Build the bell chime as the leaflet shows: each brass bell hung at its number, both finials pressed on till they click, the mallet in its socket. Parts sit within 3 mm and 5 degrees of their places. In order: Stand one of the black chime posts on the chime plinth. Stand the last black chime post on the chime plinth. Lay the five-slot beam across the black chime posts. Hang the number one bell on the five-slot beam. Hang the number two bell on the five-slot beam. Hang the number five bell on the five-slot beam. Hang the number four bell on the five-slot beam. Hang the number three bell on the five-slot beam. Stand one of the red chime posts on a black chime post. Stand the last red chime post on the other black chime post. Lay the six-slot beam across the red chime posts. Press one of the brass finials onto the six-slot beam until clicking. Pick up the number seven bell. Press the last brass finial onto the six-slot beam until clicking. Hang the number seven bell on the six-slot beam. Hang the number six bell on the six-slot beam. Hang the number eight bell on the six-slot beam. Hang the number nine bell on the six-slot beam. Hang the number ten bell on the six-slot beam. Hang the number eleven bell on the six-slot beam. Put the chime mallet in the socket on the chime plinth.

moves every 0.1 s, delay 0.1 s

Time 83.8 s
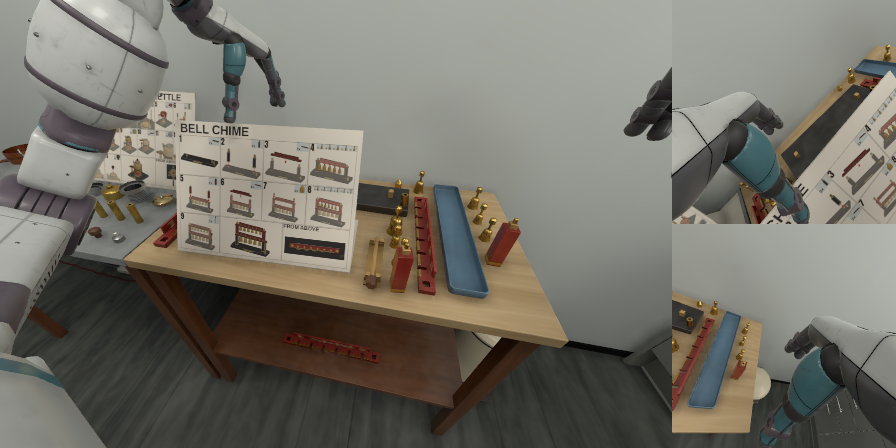C539 R592526319499600500552500585119t521486652i530630654m506630655e646535230 L458536396499600500448500415119t521513652i530370654m506370654e376564336 E531539

hold
R500499500 L500498500
R500495500e500492497 L500495500e499494499
R500489499e500485495 L500490499e498488498
R500483499e500480494 L499484499e497483497
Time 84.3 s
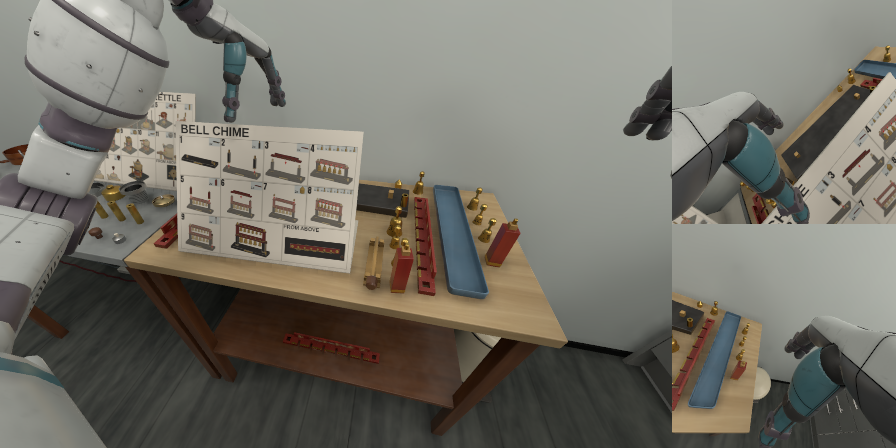C539 R592526319500600500552500585119t521486652i530630654m506630655e646534229 L458536396499600500448500415119t521513652i530370654m506370654e376564336 E531539

R499481499e499478494 L499480499e499480498
R500477500e499473494 L500476500e499477498
R500473500e498471495 L500474500e501475499
R500470499e498469496 L500470500e502474501
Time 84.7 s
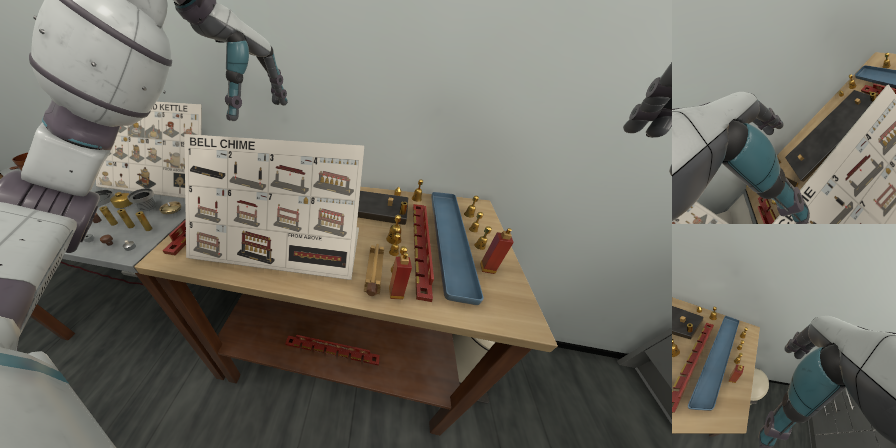C539 R593525321500600500552500585119t521486652i530630654m506630655e647532229 L459535398499600500448500415119t521513652i530370654m506370654e378563338 E531539

R499472500501500500500e498472496 L500472500e502476500
R500475500e498474496 L500474500501500500500e501477499
R500476500e498475496 L500477500e499478498
R500478500e498476496 L500478500e499478498
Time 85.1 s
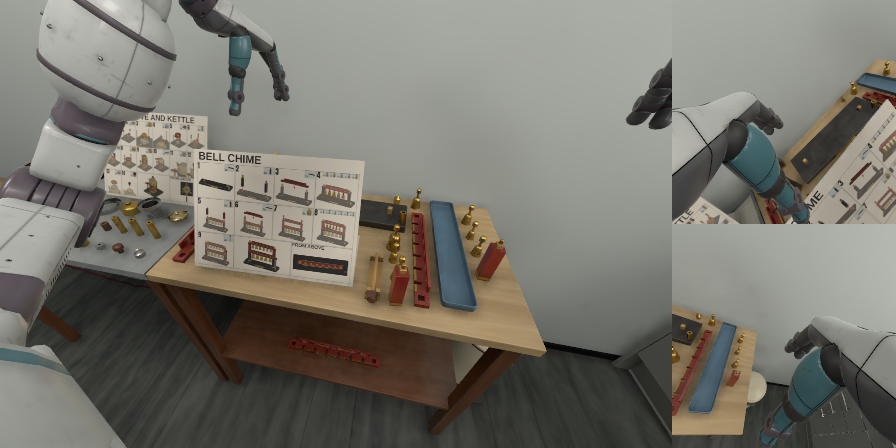C539 R594524323500600500552500585119t521486652i530630654m506630655e647530230 L461534400499600501448500415119t521513652i530370654m506370654e380563340 E531539

R500478500e498476496 L500478500e499478498
R500477500e498475496 L500477500500500499500e500477498
R500475499e498473496 L500476500e500477498
R500475499e498473496 L500475500e500476499
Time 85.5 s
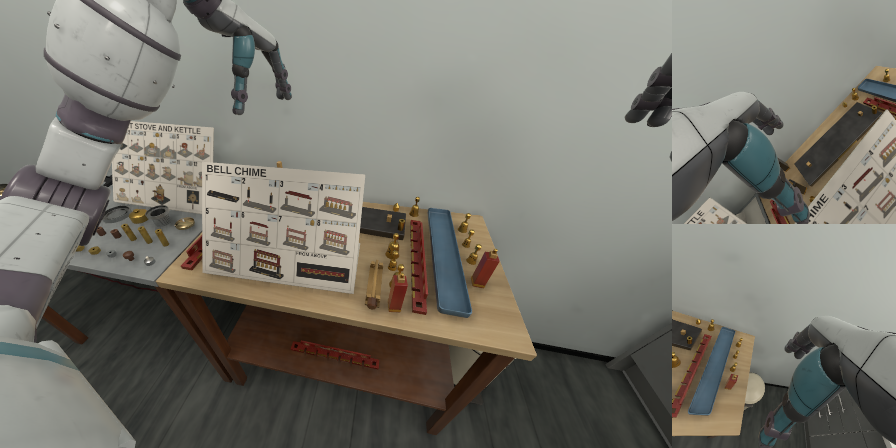C539 R595524325500600500552500585119t521486652i530630654m506630655e648531230 L462534402500600501448501415119t521513652i530370654m506370654e381564341 E531539

R500478500e498476496 L500478500e500478499
R500481500e498478496 L500480499e500480498
R500479500e498476496 L500479500e500479497
R500476500501500499500e497473495 L500476500e500476497
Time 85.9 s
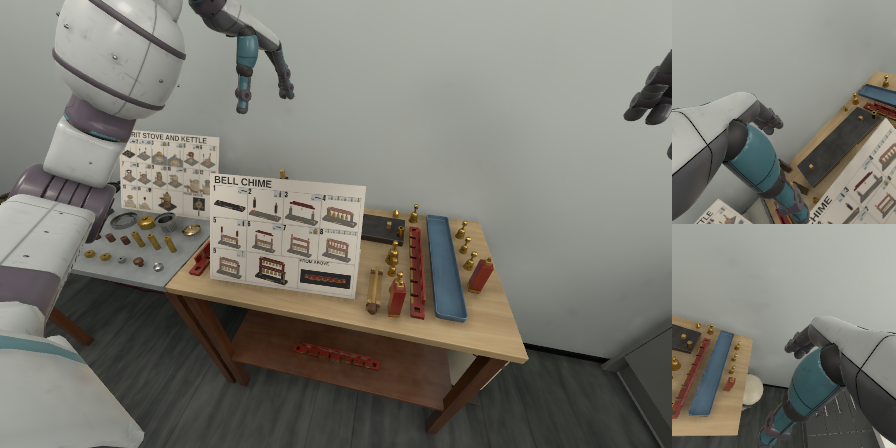C539 R597524327500600500552500585119t521486652i530630654m506630655e648529231 L463534404500600501448501415119t521513652i530370654m506370654e382563343 E531539

R499474499e497471494 L500474499e500474497
R499475499e497471493 L499475499501500500500e499474496
R500475499e496472493 L499475500e499474496
R500476500e496472492 L500477500e499475496
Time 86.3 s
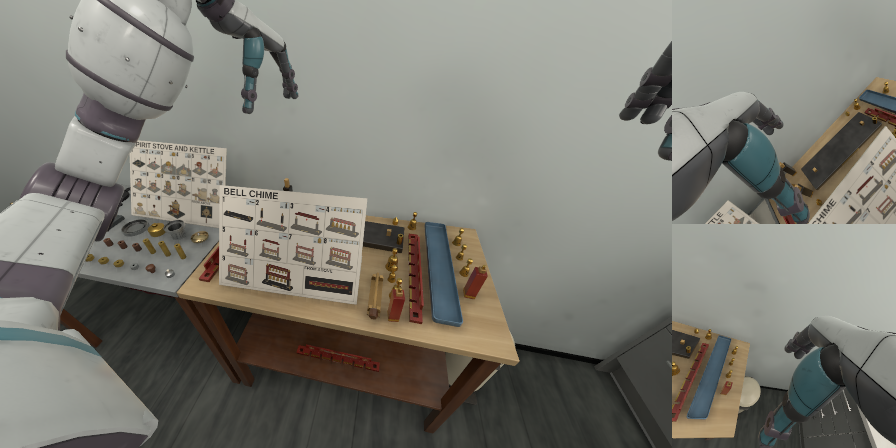C539 R599525331500600501552499585119t521486652i530630654m506630655e649528232 L465535408500600502448501415119t521513652i530370654m506370654e385564345 E531539

R500479500e496473492 L500479500e499476495
R500480500e496474491 L500480500e499477494
R500479500e495473490 L499479500e499476494
R500480500e494474490 L500479500e500476494
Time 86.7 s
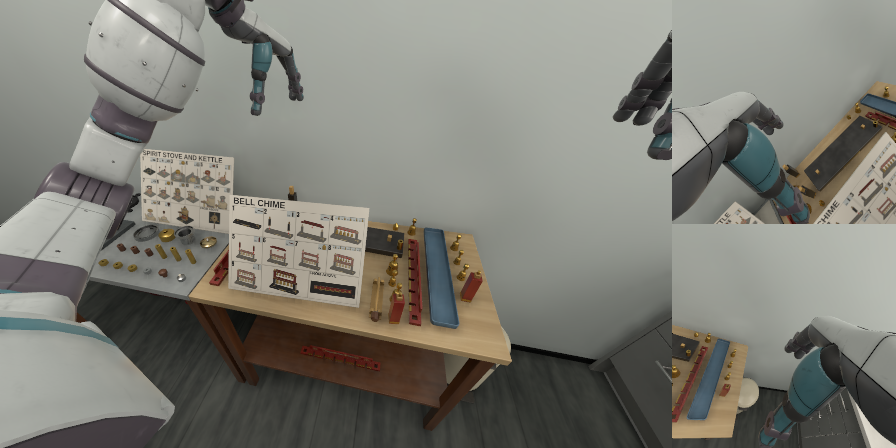C539 R602527336500600501552499585119t521486652i530630654m506630655e650528233 L468537413500600502448501415119t521513652i530370654m506370654e387565348 E531539

R500485500e494476489 L500485500e499479492
R501490501500500501500e493478488 L501490501499500500500e498481490
R502496502499500501500e495486491 L501496502e499488493
R502502502 L501502502499500501500
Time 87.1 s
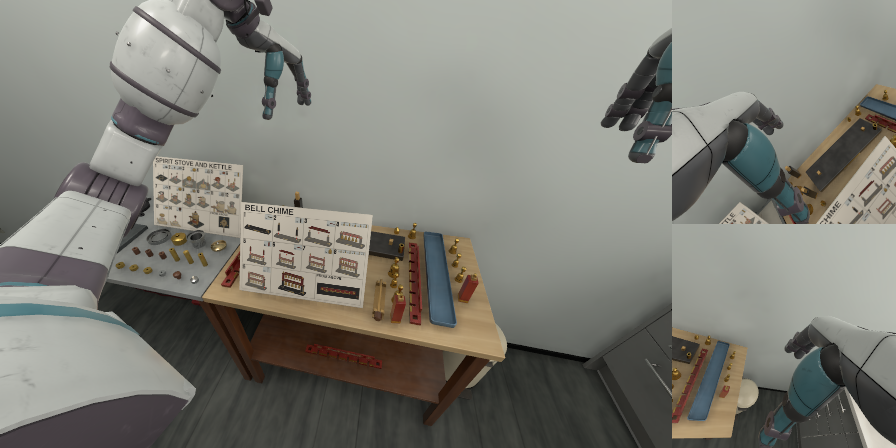C539 R606532343500600501552500585119t521486652i530630654m506630655e652529236 L472542420500600501448501415119t521513652i530370654m506370654e391567352 E531539

R501506502 L501506502
hold
R500494500
L499497498
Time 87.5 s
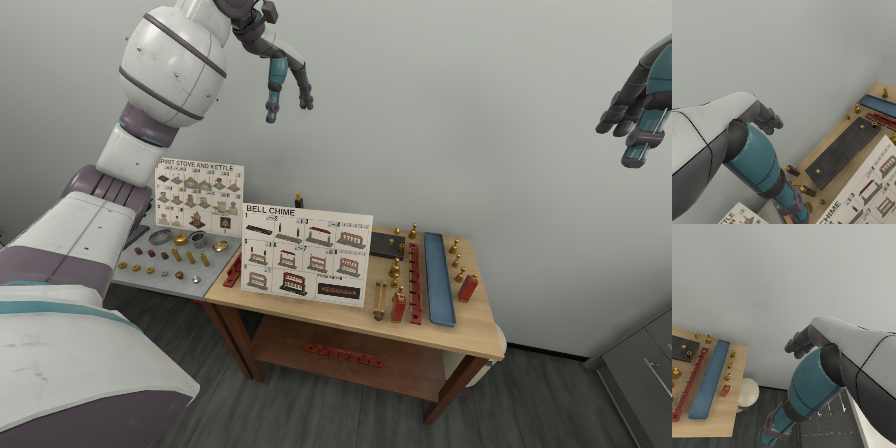C539 R606534343499600500552500585119t521486652i530630654m506630655e652530235 L473544420499600500448499415119t521513652i530370654m506370654e391568351 E531539

hold
R500498499500500500500 L495500495500498500500e488495493
L488504491500496500500e473489485
L478509483500493499500e460489476
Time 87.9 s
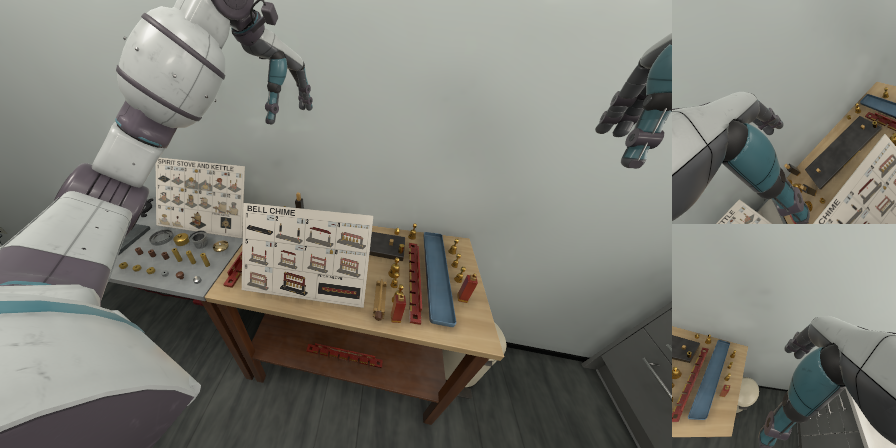C539 R607534343499600500552500585119t521486652i530630654m506630655e652530236 L471545419499600500450500413119t521513652i530370654m506370654e386566349 E531539

L469514476500491499500
R498497499 L467513474500491499500
L470510476501492500500
L475511479500493500500
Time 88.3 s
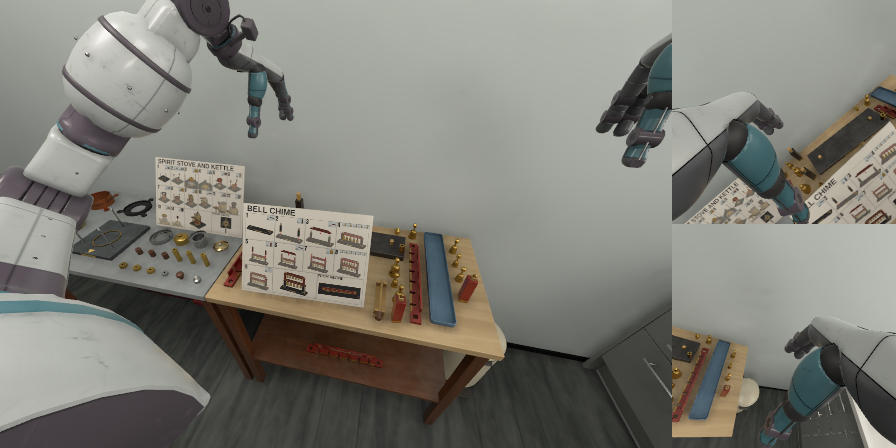C539 R606533343499600500552500585119t521486652i530630654m506630655e652530236 L459551409500600501461501408119t521514652i530370654m506370654e368561335 E531539

L481509485499494500500
L487505490499496499500
L490504492500497499500e474462472
L491503493500497500500e472444467
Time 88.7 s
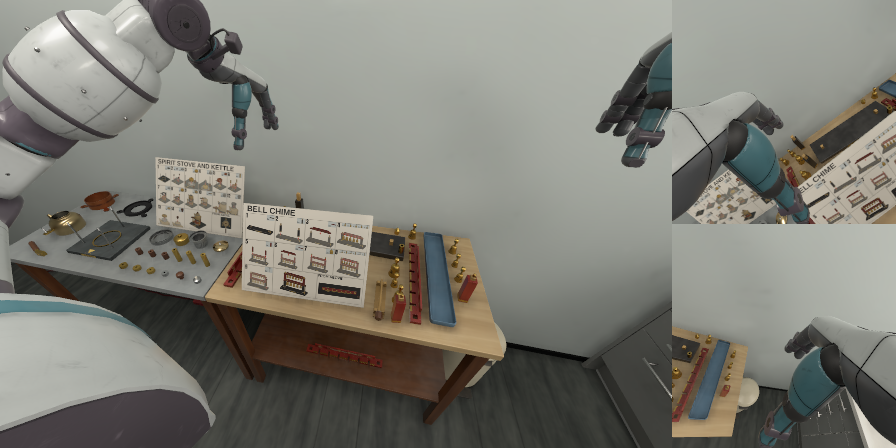C539 R606534343499600500552501585119t521486652i530630654m506630655e652530236 L451554404500600500467500405119t521514652i530370654m506370654e355549323 E531539

L491502492500497500500e476426462
L491501491500497499500e482429462
L490504491500497499500e488447468
L486508489500495499500e490457467
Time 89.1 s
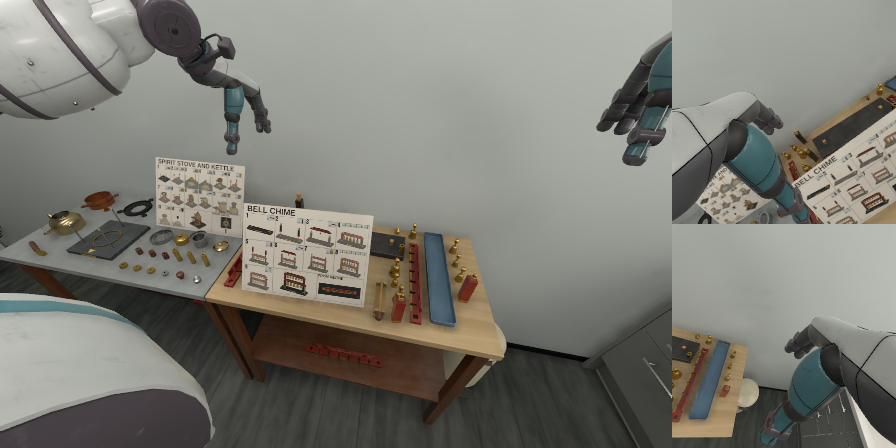C539 R606533343499600500552500585119t521486652i530630654m506630655e652530236 L448556401499600500471500404119t521514652i530370654m506370654e349528313 E531539

L478508486501493499500
L476510484500493499500
L481507486500495499500
L489504491
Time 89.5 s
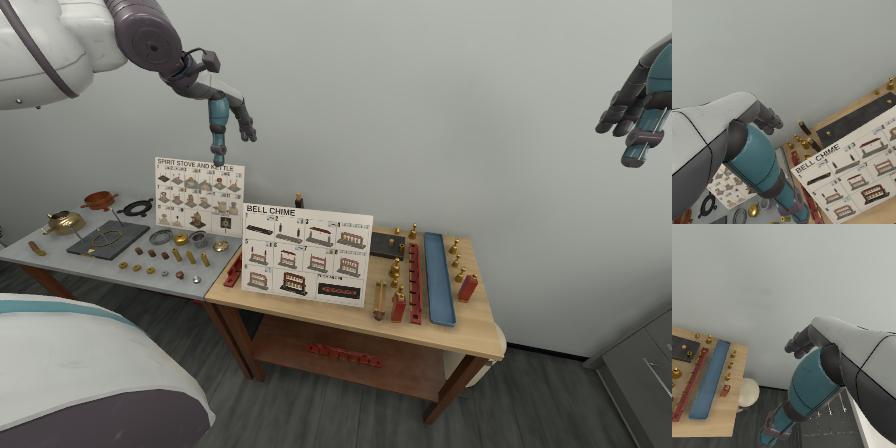C539 R606534343499600500552501585119t521486652i530630654m506630655e652530236 L440559395500600500479500402119t521514652i530370654m506370654e345512298 E531539

L496502497500499500500
hold
hold
hold
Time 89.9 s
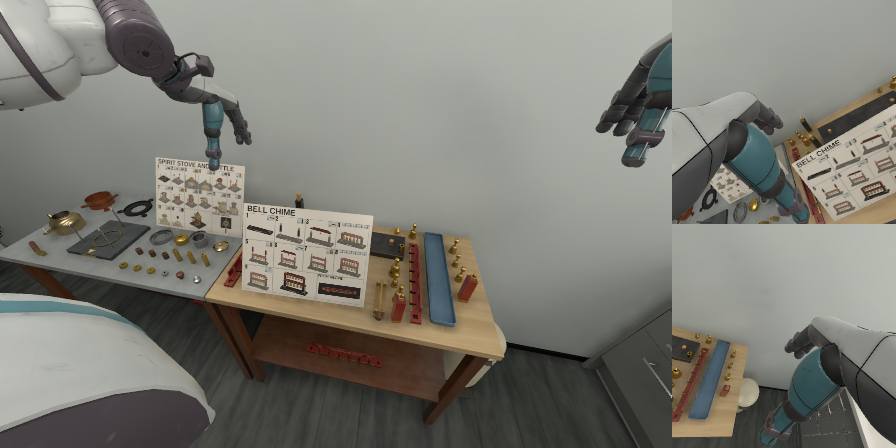C539 R606534343499600500552501585119t521486652i530630654m506630655e652530236 L439560394500600500480500402119t521514652i530370654m506370654e344509293 E531539

hold
hold
L499499499
hold
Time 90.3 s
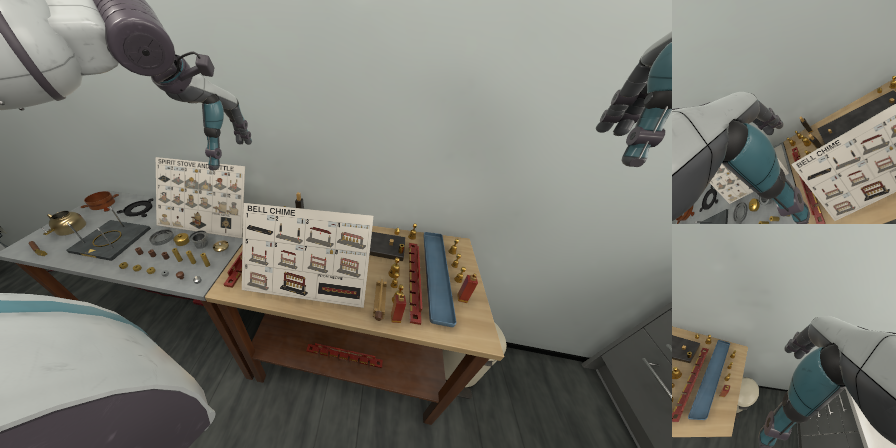C539 R606533343499600500552500585119t521486652i530630654m506630655e652530236 L438560394500600500480500402119t521514652i530370654m506370654e344509294 E531539

hold
hold
hold
L500499499
B500501500
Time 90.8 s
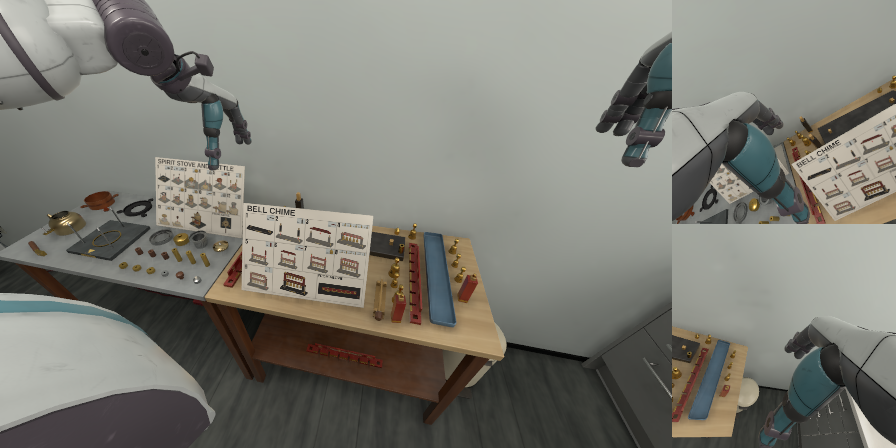C539 R606534343499600500552500585119t521486652i530630654m506630655e652530236 L438560394500600500480500402119t521514652i530370654m506370654e344509293 E531539

B499503499
B499506498
B499509498
B499511498
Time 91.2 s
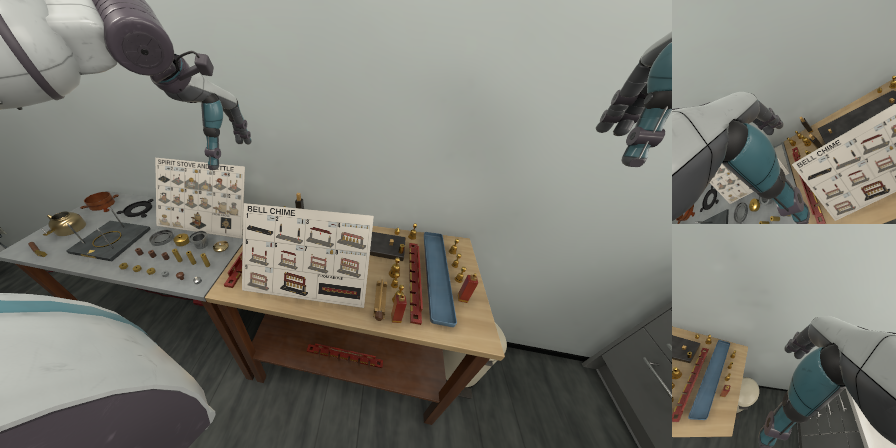C539 R606534343499600500552500585119t521486652i530630654m506630655e651530236 L438560394500600500480500402119t521514652i530370654m506370654e343509293 E531539

B498513497
B498516496
L500500500 B497518496
B497520496
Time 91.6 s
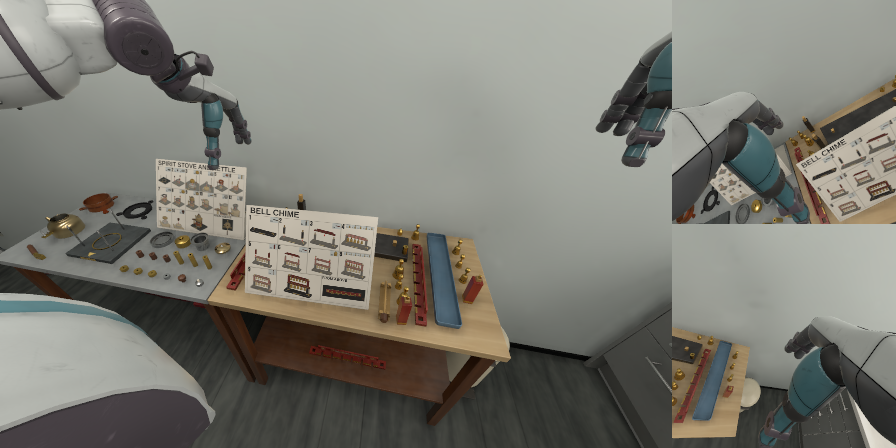C539 R606534343499600500552500585119t521486652i530630654m506630655e651530236 L438560394500600500480500402119t521514652i530370654m506370654e343509294 E531539

B497522495
B497524494
B496526494
B496528494
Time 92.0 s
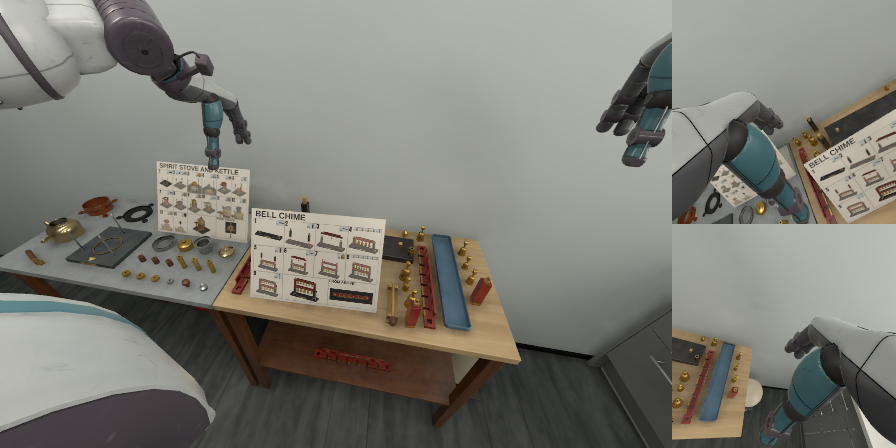C539 R606534343499600500552500585119t521486652i530630654m506630655e650530236 L438560394500600500480500402119t521514652i530370654m506370654e342509294 E531539

B496530493
B495532493
B495533492
B495535492
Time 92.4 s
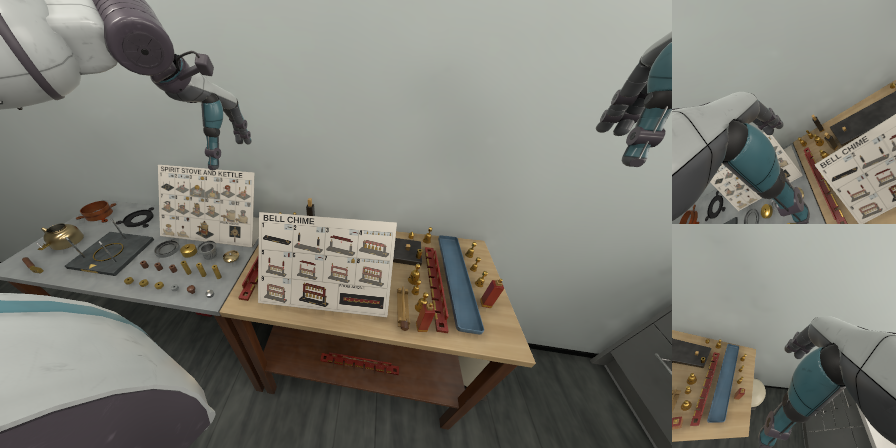C539 R606534343499600500552500585119t521486652i530630654m506630655e650530236 L438560394500600500480500402119t521514652i530370654m506370654e342509295 E531539

B495536492
B495537492
B495538491
B494540491
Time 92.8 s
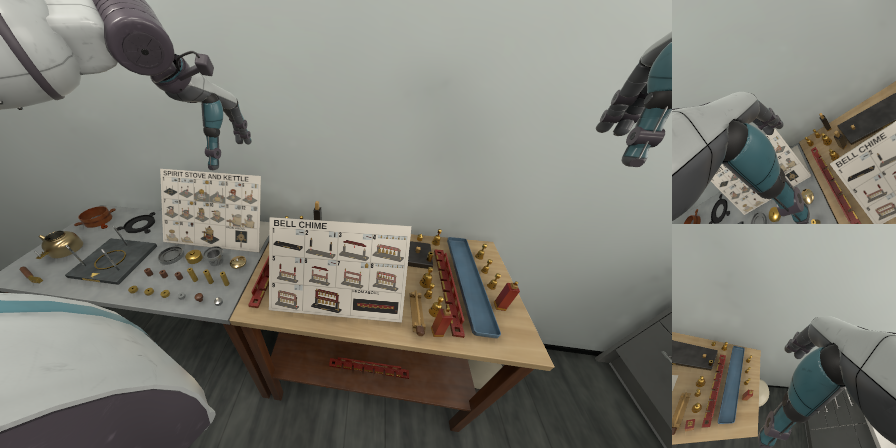C539 R606534343499600500552500585119t521486652i530630654m506630655e652530236 L438560394500600500480500402119t521514652i530370654m506370654e344509293 E531539

B494541491
R499500500 B494541491
B494542490
B494542490
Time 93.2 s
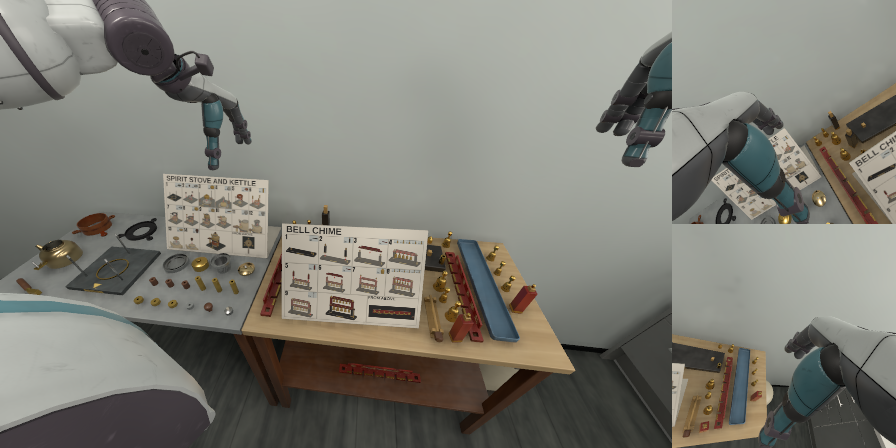C539 R606533343499600500552500585119t521486652i530630654m506630655e650530236 L438560394500600500480500402119t521514652i530370654m506370654e342509295 E531539

B494543490
B494543490
B494543490
B494542490
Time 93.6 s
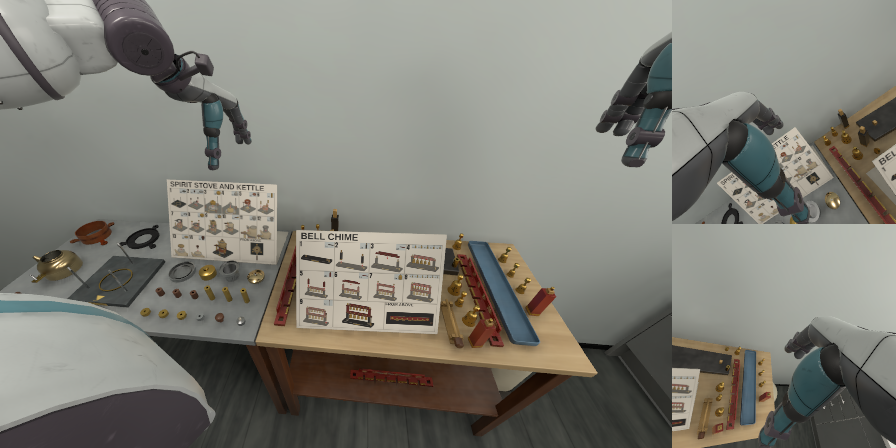C539 R606534343499600500552500585119t521486652i530630654m506630655e650530236 L438560394500600500480500402119t521514652i530370654m506370654e342509295 E531539

B494542491
B494542491
B495542491
B495541490
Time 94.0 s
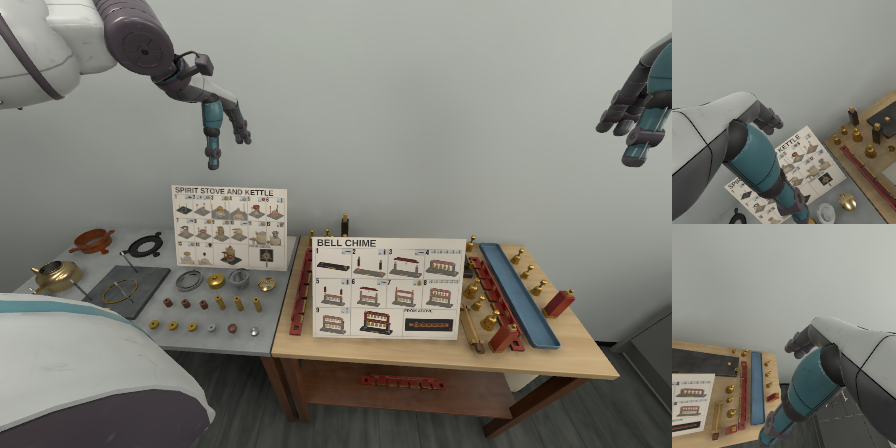C539 R606534343499600500552500585119t521486652i530630654m506630655e650530236 L438560394500600500480500402119t521514652i530370654m506370654e342509295 E531539

B495540491
B494539491
B494538491
B495537491
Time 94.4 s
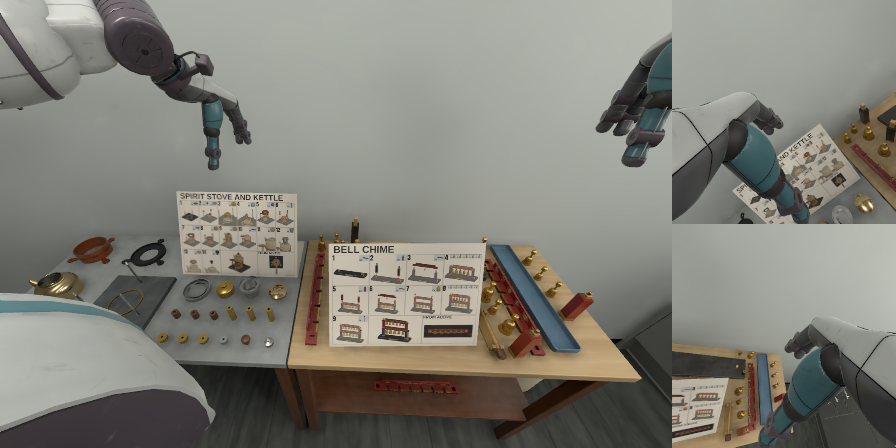C539 R606534343499600500552500585119t521486652i530630654m506630655e652530236 L438560394500600500480500402119t521514652i530370654m506370654e344509293 E531539

B495536492
B495534493
B495532493
B496531493
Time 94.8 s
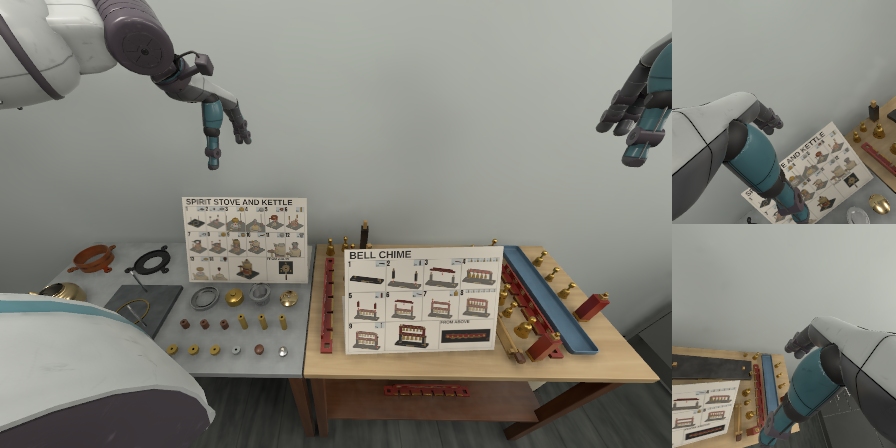C539 R606534343499600500552500585119t521486652i530630654m506630655e651530236 L438560394500600500480500402119t521514652i530370654m506370654e343509294 E531539

B496530493
B496528493
B496525494
B497523495
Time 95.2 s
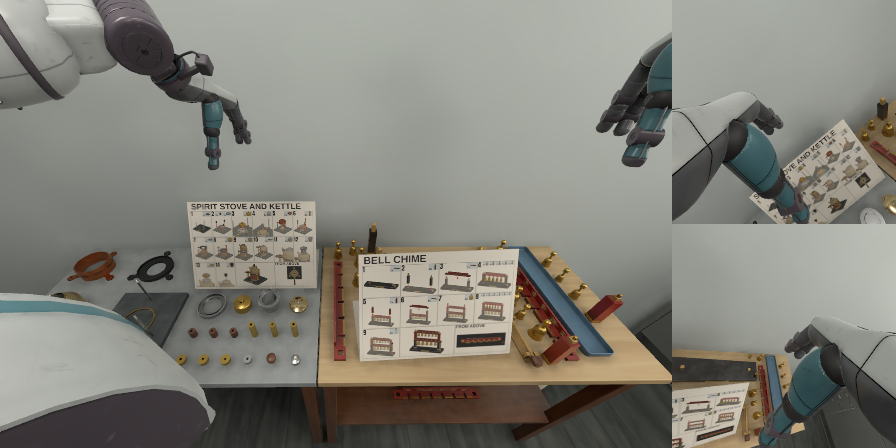C539 R606534343499600500552500585119t521486652i530630654m506630655e651530236 L438560394500600500480500402119t521514652i530370654m506370654e343509294 E531539

B497521495
B497519495
B497517496
B498515497
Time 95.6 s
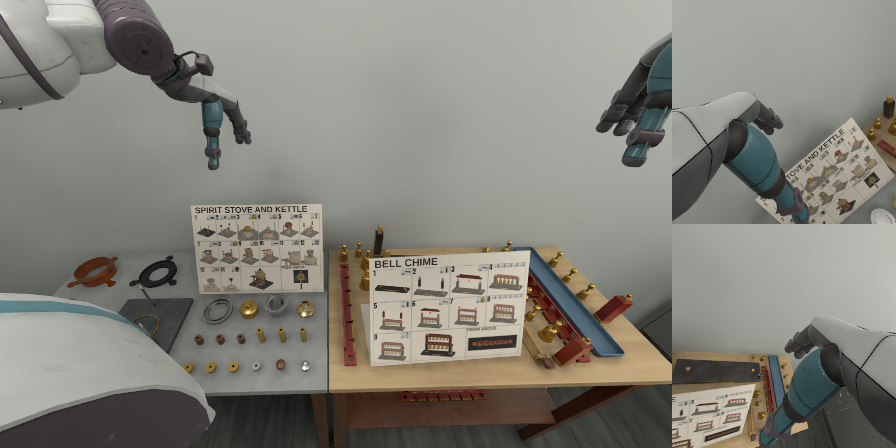C539 R606534343499600500552500585119t521486652i530630654m506630655e651530236 L438560394500600500480500402119t521514652i530370654m506370654e343509294 E531539

B499513498
B499510498
B499507498
B499505498
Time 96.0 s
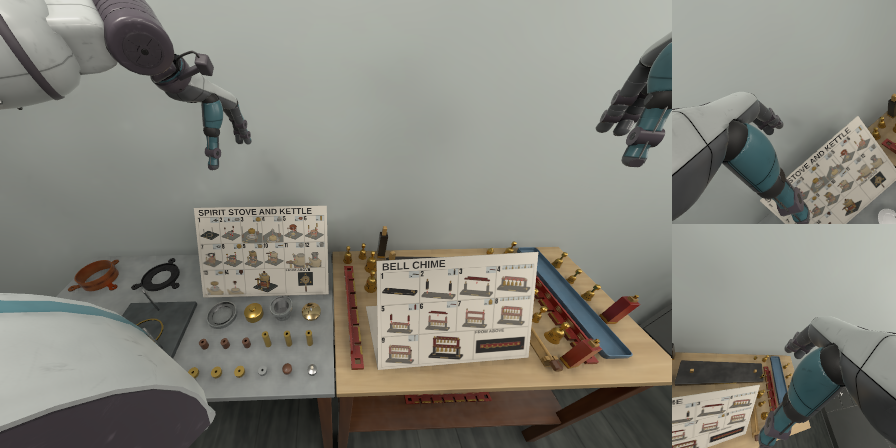C539 R606534343500600500552500585119t521486652i530630654m506630655e652530236 L438560394500600500480500402119t521514652i530370654m506370654e344509293 E531539

hold
hold
hold
hold
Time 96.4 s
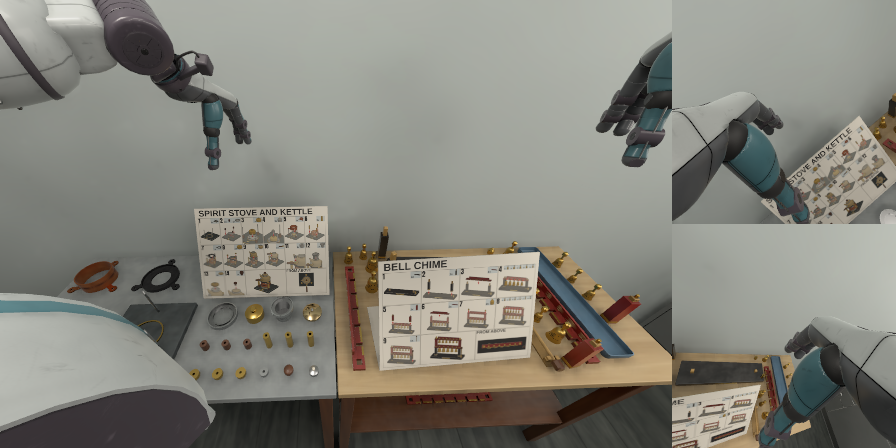C539 R606534343499600500552500585119t521486652i530630654m506630655e652530236 L438560394500600500480500402119t521514652i530370654m506370654e344509293 E531539

hold
hold
E497500
E479501
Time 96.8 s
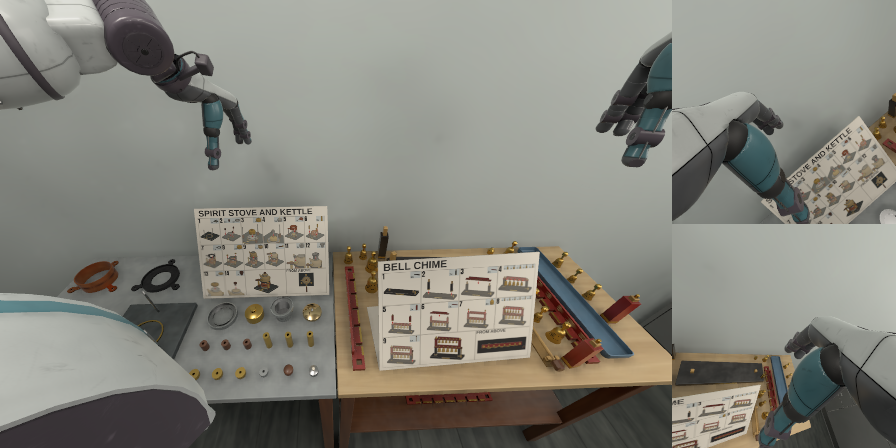C539 R606534343499600500552500585119t521486652i530630654m506630655e652530236 L438560394500600500480500402119t521514652i530370654m506370654e344509293 E531539

E449502
E416504
E393505
E389505
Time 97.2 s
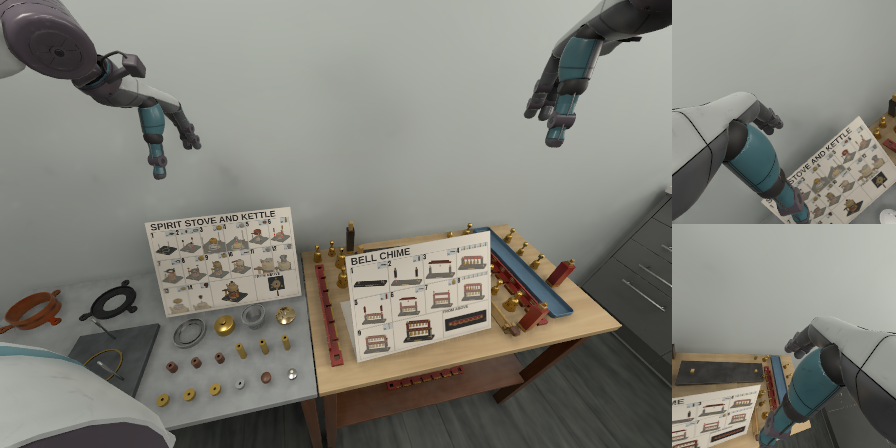C539 R572533368499600500527500596119t521486652i530630654m506630655e644530277 L396560371500600500508500400119t521514652i530370654m506370654e332509249 E515540

E406505
E439503
hold
hold
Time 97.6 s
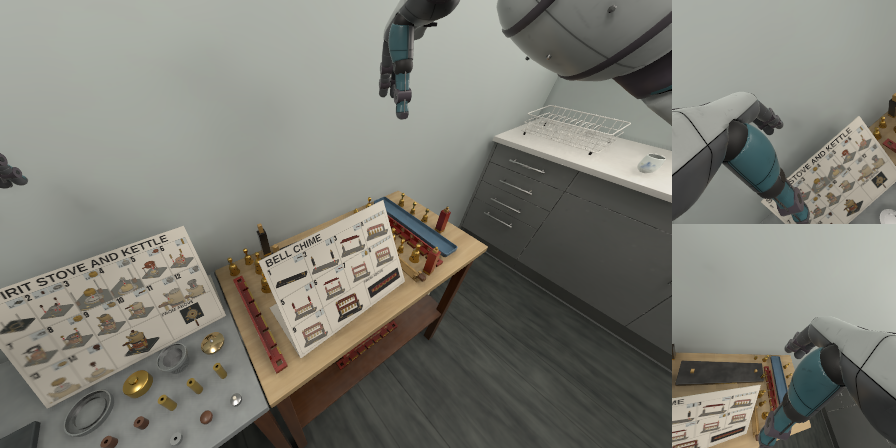C540 R524533384500600500495500600119t521486652i530630654m506630655e622530321 L357559331500600500539500408119t521514652i530370654m506370654e335508195 E497541

hold
hold
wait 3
Re504489495
Re508479491
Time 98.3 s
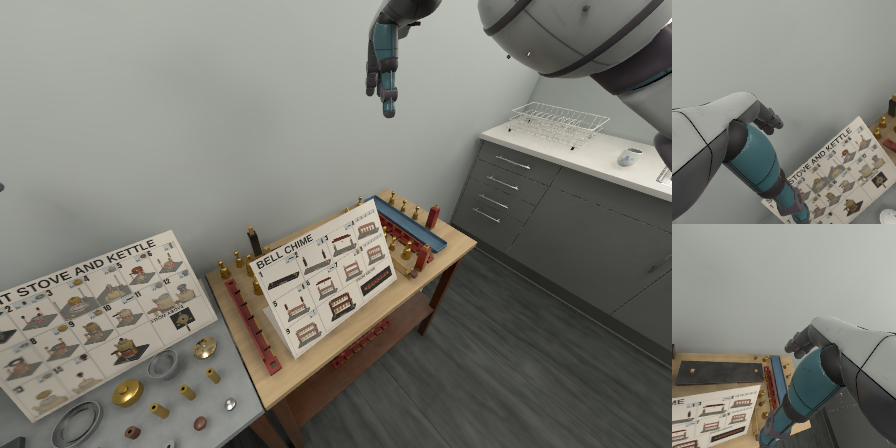C540 R522533384500600500494500600119t521486652i530630654m506630655e621528322 L356559329500600500540500408119t521514652i530370654m506370654e335508193 E496541

Re510473488
Re509474488
Re508473487
Re507474487
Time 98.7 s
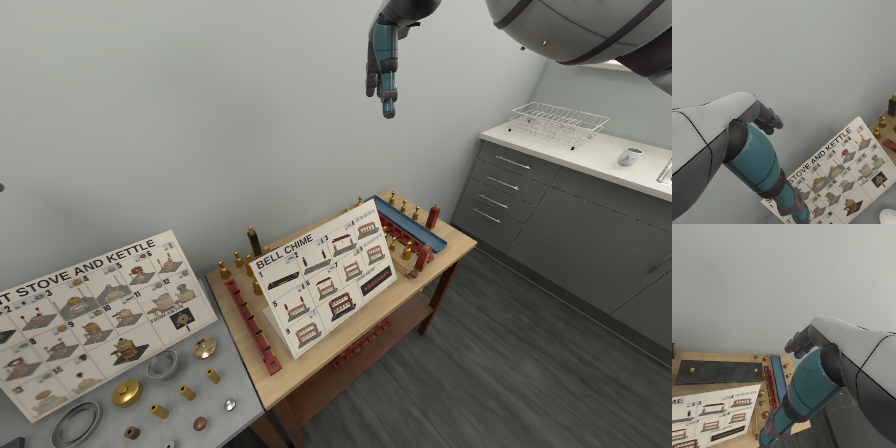C540 R522533384500600499494500600119t521486652i530630654m506630655e625517317 L356559329500600500540500408119t521514652i530370654m506370654e336508193 E496541

Re506475487
Re505475487
R500499500e504473486
Re502474487
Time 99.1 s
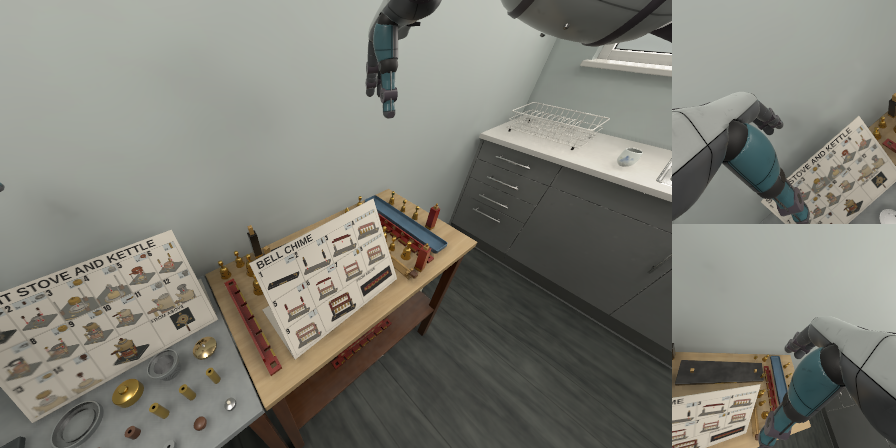C540 R522533384500600499494501600119t521486652i530630654m506630655e626506312 L356559329500600501540501408119t521514652i530370654m506370654e335508193 E496541

Re503475486
Re501474486
R501500500e499473486
Re499476487
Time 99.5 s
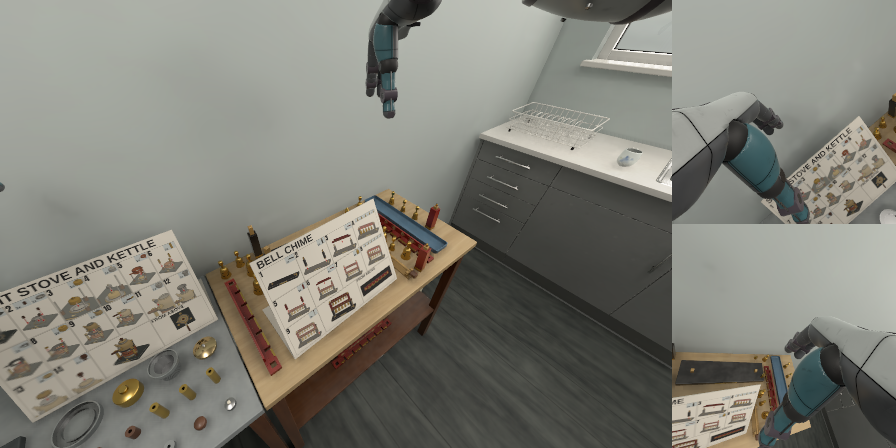C540 R522533384500600499494501600119t521486652i530630654m506630655e627495306 L356559329500600500540500408119t521514652i530370654m506370654e336508193 E496541

hold
hold
hold
hold
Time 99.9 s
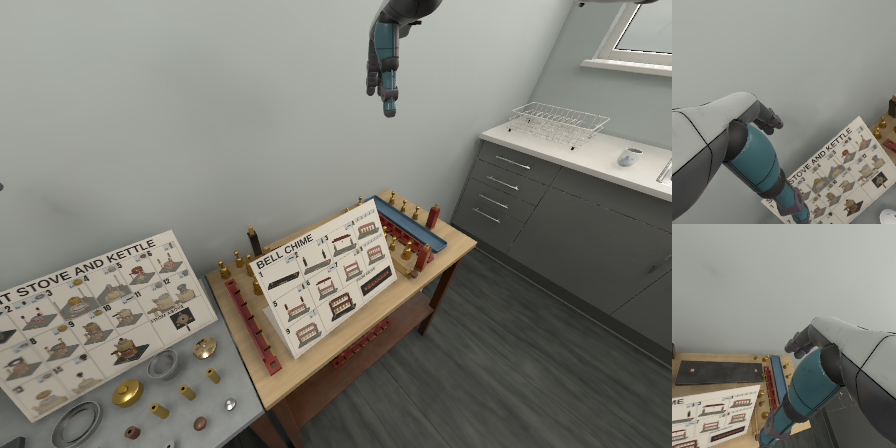C540 R522533384500600500494500600119t521486652i530630654m506630655e627492304 L356559329500600500540500408119t521514652i530370654m506370654e336508193 E496541

hold
hold
Ri499500500m500498500
Ri497500500m500476498
Ri494500500m500446482
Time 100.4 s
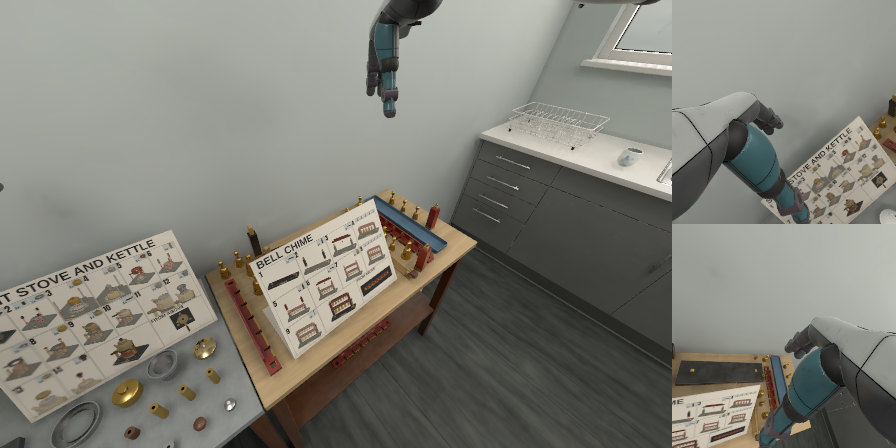C540 R522533384499600500494500600119t521486652i529630654m506629654e627492304 L356559329500600500540500408119t521514652i530370654m506370654e336508193 E496541

Ri493500499m502433454
Rm503450448
Rm502478462
Rm501494484
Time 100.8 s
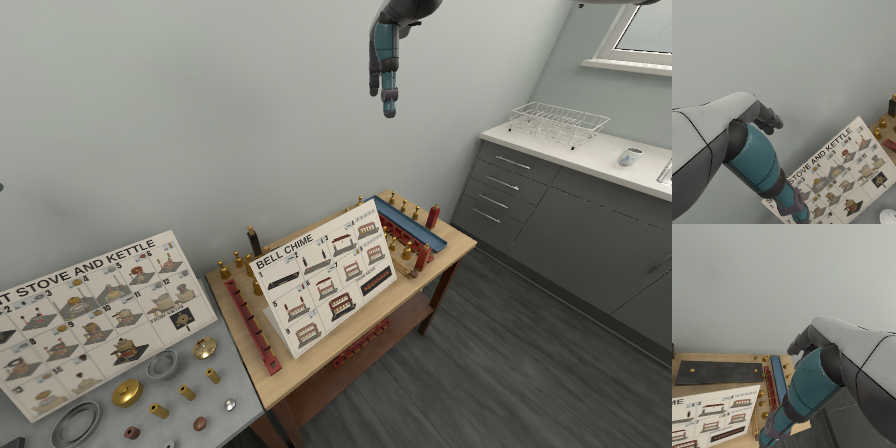C540 R522533384499600500494500600085t521486652i522626654m508557607e626492304 L356559329500600500540500408119t521514652i530370654m506370654e336508193 E496541

Rm500498492
Ri499499500m500499494
R496506500500501500500t500503501i499496500
R491515500500503500500t500507501i500493500e493498505
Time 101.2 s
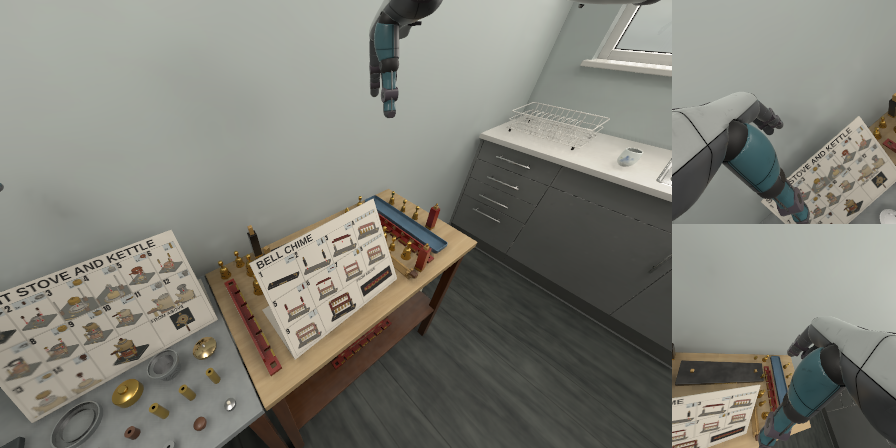C540 R522533384499600500494500600082t521486652i522623655m508554594e626492304 L356559329500600500540500408119t521514652i530370654m506370654e336508193 E496541

R482528501500504501500t500510501i500493499e487500511
R474537502500506501500t500511501i500493499e482503517
R469547501500507501500t500510500i500493499e477506522
R468546501501508501500t500511500i500492500
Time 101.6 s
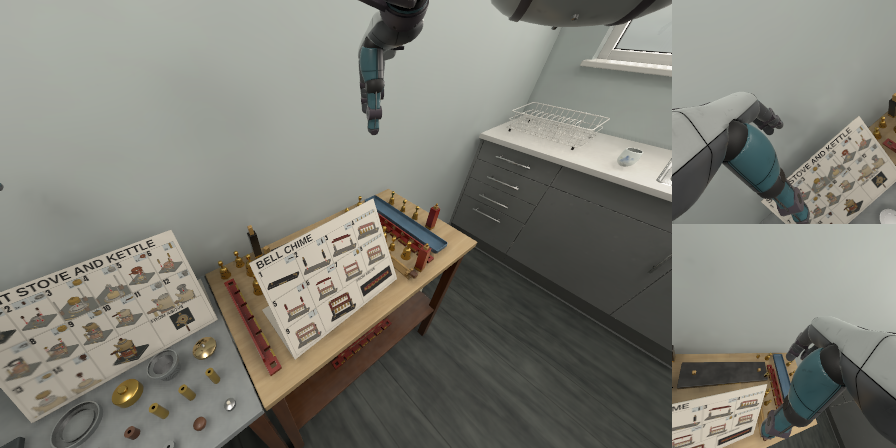C540 R514545384498600499501501600065t522498653i521613655m508554593e619493311 L356559329500600500540500408119t521514652i530370654m506370654e335508193 E496541

R468548501501508501500t500511500i500490500
R468549500501508501500t500511500i500489500
R468548501501508502500t500511500i500489500
R468547501501508502500t500510500i500489500e466512524
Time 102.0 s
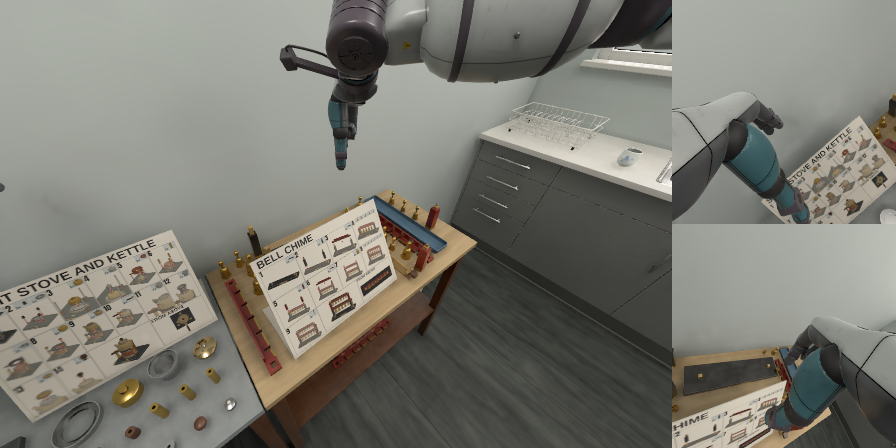C540 R501565385497600500513500599046t522511653i522601655m508554593e607498322 L356559329500600500540500408119t521514652i530370654m506370654e335508193 E496541

R469548501501508502500t500510500i500495500e463515524
R468547501501508501500t500509500i500495500e463516523
R468548501501508501500t500501500i500496500e461520523
R468548501501508501500t500508499i501486498m500500497e460522522
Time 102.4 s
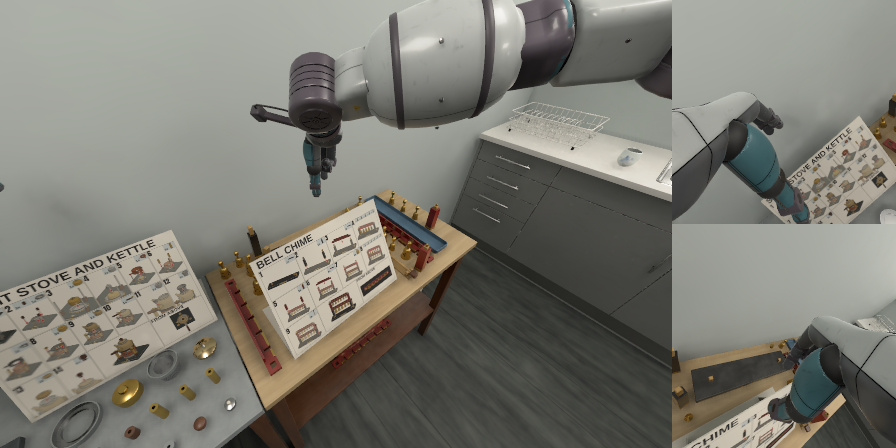C540 R488585385495600502524500597031t522523653i522593655m508554593e591505331 L356559329500600500540501408119t521514652i530370654m506370654e335508193 E496541

R468549500501508501500t499500500i500498500m500501500e460525520
R468547501501508502500t500504500e459526518
R468547501501508502500
R469549500501508501500m500500501
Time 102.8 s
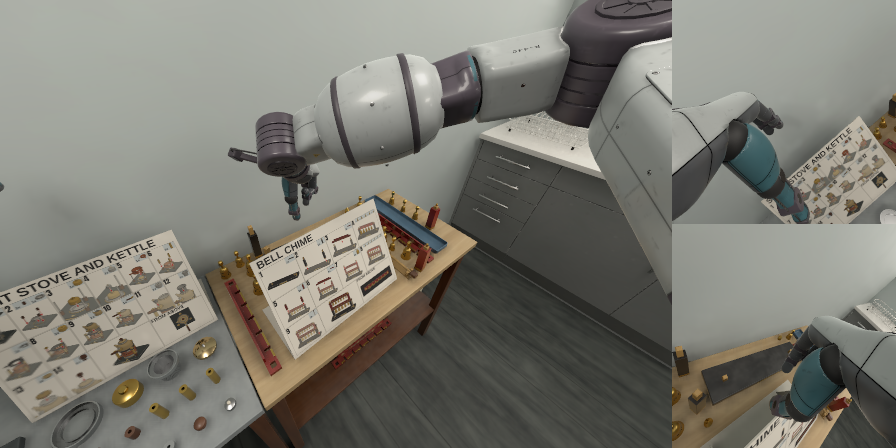C540 R474605386493600503536500593026t521525653i522589655m508555592e574516339 L356559329500600500540501408119t521514652i530370654m506370654e335508193 E496541

R468547501501508501500
R468547501501507502500
R470546501501507502500
R473542500501507501500
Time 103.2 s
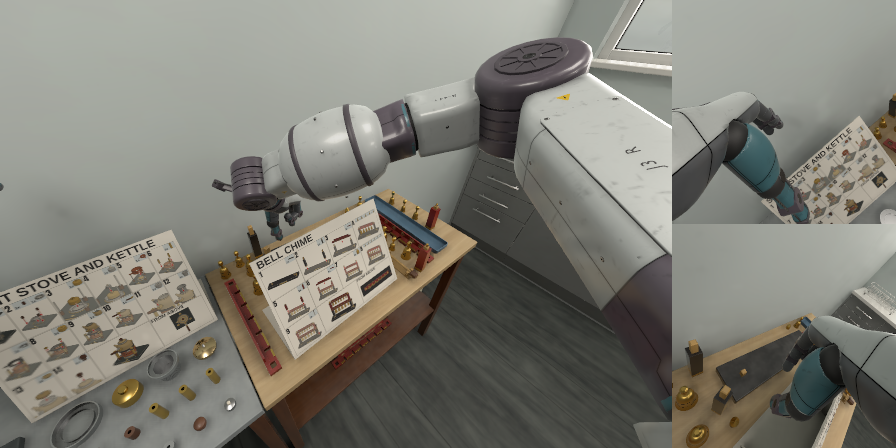C540 R461625386492600504546500589026t521526653i522590655m508554593e557529343 L356559329500600500540500408119t521514652i530370654m506370654e336508193 E496541

R478533500501506501500
R484524500501504501500
R491513500
hold
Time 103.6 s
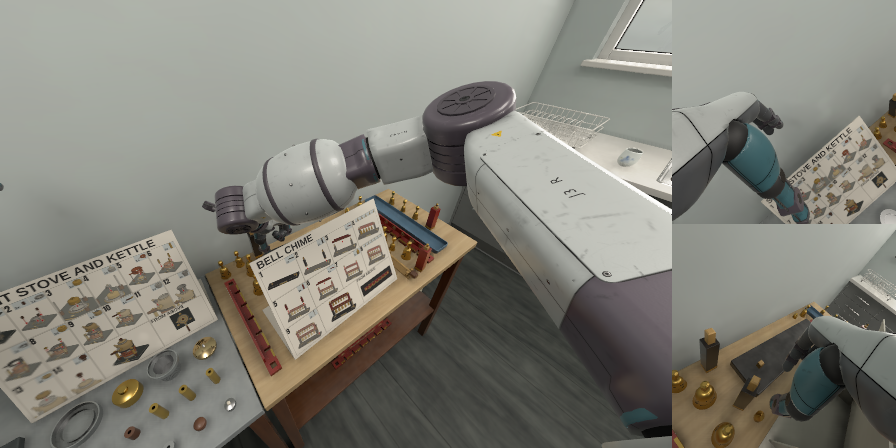C540 R454636386491599505552500585026t521526653i522590655m508554593e549537344 L356559329500600500540500408119t521514652i530370654m506370654e336508193 E496541

R500501500
hold
hold
R497504502
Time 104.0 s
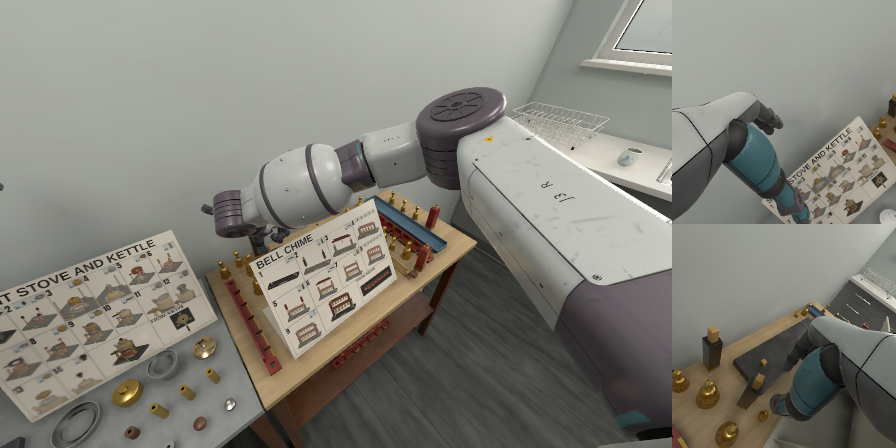C540 R452638386491599505552500585026t521526653i522590655m508554593e547538344 L356559329500600500540500408119t521514652i530370654m506370654e335508193 E496541

R492511505500501500500
R488518507
R485522508500501500500
R487522507
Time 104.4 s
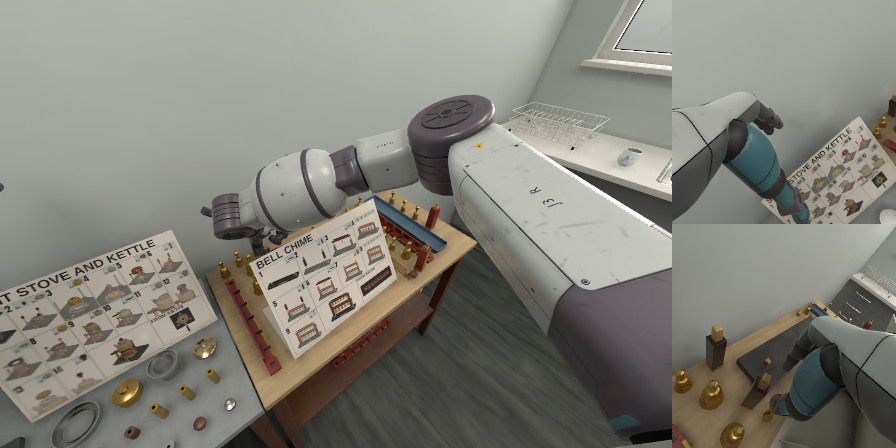C540 R449643388491599505553500585026t521526653i522590655m508554593e541543344 L356559329500600500540500408119t521514652i530370654m506370654e335508193 E496541

R491521506
R495518503
R498515501
R499510500
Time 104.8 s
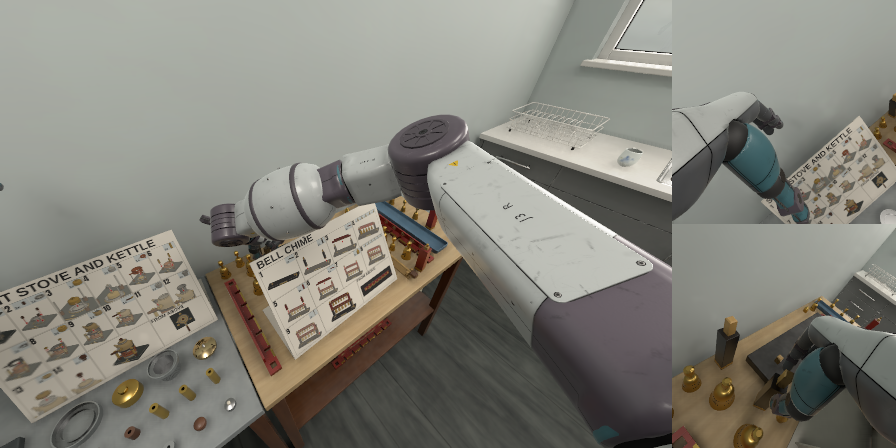C540 R446651390491599505553500585026t521526653i522590655m508554593e537549343 L356559329500600500540500408119t521514652i530370654m506370654e336508193 E496541

R500505500
hold
hold
Rt500504500i501496500
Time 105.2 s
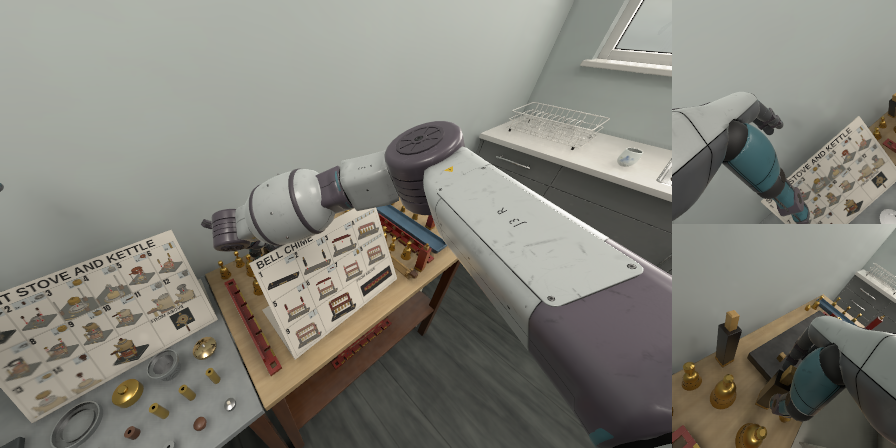C540 R445653390491599505553500585026t521526653i522590655m508554593e537550343 L356559329500600500540500408119t521514652i530370654m506370654e336508193 E496541

Rt500505500i501495500
Rt500505500
Rt500505500i500495500
Rt500504500i500495500
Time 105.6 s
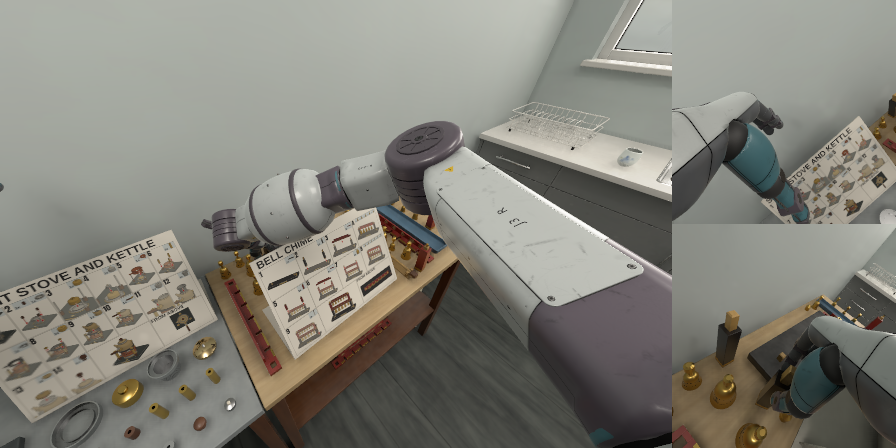C540 R445653390491599505553500585018t522532653i523585655m508554593e537550343 L356559329500600500540500408119t521514652i530370654m506370654e336508193 E496541

Rt500504500i500495500
Rt499504500i500495500
Rt500504500i501495500
Rt500503499i500497499
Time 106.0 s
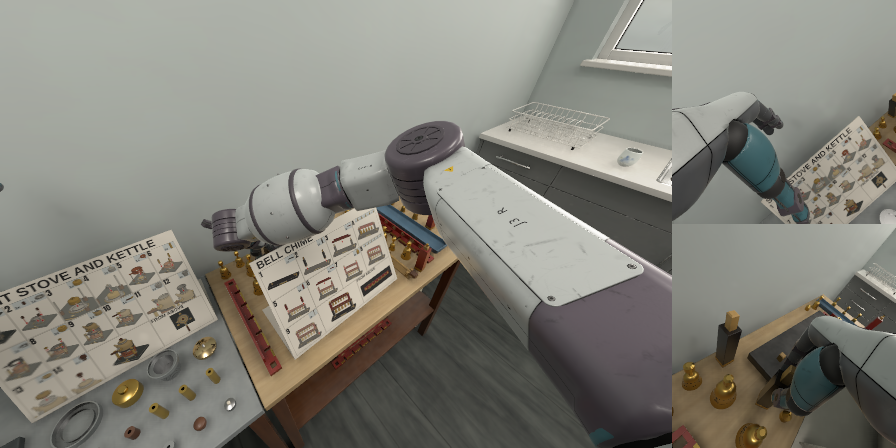C540 R445653390491599505553500585012t521535654i523581655m508554593e537549343 L356559329500600500540500408119t521514652i530370654m506370654e336508193 E496541

Rt501508498i501492498m500500497
Rt501513496i501488496m500499496
Rt501514496i502487496
Rt501514496i502486496m500500496
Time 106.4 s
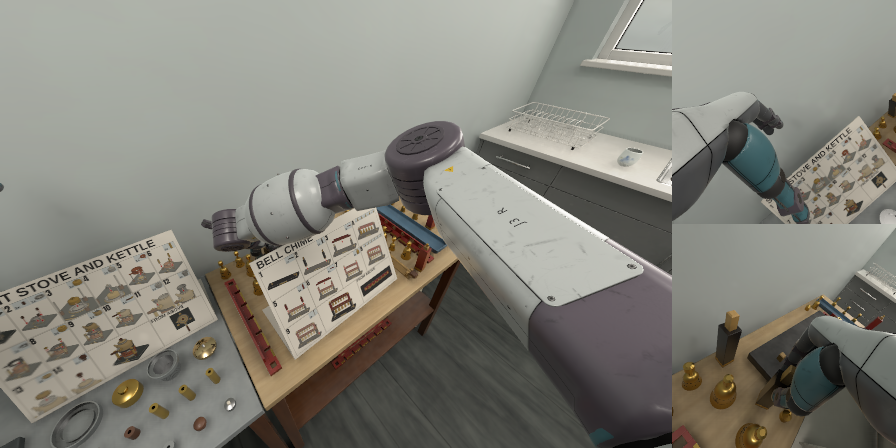C540 R445653390491599505553500585010t521536653i523579655m508554590e537550343 L356559329500600500540500408119t521514652i530370654m506370654e336508193 E496541

Rm500500496
Rm500500496
Rm500500496
hold
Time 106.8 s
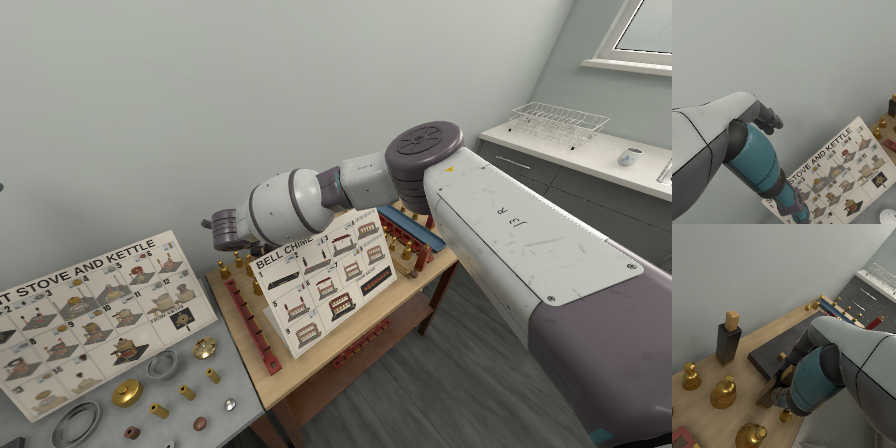C540 R445653390491599505553500585010t521536653i523579655m508554585e537550343 L356559329500600500540500408119t521514652i530370654m506370654e336508193 E496541

R500498500m500500496
R500495500
R501488501500501500500t502514497m500500497
R501480502500502500500m500501497
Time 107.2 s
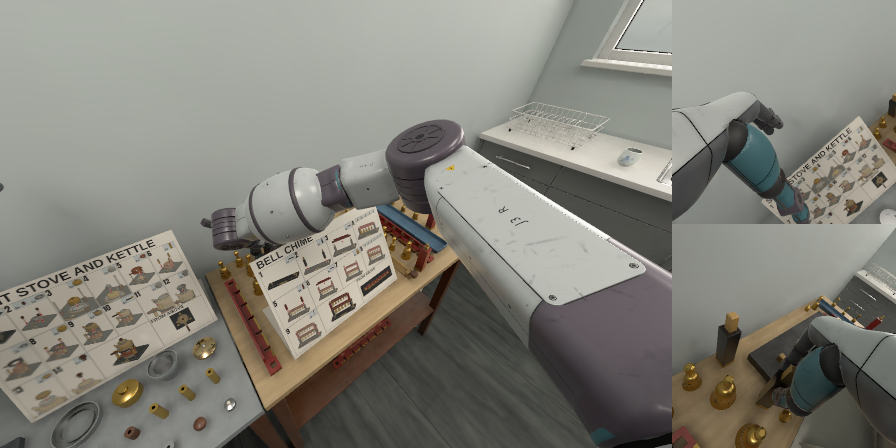C540 R446651390491599505554500584010t521536653i523579655m509554581e538548343 L356559329500600500540500408119t521514652i530370654m506370654e336508193 E496541

R503475505500504500500
R506476509500507500500
R510478516499512500500
R514479524499516500500
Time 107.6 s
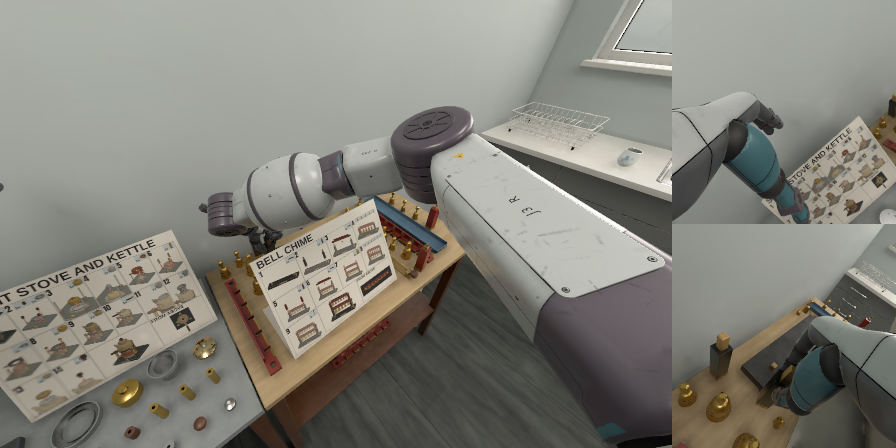C540 R448642394491599506562501578010t521536653i523579655m509555579e538544343 L356559329500600500540500408119t521514652i530370654m506370654e336508193 E496541

R517481530500517500500
R519485532500517499500
R518491529500515499500
R514497524500512500500
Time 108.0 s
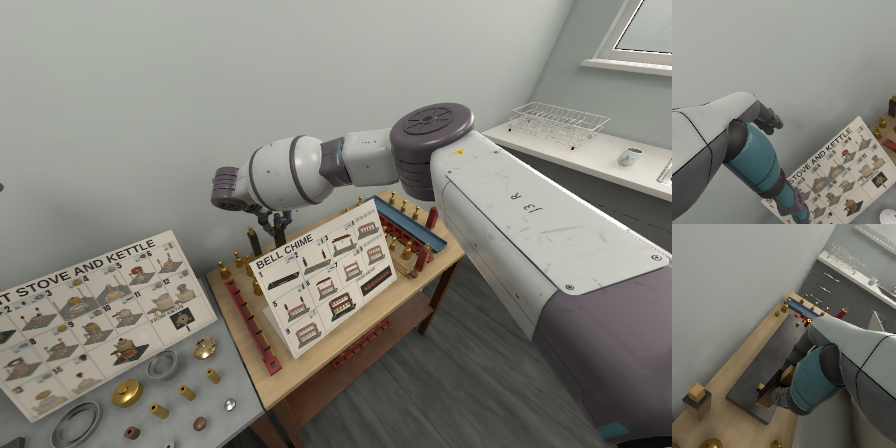C540 R455635407493600507579501562010t522537653i523579655m509555579e537543343 L356559329500600500540500408119t521514652i530370654m506370654e336508193 E496541

R509504516501507500500
R506509509501504499500
R503508504
R501504502
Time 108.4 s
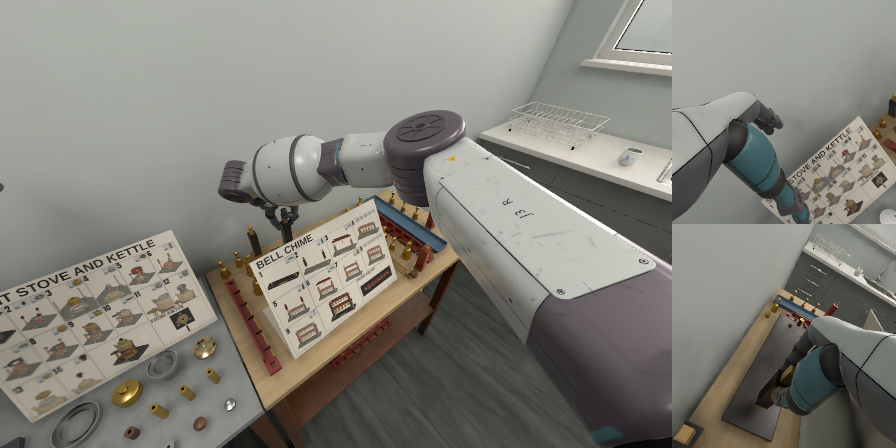C540 R458638411494600508583500555010t522537653i523579655m509555579e535546343 L356559329500600500540500408119t521514652i530370654m506370654e336508193 E496541

hold
hold
hold
R500501500500501500500
R501504500500502501500
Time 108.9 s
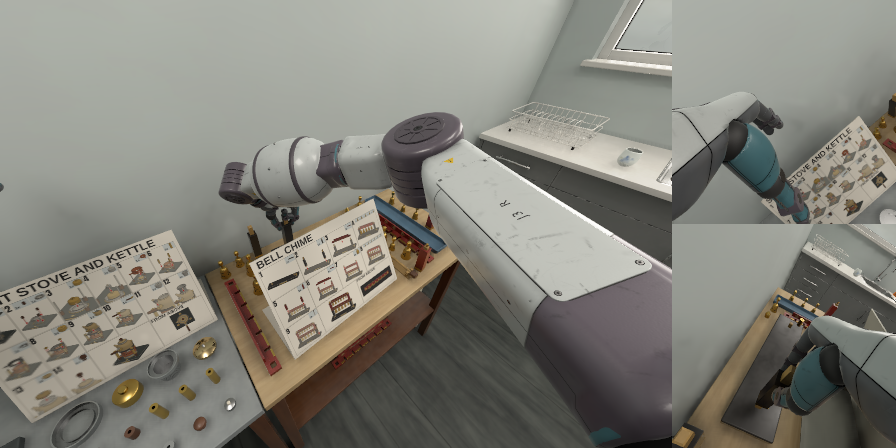C540 R458638412494599508583500555010t522537653i523579655m509555579e535546343 L356559329500600500540500408119t521514652i530370654m506370654e336508193 E496541

R502506500500502501500
R502506501
R501505501
R500506500
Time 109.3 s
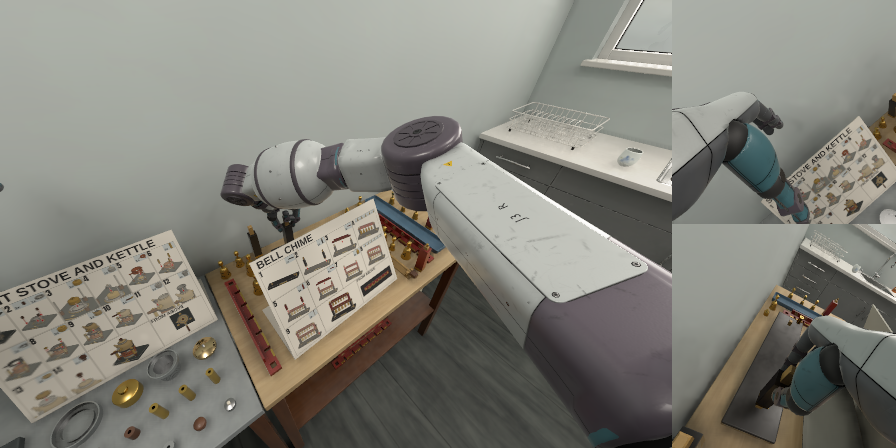C540 R459641412494599508584501554010t522537653i523579655m509555579e535548343 L356559329500600500540500408119t521514652i530370654m506370654e336508193 E496541

R500506499
R500506499
R500500500
hold
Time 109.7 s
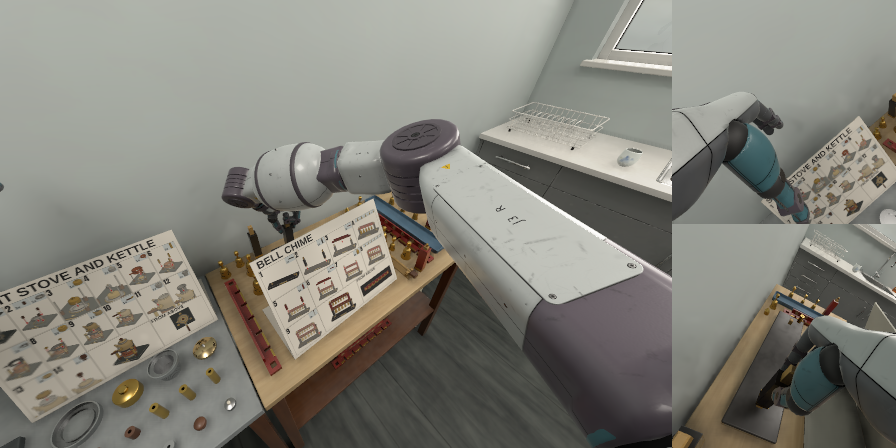C540 R459642412494599509584501554010t522537653i523579655m509555579e535549343 L356559329500600501540501408119t521514652i530370654m506370654e336508193 E496541

hold
hold
hold
hold
R500502500
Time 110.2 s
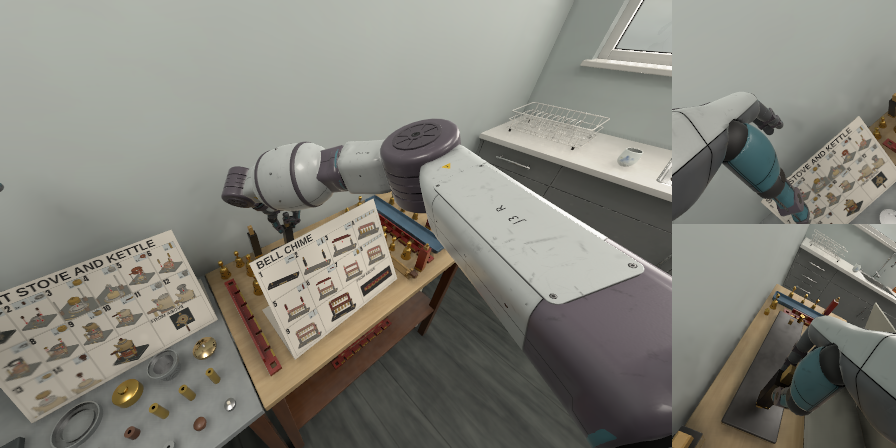C540 R459642412494599508584501554010t522537653i523579655m509555579e535548343 L356559329500600500540500408119t521514652i530370654m506370654e336508193 E496541

R499505500499501500500
hold
hold
hold
hold
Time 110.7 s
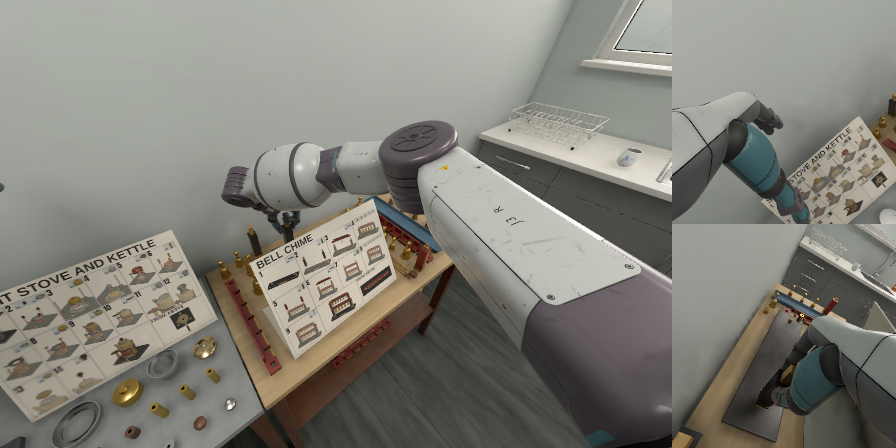C540 R459642412494599508585501553010t522537653i523579655m509555579e534549343 L356559329500600500540500408119t521514652i530370654m506370654e335508193 E496541

R500500500
R500496499
R500492500
R500490500
R500493500
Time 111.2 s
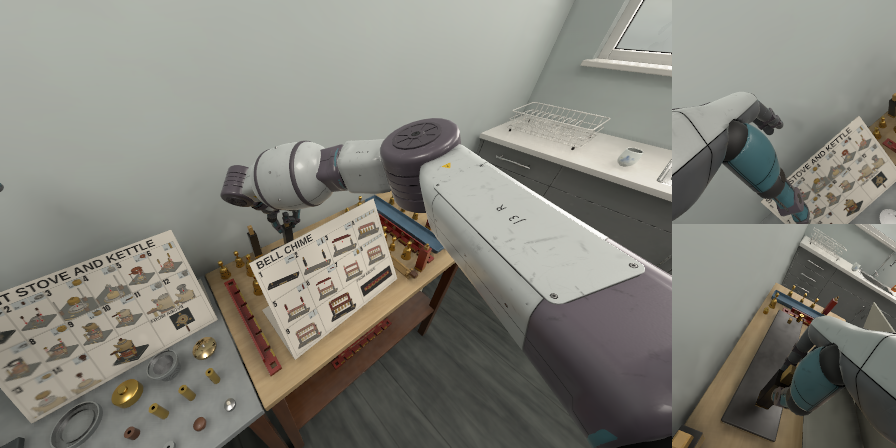C540 R459640411494600508585501553010t522536653i523579655m509555579e535547342 L356559329500600500540500408119t521514652i530370654m506370654e336508192 E496541

hold
hold
hold
hold
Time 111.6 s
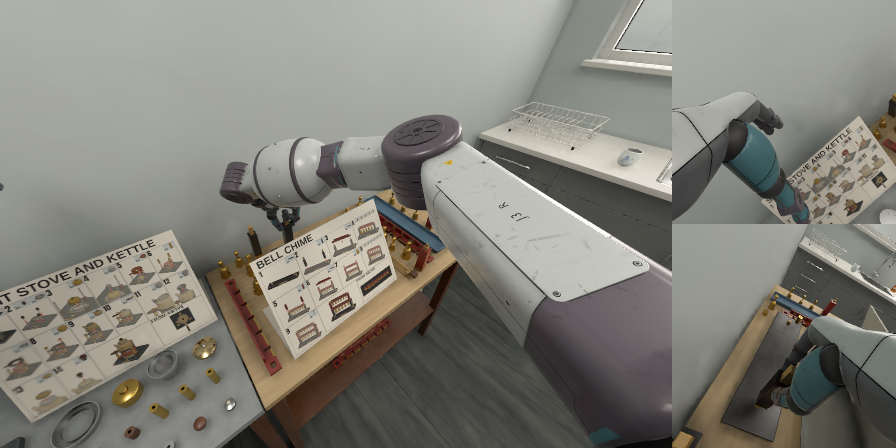C540 R459639412494600508585501553010t522536653i523579655m509555579e535547343 L356559329500600501540500408119t521514652i530370654m506370654e336508193 E496541

hold
R500501500
R500503500
R500505500501499500500
R499506500
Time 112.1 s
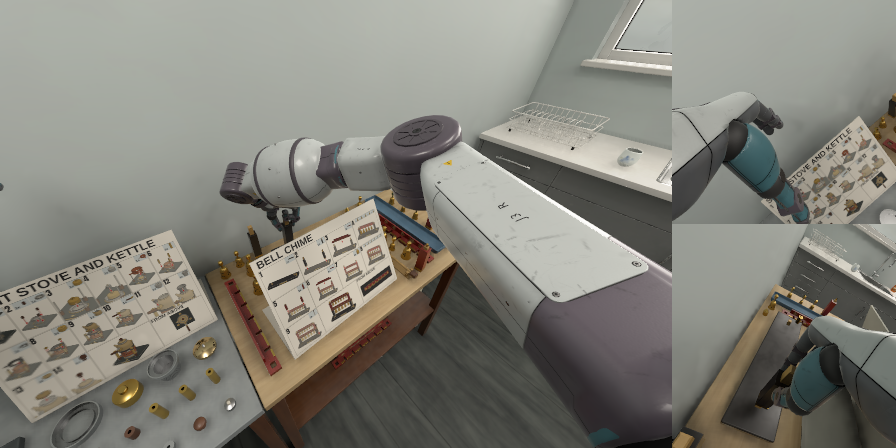C540 R459639412494600508585501553010t522536653i523579655m509555579e535547343 L356559329500600501540501408119t521514652i530370654m506370654e336508193 E496541

R500506500
R500506500
R500506500
R500506500t503514496m500501500
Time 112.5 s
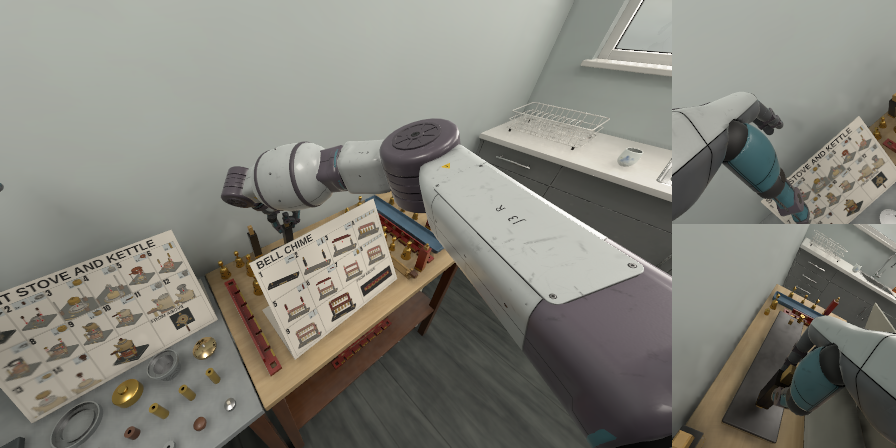C540 R459642412494599508584501554010t522536653i523579655m509555579e534549343 L356559329500600500540500408119t521514652i530370654m506370654e336508193 E496541

R500506500e499508500
R500506500e500510500
R500506500e500510499
R500506500e500509499
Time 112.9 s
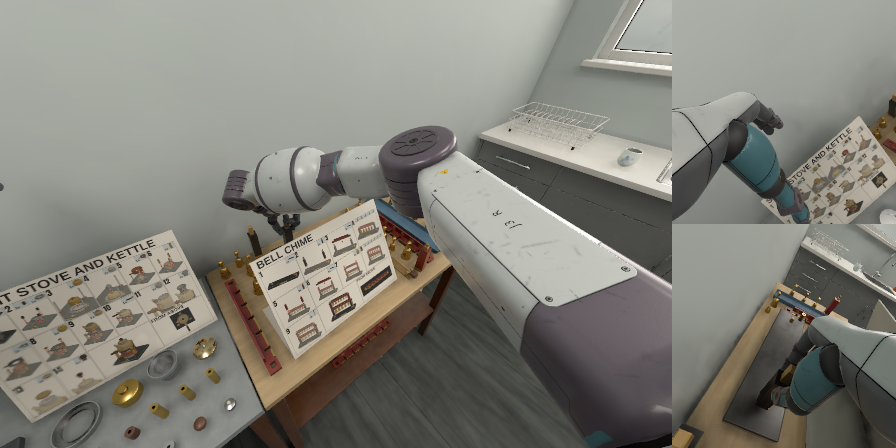C540 R459645412494599508584501554011t523537653i523579655m509556579e534552342 L356559329500600500540500408119t521514652i530370654m506370654e336508193 E496541

R500506500e500509500
R500506499e500509500
Re500505500
hold
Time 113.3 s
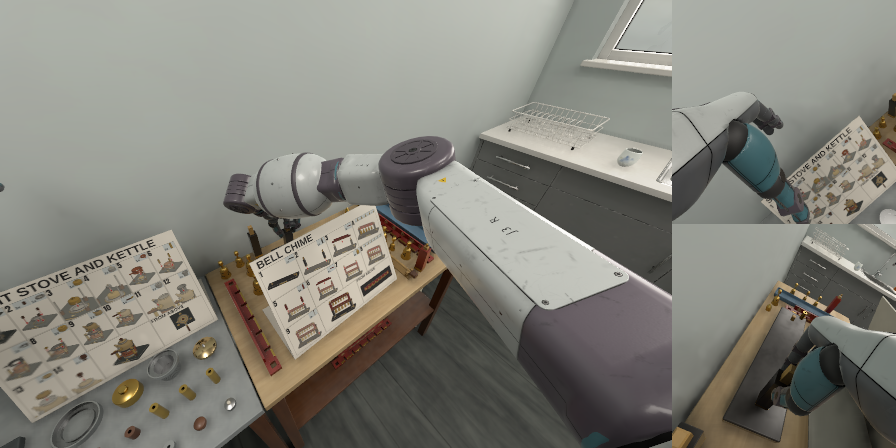C540 R459647412494599508584501554011t523537653i523579655m509556579e535555342 L356559329500600500540500408119t521514652i530370654m506370654e336508193 E496541

hold
hold
Rt501508498i501492498
Rt500501500i500499500
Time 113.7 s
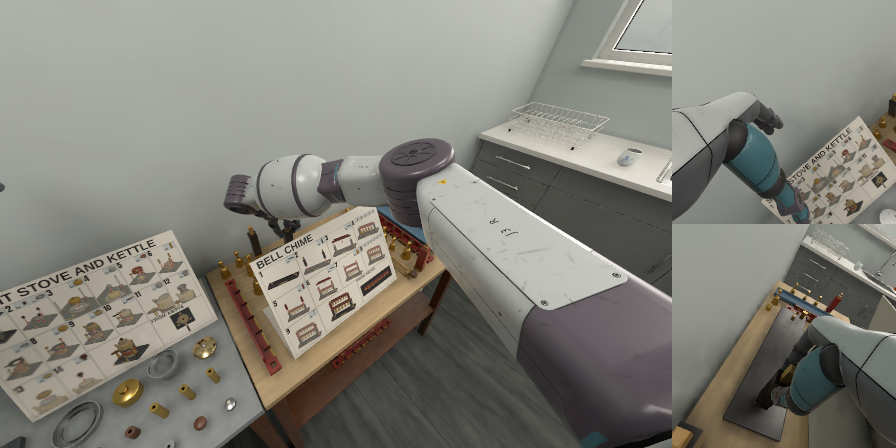C540 R459647412494599508584501554012t523536653i523580655m509556579e535555342 L356559329500600500540500408119t521514652i530370654m506370654e335508193 E496541

Rt500499500i500501500
hold
Rt500499500i500501500
hold
Rt500496500i499504500
Rt500494500i499505500m500499506
Rt499496500m500498509
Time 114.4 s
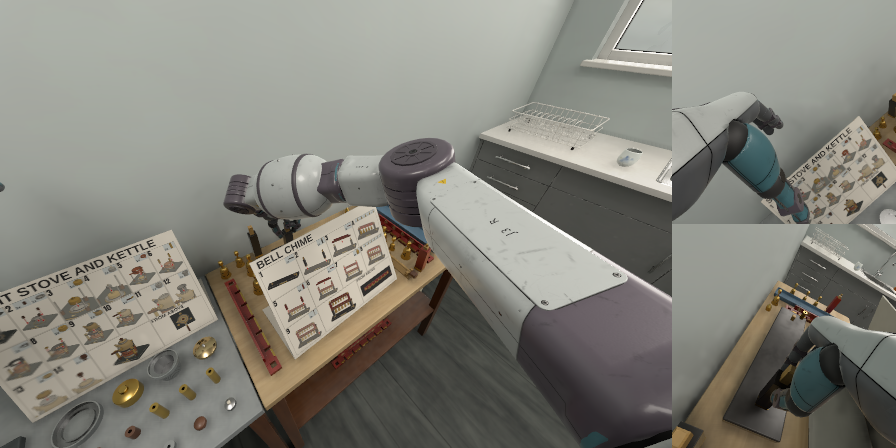C540 R459647412494599508584501554017t522533653i523583655m509556579e535555342 L356559329500600500540500408119t521514652i530370654m506370654e335508193 E496541

Ri500502500m500498509
Rm500500507
Rm500501505
R500496500m500500503
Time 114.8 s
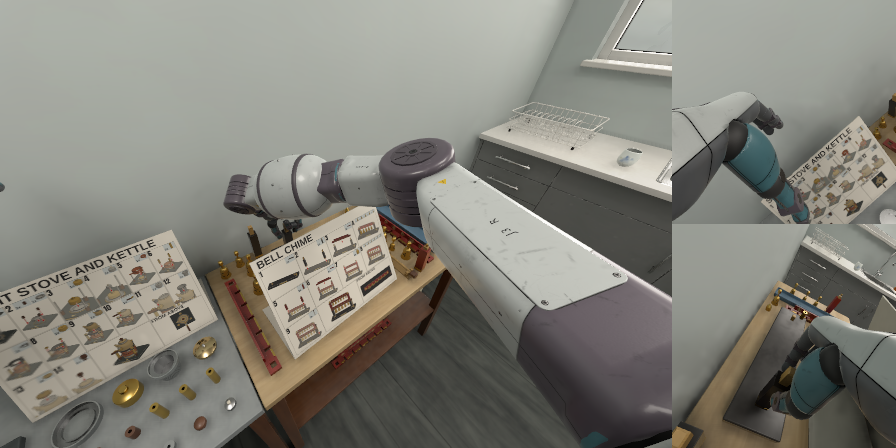C540 R459647412494599508584501554021t522529653i523587655m509554590e535555342 L356559329500600500540500408119t521514652i530370654m506370654e335508193 E496541

R500487500m500500503
R500475500
R500465500
R499461500t500498500i500502500
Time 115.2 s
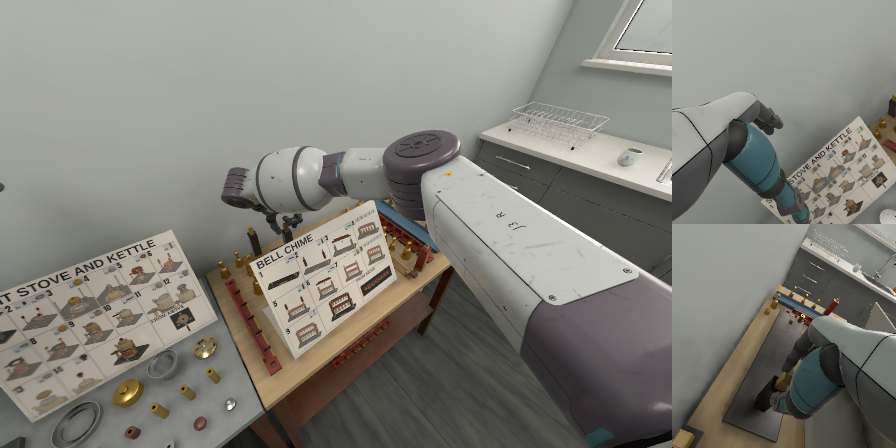C540 R459638412494599509584501554021t521529653i523587655m509554593e536550343 L356559329500600500540500408119t521514652i530370654m506370654e335508193 E496541

R497465500500499500500t500497500i499503500
R491473499501498500500
R482483498502496501500
R472494497503493503500
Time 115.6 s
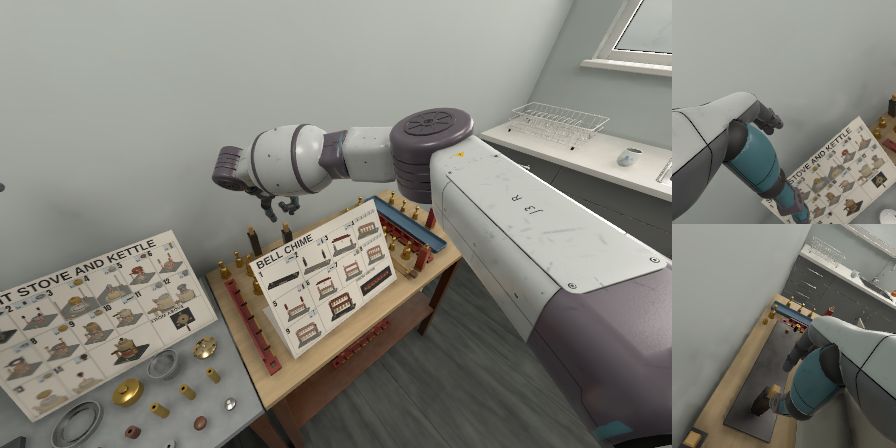C540 R456627412493599510583500555025t521527653i522589655m509554593e537544343 L356559329500600500540500408119t521514652i530370654m506370654e335508193 E496541

R463508497505490505500e489512499
R459519496506488506500e492533498
R460527496507487506500e495550496
R467527498507489506500e498552494
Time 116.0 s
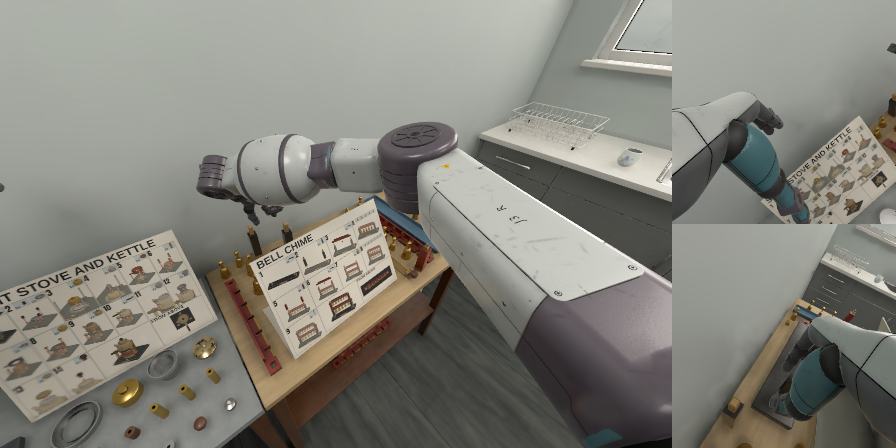C540 R439632411484598515573501569025t521527653i522589655m509554593e532554342 L356559329500600500540500408119t521514652i530370654m506370654e336508193 E496541

R477523498505492505500e500544494
R487515498504495503500e501531495
R495506500
hold
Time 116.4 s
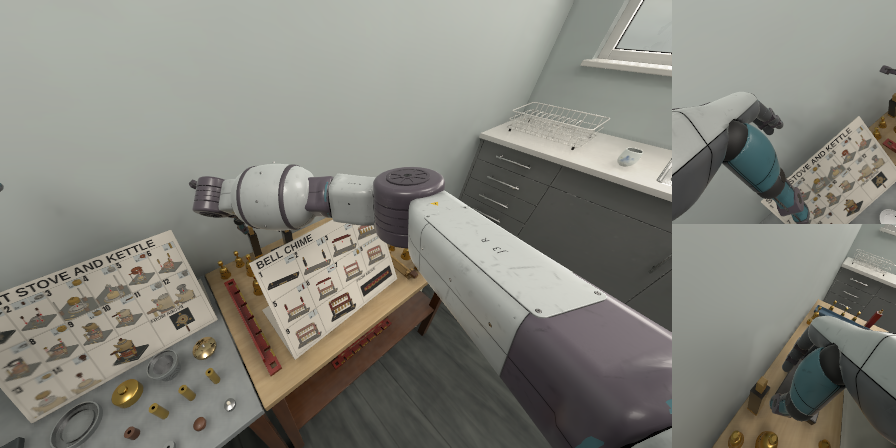C540 R432638410479596518567501574025t521527653i522589655m509554593e531566340 L356559329500600500540500408119t521514652i530370654m506370654e336508193 E496541

R500501500500500501500
hold
R499503502
R495509505
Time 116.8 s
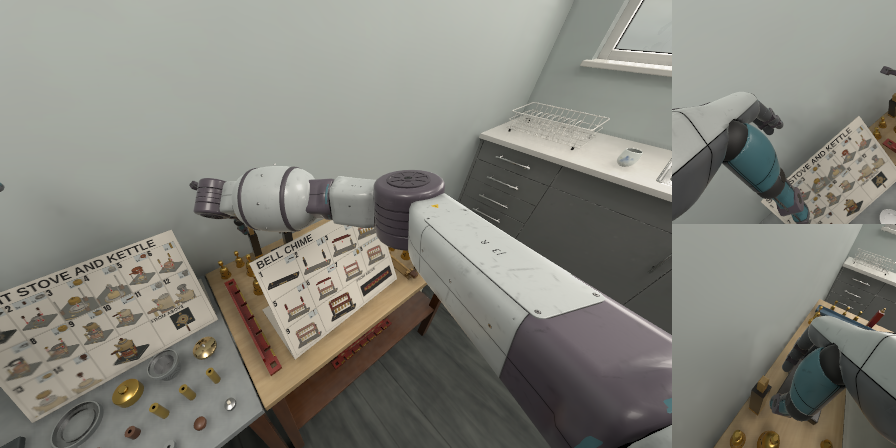C540 R432639410478596519567501574025t521527653i522589655m509554593e531567340 L356559329500600500540500408119t521514652i530370654m506370654e335508193 E496541

R491516507
R489521509
R489522510
R492521508501501500500
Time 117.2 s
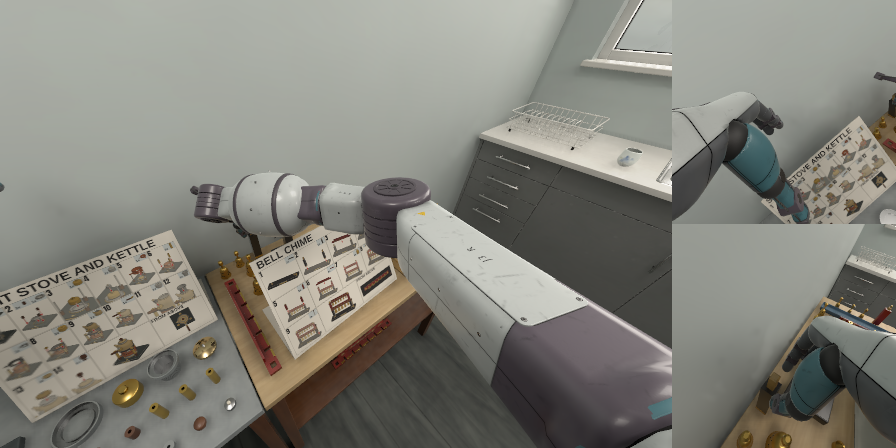C540 R428647414478596518567501574025t521527653i522589655m509554593e524571337 L356559329500600500540500408119t521514652i530370654m506370654e336508193 E496541

R495519504
R498516501
R499511501
hold
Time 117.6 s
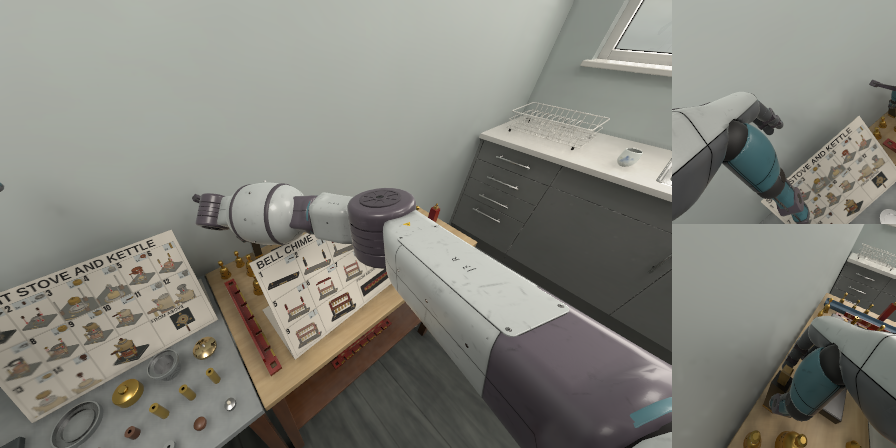C540 R426653415478596519567501574025t521527653i522589655m509554593e521574336 L356559329500600500540500408119t521514652i530370654m506370654e336508193 E496541

R501502500
Rt500503500i500498500
Rt500506500i501494500
R500500500t500506500i501494500
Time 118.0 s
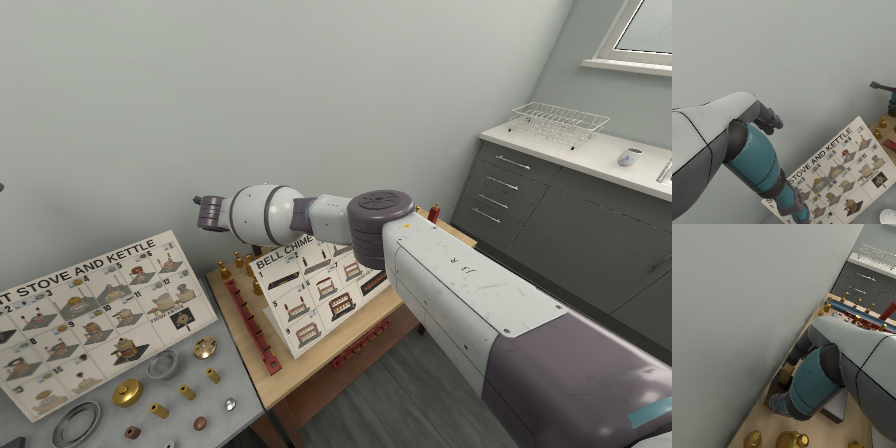C540 R427654415478596519567501574022t521529653i522588655m509554593e520575335 L356559329500600500540500408119t521514652i530370654m506370654e336508193 E496541

Rt500505500i501494500
Rt500505500i501494500
Rt500504500i501494500
Rt500500499i500499500
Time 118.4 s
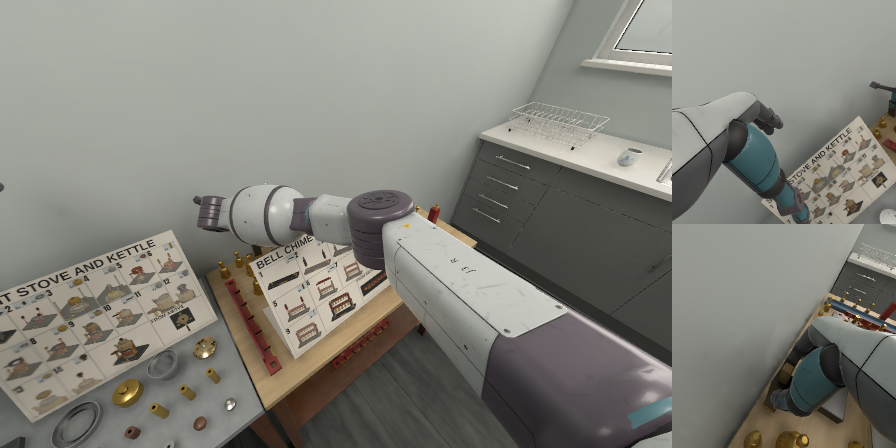C540 R427654415478596519568501574014t522534654i523581655m509554593e520575335 L356559329500600500540500408119t521514652i530370654m506370654e336508193 E496541

Rt500504498i500495498m500500499
Rt501510497i501490497m500500496
Rt501515497i502486496
Rm500500496
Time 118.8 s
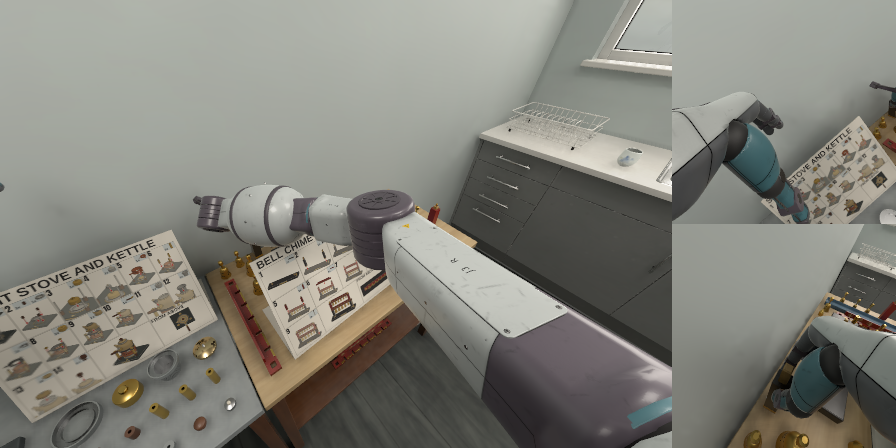C540 R427654415478596519568501574011t521535653i523579654m509554590e520575335 L356559329500600500540500408119t521514652i530370654m506370654e336508193 E496541

Rm500500496
Rm500500496
Rm500500496
Rt503513497m500500496
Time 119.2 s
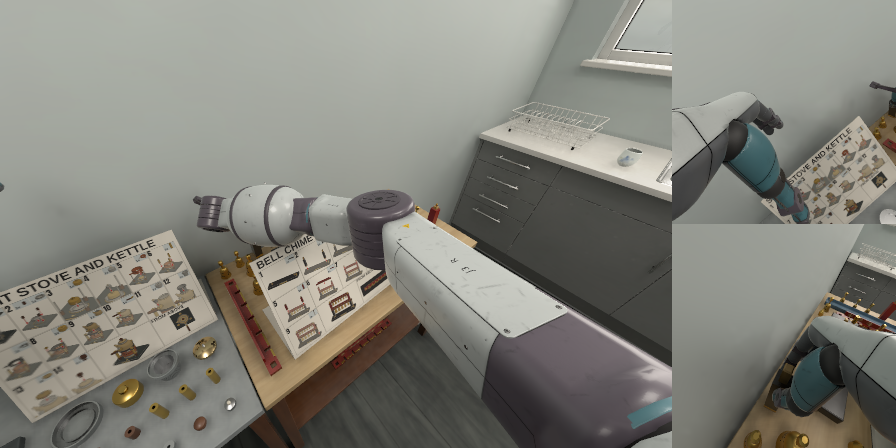C540 R427654415478596519568501574011t521536653i524579654m509554586e520575335 L356559329500600500540500408119t521514652i530370654m506370654e336508193 E496541

hold
R500497500m500500496
R500494500
R502486501
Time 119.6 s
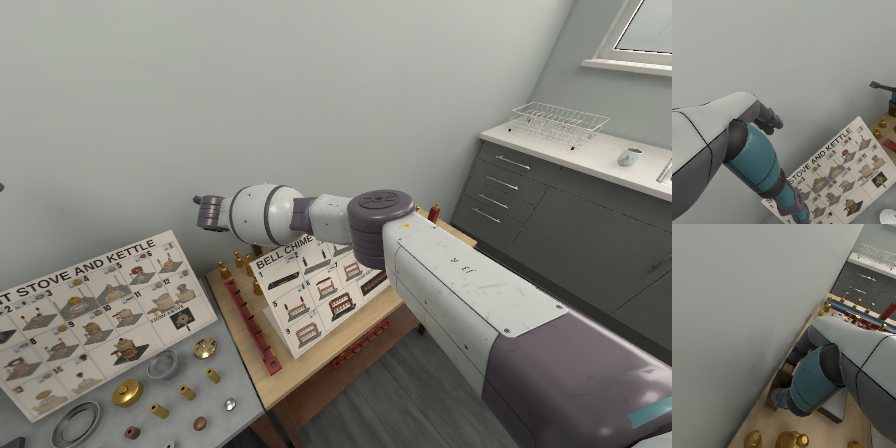C540 R427653415478596519568501574011t521536653i524579654m509555581e521574336 L356559329500600500540500408119t521514652i530370654m506370654e336508193 E496541

R505479502m500501498
R514475506
R523476510
R536478515
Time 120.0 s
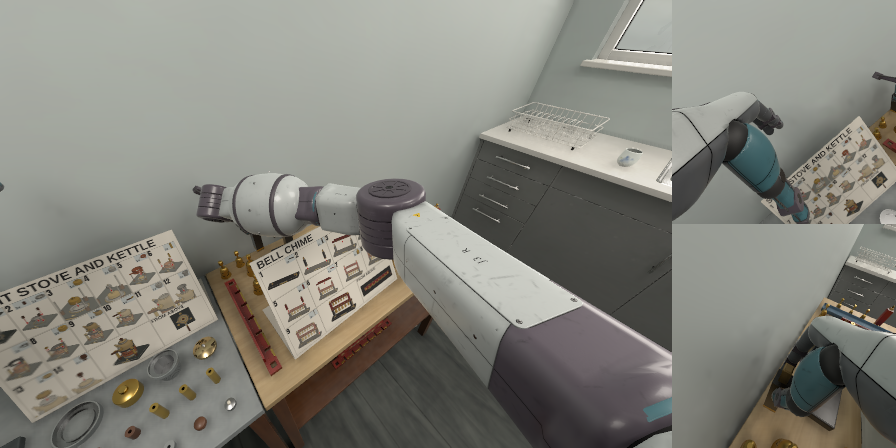C540 R432644417478596520568500574011t521536653i524579654m509555579e527569339 L356559329500600501540500408119t521514652i530370654m506370654e336508193 E496541

R543477518e543489510
R549480521
R550484521
R550486522
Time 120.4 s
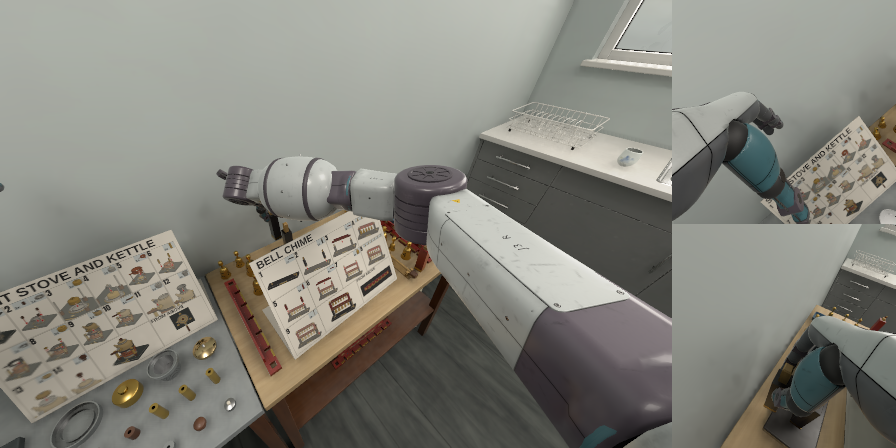C540 R451636425478596520567500574011t521536653i524579654m509556579e545564342 L356559329500600501540500408119t521514652i530370654m506370654e335508192 E496541

R551490521499499500500
R551495521
R552496522
R552498522
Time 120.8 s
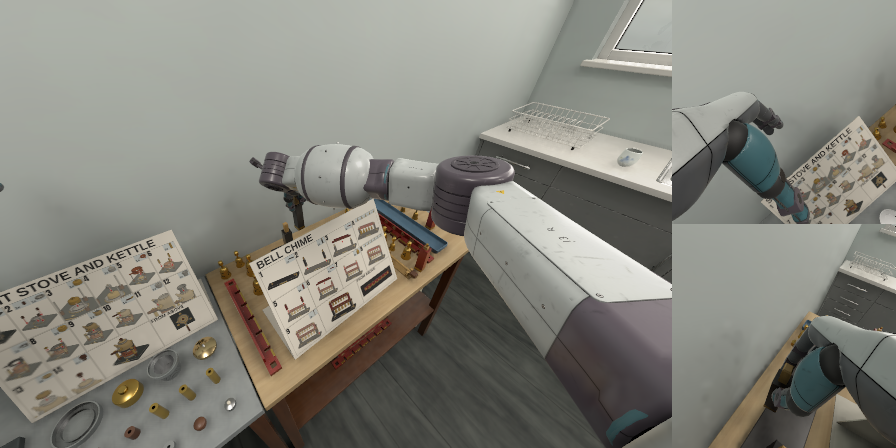C540 R472633434478596519567501574011t521536653i524579654m509556579e562561343 L356559329500600501540500408119t521514652i530370654m506370654e336508193 E496541

R553499522
R552501522
R552501522
R552501522
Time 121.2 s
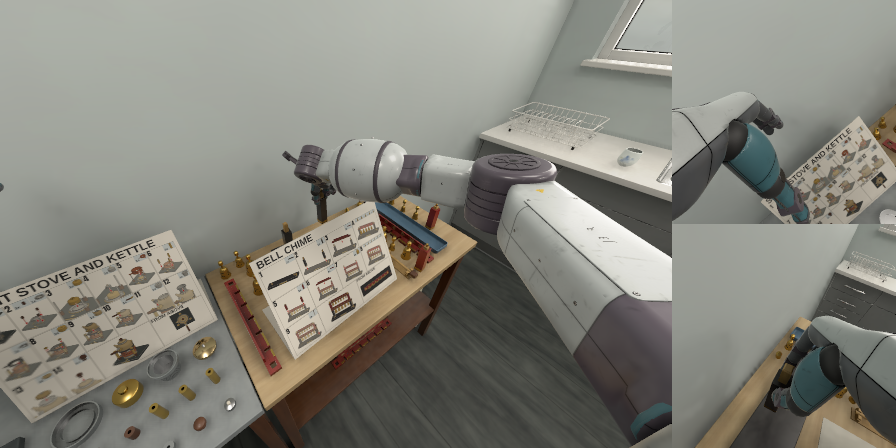C540 R493633443478596518567501574011t521536653i524579654m509556579e575560341 L356559329500600501540501408119t521514652i530370654m506370654e336508193 E496541

R552501521501500501500
R551502521
R550504521
R544505519
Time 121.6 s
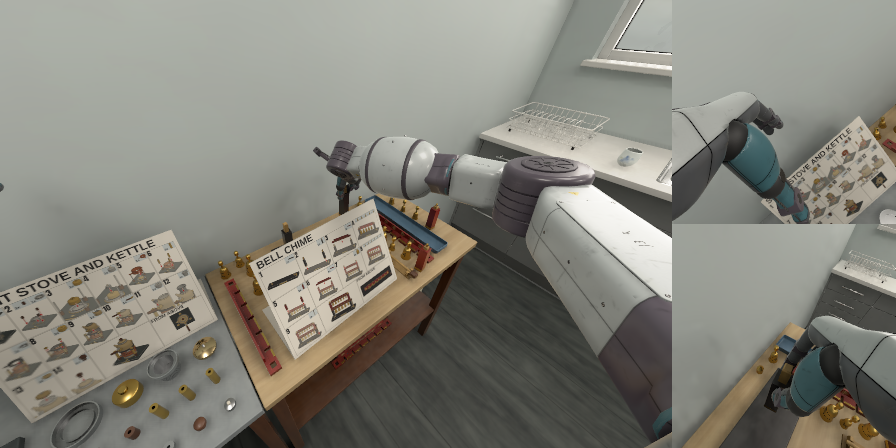C540 R514634452477595519567501574011t521536653i524579654m509556579e586560338 L356559329500600501540501408119t521514652i530370654m506370654e335508193 E496541

R536507515500499500500
R523509510
R512511505
R505509501
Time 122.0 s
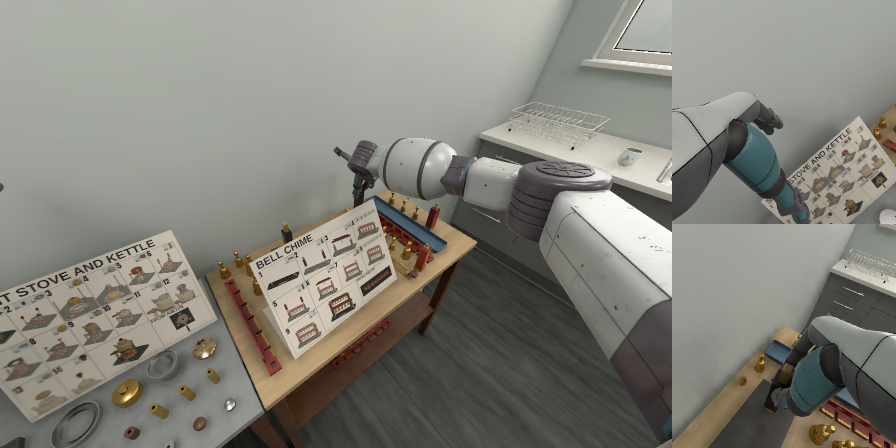C540 R525638456477596518566502575011t521536653i524579654m509556579e590562337 L356559329500600500540500408119t521514652i530370654m506370654e335508193 E496541

hold
hold
hold
R500501500500502500500
R499501500500503500500
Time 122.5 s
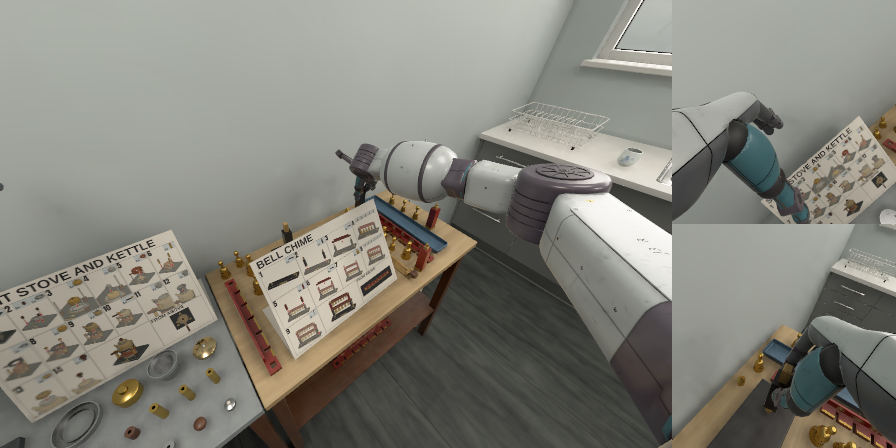C540 R526639456477595519566501575011t521536653i524579654m509556579e590562337 L356559329500600500540500408119t521514652i530370654m506370654e336508193 E496541

R499501500500504500500
R499501499500504500500
R499502499500504500500t504513497
R499502499500504500500
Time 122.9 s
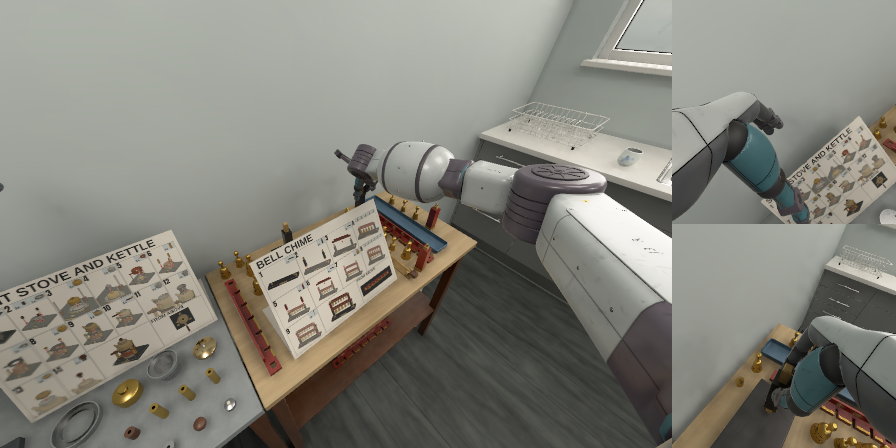C540 R526639456478595520570501571011t521536653i524579654m509556579e589563337 L356559329500600500540500408119t521514652i530370654m506370654e336508193 E496541

R500501500500504500500
R500501500499504500500
R500502500499503500500
R499503499500503500500
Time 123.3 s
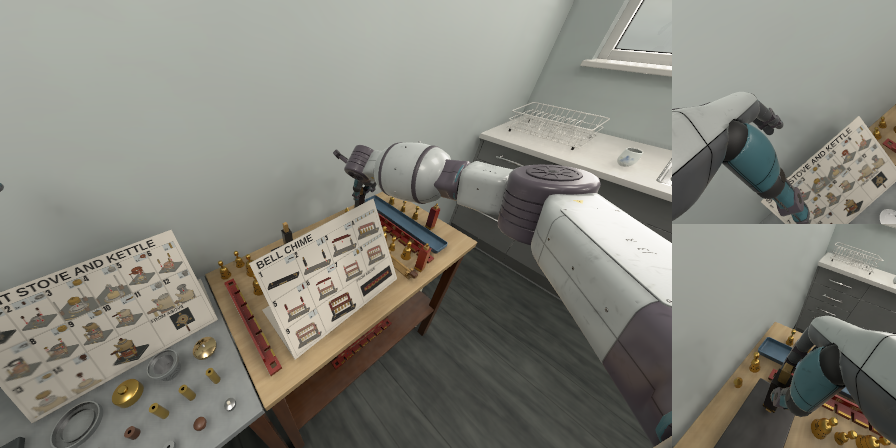C540 R525640456479595521574502567012t523536653i524579654m509556579e587563338 L356559329500600500540500408119t521514652i530370654m506370654e336508193 E496541

R500504499
R500505500
R500506500
R500506500
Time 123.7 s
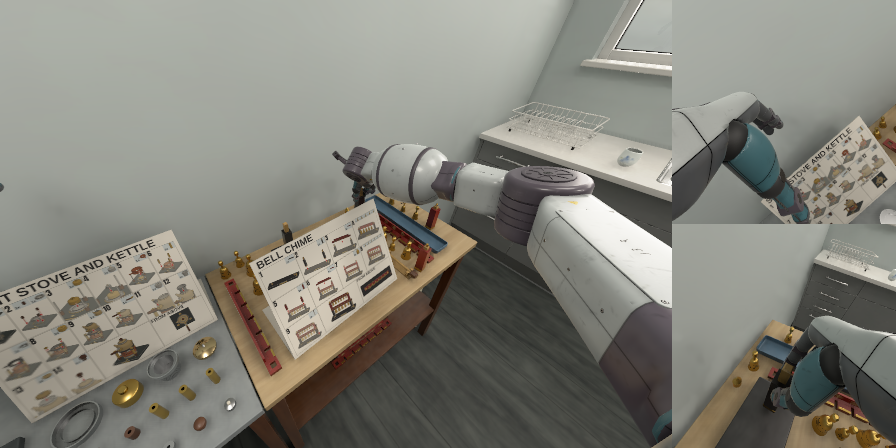C540 R526642456479595521576502565012t523536653i524579654m509556579e586565338 L356559329500600500540500408119t521514652i530370654m506370654e336508193 E496541

R500505500
R500505500
R499506500
R500506500
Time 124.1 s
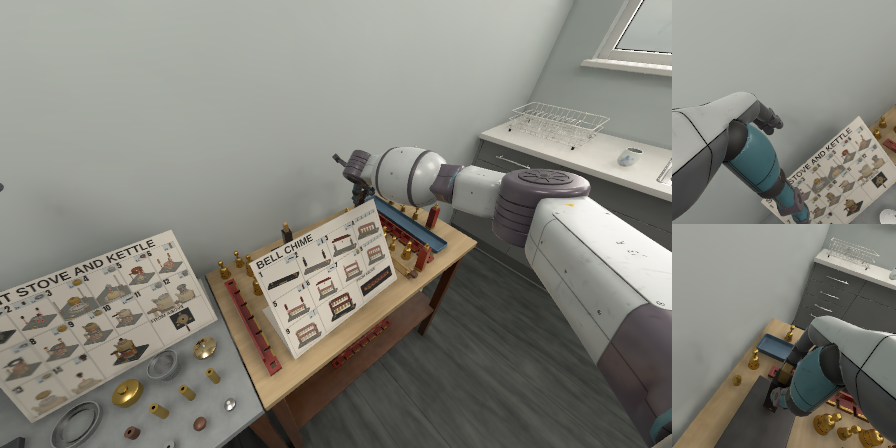C540 R526644456479595521576502565012t523536653i524579654m509556579e585565338 L356559329500600500540500408119t521514652i530370654m506370654e336508193 E496541

R500506500t501513497
R500506500
R500506499
R500504500
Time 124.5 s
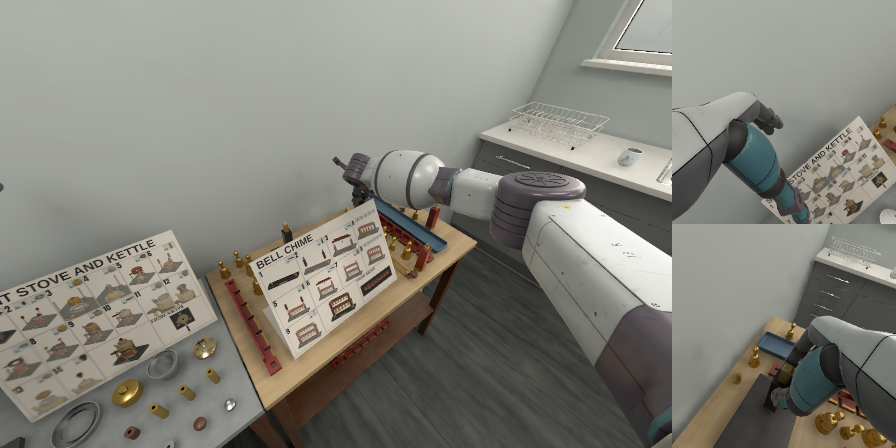C540 R525647456479595521576502566012t522536653i524579654m509556579e585567338 L356559329500600500540500408119t521514652i530370654m506370654e336508193 E496541

hold
hold
hold
R500501500t501508498i501492498
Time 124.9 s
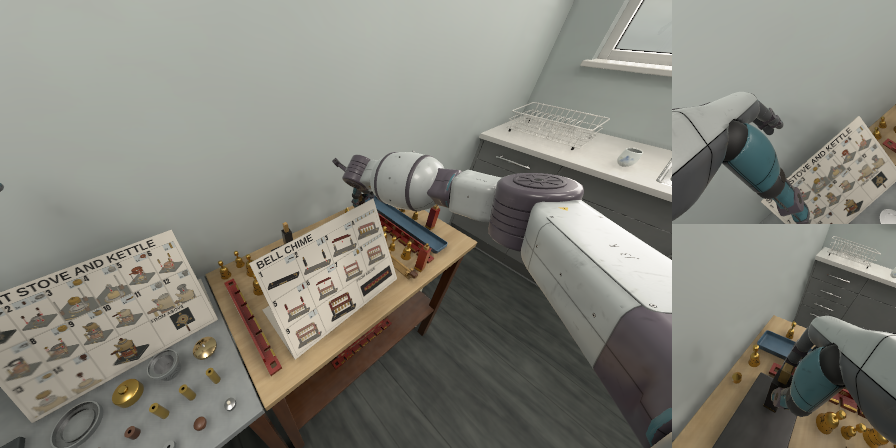C540 R525648456479595521576502566012t522535653i523580655m509556579e584567338 L356559329500600500540500408119t521514652i530370654m506370654e336508193 E496541

Rt500502500i500498500
Rt500499500i500501500
hold
Rt500499500i500501500
R500500500i500501500
Rt500496500i499504500
hold
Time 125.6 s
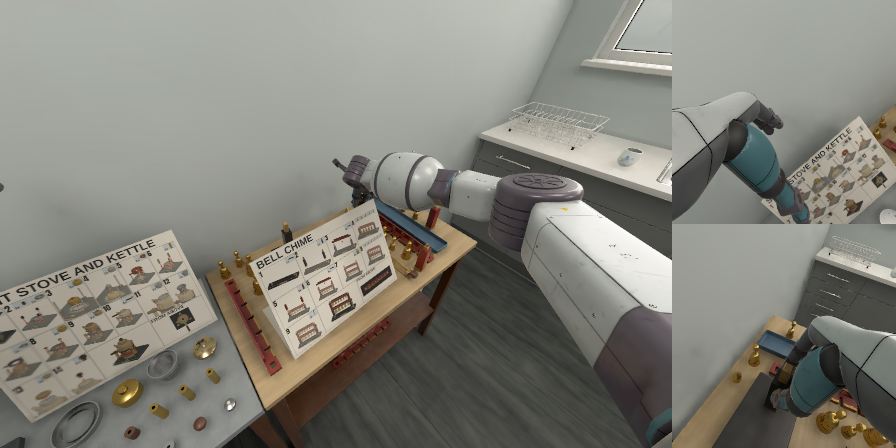C540 R525648456479595521576502565015t522533653i523582655m509556579e585567337 L356559329500600500540500408119t521514652i530370654m506370654e336508193 E496541

hold
Rm500499506
R500497500i500501500m500498509 L502502501500499500500t500498501i500502501m500502500
R500487500m500498509 L507509502499496500500t500495501i500506501m500506500
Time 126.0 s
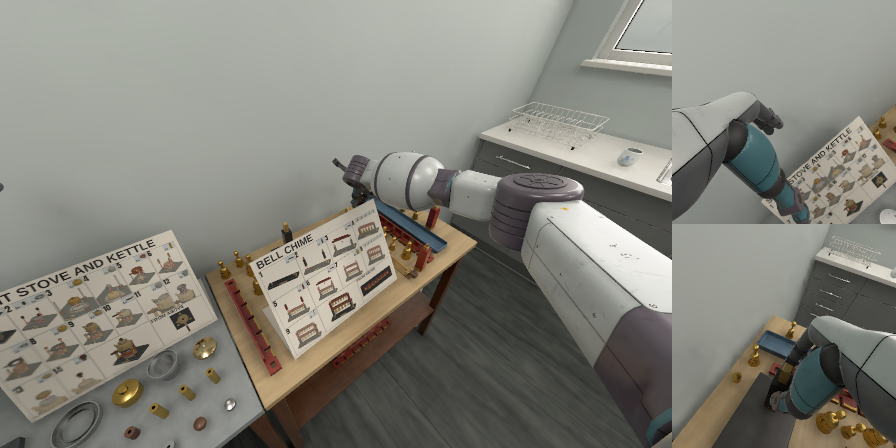C540 R525648456479595521576502565020t522530653i522585655m509555582e585567338 L356559329500600500540500408119t521514652i530370654m506370654e336508193 E496541

R500476500m500500503 L515519504497491501500t500491501i500509501m500509500
R500466501m500500503 L523530507495486501500t500490501i500510500m500511500
R500466501m500500503 L527534508495485501500t500489500i500510500m500511500e484540545
R501475501m500500503 L520527507496488501500t500489500i500510500m500511500
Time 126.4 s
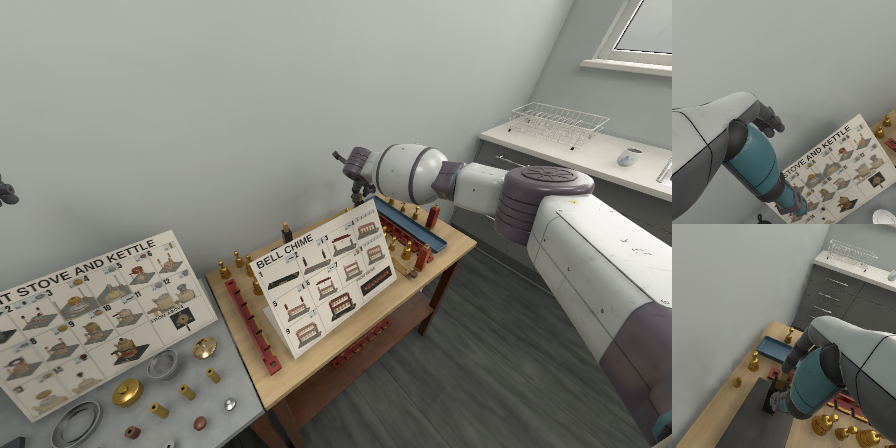C540 R525639456479595522576502566020t522530653i523586655m509554588e586563338 L361566331499600497551498414105t522505653i530380655m506379654e333512201 E496541

R501487499m500500503 L512517504498492501500t500489500i500510500m500511500
R501491497m500501502 L509511502498495501500t500489500i500510500m500511500
R501491497m500501502 L509510500498495501500t500489500i500511500m500511500e493554525
R501492498 L508512500498495501500t500490500i500511500m500511500
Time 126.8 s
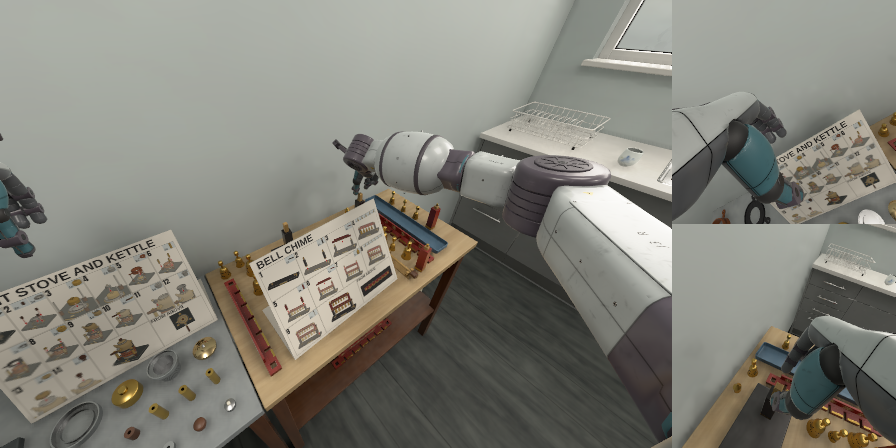C540 R526631455479595521576502566020t522530653i523586655m509553592e589559337 L368574332499600494562496422078t522491653i530393655m506393654e329528213 E496541

R500494499499500500500 L507513502498495500500t500490500i500511500m500511500e501573532
R500490500 L507512503498495500500t500491500i500511500m500511500
R504491495 L510516503497493501500t500491500i500511500m500511500
R508497487498500499500 L516523502496491502500t500491500i500511500m500511500
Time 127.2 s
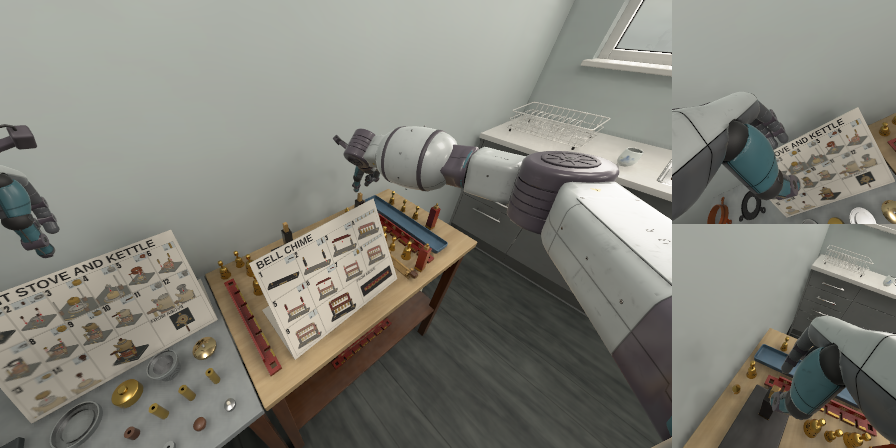C540 R526627455479595521576502565020t522530653i523586655m509554593e591557337 L371579333500600492569494427049t522478653i530408655m506408655e329558227 E496541

R512493485 L521524505496489502500t500490500i500511500m500512500e512542541
R511490485499499499500 L520522506496489502500t500490500i500511500m500512500e508515533
R512494483 L517520505496490501500t500489500i500506500m500505500e503493524
R511495482498499499500 L513517503497492501500t500491500i500505500m500505500e500482517
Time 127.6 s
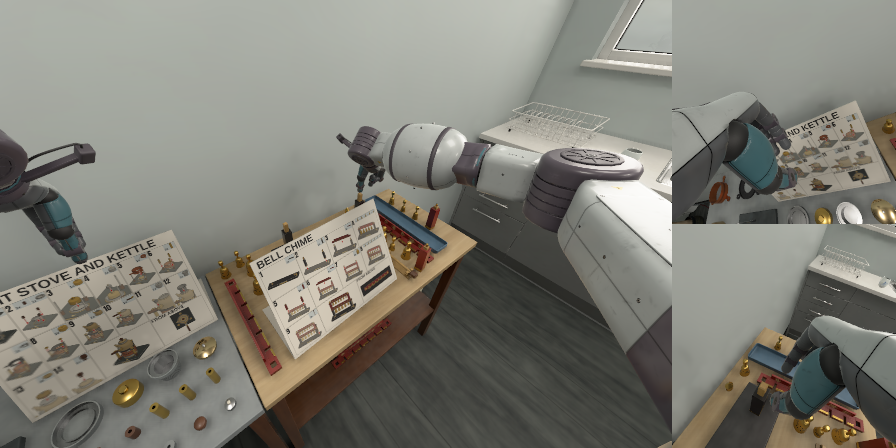C540 R530625449481596520575502566020t522530653i523586655m509554593e598555335 L379588335500599487579492439024t522467654i530422655m506422655e332566240 E496541

R512493481498500498500 L512516503498492500500t500495498i500506498m500503499e499481514
R511495481498500498500 L512516503498492500500t499500500i500502500m500501500e500481515
R511495482498500499500 L512516503497492500500t500499500m500501500e501482517
R512495482498500499500 L513517504497492500500t500492498i500504499m500502499e502482518
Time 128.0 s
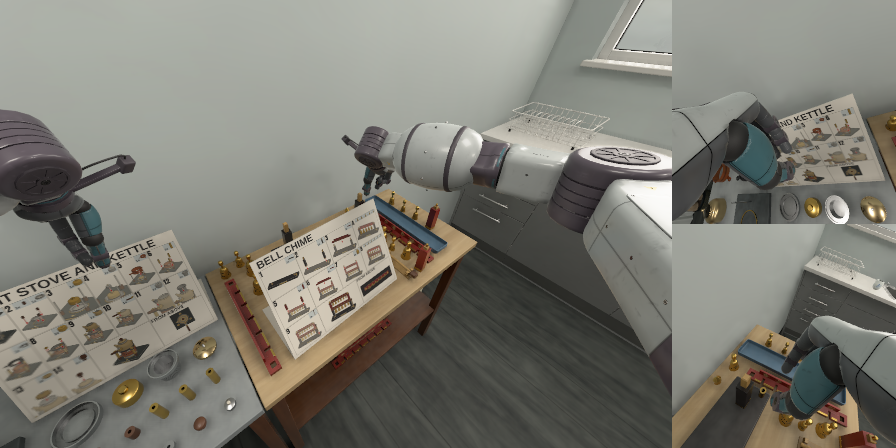C540 R535623441483597518575501566020t522530653i523586655m509554593e606553332 L384595336501599484585491449015t521461653i530426654m506425654e332558246 E496541

R513495481498499499500 L514518504497492500500t500499500i500499500m500501500e503483519
R513493480498499498500 L514516504498492501500t500500501i500499500e505484521
R513494479497500498500 L514518503498492501500m500499501e506486522
R517494472497500498500 L519524504497489500500e509486529
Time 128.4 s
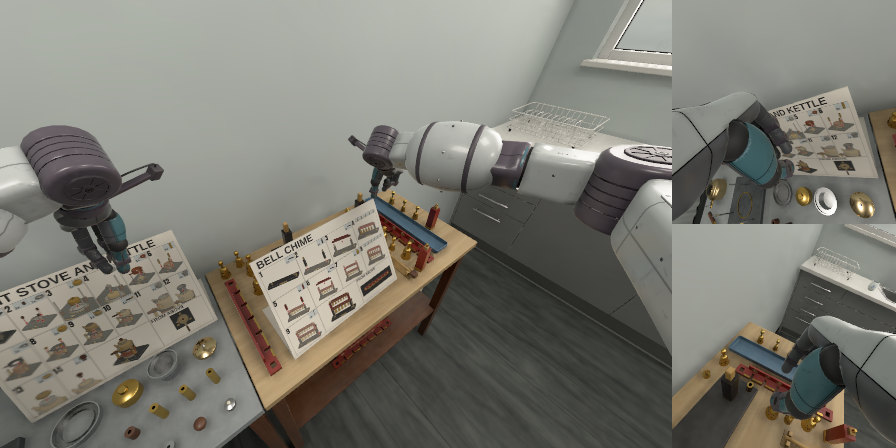C540 R540620433484597516575501566020t522530653i523586655m509554593e613551328 L390602337501598480591490459012t521459653i530426654m506426654e334552255 E496541

R522491464497499498500 L525531507495485500500e514486540
R527489458496499497500 L529535508495482501500e519489547
R529489455496500497500 L531537508494481502500t500500499e523495549
R529490453495500497500 L531539508494481502500e525501548
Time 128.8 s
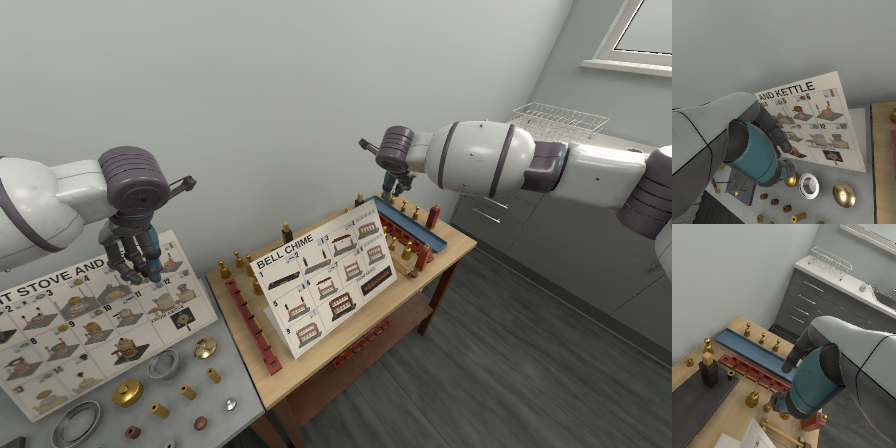C540 R550616417488599512574501567020t522530653i523586655m509554593e627547319 L400615339506597475598489481013t521459654i530426654m506425655e341548272 E496541

R527488452496499496500 L531539509494481501500e528498547
R527489452495499496500 L531541508494481501500e530492547
R527489452495499497500 L531539508495481501500e533487546
R528490452495500497500 L531539508495481501500e536487545
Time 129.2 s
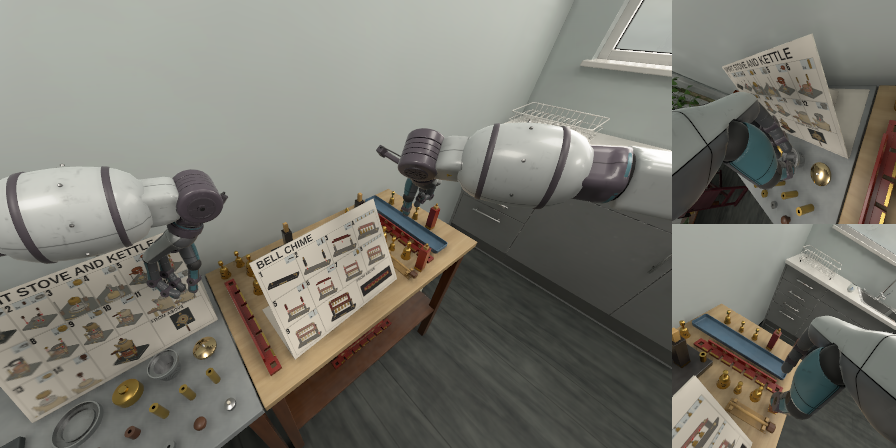C540 R560612400492599508574500567020t522530653i523586655m509554593e637545310 L411629342510595470599491505013t522459653i530426654m506425655e350547287 E496541

R528490452496499496500 L530538509495480501500e535497540
R526490454496499496500 L527539508495480501500e531514532
R523492457495500497500 L524542506494481501500e527527525
R518492466496500498500 L521541505495482501500e523529519
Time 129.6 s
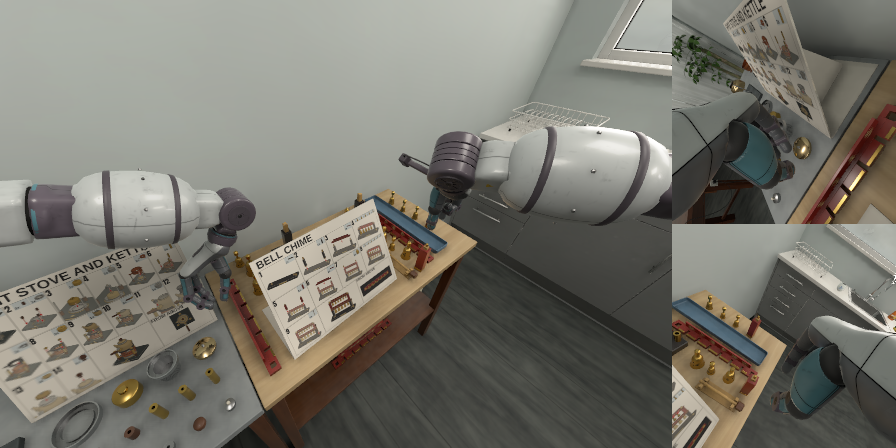C540 R571608380497600504573500568020t522530653i523586655m509554593e648542297 L423645345517593467594495534013t522459653i530426655m506425655e363546303 E496541

R513495476497500498500 L516539504495483501500e520528515
R508498487 L510533503496486501500
R503499495 L505523502498490500500
R500499499 L502513501500495500500
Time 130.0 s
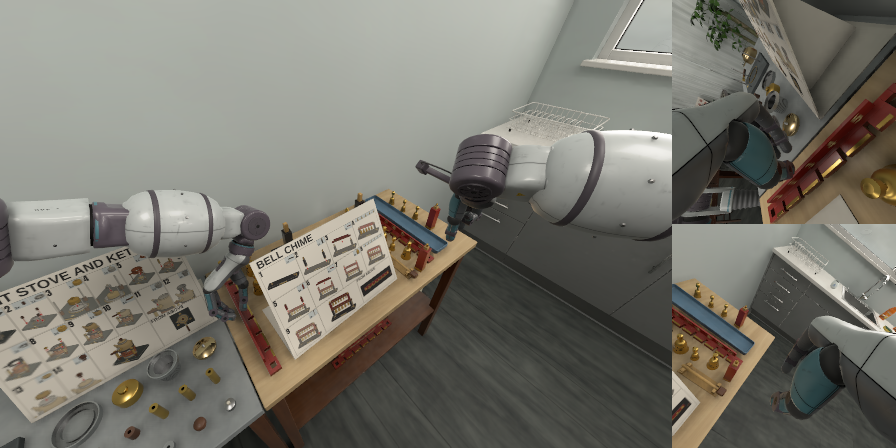C540 R577606368499600500573500568020t522530653i523586655m509554593e654541288 L431662347524590465582500557013t522459653i530426655m506425655e373559310 E496541

L500505500500498500500
hold
hold
hold
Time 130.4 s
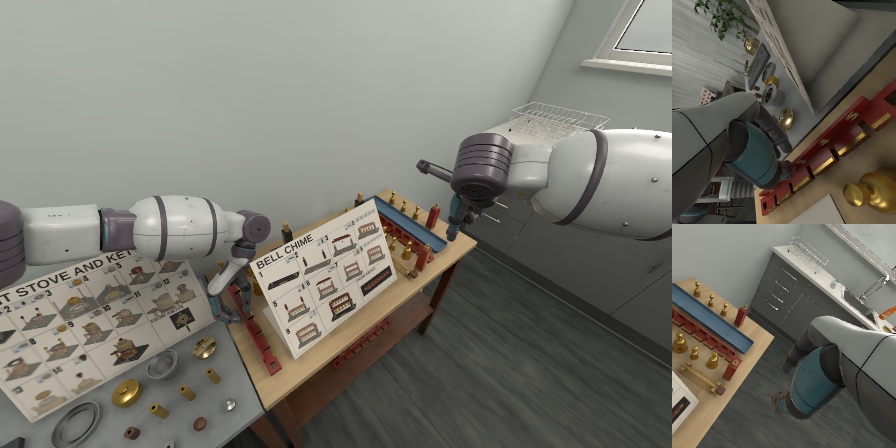C540 R577605368499600500573500568020t522530653i523586655m509554593e655541289 L432664347525590465580500559013t522459653i530426655m506425655e374560310 E496541

hold
L500501500
R500500500 L499501501
hold
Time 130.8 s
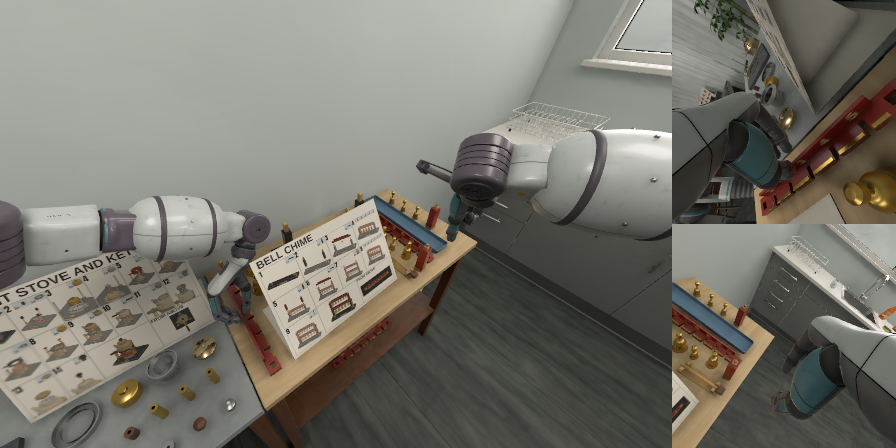C540 R577606368499600500573501568020t522530653i523586655m509554593e654541288 L432664347525590465581500559013t522459653i530426655m506425655e373560310 E496541

L500500501
hold
hold
L500506500
L500513500501501501500
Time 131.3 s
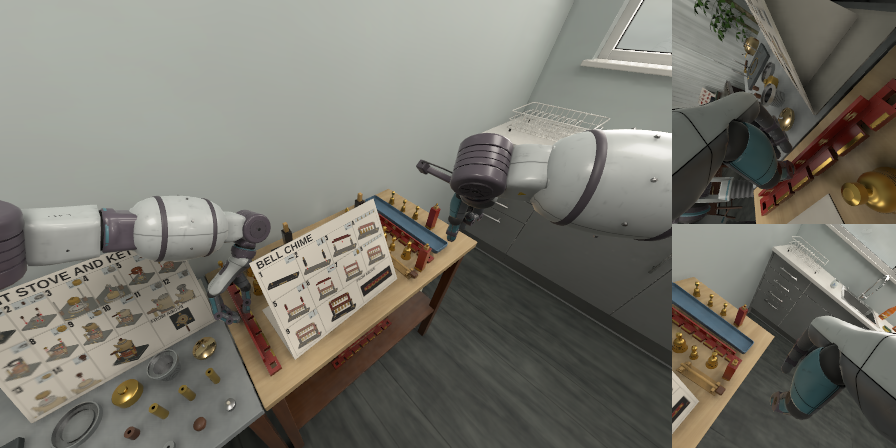C540 R577606368499600500573501568020t522530653i523586655m509554593e654541288 L432665347525590465581500559013t522459653i530426655m506425655e374560310 E496541

L500516500
L501514501
L500513500
L500511499
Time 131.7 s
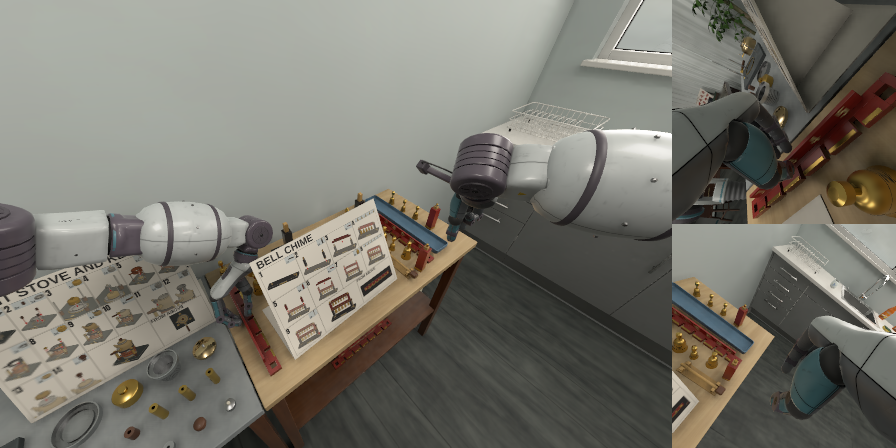C540 R577606368499600500573501568020t522530653i523586655m509554593e654541288 L432671347524591466581500558013t522459653i530426655m506425655e376564311 E496541

L500506500
L500502501
hold
Li500501500m500502500
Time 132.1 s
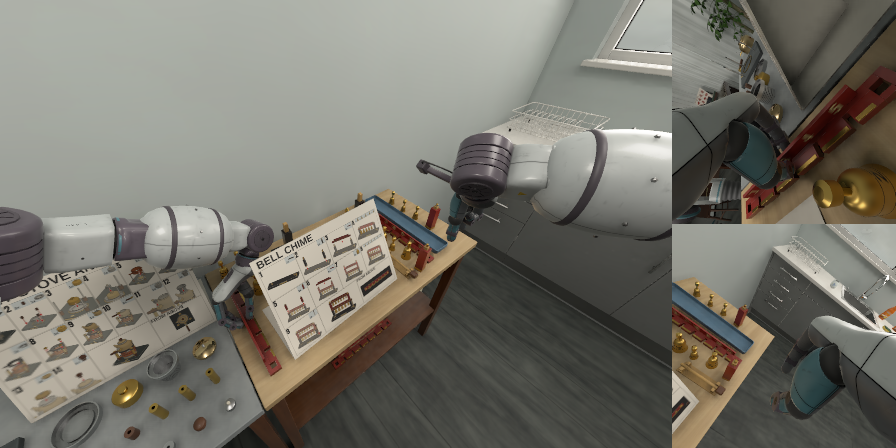C540 R577605368499600500573501568020t522530653i523586655m509554593e654541288 L432673347524591466581500559013t522459653i530426655m506425655e376565311 E496541

Lt500496500i500505500m500506500
hold
Li500505500m500506500
Lt500497500i500505500m500500499
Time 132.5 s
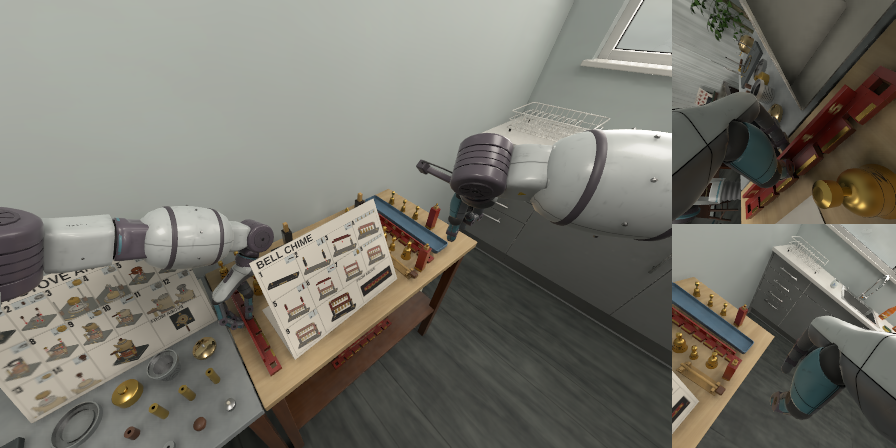C540 R577606368499600500573501568020t522530653i523586655m509554593e654541288 L432673347524591466581500559005t522456653i530430655m506430655e376565311 E496541

Lt500499500i500505500
Li500502499m500502499
Lt501493498i500504498m500505499
Lt501487496i500507497m500507499
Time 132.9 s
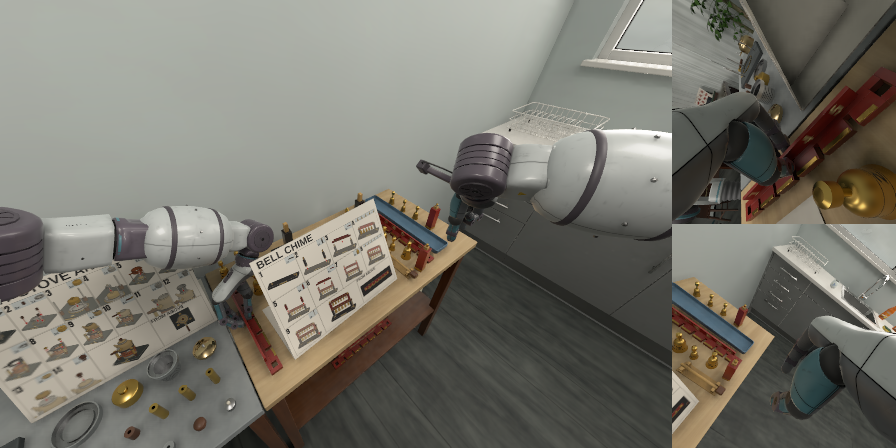C540 R577606368499600500573501568020t522530653i523586655m509554593e654541288 L432673347524591466581500559004t522456653i530432655m506431654e376565311 E496541

Lt501487495i500508496m500505498
Lt501486496i499508497m500506498
Li499508497
Lm501505498
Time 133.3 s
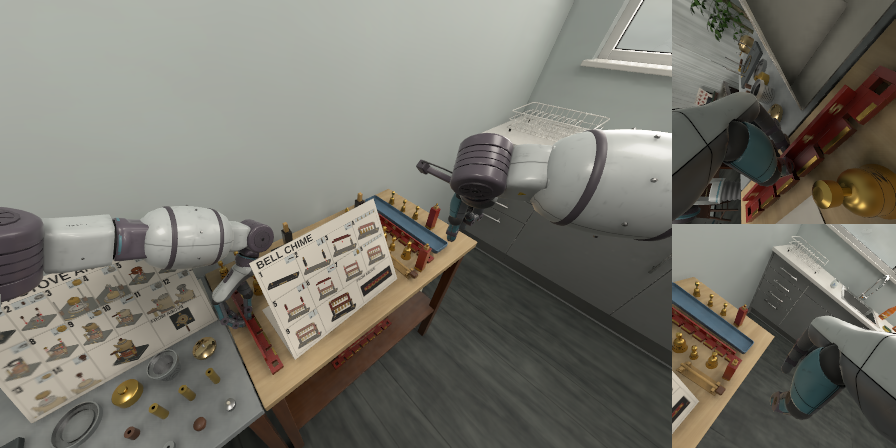C540 R577606368499600500573501568020t522530653i523586655m509554593e654541288 L432673347524591466581500558001t522454653i530433654m505433654e376565311 E496541

hold
hold
L500496500
L500491500
L500481500500501500500e497486500
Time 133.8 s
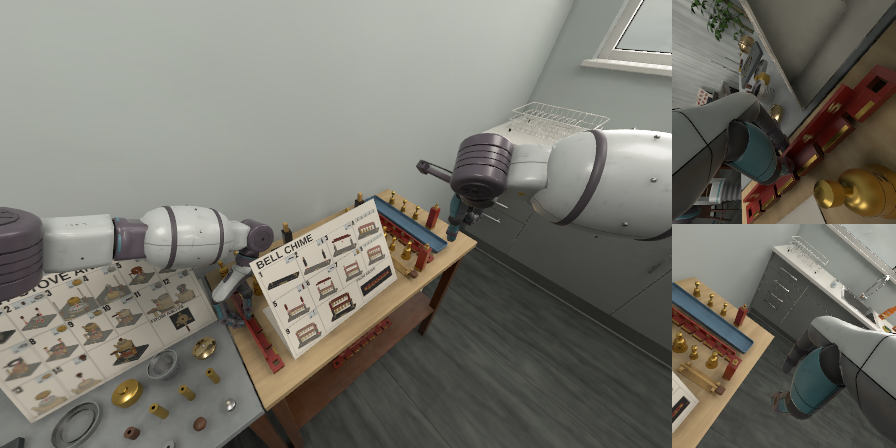C540 R577606368499600500573501568020t522530653i523586655m509554593e654541288 L432671347524591466581500558001t522454653i529432654m506433655e376564311 E496541

L500471500500503500500
L501458501500507500500e497467503
L502450500500511500500e499458505
L503444501500514500500e503448506
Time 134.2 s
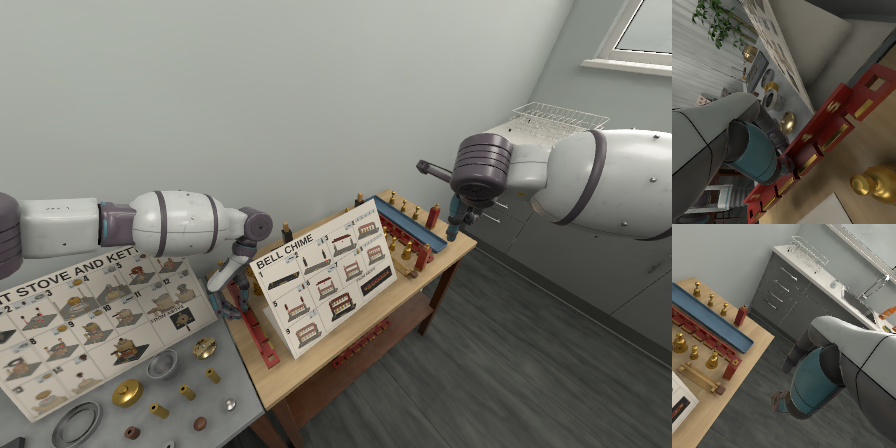C540 R577606368499600500573501568020t522530653i523586655m509554593e655541288 L432656347521591464586500551001t522454653i529432654m506433655e374552312 E496541

L502442501499515500500e504447504
L502442501499515500500e502454500
L501443500499514500500e503455499
L502443502499514500500e506451498
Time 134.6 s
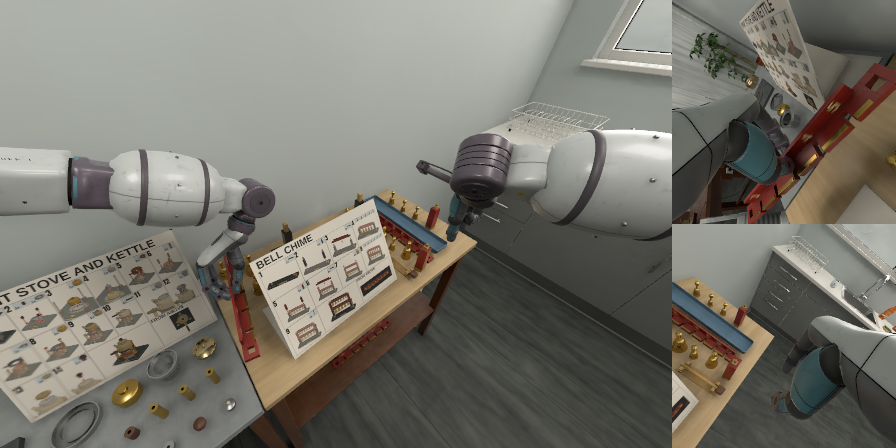C540 R577606368499600500573501568020t522530653i523586655m509554593e654541288 L432633347513591461595500532001t522454653i529432654m506433655e374532312 E496541

L503443504499515500500e508455497
L508445509499517500500e514454499
L512449515499518500500e521454502
L518456524499518501500e526463507
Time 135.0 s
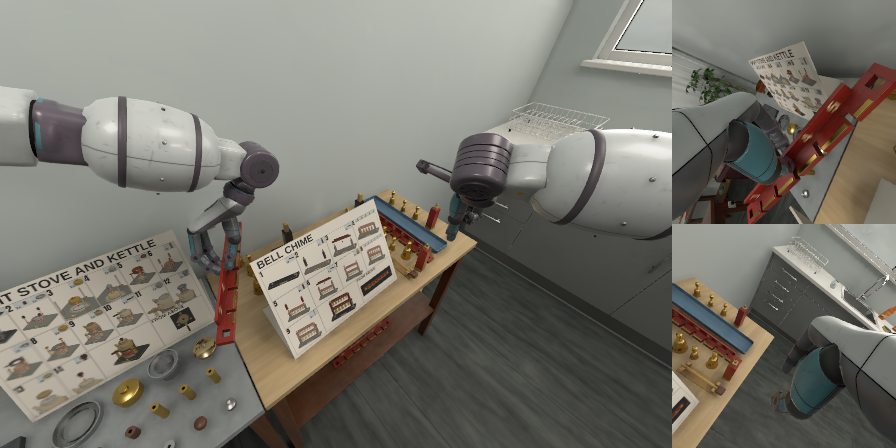C540 R577606369499600500573501568020t522530653i523586655m509554593e655541289 L434611351504591458600500510001t522454653i529432654m506433655e380512312 E496541

L521462532500518501500e528475510
L526473538500518500500e532486515
L528481543500517500500e536492518
L531490546500516500500e540498521
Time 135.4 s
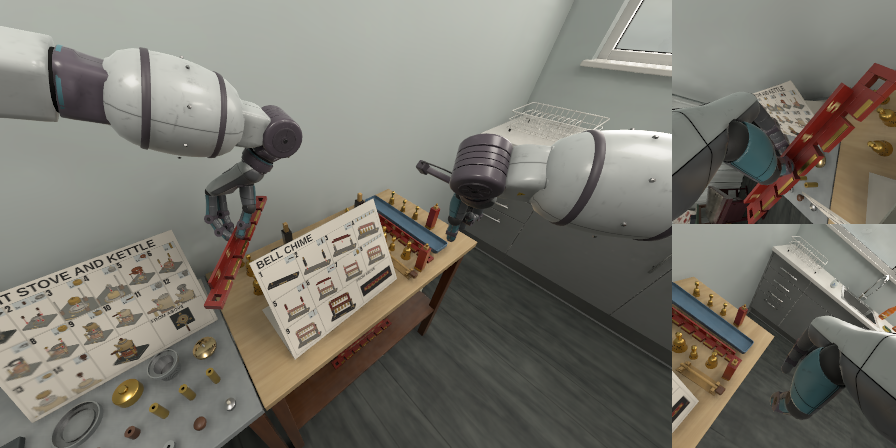C540 R577606369499600500573501568020t522530653i523586655m509554593e654541289 L442599363494590458599501487001t522454653i529432654m506433655e389506315 E496541

L532497547501515500500e541503521
L532500548501515500500e541506520
L532500548501515499500e541506518
L532504547501514499500e541509517
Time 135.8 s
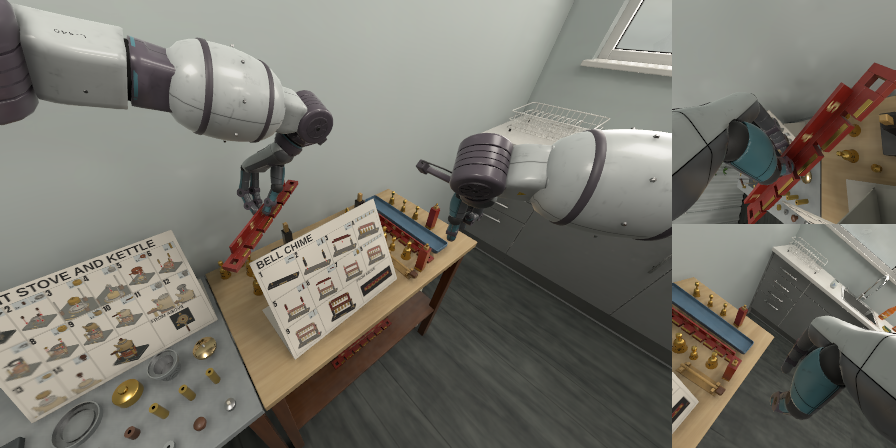C540 R577606369499600500573500568020t522530653i523586655m509554593e654541289 L456597385484590459593501464001t522454653i529432654m506433655e410507325 E496541

L531506547502514499500m500506497e541511516
L531508547502515500500e537518514
L531512546502515500500
L530518545502515500500
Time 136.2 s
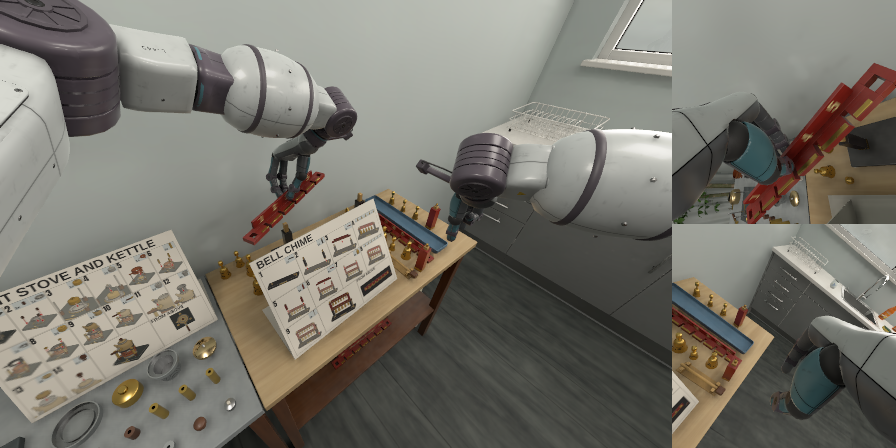C540 R577606369499600500573500568020t522530653i523586655m509554593e654541289 L469600404476590463584500446001t522454653i529432654m506433654e427514332 E496541

L529521545502515499500
L528525543502516499500
L527528541502516499500e538527508
L526531539502515500500e536535506
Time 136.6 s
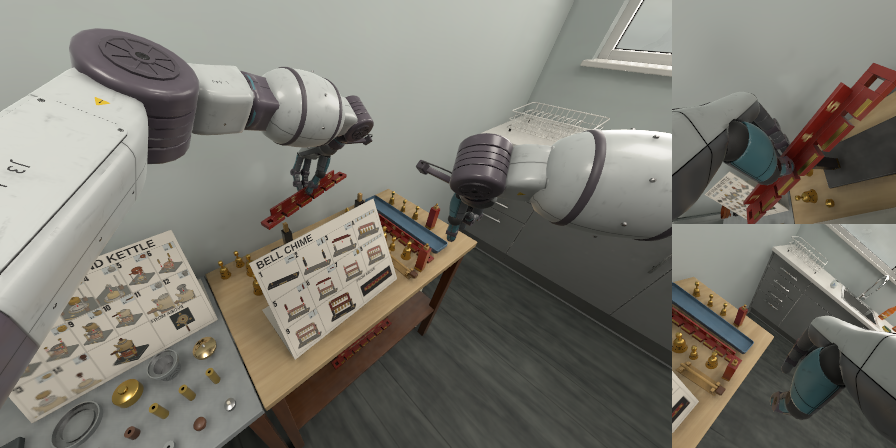C540 R577606369499600500573500568020t522530653i523586655m509554593e654541289 L479607420470590468573500431001t522454653i529432654m506433654e440522335 E496541

L524533538502514500500e531547505
L520534532502512500500e524550503
L514532525502510500500e519545500
L508525516502507499500e511534499
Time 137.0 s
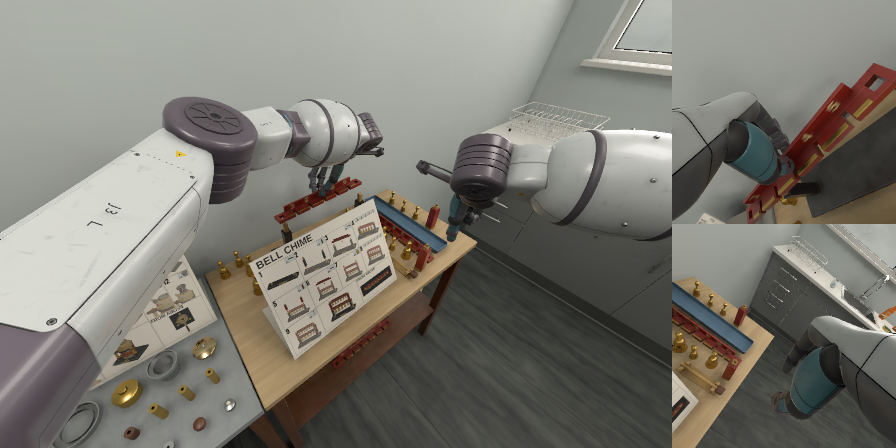C540 R577606368499600500573501568020t522530653i523586655m509554593e654541288 L490621435464590474558499418001t522454653i529432654m506433654e457544337 E496541

L504519508e505525498
L500513502e500515500
L500507500501501500500
hold
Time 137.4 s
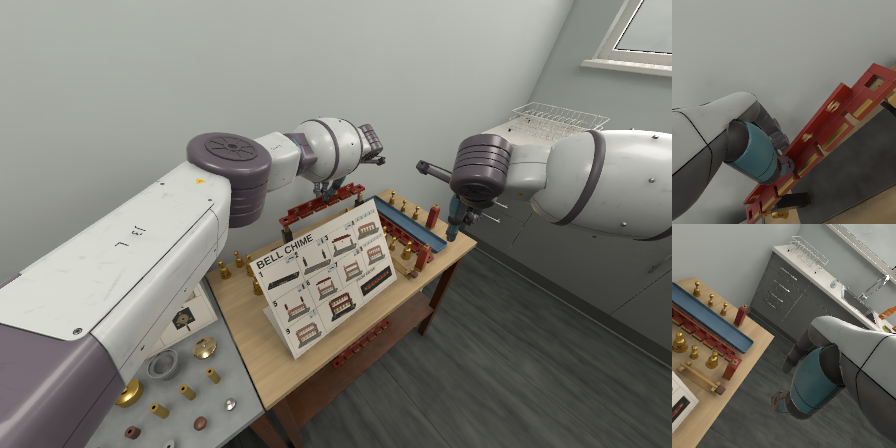C540 R577606369499600500573501568020t522530653i523586655m509554593e654541289 L491626438464590476555500416001t522454653i529432654m506433654e458551337 E496541

hold
hold
hold
L500501500499502500500
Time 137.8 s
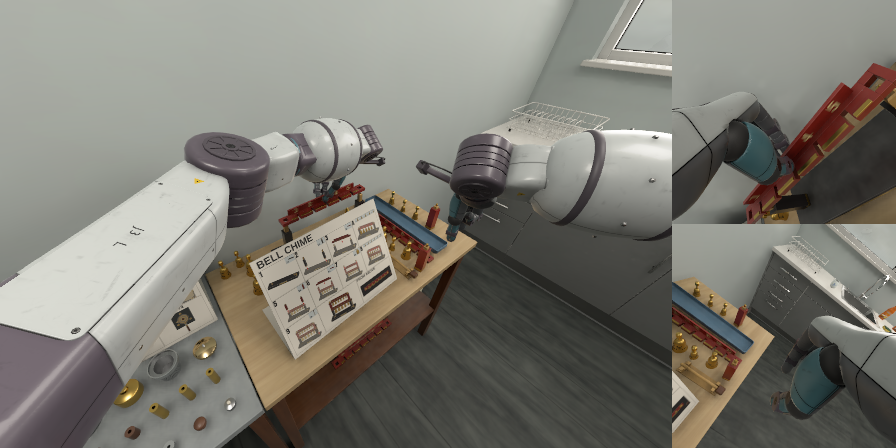C540 R577606369499600500573501568020t522530653i523586655m509554593e654541289 L491626438464590477555500416001t522454653i529432654m506433654e458551337 E496541

L500502501498503499500e496504500
L500502501498504499500
L499501502499503499500e494506500
hold
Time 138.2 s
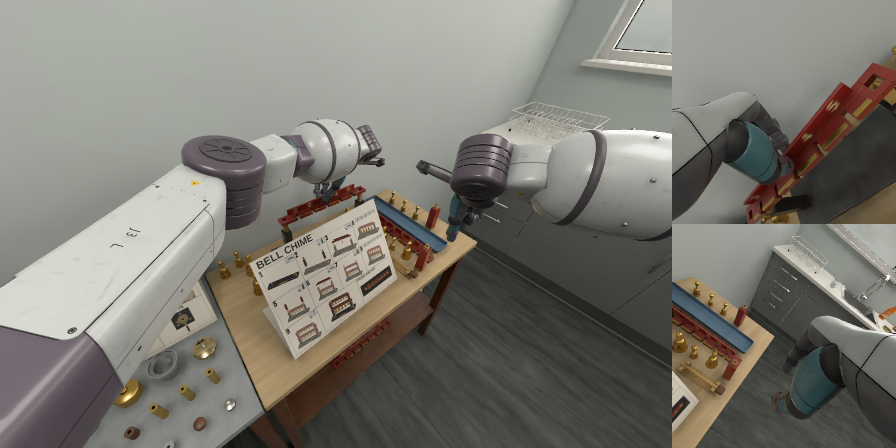C540 R577606368499600500573501568020t522530653i523586655m509554593e654541288 L491627438463590476550498414001t522454653i529432654m506433654e456552337 E496541

L500500500
hold
hold
L500500500
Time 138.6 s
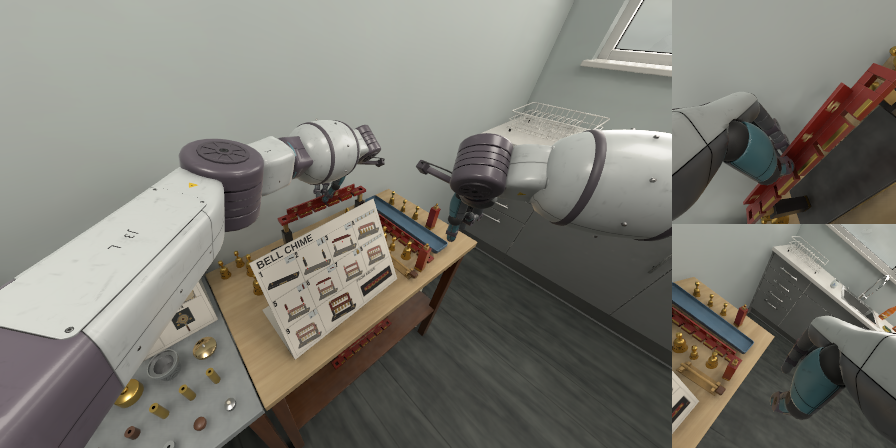C540 R577606369499600500573501568020t522530653i523586655m509554593e654541289 L491627438464590476550498414001t522454653i529432654m506433654e456553337 E496541

L500502500500501500500t500487495i500508497
L500504500
L500506500e501508499
L501506500e501509499
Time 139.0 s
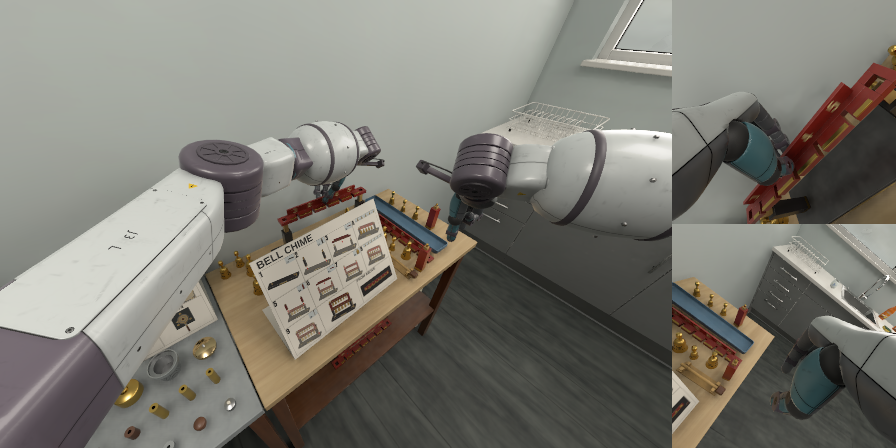C540 R577606369499600500573501568020t522530653i523586655m509554593e654541289 L491629439464590477550498413001t522454653i530432654m506433654e456554337 E496541

L501506499e501508499
L500506500e501507500
L500505500e501506499
L500507499e501507500
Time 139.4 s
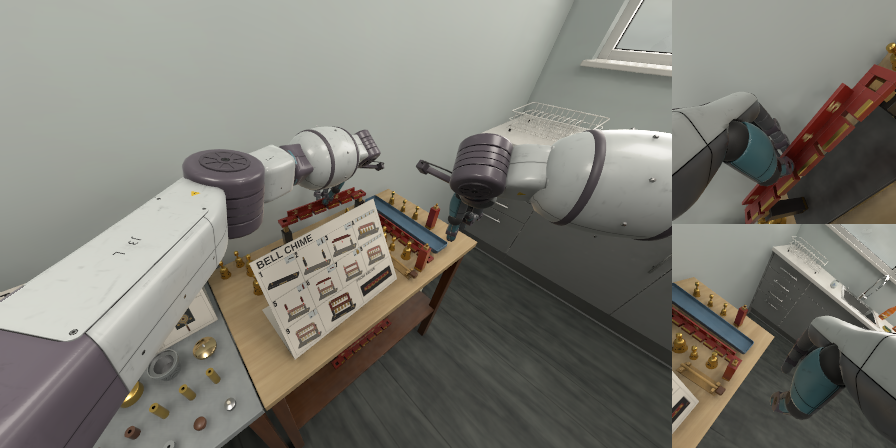C540 R577606369499600500573501568020t522530653i523586655m509554593e654541289 L491631439464590477550498413001t522454653i530432654m506434654e456558336 E496541

L500506500e501506500
L499505500e500506500
L500506500e502506499
L500505500e502506499
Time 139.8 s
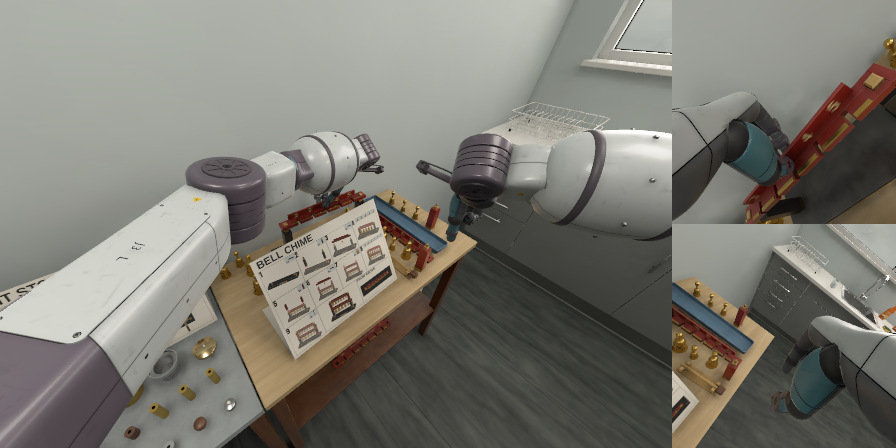C540 R577606369499600500573501568020t522530653i523586655m509554593e654541289 L491633438464590477550498413001t522454653i530432654m506434654e457559336 E496541

L500506500e502507499
L500507499e501507500
L500506500e501506500
L500505500e502505499
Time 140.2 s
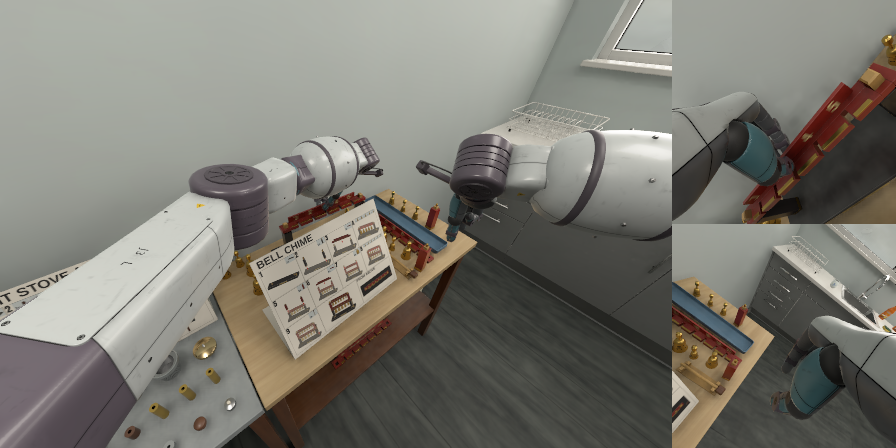C540 R577606369499600500573501568020t522530653i523586655m509554593e654541289 L491636438464590477550498413001t522454653i530432654m506434654e457563335 E496541

L500506500e502506499
hold
hold
L500499500
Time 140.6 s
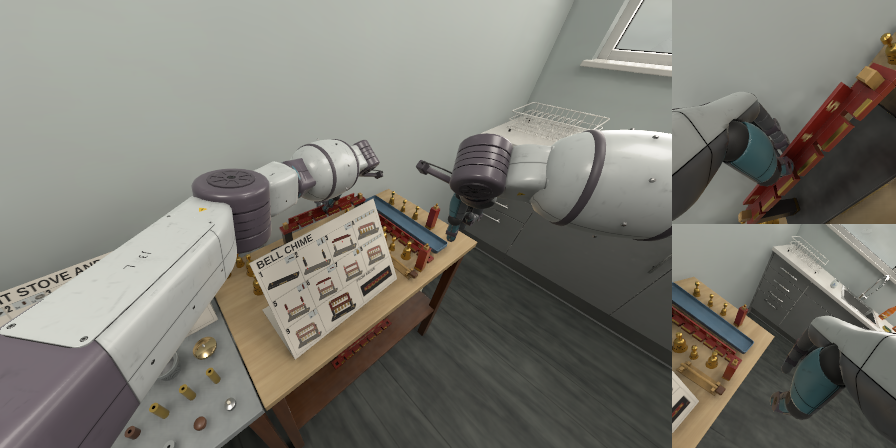C540 R577606369499600500573501568020t522530653i523586655m509554593e654541289 L491638439464590477550498413001t522454653i530432654m506434654e458564335 E496541

hold
L500500500
hold
hold
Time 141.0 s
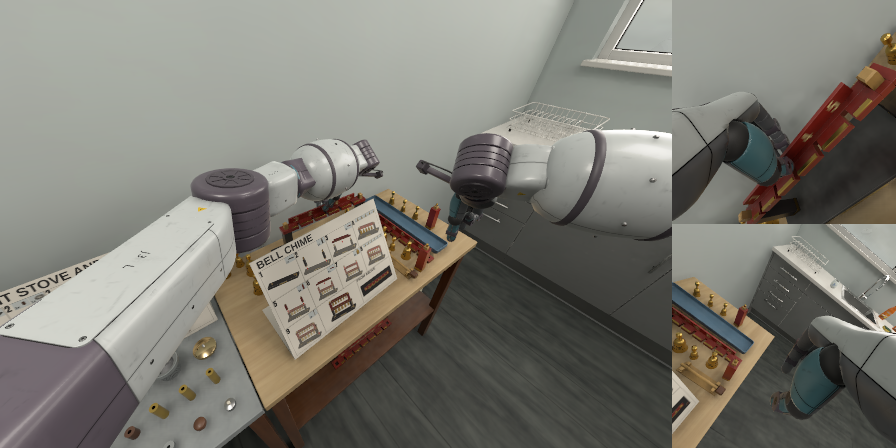C540 R577606369499600500573501568020t522530653i523586655m509554593e654541289 L491637438464590477550498413001t522454653i530432654m506434654e458564335 E496541

hold
Lt500492498i500504499m500504499
Lt500499500i500501500m500501500
Lt500501500i500499500m500499500
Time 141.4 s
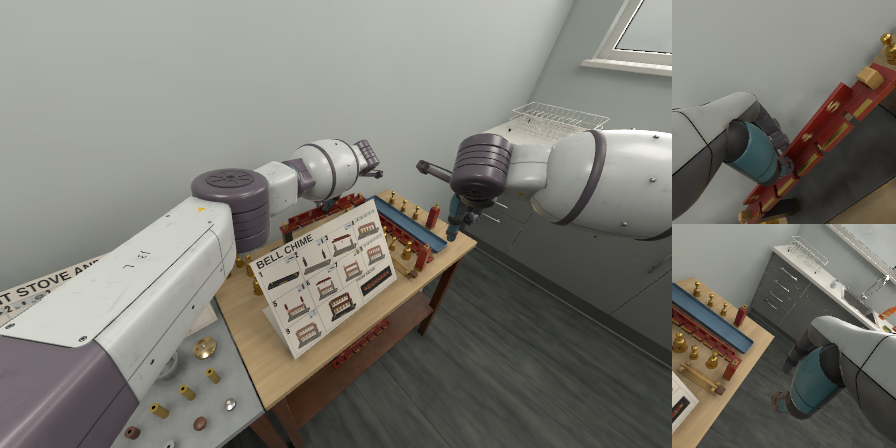C540 R577606369499600500573501568020t522530653i523586655m509554593e654541289 L491637439464590477550498413001t522455653i530432655m505433654e458564335 E496541

hold
Lt500500499i500499499m500499499
Lt500501500i500499500m500499500
Lt500504500i500496500m500495500
Lt500504500i500496500m500496500
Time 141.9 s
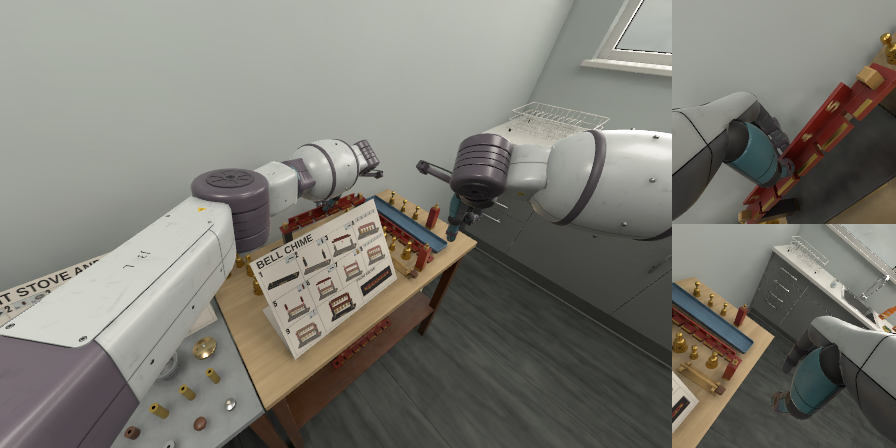C540 R577606369499600500573501568020t522530653i523586655m509554593e654541289 L491638438464590477550498413006t522457653i530430654m506431654e458564335 E496541

Li500496500m500496500
Lt500501500i500497500m500496500
L500497500t500499500
L500491500
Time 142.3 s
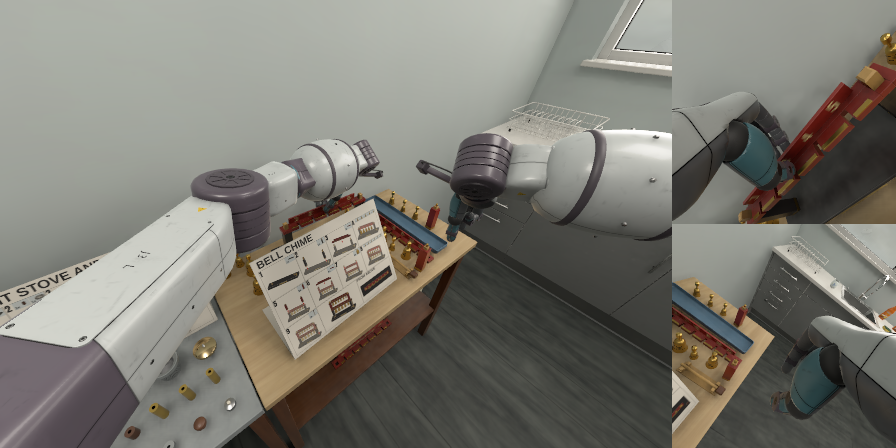C540 R577606369499600500573501568020t522530653i523586655m509554593e654541289 L491637438464590477550498413014t522460653i530426654m506426654e458564335 E496541

L500482500
L500476500
L500474500
L500479500
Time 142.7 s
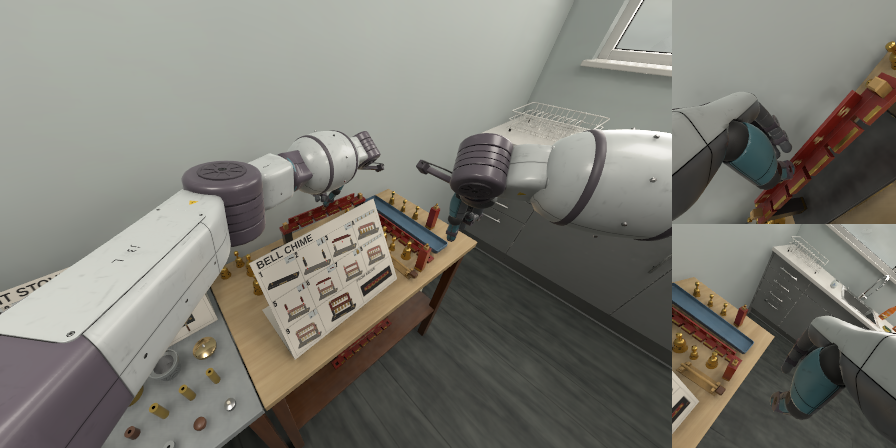C540 R577606369499600500573501568020t522530653i523586655m509554593e654541289 L491628439464590477549498413014t522459653i530425654m506425654e455559336 E496541

L499487500499500500500
L500495500
hold
hold
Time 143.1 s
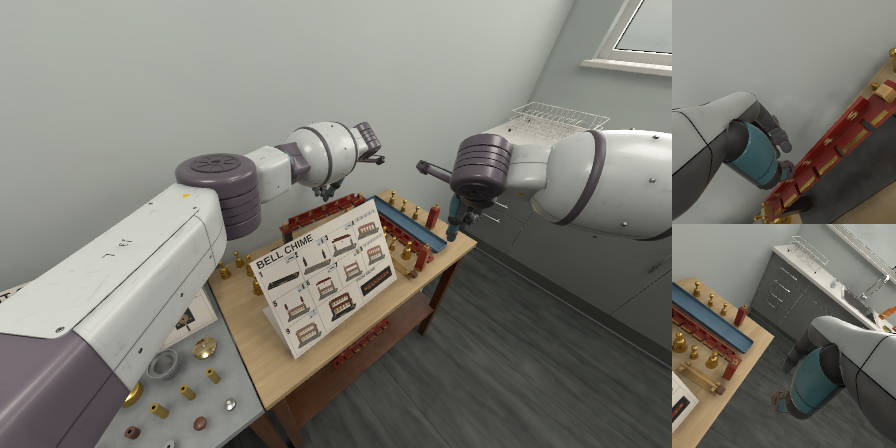C540 R577606369499600500573501568020t522530653i523586655m509554593e654541289 L491625438464590476549497413014t522459653i530425654m506425654e454558336 E496541

hold
Lt500501501i500498501
Lt499510503i499487503m501506496
Lt499527504i496468504m502520476
Lt500542501i495456500m502520456
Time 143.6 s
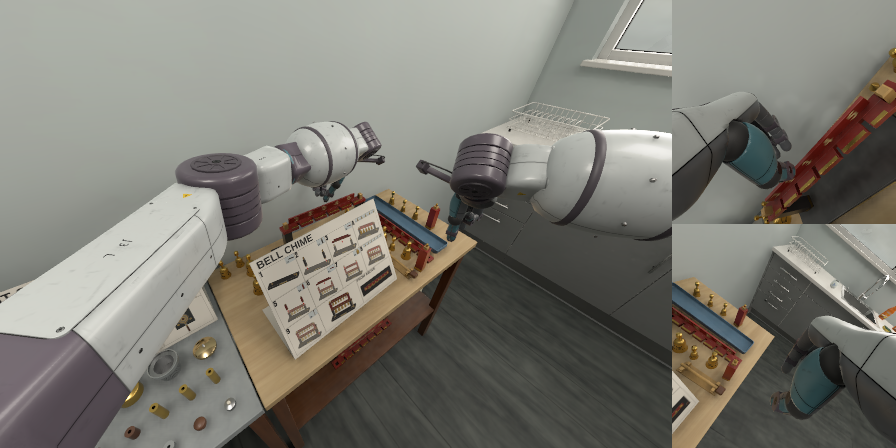C540 R577606369499600500573501568020t522530653i523586655m509554593e654541289 L491625438464590476549497413027t521469656i529411658m506433647e454558336 E496541

Lt501543497i493460495m503513448
Lt501530495m501502467
Lm500501485
Lt500506498m500500494
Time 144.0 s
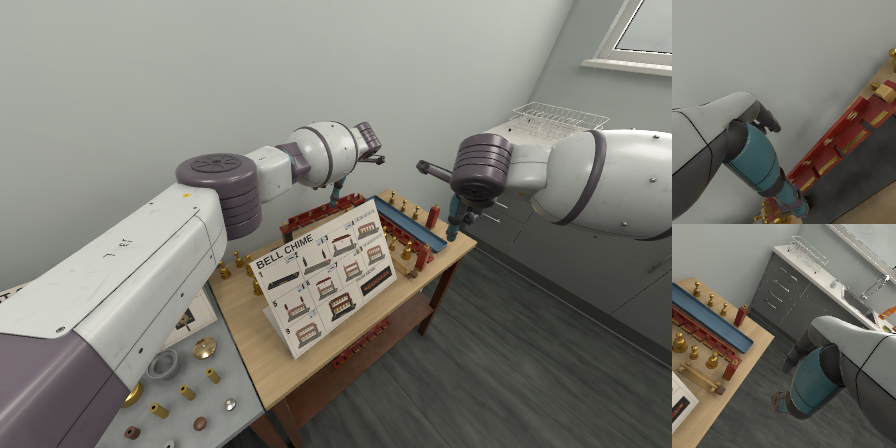C540 R577606369499600500573501568020t522530653i523586655m509554593e654541289 L491625438464590476549497413082t521511653i522372654m508446597e454558336 E496541

hold
Lm500499497
hold
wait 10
L492497496500503499500t500491502i500504501
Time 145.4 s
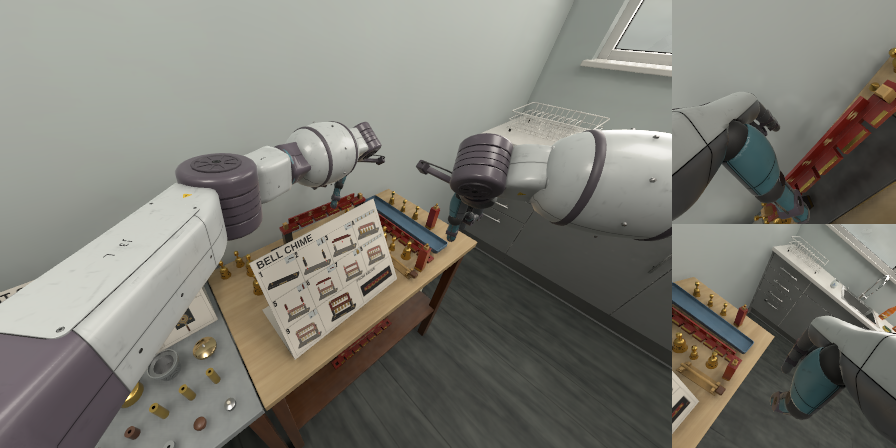C540 R577606369499600500573501568020t522530653i523586655m509554593e654541289 L491625438464590476549497413084t521513652i522372653m508446593e454558336 E496541

L484495491500507498500t500488501i500507501e455493501
L471492486501512497500t500485501i500509501e431490498
L464490481501515495500t500488500i500508499e419490492
L458489478500517494500t499489500i499505498e414492486
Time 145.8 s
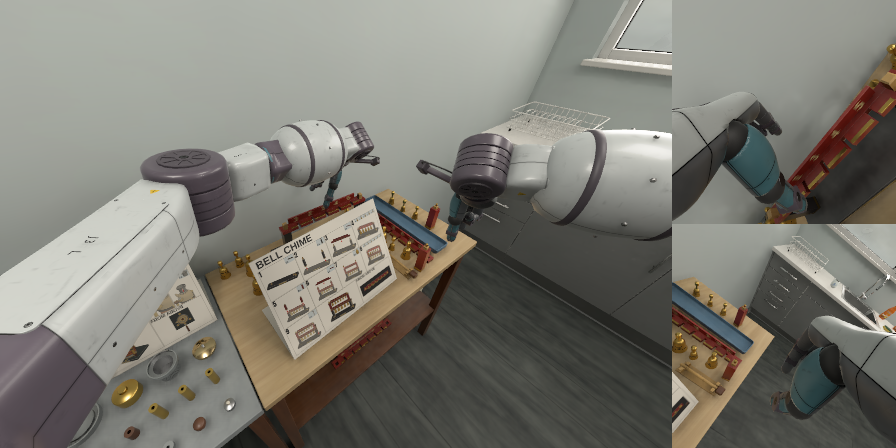C540 R577606369499600500573501568020t522530653i523586655m509554593e654541288 L483623435463591482538497408064t522500653i522385657m508446593e429555335 E496541

L459491477500518494500t500489500e418494481
L460495478500518494500t500488500i500503499e423497476
L460498478500518494500t500488500i500506500e429499472
L460501479500518494500t500490500i500510500e434501468
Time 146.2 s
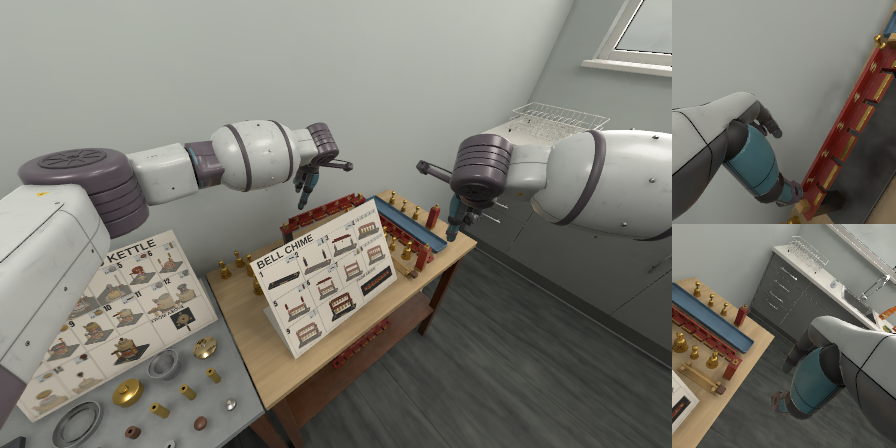C540 R577606369499600500573501568020t522530653i523586655m509554593e655541289 L467620426466594492513496401048t521486653i521389655m508446593e398553326 E496541

L461506479500518493500t500491500i500511500e438503466
L462511479500518493500t500492500i500511500e443506464
L462516479500518494500t500492500i500511500e448509462
L464518481500518494500t500492500i501511500e453509461
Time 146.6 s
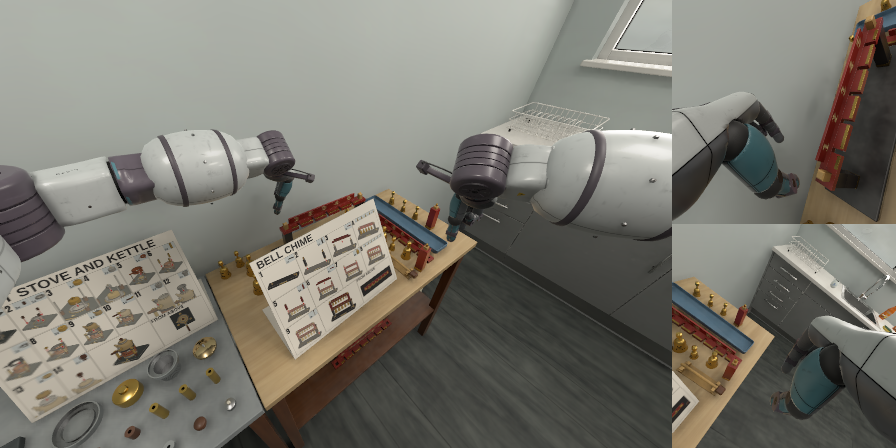C540 R577606369499600500573501568020t522530653i523586655m509554593e655541289 L452624418473596501487497401031t521475653i521403655m508446593e375555312 E496541

L465523481500518494500t500492500i501511500e458510462
L466528482501518493500t500492500i501511500e462511463
L465530483501518493500t501500500i500502500
L465531483501519493500t501495499i501506499m500500498
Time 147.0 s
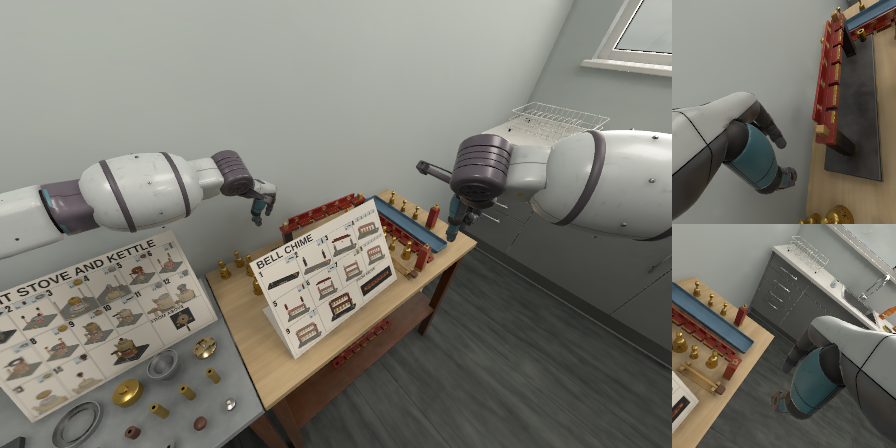C540 R577606369499600500573501568020t522530653i523586655m509554593e654541289 L438633411481598507462500407015t521466653i523416655m508446593e359559297 E496541

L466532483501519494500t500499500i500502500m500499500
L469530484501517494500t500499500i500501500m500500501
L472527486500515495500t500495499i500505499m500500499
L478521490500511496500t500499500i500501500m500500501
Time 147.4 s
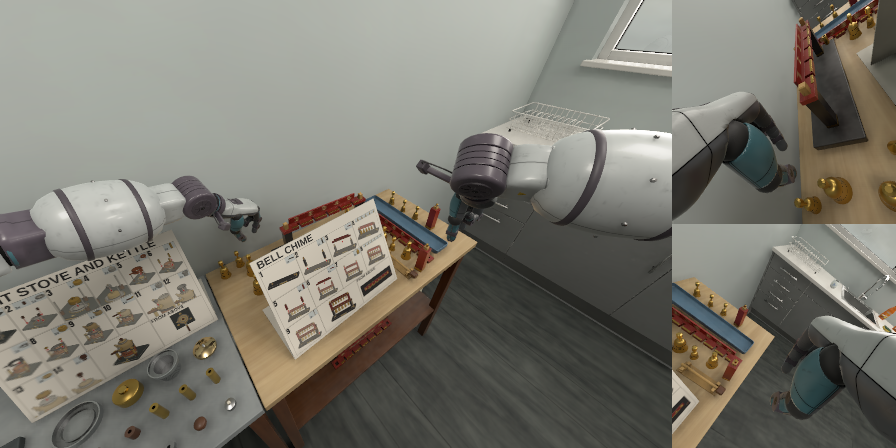C540 R577606369499600500573501568020t522530653i523586655m509554593e655541289 L426646404491599512440504420013t522465653i523417655m508446593e351562286 E496541

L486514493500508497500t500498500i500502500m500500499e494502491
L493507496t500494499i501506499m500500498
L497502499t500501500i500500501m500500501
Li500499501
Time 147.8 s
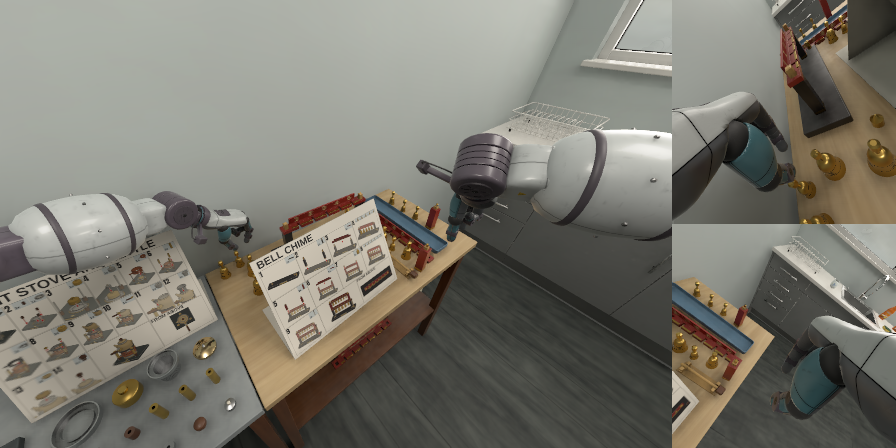C540 R577606368499600500573501568020t522530653i523586655m509554593e655541288 L421650402496599512433506426006t522460652i524423654m509446591e349563284 E496541

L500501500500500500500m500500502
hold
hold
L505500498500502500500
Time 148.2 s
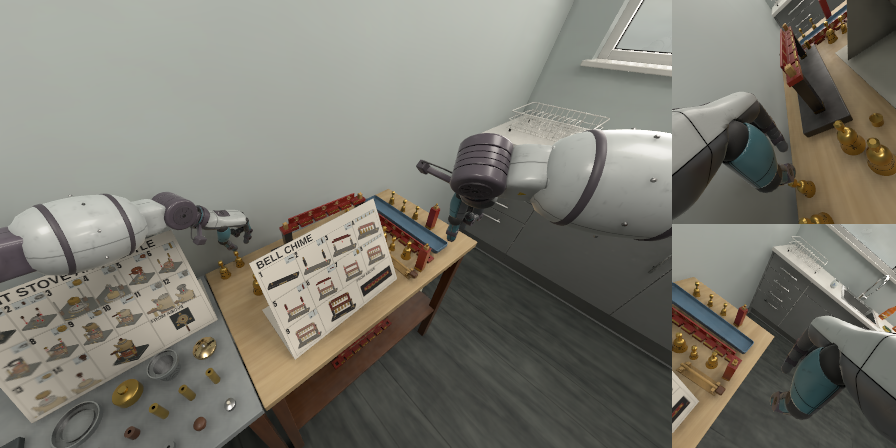C540 R577606368499600500573501568020t522530653i523586655m509554593e654541289 L421651402496599512433506426010t522464653i523420655m509446593e349563284 E496541

L512500496500505500500
L521500494500509500500
L527501492500512500500
L528501491500513499500
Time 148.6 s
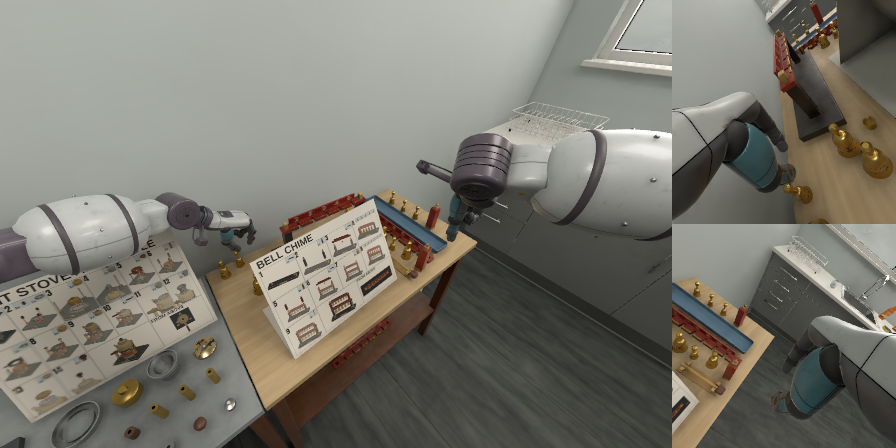C540 R577606368499600500573501568020t522530653i523586655m509554593e654541289 L427651400497599513426506433010t522464653i523420655m509446593e351564285 E496541

L526500492500512499500
L519499494500509500500e506501507
L513500496499506500500e505499506
L506500498
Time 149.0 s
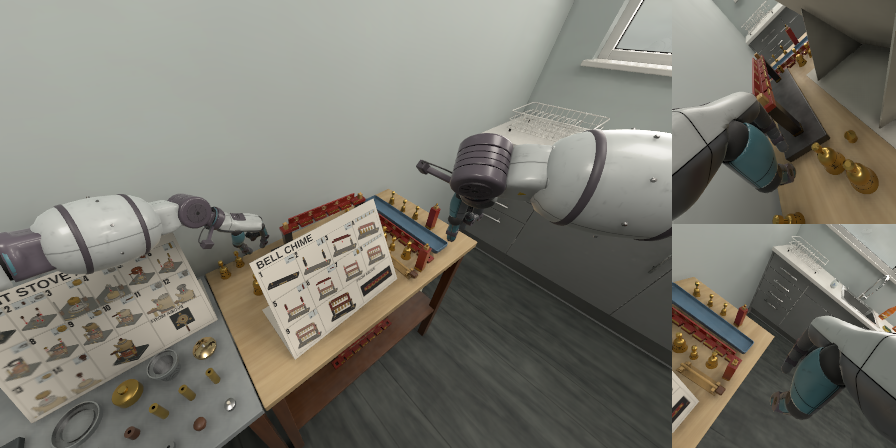C540 R577606369499600500573501568020t522530653i523586655m509554593e654541289 L436651397499599513417506445010t522464653i523420655m509446593e353565288 E496541

hold
hold
hold
L505503494500501500500
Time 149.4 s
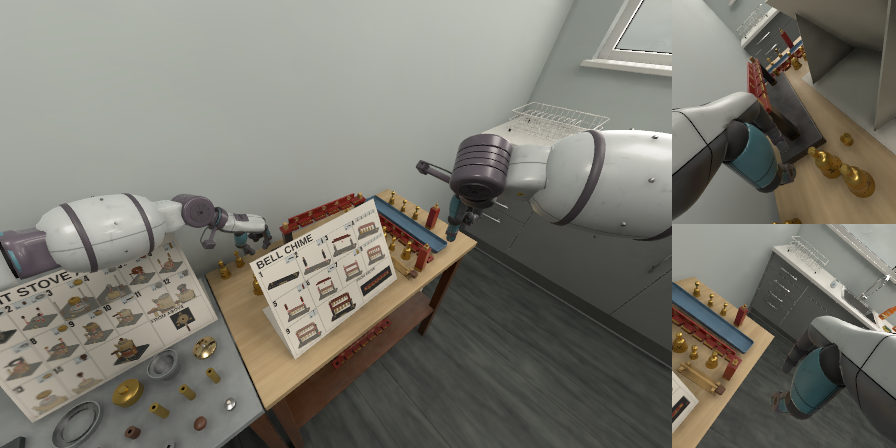C540 R577606369499600500573501568020t522530653i523586655m509554593e654541289 L437651396499599512416506446010t522464653i523420655m509446593e353566288 E496541

L511507487
L513511483
L512512483
L508513488
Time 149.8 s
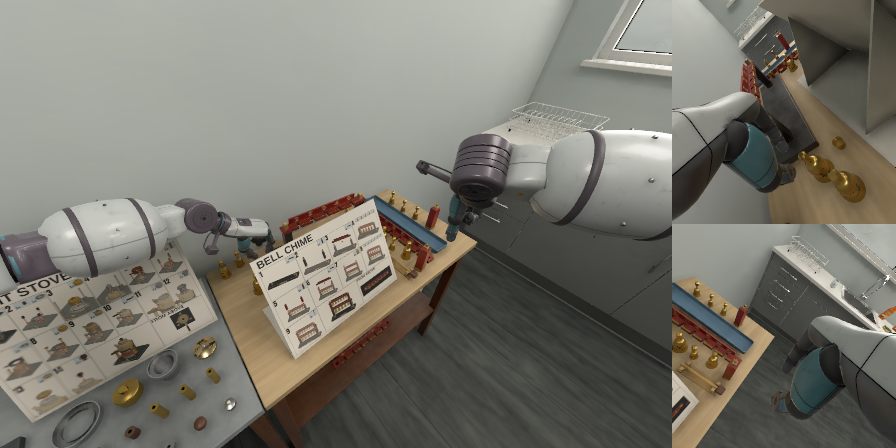C540 R577606369499600500573501568020t522530653i523586655m509554593e654541289 L441654391499599512416506447010t522464653i523420655m509446593e352567287 E496541

L505513494
hold
L500503500
L500500500
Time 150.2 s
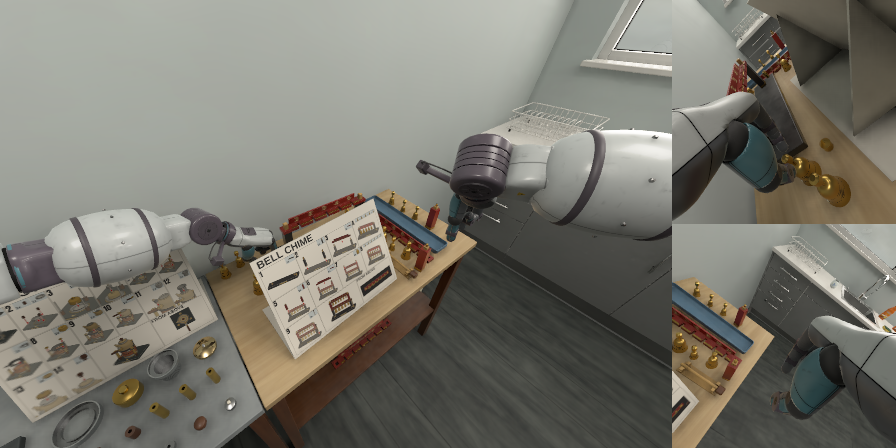C540 R577606369499600500573501568020t522530653i523586655m509554593e654541289 L443658389500599512416506447010t522464653i523420655m509446593e353568287 E496541

Lt499498501i500505500
Lt500496501i501506500
Lt500496500i501506499
Lt500494500i501506500
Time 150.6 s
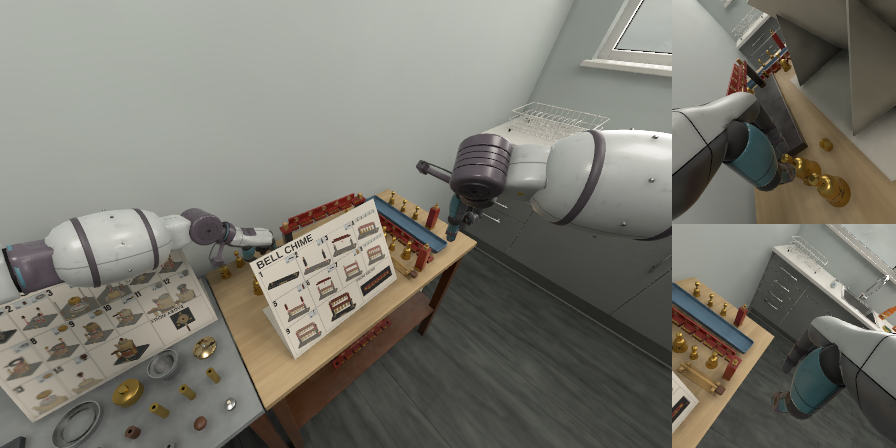C540 R577606369499600500573501568020t522530653i523586655m509554593e654541289 L443658389500599512416506447006t521462654i524424655m509446593e353568287 E496541

Lt500494500i500505500
Li500499500
Lt500497499i500503499m500500499
Lt500494497i501507497m500500496
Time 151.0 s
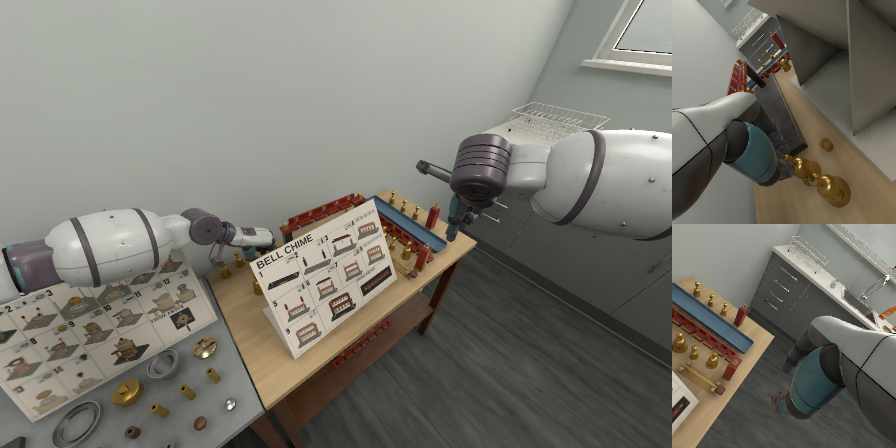C540 R577606369499600500573501568020t522530653i523586655m509554593e654541289 L443658389500599512416506447002t521458654i524426655m509446593e353568287 E496541

Li501509497
Lt501493498i502510498m500500496
Lt501492498i501508498m500500496
Lm500500496
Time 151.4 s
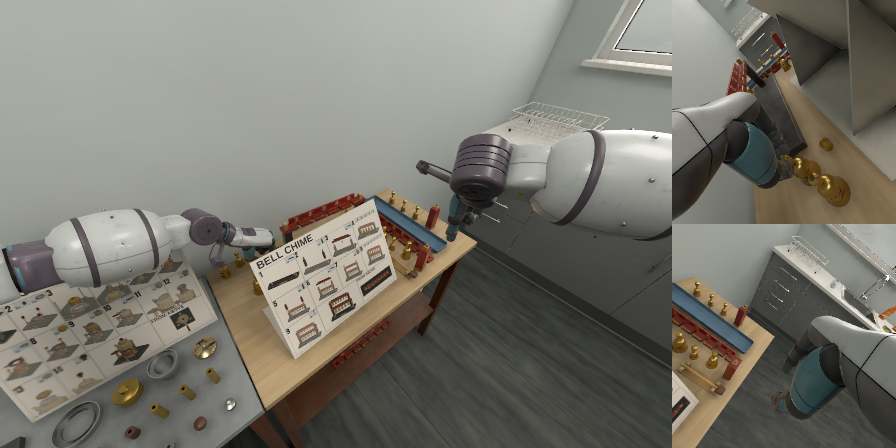C540 R577606369499600500573501568020t522530653i523586655m509554593e654541289 L443659389500599512416506447001t521458653i524428655m509446589e353568287 E496541

Lm500500496
L500498500t502488497i502510497m500500496
L500495500t502487497i502511497m500500496
L501488500i502511496m500500496e498492500
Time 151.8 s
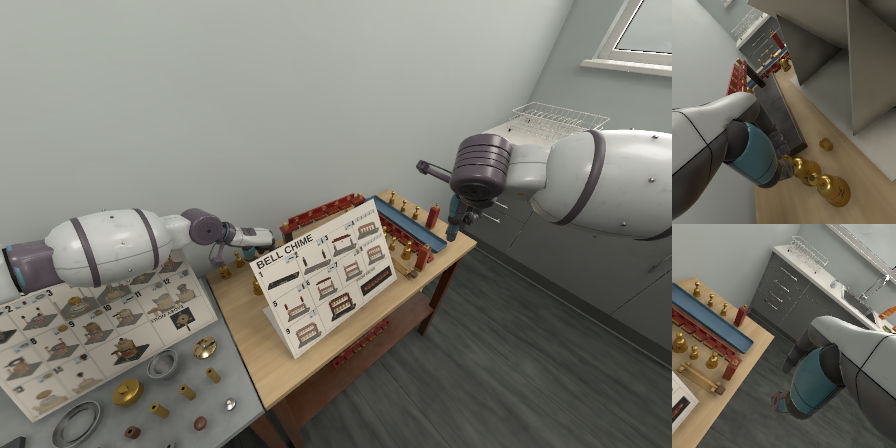C540 R577606369499600500573501568020t522530653i523586655m509554593e654541289 L443658389500599512416506447001t521459653i524429655m509445584e353568287 E496541

L503480499i502512496m500500497e497489500
L509473496m500499497e497487500
L518472492e498488501
L528470493e502488507
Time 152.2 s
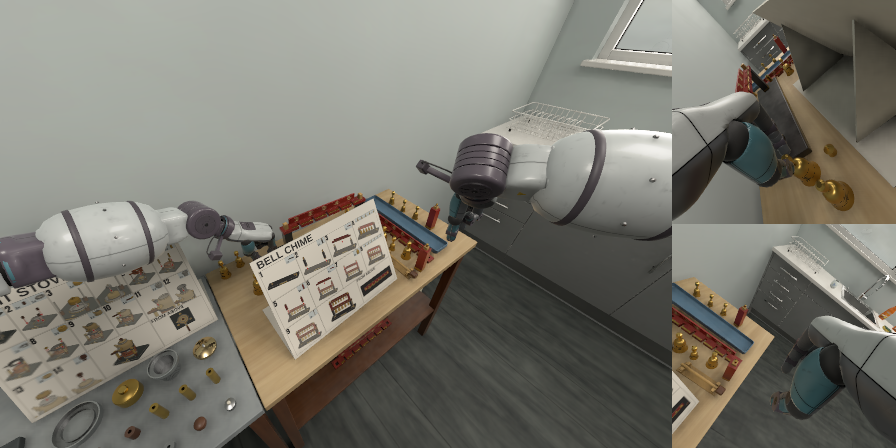C540 R577606369499600500573501568020t522530653i523586655m509554593e654541289 L445651388500599512416506447001t521458653i525428655m509445580e352565286 E496541

L536470496e508490513
L540472503e514491520
L541477511e519493525
L540487519e525498530
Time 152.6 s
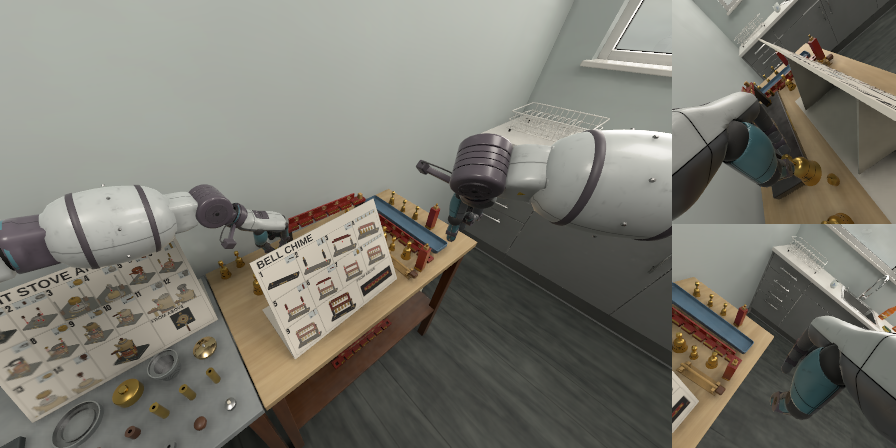C540 R577606369499600500573500568020t522530653i523586655m509554593e654541289 L460638387499599513416506446001t521458653i525428655m509444579e357560294 E496541

L538494527e530502532
L532497531e530502530
L524502530e527504525
L513503528e521505518
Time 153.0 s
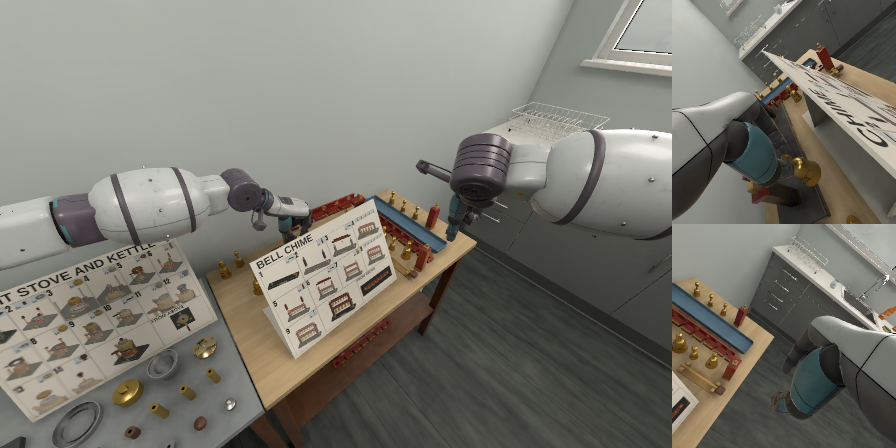C540 R577606369499600500573501568020t522530653i523586655m509554593e654541289 L474636398499599512416506446001t521458653i525428655m509444579e369561306 E496541

L503501527e515503512
L495500523e510502507
L492501518e506502504
L492500512
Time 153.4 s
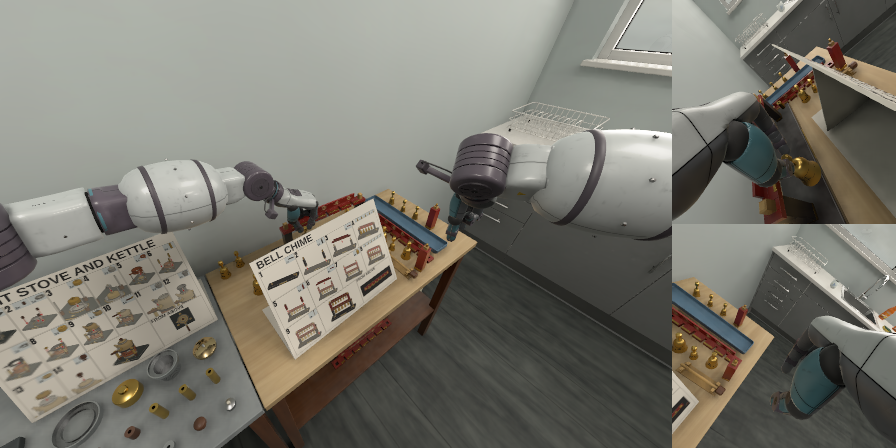C540 R577606369499600500573501568020t522530653i523586655m509554593e654541289 L475637408499599512416506447001t521458653i525428655m509444579e374562310 E496541

hold
hold
L500499500
hold
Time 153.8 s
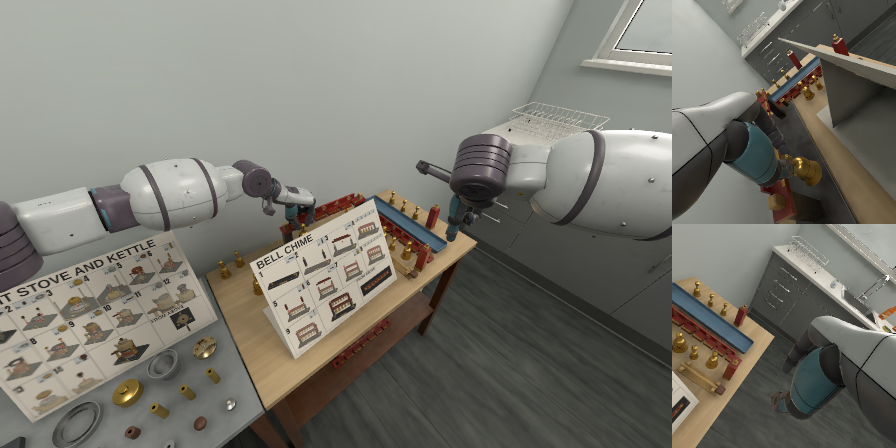C540 R577606369499600500573501568020t522530653i523586655m509554593e654541289 L474637410499599512416506447001t521458653i525428655m509444579e374562311 E496541

L498500502
L496499505
L494499508
L493499509t503487496
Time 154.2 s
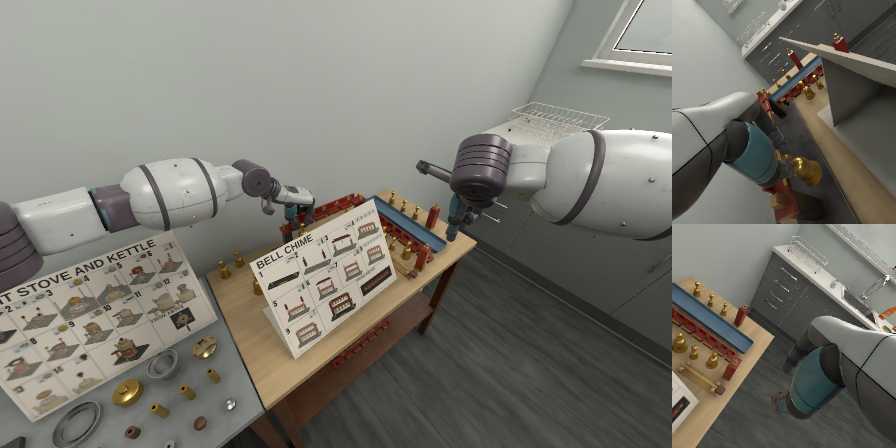C540 R577606369499600500573501568020t522530653i523586655m509554593e654541289 L473637412499599512416506447001t521458653i525428655m509444579e375562311 E496541

L493500509
L494500509
L495500508
L495499508501499500500
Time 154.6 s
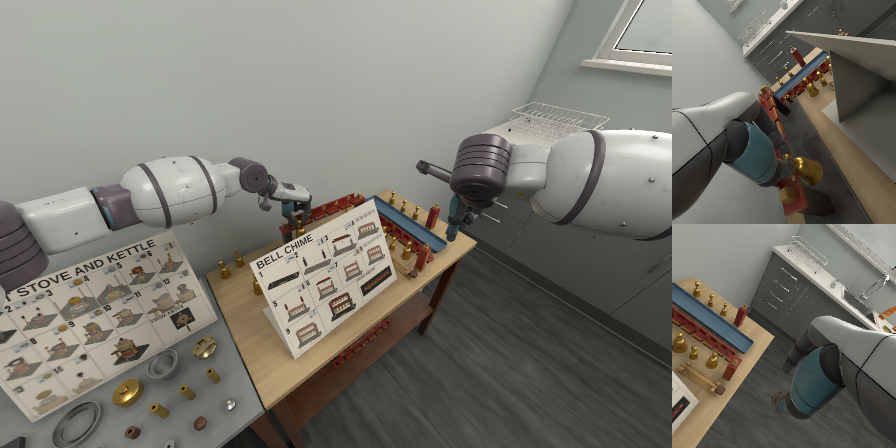C540 R577606369499600500573501568020t522530653i523586655m509554593e654541289 L470637416499599512416506447001t522458653i525428655m509444579e376563311 E496541

L495500506
L498502503
L500503501
L500502500
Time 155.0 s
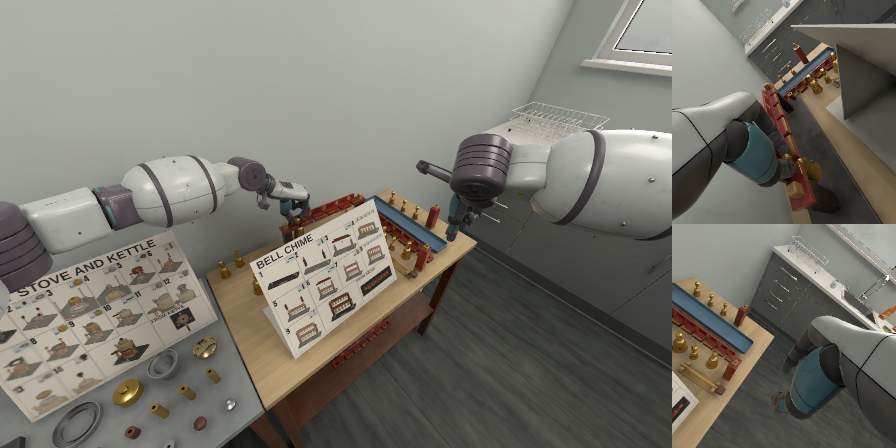C540 R577606369499600500573501568020t522530653i523586655m509554593e654541289 L469637418499599513416507446001t522458653i525428655m509444579e376564312 E496541

hold
hold
hold
Lt501494498i500506498
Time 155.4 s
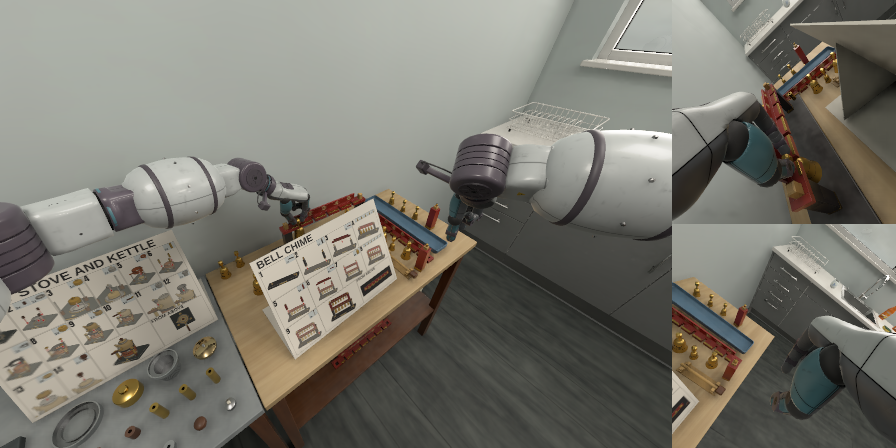C540 R577606369499600500573501568020t522530653i523586655m509554593e654541289 L469638418499599513416507446001t522457653i525428655m509444579e376564312 E496541

Lt500501500i500501500
Li500499500
Lt500501500
Lt500501500i500499500
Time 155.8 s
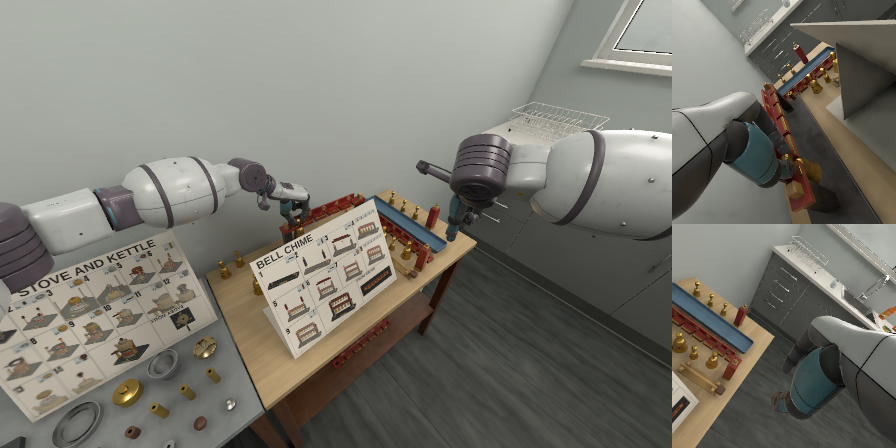C540 R577606369499600500573501568020t522530653i523586655m509554593e654541289 L469638418499599513416507446003t522459653i525427656m509444579e376564312 E496541

Lt500502500
Lt501505500i500496500
Li500496499
Lt501505500i500497499
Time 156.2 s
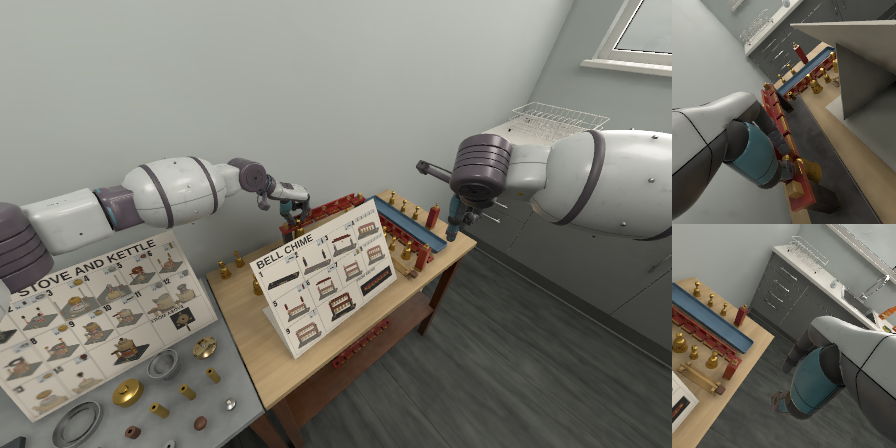C540 R577606369499600500573501568020t522530653i523586655m509554593e654541289 L469638418499599513416507446005t522460653i525425656m509444579e376564312 E496541

Lt500504500i500499500
L500497500
L501492499
L505488494t500499500m500501504e496491499
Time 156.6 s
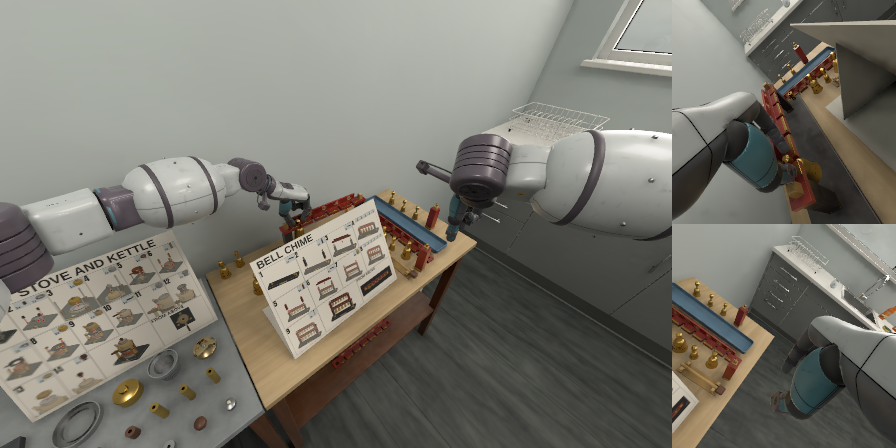C540 R577606369499600500573501568020t522530653i523586655m509554593e654541289 L469637418499599513416506446011t522465653i525422655m509444579e376564311 E496541

L511490485t499497500i499500500m500501508e494490498
L515494476m500502509e492492496
L517496470m500500508e491494494
L511495471t500501500i499497500m500500506e489494492
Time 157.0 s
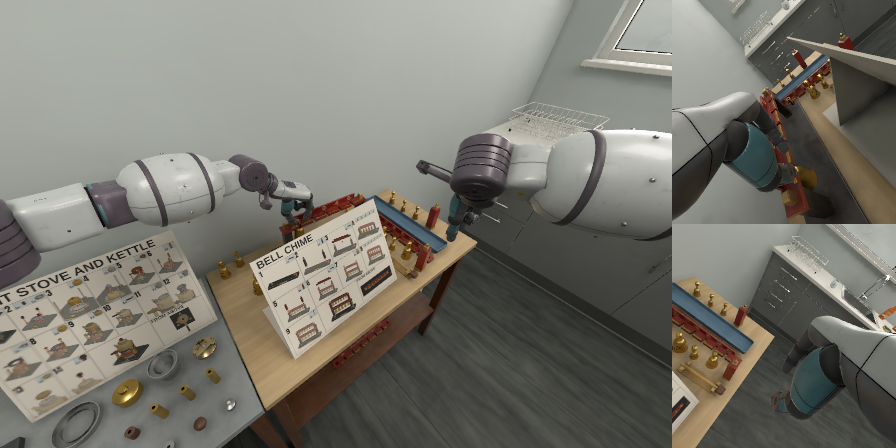C540 R577606368499600500573501568020t522530653i523586655m509554593e654541288 L473633410499599513416507446008t522463653i524422655m509446587e373560310 E496541

L500497476m500500503e487496489
L483501480499501499500m500500503e481499483
L466503480e473499475
L454508478e469501469
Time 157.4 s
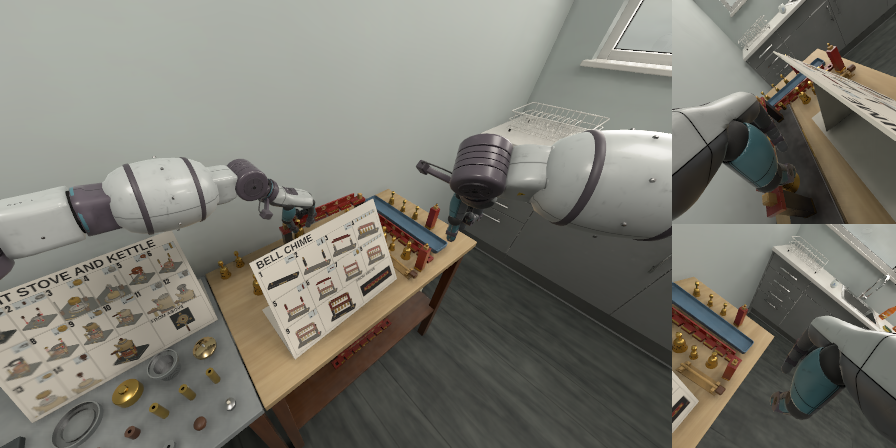C540 R577606369499600500573501568020t522530653i523586655m509554593e654541289 L471633401499599514416507446011t522464653i523419655m509446592e364559303 E496541

L449514477e468503465
L449519477499500500500
L451525477
L455528479
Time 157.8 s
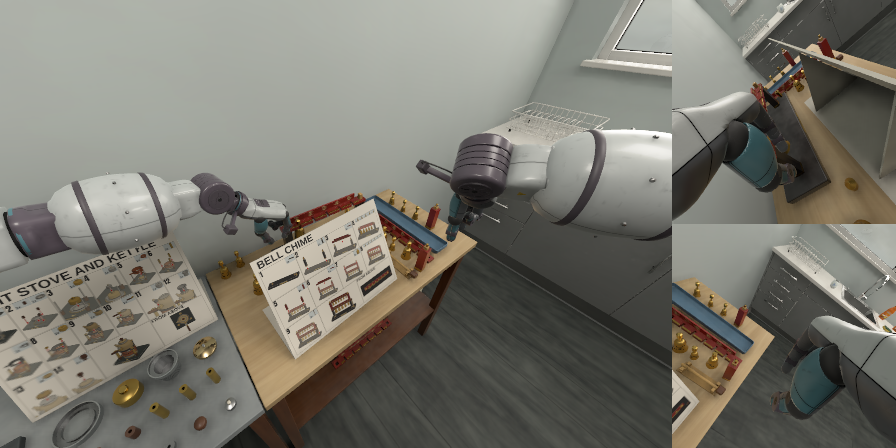C540 R577606369499600500573501568020t522530653i523586655m509554593e655541289 L451639391500599513416507446011t521464653i523419655m509446593e352561288 E496541

L459529482e482506472
L467526485
L477519490
L487512494
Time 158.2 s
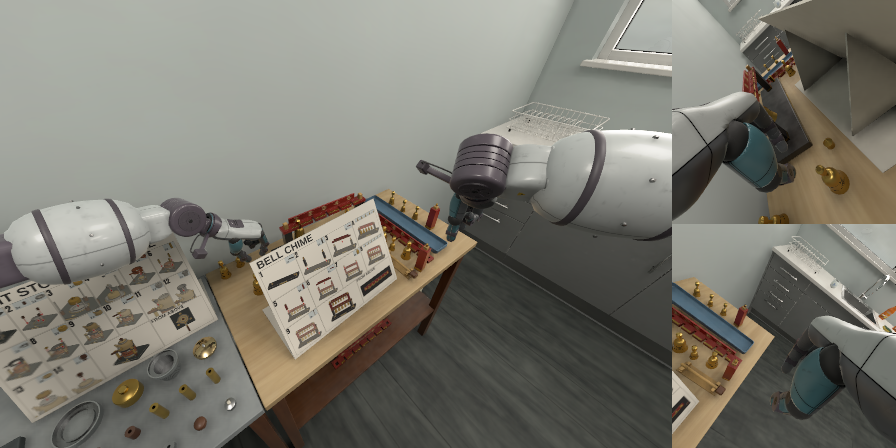C540 R577606369499600500573501568020t522530653i523586655m509554593e655541289 L435650384500599513416507446011t521464653i523419655m509446593e346564279 E496541

L495505498
hold
L500500500
hold
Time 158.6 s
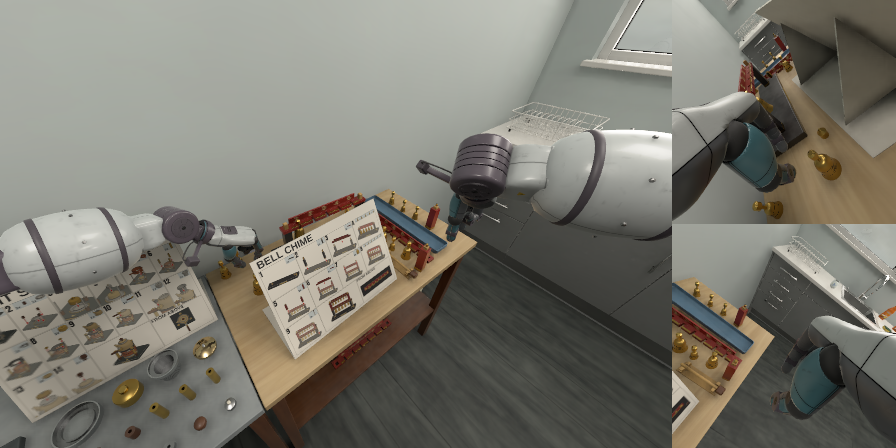C540 R577606369499600500573501568020t522530653i523586655m509554593e654541289 L433652383500599512416507447011t521464653i523419655m509446593e346564278 E496541

L502501496
L506505490
L509510485
L511513483
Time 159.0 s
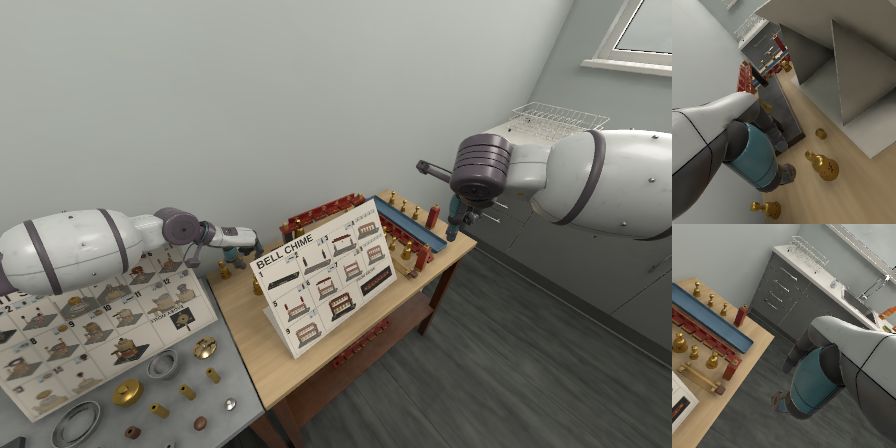C540 R577606369499600500573501568020t522530653i523586655m509554593e654541289 L434653381500599512416507446011t521464653i523419655m509446593e345565277 E496541

L509513486
L506513492
L503510497
L501506499
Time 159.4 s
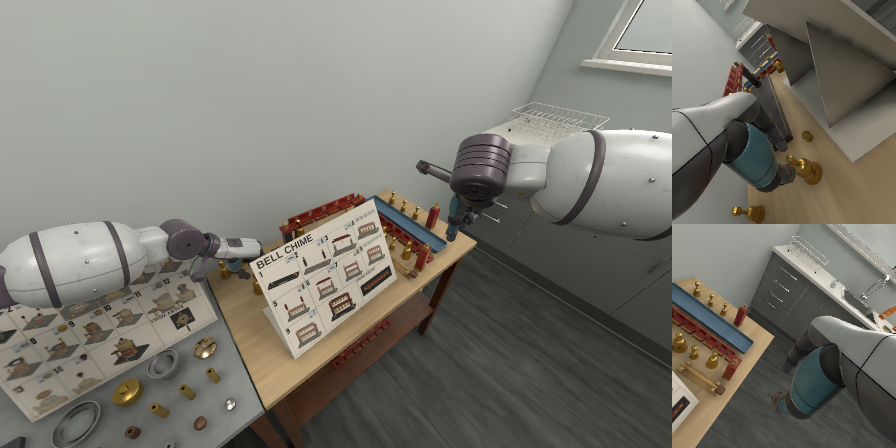C540 R577606369499600500573501568020t522530653i523586655m509554593e654541289 L437658376500599512416507446011t521464653i523419655m509446593e345567276 E496541

hold
Lt500498500i500503500
Lt500495500i501506500
Li501507500
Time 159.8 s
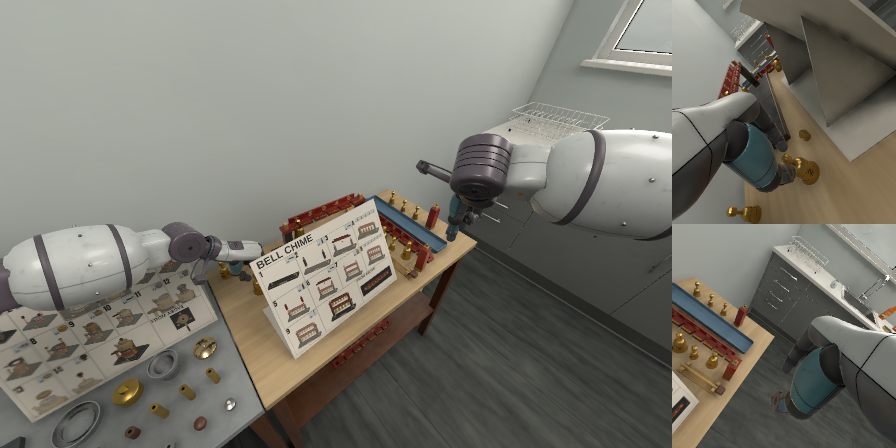C540 R577606369499600500573501568020t522530653i523586655m509554593e654541289 L438659376500599512416507446010t522463653i523420655m509446593e345567276 E496541

Lt500496500i501507500
Lt500496500i501506500
hold
Lt500498499i501504498
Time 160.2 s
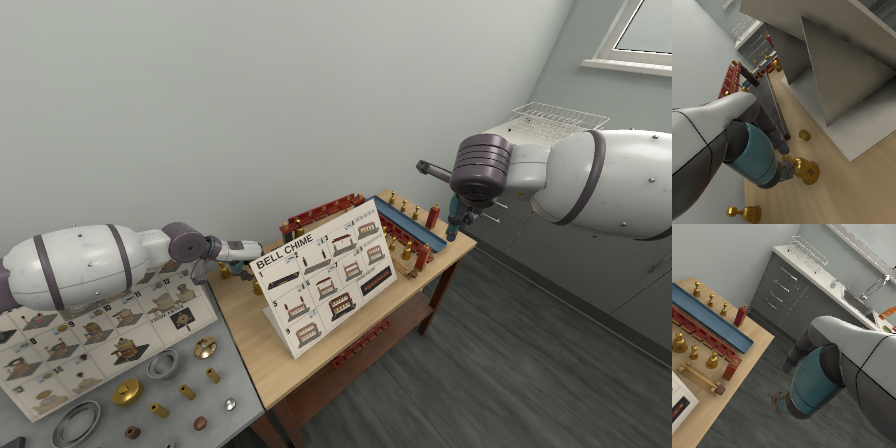C540 R577606369499600500573501568020t522530653i523586655m509554593e654541289 L438659376500599512416507446002t522459653i524427656m509446593e345567276 E496541

Lt500495498i501507497m500500497
Lt500494498i501508497m500501496
hold
Lt501493498m500500496
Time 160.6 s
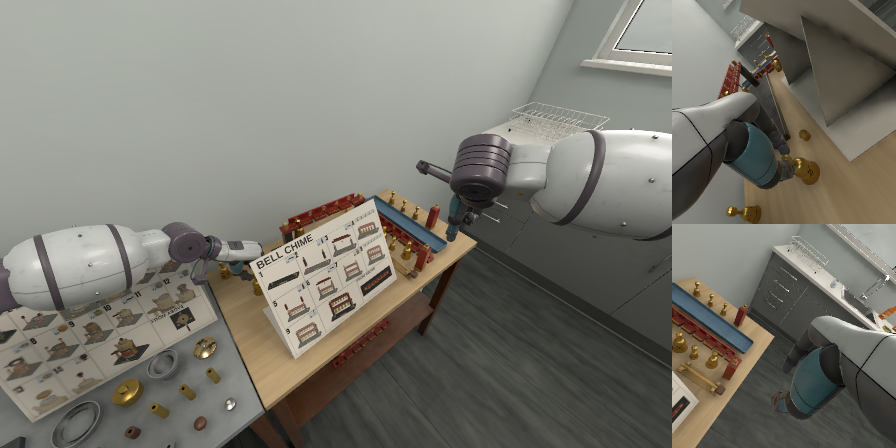C540 R577606369499600500573501568020t522530653i523586655m509554593e654541289 L438659376500599512416507446001t521459653i524428655m509446590e345567276 E496541

Lm500500496
Lm500500496
L500499500t501492498i501508498m500500496
L500496500t501490497i501510497m500500496
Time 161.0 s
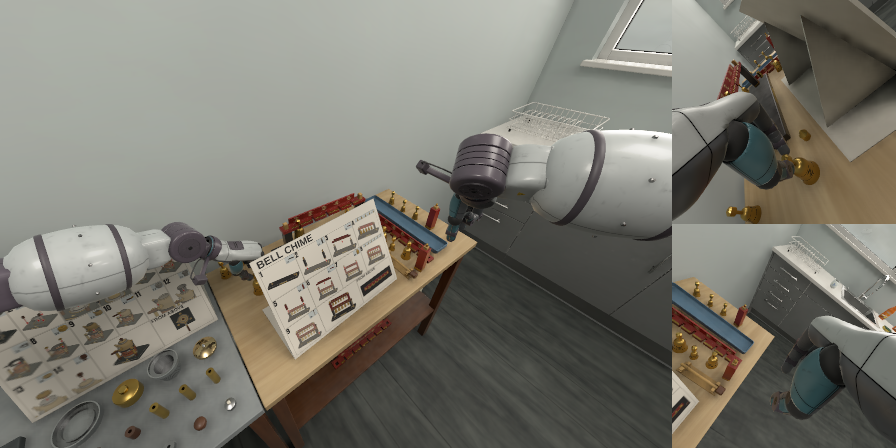C540 R577606369499600500573501568020t522530653i523586655m509554593e654541289 L438659376500599512416507446001t522459653i524428655m509447585e345567276 E496541

L501491500i501511496m500500496e499493501
L504484500t501489497m500499497
L509478501m500499498
L520476503m500499498
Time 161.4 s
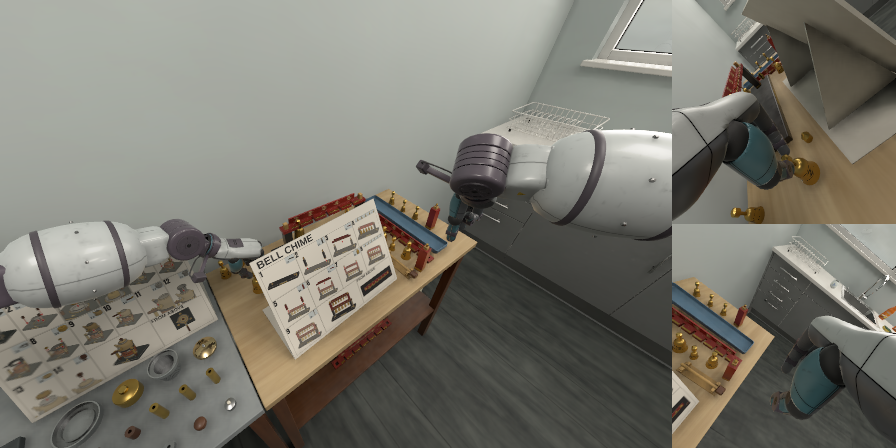C540 R577606369499600500573501568020t522530653i523586655m509554593e654541289 L439655376500599512416507446001t521459653i524429655m509446580e345564276 E496541

L532476506m500499498
L543477509
L549475513e520495532
L550476517e525494536
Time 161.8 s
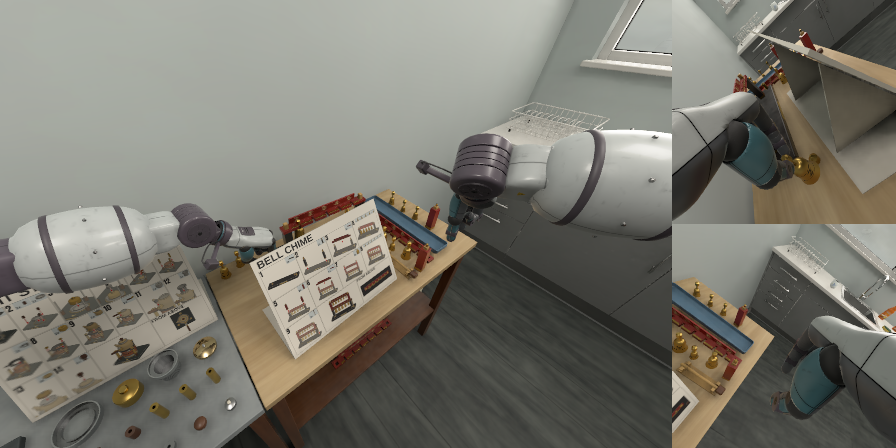C540 R577606369499600500573500568020t522530653i523586655m509554593e654541289 L452645379500599512416507446001t521459653i524429655m509445578e351563286 E496541

L549478522e529496538
L547483528e533499539
L545488532e536501539
L542492539e539501538
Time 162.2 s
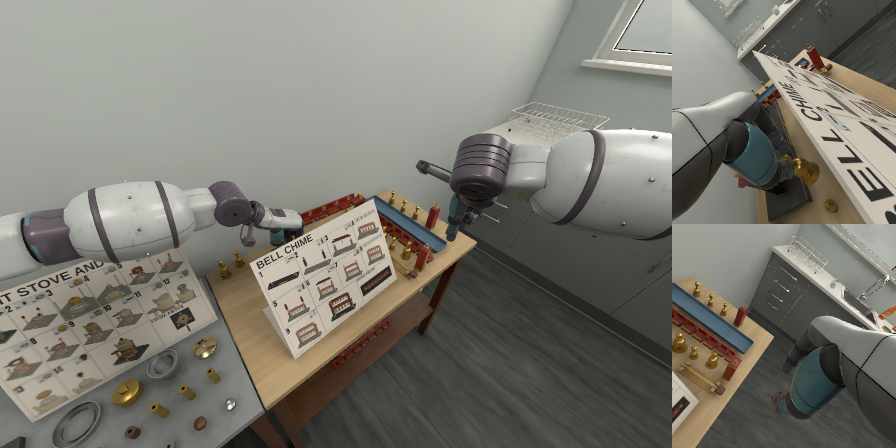C540 R577606369499600500573501568020t522530653i523586655m509554593e654541289 L472637388499599512416506446001t521459653i524429655m509445578e364561302 E496541

L538496542e541502536
L530500542e538504531
L521502539e533505524
L509503535e525505517
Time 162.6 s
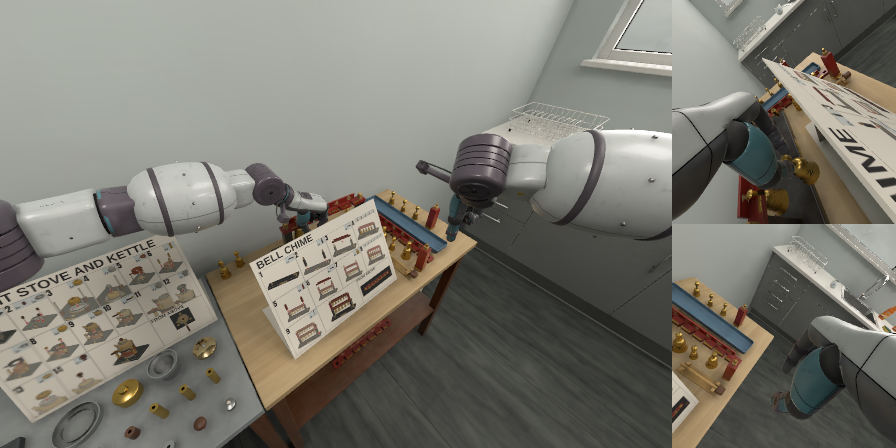C540 R577606368499600500573501568020t522530653i523586655m509554593e654541288 L486636405499599512416506446001t521459653i524429655m509445578e380563314 E496541

L499501530e518503510
L492501523e510503505
L491499518
L493501509
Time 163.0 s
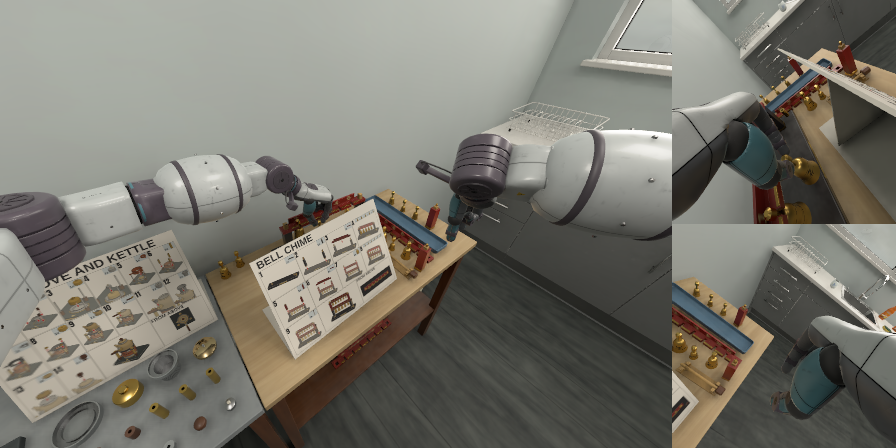C540 R577606369499600500573500568020t522530653i523586655m509554593e654541289 L487636416499599512416506446001t521459653i524429655m509445578e385564318 E496541

Lt503489497i502510497
hold
hold
L500500500
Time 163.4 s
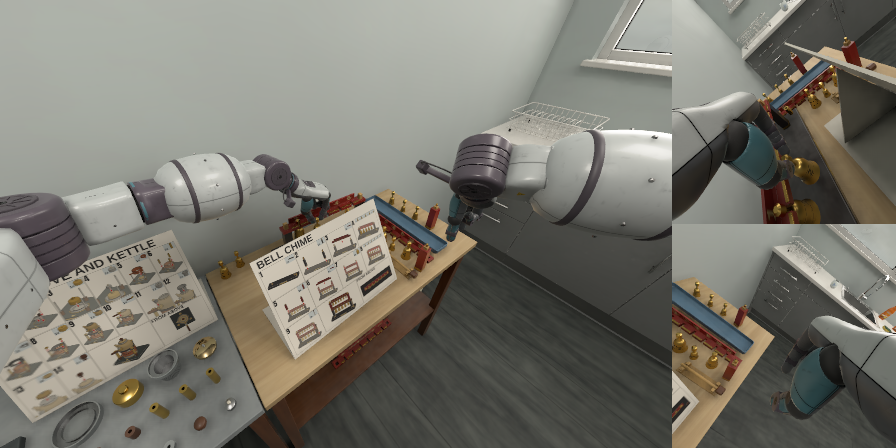C540 R577606369499600500573501568020t522530653i523586655m509554593e654541289 L486637418500599512416506446001t522459653i525429655m509445578e386564318 E496541

hold
L499500502
L496500506
L494500509
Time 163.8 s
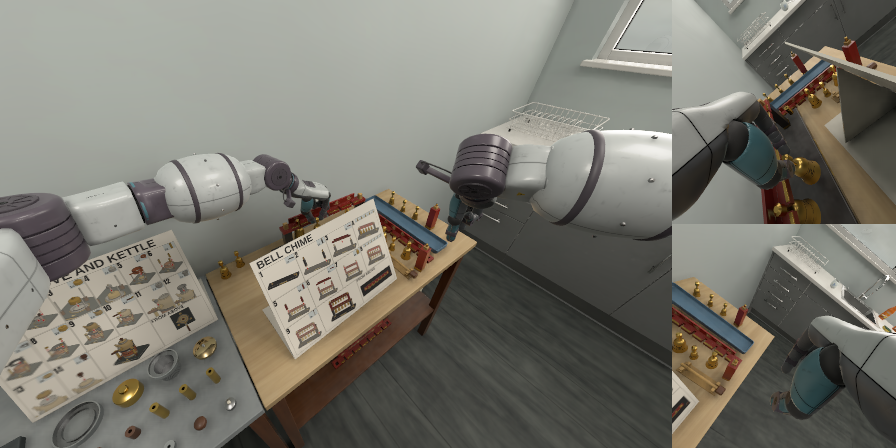C540 R577606369499600500573501568020t522530653i523586655m509554593e654541289 L485637419500599513416506446001t522459653i525429655m509445578e386565318 E496541

L494499510
L494499510
L494499509
L494500509
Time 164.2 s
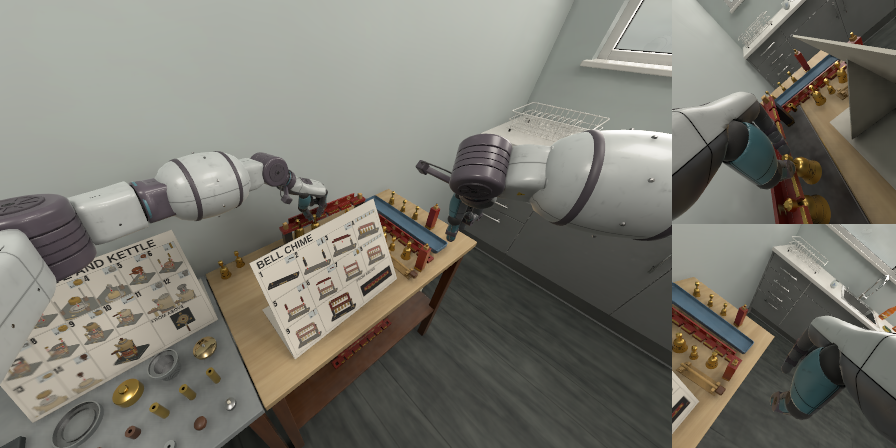C540 R577606369499600500573501568020t522530653i523586655m509554593e654541289 L482637423500599512416506446001t522459653i525429655m509445578e387566319 E496541

L494499508
L496501506
L498503503
hold
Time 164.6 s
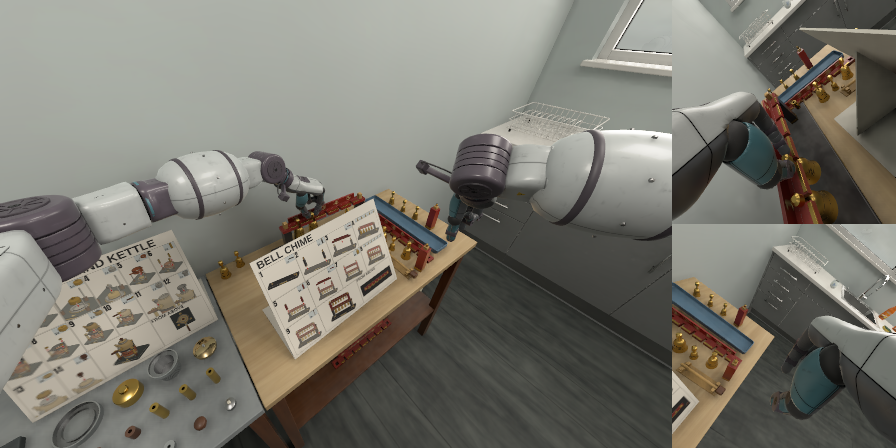C540 R577606369499600500573501568020t522530653i523586655m509554593e654541289 L481637426500599512416506447001t522459653i525429655m509445578e389567319 E496541

L499502500
hold
hold
L500500500
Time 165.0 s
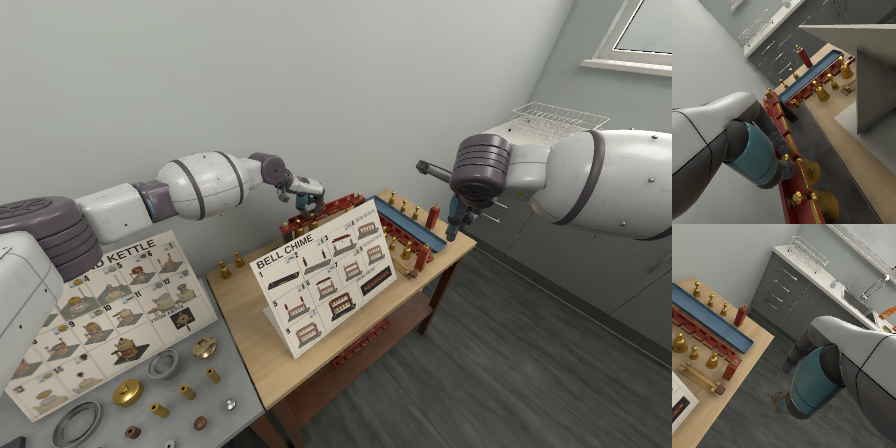C540 R577606369499600500573501568020t522530653i523586655m509554593e654541289 L481638426500599513416506446001t522458653i525429655m509445578e388567319 E496541

Lt501494499i501505499
Lt500501500i500501500
Li500499500
hold
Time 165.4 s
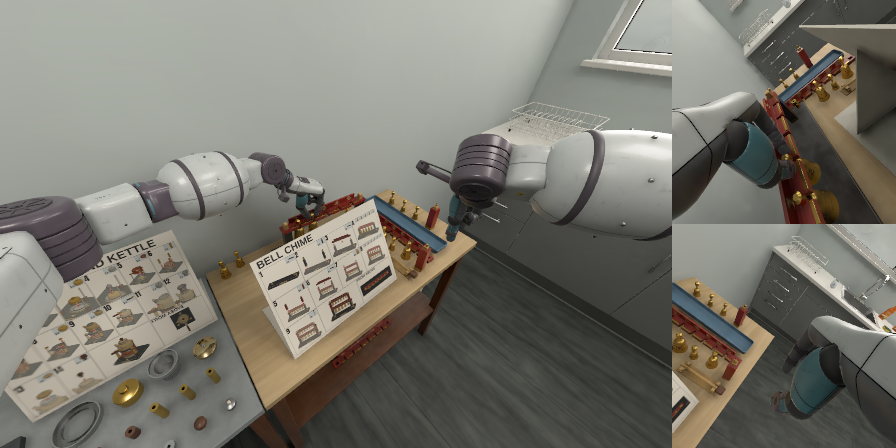C540 R577606369499600500573501568020t522530653i523586655m509554593e654541289 L481638426500599512416506446003t522460653i525427655m509445578e389567319 E496541

Lt500501500
Lt500502500i500499500
Lt500503500i499498500
Lt500504500i499497499
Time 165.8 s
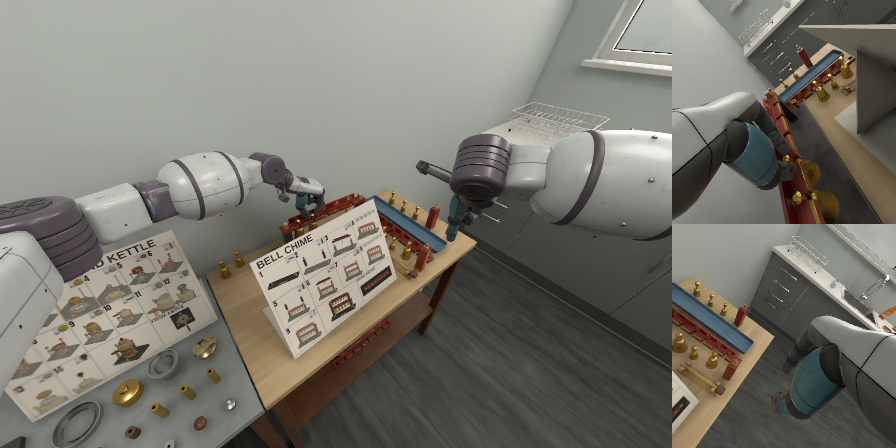C540 R577606369499600500573501568020t522530653i523586655m509554593e654541289 L481638426500599512416506446005t522461653i525426655m509445578e389567319 E496541

Li500499500
hold
L500497499
L501492499t501501500e498492501
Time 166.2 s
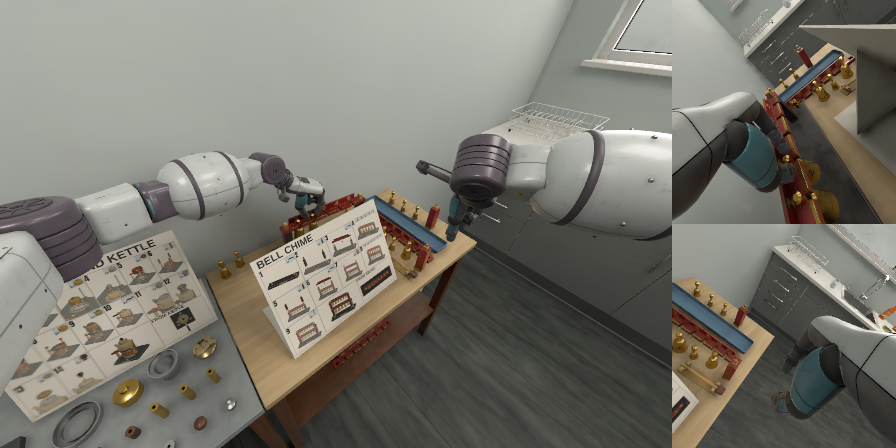C540 R577606369499600500573501568020t522530653i523586655m509554593e654541289 L481638426500599512416506446008t522463653i525425655m509445578e388567319 E496541

L504489495t500499500i499498499m500501504
L510490487m500501508
L515495477t499498501i499498500m500502507
L518496471500499500500m500500509
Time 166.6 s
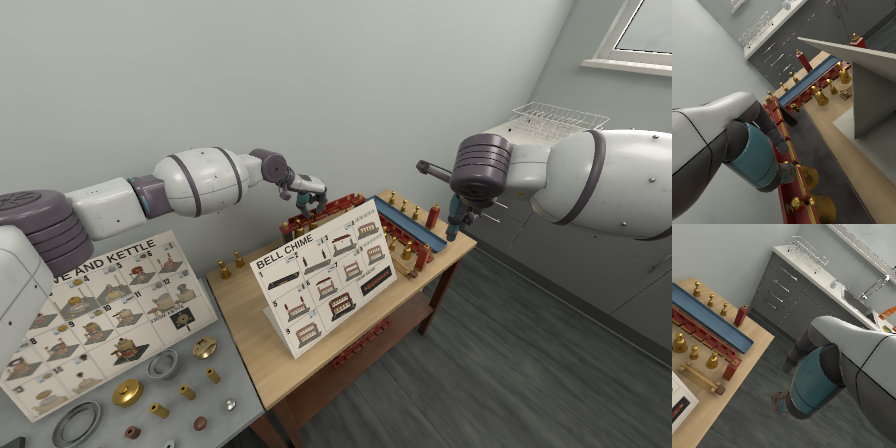C540 R577606369499600500573501568020t522530653i523586655m509554593e654541289 L484634421499599513416506446008t522463653i524423654m509446585e386563318 E496541

L515496472500498500500t499502500i499497500
L509497477499495500500m500499506
L499500482499491500500e488492493
L490502484499487500500
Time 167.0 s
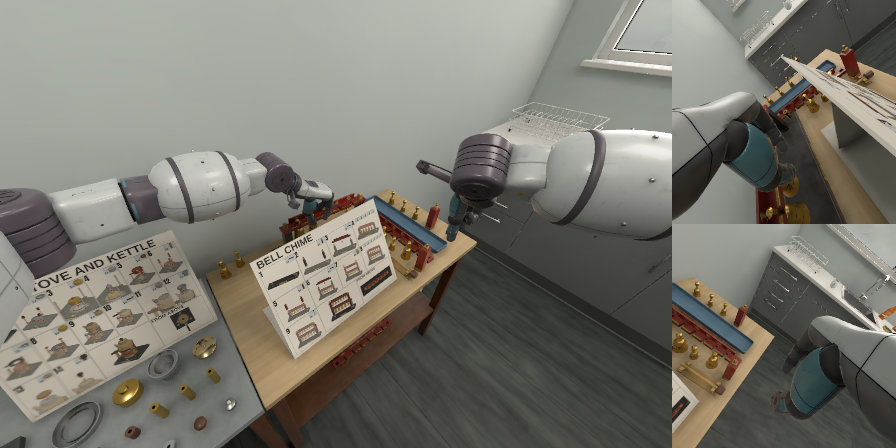C540 R577606369499600500573501568020t522530653i523586655m509554593e654541289 L488633411498599512420506440011t521464653i523420655m509446592e381561316 E496541

L484503485500484499500
L482504484500482499500
L480504484500480500500
L481503485500480500500
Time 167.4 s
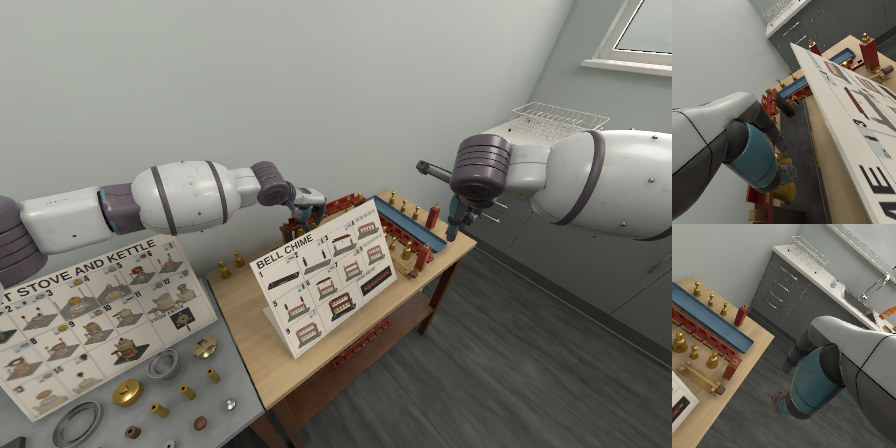C540 R577606369499600500573501568020t522530653i523586655m509554593e654541289 L481634405497599512435507424011t521465653i523420655m509446593e376561312 E496541

L482504485500480500500
L481505485500480501500e489507490
L481504484500481501500e491505491
L481505484499481501500e492506491
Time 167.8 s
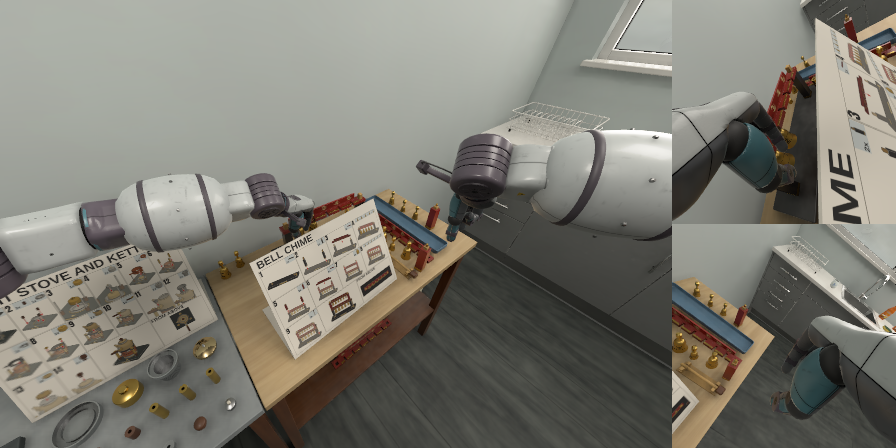C540 R577606369499600500573501568020t522530653i523586655m509554593e654541289 L472636398493599511462508408011t521465653i523420655m509446593e369565305 E496541

L481504484499480501500e494507492
L481505484500480501500e495507494
L481505486500480501500e496507494
L481505487499480501500e497506496
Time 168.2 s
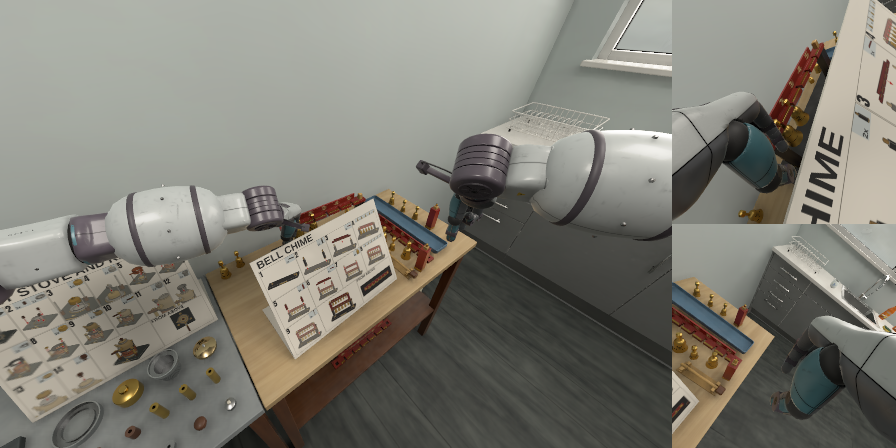C540 R577606369499600500573501568020t522530653i523586655m509554593e654541289 L464637392491599509490508401011t521465653i523420655m509446593e366568302 E496541

L480504488499481501500e498505497
L479507488499481501500e499506497
L479506491500480501500e500506498
L478505493500480501500
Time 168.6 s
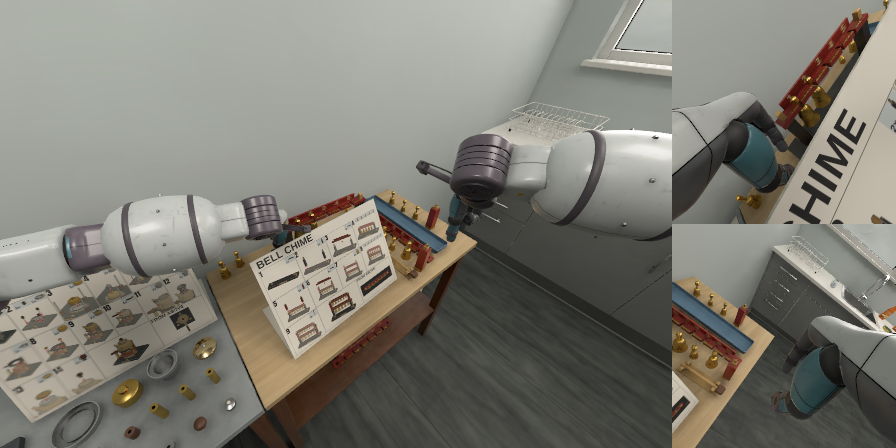C540 R577606369499600500573500568020t522530653i523586655m509554593e654541289 L455639388490599506518508402011t521465653i523420655m509446593e365571300 E496541

L477508493499480501500
L476508495499480501500
L476507497499480501500
L476508498499480501500e503504502
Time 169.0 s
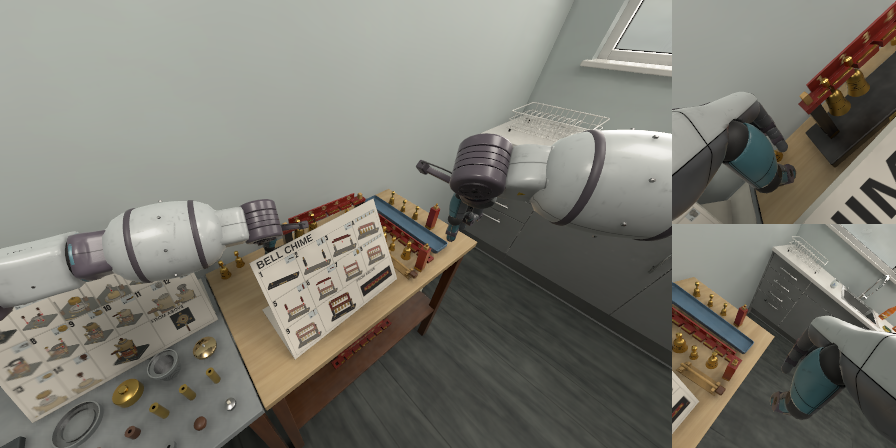C540 R577606369499600500573501568020t522530653i523586655m509554593e654541289 L446642385489599503545508411011t521465653i523420655m509446593e365574299 E496541

L476508498499480501500
L475508499499480501500
L475508499499480501500
L476508499499481501500
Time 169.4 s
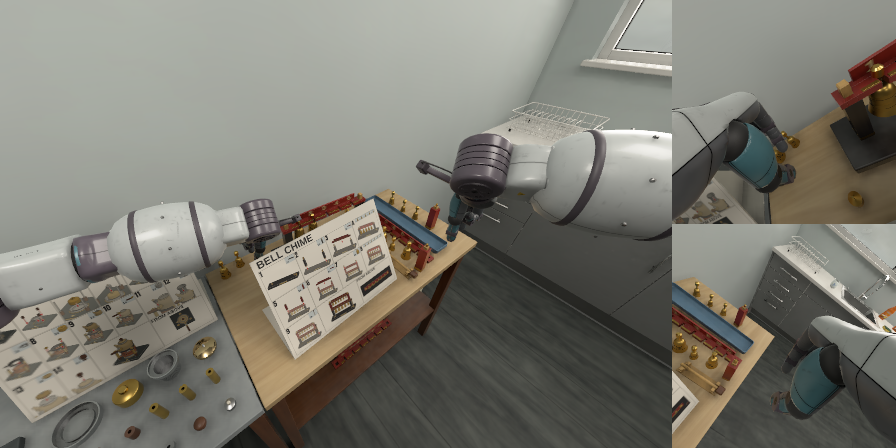C540 R577606369499600500573501568020t522530653i523586655m509554593e654541289 L435644385488599500568508427011t521465653i523420655m509446593e366576299 E496541

L476508499499481501500
L475508499499480501500e503505501
L475508499499480501500e503504501
L475507499499480501500e503505501
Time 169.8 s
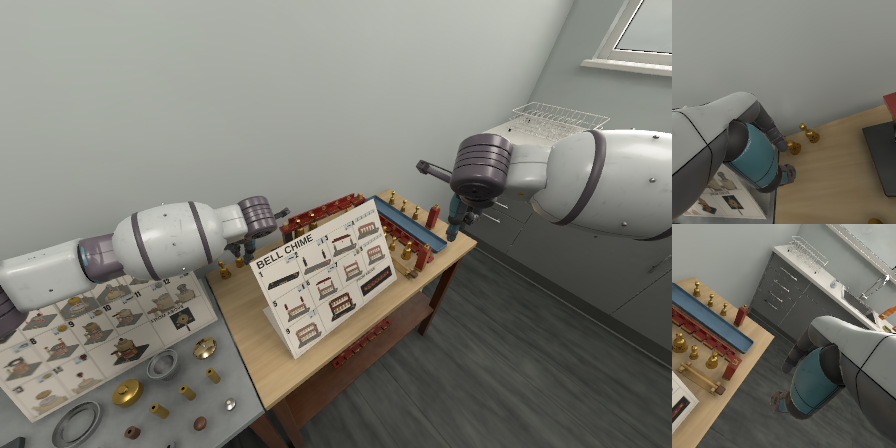C540 R577606369499600500573501568020t522530653i523586655m509554593e654541289 L425648384489599496586508449011t521465653i523420655m509446593e367579299 E496541

L476508499500480500500e503506500
R500500500 L476508499500481500500
L475507499500481501500
L474507498499480501500e503504501
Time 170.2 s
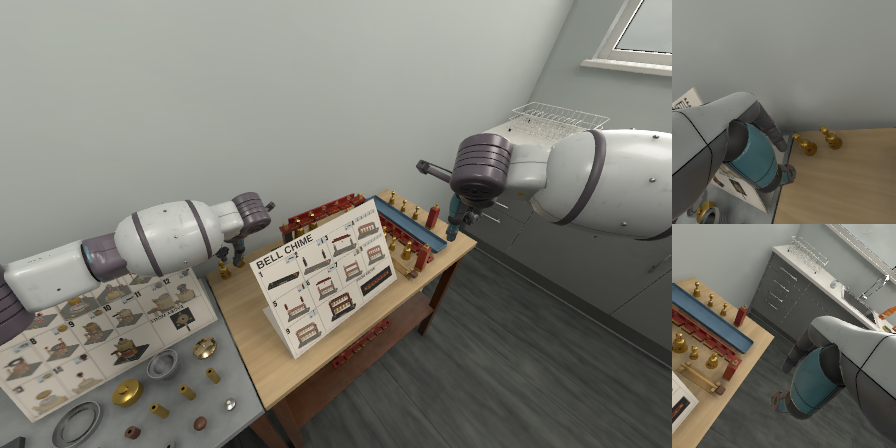C540 R577606369499600500573501568020t522530653i523586655m509554593e654541289 L415651384491599493597507475011t521465653i523420655m509446593e368582298 E496541

L476507499500481500500e501496503
L478506499500483500500e500490505
L482505499500486501500e500489505
L487503500500490501500e501491505
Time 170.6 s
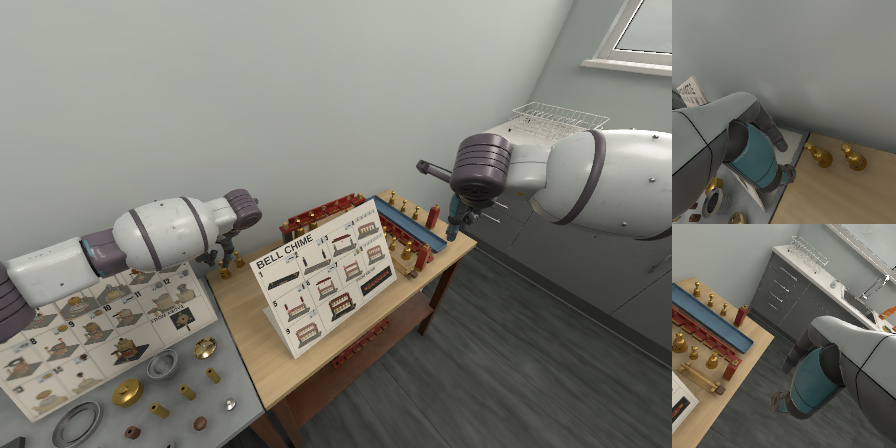C540 R577606369499600500573501568020t522530653i523586655m509554593e654541289 L406653383493599491600507499011t521465653i523420655m509446593e368579299 E496541

L493501500500494500500e501494503
L497500500
hold
hold
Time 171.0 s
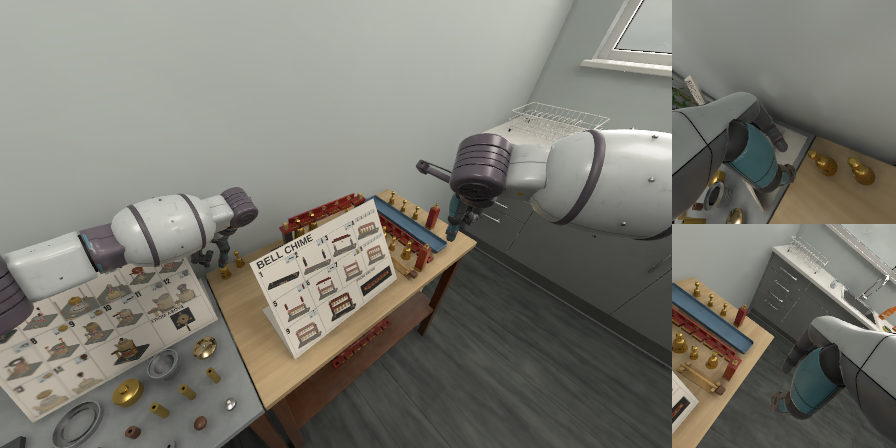C540 R577606369499600500573501568020t522530653i523586655m509554593e654541289 L404654383493599490600507505011t521465653i523420655m509446593e368578300 E496541

L500500500
L500502504e503497505
L499505512e508492511
L499509519e512492515
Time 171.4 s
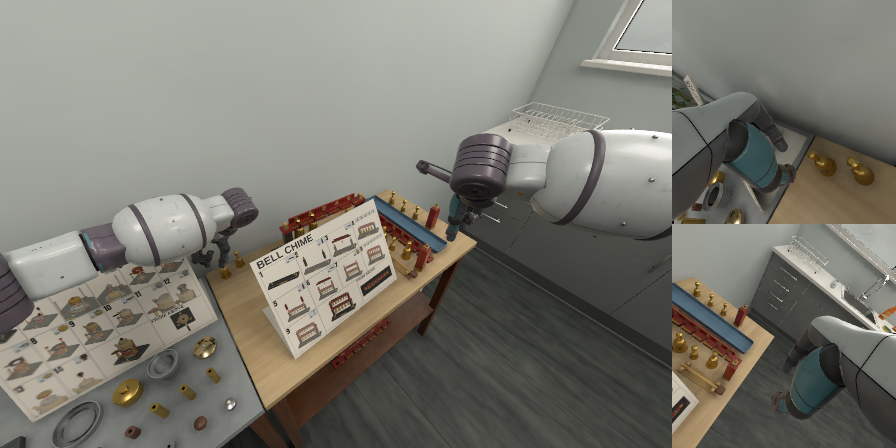C540 R577606369499600500573501568020t522530653i523586655m509554593e654541289 L404655385493599490600507505011t521465653i523420655m509446593e369576302 E496541

L499511521500500500500e515497514
L500514516e514504511
L499512511
L499510504
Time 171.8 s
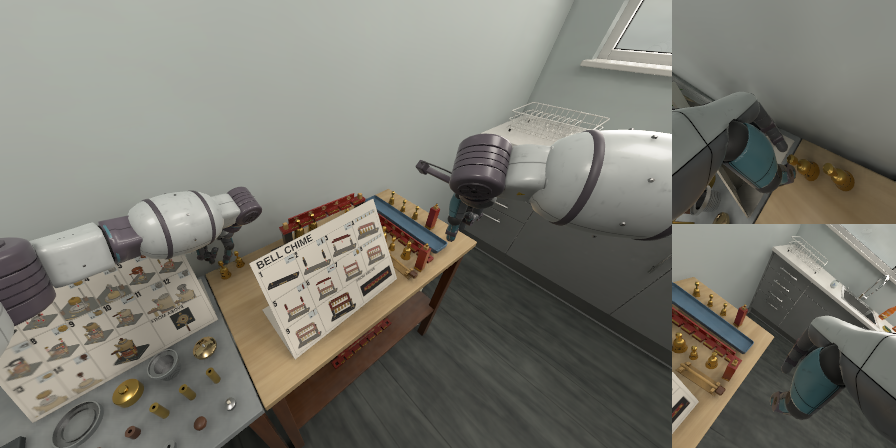C540 R577606369499600500573501568020t522530653i523586655m509554593e654541289 L404660392493599489600507505011t521465653i523420655m509446593e374577306 E496541

L500506500
hold
hold
Lt500497500i500502500
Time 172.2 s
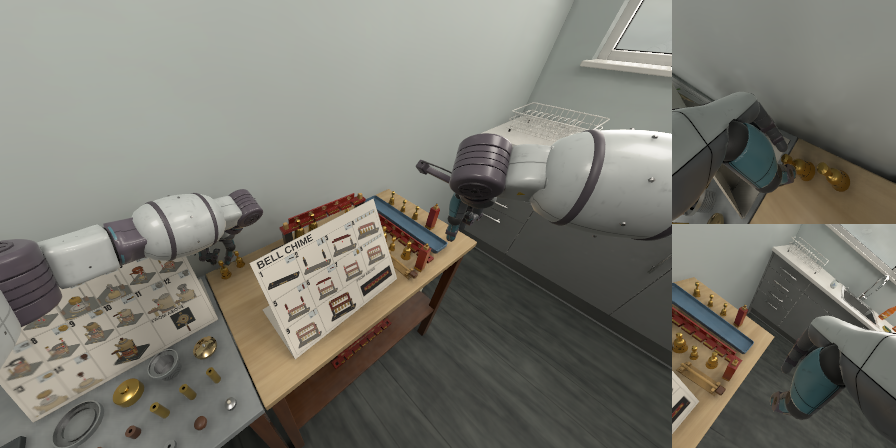C540 R577606369499600500573501568020t522530653i523586655m509554593e654541289 L404661393493599490600507505011t521465653i523420655m509446593e375577307 E496541

Lt500495500i500504500
hold
Lt500496500i500504500
Lt500497500i501504500
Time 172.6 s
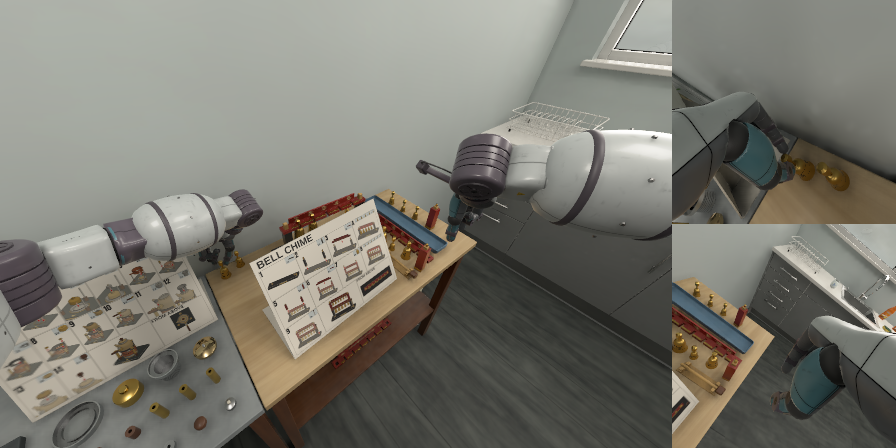C540 R577606369499600500573501568020t522530653i523586655m509554593e654541289 L404661392493599490600507505005t521460653i524424655m509446593e375577307 E496541

Lt500497500i501504500
Lt500496500i501504500
Lt500499500i500501500
Lt500496499i500504499m500500498
Lt501494498i501506498m500501496
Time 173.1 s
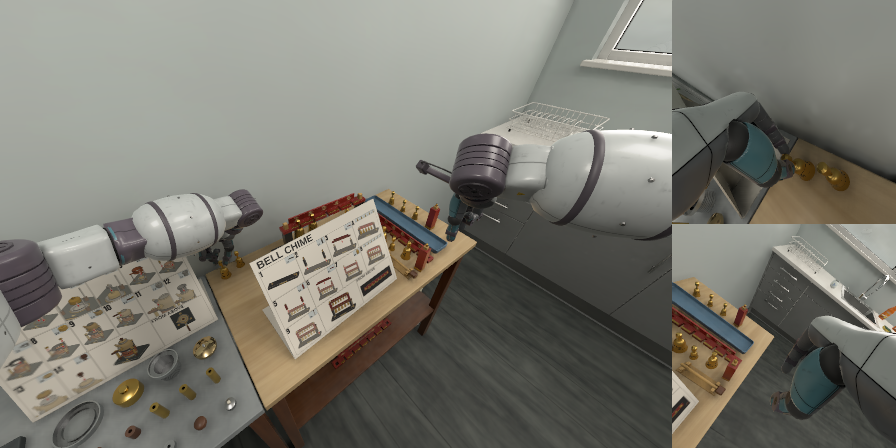C540 R577606369499600500573501568020t522530653i523586655m509554593e654541289 L404661392493599490600507505002t521459653i524426655m509446592e375577307 E496541

Li501506498
Lt500493498i501507498m500500496
Lm500500496
Lm500500496
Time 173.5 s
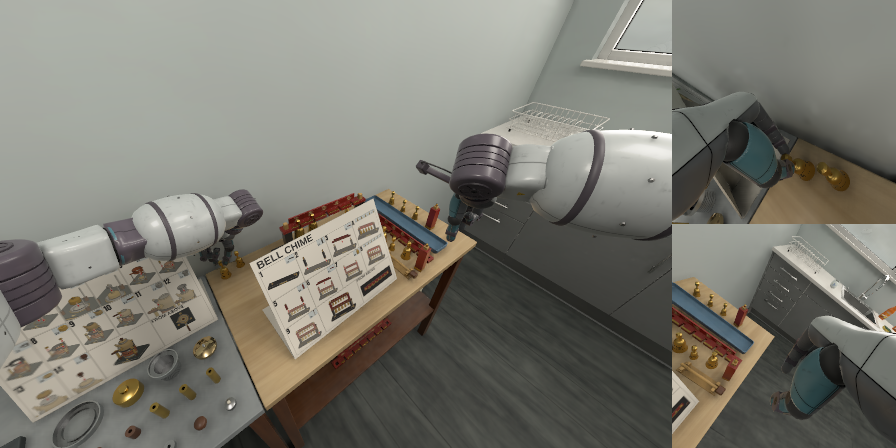C540 R577606369499600500573501568020t522530653i523586655m509554593e654541289 L404661392493599490600507505001t521458653i524427655m509446587e375577307 E496541

Lt501493498m500500496
L500498500t501490497i501509497m500500496
L500494500i502510497m500500496
L501487500t502490497m500500496
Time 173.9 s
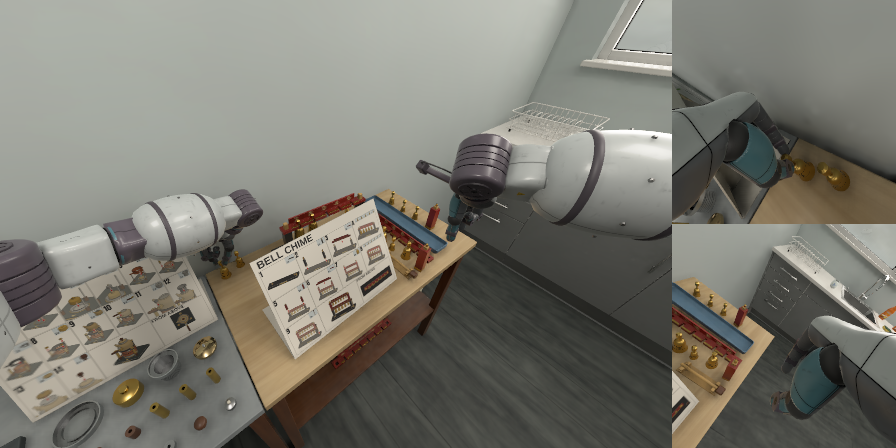C540 R577606369499600500573501568020t522530653i523586655m509554593e654541289 L404661392493599490600508505000t521457653i524427655m509446583e375577306 E496541

L504480499500502500500m500499497
L510476497499506500500
L518477494499511500500
L525477492500515500500e493486499
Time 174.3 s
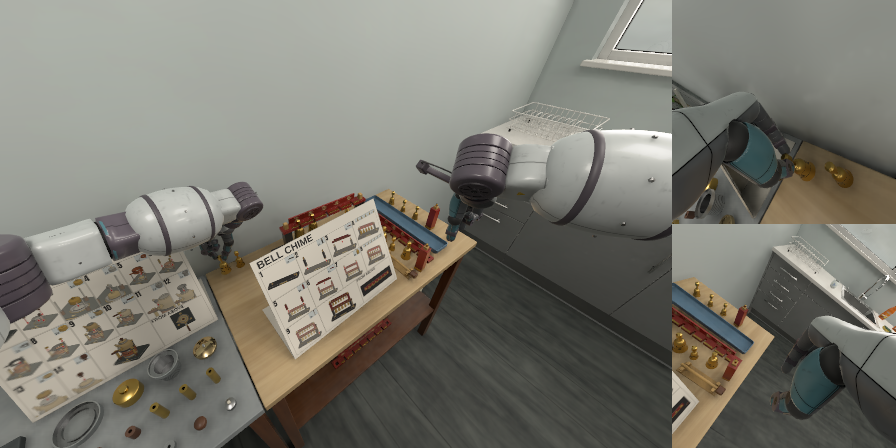C540 R577606369499600500573501568020t522530653i523586655m509554593e654541289 L408652391492599490600508497001t522457653i525427655m509445579e372573306 E496541

L530477490500518500500e493484499
L533474490500520500500e493484500
L534474490500520500500e494486500
L533474490499520500500e495486500
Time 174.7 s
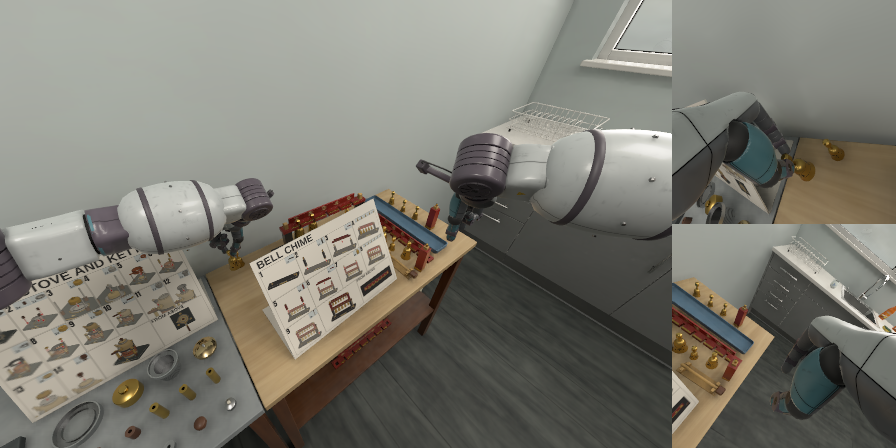C540 R577606368499600500573501568020t522530653i523586655m509554593e654541289 L420642387489599493595509470001t522457653i525427655m509445579e369567305 E496541

L533472490499520500500e497485500
L534472490500520499500e497485500
L534475489500520499500e497486501
L533475490499520500500e498486502
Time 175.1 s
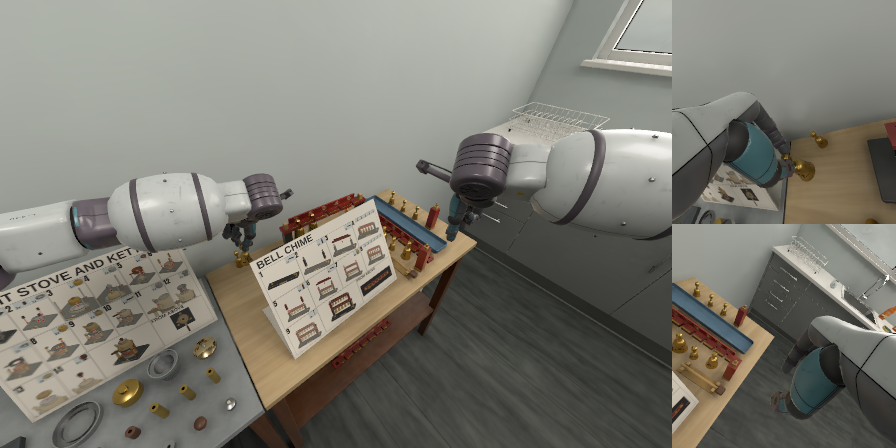C540 R577606369499600500573501568020t522530653i523586655m509554593e654541289 L434630382487599497582509444001t522457653i525427655m509445579e368561306 E496541

L533476492499520500500e500486502
L533478496500520499500e502487503
L533483499500520499500e503489504
L533487502499520499500e505492506
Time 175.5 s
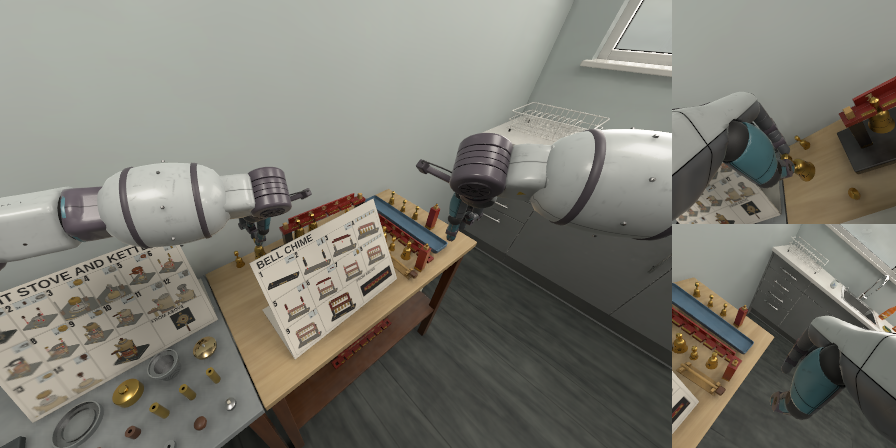C540 R577606369499600500573501568020t522530653i523586655m509554593e654541289 L447622380486599500563509423001t522457653i525427655m509445579e369556307 E496541

L533489506500520499500e506493506
L533493511500520499500e508494507
L532497514500520500500e509496508
L532501518500520499500e510498509
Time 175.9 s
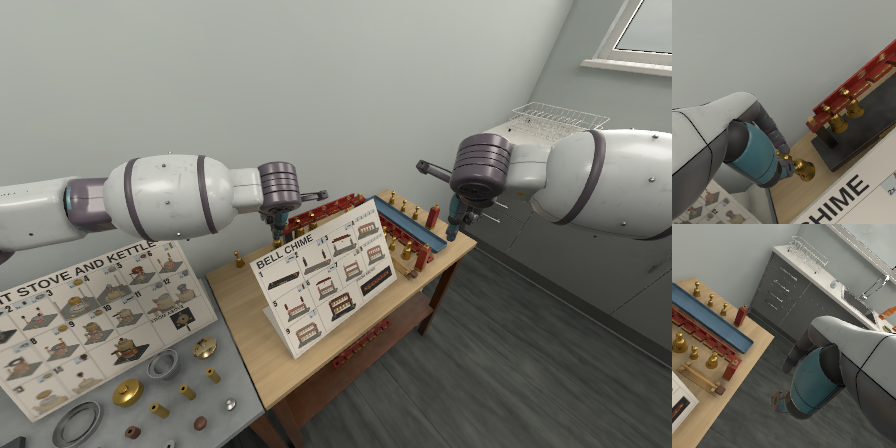C540 R577606369499600500573501568020t522530653i523586655m509554593e654541289 L459619383486599502541508409000t522457653i525427655m509445579e371554310 E496541

L532504521500521499500e511501509
L532506524500521499500e512502509
L533508526501520499500e514502510
L532510527501520499500e515503510
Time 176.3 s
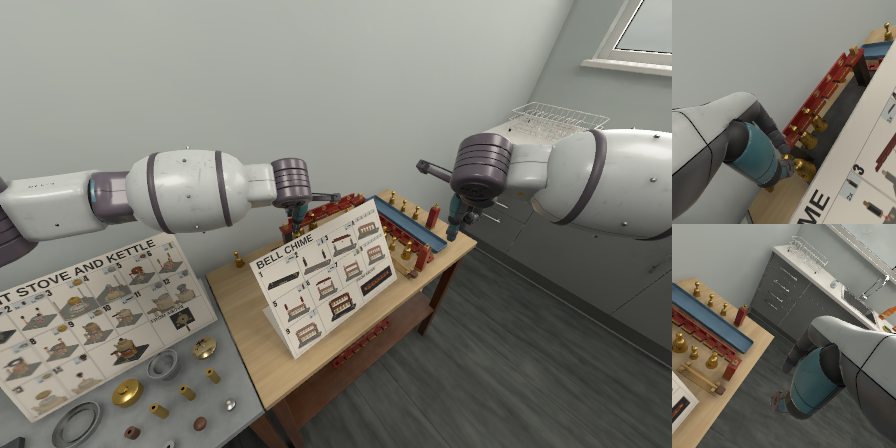C540 R577606369499600500573500568020t522530653i523586655m509554593e654541289 L475621393487599506510507401000t522457653i525427655m509445579e379553315 E496541

L532510527501520499500e515504510
L532509527501520498500e516504510
L532510527501520498500
L532509528501520498500
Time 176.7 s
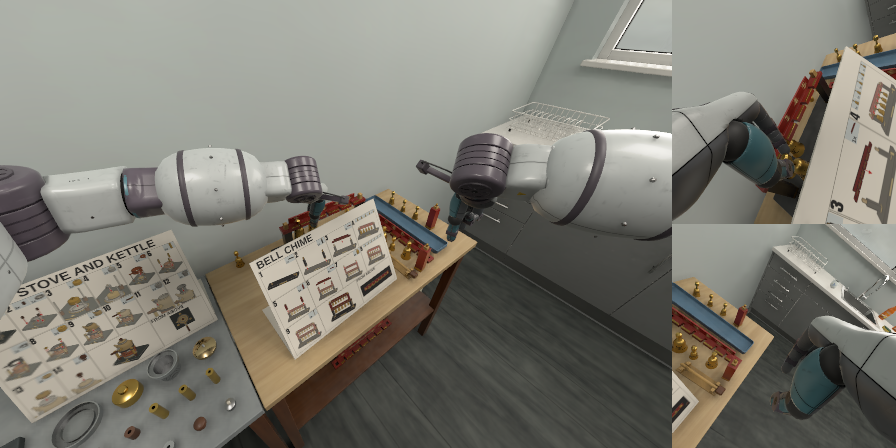C540 R577606369499600500573500568020t522530653i523586655m509554593e654541289 L489625404489599509481507402000t522457653i525427655m509445579e386554320 E496541

L532509527500520499500
L532509527500520499500e524502512
L532510527501520499500e525501512
L532509528501520498500e527502512
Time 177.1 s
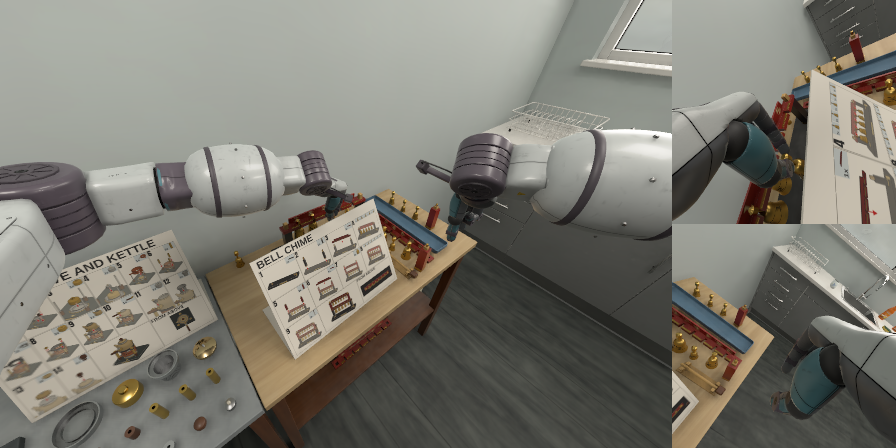C540 R577606369499600500573500568020t522530653i523586655m509554593e654541289 L502629415492599511454506412000t522457653i525427655m509445579e397555325 E496541

L532511527500521498500
L531510528500520499500
L531510528501520499500
L530509527501519499500
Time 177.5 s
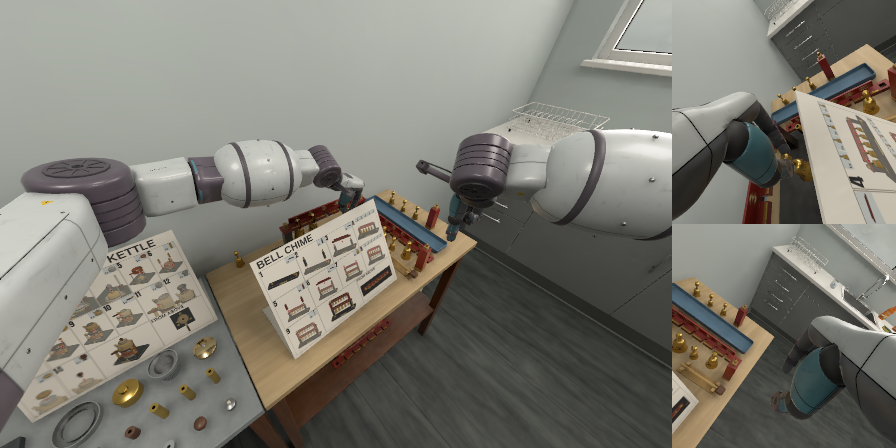C540 R577606369500600500573500568020t522530653i523586655m509554593e654541289 L516633426496599512430506429000t522457653i525427655m509445579e411558331 E496541

L526508525501516499500
L517507524501513499500
L506506524501509499500e529513504
L497502524501505499500e523508503
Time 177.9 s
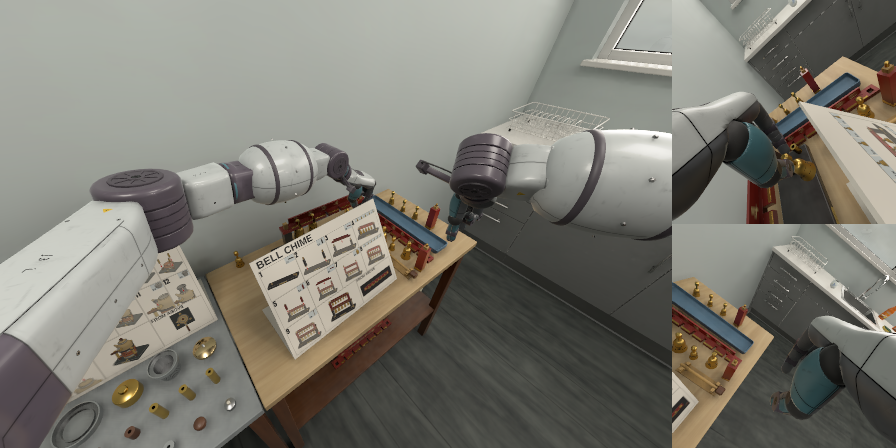C540 R577606369499600500573501568020t522530653i523586655m509554593e654541289 L524636435499599513418506443000t522457653i525427655m509445579e423563333 E496541

L492500520501502500500e516505502
L493501513500501500500e509505501
L496501506e504502501
Lt503490498i501510497m500499499
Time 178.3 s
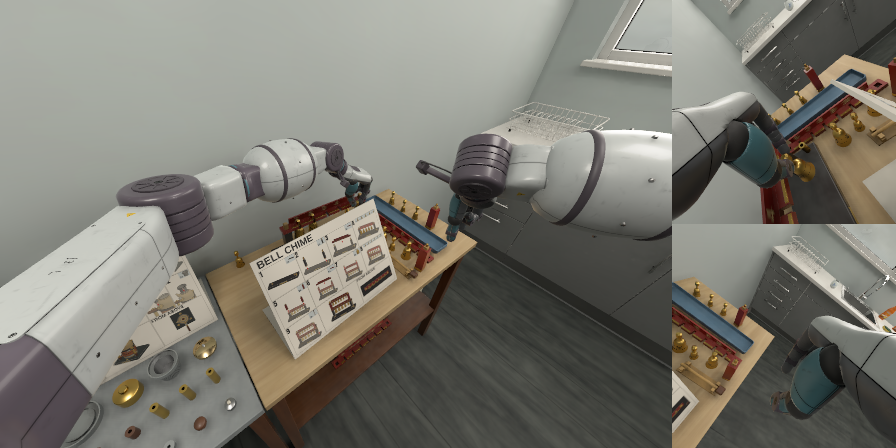C540 R577606369499600500573501568020t522530653i523586655m509554593e654541289 L522636442500599512416506446000t522457653i525427655m509445579e431566334 E496541

hold
hold
hold
L497500503
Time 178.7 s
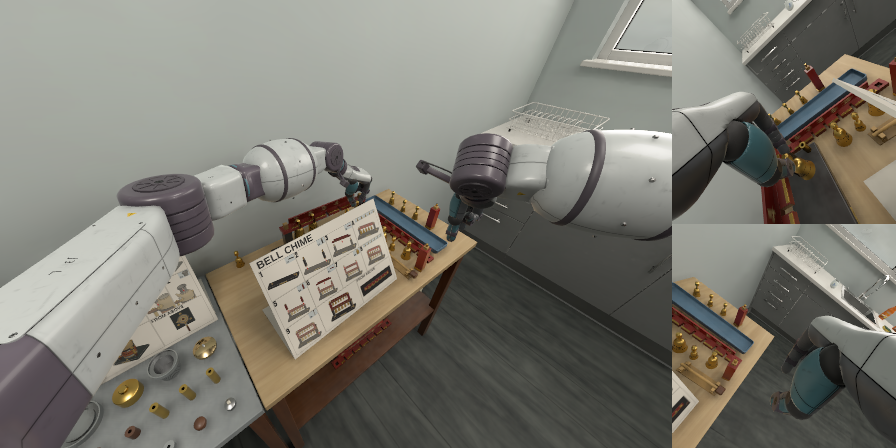C540 R577606369499600500573501568020t522530653i523586655m509554593e654541289 L521636442500599513416507446001t523457653i524427655m509444578e431566334 E496541

L493501506
L492502508
L492501509
L494500509
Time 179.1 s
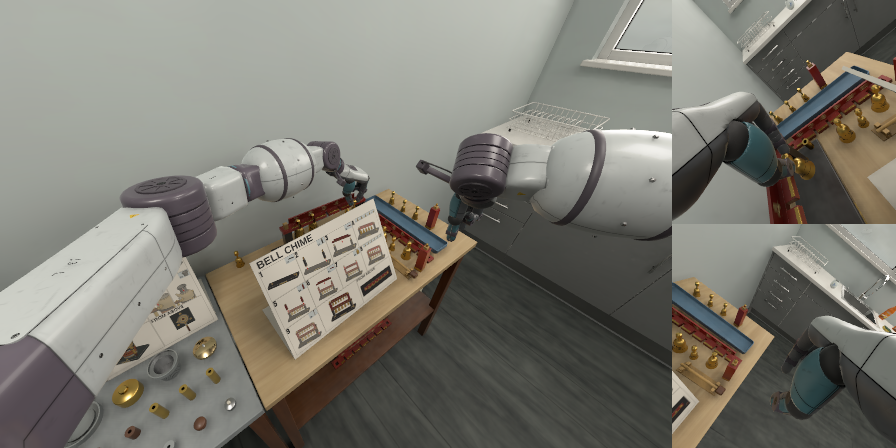C540 R577606369499600500573501568020t522530653i523586655m509554593e654541289 L519637445500599513416507446001t523457653i524427655m509444578e432567334 E496541

L494499509
L495500508
L495500508
L497502505t500490497
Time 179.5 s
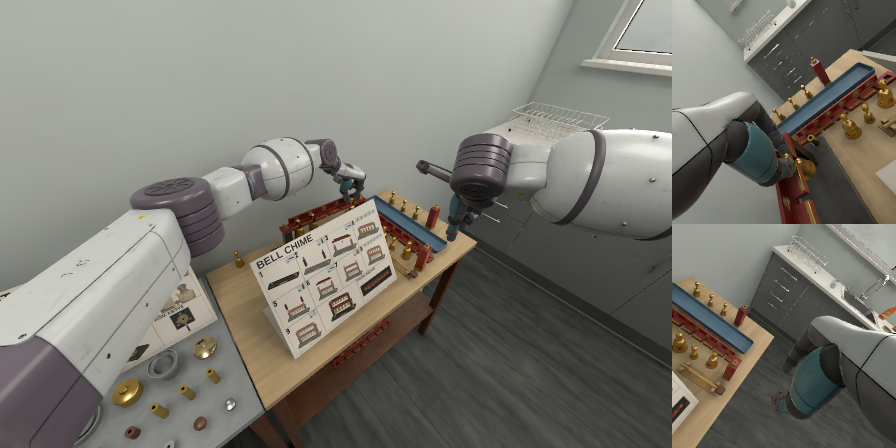C540 R577606369499600500573501568020t522530653i523586655m509554593e654541289 L517637448500599513416507446001t523457653i524427655m509444578e435567334 E496541

L498503502
L500503500
hold
hold
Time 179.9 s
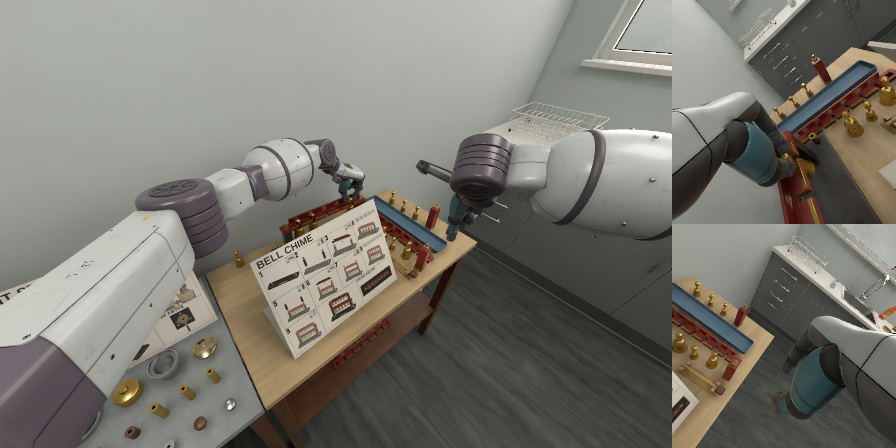C540 R577606369499600500573501568020t522530653i523586655m509554593e654541289 L516637449500599513416507446001t522457653i524427655m509444578e436568334 E496541

hold
Lt501495499i501506499
Lt501500500i500501500
Lt500501500i500499500
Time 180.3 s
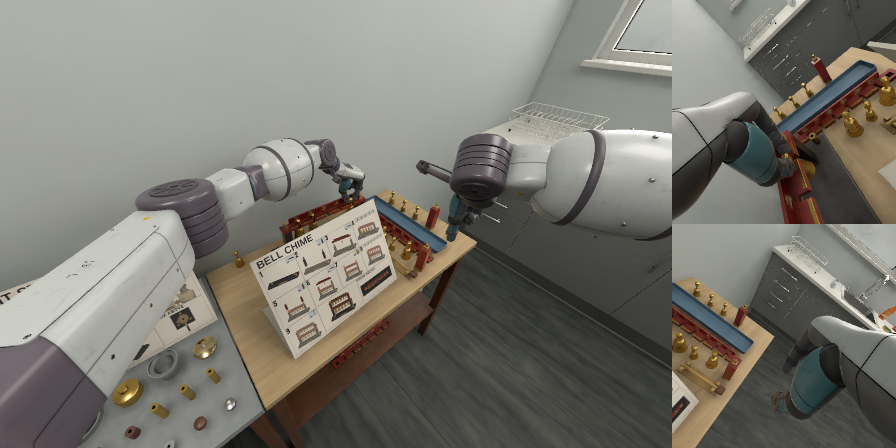C540 R577606369499600500573501568020t522530653i523586655m509554593e654541289 L516637449500599513416506446001t522457653i524426656m509444578e436568334 E496541

Lt500501500
Lt500502500i500500499
Li500500499
Lt500505500i500497499
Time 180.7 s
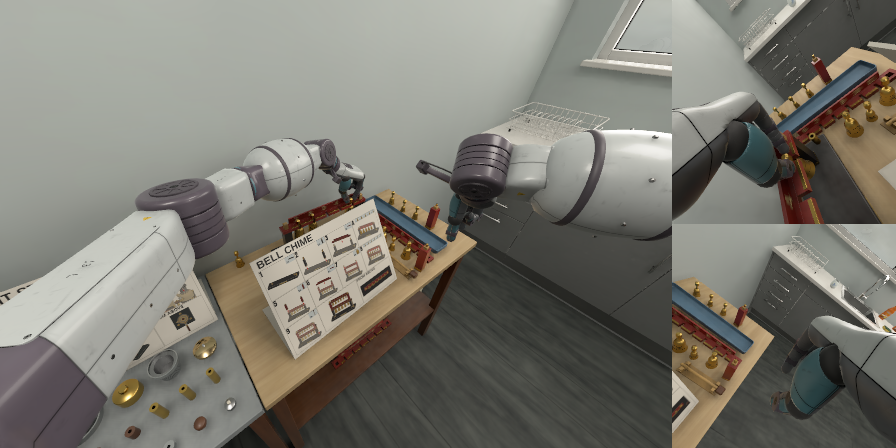C540 R577606369499600500573501568020t522530653i523586655m509554593e654541289 L516637449499599513416506446003t522458653i524425655m509444578e436568334 E496541

Lt500506500
hold
Lt500505501
R505500500 L500498500i500500501
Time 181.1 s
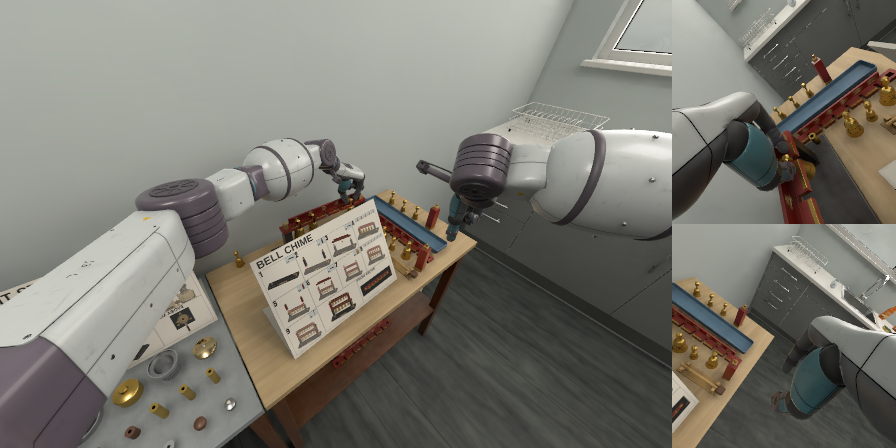C540 R577606369499600500573501568020t522530653i523586655m509554593e654541289 L516637449500599513416507446008t522461653i524422654m509444578e436568334 E496541

R513500501 L500492499
R525500502 L504489494
R537500502 L510489486t500499500m500501506
R543500502 L516494478t500498500m500501507e483490499
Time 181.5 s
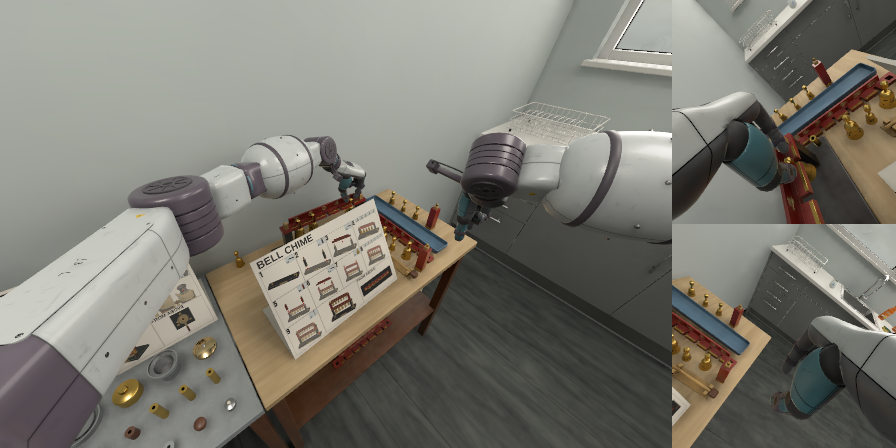C540 R586606369500600500573501568020t522530653i523586655m509554593e659542281 L518634447499599513416507446010t522464654i524422655m509444579e433566334 E496541

R542500502 L520495473i499500500m500500507
R533499502 L520494478t499501500i499498500m500499505
R523501501 L518495490499499500500m499499504
R513500502 L518497503499498500500
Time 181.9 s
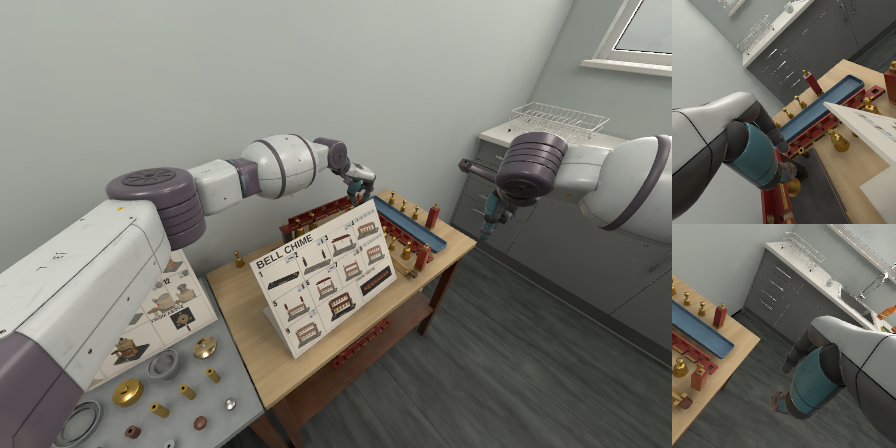C540 R600606370499600500573501568020t522530653i523586655m509554593e663543272 L525632439499599513416506446010t522463654i523420655m509444587e429562335 E496541

L519497512499496500500m500500503
R502500501 L524502511500495500500
L530508503501494500500m500500502
L535516491501493500500m500500502e522499502
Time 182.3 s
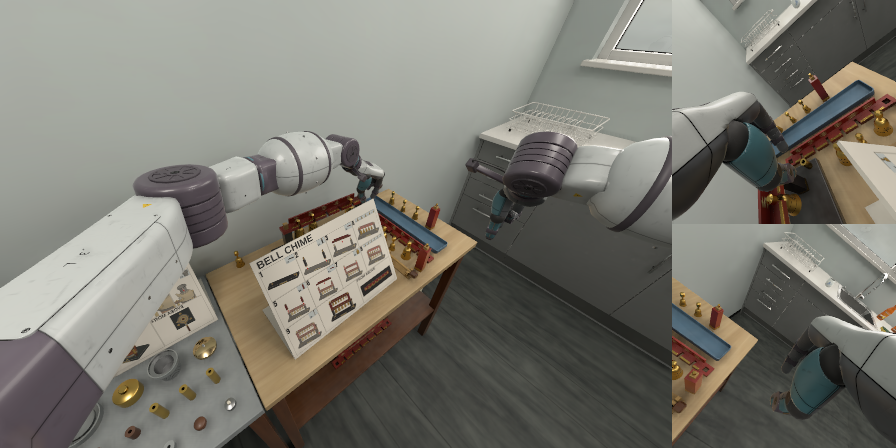C540 R602606370499600500573501568020t522530653i523586655m509554593e664543270 L533632442499599512420506441011t521464654i523420655m509444590e438562335 E496541

L539522479500492500500m500501502e517498501
L540526471500492500500e513500500
L539529466501493500500m500501501e512503500
L535529466501494500500e512504499
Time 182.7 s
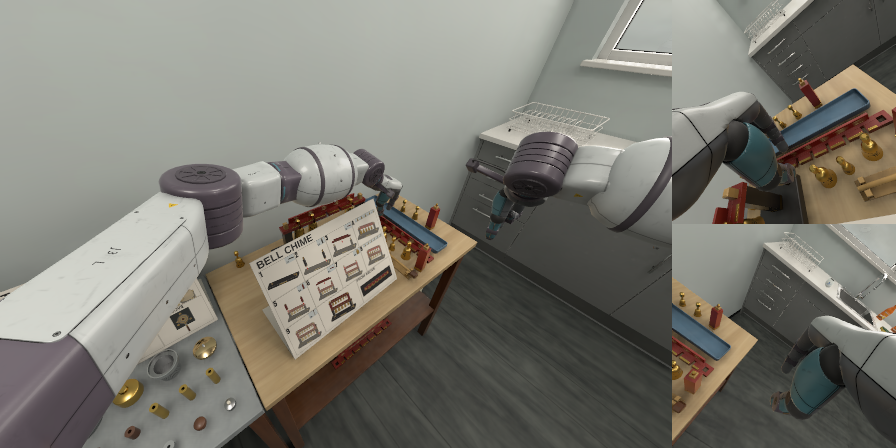C540 R602606370499600500573501568020t522530653i523586655m509554593e664543270 L551643431497599512427506432011t521464654i523420655m509445592e447563336 E496541

L531526468500494500500
L526522473500495500500
L519516480500497500500
L510510489500498500500
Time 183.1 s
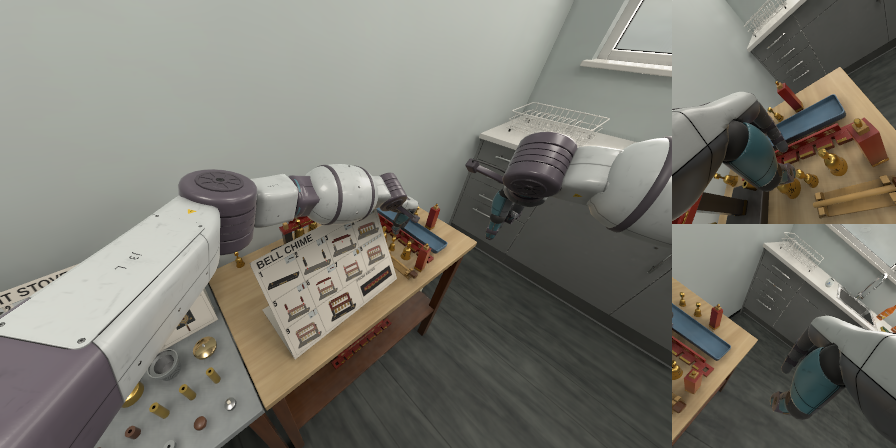C540 R602606370499600500573501568020t522530653i523586655m509554593e664543270 L561652420496599513432507427011t521464654i523420655m509446593e452566335 E496541

L504504495
hold
hold
hold
L506504495e502508498
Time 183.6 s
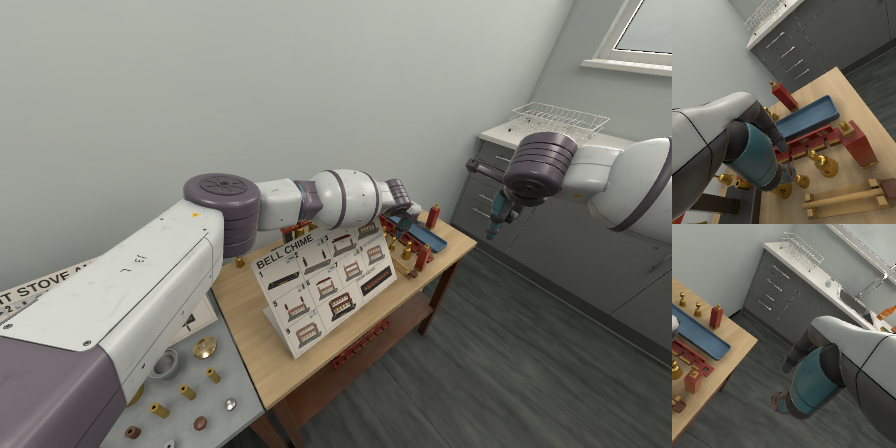C540 R602606370499600500573500568020t522530653i523586655m509554593e664543270 L562653419496599513433507426011t521464654i523420655m509446593e452567335 E496541

L512508490e504518496
L515513486e505526494
R500500500 L513514488e505527493
L509514492e505523493
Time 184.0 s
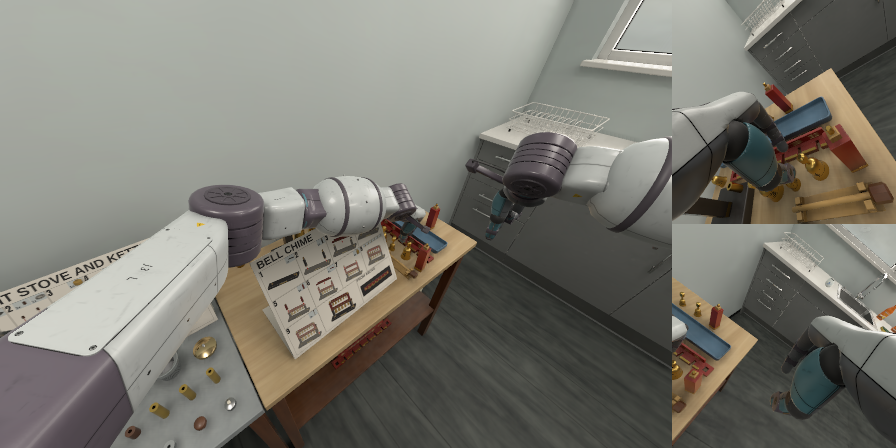C540 R602606370499600500573501568020t522530653i523586655m509554593e664543270 L567657414496599513433507426011t521464654i523420655m509446593e454575333 E496541

L504513496e504518494
L501508499e502510497
L500504499
hold
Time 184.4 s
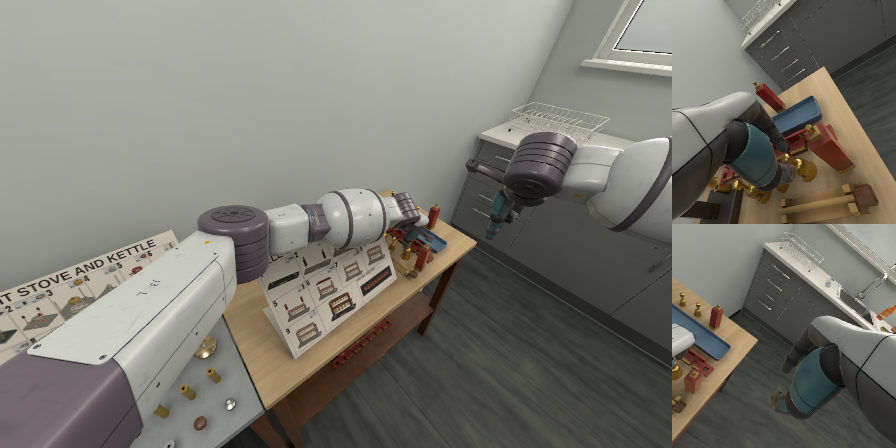C540 R602606370499600500573500568020t522530653i523586655m509554593e664543270 L569661413496599513433507426011t521464654i523420655m509446593e455580331 E496541

Lt500497500i500504500
Lt500494500i501507500
hold
Lt500494500i501507500
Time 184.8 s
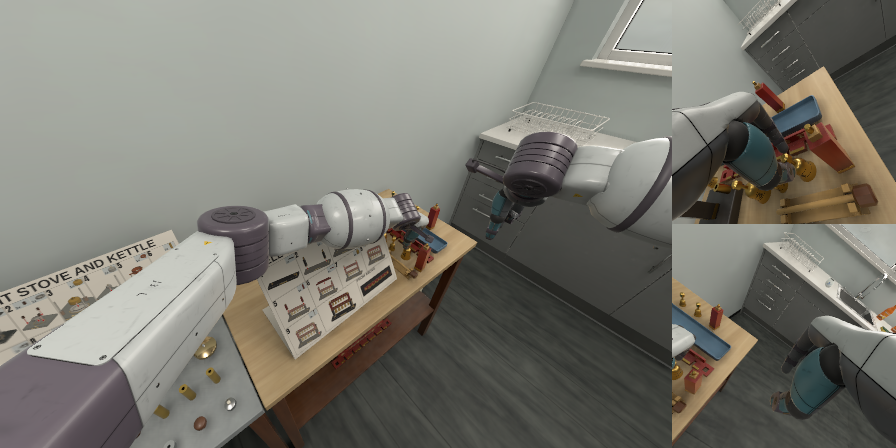C540 R602606370499600500573500568020t522530653i523586655m509554593e664543270 L569661413496599513433507426005t521460654i524424655m509446593e455580331 E496541

Lt500495500i501507500
Lt500497499i500504499
Lt501494498i501507497m500500497
Lt501492497i501508496m500501496
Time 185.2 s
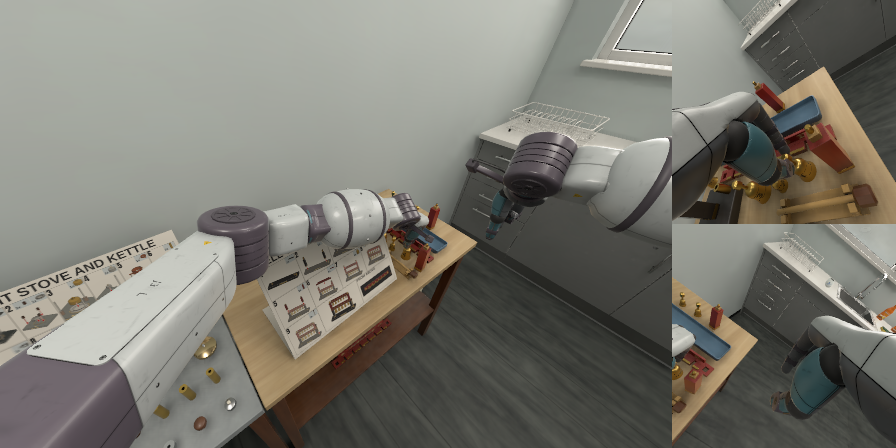C540 R602606370499600500573501568020t522530653i523586655m509554593e664543270 L569661413496599513433507426002t521459654i524427656m509446593e455580331 E496541

Lt501490497i502509497
Lm500500496
Lt501491498m500500496
hold
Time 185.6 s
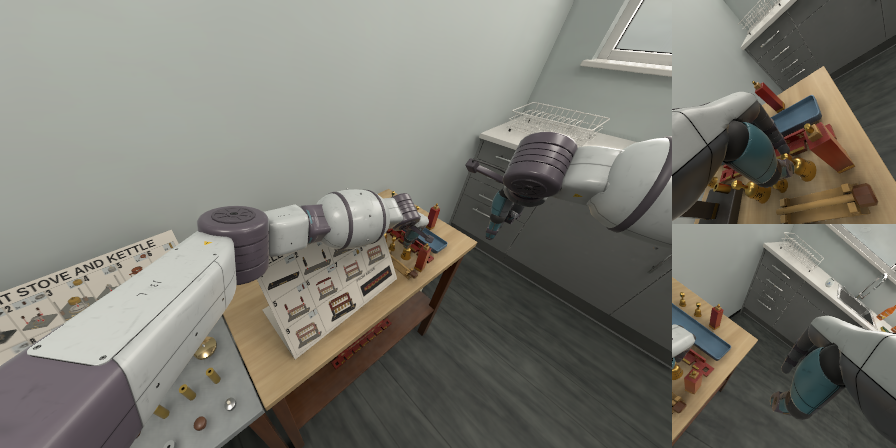C540 R602606370499600500573501568020t522530653i523586655m509554593e664543270 L569661413496599513433507426000t521458653i525428655m509446587e455580331 E496541

Lm500500496
Lt501490497i501511497m500500496
L500496500t501488496i501513496m500500496e499502499
L500491500m500500496e497504499
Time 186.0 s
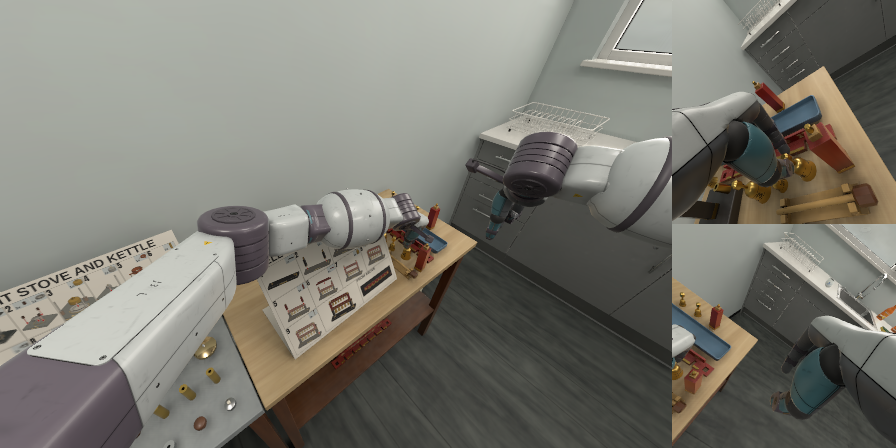C540 R602606370499600500573501568020t522530653i523586655m509554593e664543270 L569661413496599513433507426000t521457653i524428655m509446583e455580331 E496541

L500480500i502513496m500499497e495502500
L500470499500501500500t502488497
L500455500500502500500
L500446500500503500500
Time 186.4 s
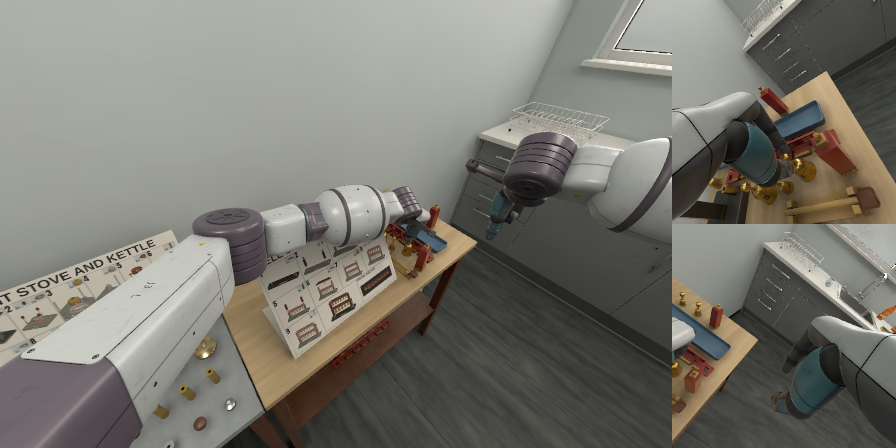C540 R602606370499600500573501568020t522530653i523586655m509554593e664543270 L569651413497599513432508427001t521458653i524428655m509445579e452578332 E496541

L498442501500504500500e489469509
L494443502499504500500e488467508
L487445506499504500500e485469507
L480449509499504500500e482473505
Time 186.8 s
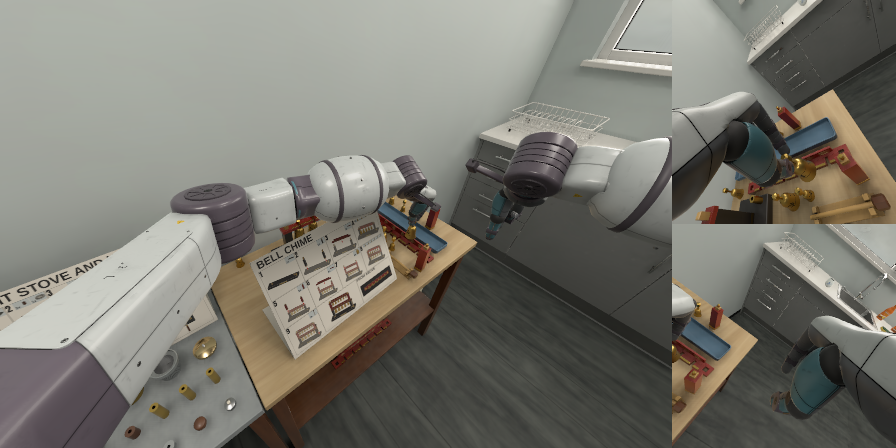C540 R602606370499600500573501568020t522530653i523586655m509554593e664543270 L567628413497599513429507430001t521458653i524428655m509445579e446565335 E496541

L470458514499504500500
L463466518500505500500
L454479522500504500500
L449489523499504500500e469495497
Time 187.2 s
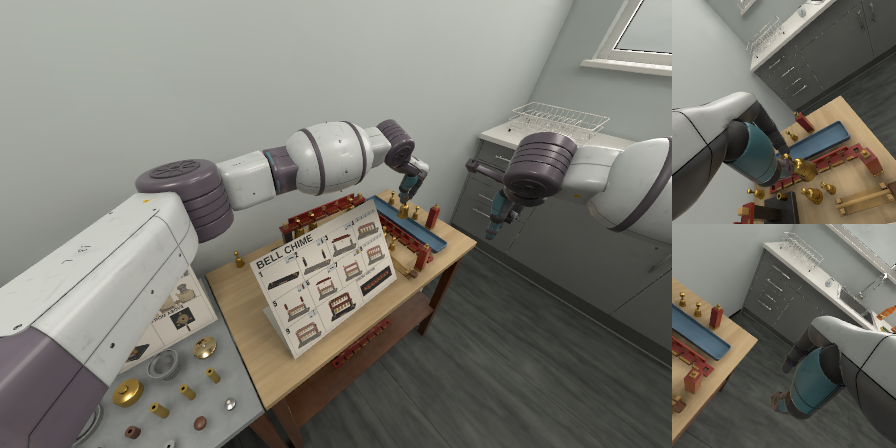C540 R602606370499600500573501568020t522530653i523586655m509554593e664543270 L554612419498599514424507435001t521458653i524428655m509445579e435559336 E496541

L446498523499504500500e469500496
L447505522500504500500e470505495
L449517516500504500500e471512493
L453525511500504500500e473515492
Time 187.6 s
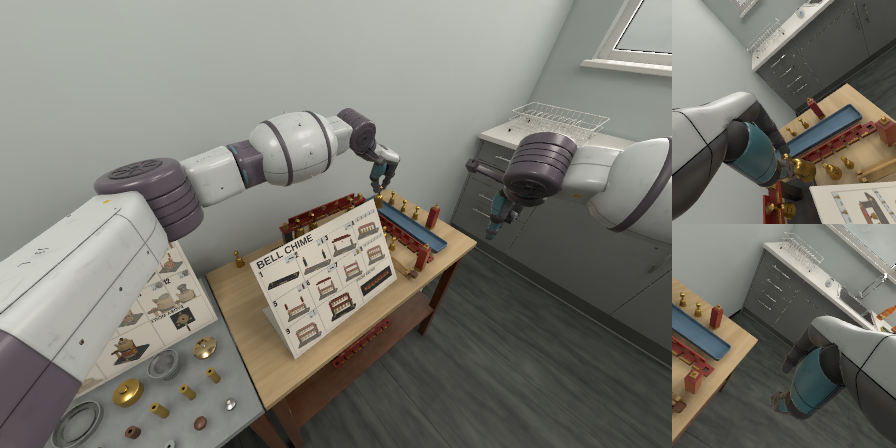C540 R602606370499600500573501568020t522530653i523586655m509554593e664543270 L533612428498599513421507439001t521458653i524428655m509445579e423561333 E496541

L460534504500504500500e476519490
L468542498499504500500e479524490
L478541494499503500500e484523491
L484535495500502500500e488518492
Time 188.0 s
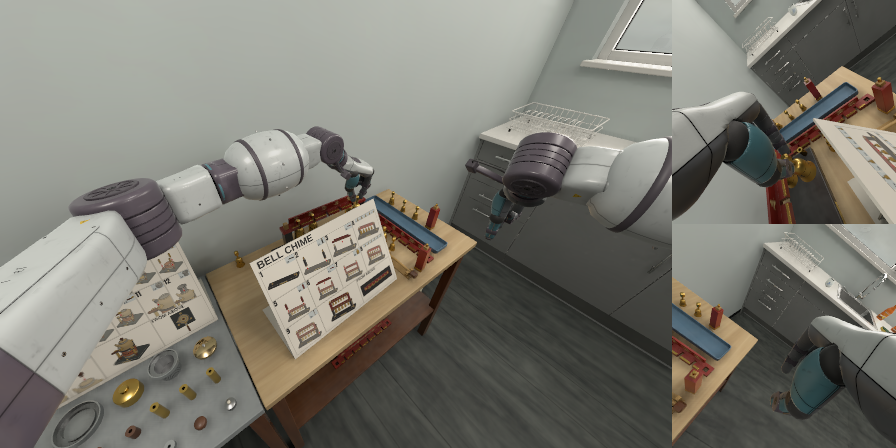C540 R602606370499600500573501568020t522530653i523586655m509554593e664543270 L518626430499599513417507444001t521458653i524428655m509445579e414570330 E496541

L487524501
L485516509500501500500
L487510513
L489504514
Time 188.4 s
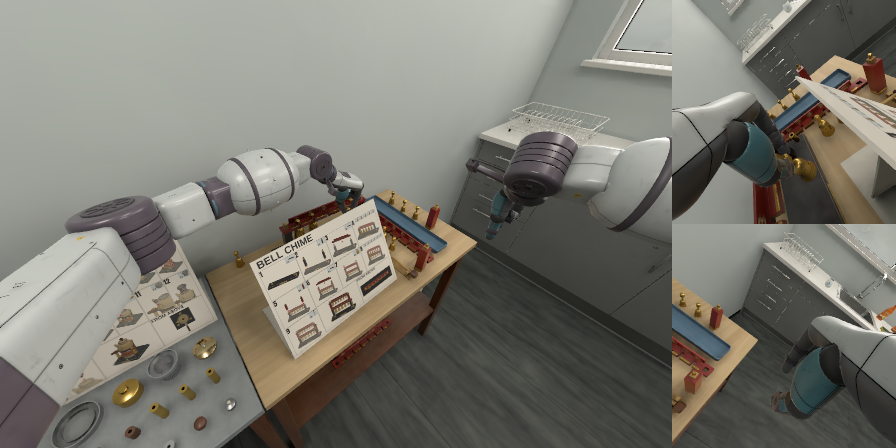C540 R602606370499600500573500568020t522530653i523586655m509554593e664543270 L512636431500599513416507446001t521458653i524428655m509445579e413574328 E496541

L494500509
hold
L500500500
hold
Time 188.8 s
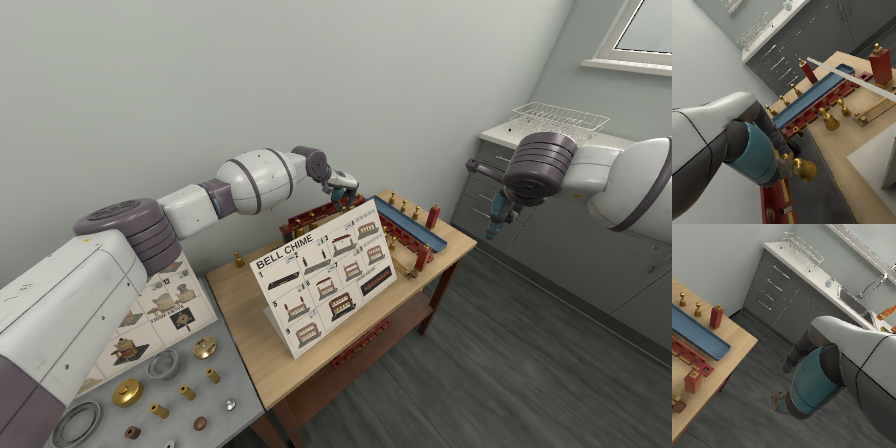C540 R602606370499600500573501568020t522530653i523586655m509554593e664543270 L510637434500599513416507446001t521458653i524428655m509445579e414574328 E496541

hold
L497499504
L495499507
L493499509
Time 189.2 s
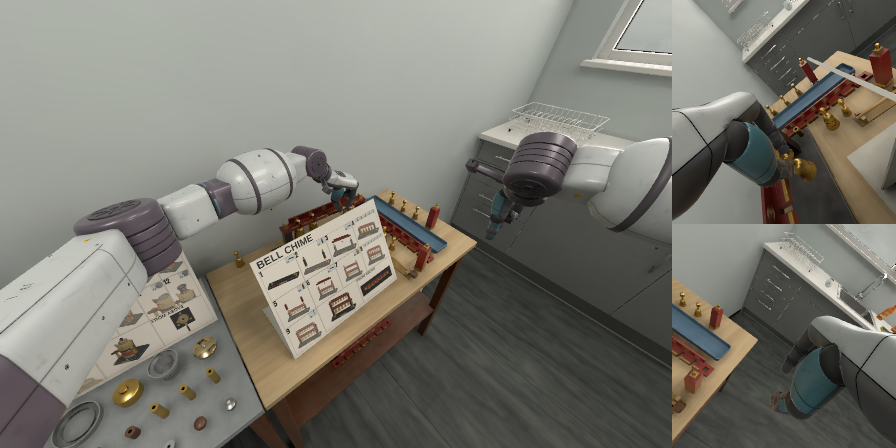C540 R602606370499600500573501568020t522530653i523586655m509554593e664543270 L509636435500599513416507446001t521458653i524428655m509445579e415574329 E496541

L494499508
L494499509
L495499509
L494500509
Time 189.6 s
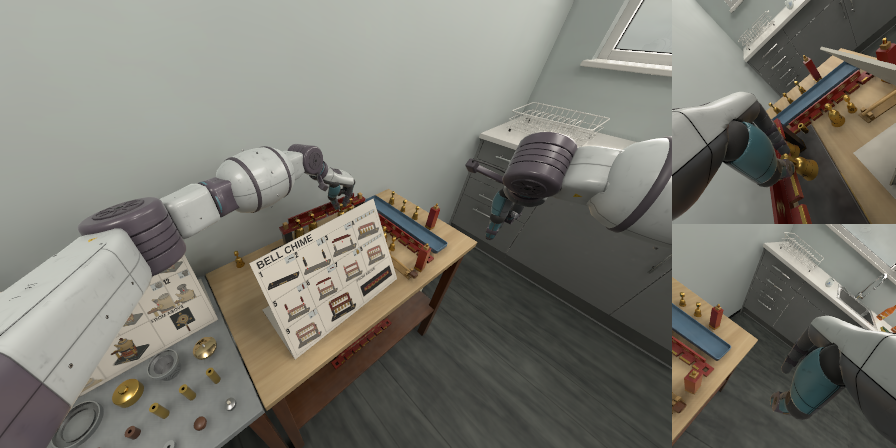C540 R602606370499600500573500568020t522530653i523586655m509554593e664543270 L506636439500599513416507446001t521458653i524428655m509445579e417574329 E496541

L495500507501500501500
L496501505
L498503502
L499503501500500500500
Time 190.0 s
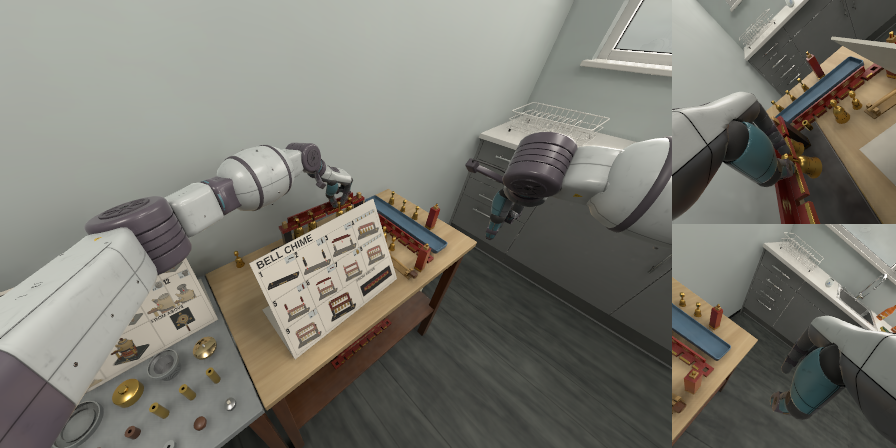C540 R602606370499600500573500568020t522530653i523586655m509554593e664543270 L505636442499599513416506446000t522457653i524428655m509445579e418574330 E496541

hold
hold
hold
L500501499t502491497i501509497m500499500
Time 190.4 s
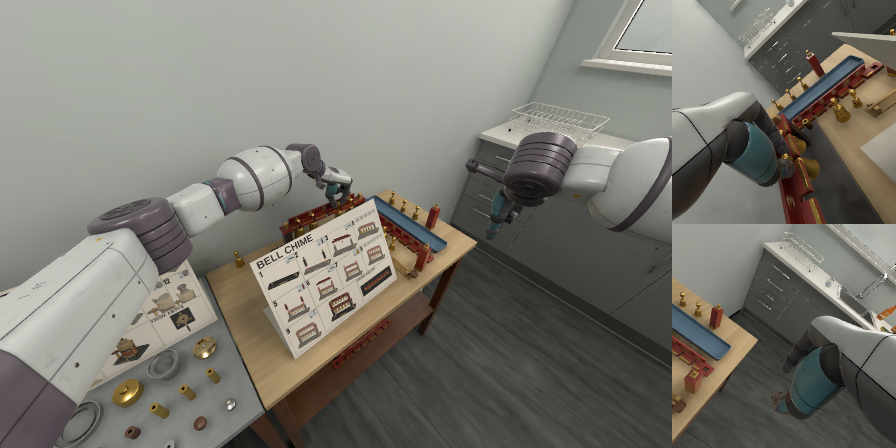C540 R602606370499600500573501568020t522530653i523586655m509554593e664543270 L504637442499599513416506446001t521458654i524428655m509445579e418575329 E496541

Lt501497499i501503499m500499500
L500501500t500501500i500499500m500501500
Lm500501500
Lt500501500
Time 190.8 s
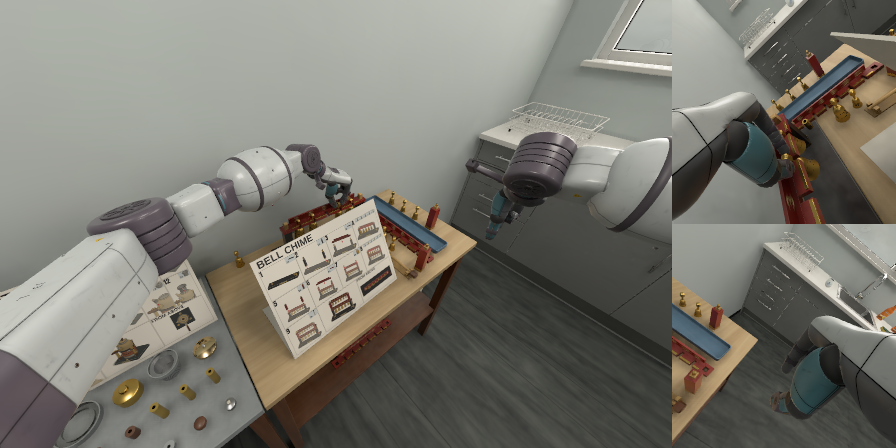C540 R602606370499600500573500568020t522530653i523586655m509554593e664543270 L504637442499599513416507446002t521458653i524427656m509444579e418575330 E496541

Lt500502500i500500499
Lt500504500i500498499
Lt500507500i499494499m500500502
Lm500500505
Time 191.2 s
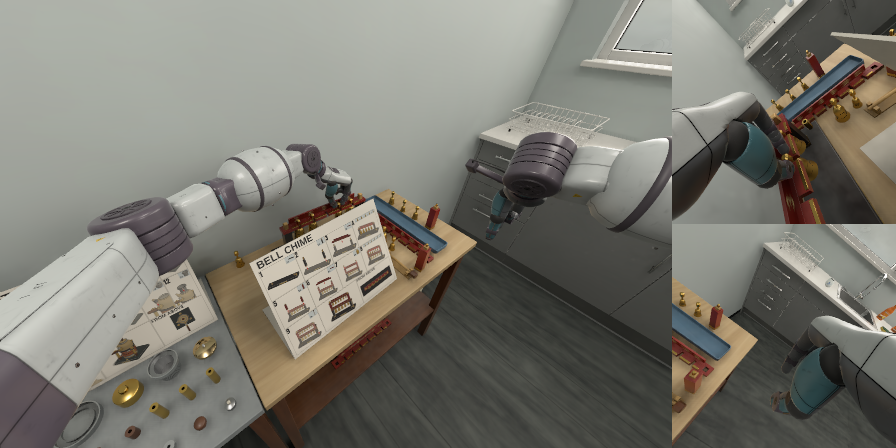C540 R602606370499600500573501568020t522530653i523586655m509554593e664543270 L505637442499599513416506446004t521459653i524425655m509445579e418575330 E496541

Lt500506500i499497500
R499501501t500502500i500498500 L500499500i500501500m500500509
R494506508501497500500t500505500i501495500 L500494499
R488512517501493501500 L502489498m500499505
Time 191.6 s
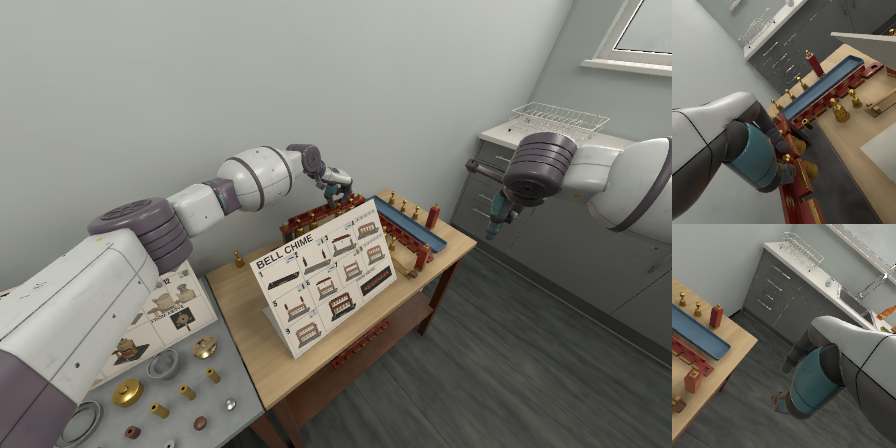C540 R602606371499600500573500568019t522531653i523585655m509554593e664543271 L504637442499599513416506446011t521465653i523421655m509446587e418575330 E496541

R481520528501489501500t500501500i500499500 L507489491t500498500m500500503e492492500
R476526535502486501500t500504499i500496499m500500499e488503526 L512493482t500496500m500500503e488493498
R472530539502485501500t499500500i500499500m499500500 L515495475e484496497
R471529541503484502500t500501500i500498500 L515494472e483497496
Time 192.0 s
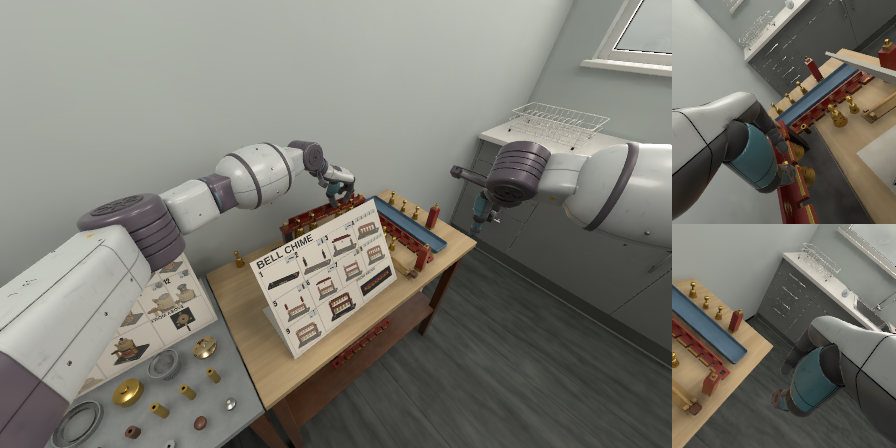C540 R593615382498600501561500579012t522535653i523581654m509554592e659545281 L508634436499599513416506446009t521463653i523422655m509446592e413572329 E496541

R471531540503484502500t500506499i501494499m500500498 L507494473499498499500e480496494
R471530540503484502500t500501500i499500500m500500501 L495491476499495499500
R471530541503484502500t500502500i500498500m500500501 L478488478499492499500
R471531541504484502500t499497501i499503501 L464486477498489499500
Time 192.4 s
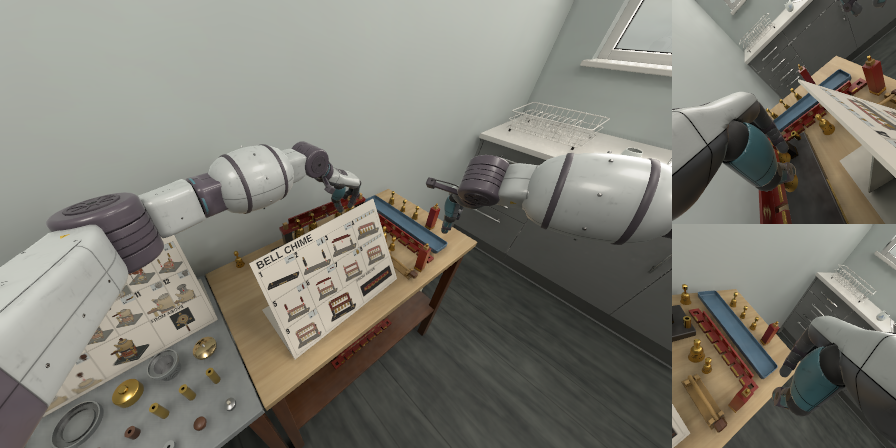C540 R581627399496600503542499591008t522538653i523578654m508554592e650549294 L509630426499599513419507442007t521462653i523422655m509445592e402570325 E496541

R471530541504484502500 L455483476498487499500
R471529540504484502500t500499500i500502500 L452480475498486499500
R471530541503484502500e474512528 L452480474498486499500e453488474
R472531540503484502500e472512529 L452481474498486499500e455487473
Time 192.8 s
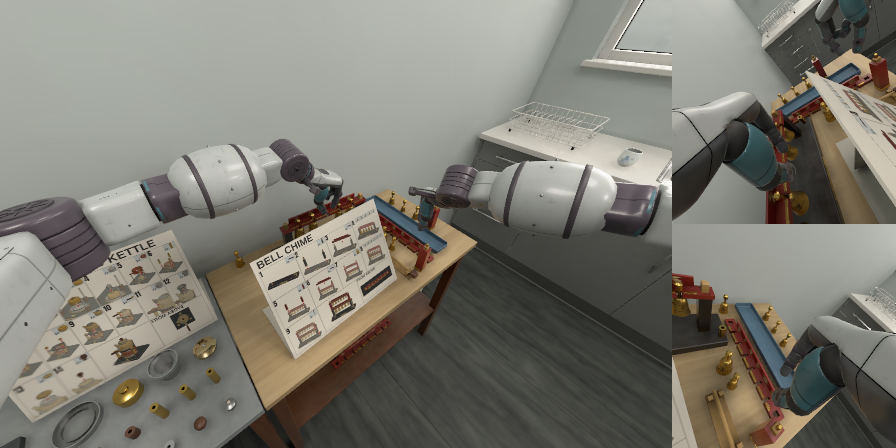C540 R570640416493600504520497598011t521536653i523580655m508554593e641555306 L491623416498599512431507428007t521462653i523422655m509445592e383566316 E496541

R474528539503485502500 L452482474498486499500e458488471
R477526534503486502500 L451483474498486499500e460490470
R483518526503490502500 L451481474498486499500
R489513516502493501500 L451482474498486500500
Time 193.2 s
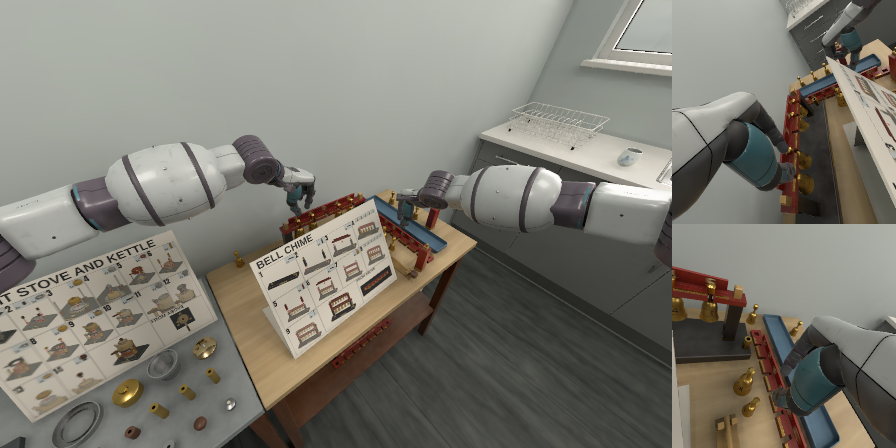C540 R560649430490599505501495600011t521536653i523580655m508554593e631558314 L473617406498599510445508417007t521462653i523422655m509445593e369563306 E496541

R495505509 L451480474498485500500
L451479474498485500500e469486466
L451482474498486499500e470486465
L451481475498486499500e472487464
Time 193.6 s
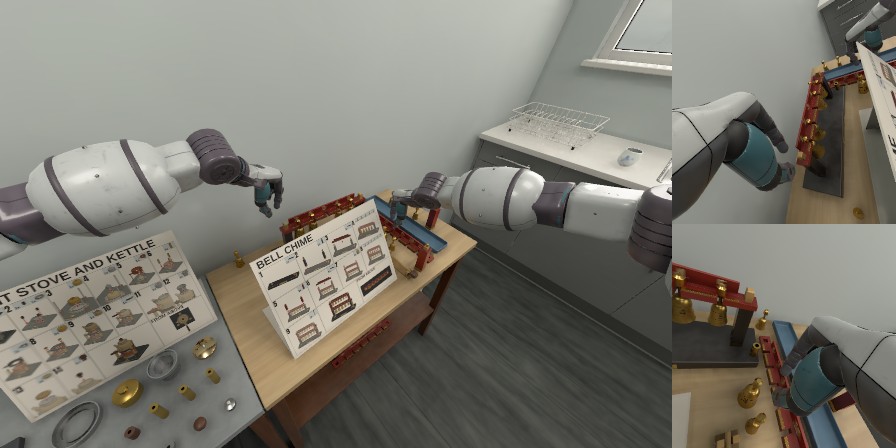C540 R557653434489599506495494600011t521536653i523580655m508554593e627560317 L450608394497600508467507406007t521462653i523422655m509445593e352557288 E496541

L451482474497486500500e475489464
L451481475498485500500e476488463
L451481474498485499500e478487463
R500502499500500500500 L451483474498485499500e479489462
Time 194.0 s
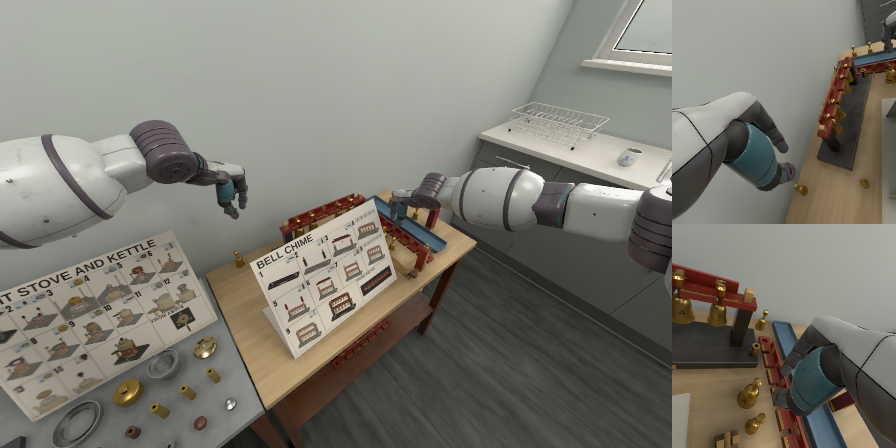C540 R557653435488599506495493600011t521536653i523580655m508554593e627560317 L430601384498600506487506401007t521462653i523422655m509445593e341553273 E496541

L451480474498486500500e481488461
L451480475498486500500
L451481474498486499500
L451482474498486499500
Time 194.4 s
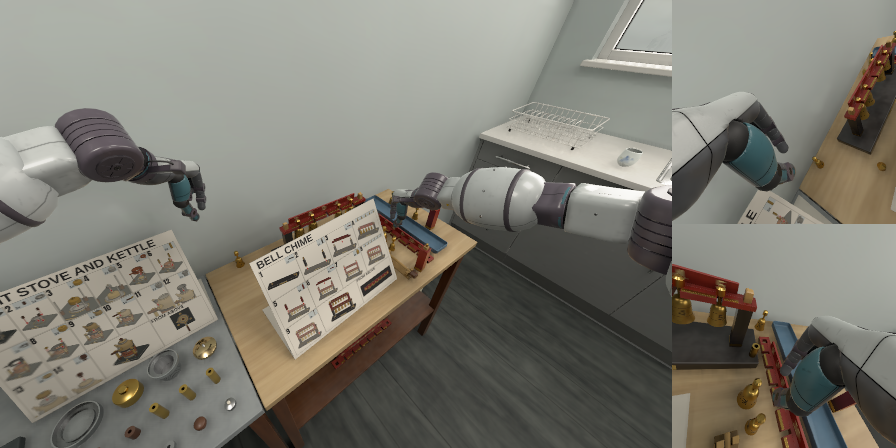C540 R557653435488599506495493600011t521536653i523580655m508554593e627560317 L410593373498600504507504400007t521462653i523422655m509445593e334549256 E496541

L451481475498485500500
L452481475498485500500
L455482476498487499500
L459484478498488499500
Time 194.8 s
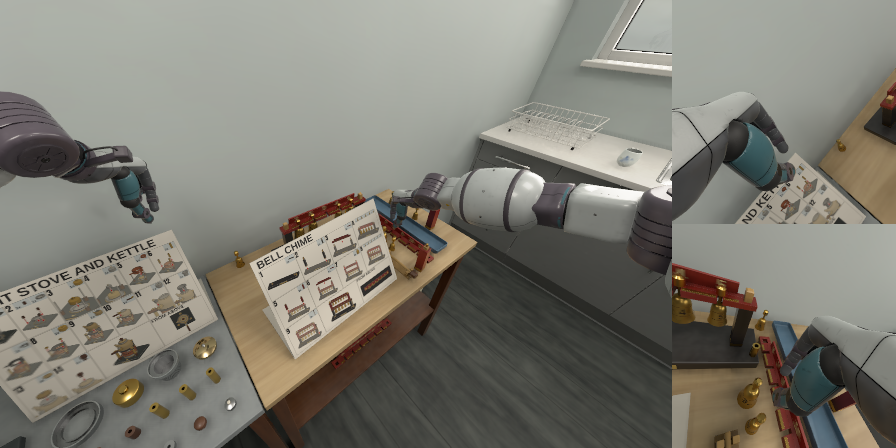C540 R557653434488599506495493600011t521536653i523580655m508554593e627560317 L393586364499600502525502403007t521462653i523422655m509445593e331546244 E496541

L469488484498491500500
L480492490499494500500
L490497496
L497499499
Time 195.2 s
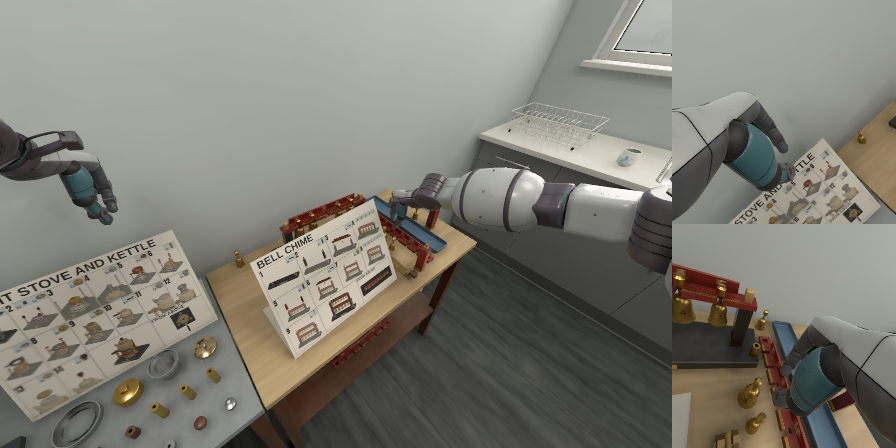C540 R557653434488599506495493600011t521536653i523580655m508554593e627560317 L379581356500600501539500408007t521462653i523422655m509445593e329544233 E496541

hold
hold
R493504499
R485508499
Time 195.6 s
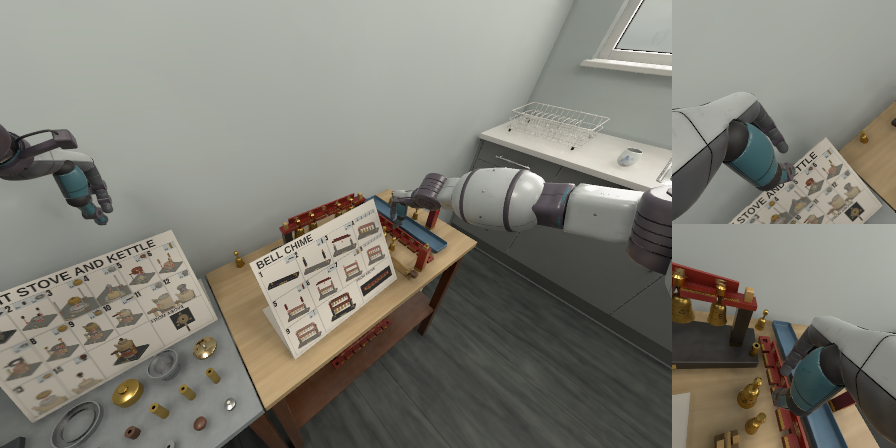C540 R557653434488599506495493600011t521536653i523580655m508554593e627560317 L379581356500600500539500408007t521462653i523422655m509445593e329544233 E496541

R480513499
R481513500
R486514499
R493512499
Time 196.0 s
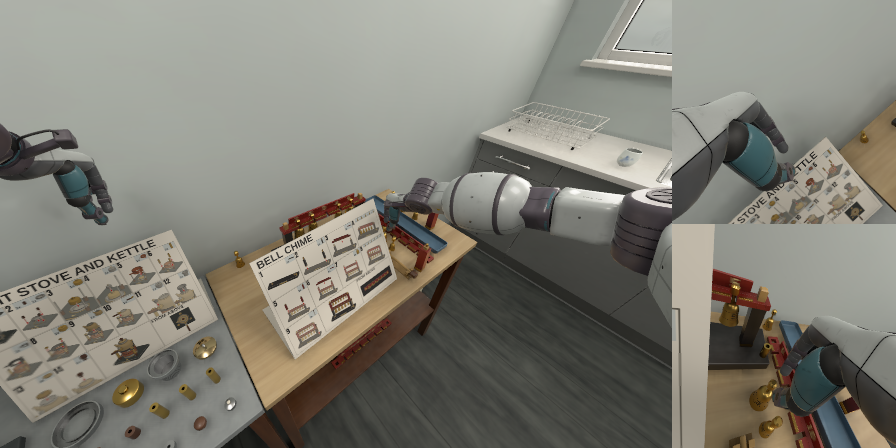C540 R549658434489599506495493600011t521536653i523580655m508554593e623564320 L379581356500600500539500408007t521462653i523422655m509445593e329544233 E496541

R498508499
hold
hold
Rt500501500i500499500
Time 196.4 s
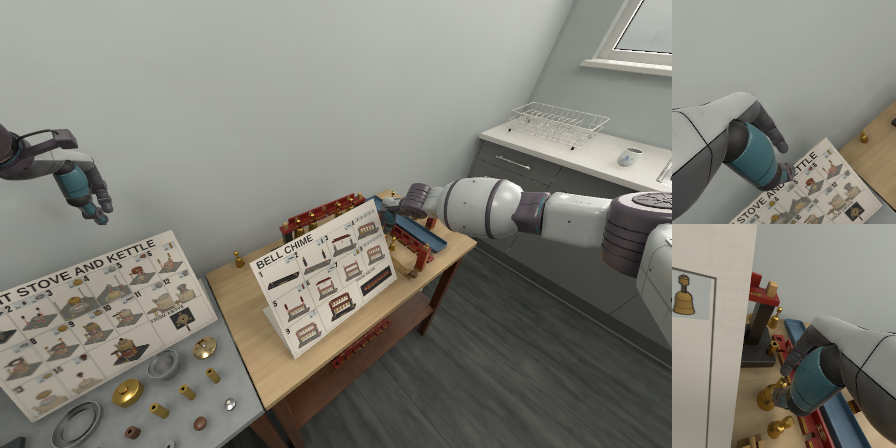C540 R548661434488599506495493600011t521536653i523580655m508554593e622565320 L379581356500600500539500408007t521462653i523422655m509445593e328544233 E496541

Rt500505500i500496500
hold
R500500500i500496500
Rt500504500i501496500
Ri501496500
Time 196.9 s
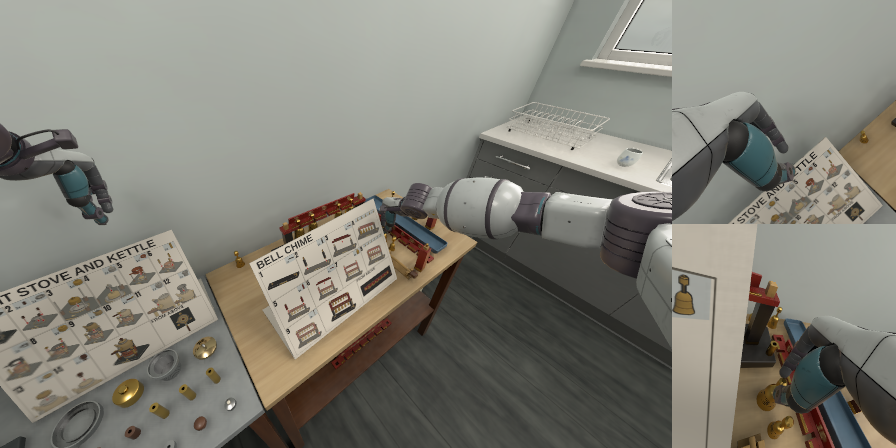C540 R548661434488599506495493600004t522541653i524576655m508554593e622565320 L379581356500600500539500408007t521462653i523422655m509445593e329544233 E496541

Rt500504500i501496500
Rt500501500i500499500
Rt500504499i500496499m500500498
Rt500506498i500494498m500499496
hold
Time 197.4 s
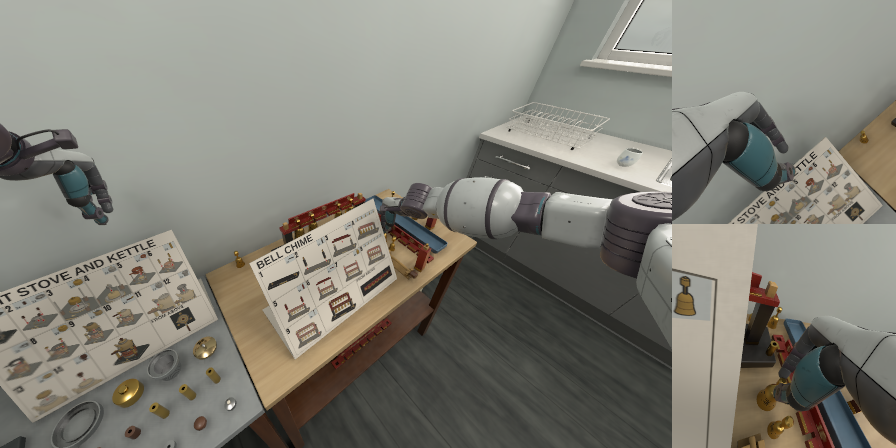C540 R548661434488599506495493600001t521542653i524574655m508554591e622565320 L379581356500600500539500408007t521462653i523422655m509445593e329544233 E496541

Rt501508498i501493498m500500496
Rm500500496
Rm501500496
Rm501500496
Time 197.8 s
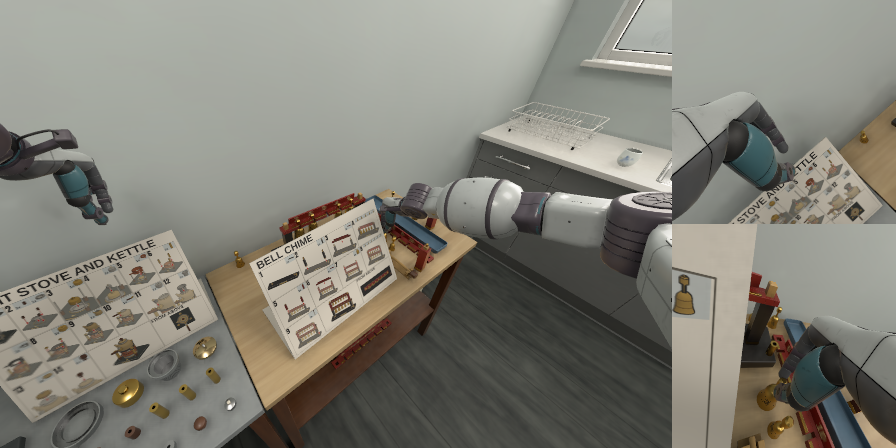C540 R548661434488599506495493600000t521543653i524573655m508554586e622565320 L379581356500600500539500408007t521462653i523422655m509445593e329544233 E496541

Rt501508498i501492498m500500496
R500496500t501511497i502489497m500500496
R499491500m500500496
R497480501500502500500m500501497
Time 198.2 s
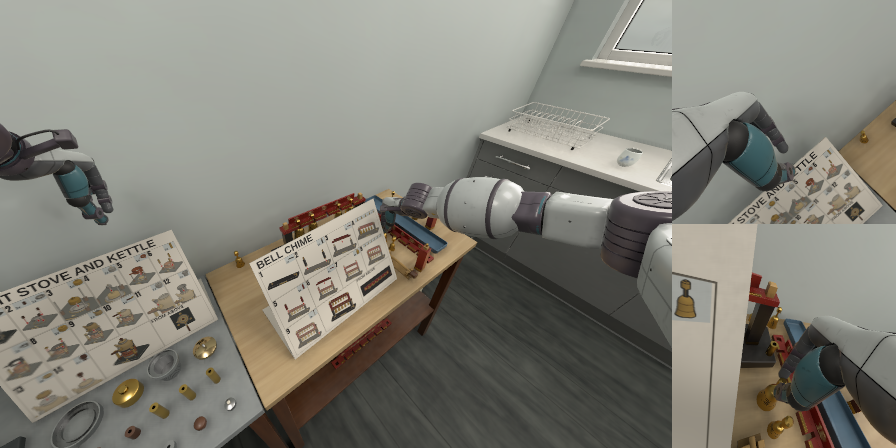C540 R548660434489599506495493600000t521543653i524573655m509554582e622565320 L379581356500600500539500408007t521462653i523422655m509445593e329544233 E496541

R492470502500504500500m500501498
R484459505500509500500
R476454507500514499500
R469450508500517499500e478479518
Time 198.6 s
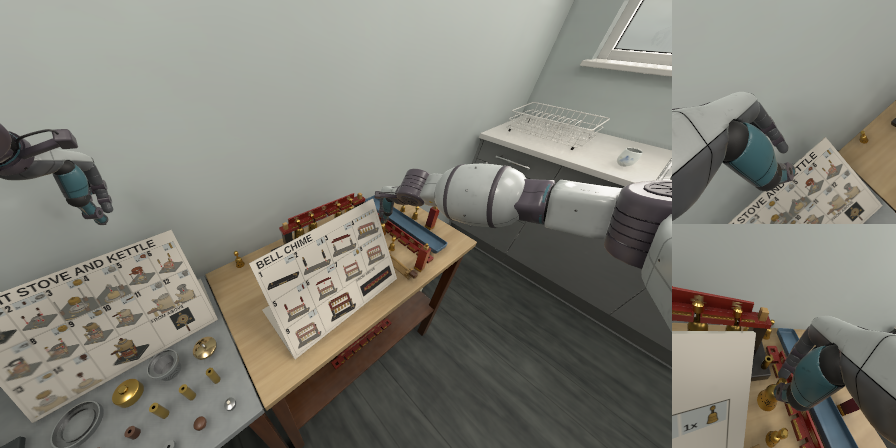C540 R544647435489599507504493600000t521543653i524573655m509555580e622561321 L379581356500600500539500408007t521462653i523422655m509445593e328544233 E496541

R467450507500518499500
R464450504499519500500
R463454500499520500500
R461460493500520499500
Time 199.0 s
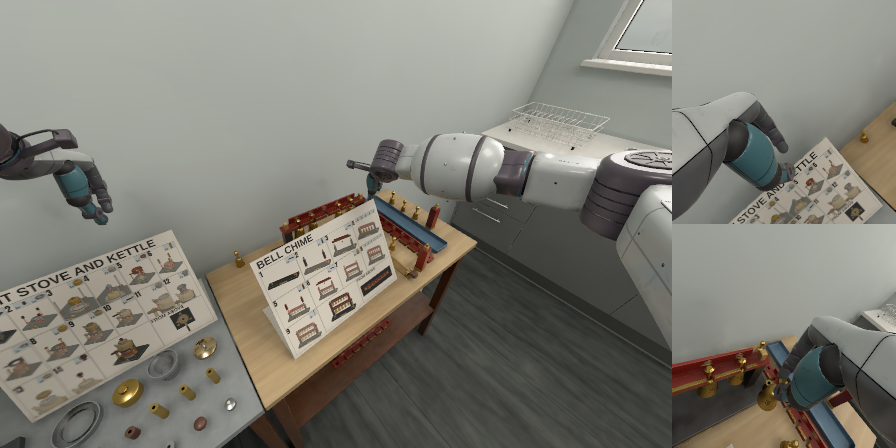C540 R529624438491599510533494594000t521543653i524573655m509555580e609551330 L379581356500600500539500408007t521462653i523422655m509445593e329544233 E496541

R459468486500520499500
R459480478499519499500
R460491472499517499500
R464504470499517499500
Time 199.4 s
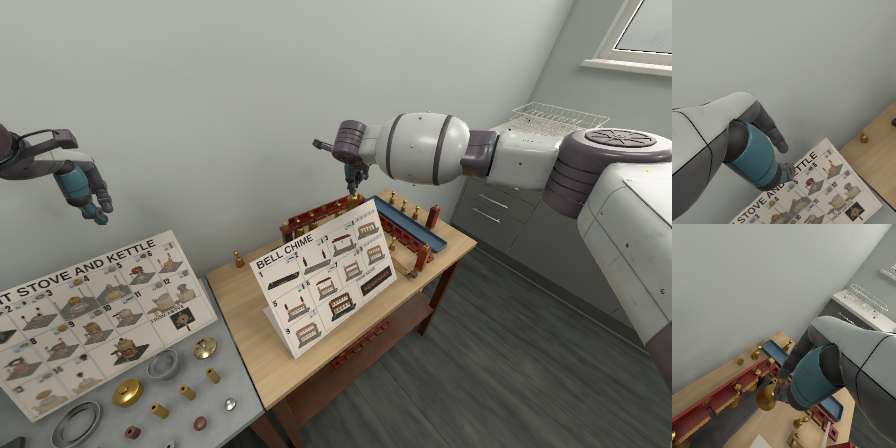C540 R513615430494599512557494582000t521543653i524573655m509555580e596548336 L379581356500600500539500408007t521462653i523422655m509445593e329544233 E496541

R469514472500517499500t502511497m500501499
R476527478499517499500
R482535484499517499500
R489539491499516499500
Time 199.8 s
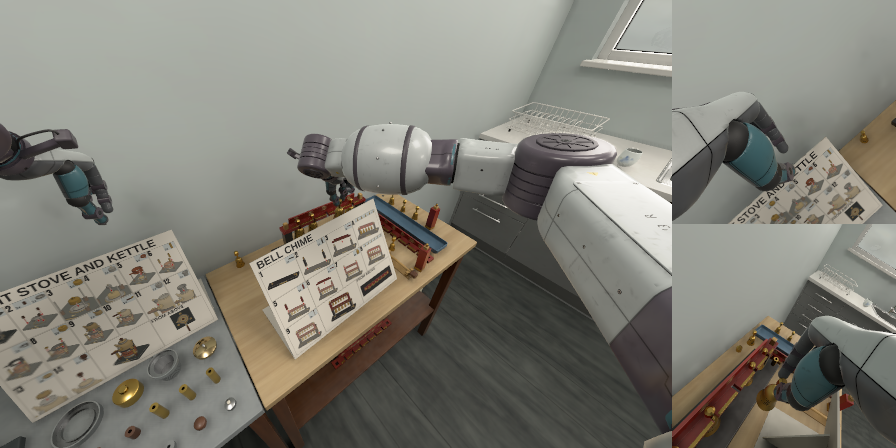C540 R503622421497599513573494568001t521543653i524573655m509556579e586551340 L379581356500600500539500408007t521462653i523422655m509445593e329544233 E496541

R493537498500513499500
R493529507500509500500
R490519513500506500500
R489509516
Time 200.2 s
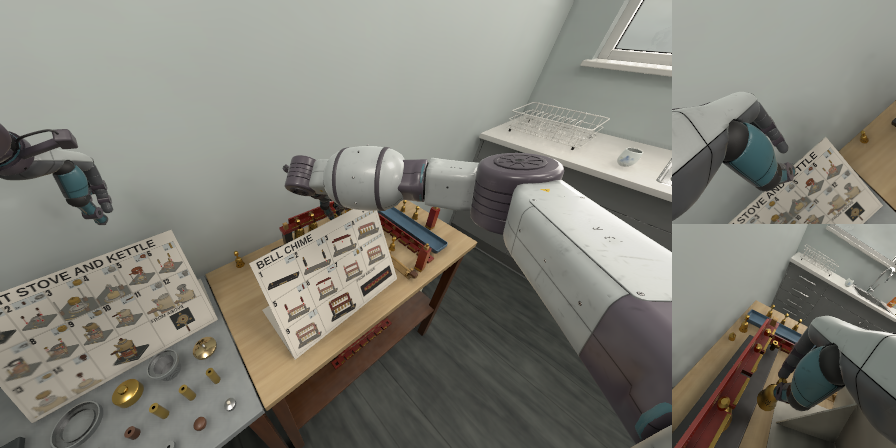C540 R499636422499599512584494554001t521543653i524573655m509556579e572561341 L379581356500600500539500408007t521462653i523422655m509445593e328544233 E496541

R489504514
R493501509
L500500500
hold
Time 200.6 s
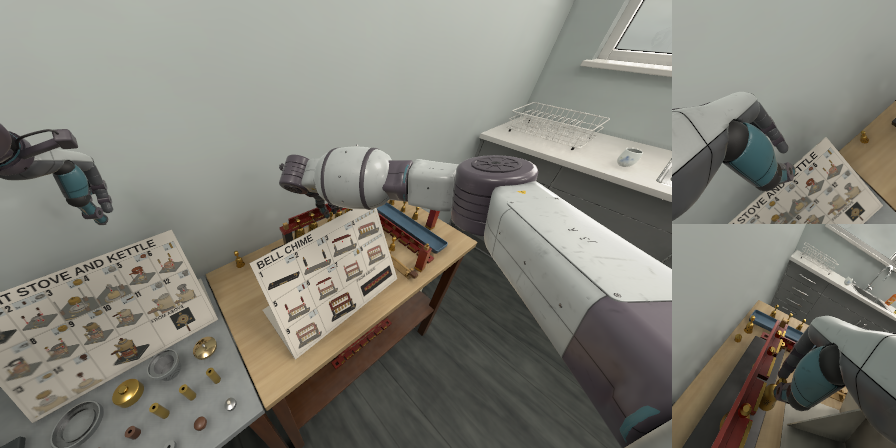C540 R496638426500599512584494554001t521543653i524573655m509556579e567562342 L379581356500600500539500408007t521462653i523422655m509445593e329544233 E496541

hold
Rt503511497
R499499501
R498499505
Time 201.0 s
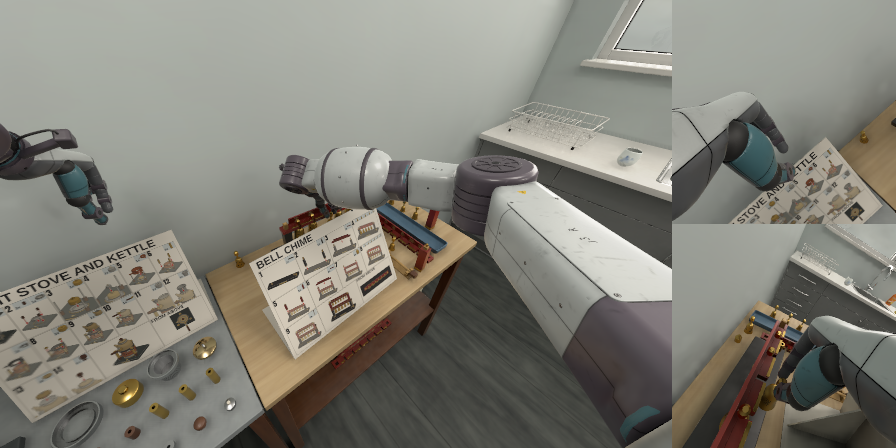C540 R496638426499599513584494554001t522543653i524573655m509556579e567562342 L379581356500600500539500408007t521462653i523422655m509445593e329544233 E496541

R496498508
R494498509499500500500
R494499510
R494499510
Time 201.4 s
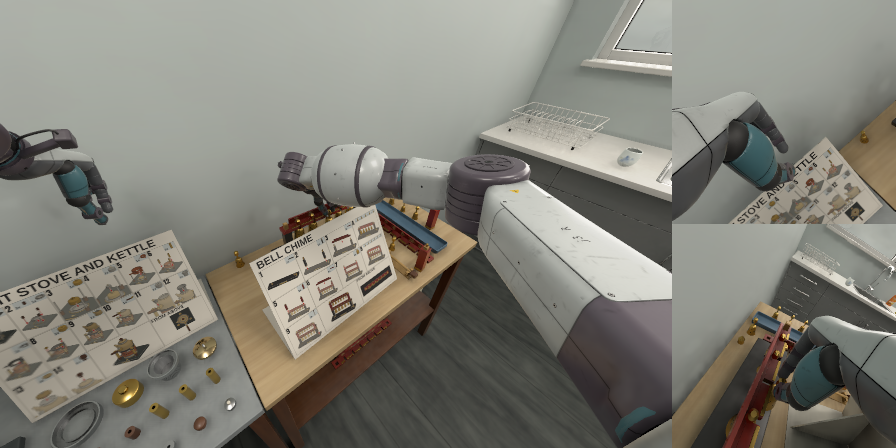C540 R494637429499599511584494554001t522543653i524573655m509556579e564561342 L379581356500600500539500408007t521462653i523422655m509445593e329544233 E496541

R494500509
R494499509
R495499507
R496501504
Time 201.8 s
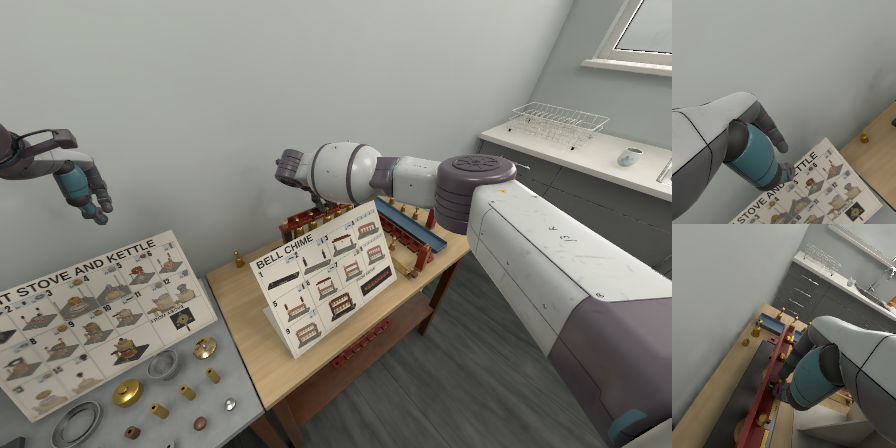C540 R492637433499599511584494554001t522543653i524573655m509556579e558561343 L379581356500600500539500408007t521462653i523422655m509445593e329544233 E496541

R499503502501500500500
hold
hold
hold
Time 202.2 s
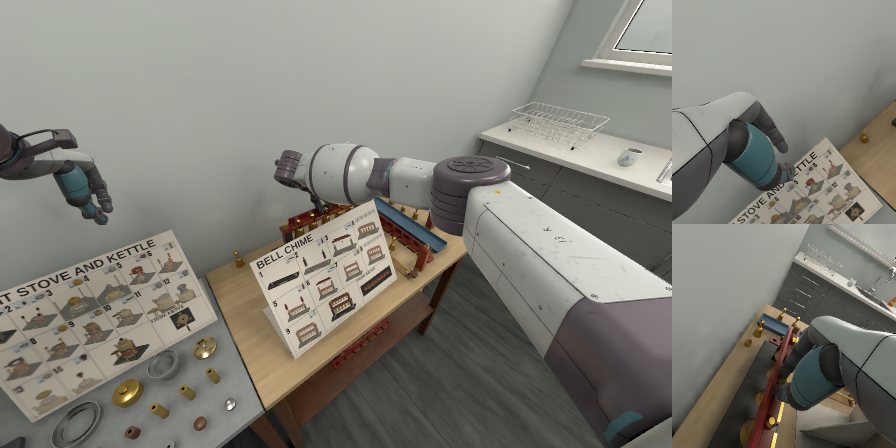C540 R491638434499599512584494554001t522543653i524573655m509556579e557562343 L379581356500600500539500408007t521462653i523422655m509445593e329544233 E496541

R500500500t502509498i501492498
Rt500503499i500497499
Rt500499500i500501500
hold
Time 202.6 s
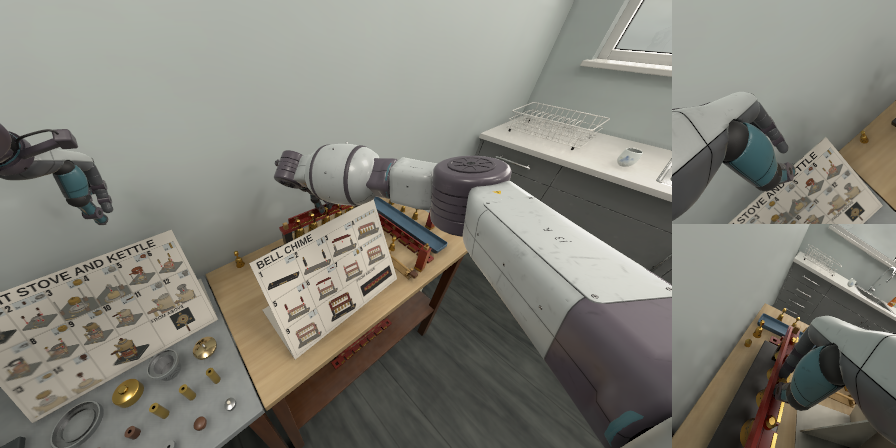C540 R492638434499599512584494554003t522542653i524574655m509556579e557562343 L379581356500600500539500408007t521462653i523422655m509445593e329544233 E496541

Rt500499500i500501500
R500500500t500499500i500501500
Rt500497500i499503500
Rt500497500
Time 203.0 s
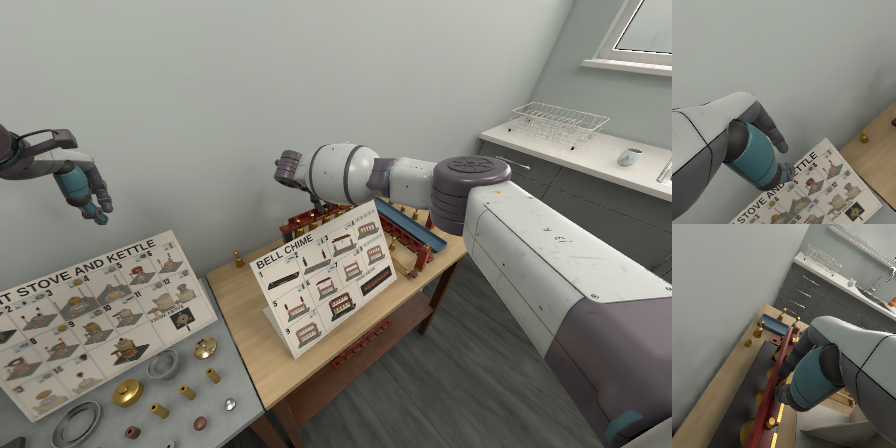C540 R491638434499599512584494554005t522541653i524575655m509556579e557562343 L379581356500600500539500408007t521462653i523422655m509445593e329544233 E496541

Rm500498503
Rm500499504
R500499500m500499509
R501494499m500499507
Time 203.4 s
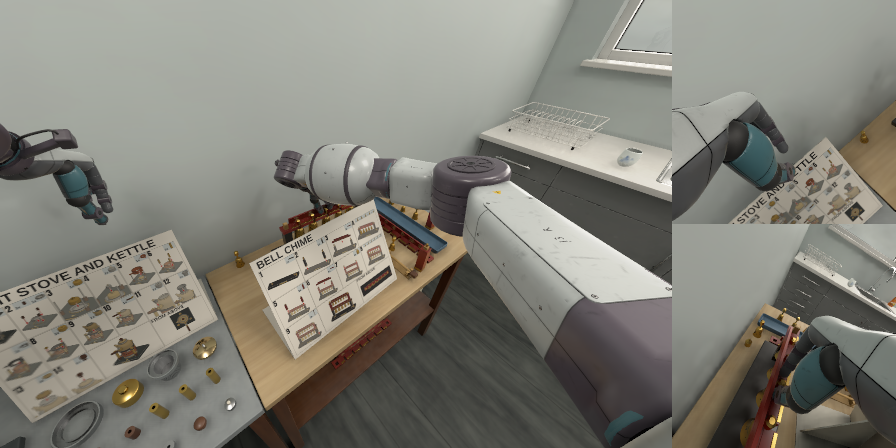C540 R491638434499599512584494554007t522538653i523578655m509554583e557562343 L379581356500600500539500408007t521462653i523422655m509445593e329544233 E496541

R502489497m500500503
R507489490m500500503
R513493481
R519496474
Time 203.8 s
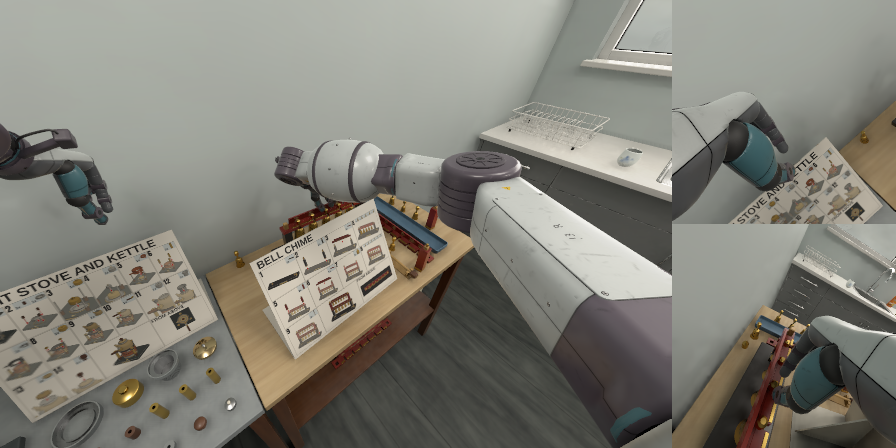C540 R494635430499599512584494554007t522538653i523578655m509554589e563560343 L379581356500600500539500408007t521462653i523422655m509445593e329544233 E496541

R524495474i500501500m499500503
R527495483t500496500i500504500
R530496495t500492500i499508500m500500503
R537495509499500501500t500490500i499510500
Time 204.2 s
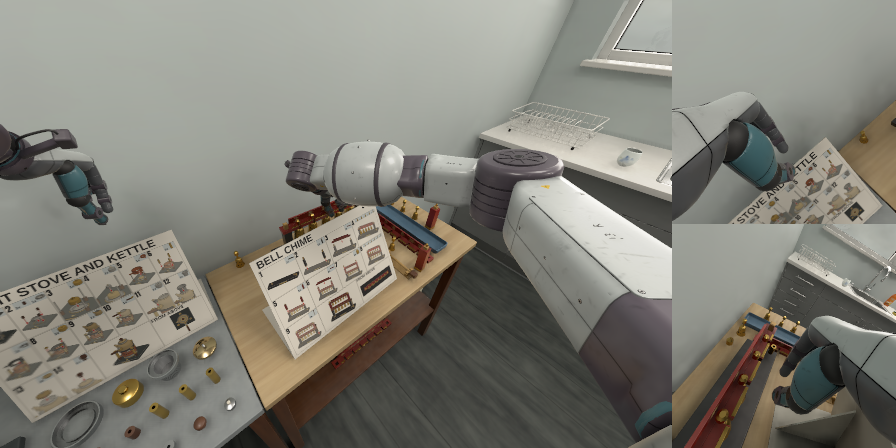C540 R503633423499599513584494554010t522537653i523580655m508554591e574558342 L379581356500600500539500408007t521462653i523422655m509445593e328544233 E496541

R545494519t500491500i499509500
R551493524500500502500
R553494524501500502500
R554494524501500502500
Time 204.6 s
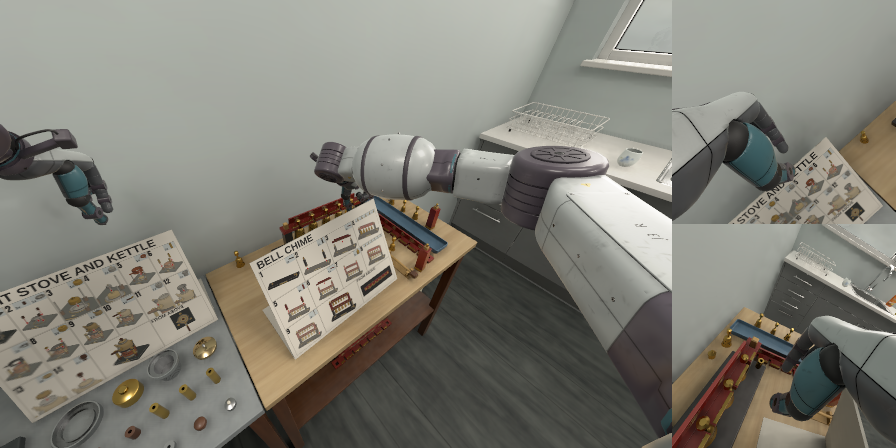C540 R524630432497599513584495554025t521527653i522590655m509554593e590555338 L379581356500600500539500408007t521462653i523422655m509445593e329544233 E496541

R554492525
R554492525501500502500
R553494524
R554497522502500502500
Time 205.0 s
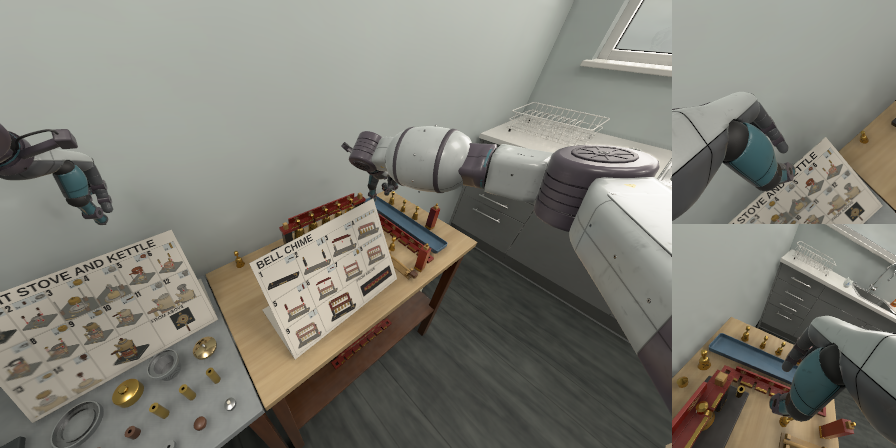C540 R547627442495599513584497554025t521526653i522590655m509554593e601553334 L379581356500600500539500408007t521462653i523422655m509445593e329544233 E496541

R555498521502500502500
R557502517502500502500
R557506514
R557512510501500502500
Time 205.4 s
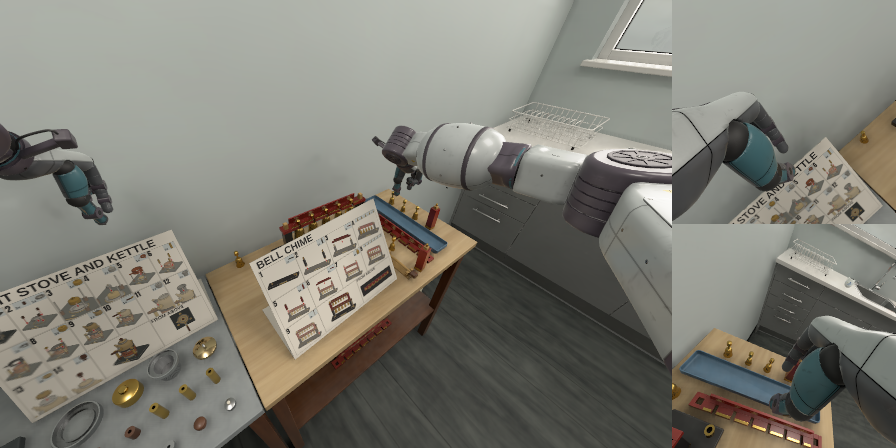C540 R570628449493599515584498554025t522526653i522590655m509554593e610554329 L379581356500600500539500408007t521462653i523422655m509445593e329544233 E496541

R556516507501500502500
R556520502502500502500
R554523499
R550523496502500502500
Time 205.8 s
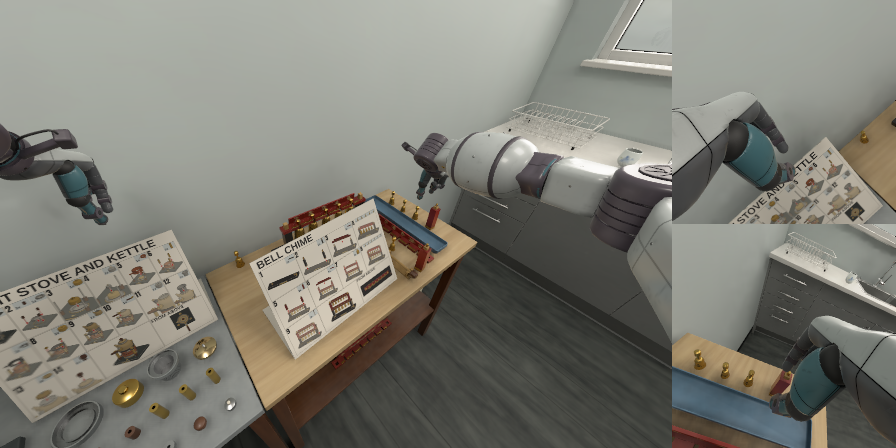C540 R592636451490598516584500554025t522526653i522590655m509554593e620557323 L379581356500600500539500408007t521462653i523422655m509445593e329544233 E496541

R543523495
R533518495501500501500
R521512497
R510506498
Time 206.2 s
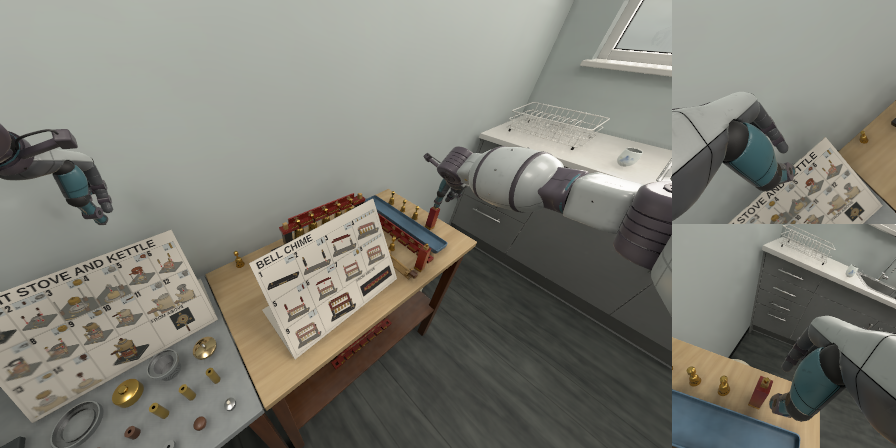C540 R606643449488598517584501555025t522526653i522590655m509554593e625561318 L379581356500600500539500408007t521462653i523422655m509445593e328544233 E496541

hold
hold
hold
R497506505
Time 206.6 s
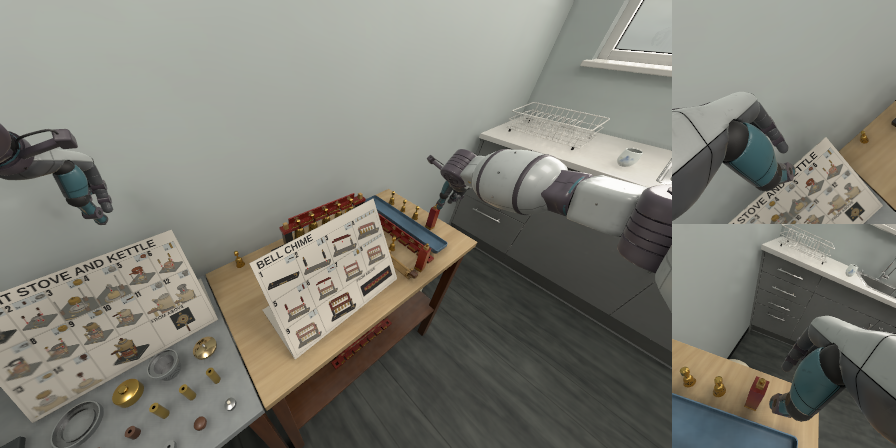C540 R607644449488598517584500555025t522526653i522590655m509554593e626561318 L379581356500600500539500408007t521462653i523422655m509445593e329544233 E496541

R494512510
R490517513500499500500
R490518514
R492518510
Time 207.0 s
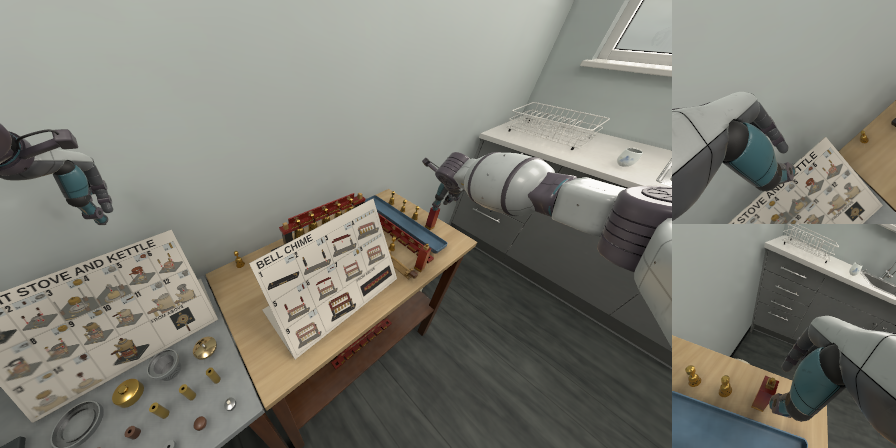C540 R604650453488598517583501555025t522526653i522590655m509554593e619564322 L379581356500600500539500408007t521462653i523422655m509445593e329544233 E496541

R496516506
R499513502
R500512501
R499508500
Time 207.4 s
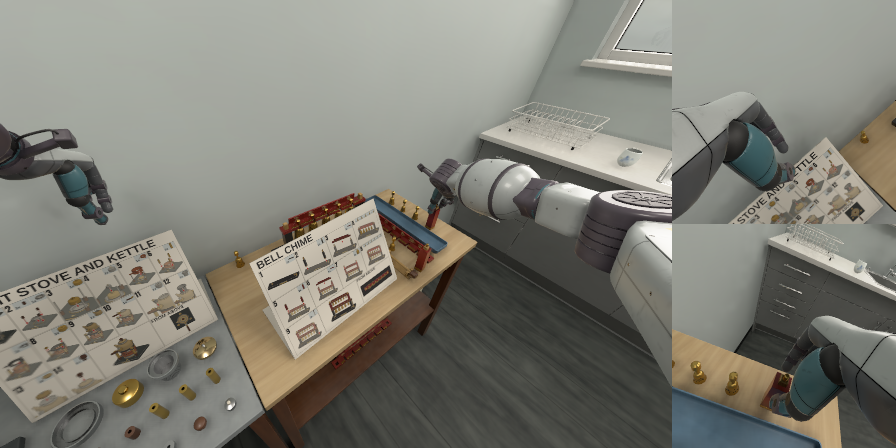C540 R603656455488598517583501555025t522526653i522590655m509554593e615568324 L379581356500600500539500408007t521462653i523422655m509445593e329544233 E496541

hold
hold
Rt500504500i500496500
Rt500507500i501493500
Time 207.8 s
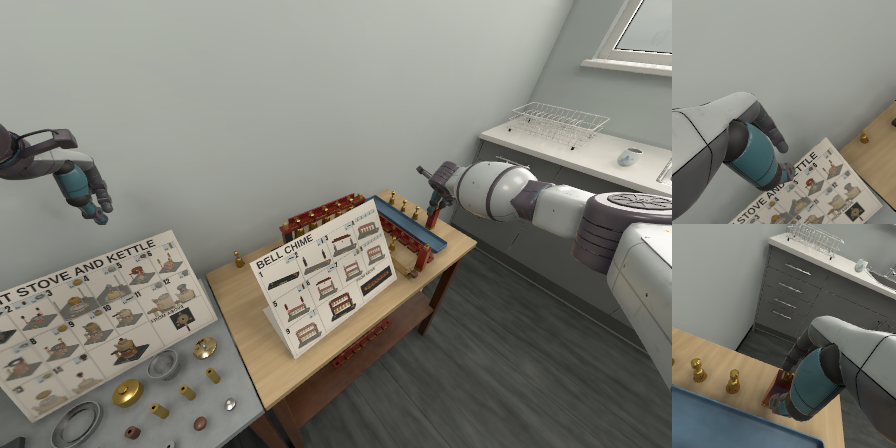C540 R603657455488598517583500555024t522527653i522589655m509554593e615568324 L379581356500600500539500408007t521462653i523422655m509445593e329544233 E496541

Ri501493500
Rt500505500i501493500
Rt500504500i501493500
Rt499504500i500493500
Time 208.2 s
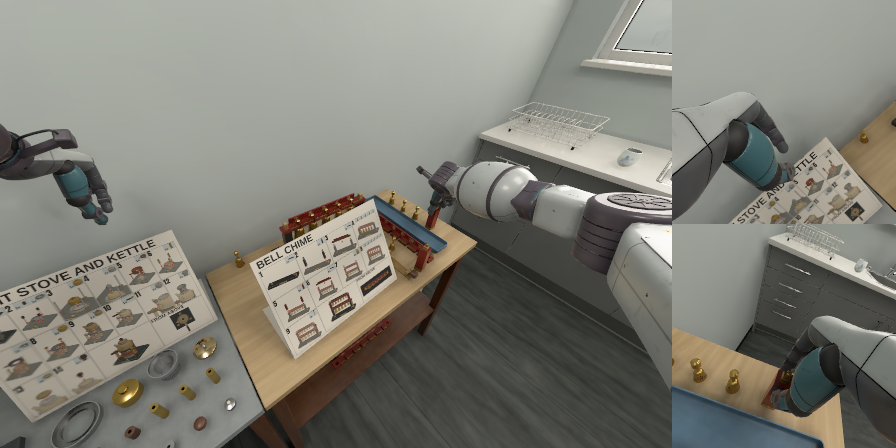C540 R603657455488598517583500555014t522534653i523581655m509554593e615568324 L379581356500600500539500408007t521462653i523422655m509445593e329544233 E496541

Rt499500500i500497500
Rt500505499i500493498m500500499
Rt502511497i502489496m500500496
Rt502516496i502486495
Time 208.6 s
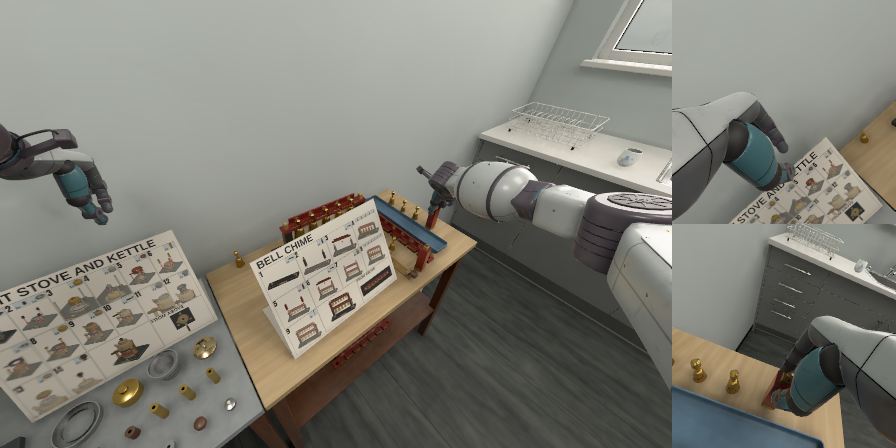C540 R603657455488598517583500555012t521534654i523578655m509554591e615568324 L379581356500600500539500408007t521462653i523422655m509445593e329544233 E496541

Rm500500496
Rt501515496i502485496m500500496
Rm500500496
Rm500500496
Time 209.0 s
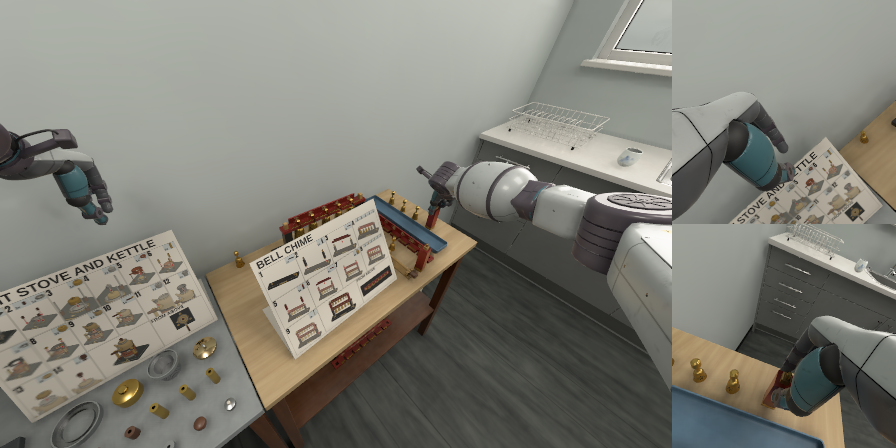C540 R603657455488598517583500555011t521535653i523578655m509554586e615568324 L379581356500600500539500408007t521462653i523422655m509445593e329544233 E496541

hold
Rt502515496m500500496
R500496500
R500491500m500500496
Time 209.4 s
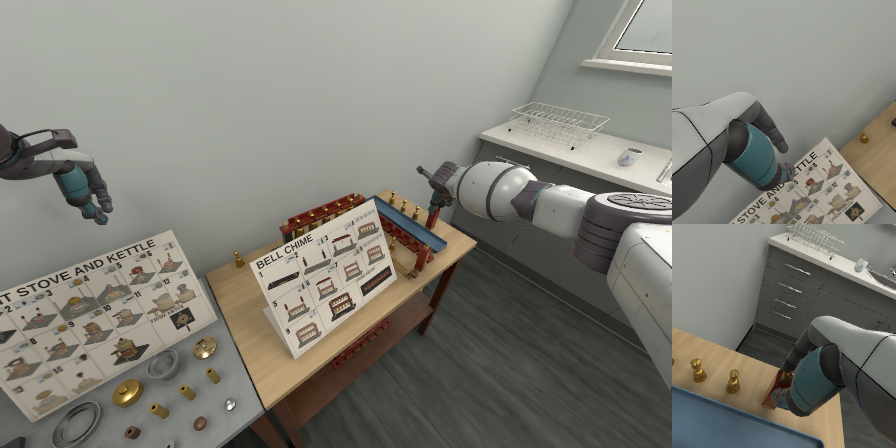C540 R603657455488598517583500555010t521535653i523578655m509554582e615568324 L379581356500600500539500408007t521462653i523422655m509445593e329544233 E496541

R497483500
R491478500m500501498
R479474500
R469473500
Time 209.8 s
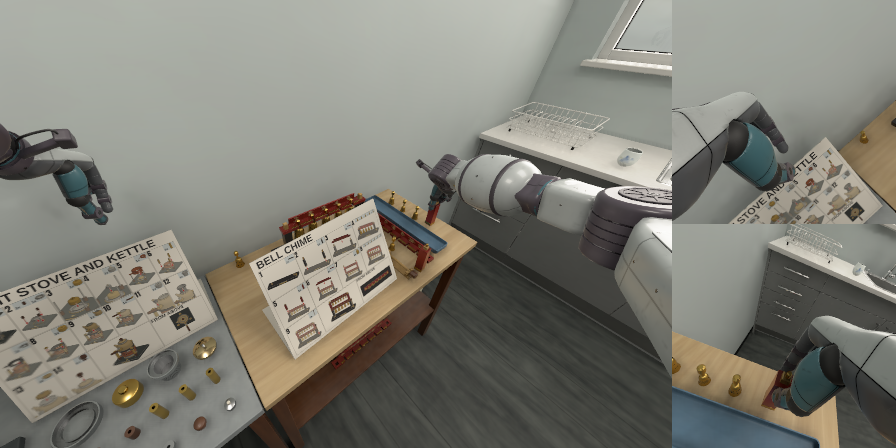C540 R599648455488598517583500555011t521536653i523578655m509555579e617564324 L379581356500600500539500408007t521462653i523422655m509445593e328544233 E496541

R459471501
R454469501
R451467501
R452467500
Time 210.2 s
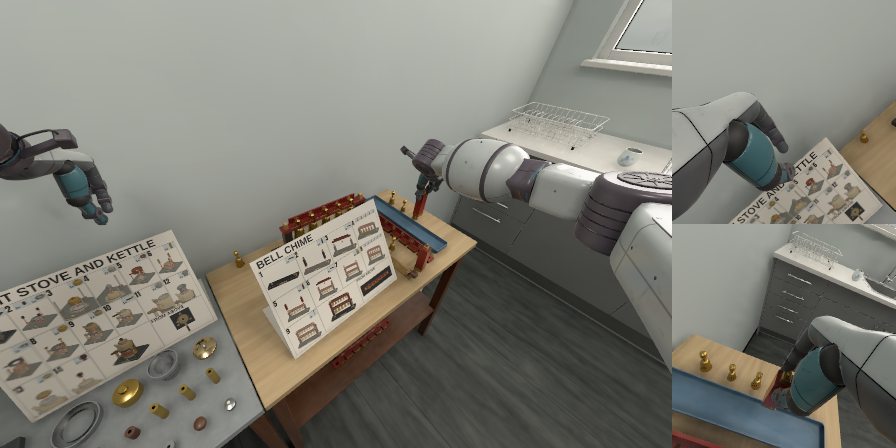C540 R581635455488598518583500555011t521535653i523578655m509555579e612559327 L379581356500600500539500408007t521462653i523422655m509445593e329544233 E496541

R452468500
R453467501
R451468501
R451469501
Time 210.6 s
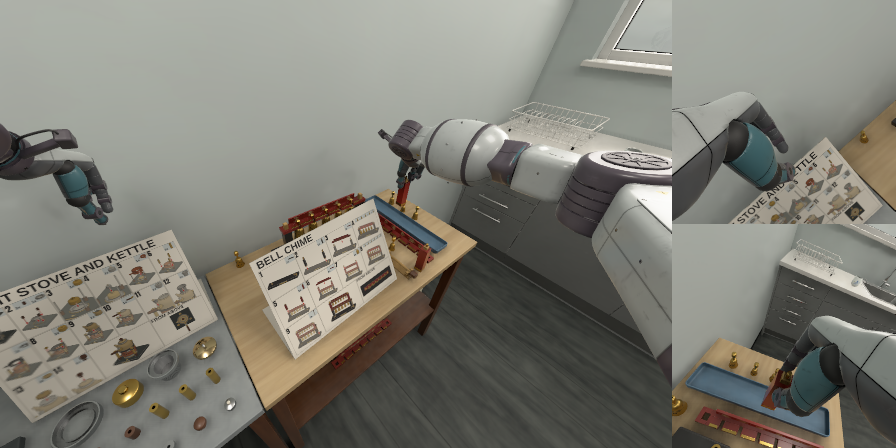C540 R564623456488598517583500555011t521536653i523578655m509555579e606554331 L379581356500600500539500408007t521462653i523422655m509445593e328544233 E496541

R450471501
R449472501
R448476500
R450479500
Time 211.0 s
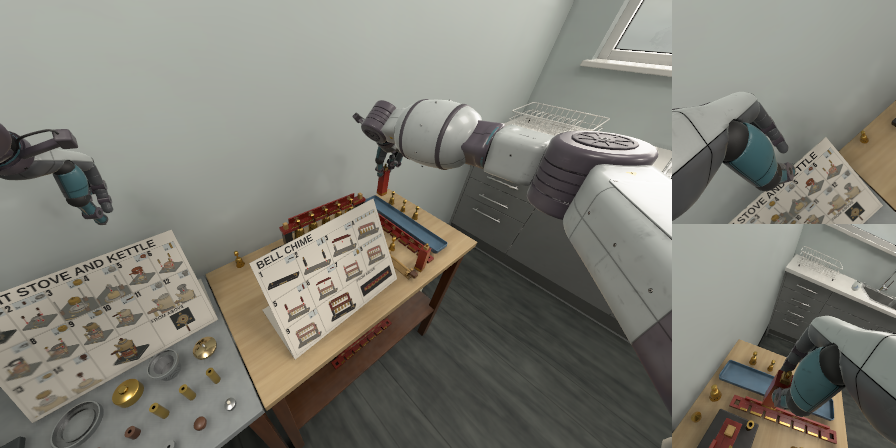C540 R540611456488598517583501555011t521536653i523578655m509555579e591548338 L379581356500600500539500408007t521462653i523422655m509445593e329544233 E496541

R457487500
R466494501
R478503501
R489507501
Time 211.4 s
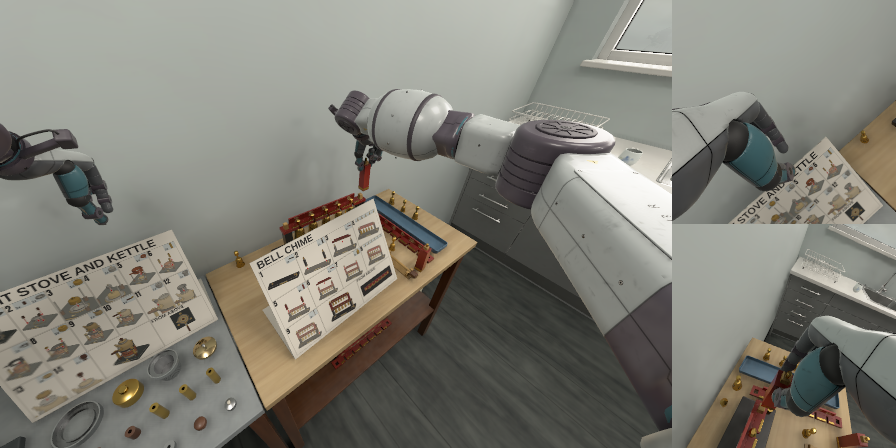C540 R526608456488598517583500555011t521536653i523578655m509555579e581547341 L379581356500600500539500408007t521462653i523422655m509445593e329544233 E496541

R497507500
hold
hold
hold
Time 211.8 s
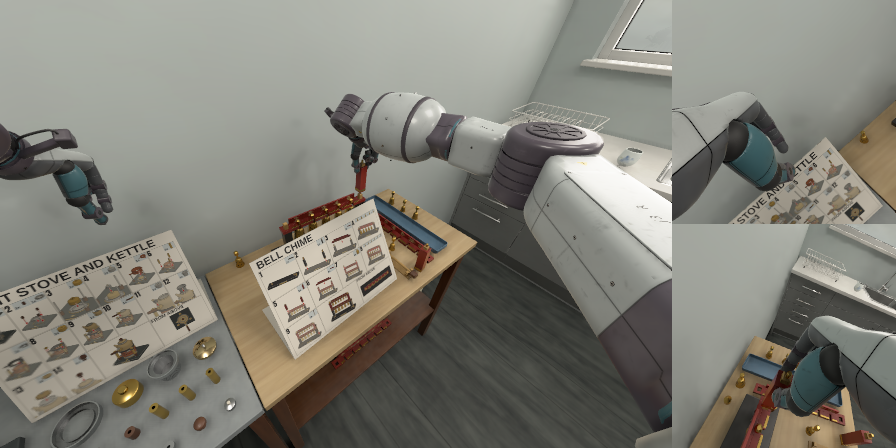C540 R525609456488598517583501555011t521536653i523578655m509555579e580547341 L379581356500600500539500408007t521462653i523422655m509445593e328544233 E496541

hold
R500502500500502500500
R501505500500503500500
R500506500t503514497
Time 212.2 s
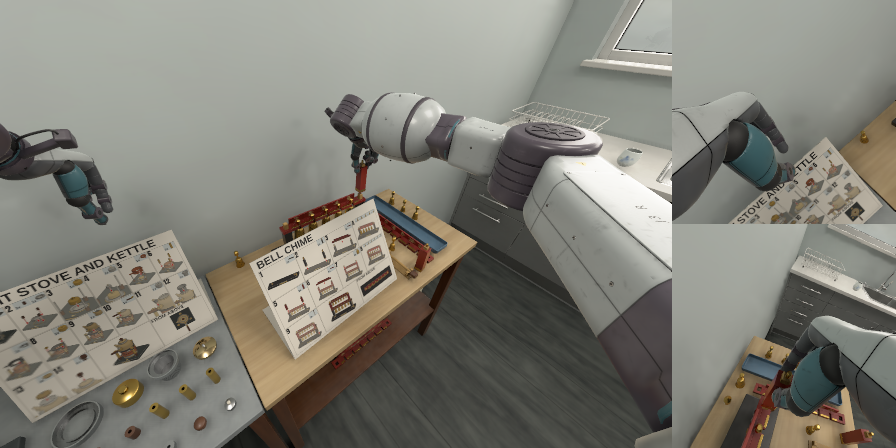C540 R525610456488598517584501554011t521536653i523578655m509555579e579548341 L379581356500600500539500408007t521462653i523422655m509445593e329544233 E496541

R501506501500501500500
R500505500
R500506500
R500506500
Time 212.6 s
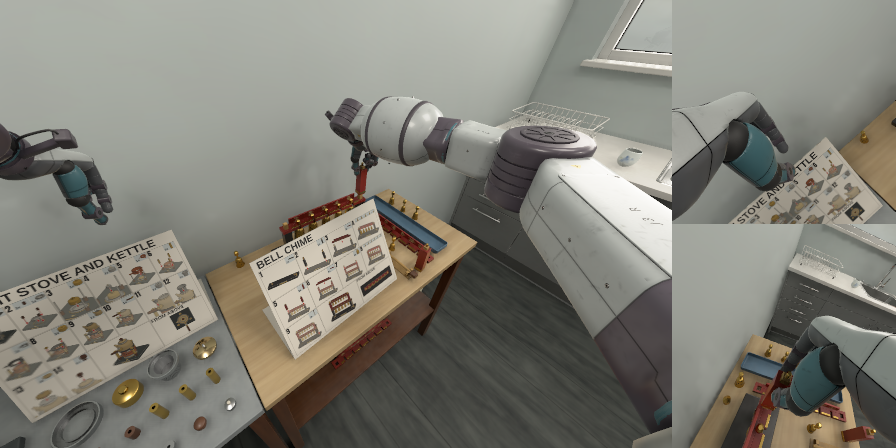C540 R525613456489598517585501553011t522535653i523578655m509555579e578549341 L379581356500600500539500408007t521462653i523422655m509445593e329544233 E496541

R500506500
R500506500
R500506500
R500505500
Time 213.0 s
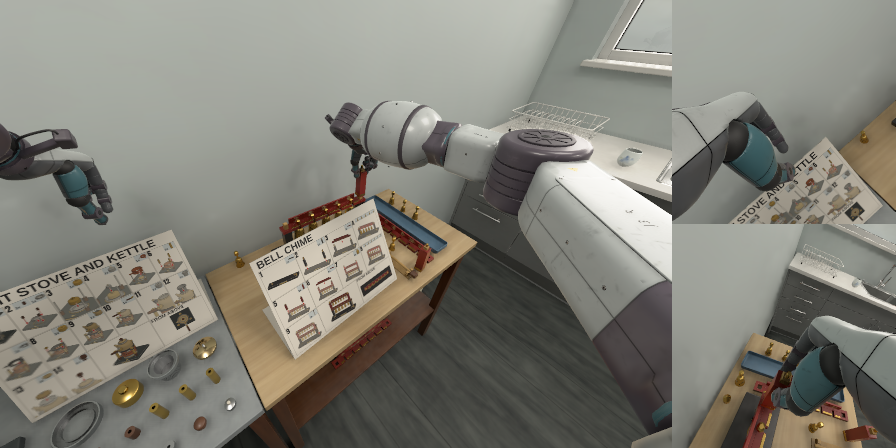C540 R525615457489598517585501553011t522535653i523578655m509555579e578551341 L379581356500600500539500408007t521462653i523422655m509445593e329544233 E496541

R499505500
R500506500
R500507499
R500505499
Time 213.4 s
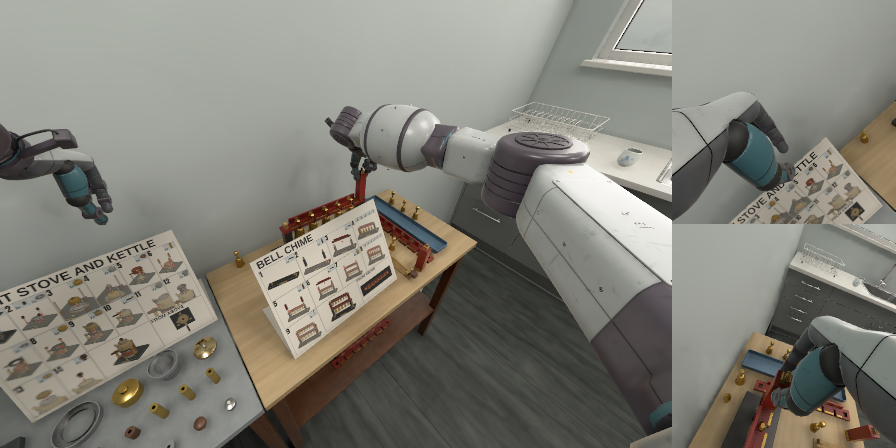C540 R525618456489598517585501553011t522535653i523578655m509555579e578552341 L379581356500600500539500408007t521462653i523422655m509445593e329544233 E496541

R500502500
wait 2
Rt502513497i502487497
Rt501505499i501495499
Rt500499500i500500499
Ri500501500
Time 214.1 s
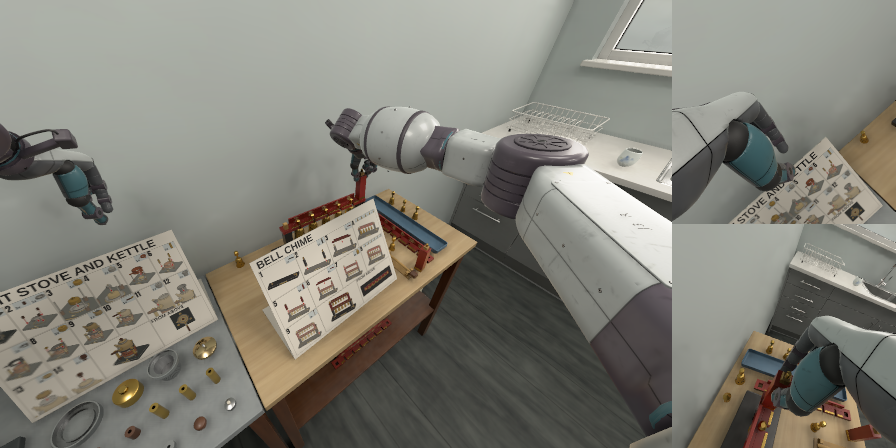C540 R525618457489598517585501553011t522535653i523578655m509555579e578552341 L379581356500600500539500408007t521462653i523422655m509445593e329544233 E496541

Rt500499500
Rt500499500i500501500
Rt500498500i500502500
R500501500t500494500i499507499m500499503
Rm500500507
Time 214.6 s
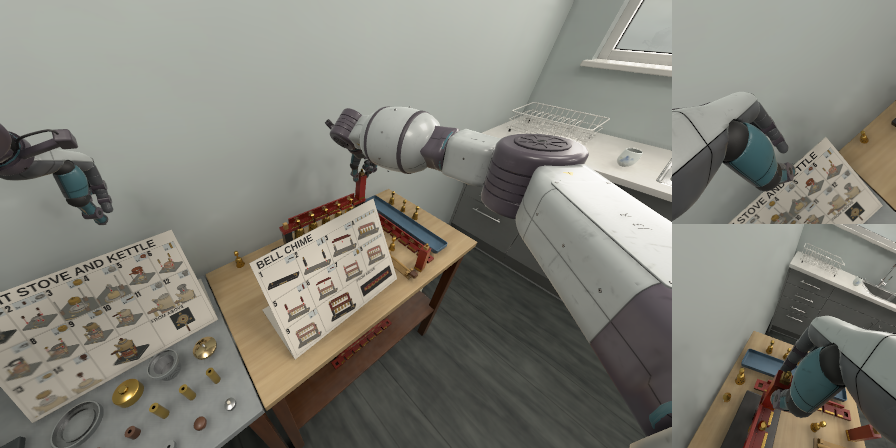C540 R525619457489598517585501553017t522531654i523582655m509555579e578552341 L379581356500600500539500408007t521462653i523422655m509445593e329544233 E496541

Rt500498500m500500507
R500499500i500501500m500500508
R500491500m499500507
R500480500t500501500m500499505
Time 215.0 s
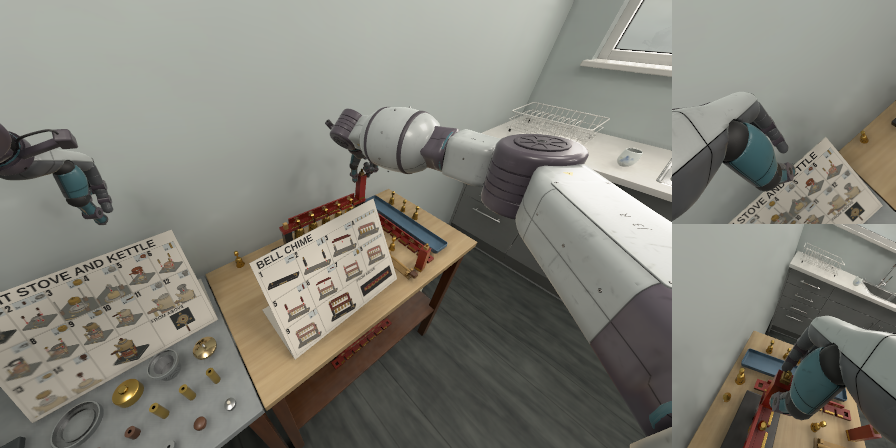C540 R525618456489598517585501553021t522529654i523587655m509554589e578552341 L379581356500600500539500408007t521462653i523422655m509445593e329544233 E496541

R500469500m500500503
R500464499t500499500i500501500m500500502
R502469497t500497500i500503500
R506480494i499503500
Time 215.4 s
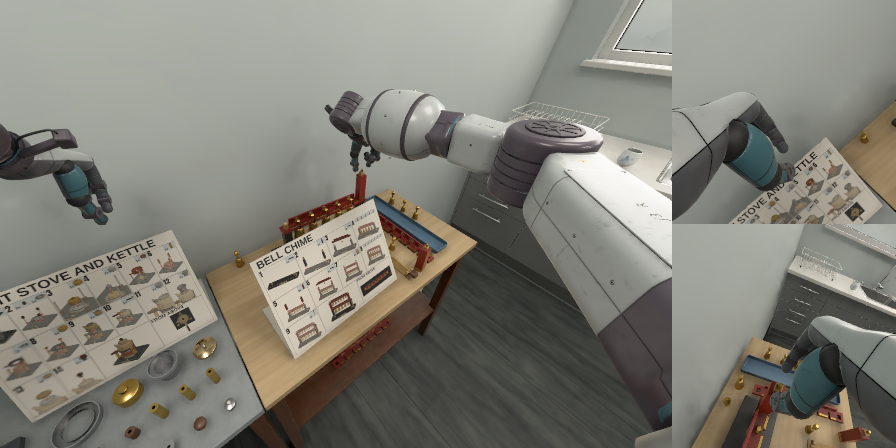C540 R525605456489598518585500553022t522528654i523588655m509554593e580545341 L379581356500600500539500408007t521462653i523422655m509445593e329544233 E496541

R512496488500499500500
R519508481500498500500
R528518472500497500500
R533523465499497501500
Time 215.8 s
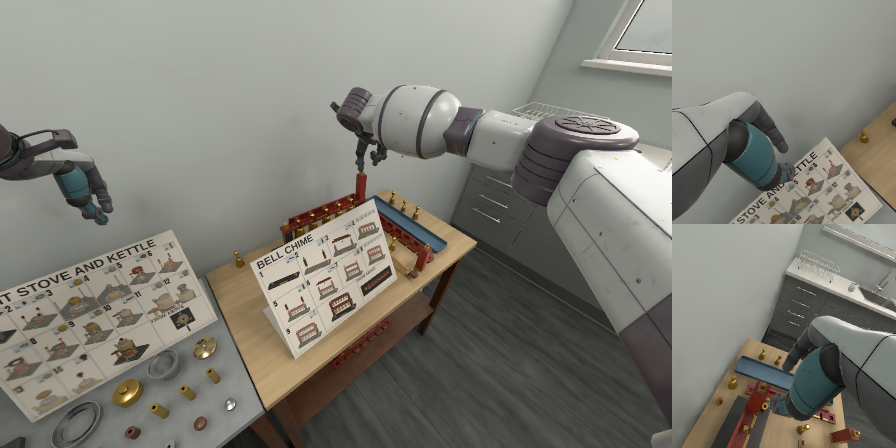C540 R532606448489598518584500555025t521526654i522589655m509554593e593545337 L379581356500600500539500408007t521462653i523422655m509445593e329544233 E496541

R536526462499496501500
R536526462499496500500
R536527462499496500500
R535528462499496500500
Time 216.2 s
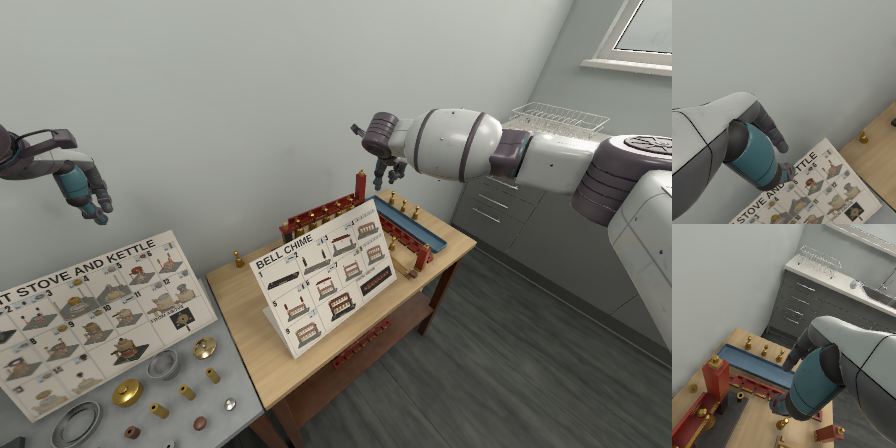C540 R547617433488598517581500559025t521526654i522589655m509554593e614549328 L379581356500600500539500408007t521462653i523422655m509445593e328544233 E496541

R535527462499496501500
R535527462499496501500
R536527462499496500500
R536527462499496500500
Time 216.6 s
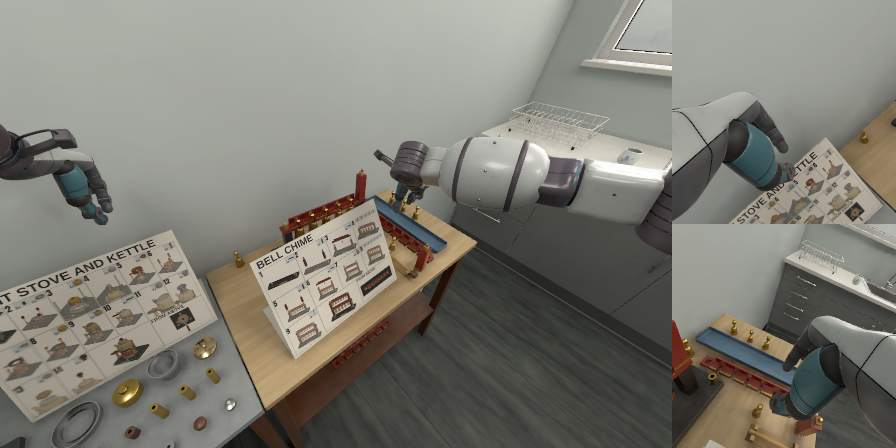C540 R561628417487598516577500564025t521526654i522589655m509554593e631553315 L379581356500600500539500408007t521462653i523422655m509445593e328544233 E496541

R535526462499496500500
R535527462500496501500
R533525464500497501500e531502464
R530523467499497500500
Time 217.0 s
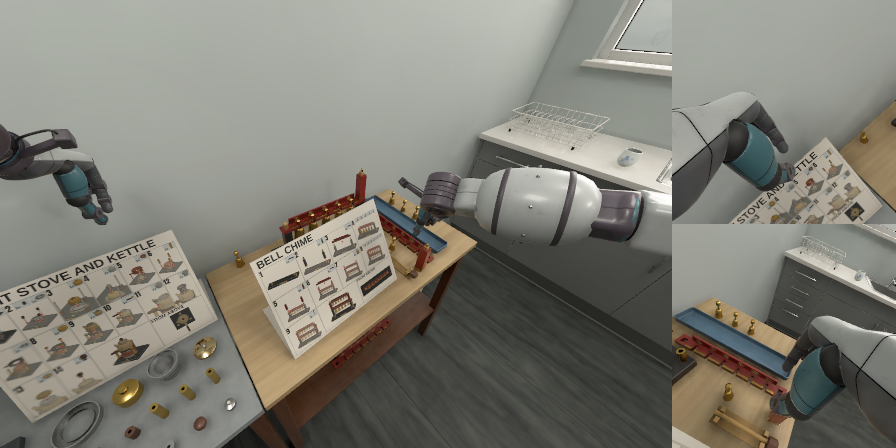C540 R574637403486598516574500567025t521526654i522589655m509554593e643556303 L379581356500600500539500408007t521462653i523422655m509445593e329544233 E496541

R523516475499497500500
R516513482
R508507492500499500500
hold
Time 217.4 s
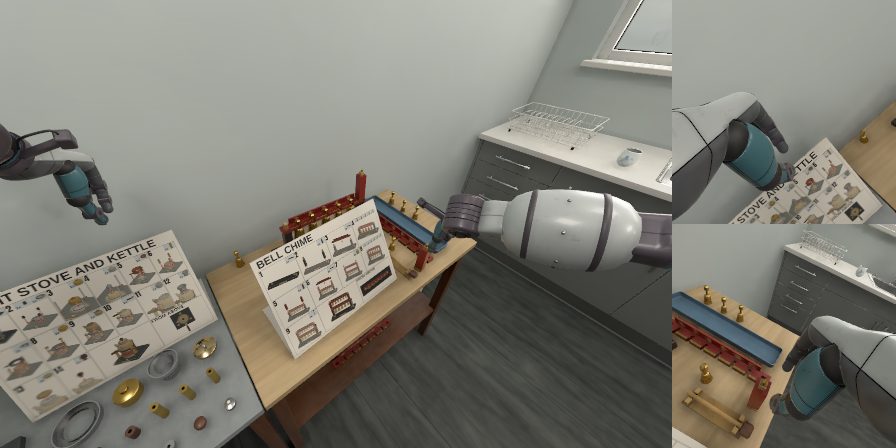C540 R583644394485598515572500570025t521526654i522590655m509554593e652556291 L379581356500600500539500408007t521462653i523422655m509445593e328544233 E496541

hold
R500499500
R500500500
R497504503
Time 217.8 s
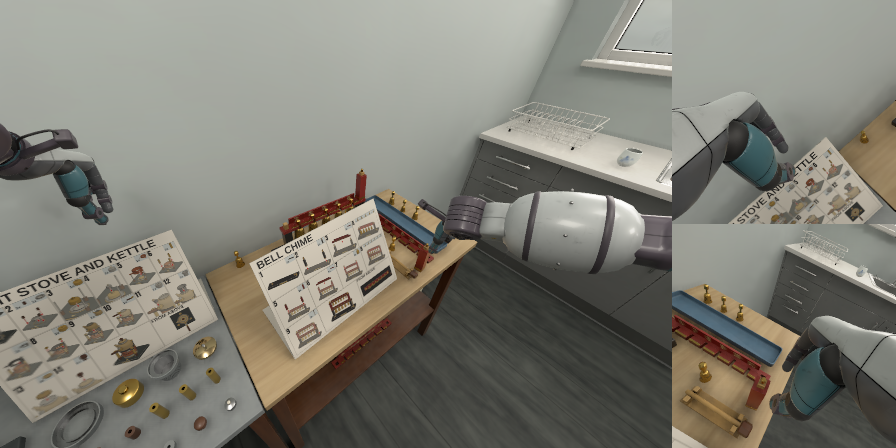C540 R583644393485598515571500570025t521526654i522590655m509554593e652556291 L379581356500600500539500408007t521462653i523422655m509445593e329544233 E496541

R493510507
R490515510
R489518512
R491518510500501500500
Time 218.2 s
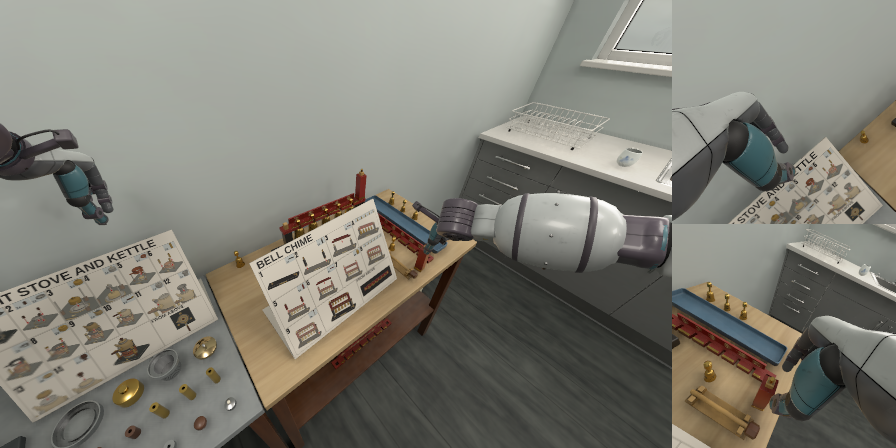C540 R579649397485598514571501570025t521526654i522590655m509554593e648559296 L379581356500600500539500408007t521462653i523422655m509445593e329544233 E496541

R494516507
R497514503
R500512500
R501508499
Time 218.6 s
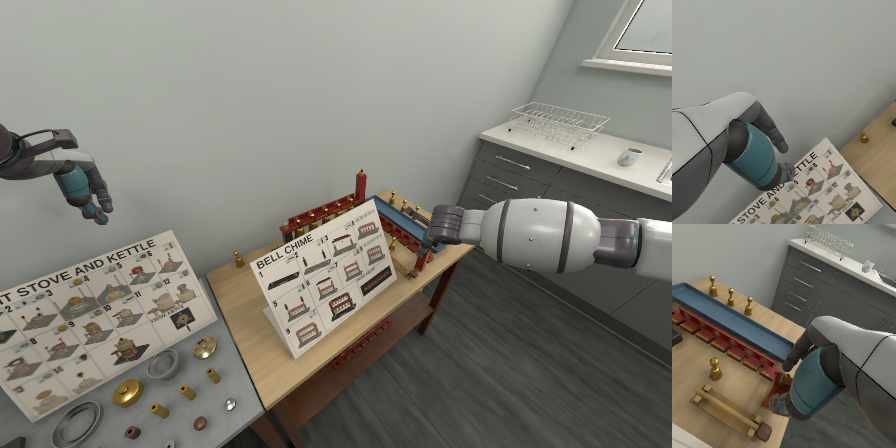C540 R578655399485598514572501569025t521526654i522590655m509554593e645562299 L379581356500600500539500408007t521462653i523422655m509445593e329544233 E496541

R500503500
hold
Rt500503500i500499500
Rt500506500i501496500
Rt500507500i501495500
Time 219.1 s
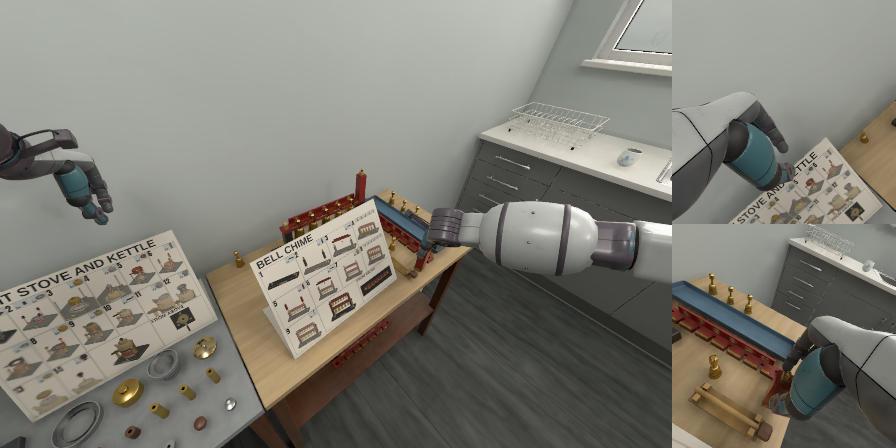C540 R578656399485598515572500569024t522528654i522589655m509554593e645562299 L379581356500600500539500408007t521462653i523422655m509445593e329544233 E496541

Rt500506500i501495500
Rt500505500i500495500
Rt500504500i500495500
Rt500505500i500495500
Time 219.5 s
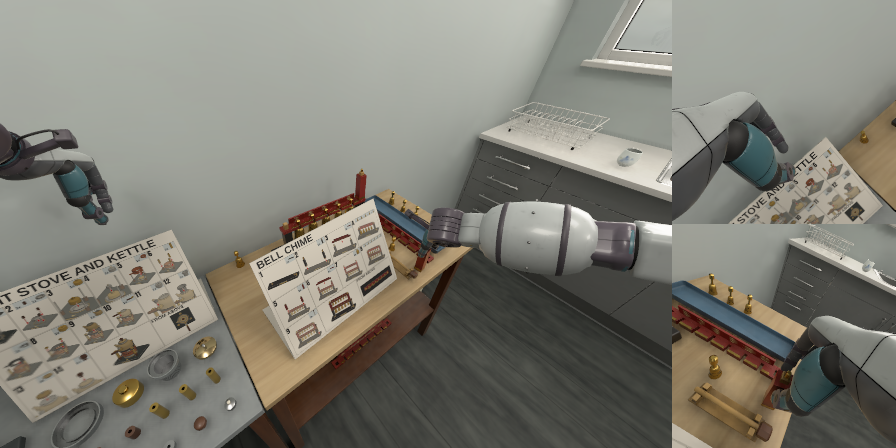C540 R578656399485598515572500569015t522534654i523584655m509554593e645562299 L379581356500600500539500408007t521462653i523422655m509445593e329544233 E496541

Rt499500500i500498500
Rt500505499i501496499m500500499
Rt501510497i502491497m500500496
Rt501515495i502487496
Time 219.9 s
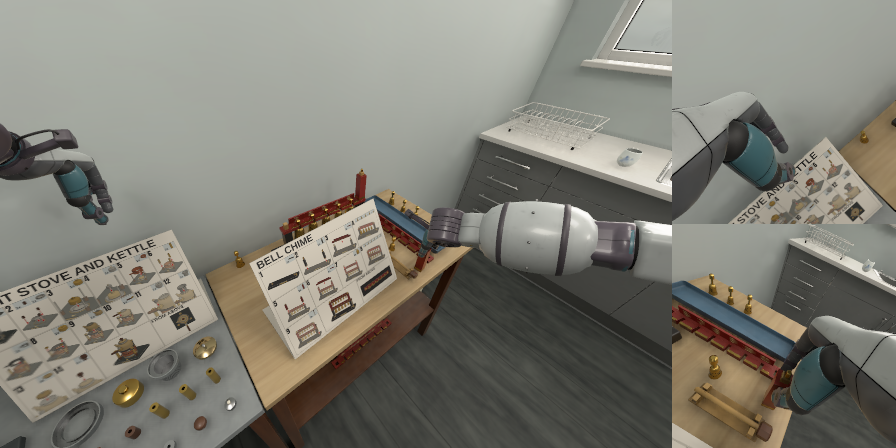C540 R578656399485598515572500569011t521536654i523581655m509554592e645562299 L379581356500600500539500408007t521462653i523422655m509445593e329544233 E496541

Rt501514496m500500496
Rt501514496i501487497m500500496
Rm500500496
Rm500500496
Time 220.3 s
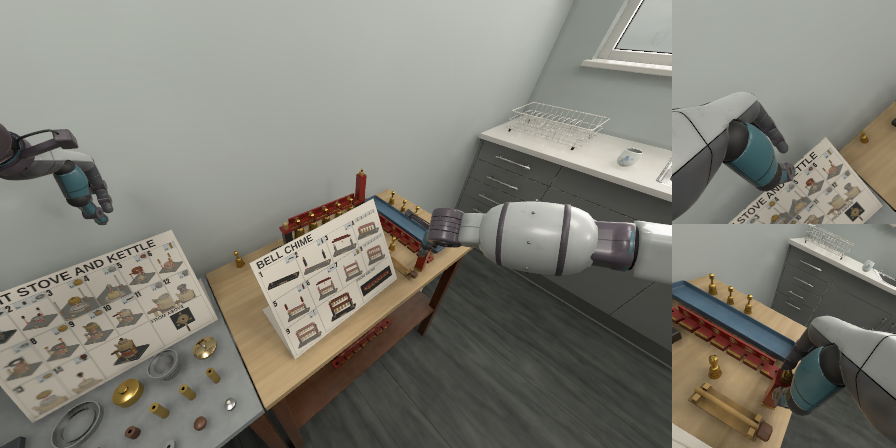C540 R578656399485598515572500569010t521538653i523581654m509555587e645562299 L379581356500600500539500408007t521462653i523422655m509445593e329544233 E496541

hold
R500497500m500500496
R500493500
R497483500m500500496
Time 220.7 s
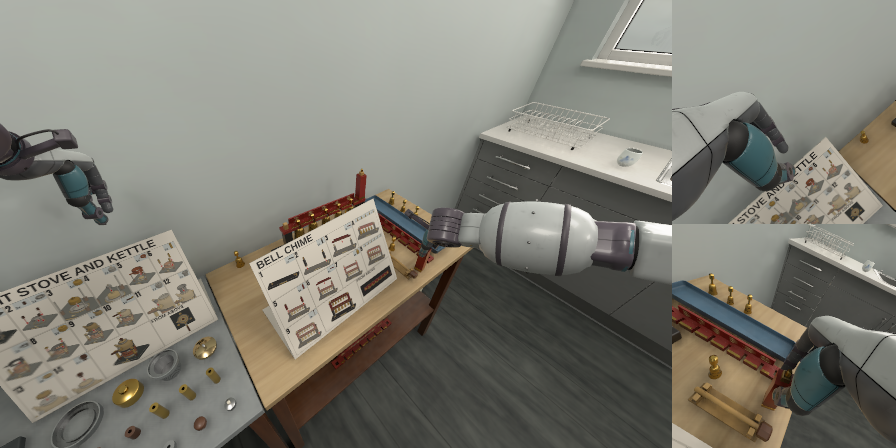C540 R578656399485598515572500569010t521538653i523580655m509555583e646562298 L379581356500600500539500408007t521462653i523422655m509445593e329544233 E496541

R493473500e501487502
R484463502500501500500m500501498
R474458503
R466455503499502500500
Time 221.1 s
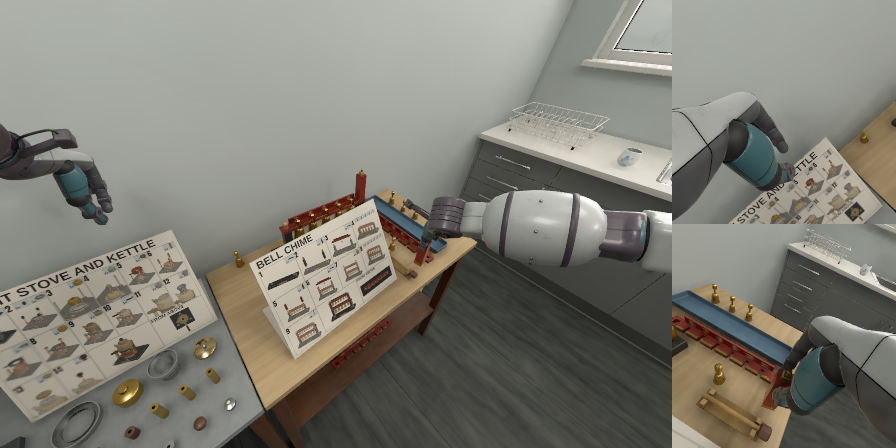C540 R573644399485598515573500569010t521538653i523581655m509555579e644557301 L379581356500600500539500408007t521462653i523422655m509445593e328544233 E496541

R464453504
R464453504499502500500
R464452504e480481523
R464452504500502499500e478480523
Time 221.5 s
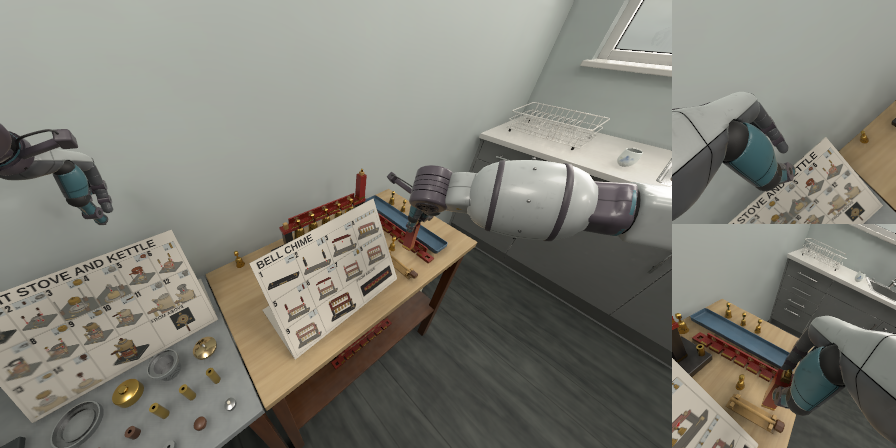C540 R559625401485598515574501567010t521538653i523581655m509555579e638551309 L379581356500600500539500408007t521462653i523422655m509445593e329544233 E496541

R464452504500502499500t503513497e476480523
R463452504500502500500
R464453503499502500500
R464452504499502500500
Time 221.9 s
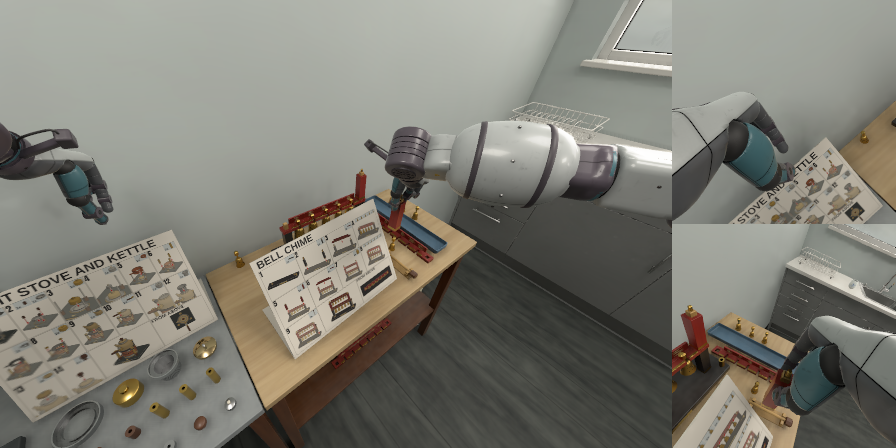C540 R544605403486598516576500565010t522538653i523580655m509555579e628543318 L379581356500600500539500408007t521462653i523422655m509445593e329544233 E496541

R463453504
R459457504500502500500
R456461504
R450471505500503500500
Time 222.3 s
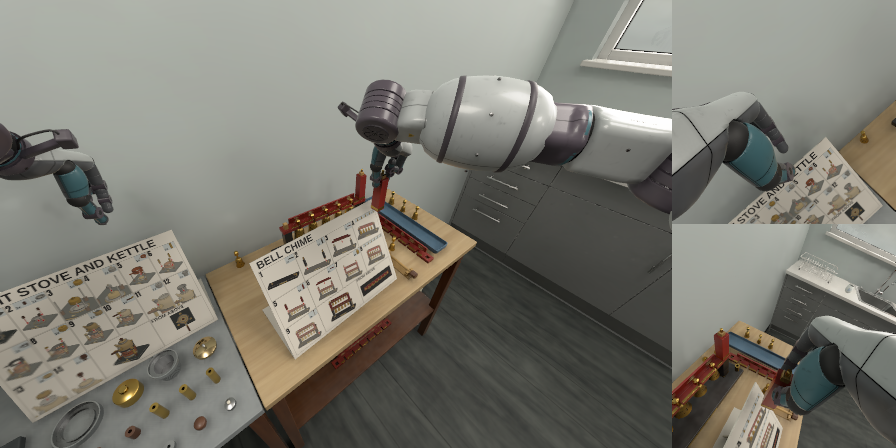C540 R528586404486598516578501563010t522538653i523581655m509555579e614535327 L379581356500600500539500408007t521462653i523422655m509445593e328544233 E496541

R445481506e449480524
R442495506500503499500e446477522
R443504507e445484520
R445518505500502500500
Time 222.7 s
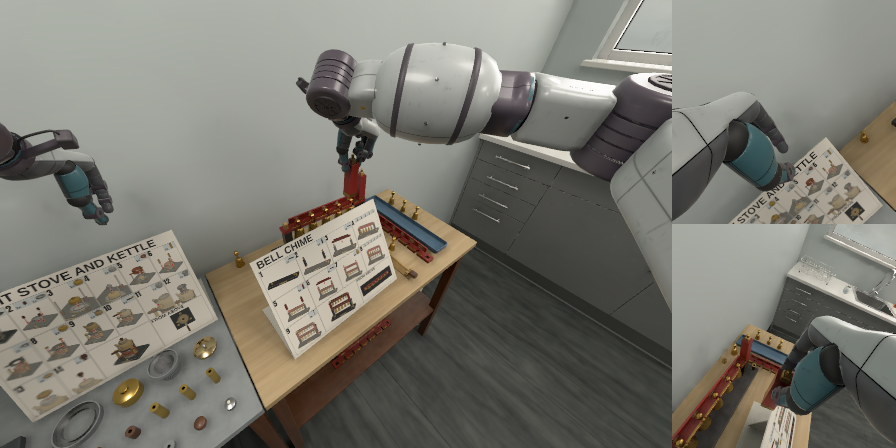C540 R506580407487598516580501560010t522538653i523581655m509555579e593528337 L379581356500600500539500408007t521462653i523422655m509445593e329544233 E496541

R447524505500502500500
R449528506500502500500
R449529506501502500500
R449531505501502501500
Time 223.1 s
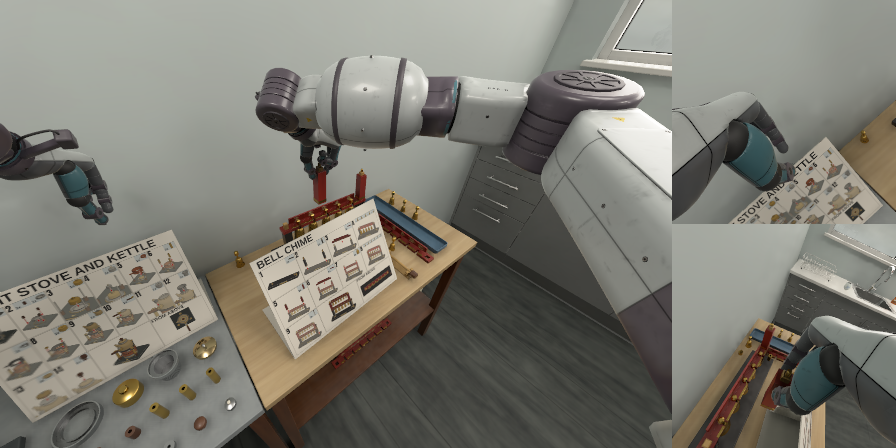C540 R486589409488598516582501558010t522538653i523581655m509555579e576532341 L379581356500600500539500408007t521462653i523422655m509445593e329544233 E496541

R449529505
R455528504501501500500
R462526503501501500500
R475524502
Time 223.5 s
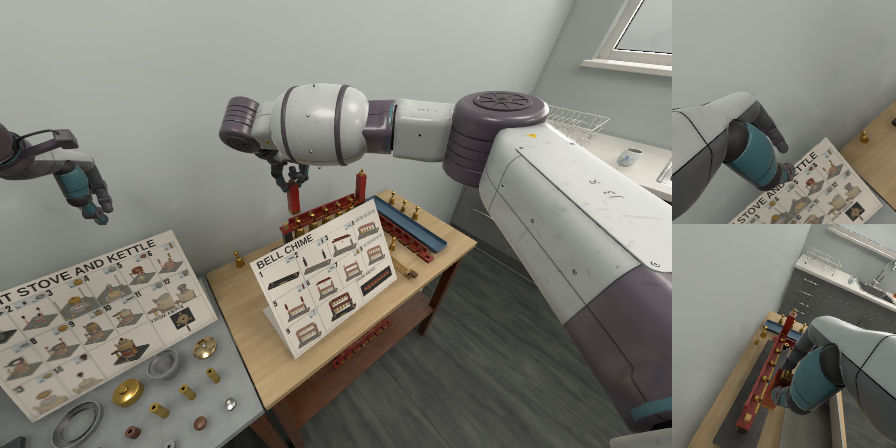C540 R466601411488598516583501556010t522538653i523581655m509555579e555538344 L379581356500600500539500408007t521462653i523422655m509445593e329544233 E496541

R486519502501501501500
R496511501
hold
R501500500
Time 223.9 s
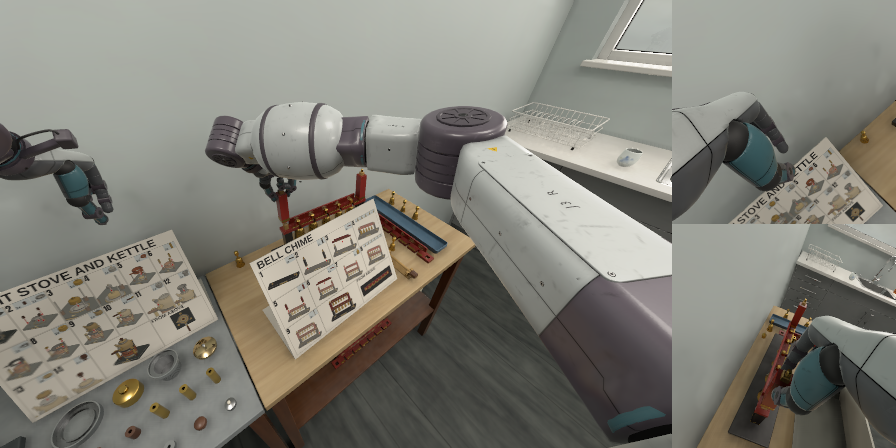C540 R458609412488598517584501554010t522538653i523580655m509555579e547543344 L379581356500600500539500408007t521462653i523422655m509445593e329544233 E496541

hold
hold
R499502500500500499500
R499504500500499498500
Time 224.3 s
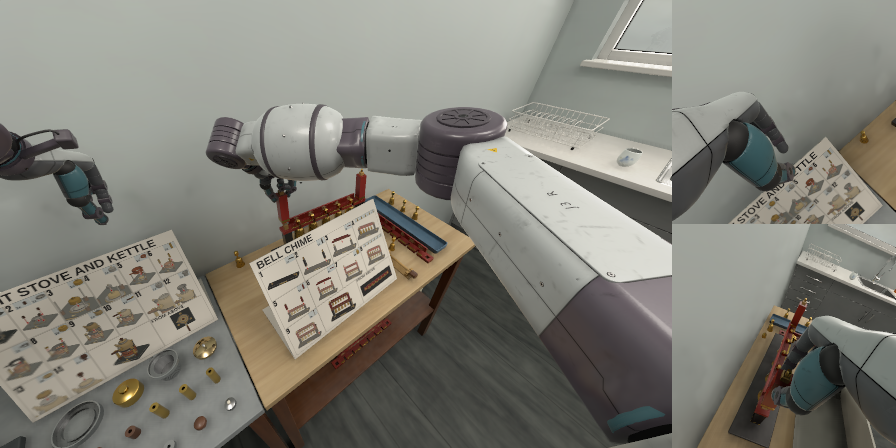C540 R459609412488598517584501554010t522538653i523581655m509555579e547543344 L379581356500600500539500408007t521462653i523422655m509445593e329544233 E496541

R499505500501499498500
R500505500501500498500
R500506500
R500506500
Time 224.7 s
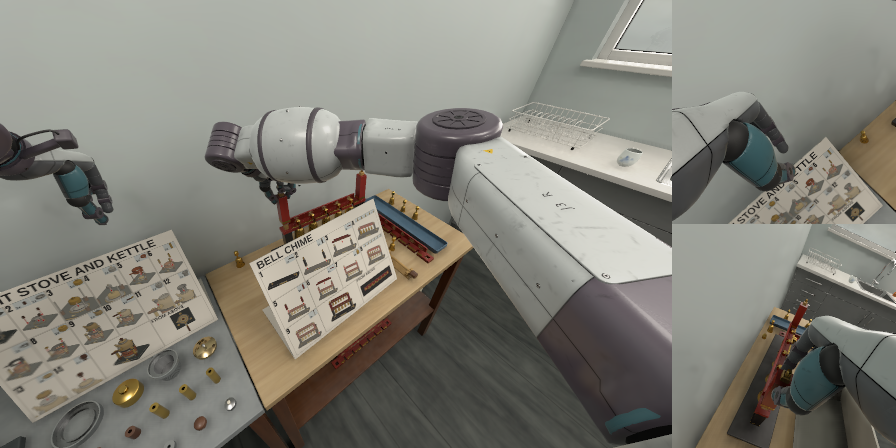C540 R458612412491598518584498555010t522538653i523581655m509555579e545544344 L379581356500600500539500408007t521462653i523422655m509445593e329544233 E496541

R500506500
R500506500
R500506500
R500506500
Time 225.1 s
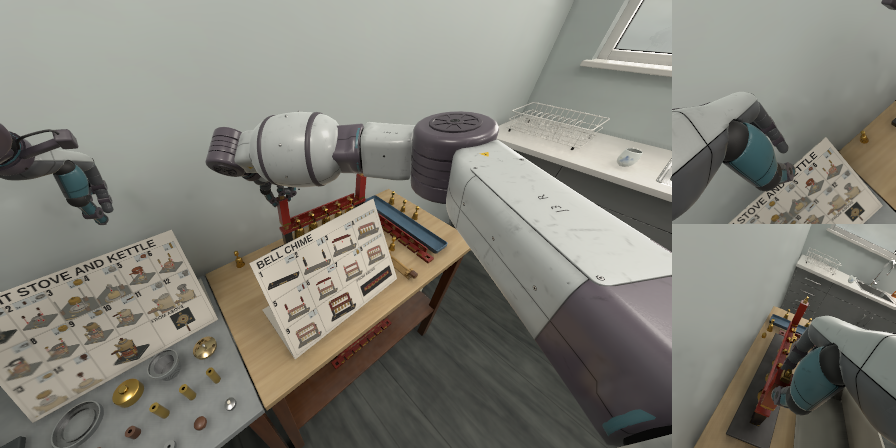C540 R458614412491598518584498555010t522538653i523581655m509555579e545546344 L379581356500600500539500408007t521462653i523422655m509445593e329544233 E496541

R500506500
R500506500
R500506500t500513497i502486496
R500506500
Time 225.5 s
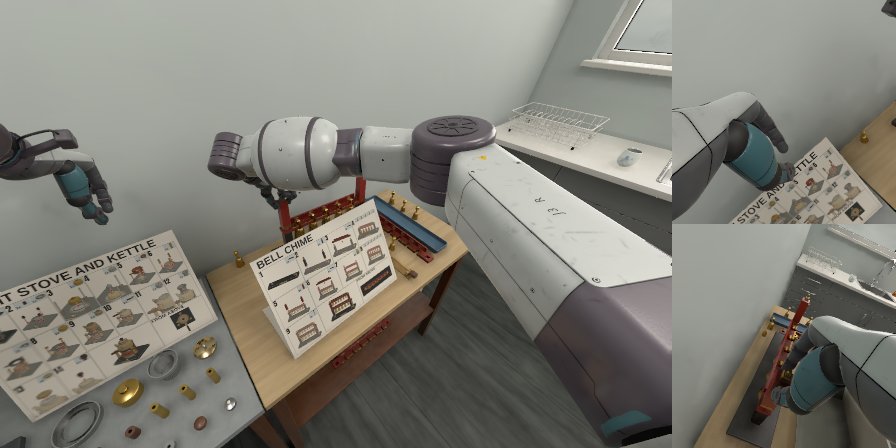C540 R458617412491598518584498555010t522538653i523581655m509555579e545547344 L379581356500600500539500408007t521462653i523422655m509445593e329544233 E496541

R500506499
hold
R500501500
hold
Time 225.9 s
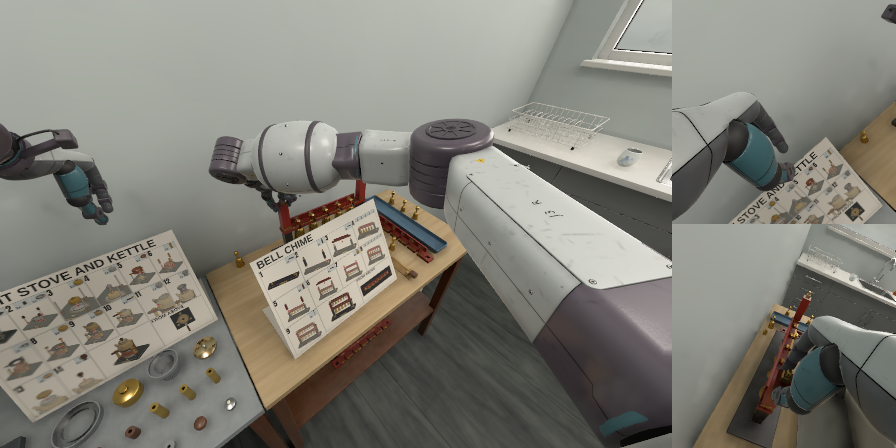C540 R458618412491598518584498555010t522537653i523580655m509555579e545548344 L379581356500600500539500408007t521462653i523422655m509445593e329544233 E496541

hold
Rt501511497i502489497
Rt500504499i500496499
Rt500499500i500501500
hold
Rt500499500i500501500
hold
Rt500498500i500502500
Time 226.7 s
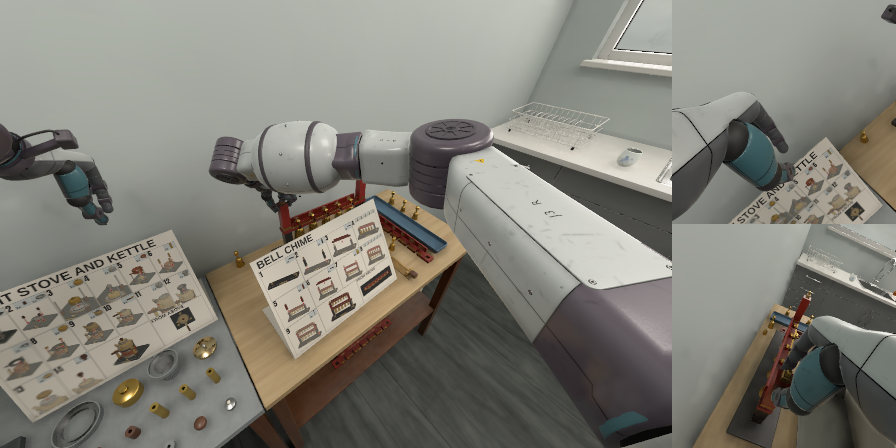C540 R458619412491598518584498555014t521535653i523582655m509555579e544548344 L379581356500600500539500408007t521462653i523422655m509445593e329544233 E496541

Rt500493500i499506500m500499503
Rt500493500i499505500m500500507
Rt500496500i500503500m500500507
R500499500i500499500m500500508
R500490500t500501500i500499500m500499506
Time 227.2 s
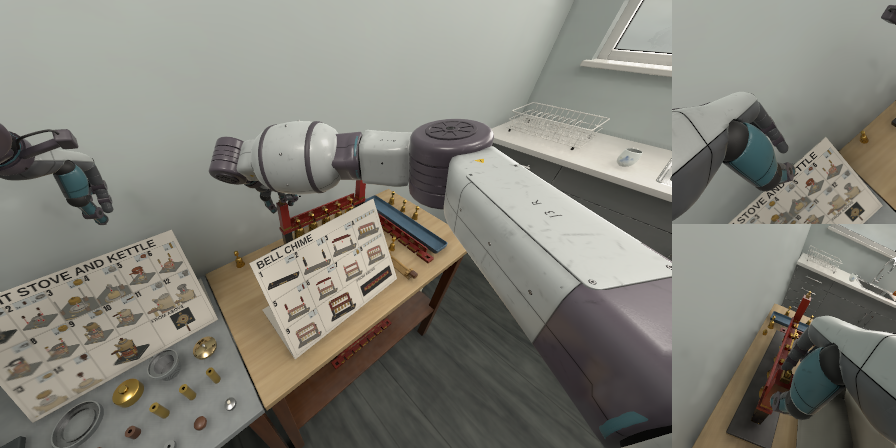C540 R458619412491598518584498555022t521529653i522587655m509555586e544548344 L379581356500600500539500408007t521462653i523422655m509445593e329544233 E496541

R500479500m500499505
R500468500m500500503
R500464499m500500502
R500467500
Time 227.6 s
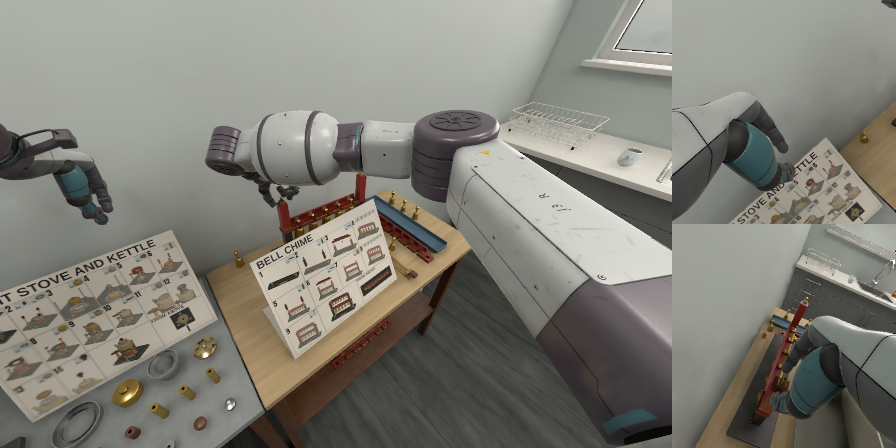C540 R458609412491598518584498555020t521530653i522587655m509554592e545541344 L379581356500600500539500408007t521462653i523422655m509445593e329544233 E496541

R500476500
R500489500
hold
hold
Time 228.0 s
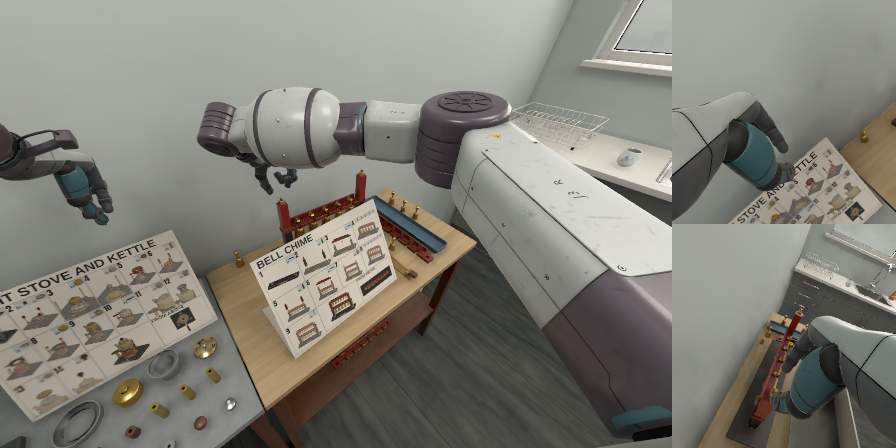C540 R458601412491598518584498555020t521530653i522587655m509554592e546538344 L379581356500600500539500408007t521462653i523422655m509445593e329544233 E496541

hold
hold
Rt500496500i500505501m499500504
Rt500484502i500514502m499502521
Rt500471501i503531501m497524548
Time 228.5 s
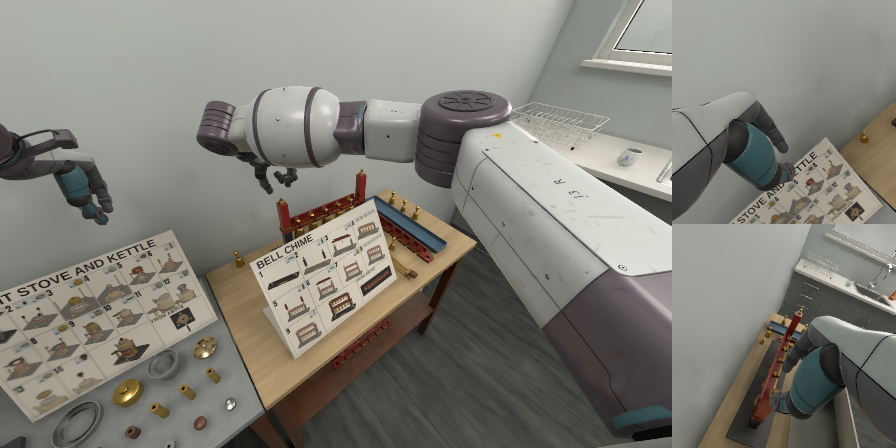C540 R458601412491598518584498555027t521525654i522592656m508553599e546538344 L379581356500600500539500408007t521462653i523422655m509445593e329544233 E496541

Rt500466499i504532499m497560555
Rt501475498i506524498m498572539
Rt500482497i505515497m500554515
Rm501525501
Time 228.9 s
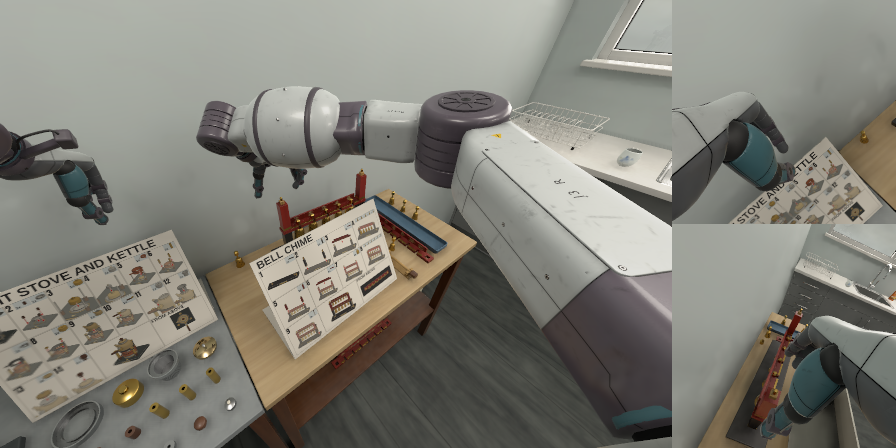C540 R458601412491598518584498555114t522490653i528626655m505623655e546538344 L379581356500600500539500408007t521462653i523422655m509445593e329544233 E496541

Rm500508499
hold
R501500501t500505501i500499500m500499500
R509499503500499500500t500509501i500495501m500494500
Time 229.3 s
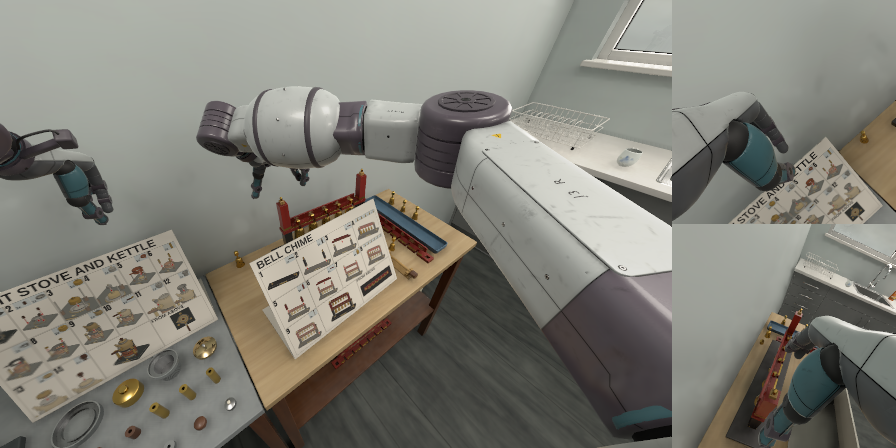C540 R458601412491598518584498555119t521487652i529629654m506630654e546538344 L379581356500600500539500408007t521462653i523422655m509445593e329544233 E496541

R519498506t500512501i500492501m500491500
R534498510499500500500t500512500i500490500m500489500
R546498513t500511500i501490500m500489500e538500500
R554499516498499499500t500511500i501490500m500489500e545501499
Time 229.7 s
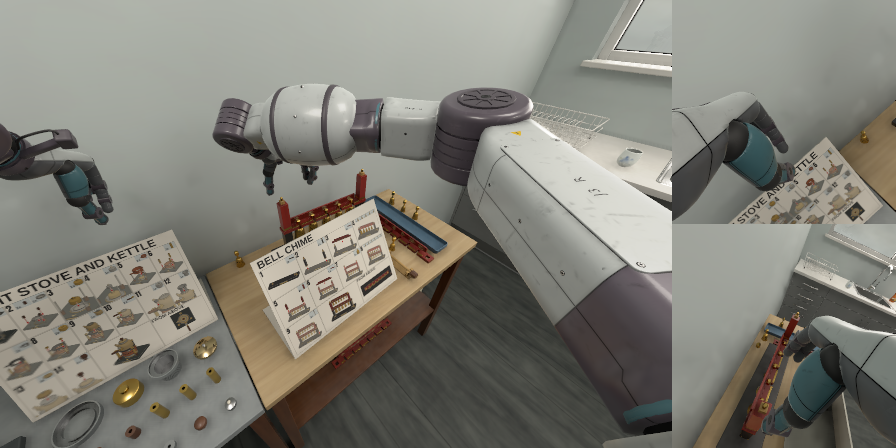C540 R471600415491598517583498555095t522502653i529617654m506618654e557537344 L379581356500600500539500408007t521462653i523422655m509445593e329544233 E496541

R555500516t500511500i500490500m500489500
R554500516t500511500i500489500m500489500
R554498516499500500500t500511500i500489500m500489500
R554499516t500511500i500489500m500489500
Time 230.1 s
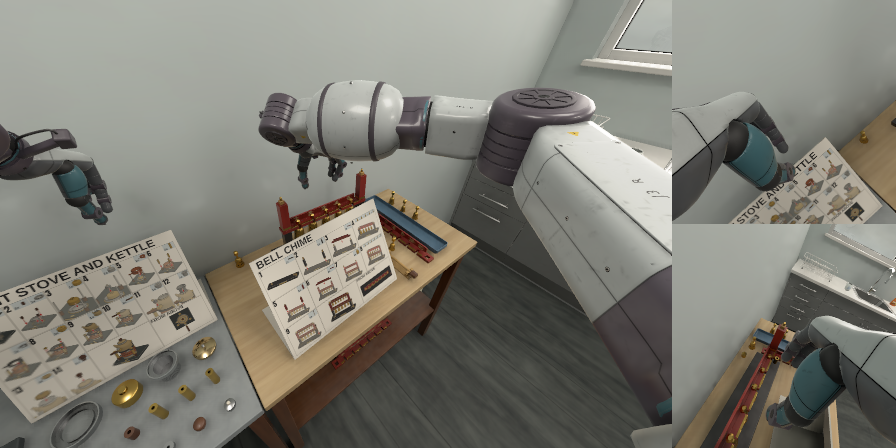C540 R490599421491598516583498556072t522513653i530606654m506606654e570537343 L379581356500600500539500408007t521462653i523422655m509445593e328544232 E496541

R555501516498500499500t500509500i500489500m500489500
R554503516t500508500i500489500m500489500
R554506516499499499500t500508500i500489500m500489500
R553513515499499500500t500508500i500489500m500489500
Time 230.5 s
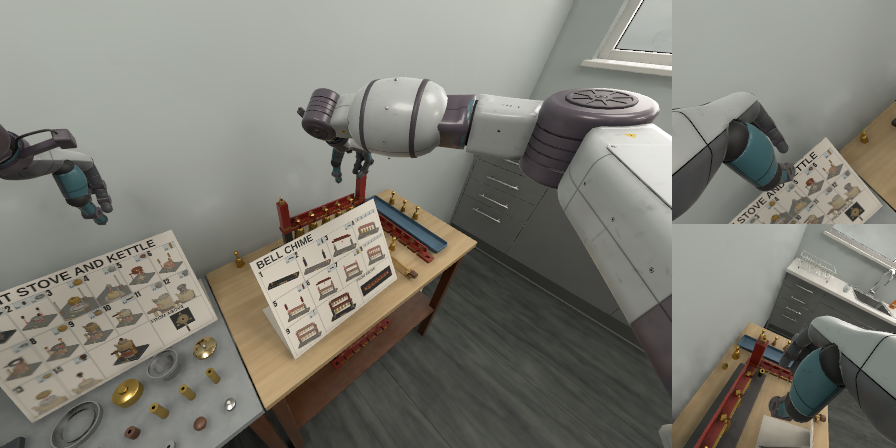C540 R516601428492599513582499557044t522526653i530591655m506590654e590536338 L379581356500600500539500408007t521462653i523422655m509445593e329544233 E496541

R551518515499499500500t500509500i500489500m500489500
R548525514499500499500t500509500i500489500m500488500
R544531514499500499500t500510500i500495500m500495500
R540538512t500505500i500495500m500495500
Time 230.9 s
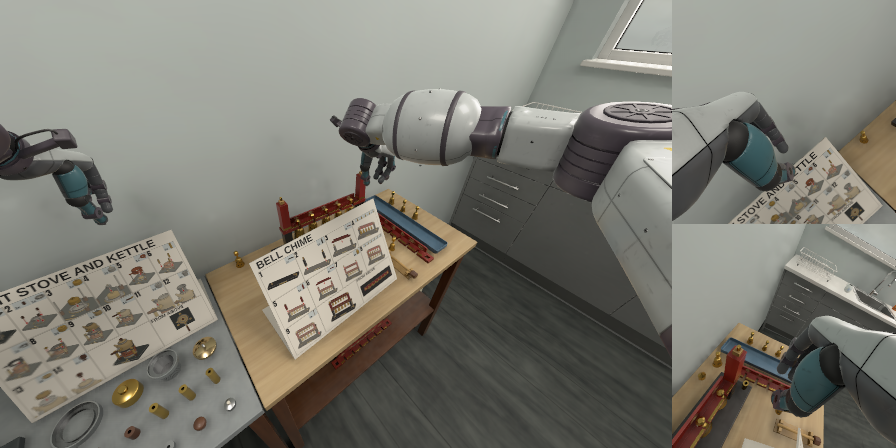C540 R536611434493599511582499558021t522536653i530578655m506577655e601541334 L379581356500600500539500408007t521462653i523422655m509445593e328544233 E496541

R536542511499499500500t500503500i500497500
R531545509t500500499i500499500m500499500
R528548508499499499500t500505499i500496499m500498499
R526550507t500502500i500499500m500499500
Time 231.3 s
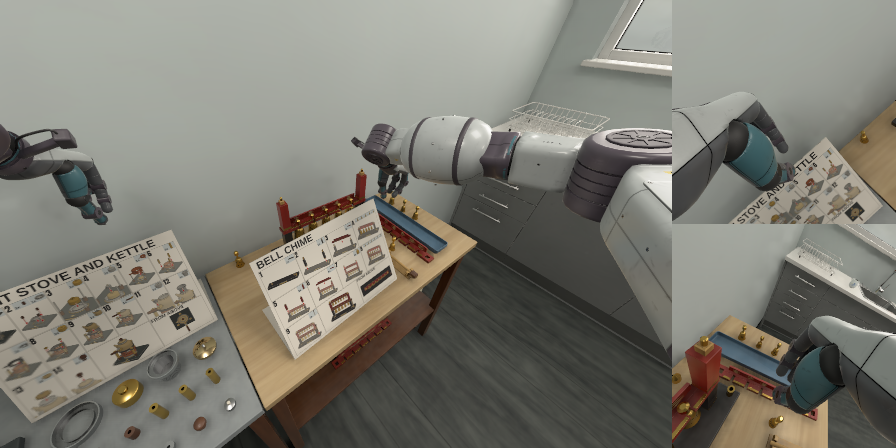C540 R549629437493599509581500559016t522540653i530576655m506575654e605549332 L379581356500600500539500408007t521462653i523422655m509445593e328544233 E496541

R524550508t500502500i500497500m500499500
R524550508500500500500t500506498i500495498m500497499
R524550508499500499500t500499500i500499500m500499500
R523547507t499499501i500502501m500501501
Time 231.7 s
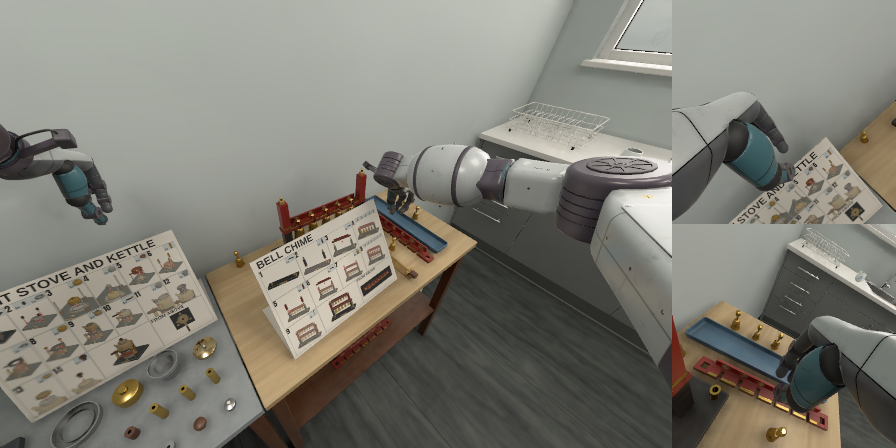C540 R560650441494600507581501559007t522544652i530571653m506573654e605559331 L379581356500600500539500408007t521462653i523422655m509445593e329544233 E496541

R521542506500499500500m500502501
R516532505t500499501i500502500
R511521503
R504510502
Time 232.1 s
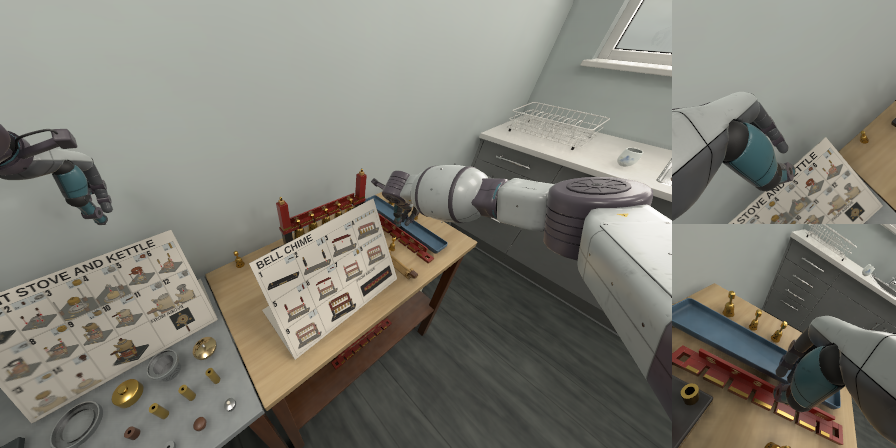C540 R567663442494600506580501560013t521541653i530574654m506575655e604566330 L379581356500600500539500408007t521462653i523422655m509445593e328544233 E496541

R501504500
hold
hold
R500507500
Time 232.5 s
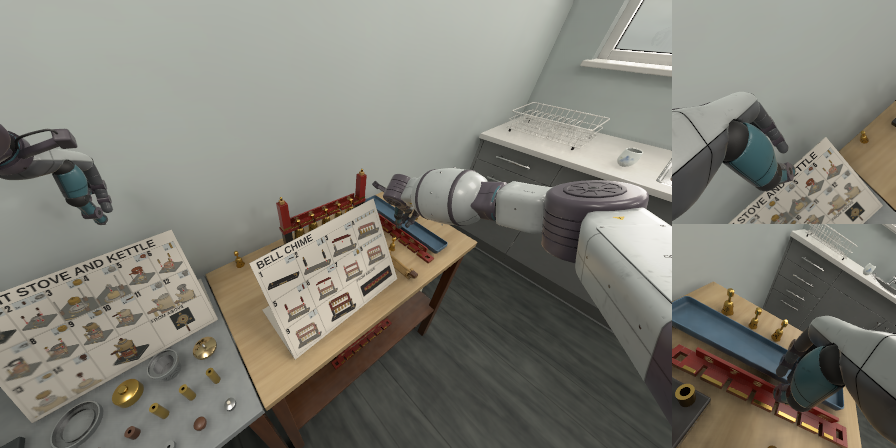C540 R567665443494600507580501560013t521541653i530575654m506575655e604567330 L379581356500600500539500408007t521462653i523422655m509445593e329544233 E496541

R500513500
R500517500
R499514501500501500500
R499513500
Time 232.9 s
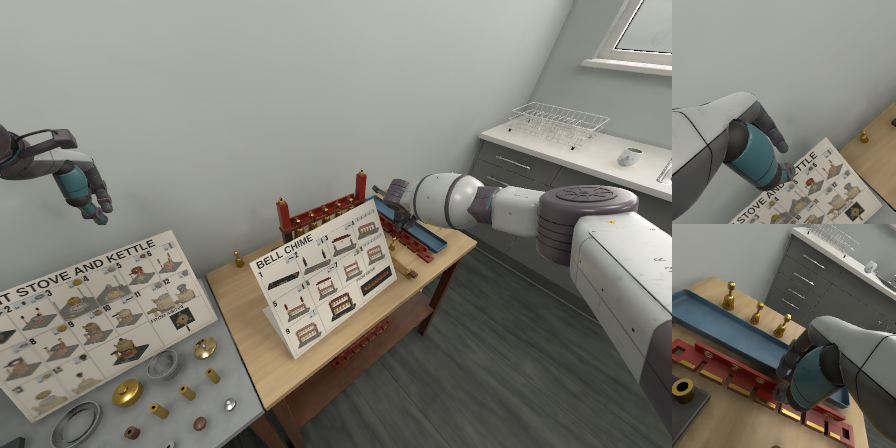C540 R567669443494600507580501559013t521541653i530575654m506575655e602569331 L379581356500600500539500408007t521462653i523422655m509445593e329544233 E496541

R500511499
R501507500
R500502500
hold
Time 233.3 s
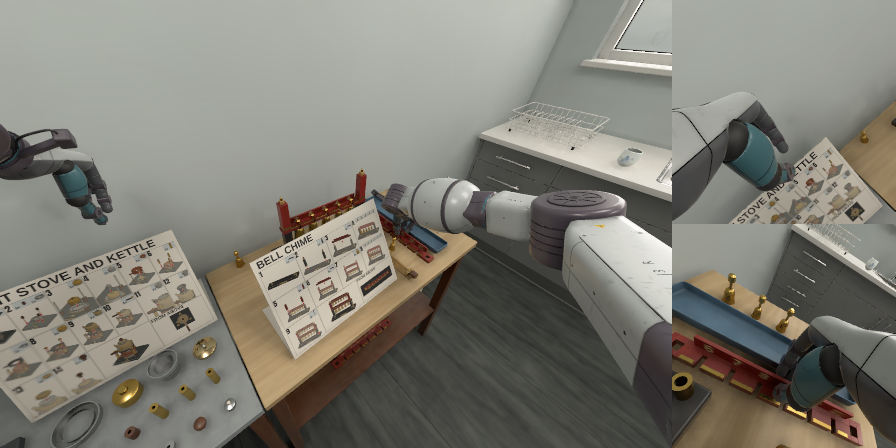C540 R567673443494600507581501559013t521541653i530575654m506575655e600572331 L379581356500600500539500408007t521462653i523422655m509445593e329544233 E496541

Rt500503500i500499500m500498500
Rt500506500i500496500m500495500
Rm500495500
Rt500505500i500496500m500495500
Ri500495500m500499500
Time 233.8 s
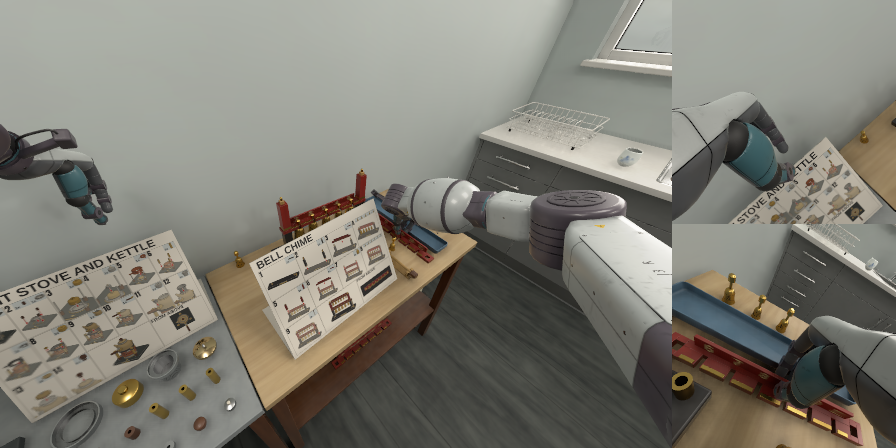C540 R567673442494600507581501559005t522546654i530572654m506571655e600572331 L379581356500600500539500408007t521462653i523422655m509445593e329544233 E496541

Rt500500499
Rt500504499i500499500m500498499
Rt501509497i500497498m500496498
Rt501515496i500494497m500494498
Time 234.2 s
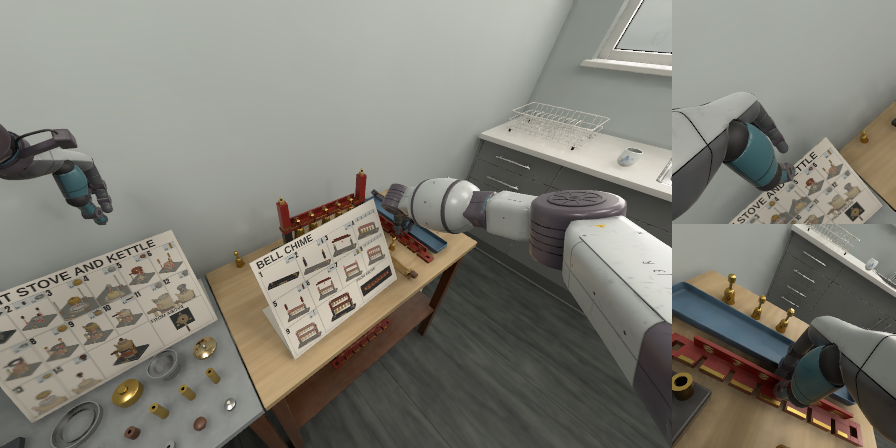C540 R567673443494600507581501559003t521546654i530569655m506570655e600571331 L379581356500600500539500408007t521462653i523422655m509445593e329544233 E496541

Rt501516495i499492497
hold
Rm501494497
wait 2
R500496500
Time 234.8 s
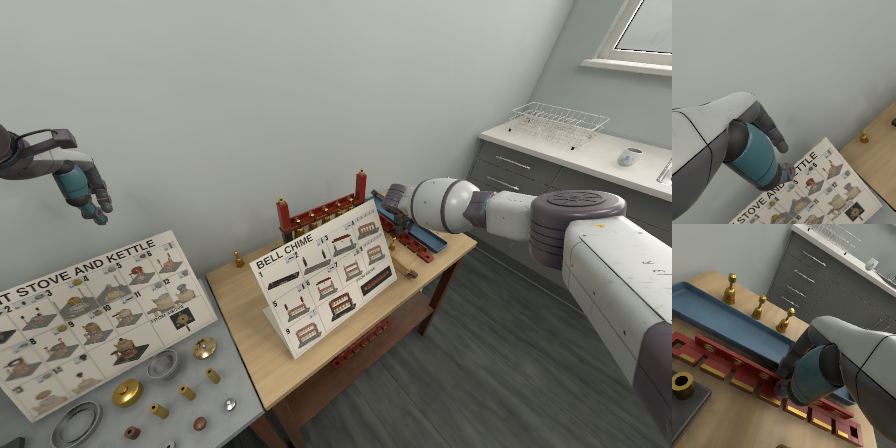C540 R567673442494600507581501559001t521548653i529569654m506570655e600572331 L379581356500600500539500408007t521462653i523422655m509445593e329544233 E496541

R500491500
R502480502500499500500
R504470503500497500500
R509458506500493500500
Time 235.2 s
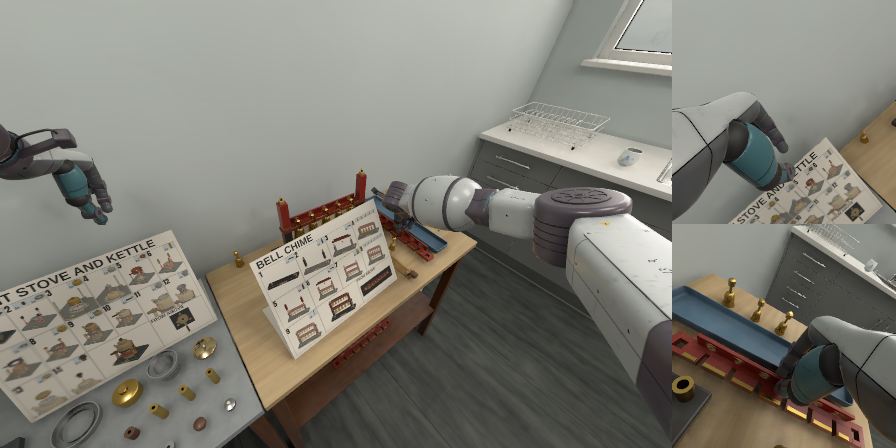C540 R567670443494600507580500559001t521548653i529570655m506569655e602569331 L379581356500600500539500408007t521462653i523422655m509445593e329544232 E496541

R513451509500489500500
R517446512500487500500
R517446512500486500500
R516446512500486501500
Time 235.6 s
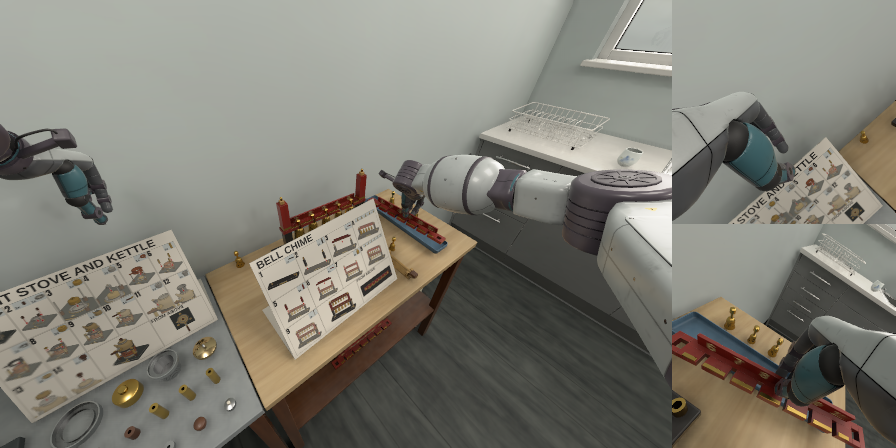C540 R573648447494600506570500571001t521548653i529570655m506569655e613557328 L379581356500600500539500408007t521462653i523422655m509445593e329544233 E496541

R517446512500487501500
R516445512500487500500e514473493
R516445512500487500500
R516444513500486500500
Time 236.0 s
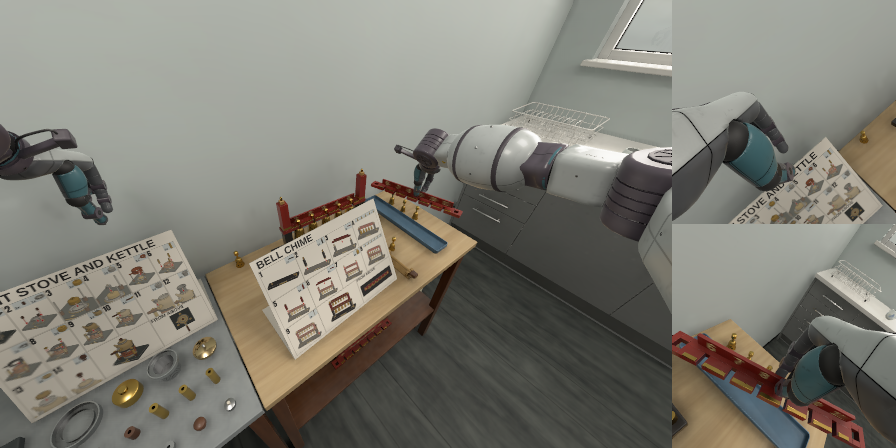C540 R579629451493600505557500582001t521548653i529570655m506569655e618549325 L379581356500600500539500408007t521462653i523422655m509445593e328544233 E496541

R515447512500486501500
R508448510500485501500
R501449509500484501500
R490457505500484500500
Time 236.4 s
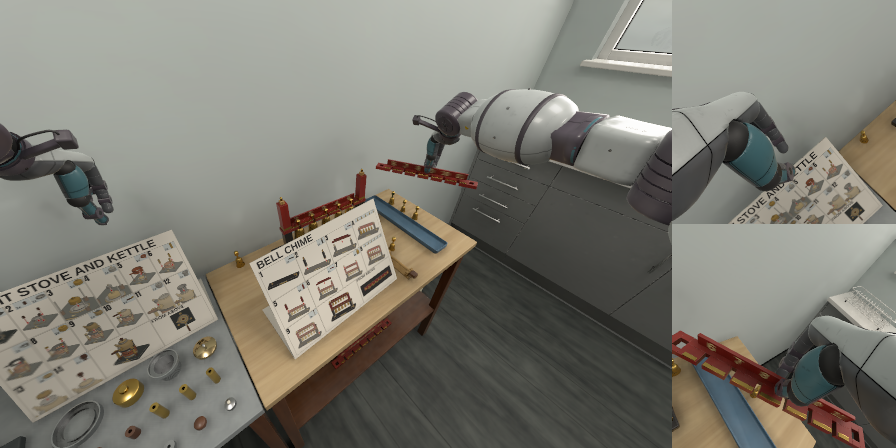C540 R584604457492600503536500593001t521548653i529570655m506569655e621539323 L379581356500600500539500408007t521462653i523422655m509445593e328544233 E496541

R481466501500484500500
R468476497500484500500
R459483495500484500500t501514495i500491496m500495498
R450492491500484501500
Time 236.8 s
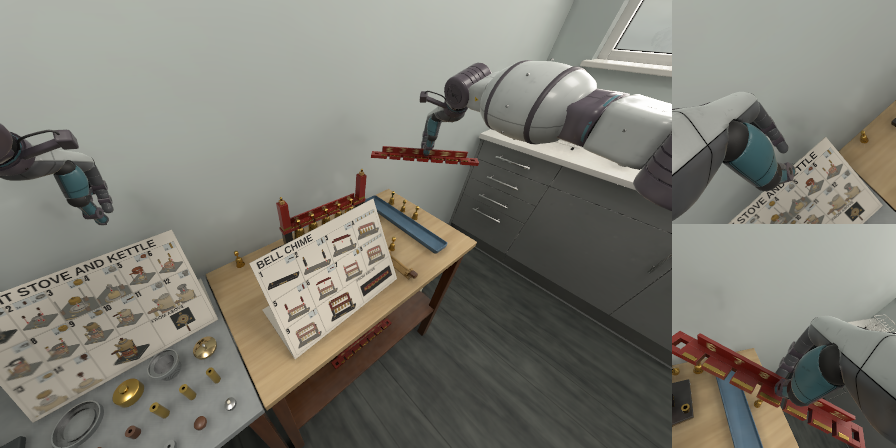C540 R575591457491600501514500599001t521548653i529570655m506569655e620536324 L379581356500600500539500408007t521462653i523422655m509445593e329544233 E496541

R446499489500485501500
R444503488500486501500e488500508
R444504488500487500500e486499509
R444504488500487500500e485501510
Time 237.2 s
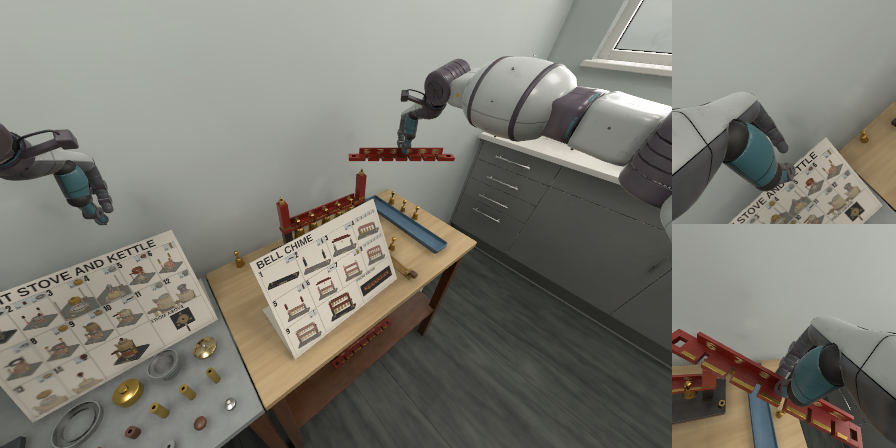C540 R553591453491600500493500600001t521548653i529570654m506569655e615536327 L379581356500600500539500408007t521462653i523422655m509445593e329544233 E496541

R443506487499486500500e482505511
R444505488499486501500e481505511
R444503488500487501500e480503510
R444506487500487501500e478505511
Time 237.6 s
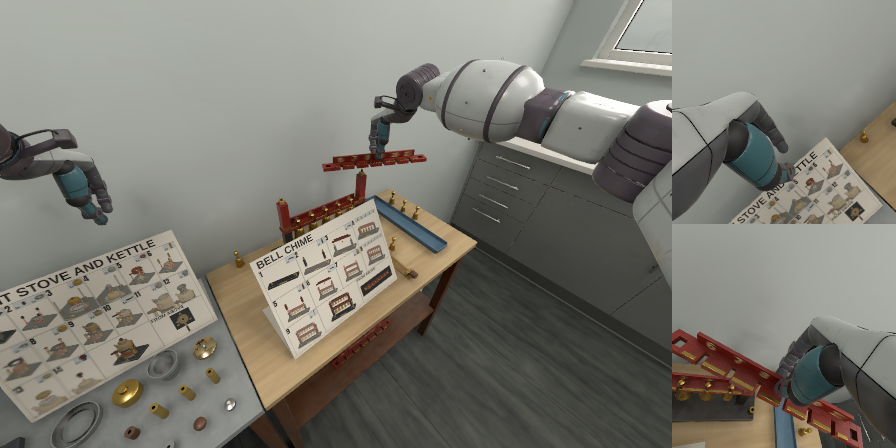C540 R529592447491600497473500596001t521548653i529570654m506569655e607537331 L379581356500600500539500408007t521462653i523422655m509445593e329544233 E496541

R444505487500487501500e476505511
R444504488500487500500e474505512
R445506488500487500500e472506512
R451507489499488501500e474507511
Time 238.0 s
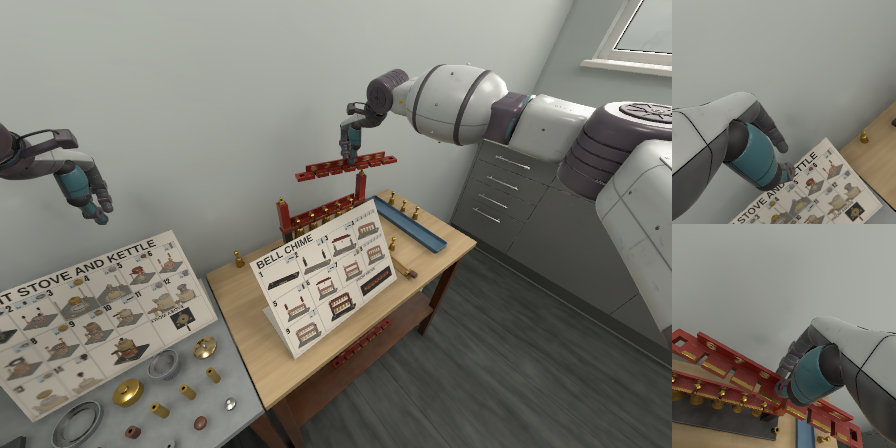C540 R506595442492600496456500590001t521548653i529570654m506569655e597540336 L379581356500600500539500408007t521462653i523422655m509445593e329544233 E496541

R460506491500490501500
R474510494500494501500
R486512497500497500500
R496507499
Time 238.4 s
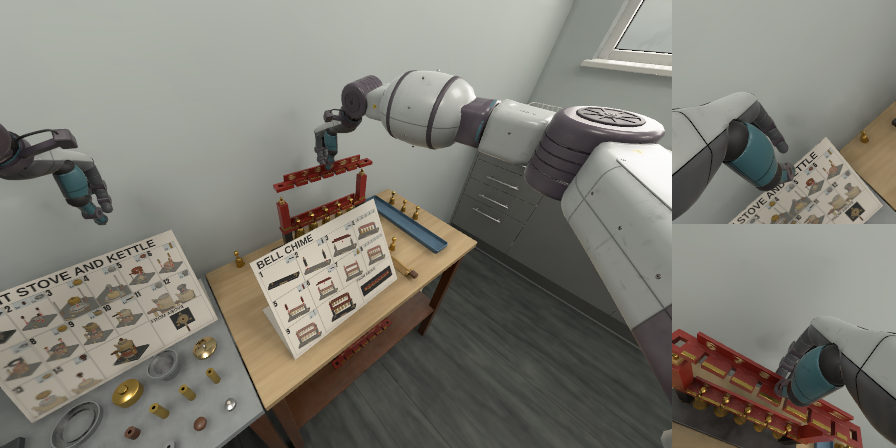C540 R492599439492600495445500584001t521548653i529570654m506569655e590542338 L379581356500600500539500408007t521462653i523422655m509445593e329544233 E496541

hold
hold
hold
hold
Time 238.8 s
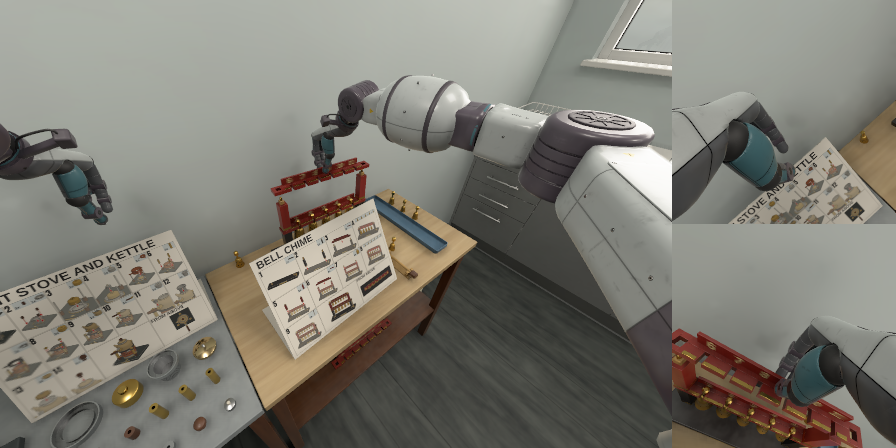C540 R491600439492600495445500584001t521548653i529570654m506569655e590543339 L379581356500600500539500408007t521462653i523422655m509445593e329544233 E496541

R501502500500498500500
R501503500501497500500
R501505500
R500505499500498500500
R500506499
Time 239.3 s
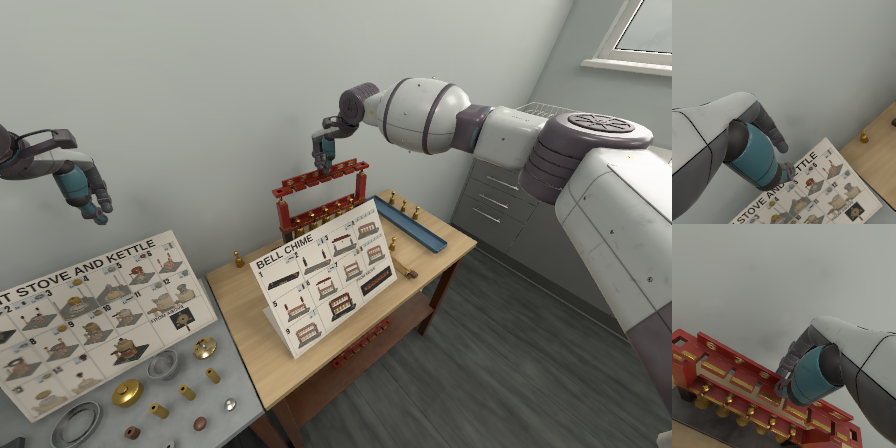C540 R491601439492600495443499582001t521548653i529570654m506569655e590544338 L379581356500600500539500408007t521462653i523422655m509445593e329544233 E496541

R500506500
R500505500
R500505500
R500506500
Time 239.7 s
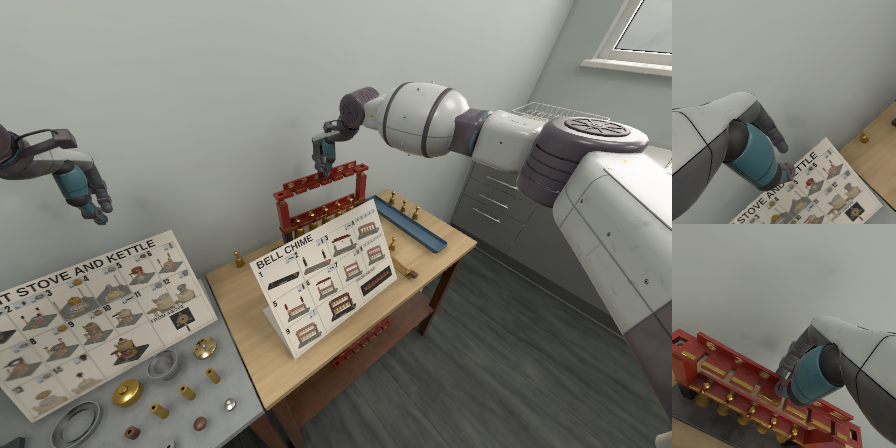C540 R491604439493600495442500581001t521548653i529570654m506569655e590545338 L379581356500600500539500408007t521462653i523422655m509445593e329544233 E496541

R500506500
R500506500
R500505500
R500505500
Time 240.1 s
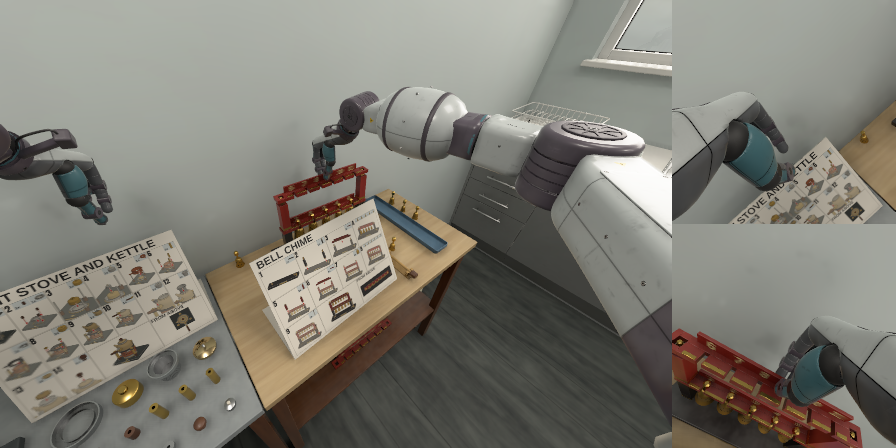C540 R491607439492600495442500581001t521548653i529570654m506569655e590547338 L379581356500600500539500408007t521462653i523422655m509445593e329544233 E496541

R500505500
R500505500
R500504499
hold
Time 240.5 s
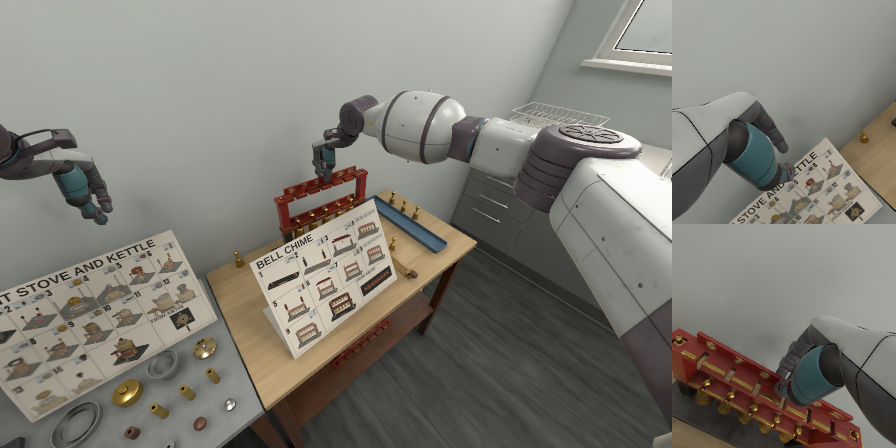C540 R491609439493600495442500581001t521548653i529570654m506569655e590548338 L379581356500600500539500408007t521462653i523422655m509445593e329544233 E496541

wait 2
R500501500t501507498i500495499m500497499
Rt500501500i500499500m500499500
Rt500499500i500501500m500501500
R500501500
Rt500499500i500501500m500501500
Ri500501500m500501500
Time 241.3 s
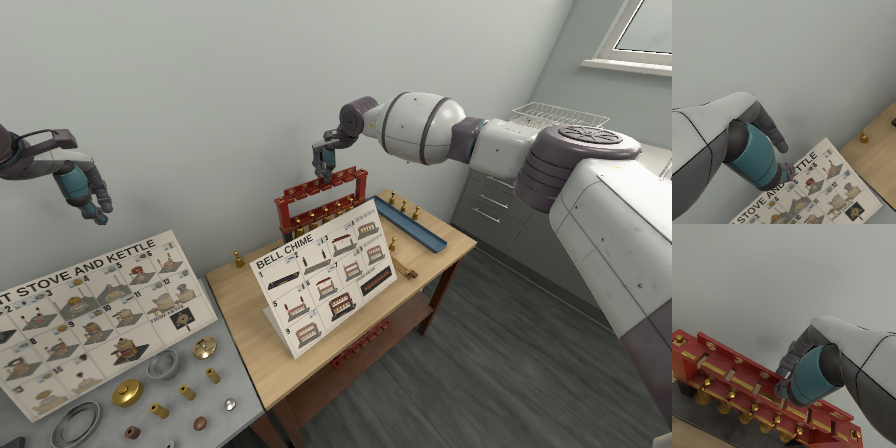C540 R491609439493600495442500581004t521546653i529571654m506571655e590548339 L379581356500600500539500408007t521462653i523422655m509445593e329544233 E496541

Rt500496500i500505500m500505500
Rt500493500i500506500
Rt500495500i500504500
Ri500501500
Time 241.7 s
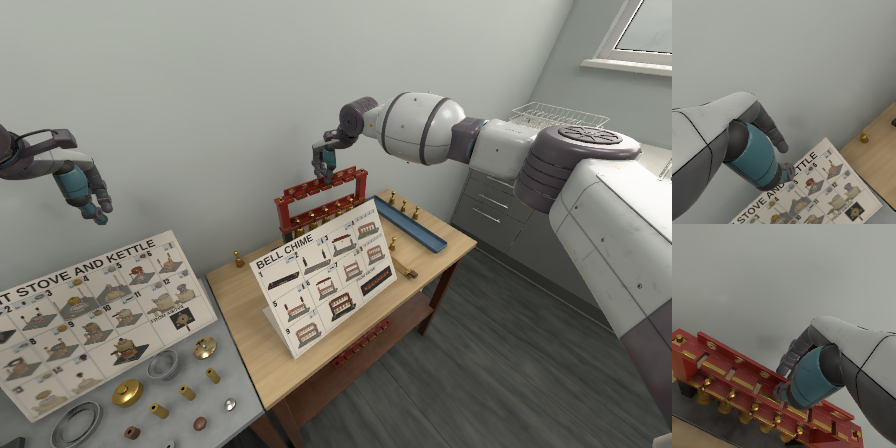C540 R491609439493600495442500581015t521541654i529577654m506576655e590548339 L379581356500600500539500408007t521462653i523422655m509445593e329544233 E496541

R500495500i500499500 L503504501500501500500t500505500i499495500
R500486500i500498500 L510512504500505500500t500508500i499492500
R501477500 L519522509499510499500t500508500i499492500
R503474498500501499500 L527533513499515498500e502504513
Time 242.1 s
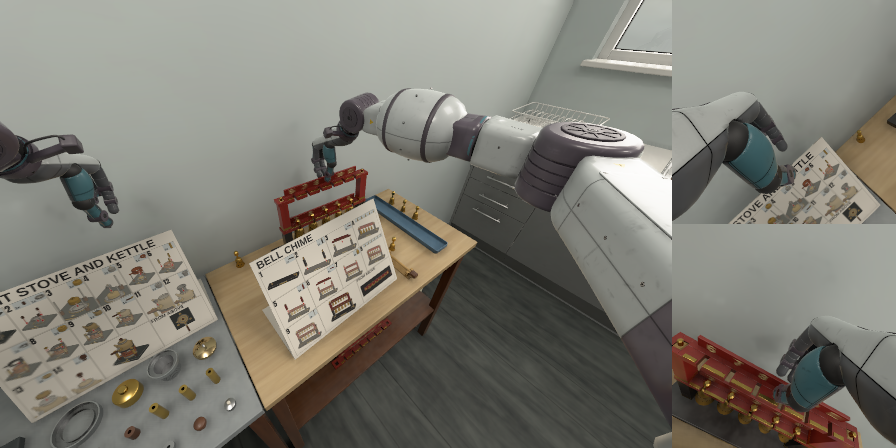C540 R491604439493600495442500581015t521540654i529575654m506576655e590545339 L383585358500600500532500405017t521468653i523416655m509445593e329545235 E496541

R507478495500502499500 L533540515499518497500e503505516
R513487489500504500500m500499499 L536542516500520497500
R523495482500507500500 L537543516500520497500
R533502473500510499500 L537544517500520497500
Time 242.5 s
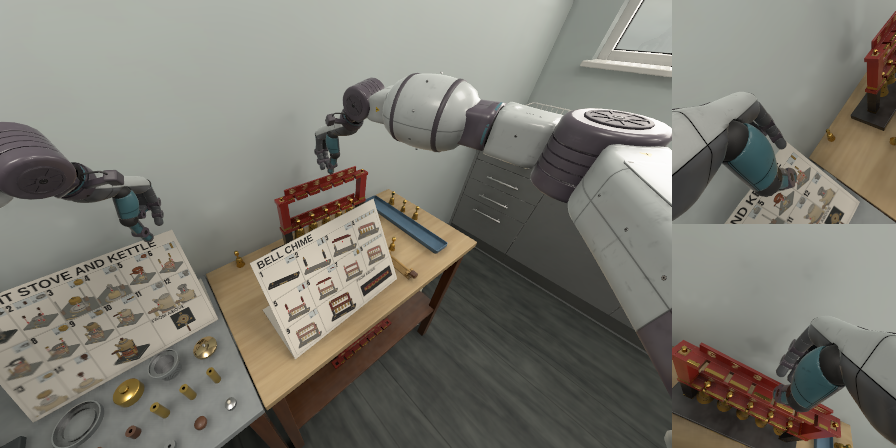C540 R497598435493600496447500585014t521540654i529575654m506575654e598541336 L397603364503600497505497400020t521470653i522414655m509445593e331549243 E496541

R541503468500512499500 L538543517500520497500
R543504466500513499500 L537543516500520497500
R543505465499513499500 L537543516500520497500e510515529
R543505465499513499500 L536543517500520497500
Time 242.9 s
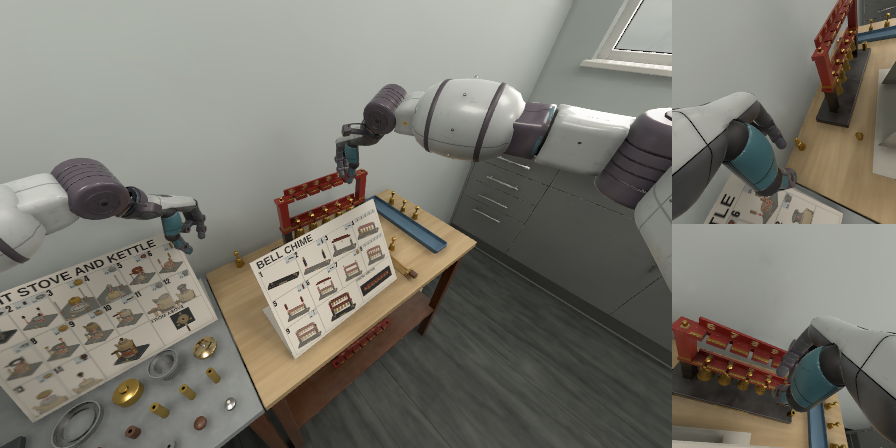C540 R513600421494600498463500593014t521540654i529575654m506575654e616539326 L412620371506600494477496403020t521470653i522414655m509445593e334555255 E496541

R543504465499513498500 L536543518500520497500
R543505465499513498500e537495472 L537544517500520496500
R543505465499512498500 L537544517500520496500
R543505465499512498500 L536543517500520497500
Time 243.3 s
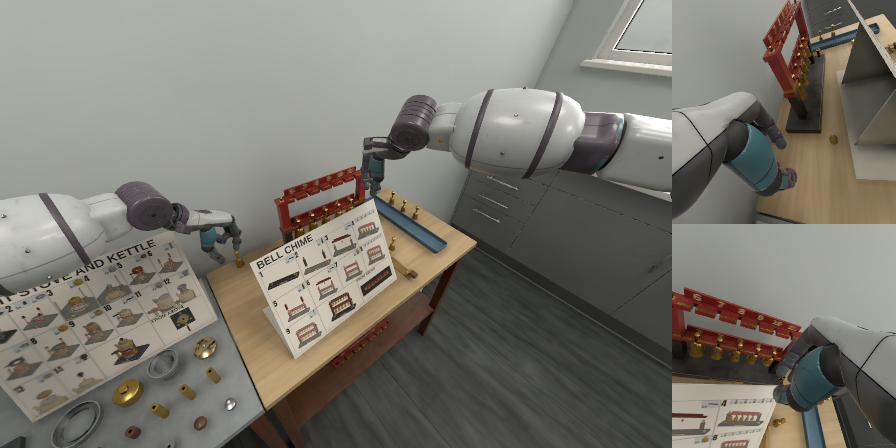C540 R531601406495600499481500598014t521540654i529575654m506575654e633537314 L428638377508599491450497414020t521470653i522414655m509445593e341564269 E496541

R544505465499513498500 L537543517500520497500e525523537
R544506465499513499500 L537543517500520497500
R544505466499513499500 L535542516500519497500
R543505466499513498500 L533539514500518498500
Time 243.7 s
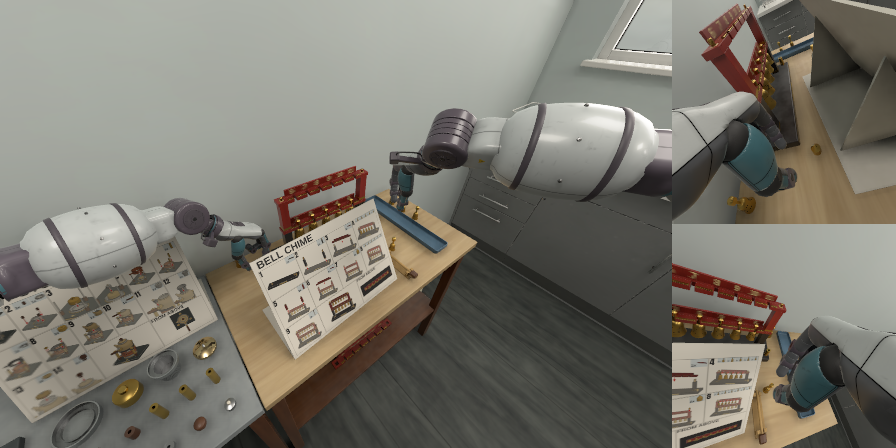C540 R549603391496600500499500600014t521540654i529575654m506575654e647539299 L443655384509599488427498432020t521470653i522414655m509445593e353575284 E496541

R543505465499513498500e525500465 L528533512500515498500
R543505465499513498500 L520524509500511499500
R542504466499513498500 L512514505500506499500
R538505468499512498500 L505506502
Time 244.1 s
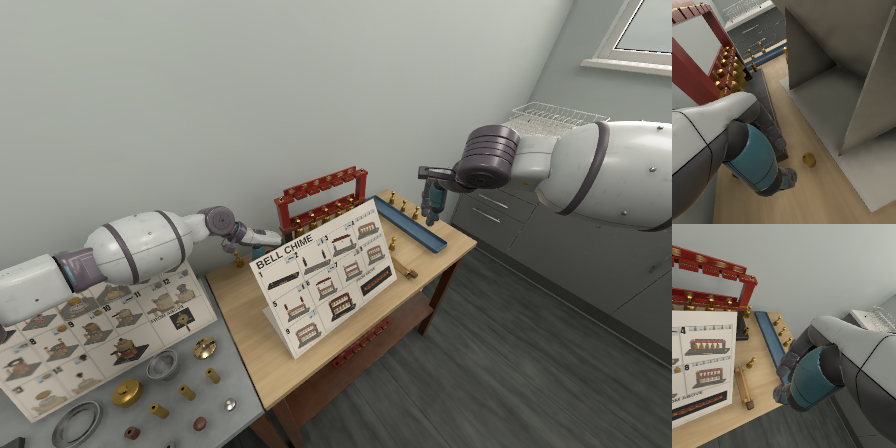C540 R566605377498600501518500598014t521540654i529575654m506575654e657540284 L452666387509599485416500445020t521470653i522414655m509445593e363583292 E496541

R532504474499510498500 L501502500
R523503482499507499500
R514502490499504499500
R506502496
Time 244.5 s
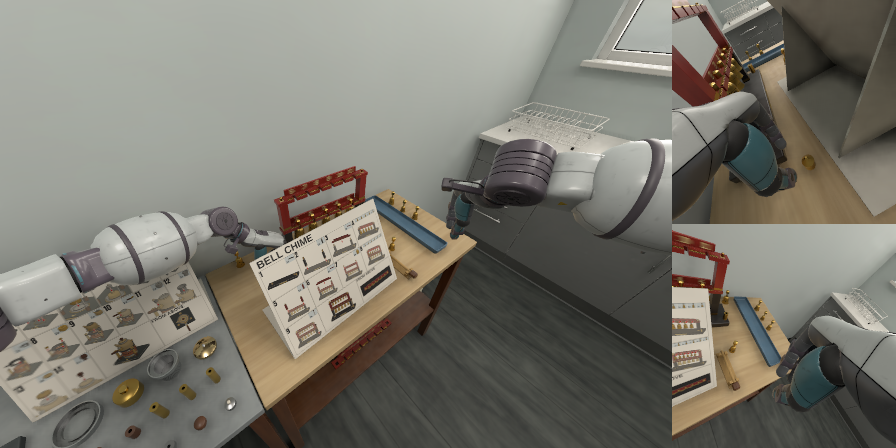C540 R577606369499600501528499596014t521540654i529575654m506575654e662541274 L452666388509599486416500445020t521470653i522414655m509445593e363584293 E496541

hold
hold
hold
L504505493
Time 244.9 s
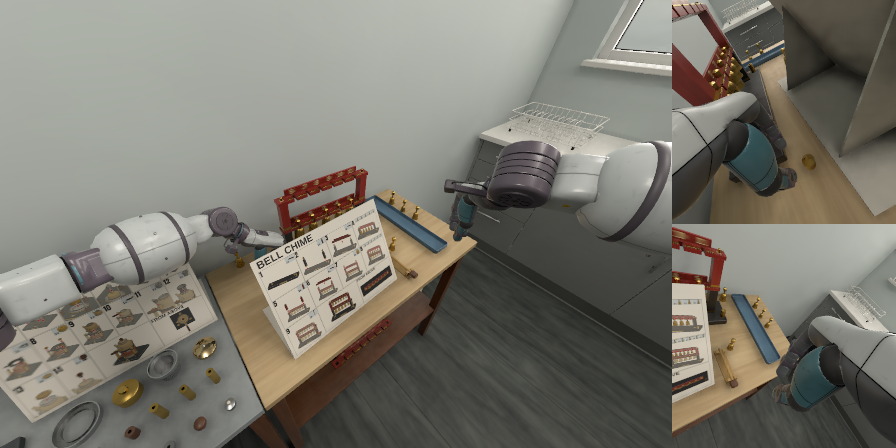C540 R577606369500600500528500596014t521540654i529575654m506575654e663541274 L453666388509599486416500445020t521470653i522414655m509445593e363584293 E496541

L508511486500501500500
L510517483e498504496
L508517486
L505516492
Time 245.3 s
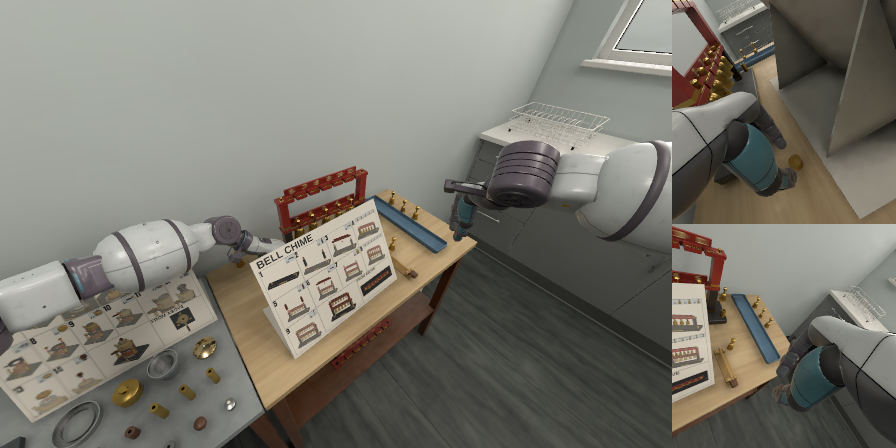C540 R577606369500600500528500596014t521540654i529575654m506575654e662541274 L456672382509599486416500446020t521470653i522414655m509445593e362585291 E496541

L503515496
L501509499
L500504499
hold
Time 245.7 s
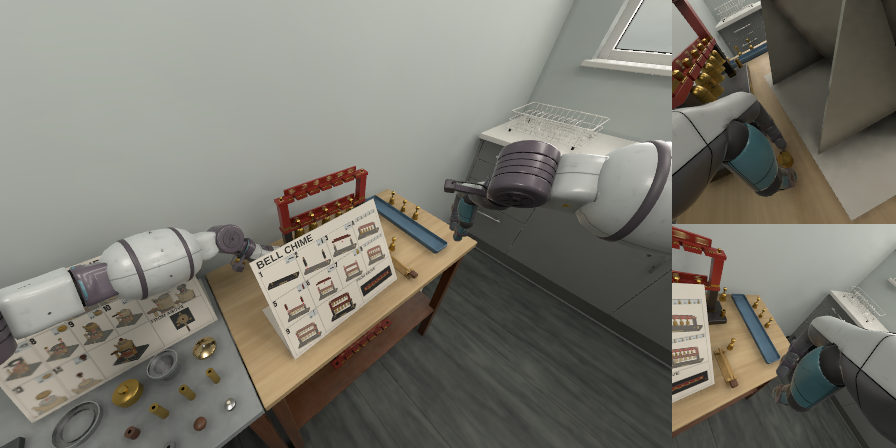C540 R577606369500600500528500596014t521540654i529575654m506575654e662541274 L457676381509599486416500446020t521470653i522414655m509445593e363587291 E496541

R500500500 Lt500499500i500501500
Lt500496500i500505500
hold
Lt500496500i500505500
Lt500497500i500505500
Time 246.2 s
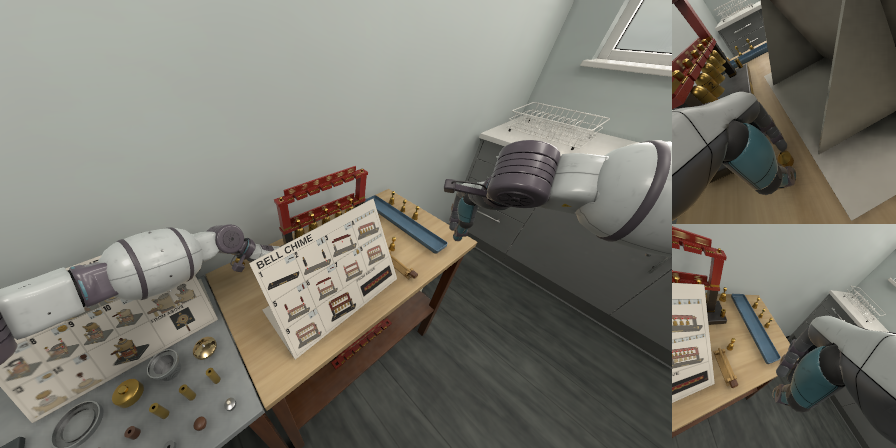C540 R577606369500600500528500596014t521540654i529575654m506575654e662541274 L457676381509599486416500446014t521466653i523418655m509445593e363587291 E496541

Lt500497500i500505500
Li501505500
Lt500497500i501505500
Lt500497500i500503500
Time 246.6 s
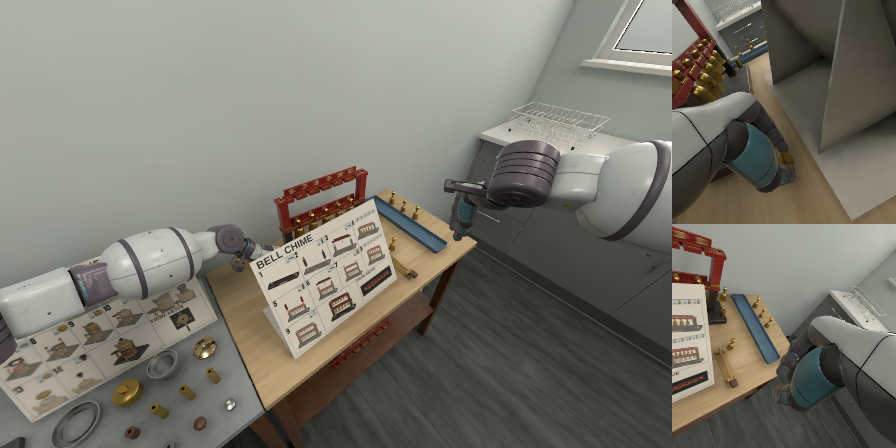C540 R577606369500600500528500596014t521540654i529575654m506575654e662541274 L457676381509599486416500446009t521464653i524423655m509445593e363587291 E496541

Lt500499500i500502499
Lt501495499i501506498m500500498
Lt501491498i502510497m500501496
Lt501489497i502511497
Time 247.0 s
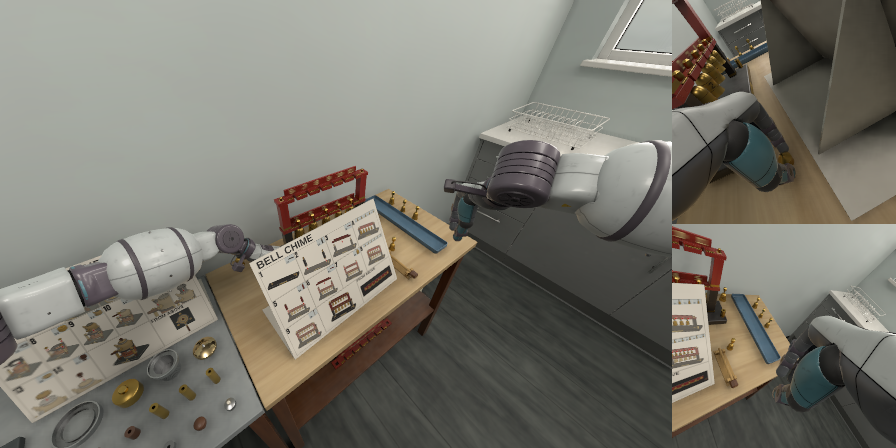C540 R577606369500600500528500596014t521540654i529575654m506575654e662541274 L457676381509599486416500446007t521463653i524425655m509445591e363587291 E496541

Lt501489497i502511497m500500496
Lt501489497m500500496
Li501511497m500500496
Lm500500496
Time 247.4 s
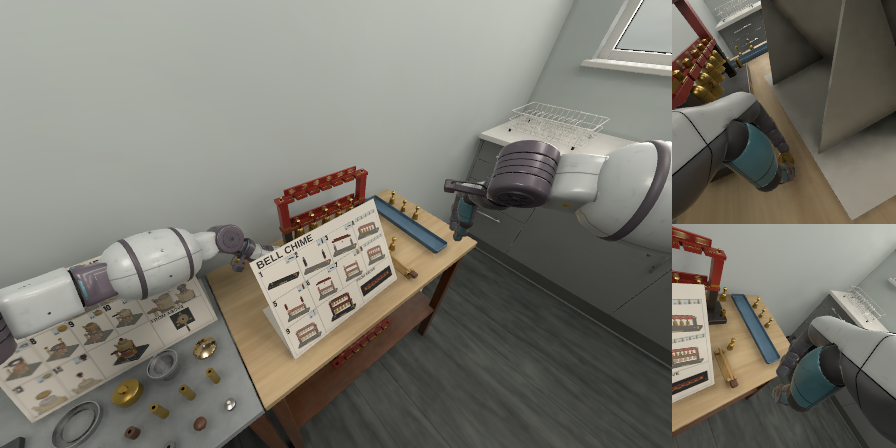C540 R577606369500600500528500596014t521540654i529575654m506575654e662541274 L457676381509599486416500446006t521462653i524425655m509446586e363587291 E496541

hold
L500496500m500500496
L500491500
L499482501500498500500m500500497
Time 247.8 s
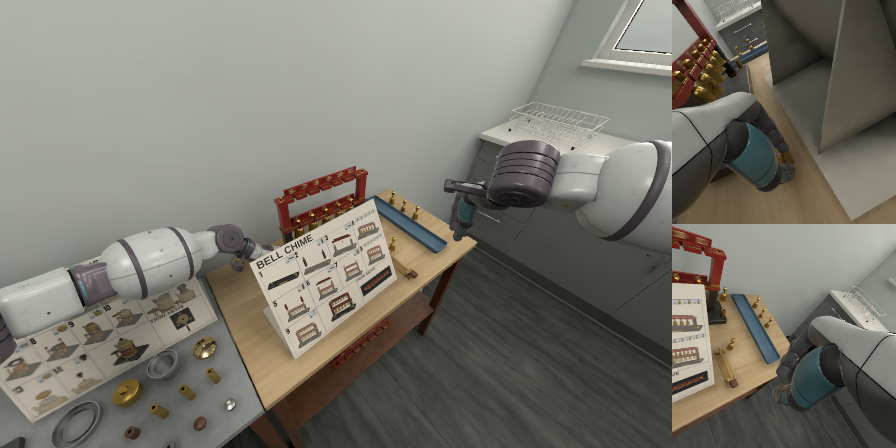C540 R577606369500600500528500596014t521540654i529575654m506575654e662541274 L457675381509599486416500446006t521462653i524425655m509446582e363587291 E496541

L497474502500495500500m500499498
L493469504500491500500e488480496
L490466505500487500500
L487463506500483500500
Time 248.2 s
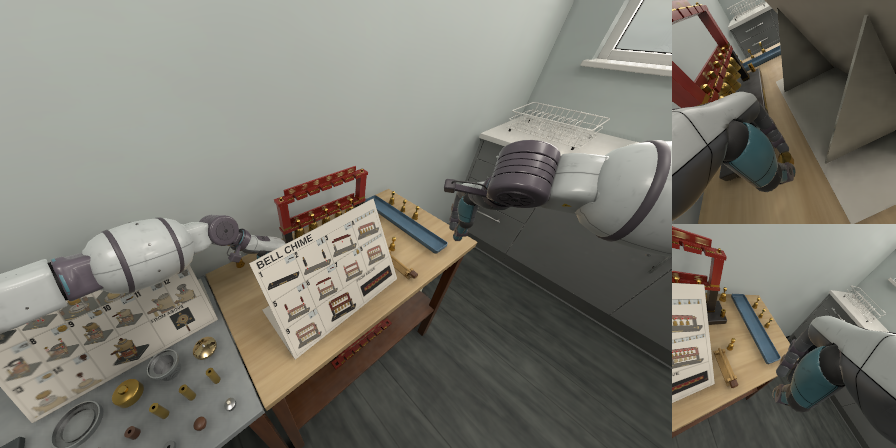C540 R577606369500600500528500596014t521540654i529575654m506575654e662541274 L454662382511599487423500436007t521462653i524425655m509445580e358579289 E496541

L487460507500481500500
L486458508500481500500
L486457508500480500500
L486458507500480500500e488479491
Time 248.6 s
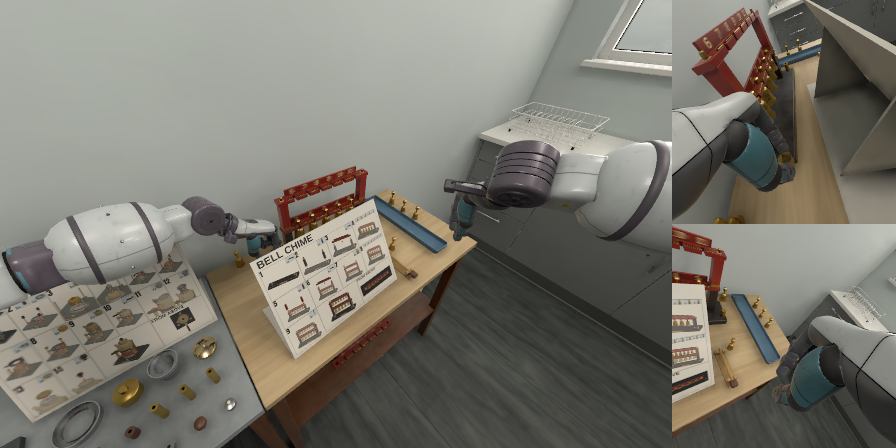C540 R577606369500600500528500596014t521540654i529575654m506575654e662541274 L448646386514599491444500417007t521462653i524425655m509445580e352571284 E496541

L486458507500480500500e489480492
L486458507500480500500e491482493
L486459507500480500500e493485495
L488459509500480500500e496486498
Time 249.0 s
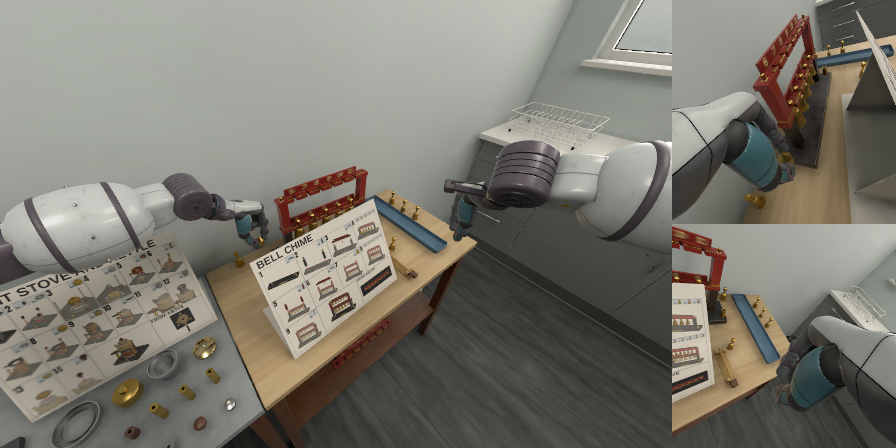C540 R577606369500600500528500596014t521540654i529575654m506575654e662541274 L443628389516599495470500405007t521462653i524425655m509445580e348563281 E496541

L490461510500480500500e499487502
L495464511500480500500
L501467512500480501500
L506471514499480501500
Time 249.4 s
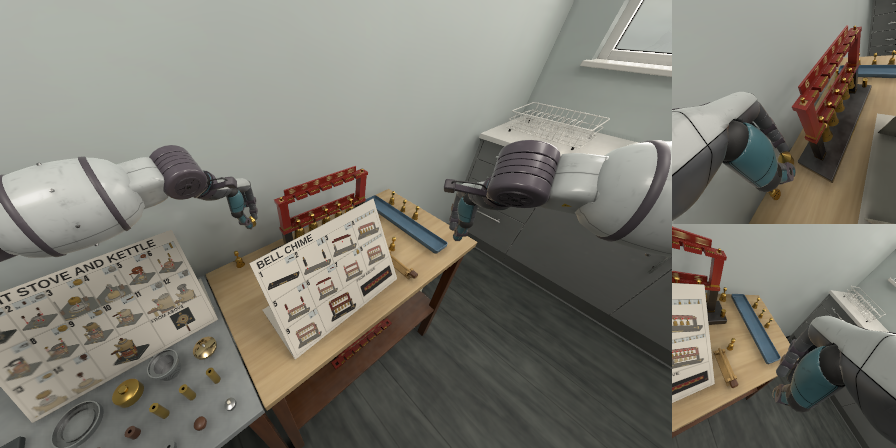C540 R577606369500600500528500596014t521540654i529575654m506575654e663541274 L440613393517598500499501400007t521462653i524425655m509445580e348559283 E496541

L511474517499480501500
L516479519500480501500
L521482521500480501500
L526485522500481501500e532494538
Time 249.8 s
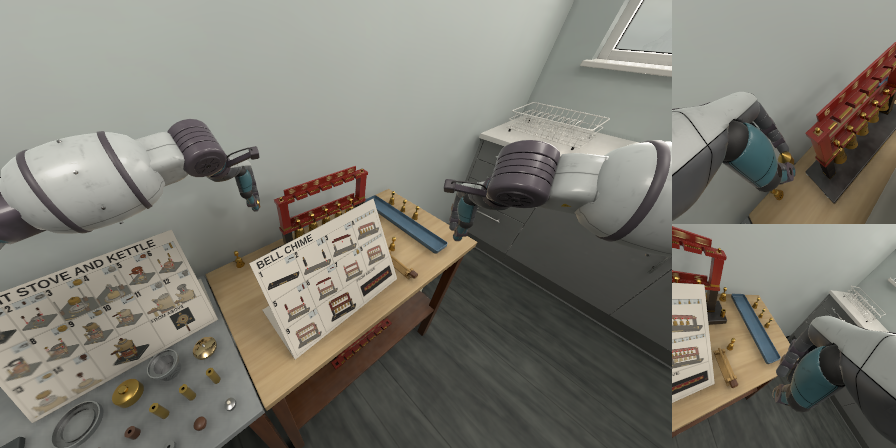C540 R577606369500600500528500596014t521540654i529575654m506575654e662541274 L445603401517598505527501404007t521462653i524425655m509445580e356557294 E496541

L530489522500481501500e537494540
L529494521500483501500
L526500517499487501500
L518506511500492501500
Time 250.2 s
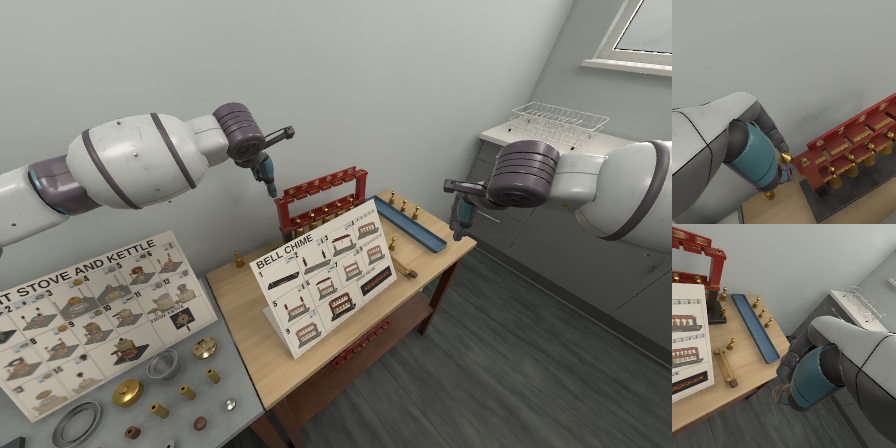C540 R577606369500600500528500596014t521540654i529575654m506575654e662541274 L455600409515598509548501412007t521462653i524425655m509445579e367556305 E496541

L510509506500495501500
L503508502
hold
hold
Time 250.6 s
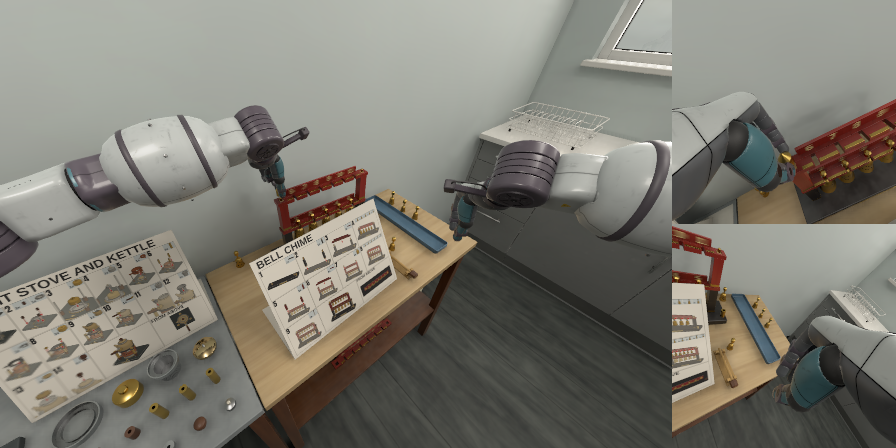C540 R577606369500600500528500596014t521540654i529575654m506575654e663541274 L459603411514599510553501415007t521462653i524425655m509445579e374558311 E496541

hold
hold
hold
L500502501
L499505502500500501500
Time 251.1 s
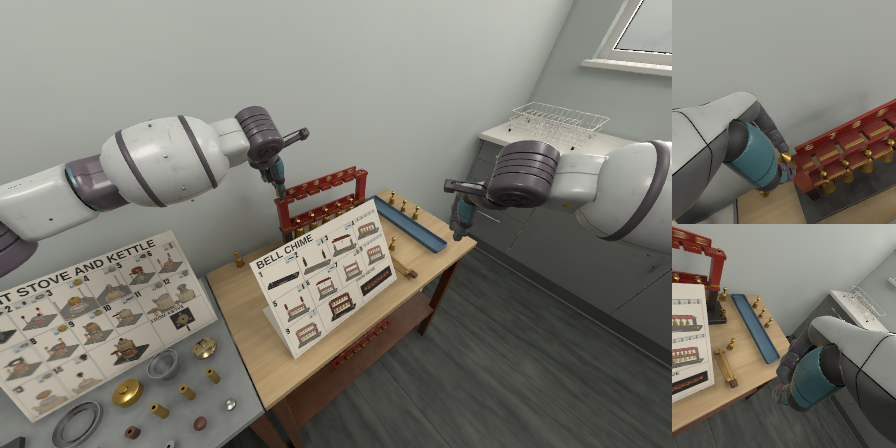C540 R577606369500600500528500596014t521540654i529575654m506575654e662541274 L459603411513599510553501415007t521462653i524425655m509445579e374558311 E496541

L500506501
L500505500
L500504500
L500505500
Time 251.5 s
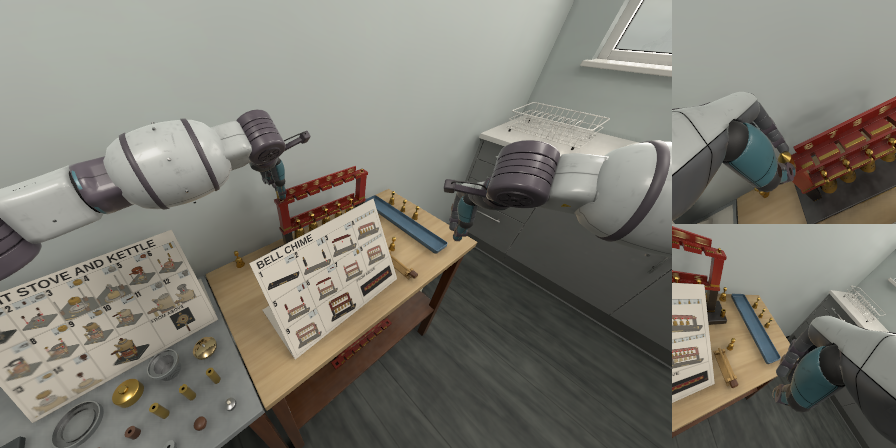C540 R577606369500600500528500596014t521540654i529575654m506575654e662541274 L459605412513599510553501415007t521462653i524425655m509445579e374559311 E496541

L500504500
L500504500
hold
hold
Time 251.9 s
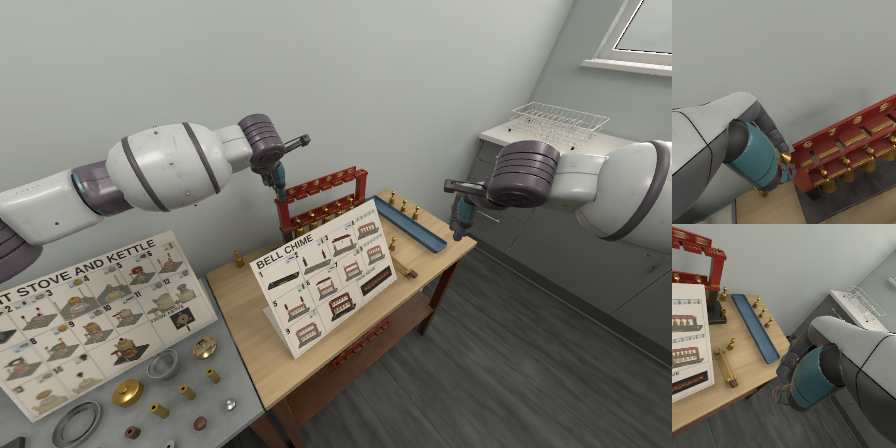C540 R577606369500600500528500596014t521540654i529575654m506575654e662541274 L458607412513599510553501415007t521462653i524425655m509445579e374560311 E496541

L500500500
hold
Lt501487496i502514495
L500502500t503478493i504523491
L500505500t503474491i505526489
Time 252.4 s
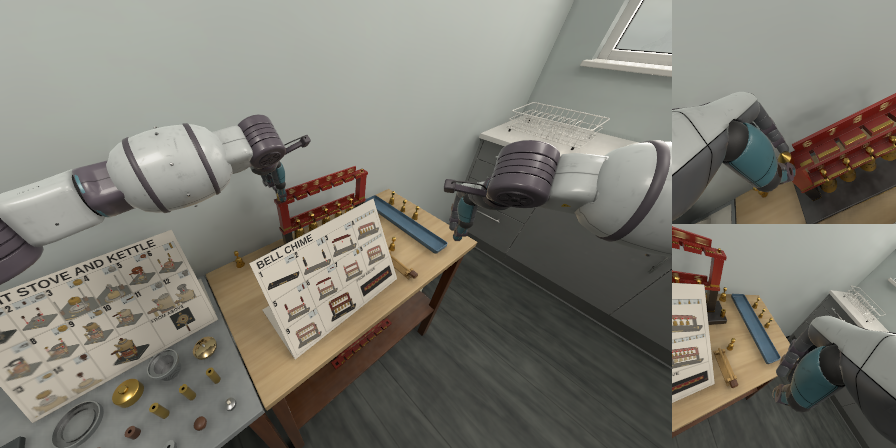C540 R577606369500600500528500596014t521540654i529575654m506575654e662541274 L458607412513599510553501415007t521462653i524425655m509445579e374560311 E496541

L500506500i505526490e500500500
L500506500t503474491e500499500
L500508500m500499499
L500510500i501526489
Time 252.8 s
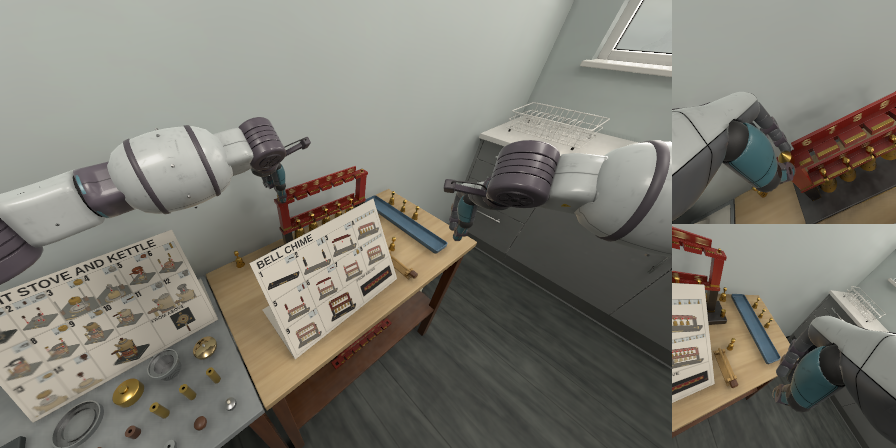C540 R577606369500600500528500596014t521540654i529575654m506575654e662541274 L459608412513599510553502415005t520461652i528426655m509445579e374560311 E496541

L500512501
L500515501t506476492
R500501502 L500501502500500500500t504476492
L500501501
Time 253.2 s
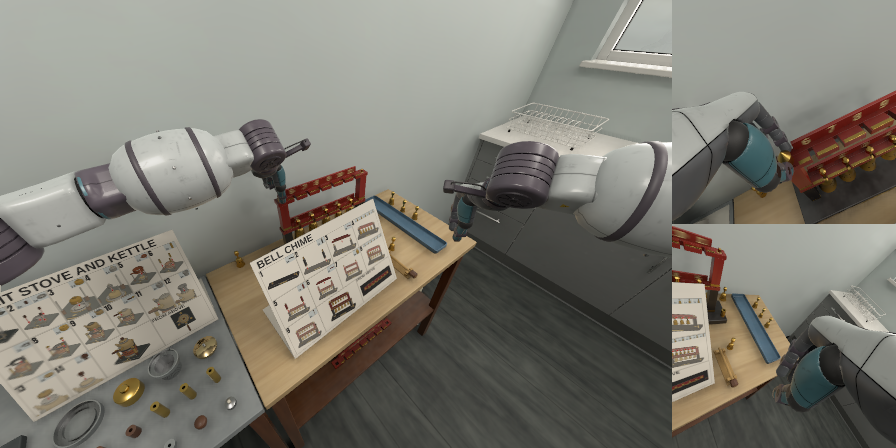C540 R577606369500600500528500596014t521540654i529575654m506575654e662542275 L459609413513599511553502415005t520460652i528426655m509444579e374561312 E496541

hold
hold
hold
hold
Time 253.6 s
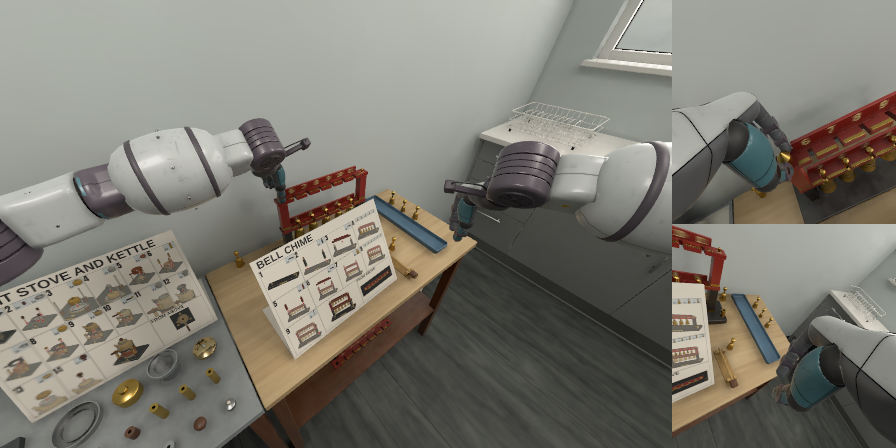C540 R577606369500600500528500596014t521540654i529575654m506575654e662541274 L459609412513599510553502415005t519461652i528426655m509444579e374560311 E496541

hold
Lt506476492
Lt503488497i500512496
Lt500501500i500500501
Li500499500
L499502500
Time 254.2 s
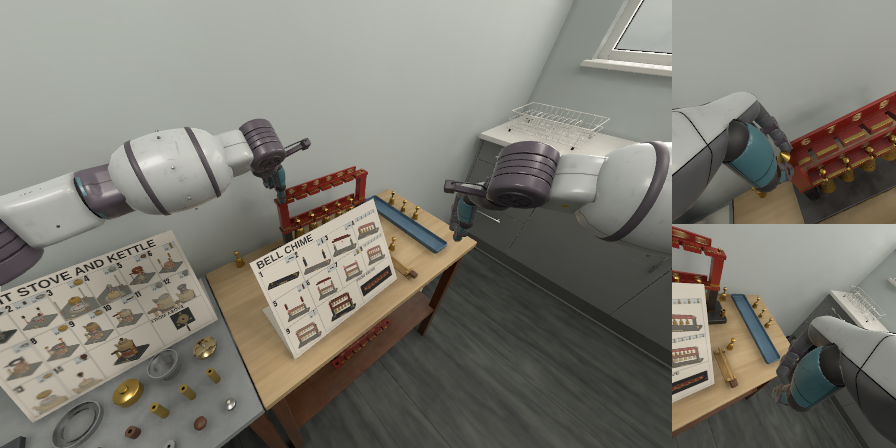C540 R577606369500600500528500596014t521540654i529575654m506575654e662541274 L459609412513599510553502415007t518462652i528425655m509444579e374560311 E496541

Lt501500500i500499499
Lt500501500
Lt500504500i500496500
L500500500
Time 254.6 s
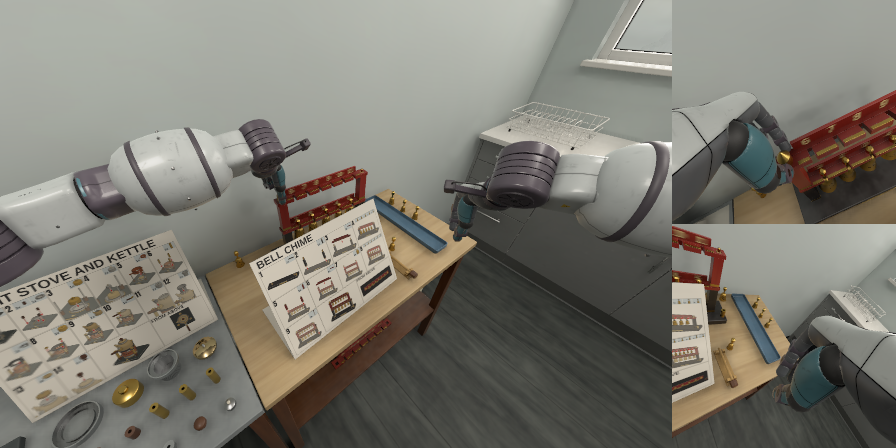C540 R577606369500600500528500596014t521540654i529575654m506575654e662541274 L459609412513599510553502415009t519463652i528424655m509444579e374561311 E496541

hold
Lt501500500i498498500m500501505
L500494500t502500501i496498500m500502509
L500485500t503501501i495499500m500501510
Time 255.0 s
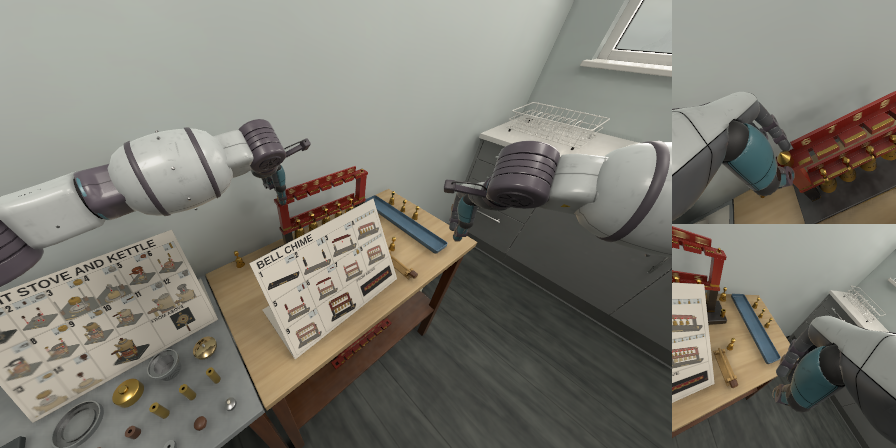C540 R577606369500600500528500596014t521540654i529575654m506575654e662541274 L458609412513599510553502415013t519466652i527420655m509445581e374560311 E496541

L499479499500499500500i497499500m499501510
L496480498500498500500t502495499i499505499m499500505e499488500
L491488496500496500500t501498500i500501500m500500504
L484498495501493500500t500496499i500503499m500500501
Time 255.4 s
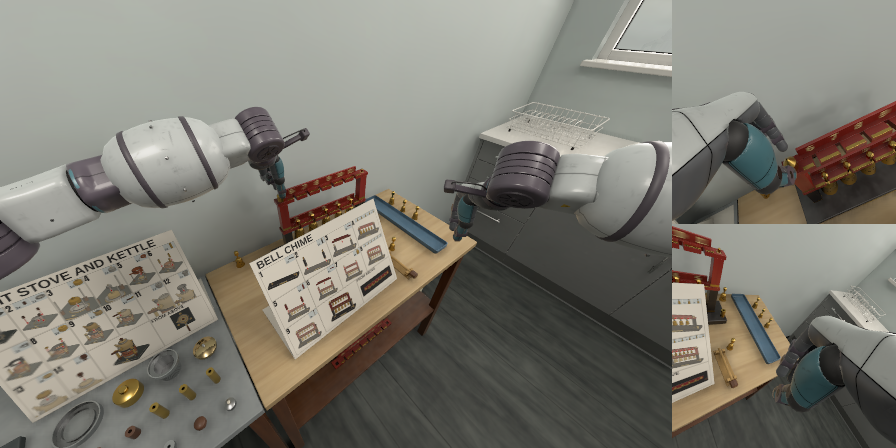C540 R577607369500600500528500596014t521540654i529575654m506575654e662541274 L457601412513599511555502416011t521465653i523421654m508446592e373557311 E496541

L476513491502489500500t501492498i501507498m500500497
L468520489503485500500t500501500i500500501m500499500
L465525487503483499500t500497500i500503500m500500499e485512486
L465529487503482499500t499504502i499494502m500500502e487512486
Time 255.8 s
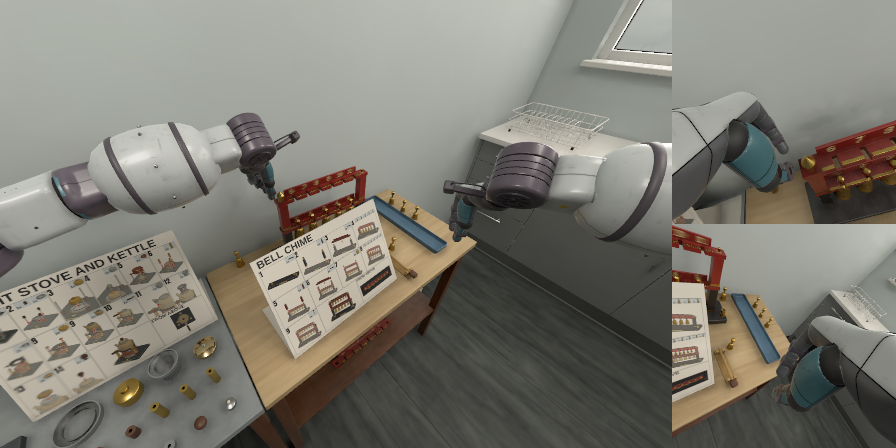C540 R577607369500600500528500596014t521540654i529575654m506575654e662542274 L447606408511598517568505427006t522461652i524424654m509446591e367561305 E496541

L468532487503481500500
L471532489503481500500t500503501
L473537489503481500500i500499500m500500501
L474539490503481500500e498519493
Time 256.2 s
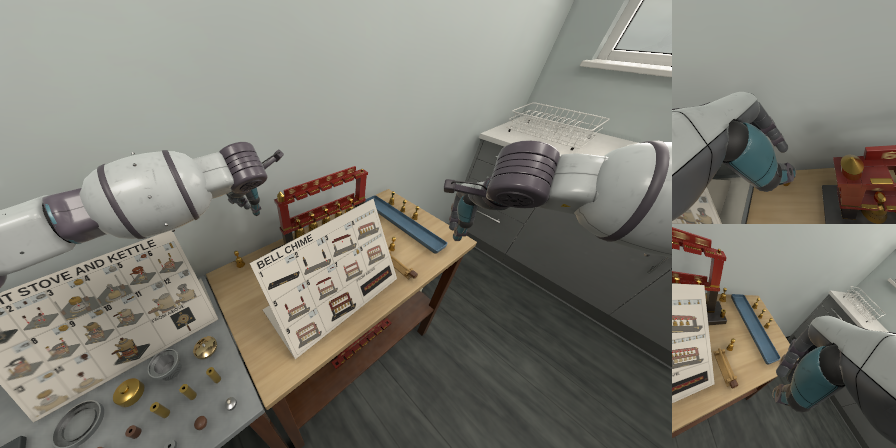C540 R577606369500600500528500596014t521540654i529575654m506575654e662541274 L435617404508597523583506445010t521464653i523420655m508446592e365566302 E496541

L476539491503481500500e501518495
L477541492503482500500e503520496
L479543491503482500500e505523496
L479544491503481500500e506524497
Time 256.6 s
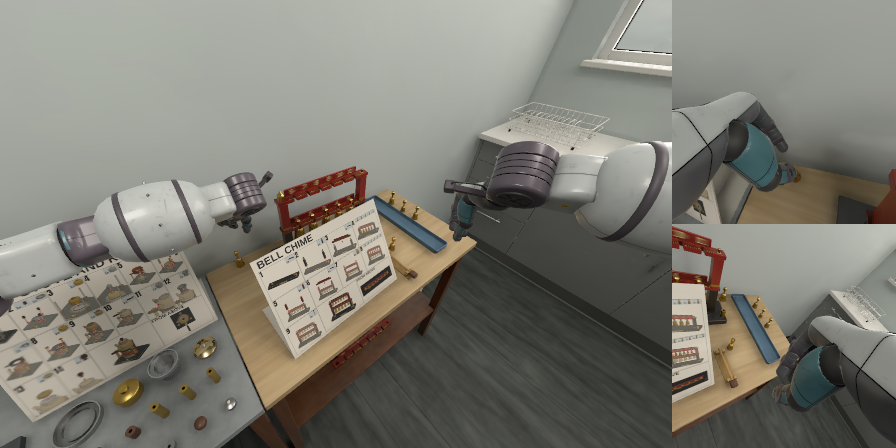C540 R577606369500600500528500596014t521540654i529575654m506575654e662541274 L423635400502595530596507472010t522464653i523420655m509446593e365576298 E496541

L481540492503482500500e507522497
L482538493503484500500e507520498
L486529495503487500500
L491522496502491500500
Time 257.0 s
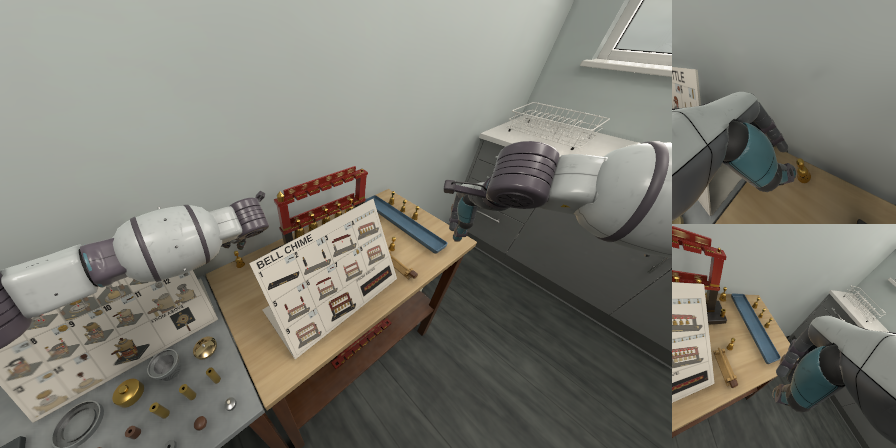C540 R577606369500600500528500596014t521540654i529575654m506575654e662541274 L415651397495594534600507497011t522464653i523420655m509446593e367585297 E496541

L495511498501495500500
hold
hold
hold
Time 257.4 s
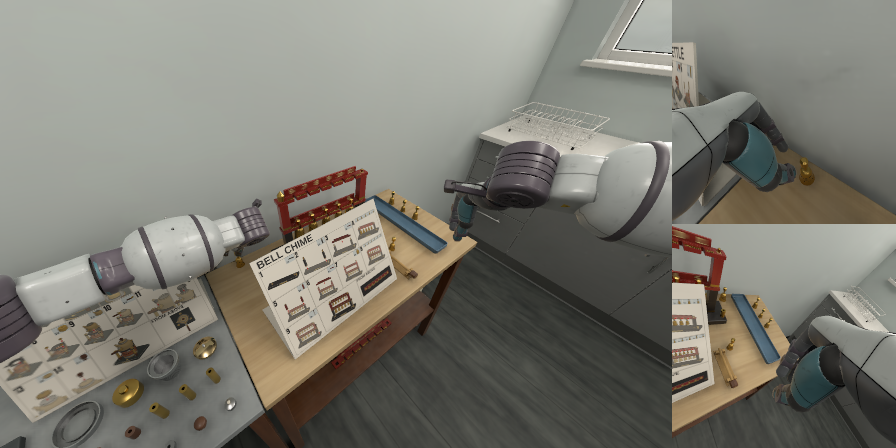C540 R577606369500600500528500596014t521540654i529575654m506575654e662541274 L413656396493594534600506503011t522464653i523420655m509446593e368586296 E496541

L500500501
L499504507
L499507513
L500511516500500501500
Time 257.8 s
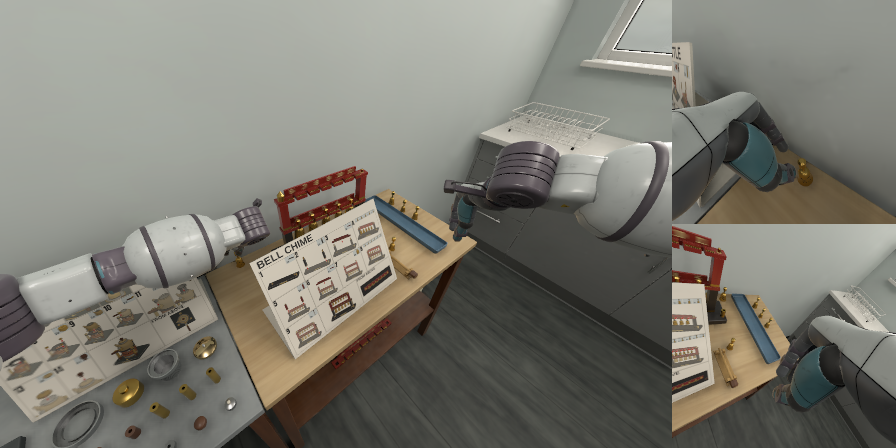C540 R577606369500600500528500596014t521540654i529575654m506575654e662541274 L413657399493594534600506503011t522464653i523420655m509446593e370587298 E496541

L501513516
L500514511
L499511505e505502503
L500506501
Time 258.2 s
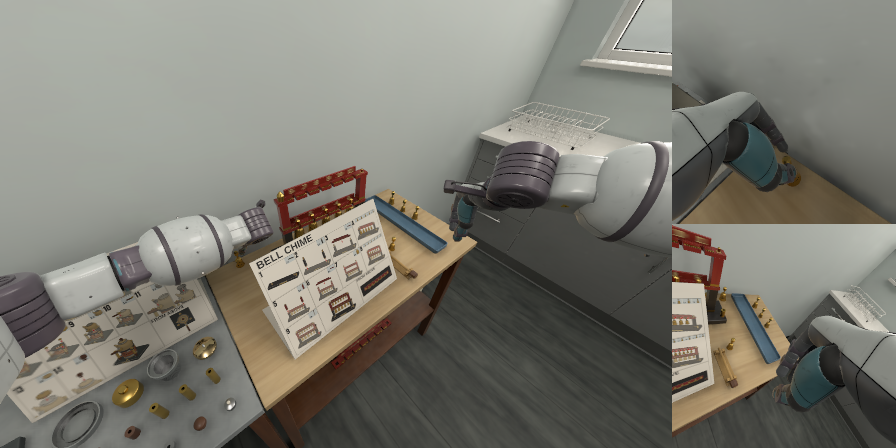C540 R577606369500600500528500596014t521540654i529575654m506575654e662541274 L413662404492594534600507503011t522464653i523420655m509446593e373589300 E496541

hold
hold
Lt500498500i500503500
Lt500494500i501506500
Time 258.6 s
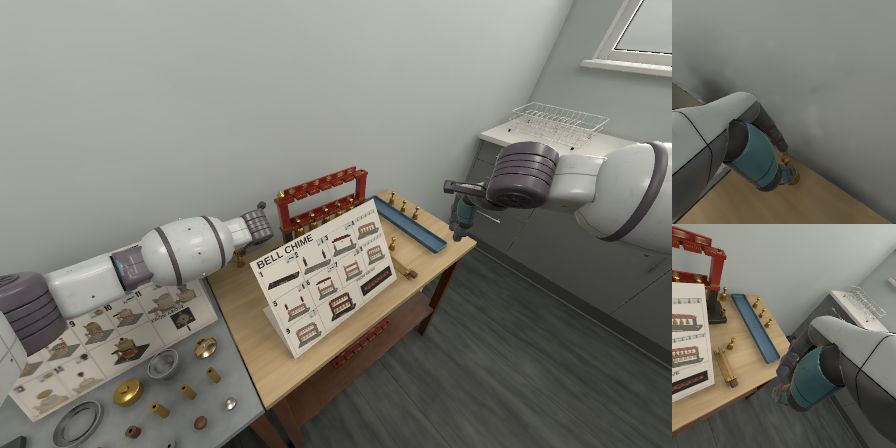C540 R577607369500600500528500596014t521540654i529575654m506575654e662541274 L413663404492594534600507503010t522464653i523421655m509446593e374589300 E496541

Li501506500
Lt500495500i501506500
Lt500495500i501506500
Lt500499499i500502499
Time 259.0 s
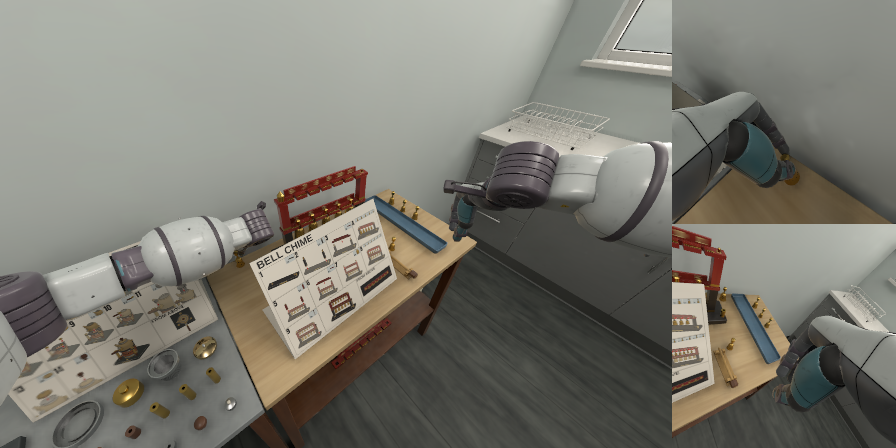C540 R577606369500600500528500596014t521540654i529575654m506575654e662541274 L413663404492594534600507503002t522459654i524427656m509446593e374589300 E496541

Lt500495498i500505498m500500498
Lt501492497i501507497m500501496
hold
L500500500m500500496
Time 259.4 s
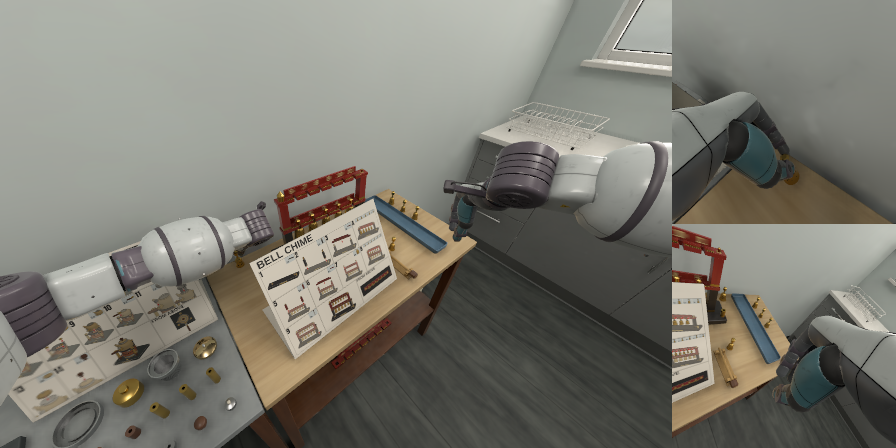C540 R577607369500600500528500596014t521540654i529575654m506575654e662541274 L413663404492594534600507503001t521458653i524428655m509446590e374589300 E496541

Lm500500496
Lm500500496
Lm500500496
L500499500t501492498i501508498m500500496
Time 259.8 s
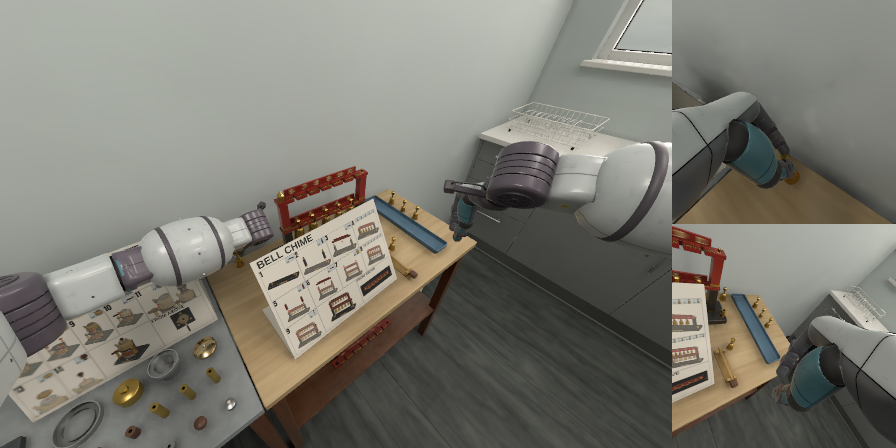C540 R577606369500600500528500596014t521540654i529575654m506575654e662541274 L413663404492594534600507503001t522458653i524428655m509446585e374589300 E496541

L500496500t501491498i501509497m500500496
L500491500i501510497m500500496
L500481498500501500500t501490497
L499470494500502500500m500499498
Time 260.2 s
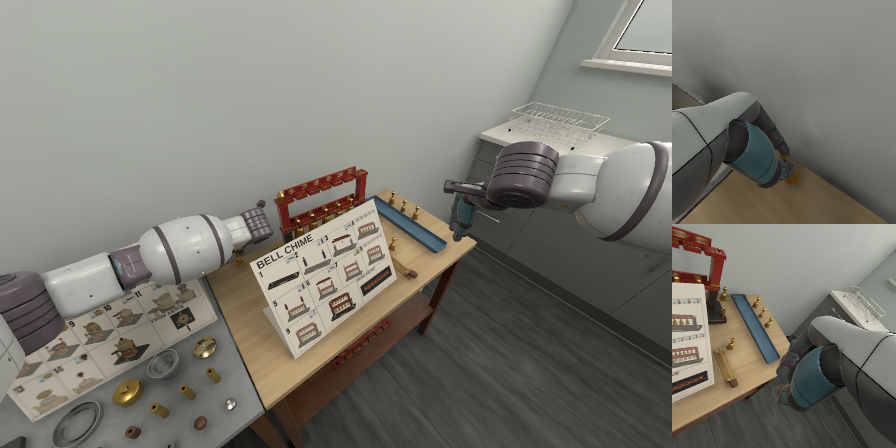C540 R577607369500600500528500596014t521540654i529575654m506575654e662541274 L413659404492594535600507503001t521458653i524428655m509446580e372588300 E496541

L498458487500504500500e479479491
L497451480500506500500m500498498e473474486
L496448477500508500500e472473483
L496447476499508500500e473474481
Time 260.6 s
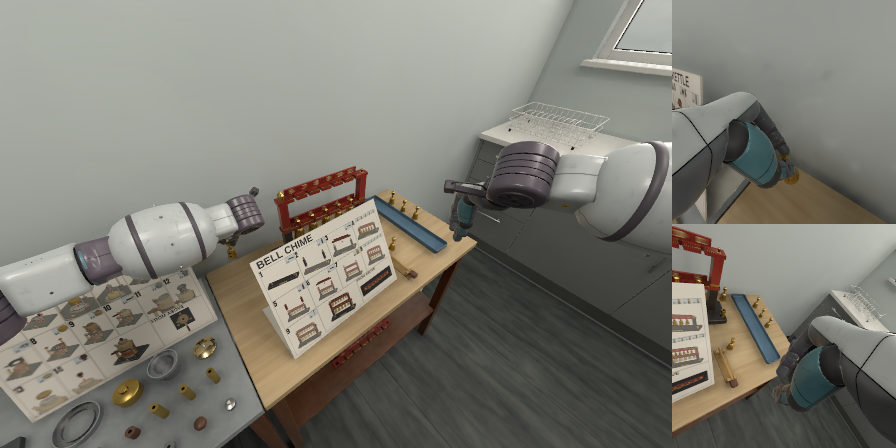C540 R577606369500600500528500596014t521540654i529575654m506575654e662541274 L412643398494593536600508496001t521458653i524428655m509444579e365581296 E496541

L497447477499508499500e475474481
L497447477499508499500e476475481
L497446477499508500500e478475480
L496446476499508500500e479475480
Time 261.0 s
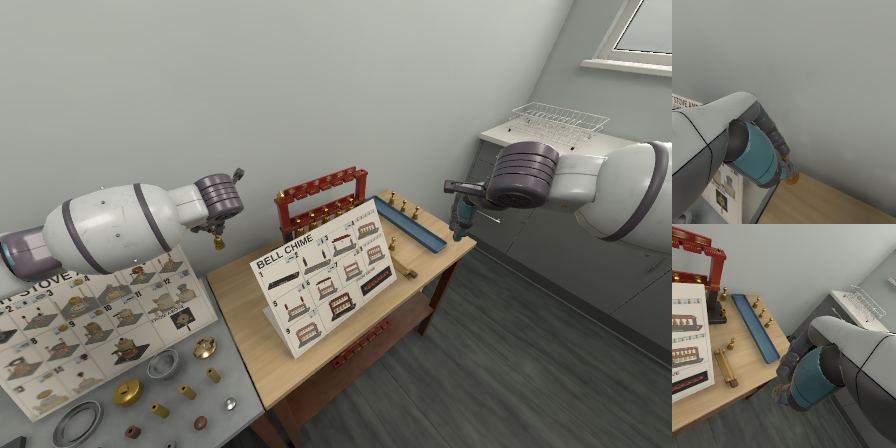C540 R577607369500600500528500596014t521540654i529575654m506575654e662541274 L410619387499593536598508484001t521458653i524428655m509444578e353568286 E496541

L496445476499508500500e481474480
L496448476499508500500e482476480
L497446477500508500500e484476479
L497447477499508499500e485477479
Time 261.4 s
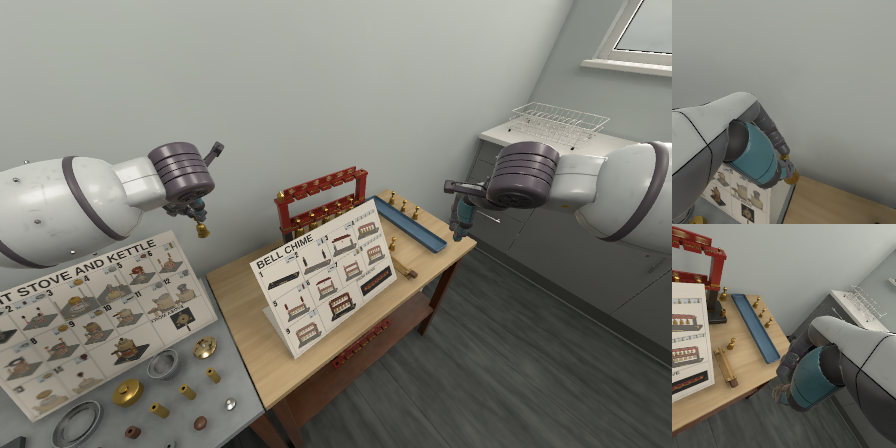C540 R577606369500600500528500596014t521540654i529575654m506575654e663541274 L409599378502593536596508474001t521458653i524428655m509444578e347561280 E496541

L497450478499507499500e486479480
L497456480499507500500e489482483
L498466485500505500500e492486487
L498477491500503500500
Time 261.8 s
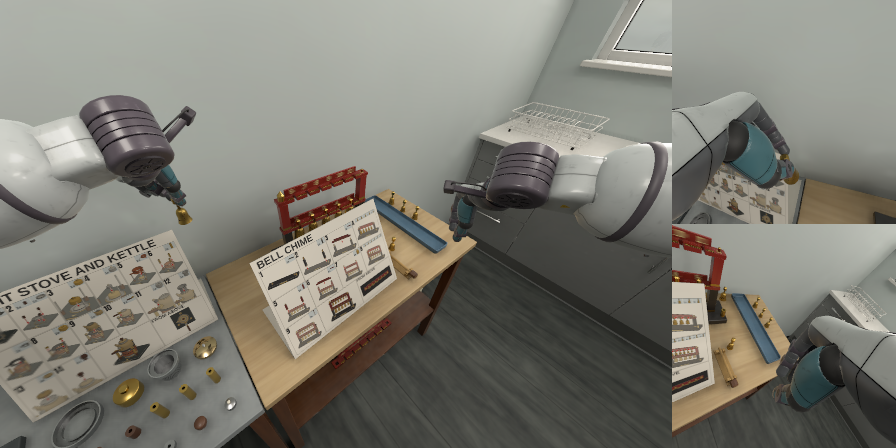C540 R577607369500600500528500596014t521540654i529575654m506575654e662542274 L408580370505593535593508464001t521458653i524428655m509444578e341552272 E496541

L499490496499502500500
hold
hold
hold
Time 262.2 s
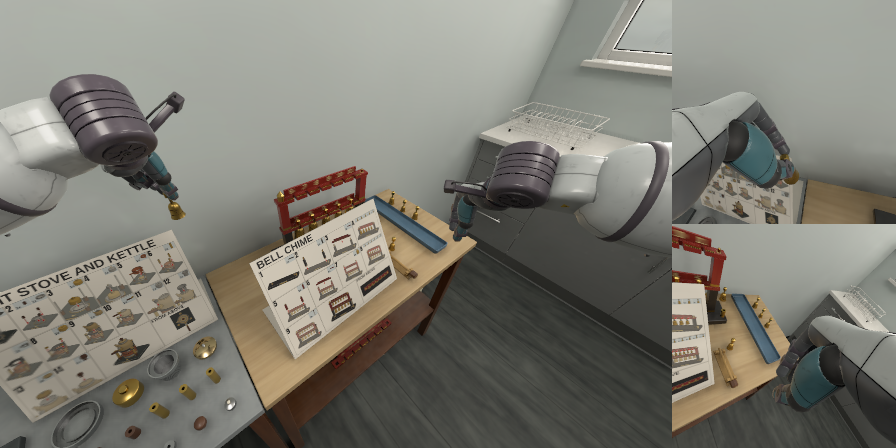C540 R577606369500600500528500596014t521540654i529575654m506575654e662541274 L408576368506594534592508462001t521458653i524428655m509444578e340550270 E496541

L500499500
Lt503490498
B500498501
B500496502
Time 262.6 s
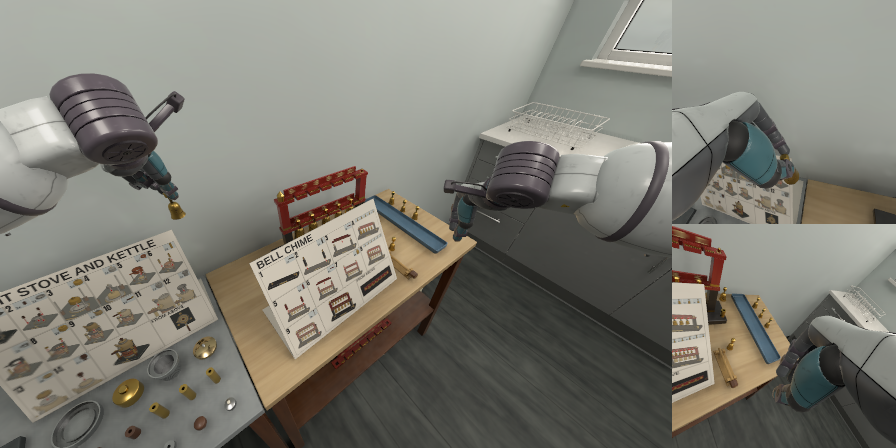C540 R577606369500600500528500596014t521540654i529575654m506575654e662541274 L408576368506594534592508462001t521458653i524428655m509444578e340550270 E496541

B501494503
B501493504
B501492505
B501490506
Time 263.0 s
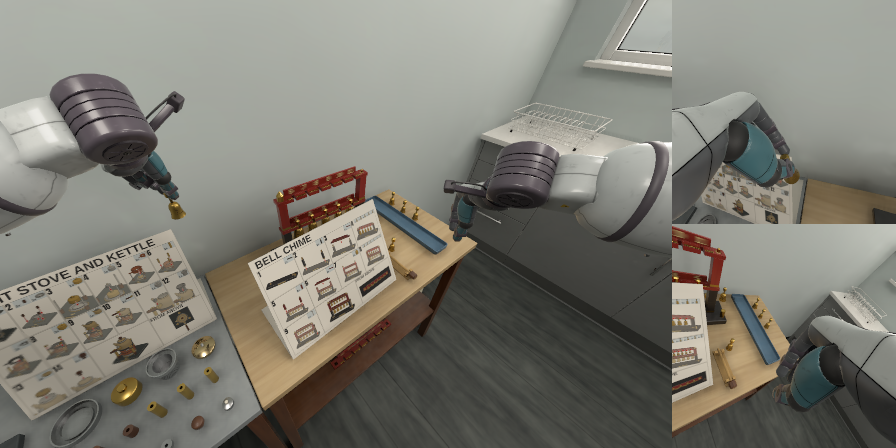C540 R577606369500600500528500596014t521540654i529575654m506575654e662541274 L408576368506594534592508462001t522458653i524428655m509444578e340550270 E496541

B501489506
B501487507
B501486508
B502484509
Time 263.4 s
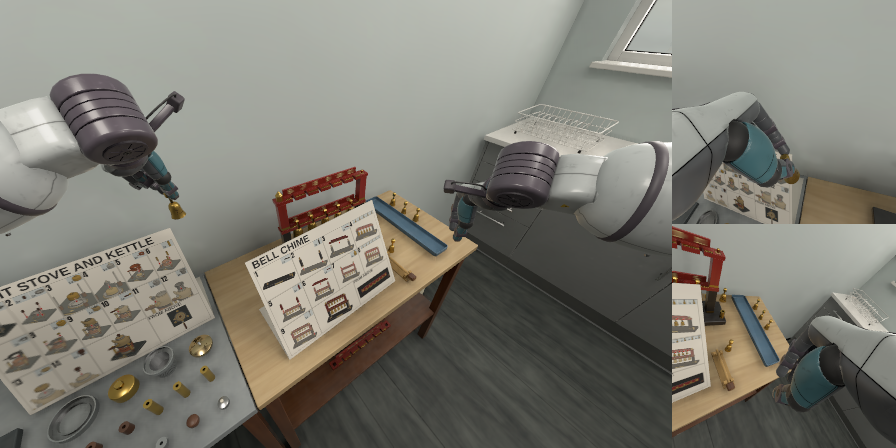C540 R577606369500600500528500596014t521540654i529575654m506575654e662541273 L408576368506594534592508462001t522458653i524428655m509444578e339550270 E496541

B502483510
B502481510
B502480511
B502479512
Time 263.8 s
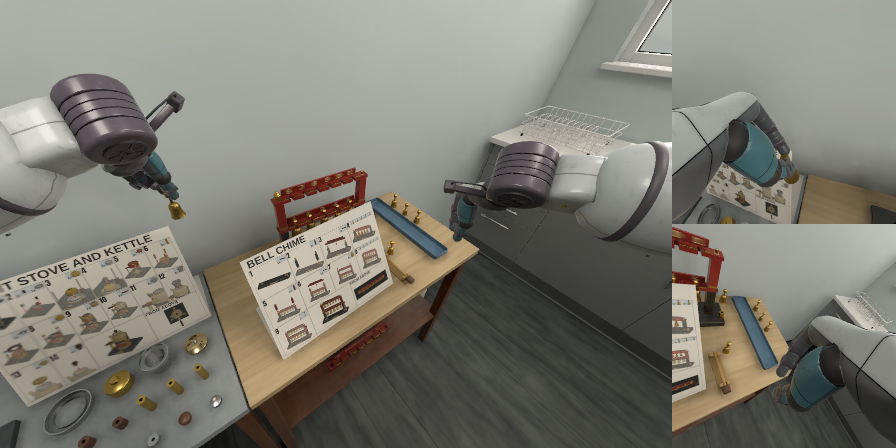C540 R577606369500600500528500596014t521540654i529575654m506575654e663541274 L408576368506594534592508462001t522458653i524428655m509444578e340550270 E496541

B502478513
B503476514
B503474514
B503473515
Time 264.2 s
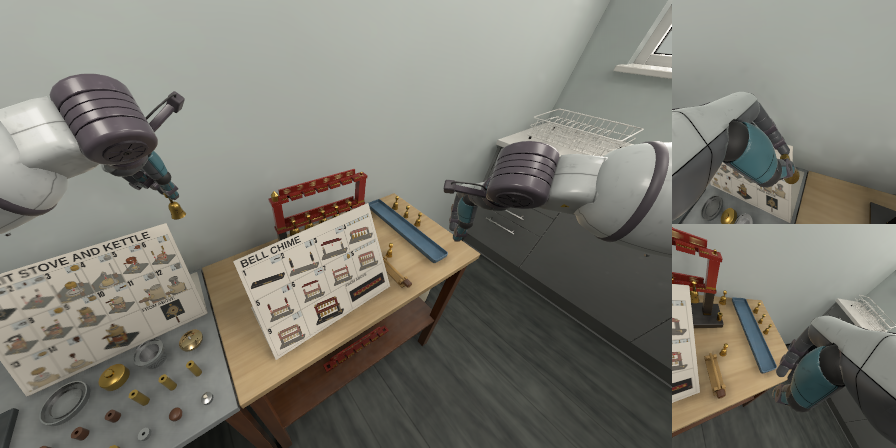C540 R577606369500600500528500596014t521540654i529575654m506575654e662541273 L408576368506594534592508462001t522458653i524428655m509444578e339550271 E496541

B503472515
B503471516
B503470517
B503469518
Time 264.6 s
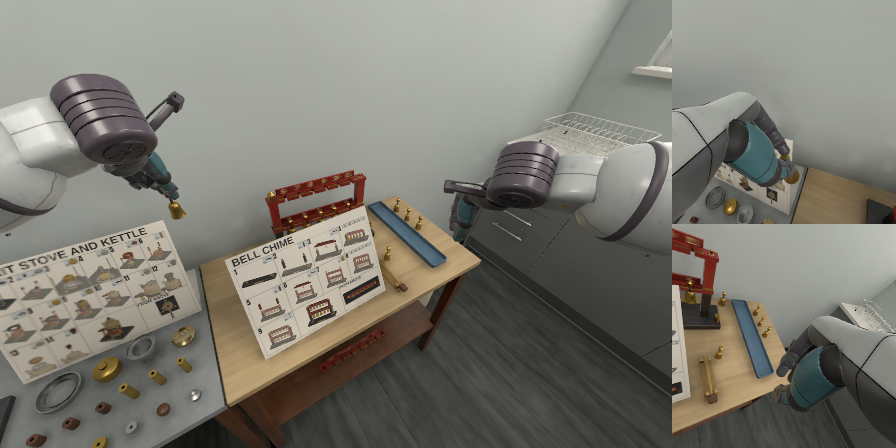C540 R577606369500600500528500596014t521540654i529575654m506575654e662541274 L408576368506594534592508462001t522458653i524428655m509444578e340550270 E496541

B504468519
B504467519
B504466519
B504465519
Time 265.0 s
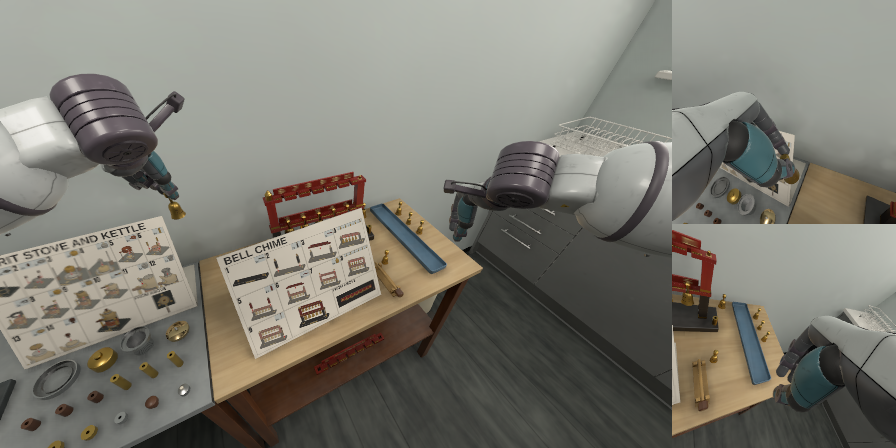C540 R577606369500600500528500596014t521540654i529575654m506575654e663541274 L408576368506594534592508462001t522458653i524428655m509444578e340550270 E496541

B504464520
B504463521
B504462522
B504461522
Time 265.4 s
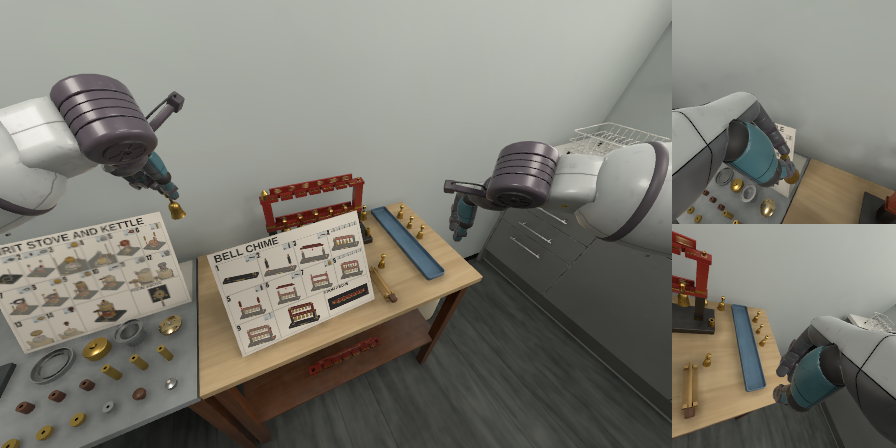C540 R577606369500600500528500596014t521540654i529575654m506575654e661541272 L408576368506594534592508462001t522458653i524428655m509444578e338550271 E496541

B504461522
B505460522
B505459523
Lt501490497 B505459523
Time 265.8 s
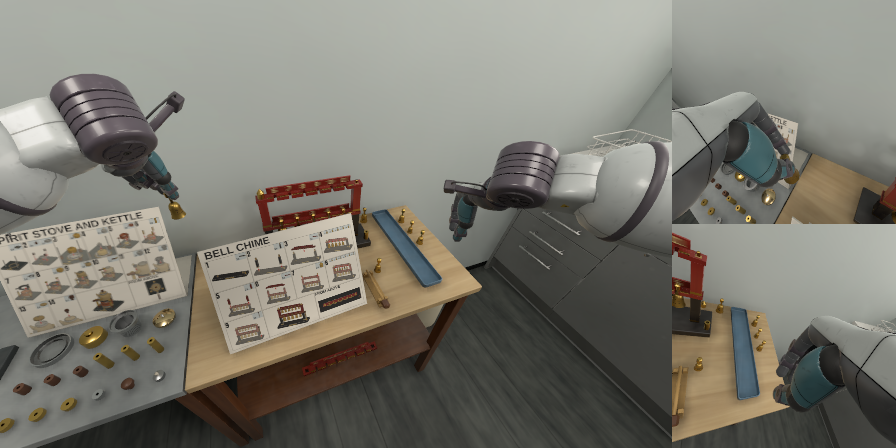C540 R577606369500600500528500596014t521540654i529575654m506575654e663541274 L408576368506594534592508462001t522458653i524428655m509444578e340550270 E496541

B505459523
B505458524
B505457524
B505457524
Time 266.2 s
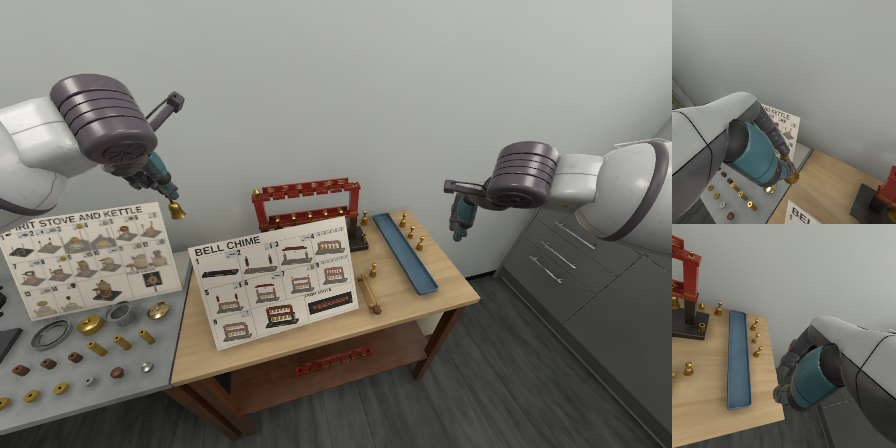C540 R577606369500600500528500596014t521540654i529575654m506575654e663541274 L408576368506594534592508462001t521458653i524428655m509444578e340550270 E496541

B505457524
B505457525
B505457525
B505457524
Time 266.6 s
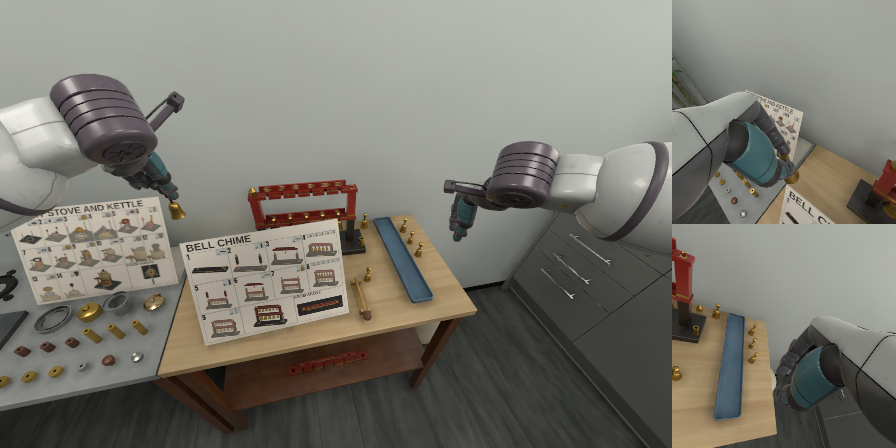C540 R577606369500600500528500596014t521540654i529575654m506575654e661541272 L408576368506594534592508462001t521458653i524428655m509444578e338550271 E496541

B505456524
B505456524
B505456525
B505457525
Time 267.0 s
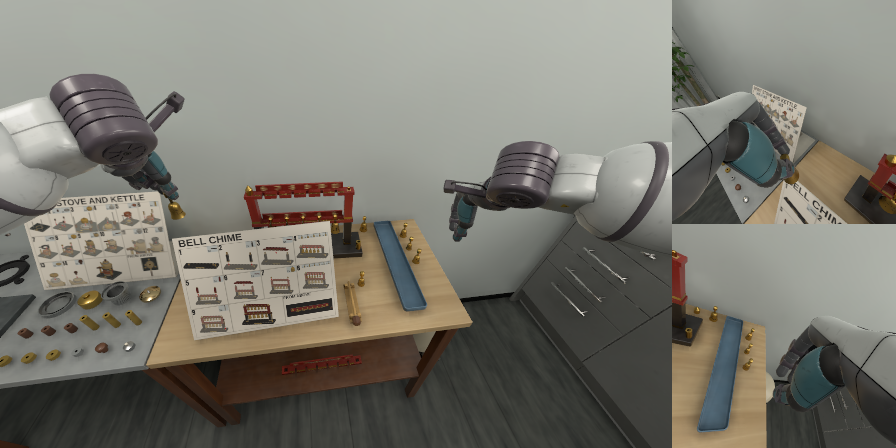C540 R577606369500600500528500596014t521540654i529575654m506575654e662541274 L408576368506594534592508462001t521458653i524428655m509444578e340550270 E496541

B505457525
B505457524
R499500500 B505457524
B505458524
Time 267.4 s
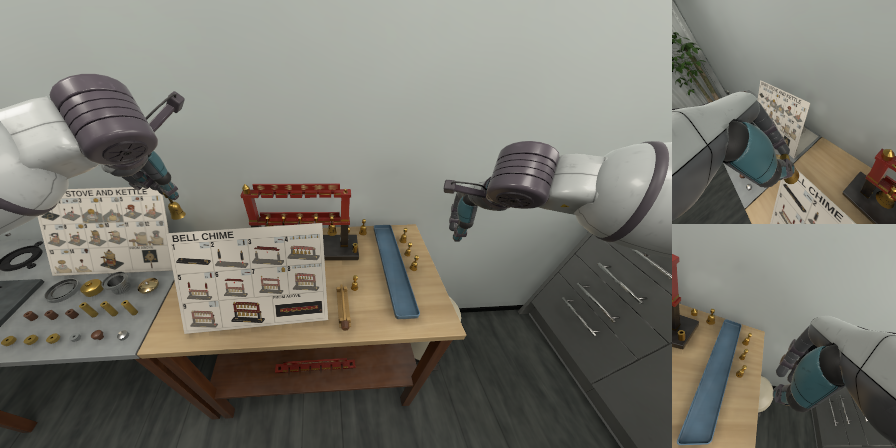C540 R577606369500600500528500596014t521540654i529575654m506575654e663541274 L408576368506594534592508462001t521458653i524428655m509444578e340550270 E496541

B505458524
B505458523
B504458523
L500500500 B504459523
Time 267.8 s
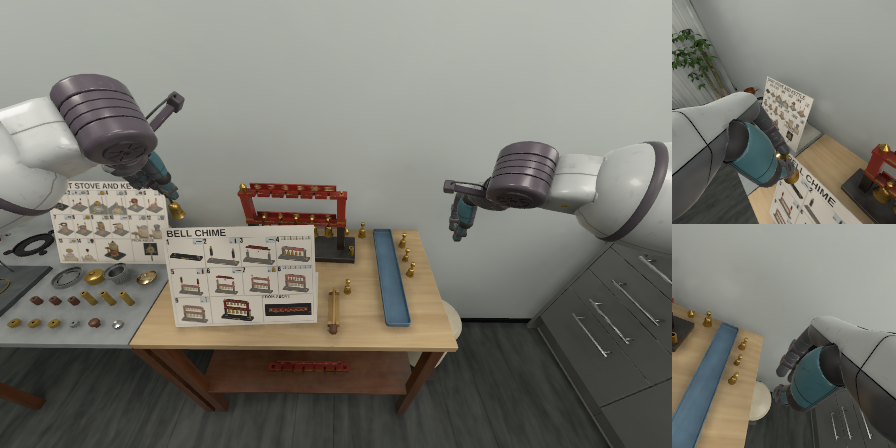C540 R577606369500600500528500596014t521540654i529575654m506575654e662541274 L408576368506594534592508462001t521458653i524428655m509444578e340550270 E496541

B505460523
B505461522
B504462522
B504462521
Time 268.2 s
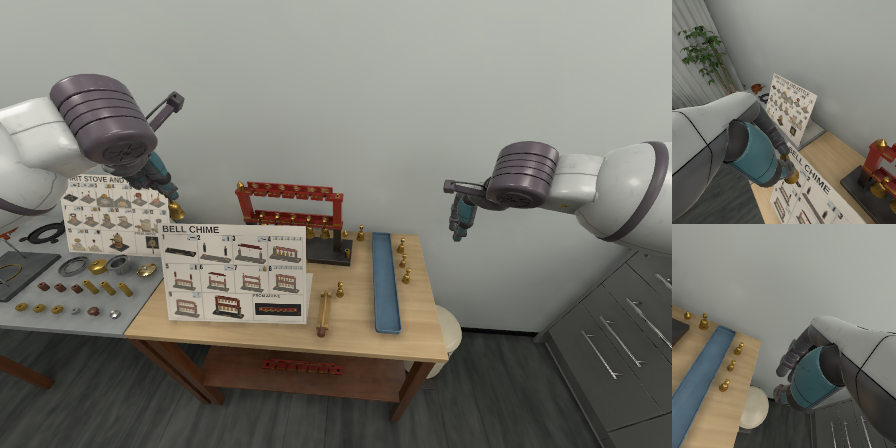C540 R577606369500600500528500596014t521540654i529575654m506575654e661541272 L408576368506594534592508462001t521458653i524428655m509444578e338550271 E496541

B504463521
B504463520
B504464520
B504465520
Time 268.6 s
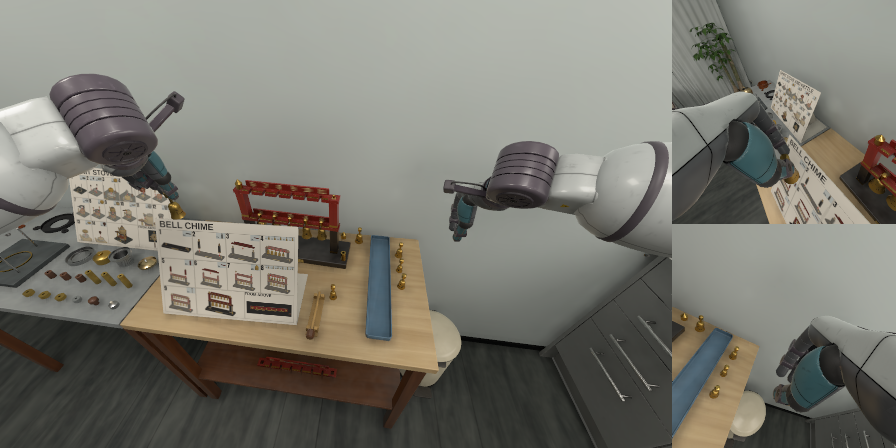C540 R577606369500600500528500596014t521540654i529575654m506575654e662541274 L408576368506594534592508462001t521458653i524428655m509444578e340550270 E496541

B504467519
B504468518
B504468518
B503469518
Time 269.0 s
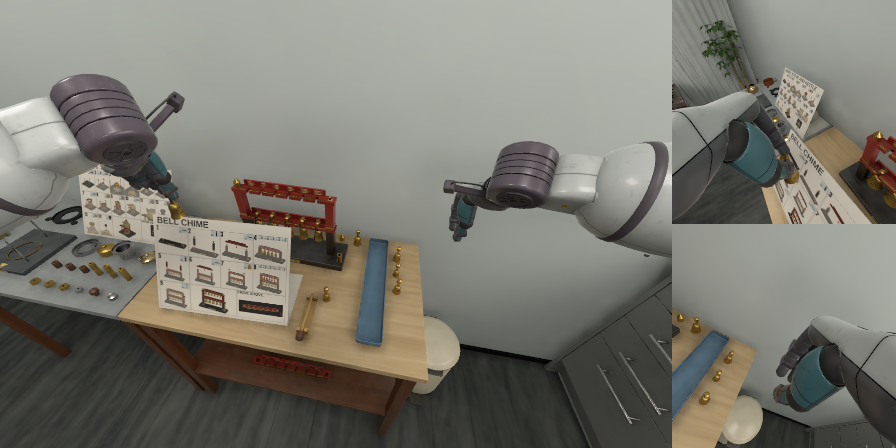C540 R577606369500600500528500596014t521540654i529575654m506575654e663541274 L408576368506594534592508462001t521458653i524428655m509444578e340550270 E496541

B503471517
B503472515
B503473515
B503474514
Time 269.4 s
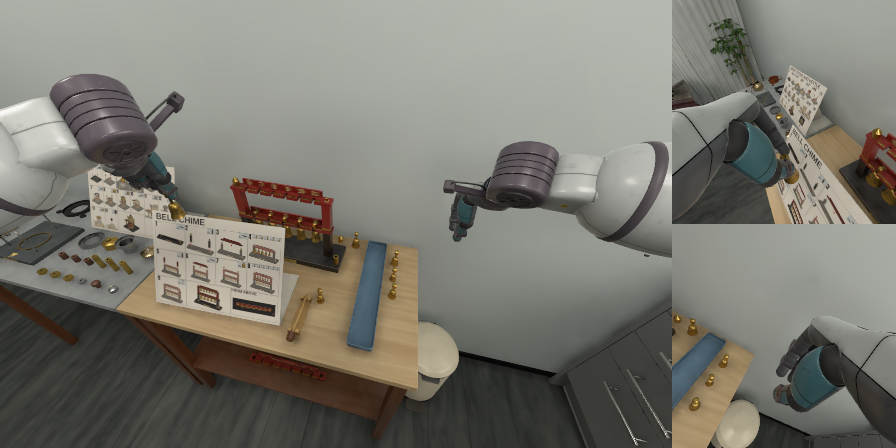C540 R577606369500600500528500596014t521540654i529575654m506575654e662541274 L408576368506594534592508462001t521458653i524428655m509444578e340550270 E496541

B503476514
B502477513
B502478513
B502479511
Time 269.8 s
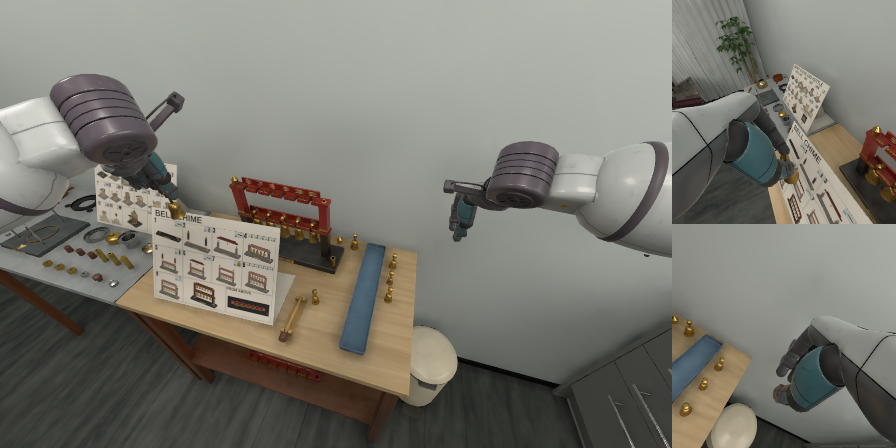C540 R577607369500600500528500596014t521540654i529575654m506575654e661541273 L408576368506594534592508462001t521458653i524428655m509444578e339549270 E496541

B502481511
B502482510
B502484509
B501485508
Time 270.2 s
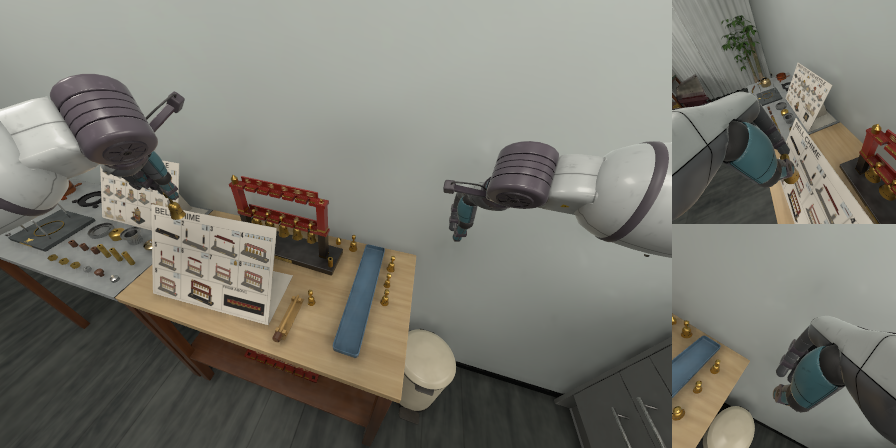C540 R577606369500600500528500596014t521540654i529575654m506575654e662541274 L408576368506594534592508462001t521458653i524428655m509444578e340550270 E496541

B501487507
B501488507
B501490506
B501491505
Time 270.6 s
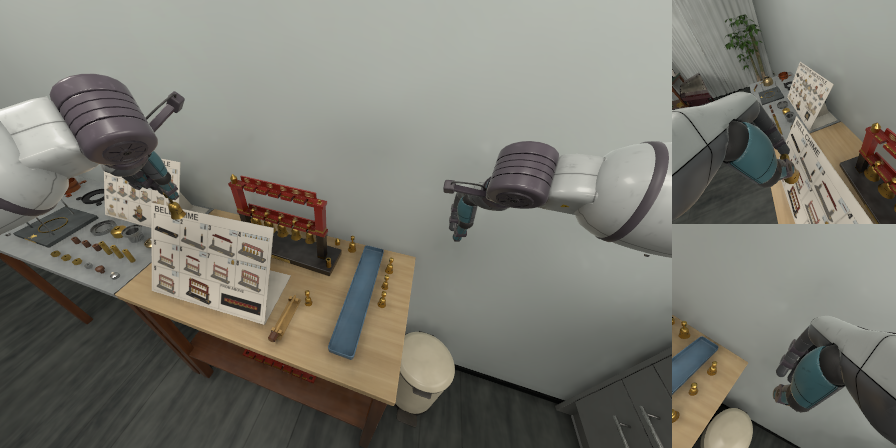C540 R577606369500600500528500596014t521540654i529575654m506575654e662541274 L408576368506594534592508462001t521458653i524428655m509444578e340550270 E496541

B501493504
B501494503
B500496502
B500497502
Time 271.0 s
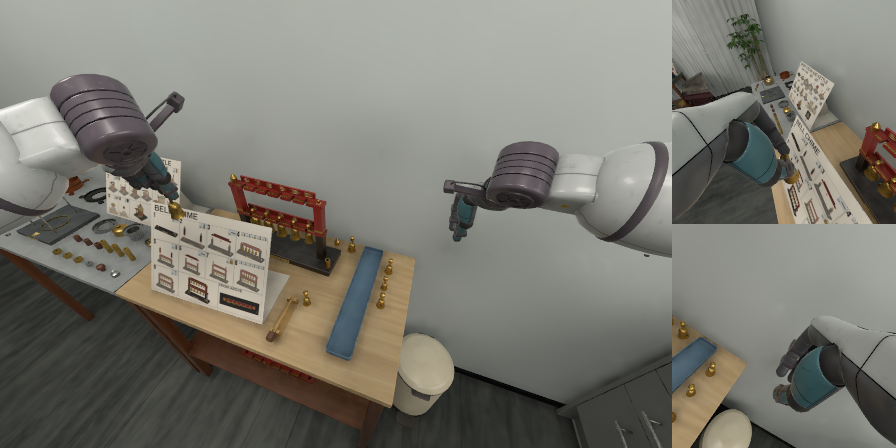C540 R577606369500600500528500596014t521540654i529575654m506575654e662541274 L408576368506594534592508462001t521458653i524428655m509444578e339550270 E496541

hold
hold
hold
Ri500501501
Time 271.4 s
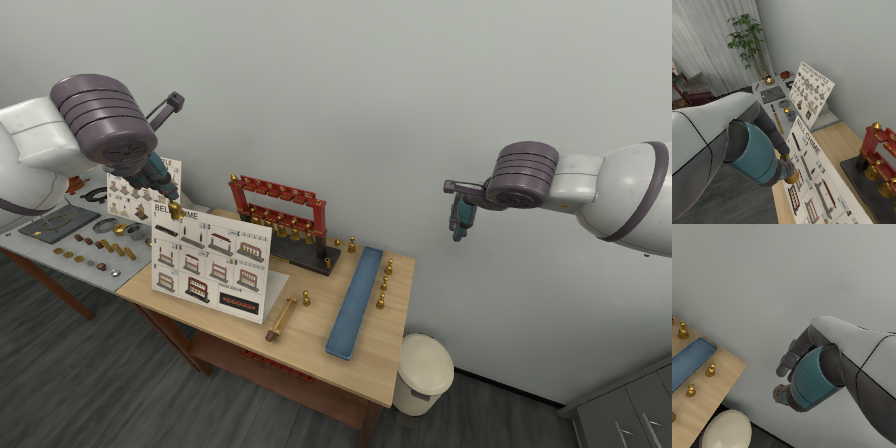C540 R577606369500600500528500596014t521540654i529575654m506575654e662541274 L408576368506594534592508462001t521458653i524428655m509444578e340550270 E496541

Rt500495501i500508502m500497497
Rt500478503i498526504m501484483
Rt500460501i495543500m502477460
Rt501455498i494544496m503484448
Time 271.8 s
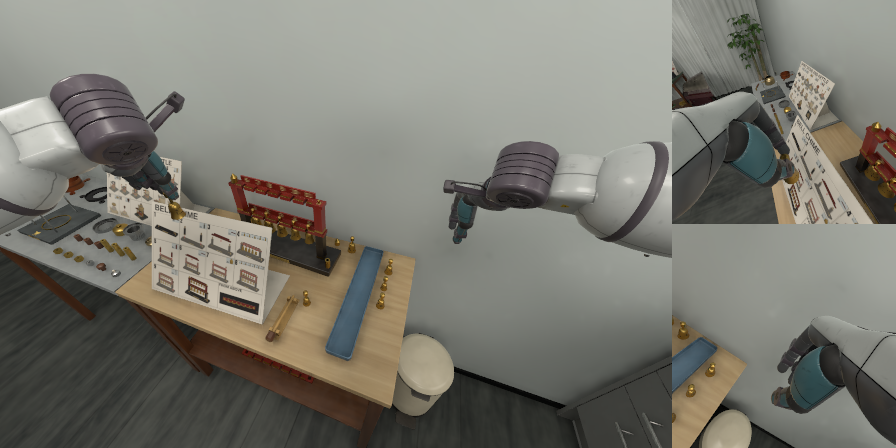C540 R577606369500600500528500596038t521521656i528600658m507559635e662541274 L408576368506594534592508462001t521458653i524428655m509444578e340550270 E496541

Rt501466496i494530494m502496458
Rt500481496
hold
hold
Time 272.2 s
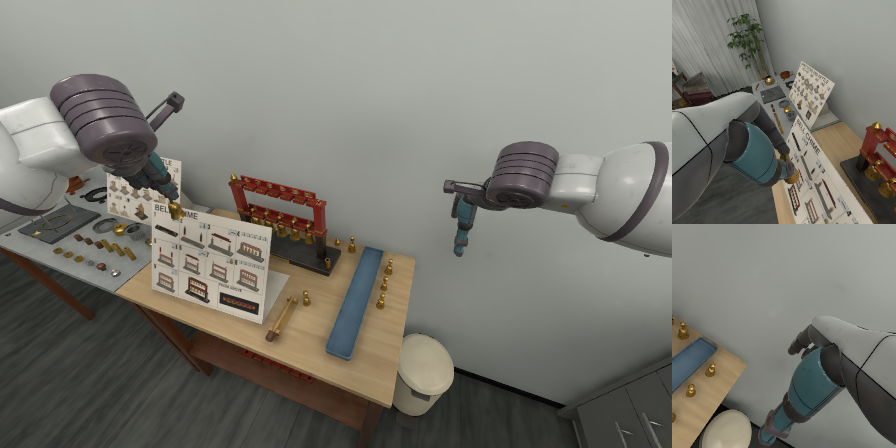C540 R577606369500600500528500596084t522488652i522629653m509555594e662541274 L408576368506594534592508462001t521458653i524428655m509444578e340550270 E496541

hold
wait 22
R499500501t500503501i500497501
R493504506500497499500t500509502i500489502
R486508511500494499500t500512502i500486502
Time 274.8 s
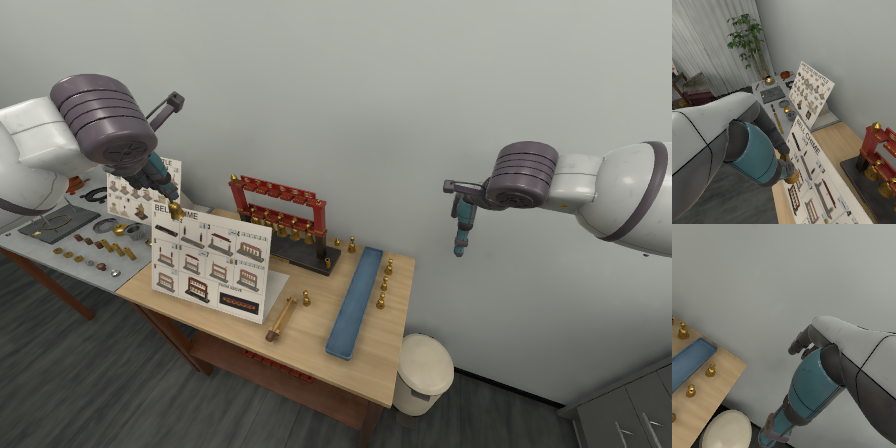C540 R576607370500600500527500596081t521489653i522626654m509555594e662541275 L408576368506594534592508462001t521458653i524428655m509444578e340550270 E496541

R479512516501492498500t500513501i500486501
R476513520501491498500t500511500i500489500
R474514520501491498500t500509500i500489500
R475514520501491498500t500509500i500489500
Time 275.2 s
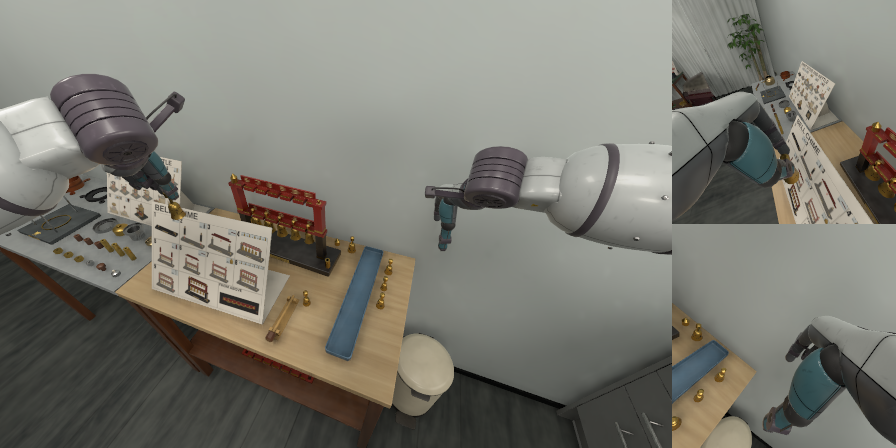C540 R567612377503600501515499599057t522504654i522609655m509555594e657543285 L408576368506594534592508462001t521458653i524428655m509444578e340550270 E496541

R475514519501490498500t500510500i500489500
R475514520502490497500t500509500i500489500
R475513520502490497500t500509500i500489500e482501525
R475513520501491498500t500509500i500489500
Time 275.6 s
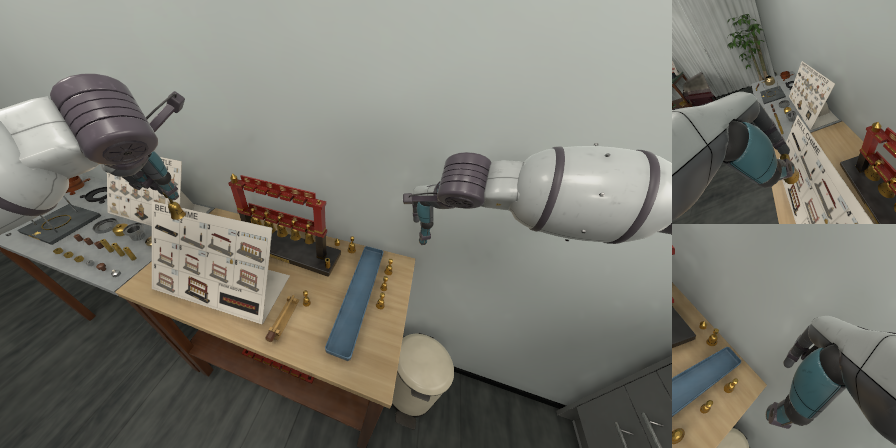C540 R557618385507600503501497600039t522515654i522595655m509555594e649544296 L408576368506594534592508462001t521458653i524428655m509444578e340550270 E496541

R475513520501491498500t500509499i501489500
R475515520501490498500t500509499i501495500 Lt503490497i502509497
R475514520502490498500t500510500i501496500
R475513520502490498500t499500500i500498500m500500499
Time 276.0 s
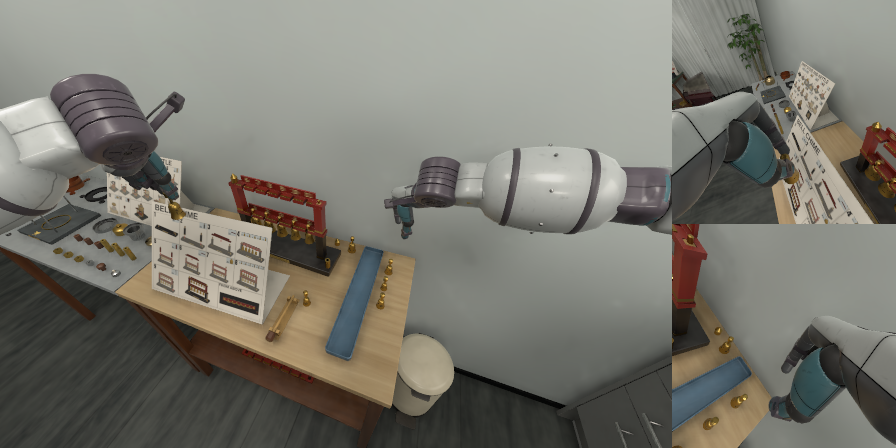C540 R547624394510599505487496599024t521526653i523586655m509555593e641546306 L408576368506594534592508462001t522457653i525428655m509444578e340550270 E496541

R475514519501490498500t500503500i500492499m500500497
R475514519501491498500t500500499i500499500m499500500
R475514520501491498500t500505500i500501500m500500501
R475514520502490498500t500501500i500502500e478503519
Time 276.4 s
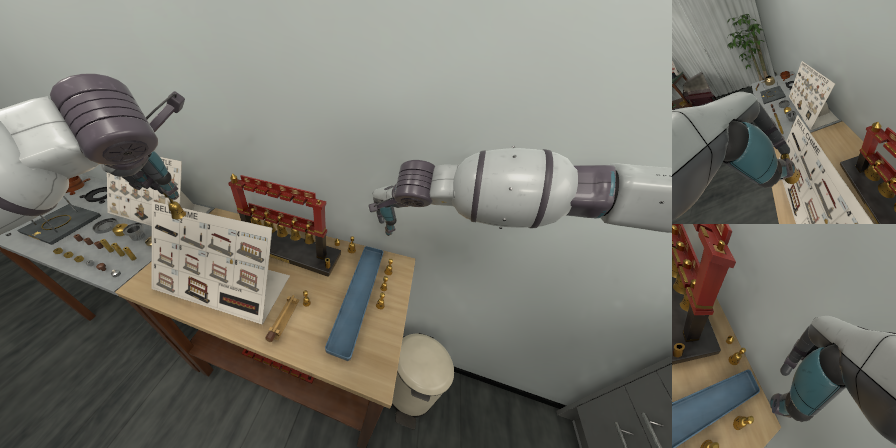C540 R536630402513599507474496596020t521528653i523583655m508554593e632548314 L408576368506594534592508462001t522457653i525428655m509444578e340550270 E496541

R475514520502490498500t500505500i500496499m500500499
R475513519501490498500t500501500i500501500m499500500
R475514519501491498500t500502500i499500500m499500500
R475514520501491498500i500503501m500500501
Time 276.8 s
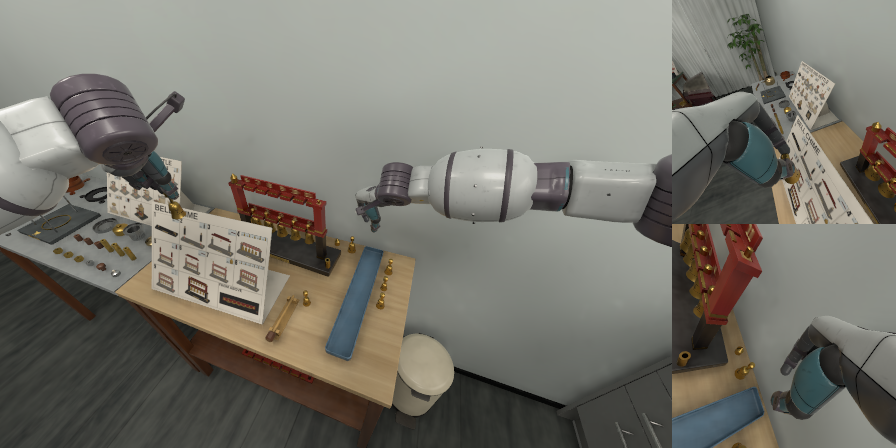C540 R526635411515598510461496592017t521531653i523582654m508555593e622549322 L408576368506594534592508462001t522457653i525428655m509444578e340550270 E496541

R475515520501490498500
R476514520502490498500
R476516519502490498500
R476517518501490498500
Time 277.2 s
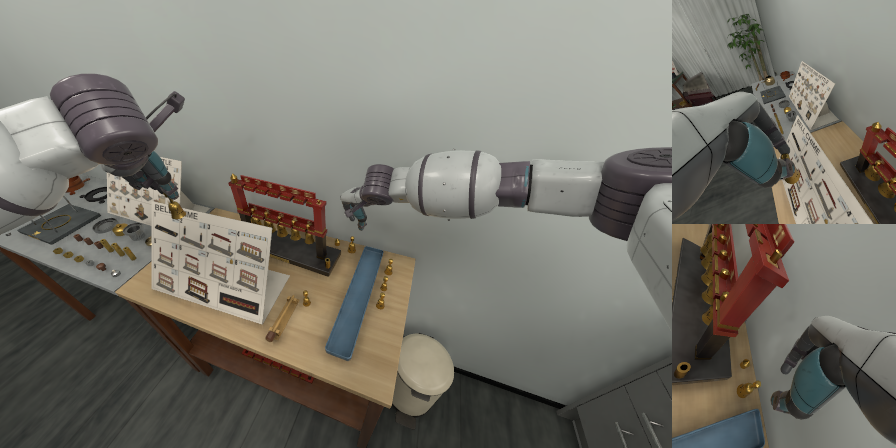C540 R516642419517598514448497585018t521531653i523584655m508555593e612552329 L408576368506594534592508462001t522457653i525428655m509444578e340550270 E496541

R477518518501489498500
R478520517502489498500
R480523516502489498500
R482525514501489498500
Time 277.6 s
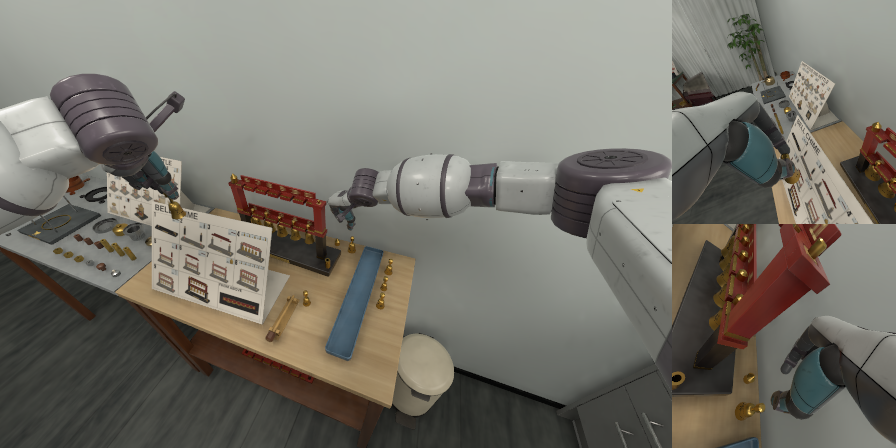C540 R507650426518597517435498576018t521531653i523584655m508555593e600556334 L408576368506594534592508462001t522457653i525428655m509444578e340550270 E496541

R485527512501489497500
R488530509502489497500
R493527505502491498500
R497519503501494499500
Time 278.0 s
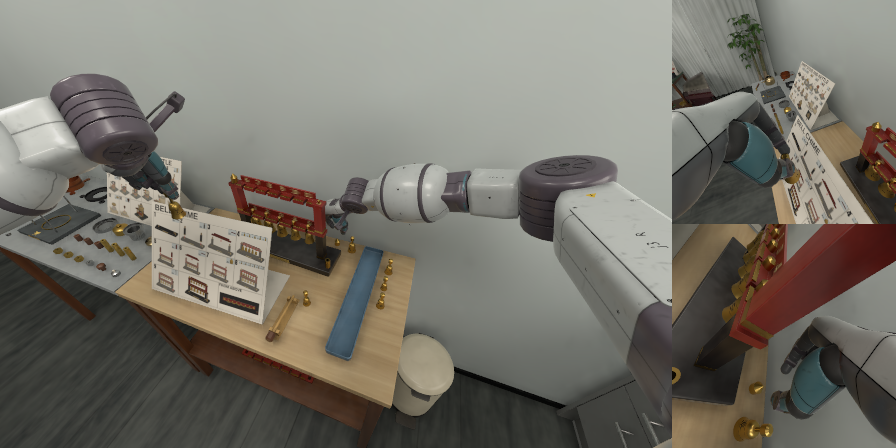C540 R502661430519596521425500567018t521531653i523584655m508555593e593559336 L408576368506594534592508462001t522457653i525428655m509444578e340550270 E496541

R500510501
hold
hold
hold
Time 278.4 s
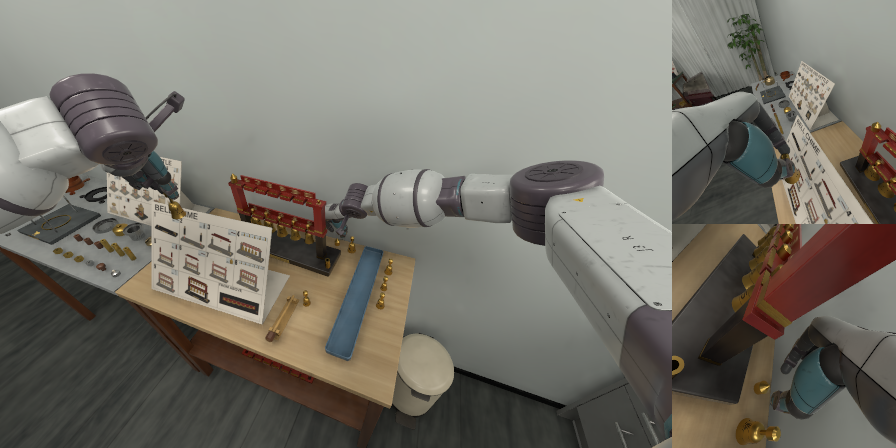C540 R501664431518596522423500564018t521531653i523584655m508555593e591562337 L408576368506594534592508462001t522457653i525428655m509444578e340550270 E496541

R500509499
R500519498500499500500
R500524498
R500520500e494509500
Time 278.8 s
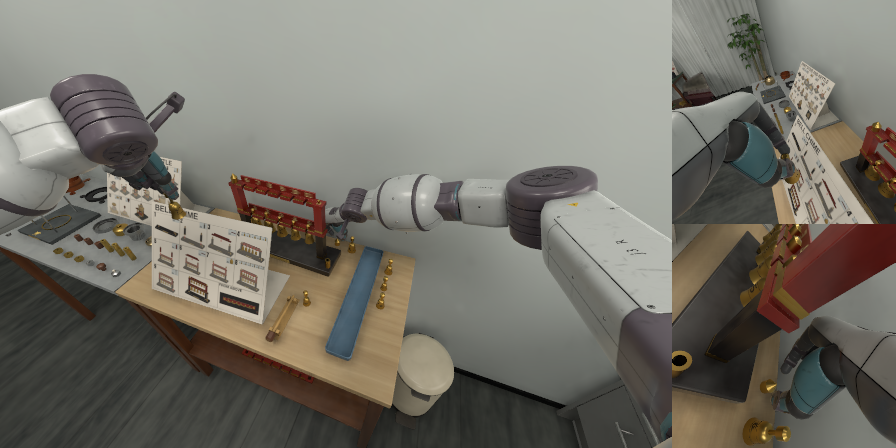C540 R502670430518596522422500563018t521531653i523584655m508555593e589565337 L408576368506594534592508462001t522457653i525428655m509444578e340550270 E496541

R500518500
R500515499
R500509499
hold
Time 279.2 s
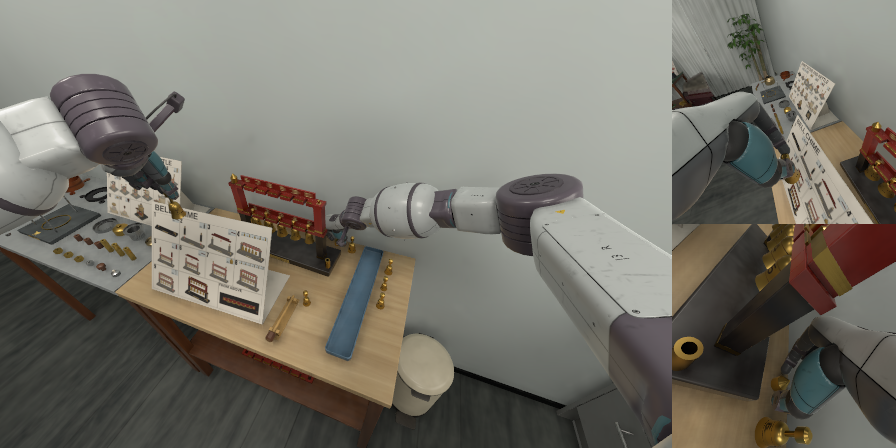C540 R501676430518596522422500563018t521531653i523584655m508555593e587568337 L408576368506594534592508462001t522457653i525428655m509444578e340550270 E496541

hold
Rt500501500i500497500
Rt500505500i500494500
hold
Rt500504500i501494500
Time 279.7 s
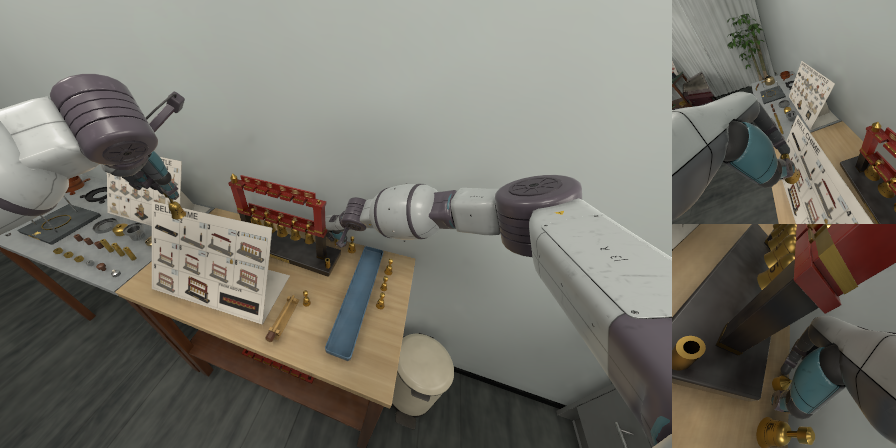C540 R501676430518596522422500563013t522534653i523580655m508555593e587568337 L408576368506594534592508462001t522457653i525428655m509444578e340550270 E496541

Rt500503500i501494500
Rt500503500i501494500
Rt500499500i500498499
Rt500504499i500495498m500500498
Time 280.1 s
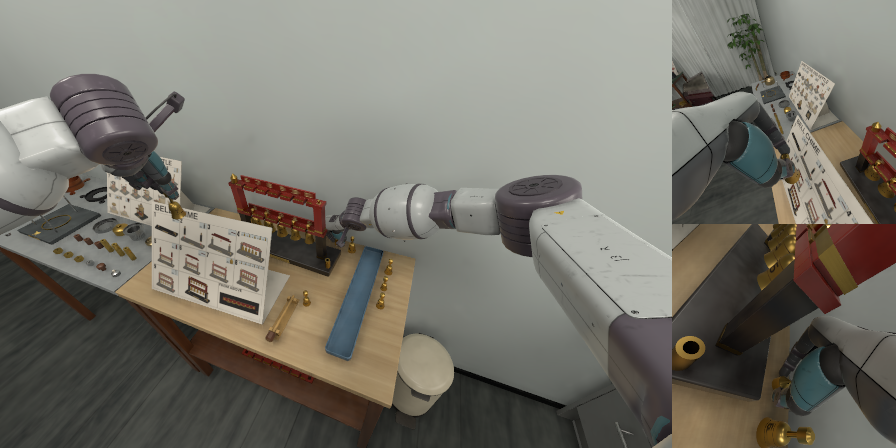C540 R501676430518596522422500563009t522536653i524576656m508555593e587568337 L408576368506594534592508462001t522457653i525428655m509444578e340550270 E496541

Rt500509498i501491497m500499496
Rt501513497i502489497
Rm500500496
R500500500i502488497m500500496
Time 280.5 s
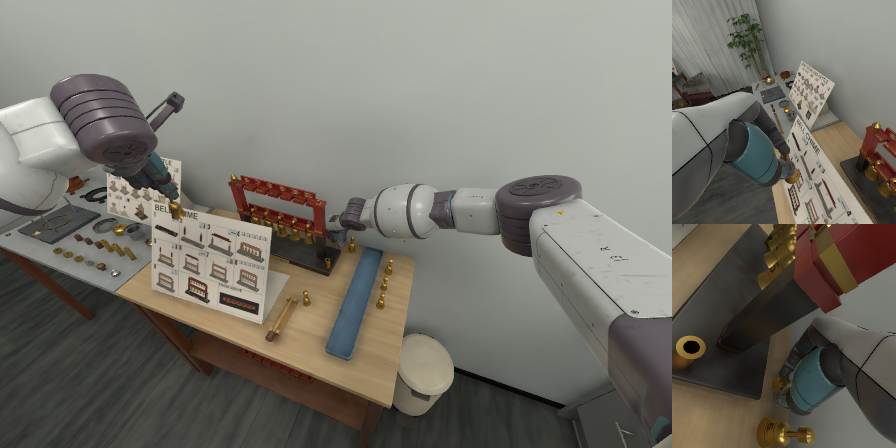C540 R502676430518596522422500563007t521537653i524574655m508554590e587568336 L408576368506594534592508462001t522457653i525428655m509444578e340550270 E496541

Rm500500496
Rm500500496
Rm500500496
R500500500
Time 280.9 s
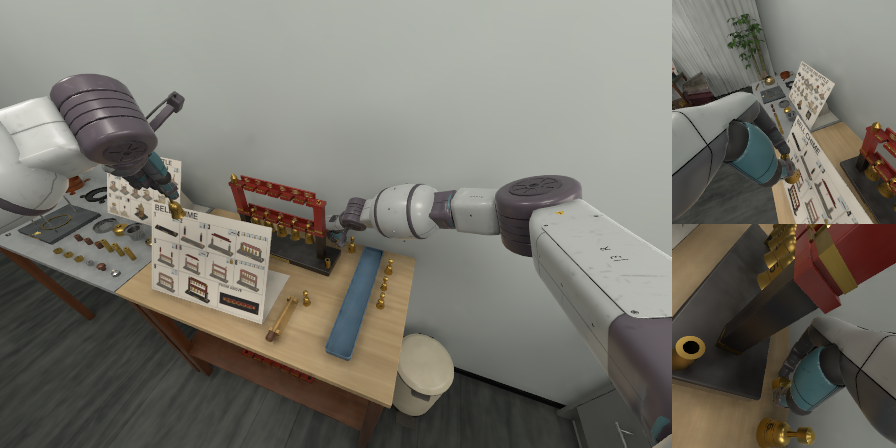C540 R501676430518596522422500563007t521537653i524574655m509554585e587568337 L408576368506594534592508462001t522457653i525428655m509444578e340550270 E496541

R500497500t502512497m500500496
R500492500
R500481500500501500500
R501470500500503500500m500501498
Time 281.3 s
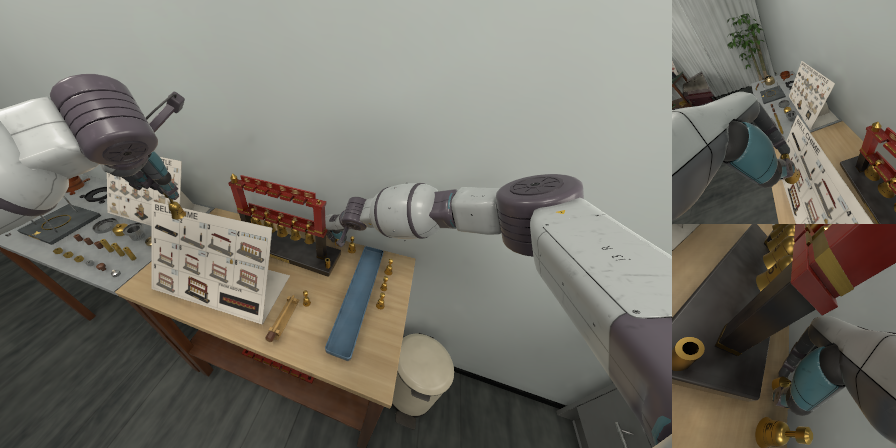C540 R502674430518596522423500563007t521537653i524574655m509554581e589566336 L408576368506594534592508462001t522457653i525428655m509444578e340550270 E496541

R503462498500506500500
R506461493500509500500
R514464486500511500500
R523470480499512500500
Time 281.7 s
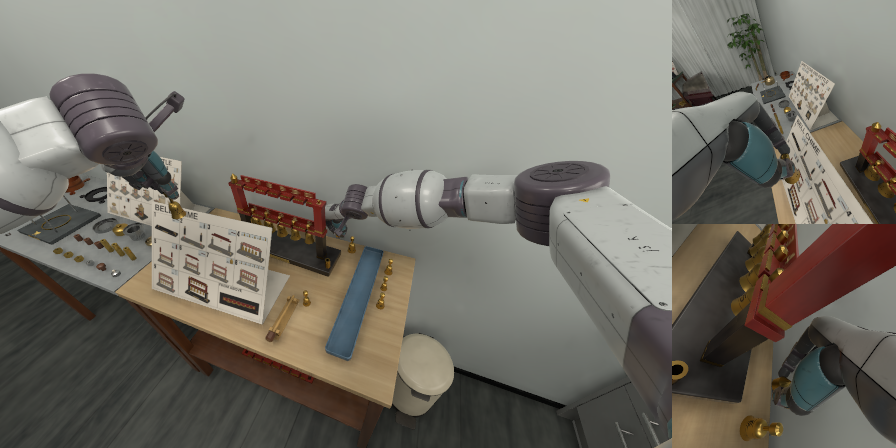C540 R504659428520596521429500570007t521537653i524574655m509555579e596559335 L408576368506594534592508462001t522457653i525428655m509444578e340550270 E496541

R533478472499513500500
R539484467500514500500
R542492463500513500500
R542496462499512499500
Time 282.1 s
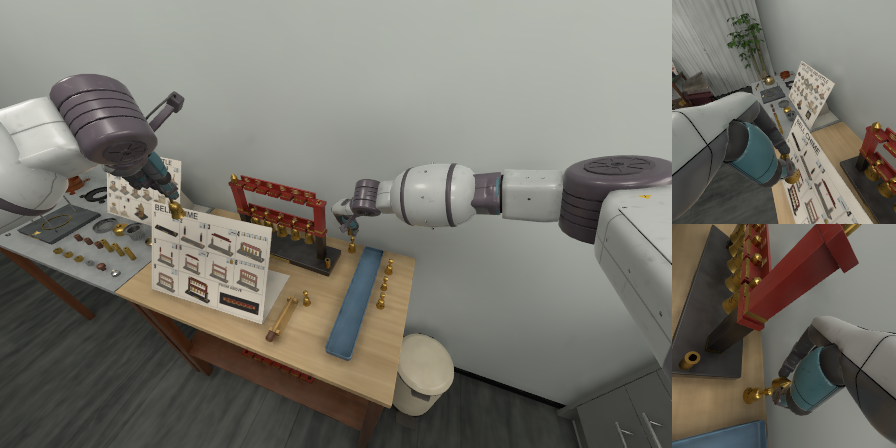C540 R517651416523596517443499582007t521537653i524574655m509555579e613556327 L408576368506594534592508462001t522457653i525428655m509444578e340550270 E496541

R543499462499512499500
R541499463499513499500
R536497465499513500500e529496478
R529493469499513499500
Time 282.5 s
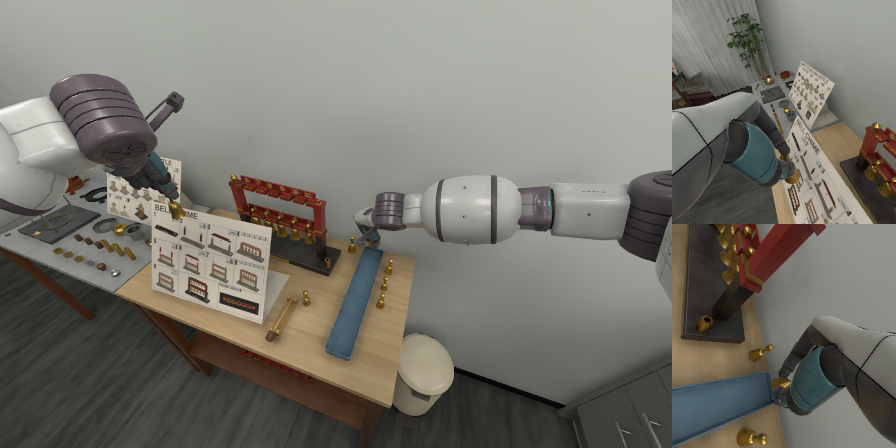C540 R534650401526596512459499591007t521537653i524574655m509555579e628556317 L408576368506594534592508462001t522457653i525428655m509444578e340550270 E496541

R519488476499513499500
R507486483499513499500
R494480491499514499500
R483476498499514499500
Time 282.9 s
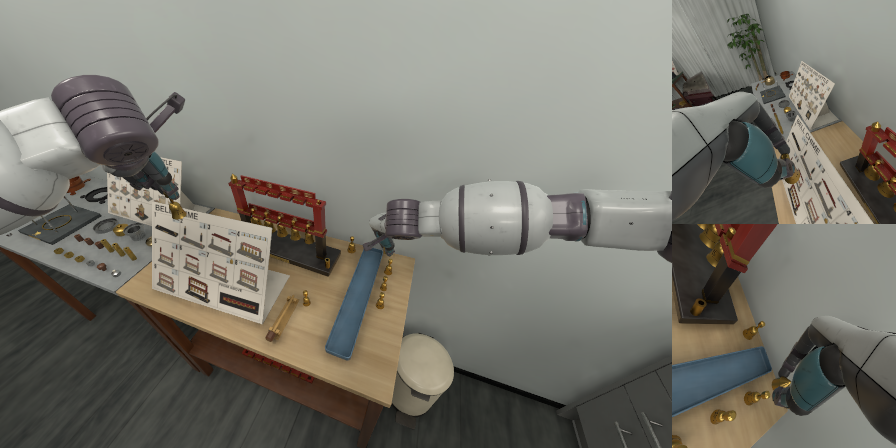C540 R541644392527596508476499597007t521537653i524574655m509555579e631554315 L408576368506594534592508462001t522457653i525428655m509444578e339550270 E496541

R471471505499513499500
R462467511499513499500
R456465515499513499500
R454465517500512499500
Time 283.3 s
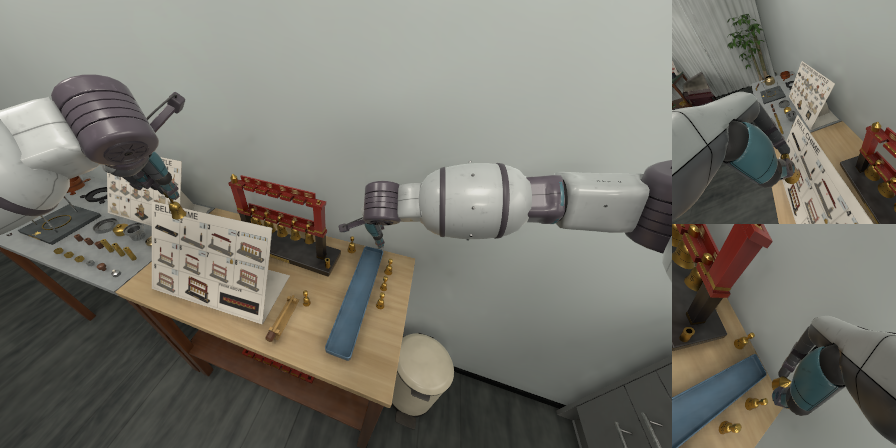C540 R529632394528596501495500600007t521537653i524574655m509555579e617551326 L408576368506594534592508462001t522457653i525428655m509444578e340550270 E496541

R454466517500511499500
R455466517500511499500
R455466516500511500500
R455466516500512500500
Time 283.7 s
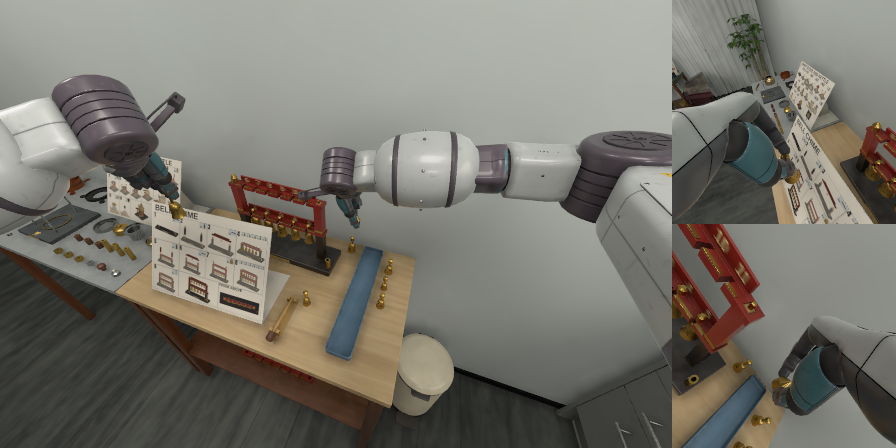C540 R513620400529596497510500600007t521537653i524574655m509555579e602547334 L408576368506594534592508462001t522457653i525428655m509444578e340550270 E496541

R456467516500511499500
R458470515500510499500
R465475513501509500500
R473483510501507500500t503512497i501489496
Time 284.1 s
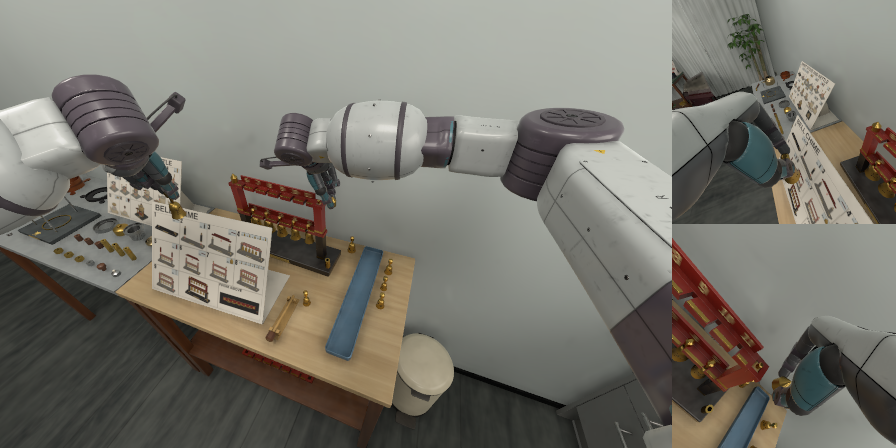C540 R493605407528596491527501596007t521537653i524574655m509555579e576541342 L408576368506594534592508462001t522457653i525428655m509444578e340550270 E496541

R484495506500504500500
R491503504500502500500
hold
R499502501501500500500
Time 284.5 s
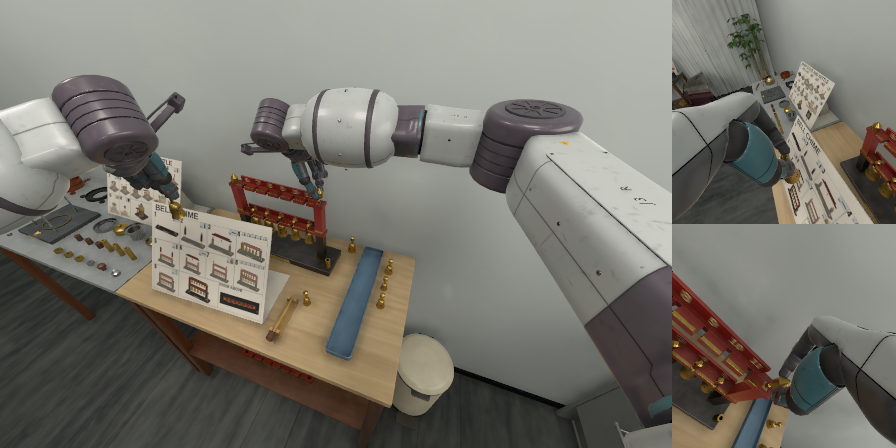C540 R487604409527596489533501594007t523537653i524574655m509555579e569541343 L408576368506594534592508462001t522457653i525428655m509444578e340550270 E496541

hold
hold
R500503500499500499500
R500506501
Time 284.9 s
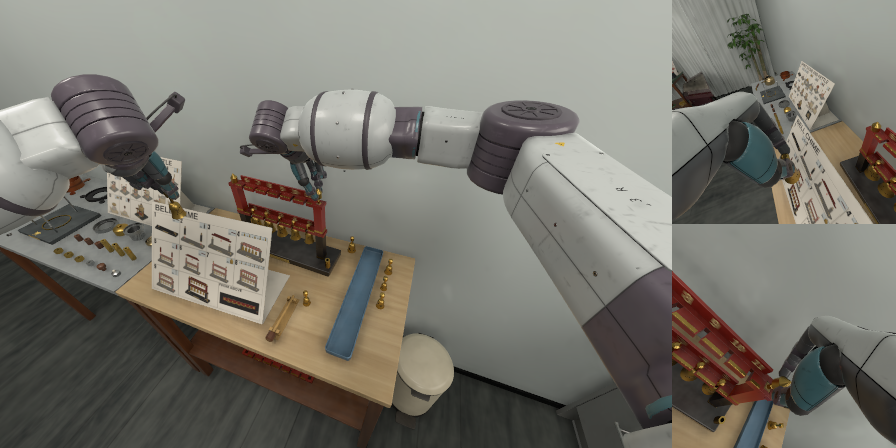C540 R487604409527596490533501594007t523537653i524574655m509555579e568541343 L408576368506594534592508462001t522457653i525428655m509444578e340550270 E496541

R500507501499500499500
R500505500
R500504500
R500504500
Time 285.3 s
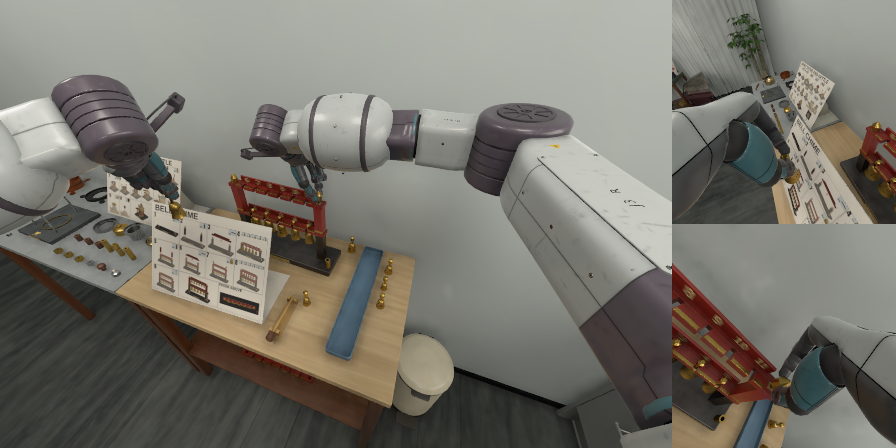C540 R487606409528595489533501594007t523537653i524574655m509555579e568542343 L408576368506594534592508462001t522457653i525428655m509444578e340550270 E496541

R500504500
R500504499
hold
R500501500
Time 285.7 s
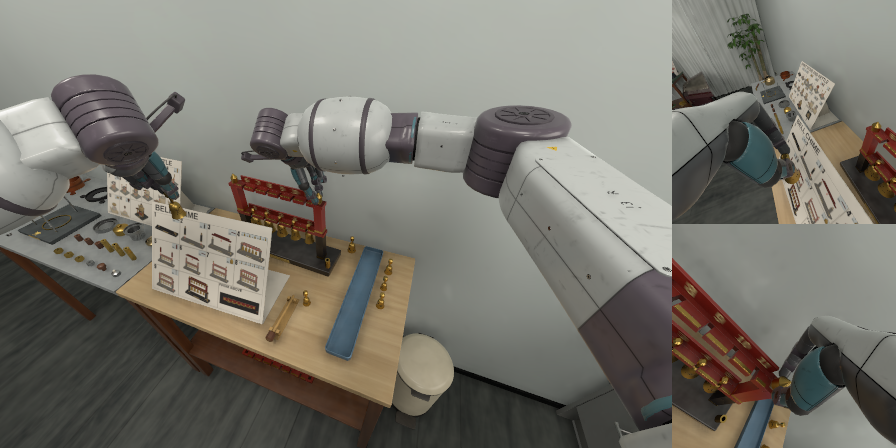C540 R487608410528595489533501594007t523537653i524574655m509555579e567543344 L408576368506594534592508462001t522457653i525428655m509444578e340550270 E496541

hold
hold
Rt501515496i502486496
R500502500t502524492i504478492m500500501
R500505500t503528490i505474489
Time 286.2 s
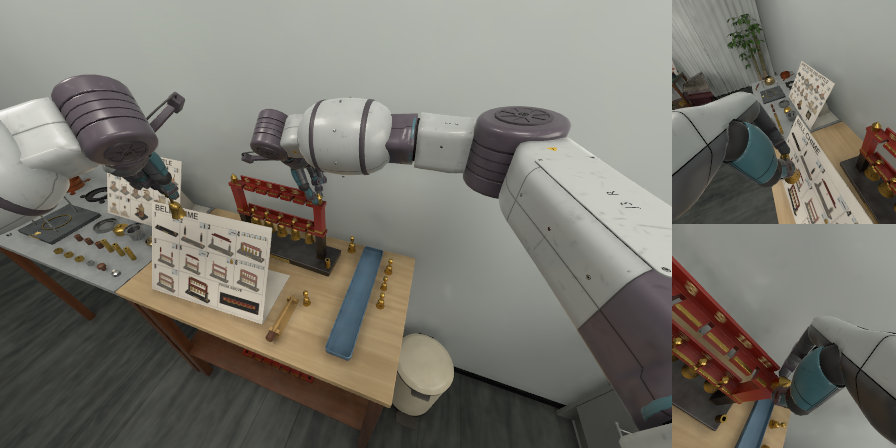C540 R487608410528595489533501594007t522538653i524574655m509555579e567543344 L408576368506594534592508462001t522457653i525428655m509444578e340550270 E496541

R500506500t503528490i505473489m500501500
R500506500
R500509500i502473489
R500511500t506527491
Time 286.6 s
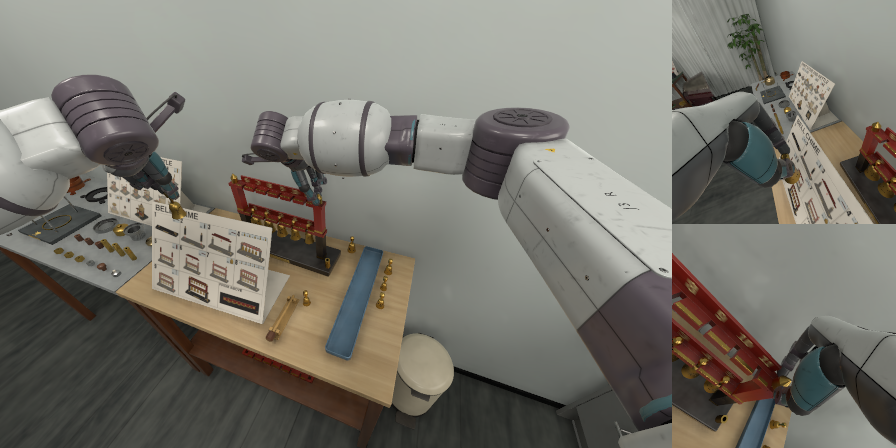C540 R487609410528595489533501594005t520539652i527574655m509556579e567543344 L408576368506594534592508462001t522457653i525428655m509444578e340550270 E496541

R500512500
R501514500
R501501501t505527491i505472489 L500501502
hold
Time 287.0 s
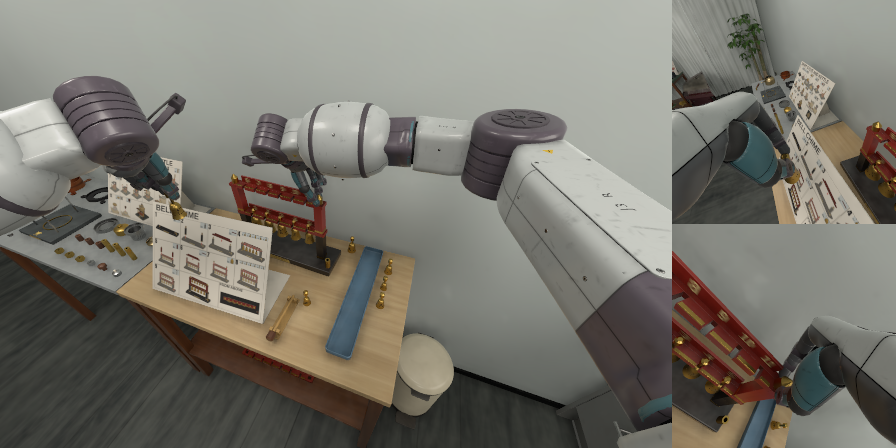C540 R486611410528595489533501594006t519539652i524574655m509556579e567544345 L408576368506594534592508462001t522457653i525428655m509444578e340550271 E496541

hold
L500497500
hold
hold
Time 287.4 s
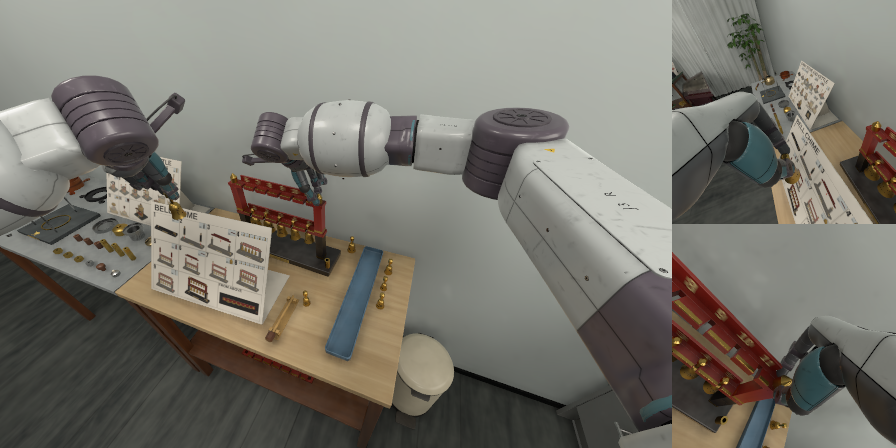C540 R487610410528595489533501594006t521539653i528573655m509556579e567543343 L407576368506594534592508462001t522457653i525428655m509444578e340550270 E496541

hold
hold
R500501499t502519494i500479492
Rt500506499i499494498
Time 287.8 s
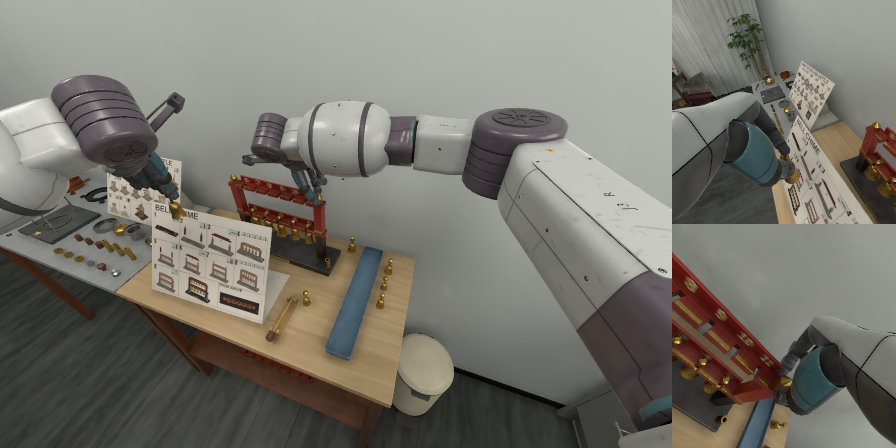C540 R487610410529595489533501594006t521539653i528574655m509556579e567543344 L407576368506594534592508462001t522457653i525428655m509444578e340550270 E496541

Rt500499500i500501500
hold
Rt500500499i501501500
Ri500501500
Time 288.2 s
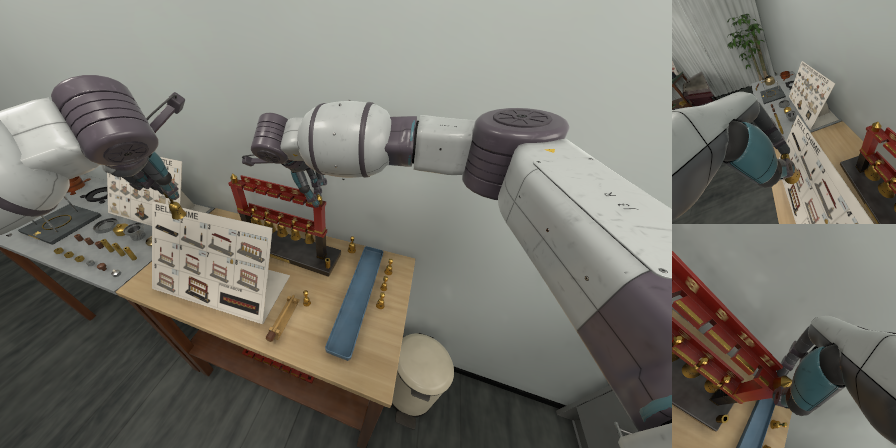C540 R487610409528595489533501594009t521536653i528575655m509556579e567543344 L408576368506594534592508462001t522457653i525428655m509444578e340550270 E496541

Rt500498500i500503500
Rt501495500i499509500m500499505
Rt500494500i497509499m500500507
Rt500497500i495507499m500500507
R500498500t500500501i496501500m500500507
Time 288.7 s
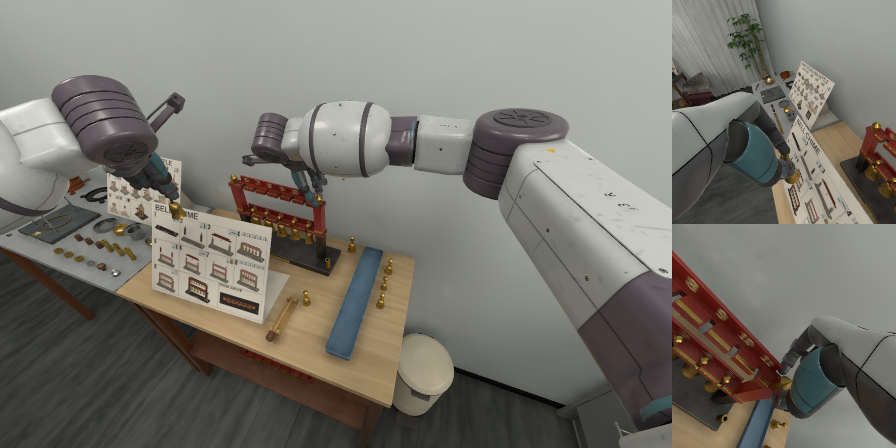C540 R487610409528595489533501594018t521532653i526583655m509556584e568543344 L408576368506594534592508462001t522457653i525428655m509444578e340550270 E496541

R500488500t500502500i498498500m500499506
R501479499t500502500m500500503 L501501502
R505476498m500500502 L504505509
R511482495m500500502 L509510519
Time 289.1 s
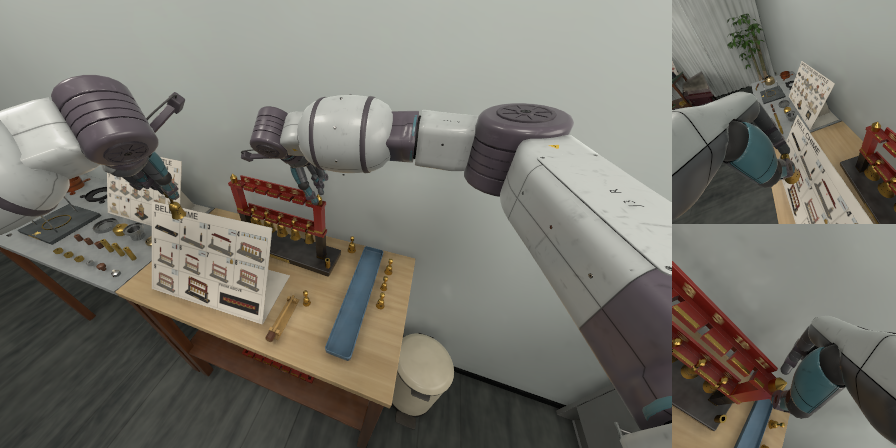C540 R487604409528595489533501595016t521533653i523583655m509555590e569540343 L408576369506594534592508462001t522457653i525428655m509444578e340550271 E496541

R523490492500500501500 L515517532
R534497488500500502500m500499502 L519521542e521509534
R546502483500500503500 L521524546e523510536
R552502479500499503500 L522524546e525511535
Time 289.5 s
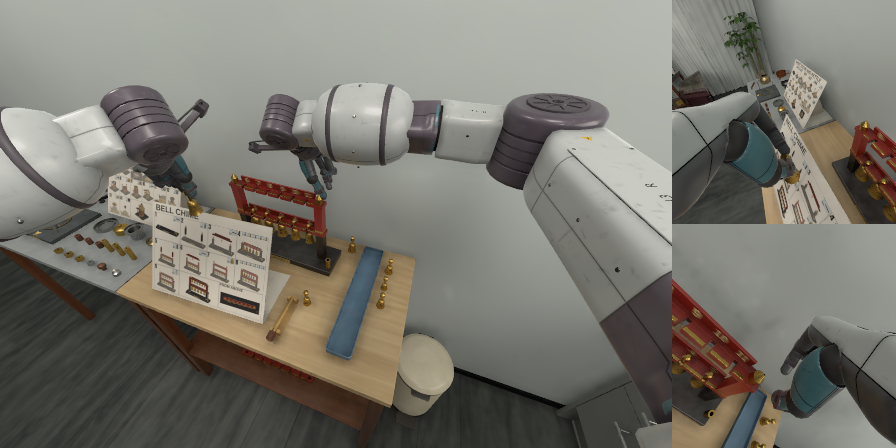C540 R497601405527596490532501595015t521533653i523582655m509554593e584538340 L414584382506594534592507462001t522457653i525428655m509444578e348554284 E496541

R555502476500499503500 L521527543e526514533
R554500476501500503500 L520527543e526513530
R554502476501500503500 L518532541e526514528
R554504477500500503500 L517534539e525515525
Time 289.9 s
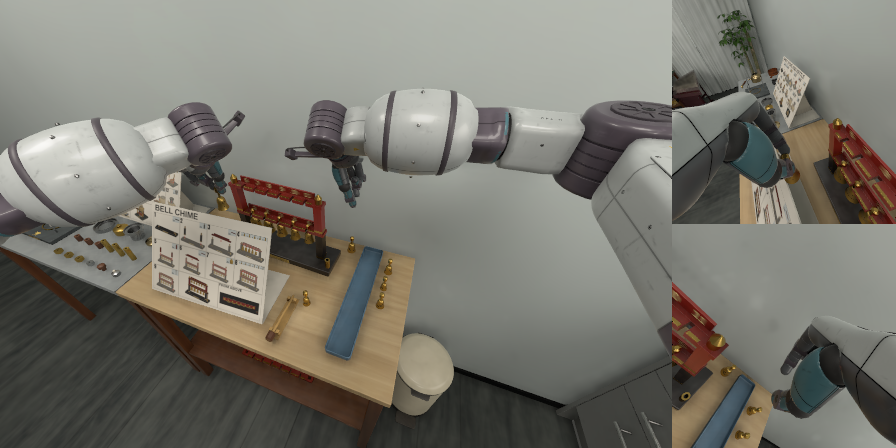C540 R516601397523597492531500595015t521533653i523582655m509554593e602539334 L421593399506594534592507462001t522457653i525428655m509444578e356558294 E496541

R554503478500500504500 L514531534e522514521
R554502478500500504500 L513525529e520512517
R554502477500500503500 L511518525e518508515
R554501476500500503500 L510509523
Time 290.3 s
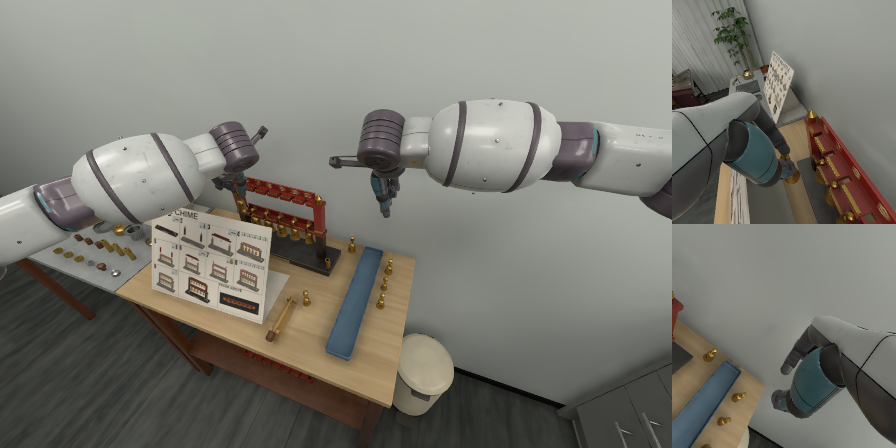C540 R541603386518598494531501595015t521533653i523582655m509554593e631540315 L428607414506594533592507462001t522457653i525428655m509444578e368564305 E496541

R554502476500499503500 L508504520
R554503477500499503500 L507502516501499499500
R554503478500500503500 L504499509
R554503477501500503500 L501499503501500500500
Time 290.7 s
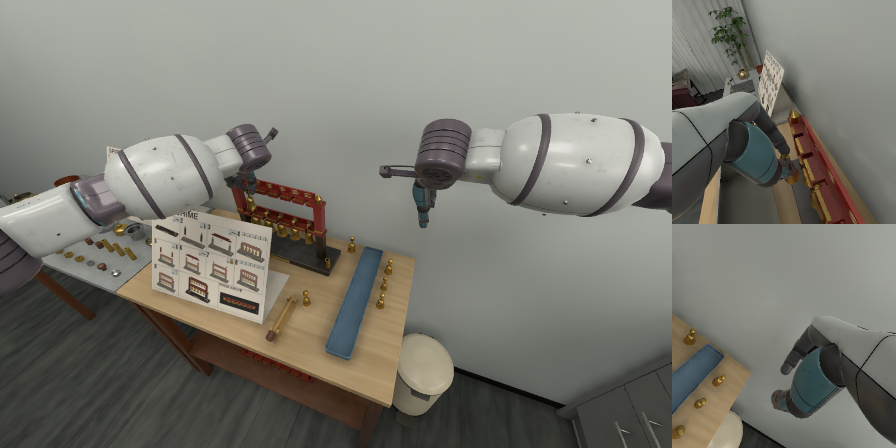C540 R560603378514599495530501596015t521533653i523582655m509554593e646542300 L431608421507594534592507462001t522457653i525428655m509444578e373565309 E496541

R554503476501500503500
R554502476501500503500
R554502477500500503500
R554503478500499503500
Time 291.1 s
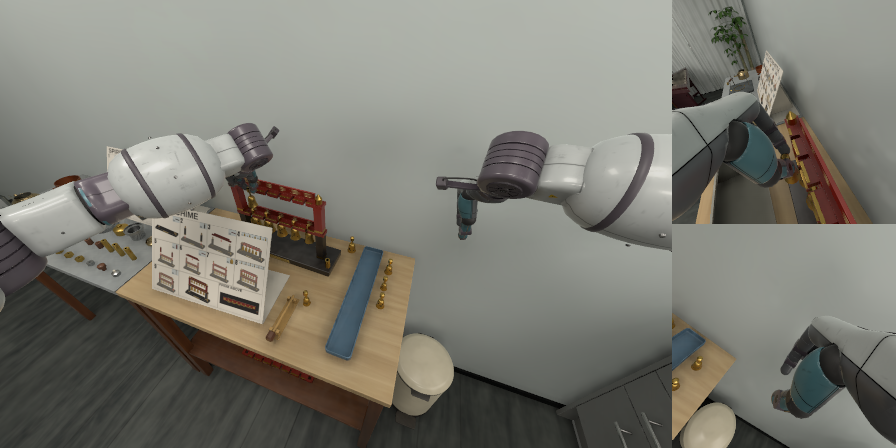C540 R585604367509599497529500596015t521533653i523582655m509554593e665544269 L432608422507594535592507463001t522457653i525428655m509444578e373565309 E496541

R554503478501499504500
R554503477501500504500
R554502477501500503500
R553502477501500503500
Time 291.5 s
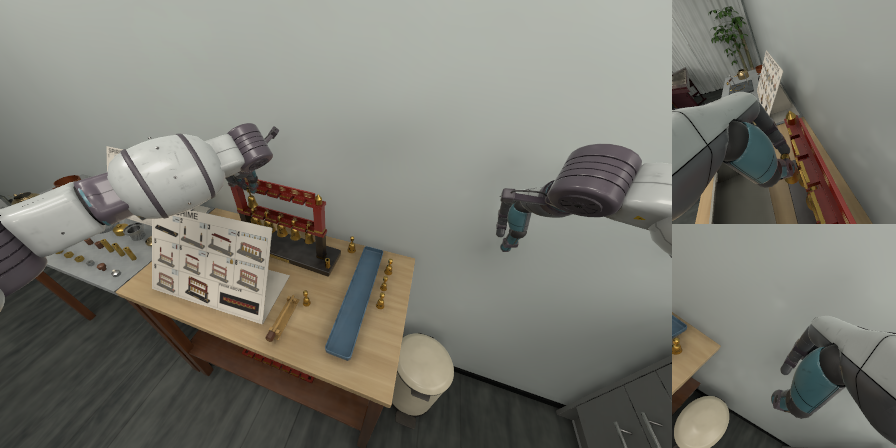C540 R607605358505600498529501596015t521533653i523582655m509554593e672544241 L432608422507594535592507462001t522457653i525428655m509444578e373565309 E496541

R550502479501500503500e506502443
R544502482501500503500e502502451
R532502487501499502500
R521501491
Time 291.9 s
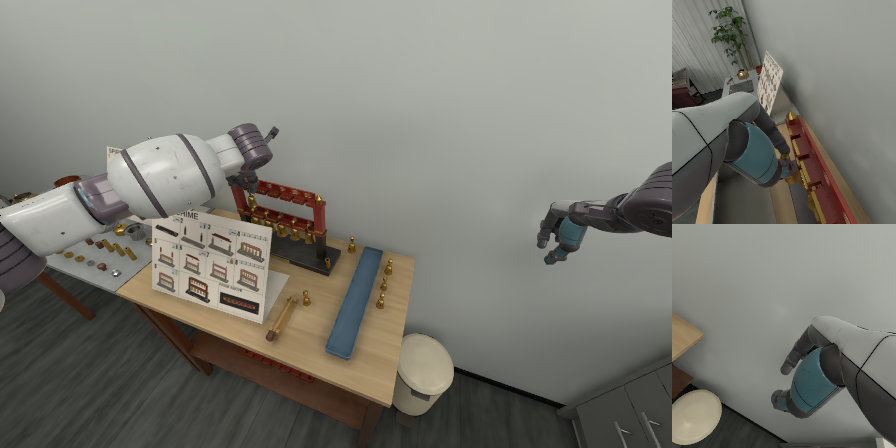C540 R627606350501600499528500596015t521533653i523582655m509554593e673544221 L432608422507594535592507463001t522457653i525428655m509444578e373565309 E496541

R509501496500500501500 L500502500
hold
R500500501
hold
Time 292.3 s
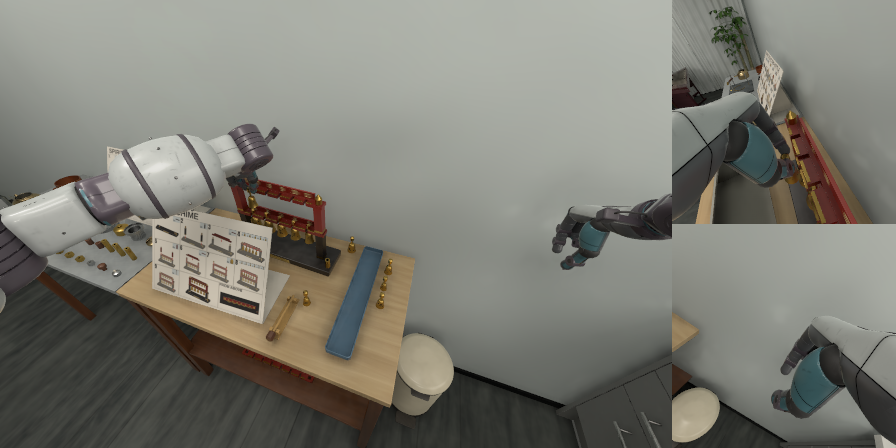C540 R630607348500600499528501596015t521533653i523582655m509554593e673544219 L432609422507594535592507463001t522457653i525428655m509444578e373565309 E496541

L501499501
L502498505
L503498509499500499500
L504498511
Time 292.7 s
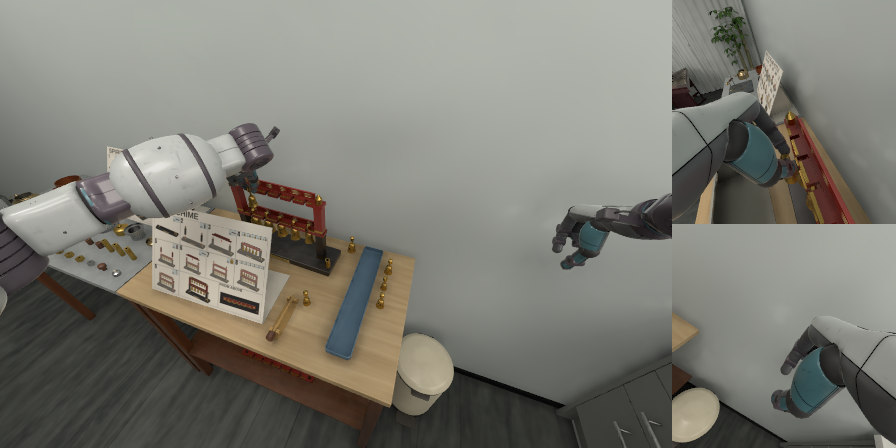C540 R630606348500600499528501596015t521533653i523582655m509554593e673544219 L432608423507594535592507463001t522457653i525428655m509444578e374565310 E496541

L505499511
L505499510
L504499510
L504499509
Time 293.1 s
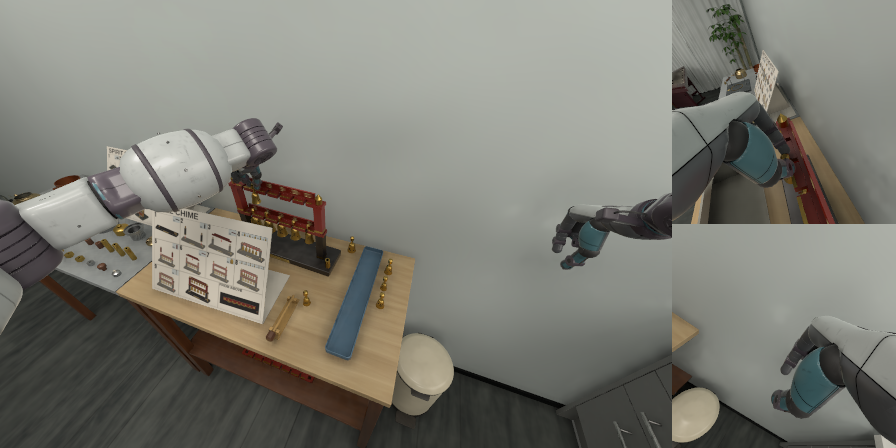C540 R630607348500600499528501596015t521533653i523582655m509554593e673544219 L434608428507594534592506462001t522457653i525428655m509444578e378565313 E496541

L504500508e506496506
L502502505
L501503502
L500504500
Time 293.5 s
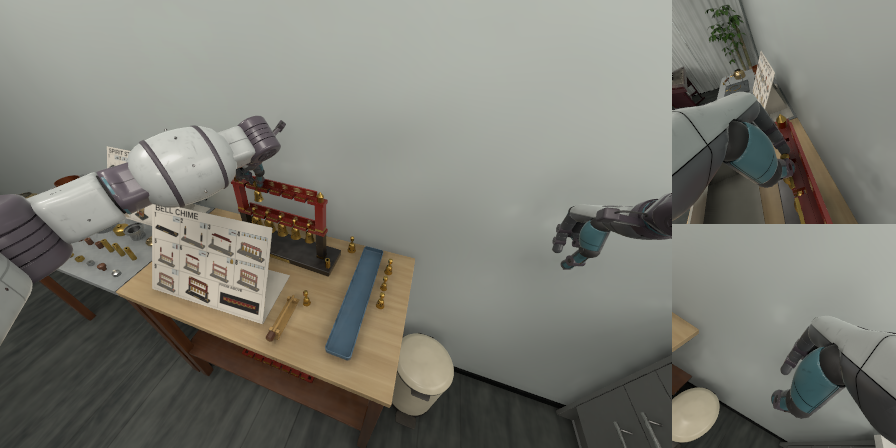C540 R630606348500600499528501596015t521533653i523582655m509554593e673544219 L435608431507594534593506463001t523457653i525427655m509444578e380564315 E496541

hold
hold
hold
L499503499
L498503497
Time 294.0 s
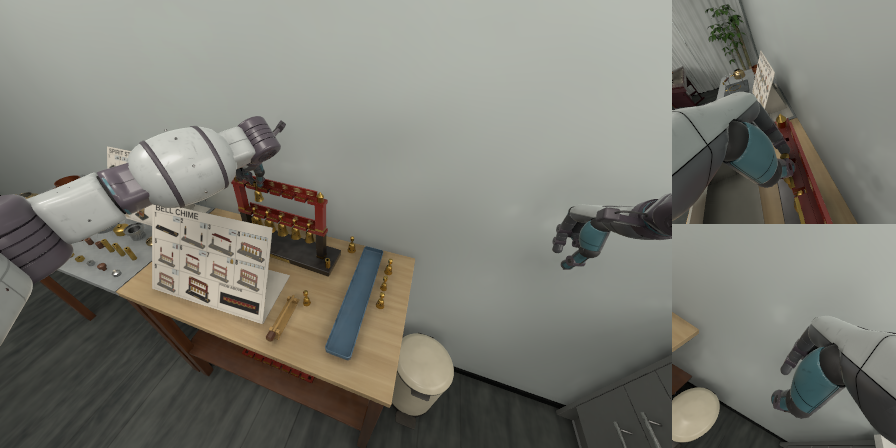C540 R630606348500600499528501596015t521533653i523582655m509554593e673544219 L435608431508594534592506462001t523457653i525427655m509444578e380564315 E496541

L498503495
L497503495
L497503495
L498503496
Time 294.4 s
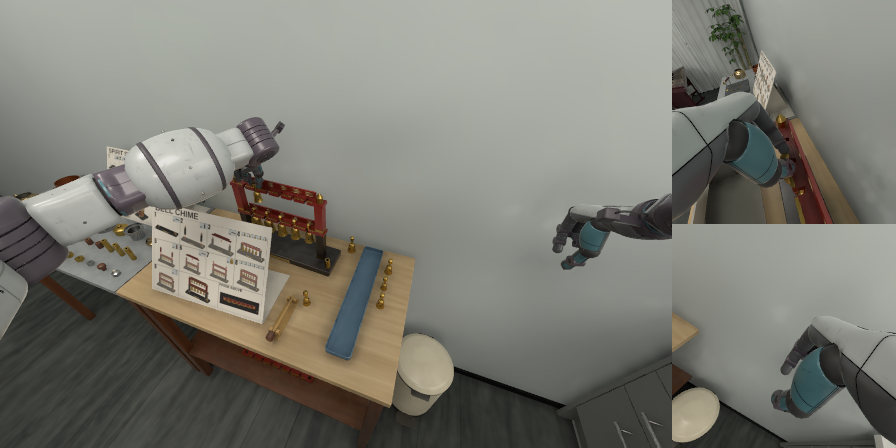C540 R630606348500600499528501596015t521533653i523582655m509554593e673544219 L434608429508594534592506462001t523457653i525427655m509444578e378564313 E496541

hold
L500502499
hold
hold
L500500500
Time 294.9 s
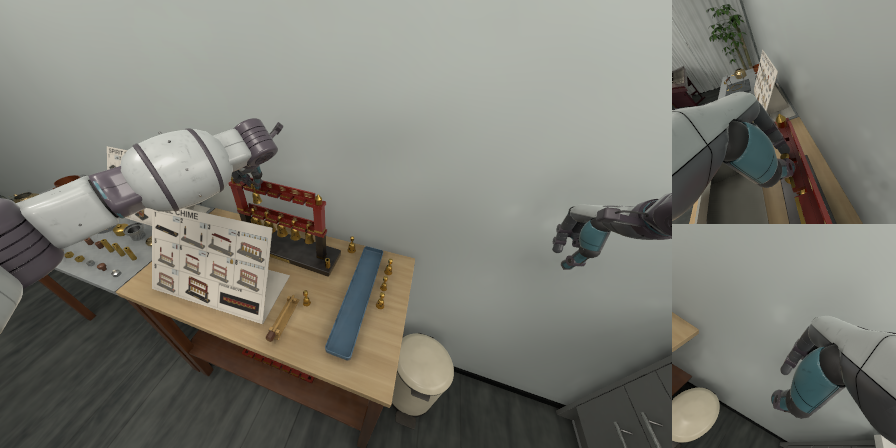C540 R630606348500600499528501596015t521533653i523582655m509554593e673544219 L434608428508594534593506463001t523457653i525427655m509444578e377564313 E496541

L500498500
L499497498
L498497494
L497498492
L496498491
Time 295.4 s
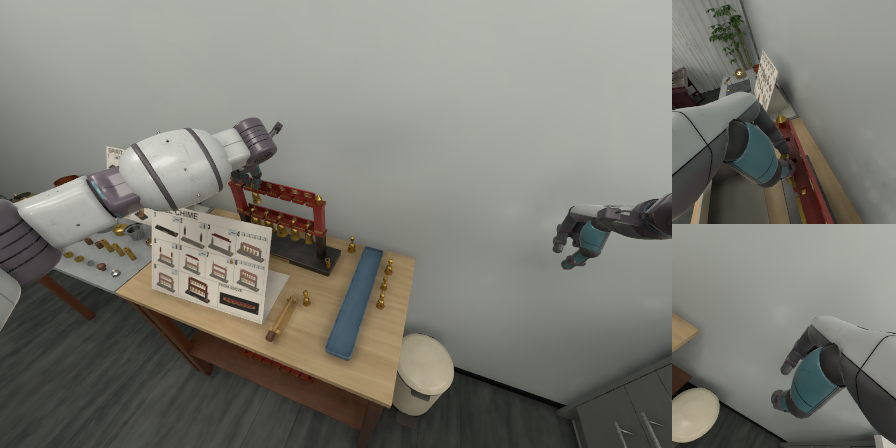C540 R630606348500600499528501596015t521533653i523582655m509554593e673544218 L434607426507594534592506462001t523457653i525427655m509444578e376564311 E496541

L496499491
L496499491
hold
hold
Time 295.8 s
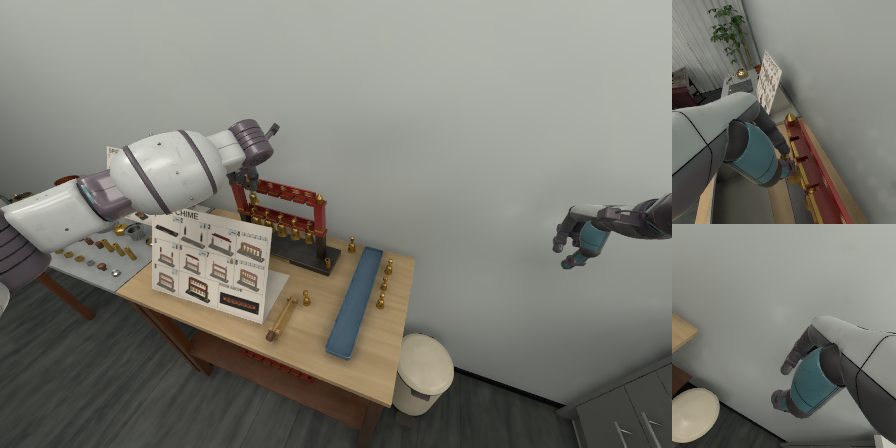C540 R630606348500600500528501596015t521533653i523582655m509554593e673544219 L432607423507594534592506463001t523457653i525427655m509444578e374565310 E496541

hold
hold
hold
hold
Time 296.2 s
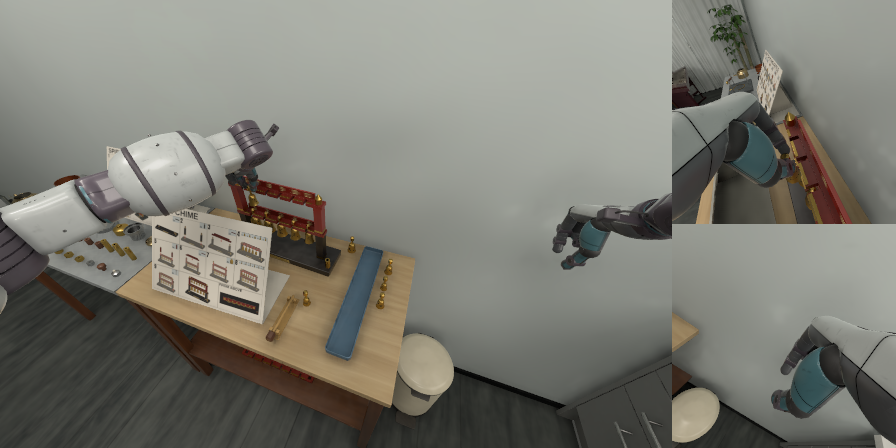C540 R630606348500600499528501596015t521533653i523582655m509554593e673544218 L432607423507594534592506463001t523457653i525427655m509444578e374565310 E496541

L502499503498500501500
L504499506497500502500
L505500509
L505501510
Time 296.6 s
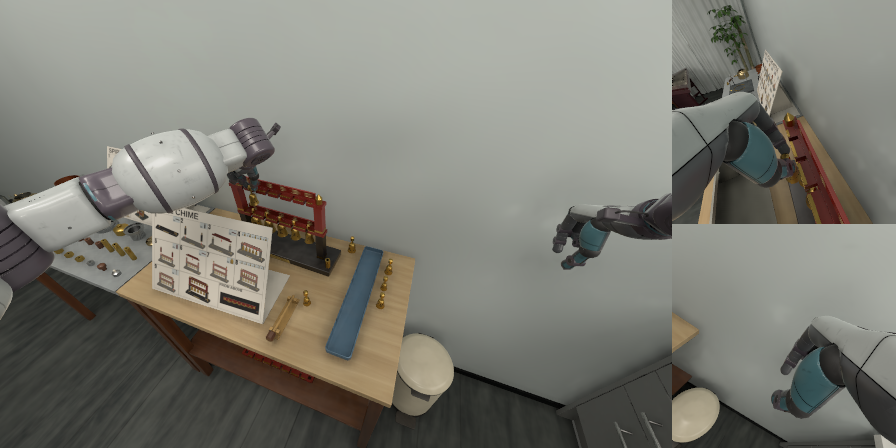C540 R630606348500600500528501596015t521533653i523582655m509554593e673544219 L433607424506595532592507462001t523457653i525427655m509444578e377564312 E496541

L504500510e508496507
L504499510
L504499509
L504500508
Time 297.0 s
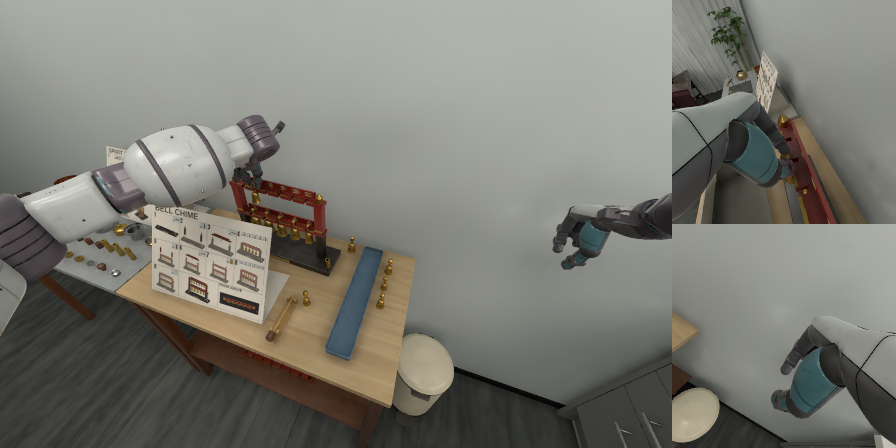C540 R630606348500600499528501596015t521533653i523582655m509554593e673544218 L435607429506595531592507462001t523457653i525427655m509444578e380563315 E496541

L503502506
L502504503
L500504500t501491497i501510497
hold
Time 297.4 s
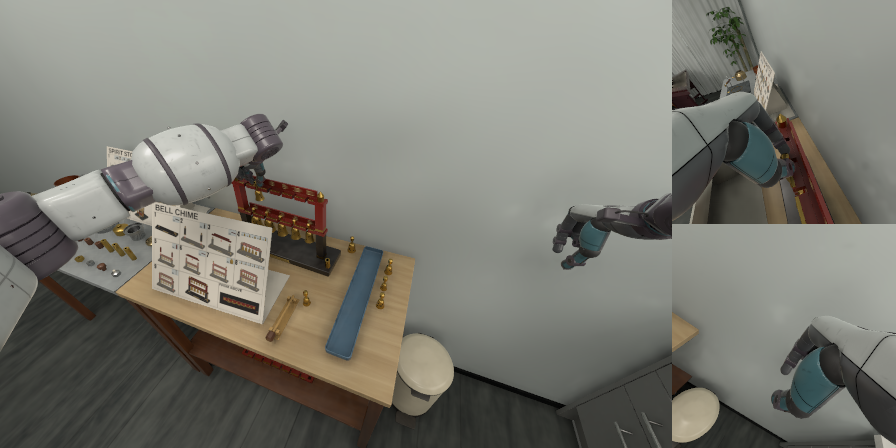C540 R630606348500600499528501596015t521533653i523582655m509554593e673544218 L436608431506595531592507462001t523457653i525427655m509444578e381563316 E496541

hold
hold
L499503498
L498503495
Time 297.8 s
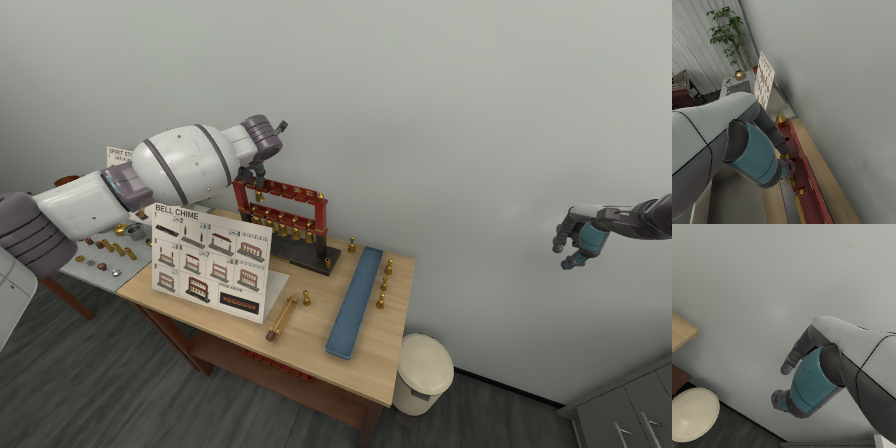C540 R630606348500600499528501596015t521533653i523582655m509554593e673544219 L436608431506595532592507462001t522457652i524427655m509444578e381564316 E496541

L497503494
L497502494
hold
hold
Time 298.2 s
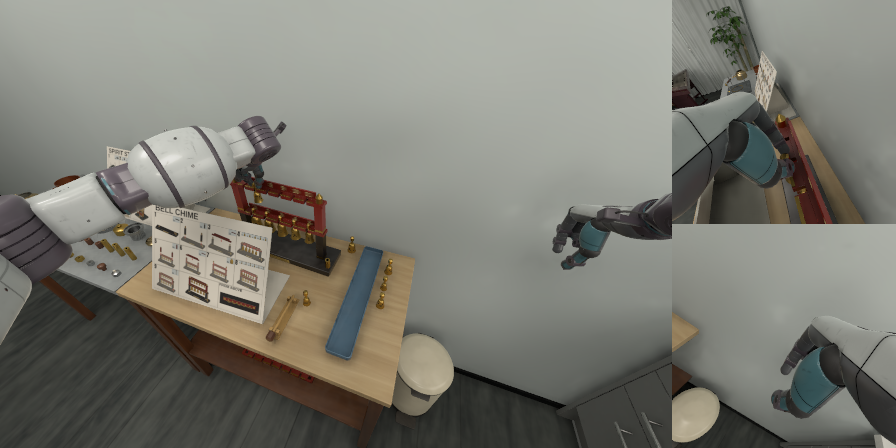C540 R630606348500600499528501596015t521533653i523582655m509554593e673544219 L435608428506595532592507462001t522457652i524427655m509444578e379564314 E496541

hold
L500499500
L500497500
L499496498
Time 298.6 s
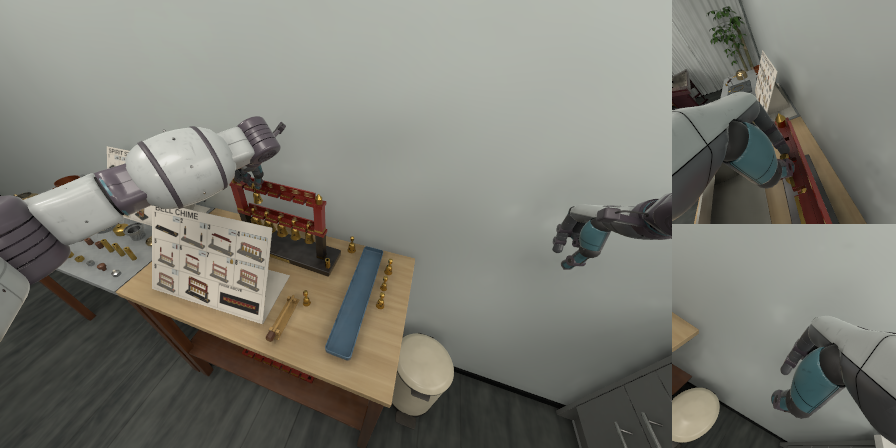C540 R630606348500600499528501596015t521533653i523582655m509554593e673544218 L435608428506595531592507462001t522457652i524427655m509444578e379564314 E496541

L497496495
L496497492
L496498490
L497499490
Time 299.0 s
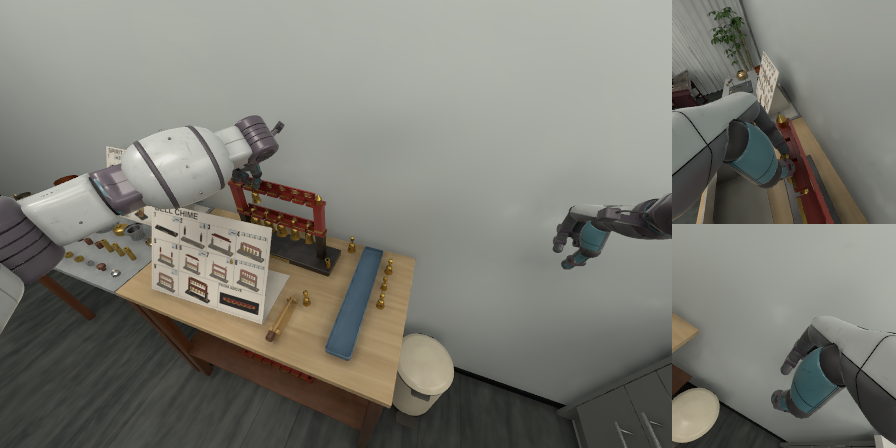C540 R630606348500600499528501596015t521533653i523582655m509554593e673544218 L434607426506595532592507462001t522457653i524427655m509444578e377564312 E496541

L497499491
L498500495
hold
hold
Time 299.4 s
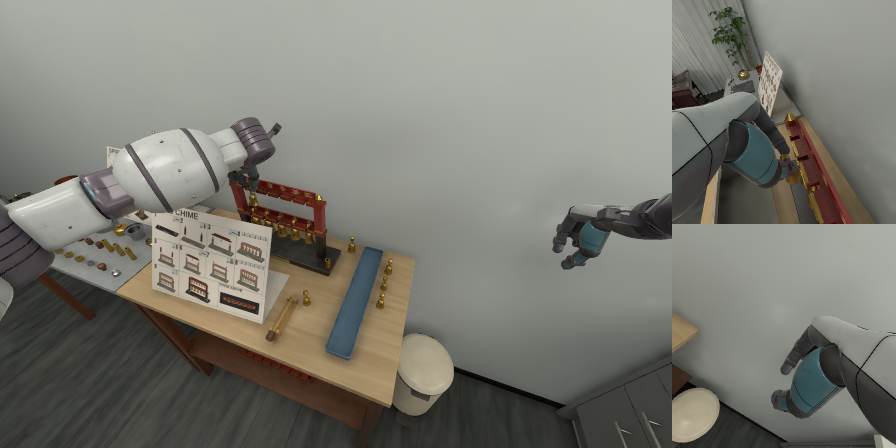C540 R630606348500600499528501596015t521533653i523582655m509554593e673544219 L432607423506595532592507462001t522457653i524427655m509444578e375564311 E496541

hold
hold
L500500499
Le499496500
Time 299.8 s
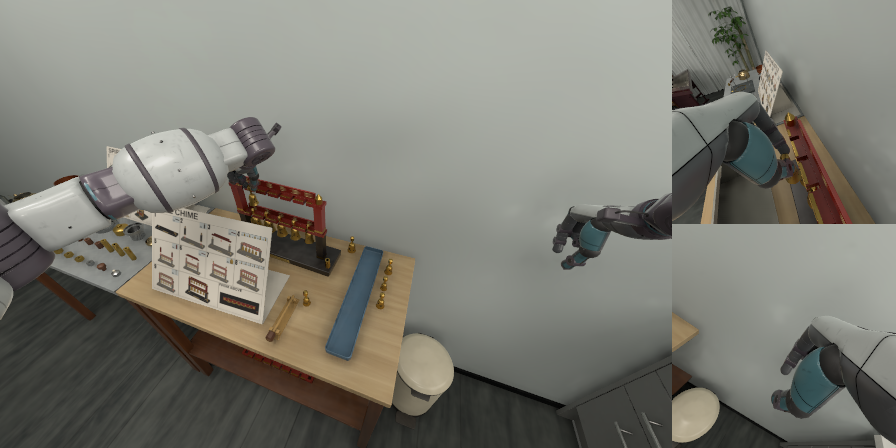C540 R630606348500600499528501596015t521533653i523582655m509554593e673544218 L432607423506595531592507462001t522457653i524427655m509444578e375564311 E496541

hold
L499499499
L497501492
L494501484
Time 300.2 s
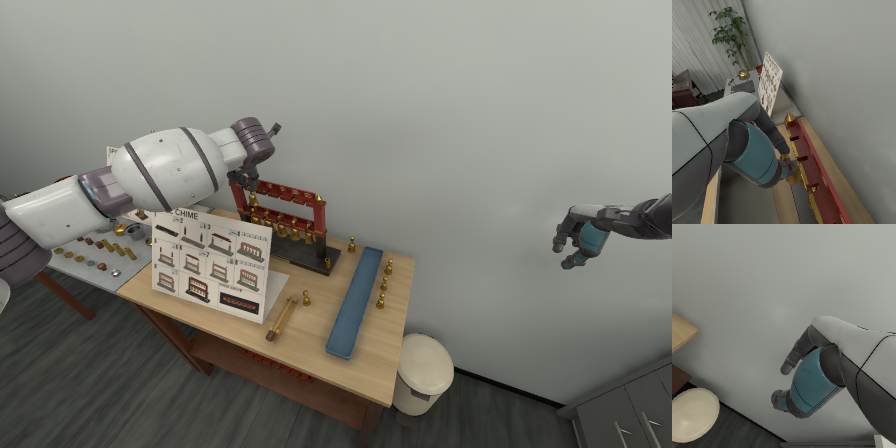C540 R630606348500600499528501596015t521533653i523582655m509554593e673544218 L432607422506595532592507462001t522457653i524427655m509444578e374563310 E496541

L497501480
L503501479
L518503480499501500500
L530505479e507503505
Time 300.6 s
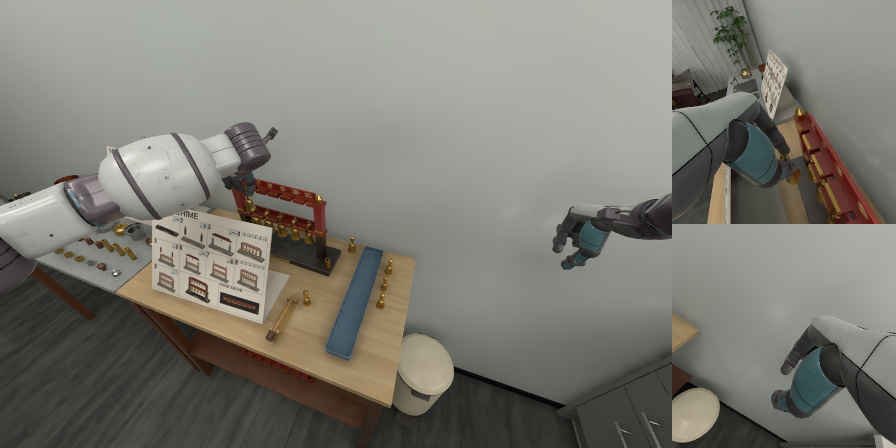C540 R631606348500600500528501596015t521533653i523582655m509554593e673544219 L432607416506595532592507462001t522457653i524427655m509444578e371565307 E496541

L542506476e514504510
L547505473e518506513
L549505470e521509515
L549505470e524509516
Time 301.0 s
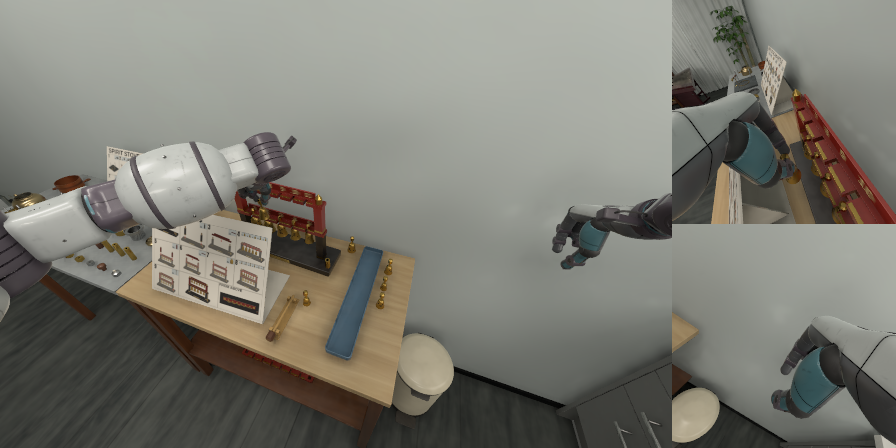C540 R630606348500600499528501596015t521533653i523582655m509554593e673544219 L449610404506595532592507462001t522457653i524427655m509444578e377568312 E496541

L549503471t500491498e526506516
L548504472498500500500e526492519
L543513475e524482519
L536522479e523491516
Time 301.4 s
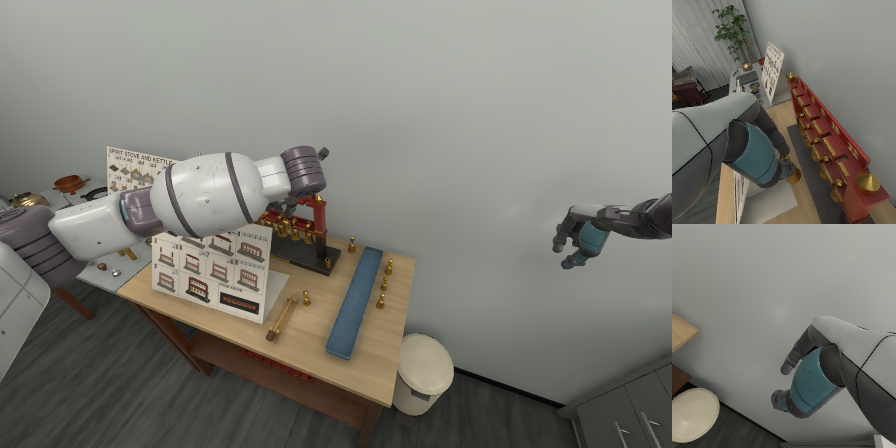C540 R630606348500600499528501596015t521533653i523582655m509554593e673544219 L466611393506595531592507462001t522457653i524428655m509444578e385568317 E496541

L529533483e521509510
L523545486e518523505
L515551491499500500500e514527500
L508553495e510527497
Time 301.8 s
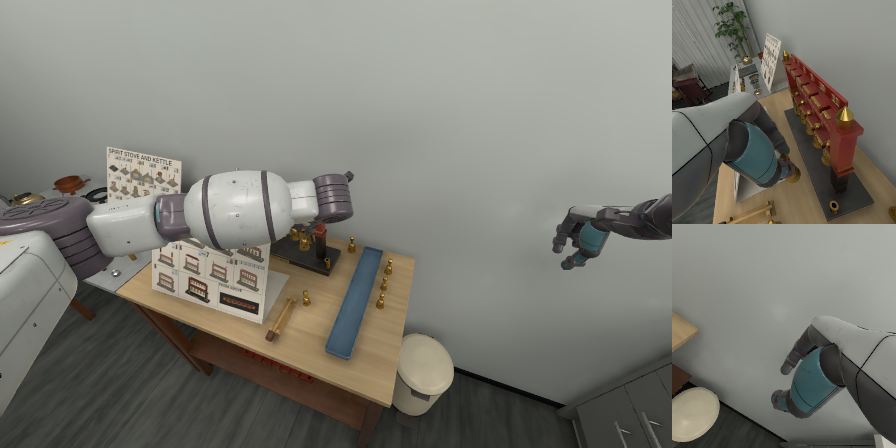C540 R630606348500600499528501596015t521533653i523582655m509554593e673544218 L479627385506595530592507462001t521457653i524428655m509444578e394572321 E496541

L504555497499501500500e507526495
L501554499e506525495
L500546500e505521495
L500538499e504517495
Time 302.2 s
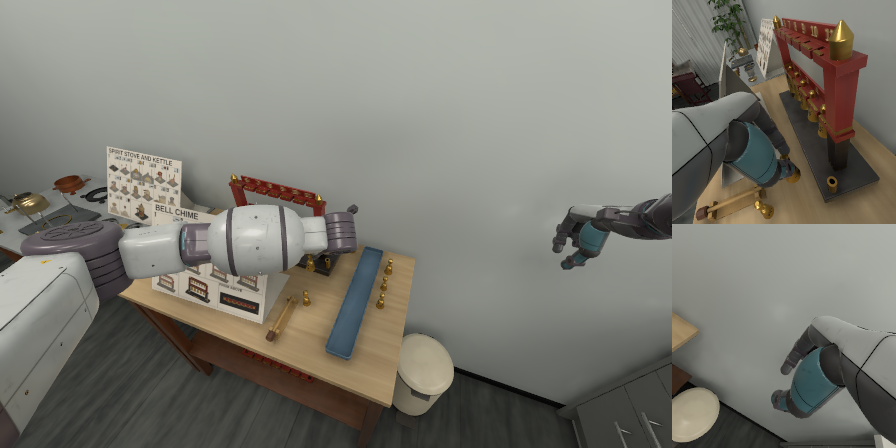C540 R630606348500600499528501596015t521533653i523582655m509554593e673544218 L481649384506596529592506461001t521457653i524428655m509444578e397583319 E496541

L500527500e503513496
L500519500e503509497
L500511499t502491498i501510497e501505499
L500504499
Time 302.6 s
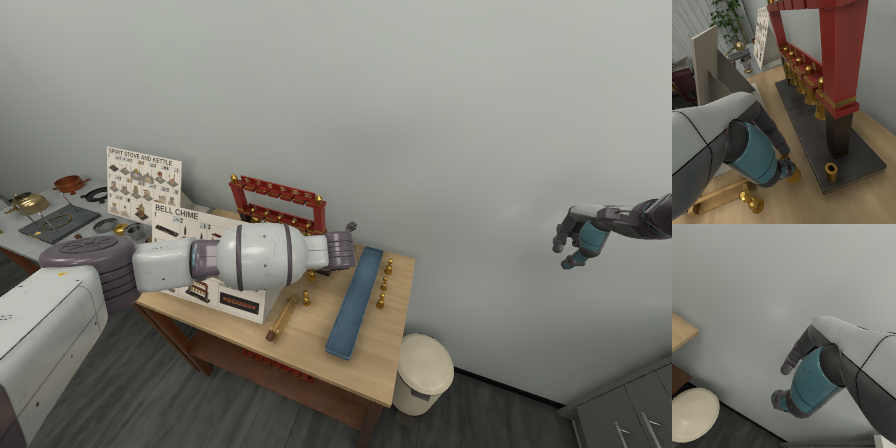C540 R630606348500600499528501596015t521533653i523582655m509554593e673544219 L481660384506596529592506461001t521457653i524428655m509444578e399587318 E496541

hold
hold
hold
hold
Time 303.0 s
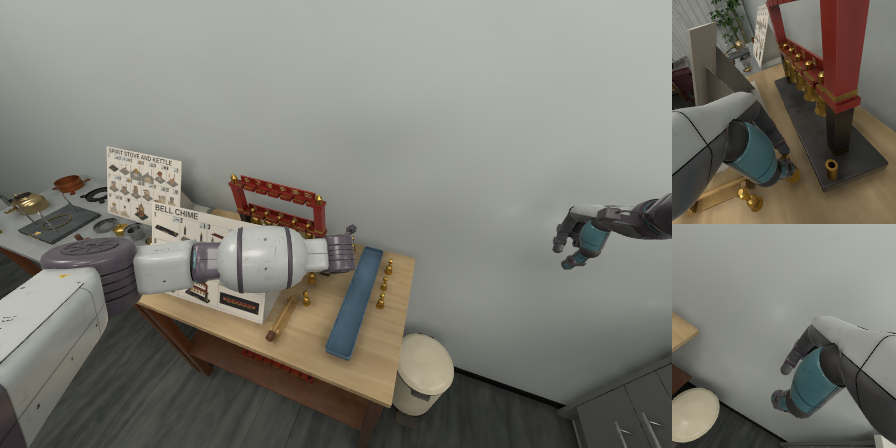C540 R630606348500600499528501596015t521533653i523582655m509554593e673544218 L481660384506595529592506461001t521457653i524428655m509444578e398587318 E496541

L499501501499500499500
L499503502499500497500
L499504502499500497500
L499504501499500497500
L499504501
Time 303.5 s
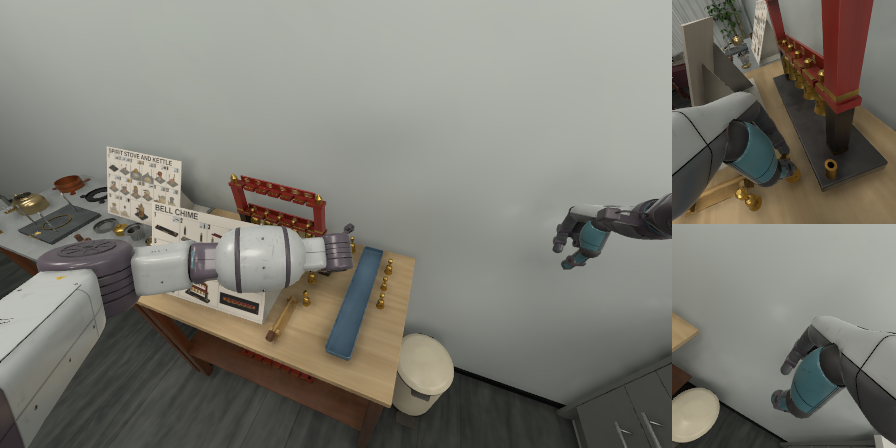C540 R630606348500600499528501596015t521533653i523582655m509554593e673544218 L481661384509596528592503461001t521457653i524428655m509444578e397587317 E496541

L499505500
hold
hold
hold
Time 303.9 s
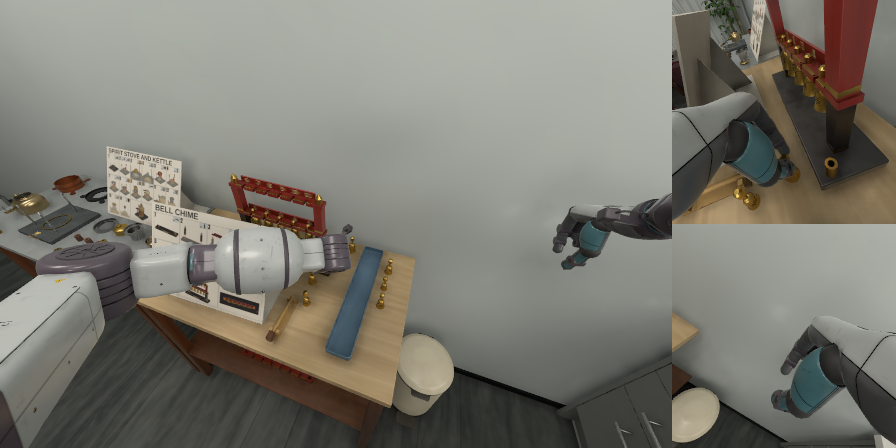C540 R630606348500600499528501596015t521533653i523582655m509554593e673544218 L481663384510596527592502461001t521457653i524428655m509444578e397588317 E496541

Lt501495499i501505499
Lt500499500i500501500
Lt500501500i500499500
hold
Lt500501500i500499500
Li500499500
Lt500505500i499495500m500500501
Lt500507499i499493499m500500502
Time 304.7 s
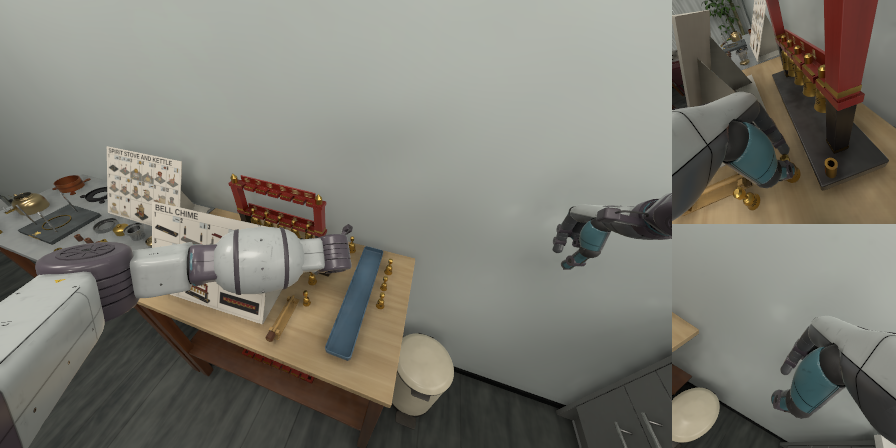C540 R630606348500600499528501596015t521533653i523582655m509554593e673544218 L481663384510596527592502461005t521460654i524425655m509444578e397588317 E496541

Lt500505500i499495500m500502509
Lt500502500m500502511
Lm500501506
Lm500500503
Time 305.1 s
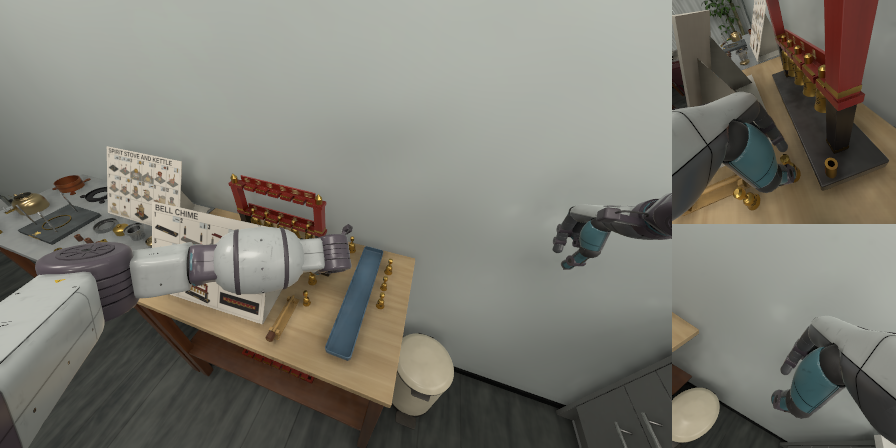C540 R630606348500600499528501596015t521533653i523582655m509554593e673544218 L481663384510596527592502461012t521465653i523420655m509446588e397588317 E496541

L500500500499500501500t500499500m500500503
L501499501496500503500m500500503
L502498501493500505500m500500503
L503497502491500507500m500500503
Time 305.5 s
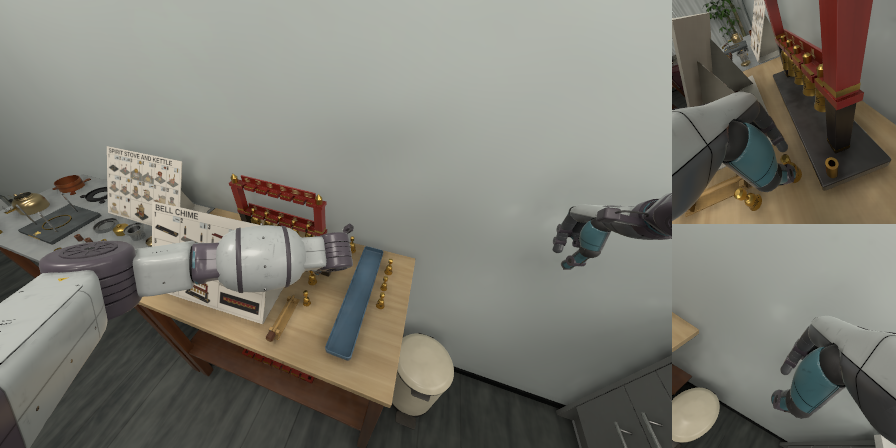C540 R630606348500600499528501596015t521533653i523582655m509554593e673544219 L481663385506597523592503461011t521464653i523420655m509446591e399588318 E496541

L502498502492500508500
L501498502494500507500
L500499500496500504500
hold
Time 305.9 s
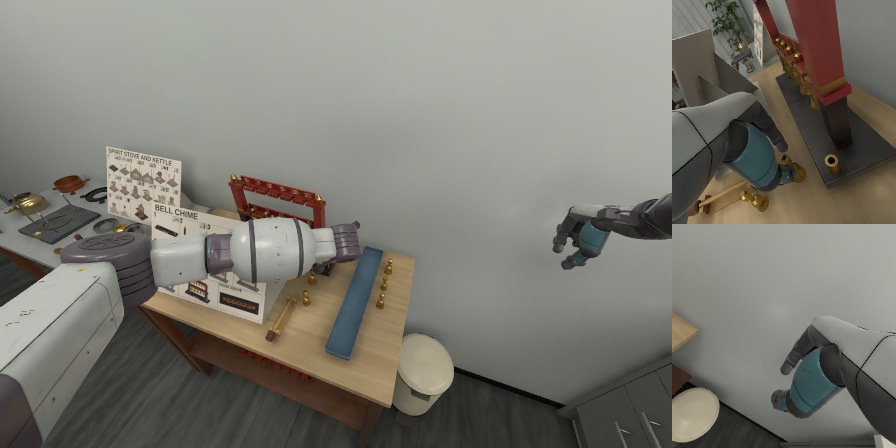C540 R630606348500600499528501596015t521533653i523582655m509554593e673544218 L481662385498599514591508460011t521464653i523420655m509446593e405586321 E496541

hold
hold
hold
L501502500
Lt500498500i500503500
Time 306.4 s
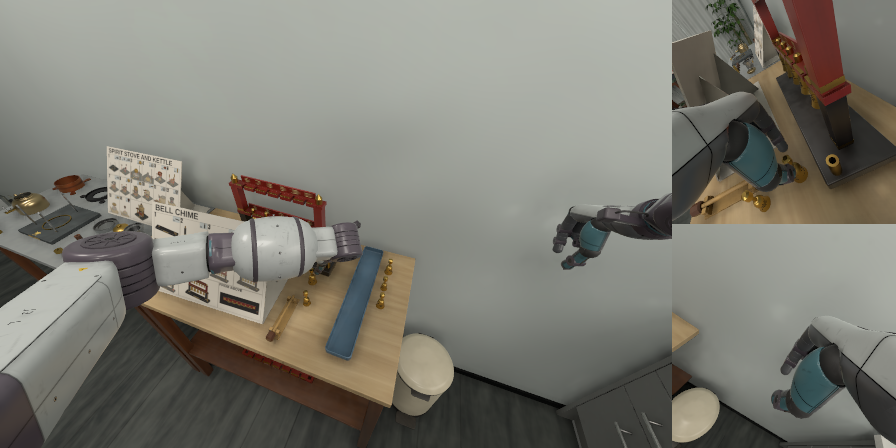C540 R630606348500600499528501596015t521533653i523582655m509554593e673544218 L481662385497599513591508460011t521464653i523420655m509446593e405586321 E496541

L500502500t500494500i501507500
Le501497501
Lt500495500i501507500
Lt500495500i501507500
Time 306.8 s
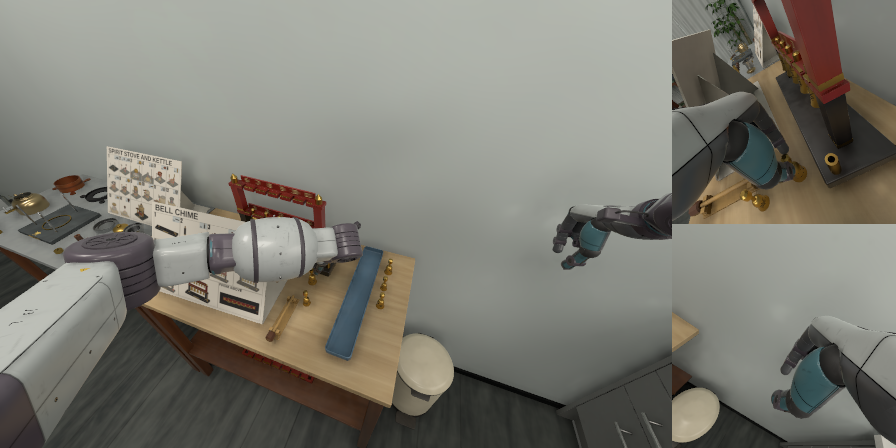C540 R630606348500600499528501596015t521533653i523582655m509554593e673544219 L481663385497599514591508460003t521460654i524426655m509446593e405586322 E496541

Lt500498499i500503499
Lt501495498i501505498m500500498
Lt501492498i501507497m500501496
Lt501492498
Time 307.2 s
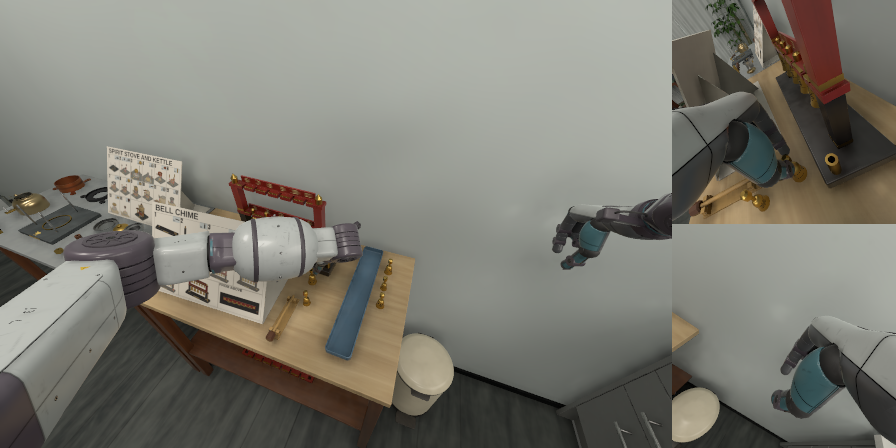C540 R630606348500600499528501596015t521533653i523582655m509554593e673544219 L481663385497599513591508460001t521459653i524428655m509446592e405586322 E496541

Li501508498m500500496
Lm500500496
Lm500500496
Lm500500496
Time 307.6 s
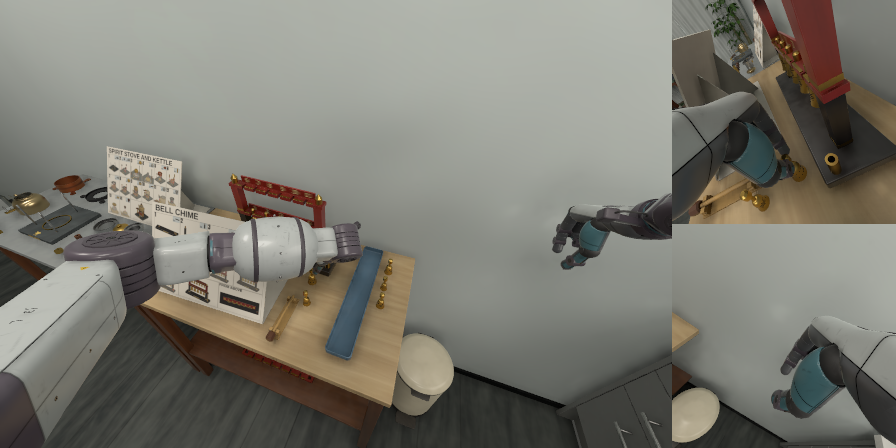C540 R630606348500600499528501596015t521533653i523582655m509554593e673544219 L481663385497599513591508460001t521458653i524428655m509446587e405586322 E496541

L500499500t501491498i501509497m500500496
L500496500t501490497i502510496m500500496
L500491500i502511496m500500496
L500481500t502489497m500499497
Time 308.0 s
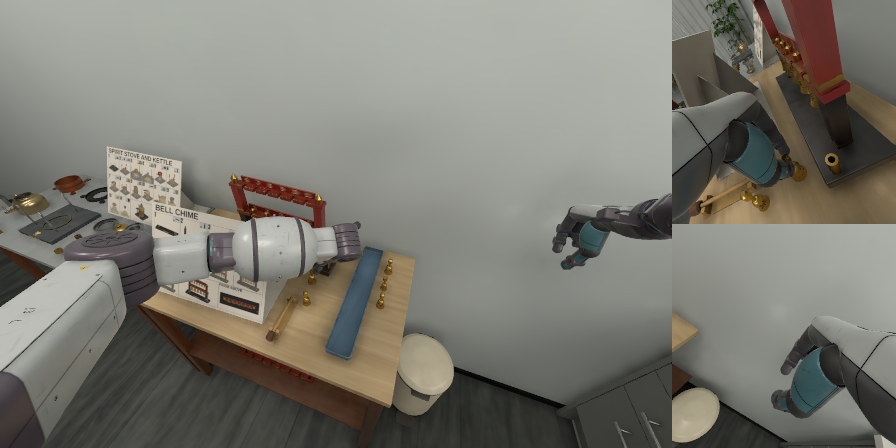C540 R630606348500600499528501596015t521533653i523582655m509554593e673544219 L481662385497599514591508460000t521458653i524428655m509446582e405585322 E496541

L500470500e496485504
L500456501e495475507
L500447501i501510497m500499499e495457512
L496443502e494439514
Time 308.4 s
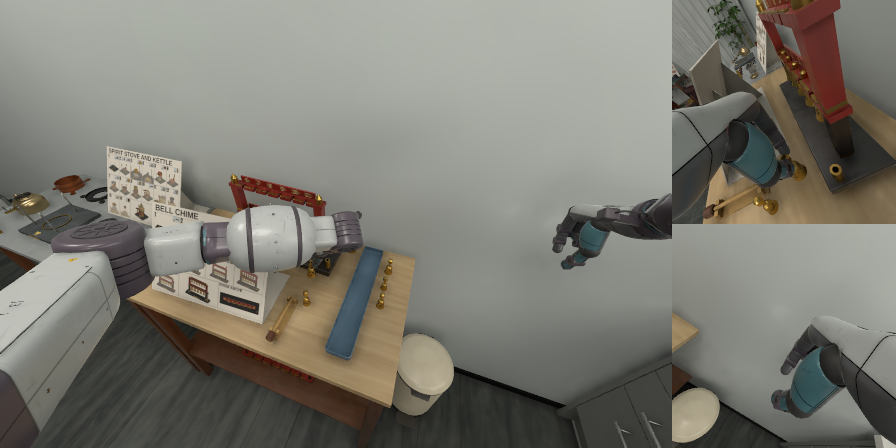C540 R630606348500600499528501596015t521533653i523582655m509554593e673544218 L481648385497599514591508460001t521458653i524428655m509445580e403575324 E496541

L492443505e494426513
L485447509e492426507
L479453512e487444499
L470463517e481466493
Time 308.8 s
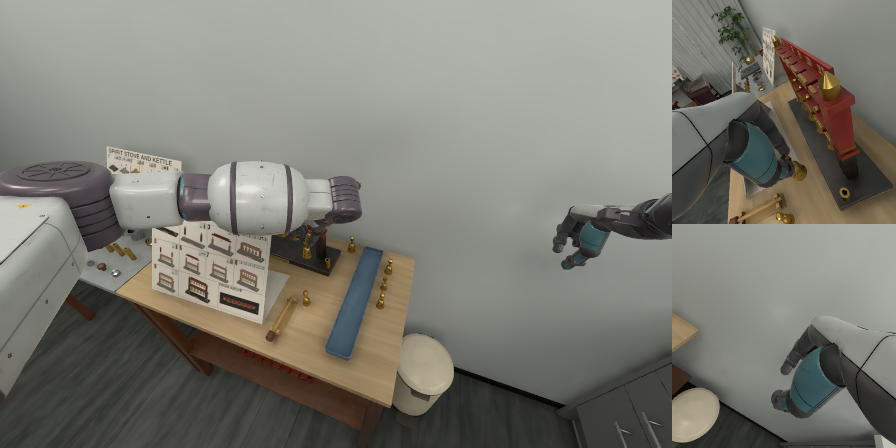C540 R630606348500600499528501596015t521533653i523582655m509554593e673544218 L476626387497599514591509460001t521458653i524428655m509445579e398548327 E496541

L463475520499499500500e477481489
L457487524e475489488
L453492527e475491486
L450495528e475494485
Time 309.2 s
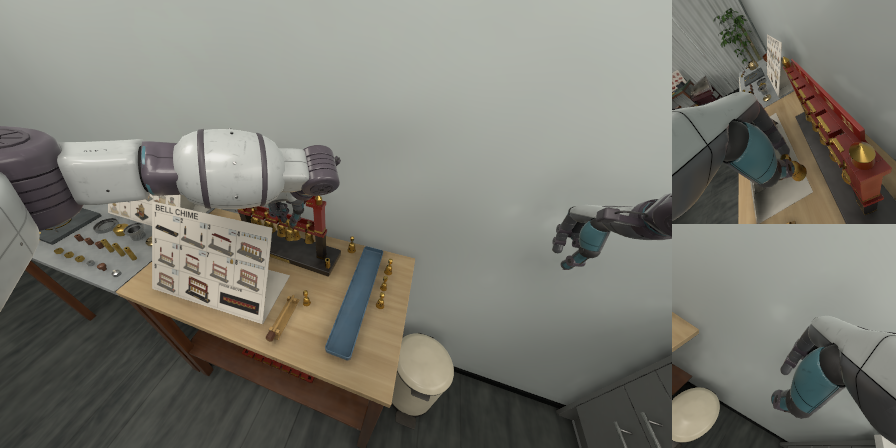C540 R630606348500600500528501596015t521533653i523582655m509554593e673544218 L461617396497599513592508461001t521458653i524428655m509445579e389542322 E496541

L450492528e476494485
L451489527e479493486
L453488525e481493488
L461484523e486491490
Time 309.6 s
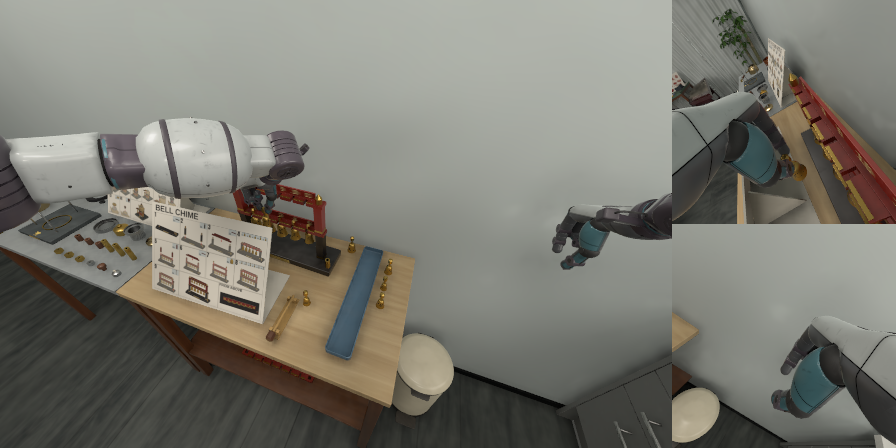C540 R630607348500600499528501596015t521533653i523582655m509554593e673544219 L441614408497599512592508461001t521458653i524428655m509445579e380539317 E496541

L471487520
L484488521
L495492523
L503497522
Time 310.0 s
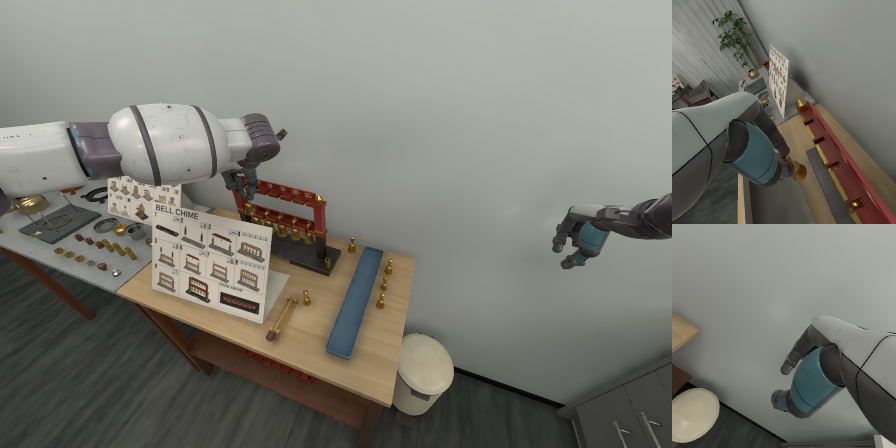C540 R631606348500600500528500596015t521533653i523582655m509554593e673544219 L431609416497599513592508461001t521458653i524428655m509445579e379537316 E496541

L505499518
L504500510
hold
L500499500
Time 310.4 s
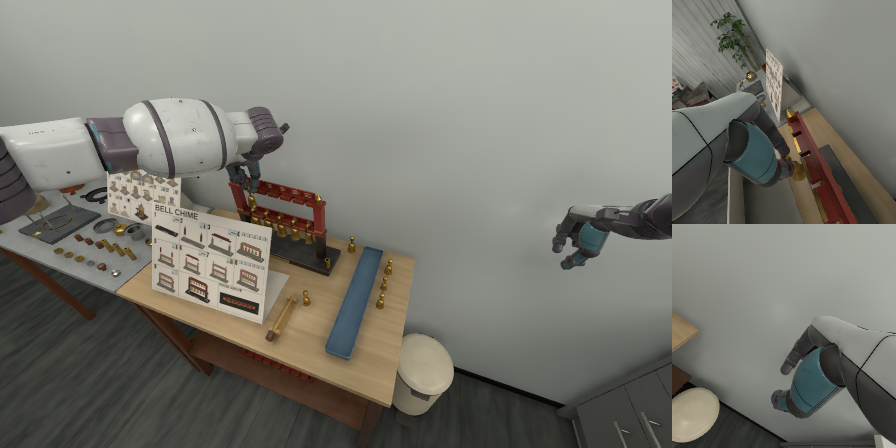C540 R630607348500600499528501596015t521533653i523582655m509554593e673544218 L432608423496599512592508461001t521458653i524428655m509445579e383538319 E496541

hold
hold
L502500504
L504500509499500499500
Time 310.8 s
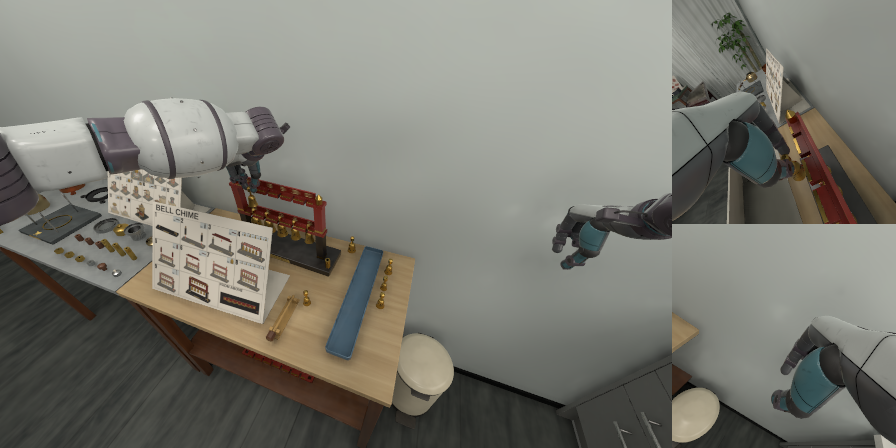C540 R630606348500600499528501596015t521533653i523582655m509554593e673544219 L432608423496599513592508461001t521458653i524428655m509445579e383538319 E496541

L505499511e510498506
L505500510e510497506
L504499510
L504500510
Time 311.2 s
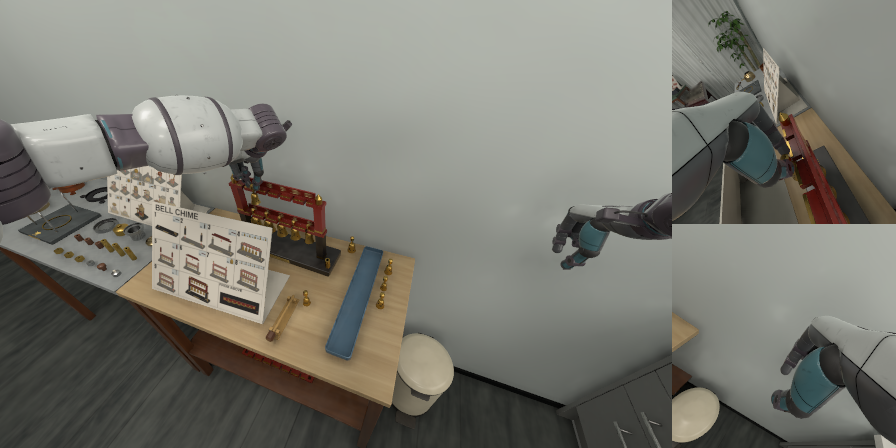C540 R630606348500600499528501596015t521533653i523582655m509554593e673544219 L434608427497599512592507461001t521458653i524428655m509445579e388538322 E496541

L504499509
L504500508
L503502505
L501503502
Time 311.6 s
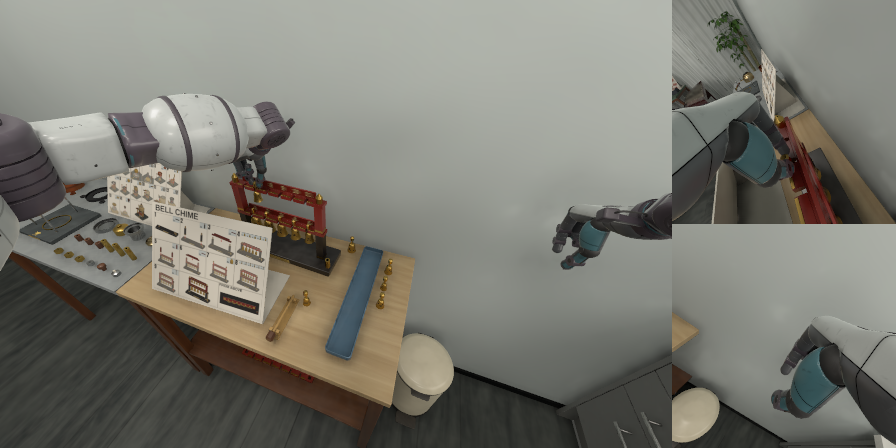C540 R630606348500600499528501596015t521533653i523582655m509554593e673544219 L435608431497599512592507461001t521458653i524428655m509445579e391539323 E496541

hold
L500501500
L500500500
hold
L500500500t501492498i501508498
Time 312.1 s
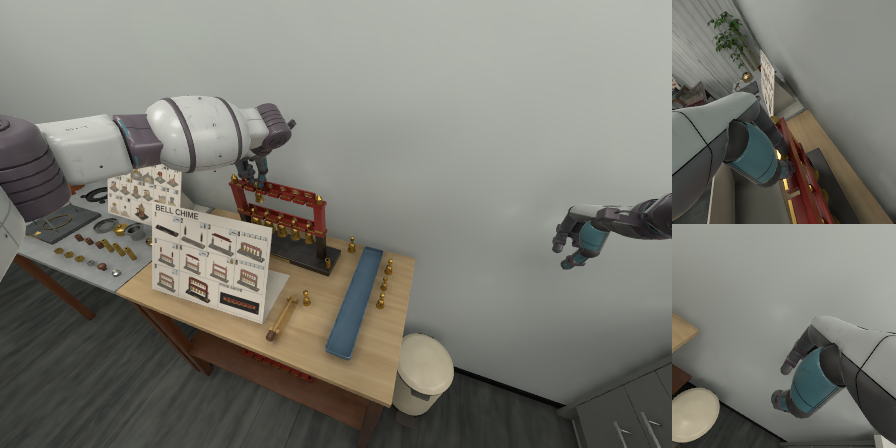C540 R630606348500600499528501596015t521533653i523582655m509554593e673544219 L435609431497599512592507461001t521458653i524428655m509445579e391539323 E496541

Lt500497499i500503499
Lt500501500i500499500
hold
Lt500501500i500499500
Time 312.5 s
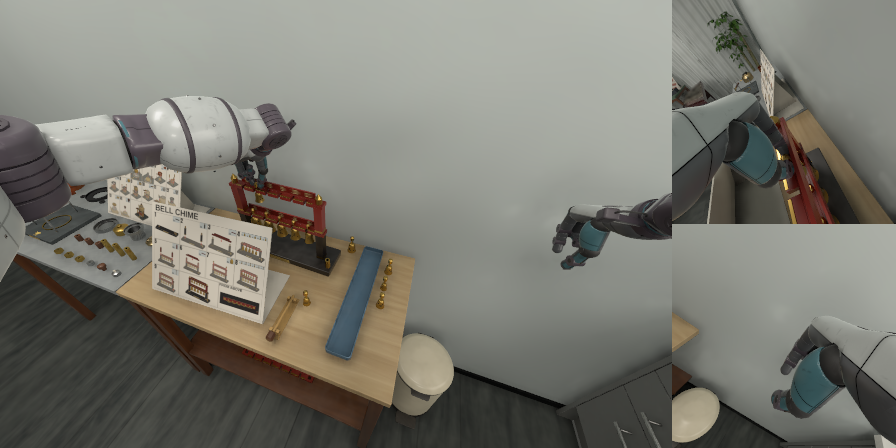C540 R630606348500600499528501596015t521533653i523582655m509554593e673544219 L435609431497599512592507461003t521459653i524426655m509445579e391539323 E496541

Li500499500
Lt500503500i499497500
Lt500504500i499496500
Lt500503500
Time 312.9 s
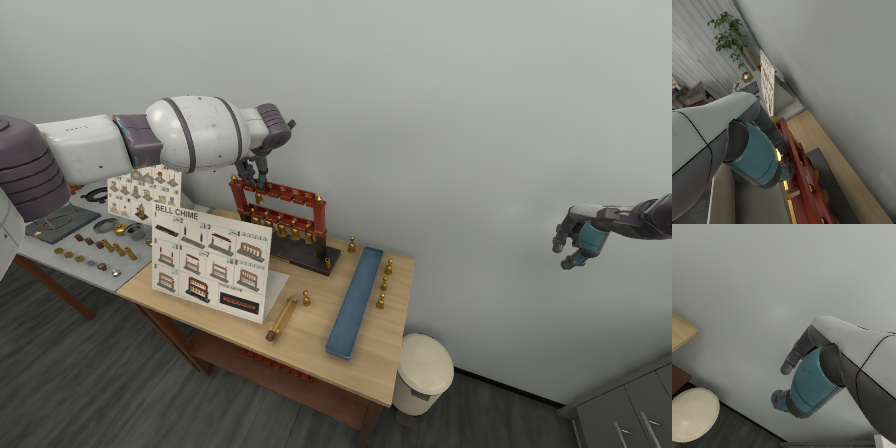C540 R630606348500600499528501596015t521533653i523582655m509554593e673544219 L435609431497599512592507461007t521462653i524424655m509445579e391539323 E496541

Lt501500500m500500501
L500499500m500501506
L500494499m500501505
L499489497m500501509
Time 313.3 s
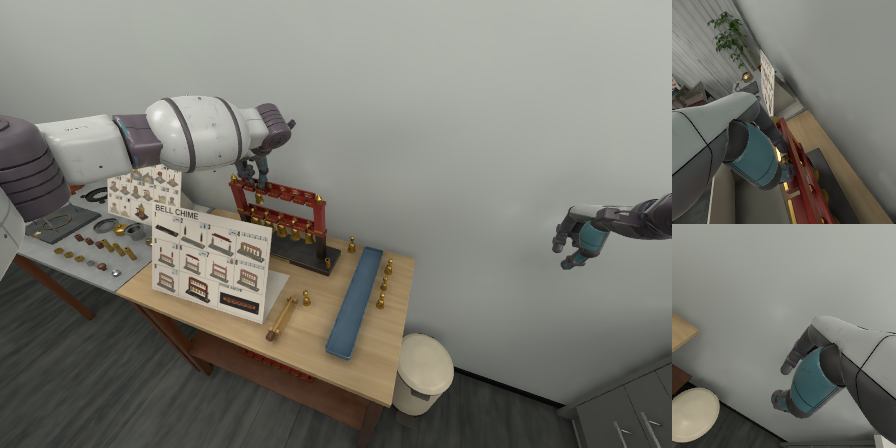C540 R630606348500600499528501596015t521533653i523582655m509554593e673544219 L435608431497599512592507461007t521462653i523422655m509446583e391539323 E496541

L495489489
L491493479m500500506e481493489
L488496471e475493485
L490495470t500501500m500500503e475494484
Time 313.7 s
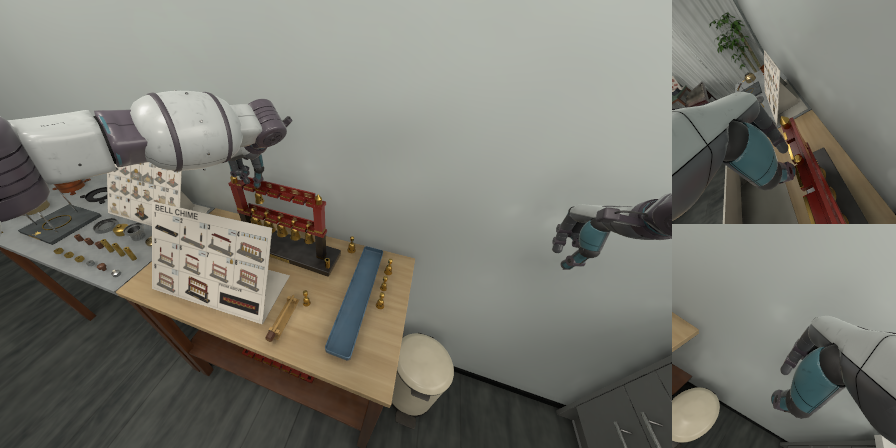C540 R630607348500600499528501596015t521533653i523582655m509554593e673544218 L433605425497599512592508461007t521462653i523422655m509446590e386537321 E496541

L498495475499501500500t500503500i500498499e484496489
L510495483499501500500e495496496
L528494493499502500500t500502500e510496506
L543494498499503500500e522497514
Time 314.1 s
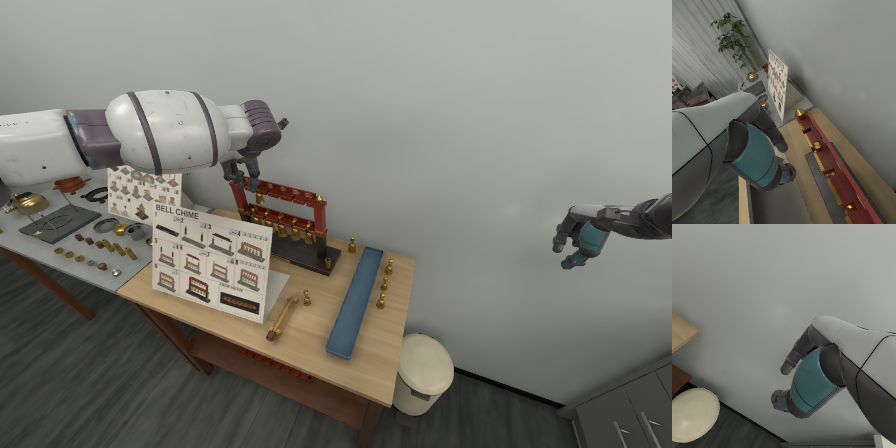C540 R631606348500600499528501596015t521533653i523582655m509554593e673544219 L436602416498599513591507459010t521464653i523420654m509446592e381534317 E496541

L554492501500504500500e530496518
L557490501500504500500e534495519
L558490500500504500500e537496520
L557490500500504500500e538496519
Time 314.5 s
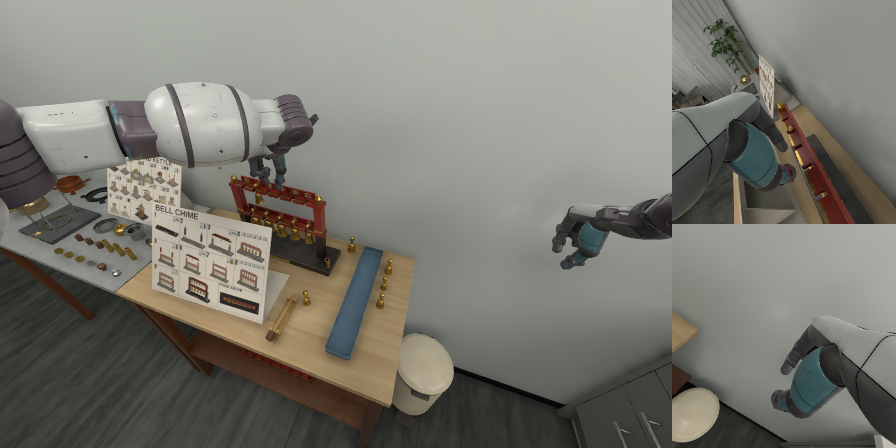C540 R630607348500600499528501596015t521533653i523582655m509554593e673544219 L458599416498599513589508454011t521464653i523420654m509446592e394533325 E496541

L557491500500504500500e539496517
L558490501500504500500e541496516
L558492500500504500500e542497515
L558497500500504500500e542500514
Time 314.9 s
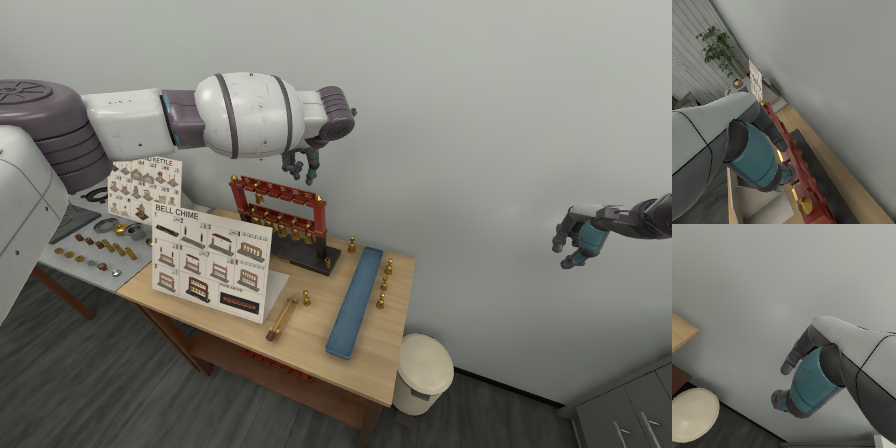C540 R630606348500600499528501596015t521533653i523582655m509554593e673544219 L479595416499599513586508450011t521464653i523420654m509446592e406531330 E496541

L555503500500505500500e541503512
L551512500500505500500e539508510
L542524500501505500500e532513508
L534535500501505500500e525518506
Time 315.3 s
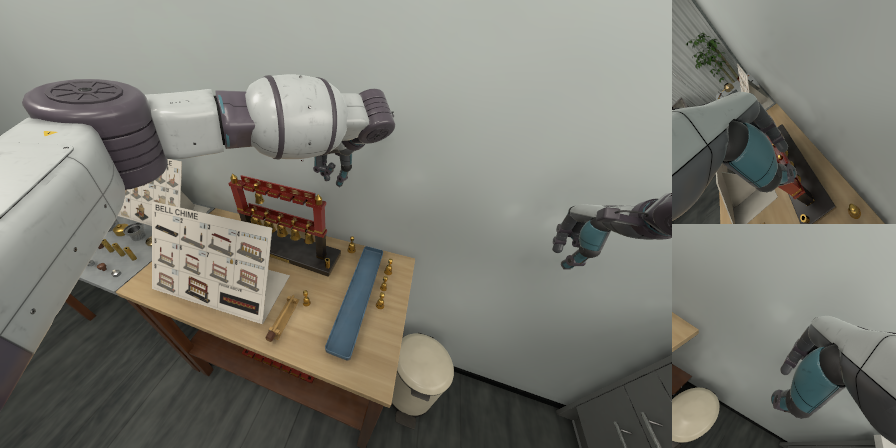C540 R630606348500600499528501596015t521533653i523582655m509554593e673544219 L503599416499599513582508444011t521464653i523420654m509446592e427534336 E496541

L523546500501505500500e517525504
L515551500501505500500e511528502
L506557500500505499500e505530500
L502559500500504499500e502531500
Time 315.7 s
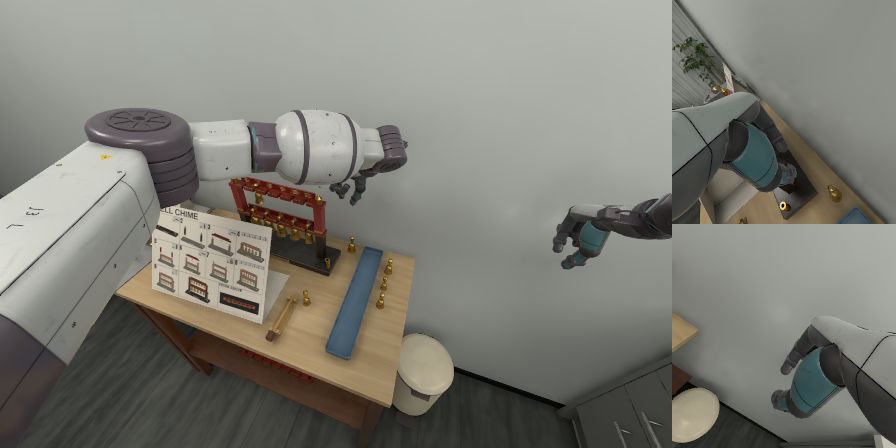C540 R630606348500600499528501596015t521533653i523582655m509554593e673544219 L511620416500599513578508438011t521464653i523420654m509446592e433545337 E496541

L500559500501504500500e501531499
L500559499501504500500e502532498
L499554500501504500500e502528497
L499548500501504499500e503525497
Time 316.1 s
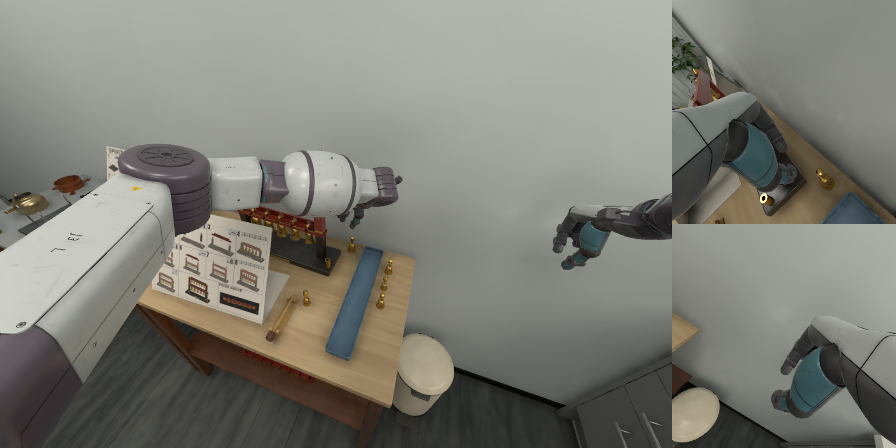C540 R630606348500600500528500596015t521533653i523582655m509554593e673544218 L511643416500599513574509434011t521464653i523420654m509446592e435557336 E496541

L499539499
L498524500
L499511500500501500500
hold
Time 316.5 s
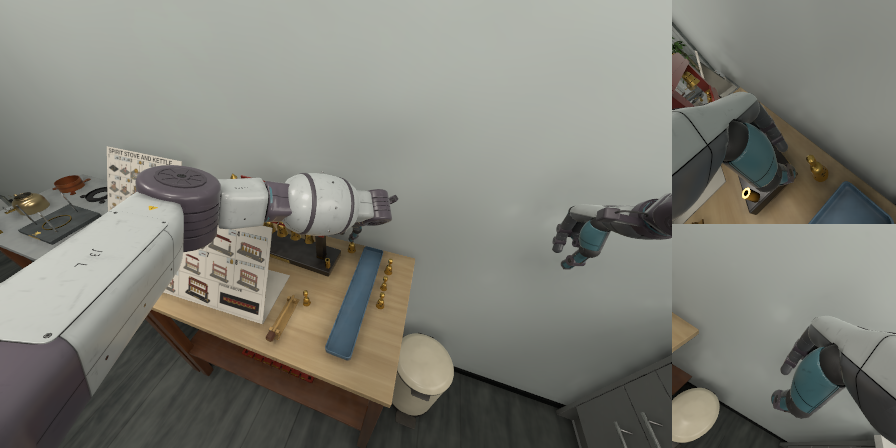C540 R630606348500600499528501596015t521533653i523582655m509554593e673544219 L511655416501599513573508432011t521464653i523420654m509446592e436564335 E496541

L500501500
hold
hold
hold
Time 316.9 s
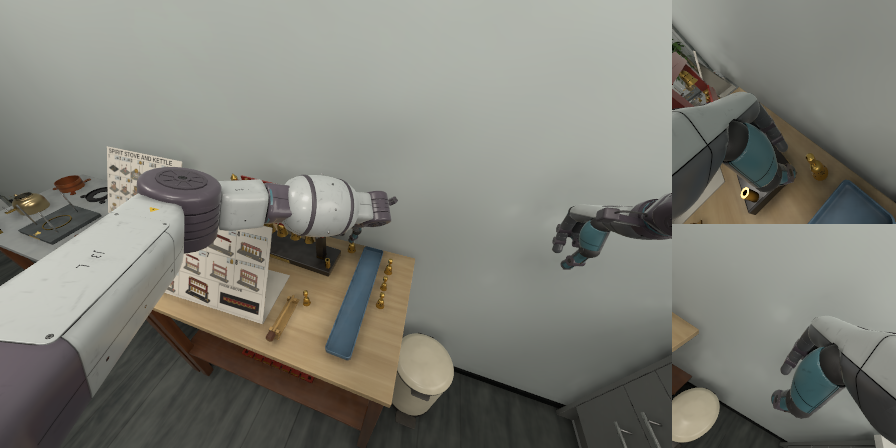C540 R630606348500600499528501596015t521533653i523582655m509554593e673544219 L511655416501599513572508432011t521464653i523420654m509446592e436564335 E496541

L505504505
L511508511
L514512514
L513513514
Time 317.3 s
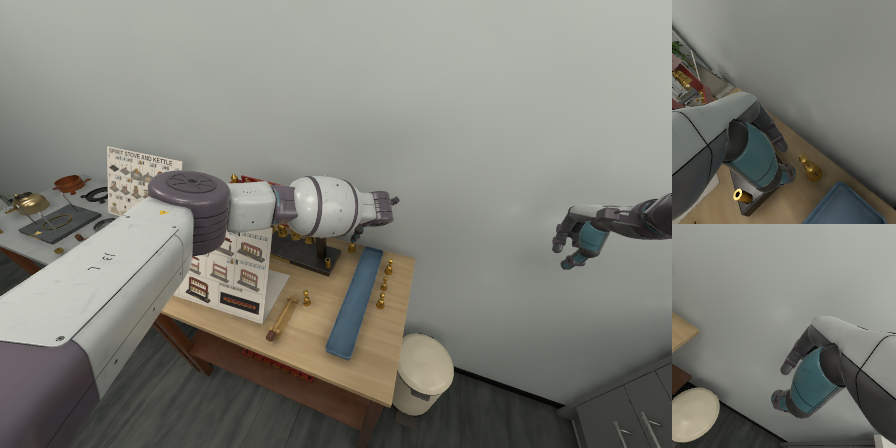C540 R630606348500600499528501596015t521533653i523582655m509554593e673544219 L514657419501599513572508432011t521464653i523420654m509446592e439565335 E496541

L510513510
L505512504e512506499
L501507501e505502500
hold
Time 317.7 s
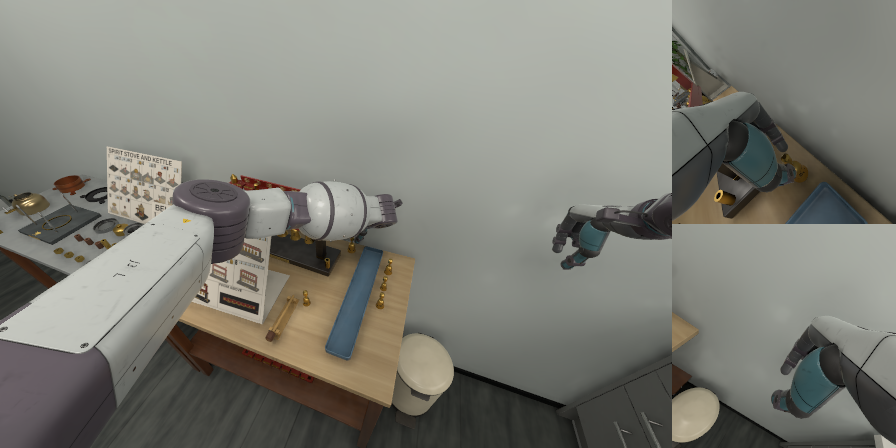C540 R630606348500600499528501596015t521533653i523582655m509554593e673544219 L517662422501599513572508432011t521464653i523420654m509446592e447569335 E496541

hold
L500500500t500498500
Lt500494500i500503501
hold
Lt500495500i500504500
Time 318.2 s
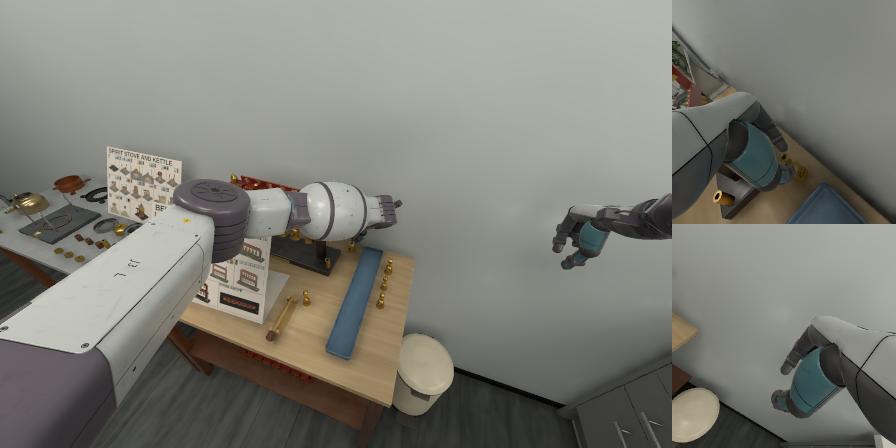C540 R630606348500600499528501596015t521533653i523582655m509554593e673544219 L517662422501599513572508432007t521461653i523421655m509446592e447569335 E496541

Lt500495500i501506500
Li501506500
Lt500500499i501506500
Lt500497499i500503499
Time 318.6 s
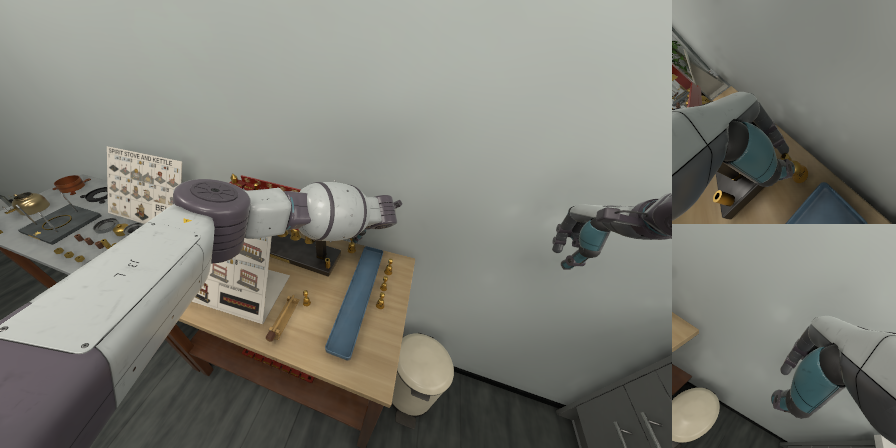C540 R630606348500600499528501596015t521533653i523582655m509554593e673544219 L517662422501599513572508432001t521458654i524426656m509446592e447569335 E496541

Lt501492497i501506497m500500497
Lt501490498m500501496
Li501507498
Lm500500496
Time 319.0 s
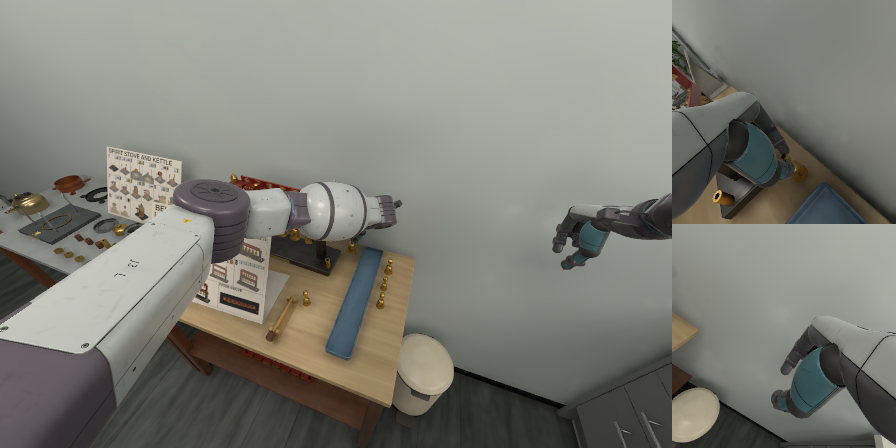C540 R630606348500600499528501596015t521533653i523582655m509554593e673544219 L517662422501599513572508432000t521457653i524427655m509446590e447569335 E496541

Lm500500496
Lm500500496
Lm500500496
Lt501491497i501509497m500500496
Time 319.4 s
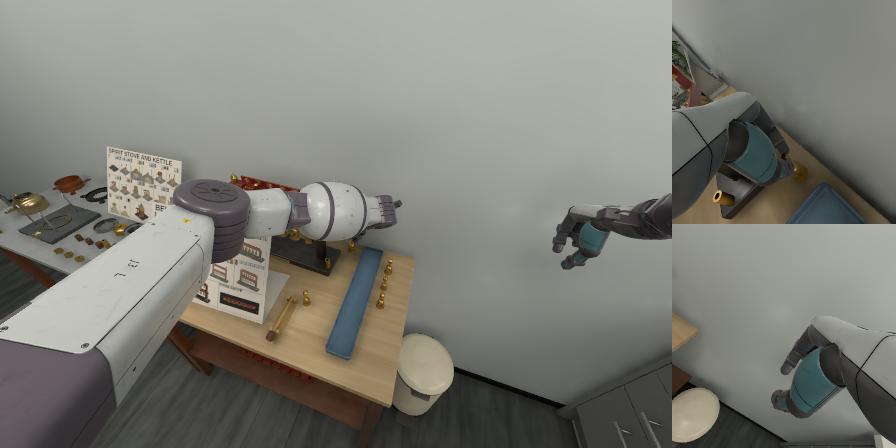C540 R630606348500600499528501596015t521533653i523582655m509554593e673544219 L517662422501599513572508432000t521457653i524426655m509447585e447569335 E496541

L500496500t501489497i502510497m500500496
L500491500i502511497m500499497
L499480500500499500500m500499498
L497470500m500498498
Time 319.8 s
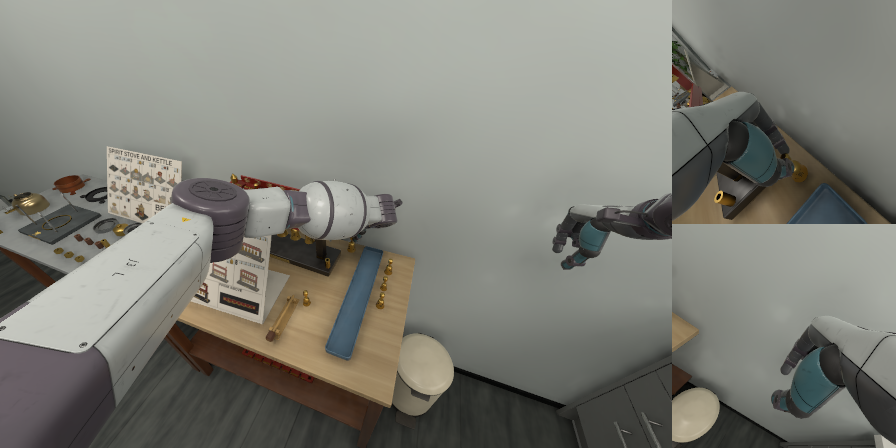C540 R630606348500600499528501596015t521533653i523582655m509554593e673544218 L517660422501599513572508432000t521456653i524427655m509446580e445568335 E496541

L493456500500498500500e486473504
L490448500500498500500e483467504
L487443500500497500500e482465503
L487444499499497500500e483468502
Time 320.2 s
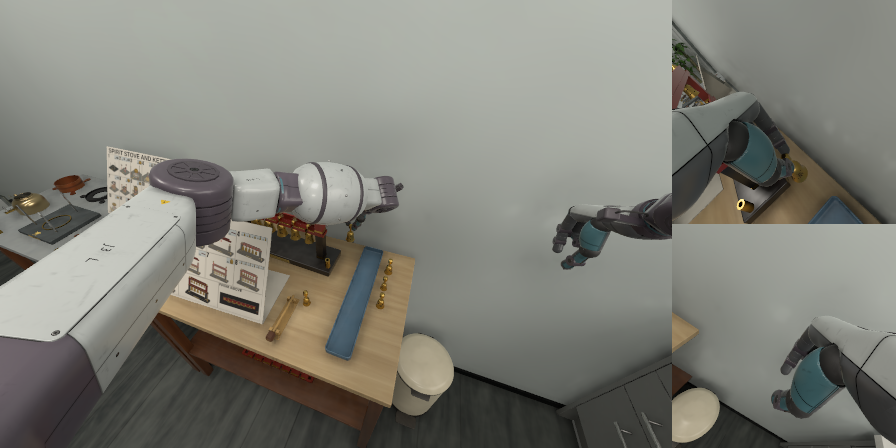C540 R630606348500600500528501596015t521533653i523582655m509554593e673544218 L514644422501599514574509433000t521456653i524427655m509444579e441559336 E496541

L488443499499497500500e484468501
L488443500499497500500e486468500
L487442500499497501500e487468499
L487441500499497501500e488469498
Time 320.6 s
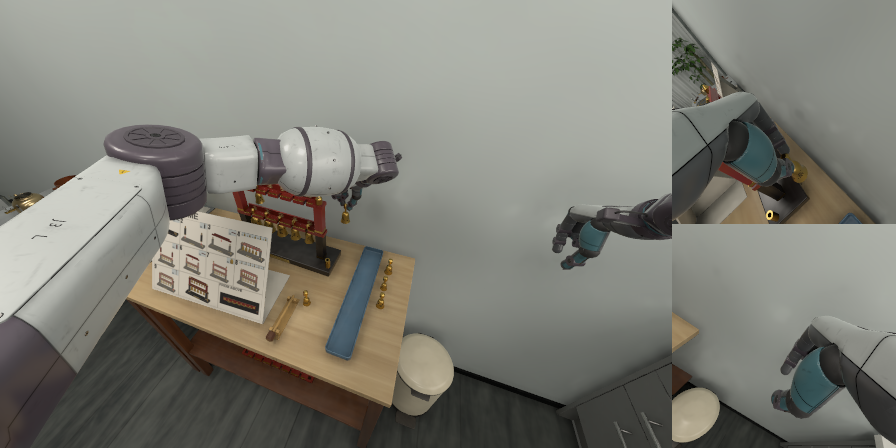C540 R630606348500600499528501596015t521533653i523582655m509554593e673544219 L509621422501599514577508437000t521456653i524427655m509444579e433546337 E496541

L488442500499497500500e490470497
L487443500500497500500e490469496
L485443500500497500500t503489497e489469495
L481446499499497500500e487472495
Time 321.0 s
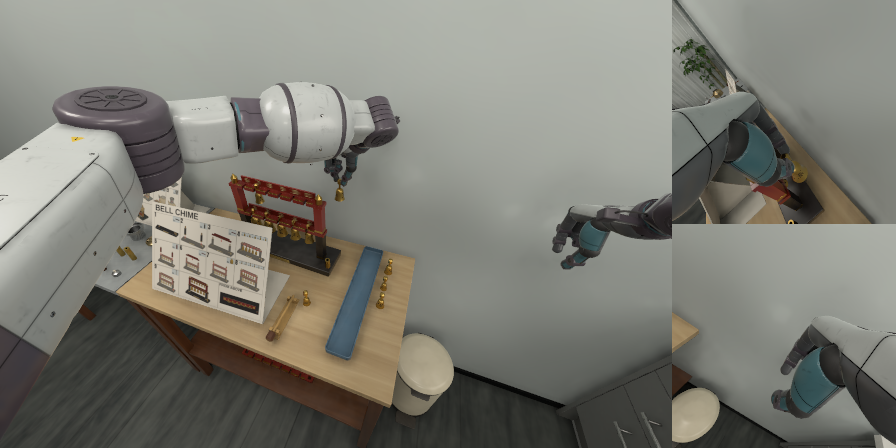C540 R630606348500600500528501596015t521533653i523582655m509554593e673544219 L503595422500599514580509440000t521456653i524427655m509444579e427530335 E496541

L474449499499496500500e482474493
L467453499500496501500e478476491
L458461499500496501500e471480489
L452469499500497500500e466484487
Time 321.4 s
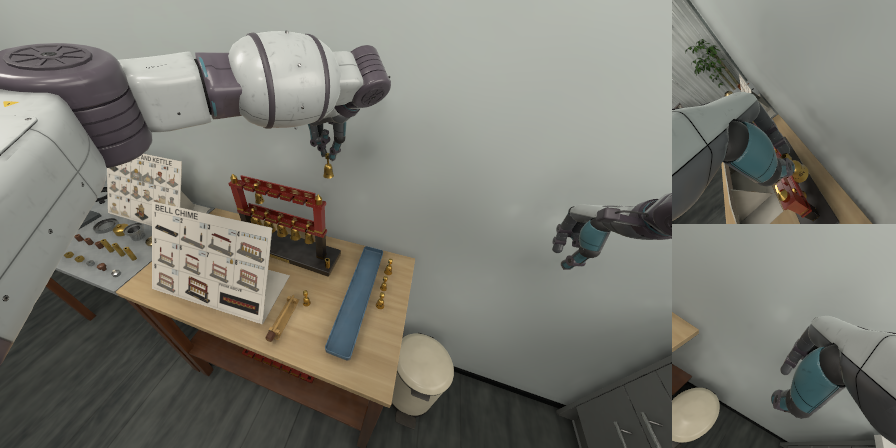C540 R630606348500600499528501596015t521533653i523582655m509554593e673544218 L491574421499599514583509445001t522456653i524427655m509444579e418520331 E496541

L446480498499497500500e462490486
L443486498499497500500e460493485
L442496498499496500500e460499484
L443501499500496500500e461502483
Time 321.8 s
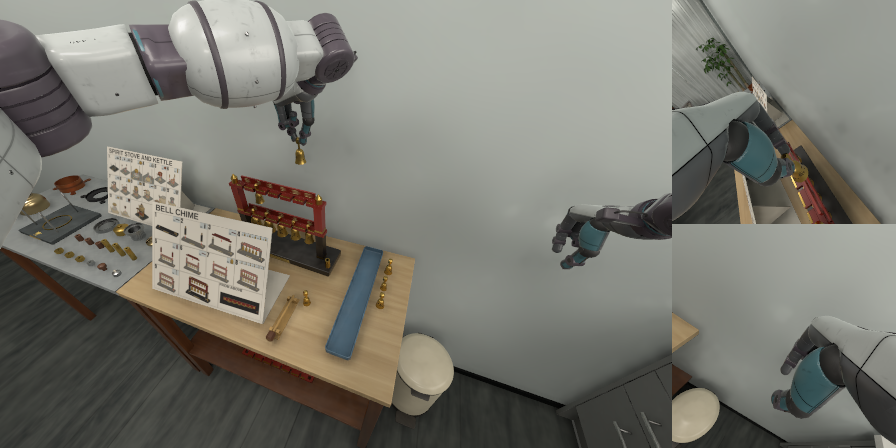C540 R630606348500600499528501596015t521533653i523582655m509554593e673544219 L469567420498599513585508448001t522456653i524427655m509444579e401518325 E496541

L444505499500497500500e462504482
L444516498500497501500e464509483
L447524498500497501500e466513484
L451528498500496500500e470514485
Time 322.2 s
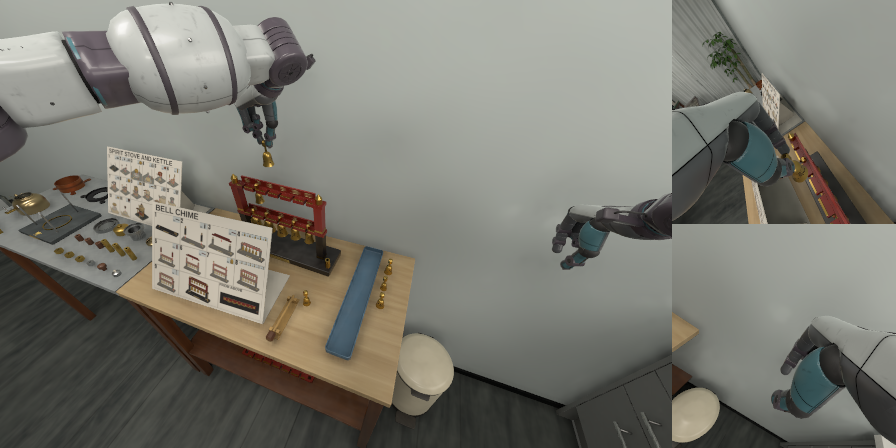C540 R630607348500600499528501596015t521533653i523582655m509554593e673544219 L446571420497599513587509452001t522456653i524427655m509444579e386521318 E496541

L456537498500496500500e474518487
L461542499500497500500e478520488
L466546499500497500500e482522491
L471548499500497500500e486523493
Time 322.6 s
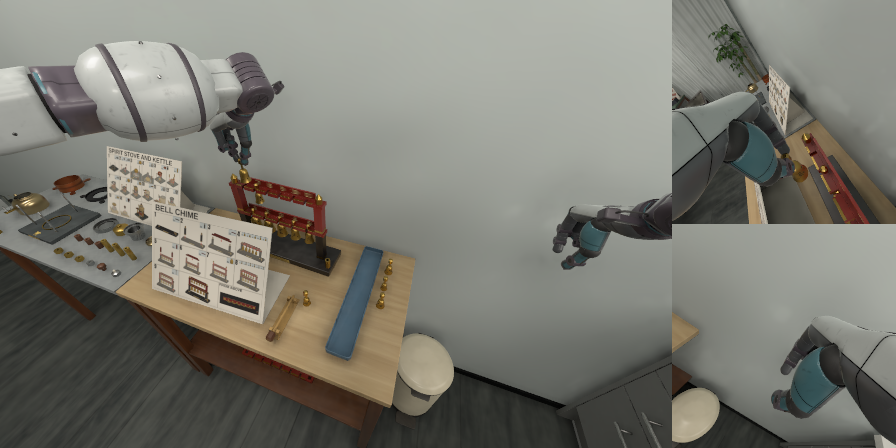C540 R630606348500600500528501596015t521533653i523582655m509554593e673544219 L428586420497599513590508456001t522456653i524427655m509444579e377529313 E496541

L477547500500497500500e491522496
L482537503e495517498
L491527509500498500500e503513503
L498520514e510510508
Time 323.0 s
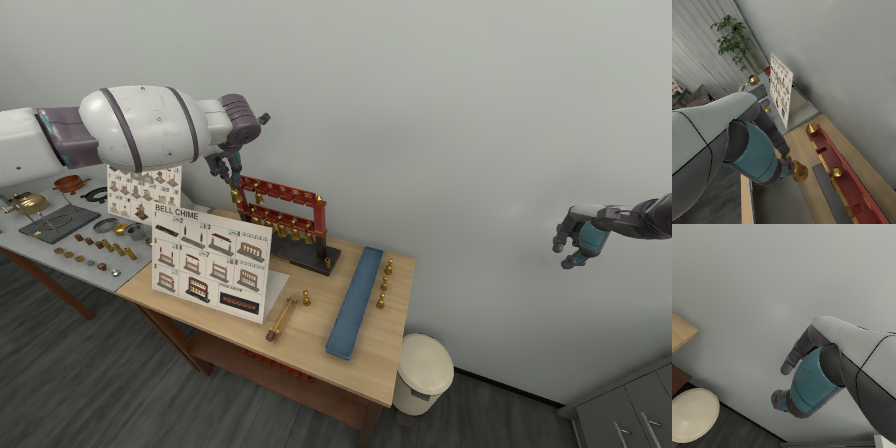C540 R630606348500600500528501596015t521533653i523582655m509554593e673544219 L419604420497599512591508460001t522456653i524427655m509444579e375536313 E496541

L504508518
L506503516
L505501510
hold
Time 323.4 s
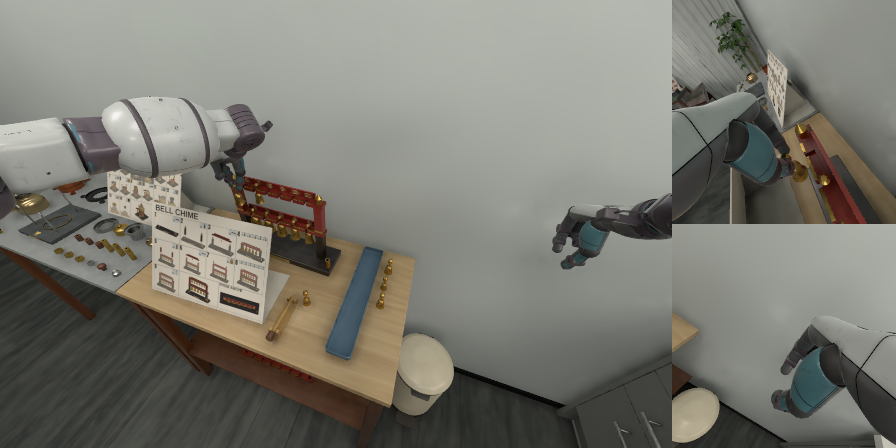C540 R630606348500600499528501596015t521533653i523582655m509554593e673544219 L420608426497599512592508461001t522456653i524427655m509444579e379538316 E496541

hold
L500500499501500500500
hold
hold
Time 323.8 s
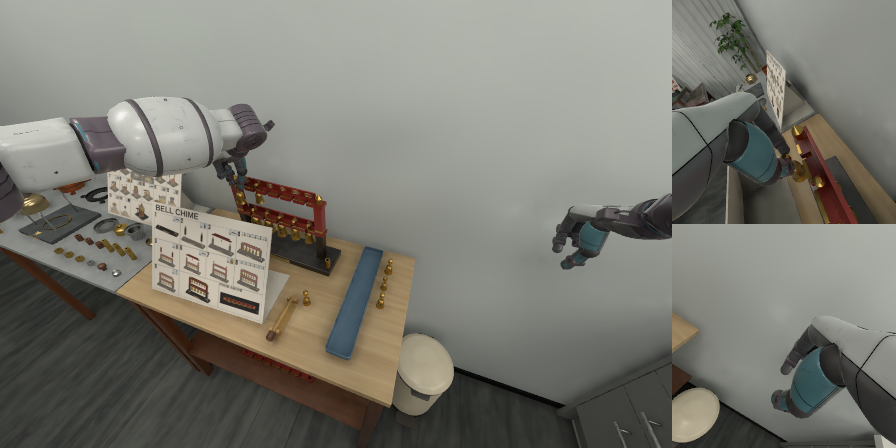C540 R630606348500600499528501596015t521533653i523582655m509554593e673544219 L421608427497599513592508461001t522456653i524427655m509444579e380538317 E496541

L503499504
L505499508
L506499510
R500500500 L506500510
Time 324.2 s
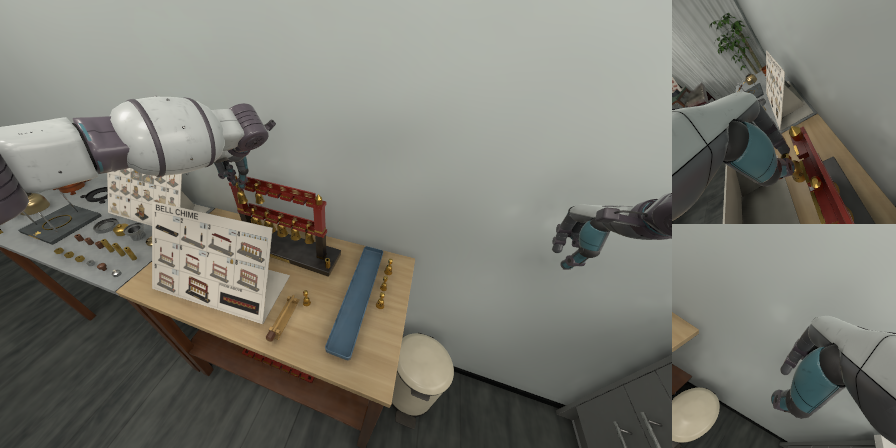C540 R630606348500600499528501596015t521533653i523582655m509554593e673544219 L422607429497599513592508461001t522456653i524427655m509444579e383539319 E496541

L505499510
L505500510
L504499510
L504500509
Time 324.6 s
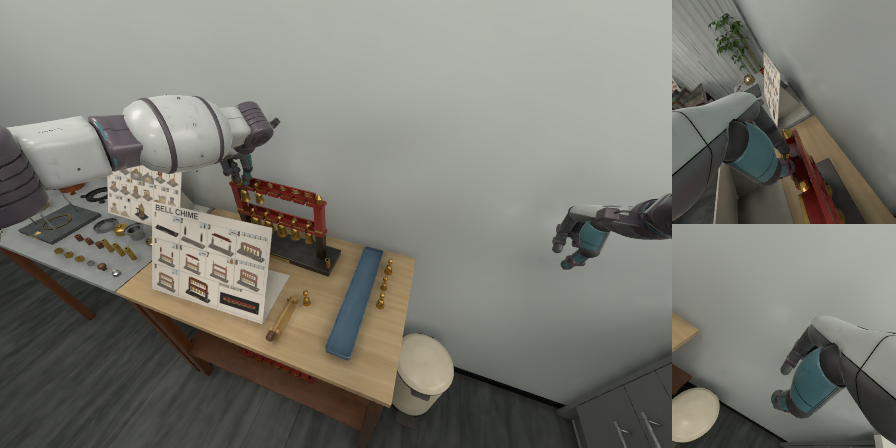C540 R630606348500600499528501596015t521533653i523582655m509554593e673544219 L424608433497599513592508461001t522456653i524427655m509444579e386539320 E496541

L503501506
L501503502
hold
hold
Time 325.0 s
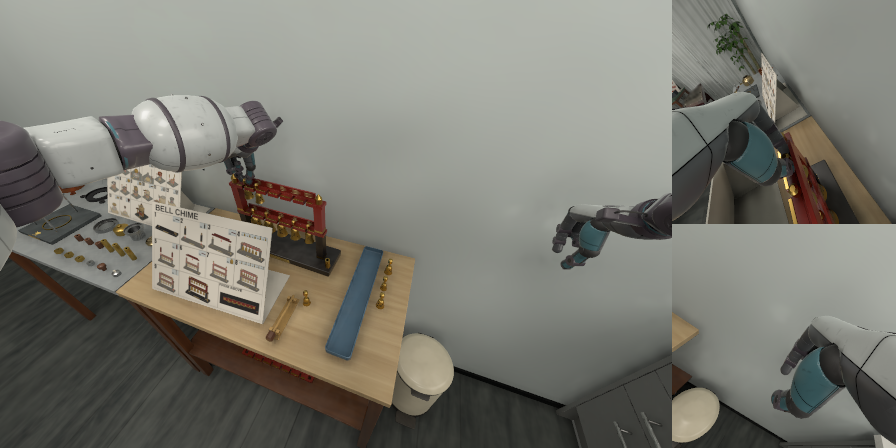C540 R630606348500600499528501596015t521533653i523582655m509554593e673544219 L425608436496599513592508461001t522456653i524427655m509444579e388540322 E496541

hold
L500500500
Lt502492498i501508498
Lt500497499i500503499
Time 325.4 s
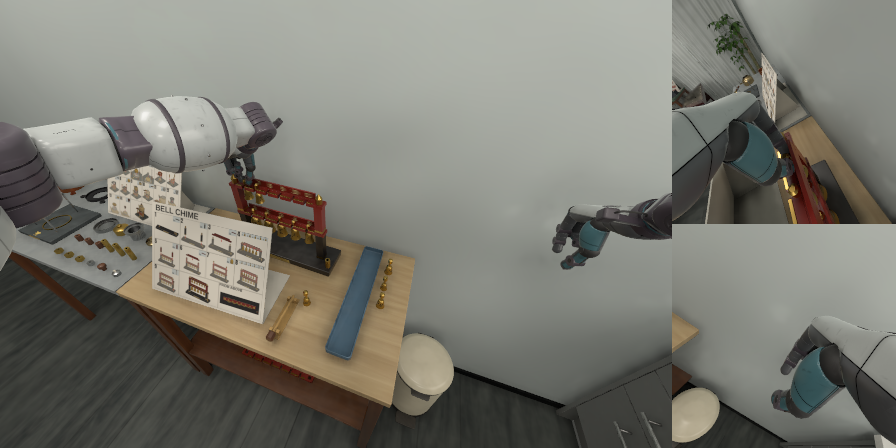C540 R630606348500600499528501596015t521533653i523582655m509554593e673544219 L425609436497599513592508461001t522456653i524427655m509444579e388540322 E496541

Lt500501500i500499500
hold
L500500500t500501500i500499500
Lt500501500i500499500
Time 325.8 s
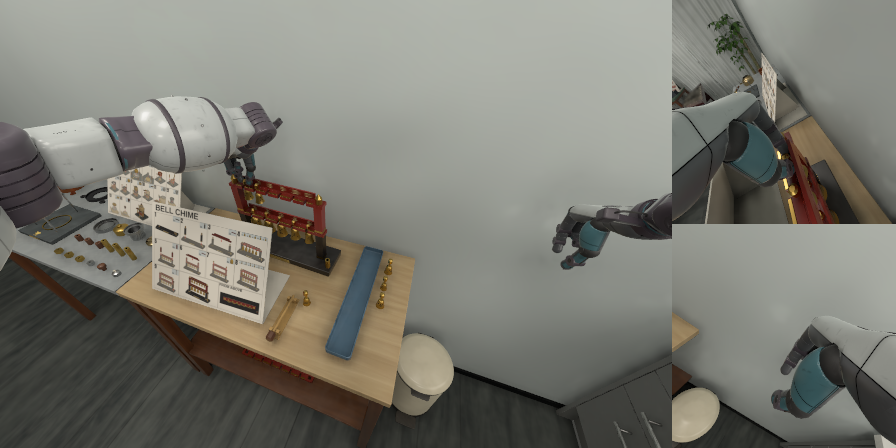C540 R630606348500600499528501596015t521533653i523582655m509554593e673544219 L425609436497599513592508461003t522458653i524425656m509444579e388540322 E496541

Lt500503500i500497500
Lt500504500i499495500
hold
Li500498500
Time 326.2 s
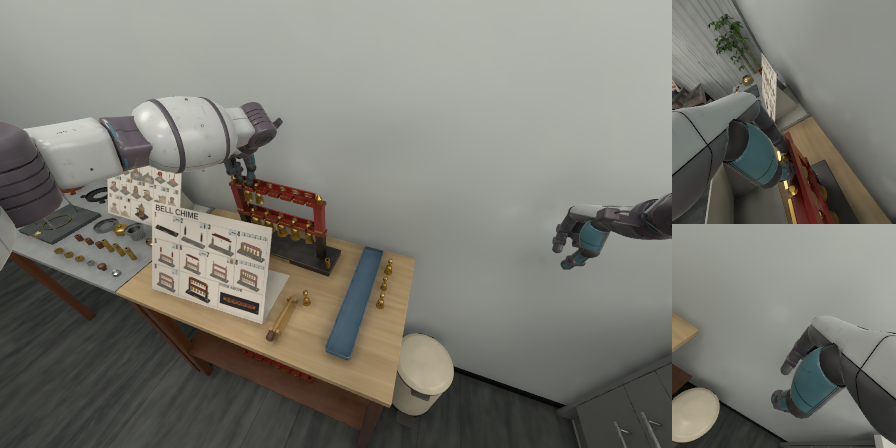C540 R630606348500600499528501596015t521533653i523582655m509554593e673544219 L425609436497599513592508461009t522462654i523421656m509444579e388540322 E496541

L500499500m500501503
L500494499i500501500m500501505e500493500
L499489497
L495488489m500500505
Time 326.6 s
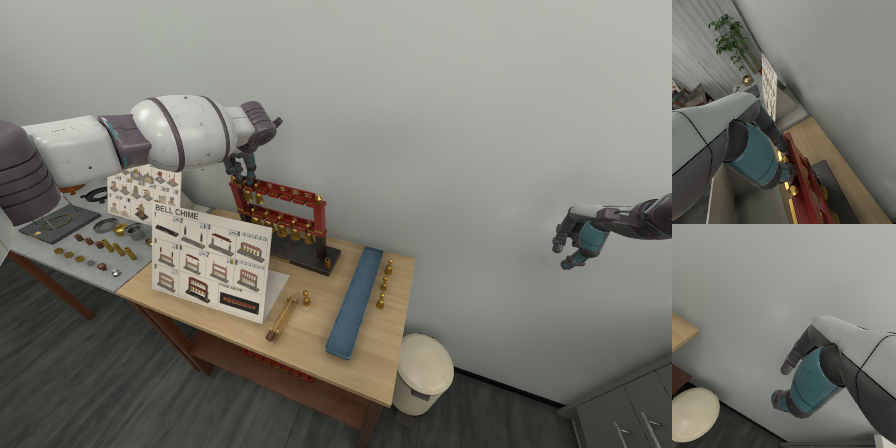C540 R630606348500600499528501596015t521533653i523582655m509554593e673544219 L425607435496599513592508461009t522462653i524421656m509445582e388539322 E496541

L491493479m500500503
L489496471m500500503
L490496468m500500503e473494482
L499497470499501500500t500502500i500498499
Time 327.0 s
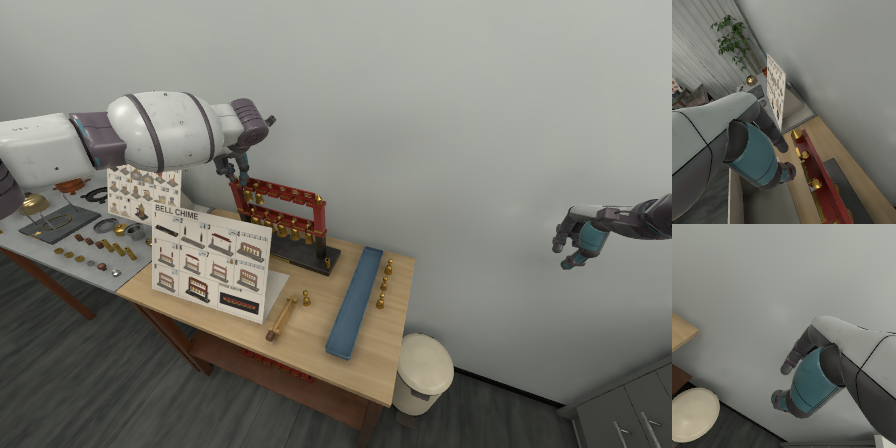C540 R630606348500600499528501596015t521533653i523582655m509554593e673544218 L421604425496599514592509461008t522462653i523421656m509446587e378536315 E496541

L511498476499502500500m499500503
L529499480499503500500m499500503
L543501480499504500500e509498506
L552503479499505500500m500500503e514498510
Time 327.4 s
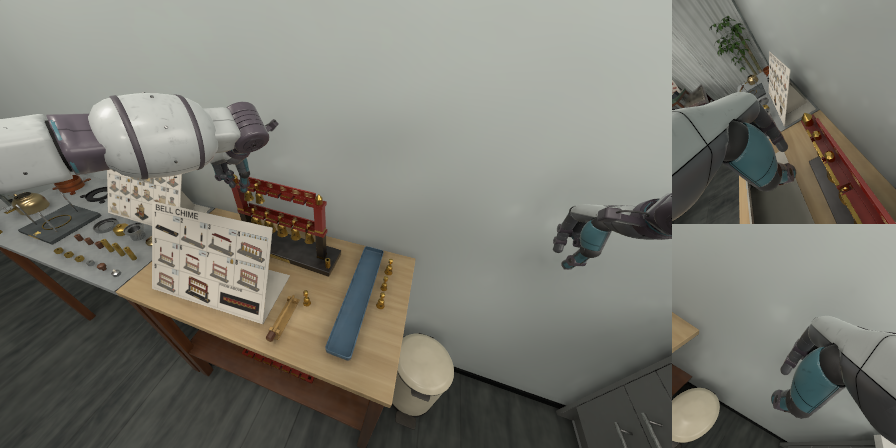C540 R630606348500600499528501596015t521533653i523582655m509554593e673544218 L431603415497599514590509457011t521464653i524419655m508446590e377535314 E496541

L554502478499506500500e516498511
L555503477499506500500e519500513
L554501478499506500500m500500501e521500513
L554502478499506499500e523500514
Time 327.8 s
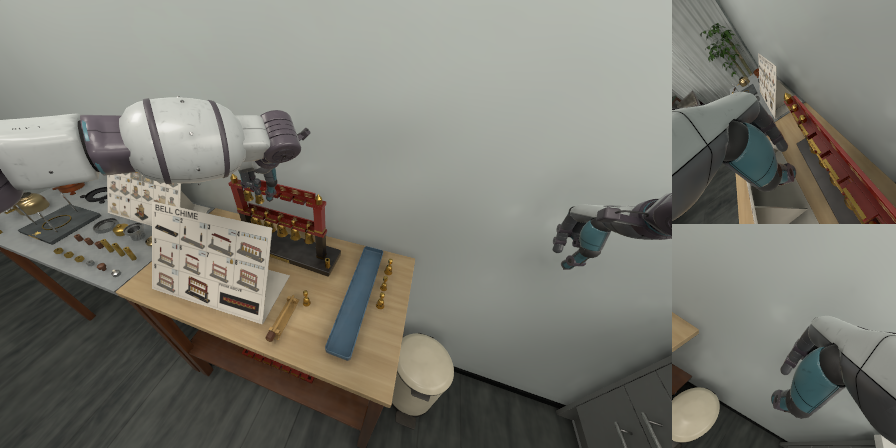C540 R630606348500600499528501596015t521533653i523582655m509554593e673544219 L453604406498599514586509450011t521464653i524419655m508446592e384535319 E496541

L554502478499505499500e524501515
L555502477500505500500e527502515
L555502477500506500500e529502515
L555503478499506500500e531501515
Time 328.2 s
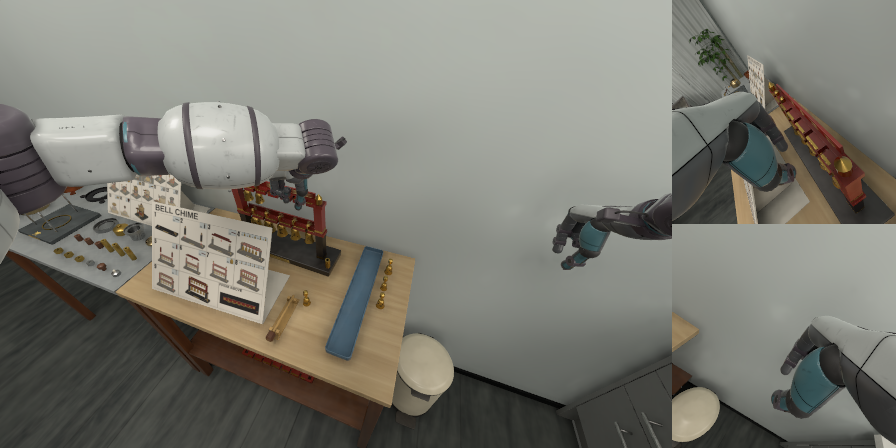C540 R630606348500600500528500596015t521533653i523582655m509554593e673544219 L475605396499599514582509443011t521464653i524419655m508446593e394536325 E496541

L554508479499506500500e534505516
L554512482500506500500e536508516
L553516486500506500500e537510514
L551525488499506500500e539515513
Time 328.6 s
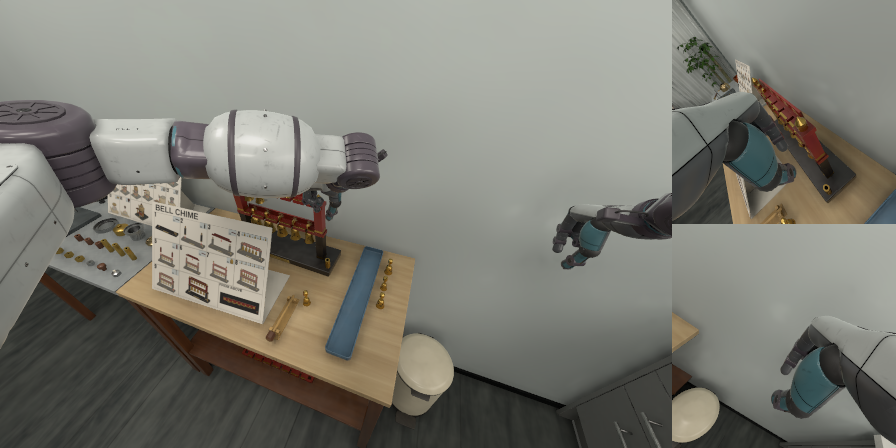C540 R630606348500600499528501596015t521533653i523582655m509554593e673544219 L497610388500599514576509436011t521464653i524419655m508446593e409538331 E496541

L550528492500507499500e538517511
L546535495500507499500e537520510
L543540498500506500500e536523508
L539542502500506500500e535525506
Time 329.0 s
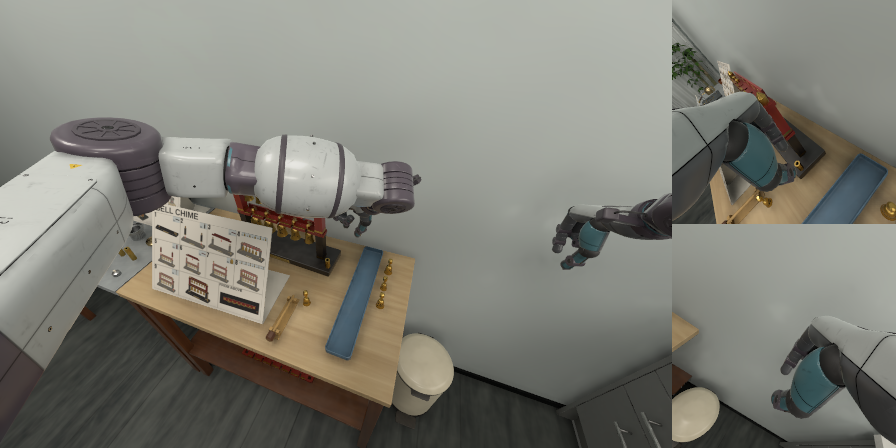C540 R630606348500600499528501596015t521533653i523582655m509554593e673544219 L516623386501599513570508429011t522464653i524419655m508446593e426546336 E496541

L536545505500506499500e533526504
L534547506500506499500e531528502
L533547507501506499500e532528500
L531543506501505499500e530526498
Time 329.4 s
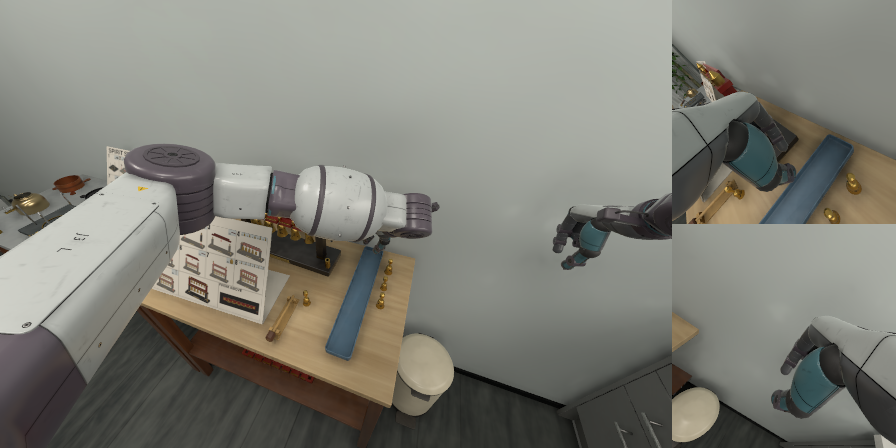C540 R630606348500600499528501596015t521533653i523582655m509554593e673544218 L532642387502599512564508424011t522464653i524419655m508446593e440557336 E496541

L527539505501505499500e527523497
L520530504501504499500e520518498
L513520503
L506510502501501500500
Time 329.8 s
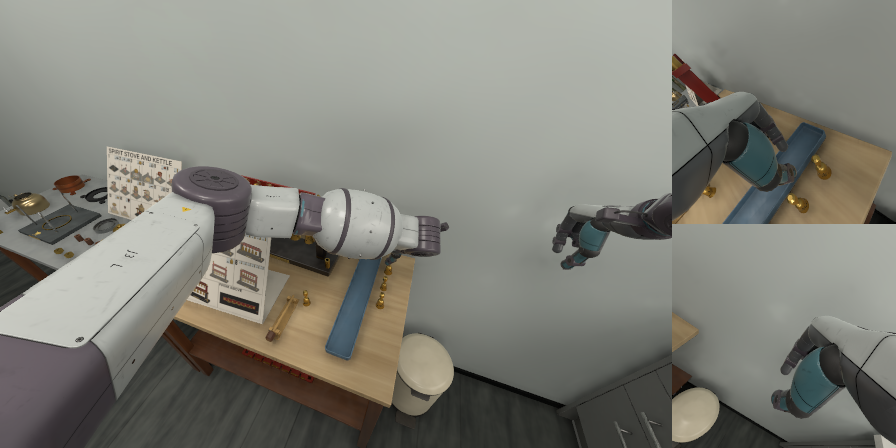C540 R630606348500600499528501596015t521533653i523582655m509554593e673544219 L541655389503599512560508421011t522464653i524419655m508446593e449565336 E496541

hold
L499500501
hold
hold
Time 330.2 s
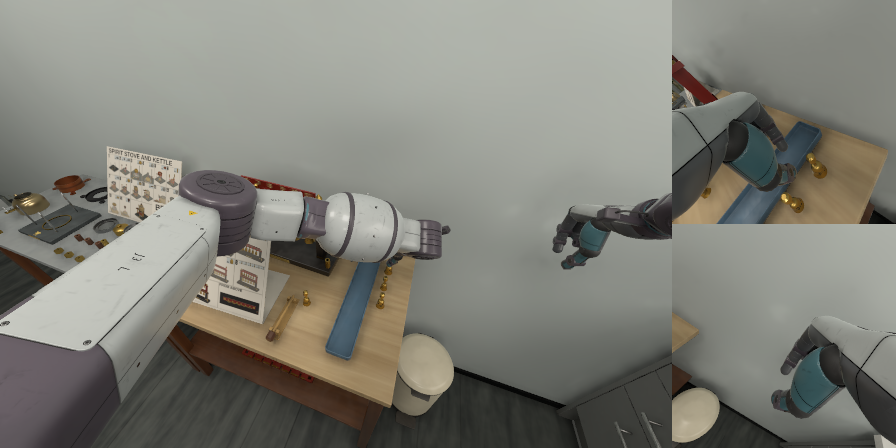C540 R630606348500600499528501596015t521533653i523582655m509554593e673544219 L541656389503599513560508420011t522464653i524419655m508446593e450566336 E496541

hold
L506503505
L513507510e512514497
L516512512e514525494
L515514511e513529492
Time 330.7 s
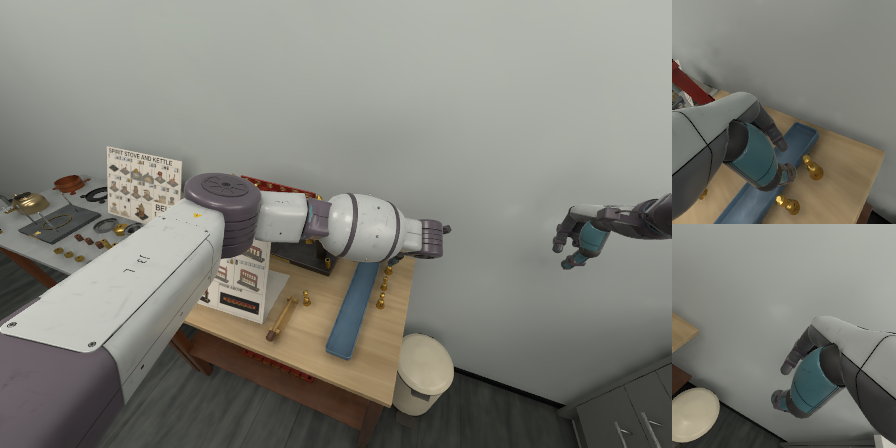C540 R630606348500600499528501596015t521533653i523582655m509554593e673544219 L545657392503599512560508420011t522464653i524419655m508446593e454571334 E496541

L510514508501500499500e509525492
L506513504e505519493
Le502512496
L500503500
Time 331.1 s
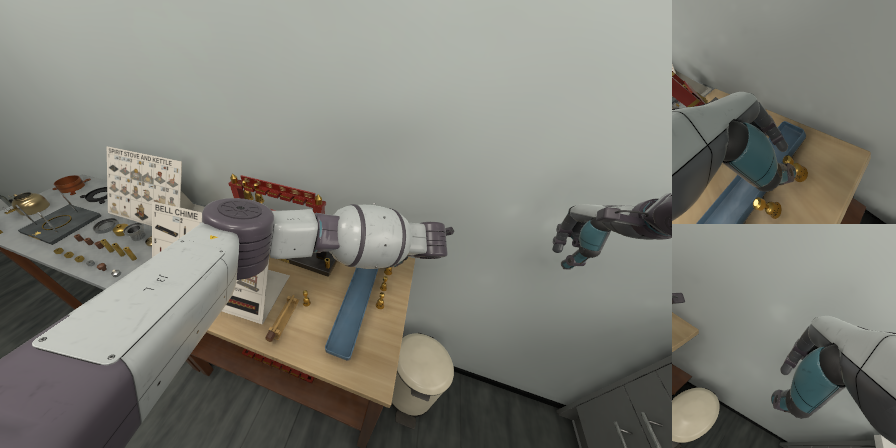C540 R630606348500600499528501596015t521533653i523582655m509554593e673544219 L549663395504599512560508420011t522464653i524419655m508446593e457579332 E496541

hold
Lt500498500
Lt500494500i500504500
hold
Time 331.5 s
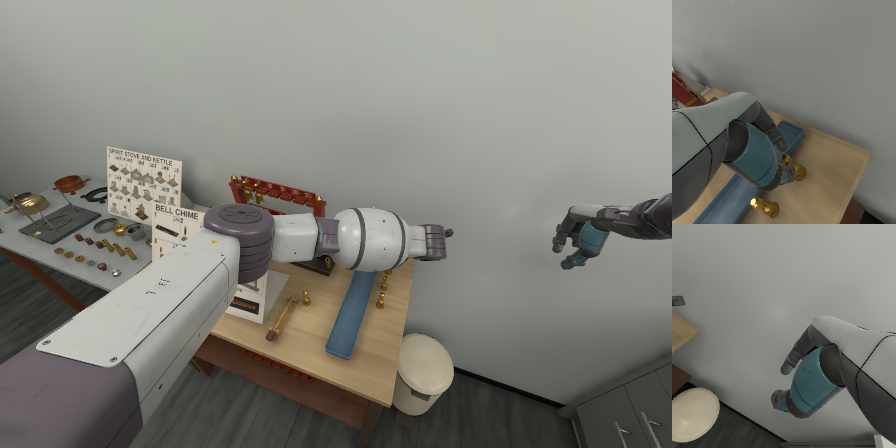C540 R630606348500600499528501596015t521533653i523582655m509554593e673544219 L548664395504599513560508420010t522463653i524419655m508446593e457580332 E496541

Lt500495500
Lt500495500i500504500
Lt499495500
Lt500495500i501504501
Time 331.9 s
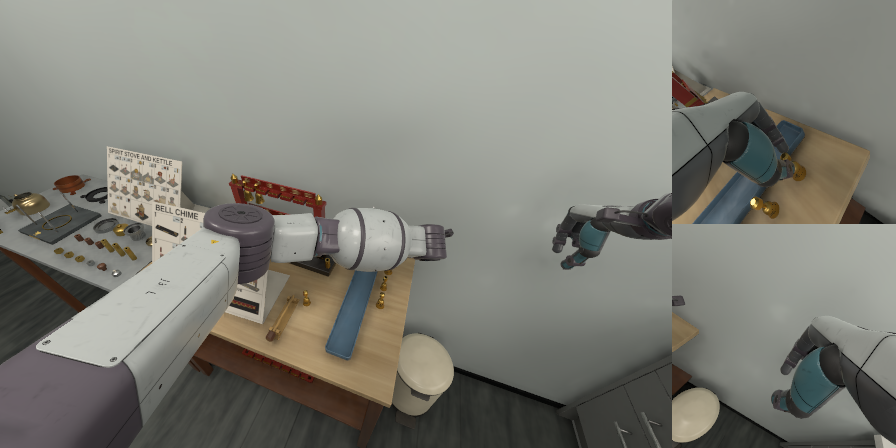C540 R630606348500600499528501596015t521533653i523582655m509554593e673544219 L548663395504599513560508420002t522457654i524424655m508446593e457579332 E496541

Lt500498499i500502499
L500500500t501495498i501505498m500500497
Lt501493497i501507497m500501496
hold
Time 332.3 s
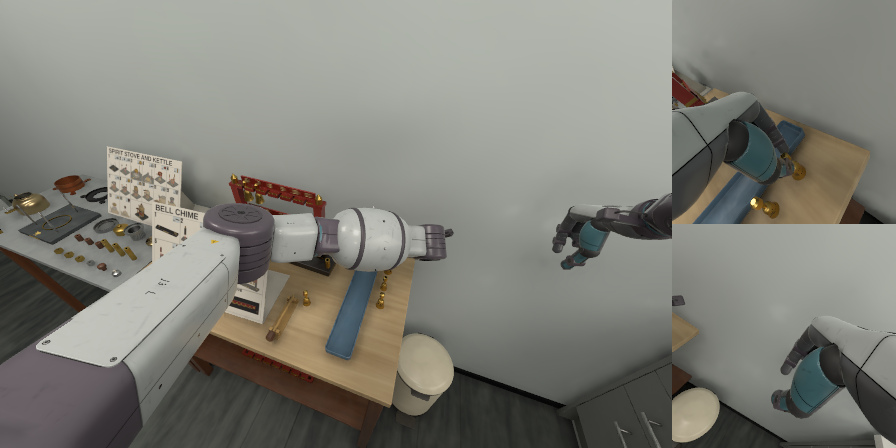C540 R630606348500600499528501596015t521533653i523582655m509554593e673544219 L548663395504599513560508420000t521456653i524425655m508446591e457580332 E496541

Lm500500496
Lt501493498m500500496
Lm500500496
Lm500500496
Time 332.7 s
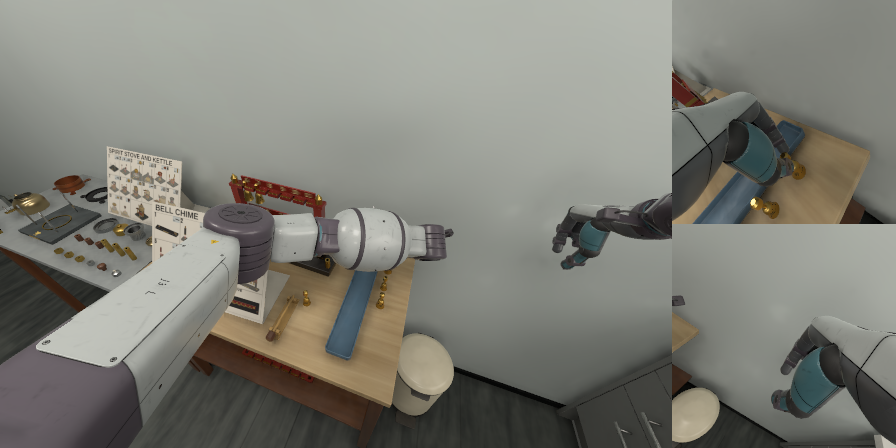C540 R630606348500600499528501596015t521533653i523582655m509554593e673544219 L548663395504599513560508420000t521455653i524425654m509446586e457579332 E496541

Lt501492498i501508498m500500496
L500496500t501490498i501509498m500500496
L500491500m500500496e497504499
L496482499m500499497e492501500
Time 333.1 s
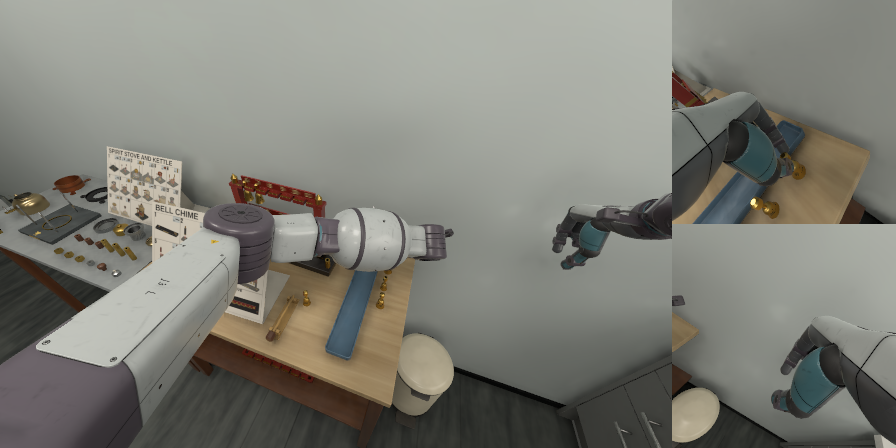C540 R630606348500600499528501596015t521533653i523582655m509554593e673544219 L548662395504599513560508420000t521455653i524425655m509446582e456580332 E496541

L491475498500499500500t502490497e488491504
L480467499500497500500e479482507
L470465497500495500500e471481506
L462463496499494500500e464481505
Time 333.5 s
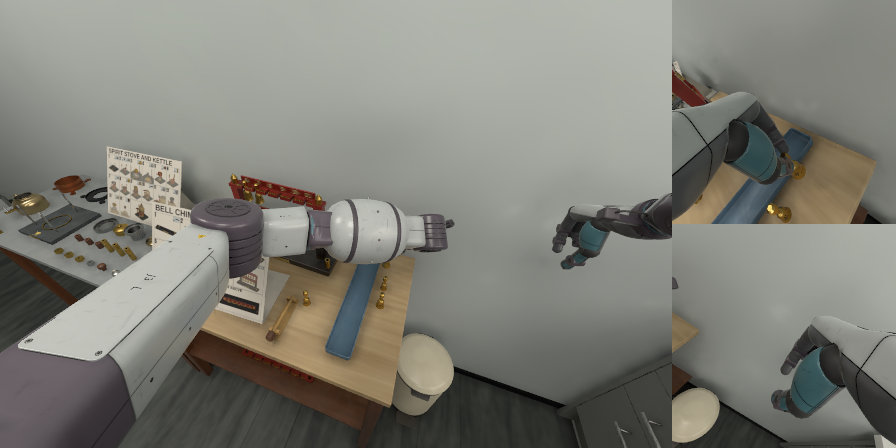C540 R630606348500600499528501596015t521533653i523582655m509554593e673544219 L543652394504599513562508422000t522455653i524425655m509445579e447575334 E496541

L460459496499494501500e463479504
L458460495499494501500e463480502
L459459495499494501500e463479500
L458458496499493500500e464478499
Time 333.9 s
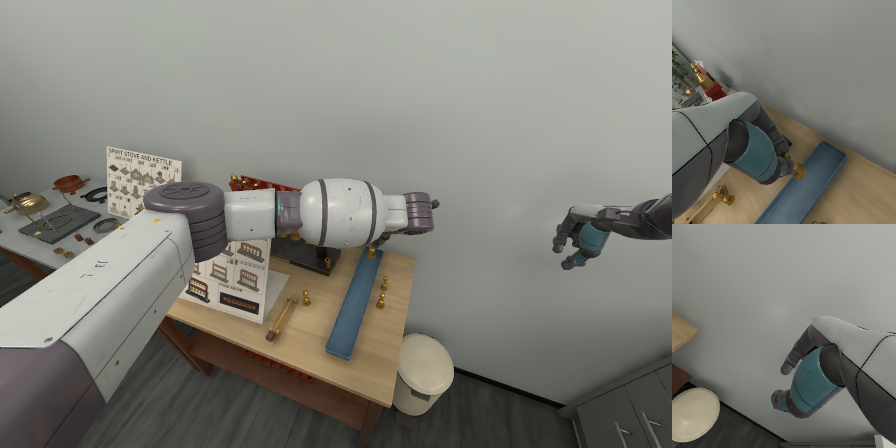C540 R630606348500600500528501596015t521533653i523582655m509554593e673544218 L526635392502599514568508427000t522455653i524425655m509445579e432566334 E496541

L459459495499493500500e465476498
L458459496499493501500e467460499
L458458497499494501500e469441498
L456461498499493501500e469438494
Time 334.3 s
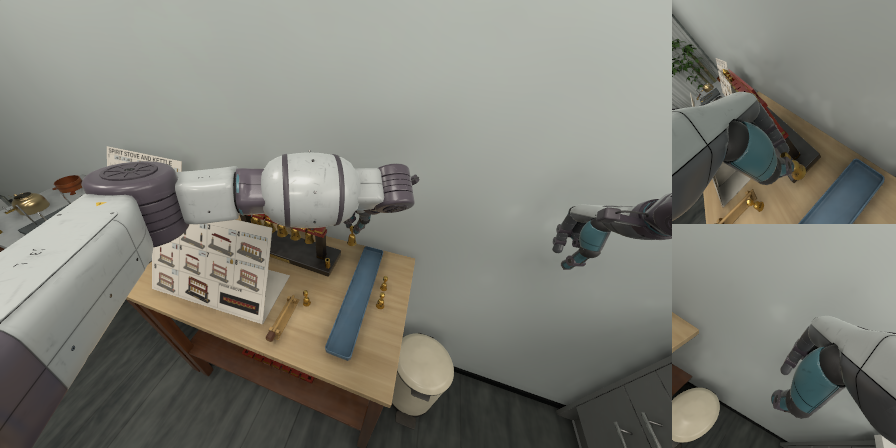C540 R630606348500600499528501596015t521533653i523582655m509554593e673544218 L509618390501599514575508434000t522455653i524425655m509445579e417550333 E496541

L453465500499493500500e469443490
L449471504499492500500e466459487
L446477508499492500500e464476485
L445485512499493500500e464489485
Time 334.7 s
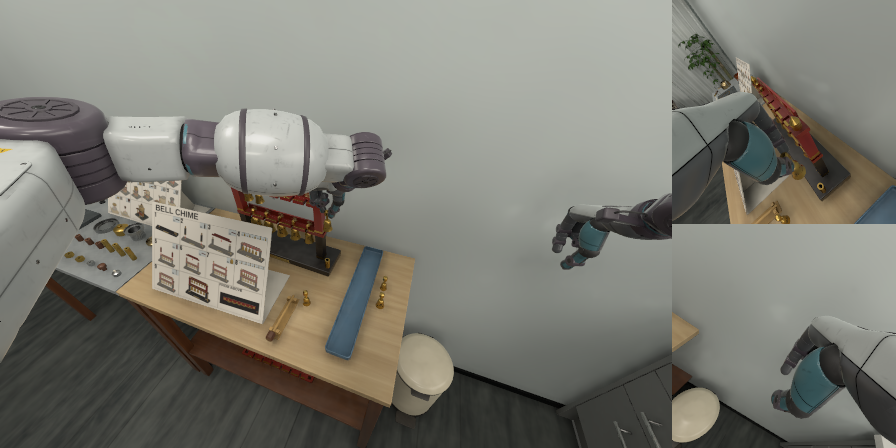C540 R630607348500600499528501596015t521533653i523582655m509554593e673544219 L489605392500599514581508442000t522455653i524425655m509445579e403534329 E496541

L444490515499493500500e466494484
L444498518499493501500e469499485
L445501520500493501500e473500486
L447509521500493501500e476504487
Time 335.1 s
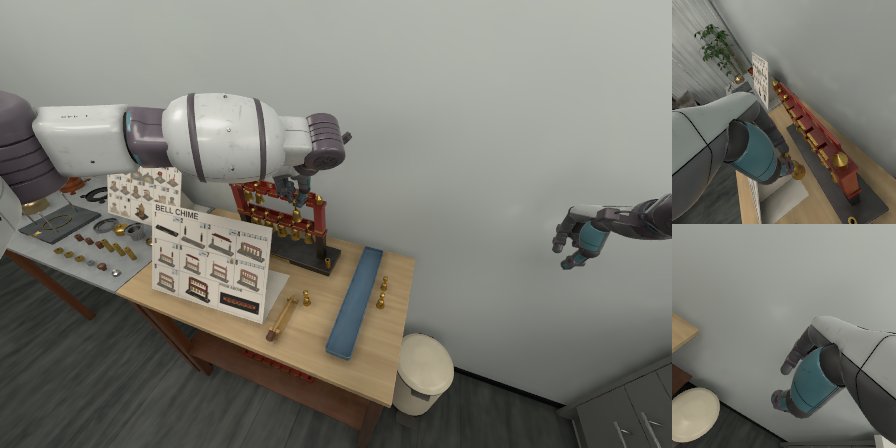C540 R630606348500600500528500596015t521533653i523582655m509554593e673544219 L467602398499599513586508450000t522455653i524425655m509445579e390532322 E496541

L448510522500493500500e478505488
L453508522501494500500e483504490
L460509520501495501500e488505493
L475505522501497501500e498504499
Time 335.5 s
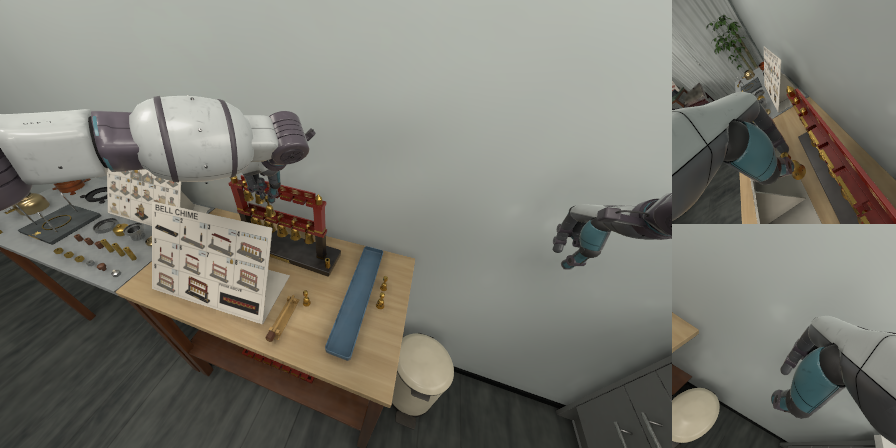C540 R630606348500600499528501596015t521533653i523582655m509554593e673544218 L448606406498599512590507458000t522455653i524425655m509445579e384534319 E496541

L488504523500498500500e506503504
L499502522
L504501519
L505500511
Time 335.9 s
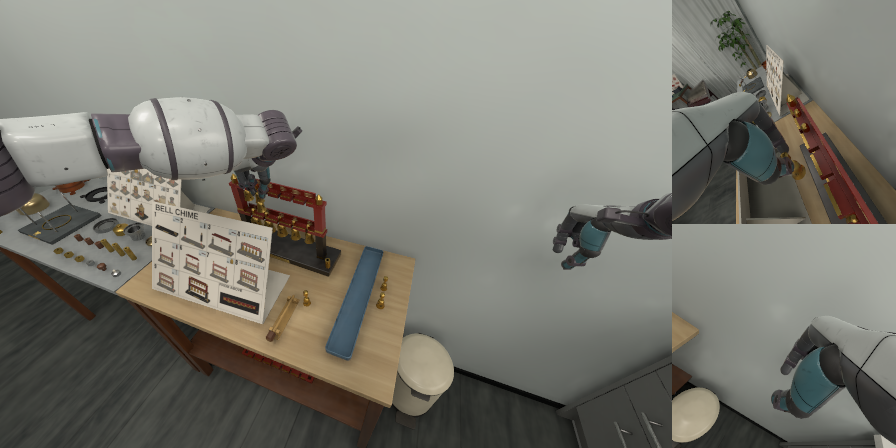C540 R630606348500600499528501596015t521533653i523582655m509554593e673544218 L442607416497599512592507461000t522455653i524425655m509445579e386535320 E496541

hold
hold
L500499499501500500500
L500500500
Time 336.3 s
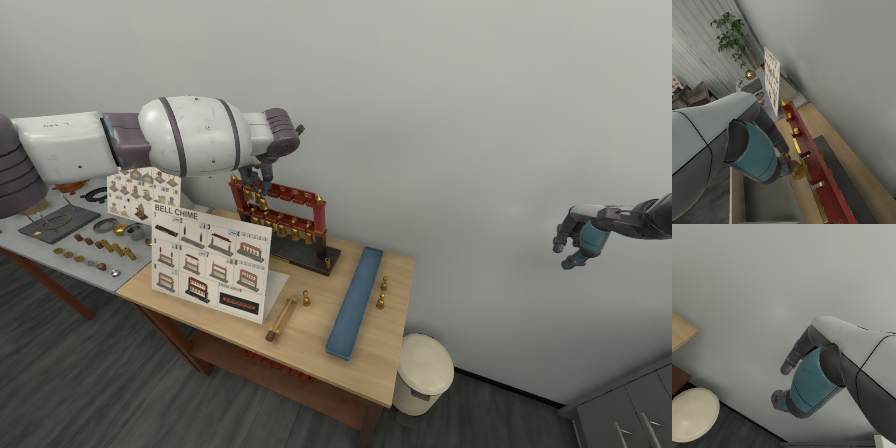C540 R630606348500600499528501596015t521533653i523582655m509554593e673544218 L442607418497599512592508461000t522455653i524425655m509445579e387536321 E496541

L503501504
L506501508
L507500510
L505499510
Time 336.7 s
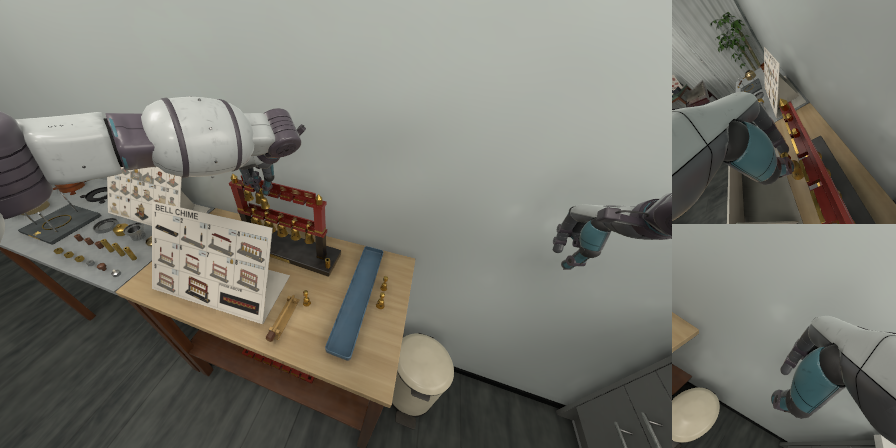C540 R630606348500600499528501596015t521533653i523582655m509554593e673544218 L444608420497599513592508460000t522455653i524425655m509445579e390536322 E496541

L504499510
L504500510
L504500510
L504500509
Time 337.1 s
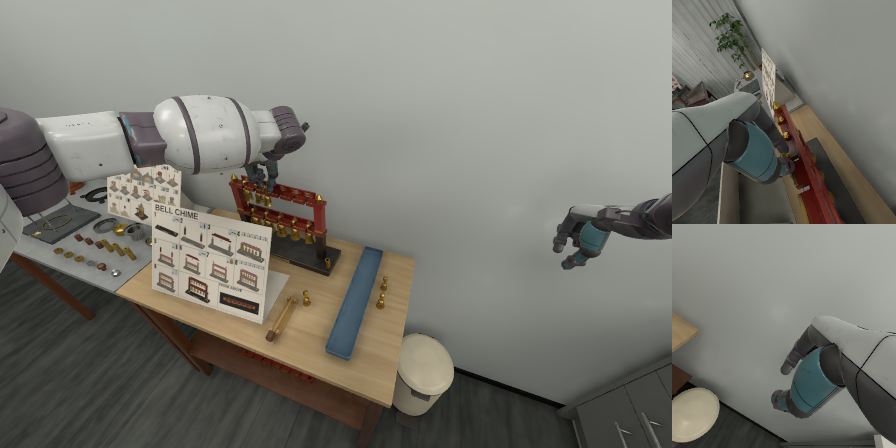C540 R630606348500600499528501596015t521533653i523582655m509554593e673544218 L446608424497599513592508461000t522455653i524425655m509445579e393537324 E496541

L503501505
L501502501e503498501
L499502499
L499500500501500500500
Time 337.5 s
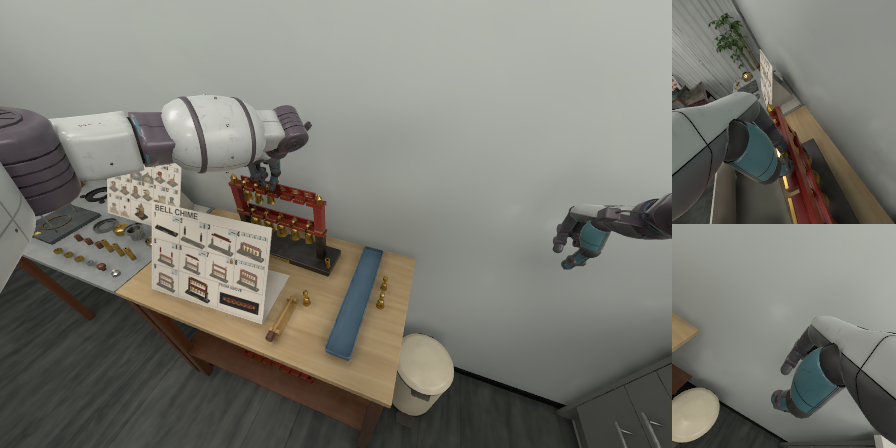C540 R630606348500600499528501596015t521533653i523582655m509554593e673544218 L447609426497599513592508461000t522455653i524425655m509445579e395537325 E496541

hold
hold
L500500500t501493498i501508498m500499499
Lt500498499i500503499m500499500
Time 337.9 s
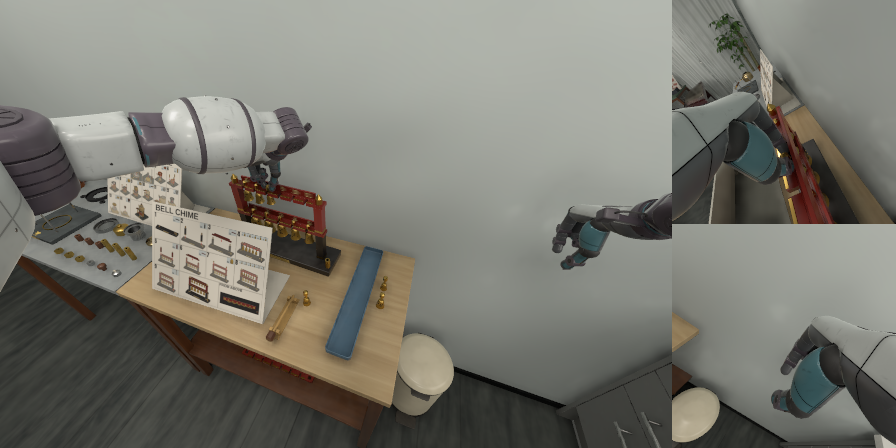C540 R630606348500600499528501596015t521533653i523582655m509554593e673544219 L446609426497599513592508461000t522455653i524425655m509445579e395537325 E496541

Lt500501500i500499500m500501500
Lm500501501
Li500499500
Lt500501500i500499500
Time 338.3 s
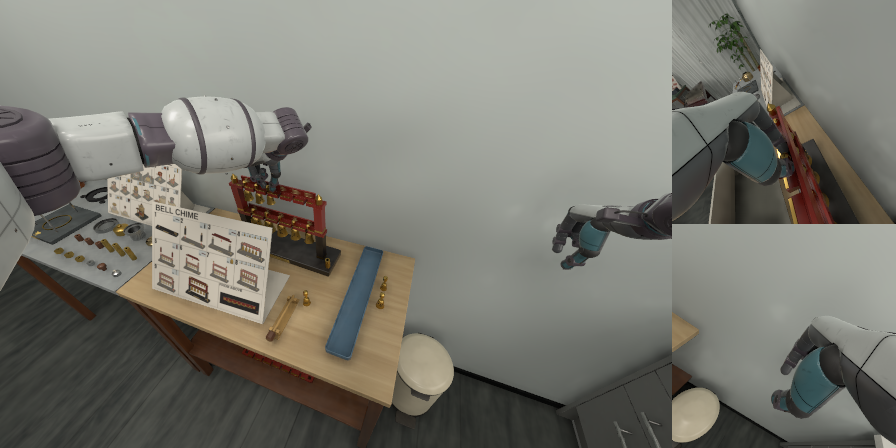C540 R630606348500600499528501596015t521533653i523582655m509554593e673544219 L446609426497599513592508461002t521456654i524423655m509445580e395537325 E496541

Lt500503500i499497500
Lt500504500i499496500
Li500498500
hold
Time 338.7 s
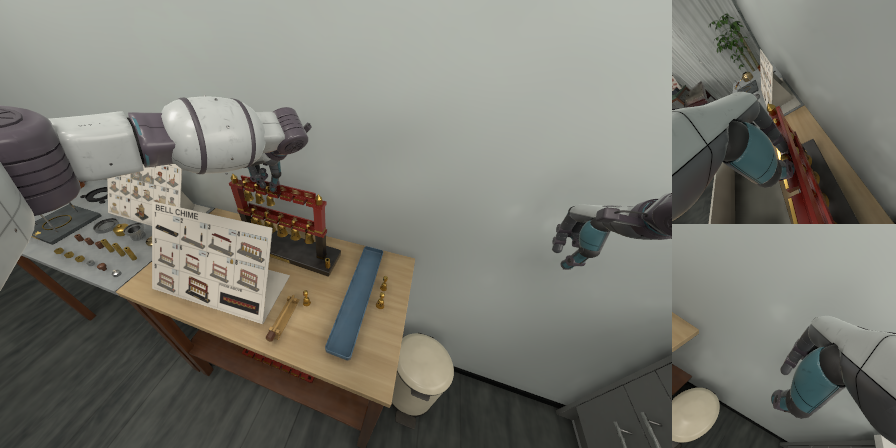C540 R630606348500600499528501596015t521533653i523582655m509554593e673544219 L446609426497599513592508461007t521460653i523420655m509445580e395537325 E496541

L500499500i500502500
L500494499
L499489497t500501500m500500502
L496489490t500502500m500500505
L492493482
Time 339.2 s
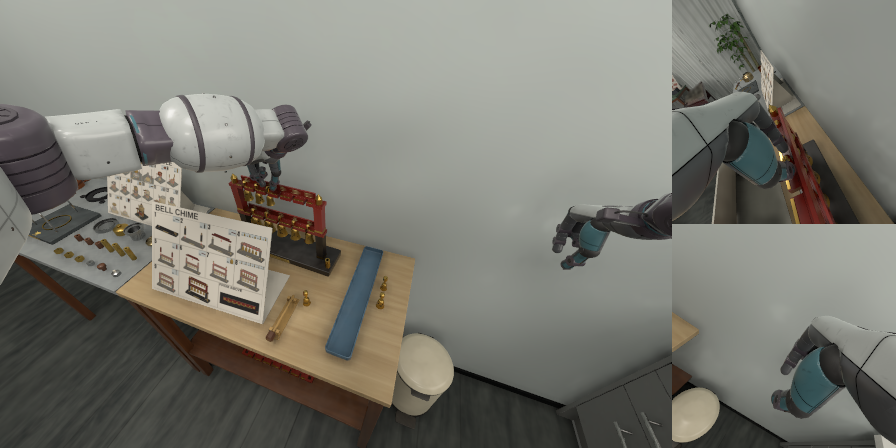C540 R630606348500600499528501596015t521533653i523582655m509554593e673544218 L446606425497599514592508461007t521461653i523421655m509445581e393536324 E496541

L489496473m500500509e478494488
L488497468t500501500e476493486
L495501470499500500500t500502500i500498500m500500506
L505505474499501500500
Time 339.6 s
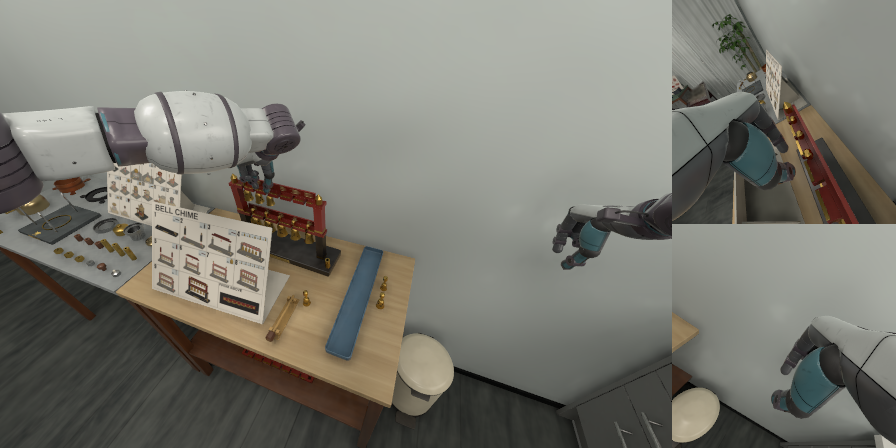C540 R630606348500600499528501596015t521533653i523582655m509554593e673544218 L442604416497599514592509461008t521462653i523422655m509446589e385534320 E496541

L520512477499502500500m500500502
L531518478499502500500m500500502
L539522477499503500500e515509510
L542525475499504500500e518509512
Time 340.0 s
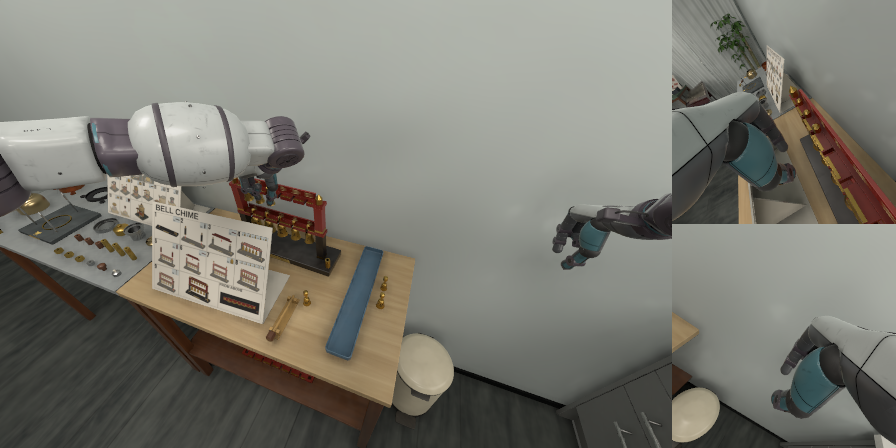C540 R630606348500600499528501596015t521533653i523582655m509554593e673544219 L451610404497599514590508458011t521464653i523420655m509446593e385537320 E496541

L543524474499504500500e520511512
L542525473499503500500e522515512
L542524474500503500500e524515512
L543526474500503500500e526516513
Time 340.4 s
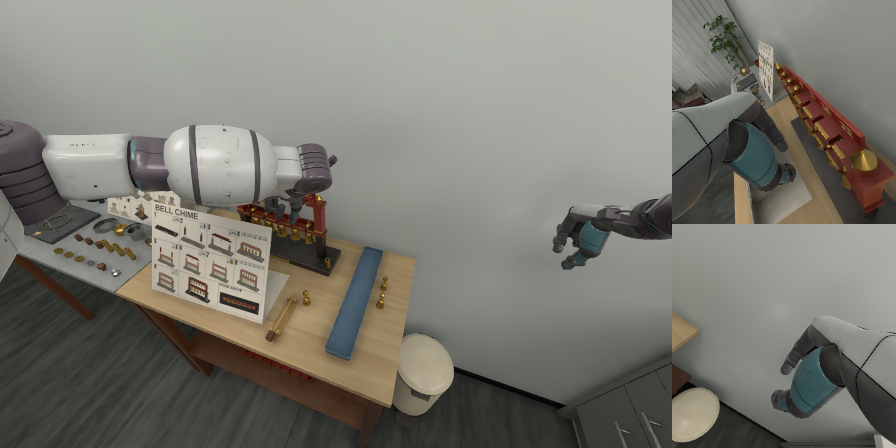C540 R630606348500600500528501596015t521533653i523582655m509554593e673544219 L468619393498599514588508454011t521464653i523419655m509446593e394542325 E496541

L543527474499504500500e527517513
L543525474499504500500e529517512
L543524474500503500500e530518511
L543525473500503500500e532519511
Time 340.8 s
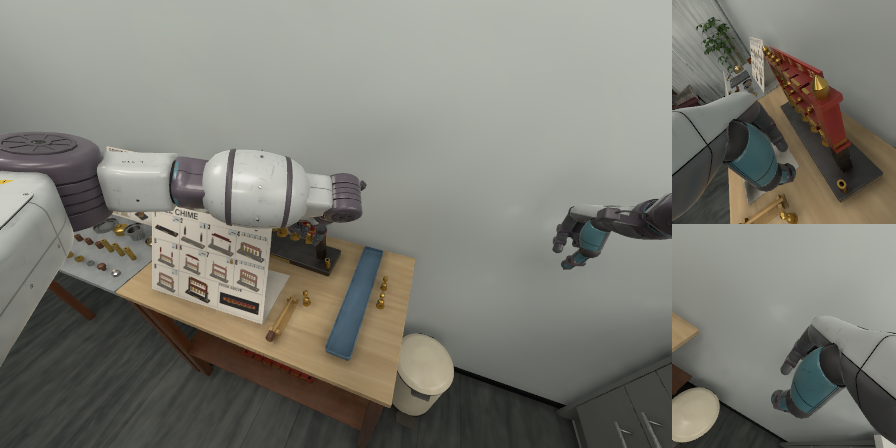C540 R630606348500600499528501596015t521533653i523582655m509554593e673544218 L486630382498599514586509449011t521464653i523419655m509446593e406549330 E496541

L543525473500504500500e533520510
L543525474499504500500e534520508
L543525474499504500500e536520507
L543525474500503500500e537521506
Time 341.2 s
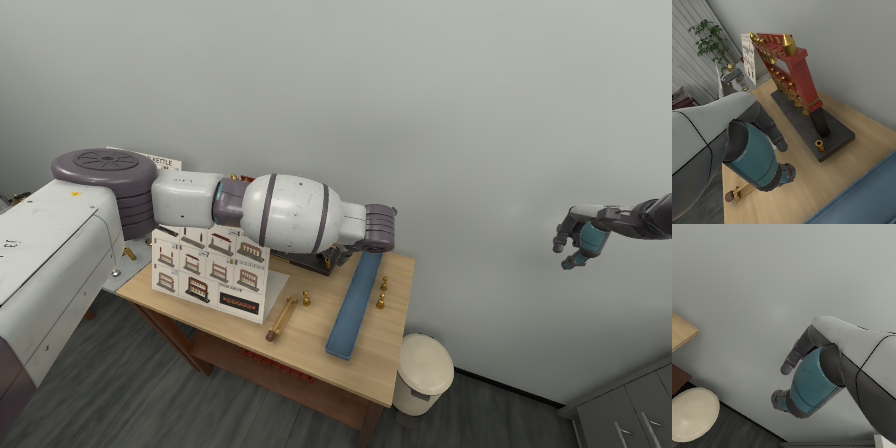C540 R630606348500600499528501596015t521533653i523582655m509554593e673544219 L503640371499599514583509445011t521464653i523419655m509446593e421557334 E496541

L543526473500503499500e538522504
L542524475500503499500e538521502
L539523476500504500500e536519501
L534521478e533519500
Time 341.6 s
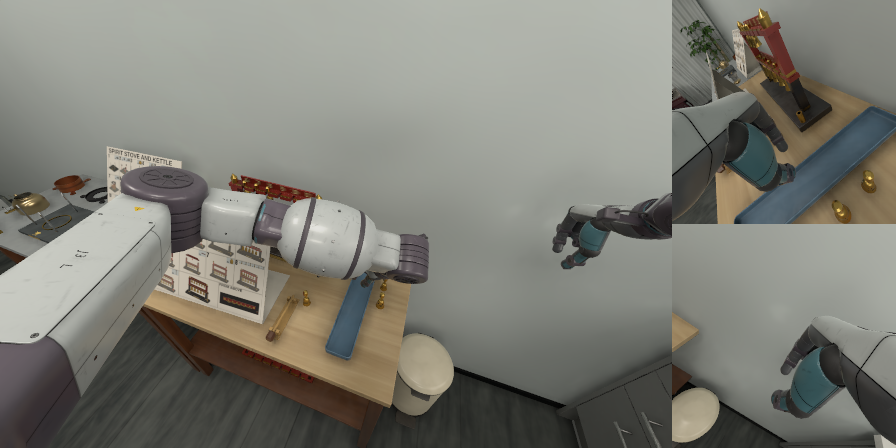C540 R630606348500600499528501596015t521533653i523582655m509554593e673544219 L521651361500599514580508441011t521464653i523419655m509446593e436566335 E496541

L526515484500502500500e524514499
L517509490e516508499
L508505494500501499500
L502502498
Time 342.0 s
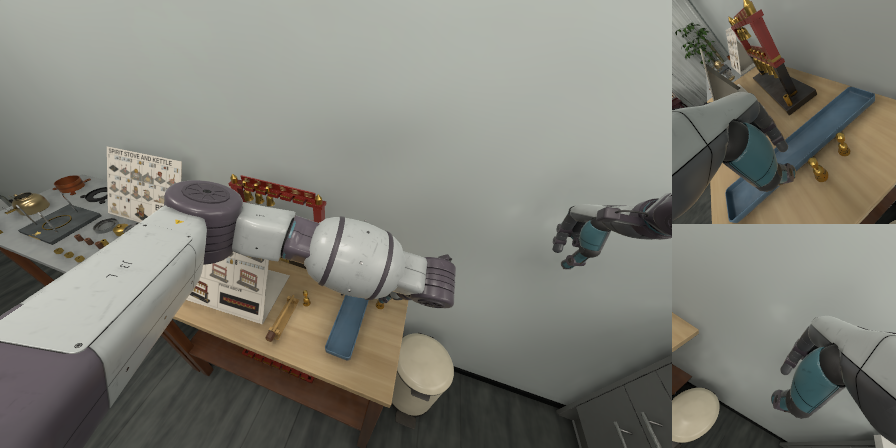C540 R630606348500600499528501596015t521533653i523582655m509554593e673544219 L530656354500599514579509439011t521464653i523419655m509446593e444571334 E496541

hold
hold
L505503506
L510507512
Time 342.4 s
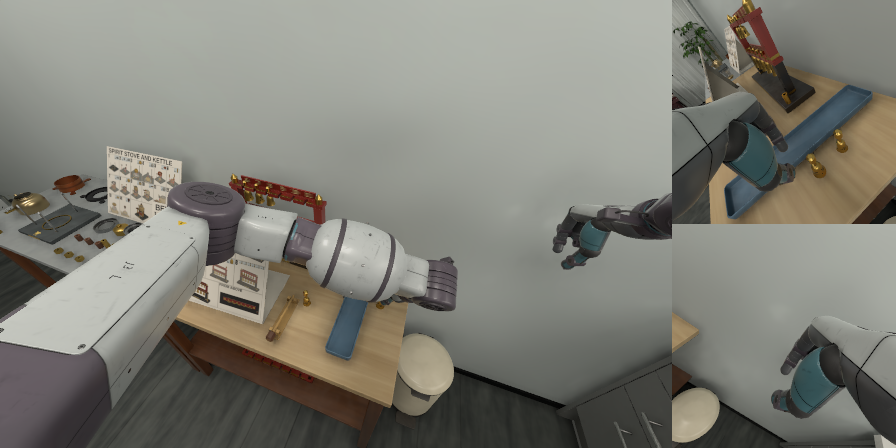C540 R630606348500600499528501596015t521533653i523582655m509554593e673544218 L531656354501599514578508439011t521464653i523419655m509446593e445571334 E496541

L513511516
L512513515
L508514511
L504512505
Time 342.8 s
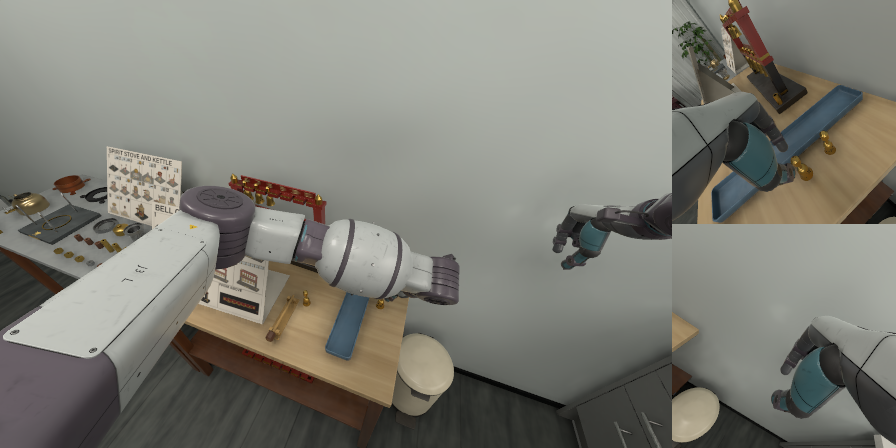C540 R630606348500600499528501596015t521533653i523582655m509554593e673544218 L535660360500599513579508439011t521464653i523419655m509446593e449573334 E496541

L501507502
hold
hold
Lt500498500i500503500
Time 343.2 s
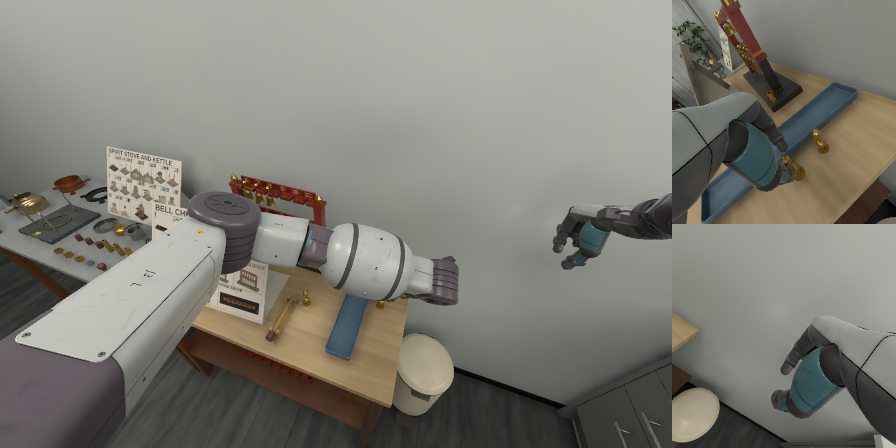C540 R630606348500600499528501596015t521533653i523582655m509554593e673544218 L536663361501599514578508439011t521464653i523419655m509446593e450575333 E496541

Lt501494500i501507500
hold
Lt500495500i501507500
Lt500495500i501507500
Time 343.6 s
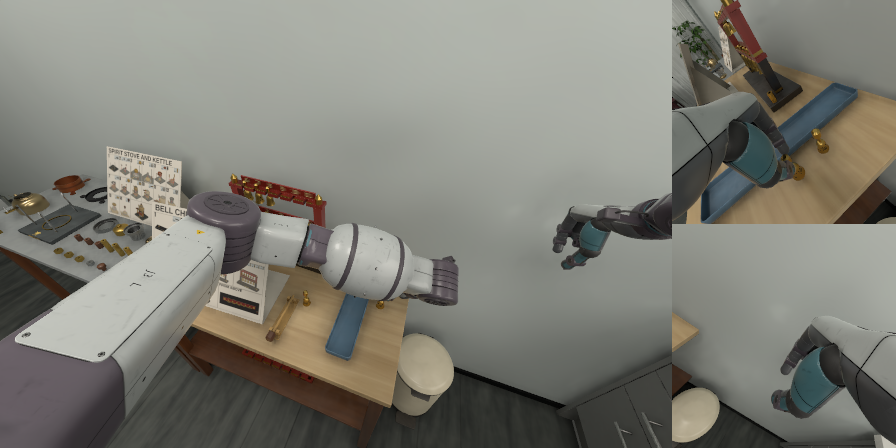C540 R630606348500600499528501596015t521533653i523582655m509554593e673544218 L536664361501599514578508439003t522459653i524425655m509446593e450575333 E496541

Lt500499499i500503499
L500501500t500495498i500505498m500500498
Lt501493497i501506497m500501496
Lt501492498i501507498
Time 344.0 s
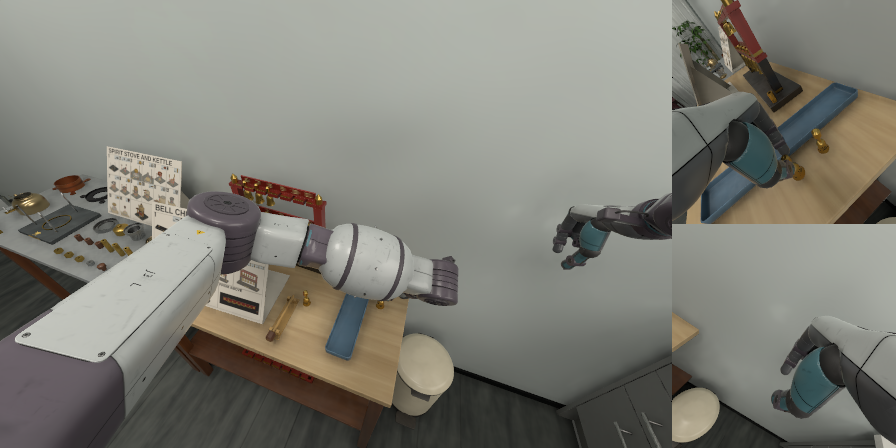C540 R630606348500600499528501596015t521533653i523582655m509554593e673544218 L536664361501599514578508439001t521458653i524428655m509446592e450575333 E496541

Lm500500496
Lm500500496
Lm500500496
Li501508498m500500496
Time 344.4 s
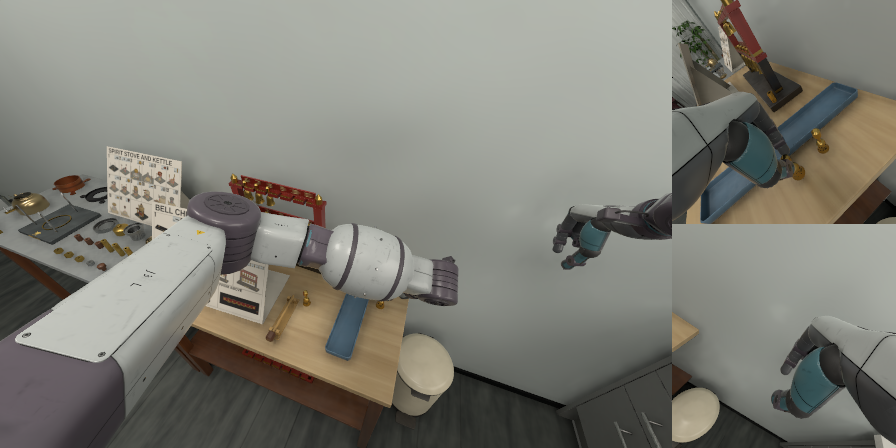C540 R630606348500600499528501596015t521533653i523582655m509554593e673544218 L536664361501599514578508439001t522458653i524428655m509446586e450575333 E496541

L500499500t501491498i502509497m500500496
L500496500t501490498i502510497m500500496
L499491500t501490497m500500496e499492502
L496483502m500499497e496486503
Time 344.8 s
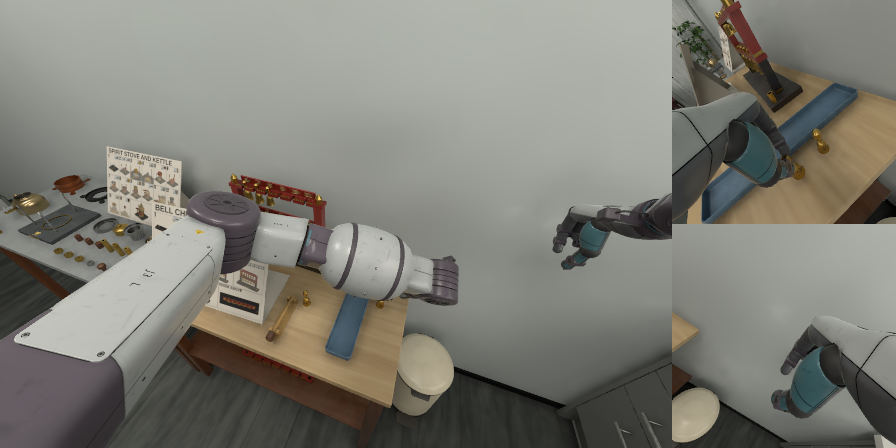C540 R630606348500600499528501596015t521533653i523582655m509554593e673544218 L536663361501599514578508439000t522458653i525428655m509446582e450575333 E496541

L492476504t501490497m500499498e491483504
L482472509500499500500e481482504
L472470514499497500500e473481504
L463468519499496500500e465478502
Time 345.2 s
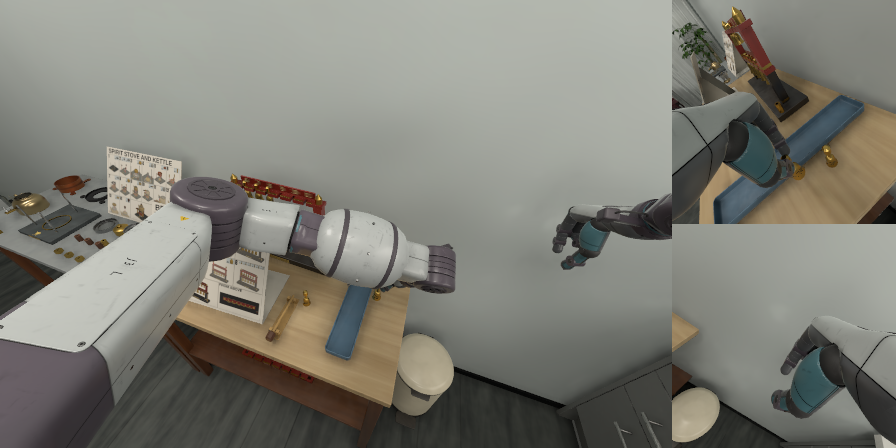C540 R630606348500600500528501596015t521533653i523582655m509554593e673544218 L529651365500599514580508440001t522457653i525428655m509445579e442566335 E496541

L459468521500496500500e462477500
L457468522500496500500e461476499
L455469522500496501500e461477497
L455471523499496501500e461479495
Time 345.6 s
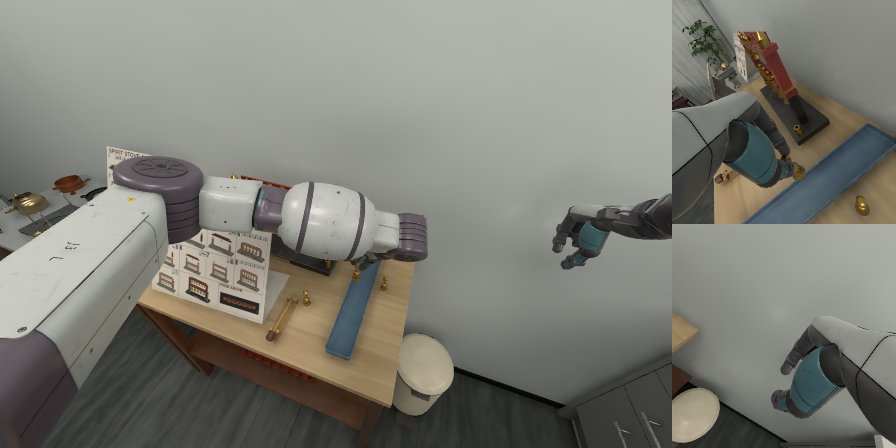C540 R630606348500600499528501596015t521533653i523582655m509554593e673544219 L512639374499599514583508445001t521457653i525428655m509445579e426557335 E496541

L454471524500496500500e462478493
L453474524500496500500e463480492
L452476524500496501500e464482491
L452476524500495501500e466483489
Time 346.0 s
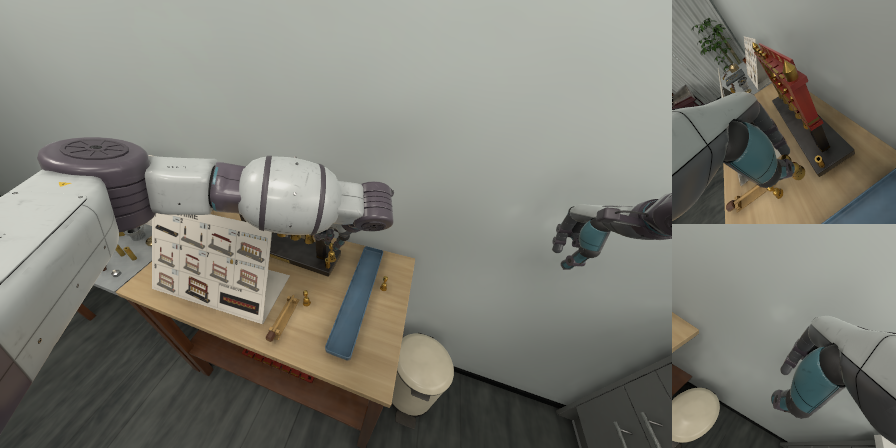C540 R630606348500600499528501596015t521533653i523582655m509554593e673544218 L493627384498599514586508449001t521457653i525428655m509445579e410548332 E496541

L452477524500495500500e467483488
L452476525500496500500e468483487
L452479524500496500500e470486487
L452477524500496500500e472486487
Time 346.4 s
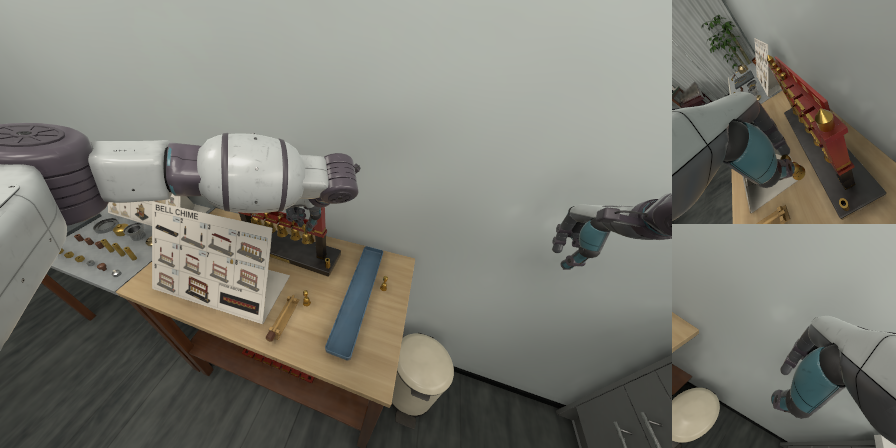C540 R630606348500600499528501596015t521533653i523582655m509554593e673544219 L475620392498599513588508454001t521457653i525428655m509445579e400543328 E496541

L452477524500496500500e474486487
L457480523500497501500e479488488
L464482522501497501500e485490491
L477487523e495493497
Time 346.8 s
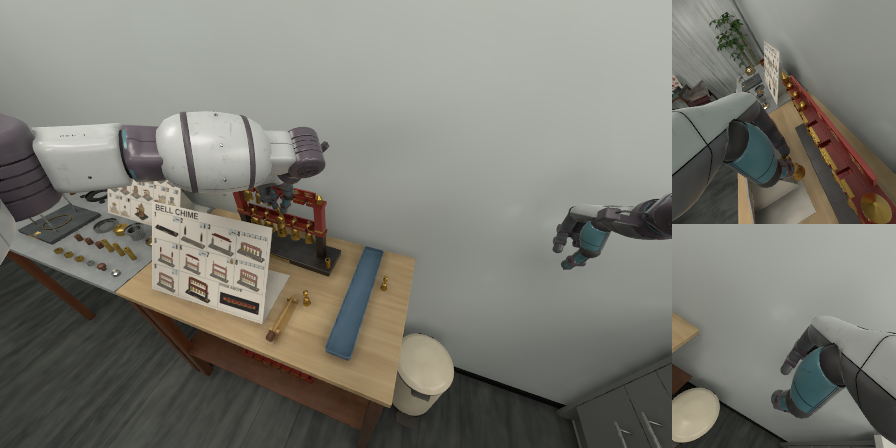C540 R630606348500600500528500596015t521533653i523582655m509554593e673544219 L457611402497599512591508459001t521457653i525428655m509445579e390538323 E496541

L488493524500498500500e504497502
L500495523
L505496519t502490498m500499499
L504501510
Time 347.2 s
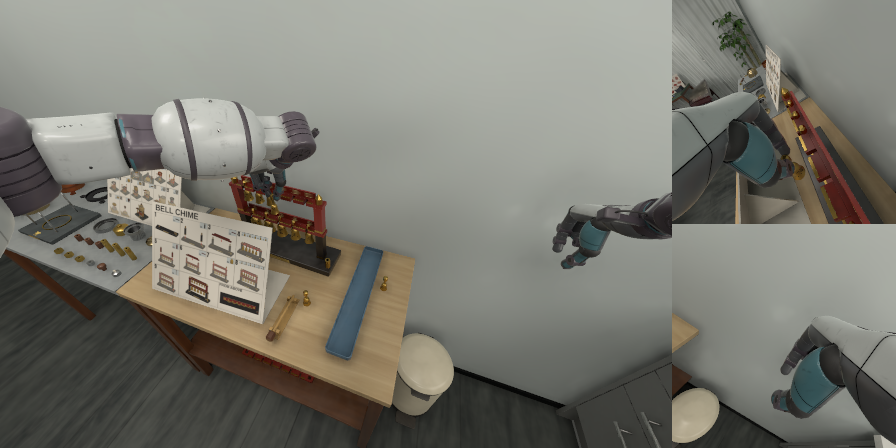C540 R630606348500600499528501596015t521533653i523582655m509554593e673544219 L453608413497599512592508461001t521458653i525428655m509445579e392536324 E496541

L502500504
hold
L500500499501500500500
hold
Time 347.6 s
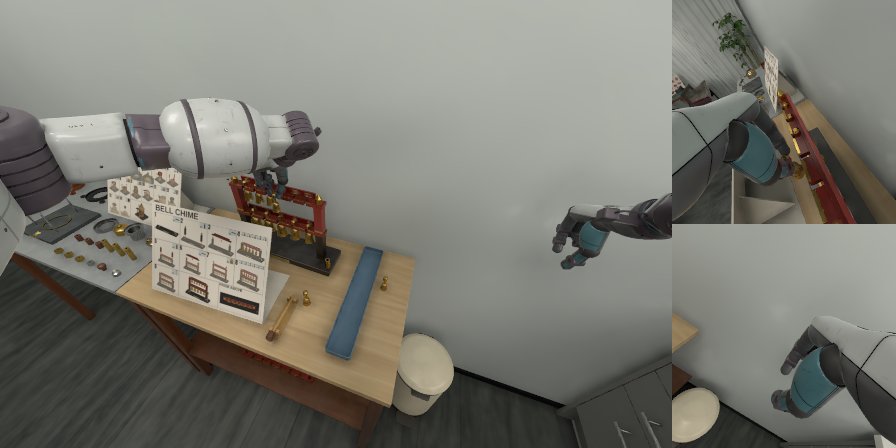C540 R630606348500600499528501596015t521533653i523582655m509554593e673544219 L453607414496599513592508461001t522457654i525428655m509444579e393537324 E496541

L500500501
L502500505
L504500508
L505500510
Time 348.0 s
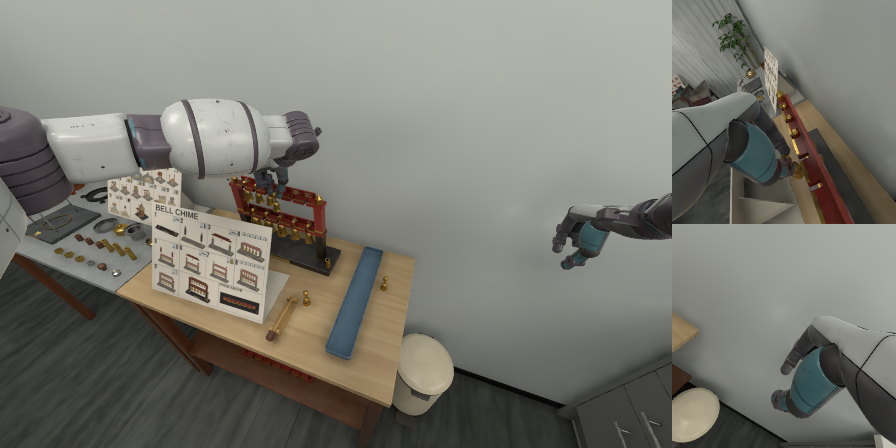C540 R630606348500600499528501596015t521533653i523582655m509554593e673544219 L454608415496599513592509461001t522457654i525428655m509444579e394537325 E496541

L505500510
L504500510
L504500510
L504499509
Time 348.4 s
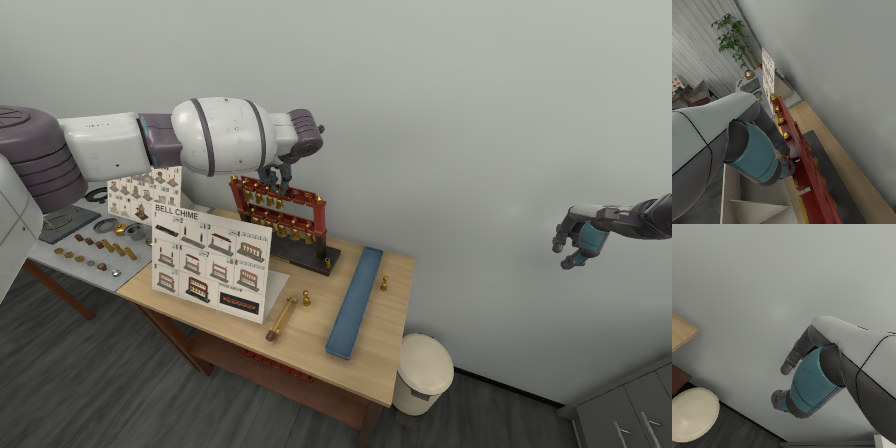C540 R630606348500600499528501596015t521533653i523582655m509554593e673544219 L456608419496599513592509461001t522457654i525428655m509444579e396537326 E496541

L504500508
L502502505e504498502
L501504502
L500503500
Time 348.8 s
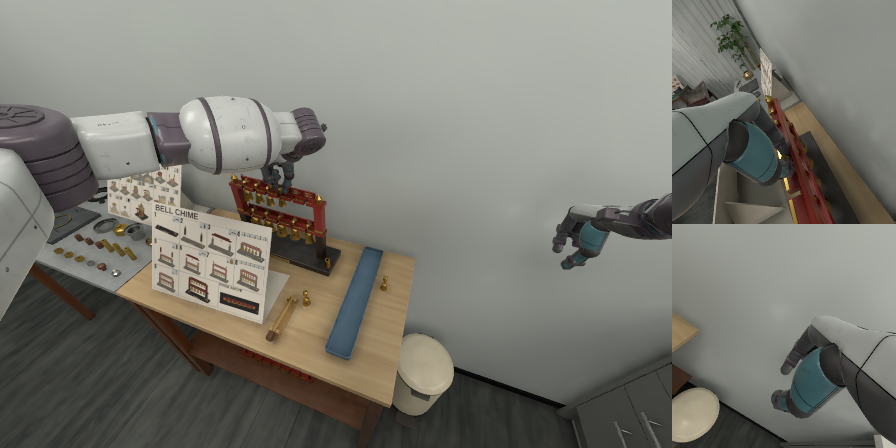C540 R630606348500600499528501596015t521533653i523582655m509554593e673544218 L457608422496599513592509461001t522457654i525428655m509444579e399537327 E496541

hold
hold
hold
Lt502492498i501507498
Lt501497499i500502499
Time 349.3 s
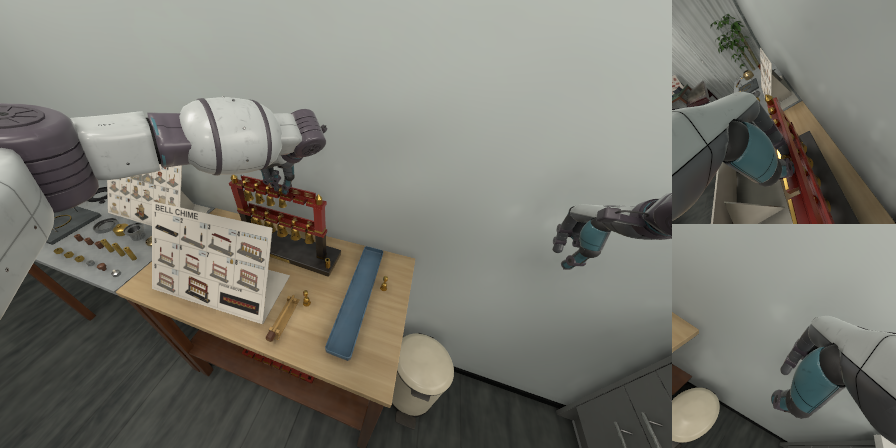C540 R630606348500600499528501596015t521533653i523582655m509554593e673544218 L457609422496599513592509461001t522457654i525428655m509444579e400537327 E496541

Lt500501500i500499500
hold
Lt500501500
Lt500501500i500499500
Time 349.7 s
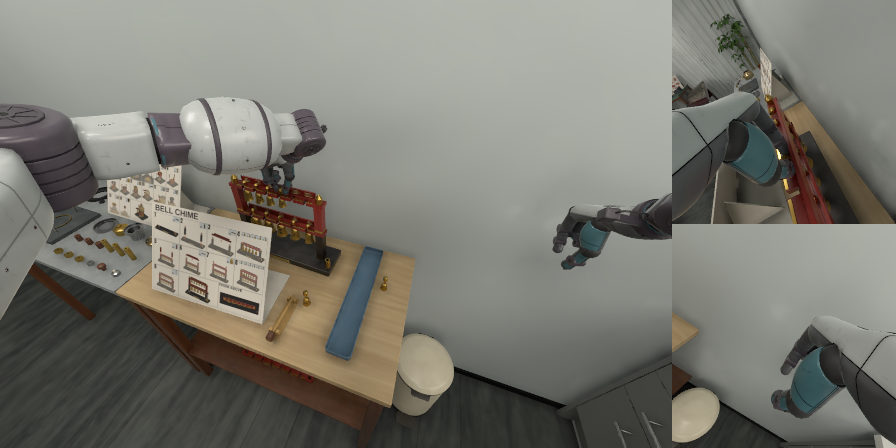C540 R630606348500600499528501596015t521533653i523582655m509554593e673544218 L457609422496599513592509461003t522459654i525426655m509444579e400537327 E496541

Lt500503500i500497500
Lt500505500i499494500m500502503
Lt500504499i499494499m500500505
Lt500501499i499497499m500500507
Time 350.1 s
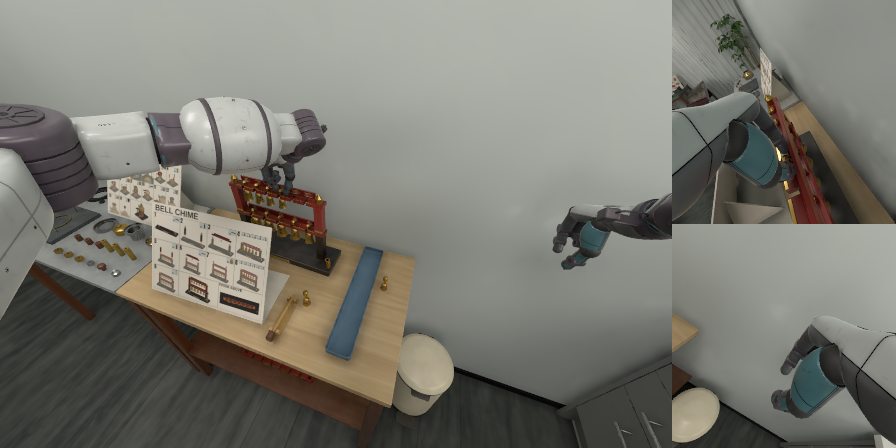C540 R630606348500600499528501596015t521533653i523582655m509554593e673544218 L457608422496599513592509461009t522463653i524421655m509445581e399537327 E496541

L500499500i499500500m500500506
L499494500t500499500
L498490497i500502500m500502506
L496490490
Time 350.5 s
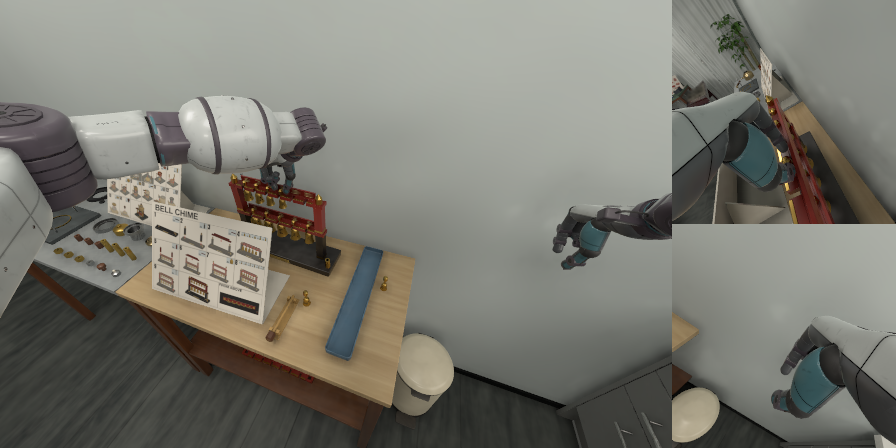C540 R630606348500600499528501596015t521533653i523582655m509554593e673544218 L457606421496599513592509461008t522462653i523421655m509446588e399536327 E496541

L492493481m500501504
L489495473m500499502e477494488
L489497469499500499500t500502500i500497500m500499502e476494487
L495501473
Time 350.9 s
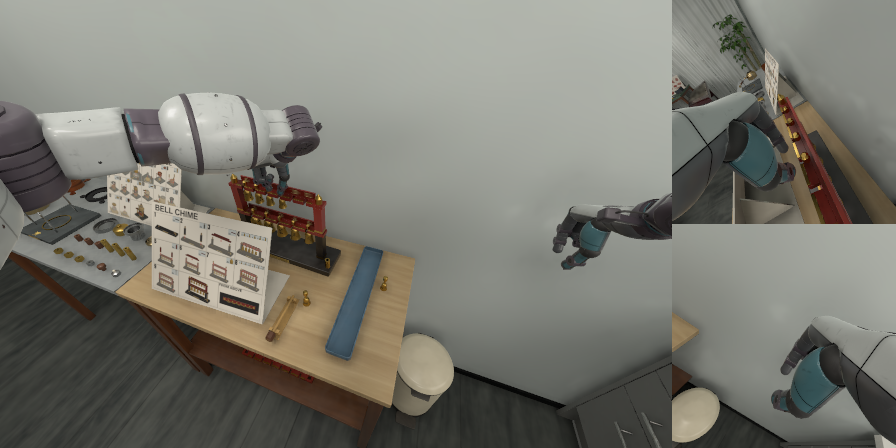C540 R630606348500600499528501596015t521533653i523582655m509554593e673544218 L453604413496599514592509461007t522462653i523422655m509446592e393535324 E496541

L504508479499500500500
L518518485
L530526488
L536533486e523517513
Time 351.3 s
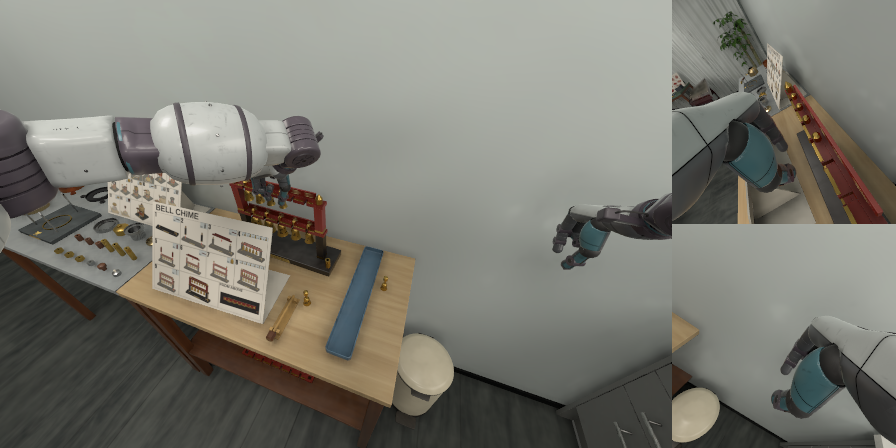C540 R630606348500600499528501596015t521533653i523582655m509554593e673544219 L457609405497599513592508461011t522464653i523419655m509446593e389536322 E496541

L536535482e523518512
L532538476e520520509
L528539471e515523507
L522539467e510523504
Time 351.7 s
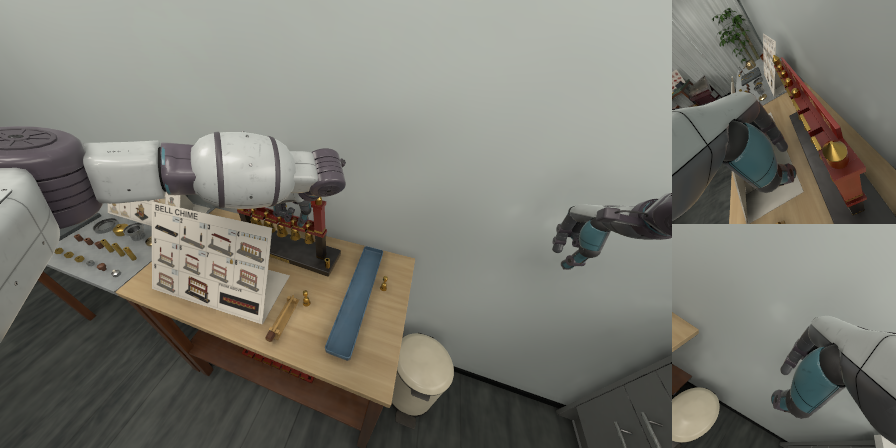C540 R630606348500600499528501596015t521533653i523582655m509554593e673544219 L472625395497599513592508461011t522464653i523419655m509446593e399546327 E496541

L515540462e504524501
L509536460e499522497
L504535457e495522495
L498534455e492522494
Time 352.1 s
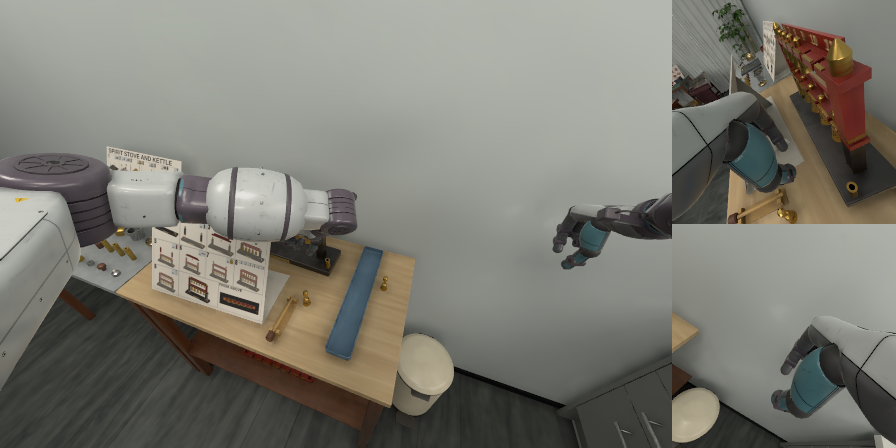C540 R630606348500600500528501596015t521533653i523582655m509554593e673544219 L476641379497599514592508461011t522464653i523419655m509446593e400556327 E496541

L495534454e490522493
L494530458e491520493
L495526463e493517493
L497520472
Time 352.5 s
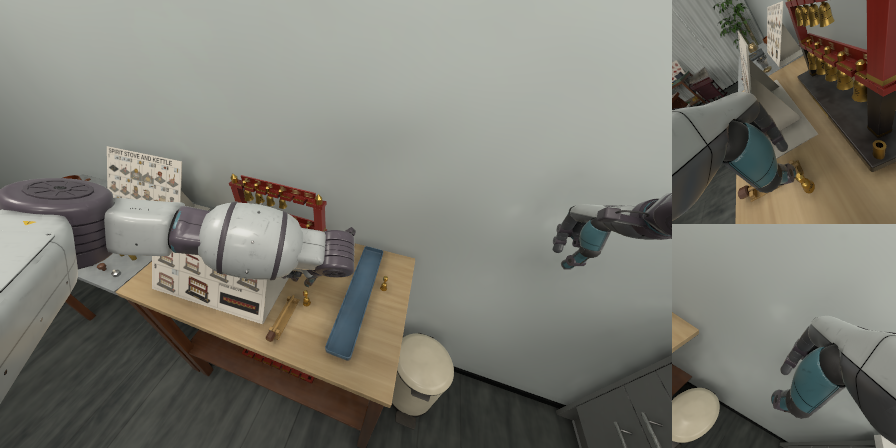C540 R630606348500600500528501596015t521533653i523582655m509554593e673544218 L474653361497599514592508461011t522464653i523419655m509446593e396564324 E496541

L498514481
L499506491
hold
hold
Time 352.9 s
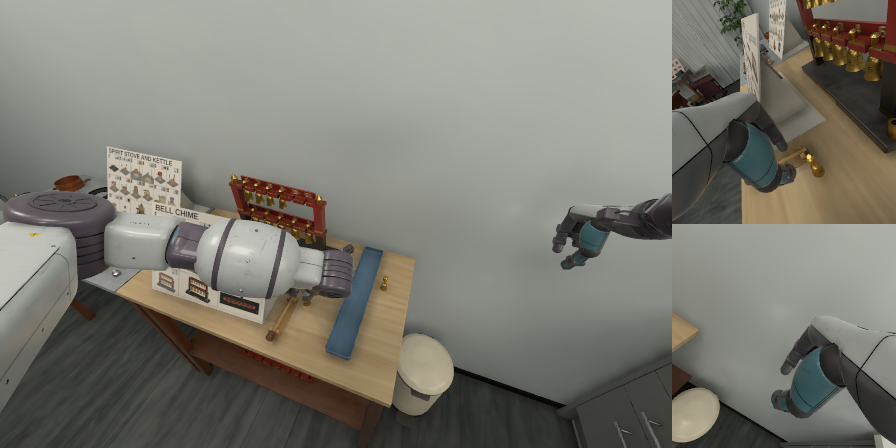C540 R630606348500600499528501596015t521533653i523582655m509554593e673544219 L474657356497599513592508461011t522464653i523419655m509446593e395567323 E496541

hold
L503504507
L506508514
L508512518
L508513517e513504505
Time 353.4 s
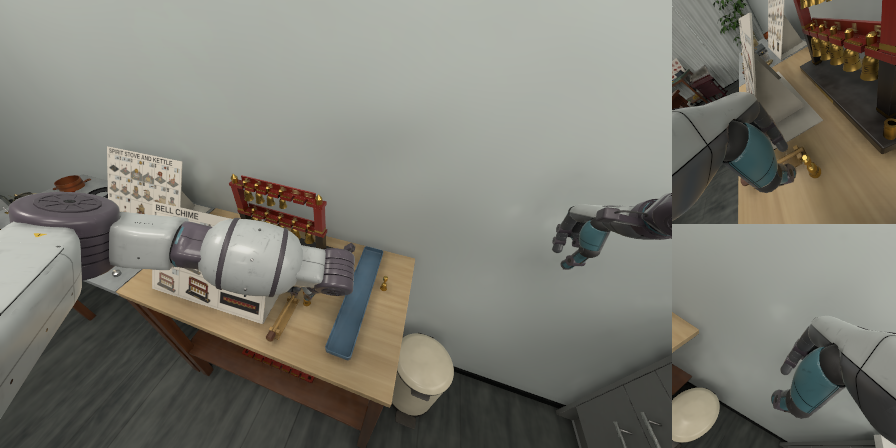C540 R630606348500600499528501596015t521533653i523582655m509554593e673544219 L475659360497599513592508461011t522464653i523419655m509446593e398569324 E496541

L505513512e510503504
L502512506
L501508502
hold
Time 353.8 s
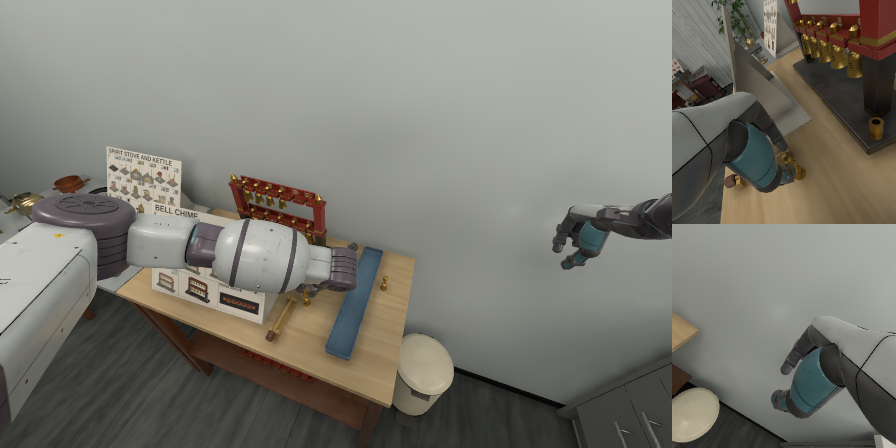C540 R630606348500600499528501596015t521533653i523582655m509554593e673544218 L477664364497599513592508461011t522464653i523419655m509446593e401570325 E496541

hold
Lt500499500i500501500
Lt500495500i500504500
hold
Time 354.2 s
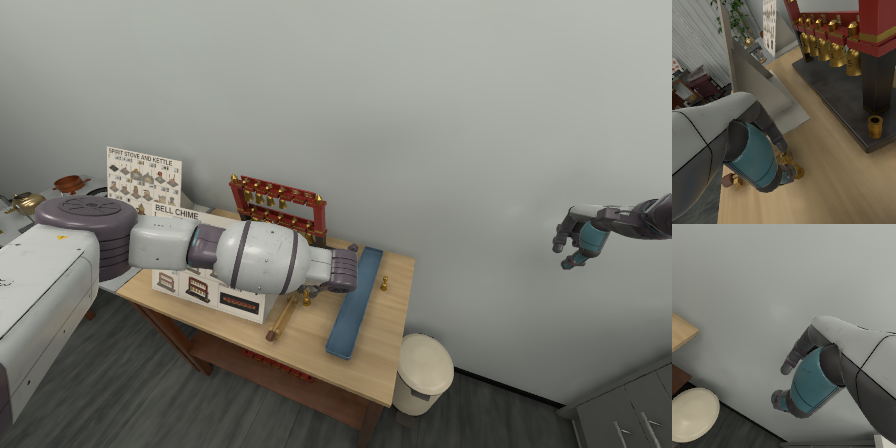C540 R630606348500600499528501596015t521533653i523582655m509554593e673544219 L477664364497599513592508461009t522463653i523420655m509446593e401570325 E496541

Li500505500
Lt500497500i501505500
Lt500497500i501505500
Lt500497500i501505500
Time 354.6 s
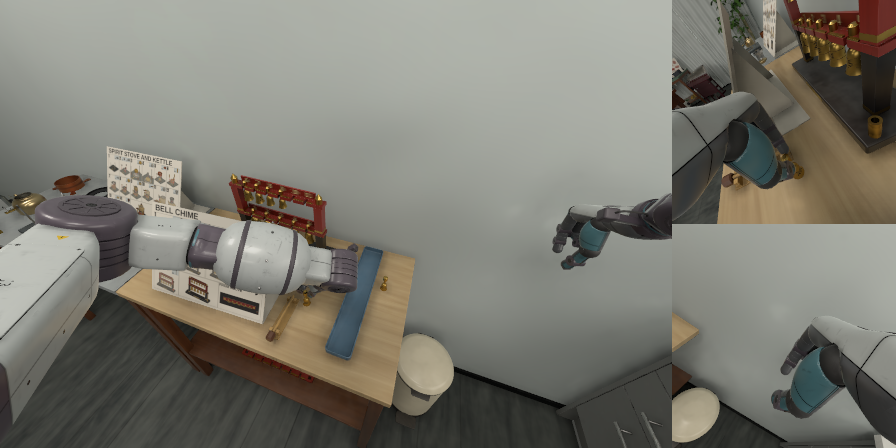C540 R630606348500600499528501596015t521533653i523582655m509554593e673544219 L477664364497599513592508461002t522459653i524426655m509446593e401570325 E496541

Lt500499500i500501500
Lt500496498i500504498m500500498
Lt500494498i500505498m500501496
Lt500493498i501507498
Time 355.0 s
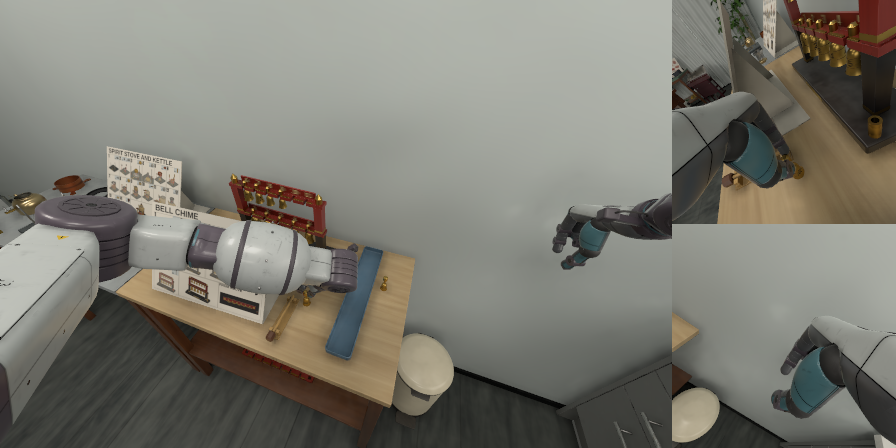C540 R630606348500600499528501596015t521533653i523582655m509554593e673544219 L477664364497599513592508461001t522458653i524427655m509446592e401570325 E496541

Lm500500496
Lm500500496
Lm500500496
Lm500500496
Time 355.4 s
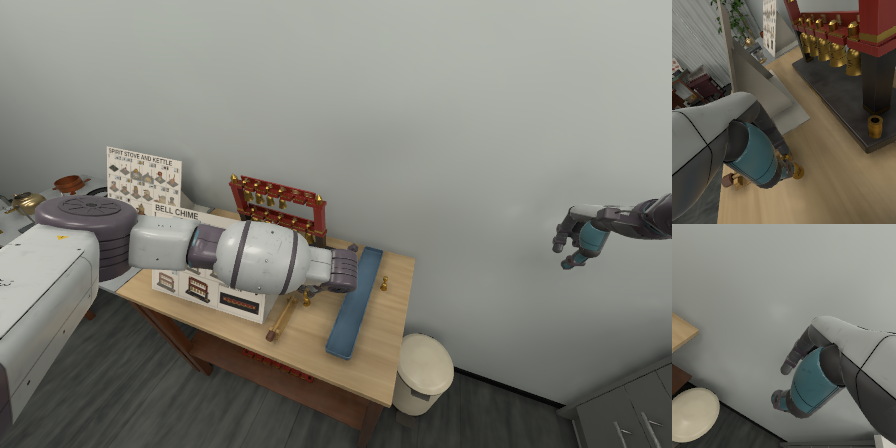C540 R630606348500600499528501596015t521533653i523582655m509554593e673544219 L477664364497599513592508461001t521458653i524428655m509446587e401570325 E496541

L500499500t501492498i501508498m500500496
L500496500t501491498m500500496
L500491500i501509498m500500496
L500481502i501509497m500499497
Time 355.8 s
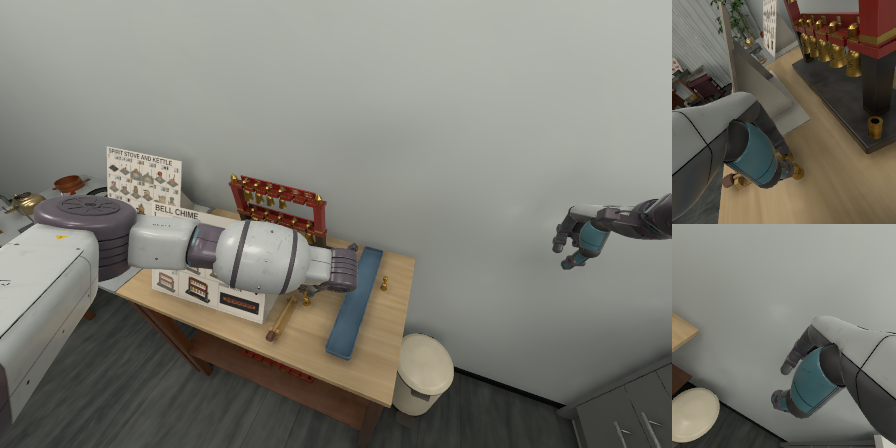C540 R630606348500600499528501596015t521533653i523582655m509554593e673544218 L477663364497599513592508461000t521458653i524428655m509446581e401570325 E496541

L500470506e497482502
L501459514e497474504
L501452520t501490497m500499499e498471504
L501449524e498470504
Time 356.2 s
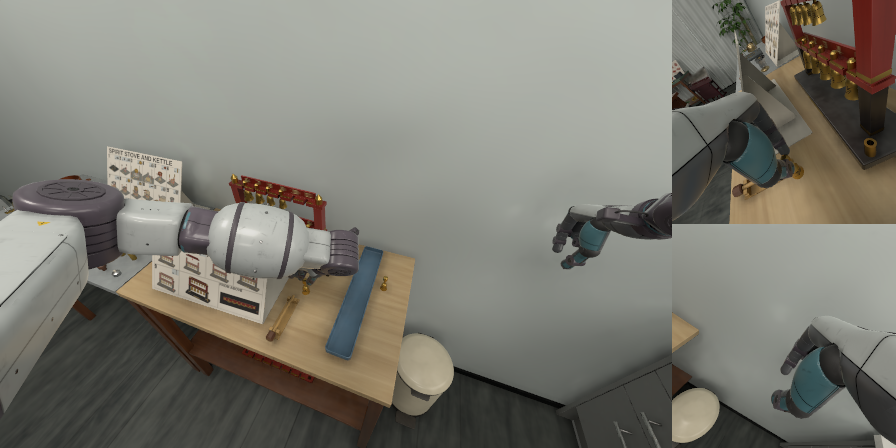C540 R630606348500600499528501596015t521533653i523582655m509554593e673544219 L477648369497599513592508461001t521458653i524428655m509445579e399561326 E496541

L501447525e499469504
L499448526e500467503
L497449527e502454503
L493449530e501452501
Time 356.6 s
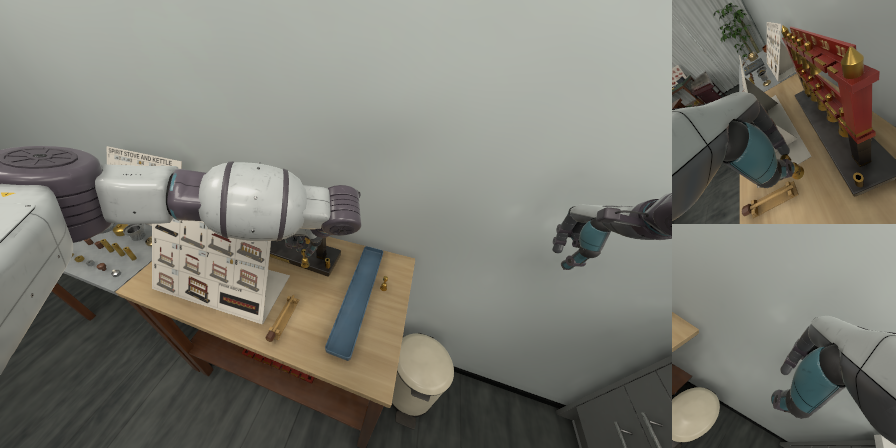C540 R630606348500600499528501596015t521533653i523582655m509554593e673544218 L477626379497599513592508461001t521457653i524428655m509444579e399546327 E496541

L488453531e497463498
L480463532e491477495
L474470533e488483493
L472482531e488490493
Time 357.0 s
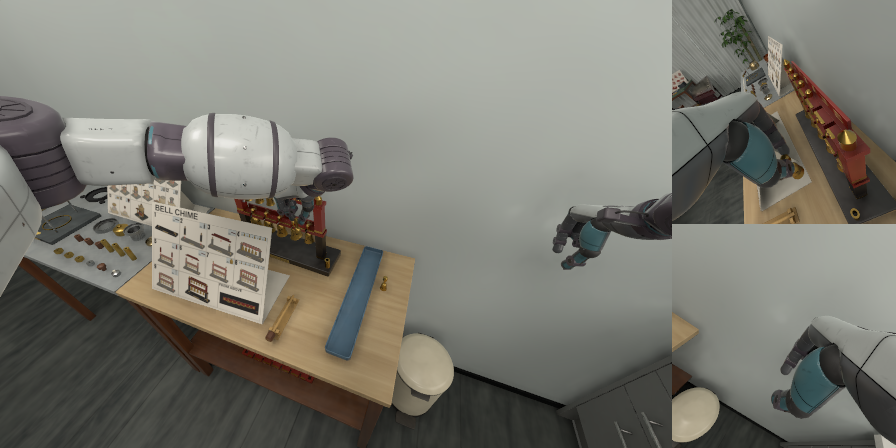C540 R630606348500600499528501596015t521533653i523582655m509554593e673544218 L470610393497599512592508461001t521457653i524428655m509444579e396534326 E496541

L474491527e490495495
L483498526e497499499
L493500526e505501503
L502499524e512500505
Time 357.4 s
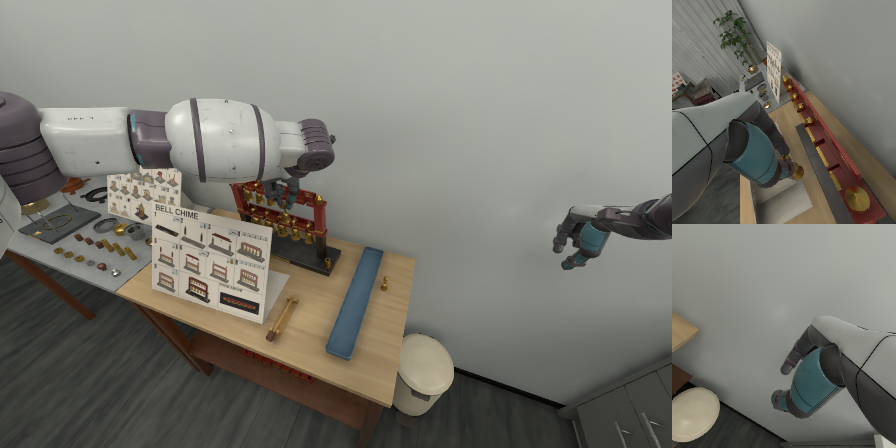C540 R631606348500600499528501596015t521533653i523582655m509554593e673544218 L463608402497599512592508461001t521457653i524428655m509444579e394532325 E496541

L505500519t502491497
L504500510
hold
hold
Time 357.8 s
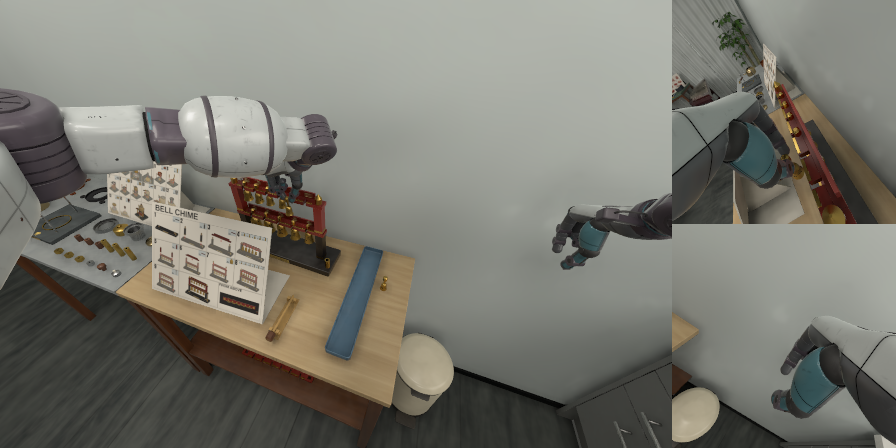C540 R630607348500600499528501596015t521533653i523582655m509554593e673544219 L464608409497599512592508461001t522458653i524428655m509444579e398533327 E496541

hold
L500500500
hold
L502500503
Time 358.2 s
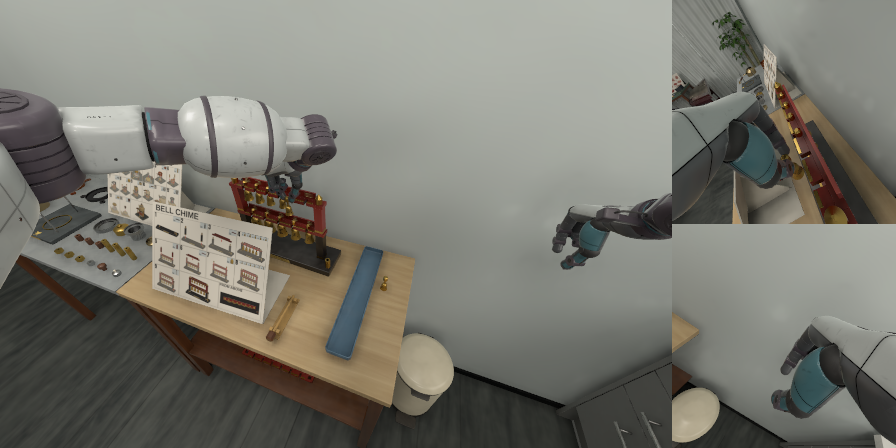C540 R630606348500600499528501596015t521533653i523582655m509554593e673544219 L464608409497599513592508461001t522458653i524428655m509444579e398533327 E496541

L504499507
L505499509
L504500510
L504500510
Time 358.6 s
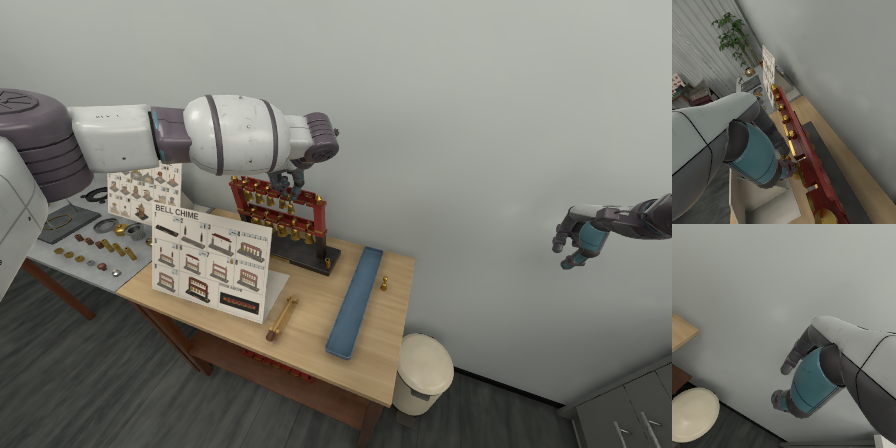C540 R630606348500600499528501596015t521533653i523582655m509554593e673544219 L465608412497599513592508461001t522458653i524428655m509444579e401534328 E496541

L505500511
L504500511
L504500510
L503501507
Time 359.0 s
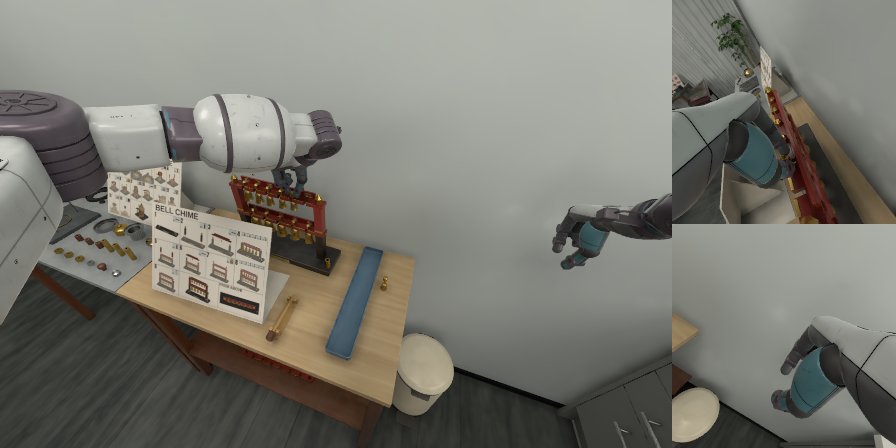C540 R630606348500600499528501596015t521533653i523582655m509554593e673544219 L467608417497599512592508461001t522458653i524428655m509444579e405534329 E496541

L502503503
L500504500
hold
hold
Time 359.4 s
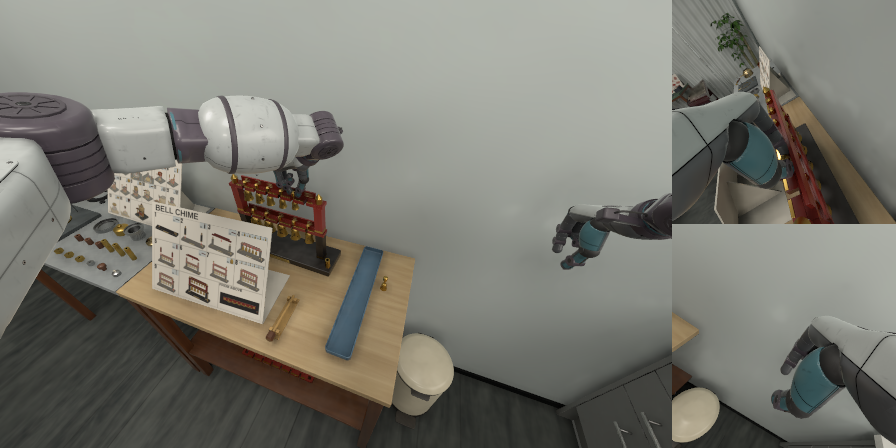C540 R630606348500600499528501596015t521533653i523582655m509554593e673544219 L468609417497599513592508461001t522458653i524428655m509444579e406535330 E496541

hold
Lt501495499i501504499
Lt500499500i500501500
Lt500501500i500499500
hold
Lt500501500i500499500
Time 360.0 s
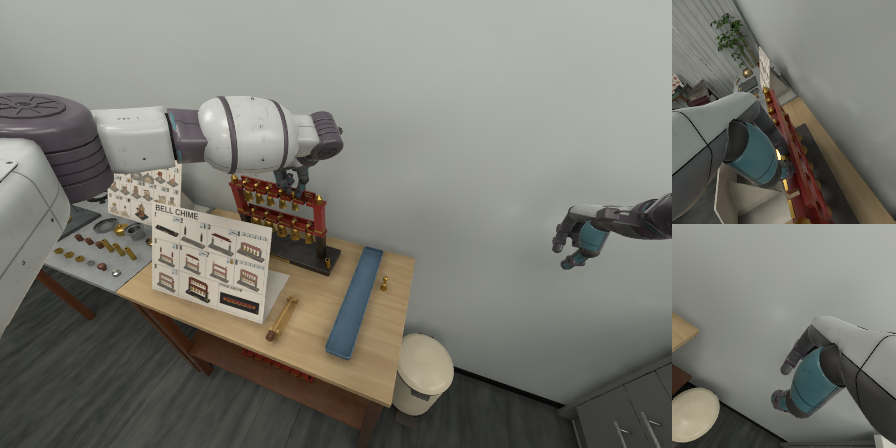C540 R630606348500600499528501596015t521533653i523582655m509554593e673544219 L468609417497599513592508461003t522459653i524427655m509444579e405535330 E496541

Lt500501500i500499500
Lt500503500i499497500
Lt500502500
Lt500501500i499497500
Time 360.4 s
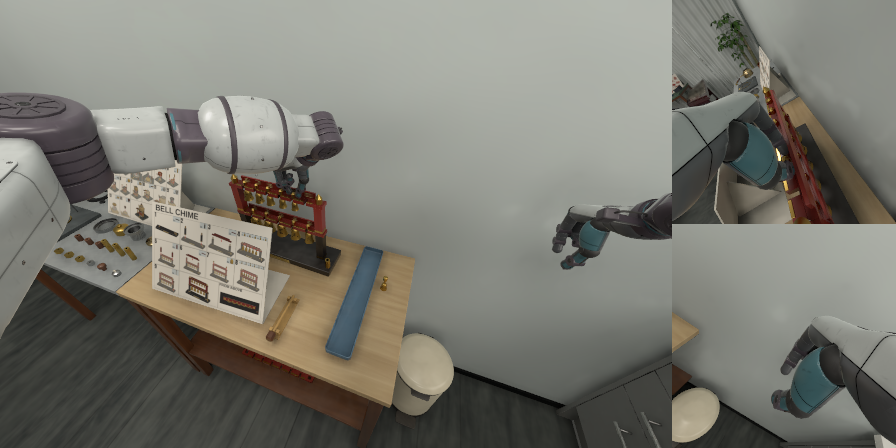C540 R630606348500600499528501596015t521533653i523582655m509554593e673544219 L468609417497599513592508461006t521461653i524425655m509444579e405535330 E496541

Lt500499500i500499500
L500497500
L499491499i500501500e499492499
L497488493
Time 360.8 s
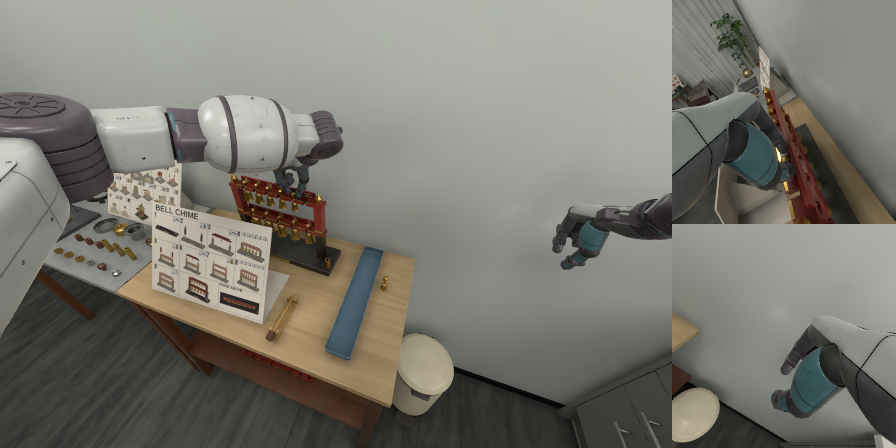C540 R630606348500600499528501596015t521533653i523582655m509554593e673544219 L467607417497599513592508461006t521461653i524423655m509444579e405534329 E496541

L494491484i500499500m500500502
L491495475t500501500m500501506
L488496470m500503507
L492498470t500503500i500497500m500501508e481495491
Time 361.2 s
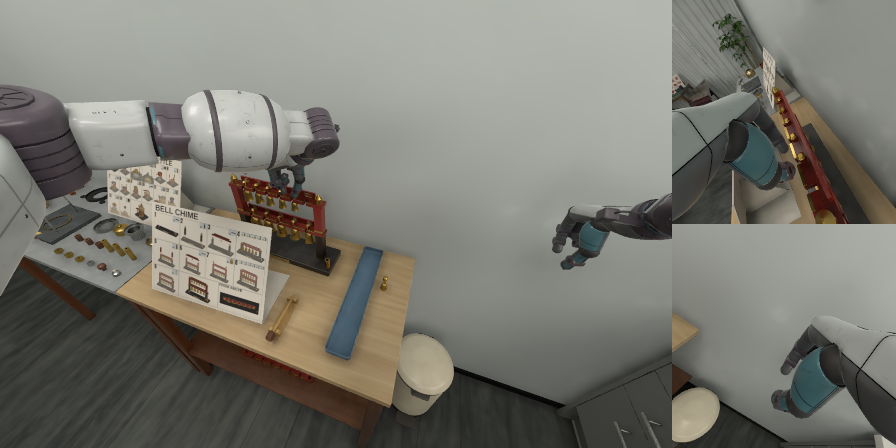C540 R630606348500600499528501596015t521533653i523582655m509554593e673544219 L464604408497599513592508461007t521461653i524422655m509446584e398532326 E496541

L502502474499501500500t500503500e490496495
L517508479499502500500m499499505e503501502
L531514481499503500500e515507508
L542519482499503500500m500500503e525510512
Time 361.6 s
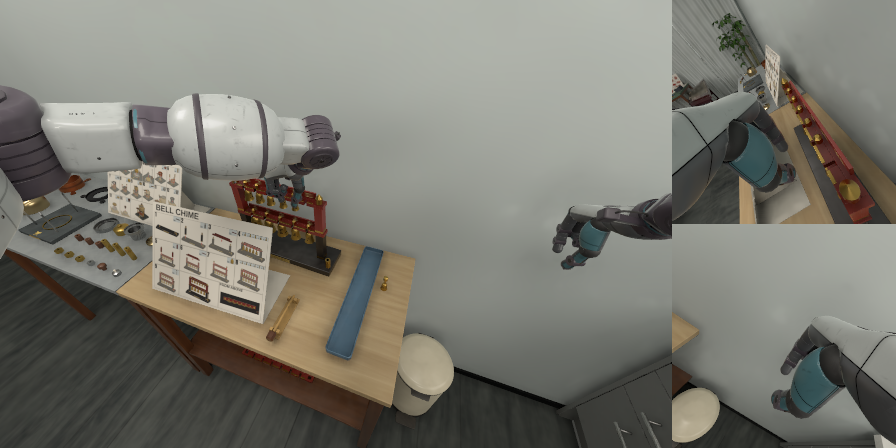C540 R630606348500600499528501596015t521533653i523582655m509554593e673544219 L469607399497599513591508459011t521464653i524420655m508446590e397532326 E496541

L548520481499504500500m500500503e531511514
L550521480500504500500e533513514
L550522479500504500500e535515514
L549522480500504500500e536515512
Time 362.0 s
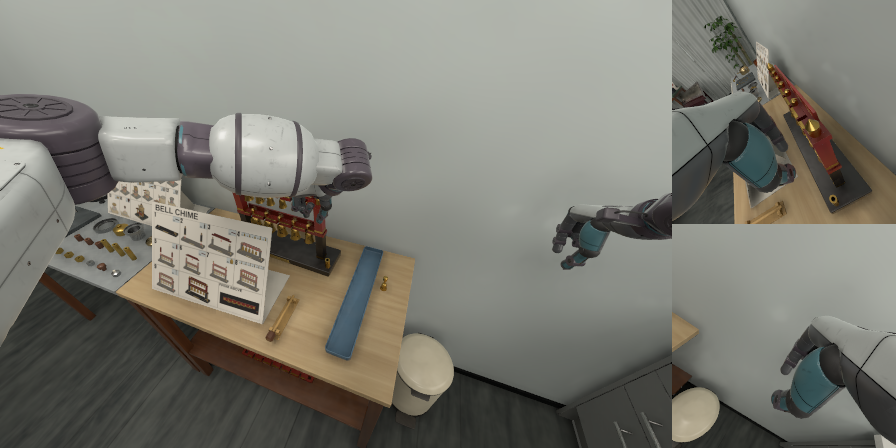C540 R630606348500600499528501596015t521533653i523582655m509554593e673544219 L489616390498599513588508454011t521464653i524420655m508446593e410537332 E496541

L548523480499505500500e536516511
L547527480499505500500e537518509
L545530481500504500500e537521508
L544532483501504500500e537521506
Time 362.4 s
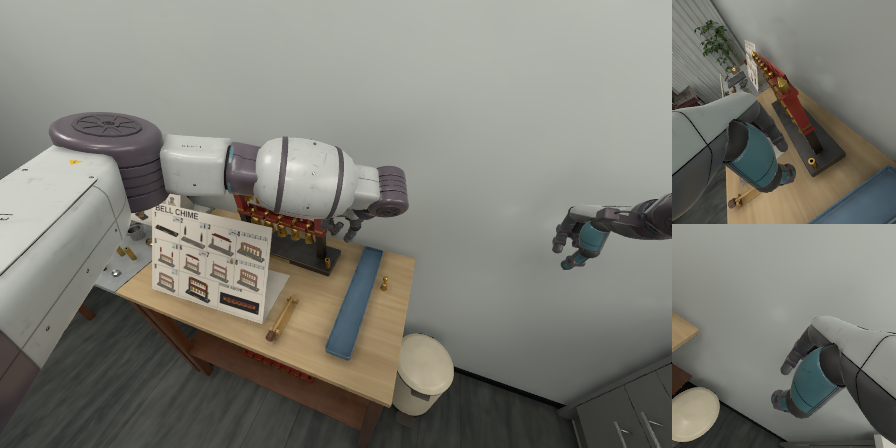C540 R630606348500600499528501596015t521533653i523582655m509554593e673544219 L508626382498599513585508448011t521464653i524420655m508446593e426545336 E496541

L542537482500505500500e536524505
L539539483500505499500e534525503
L537540485500505499500e533526501
L533541486500504500500e532527499
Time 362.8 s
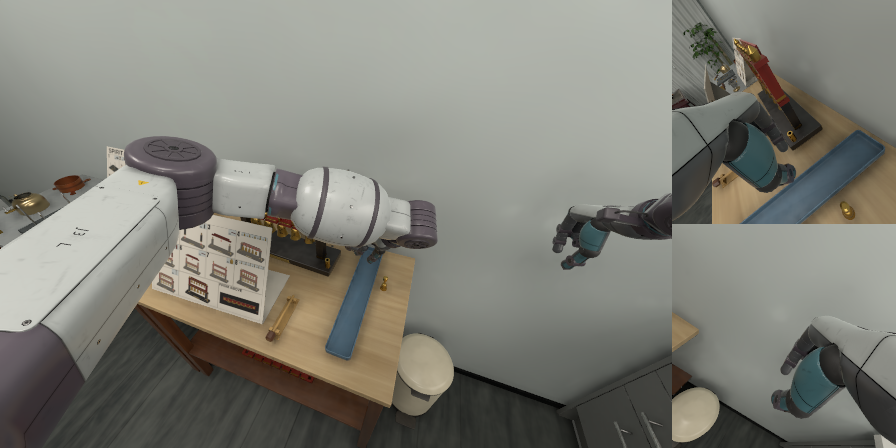C540 R630606348500600499528501596015t521533653i523582655m509554593e673544219 L525642375499599513581508442011t521464653i524420655m508446593e441555337 E496541

L529540488500504500500e529526498
L523533491501503499500e522521497
L515524493501502499500
L508514495
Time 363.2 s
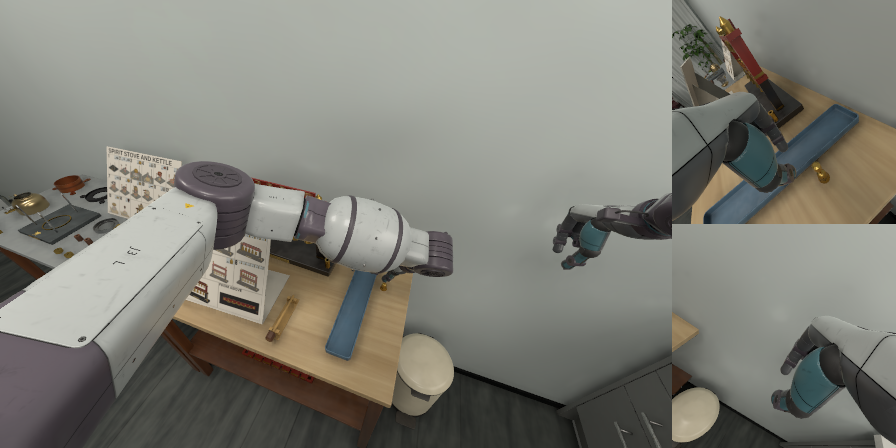C540 R630606348500600499528501596015t521533653i523582655m509554593e673544218 L535656371500599513579508439011t521464653i524420655m508446593e451564336 E496541

L503506498
L501501500500501500500
hold
hold
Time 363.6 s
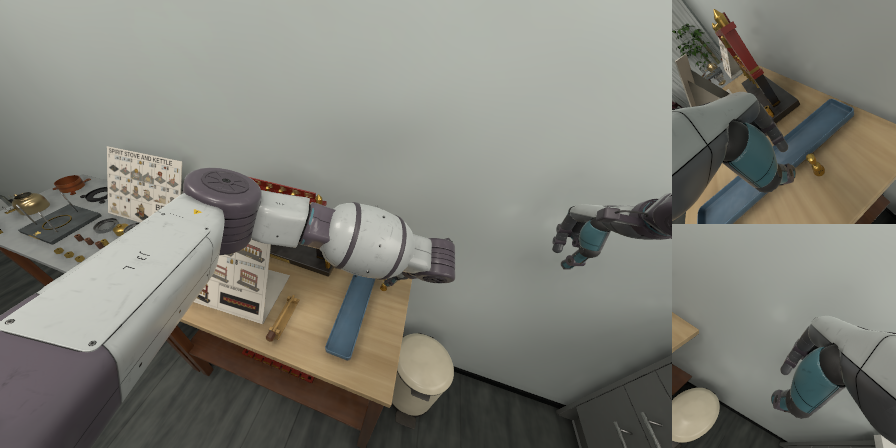C540 R630606348500600499528501596015t521533653i523582655m509554593e673544219 L536657371500599513578508438011t521464653i524420655m508446593e452565336 E496541

L505504506e502511498
L509508513e505522495
L512513515e508529493
L511514515e508528493
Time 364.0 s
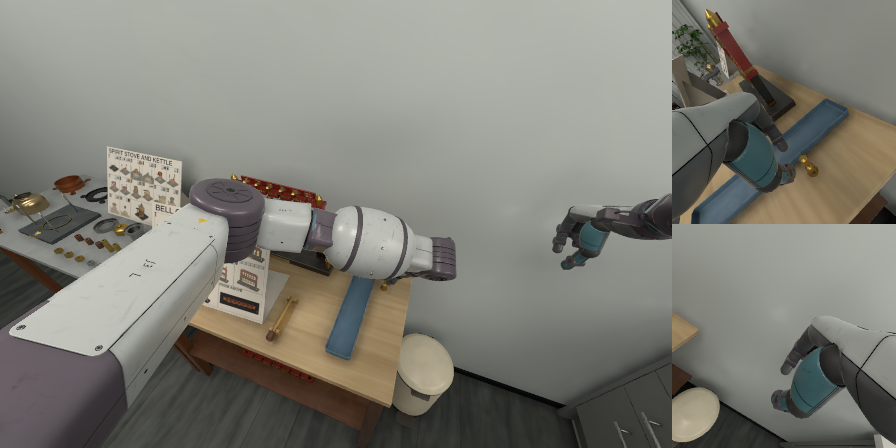C540 R630606348500600499528501596015t521533653i523582655m509554593e673544219 L538659374500599513578508438011t521464653i524420655m508446593e453569335 E496541

L508515510e506525493
L503513506e502520494
L501507502
hold
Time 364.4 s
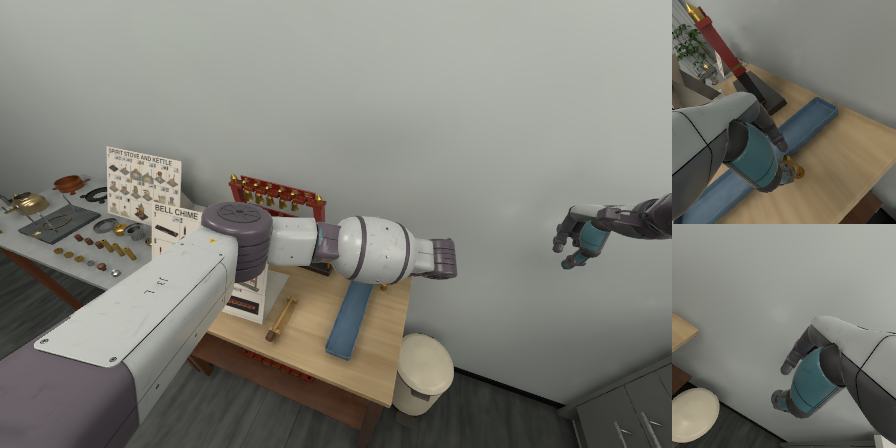C540 R630606348500600499528501596015t521533653i523582655m509554593e673544218 L541665377500599513578508438011t521464653i524420655m508446593e456580332 E496541

L500500500
Lt500499500i500503500
Lt500496500i500506500
hold
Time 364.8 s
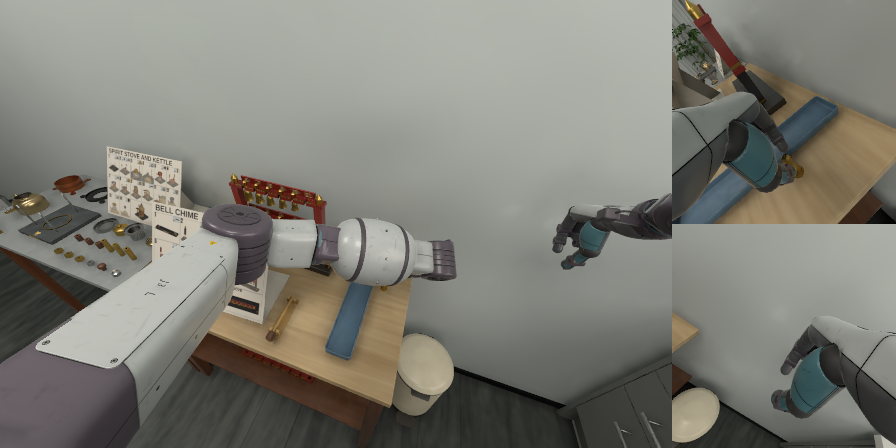C540 R630606348500600499528501596015t521533653i523582655m509554593e673544219 L541665378500599513578508438008t521463653i524422655m508446593e455580332 E496541

Lt500496500i501506500
Lt500496500i501506500
Li501506500
Lt500499500i500502499
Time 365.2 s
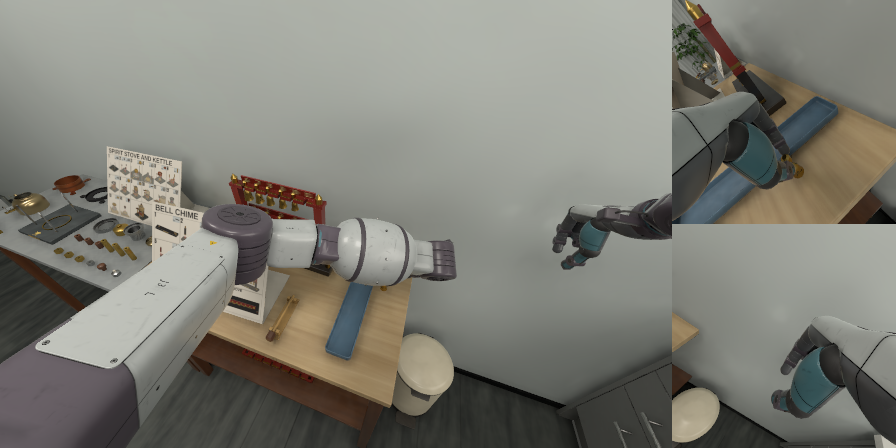C540 R630606348500600499528501596015t521533653i523582655m509554593e673544219 L541665378500599513578508438002t521460653i524428656m508446593e455580332 E496541

Lt500496499i500505498m500500498
Lt501493498i501507497m500501496
hold
Lt500493498i501508498m500500496
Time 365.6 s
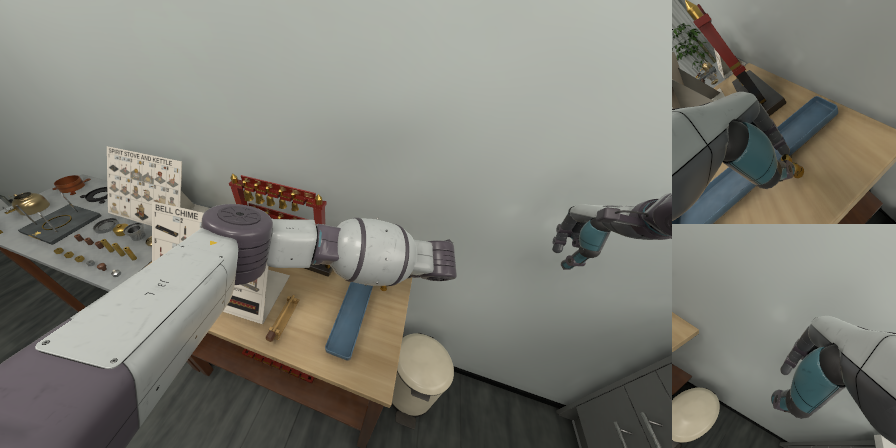C540 R630606348500600499528501596015t521533653i523582655m509554593e673544218 L541665377500599513578508438001t522459653i524429655m508447590e455580332 E496541

Lm500500496
Lm500500496
Lt501492498i501509497m500500496
L500497500t502491498m500500496e498503499
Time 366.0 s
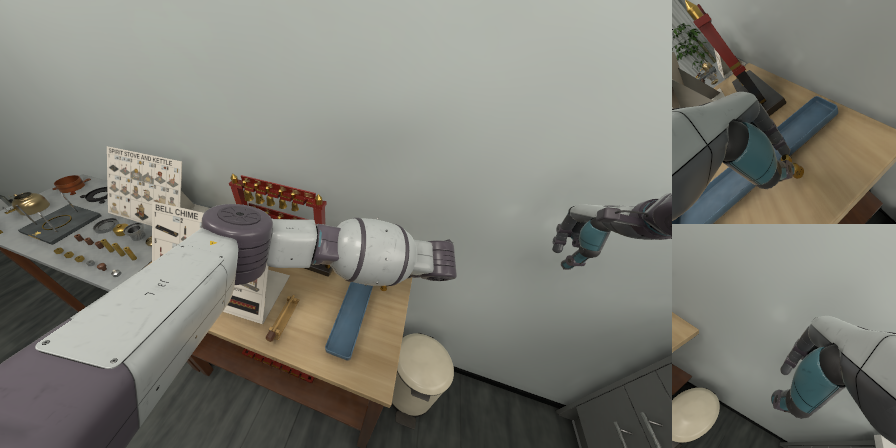C540 R630606348500600499528501596015t521533653i523582655m509554593e673544219 L541665378500599513578508438001t521459653i524429655m508446585e455580332 E496541

L500492500m500500496e496505498
L497485500m500500496e492504499
L492479499500499500500m500499497e488492503
L481477498500498500500e480486505
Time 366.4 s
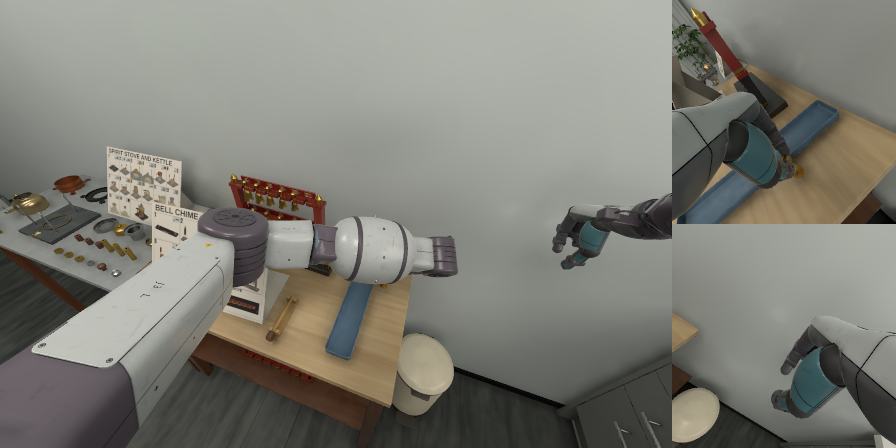C540 R630606348500600499528501596015t521533653i523582655m509554593e673544219 L540660377500599513579508439001t521459653i524429655m509446580e452580332 E496541

L471475497500497500500m500498498e471484505
L460475495500496500500e461486503
L455472495500496500500e456485502
L452469497499495500500e455483500
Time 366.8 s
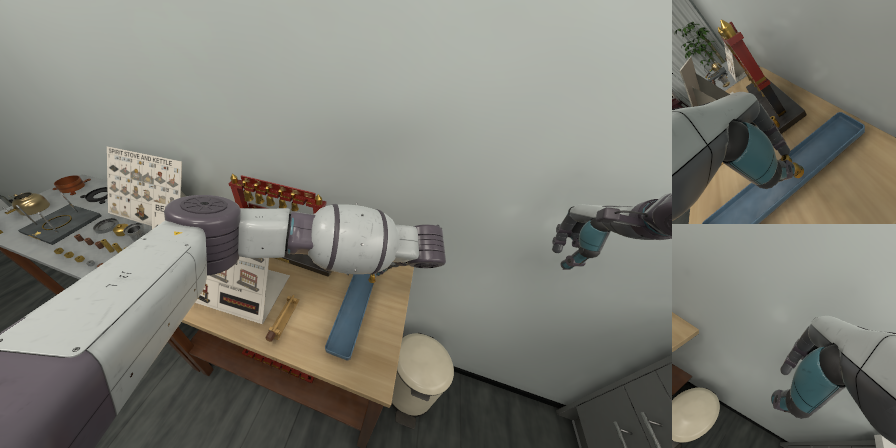C540 R630606348500600499528501596015t521533653i523582655m509554593e673544218 L525649376500599514581508442002t521459653i524429655m509444579e437574333 E496541

L452469499499495500500e456483498
L453468503499495501500e459471499
L455468506499495501500e465452502
L456467511499495501500e470438502
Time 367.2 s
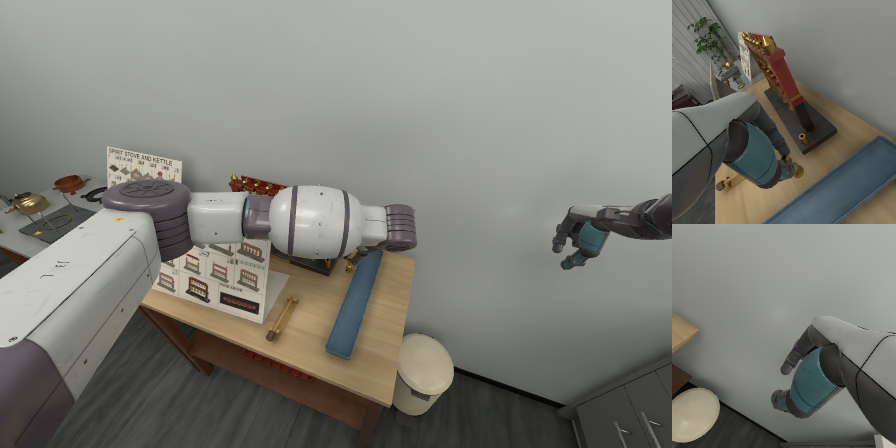C540 R630606348500600500528501596015t521533653i523582655m509554593e673544218 L506636377499599514585508448002t521459653i524429655m509444579e421562333 E496541

L456466514499495500500e470448497
L457466518499495500500e469461493
L458467520499495500500e474460492
L460467524500495500500e478462492
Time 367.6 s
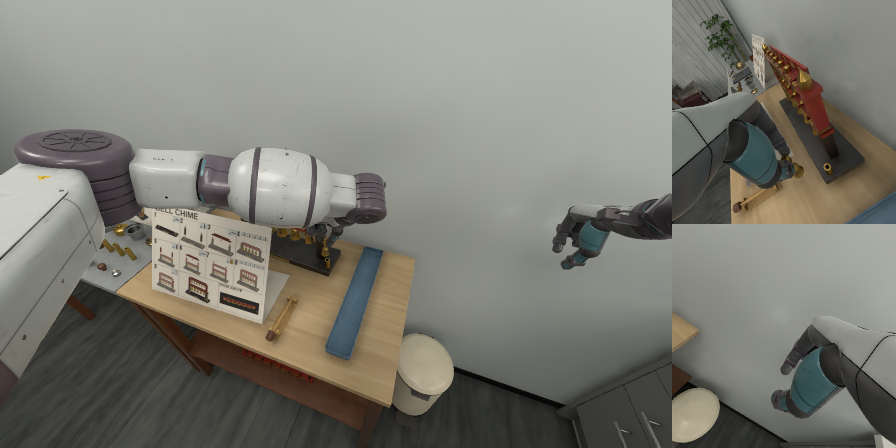C540 R630606348500600499528501596015t521533653i523582655m509554593e673544219 L488623383498599513588508454002t521459653i524429655m509444579e408543331 E496541

L463466527500495501500e480470491
L468472526499496500500e484482492
L475475525500497500500e489486494
L484482525500497500500e497491498
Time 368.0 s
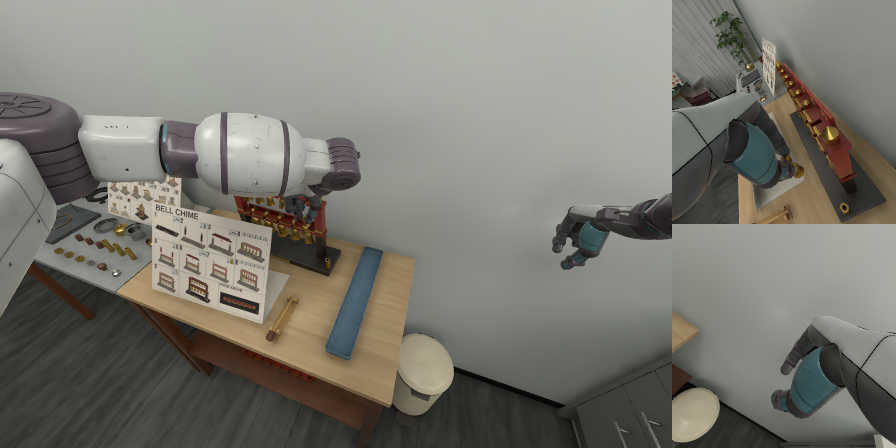C540 R630606348500600500528501596015t521533653i523582655m509554593e673544219 L475611394497599513591508459002t521459653i524429655m509444579e401533328 E496541

L494489525e506496503
L502494523e511499505
L506497518501500501500e512499505
L504500510
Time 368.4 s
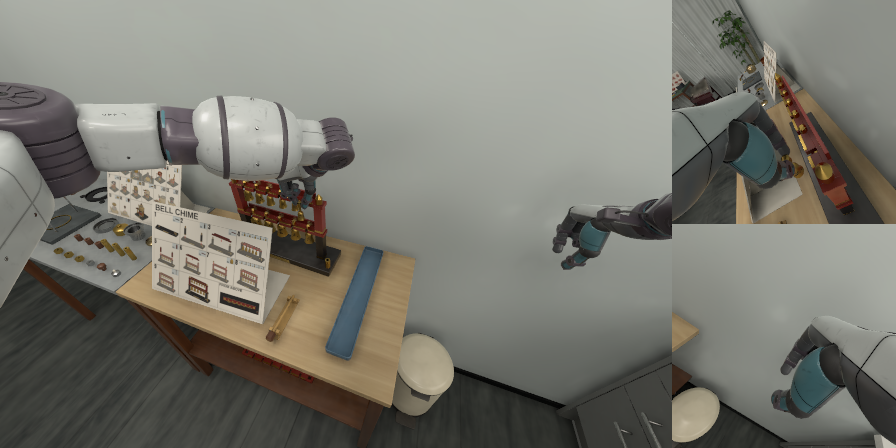C540 R630606348500600499528501596015t521533653i523582655m509554593e673544218 L474608403497599512592508461002t521459653i524429655m509444579e404532329 E496541

hold
hold
hold
hold
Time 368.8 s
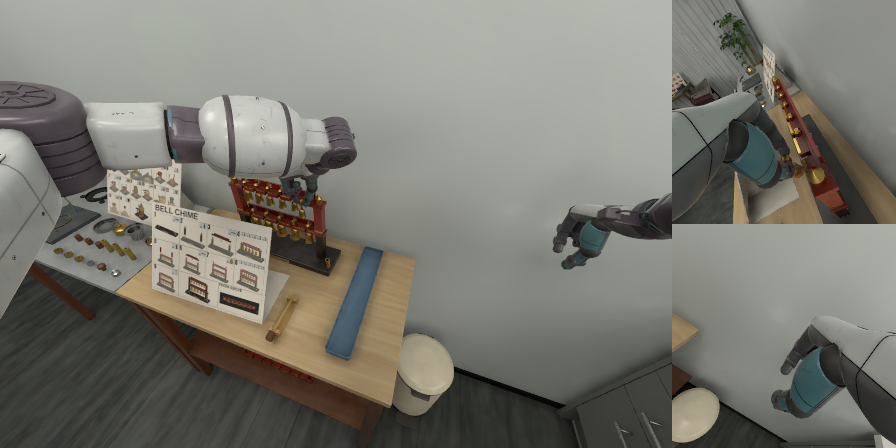C540 R630606348500600500528501596015t521533653i523582655m509554593e673544218 L475608404496599513592508461002t521459653i524429655m509444579e405532329 E496541

L501500500
hold
Lt502490497
L501500500
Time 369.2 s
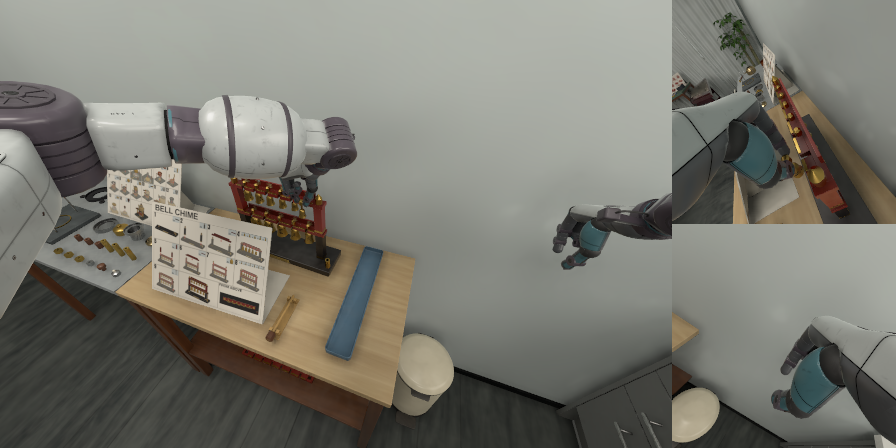C540 R630606348500600499528501596015t521533653i523582655m509554593e673544218 L475608404496599513592508461002t521459653i524429655m509444579e405532329 E496541

hold
hold
hold
L501500504
L502500509
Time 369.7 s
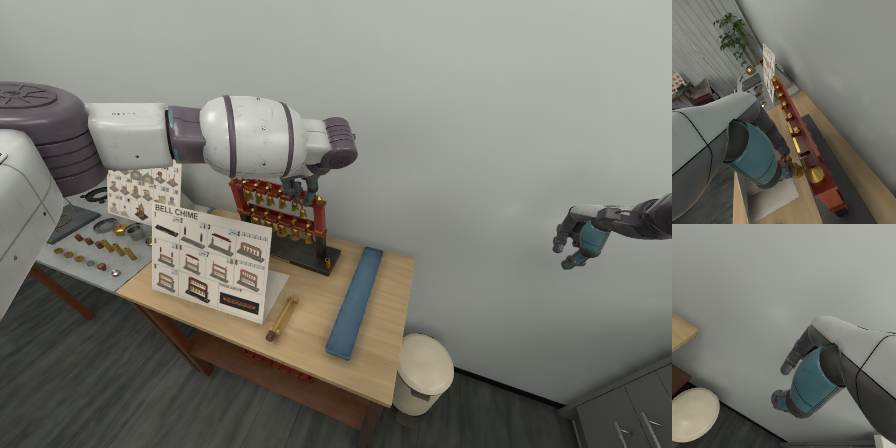C540 R630606348500600499528501596015t521533653i523582655m509554593e673544218 L475608405496599513592508461002t521459653i524429655m509444579e406532329 E496541

L503500511
L503500511
L504500510
L504500510
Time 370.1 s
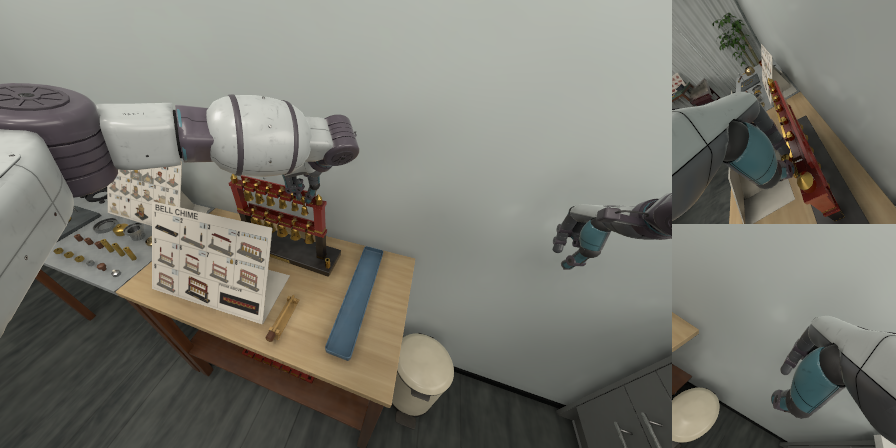C540 R630606348500600499528501596015t521533653i523582655m509554593e673544218 L476608409496599513592508461002t521459653i524429655m509444579e409533331 E496541

L504499510
L503500509
L502502505
L501503502
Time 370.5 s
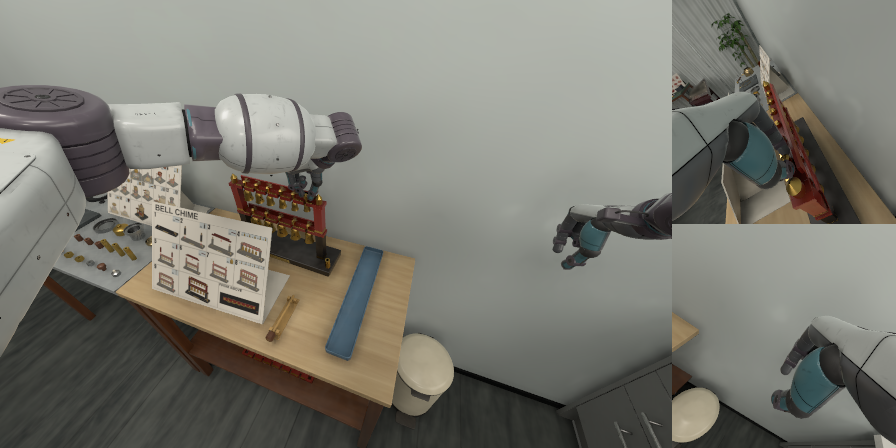C540 R630606348500600499528501596015t521533653i523582655m509554593e673544218 L478608412496599513592508461002t521459653i524429655m509444579e411534332 E496541

hold
L500501500
hold
hold
hold
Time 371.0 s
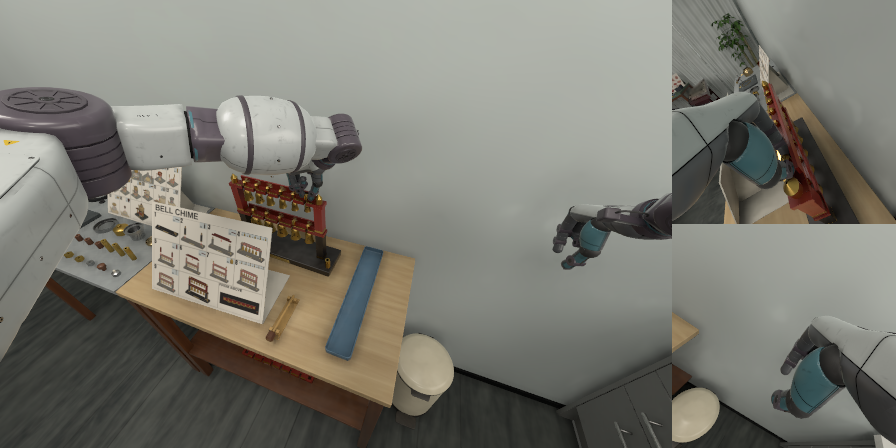C540 R630606348500600499528501596015t521533653i523582655m509554593e673544218 L478609413496599513592508461002t521459653i524429655m509444579e412534332 E496541

hold
L499500499
hold
hold
hold
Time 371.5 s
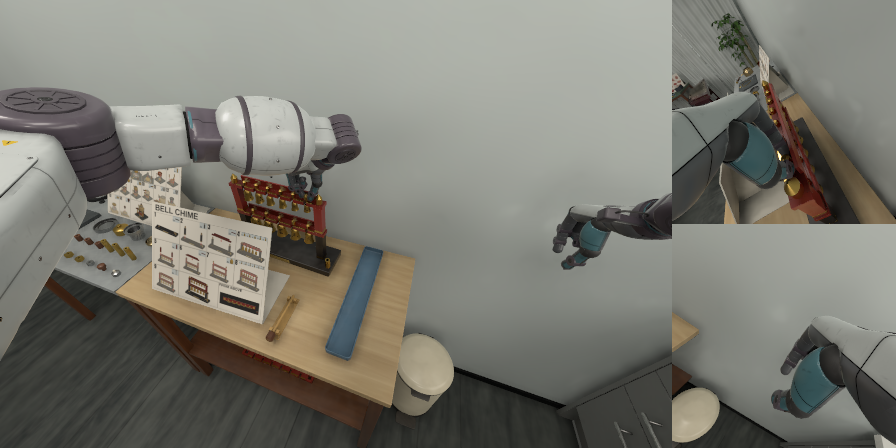C540 R630606348500600499528501596015t521533653i523582655m509554593e673544218 L478609412496599513592508461002t521459653i524429655m509444579e411534332 E496541

Lt501495499i501504499
Lt500499500i500501500
Lt500501500i500499500
hold
Lt500501500i500499500
Lt500501500i500499500
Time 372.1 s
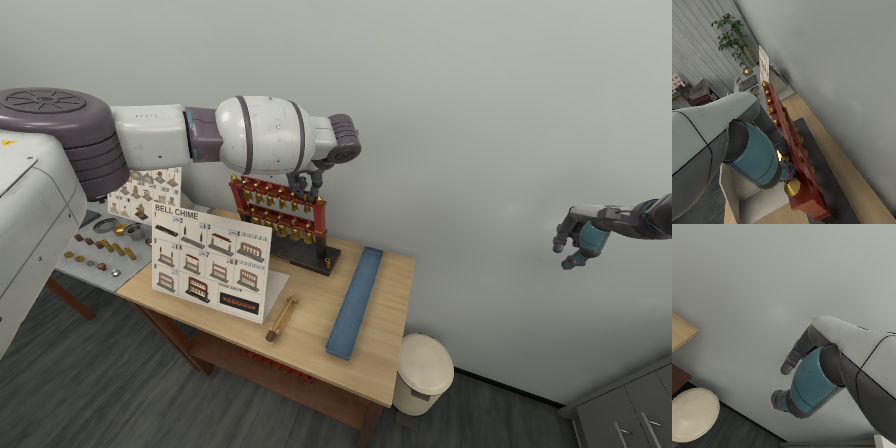C540 R630606348500600499528501596015t521533653i523582655m509554593e673544218 L478609412496599513592508461004t521460653i524427655m509444579e411534332 E496541

Lt500504500i499497500
hold
Lt501505500
hold
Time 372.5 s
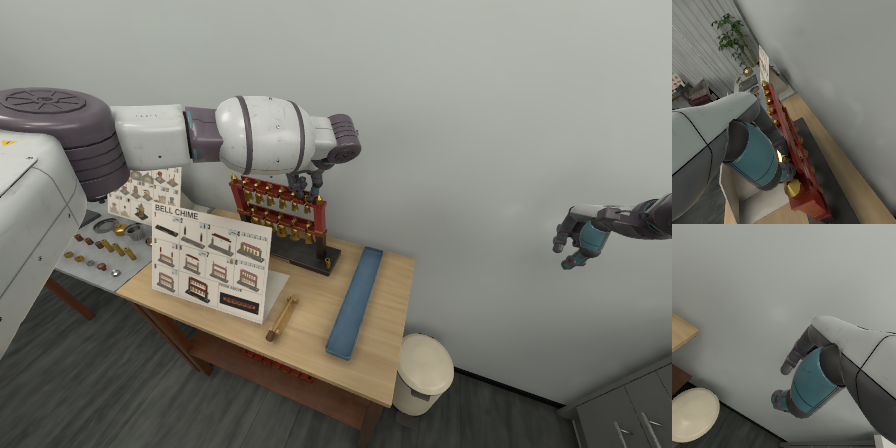C540 R630606348500600499528501596015t521533653i523582655m509554593e673544218 L478609412496599513592508461007t521462653i524424655m509444579e411534332 E496541

hold
Lt500503500
L501497500
L500491499e500492499
L498489494
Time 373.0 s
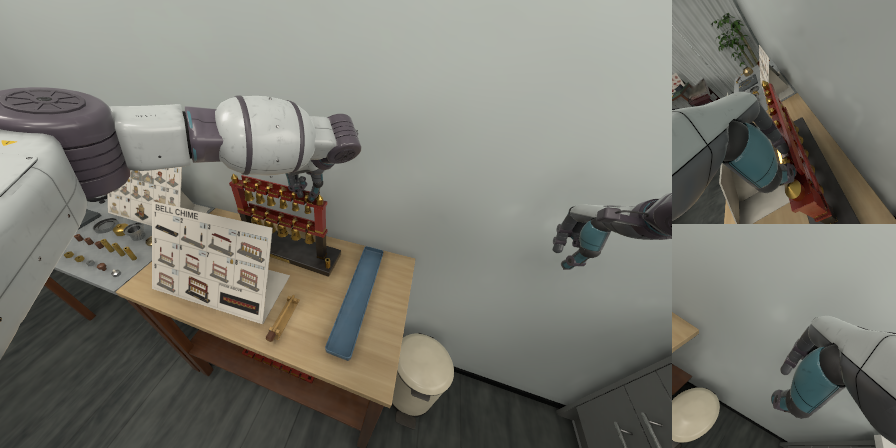C540 R630606348500600499528501596015t521533653i523582655m509554593e673544218 L478608412497599513592508461009t522464653i524424655m509444579e411533331 E496541

L494490485
L490495475t500498500i500498499m500502504
L486494468t500497500m500504507e475494490
L486492464t500500501i500494500m500500507e476484488
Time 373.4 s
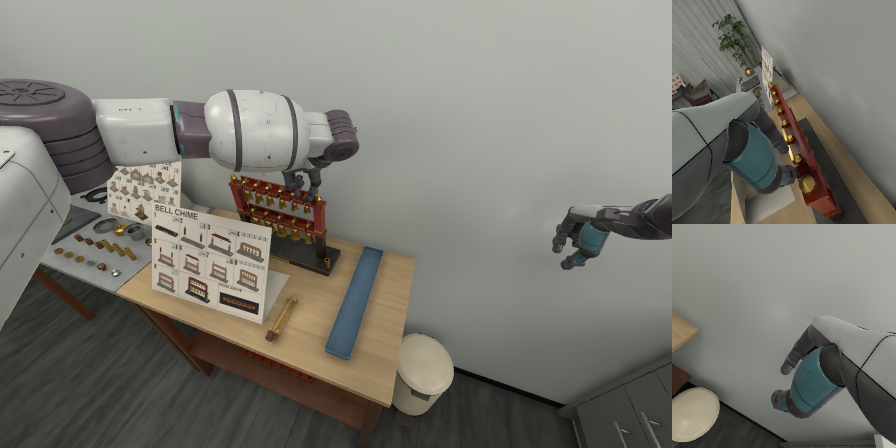C540 R630606348500600499528501596015t521533653i523582655m509554593e673544218 L475605405496599513592509461010t522465653i524424655m509445581e403531329 E496541

L488488461499499500500t500505500i499492500m500500505e481473488
L492488461498499500500t500507500i499491500m500500503e486469488
L495494461497499500500t500506500i499494500m500500503e490470489
L494504461497499499500m500500503e489483491
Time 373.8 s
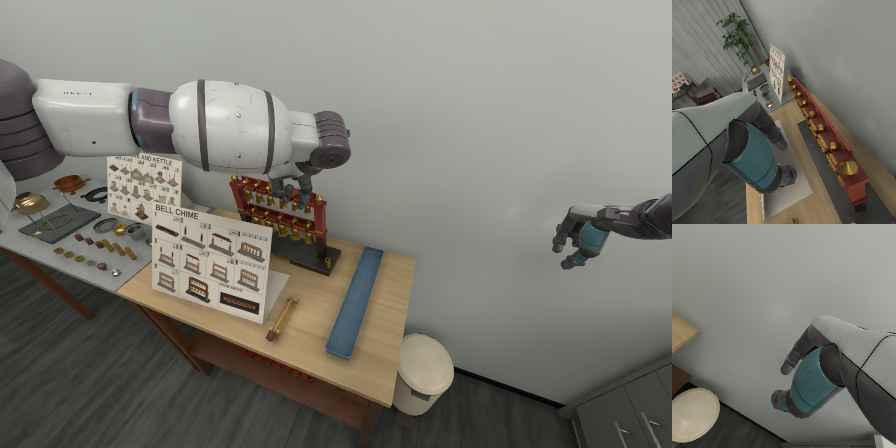C540 R630606348500600499528501596015t521533653i523582655m509554593e673544219 L470601390497599513592508461018t521469653i523415655m509447587e397520324 E496541

L492518459496499499500m500500503e485500493
L489530459496499500500m500500503e484513495
L488536462497499500500m500500503e486518496
L489542464497498500500m500499502e488522498
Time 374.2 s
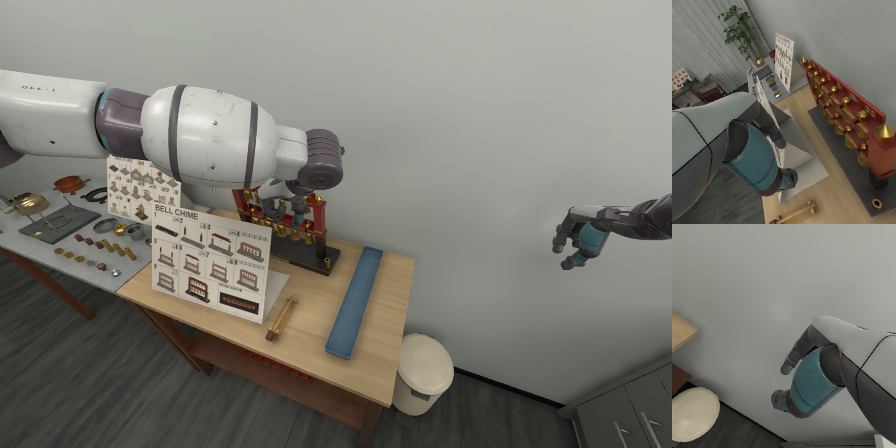C540 R630606348500600500528501596015t521533653i523582655m509554593e673544219 L467609373497599510592506462021t521471653i523413655m509446591e391522321 E496541

L490546466497498499500e490525499
L491546469497499499500m500499501e491525499
L490546470497499500500e492526498
L489546470497499500500e493527498
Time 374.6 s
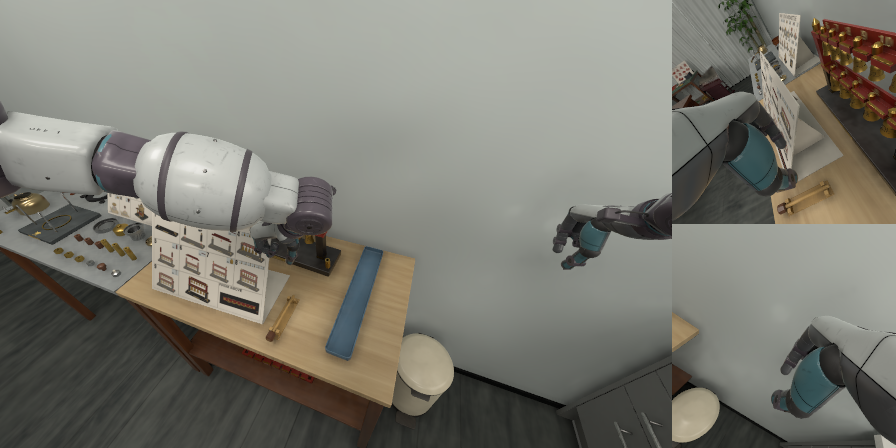C540 R630606348500600499528501596015t521533653i523582655m509554593e673544218 L462627359498600506593504463022t521471653i523413655m509446593e386533320 E496541

L489546469e493527498
L489547469498500499500e490536495
L490547470498499499500
L490544471498499500500
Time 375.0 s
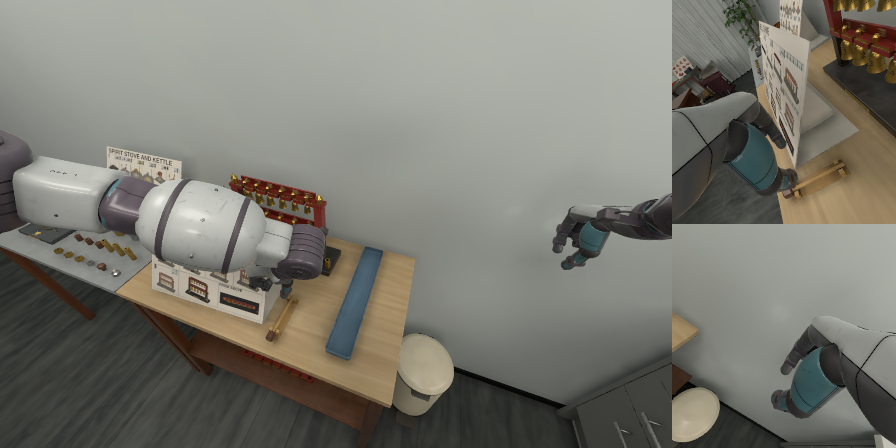C540 R630606348500600499528501596015t521533653i523582655m509554593e673544218 L458646346499600503593502464022t521471653i523413655m509445593e383546319 E496541

L491541473498500500500
L493533478e497520496
L494524484499499500500e498513497
L497513491e499507499
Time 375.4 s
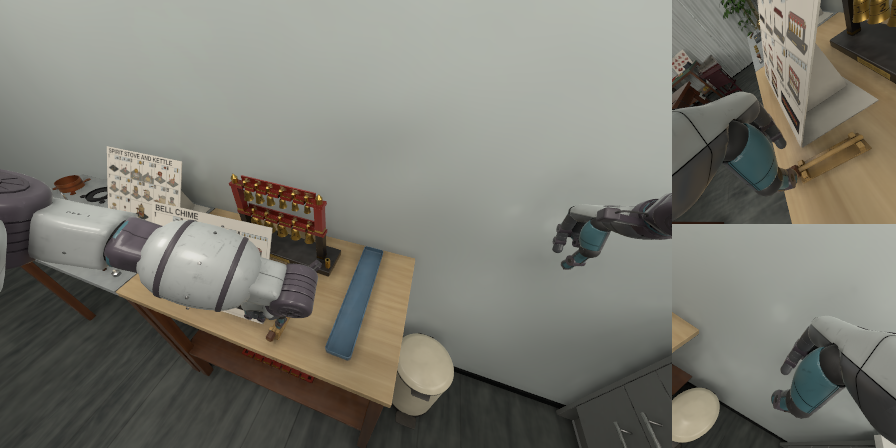C540 R630606348500600500528501596015t521533653i523582655m509554593e673544219 L455662336499600501593501464022t521471653i523413655m509445593e382556317 E496541

L499506496
hold
L500500500
hold
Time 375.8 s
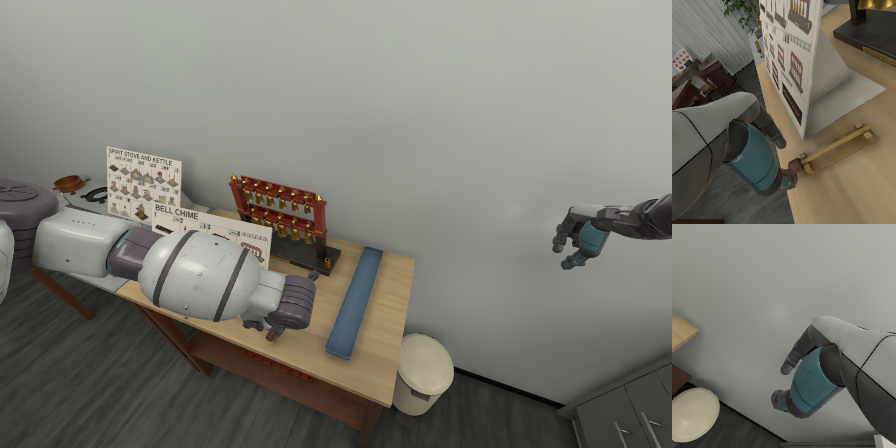C540 R630606348500600499528501596015t521533653i523582655m509554593e673544218 L454664335499600501594501465022t521471653i523413655m509445593e382557317 E496541

L500504500
L500511500
L500517499499501499500
L499519499
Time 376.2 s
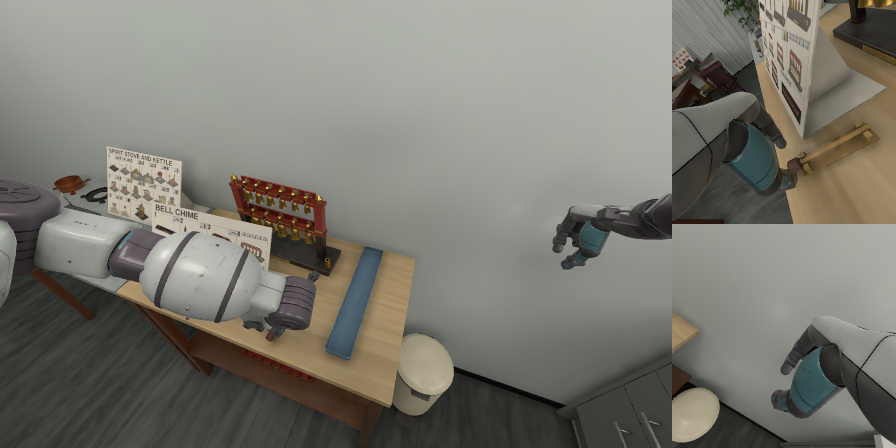C540 R630606348500600499528501596015t521533653i523582655m509554593e673544219 L454667334499600501594501465022t521471653i523413655m509445593e382559317 E496541

L499516500500500500500
L500514500
L500510500e500512497
L500505500
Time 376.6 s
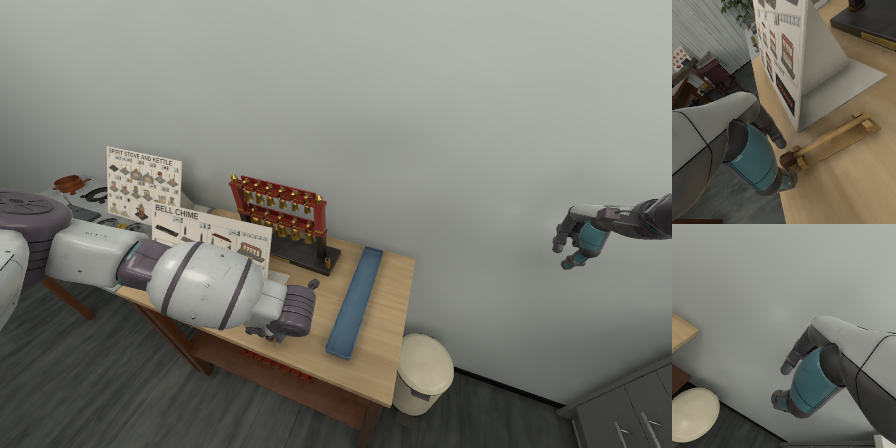C540 R630606348500600499528501596015t521533653i523582655m509554593e673544219 L454674334499600500594501465022t521471653i523413655m509445593e383564316 E496541

hold
hold
Lt500496500i500504500
Lt500495500i500505500
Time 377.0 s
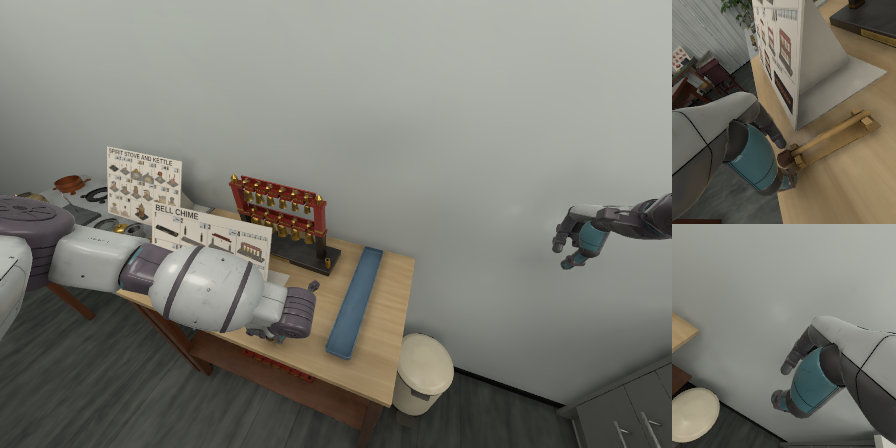C540 R630606348500600499528501596015t521533653i523582655m509554593e673544219 L454674334500600500594500465022t521471653i523413655m509445593e382565316 E496541

Lt500495500i500506500
Lt500496500i501506500
Lt500496500i501506500
Lt500496500i501506500
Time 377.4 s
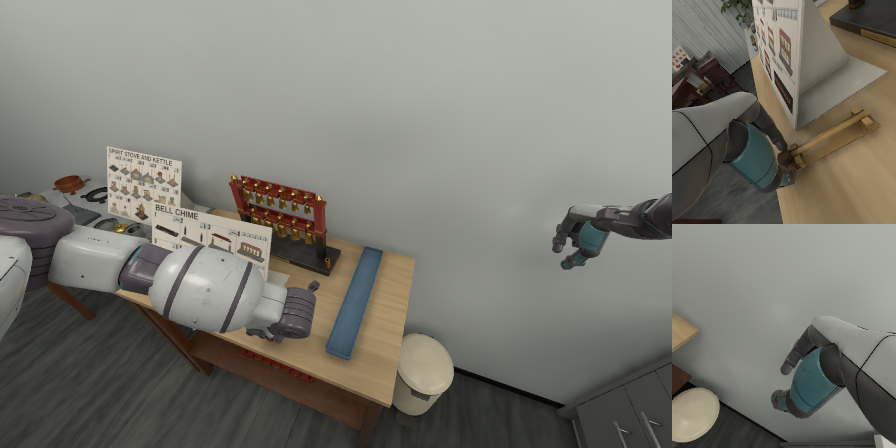C540 R630606348500600499528501596015t521533653i523582655m509554593e673544219 L454674334500600500594500465012t522466653i523420655m509445593e382565316 E496541

Lt500496500i501506500
Lt500499500i500502500
Lt500496498i500505498m500500498
Lt501492498i501508497m500501496
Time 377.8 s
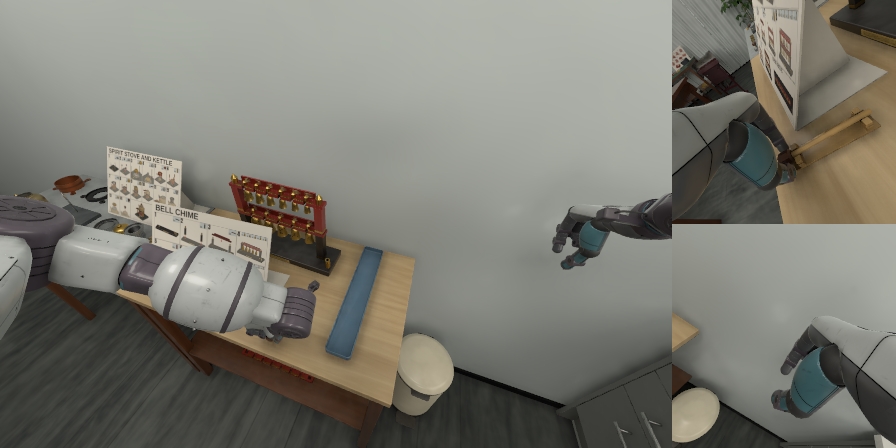C540 R630606348500600499528501596015t521533653i523582655m509554593e673544219 L454674334500600500594500465009t522464654i524423656m509445593e382565316 E496541

Lt501490497i502509497
Lm500500496
Li501508498m500500496
Lm500500496
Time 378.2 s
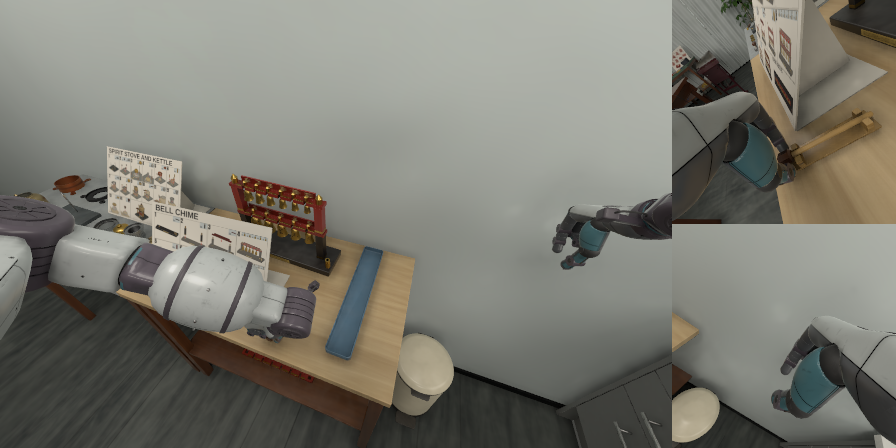C540 R630606348500600499528501596015t521533653i523582655m509554593e673544219 L454674334500600500594500465008t522463653i524424655m509446588e382565316 E496541

Lm500500496
L500498500
L500495500i501509497m500500496
L500489501
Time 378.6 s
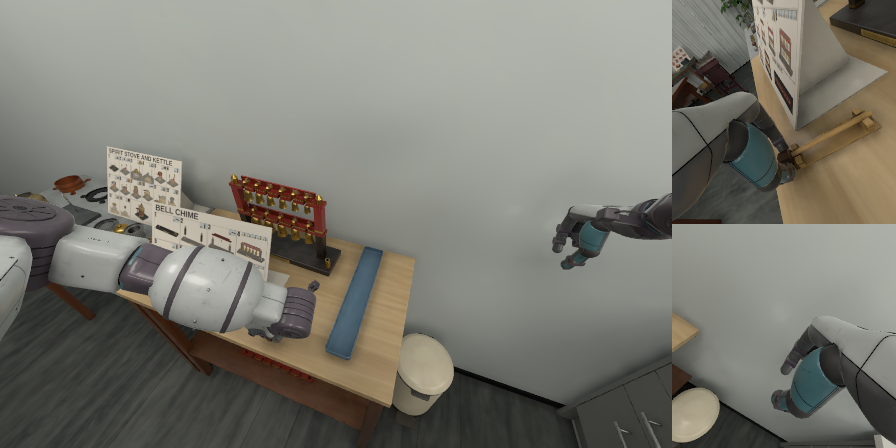C540 R630606348500600499528501596015t521533653i523582655m509554593e673544219 L454674334500600500594500465008t522463653i524423655m509446584e382564316 E496541

L501483502500501501500m500500496
L504482504499503504500
L508485507498506507500e518488514
L512488511497509510500m500499499e528488520
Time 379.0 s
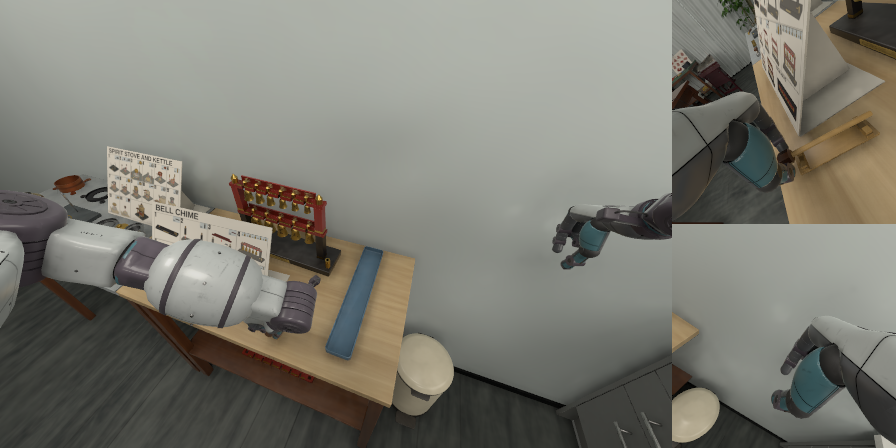C540 R630606348500600500528501596015t521533653i523582655m509554593e673544219 L455668336496600500592503462008t522463653i524424654m509446580e385560319 E496541

L516488514496511513500e536489522
L517487515495512515500e540489522
L517486516496512515500e542488521
L516488515496512515500e541488519
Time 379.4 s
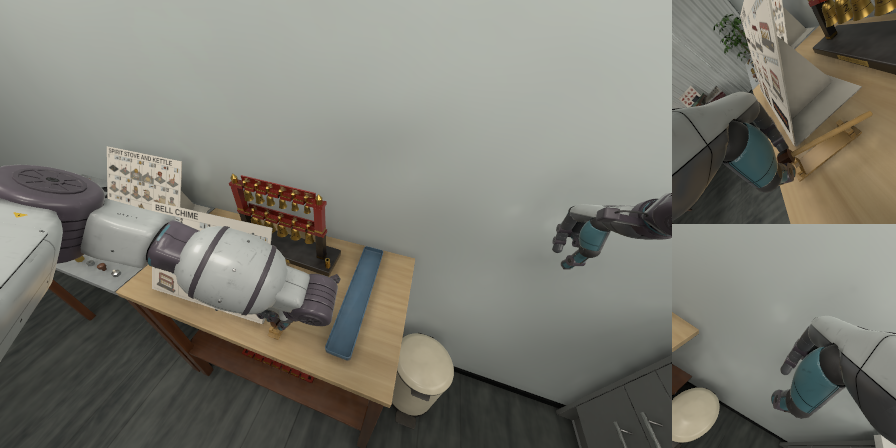C540 R630606348500600499528501596015t521533653i523582655m509554593e673544219 L459663340480598497585515449008t522463653i524424654m509445579e396557325 E496541

L517488515496512515500e541488517
L517487515496512515500e541487515
L517487515496512515500e540487513
L516488514496513515500e539487511
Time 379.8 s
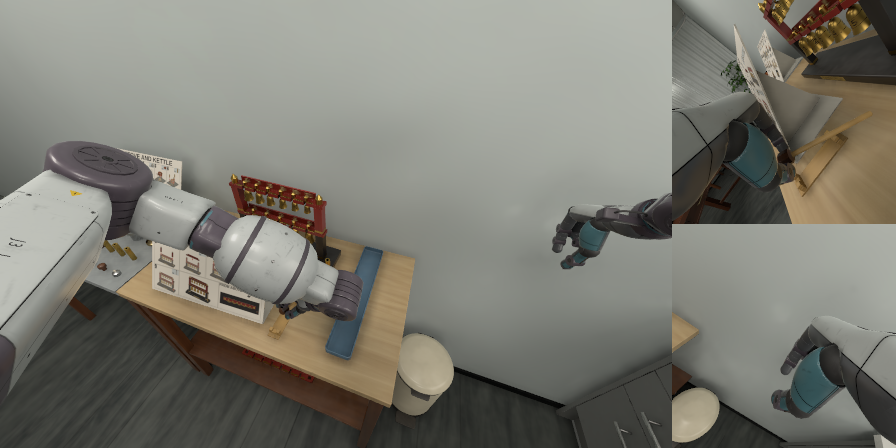C540 R630606348500600499528501596015t521533653i523582655m509554593e673544219 L466657347456590496568530433008t522463653i524424654m509445579e417551333 E496541

L516487515496513514500e539486510
L516488514496512514500e539486508
L516488514496512515500e540485506
L516487515496513515500e541483504
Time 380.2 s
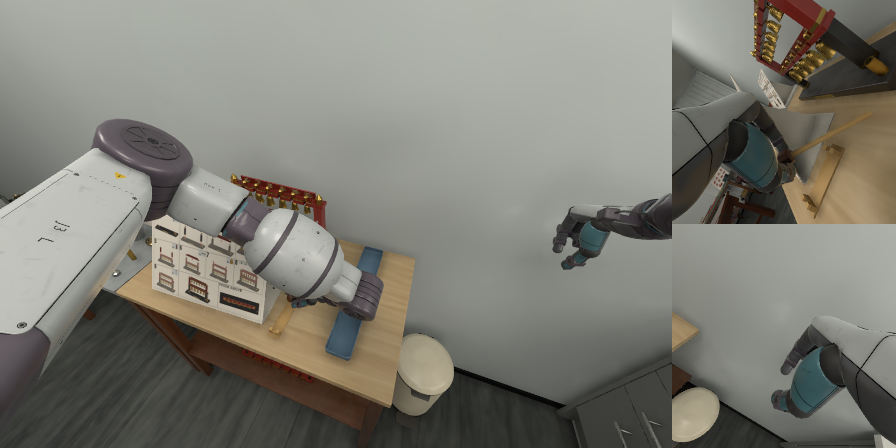C540 R630606348500600499528501596015t521533653i523582655m509554593e673544218 L471651353438579501548538421008t522463653i524424654m509445579e433544337 E496541

L516489514496513515500e539484503
L516489514496513514500e537485502
L515488514496512514500
L515488514496512514500
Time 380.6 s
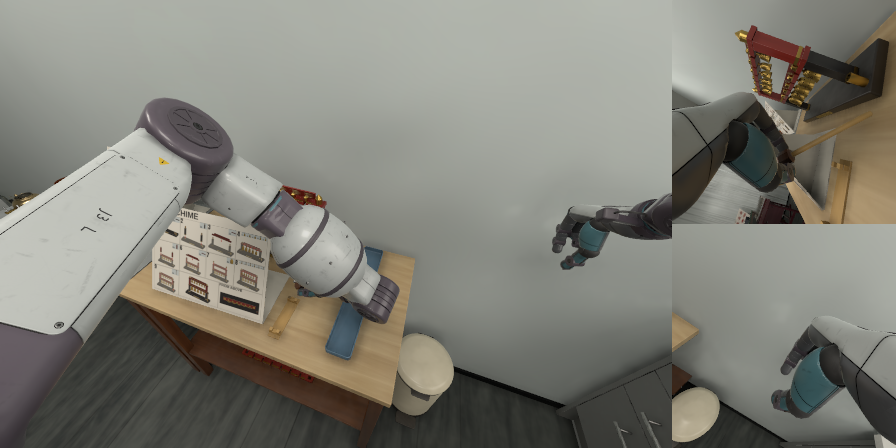C540 R630606348500600499528501596015t521533653i523582655m509554593e673544219 L477646360424564509524541412008t522463653i524424654m509445579e448538338 E496541

L515488513496513514500e527491499
L515488513496513515500e523492498
L514489513496513515500e520494498
L514489514496512514500e516495498
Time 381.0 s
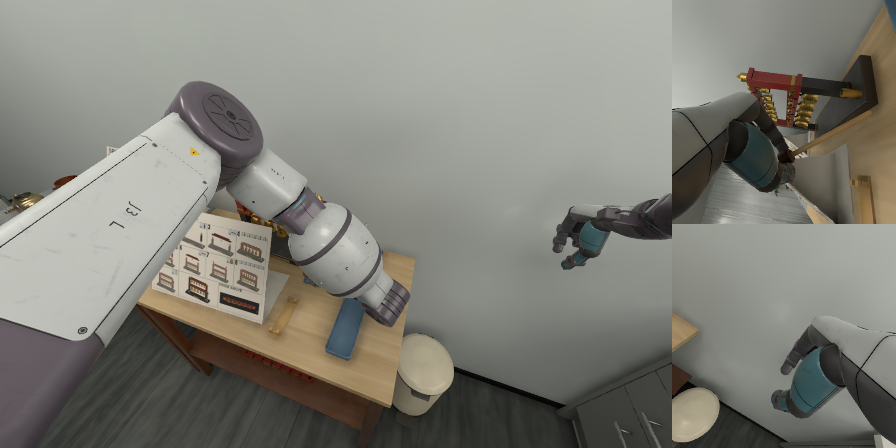C540 R630606348500600499528501596015t521533653i523582655m509554593e673544219 L483640366414547520499538408008t522463653i524424654m509445579e459535337 E496541

L514490513496512514500e511497499
L513488514496513515500e507498499
L513488513496513515500e502499500
L512489513496513514500e497501501
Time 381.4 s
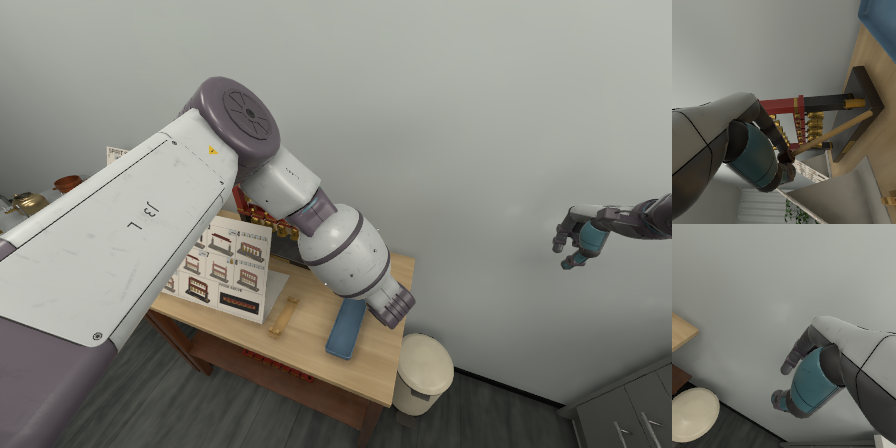C540 R630606348500600499528501596015t521533653i523582655m509554593e673544219 L489634372410530533476530408008t522463653i524424654m509445579e462534336 E496541

L512489513496513514500e493502501
L512488514496513515500e490501501
L512488514496513515500e489501501
L511490513496512514500e489500501
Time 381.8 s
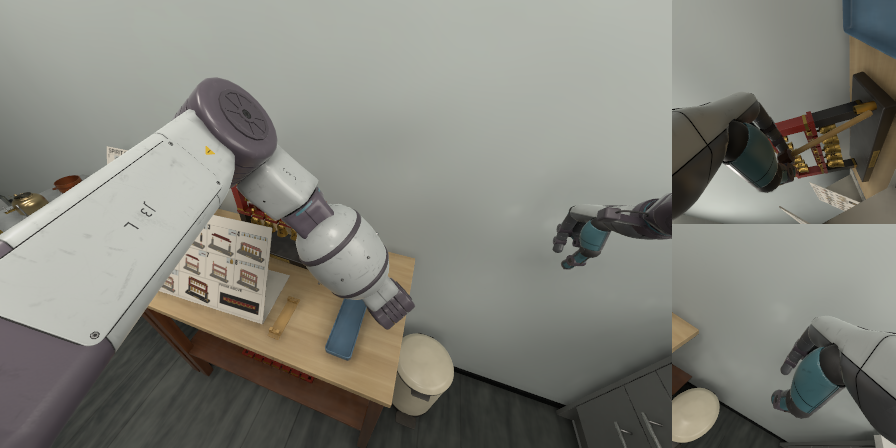C540 R630606348500600500528501596015t521533653i523582655m509554593e673544219 L494629378413513547455517412008t522463653i524424654m509445579e459535337 E496541

L510490513496512513500e490497500
L507491514497510511500e488497500
L503496516497508508500e485502501
L498501520498505505500e480509502
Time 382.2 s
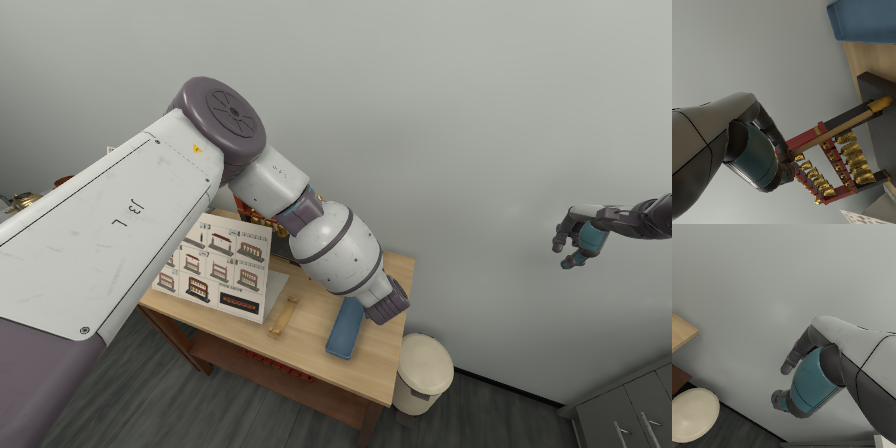C540 R630606348500600499528501596015t521533653i523582655m509554593e673544219 L498625384419501559441504420008t522463653i524424654m509445579e454535337 E496541

L493504524499503503500e476514502
L491505524e474517501
L491504521e475518500
L493504514e481515500
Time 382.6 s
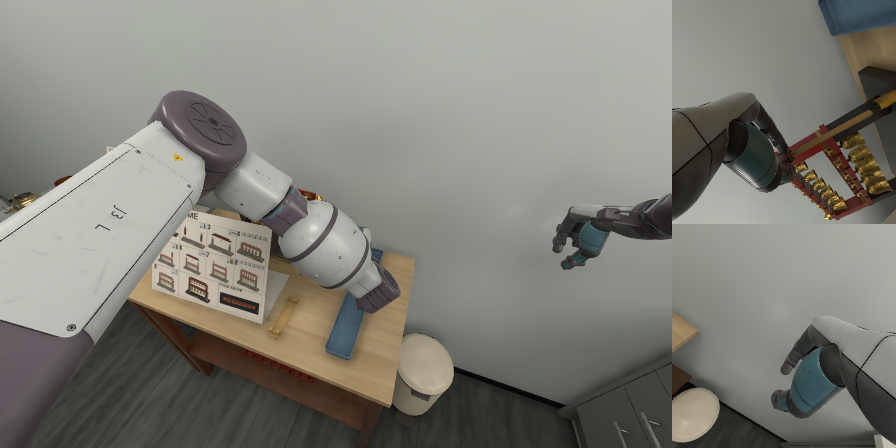C540 R630606348500600499528501596015t521533653i523582655m509554593e673544218 L497625392421499562438500421008t522463653i524424654m509445579e447539337 E496541

Le490508500
hold
hold
hold
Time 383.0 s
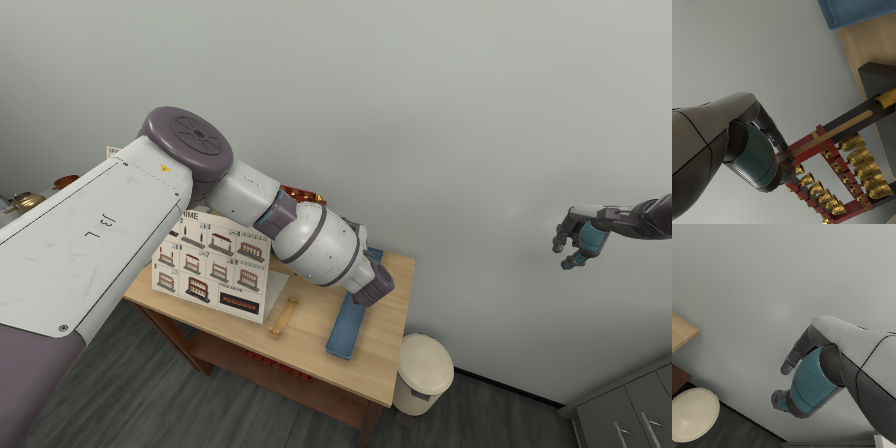C540 R630606348500600500528500596015t521533653i523582655m509554593e673544219 L495626396422499562438500422008t522463653i524424654m509445579e442543337 E496541

L500502500
L501503501e499507500
L501505500501500500500e498511500
L501506500e497513500
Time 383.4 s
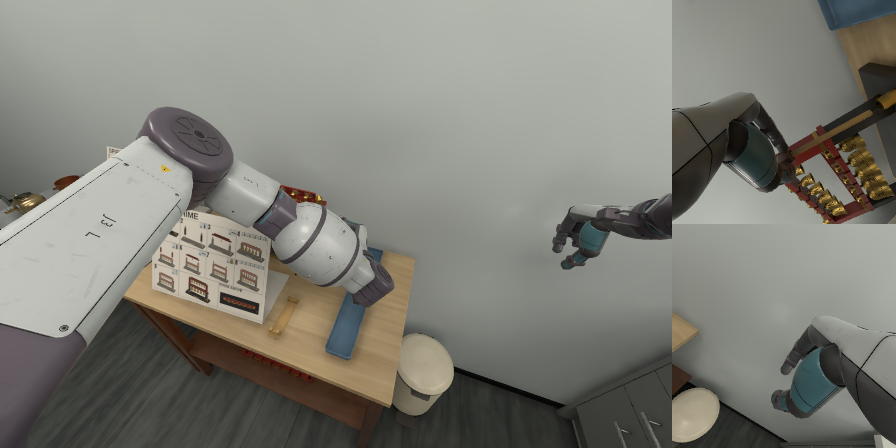C540 R630606348500600499528501596015t521533653i523582655m509554593e673544219 L496627396422499562438500422008t522463653i524424654m509445579e442545338 E496541

L501506500e498511500
L500506500e497510499
L500506500e497510499
L499506500e497510499
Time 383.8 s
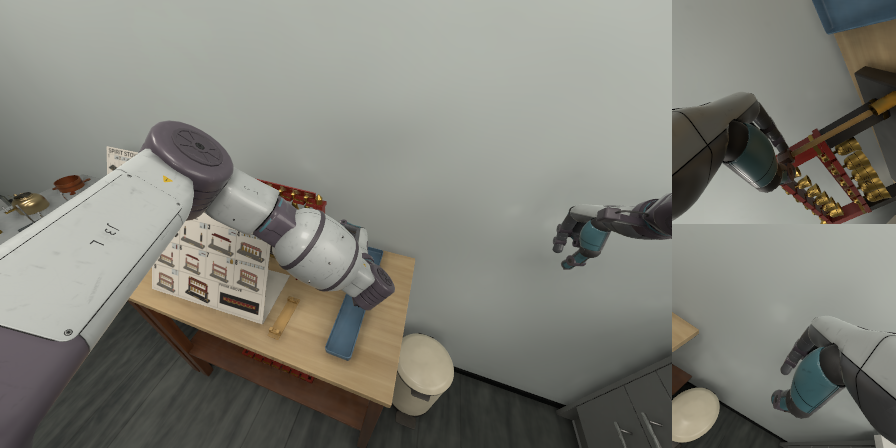C540 R630606348500600499528501596015t521533653i523582655m509554593e673544218 L496630396422498562438501422008t522463653i524424654m509445579e441549337 E496541

L499508500e497511499
L499506500e497510499
L500505500e497509499
L500507500500500500500e497511499
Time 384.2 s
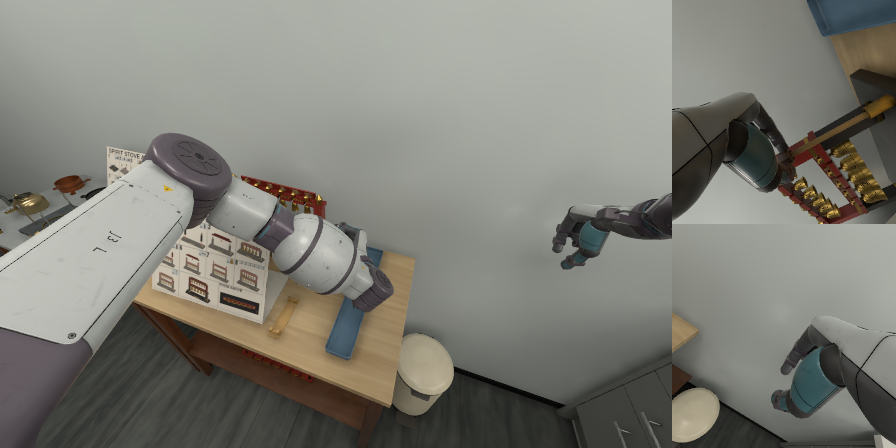C540 R630606348500600499528501596015t521533653i523582655m509554593e673544219 L496632396422498562438501422008t522463653i524424654m509445579e439554337 E496541

L500506500e497510499
L500505500e497510499
L500506500e497510499
L500507500e497510499
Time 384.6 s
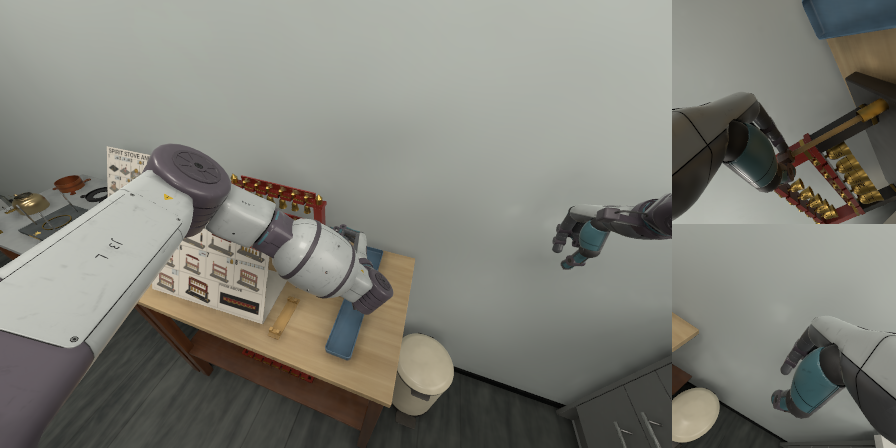C540 R630606348500600499528501596015t521533653i523582655m509554593e673544219 L496635396421498562438501421008t522463653i524424654m509445579e438558336 E496541

L500506500e497509498
L500506500e497509498
L500506500e497510498
L500507500e496511498
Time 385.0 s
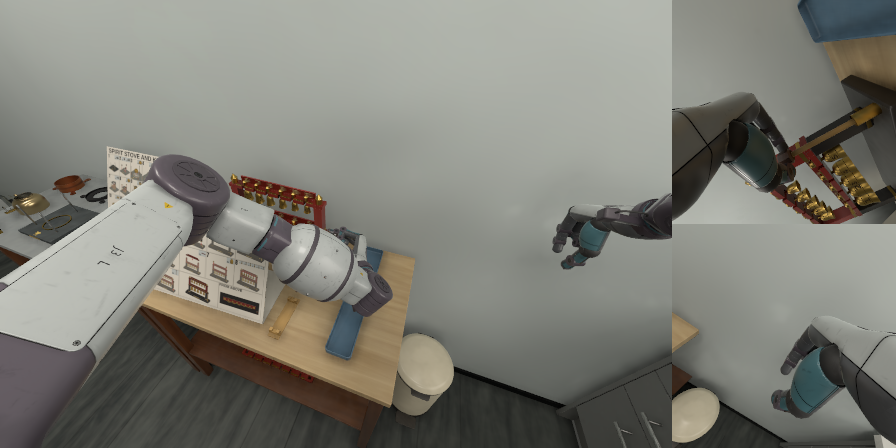C540 R630606348500600500528501596015t521533653i523582655m509554593e673544219 L496637396422498562438501422008t522463653i524424654m509445579e437562336 E496541

L499505501e496510498
L499504500
hold
L500499500
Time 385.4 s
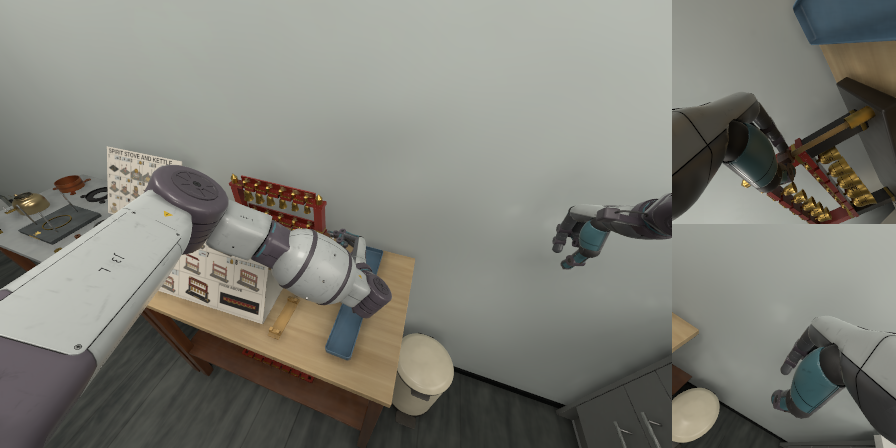C540 R630606348500600499528501596015t521533653i523582655m509554593e673544219 L496639396421498562438501421008t521463653i524424654m509445579e436565335 E496541

hold
hold
hold
hold
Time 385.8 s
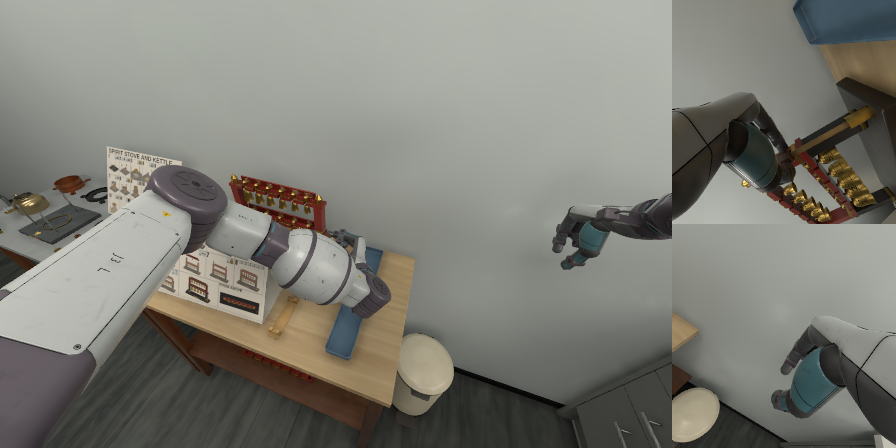C540 R630606348500600499528501596015t521533653i523582655m509554593e673544219 L496639396422498562438501422008t521463653i524424654m509445579e435564335 E496541

hold
L500500498e497505499
Le494509498
L499501498e493510497
L499500499e493509497
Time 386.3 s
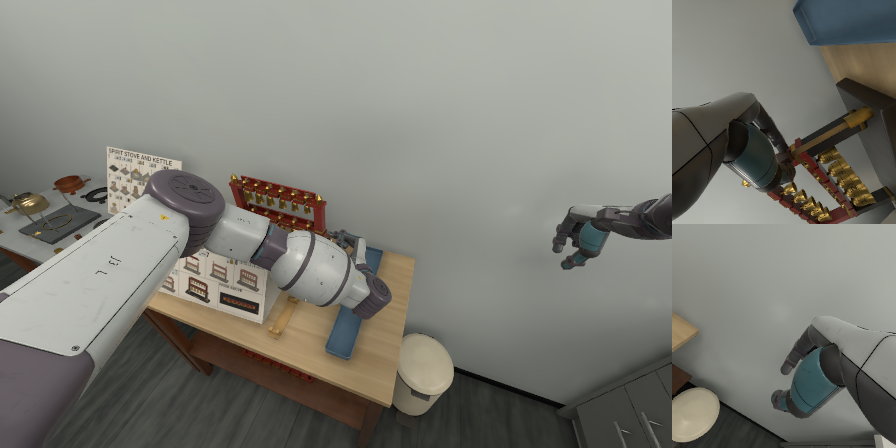C540 R630606348500600499528501596015t521533653i523582655m509554593e673544219 L496639395422499562438501422008t521463653i524424654m509445579e433567334 E496541

hold
L500501499t501494499i501507499
Lt500498500i500502500
Lt500501500i500500499
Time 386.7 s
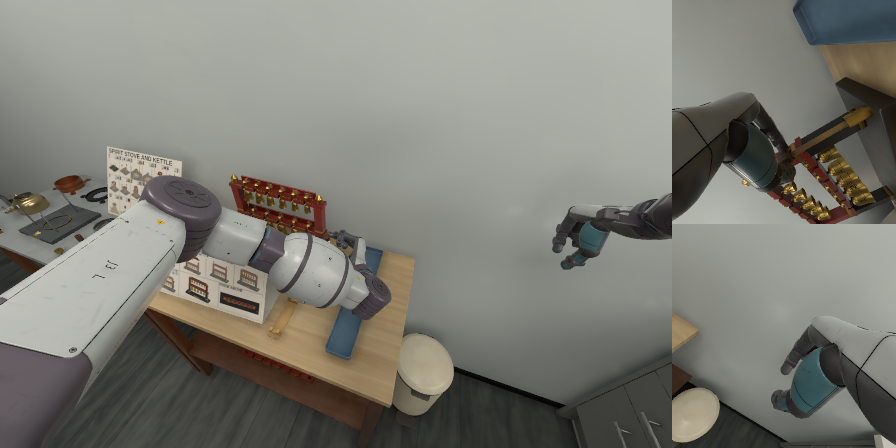C540 R630606348500600499528501596015t521533653i523582655m509554593e673544219 L496639395422499562438501422008t521463653i524423655m509445579e432568334 E496541

Li500500499
Lt500498500i500502500
Lt500498500i500501500
Lt500500499i500499500
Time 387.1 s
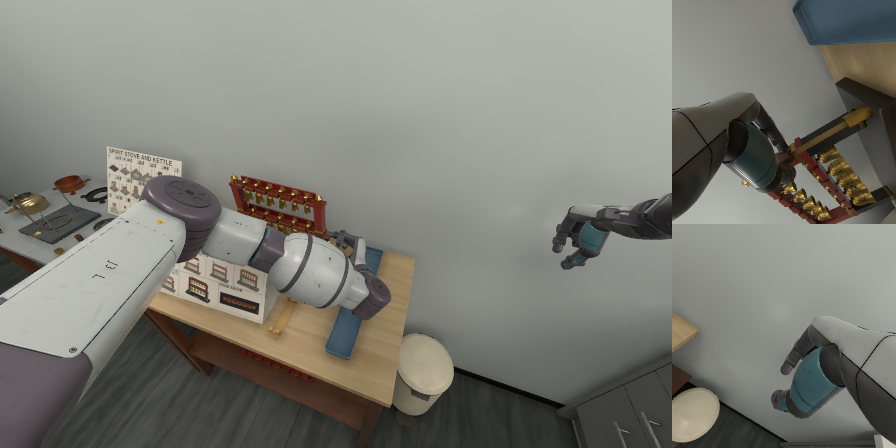C540 R630606348500600499528501596015t521533653i523582655m509554593e673544219 L496639395422498562438501422010t521464653i523422655m509445579e432568334 E496541

Lt500505499i499496499
Lt500508500i499491500m500500502
Lm500501509
Lt500503501m500502510
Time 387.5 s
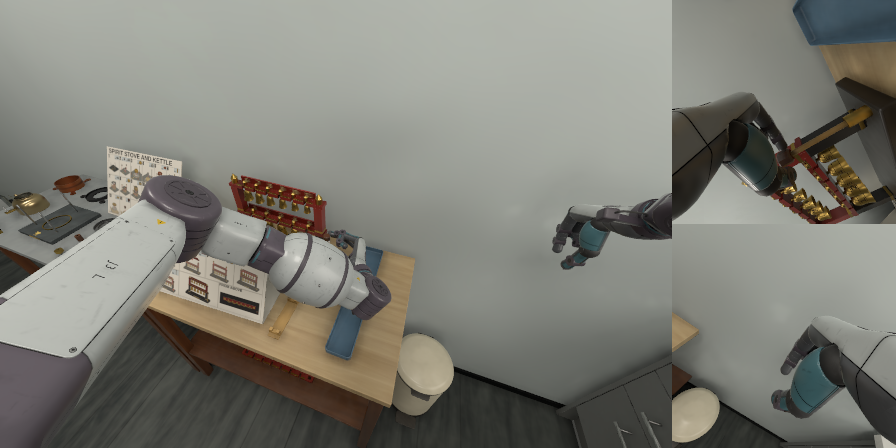C540 R630606348500600499528501596015t521533653i523582655m509554593e673544219 L496639395422498562438501422020t521470653i522415655m509445581e432568334 E496541

Li500499500m500501509
Lt500499500m500500506
Lm500500503
Lm500499502
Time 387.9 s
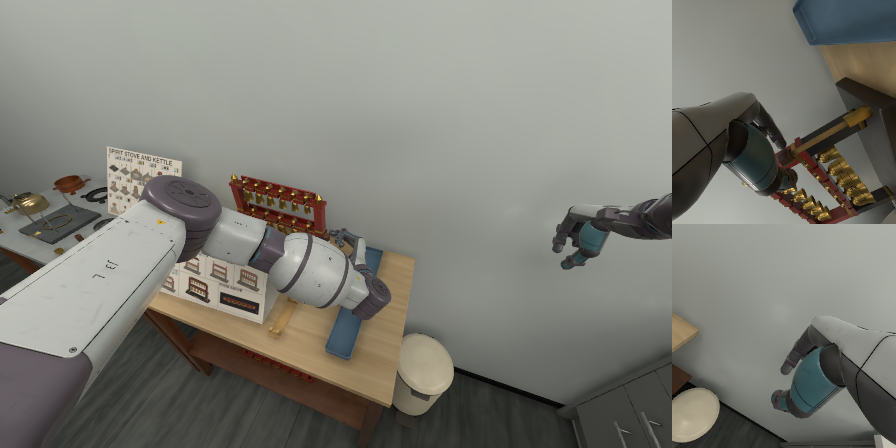C540 R630606348500600499528501596015t521533653i523582655m509554593e673544219 L496639395422498562438501422020t521471653i522413655m509446591e432568334 E496541

Lm500499501
hold
hold
hold
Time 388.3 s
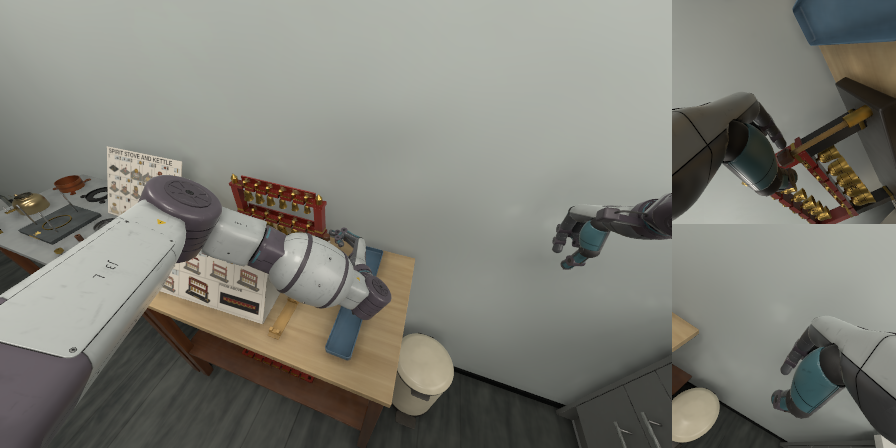C540 R630606348500600499528501596015t521533653i523582655m509554593e673544219 L496639395422498562438501422020t521470653i522413655m509446592e432568334 E496541

hold
hold
hold
hold
hold
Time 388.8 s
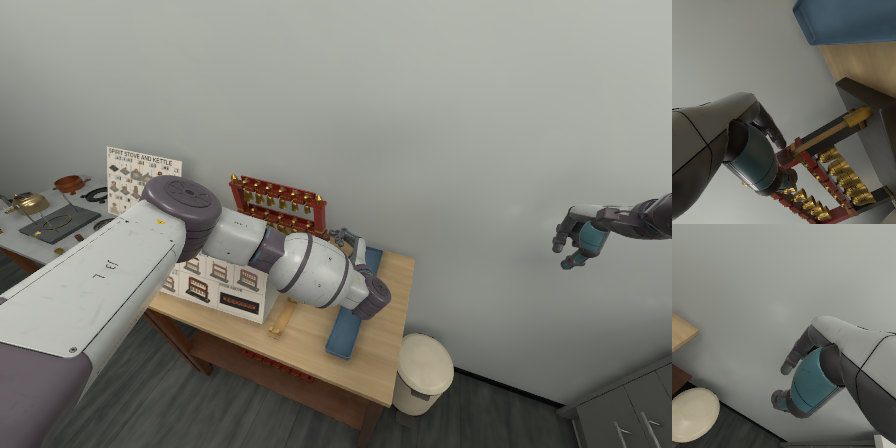C540 R630606348500600499528501596015t521533653i523582655m509554593e673544219 L496639395422498562438501422020t521470653i522413655m509446592e432568334 E496541

L506500495e499510498
L513500490e499520495
L518501486e501526494
L520500485t500502500i499498500e504527493
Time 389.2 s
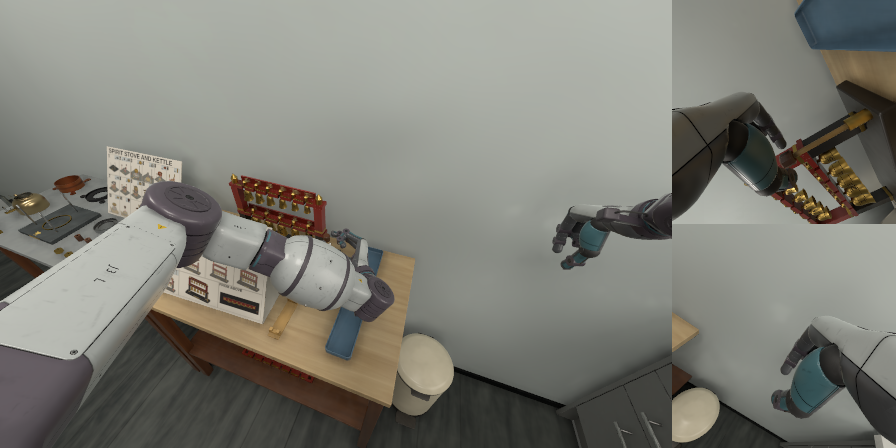C540 R630606348500600499528501596015t521533653i523582655m509554593e673544219 L499639392421499562438501421020t521470653i522413655m509446592e432574332 E496541

L527502480t500506500i499495500e507536490
L534501477t500509500i499491500e511545485
L540501478t500511500i499489500e517550482
L541500482t500511500i499489500e521548480
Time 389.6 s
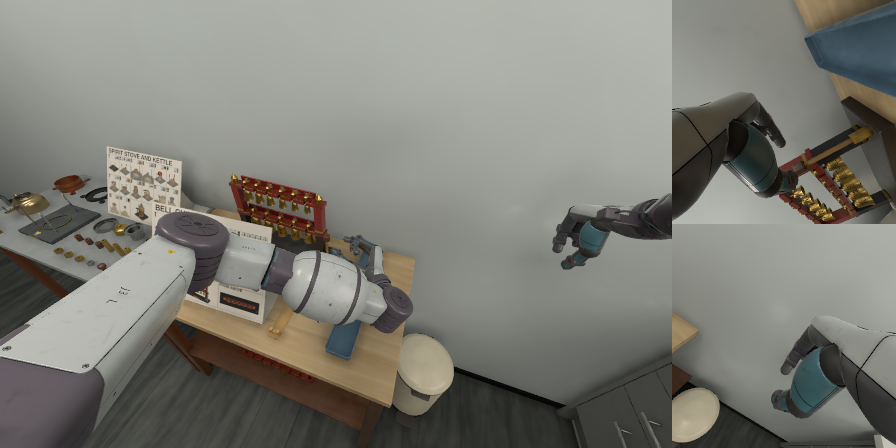C540 R630606348500600499528501596015t521533653i523582655m509554593e673544219 L509639385421499562438501421028t521475653i522409655m509445592e434586329 E496541

L533501487t500509500i500492500e519540482
L523501491e513528486
L510501496e506515492
hold
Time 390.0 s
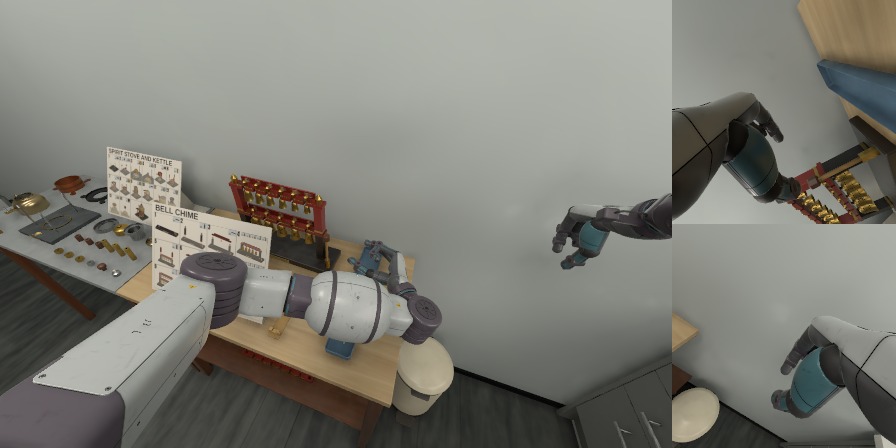C540 R630606348500600499528501596015t521533653i523582655m509554593e673544219 L522639380421499561439502421044t521487653i521398655m509445592e441603322 E496541

L500500500
R500500500
hold
hold
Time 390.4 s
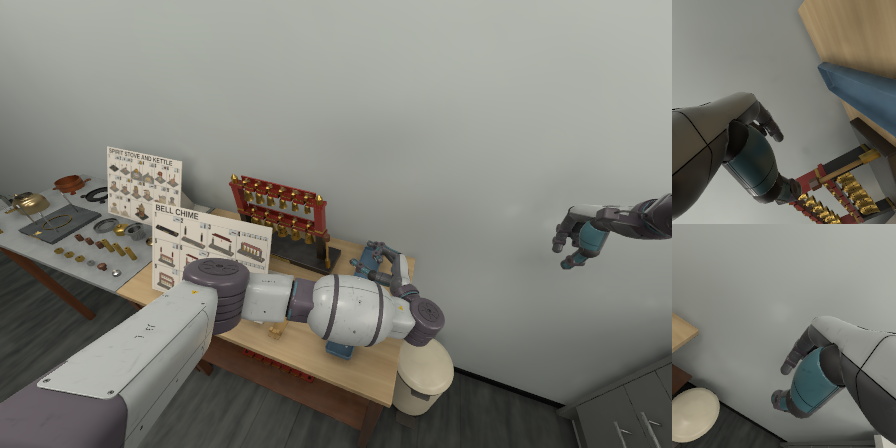C540 R630606348500600499528501596015t521533653i523582655m509554593e673544219 L523639379421499562438502421045t521487653i521397655m509445592e442604321 E496541

hold
L501500500
hold
hold
hold
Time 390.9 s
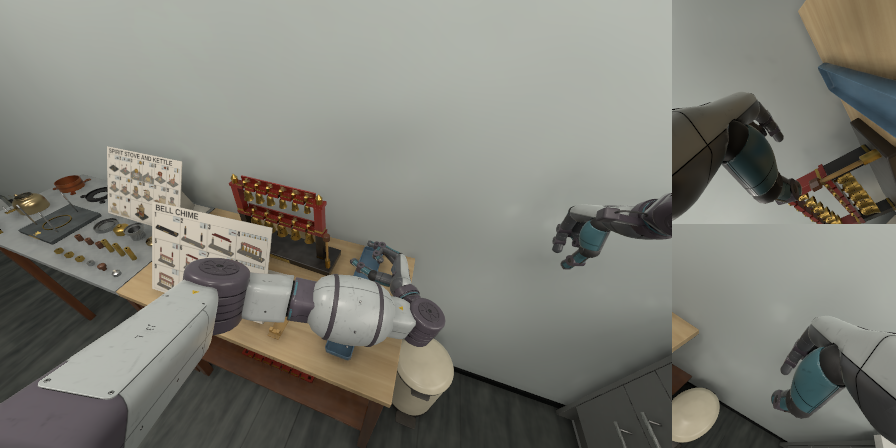C540 R630606348500600499528501596015t521533653i523582655m509554593e673544219 L524639379421499562438502421045t521487653i521397655m509445592e442604321 E496541

hold
hold
hold
hold
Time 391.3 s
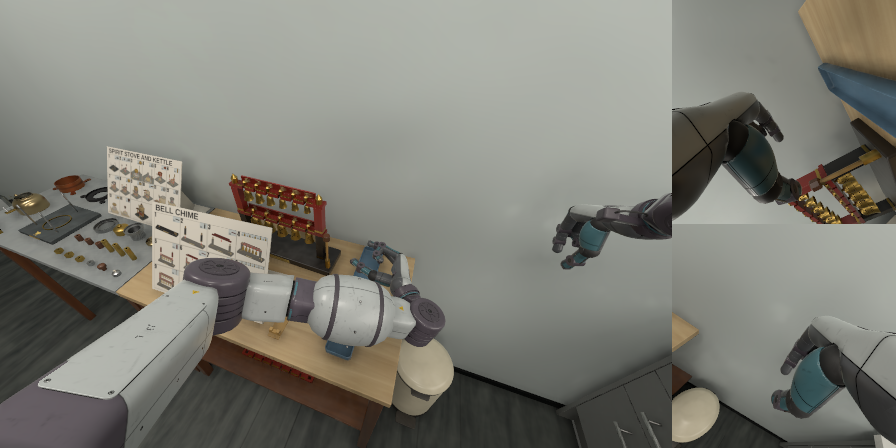C540 R630606348500600499528501596015t521533653i523582655m509554593e673544219 L524639379421499562438502421045t521487653i521397655m509445592e442604321 E496541

hold
hold
hold
hold
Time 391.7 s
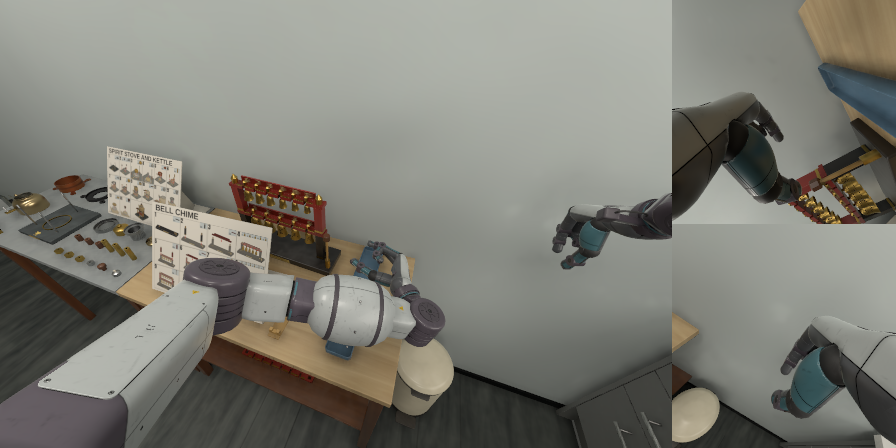C540 R630606348500600499528501596015t521533653i523582655m509554593e673544219 L524639379421499562438502421045t521487653i521397655m509445592e442604321 E496541

done
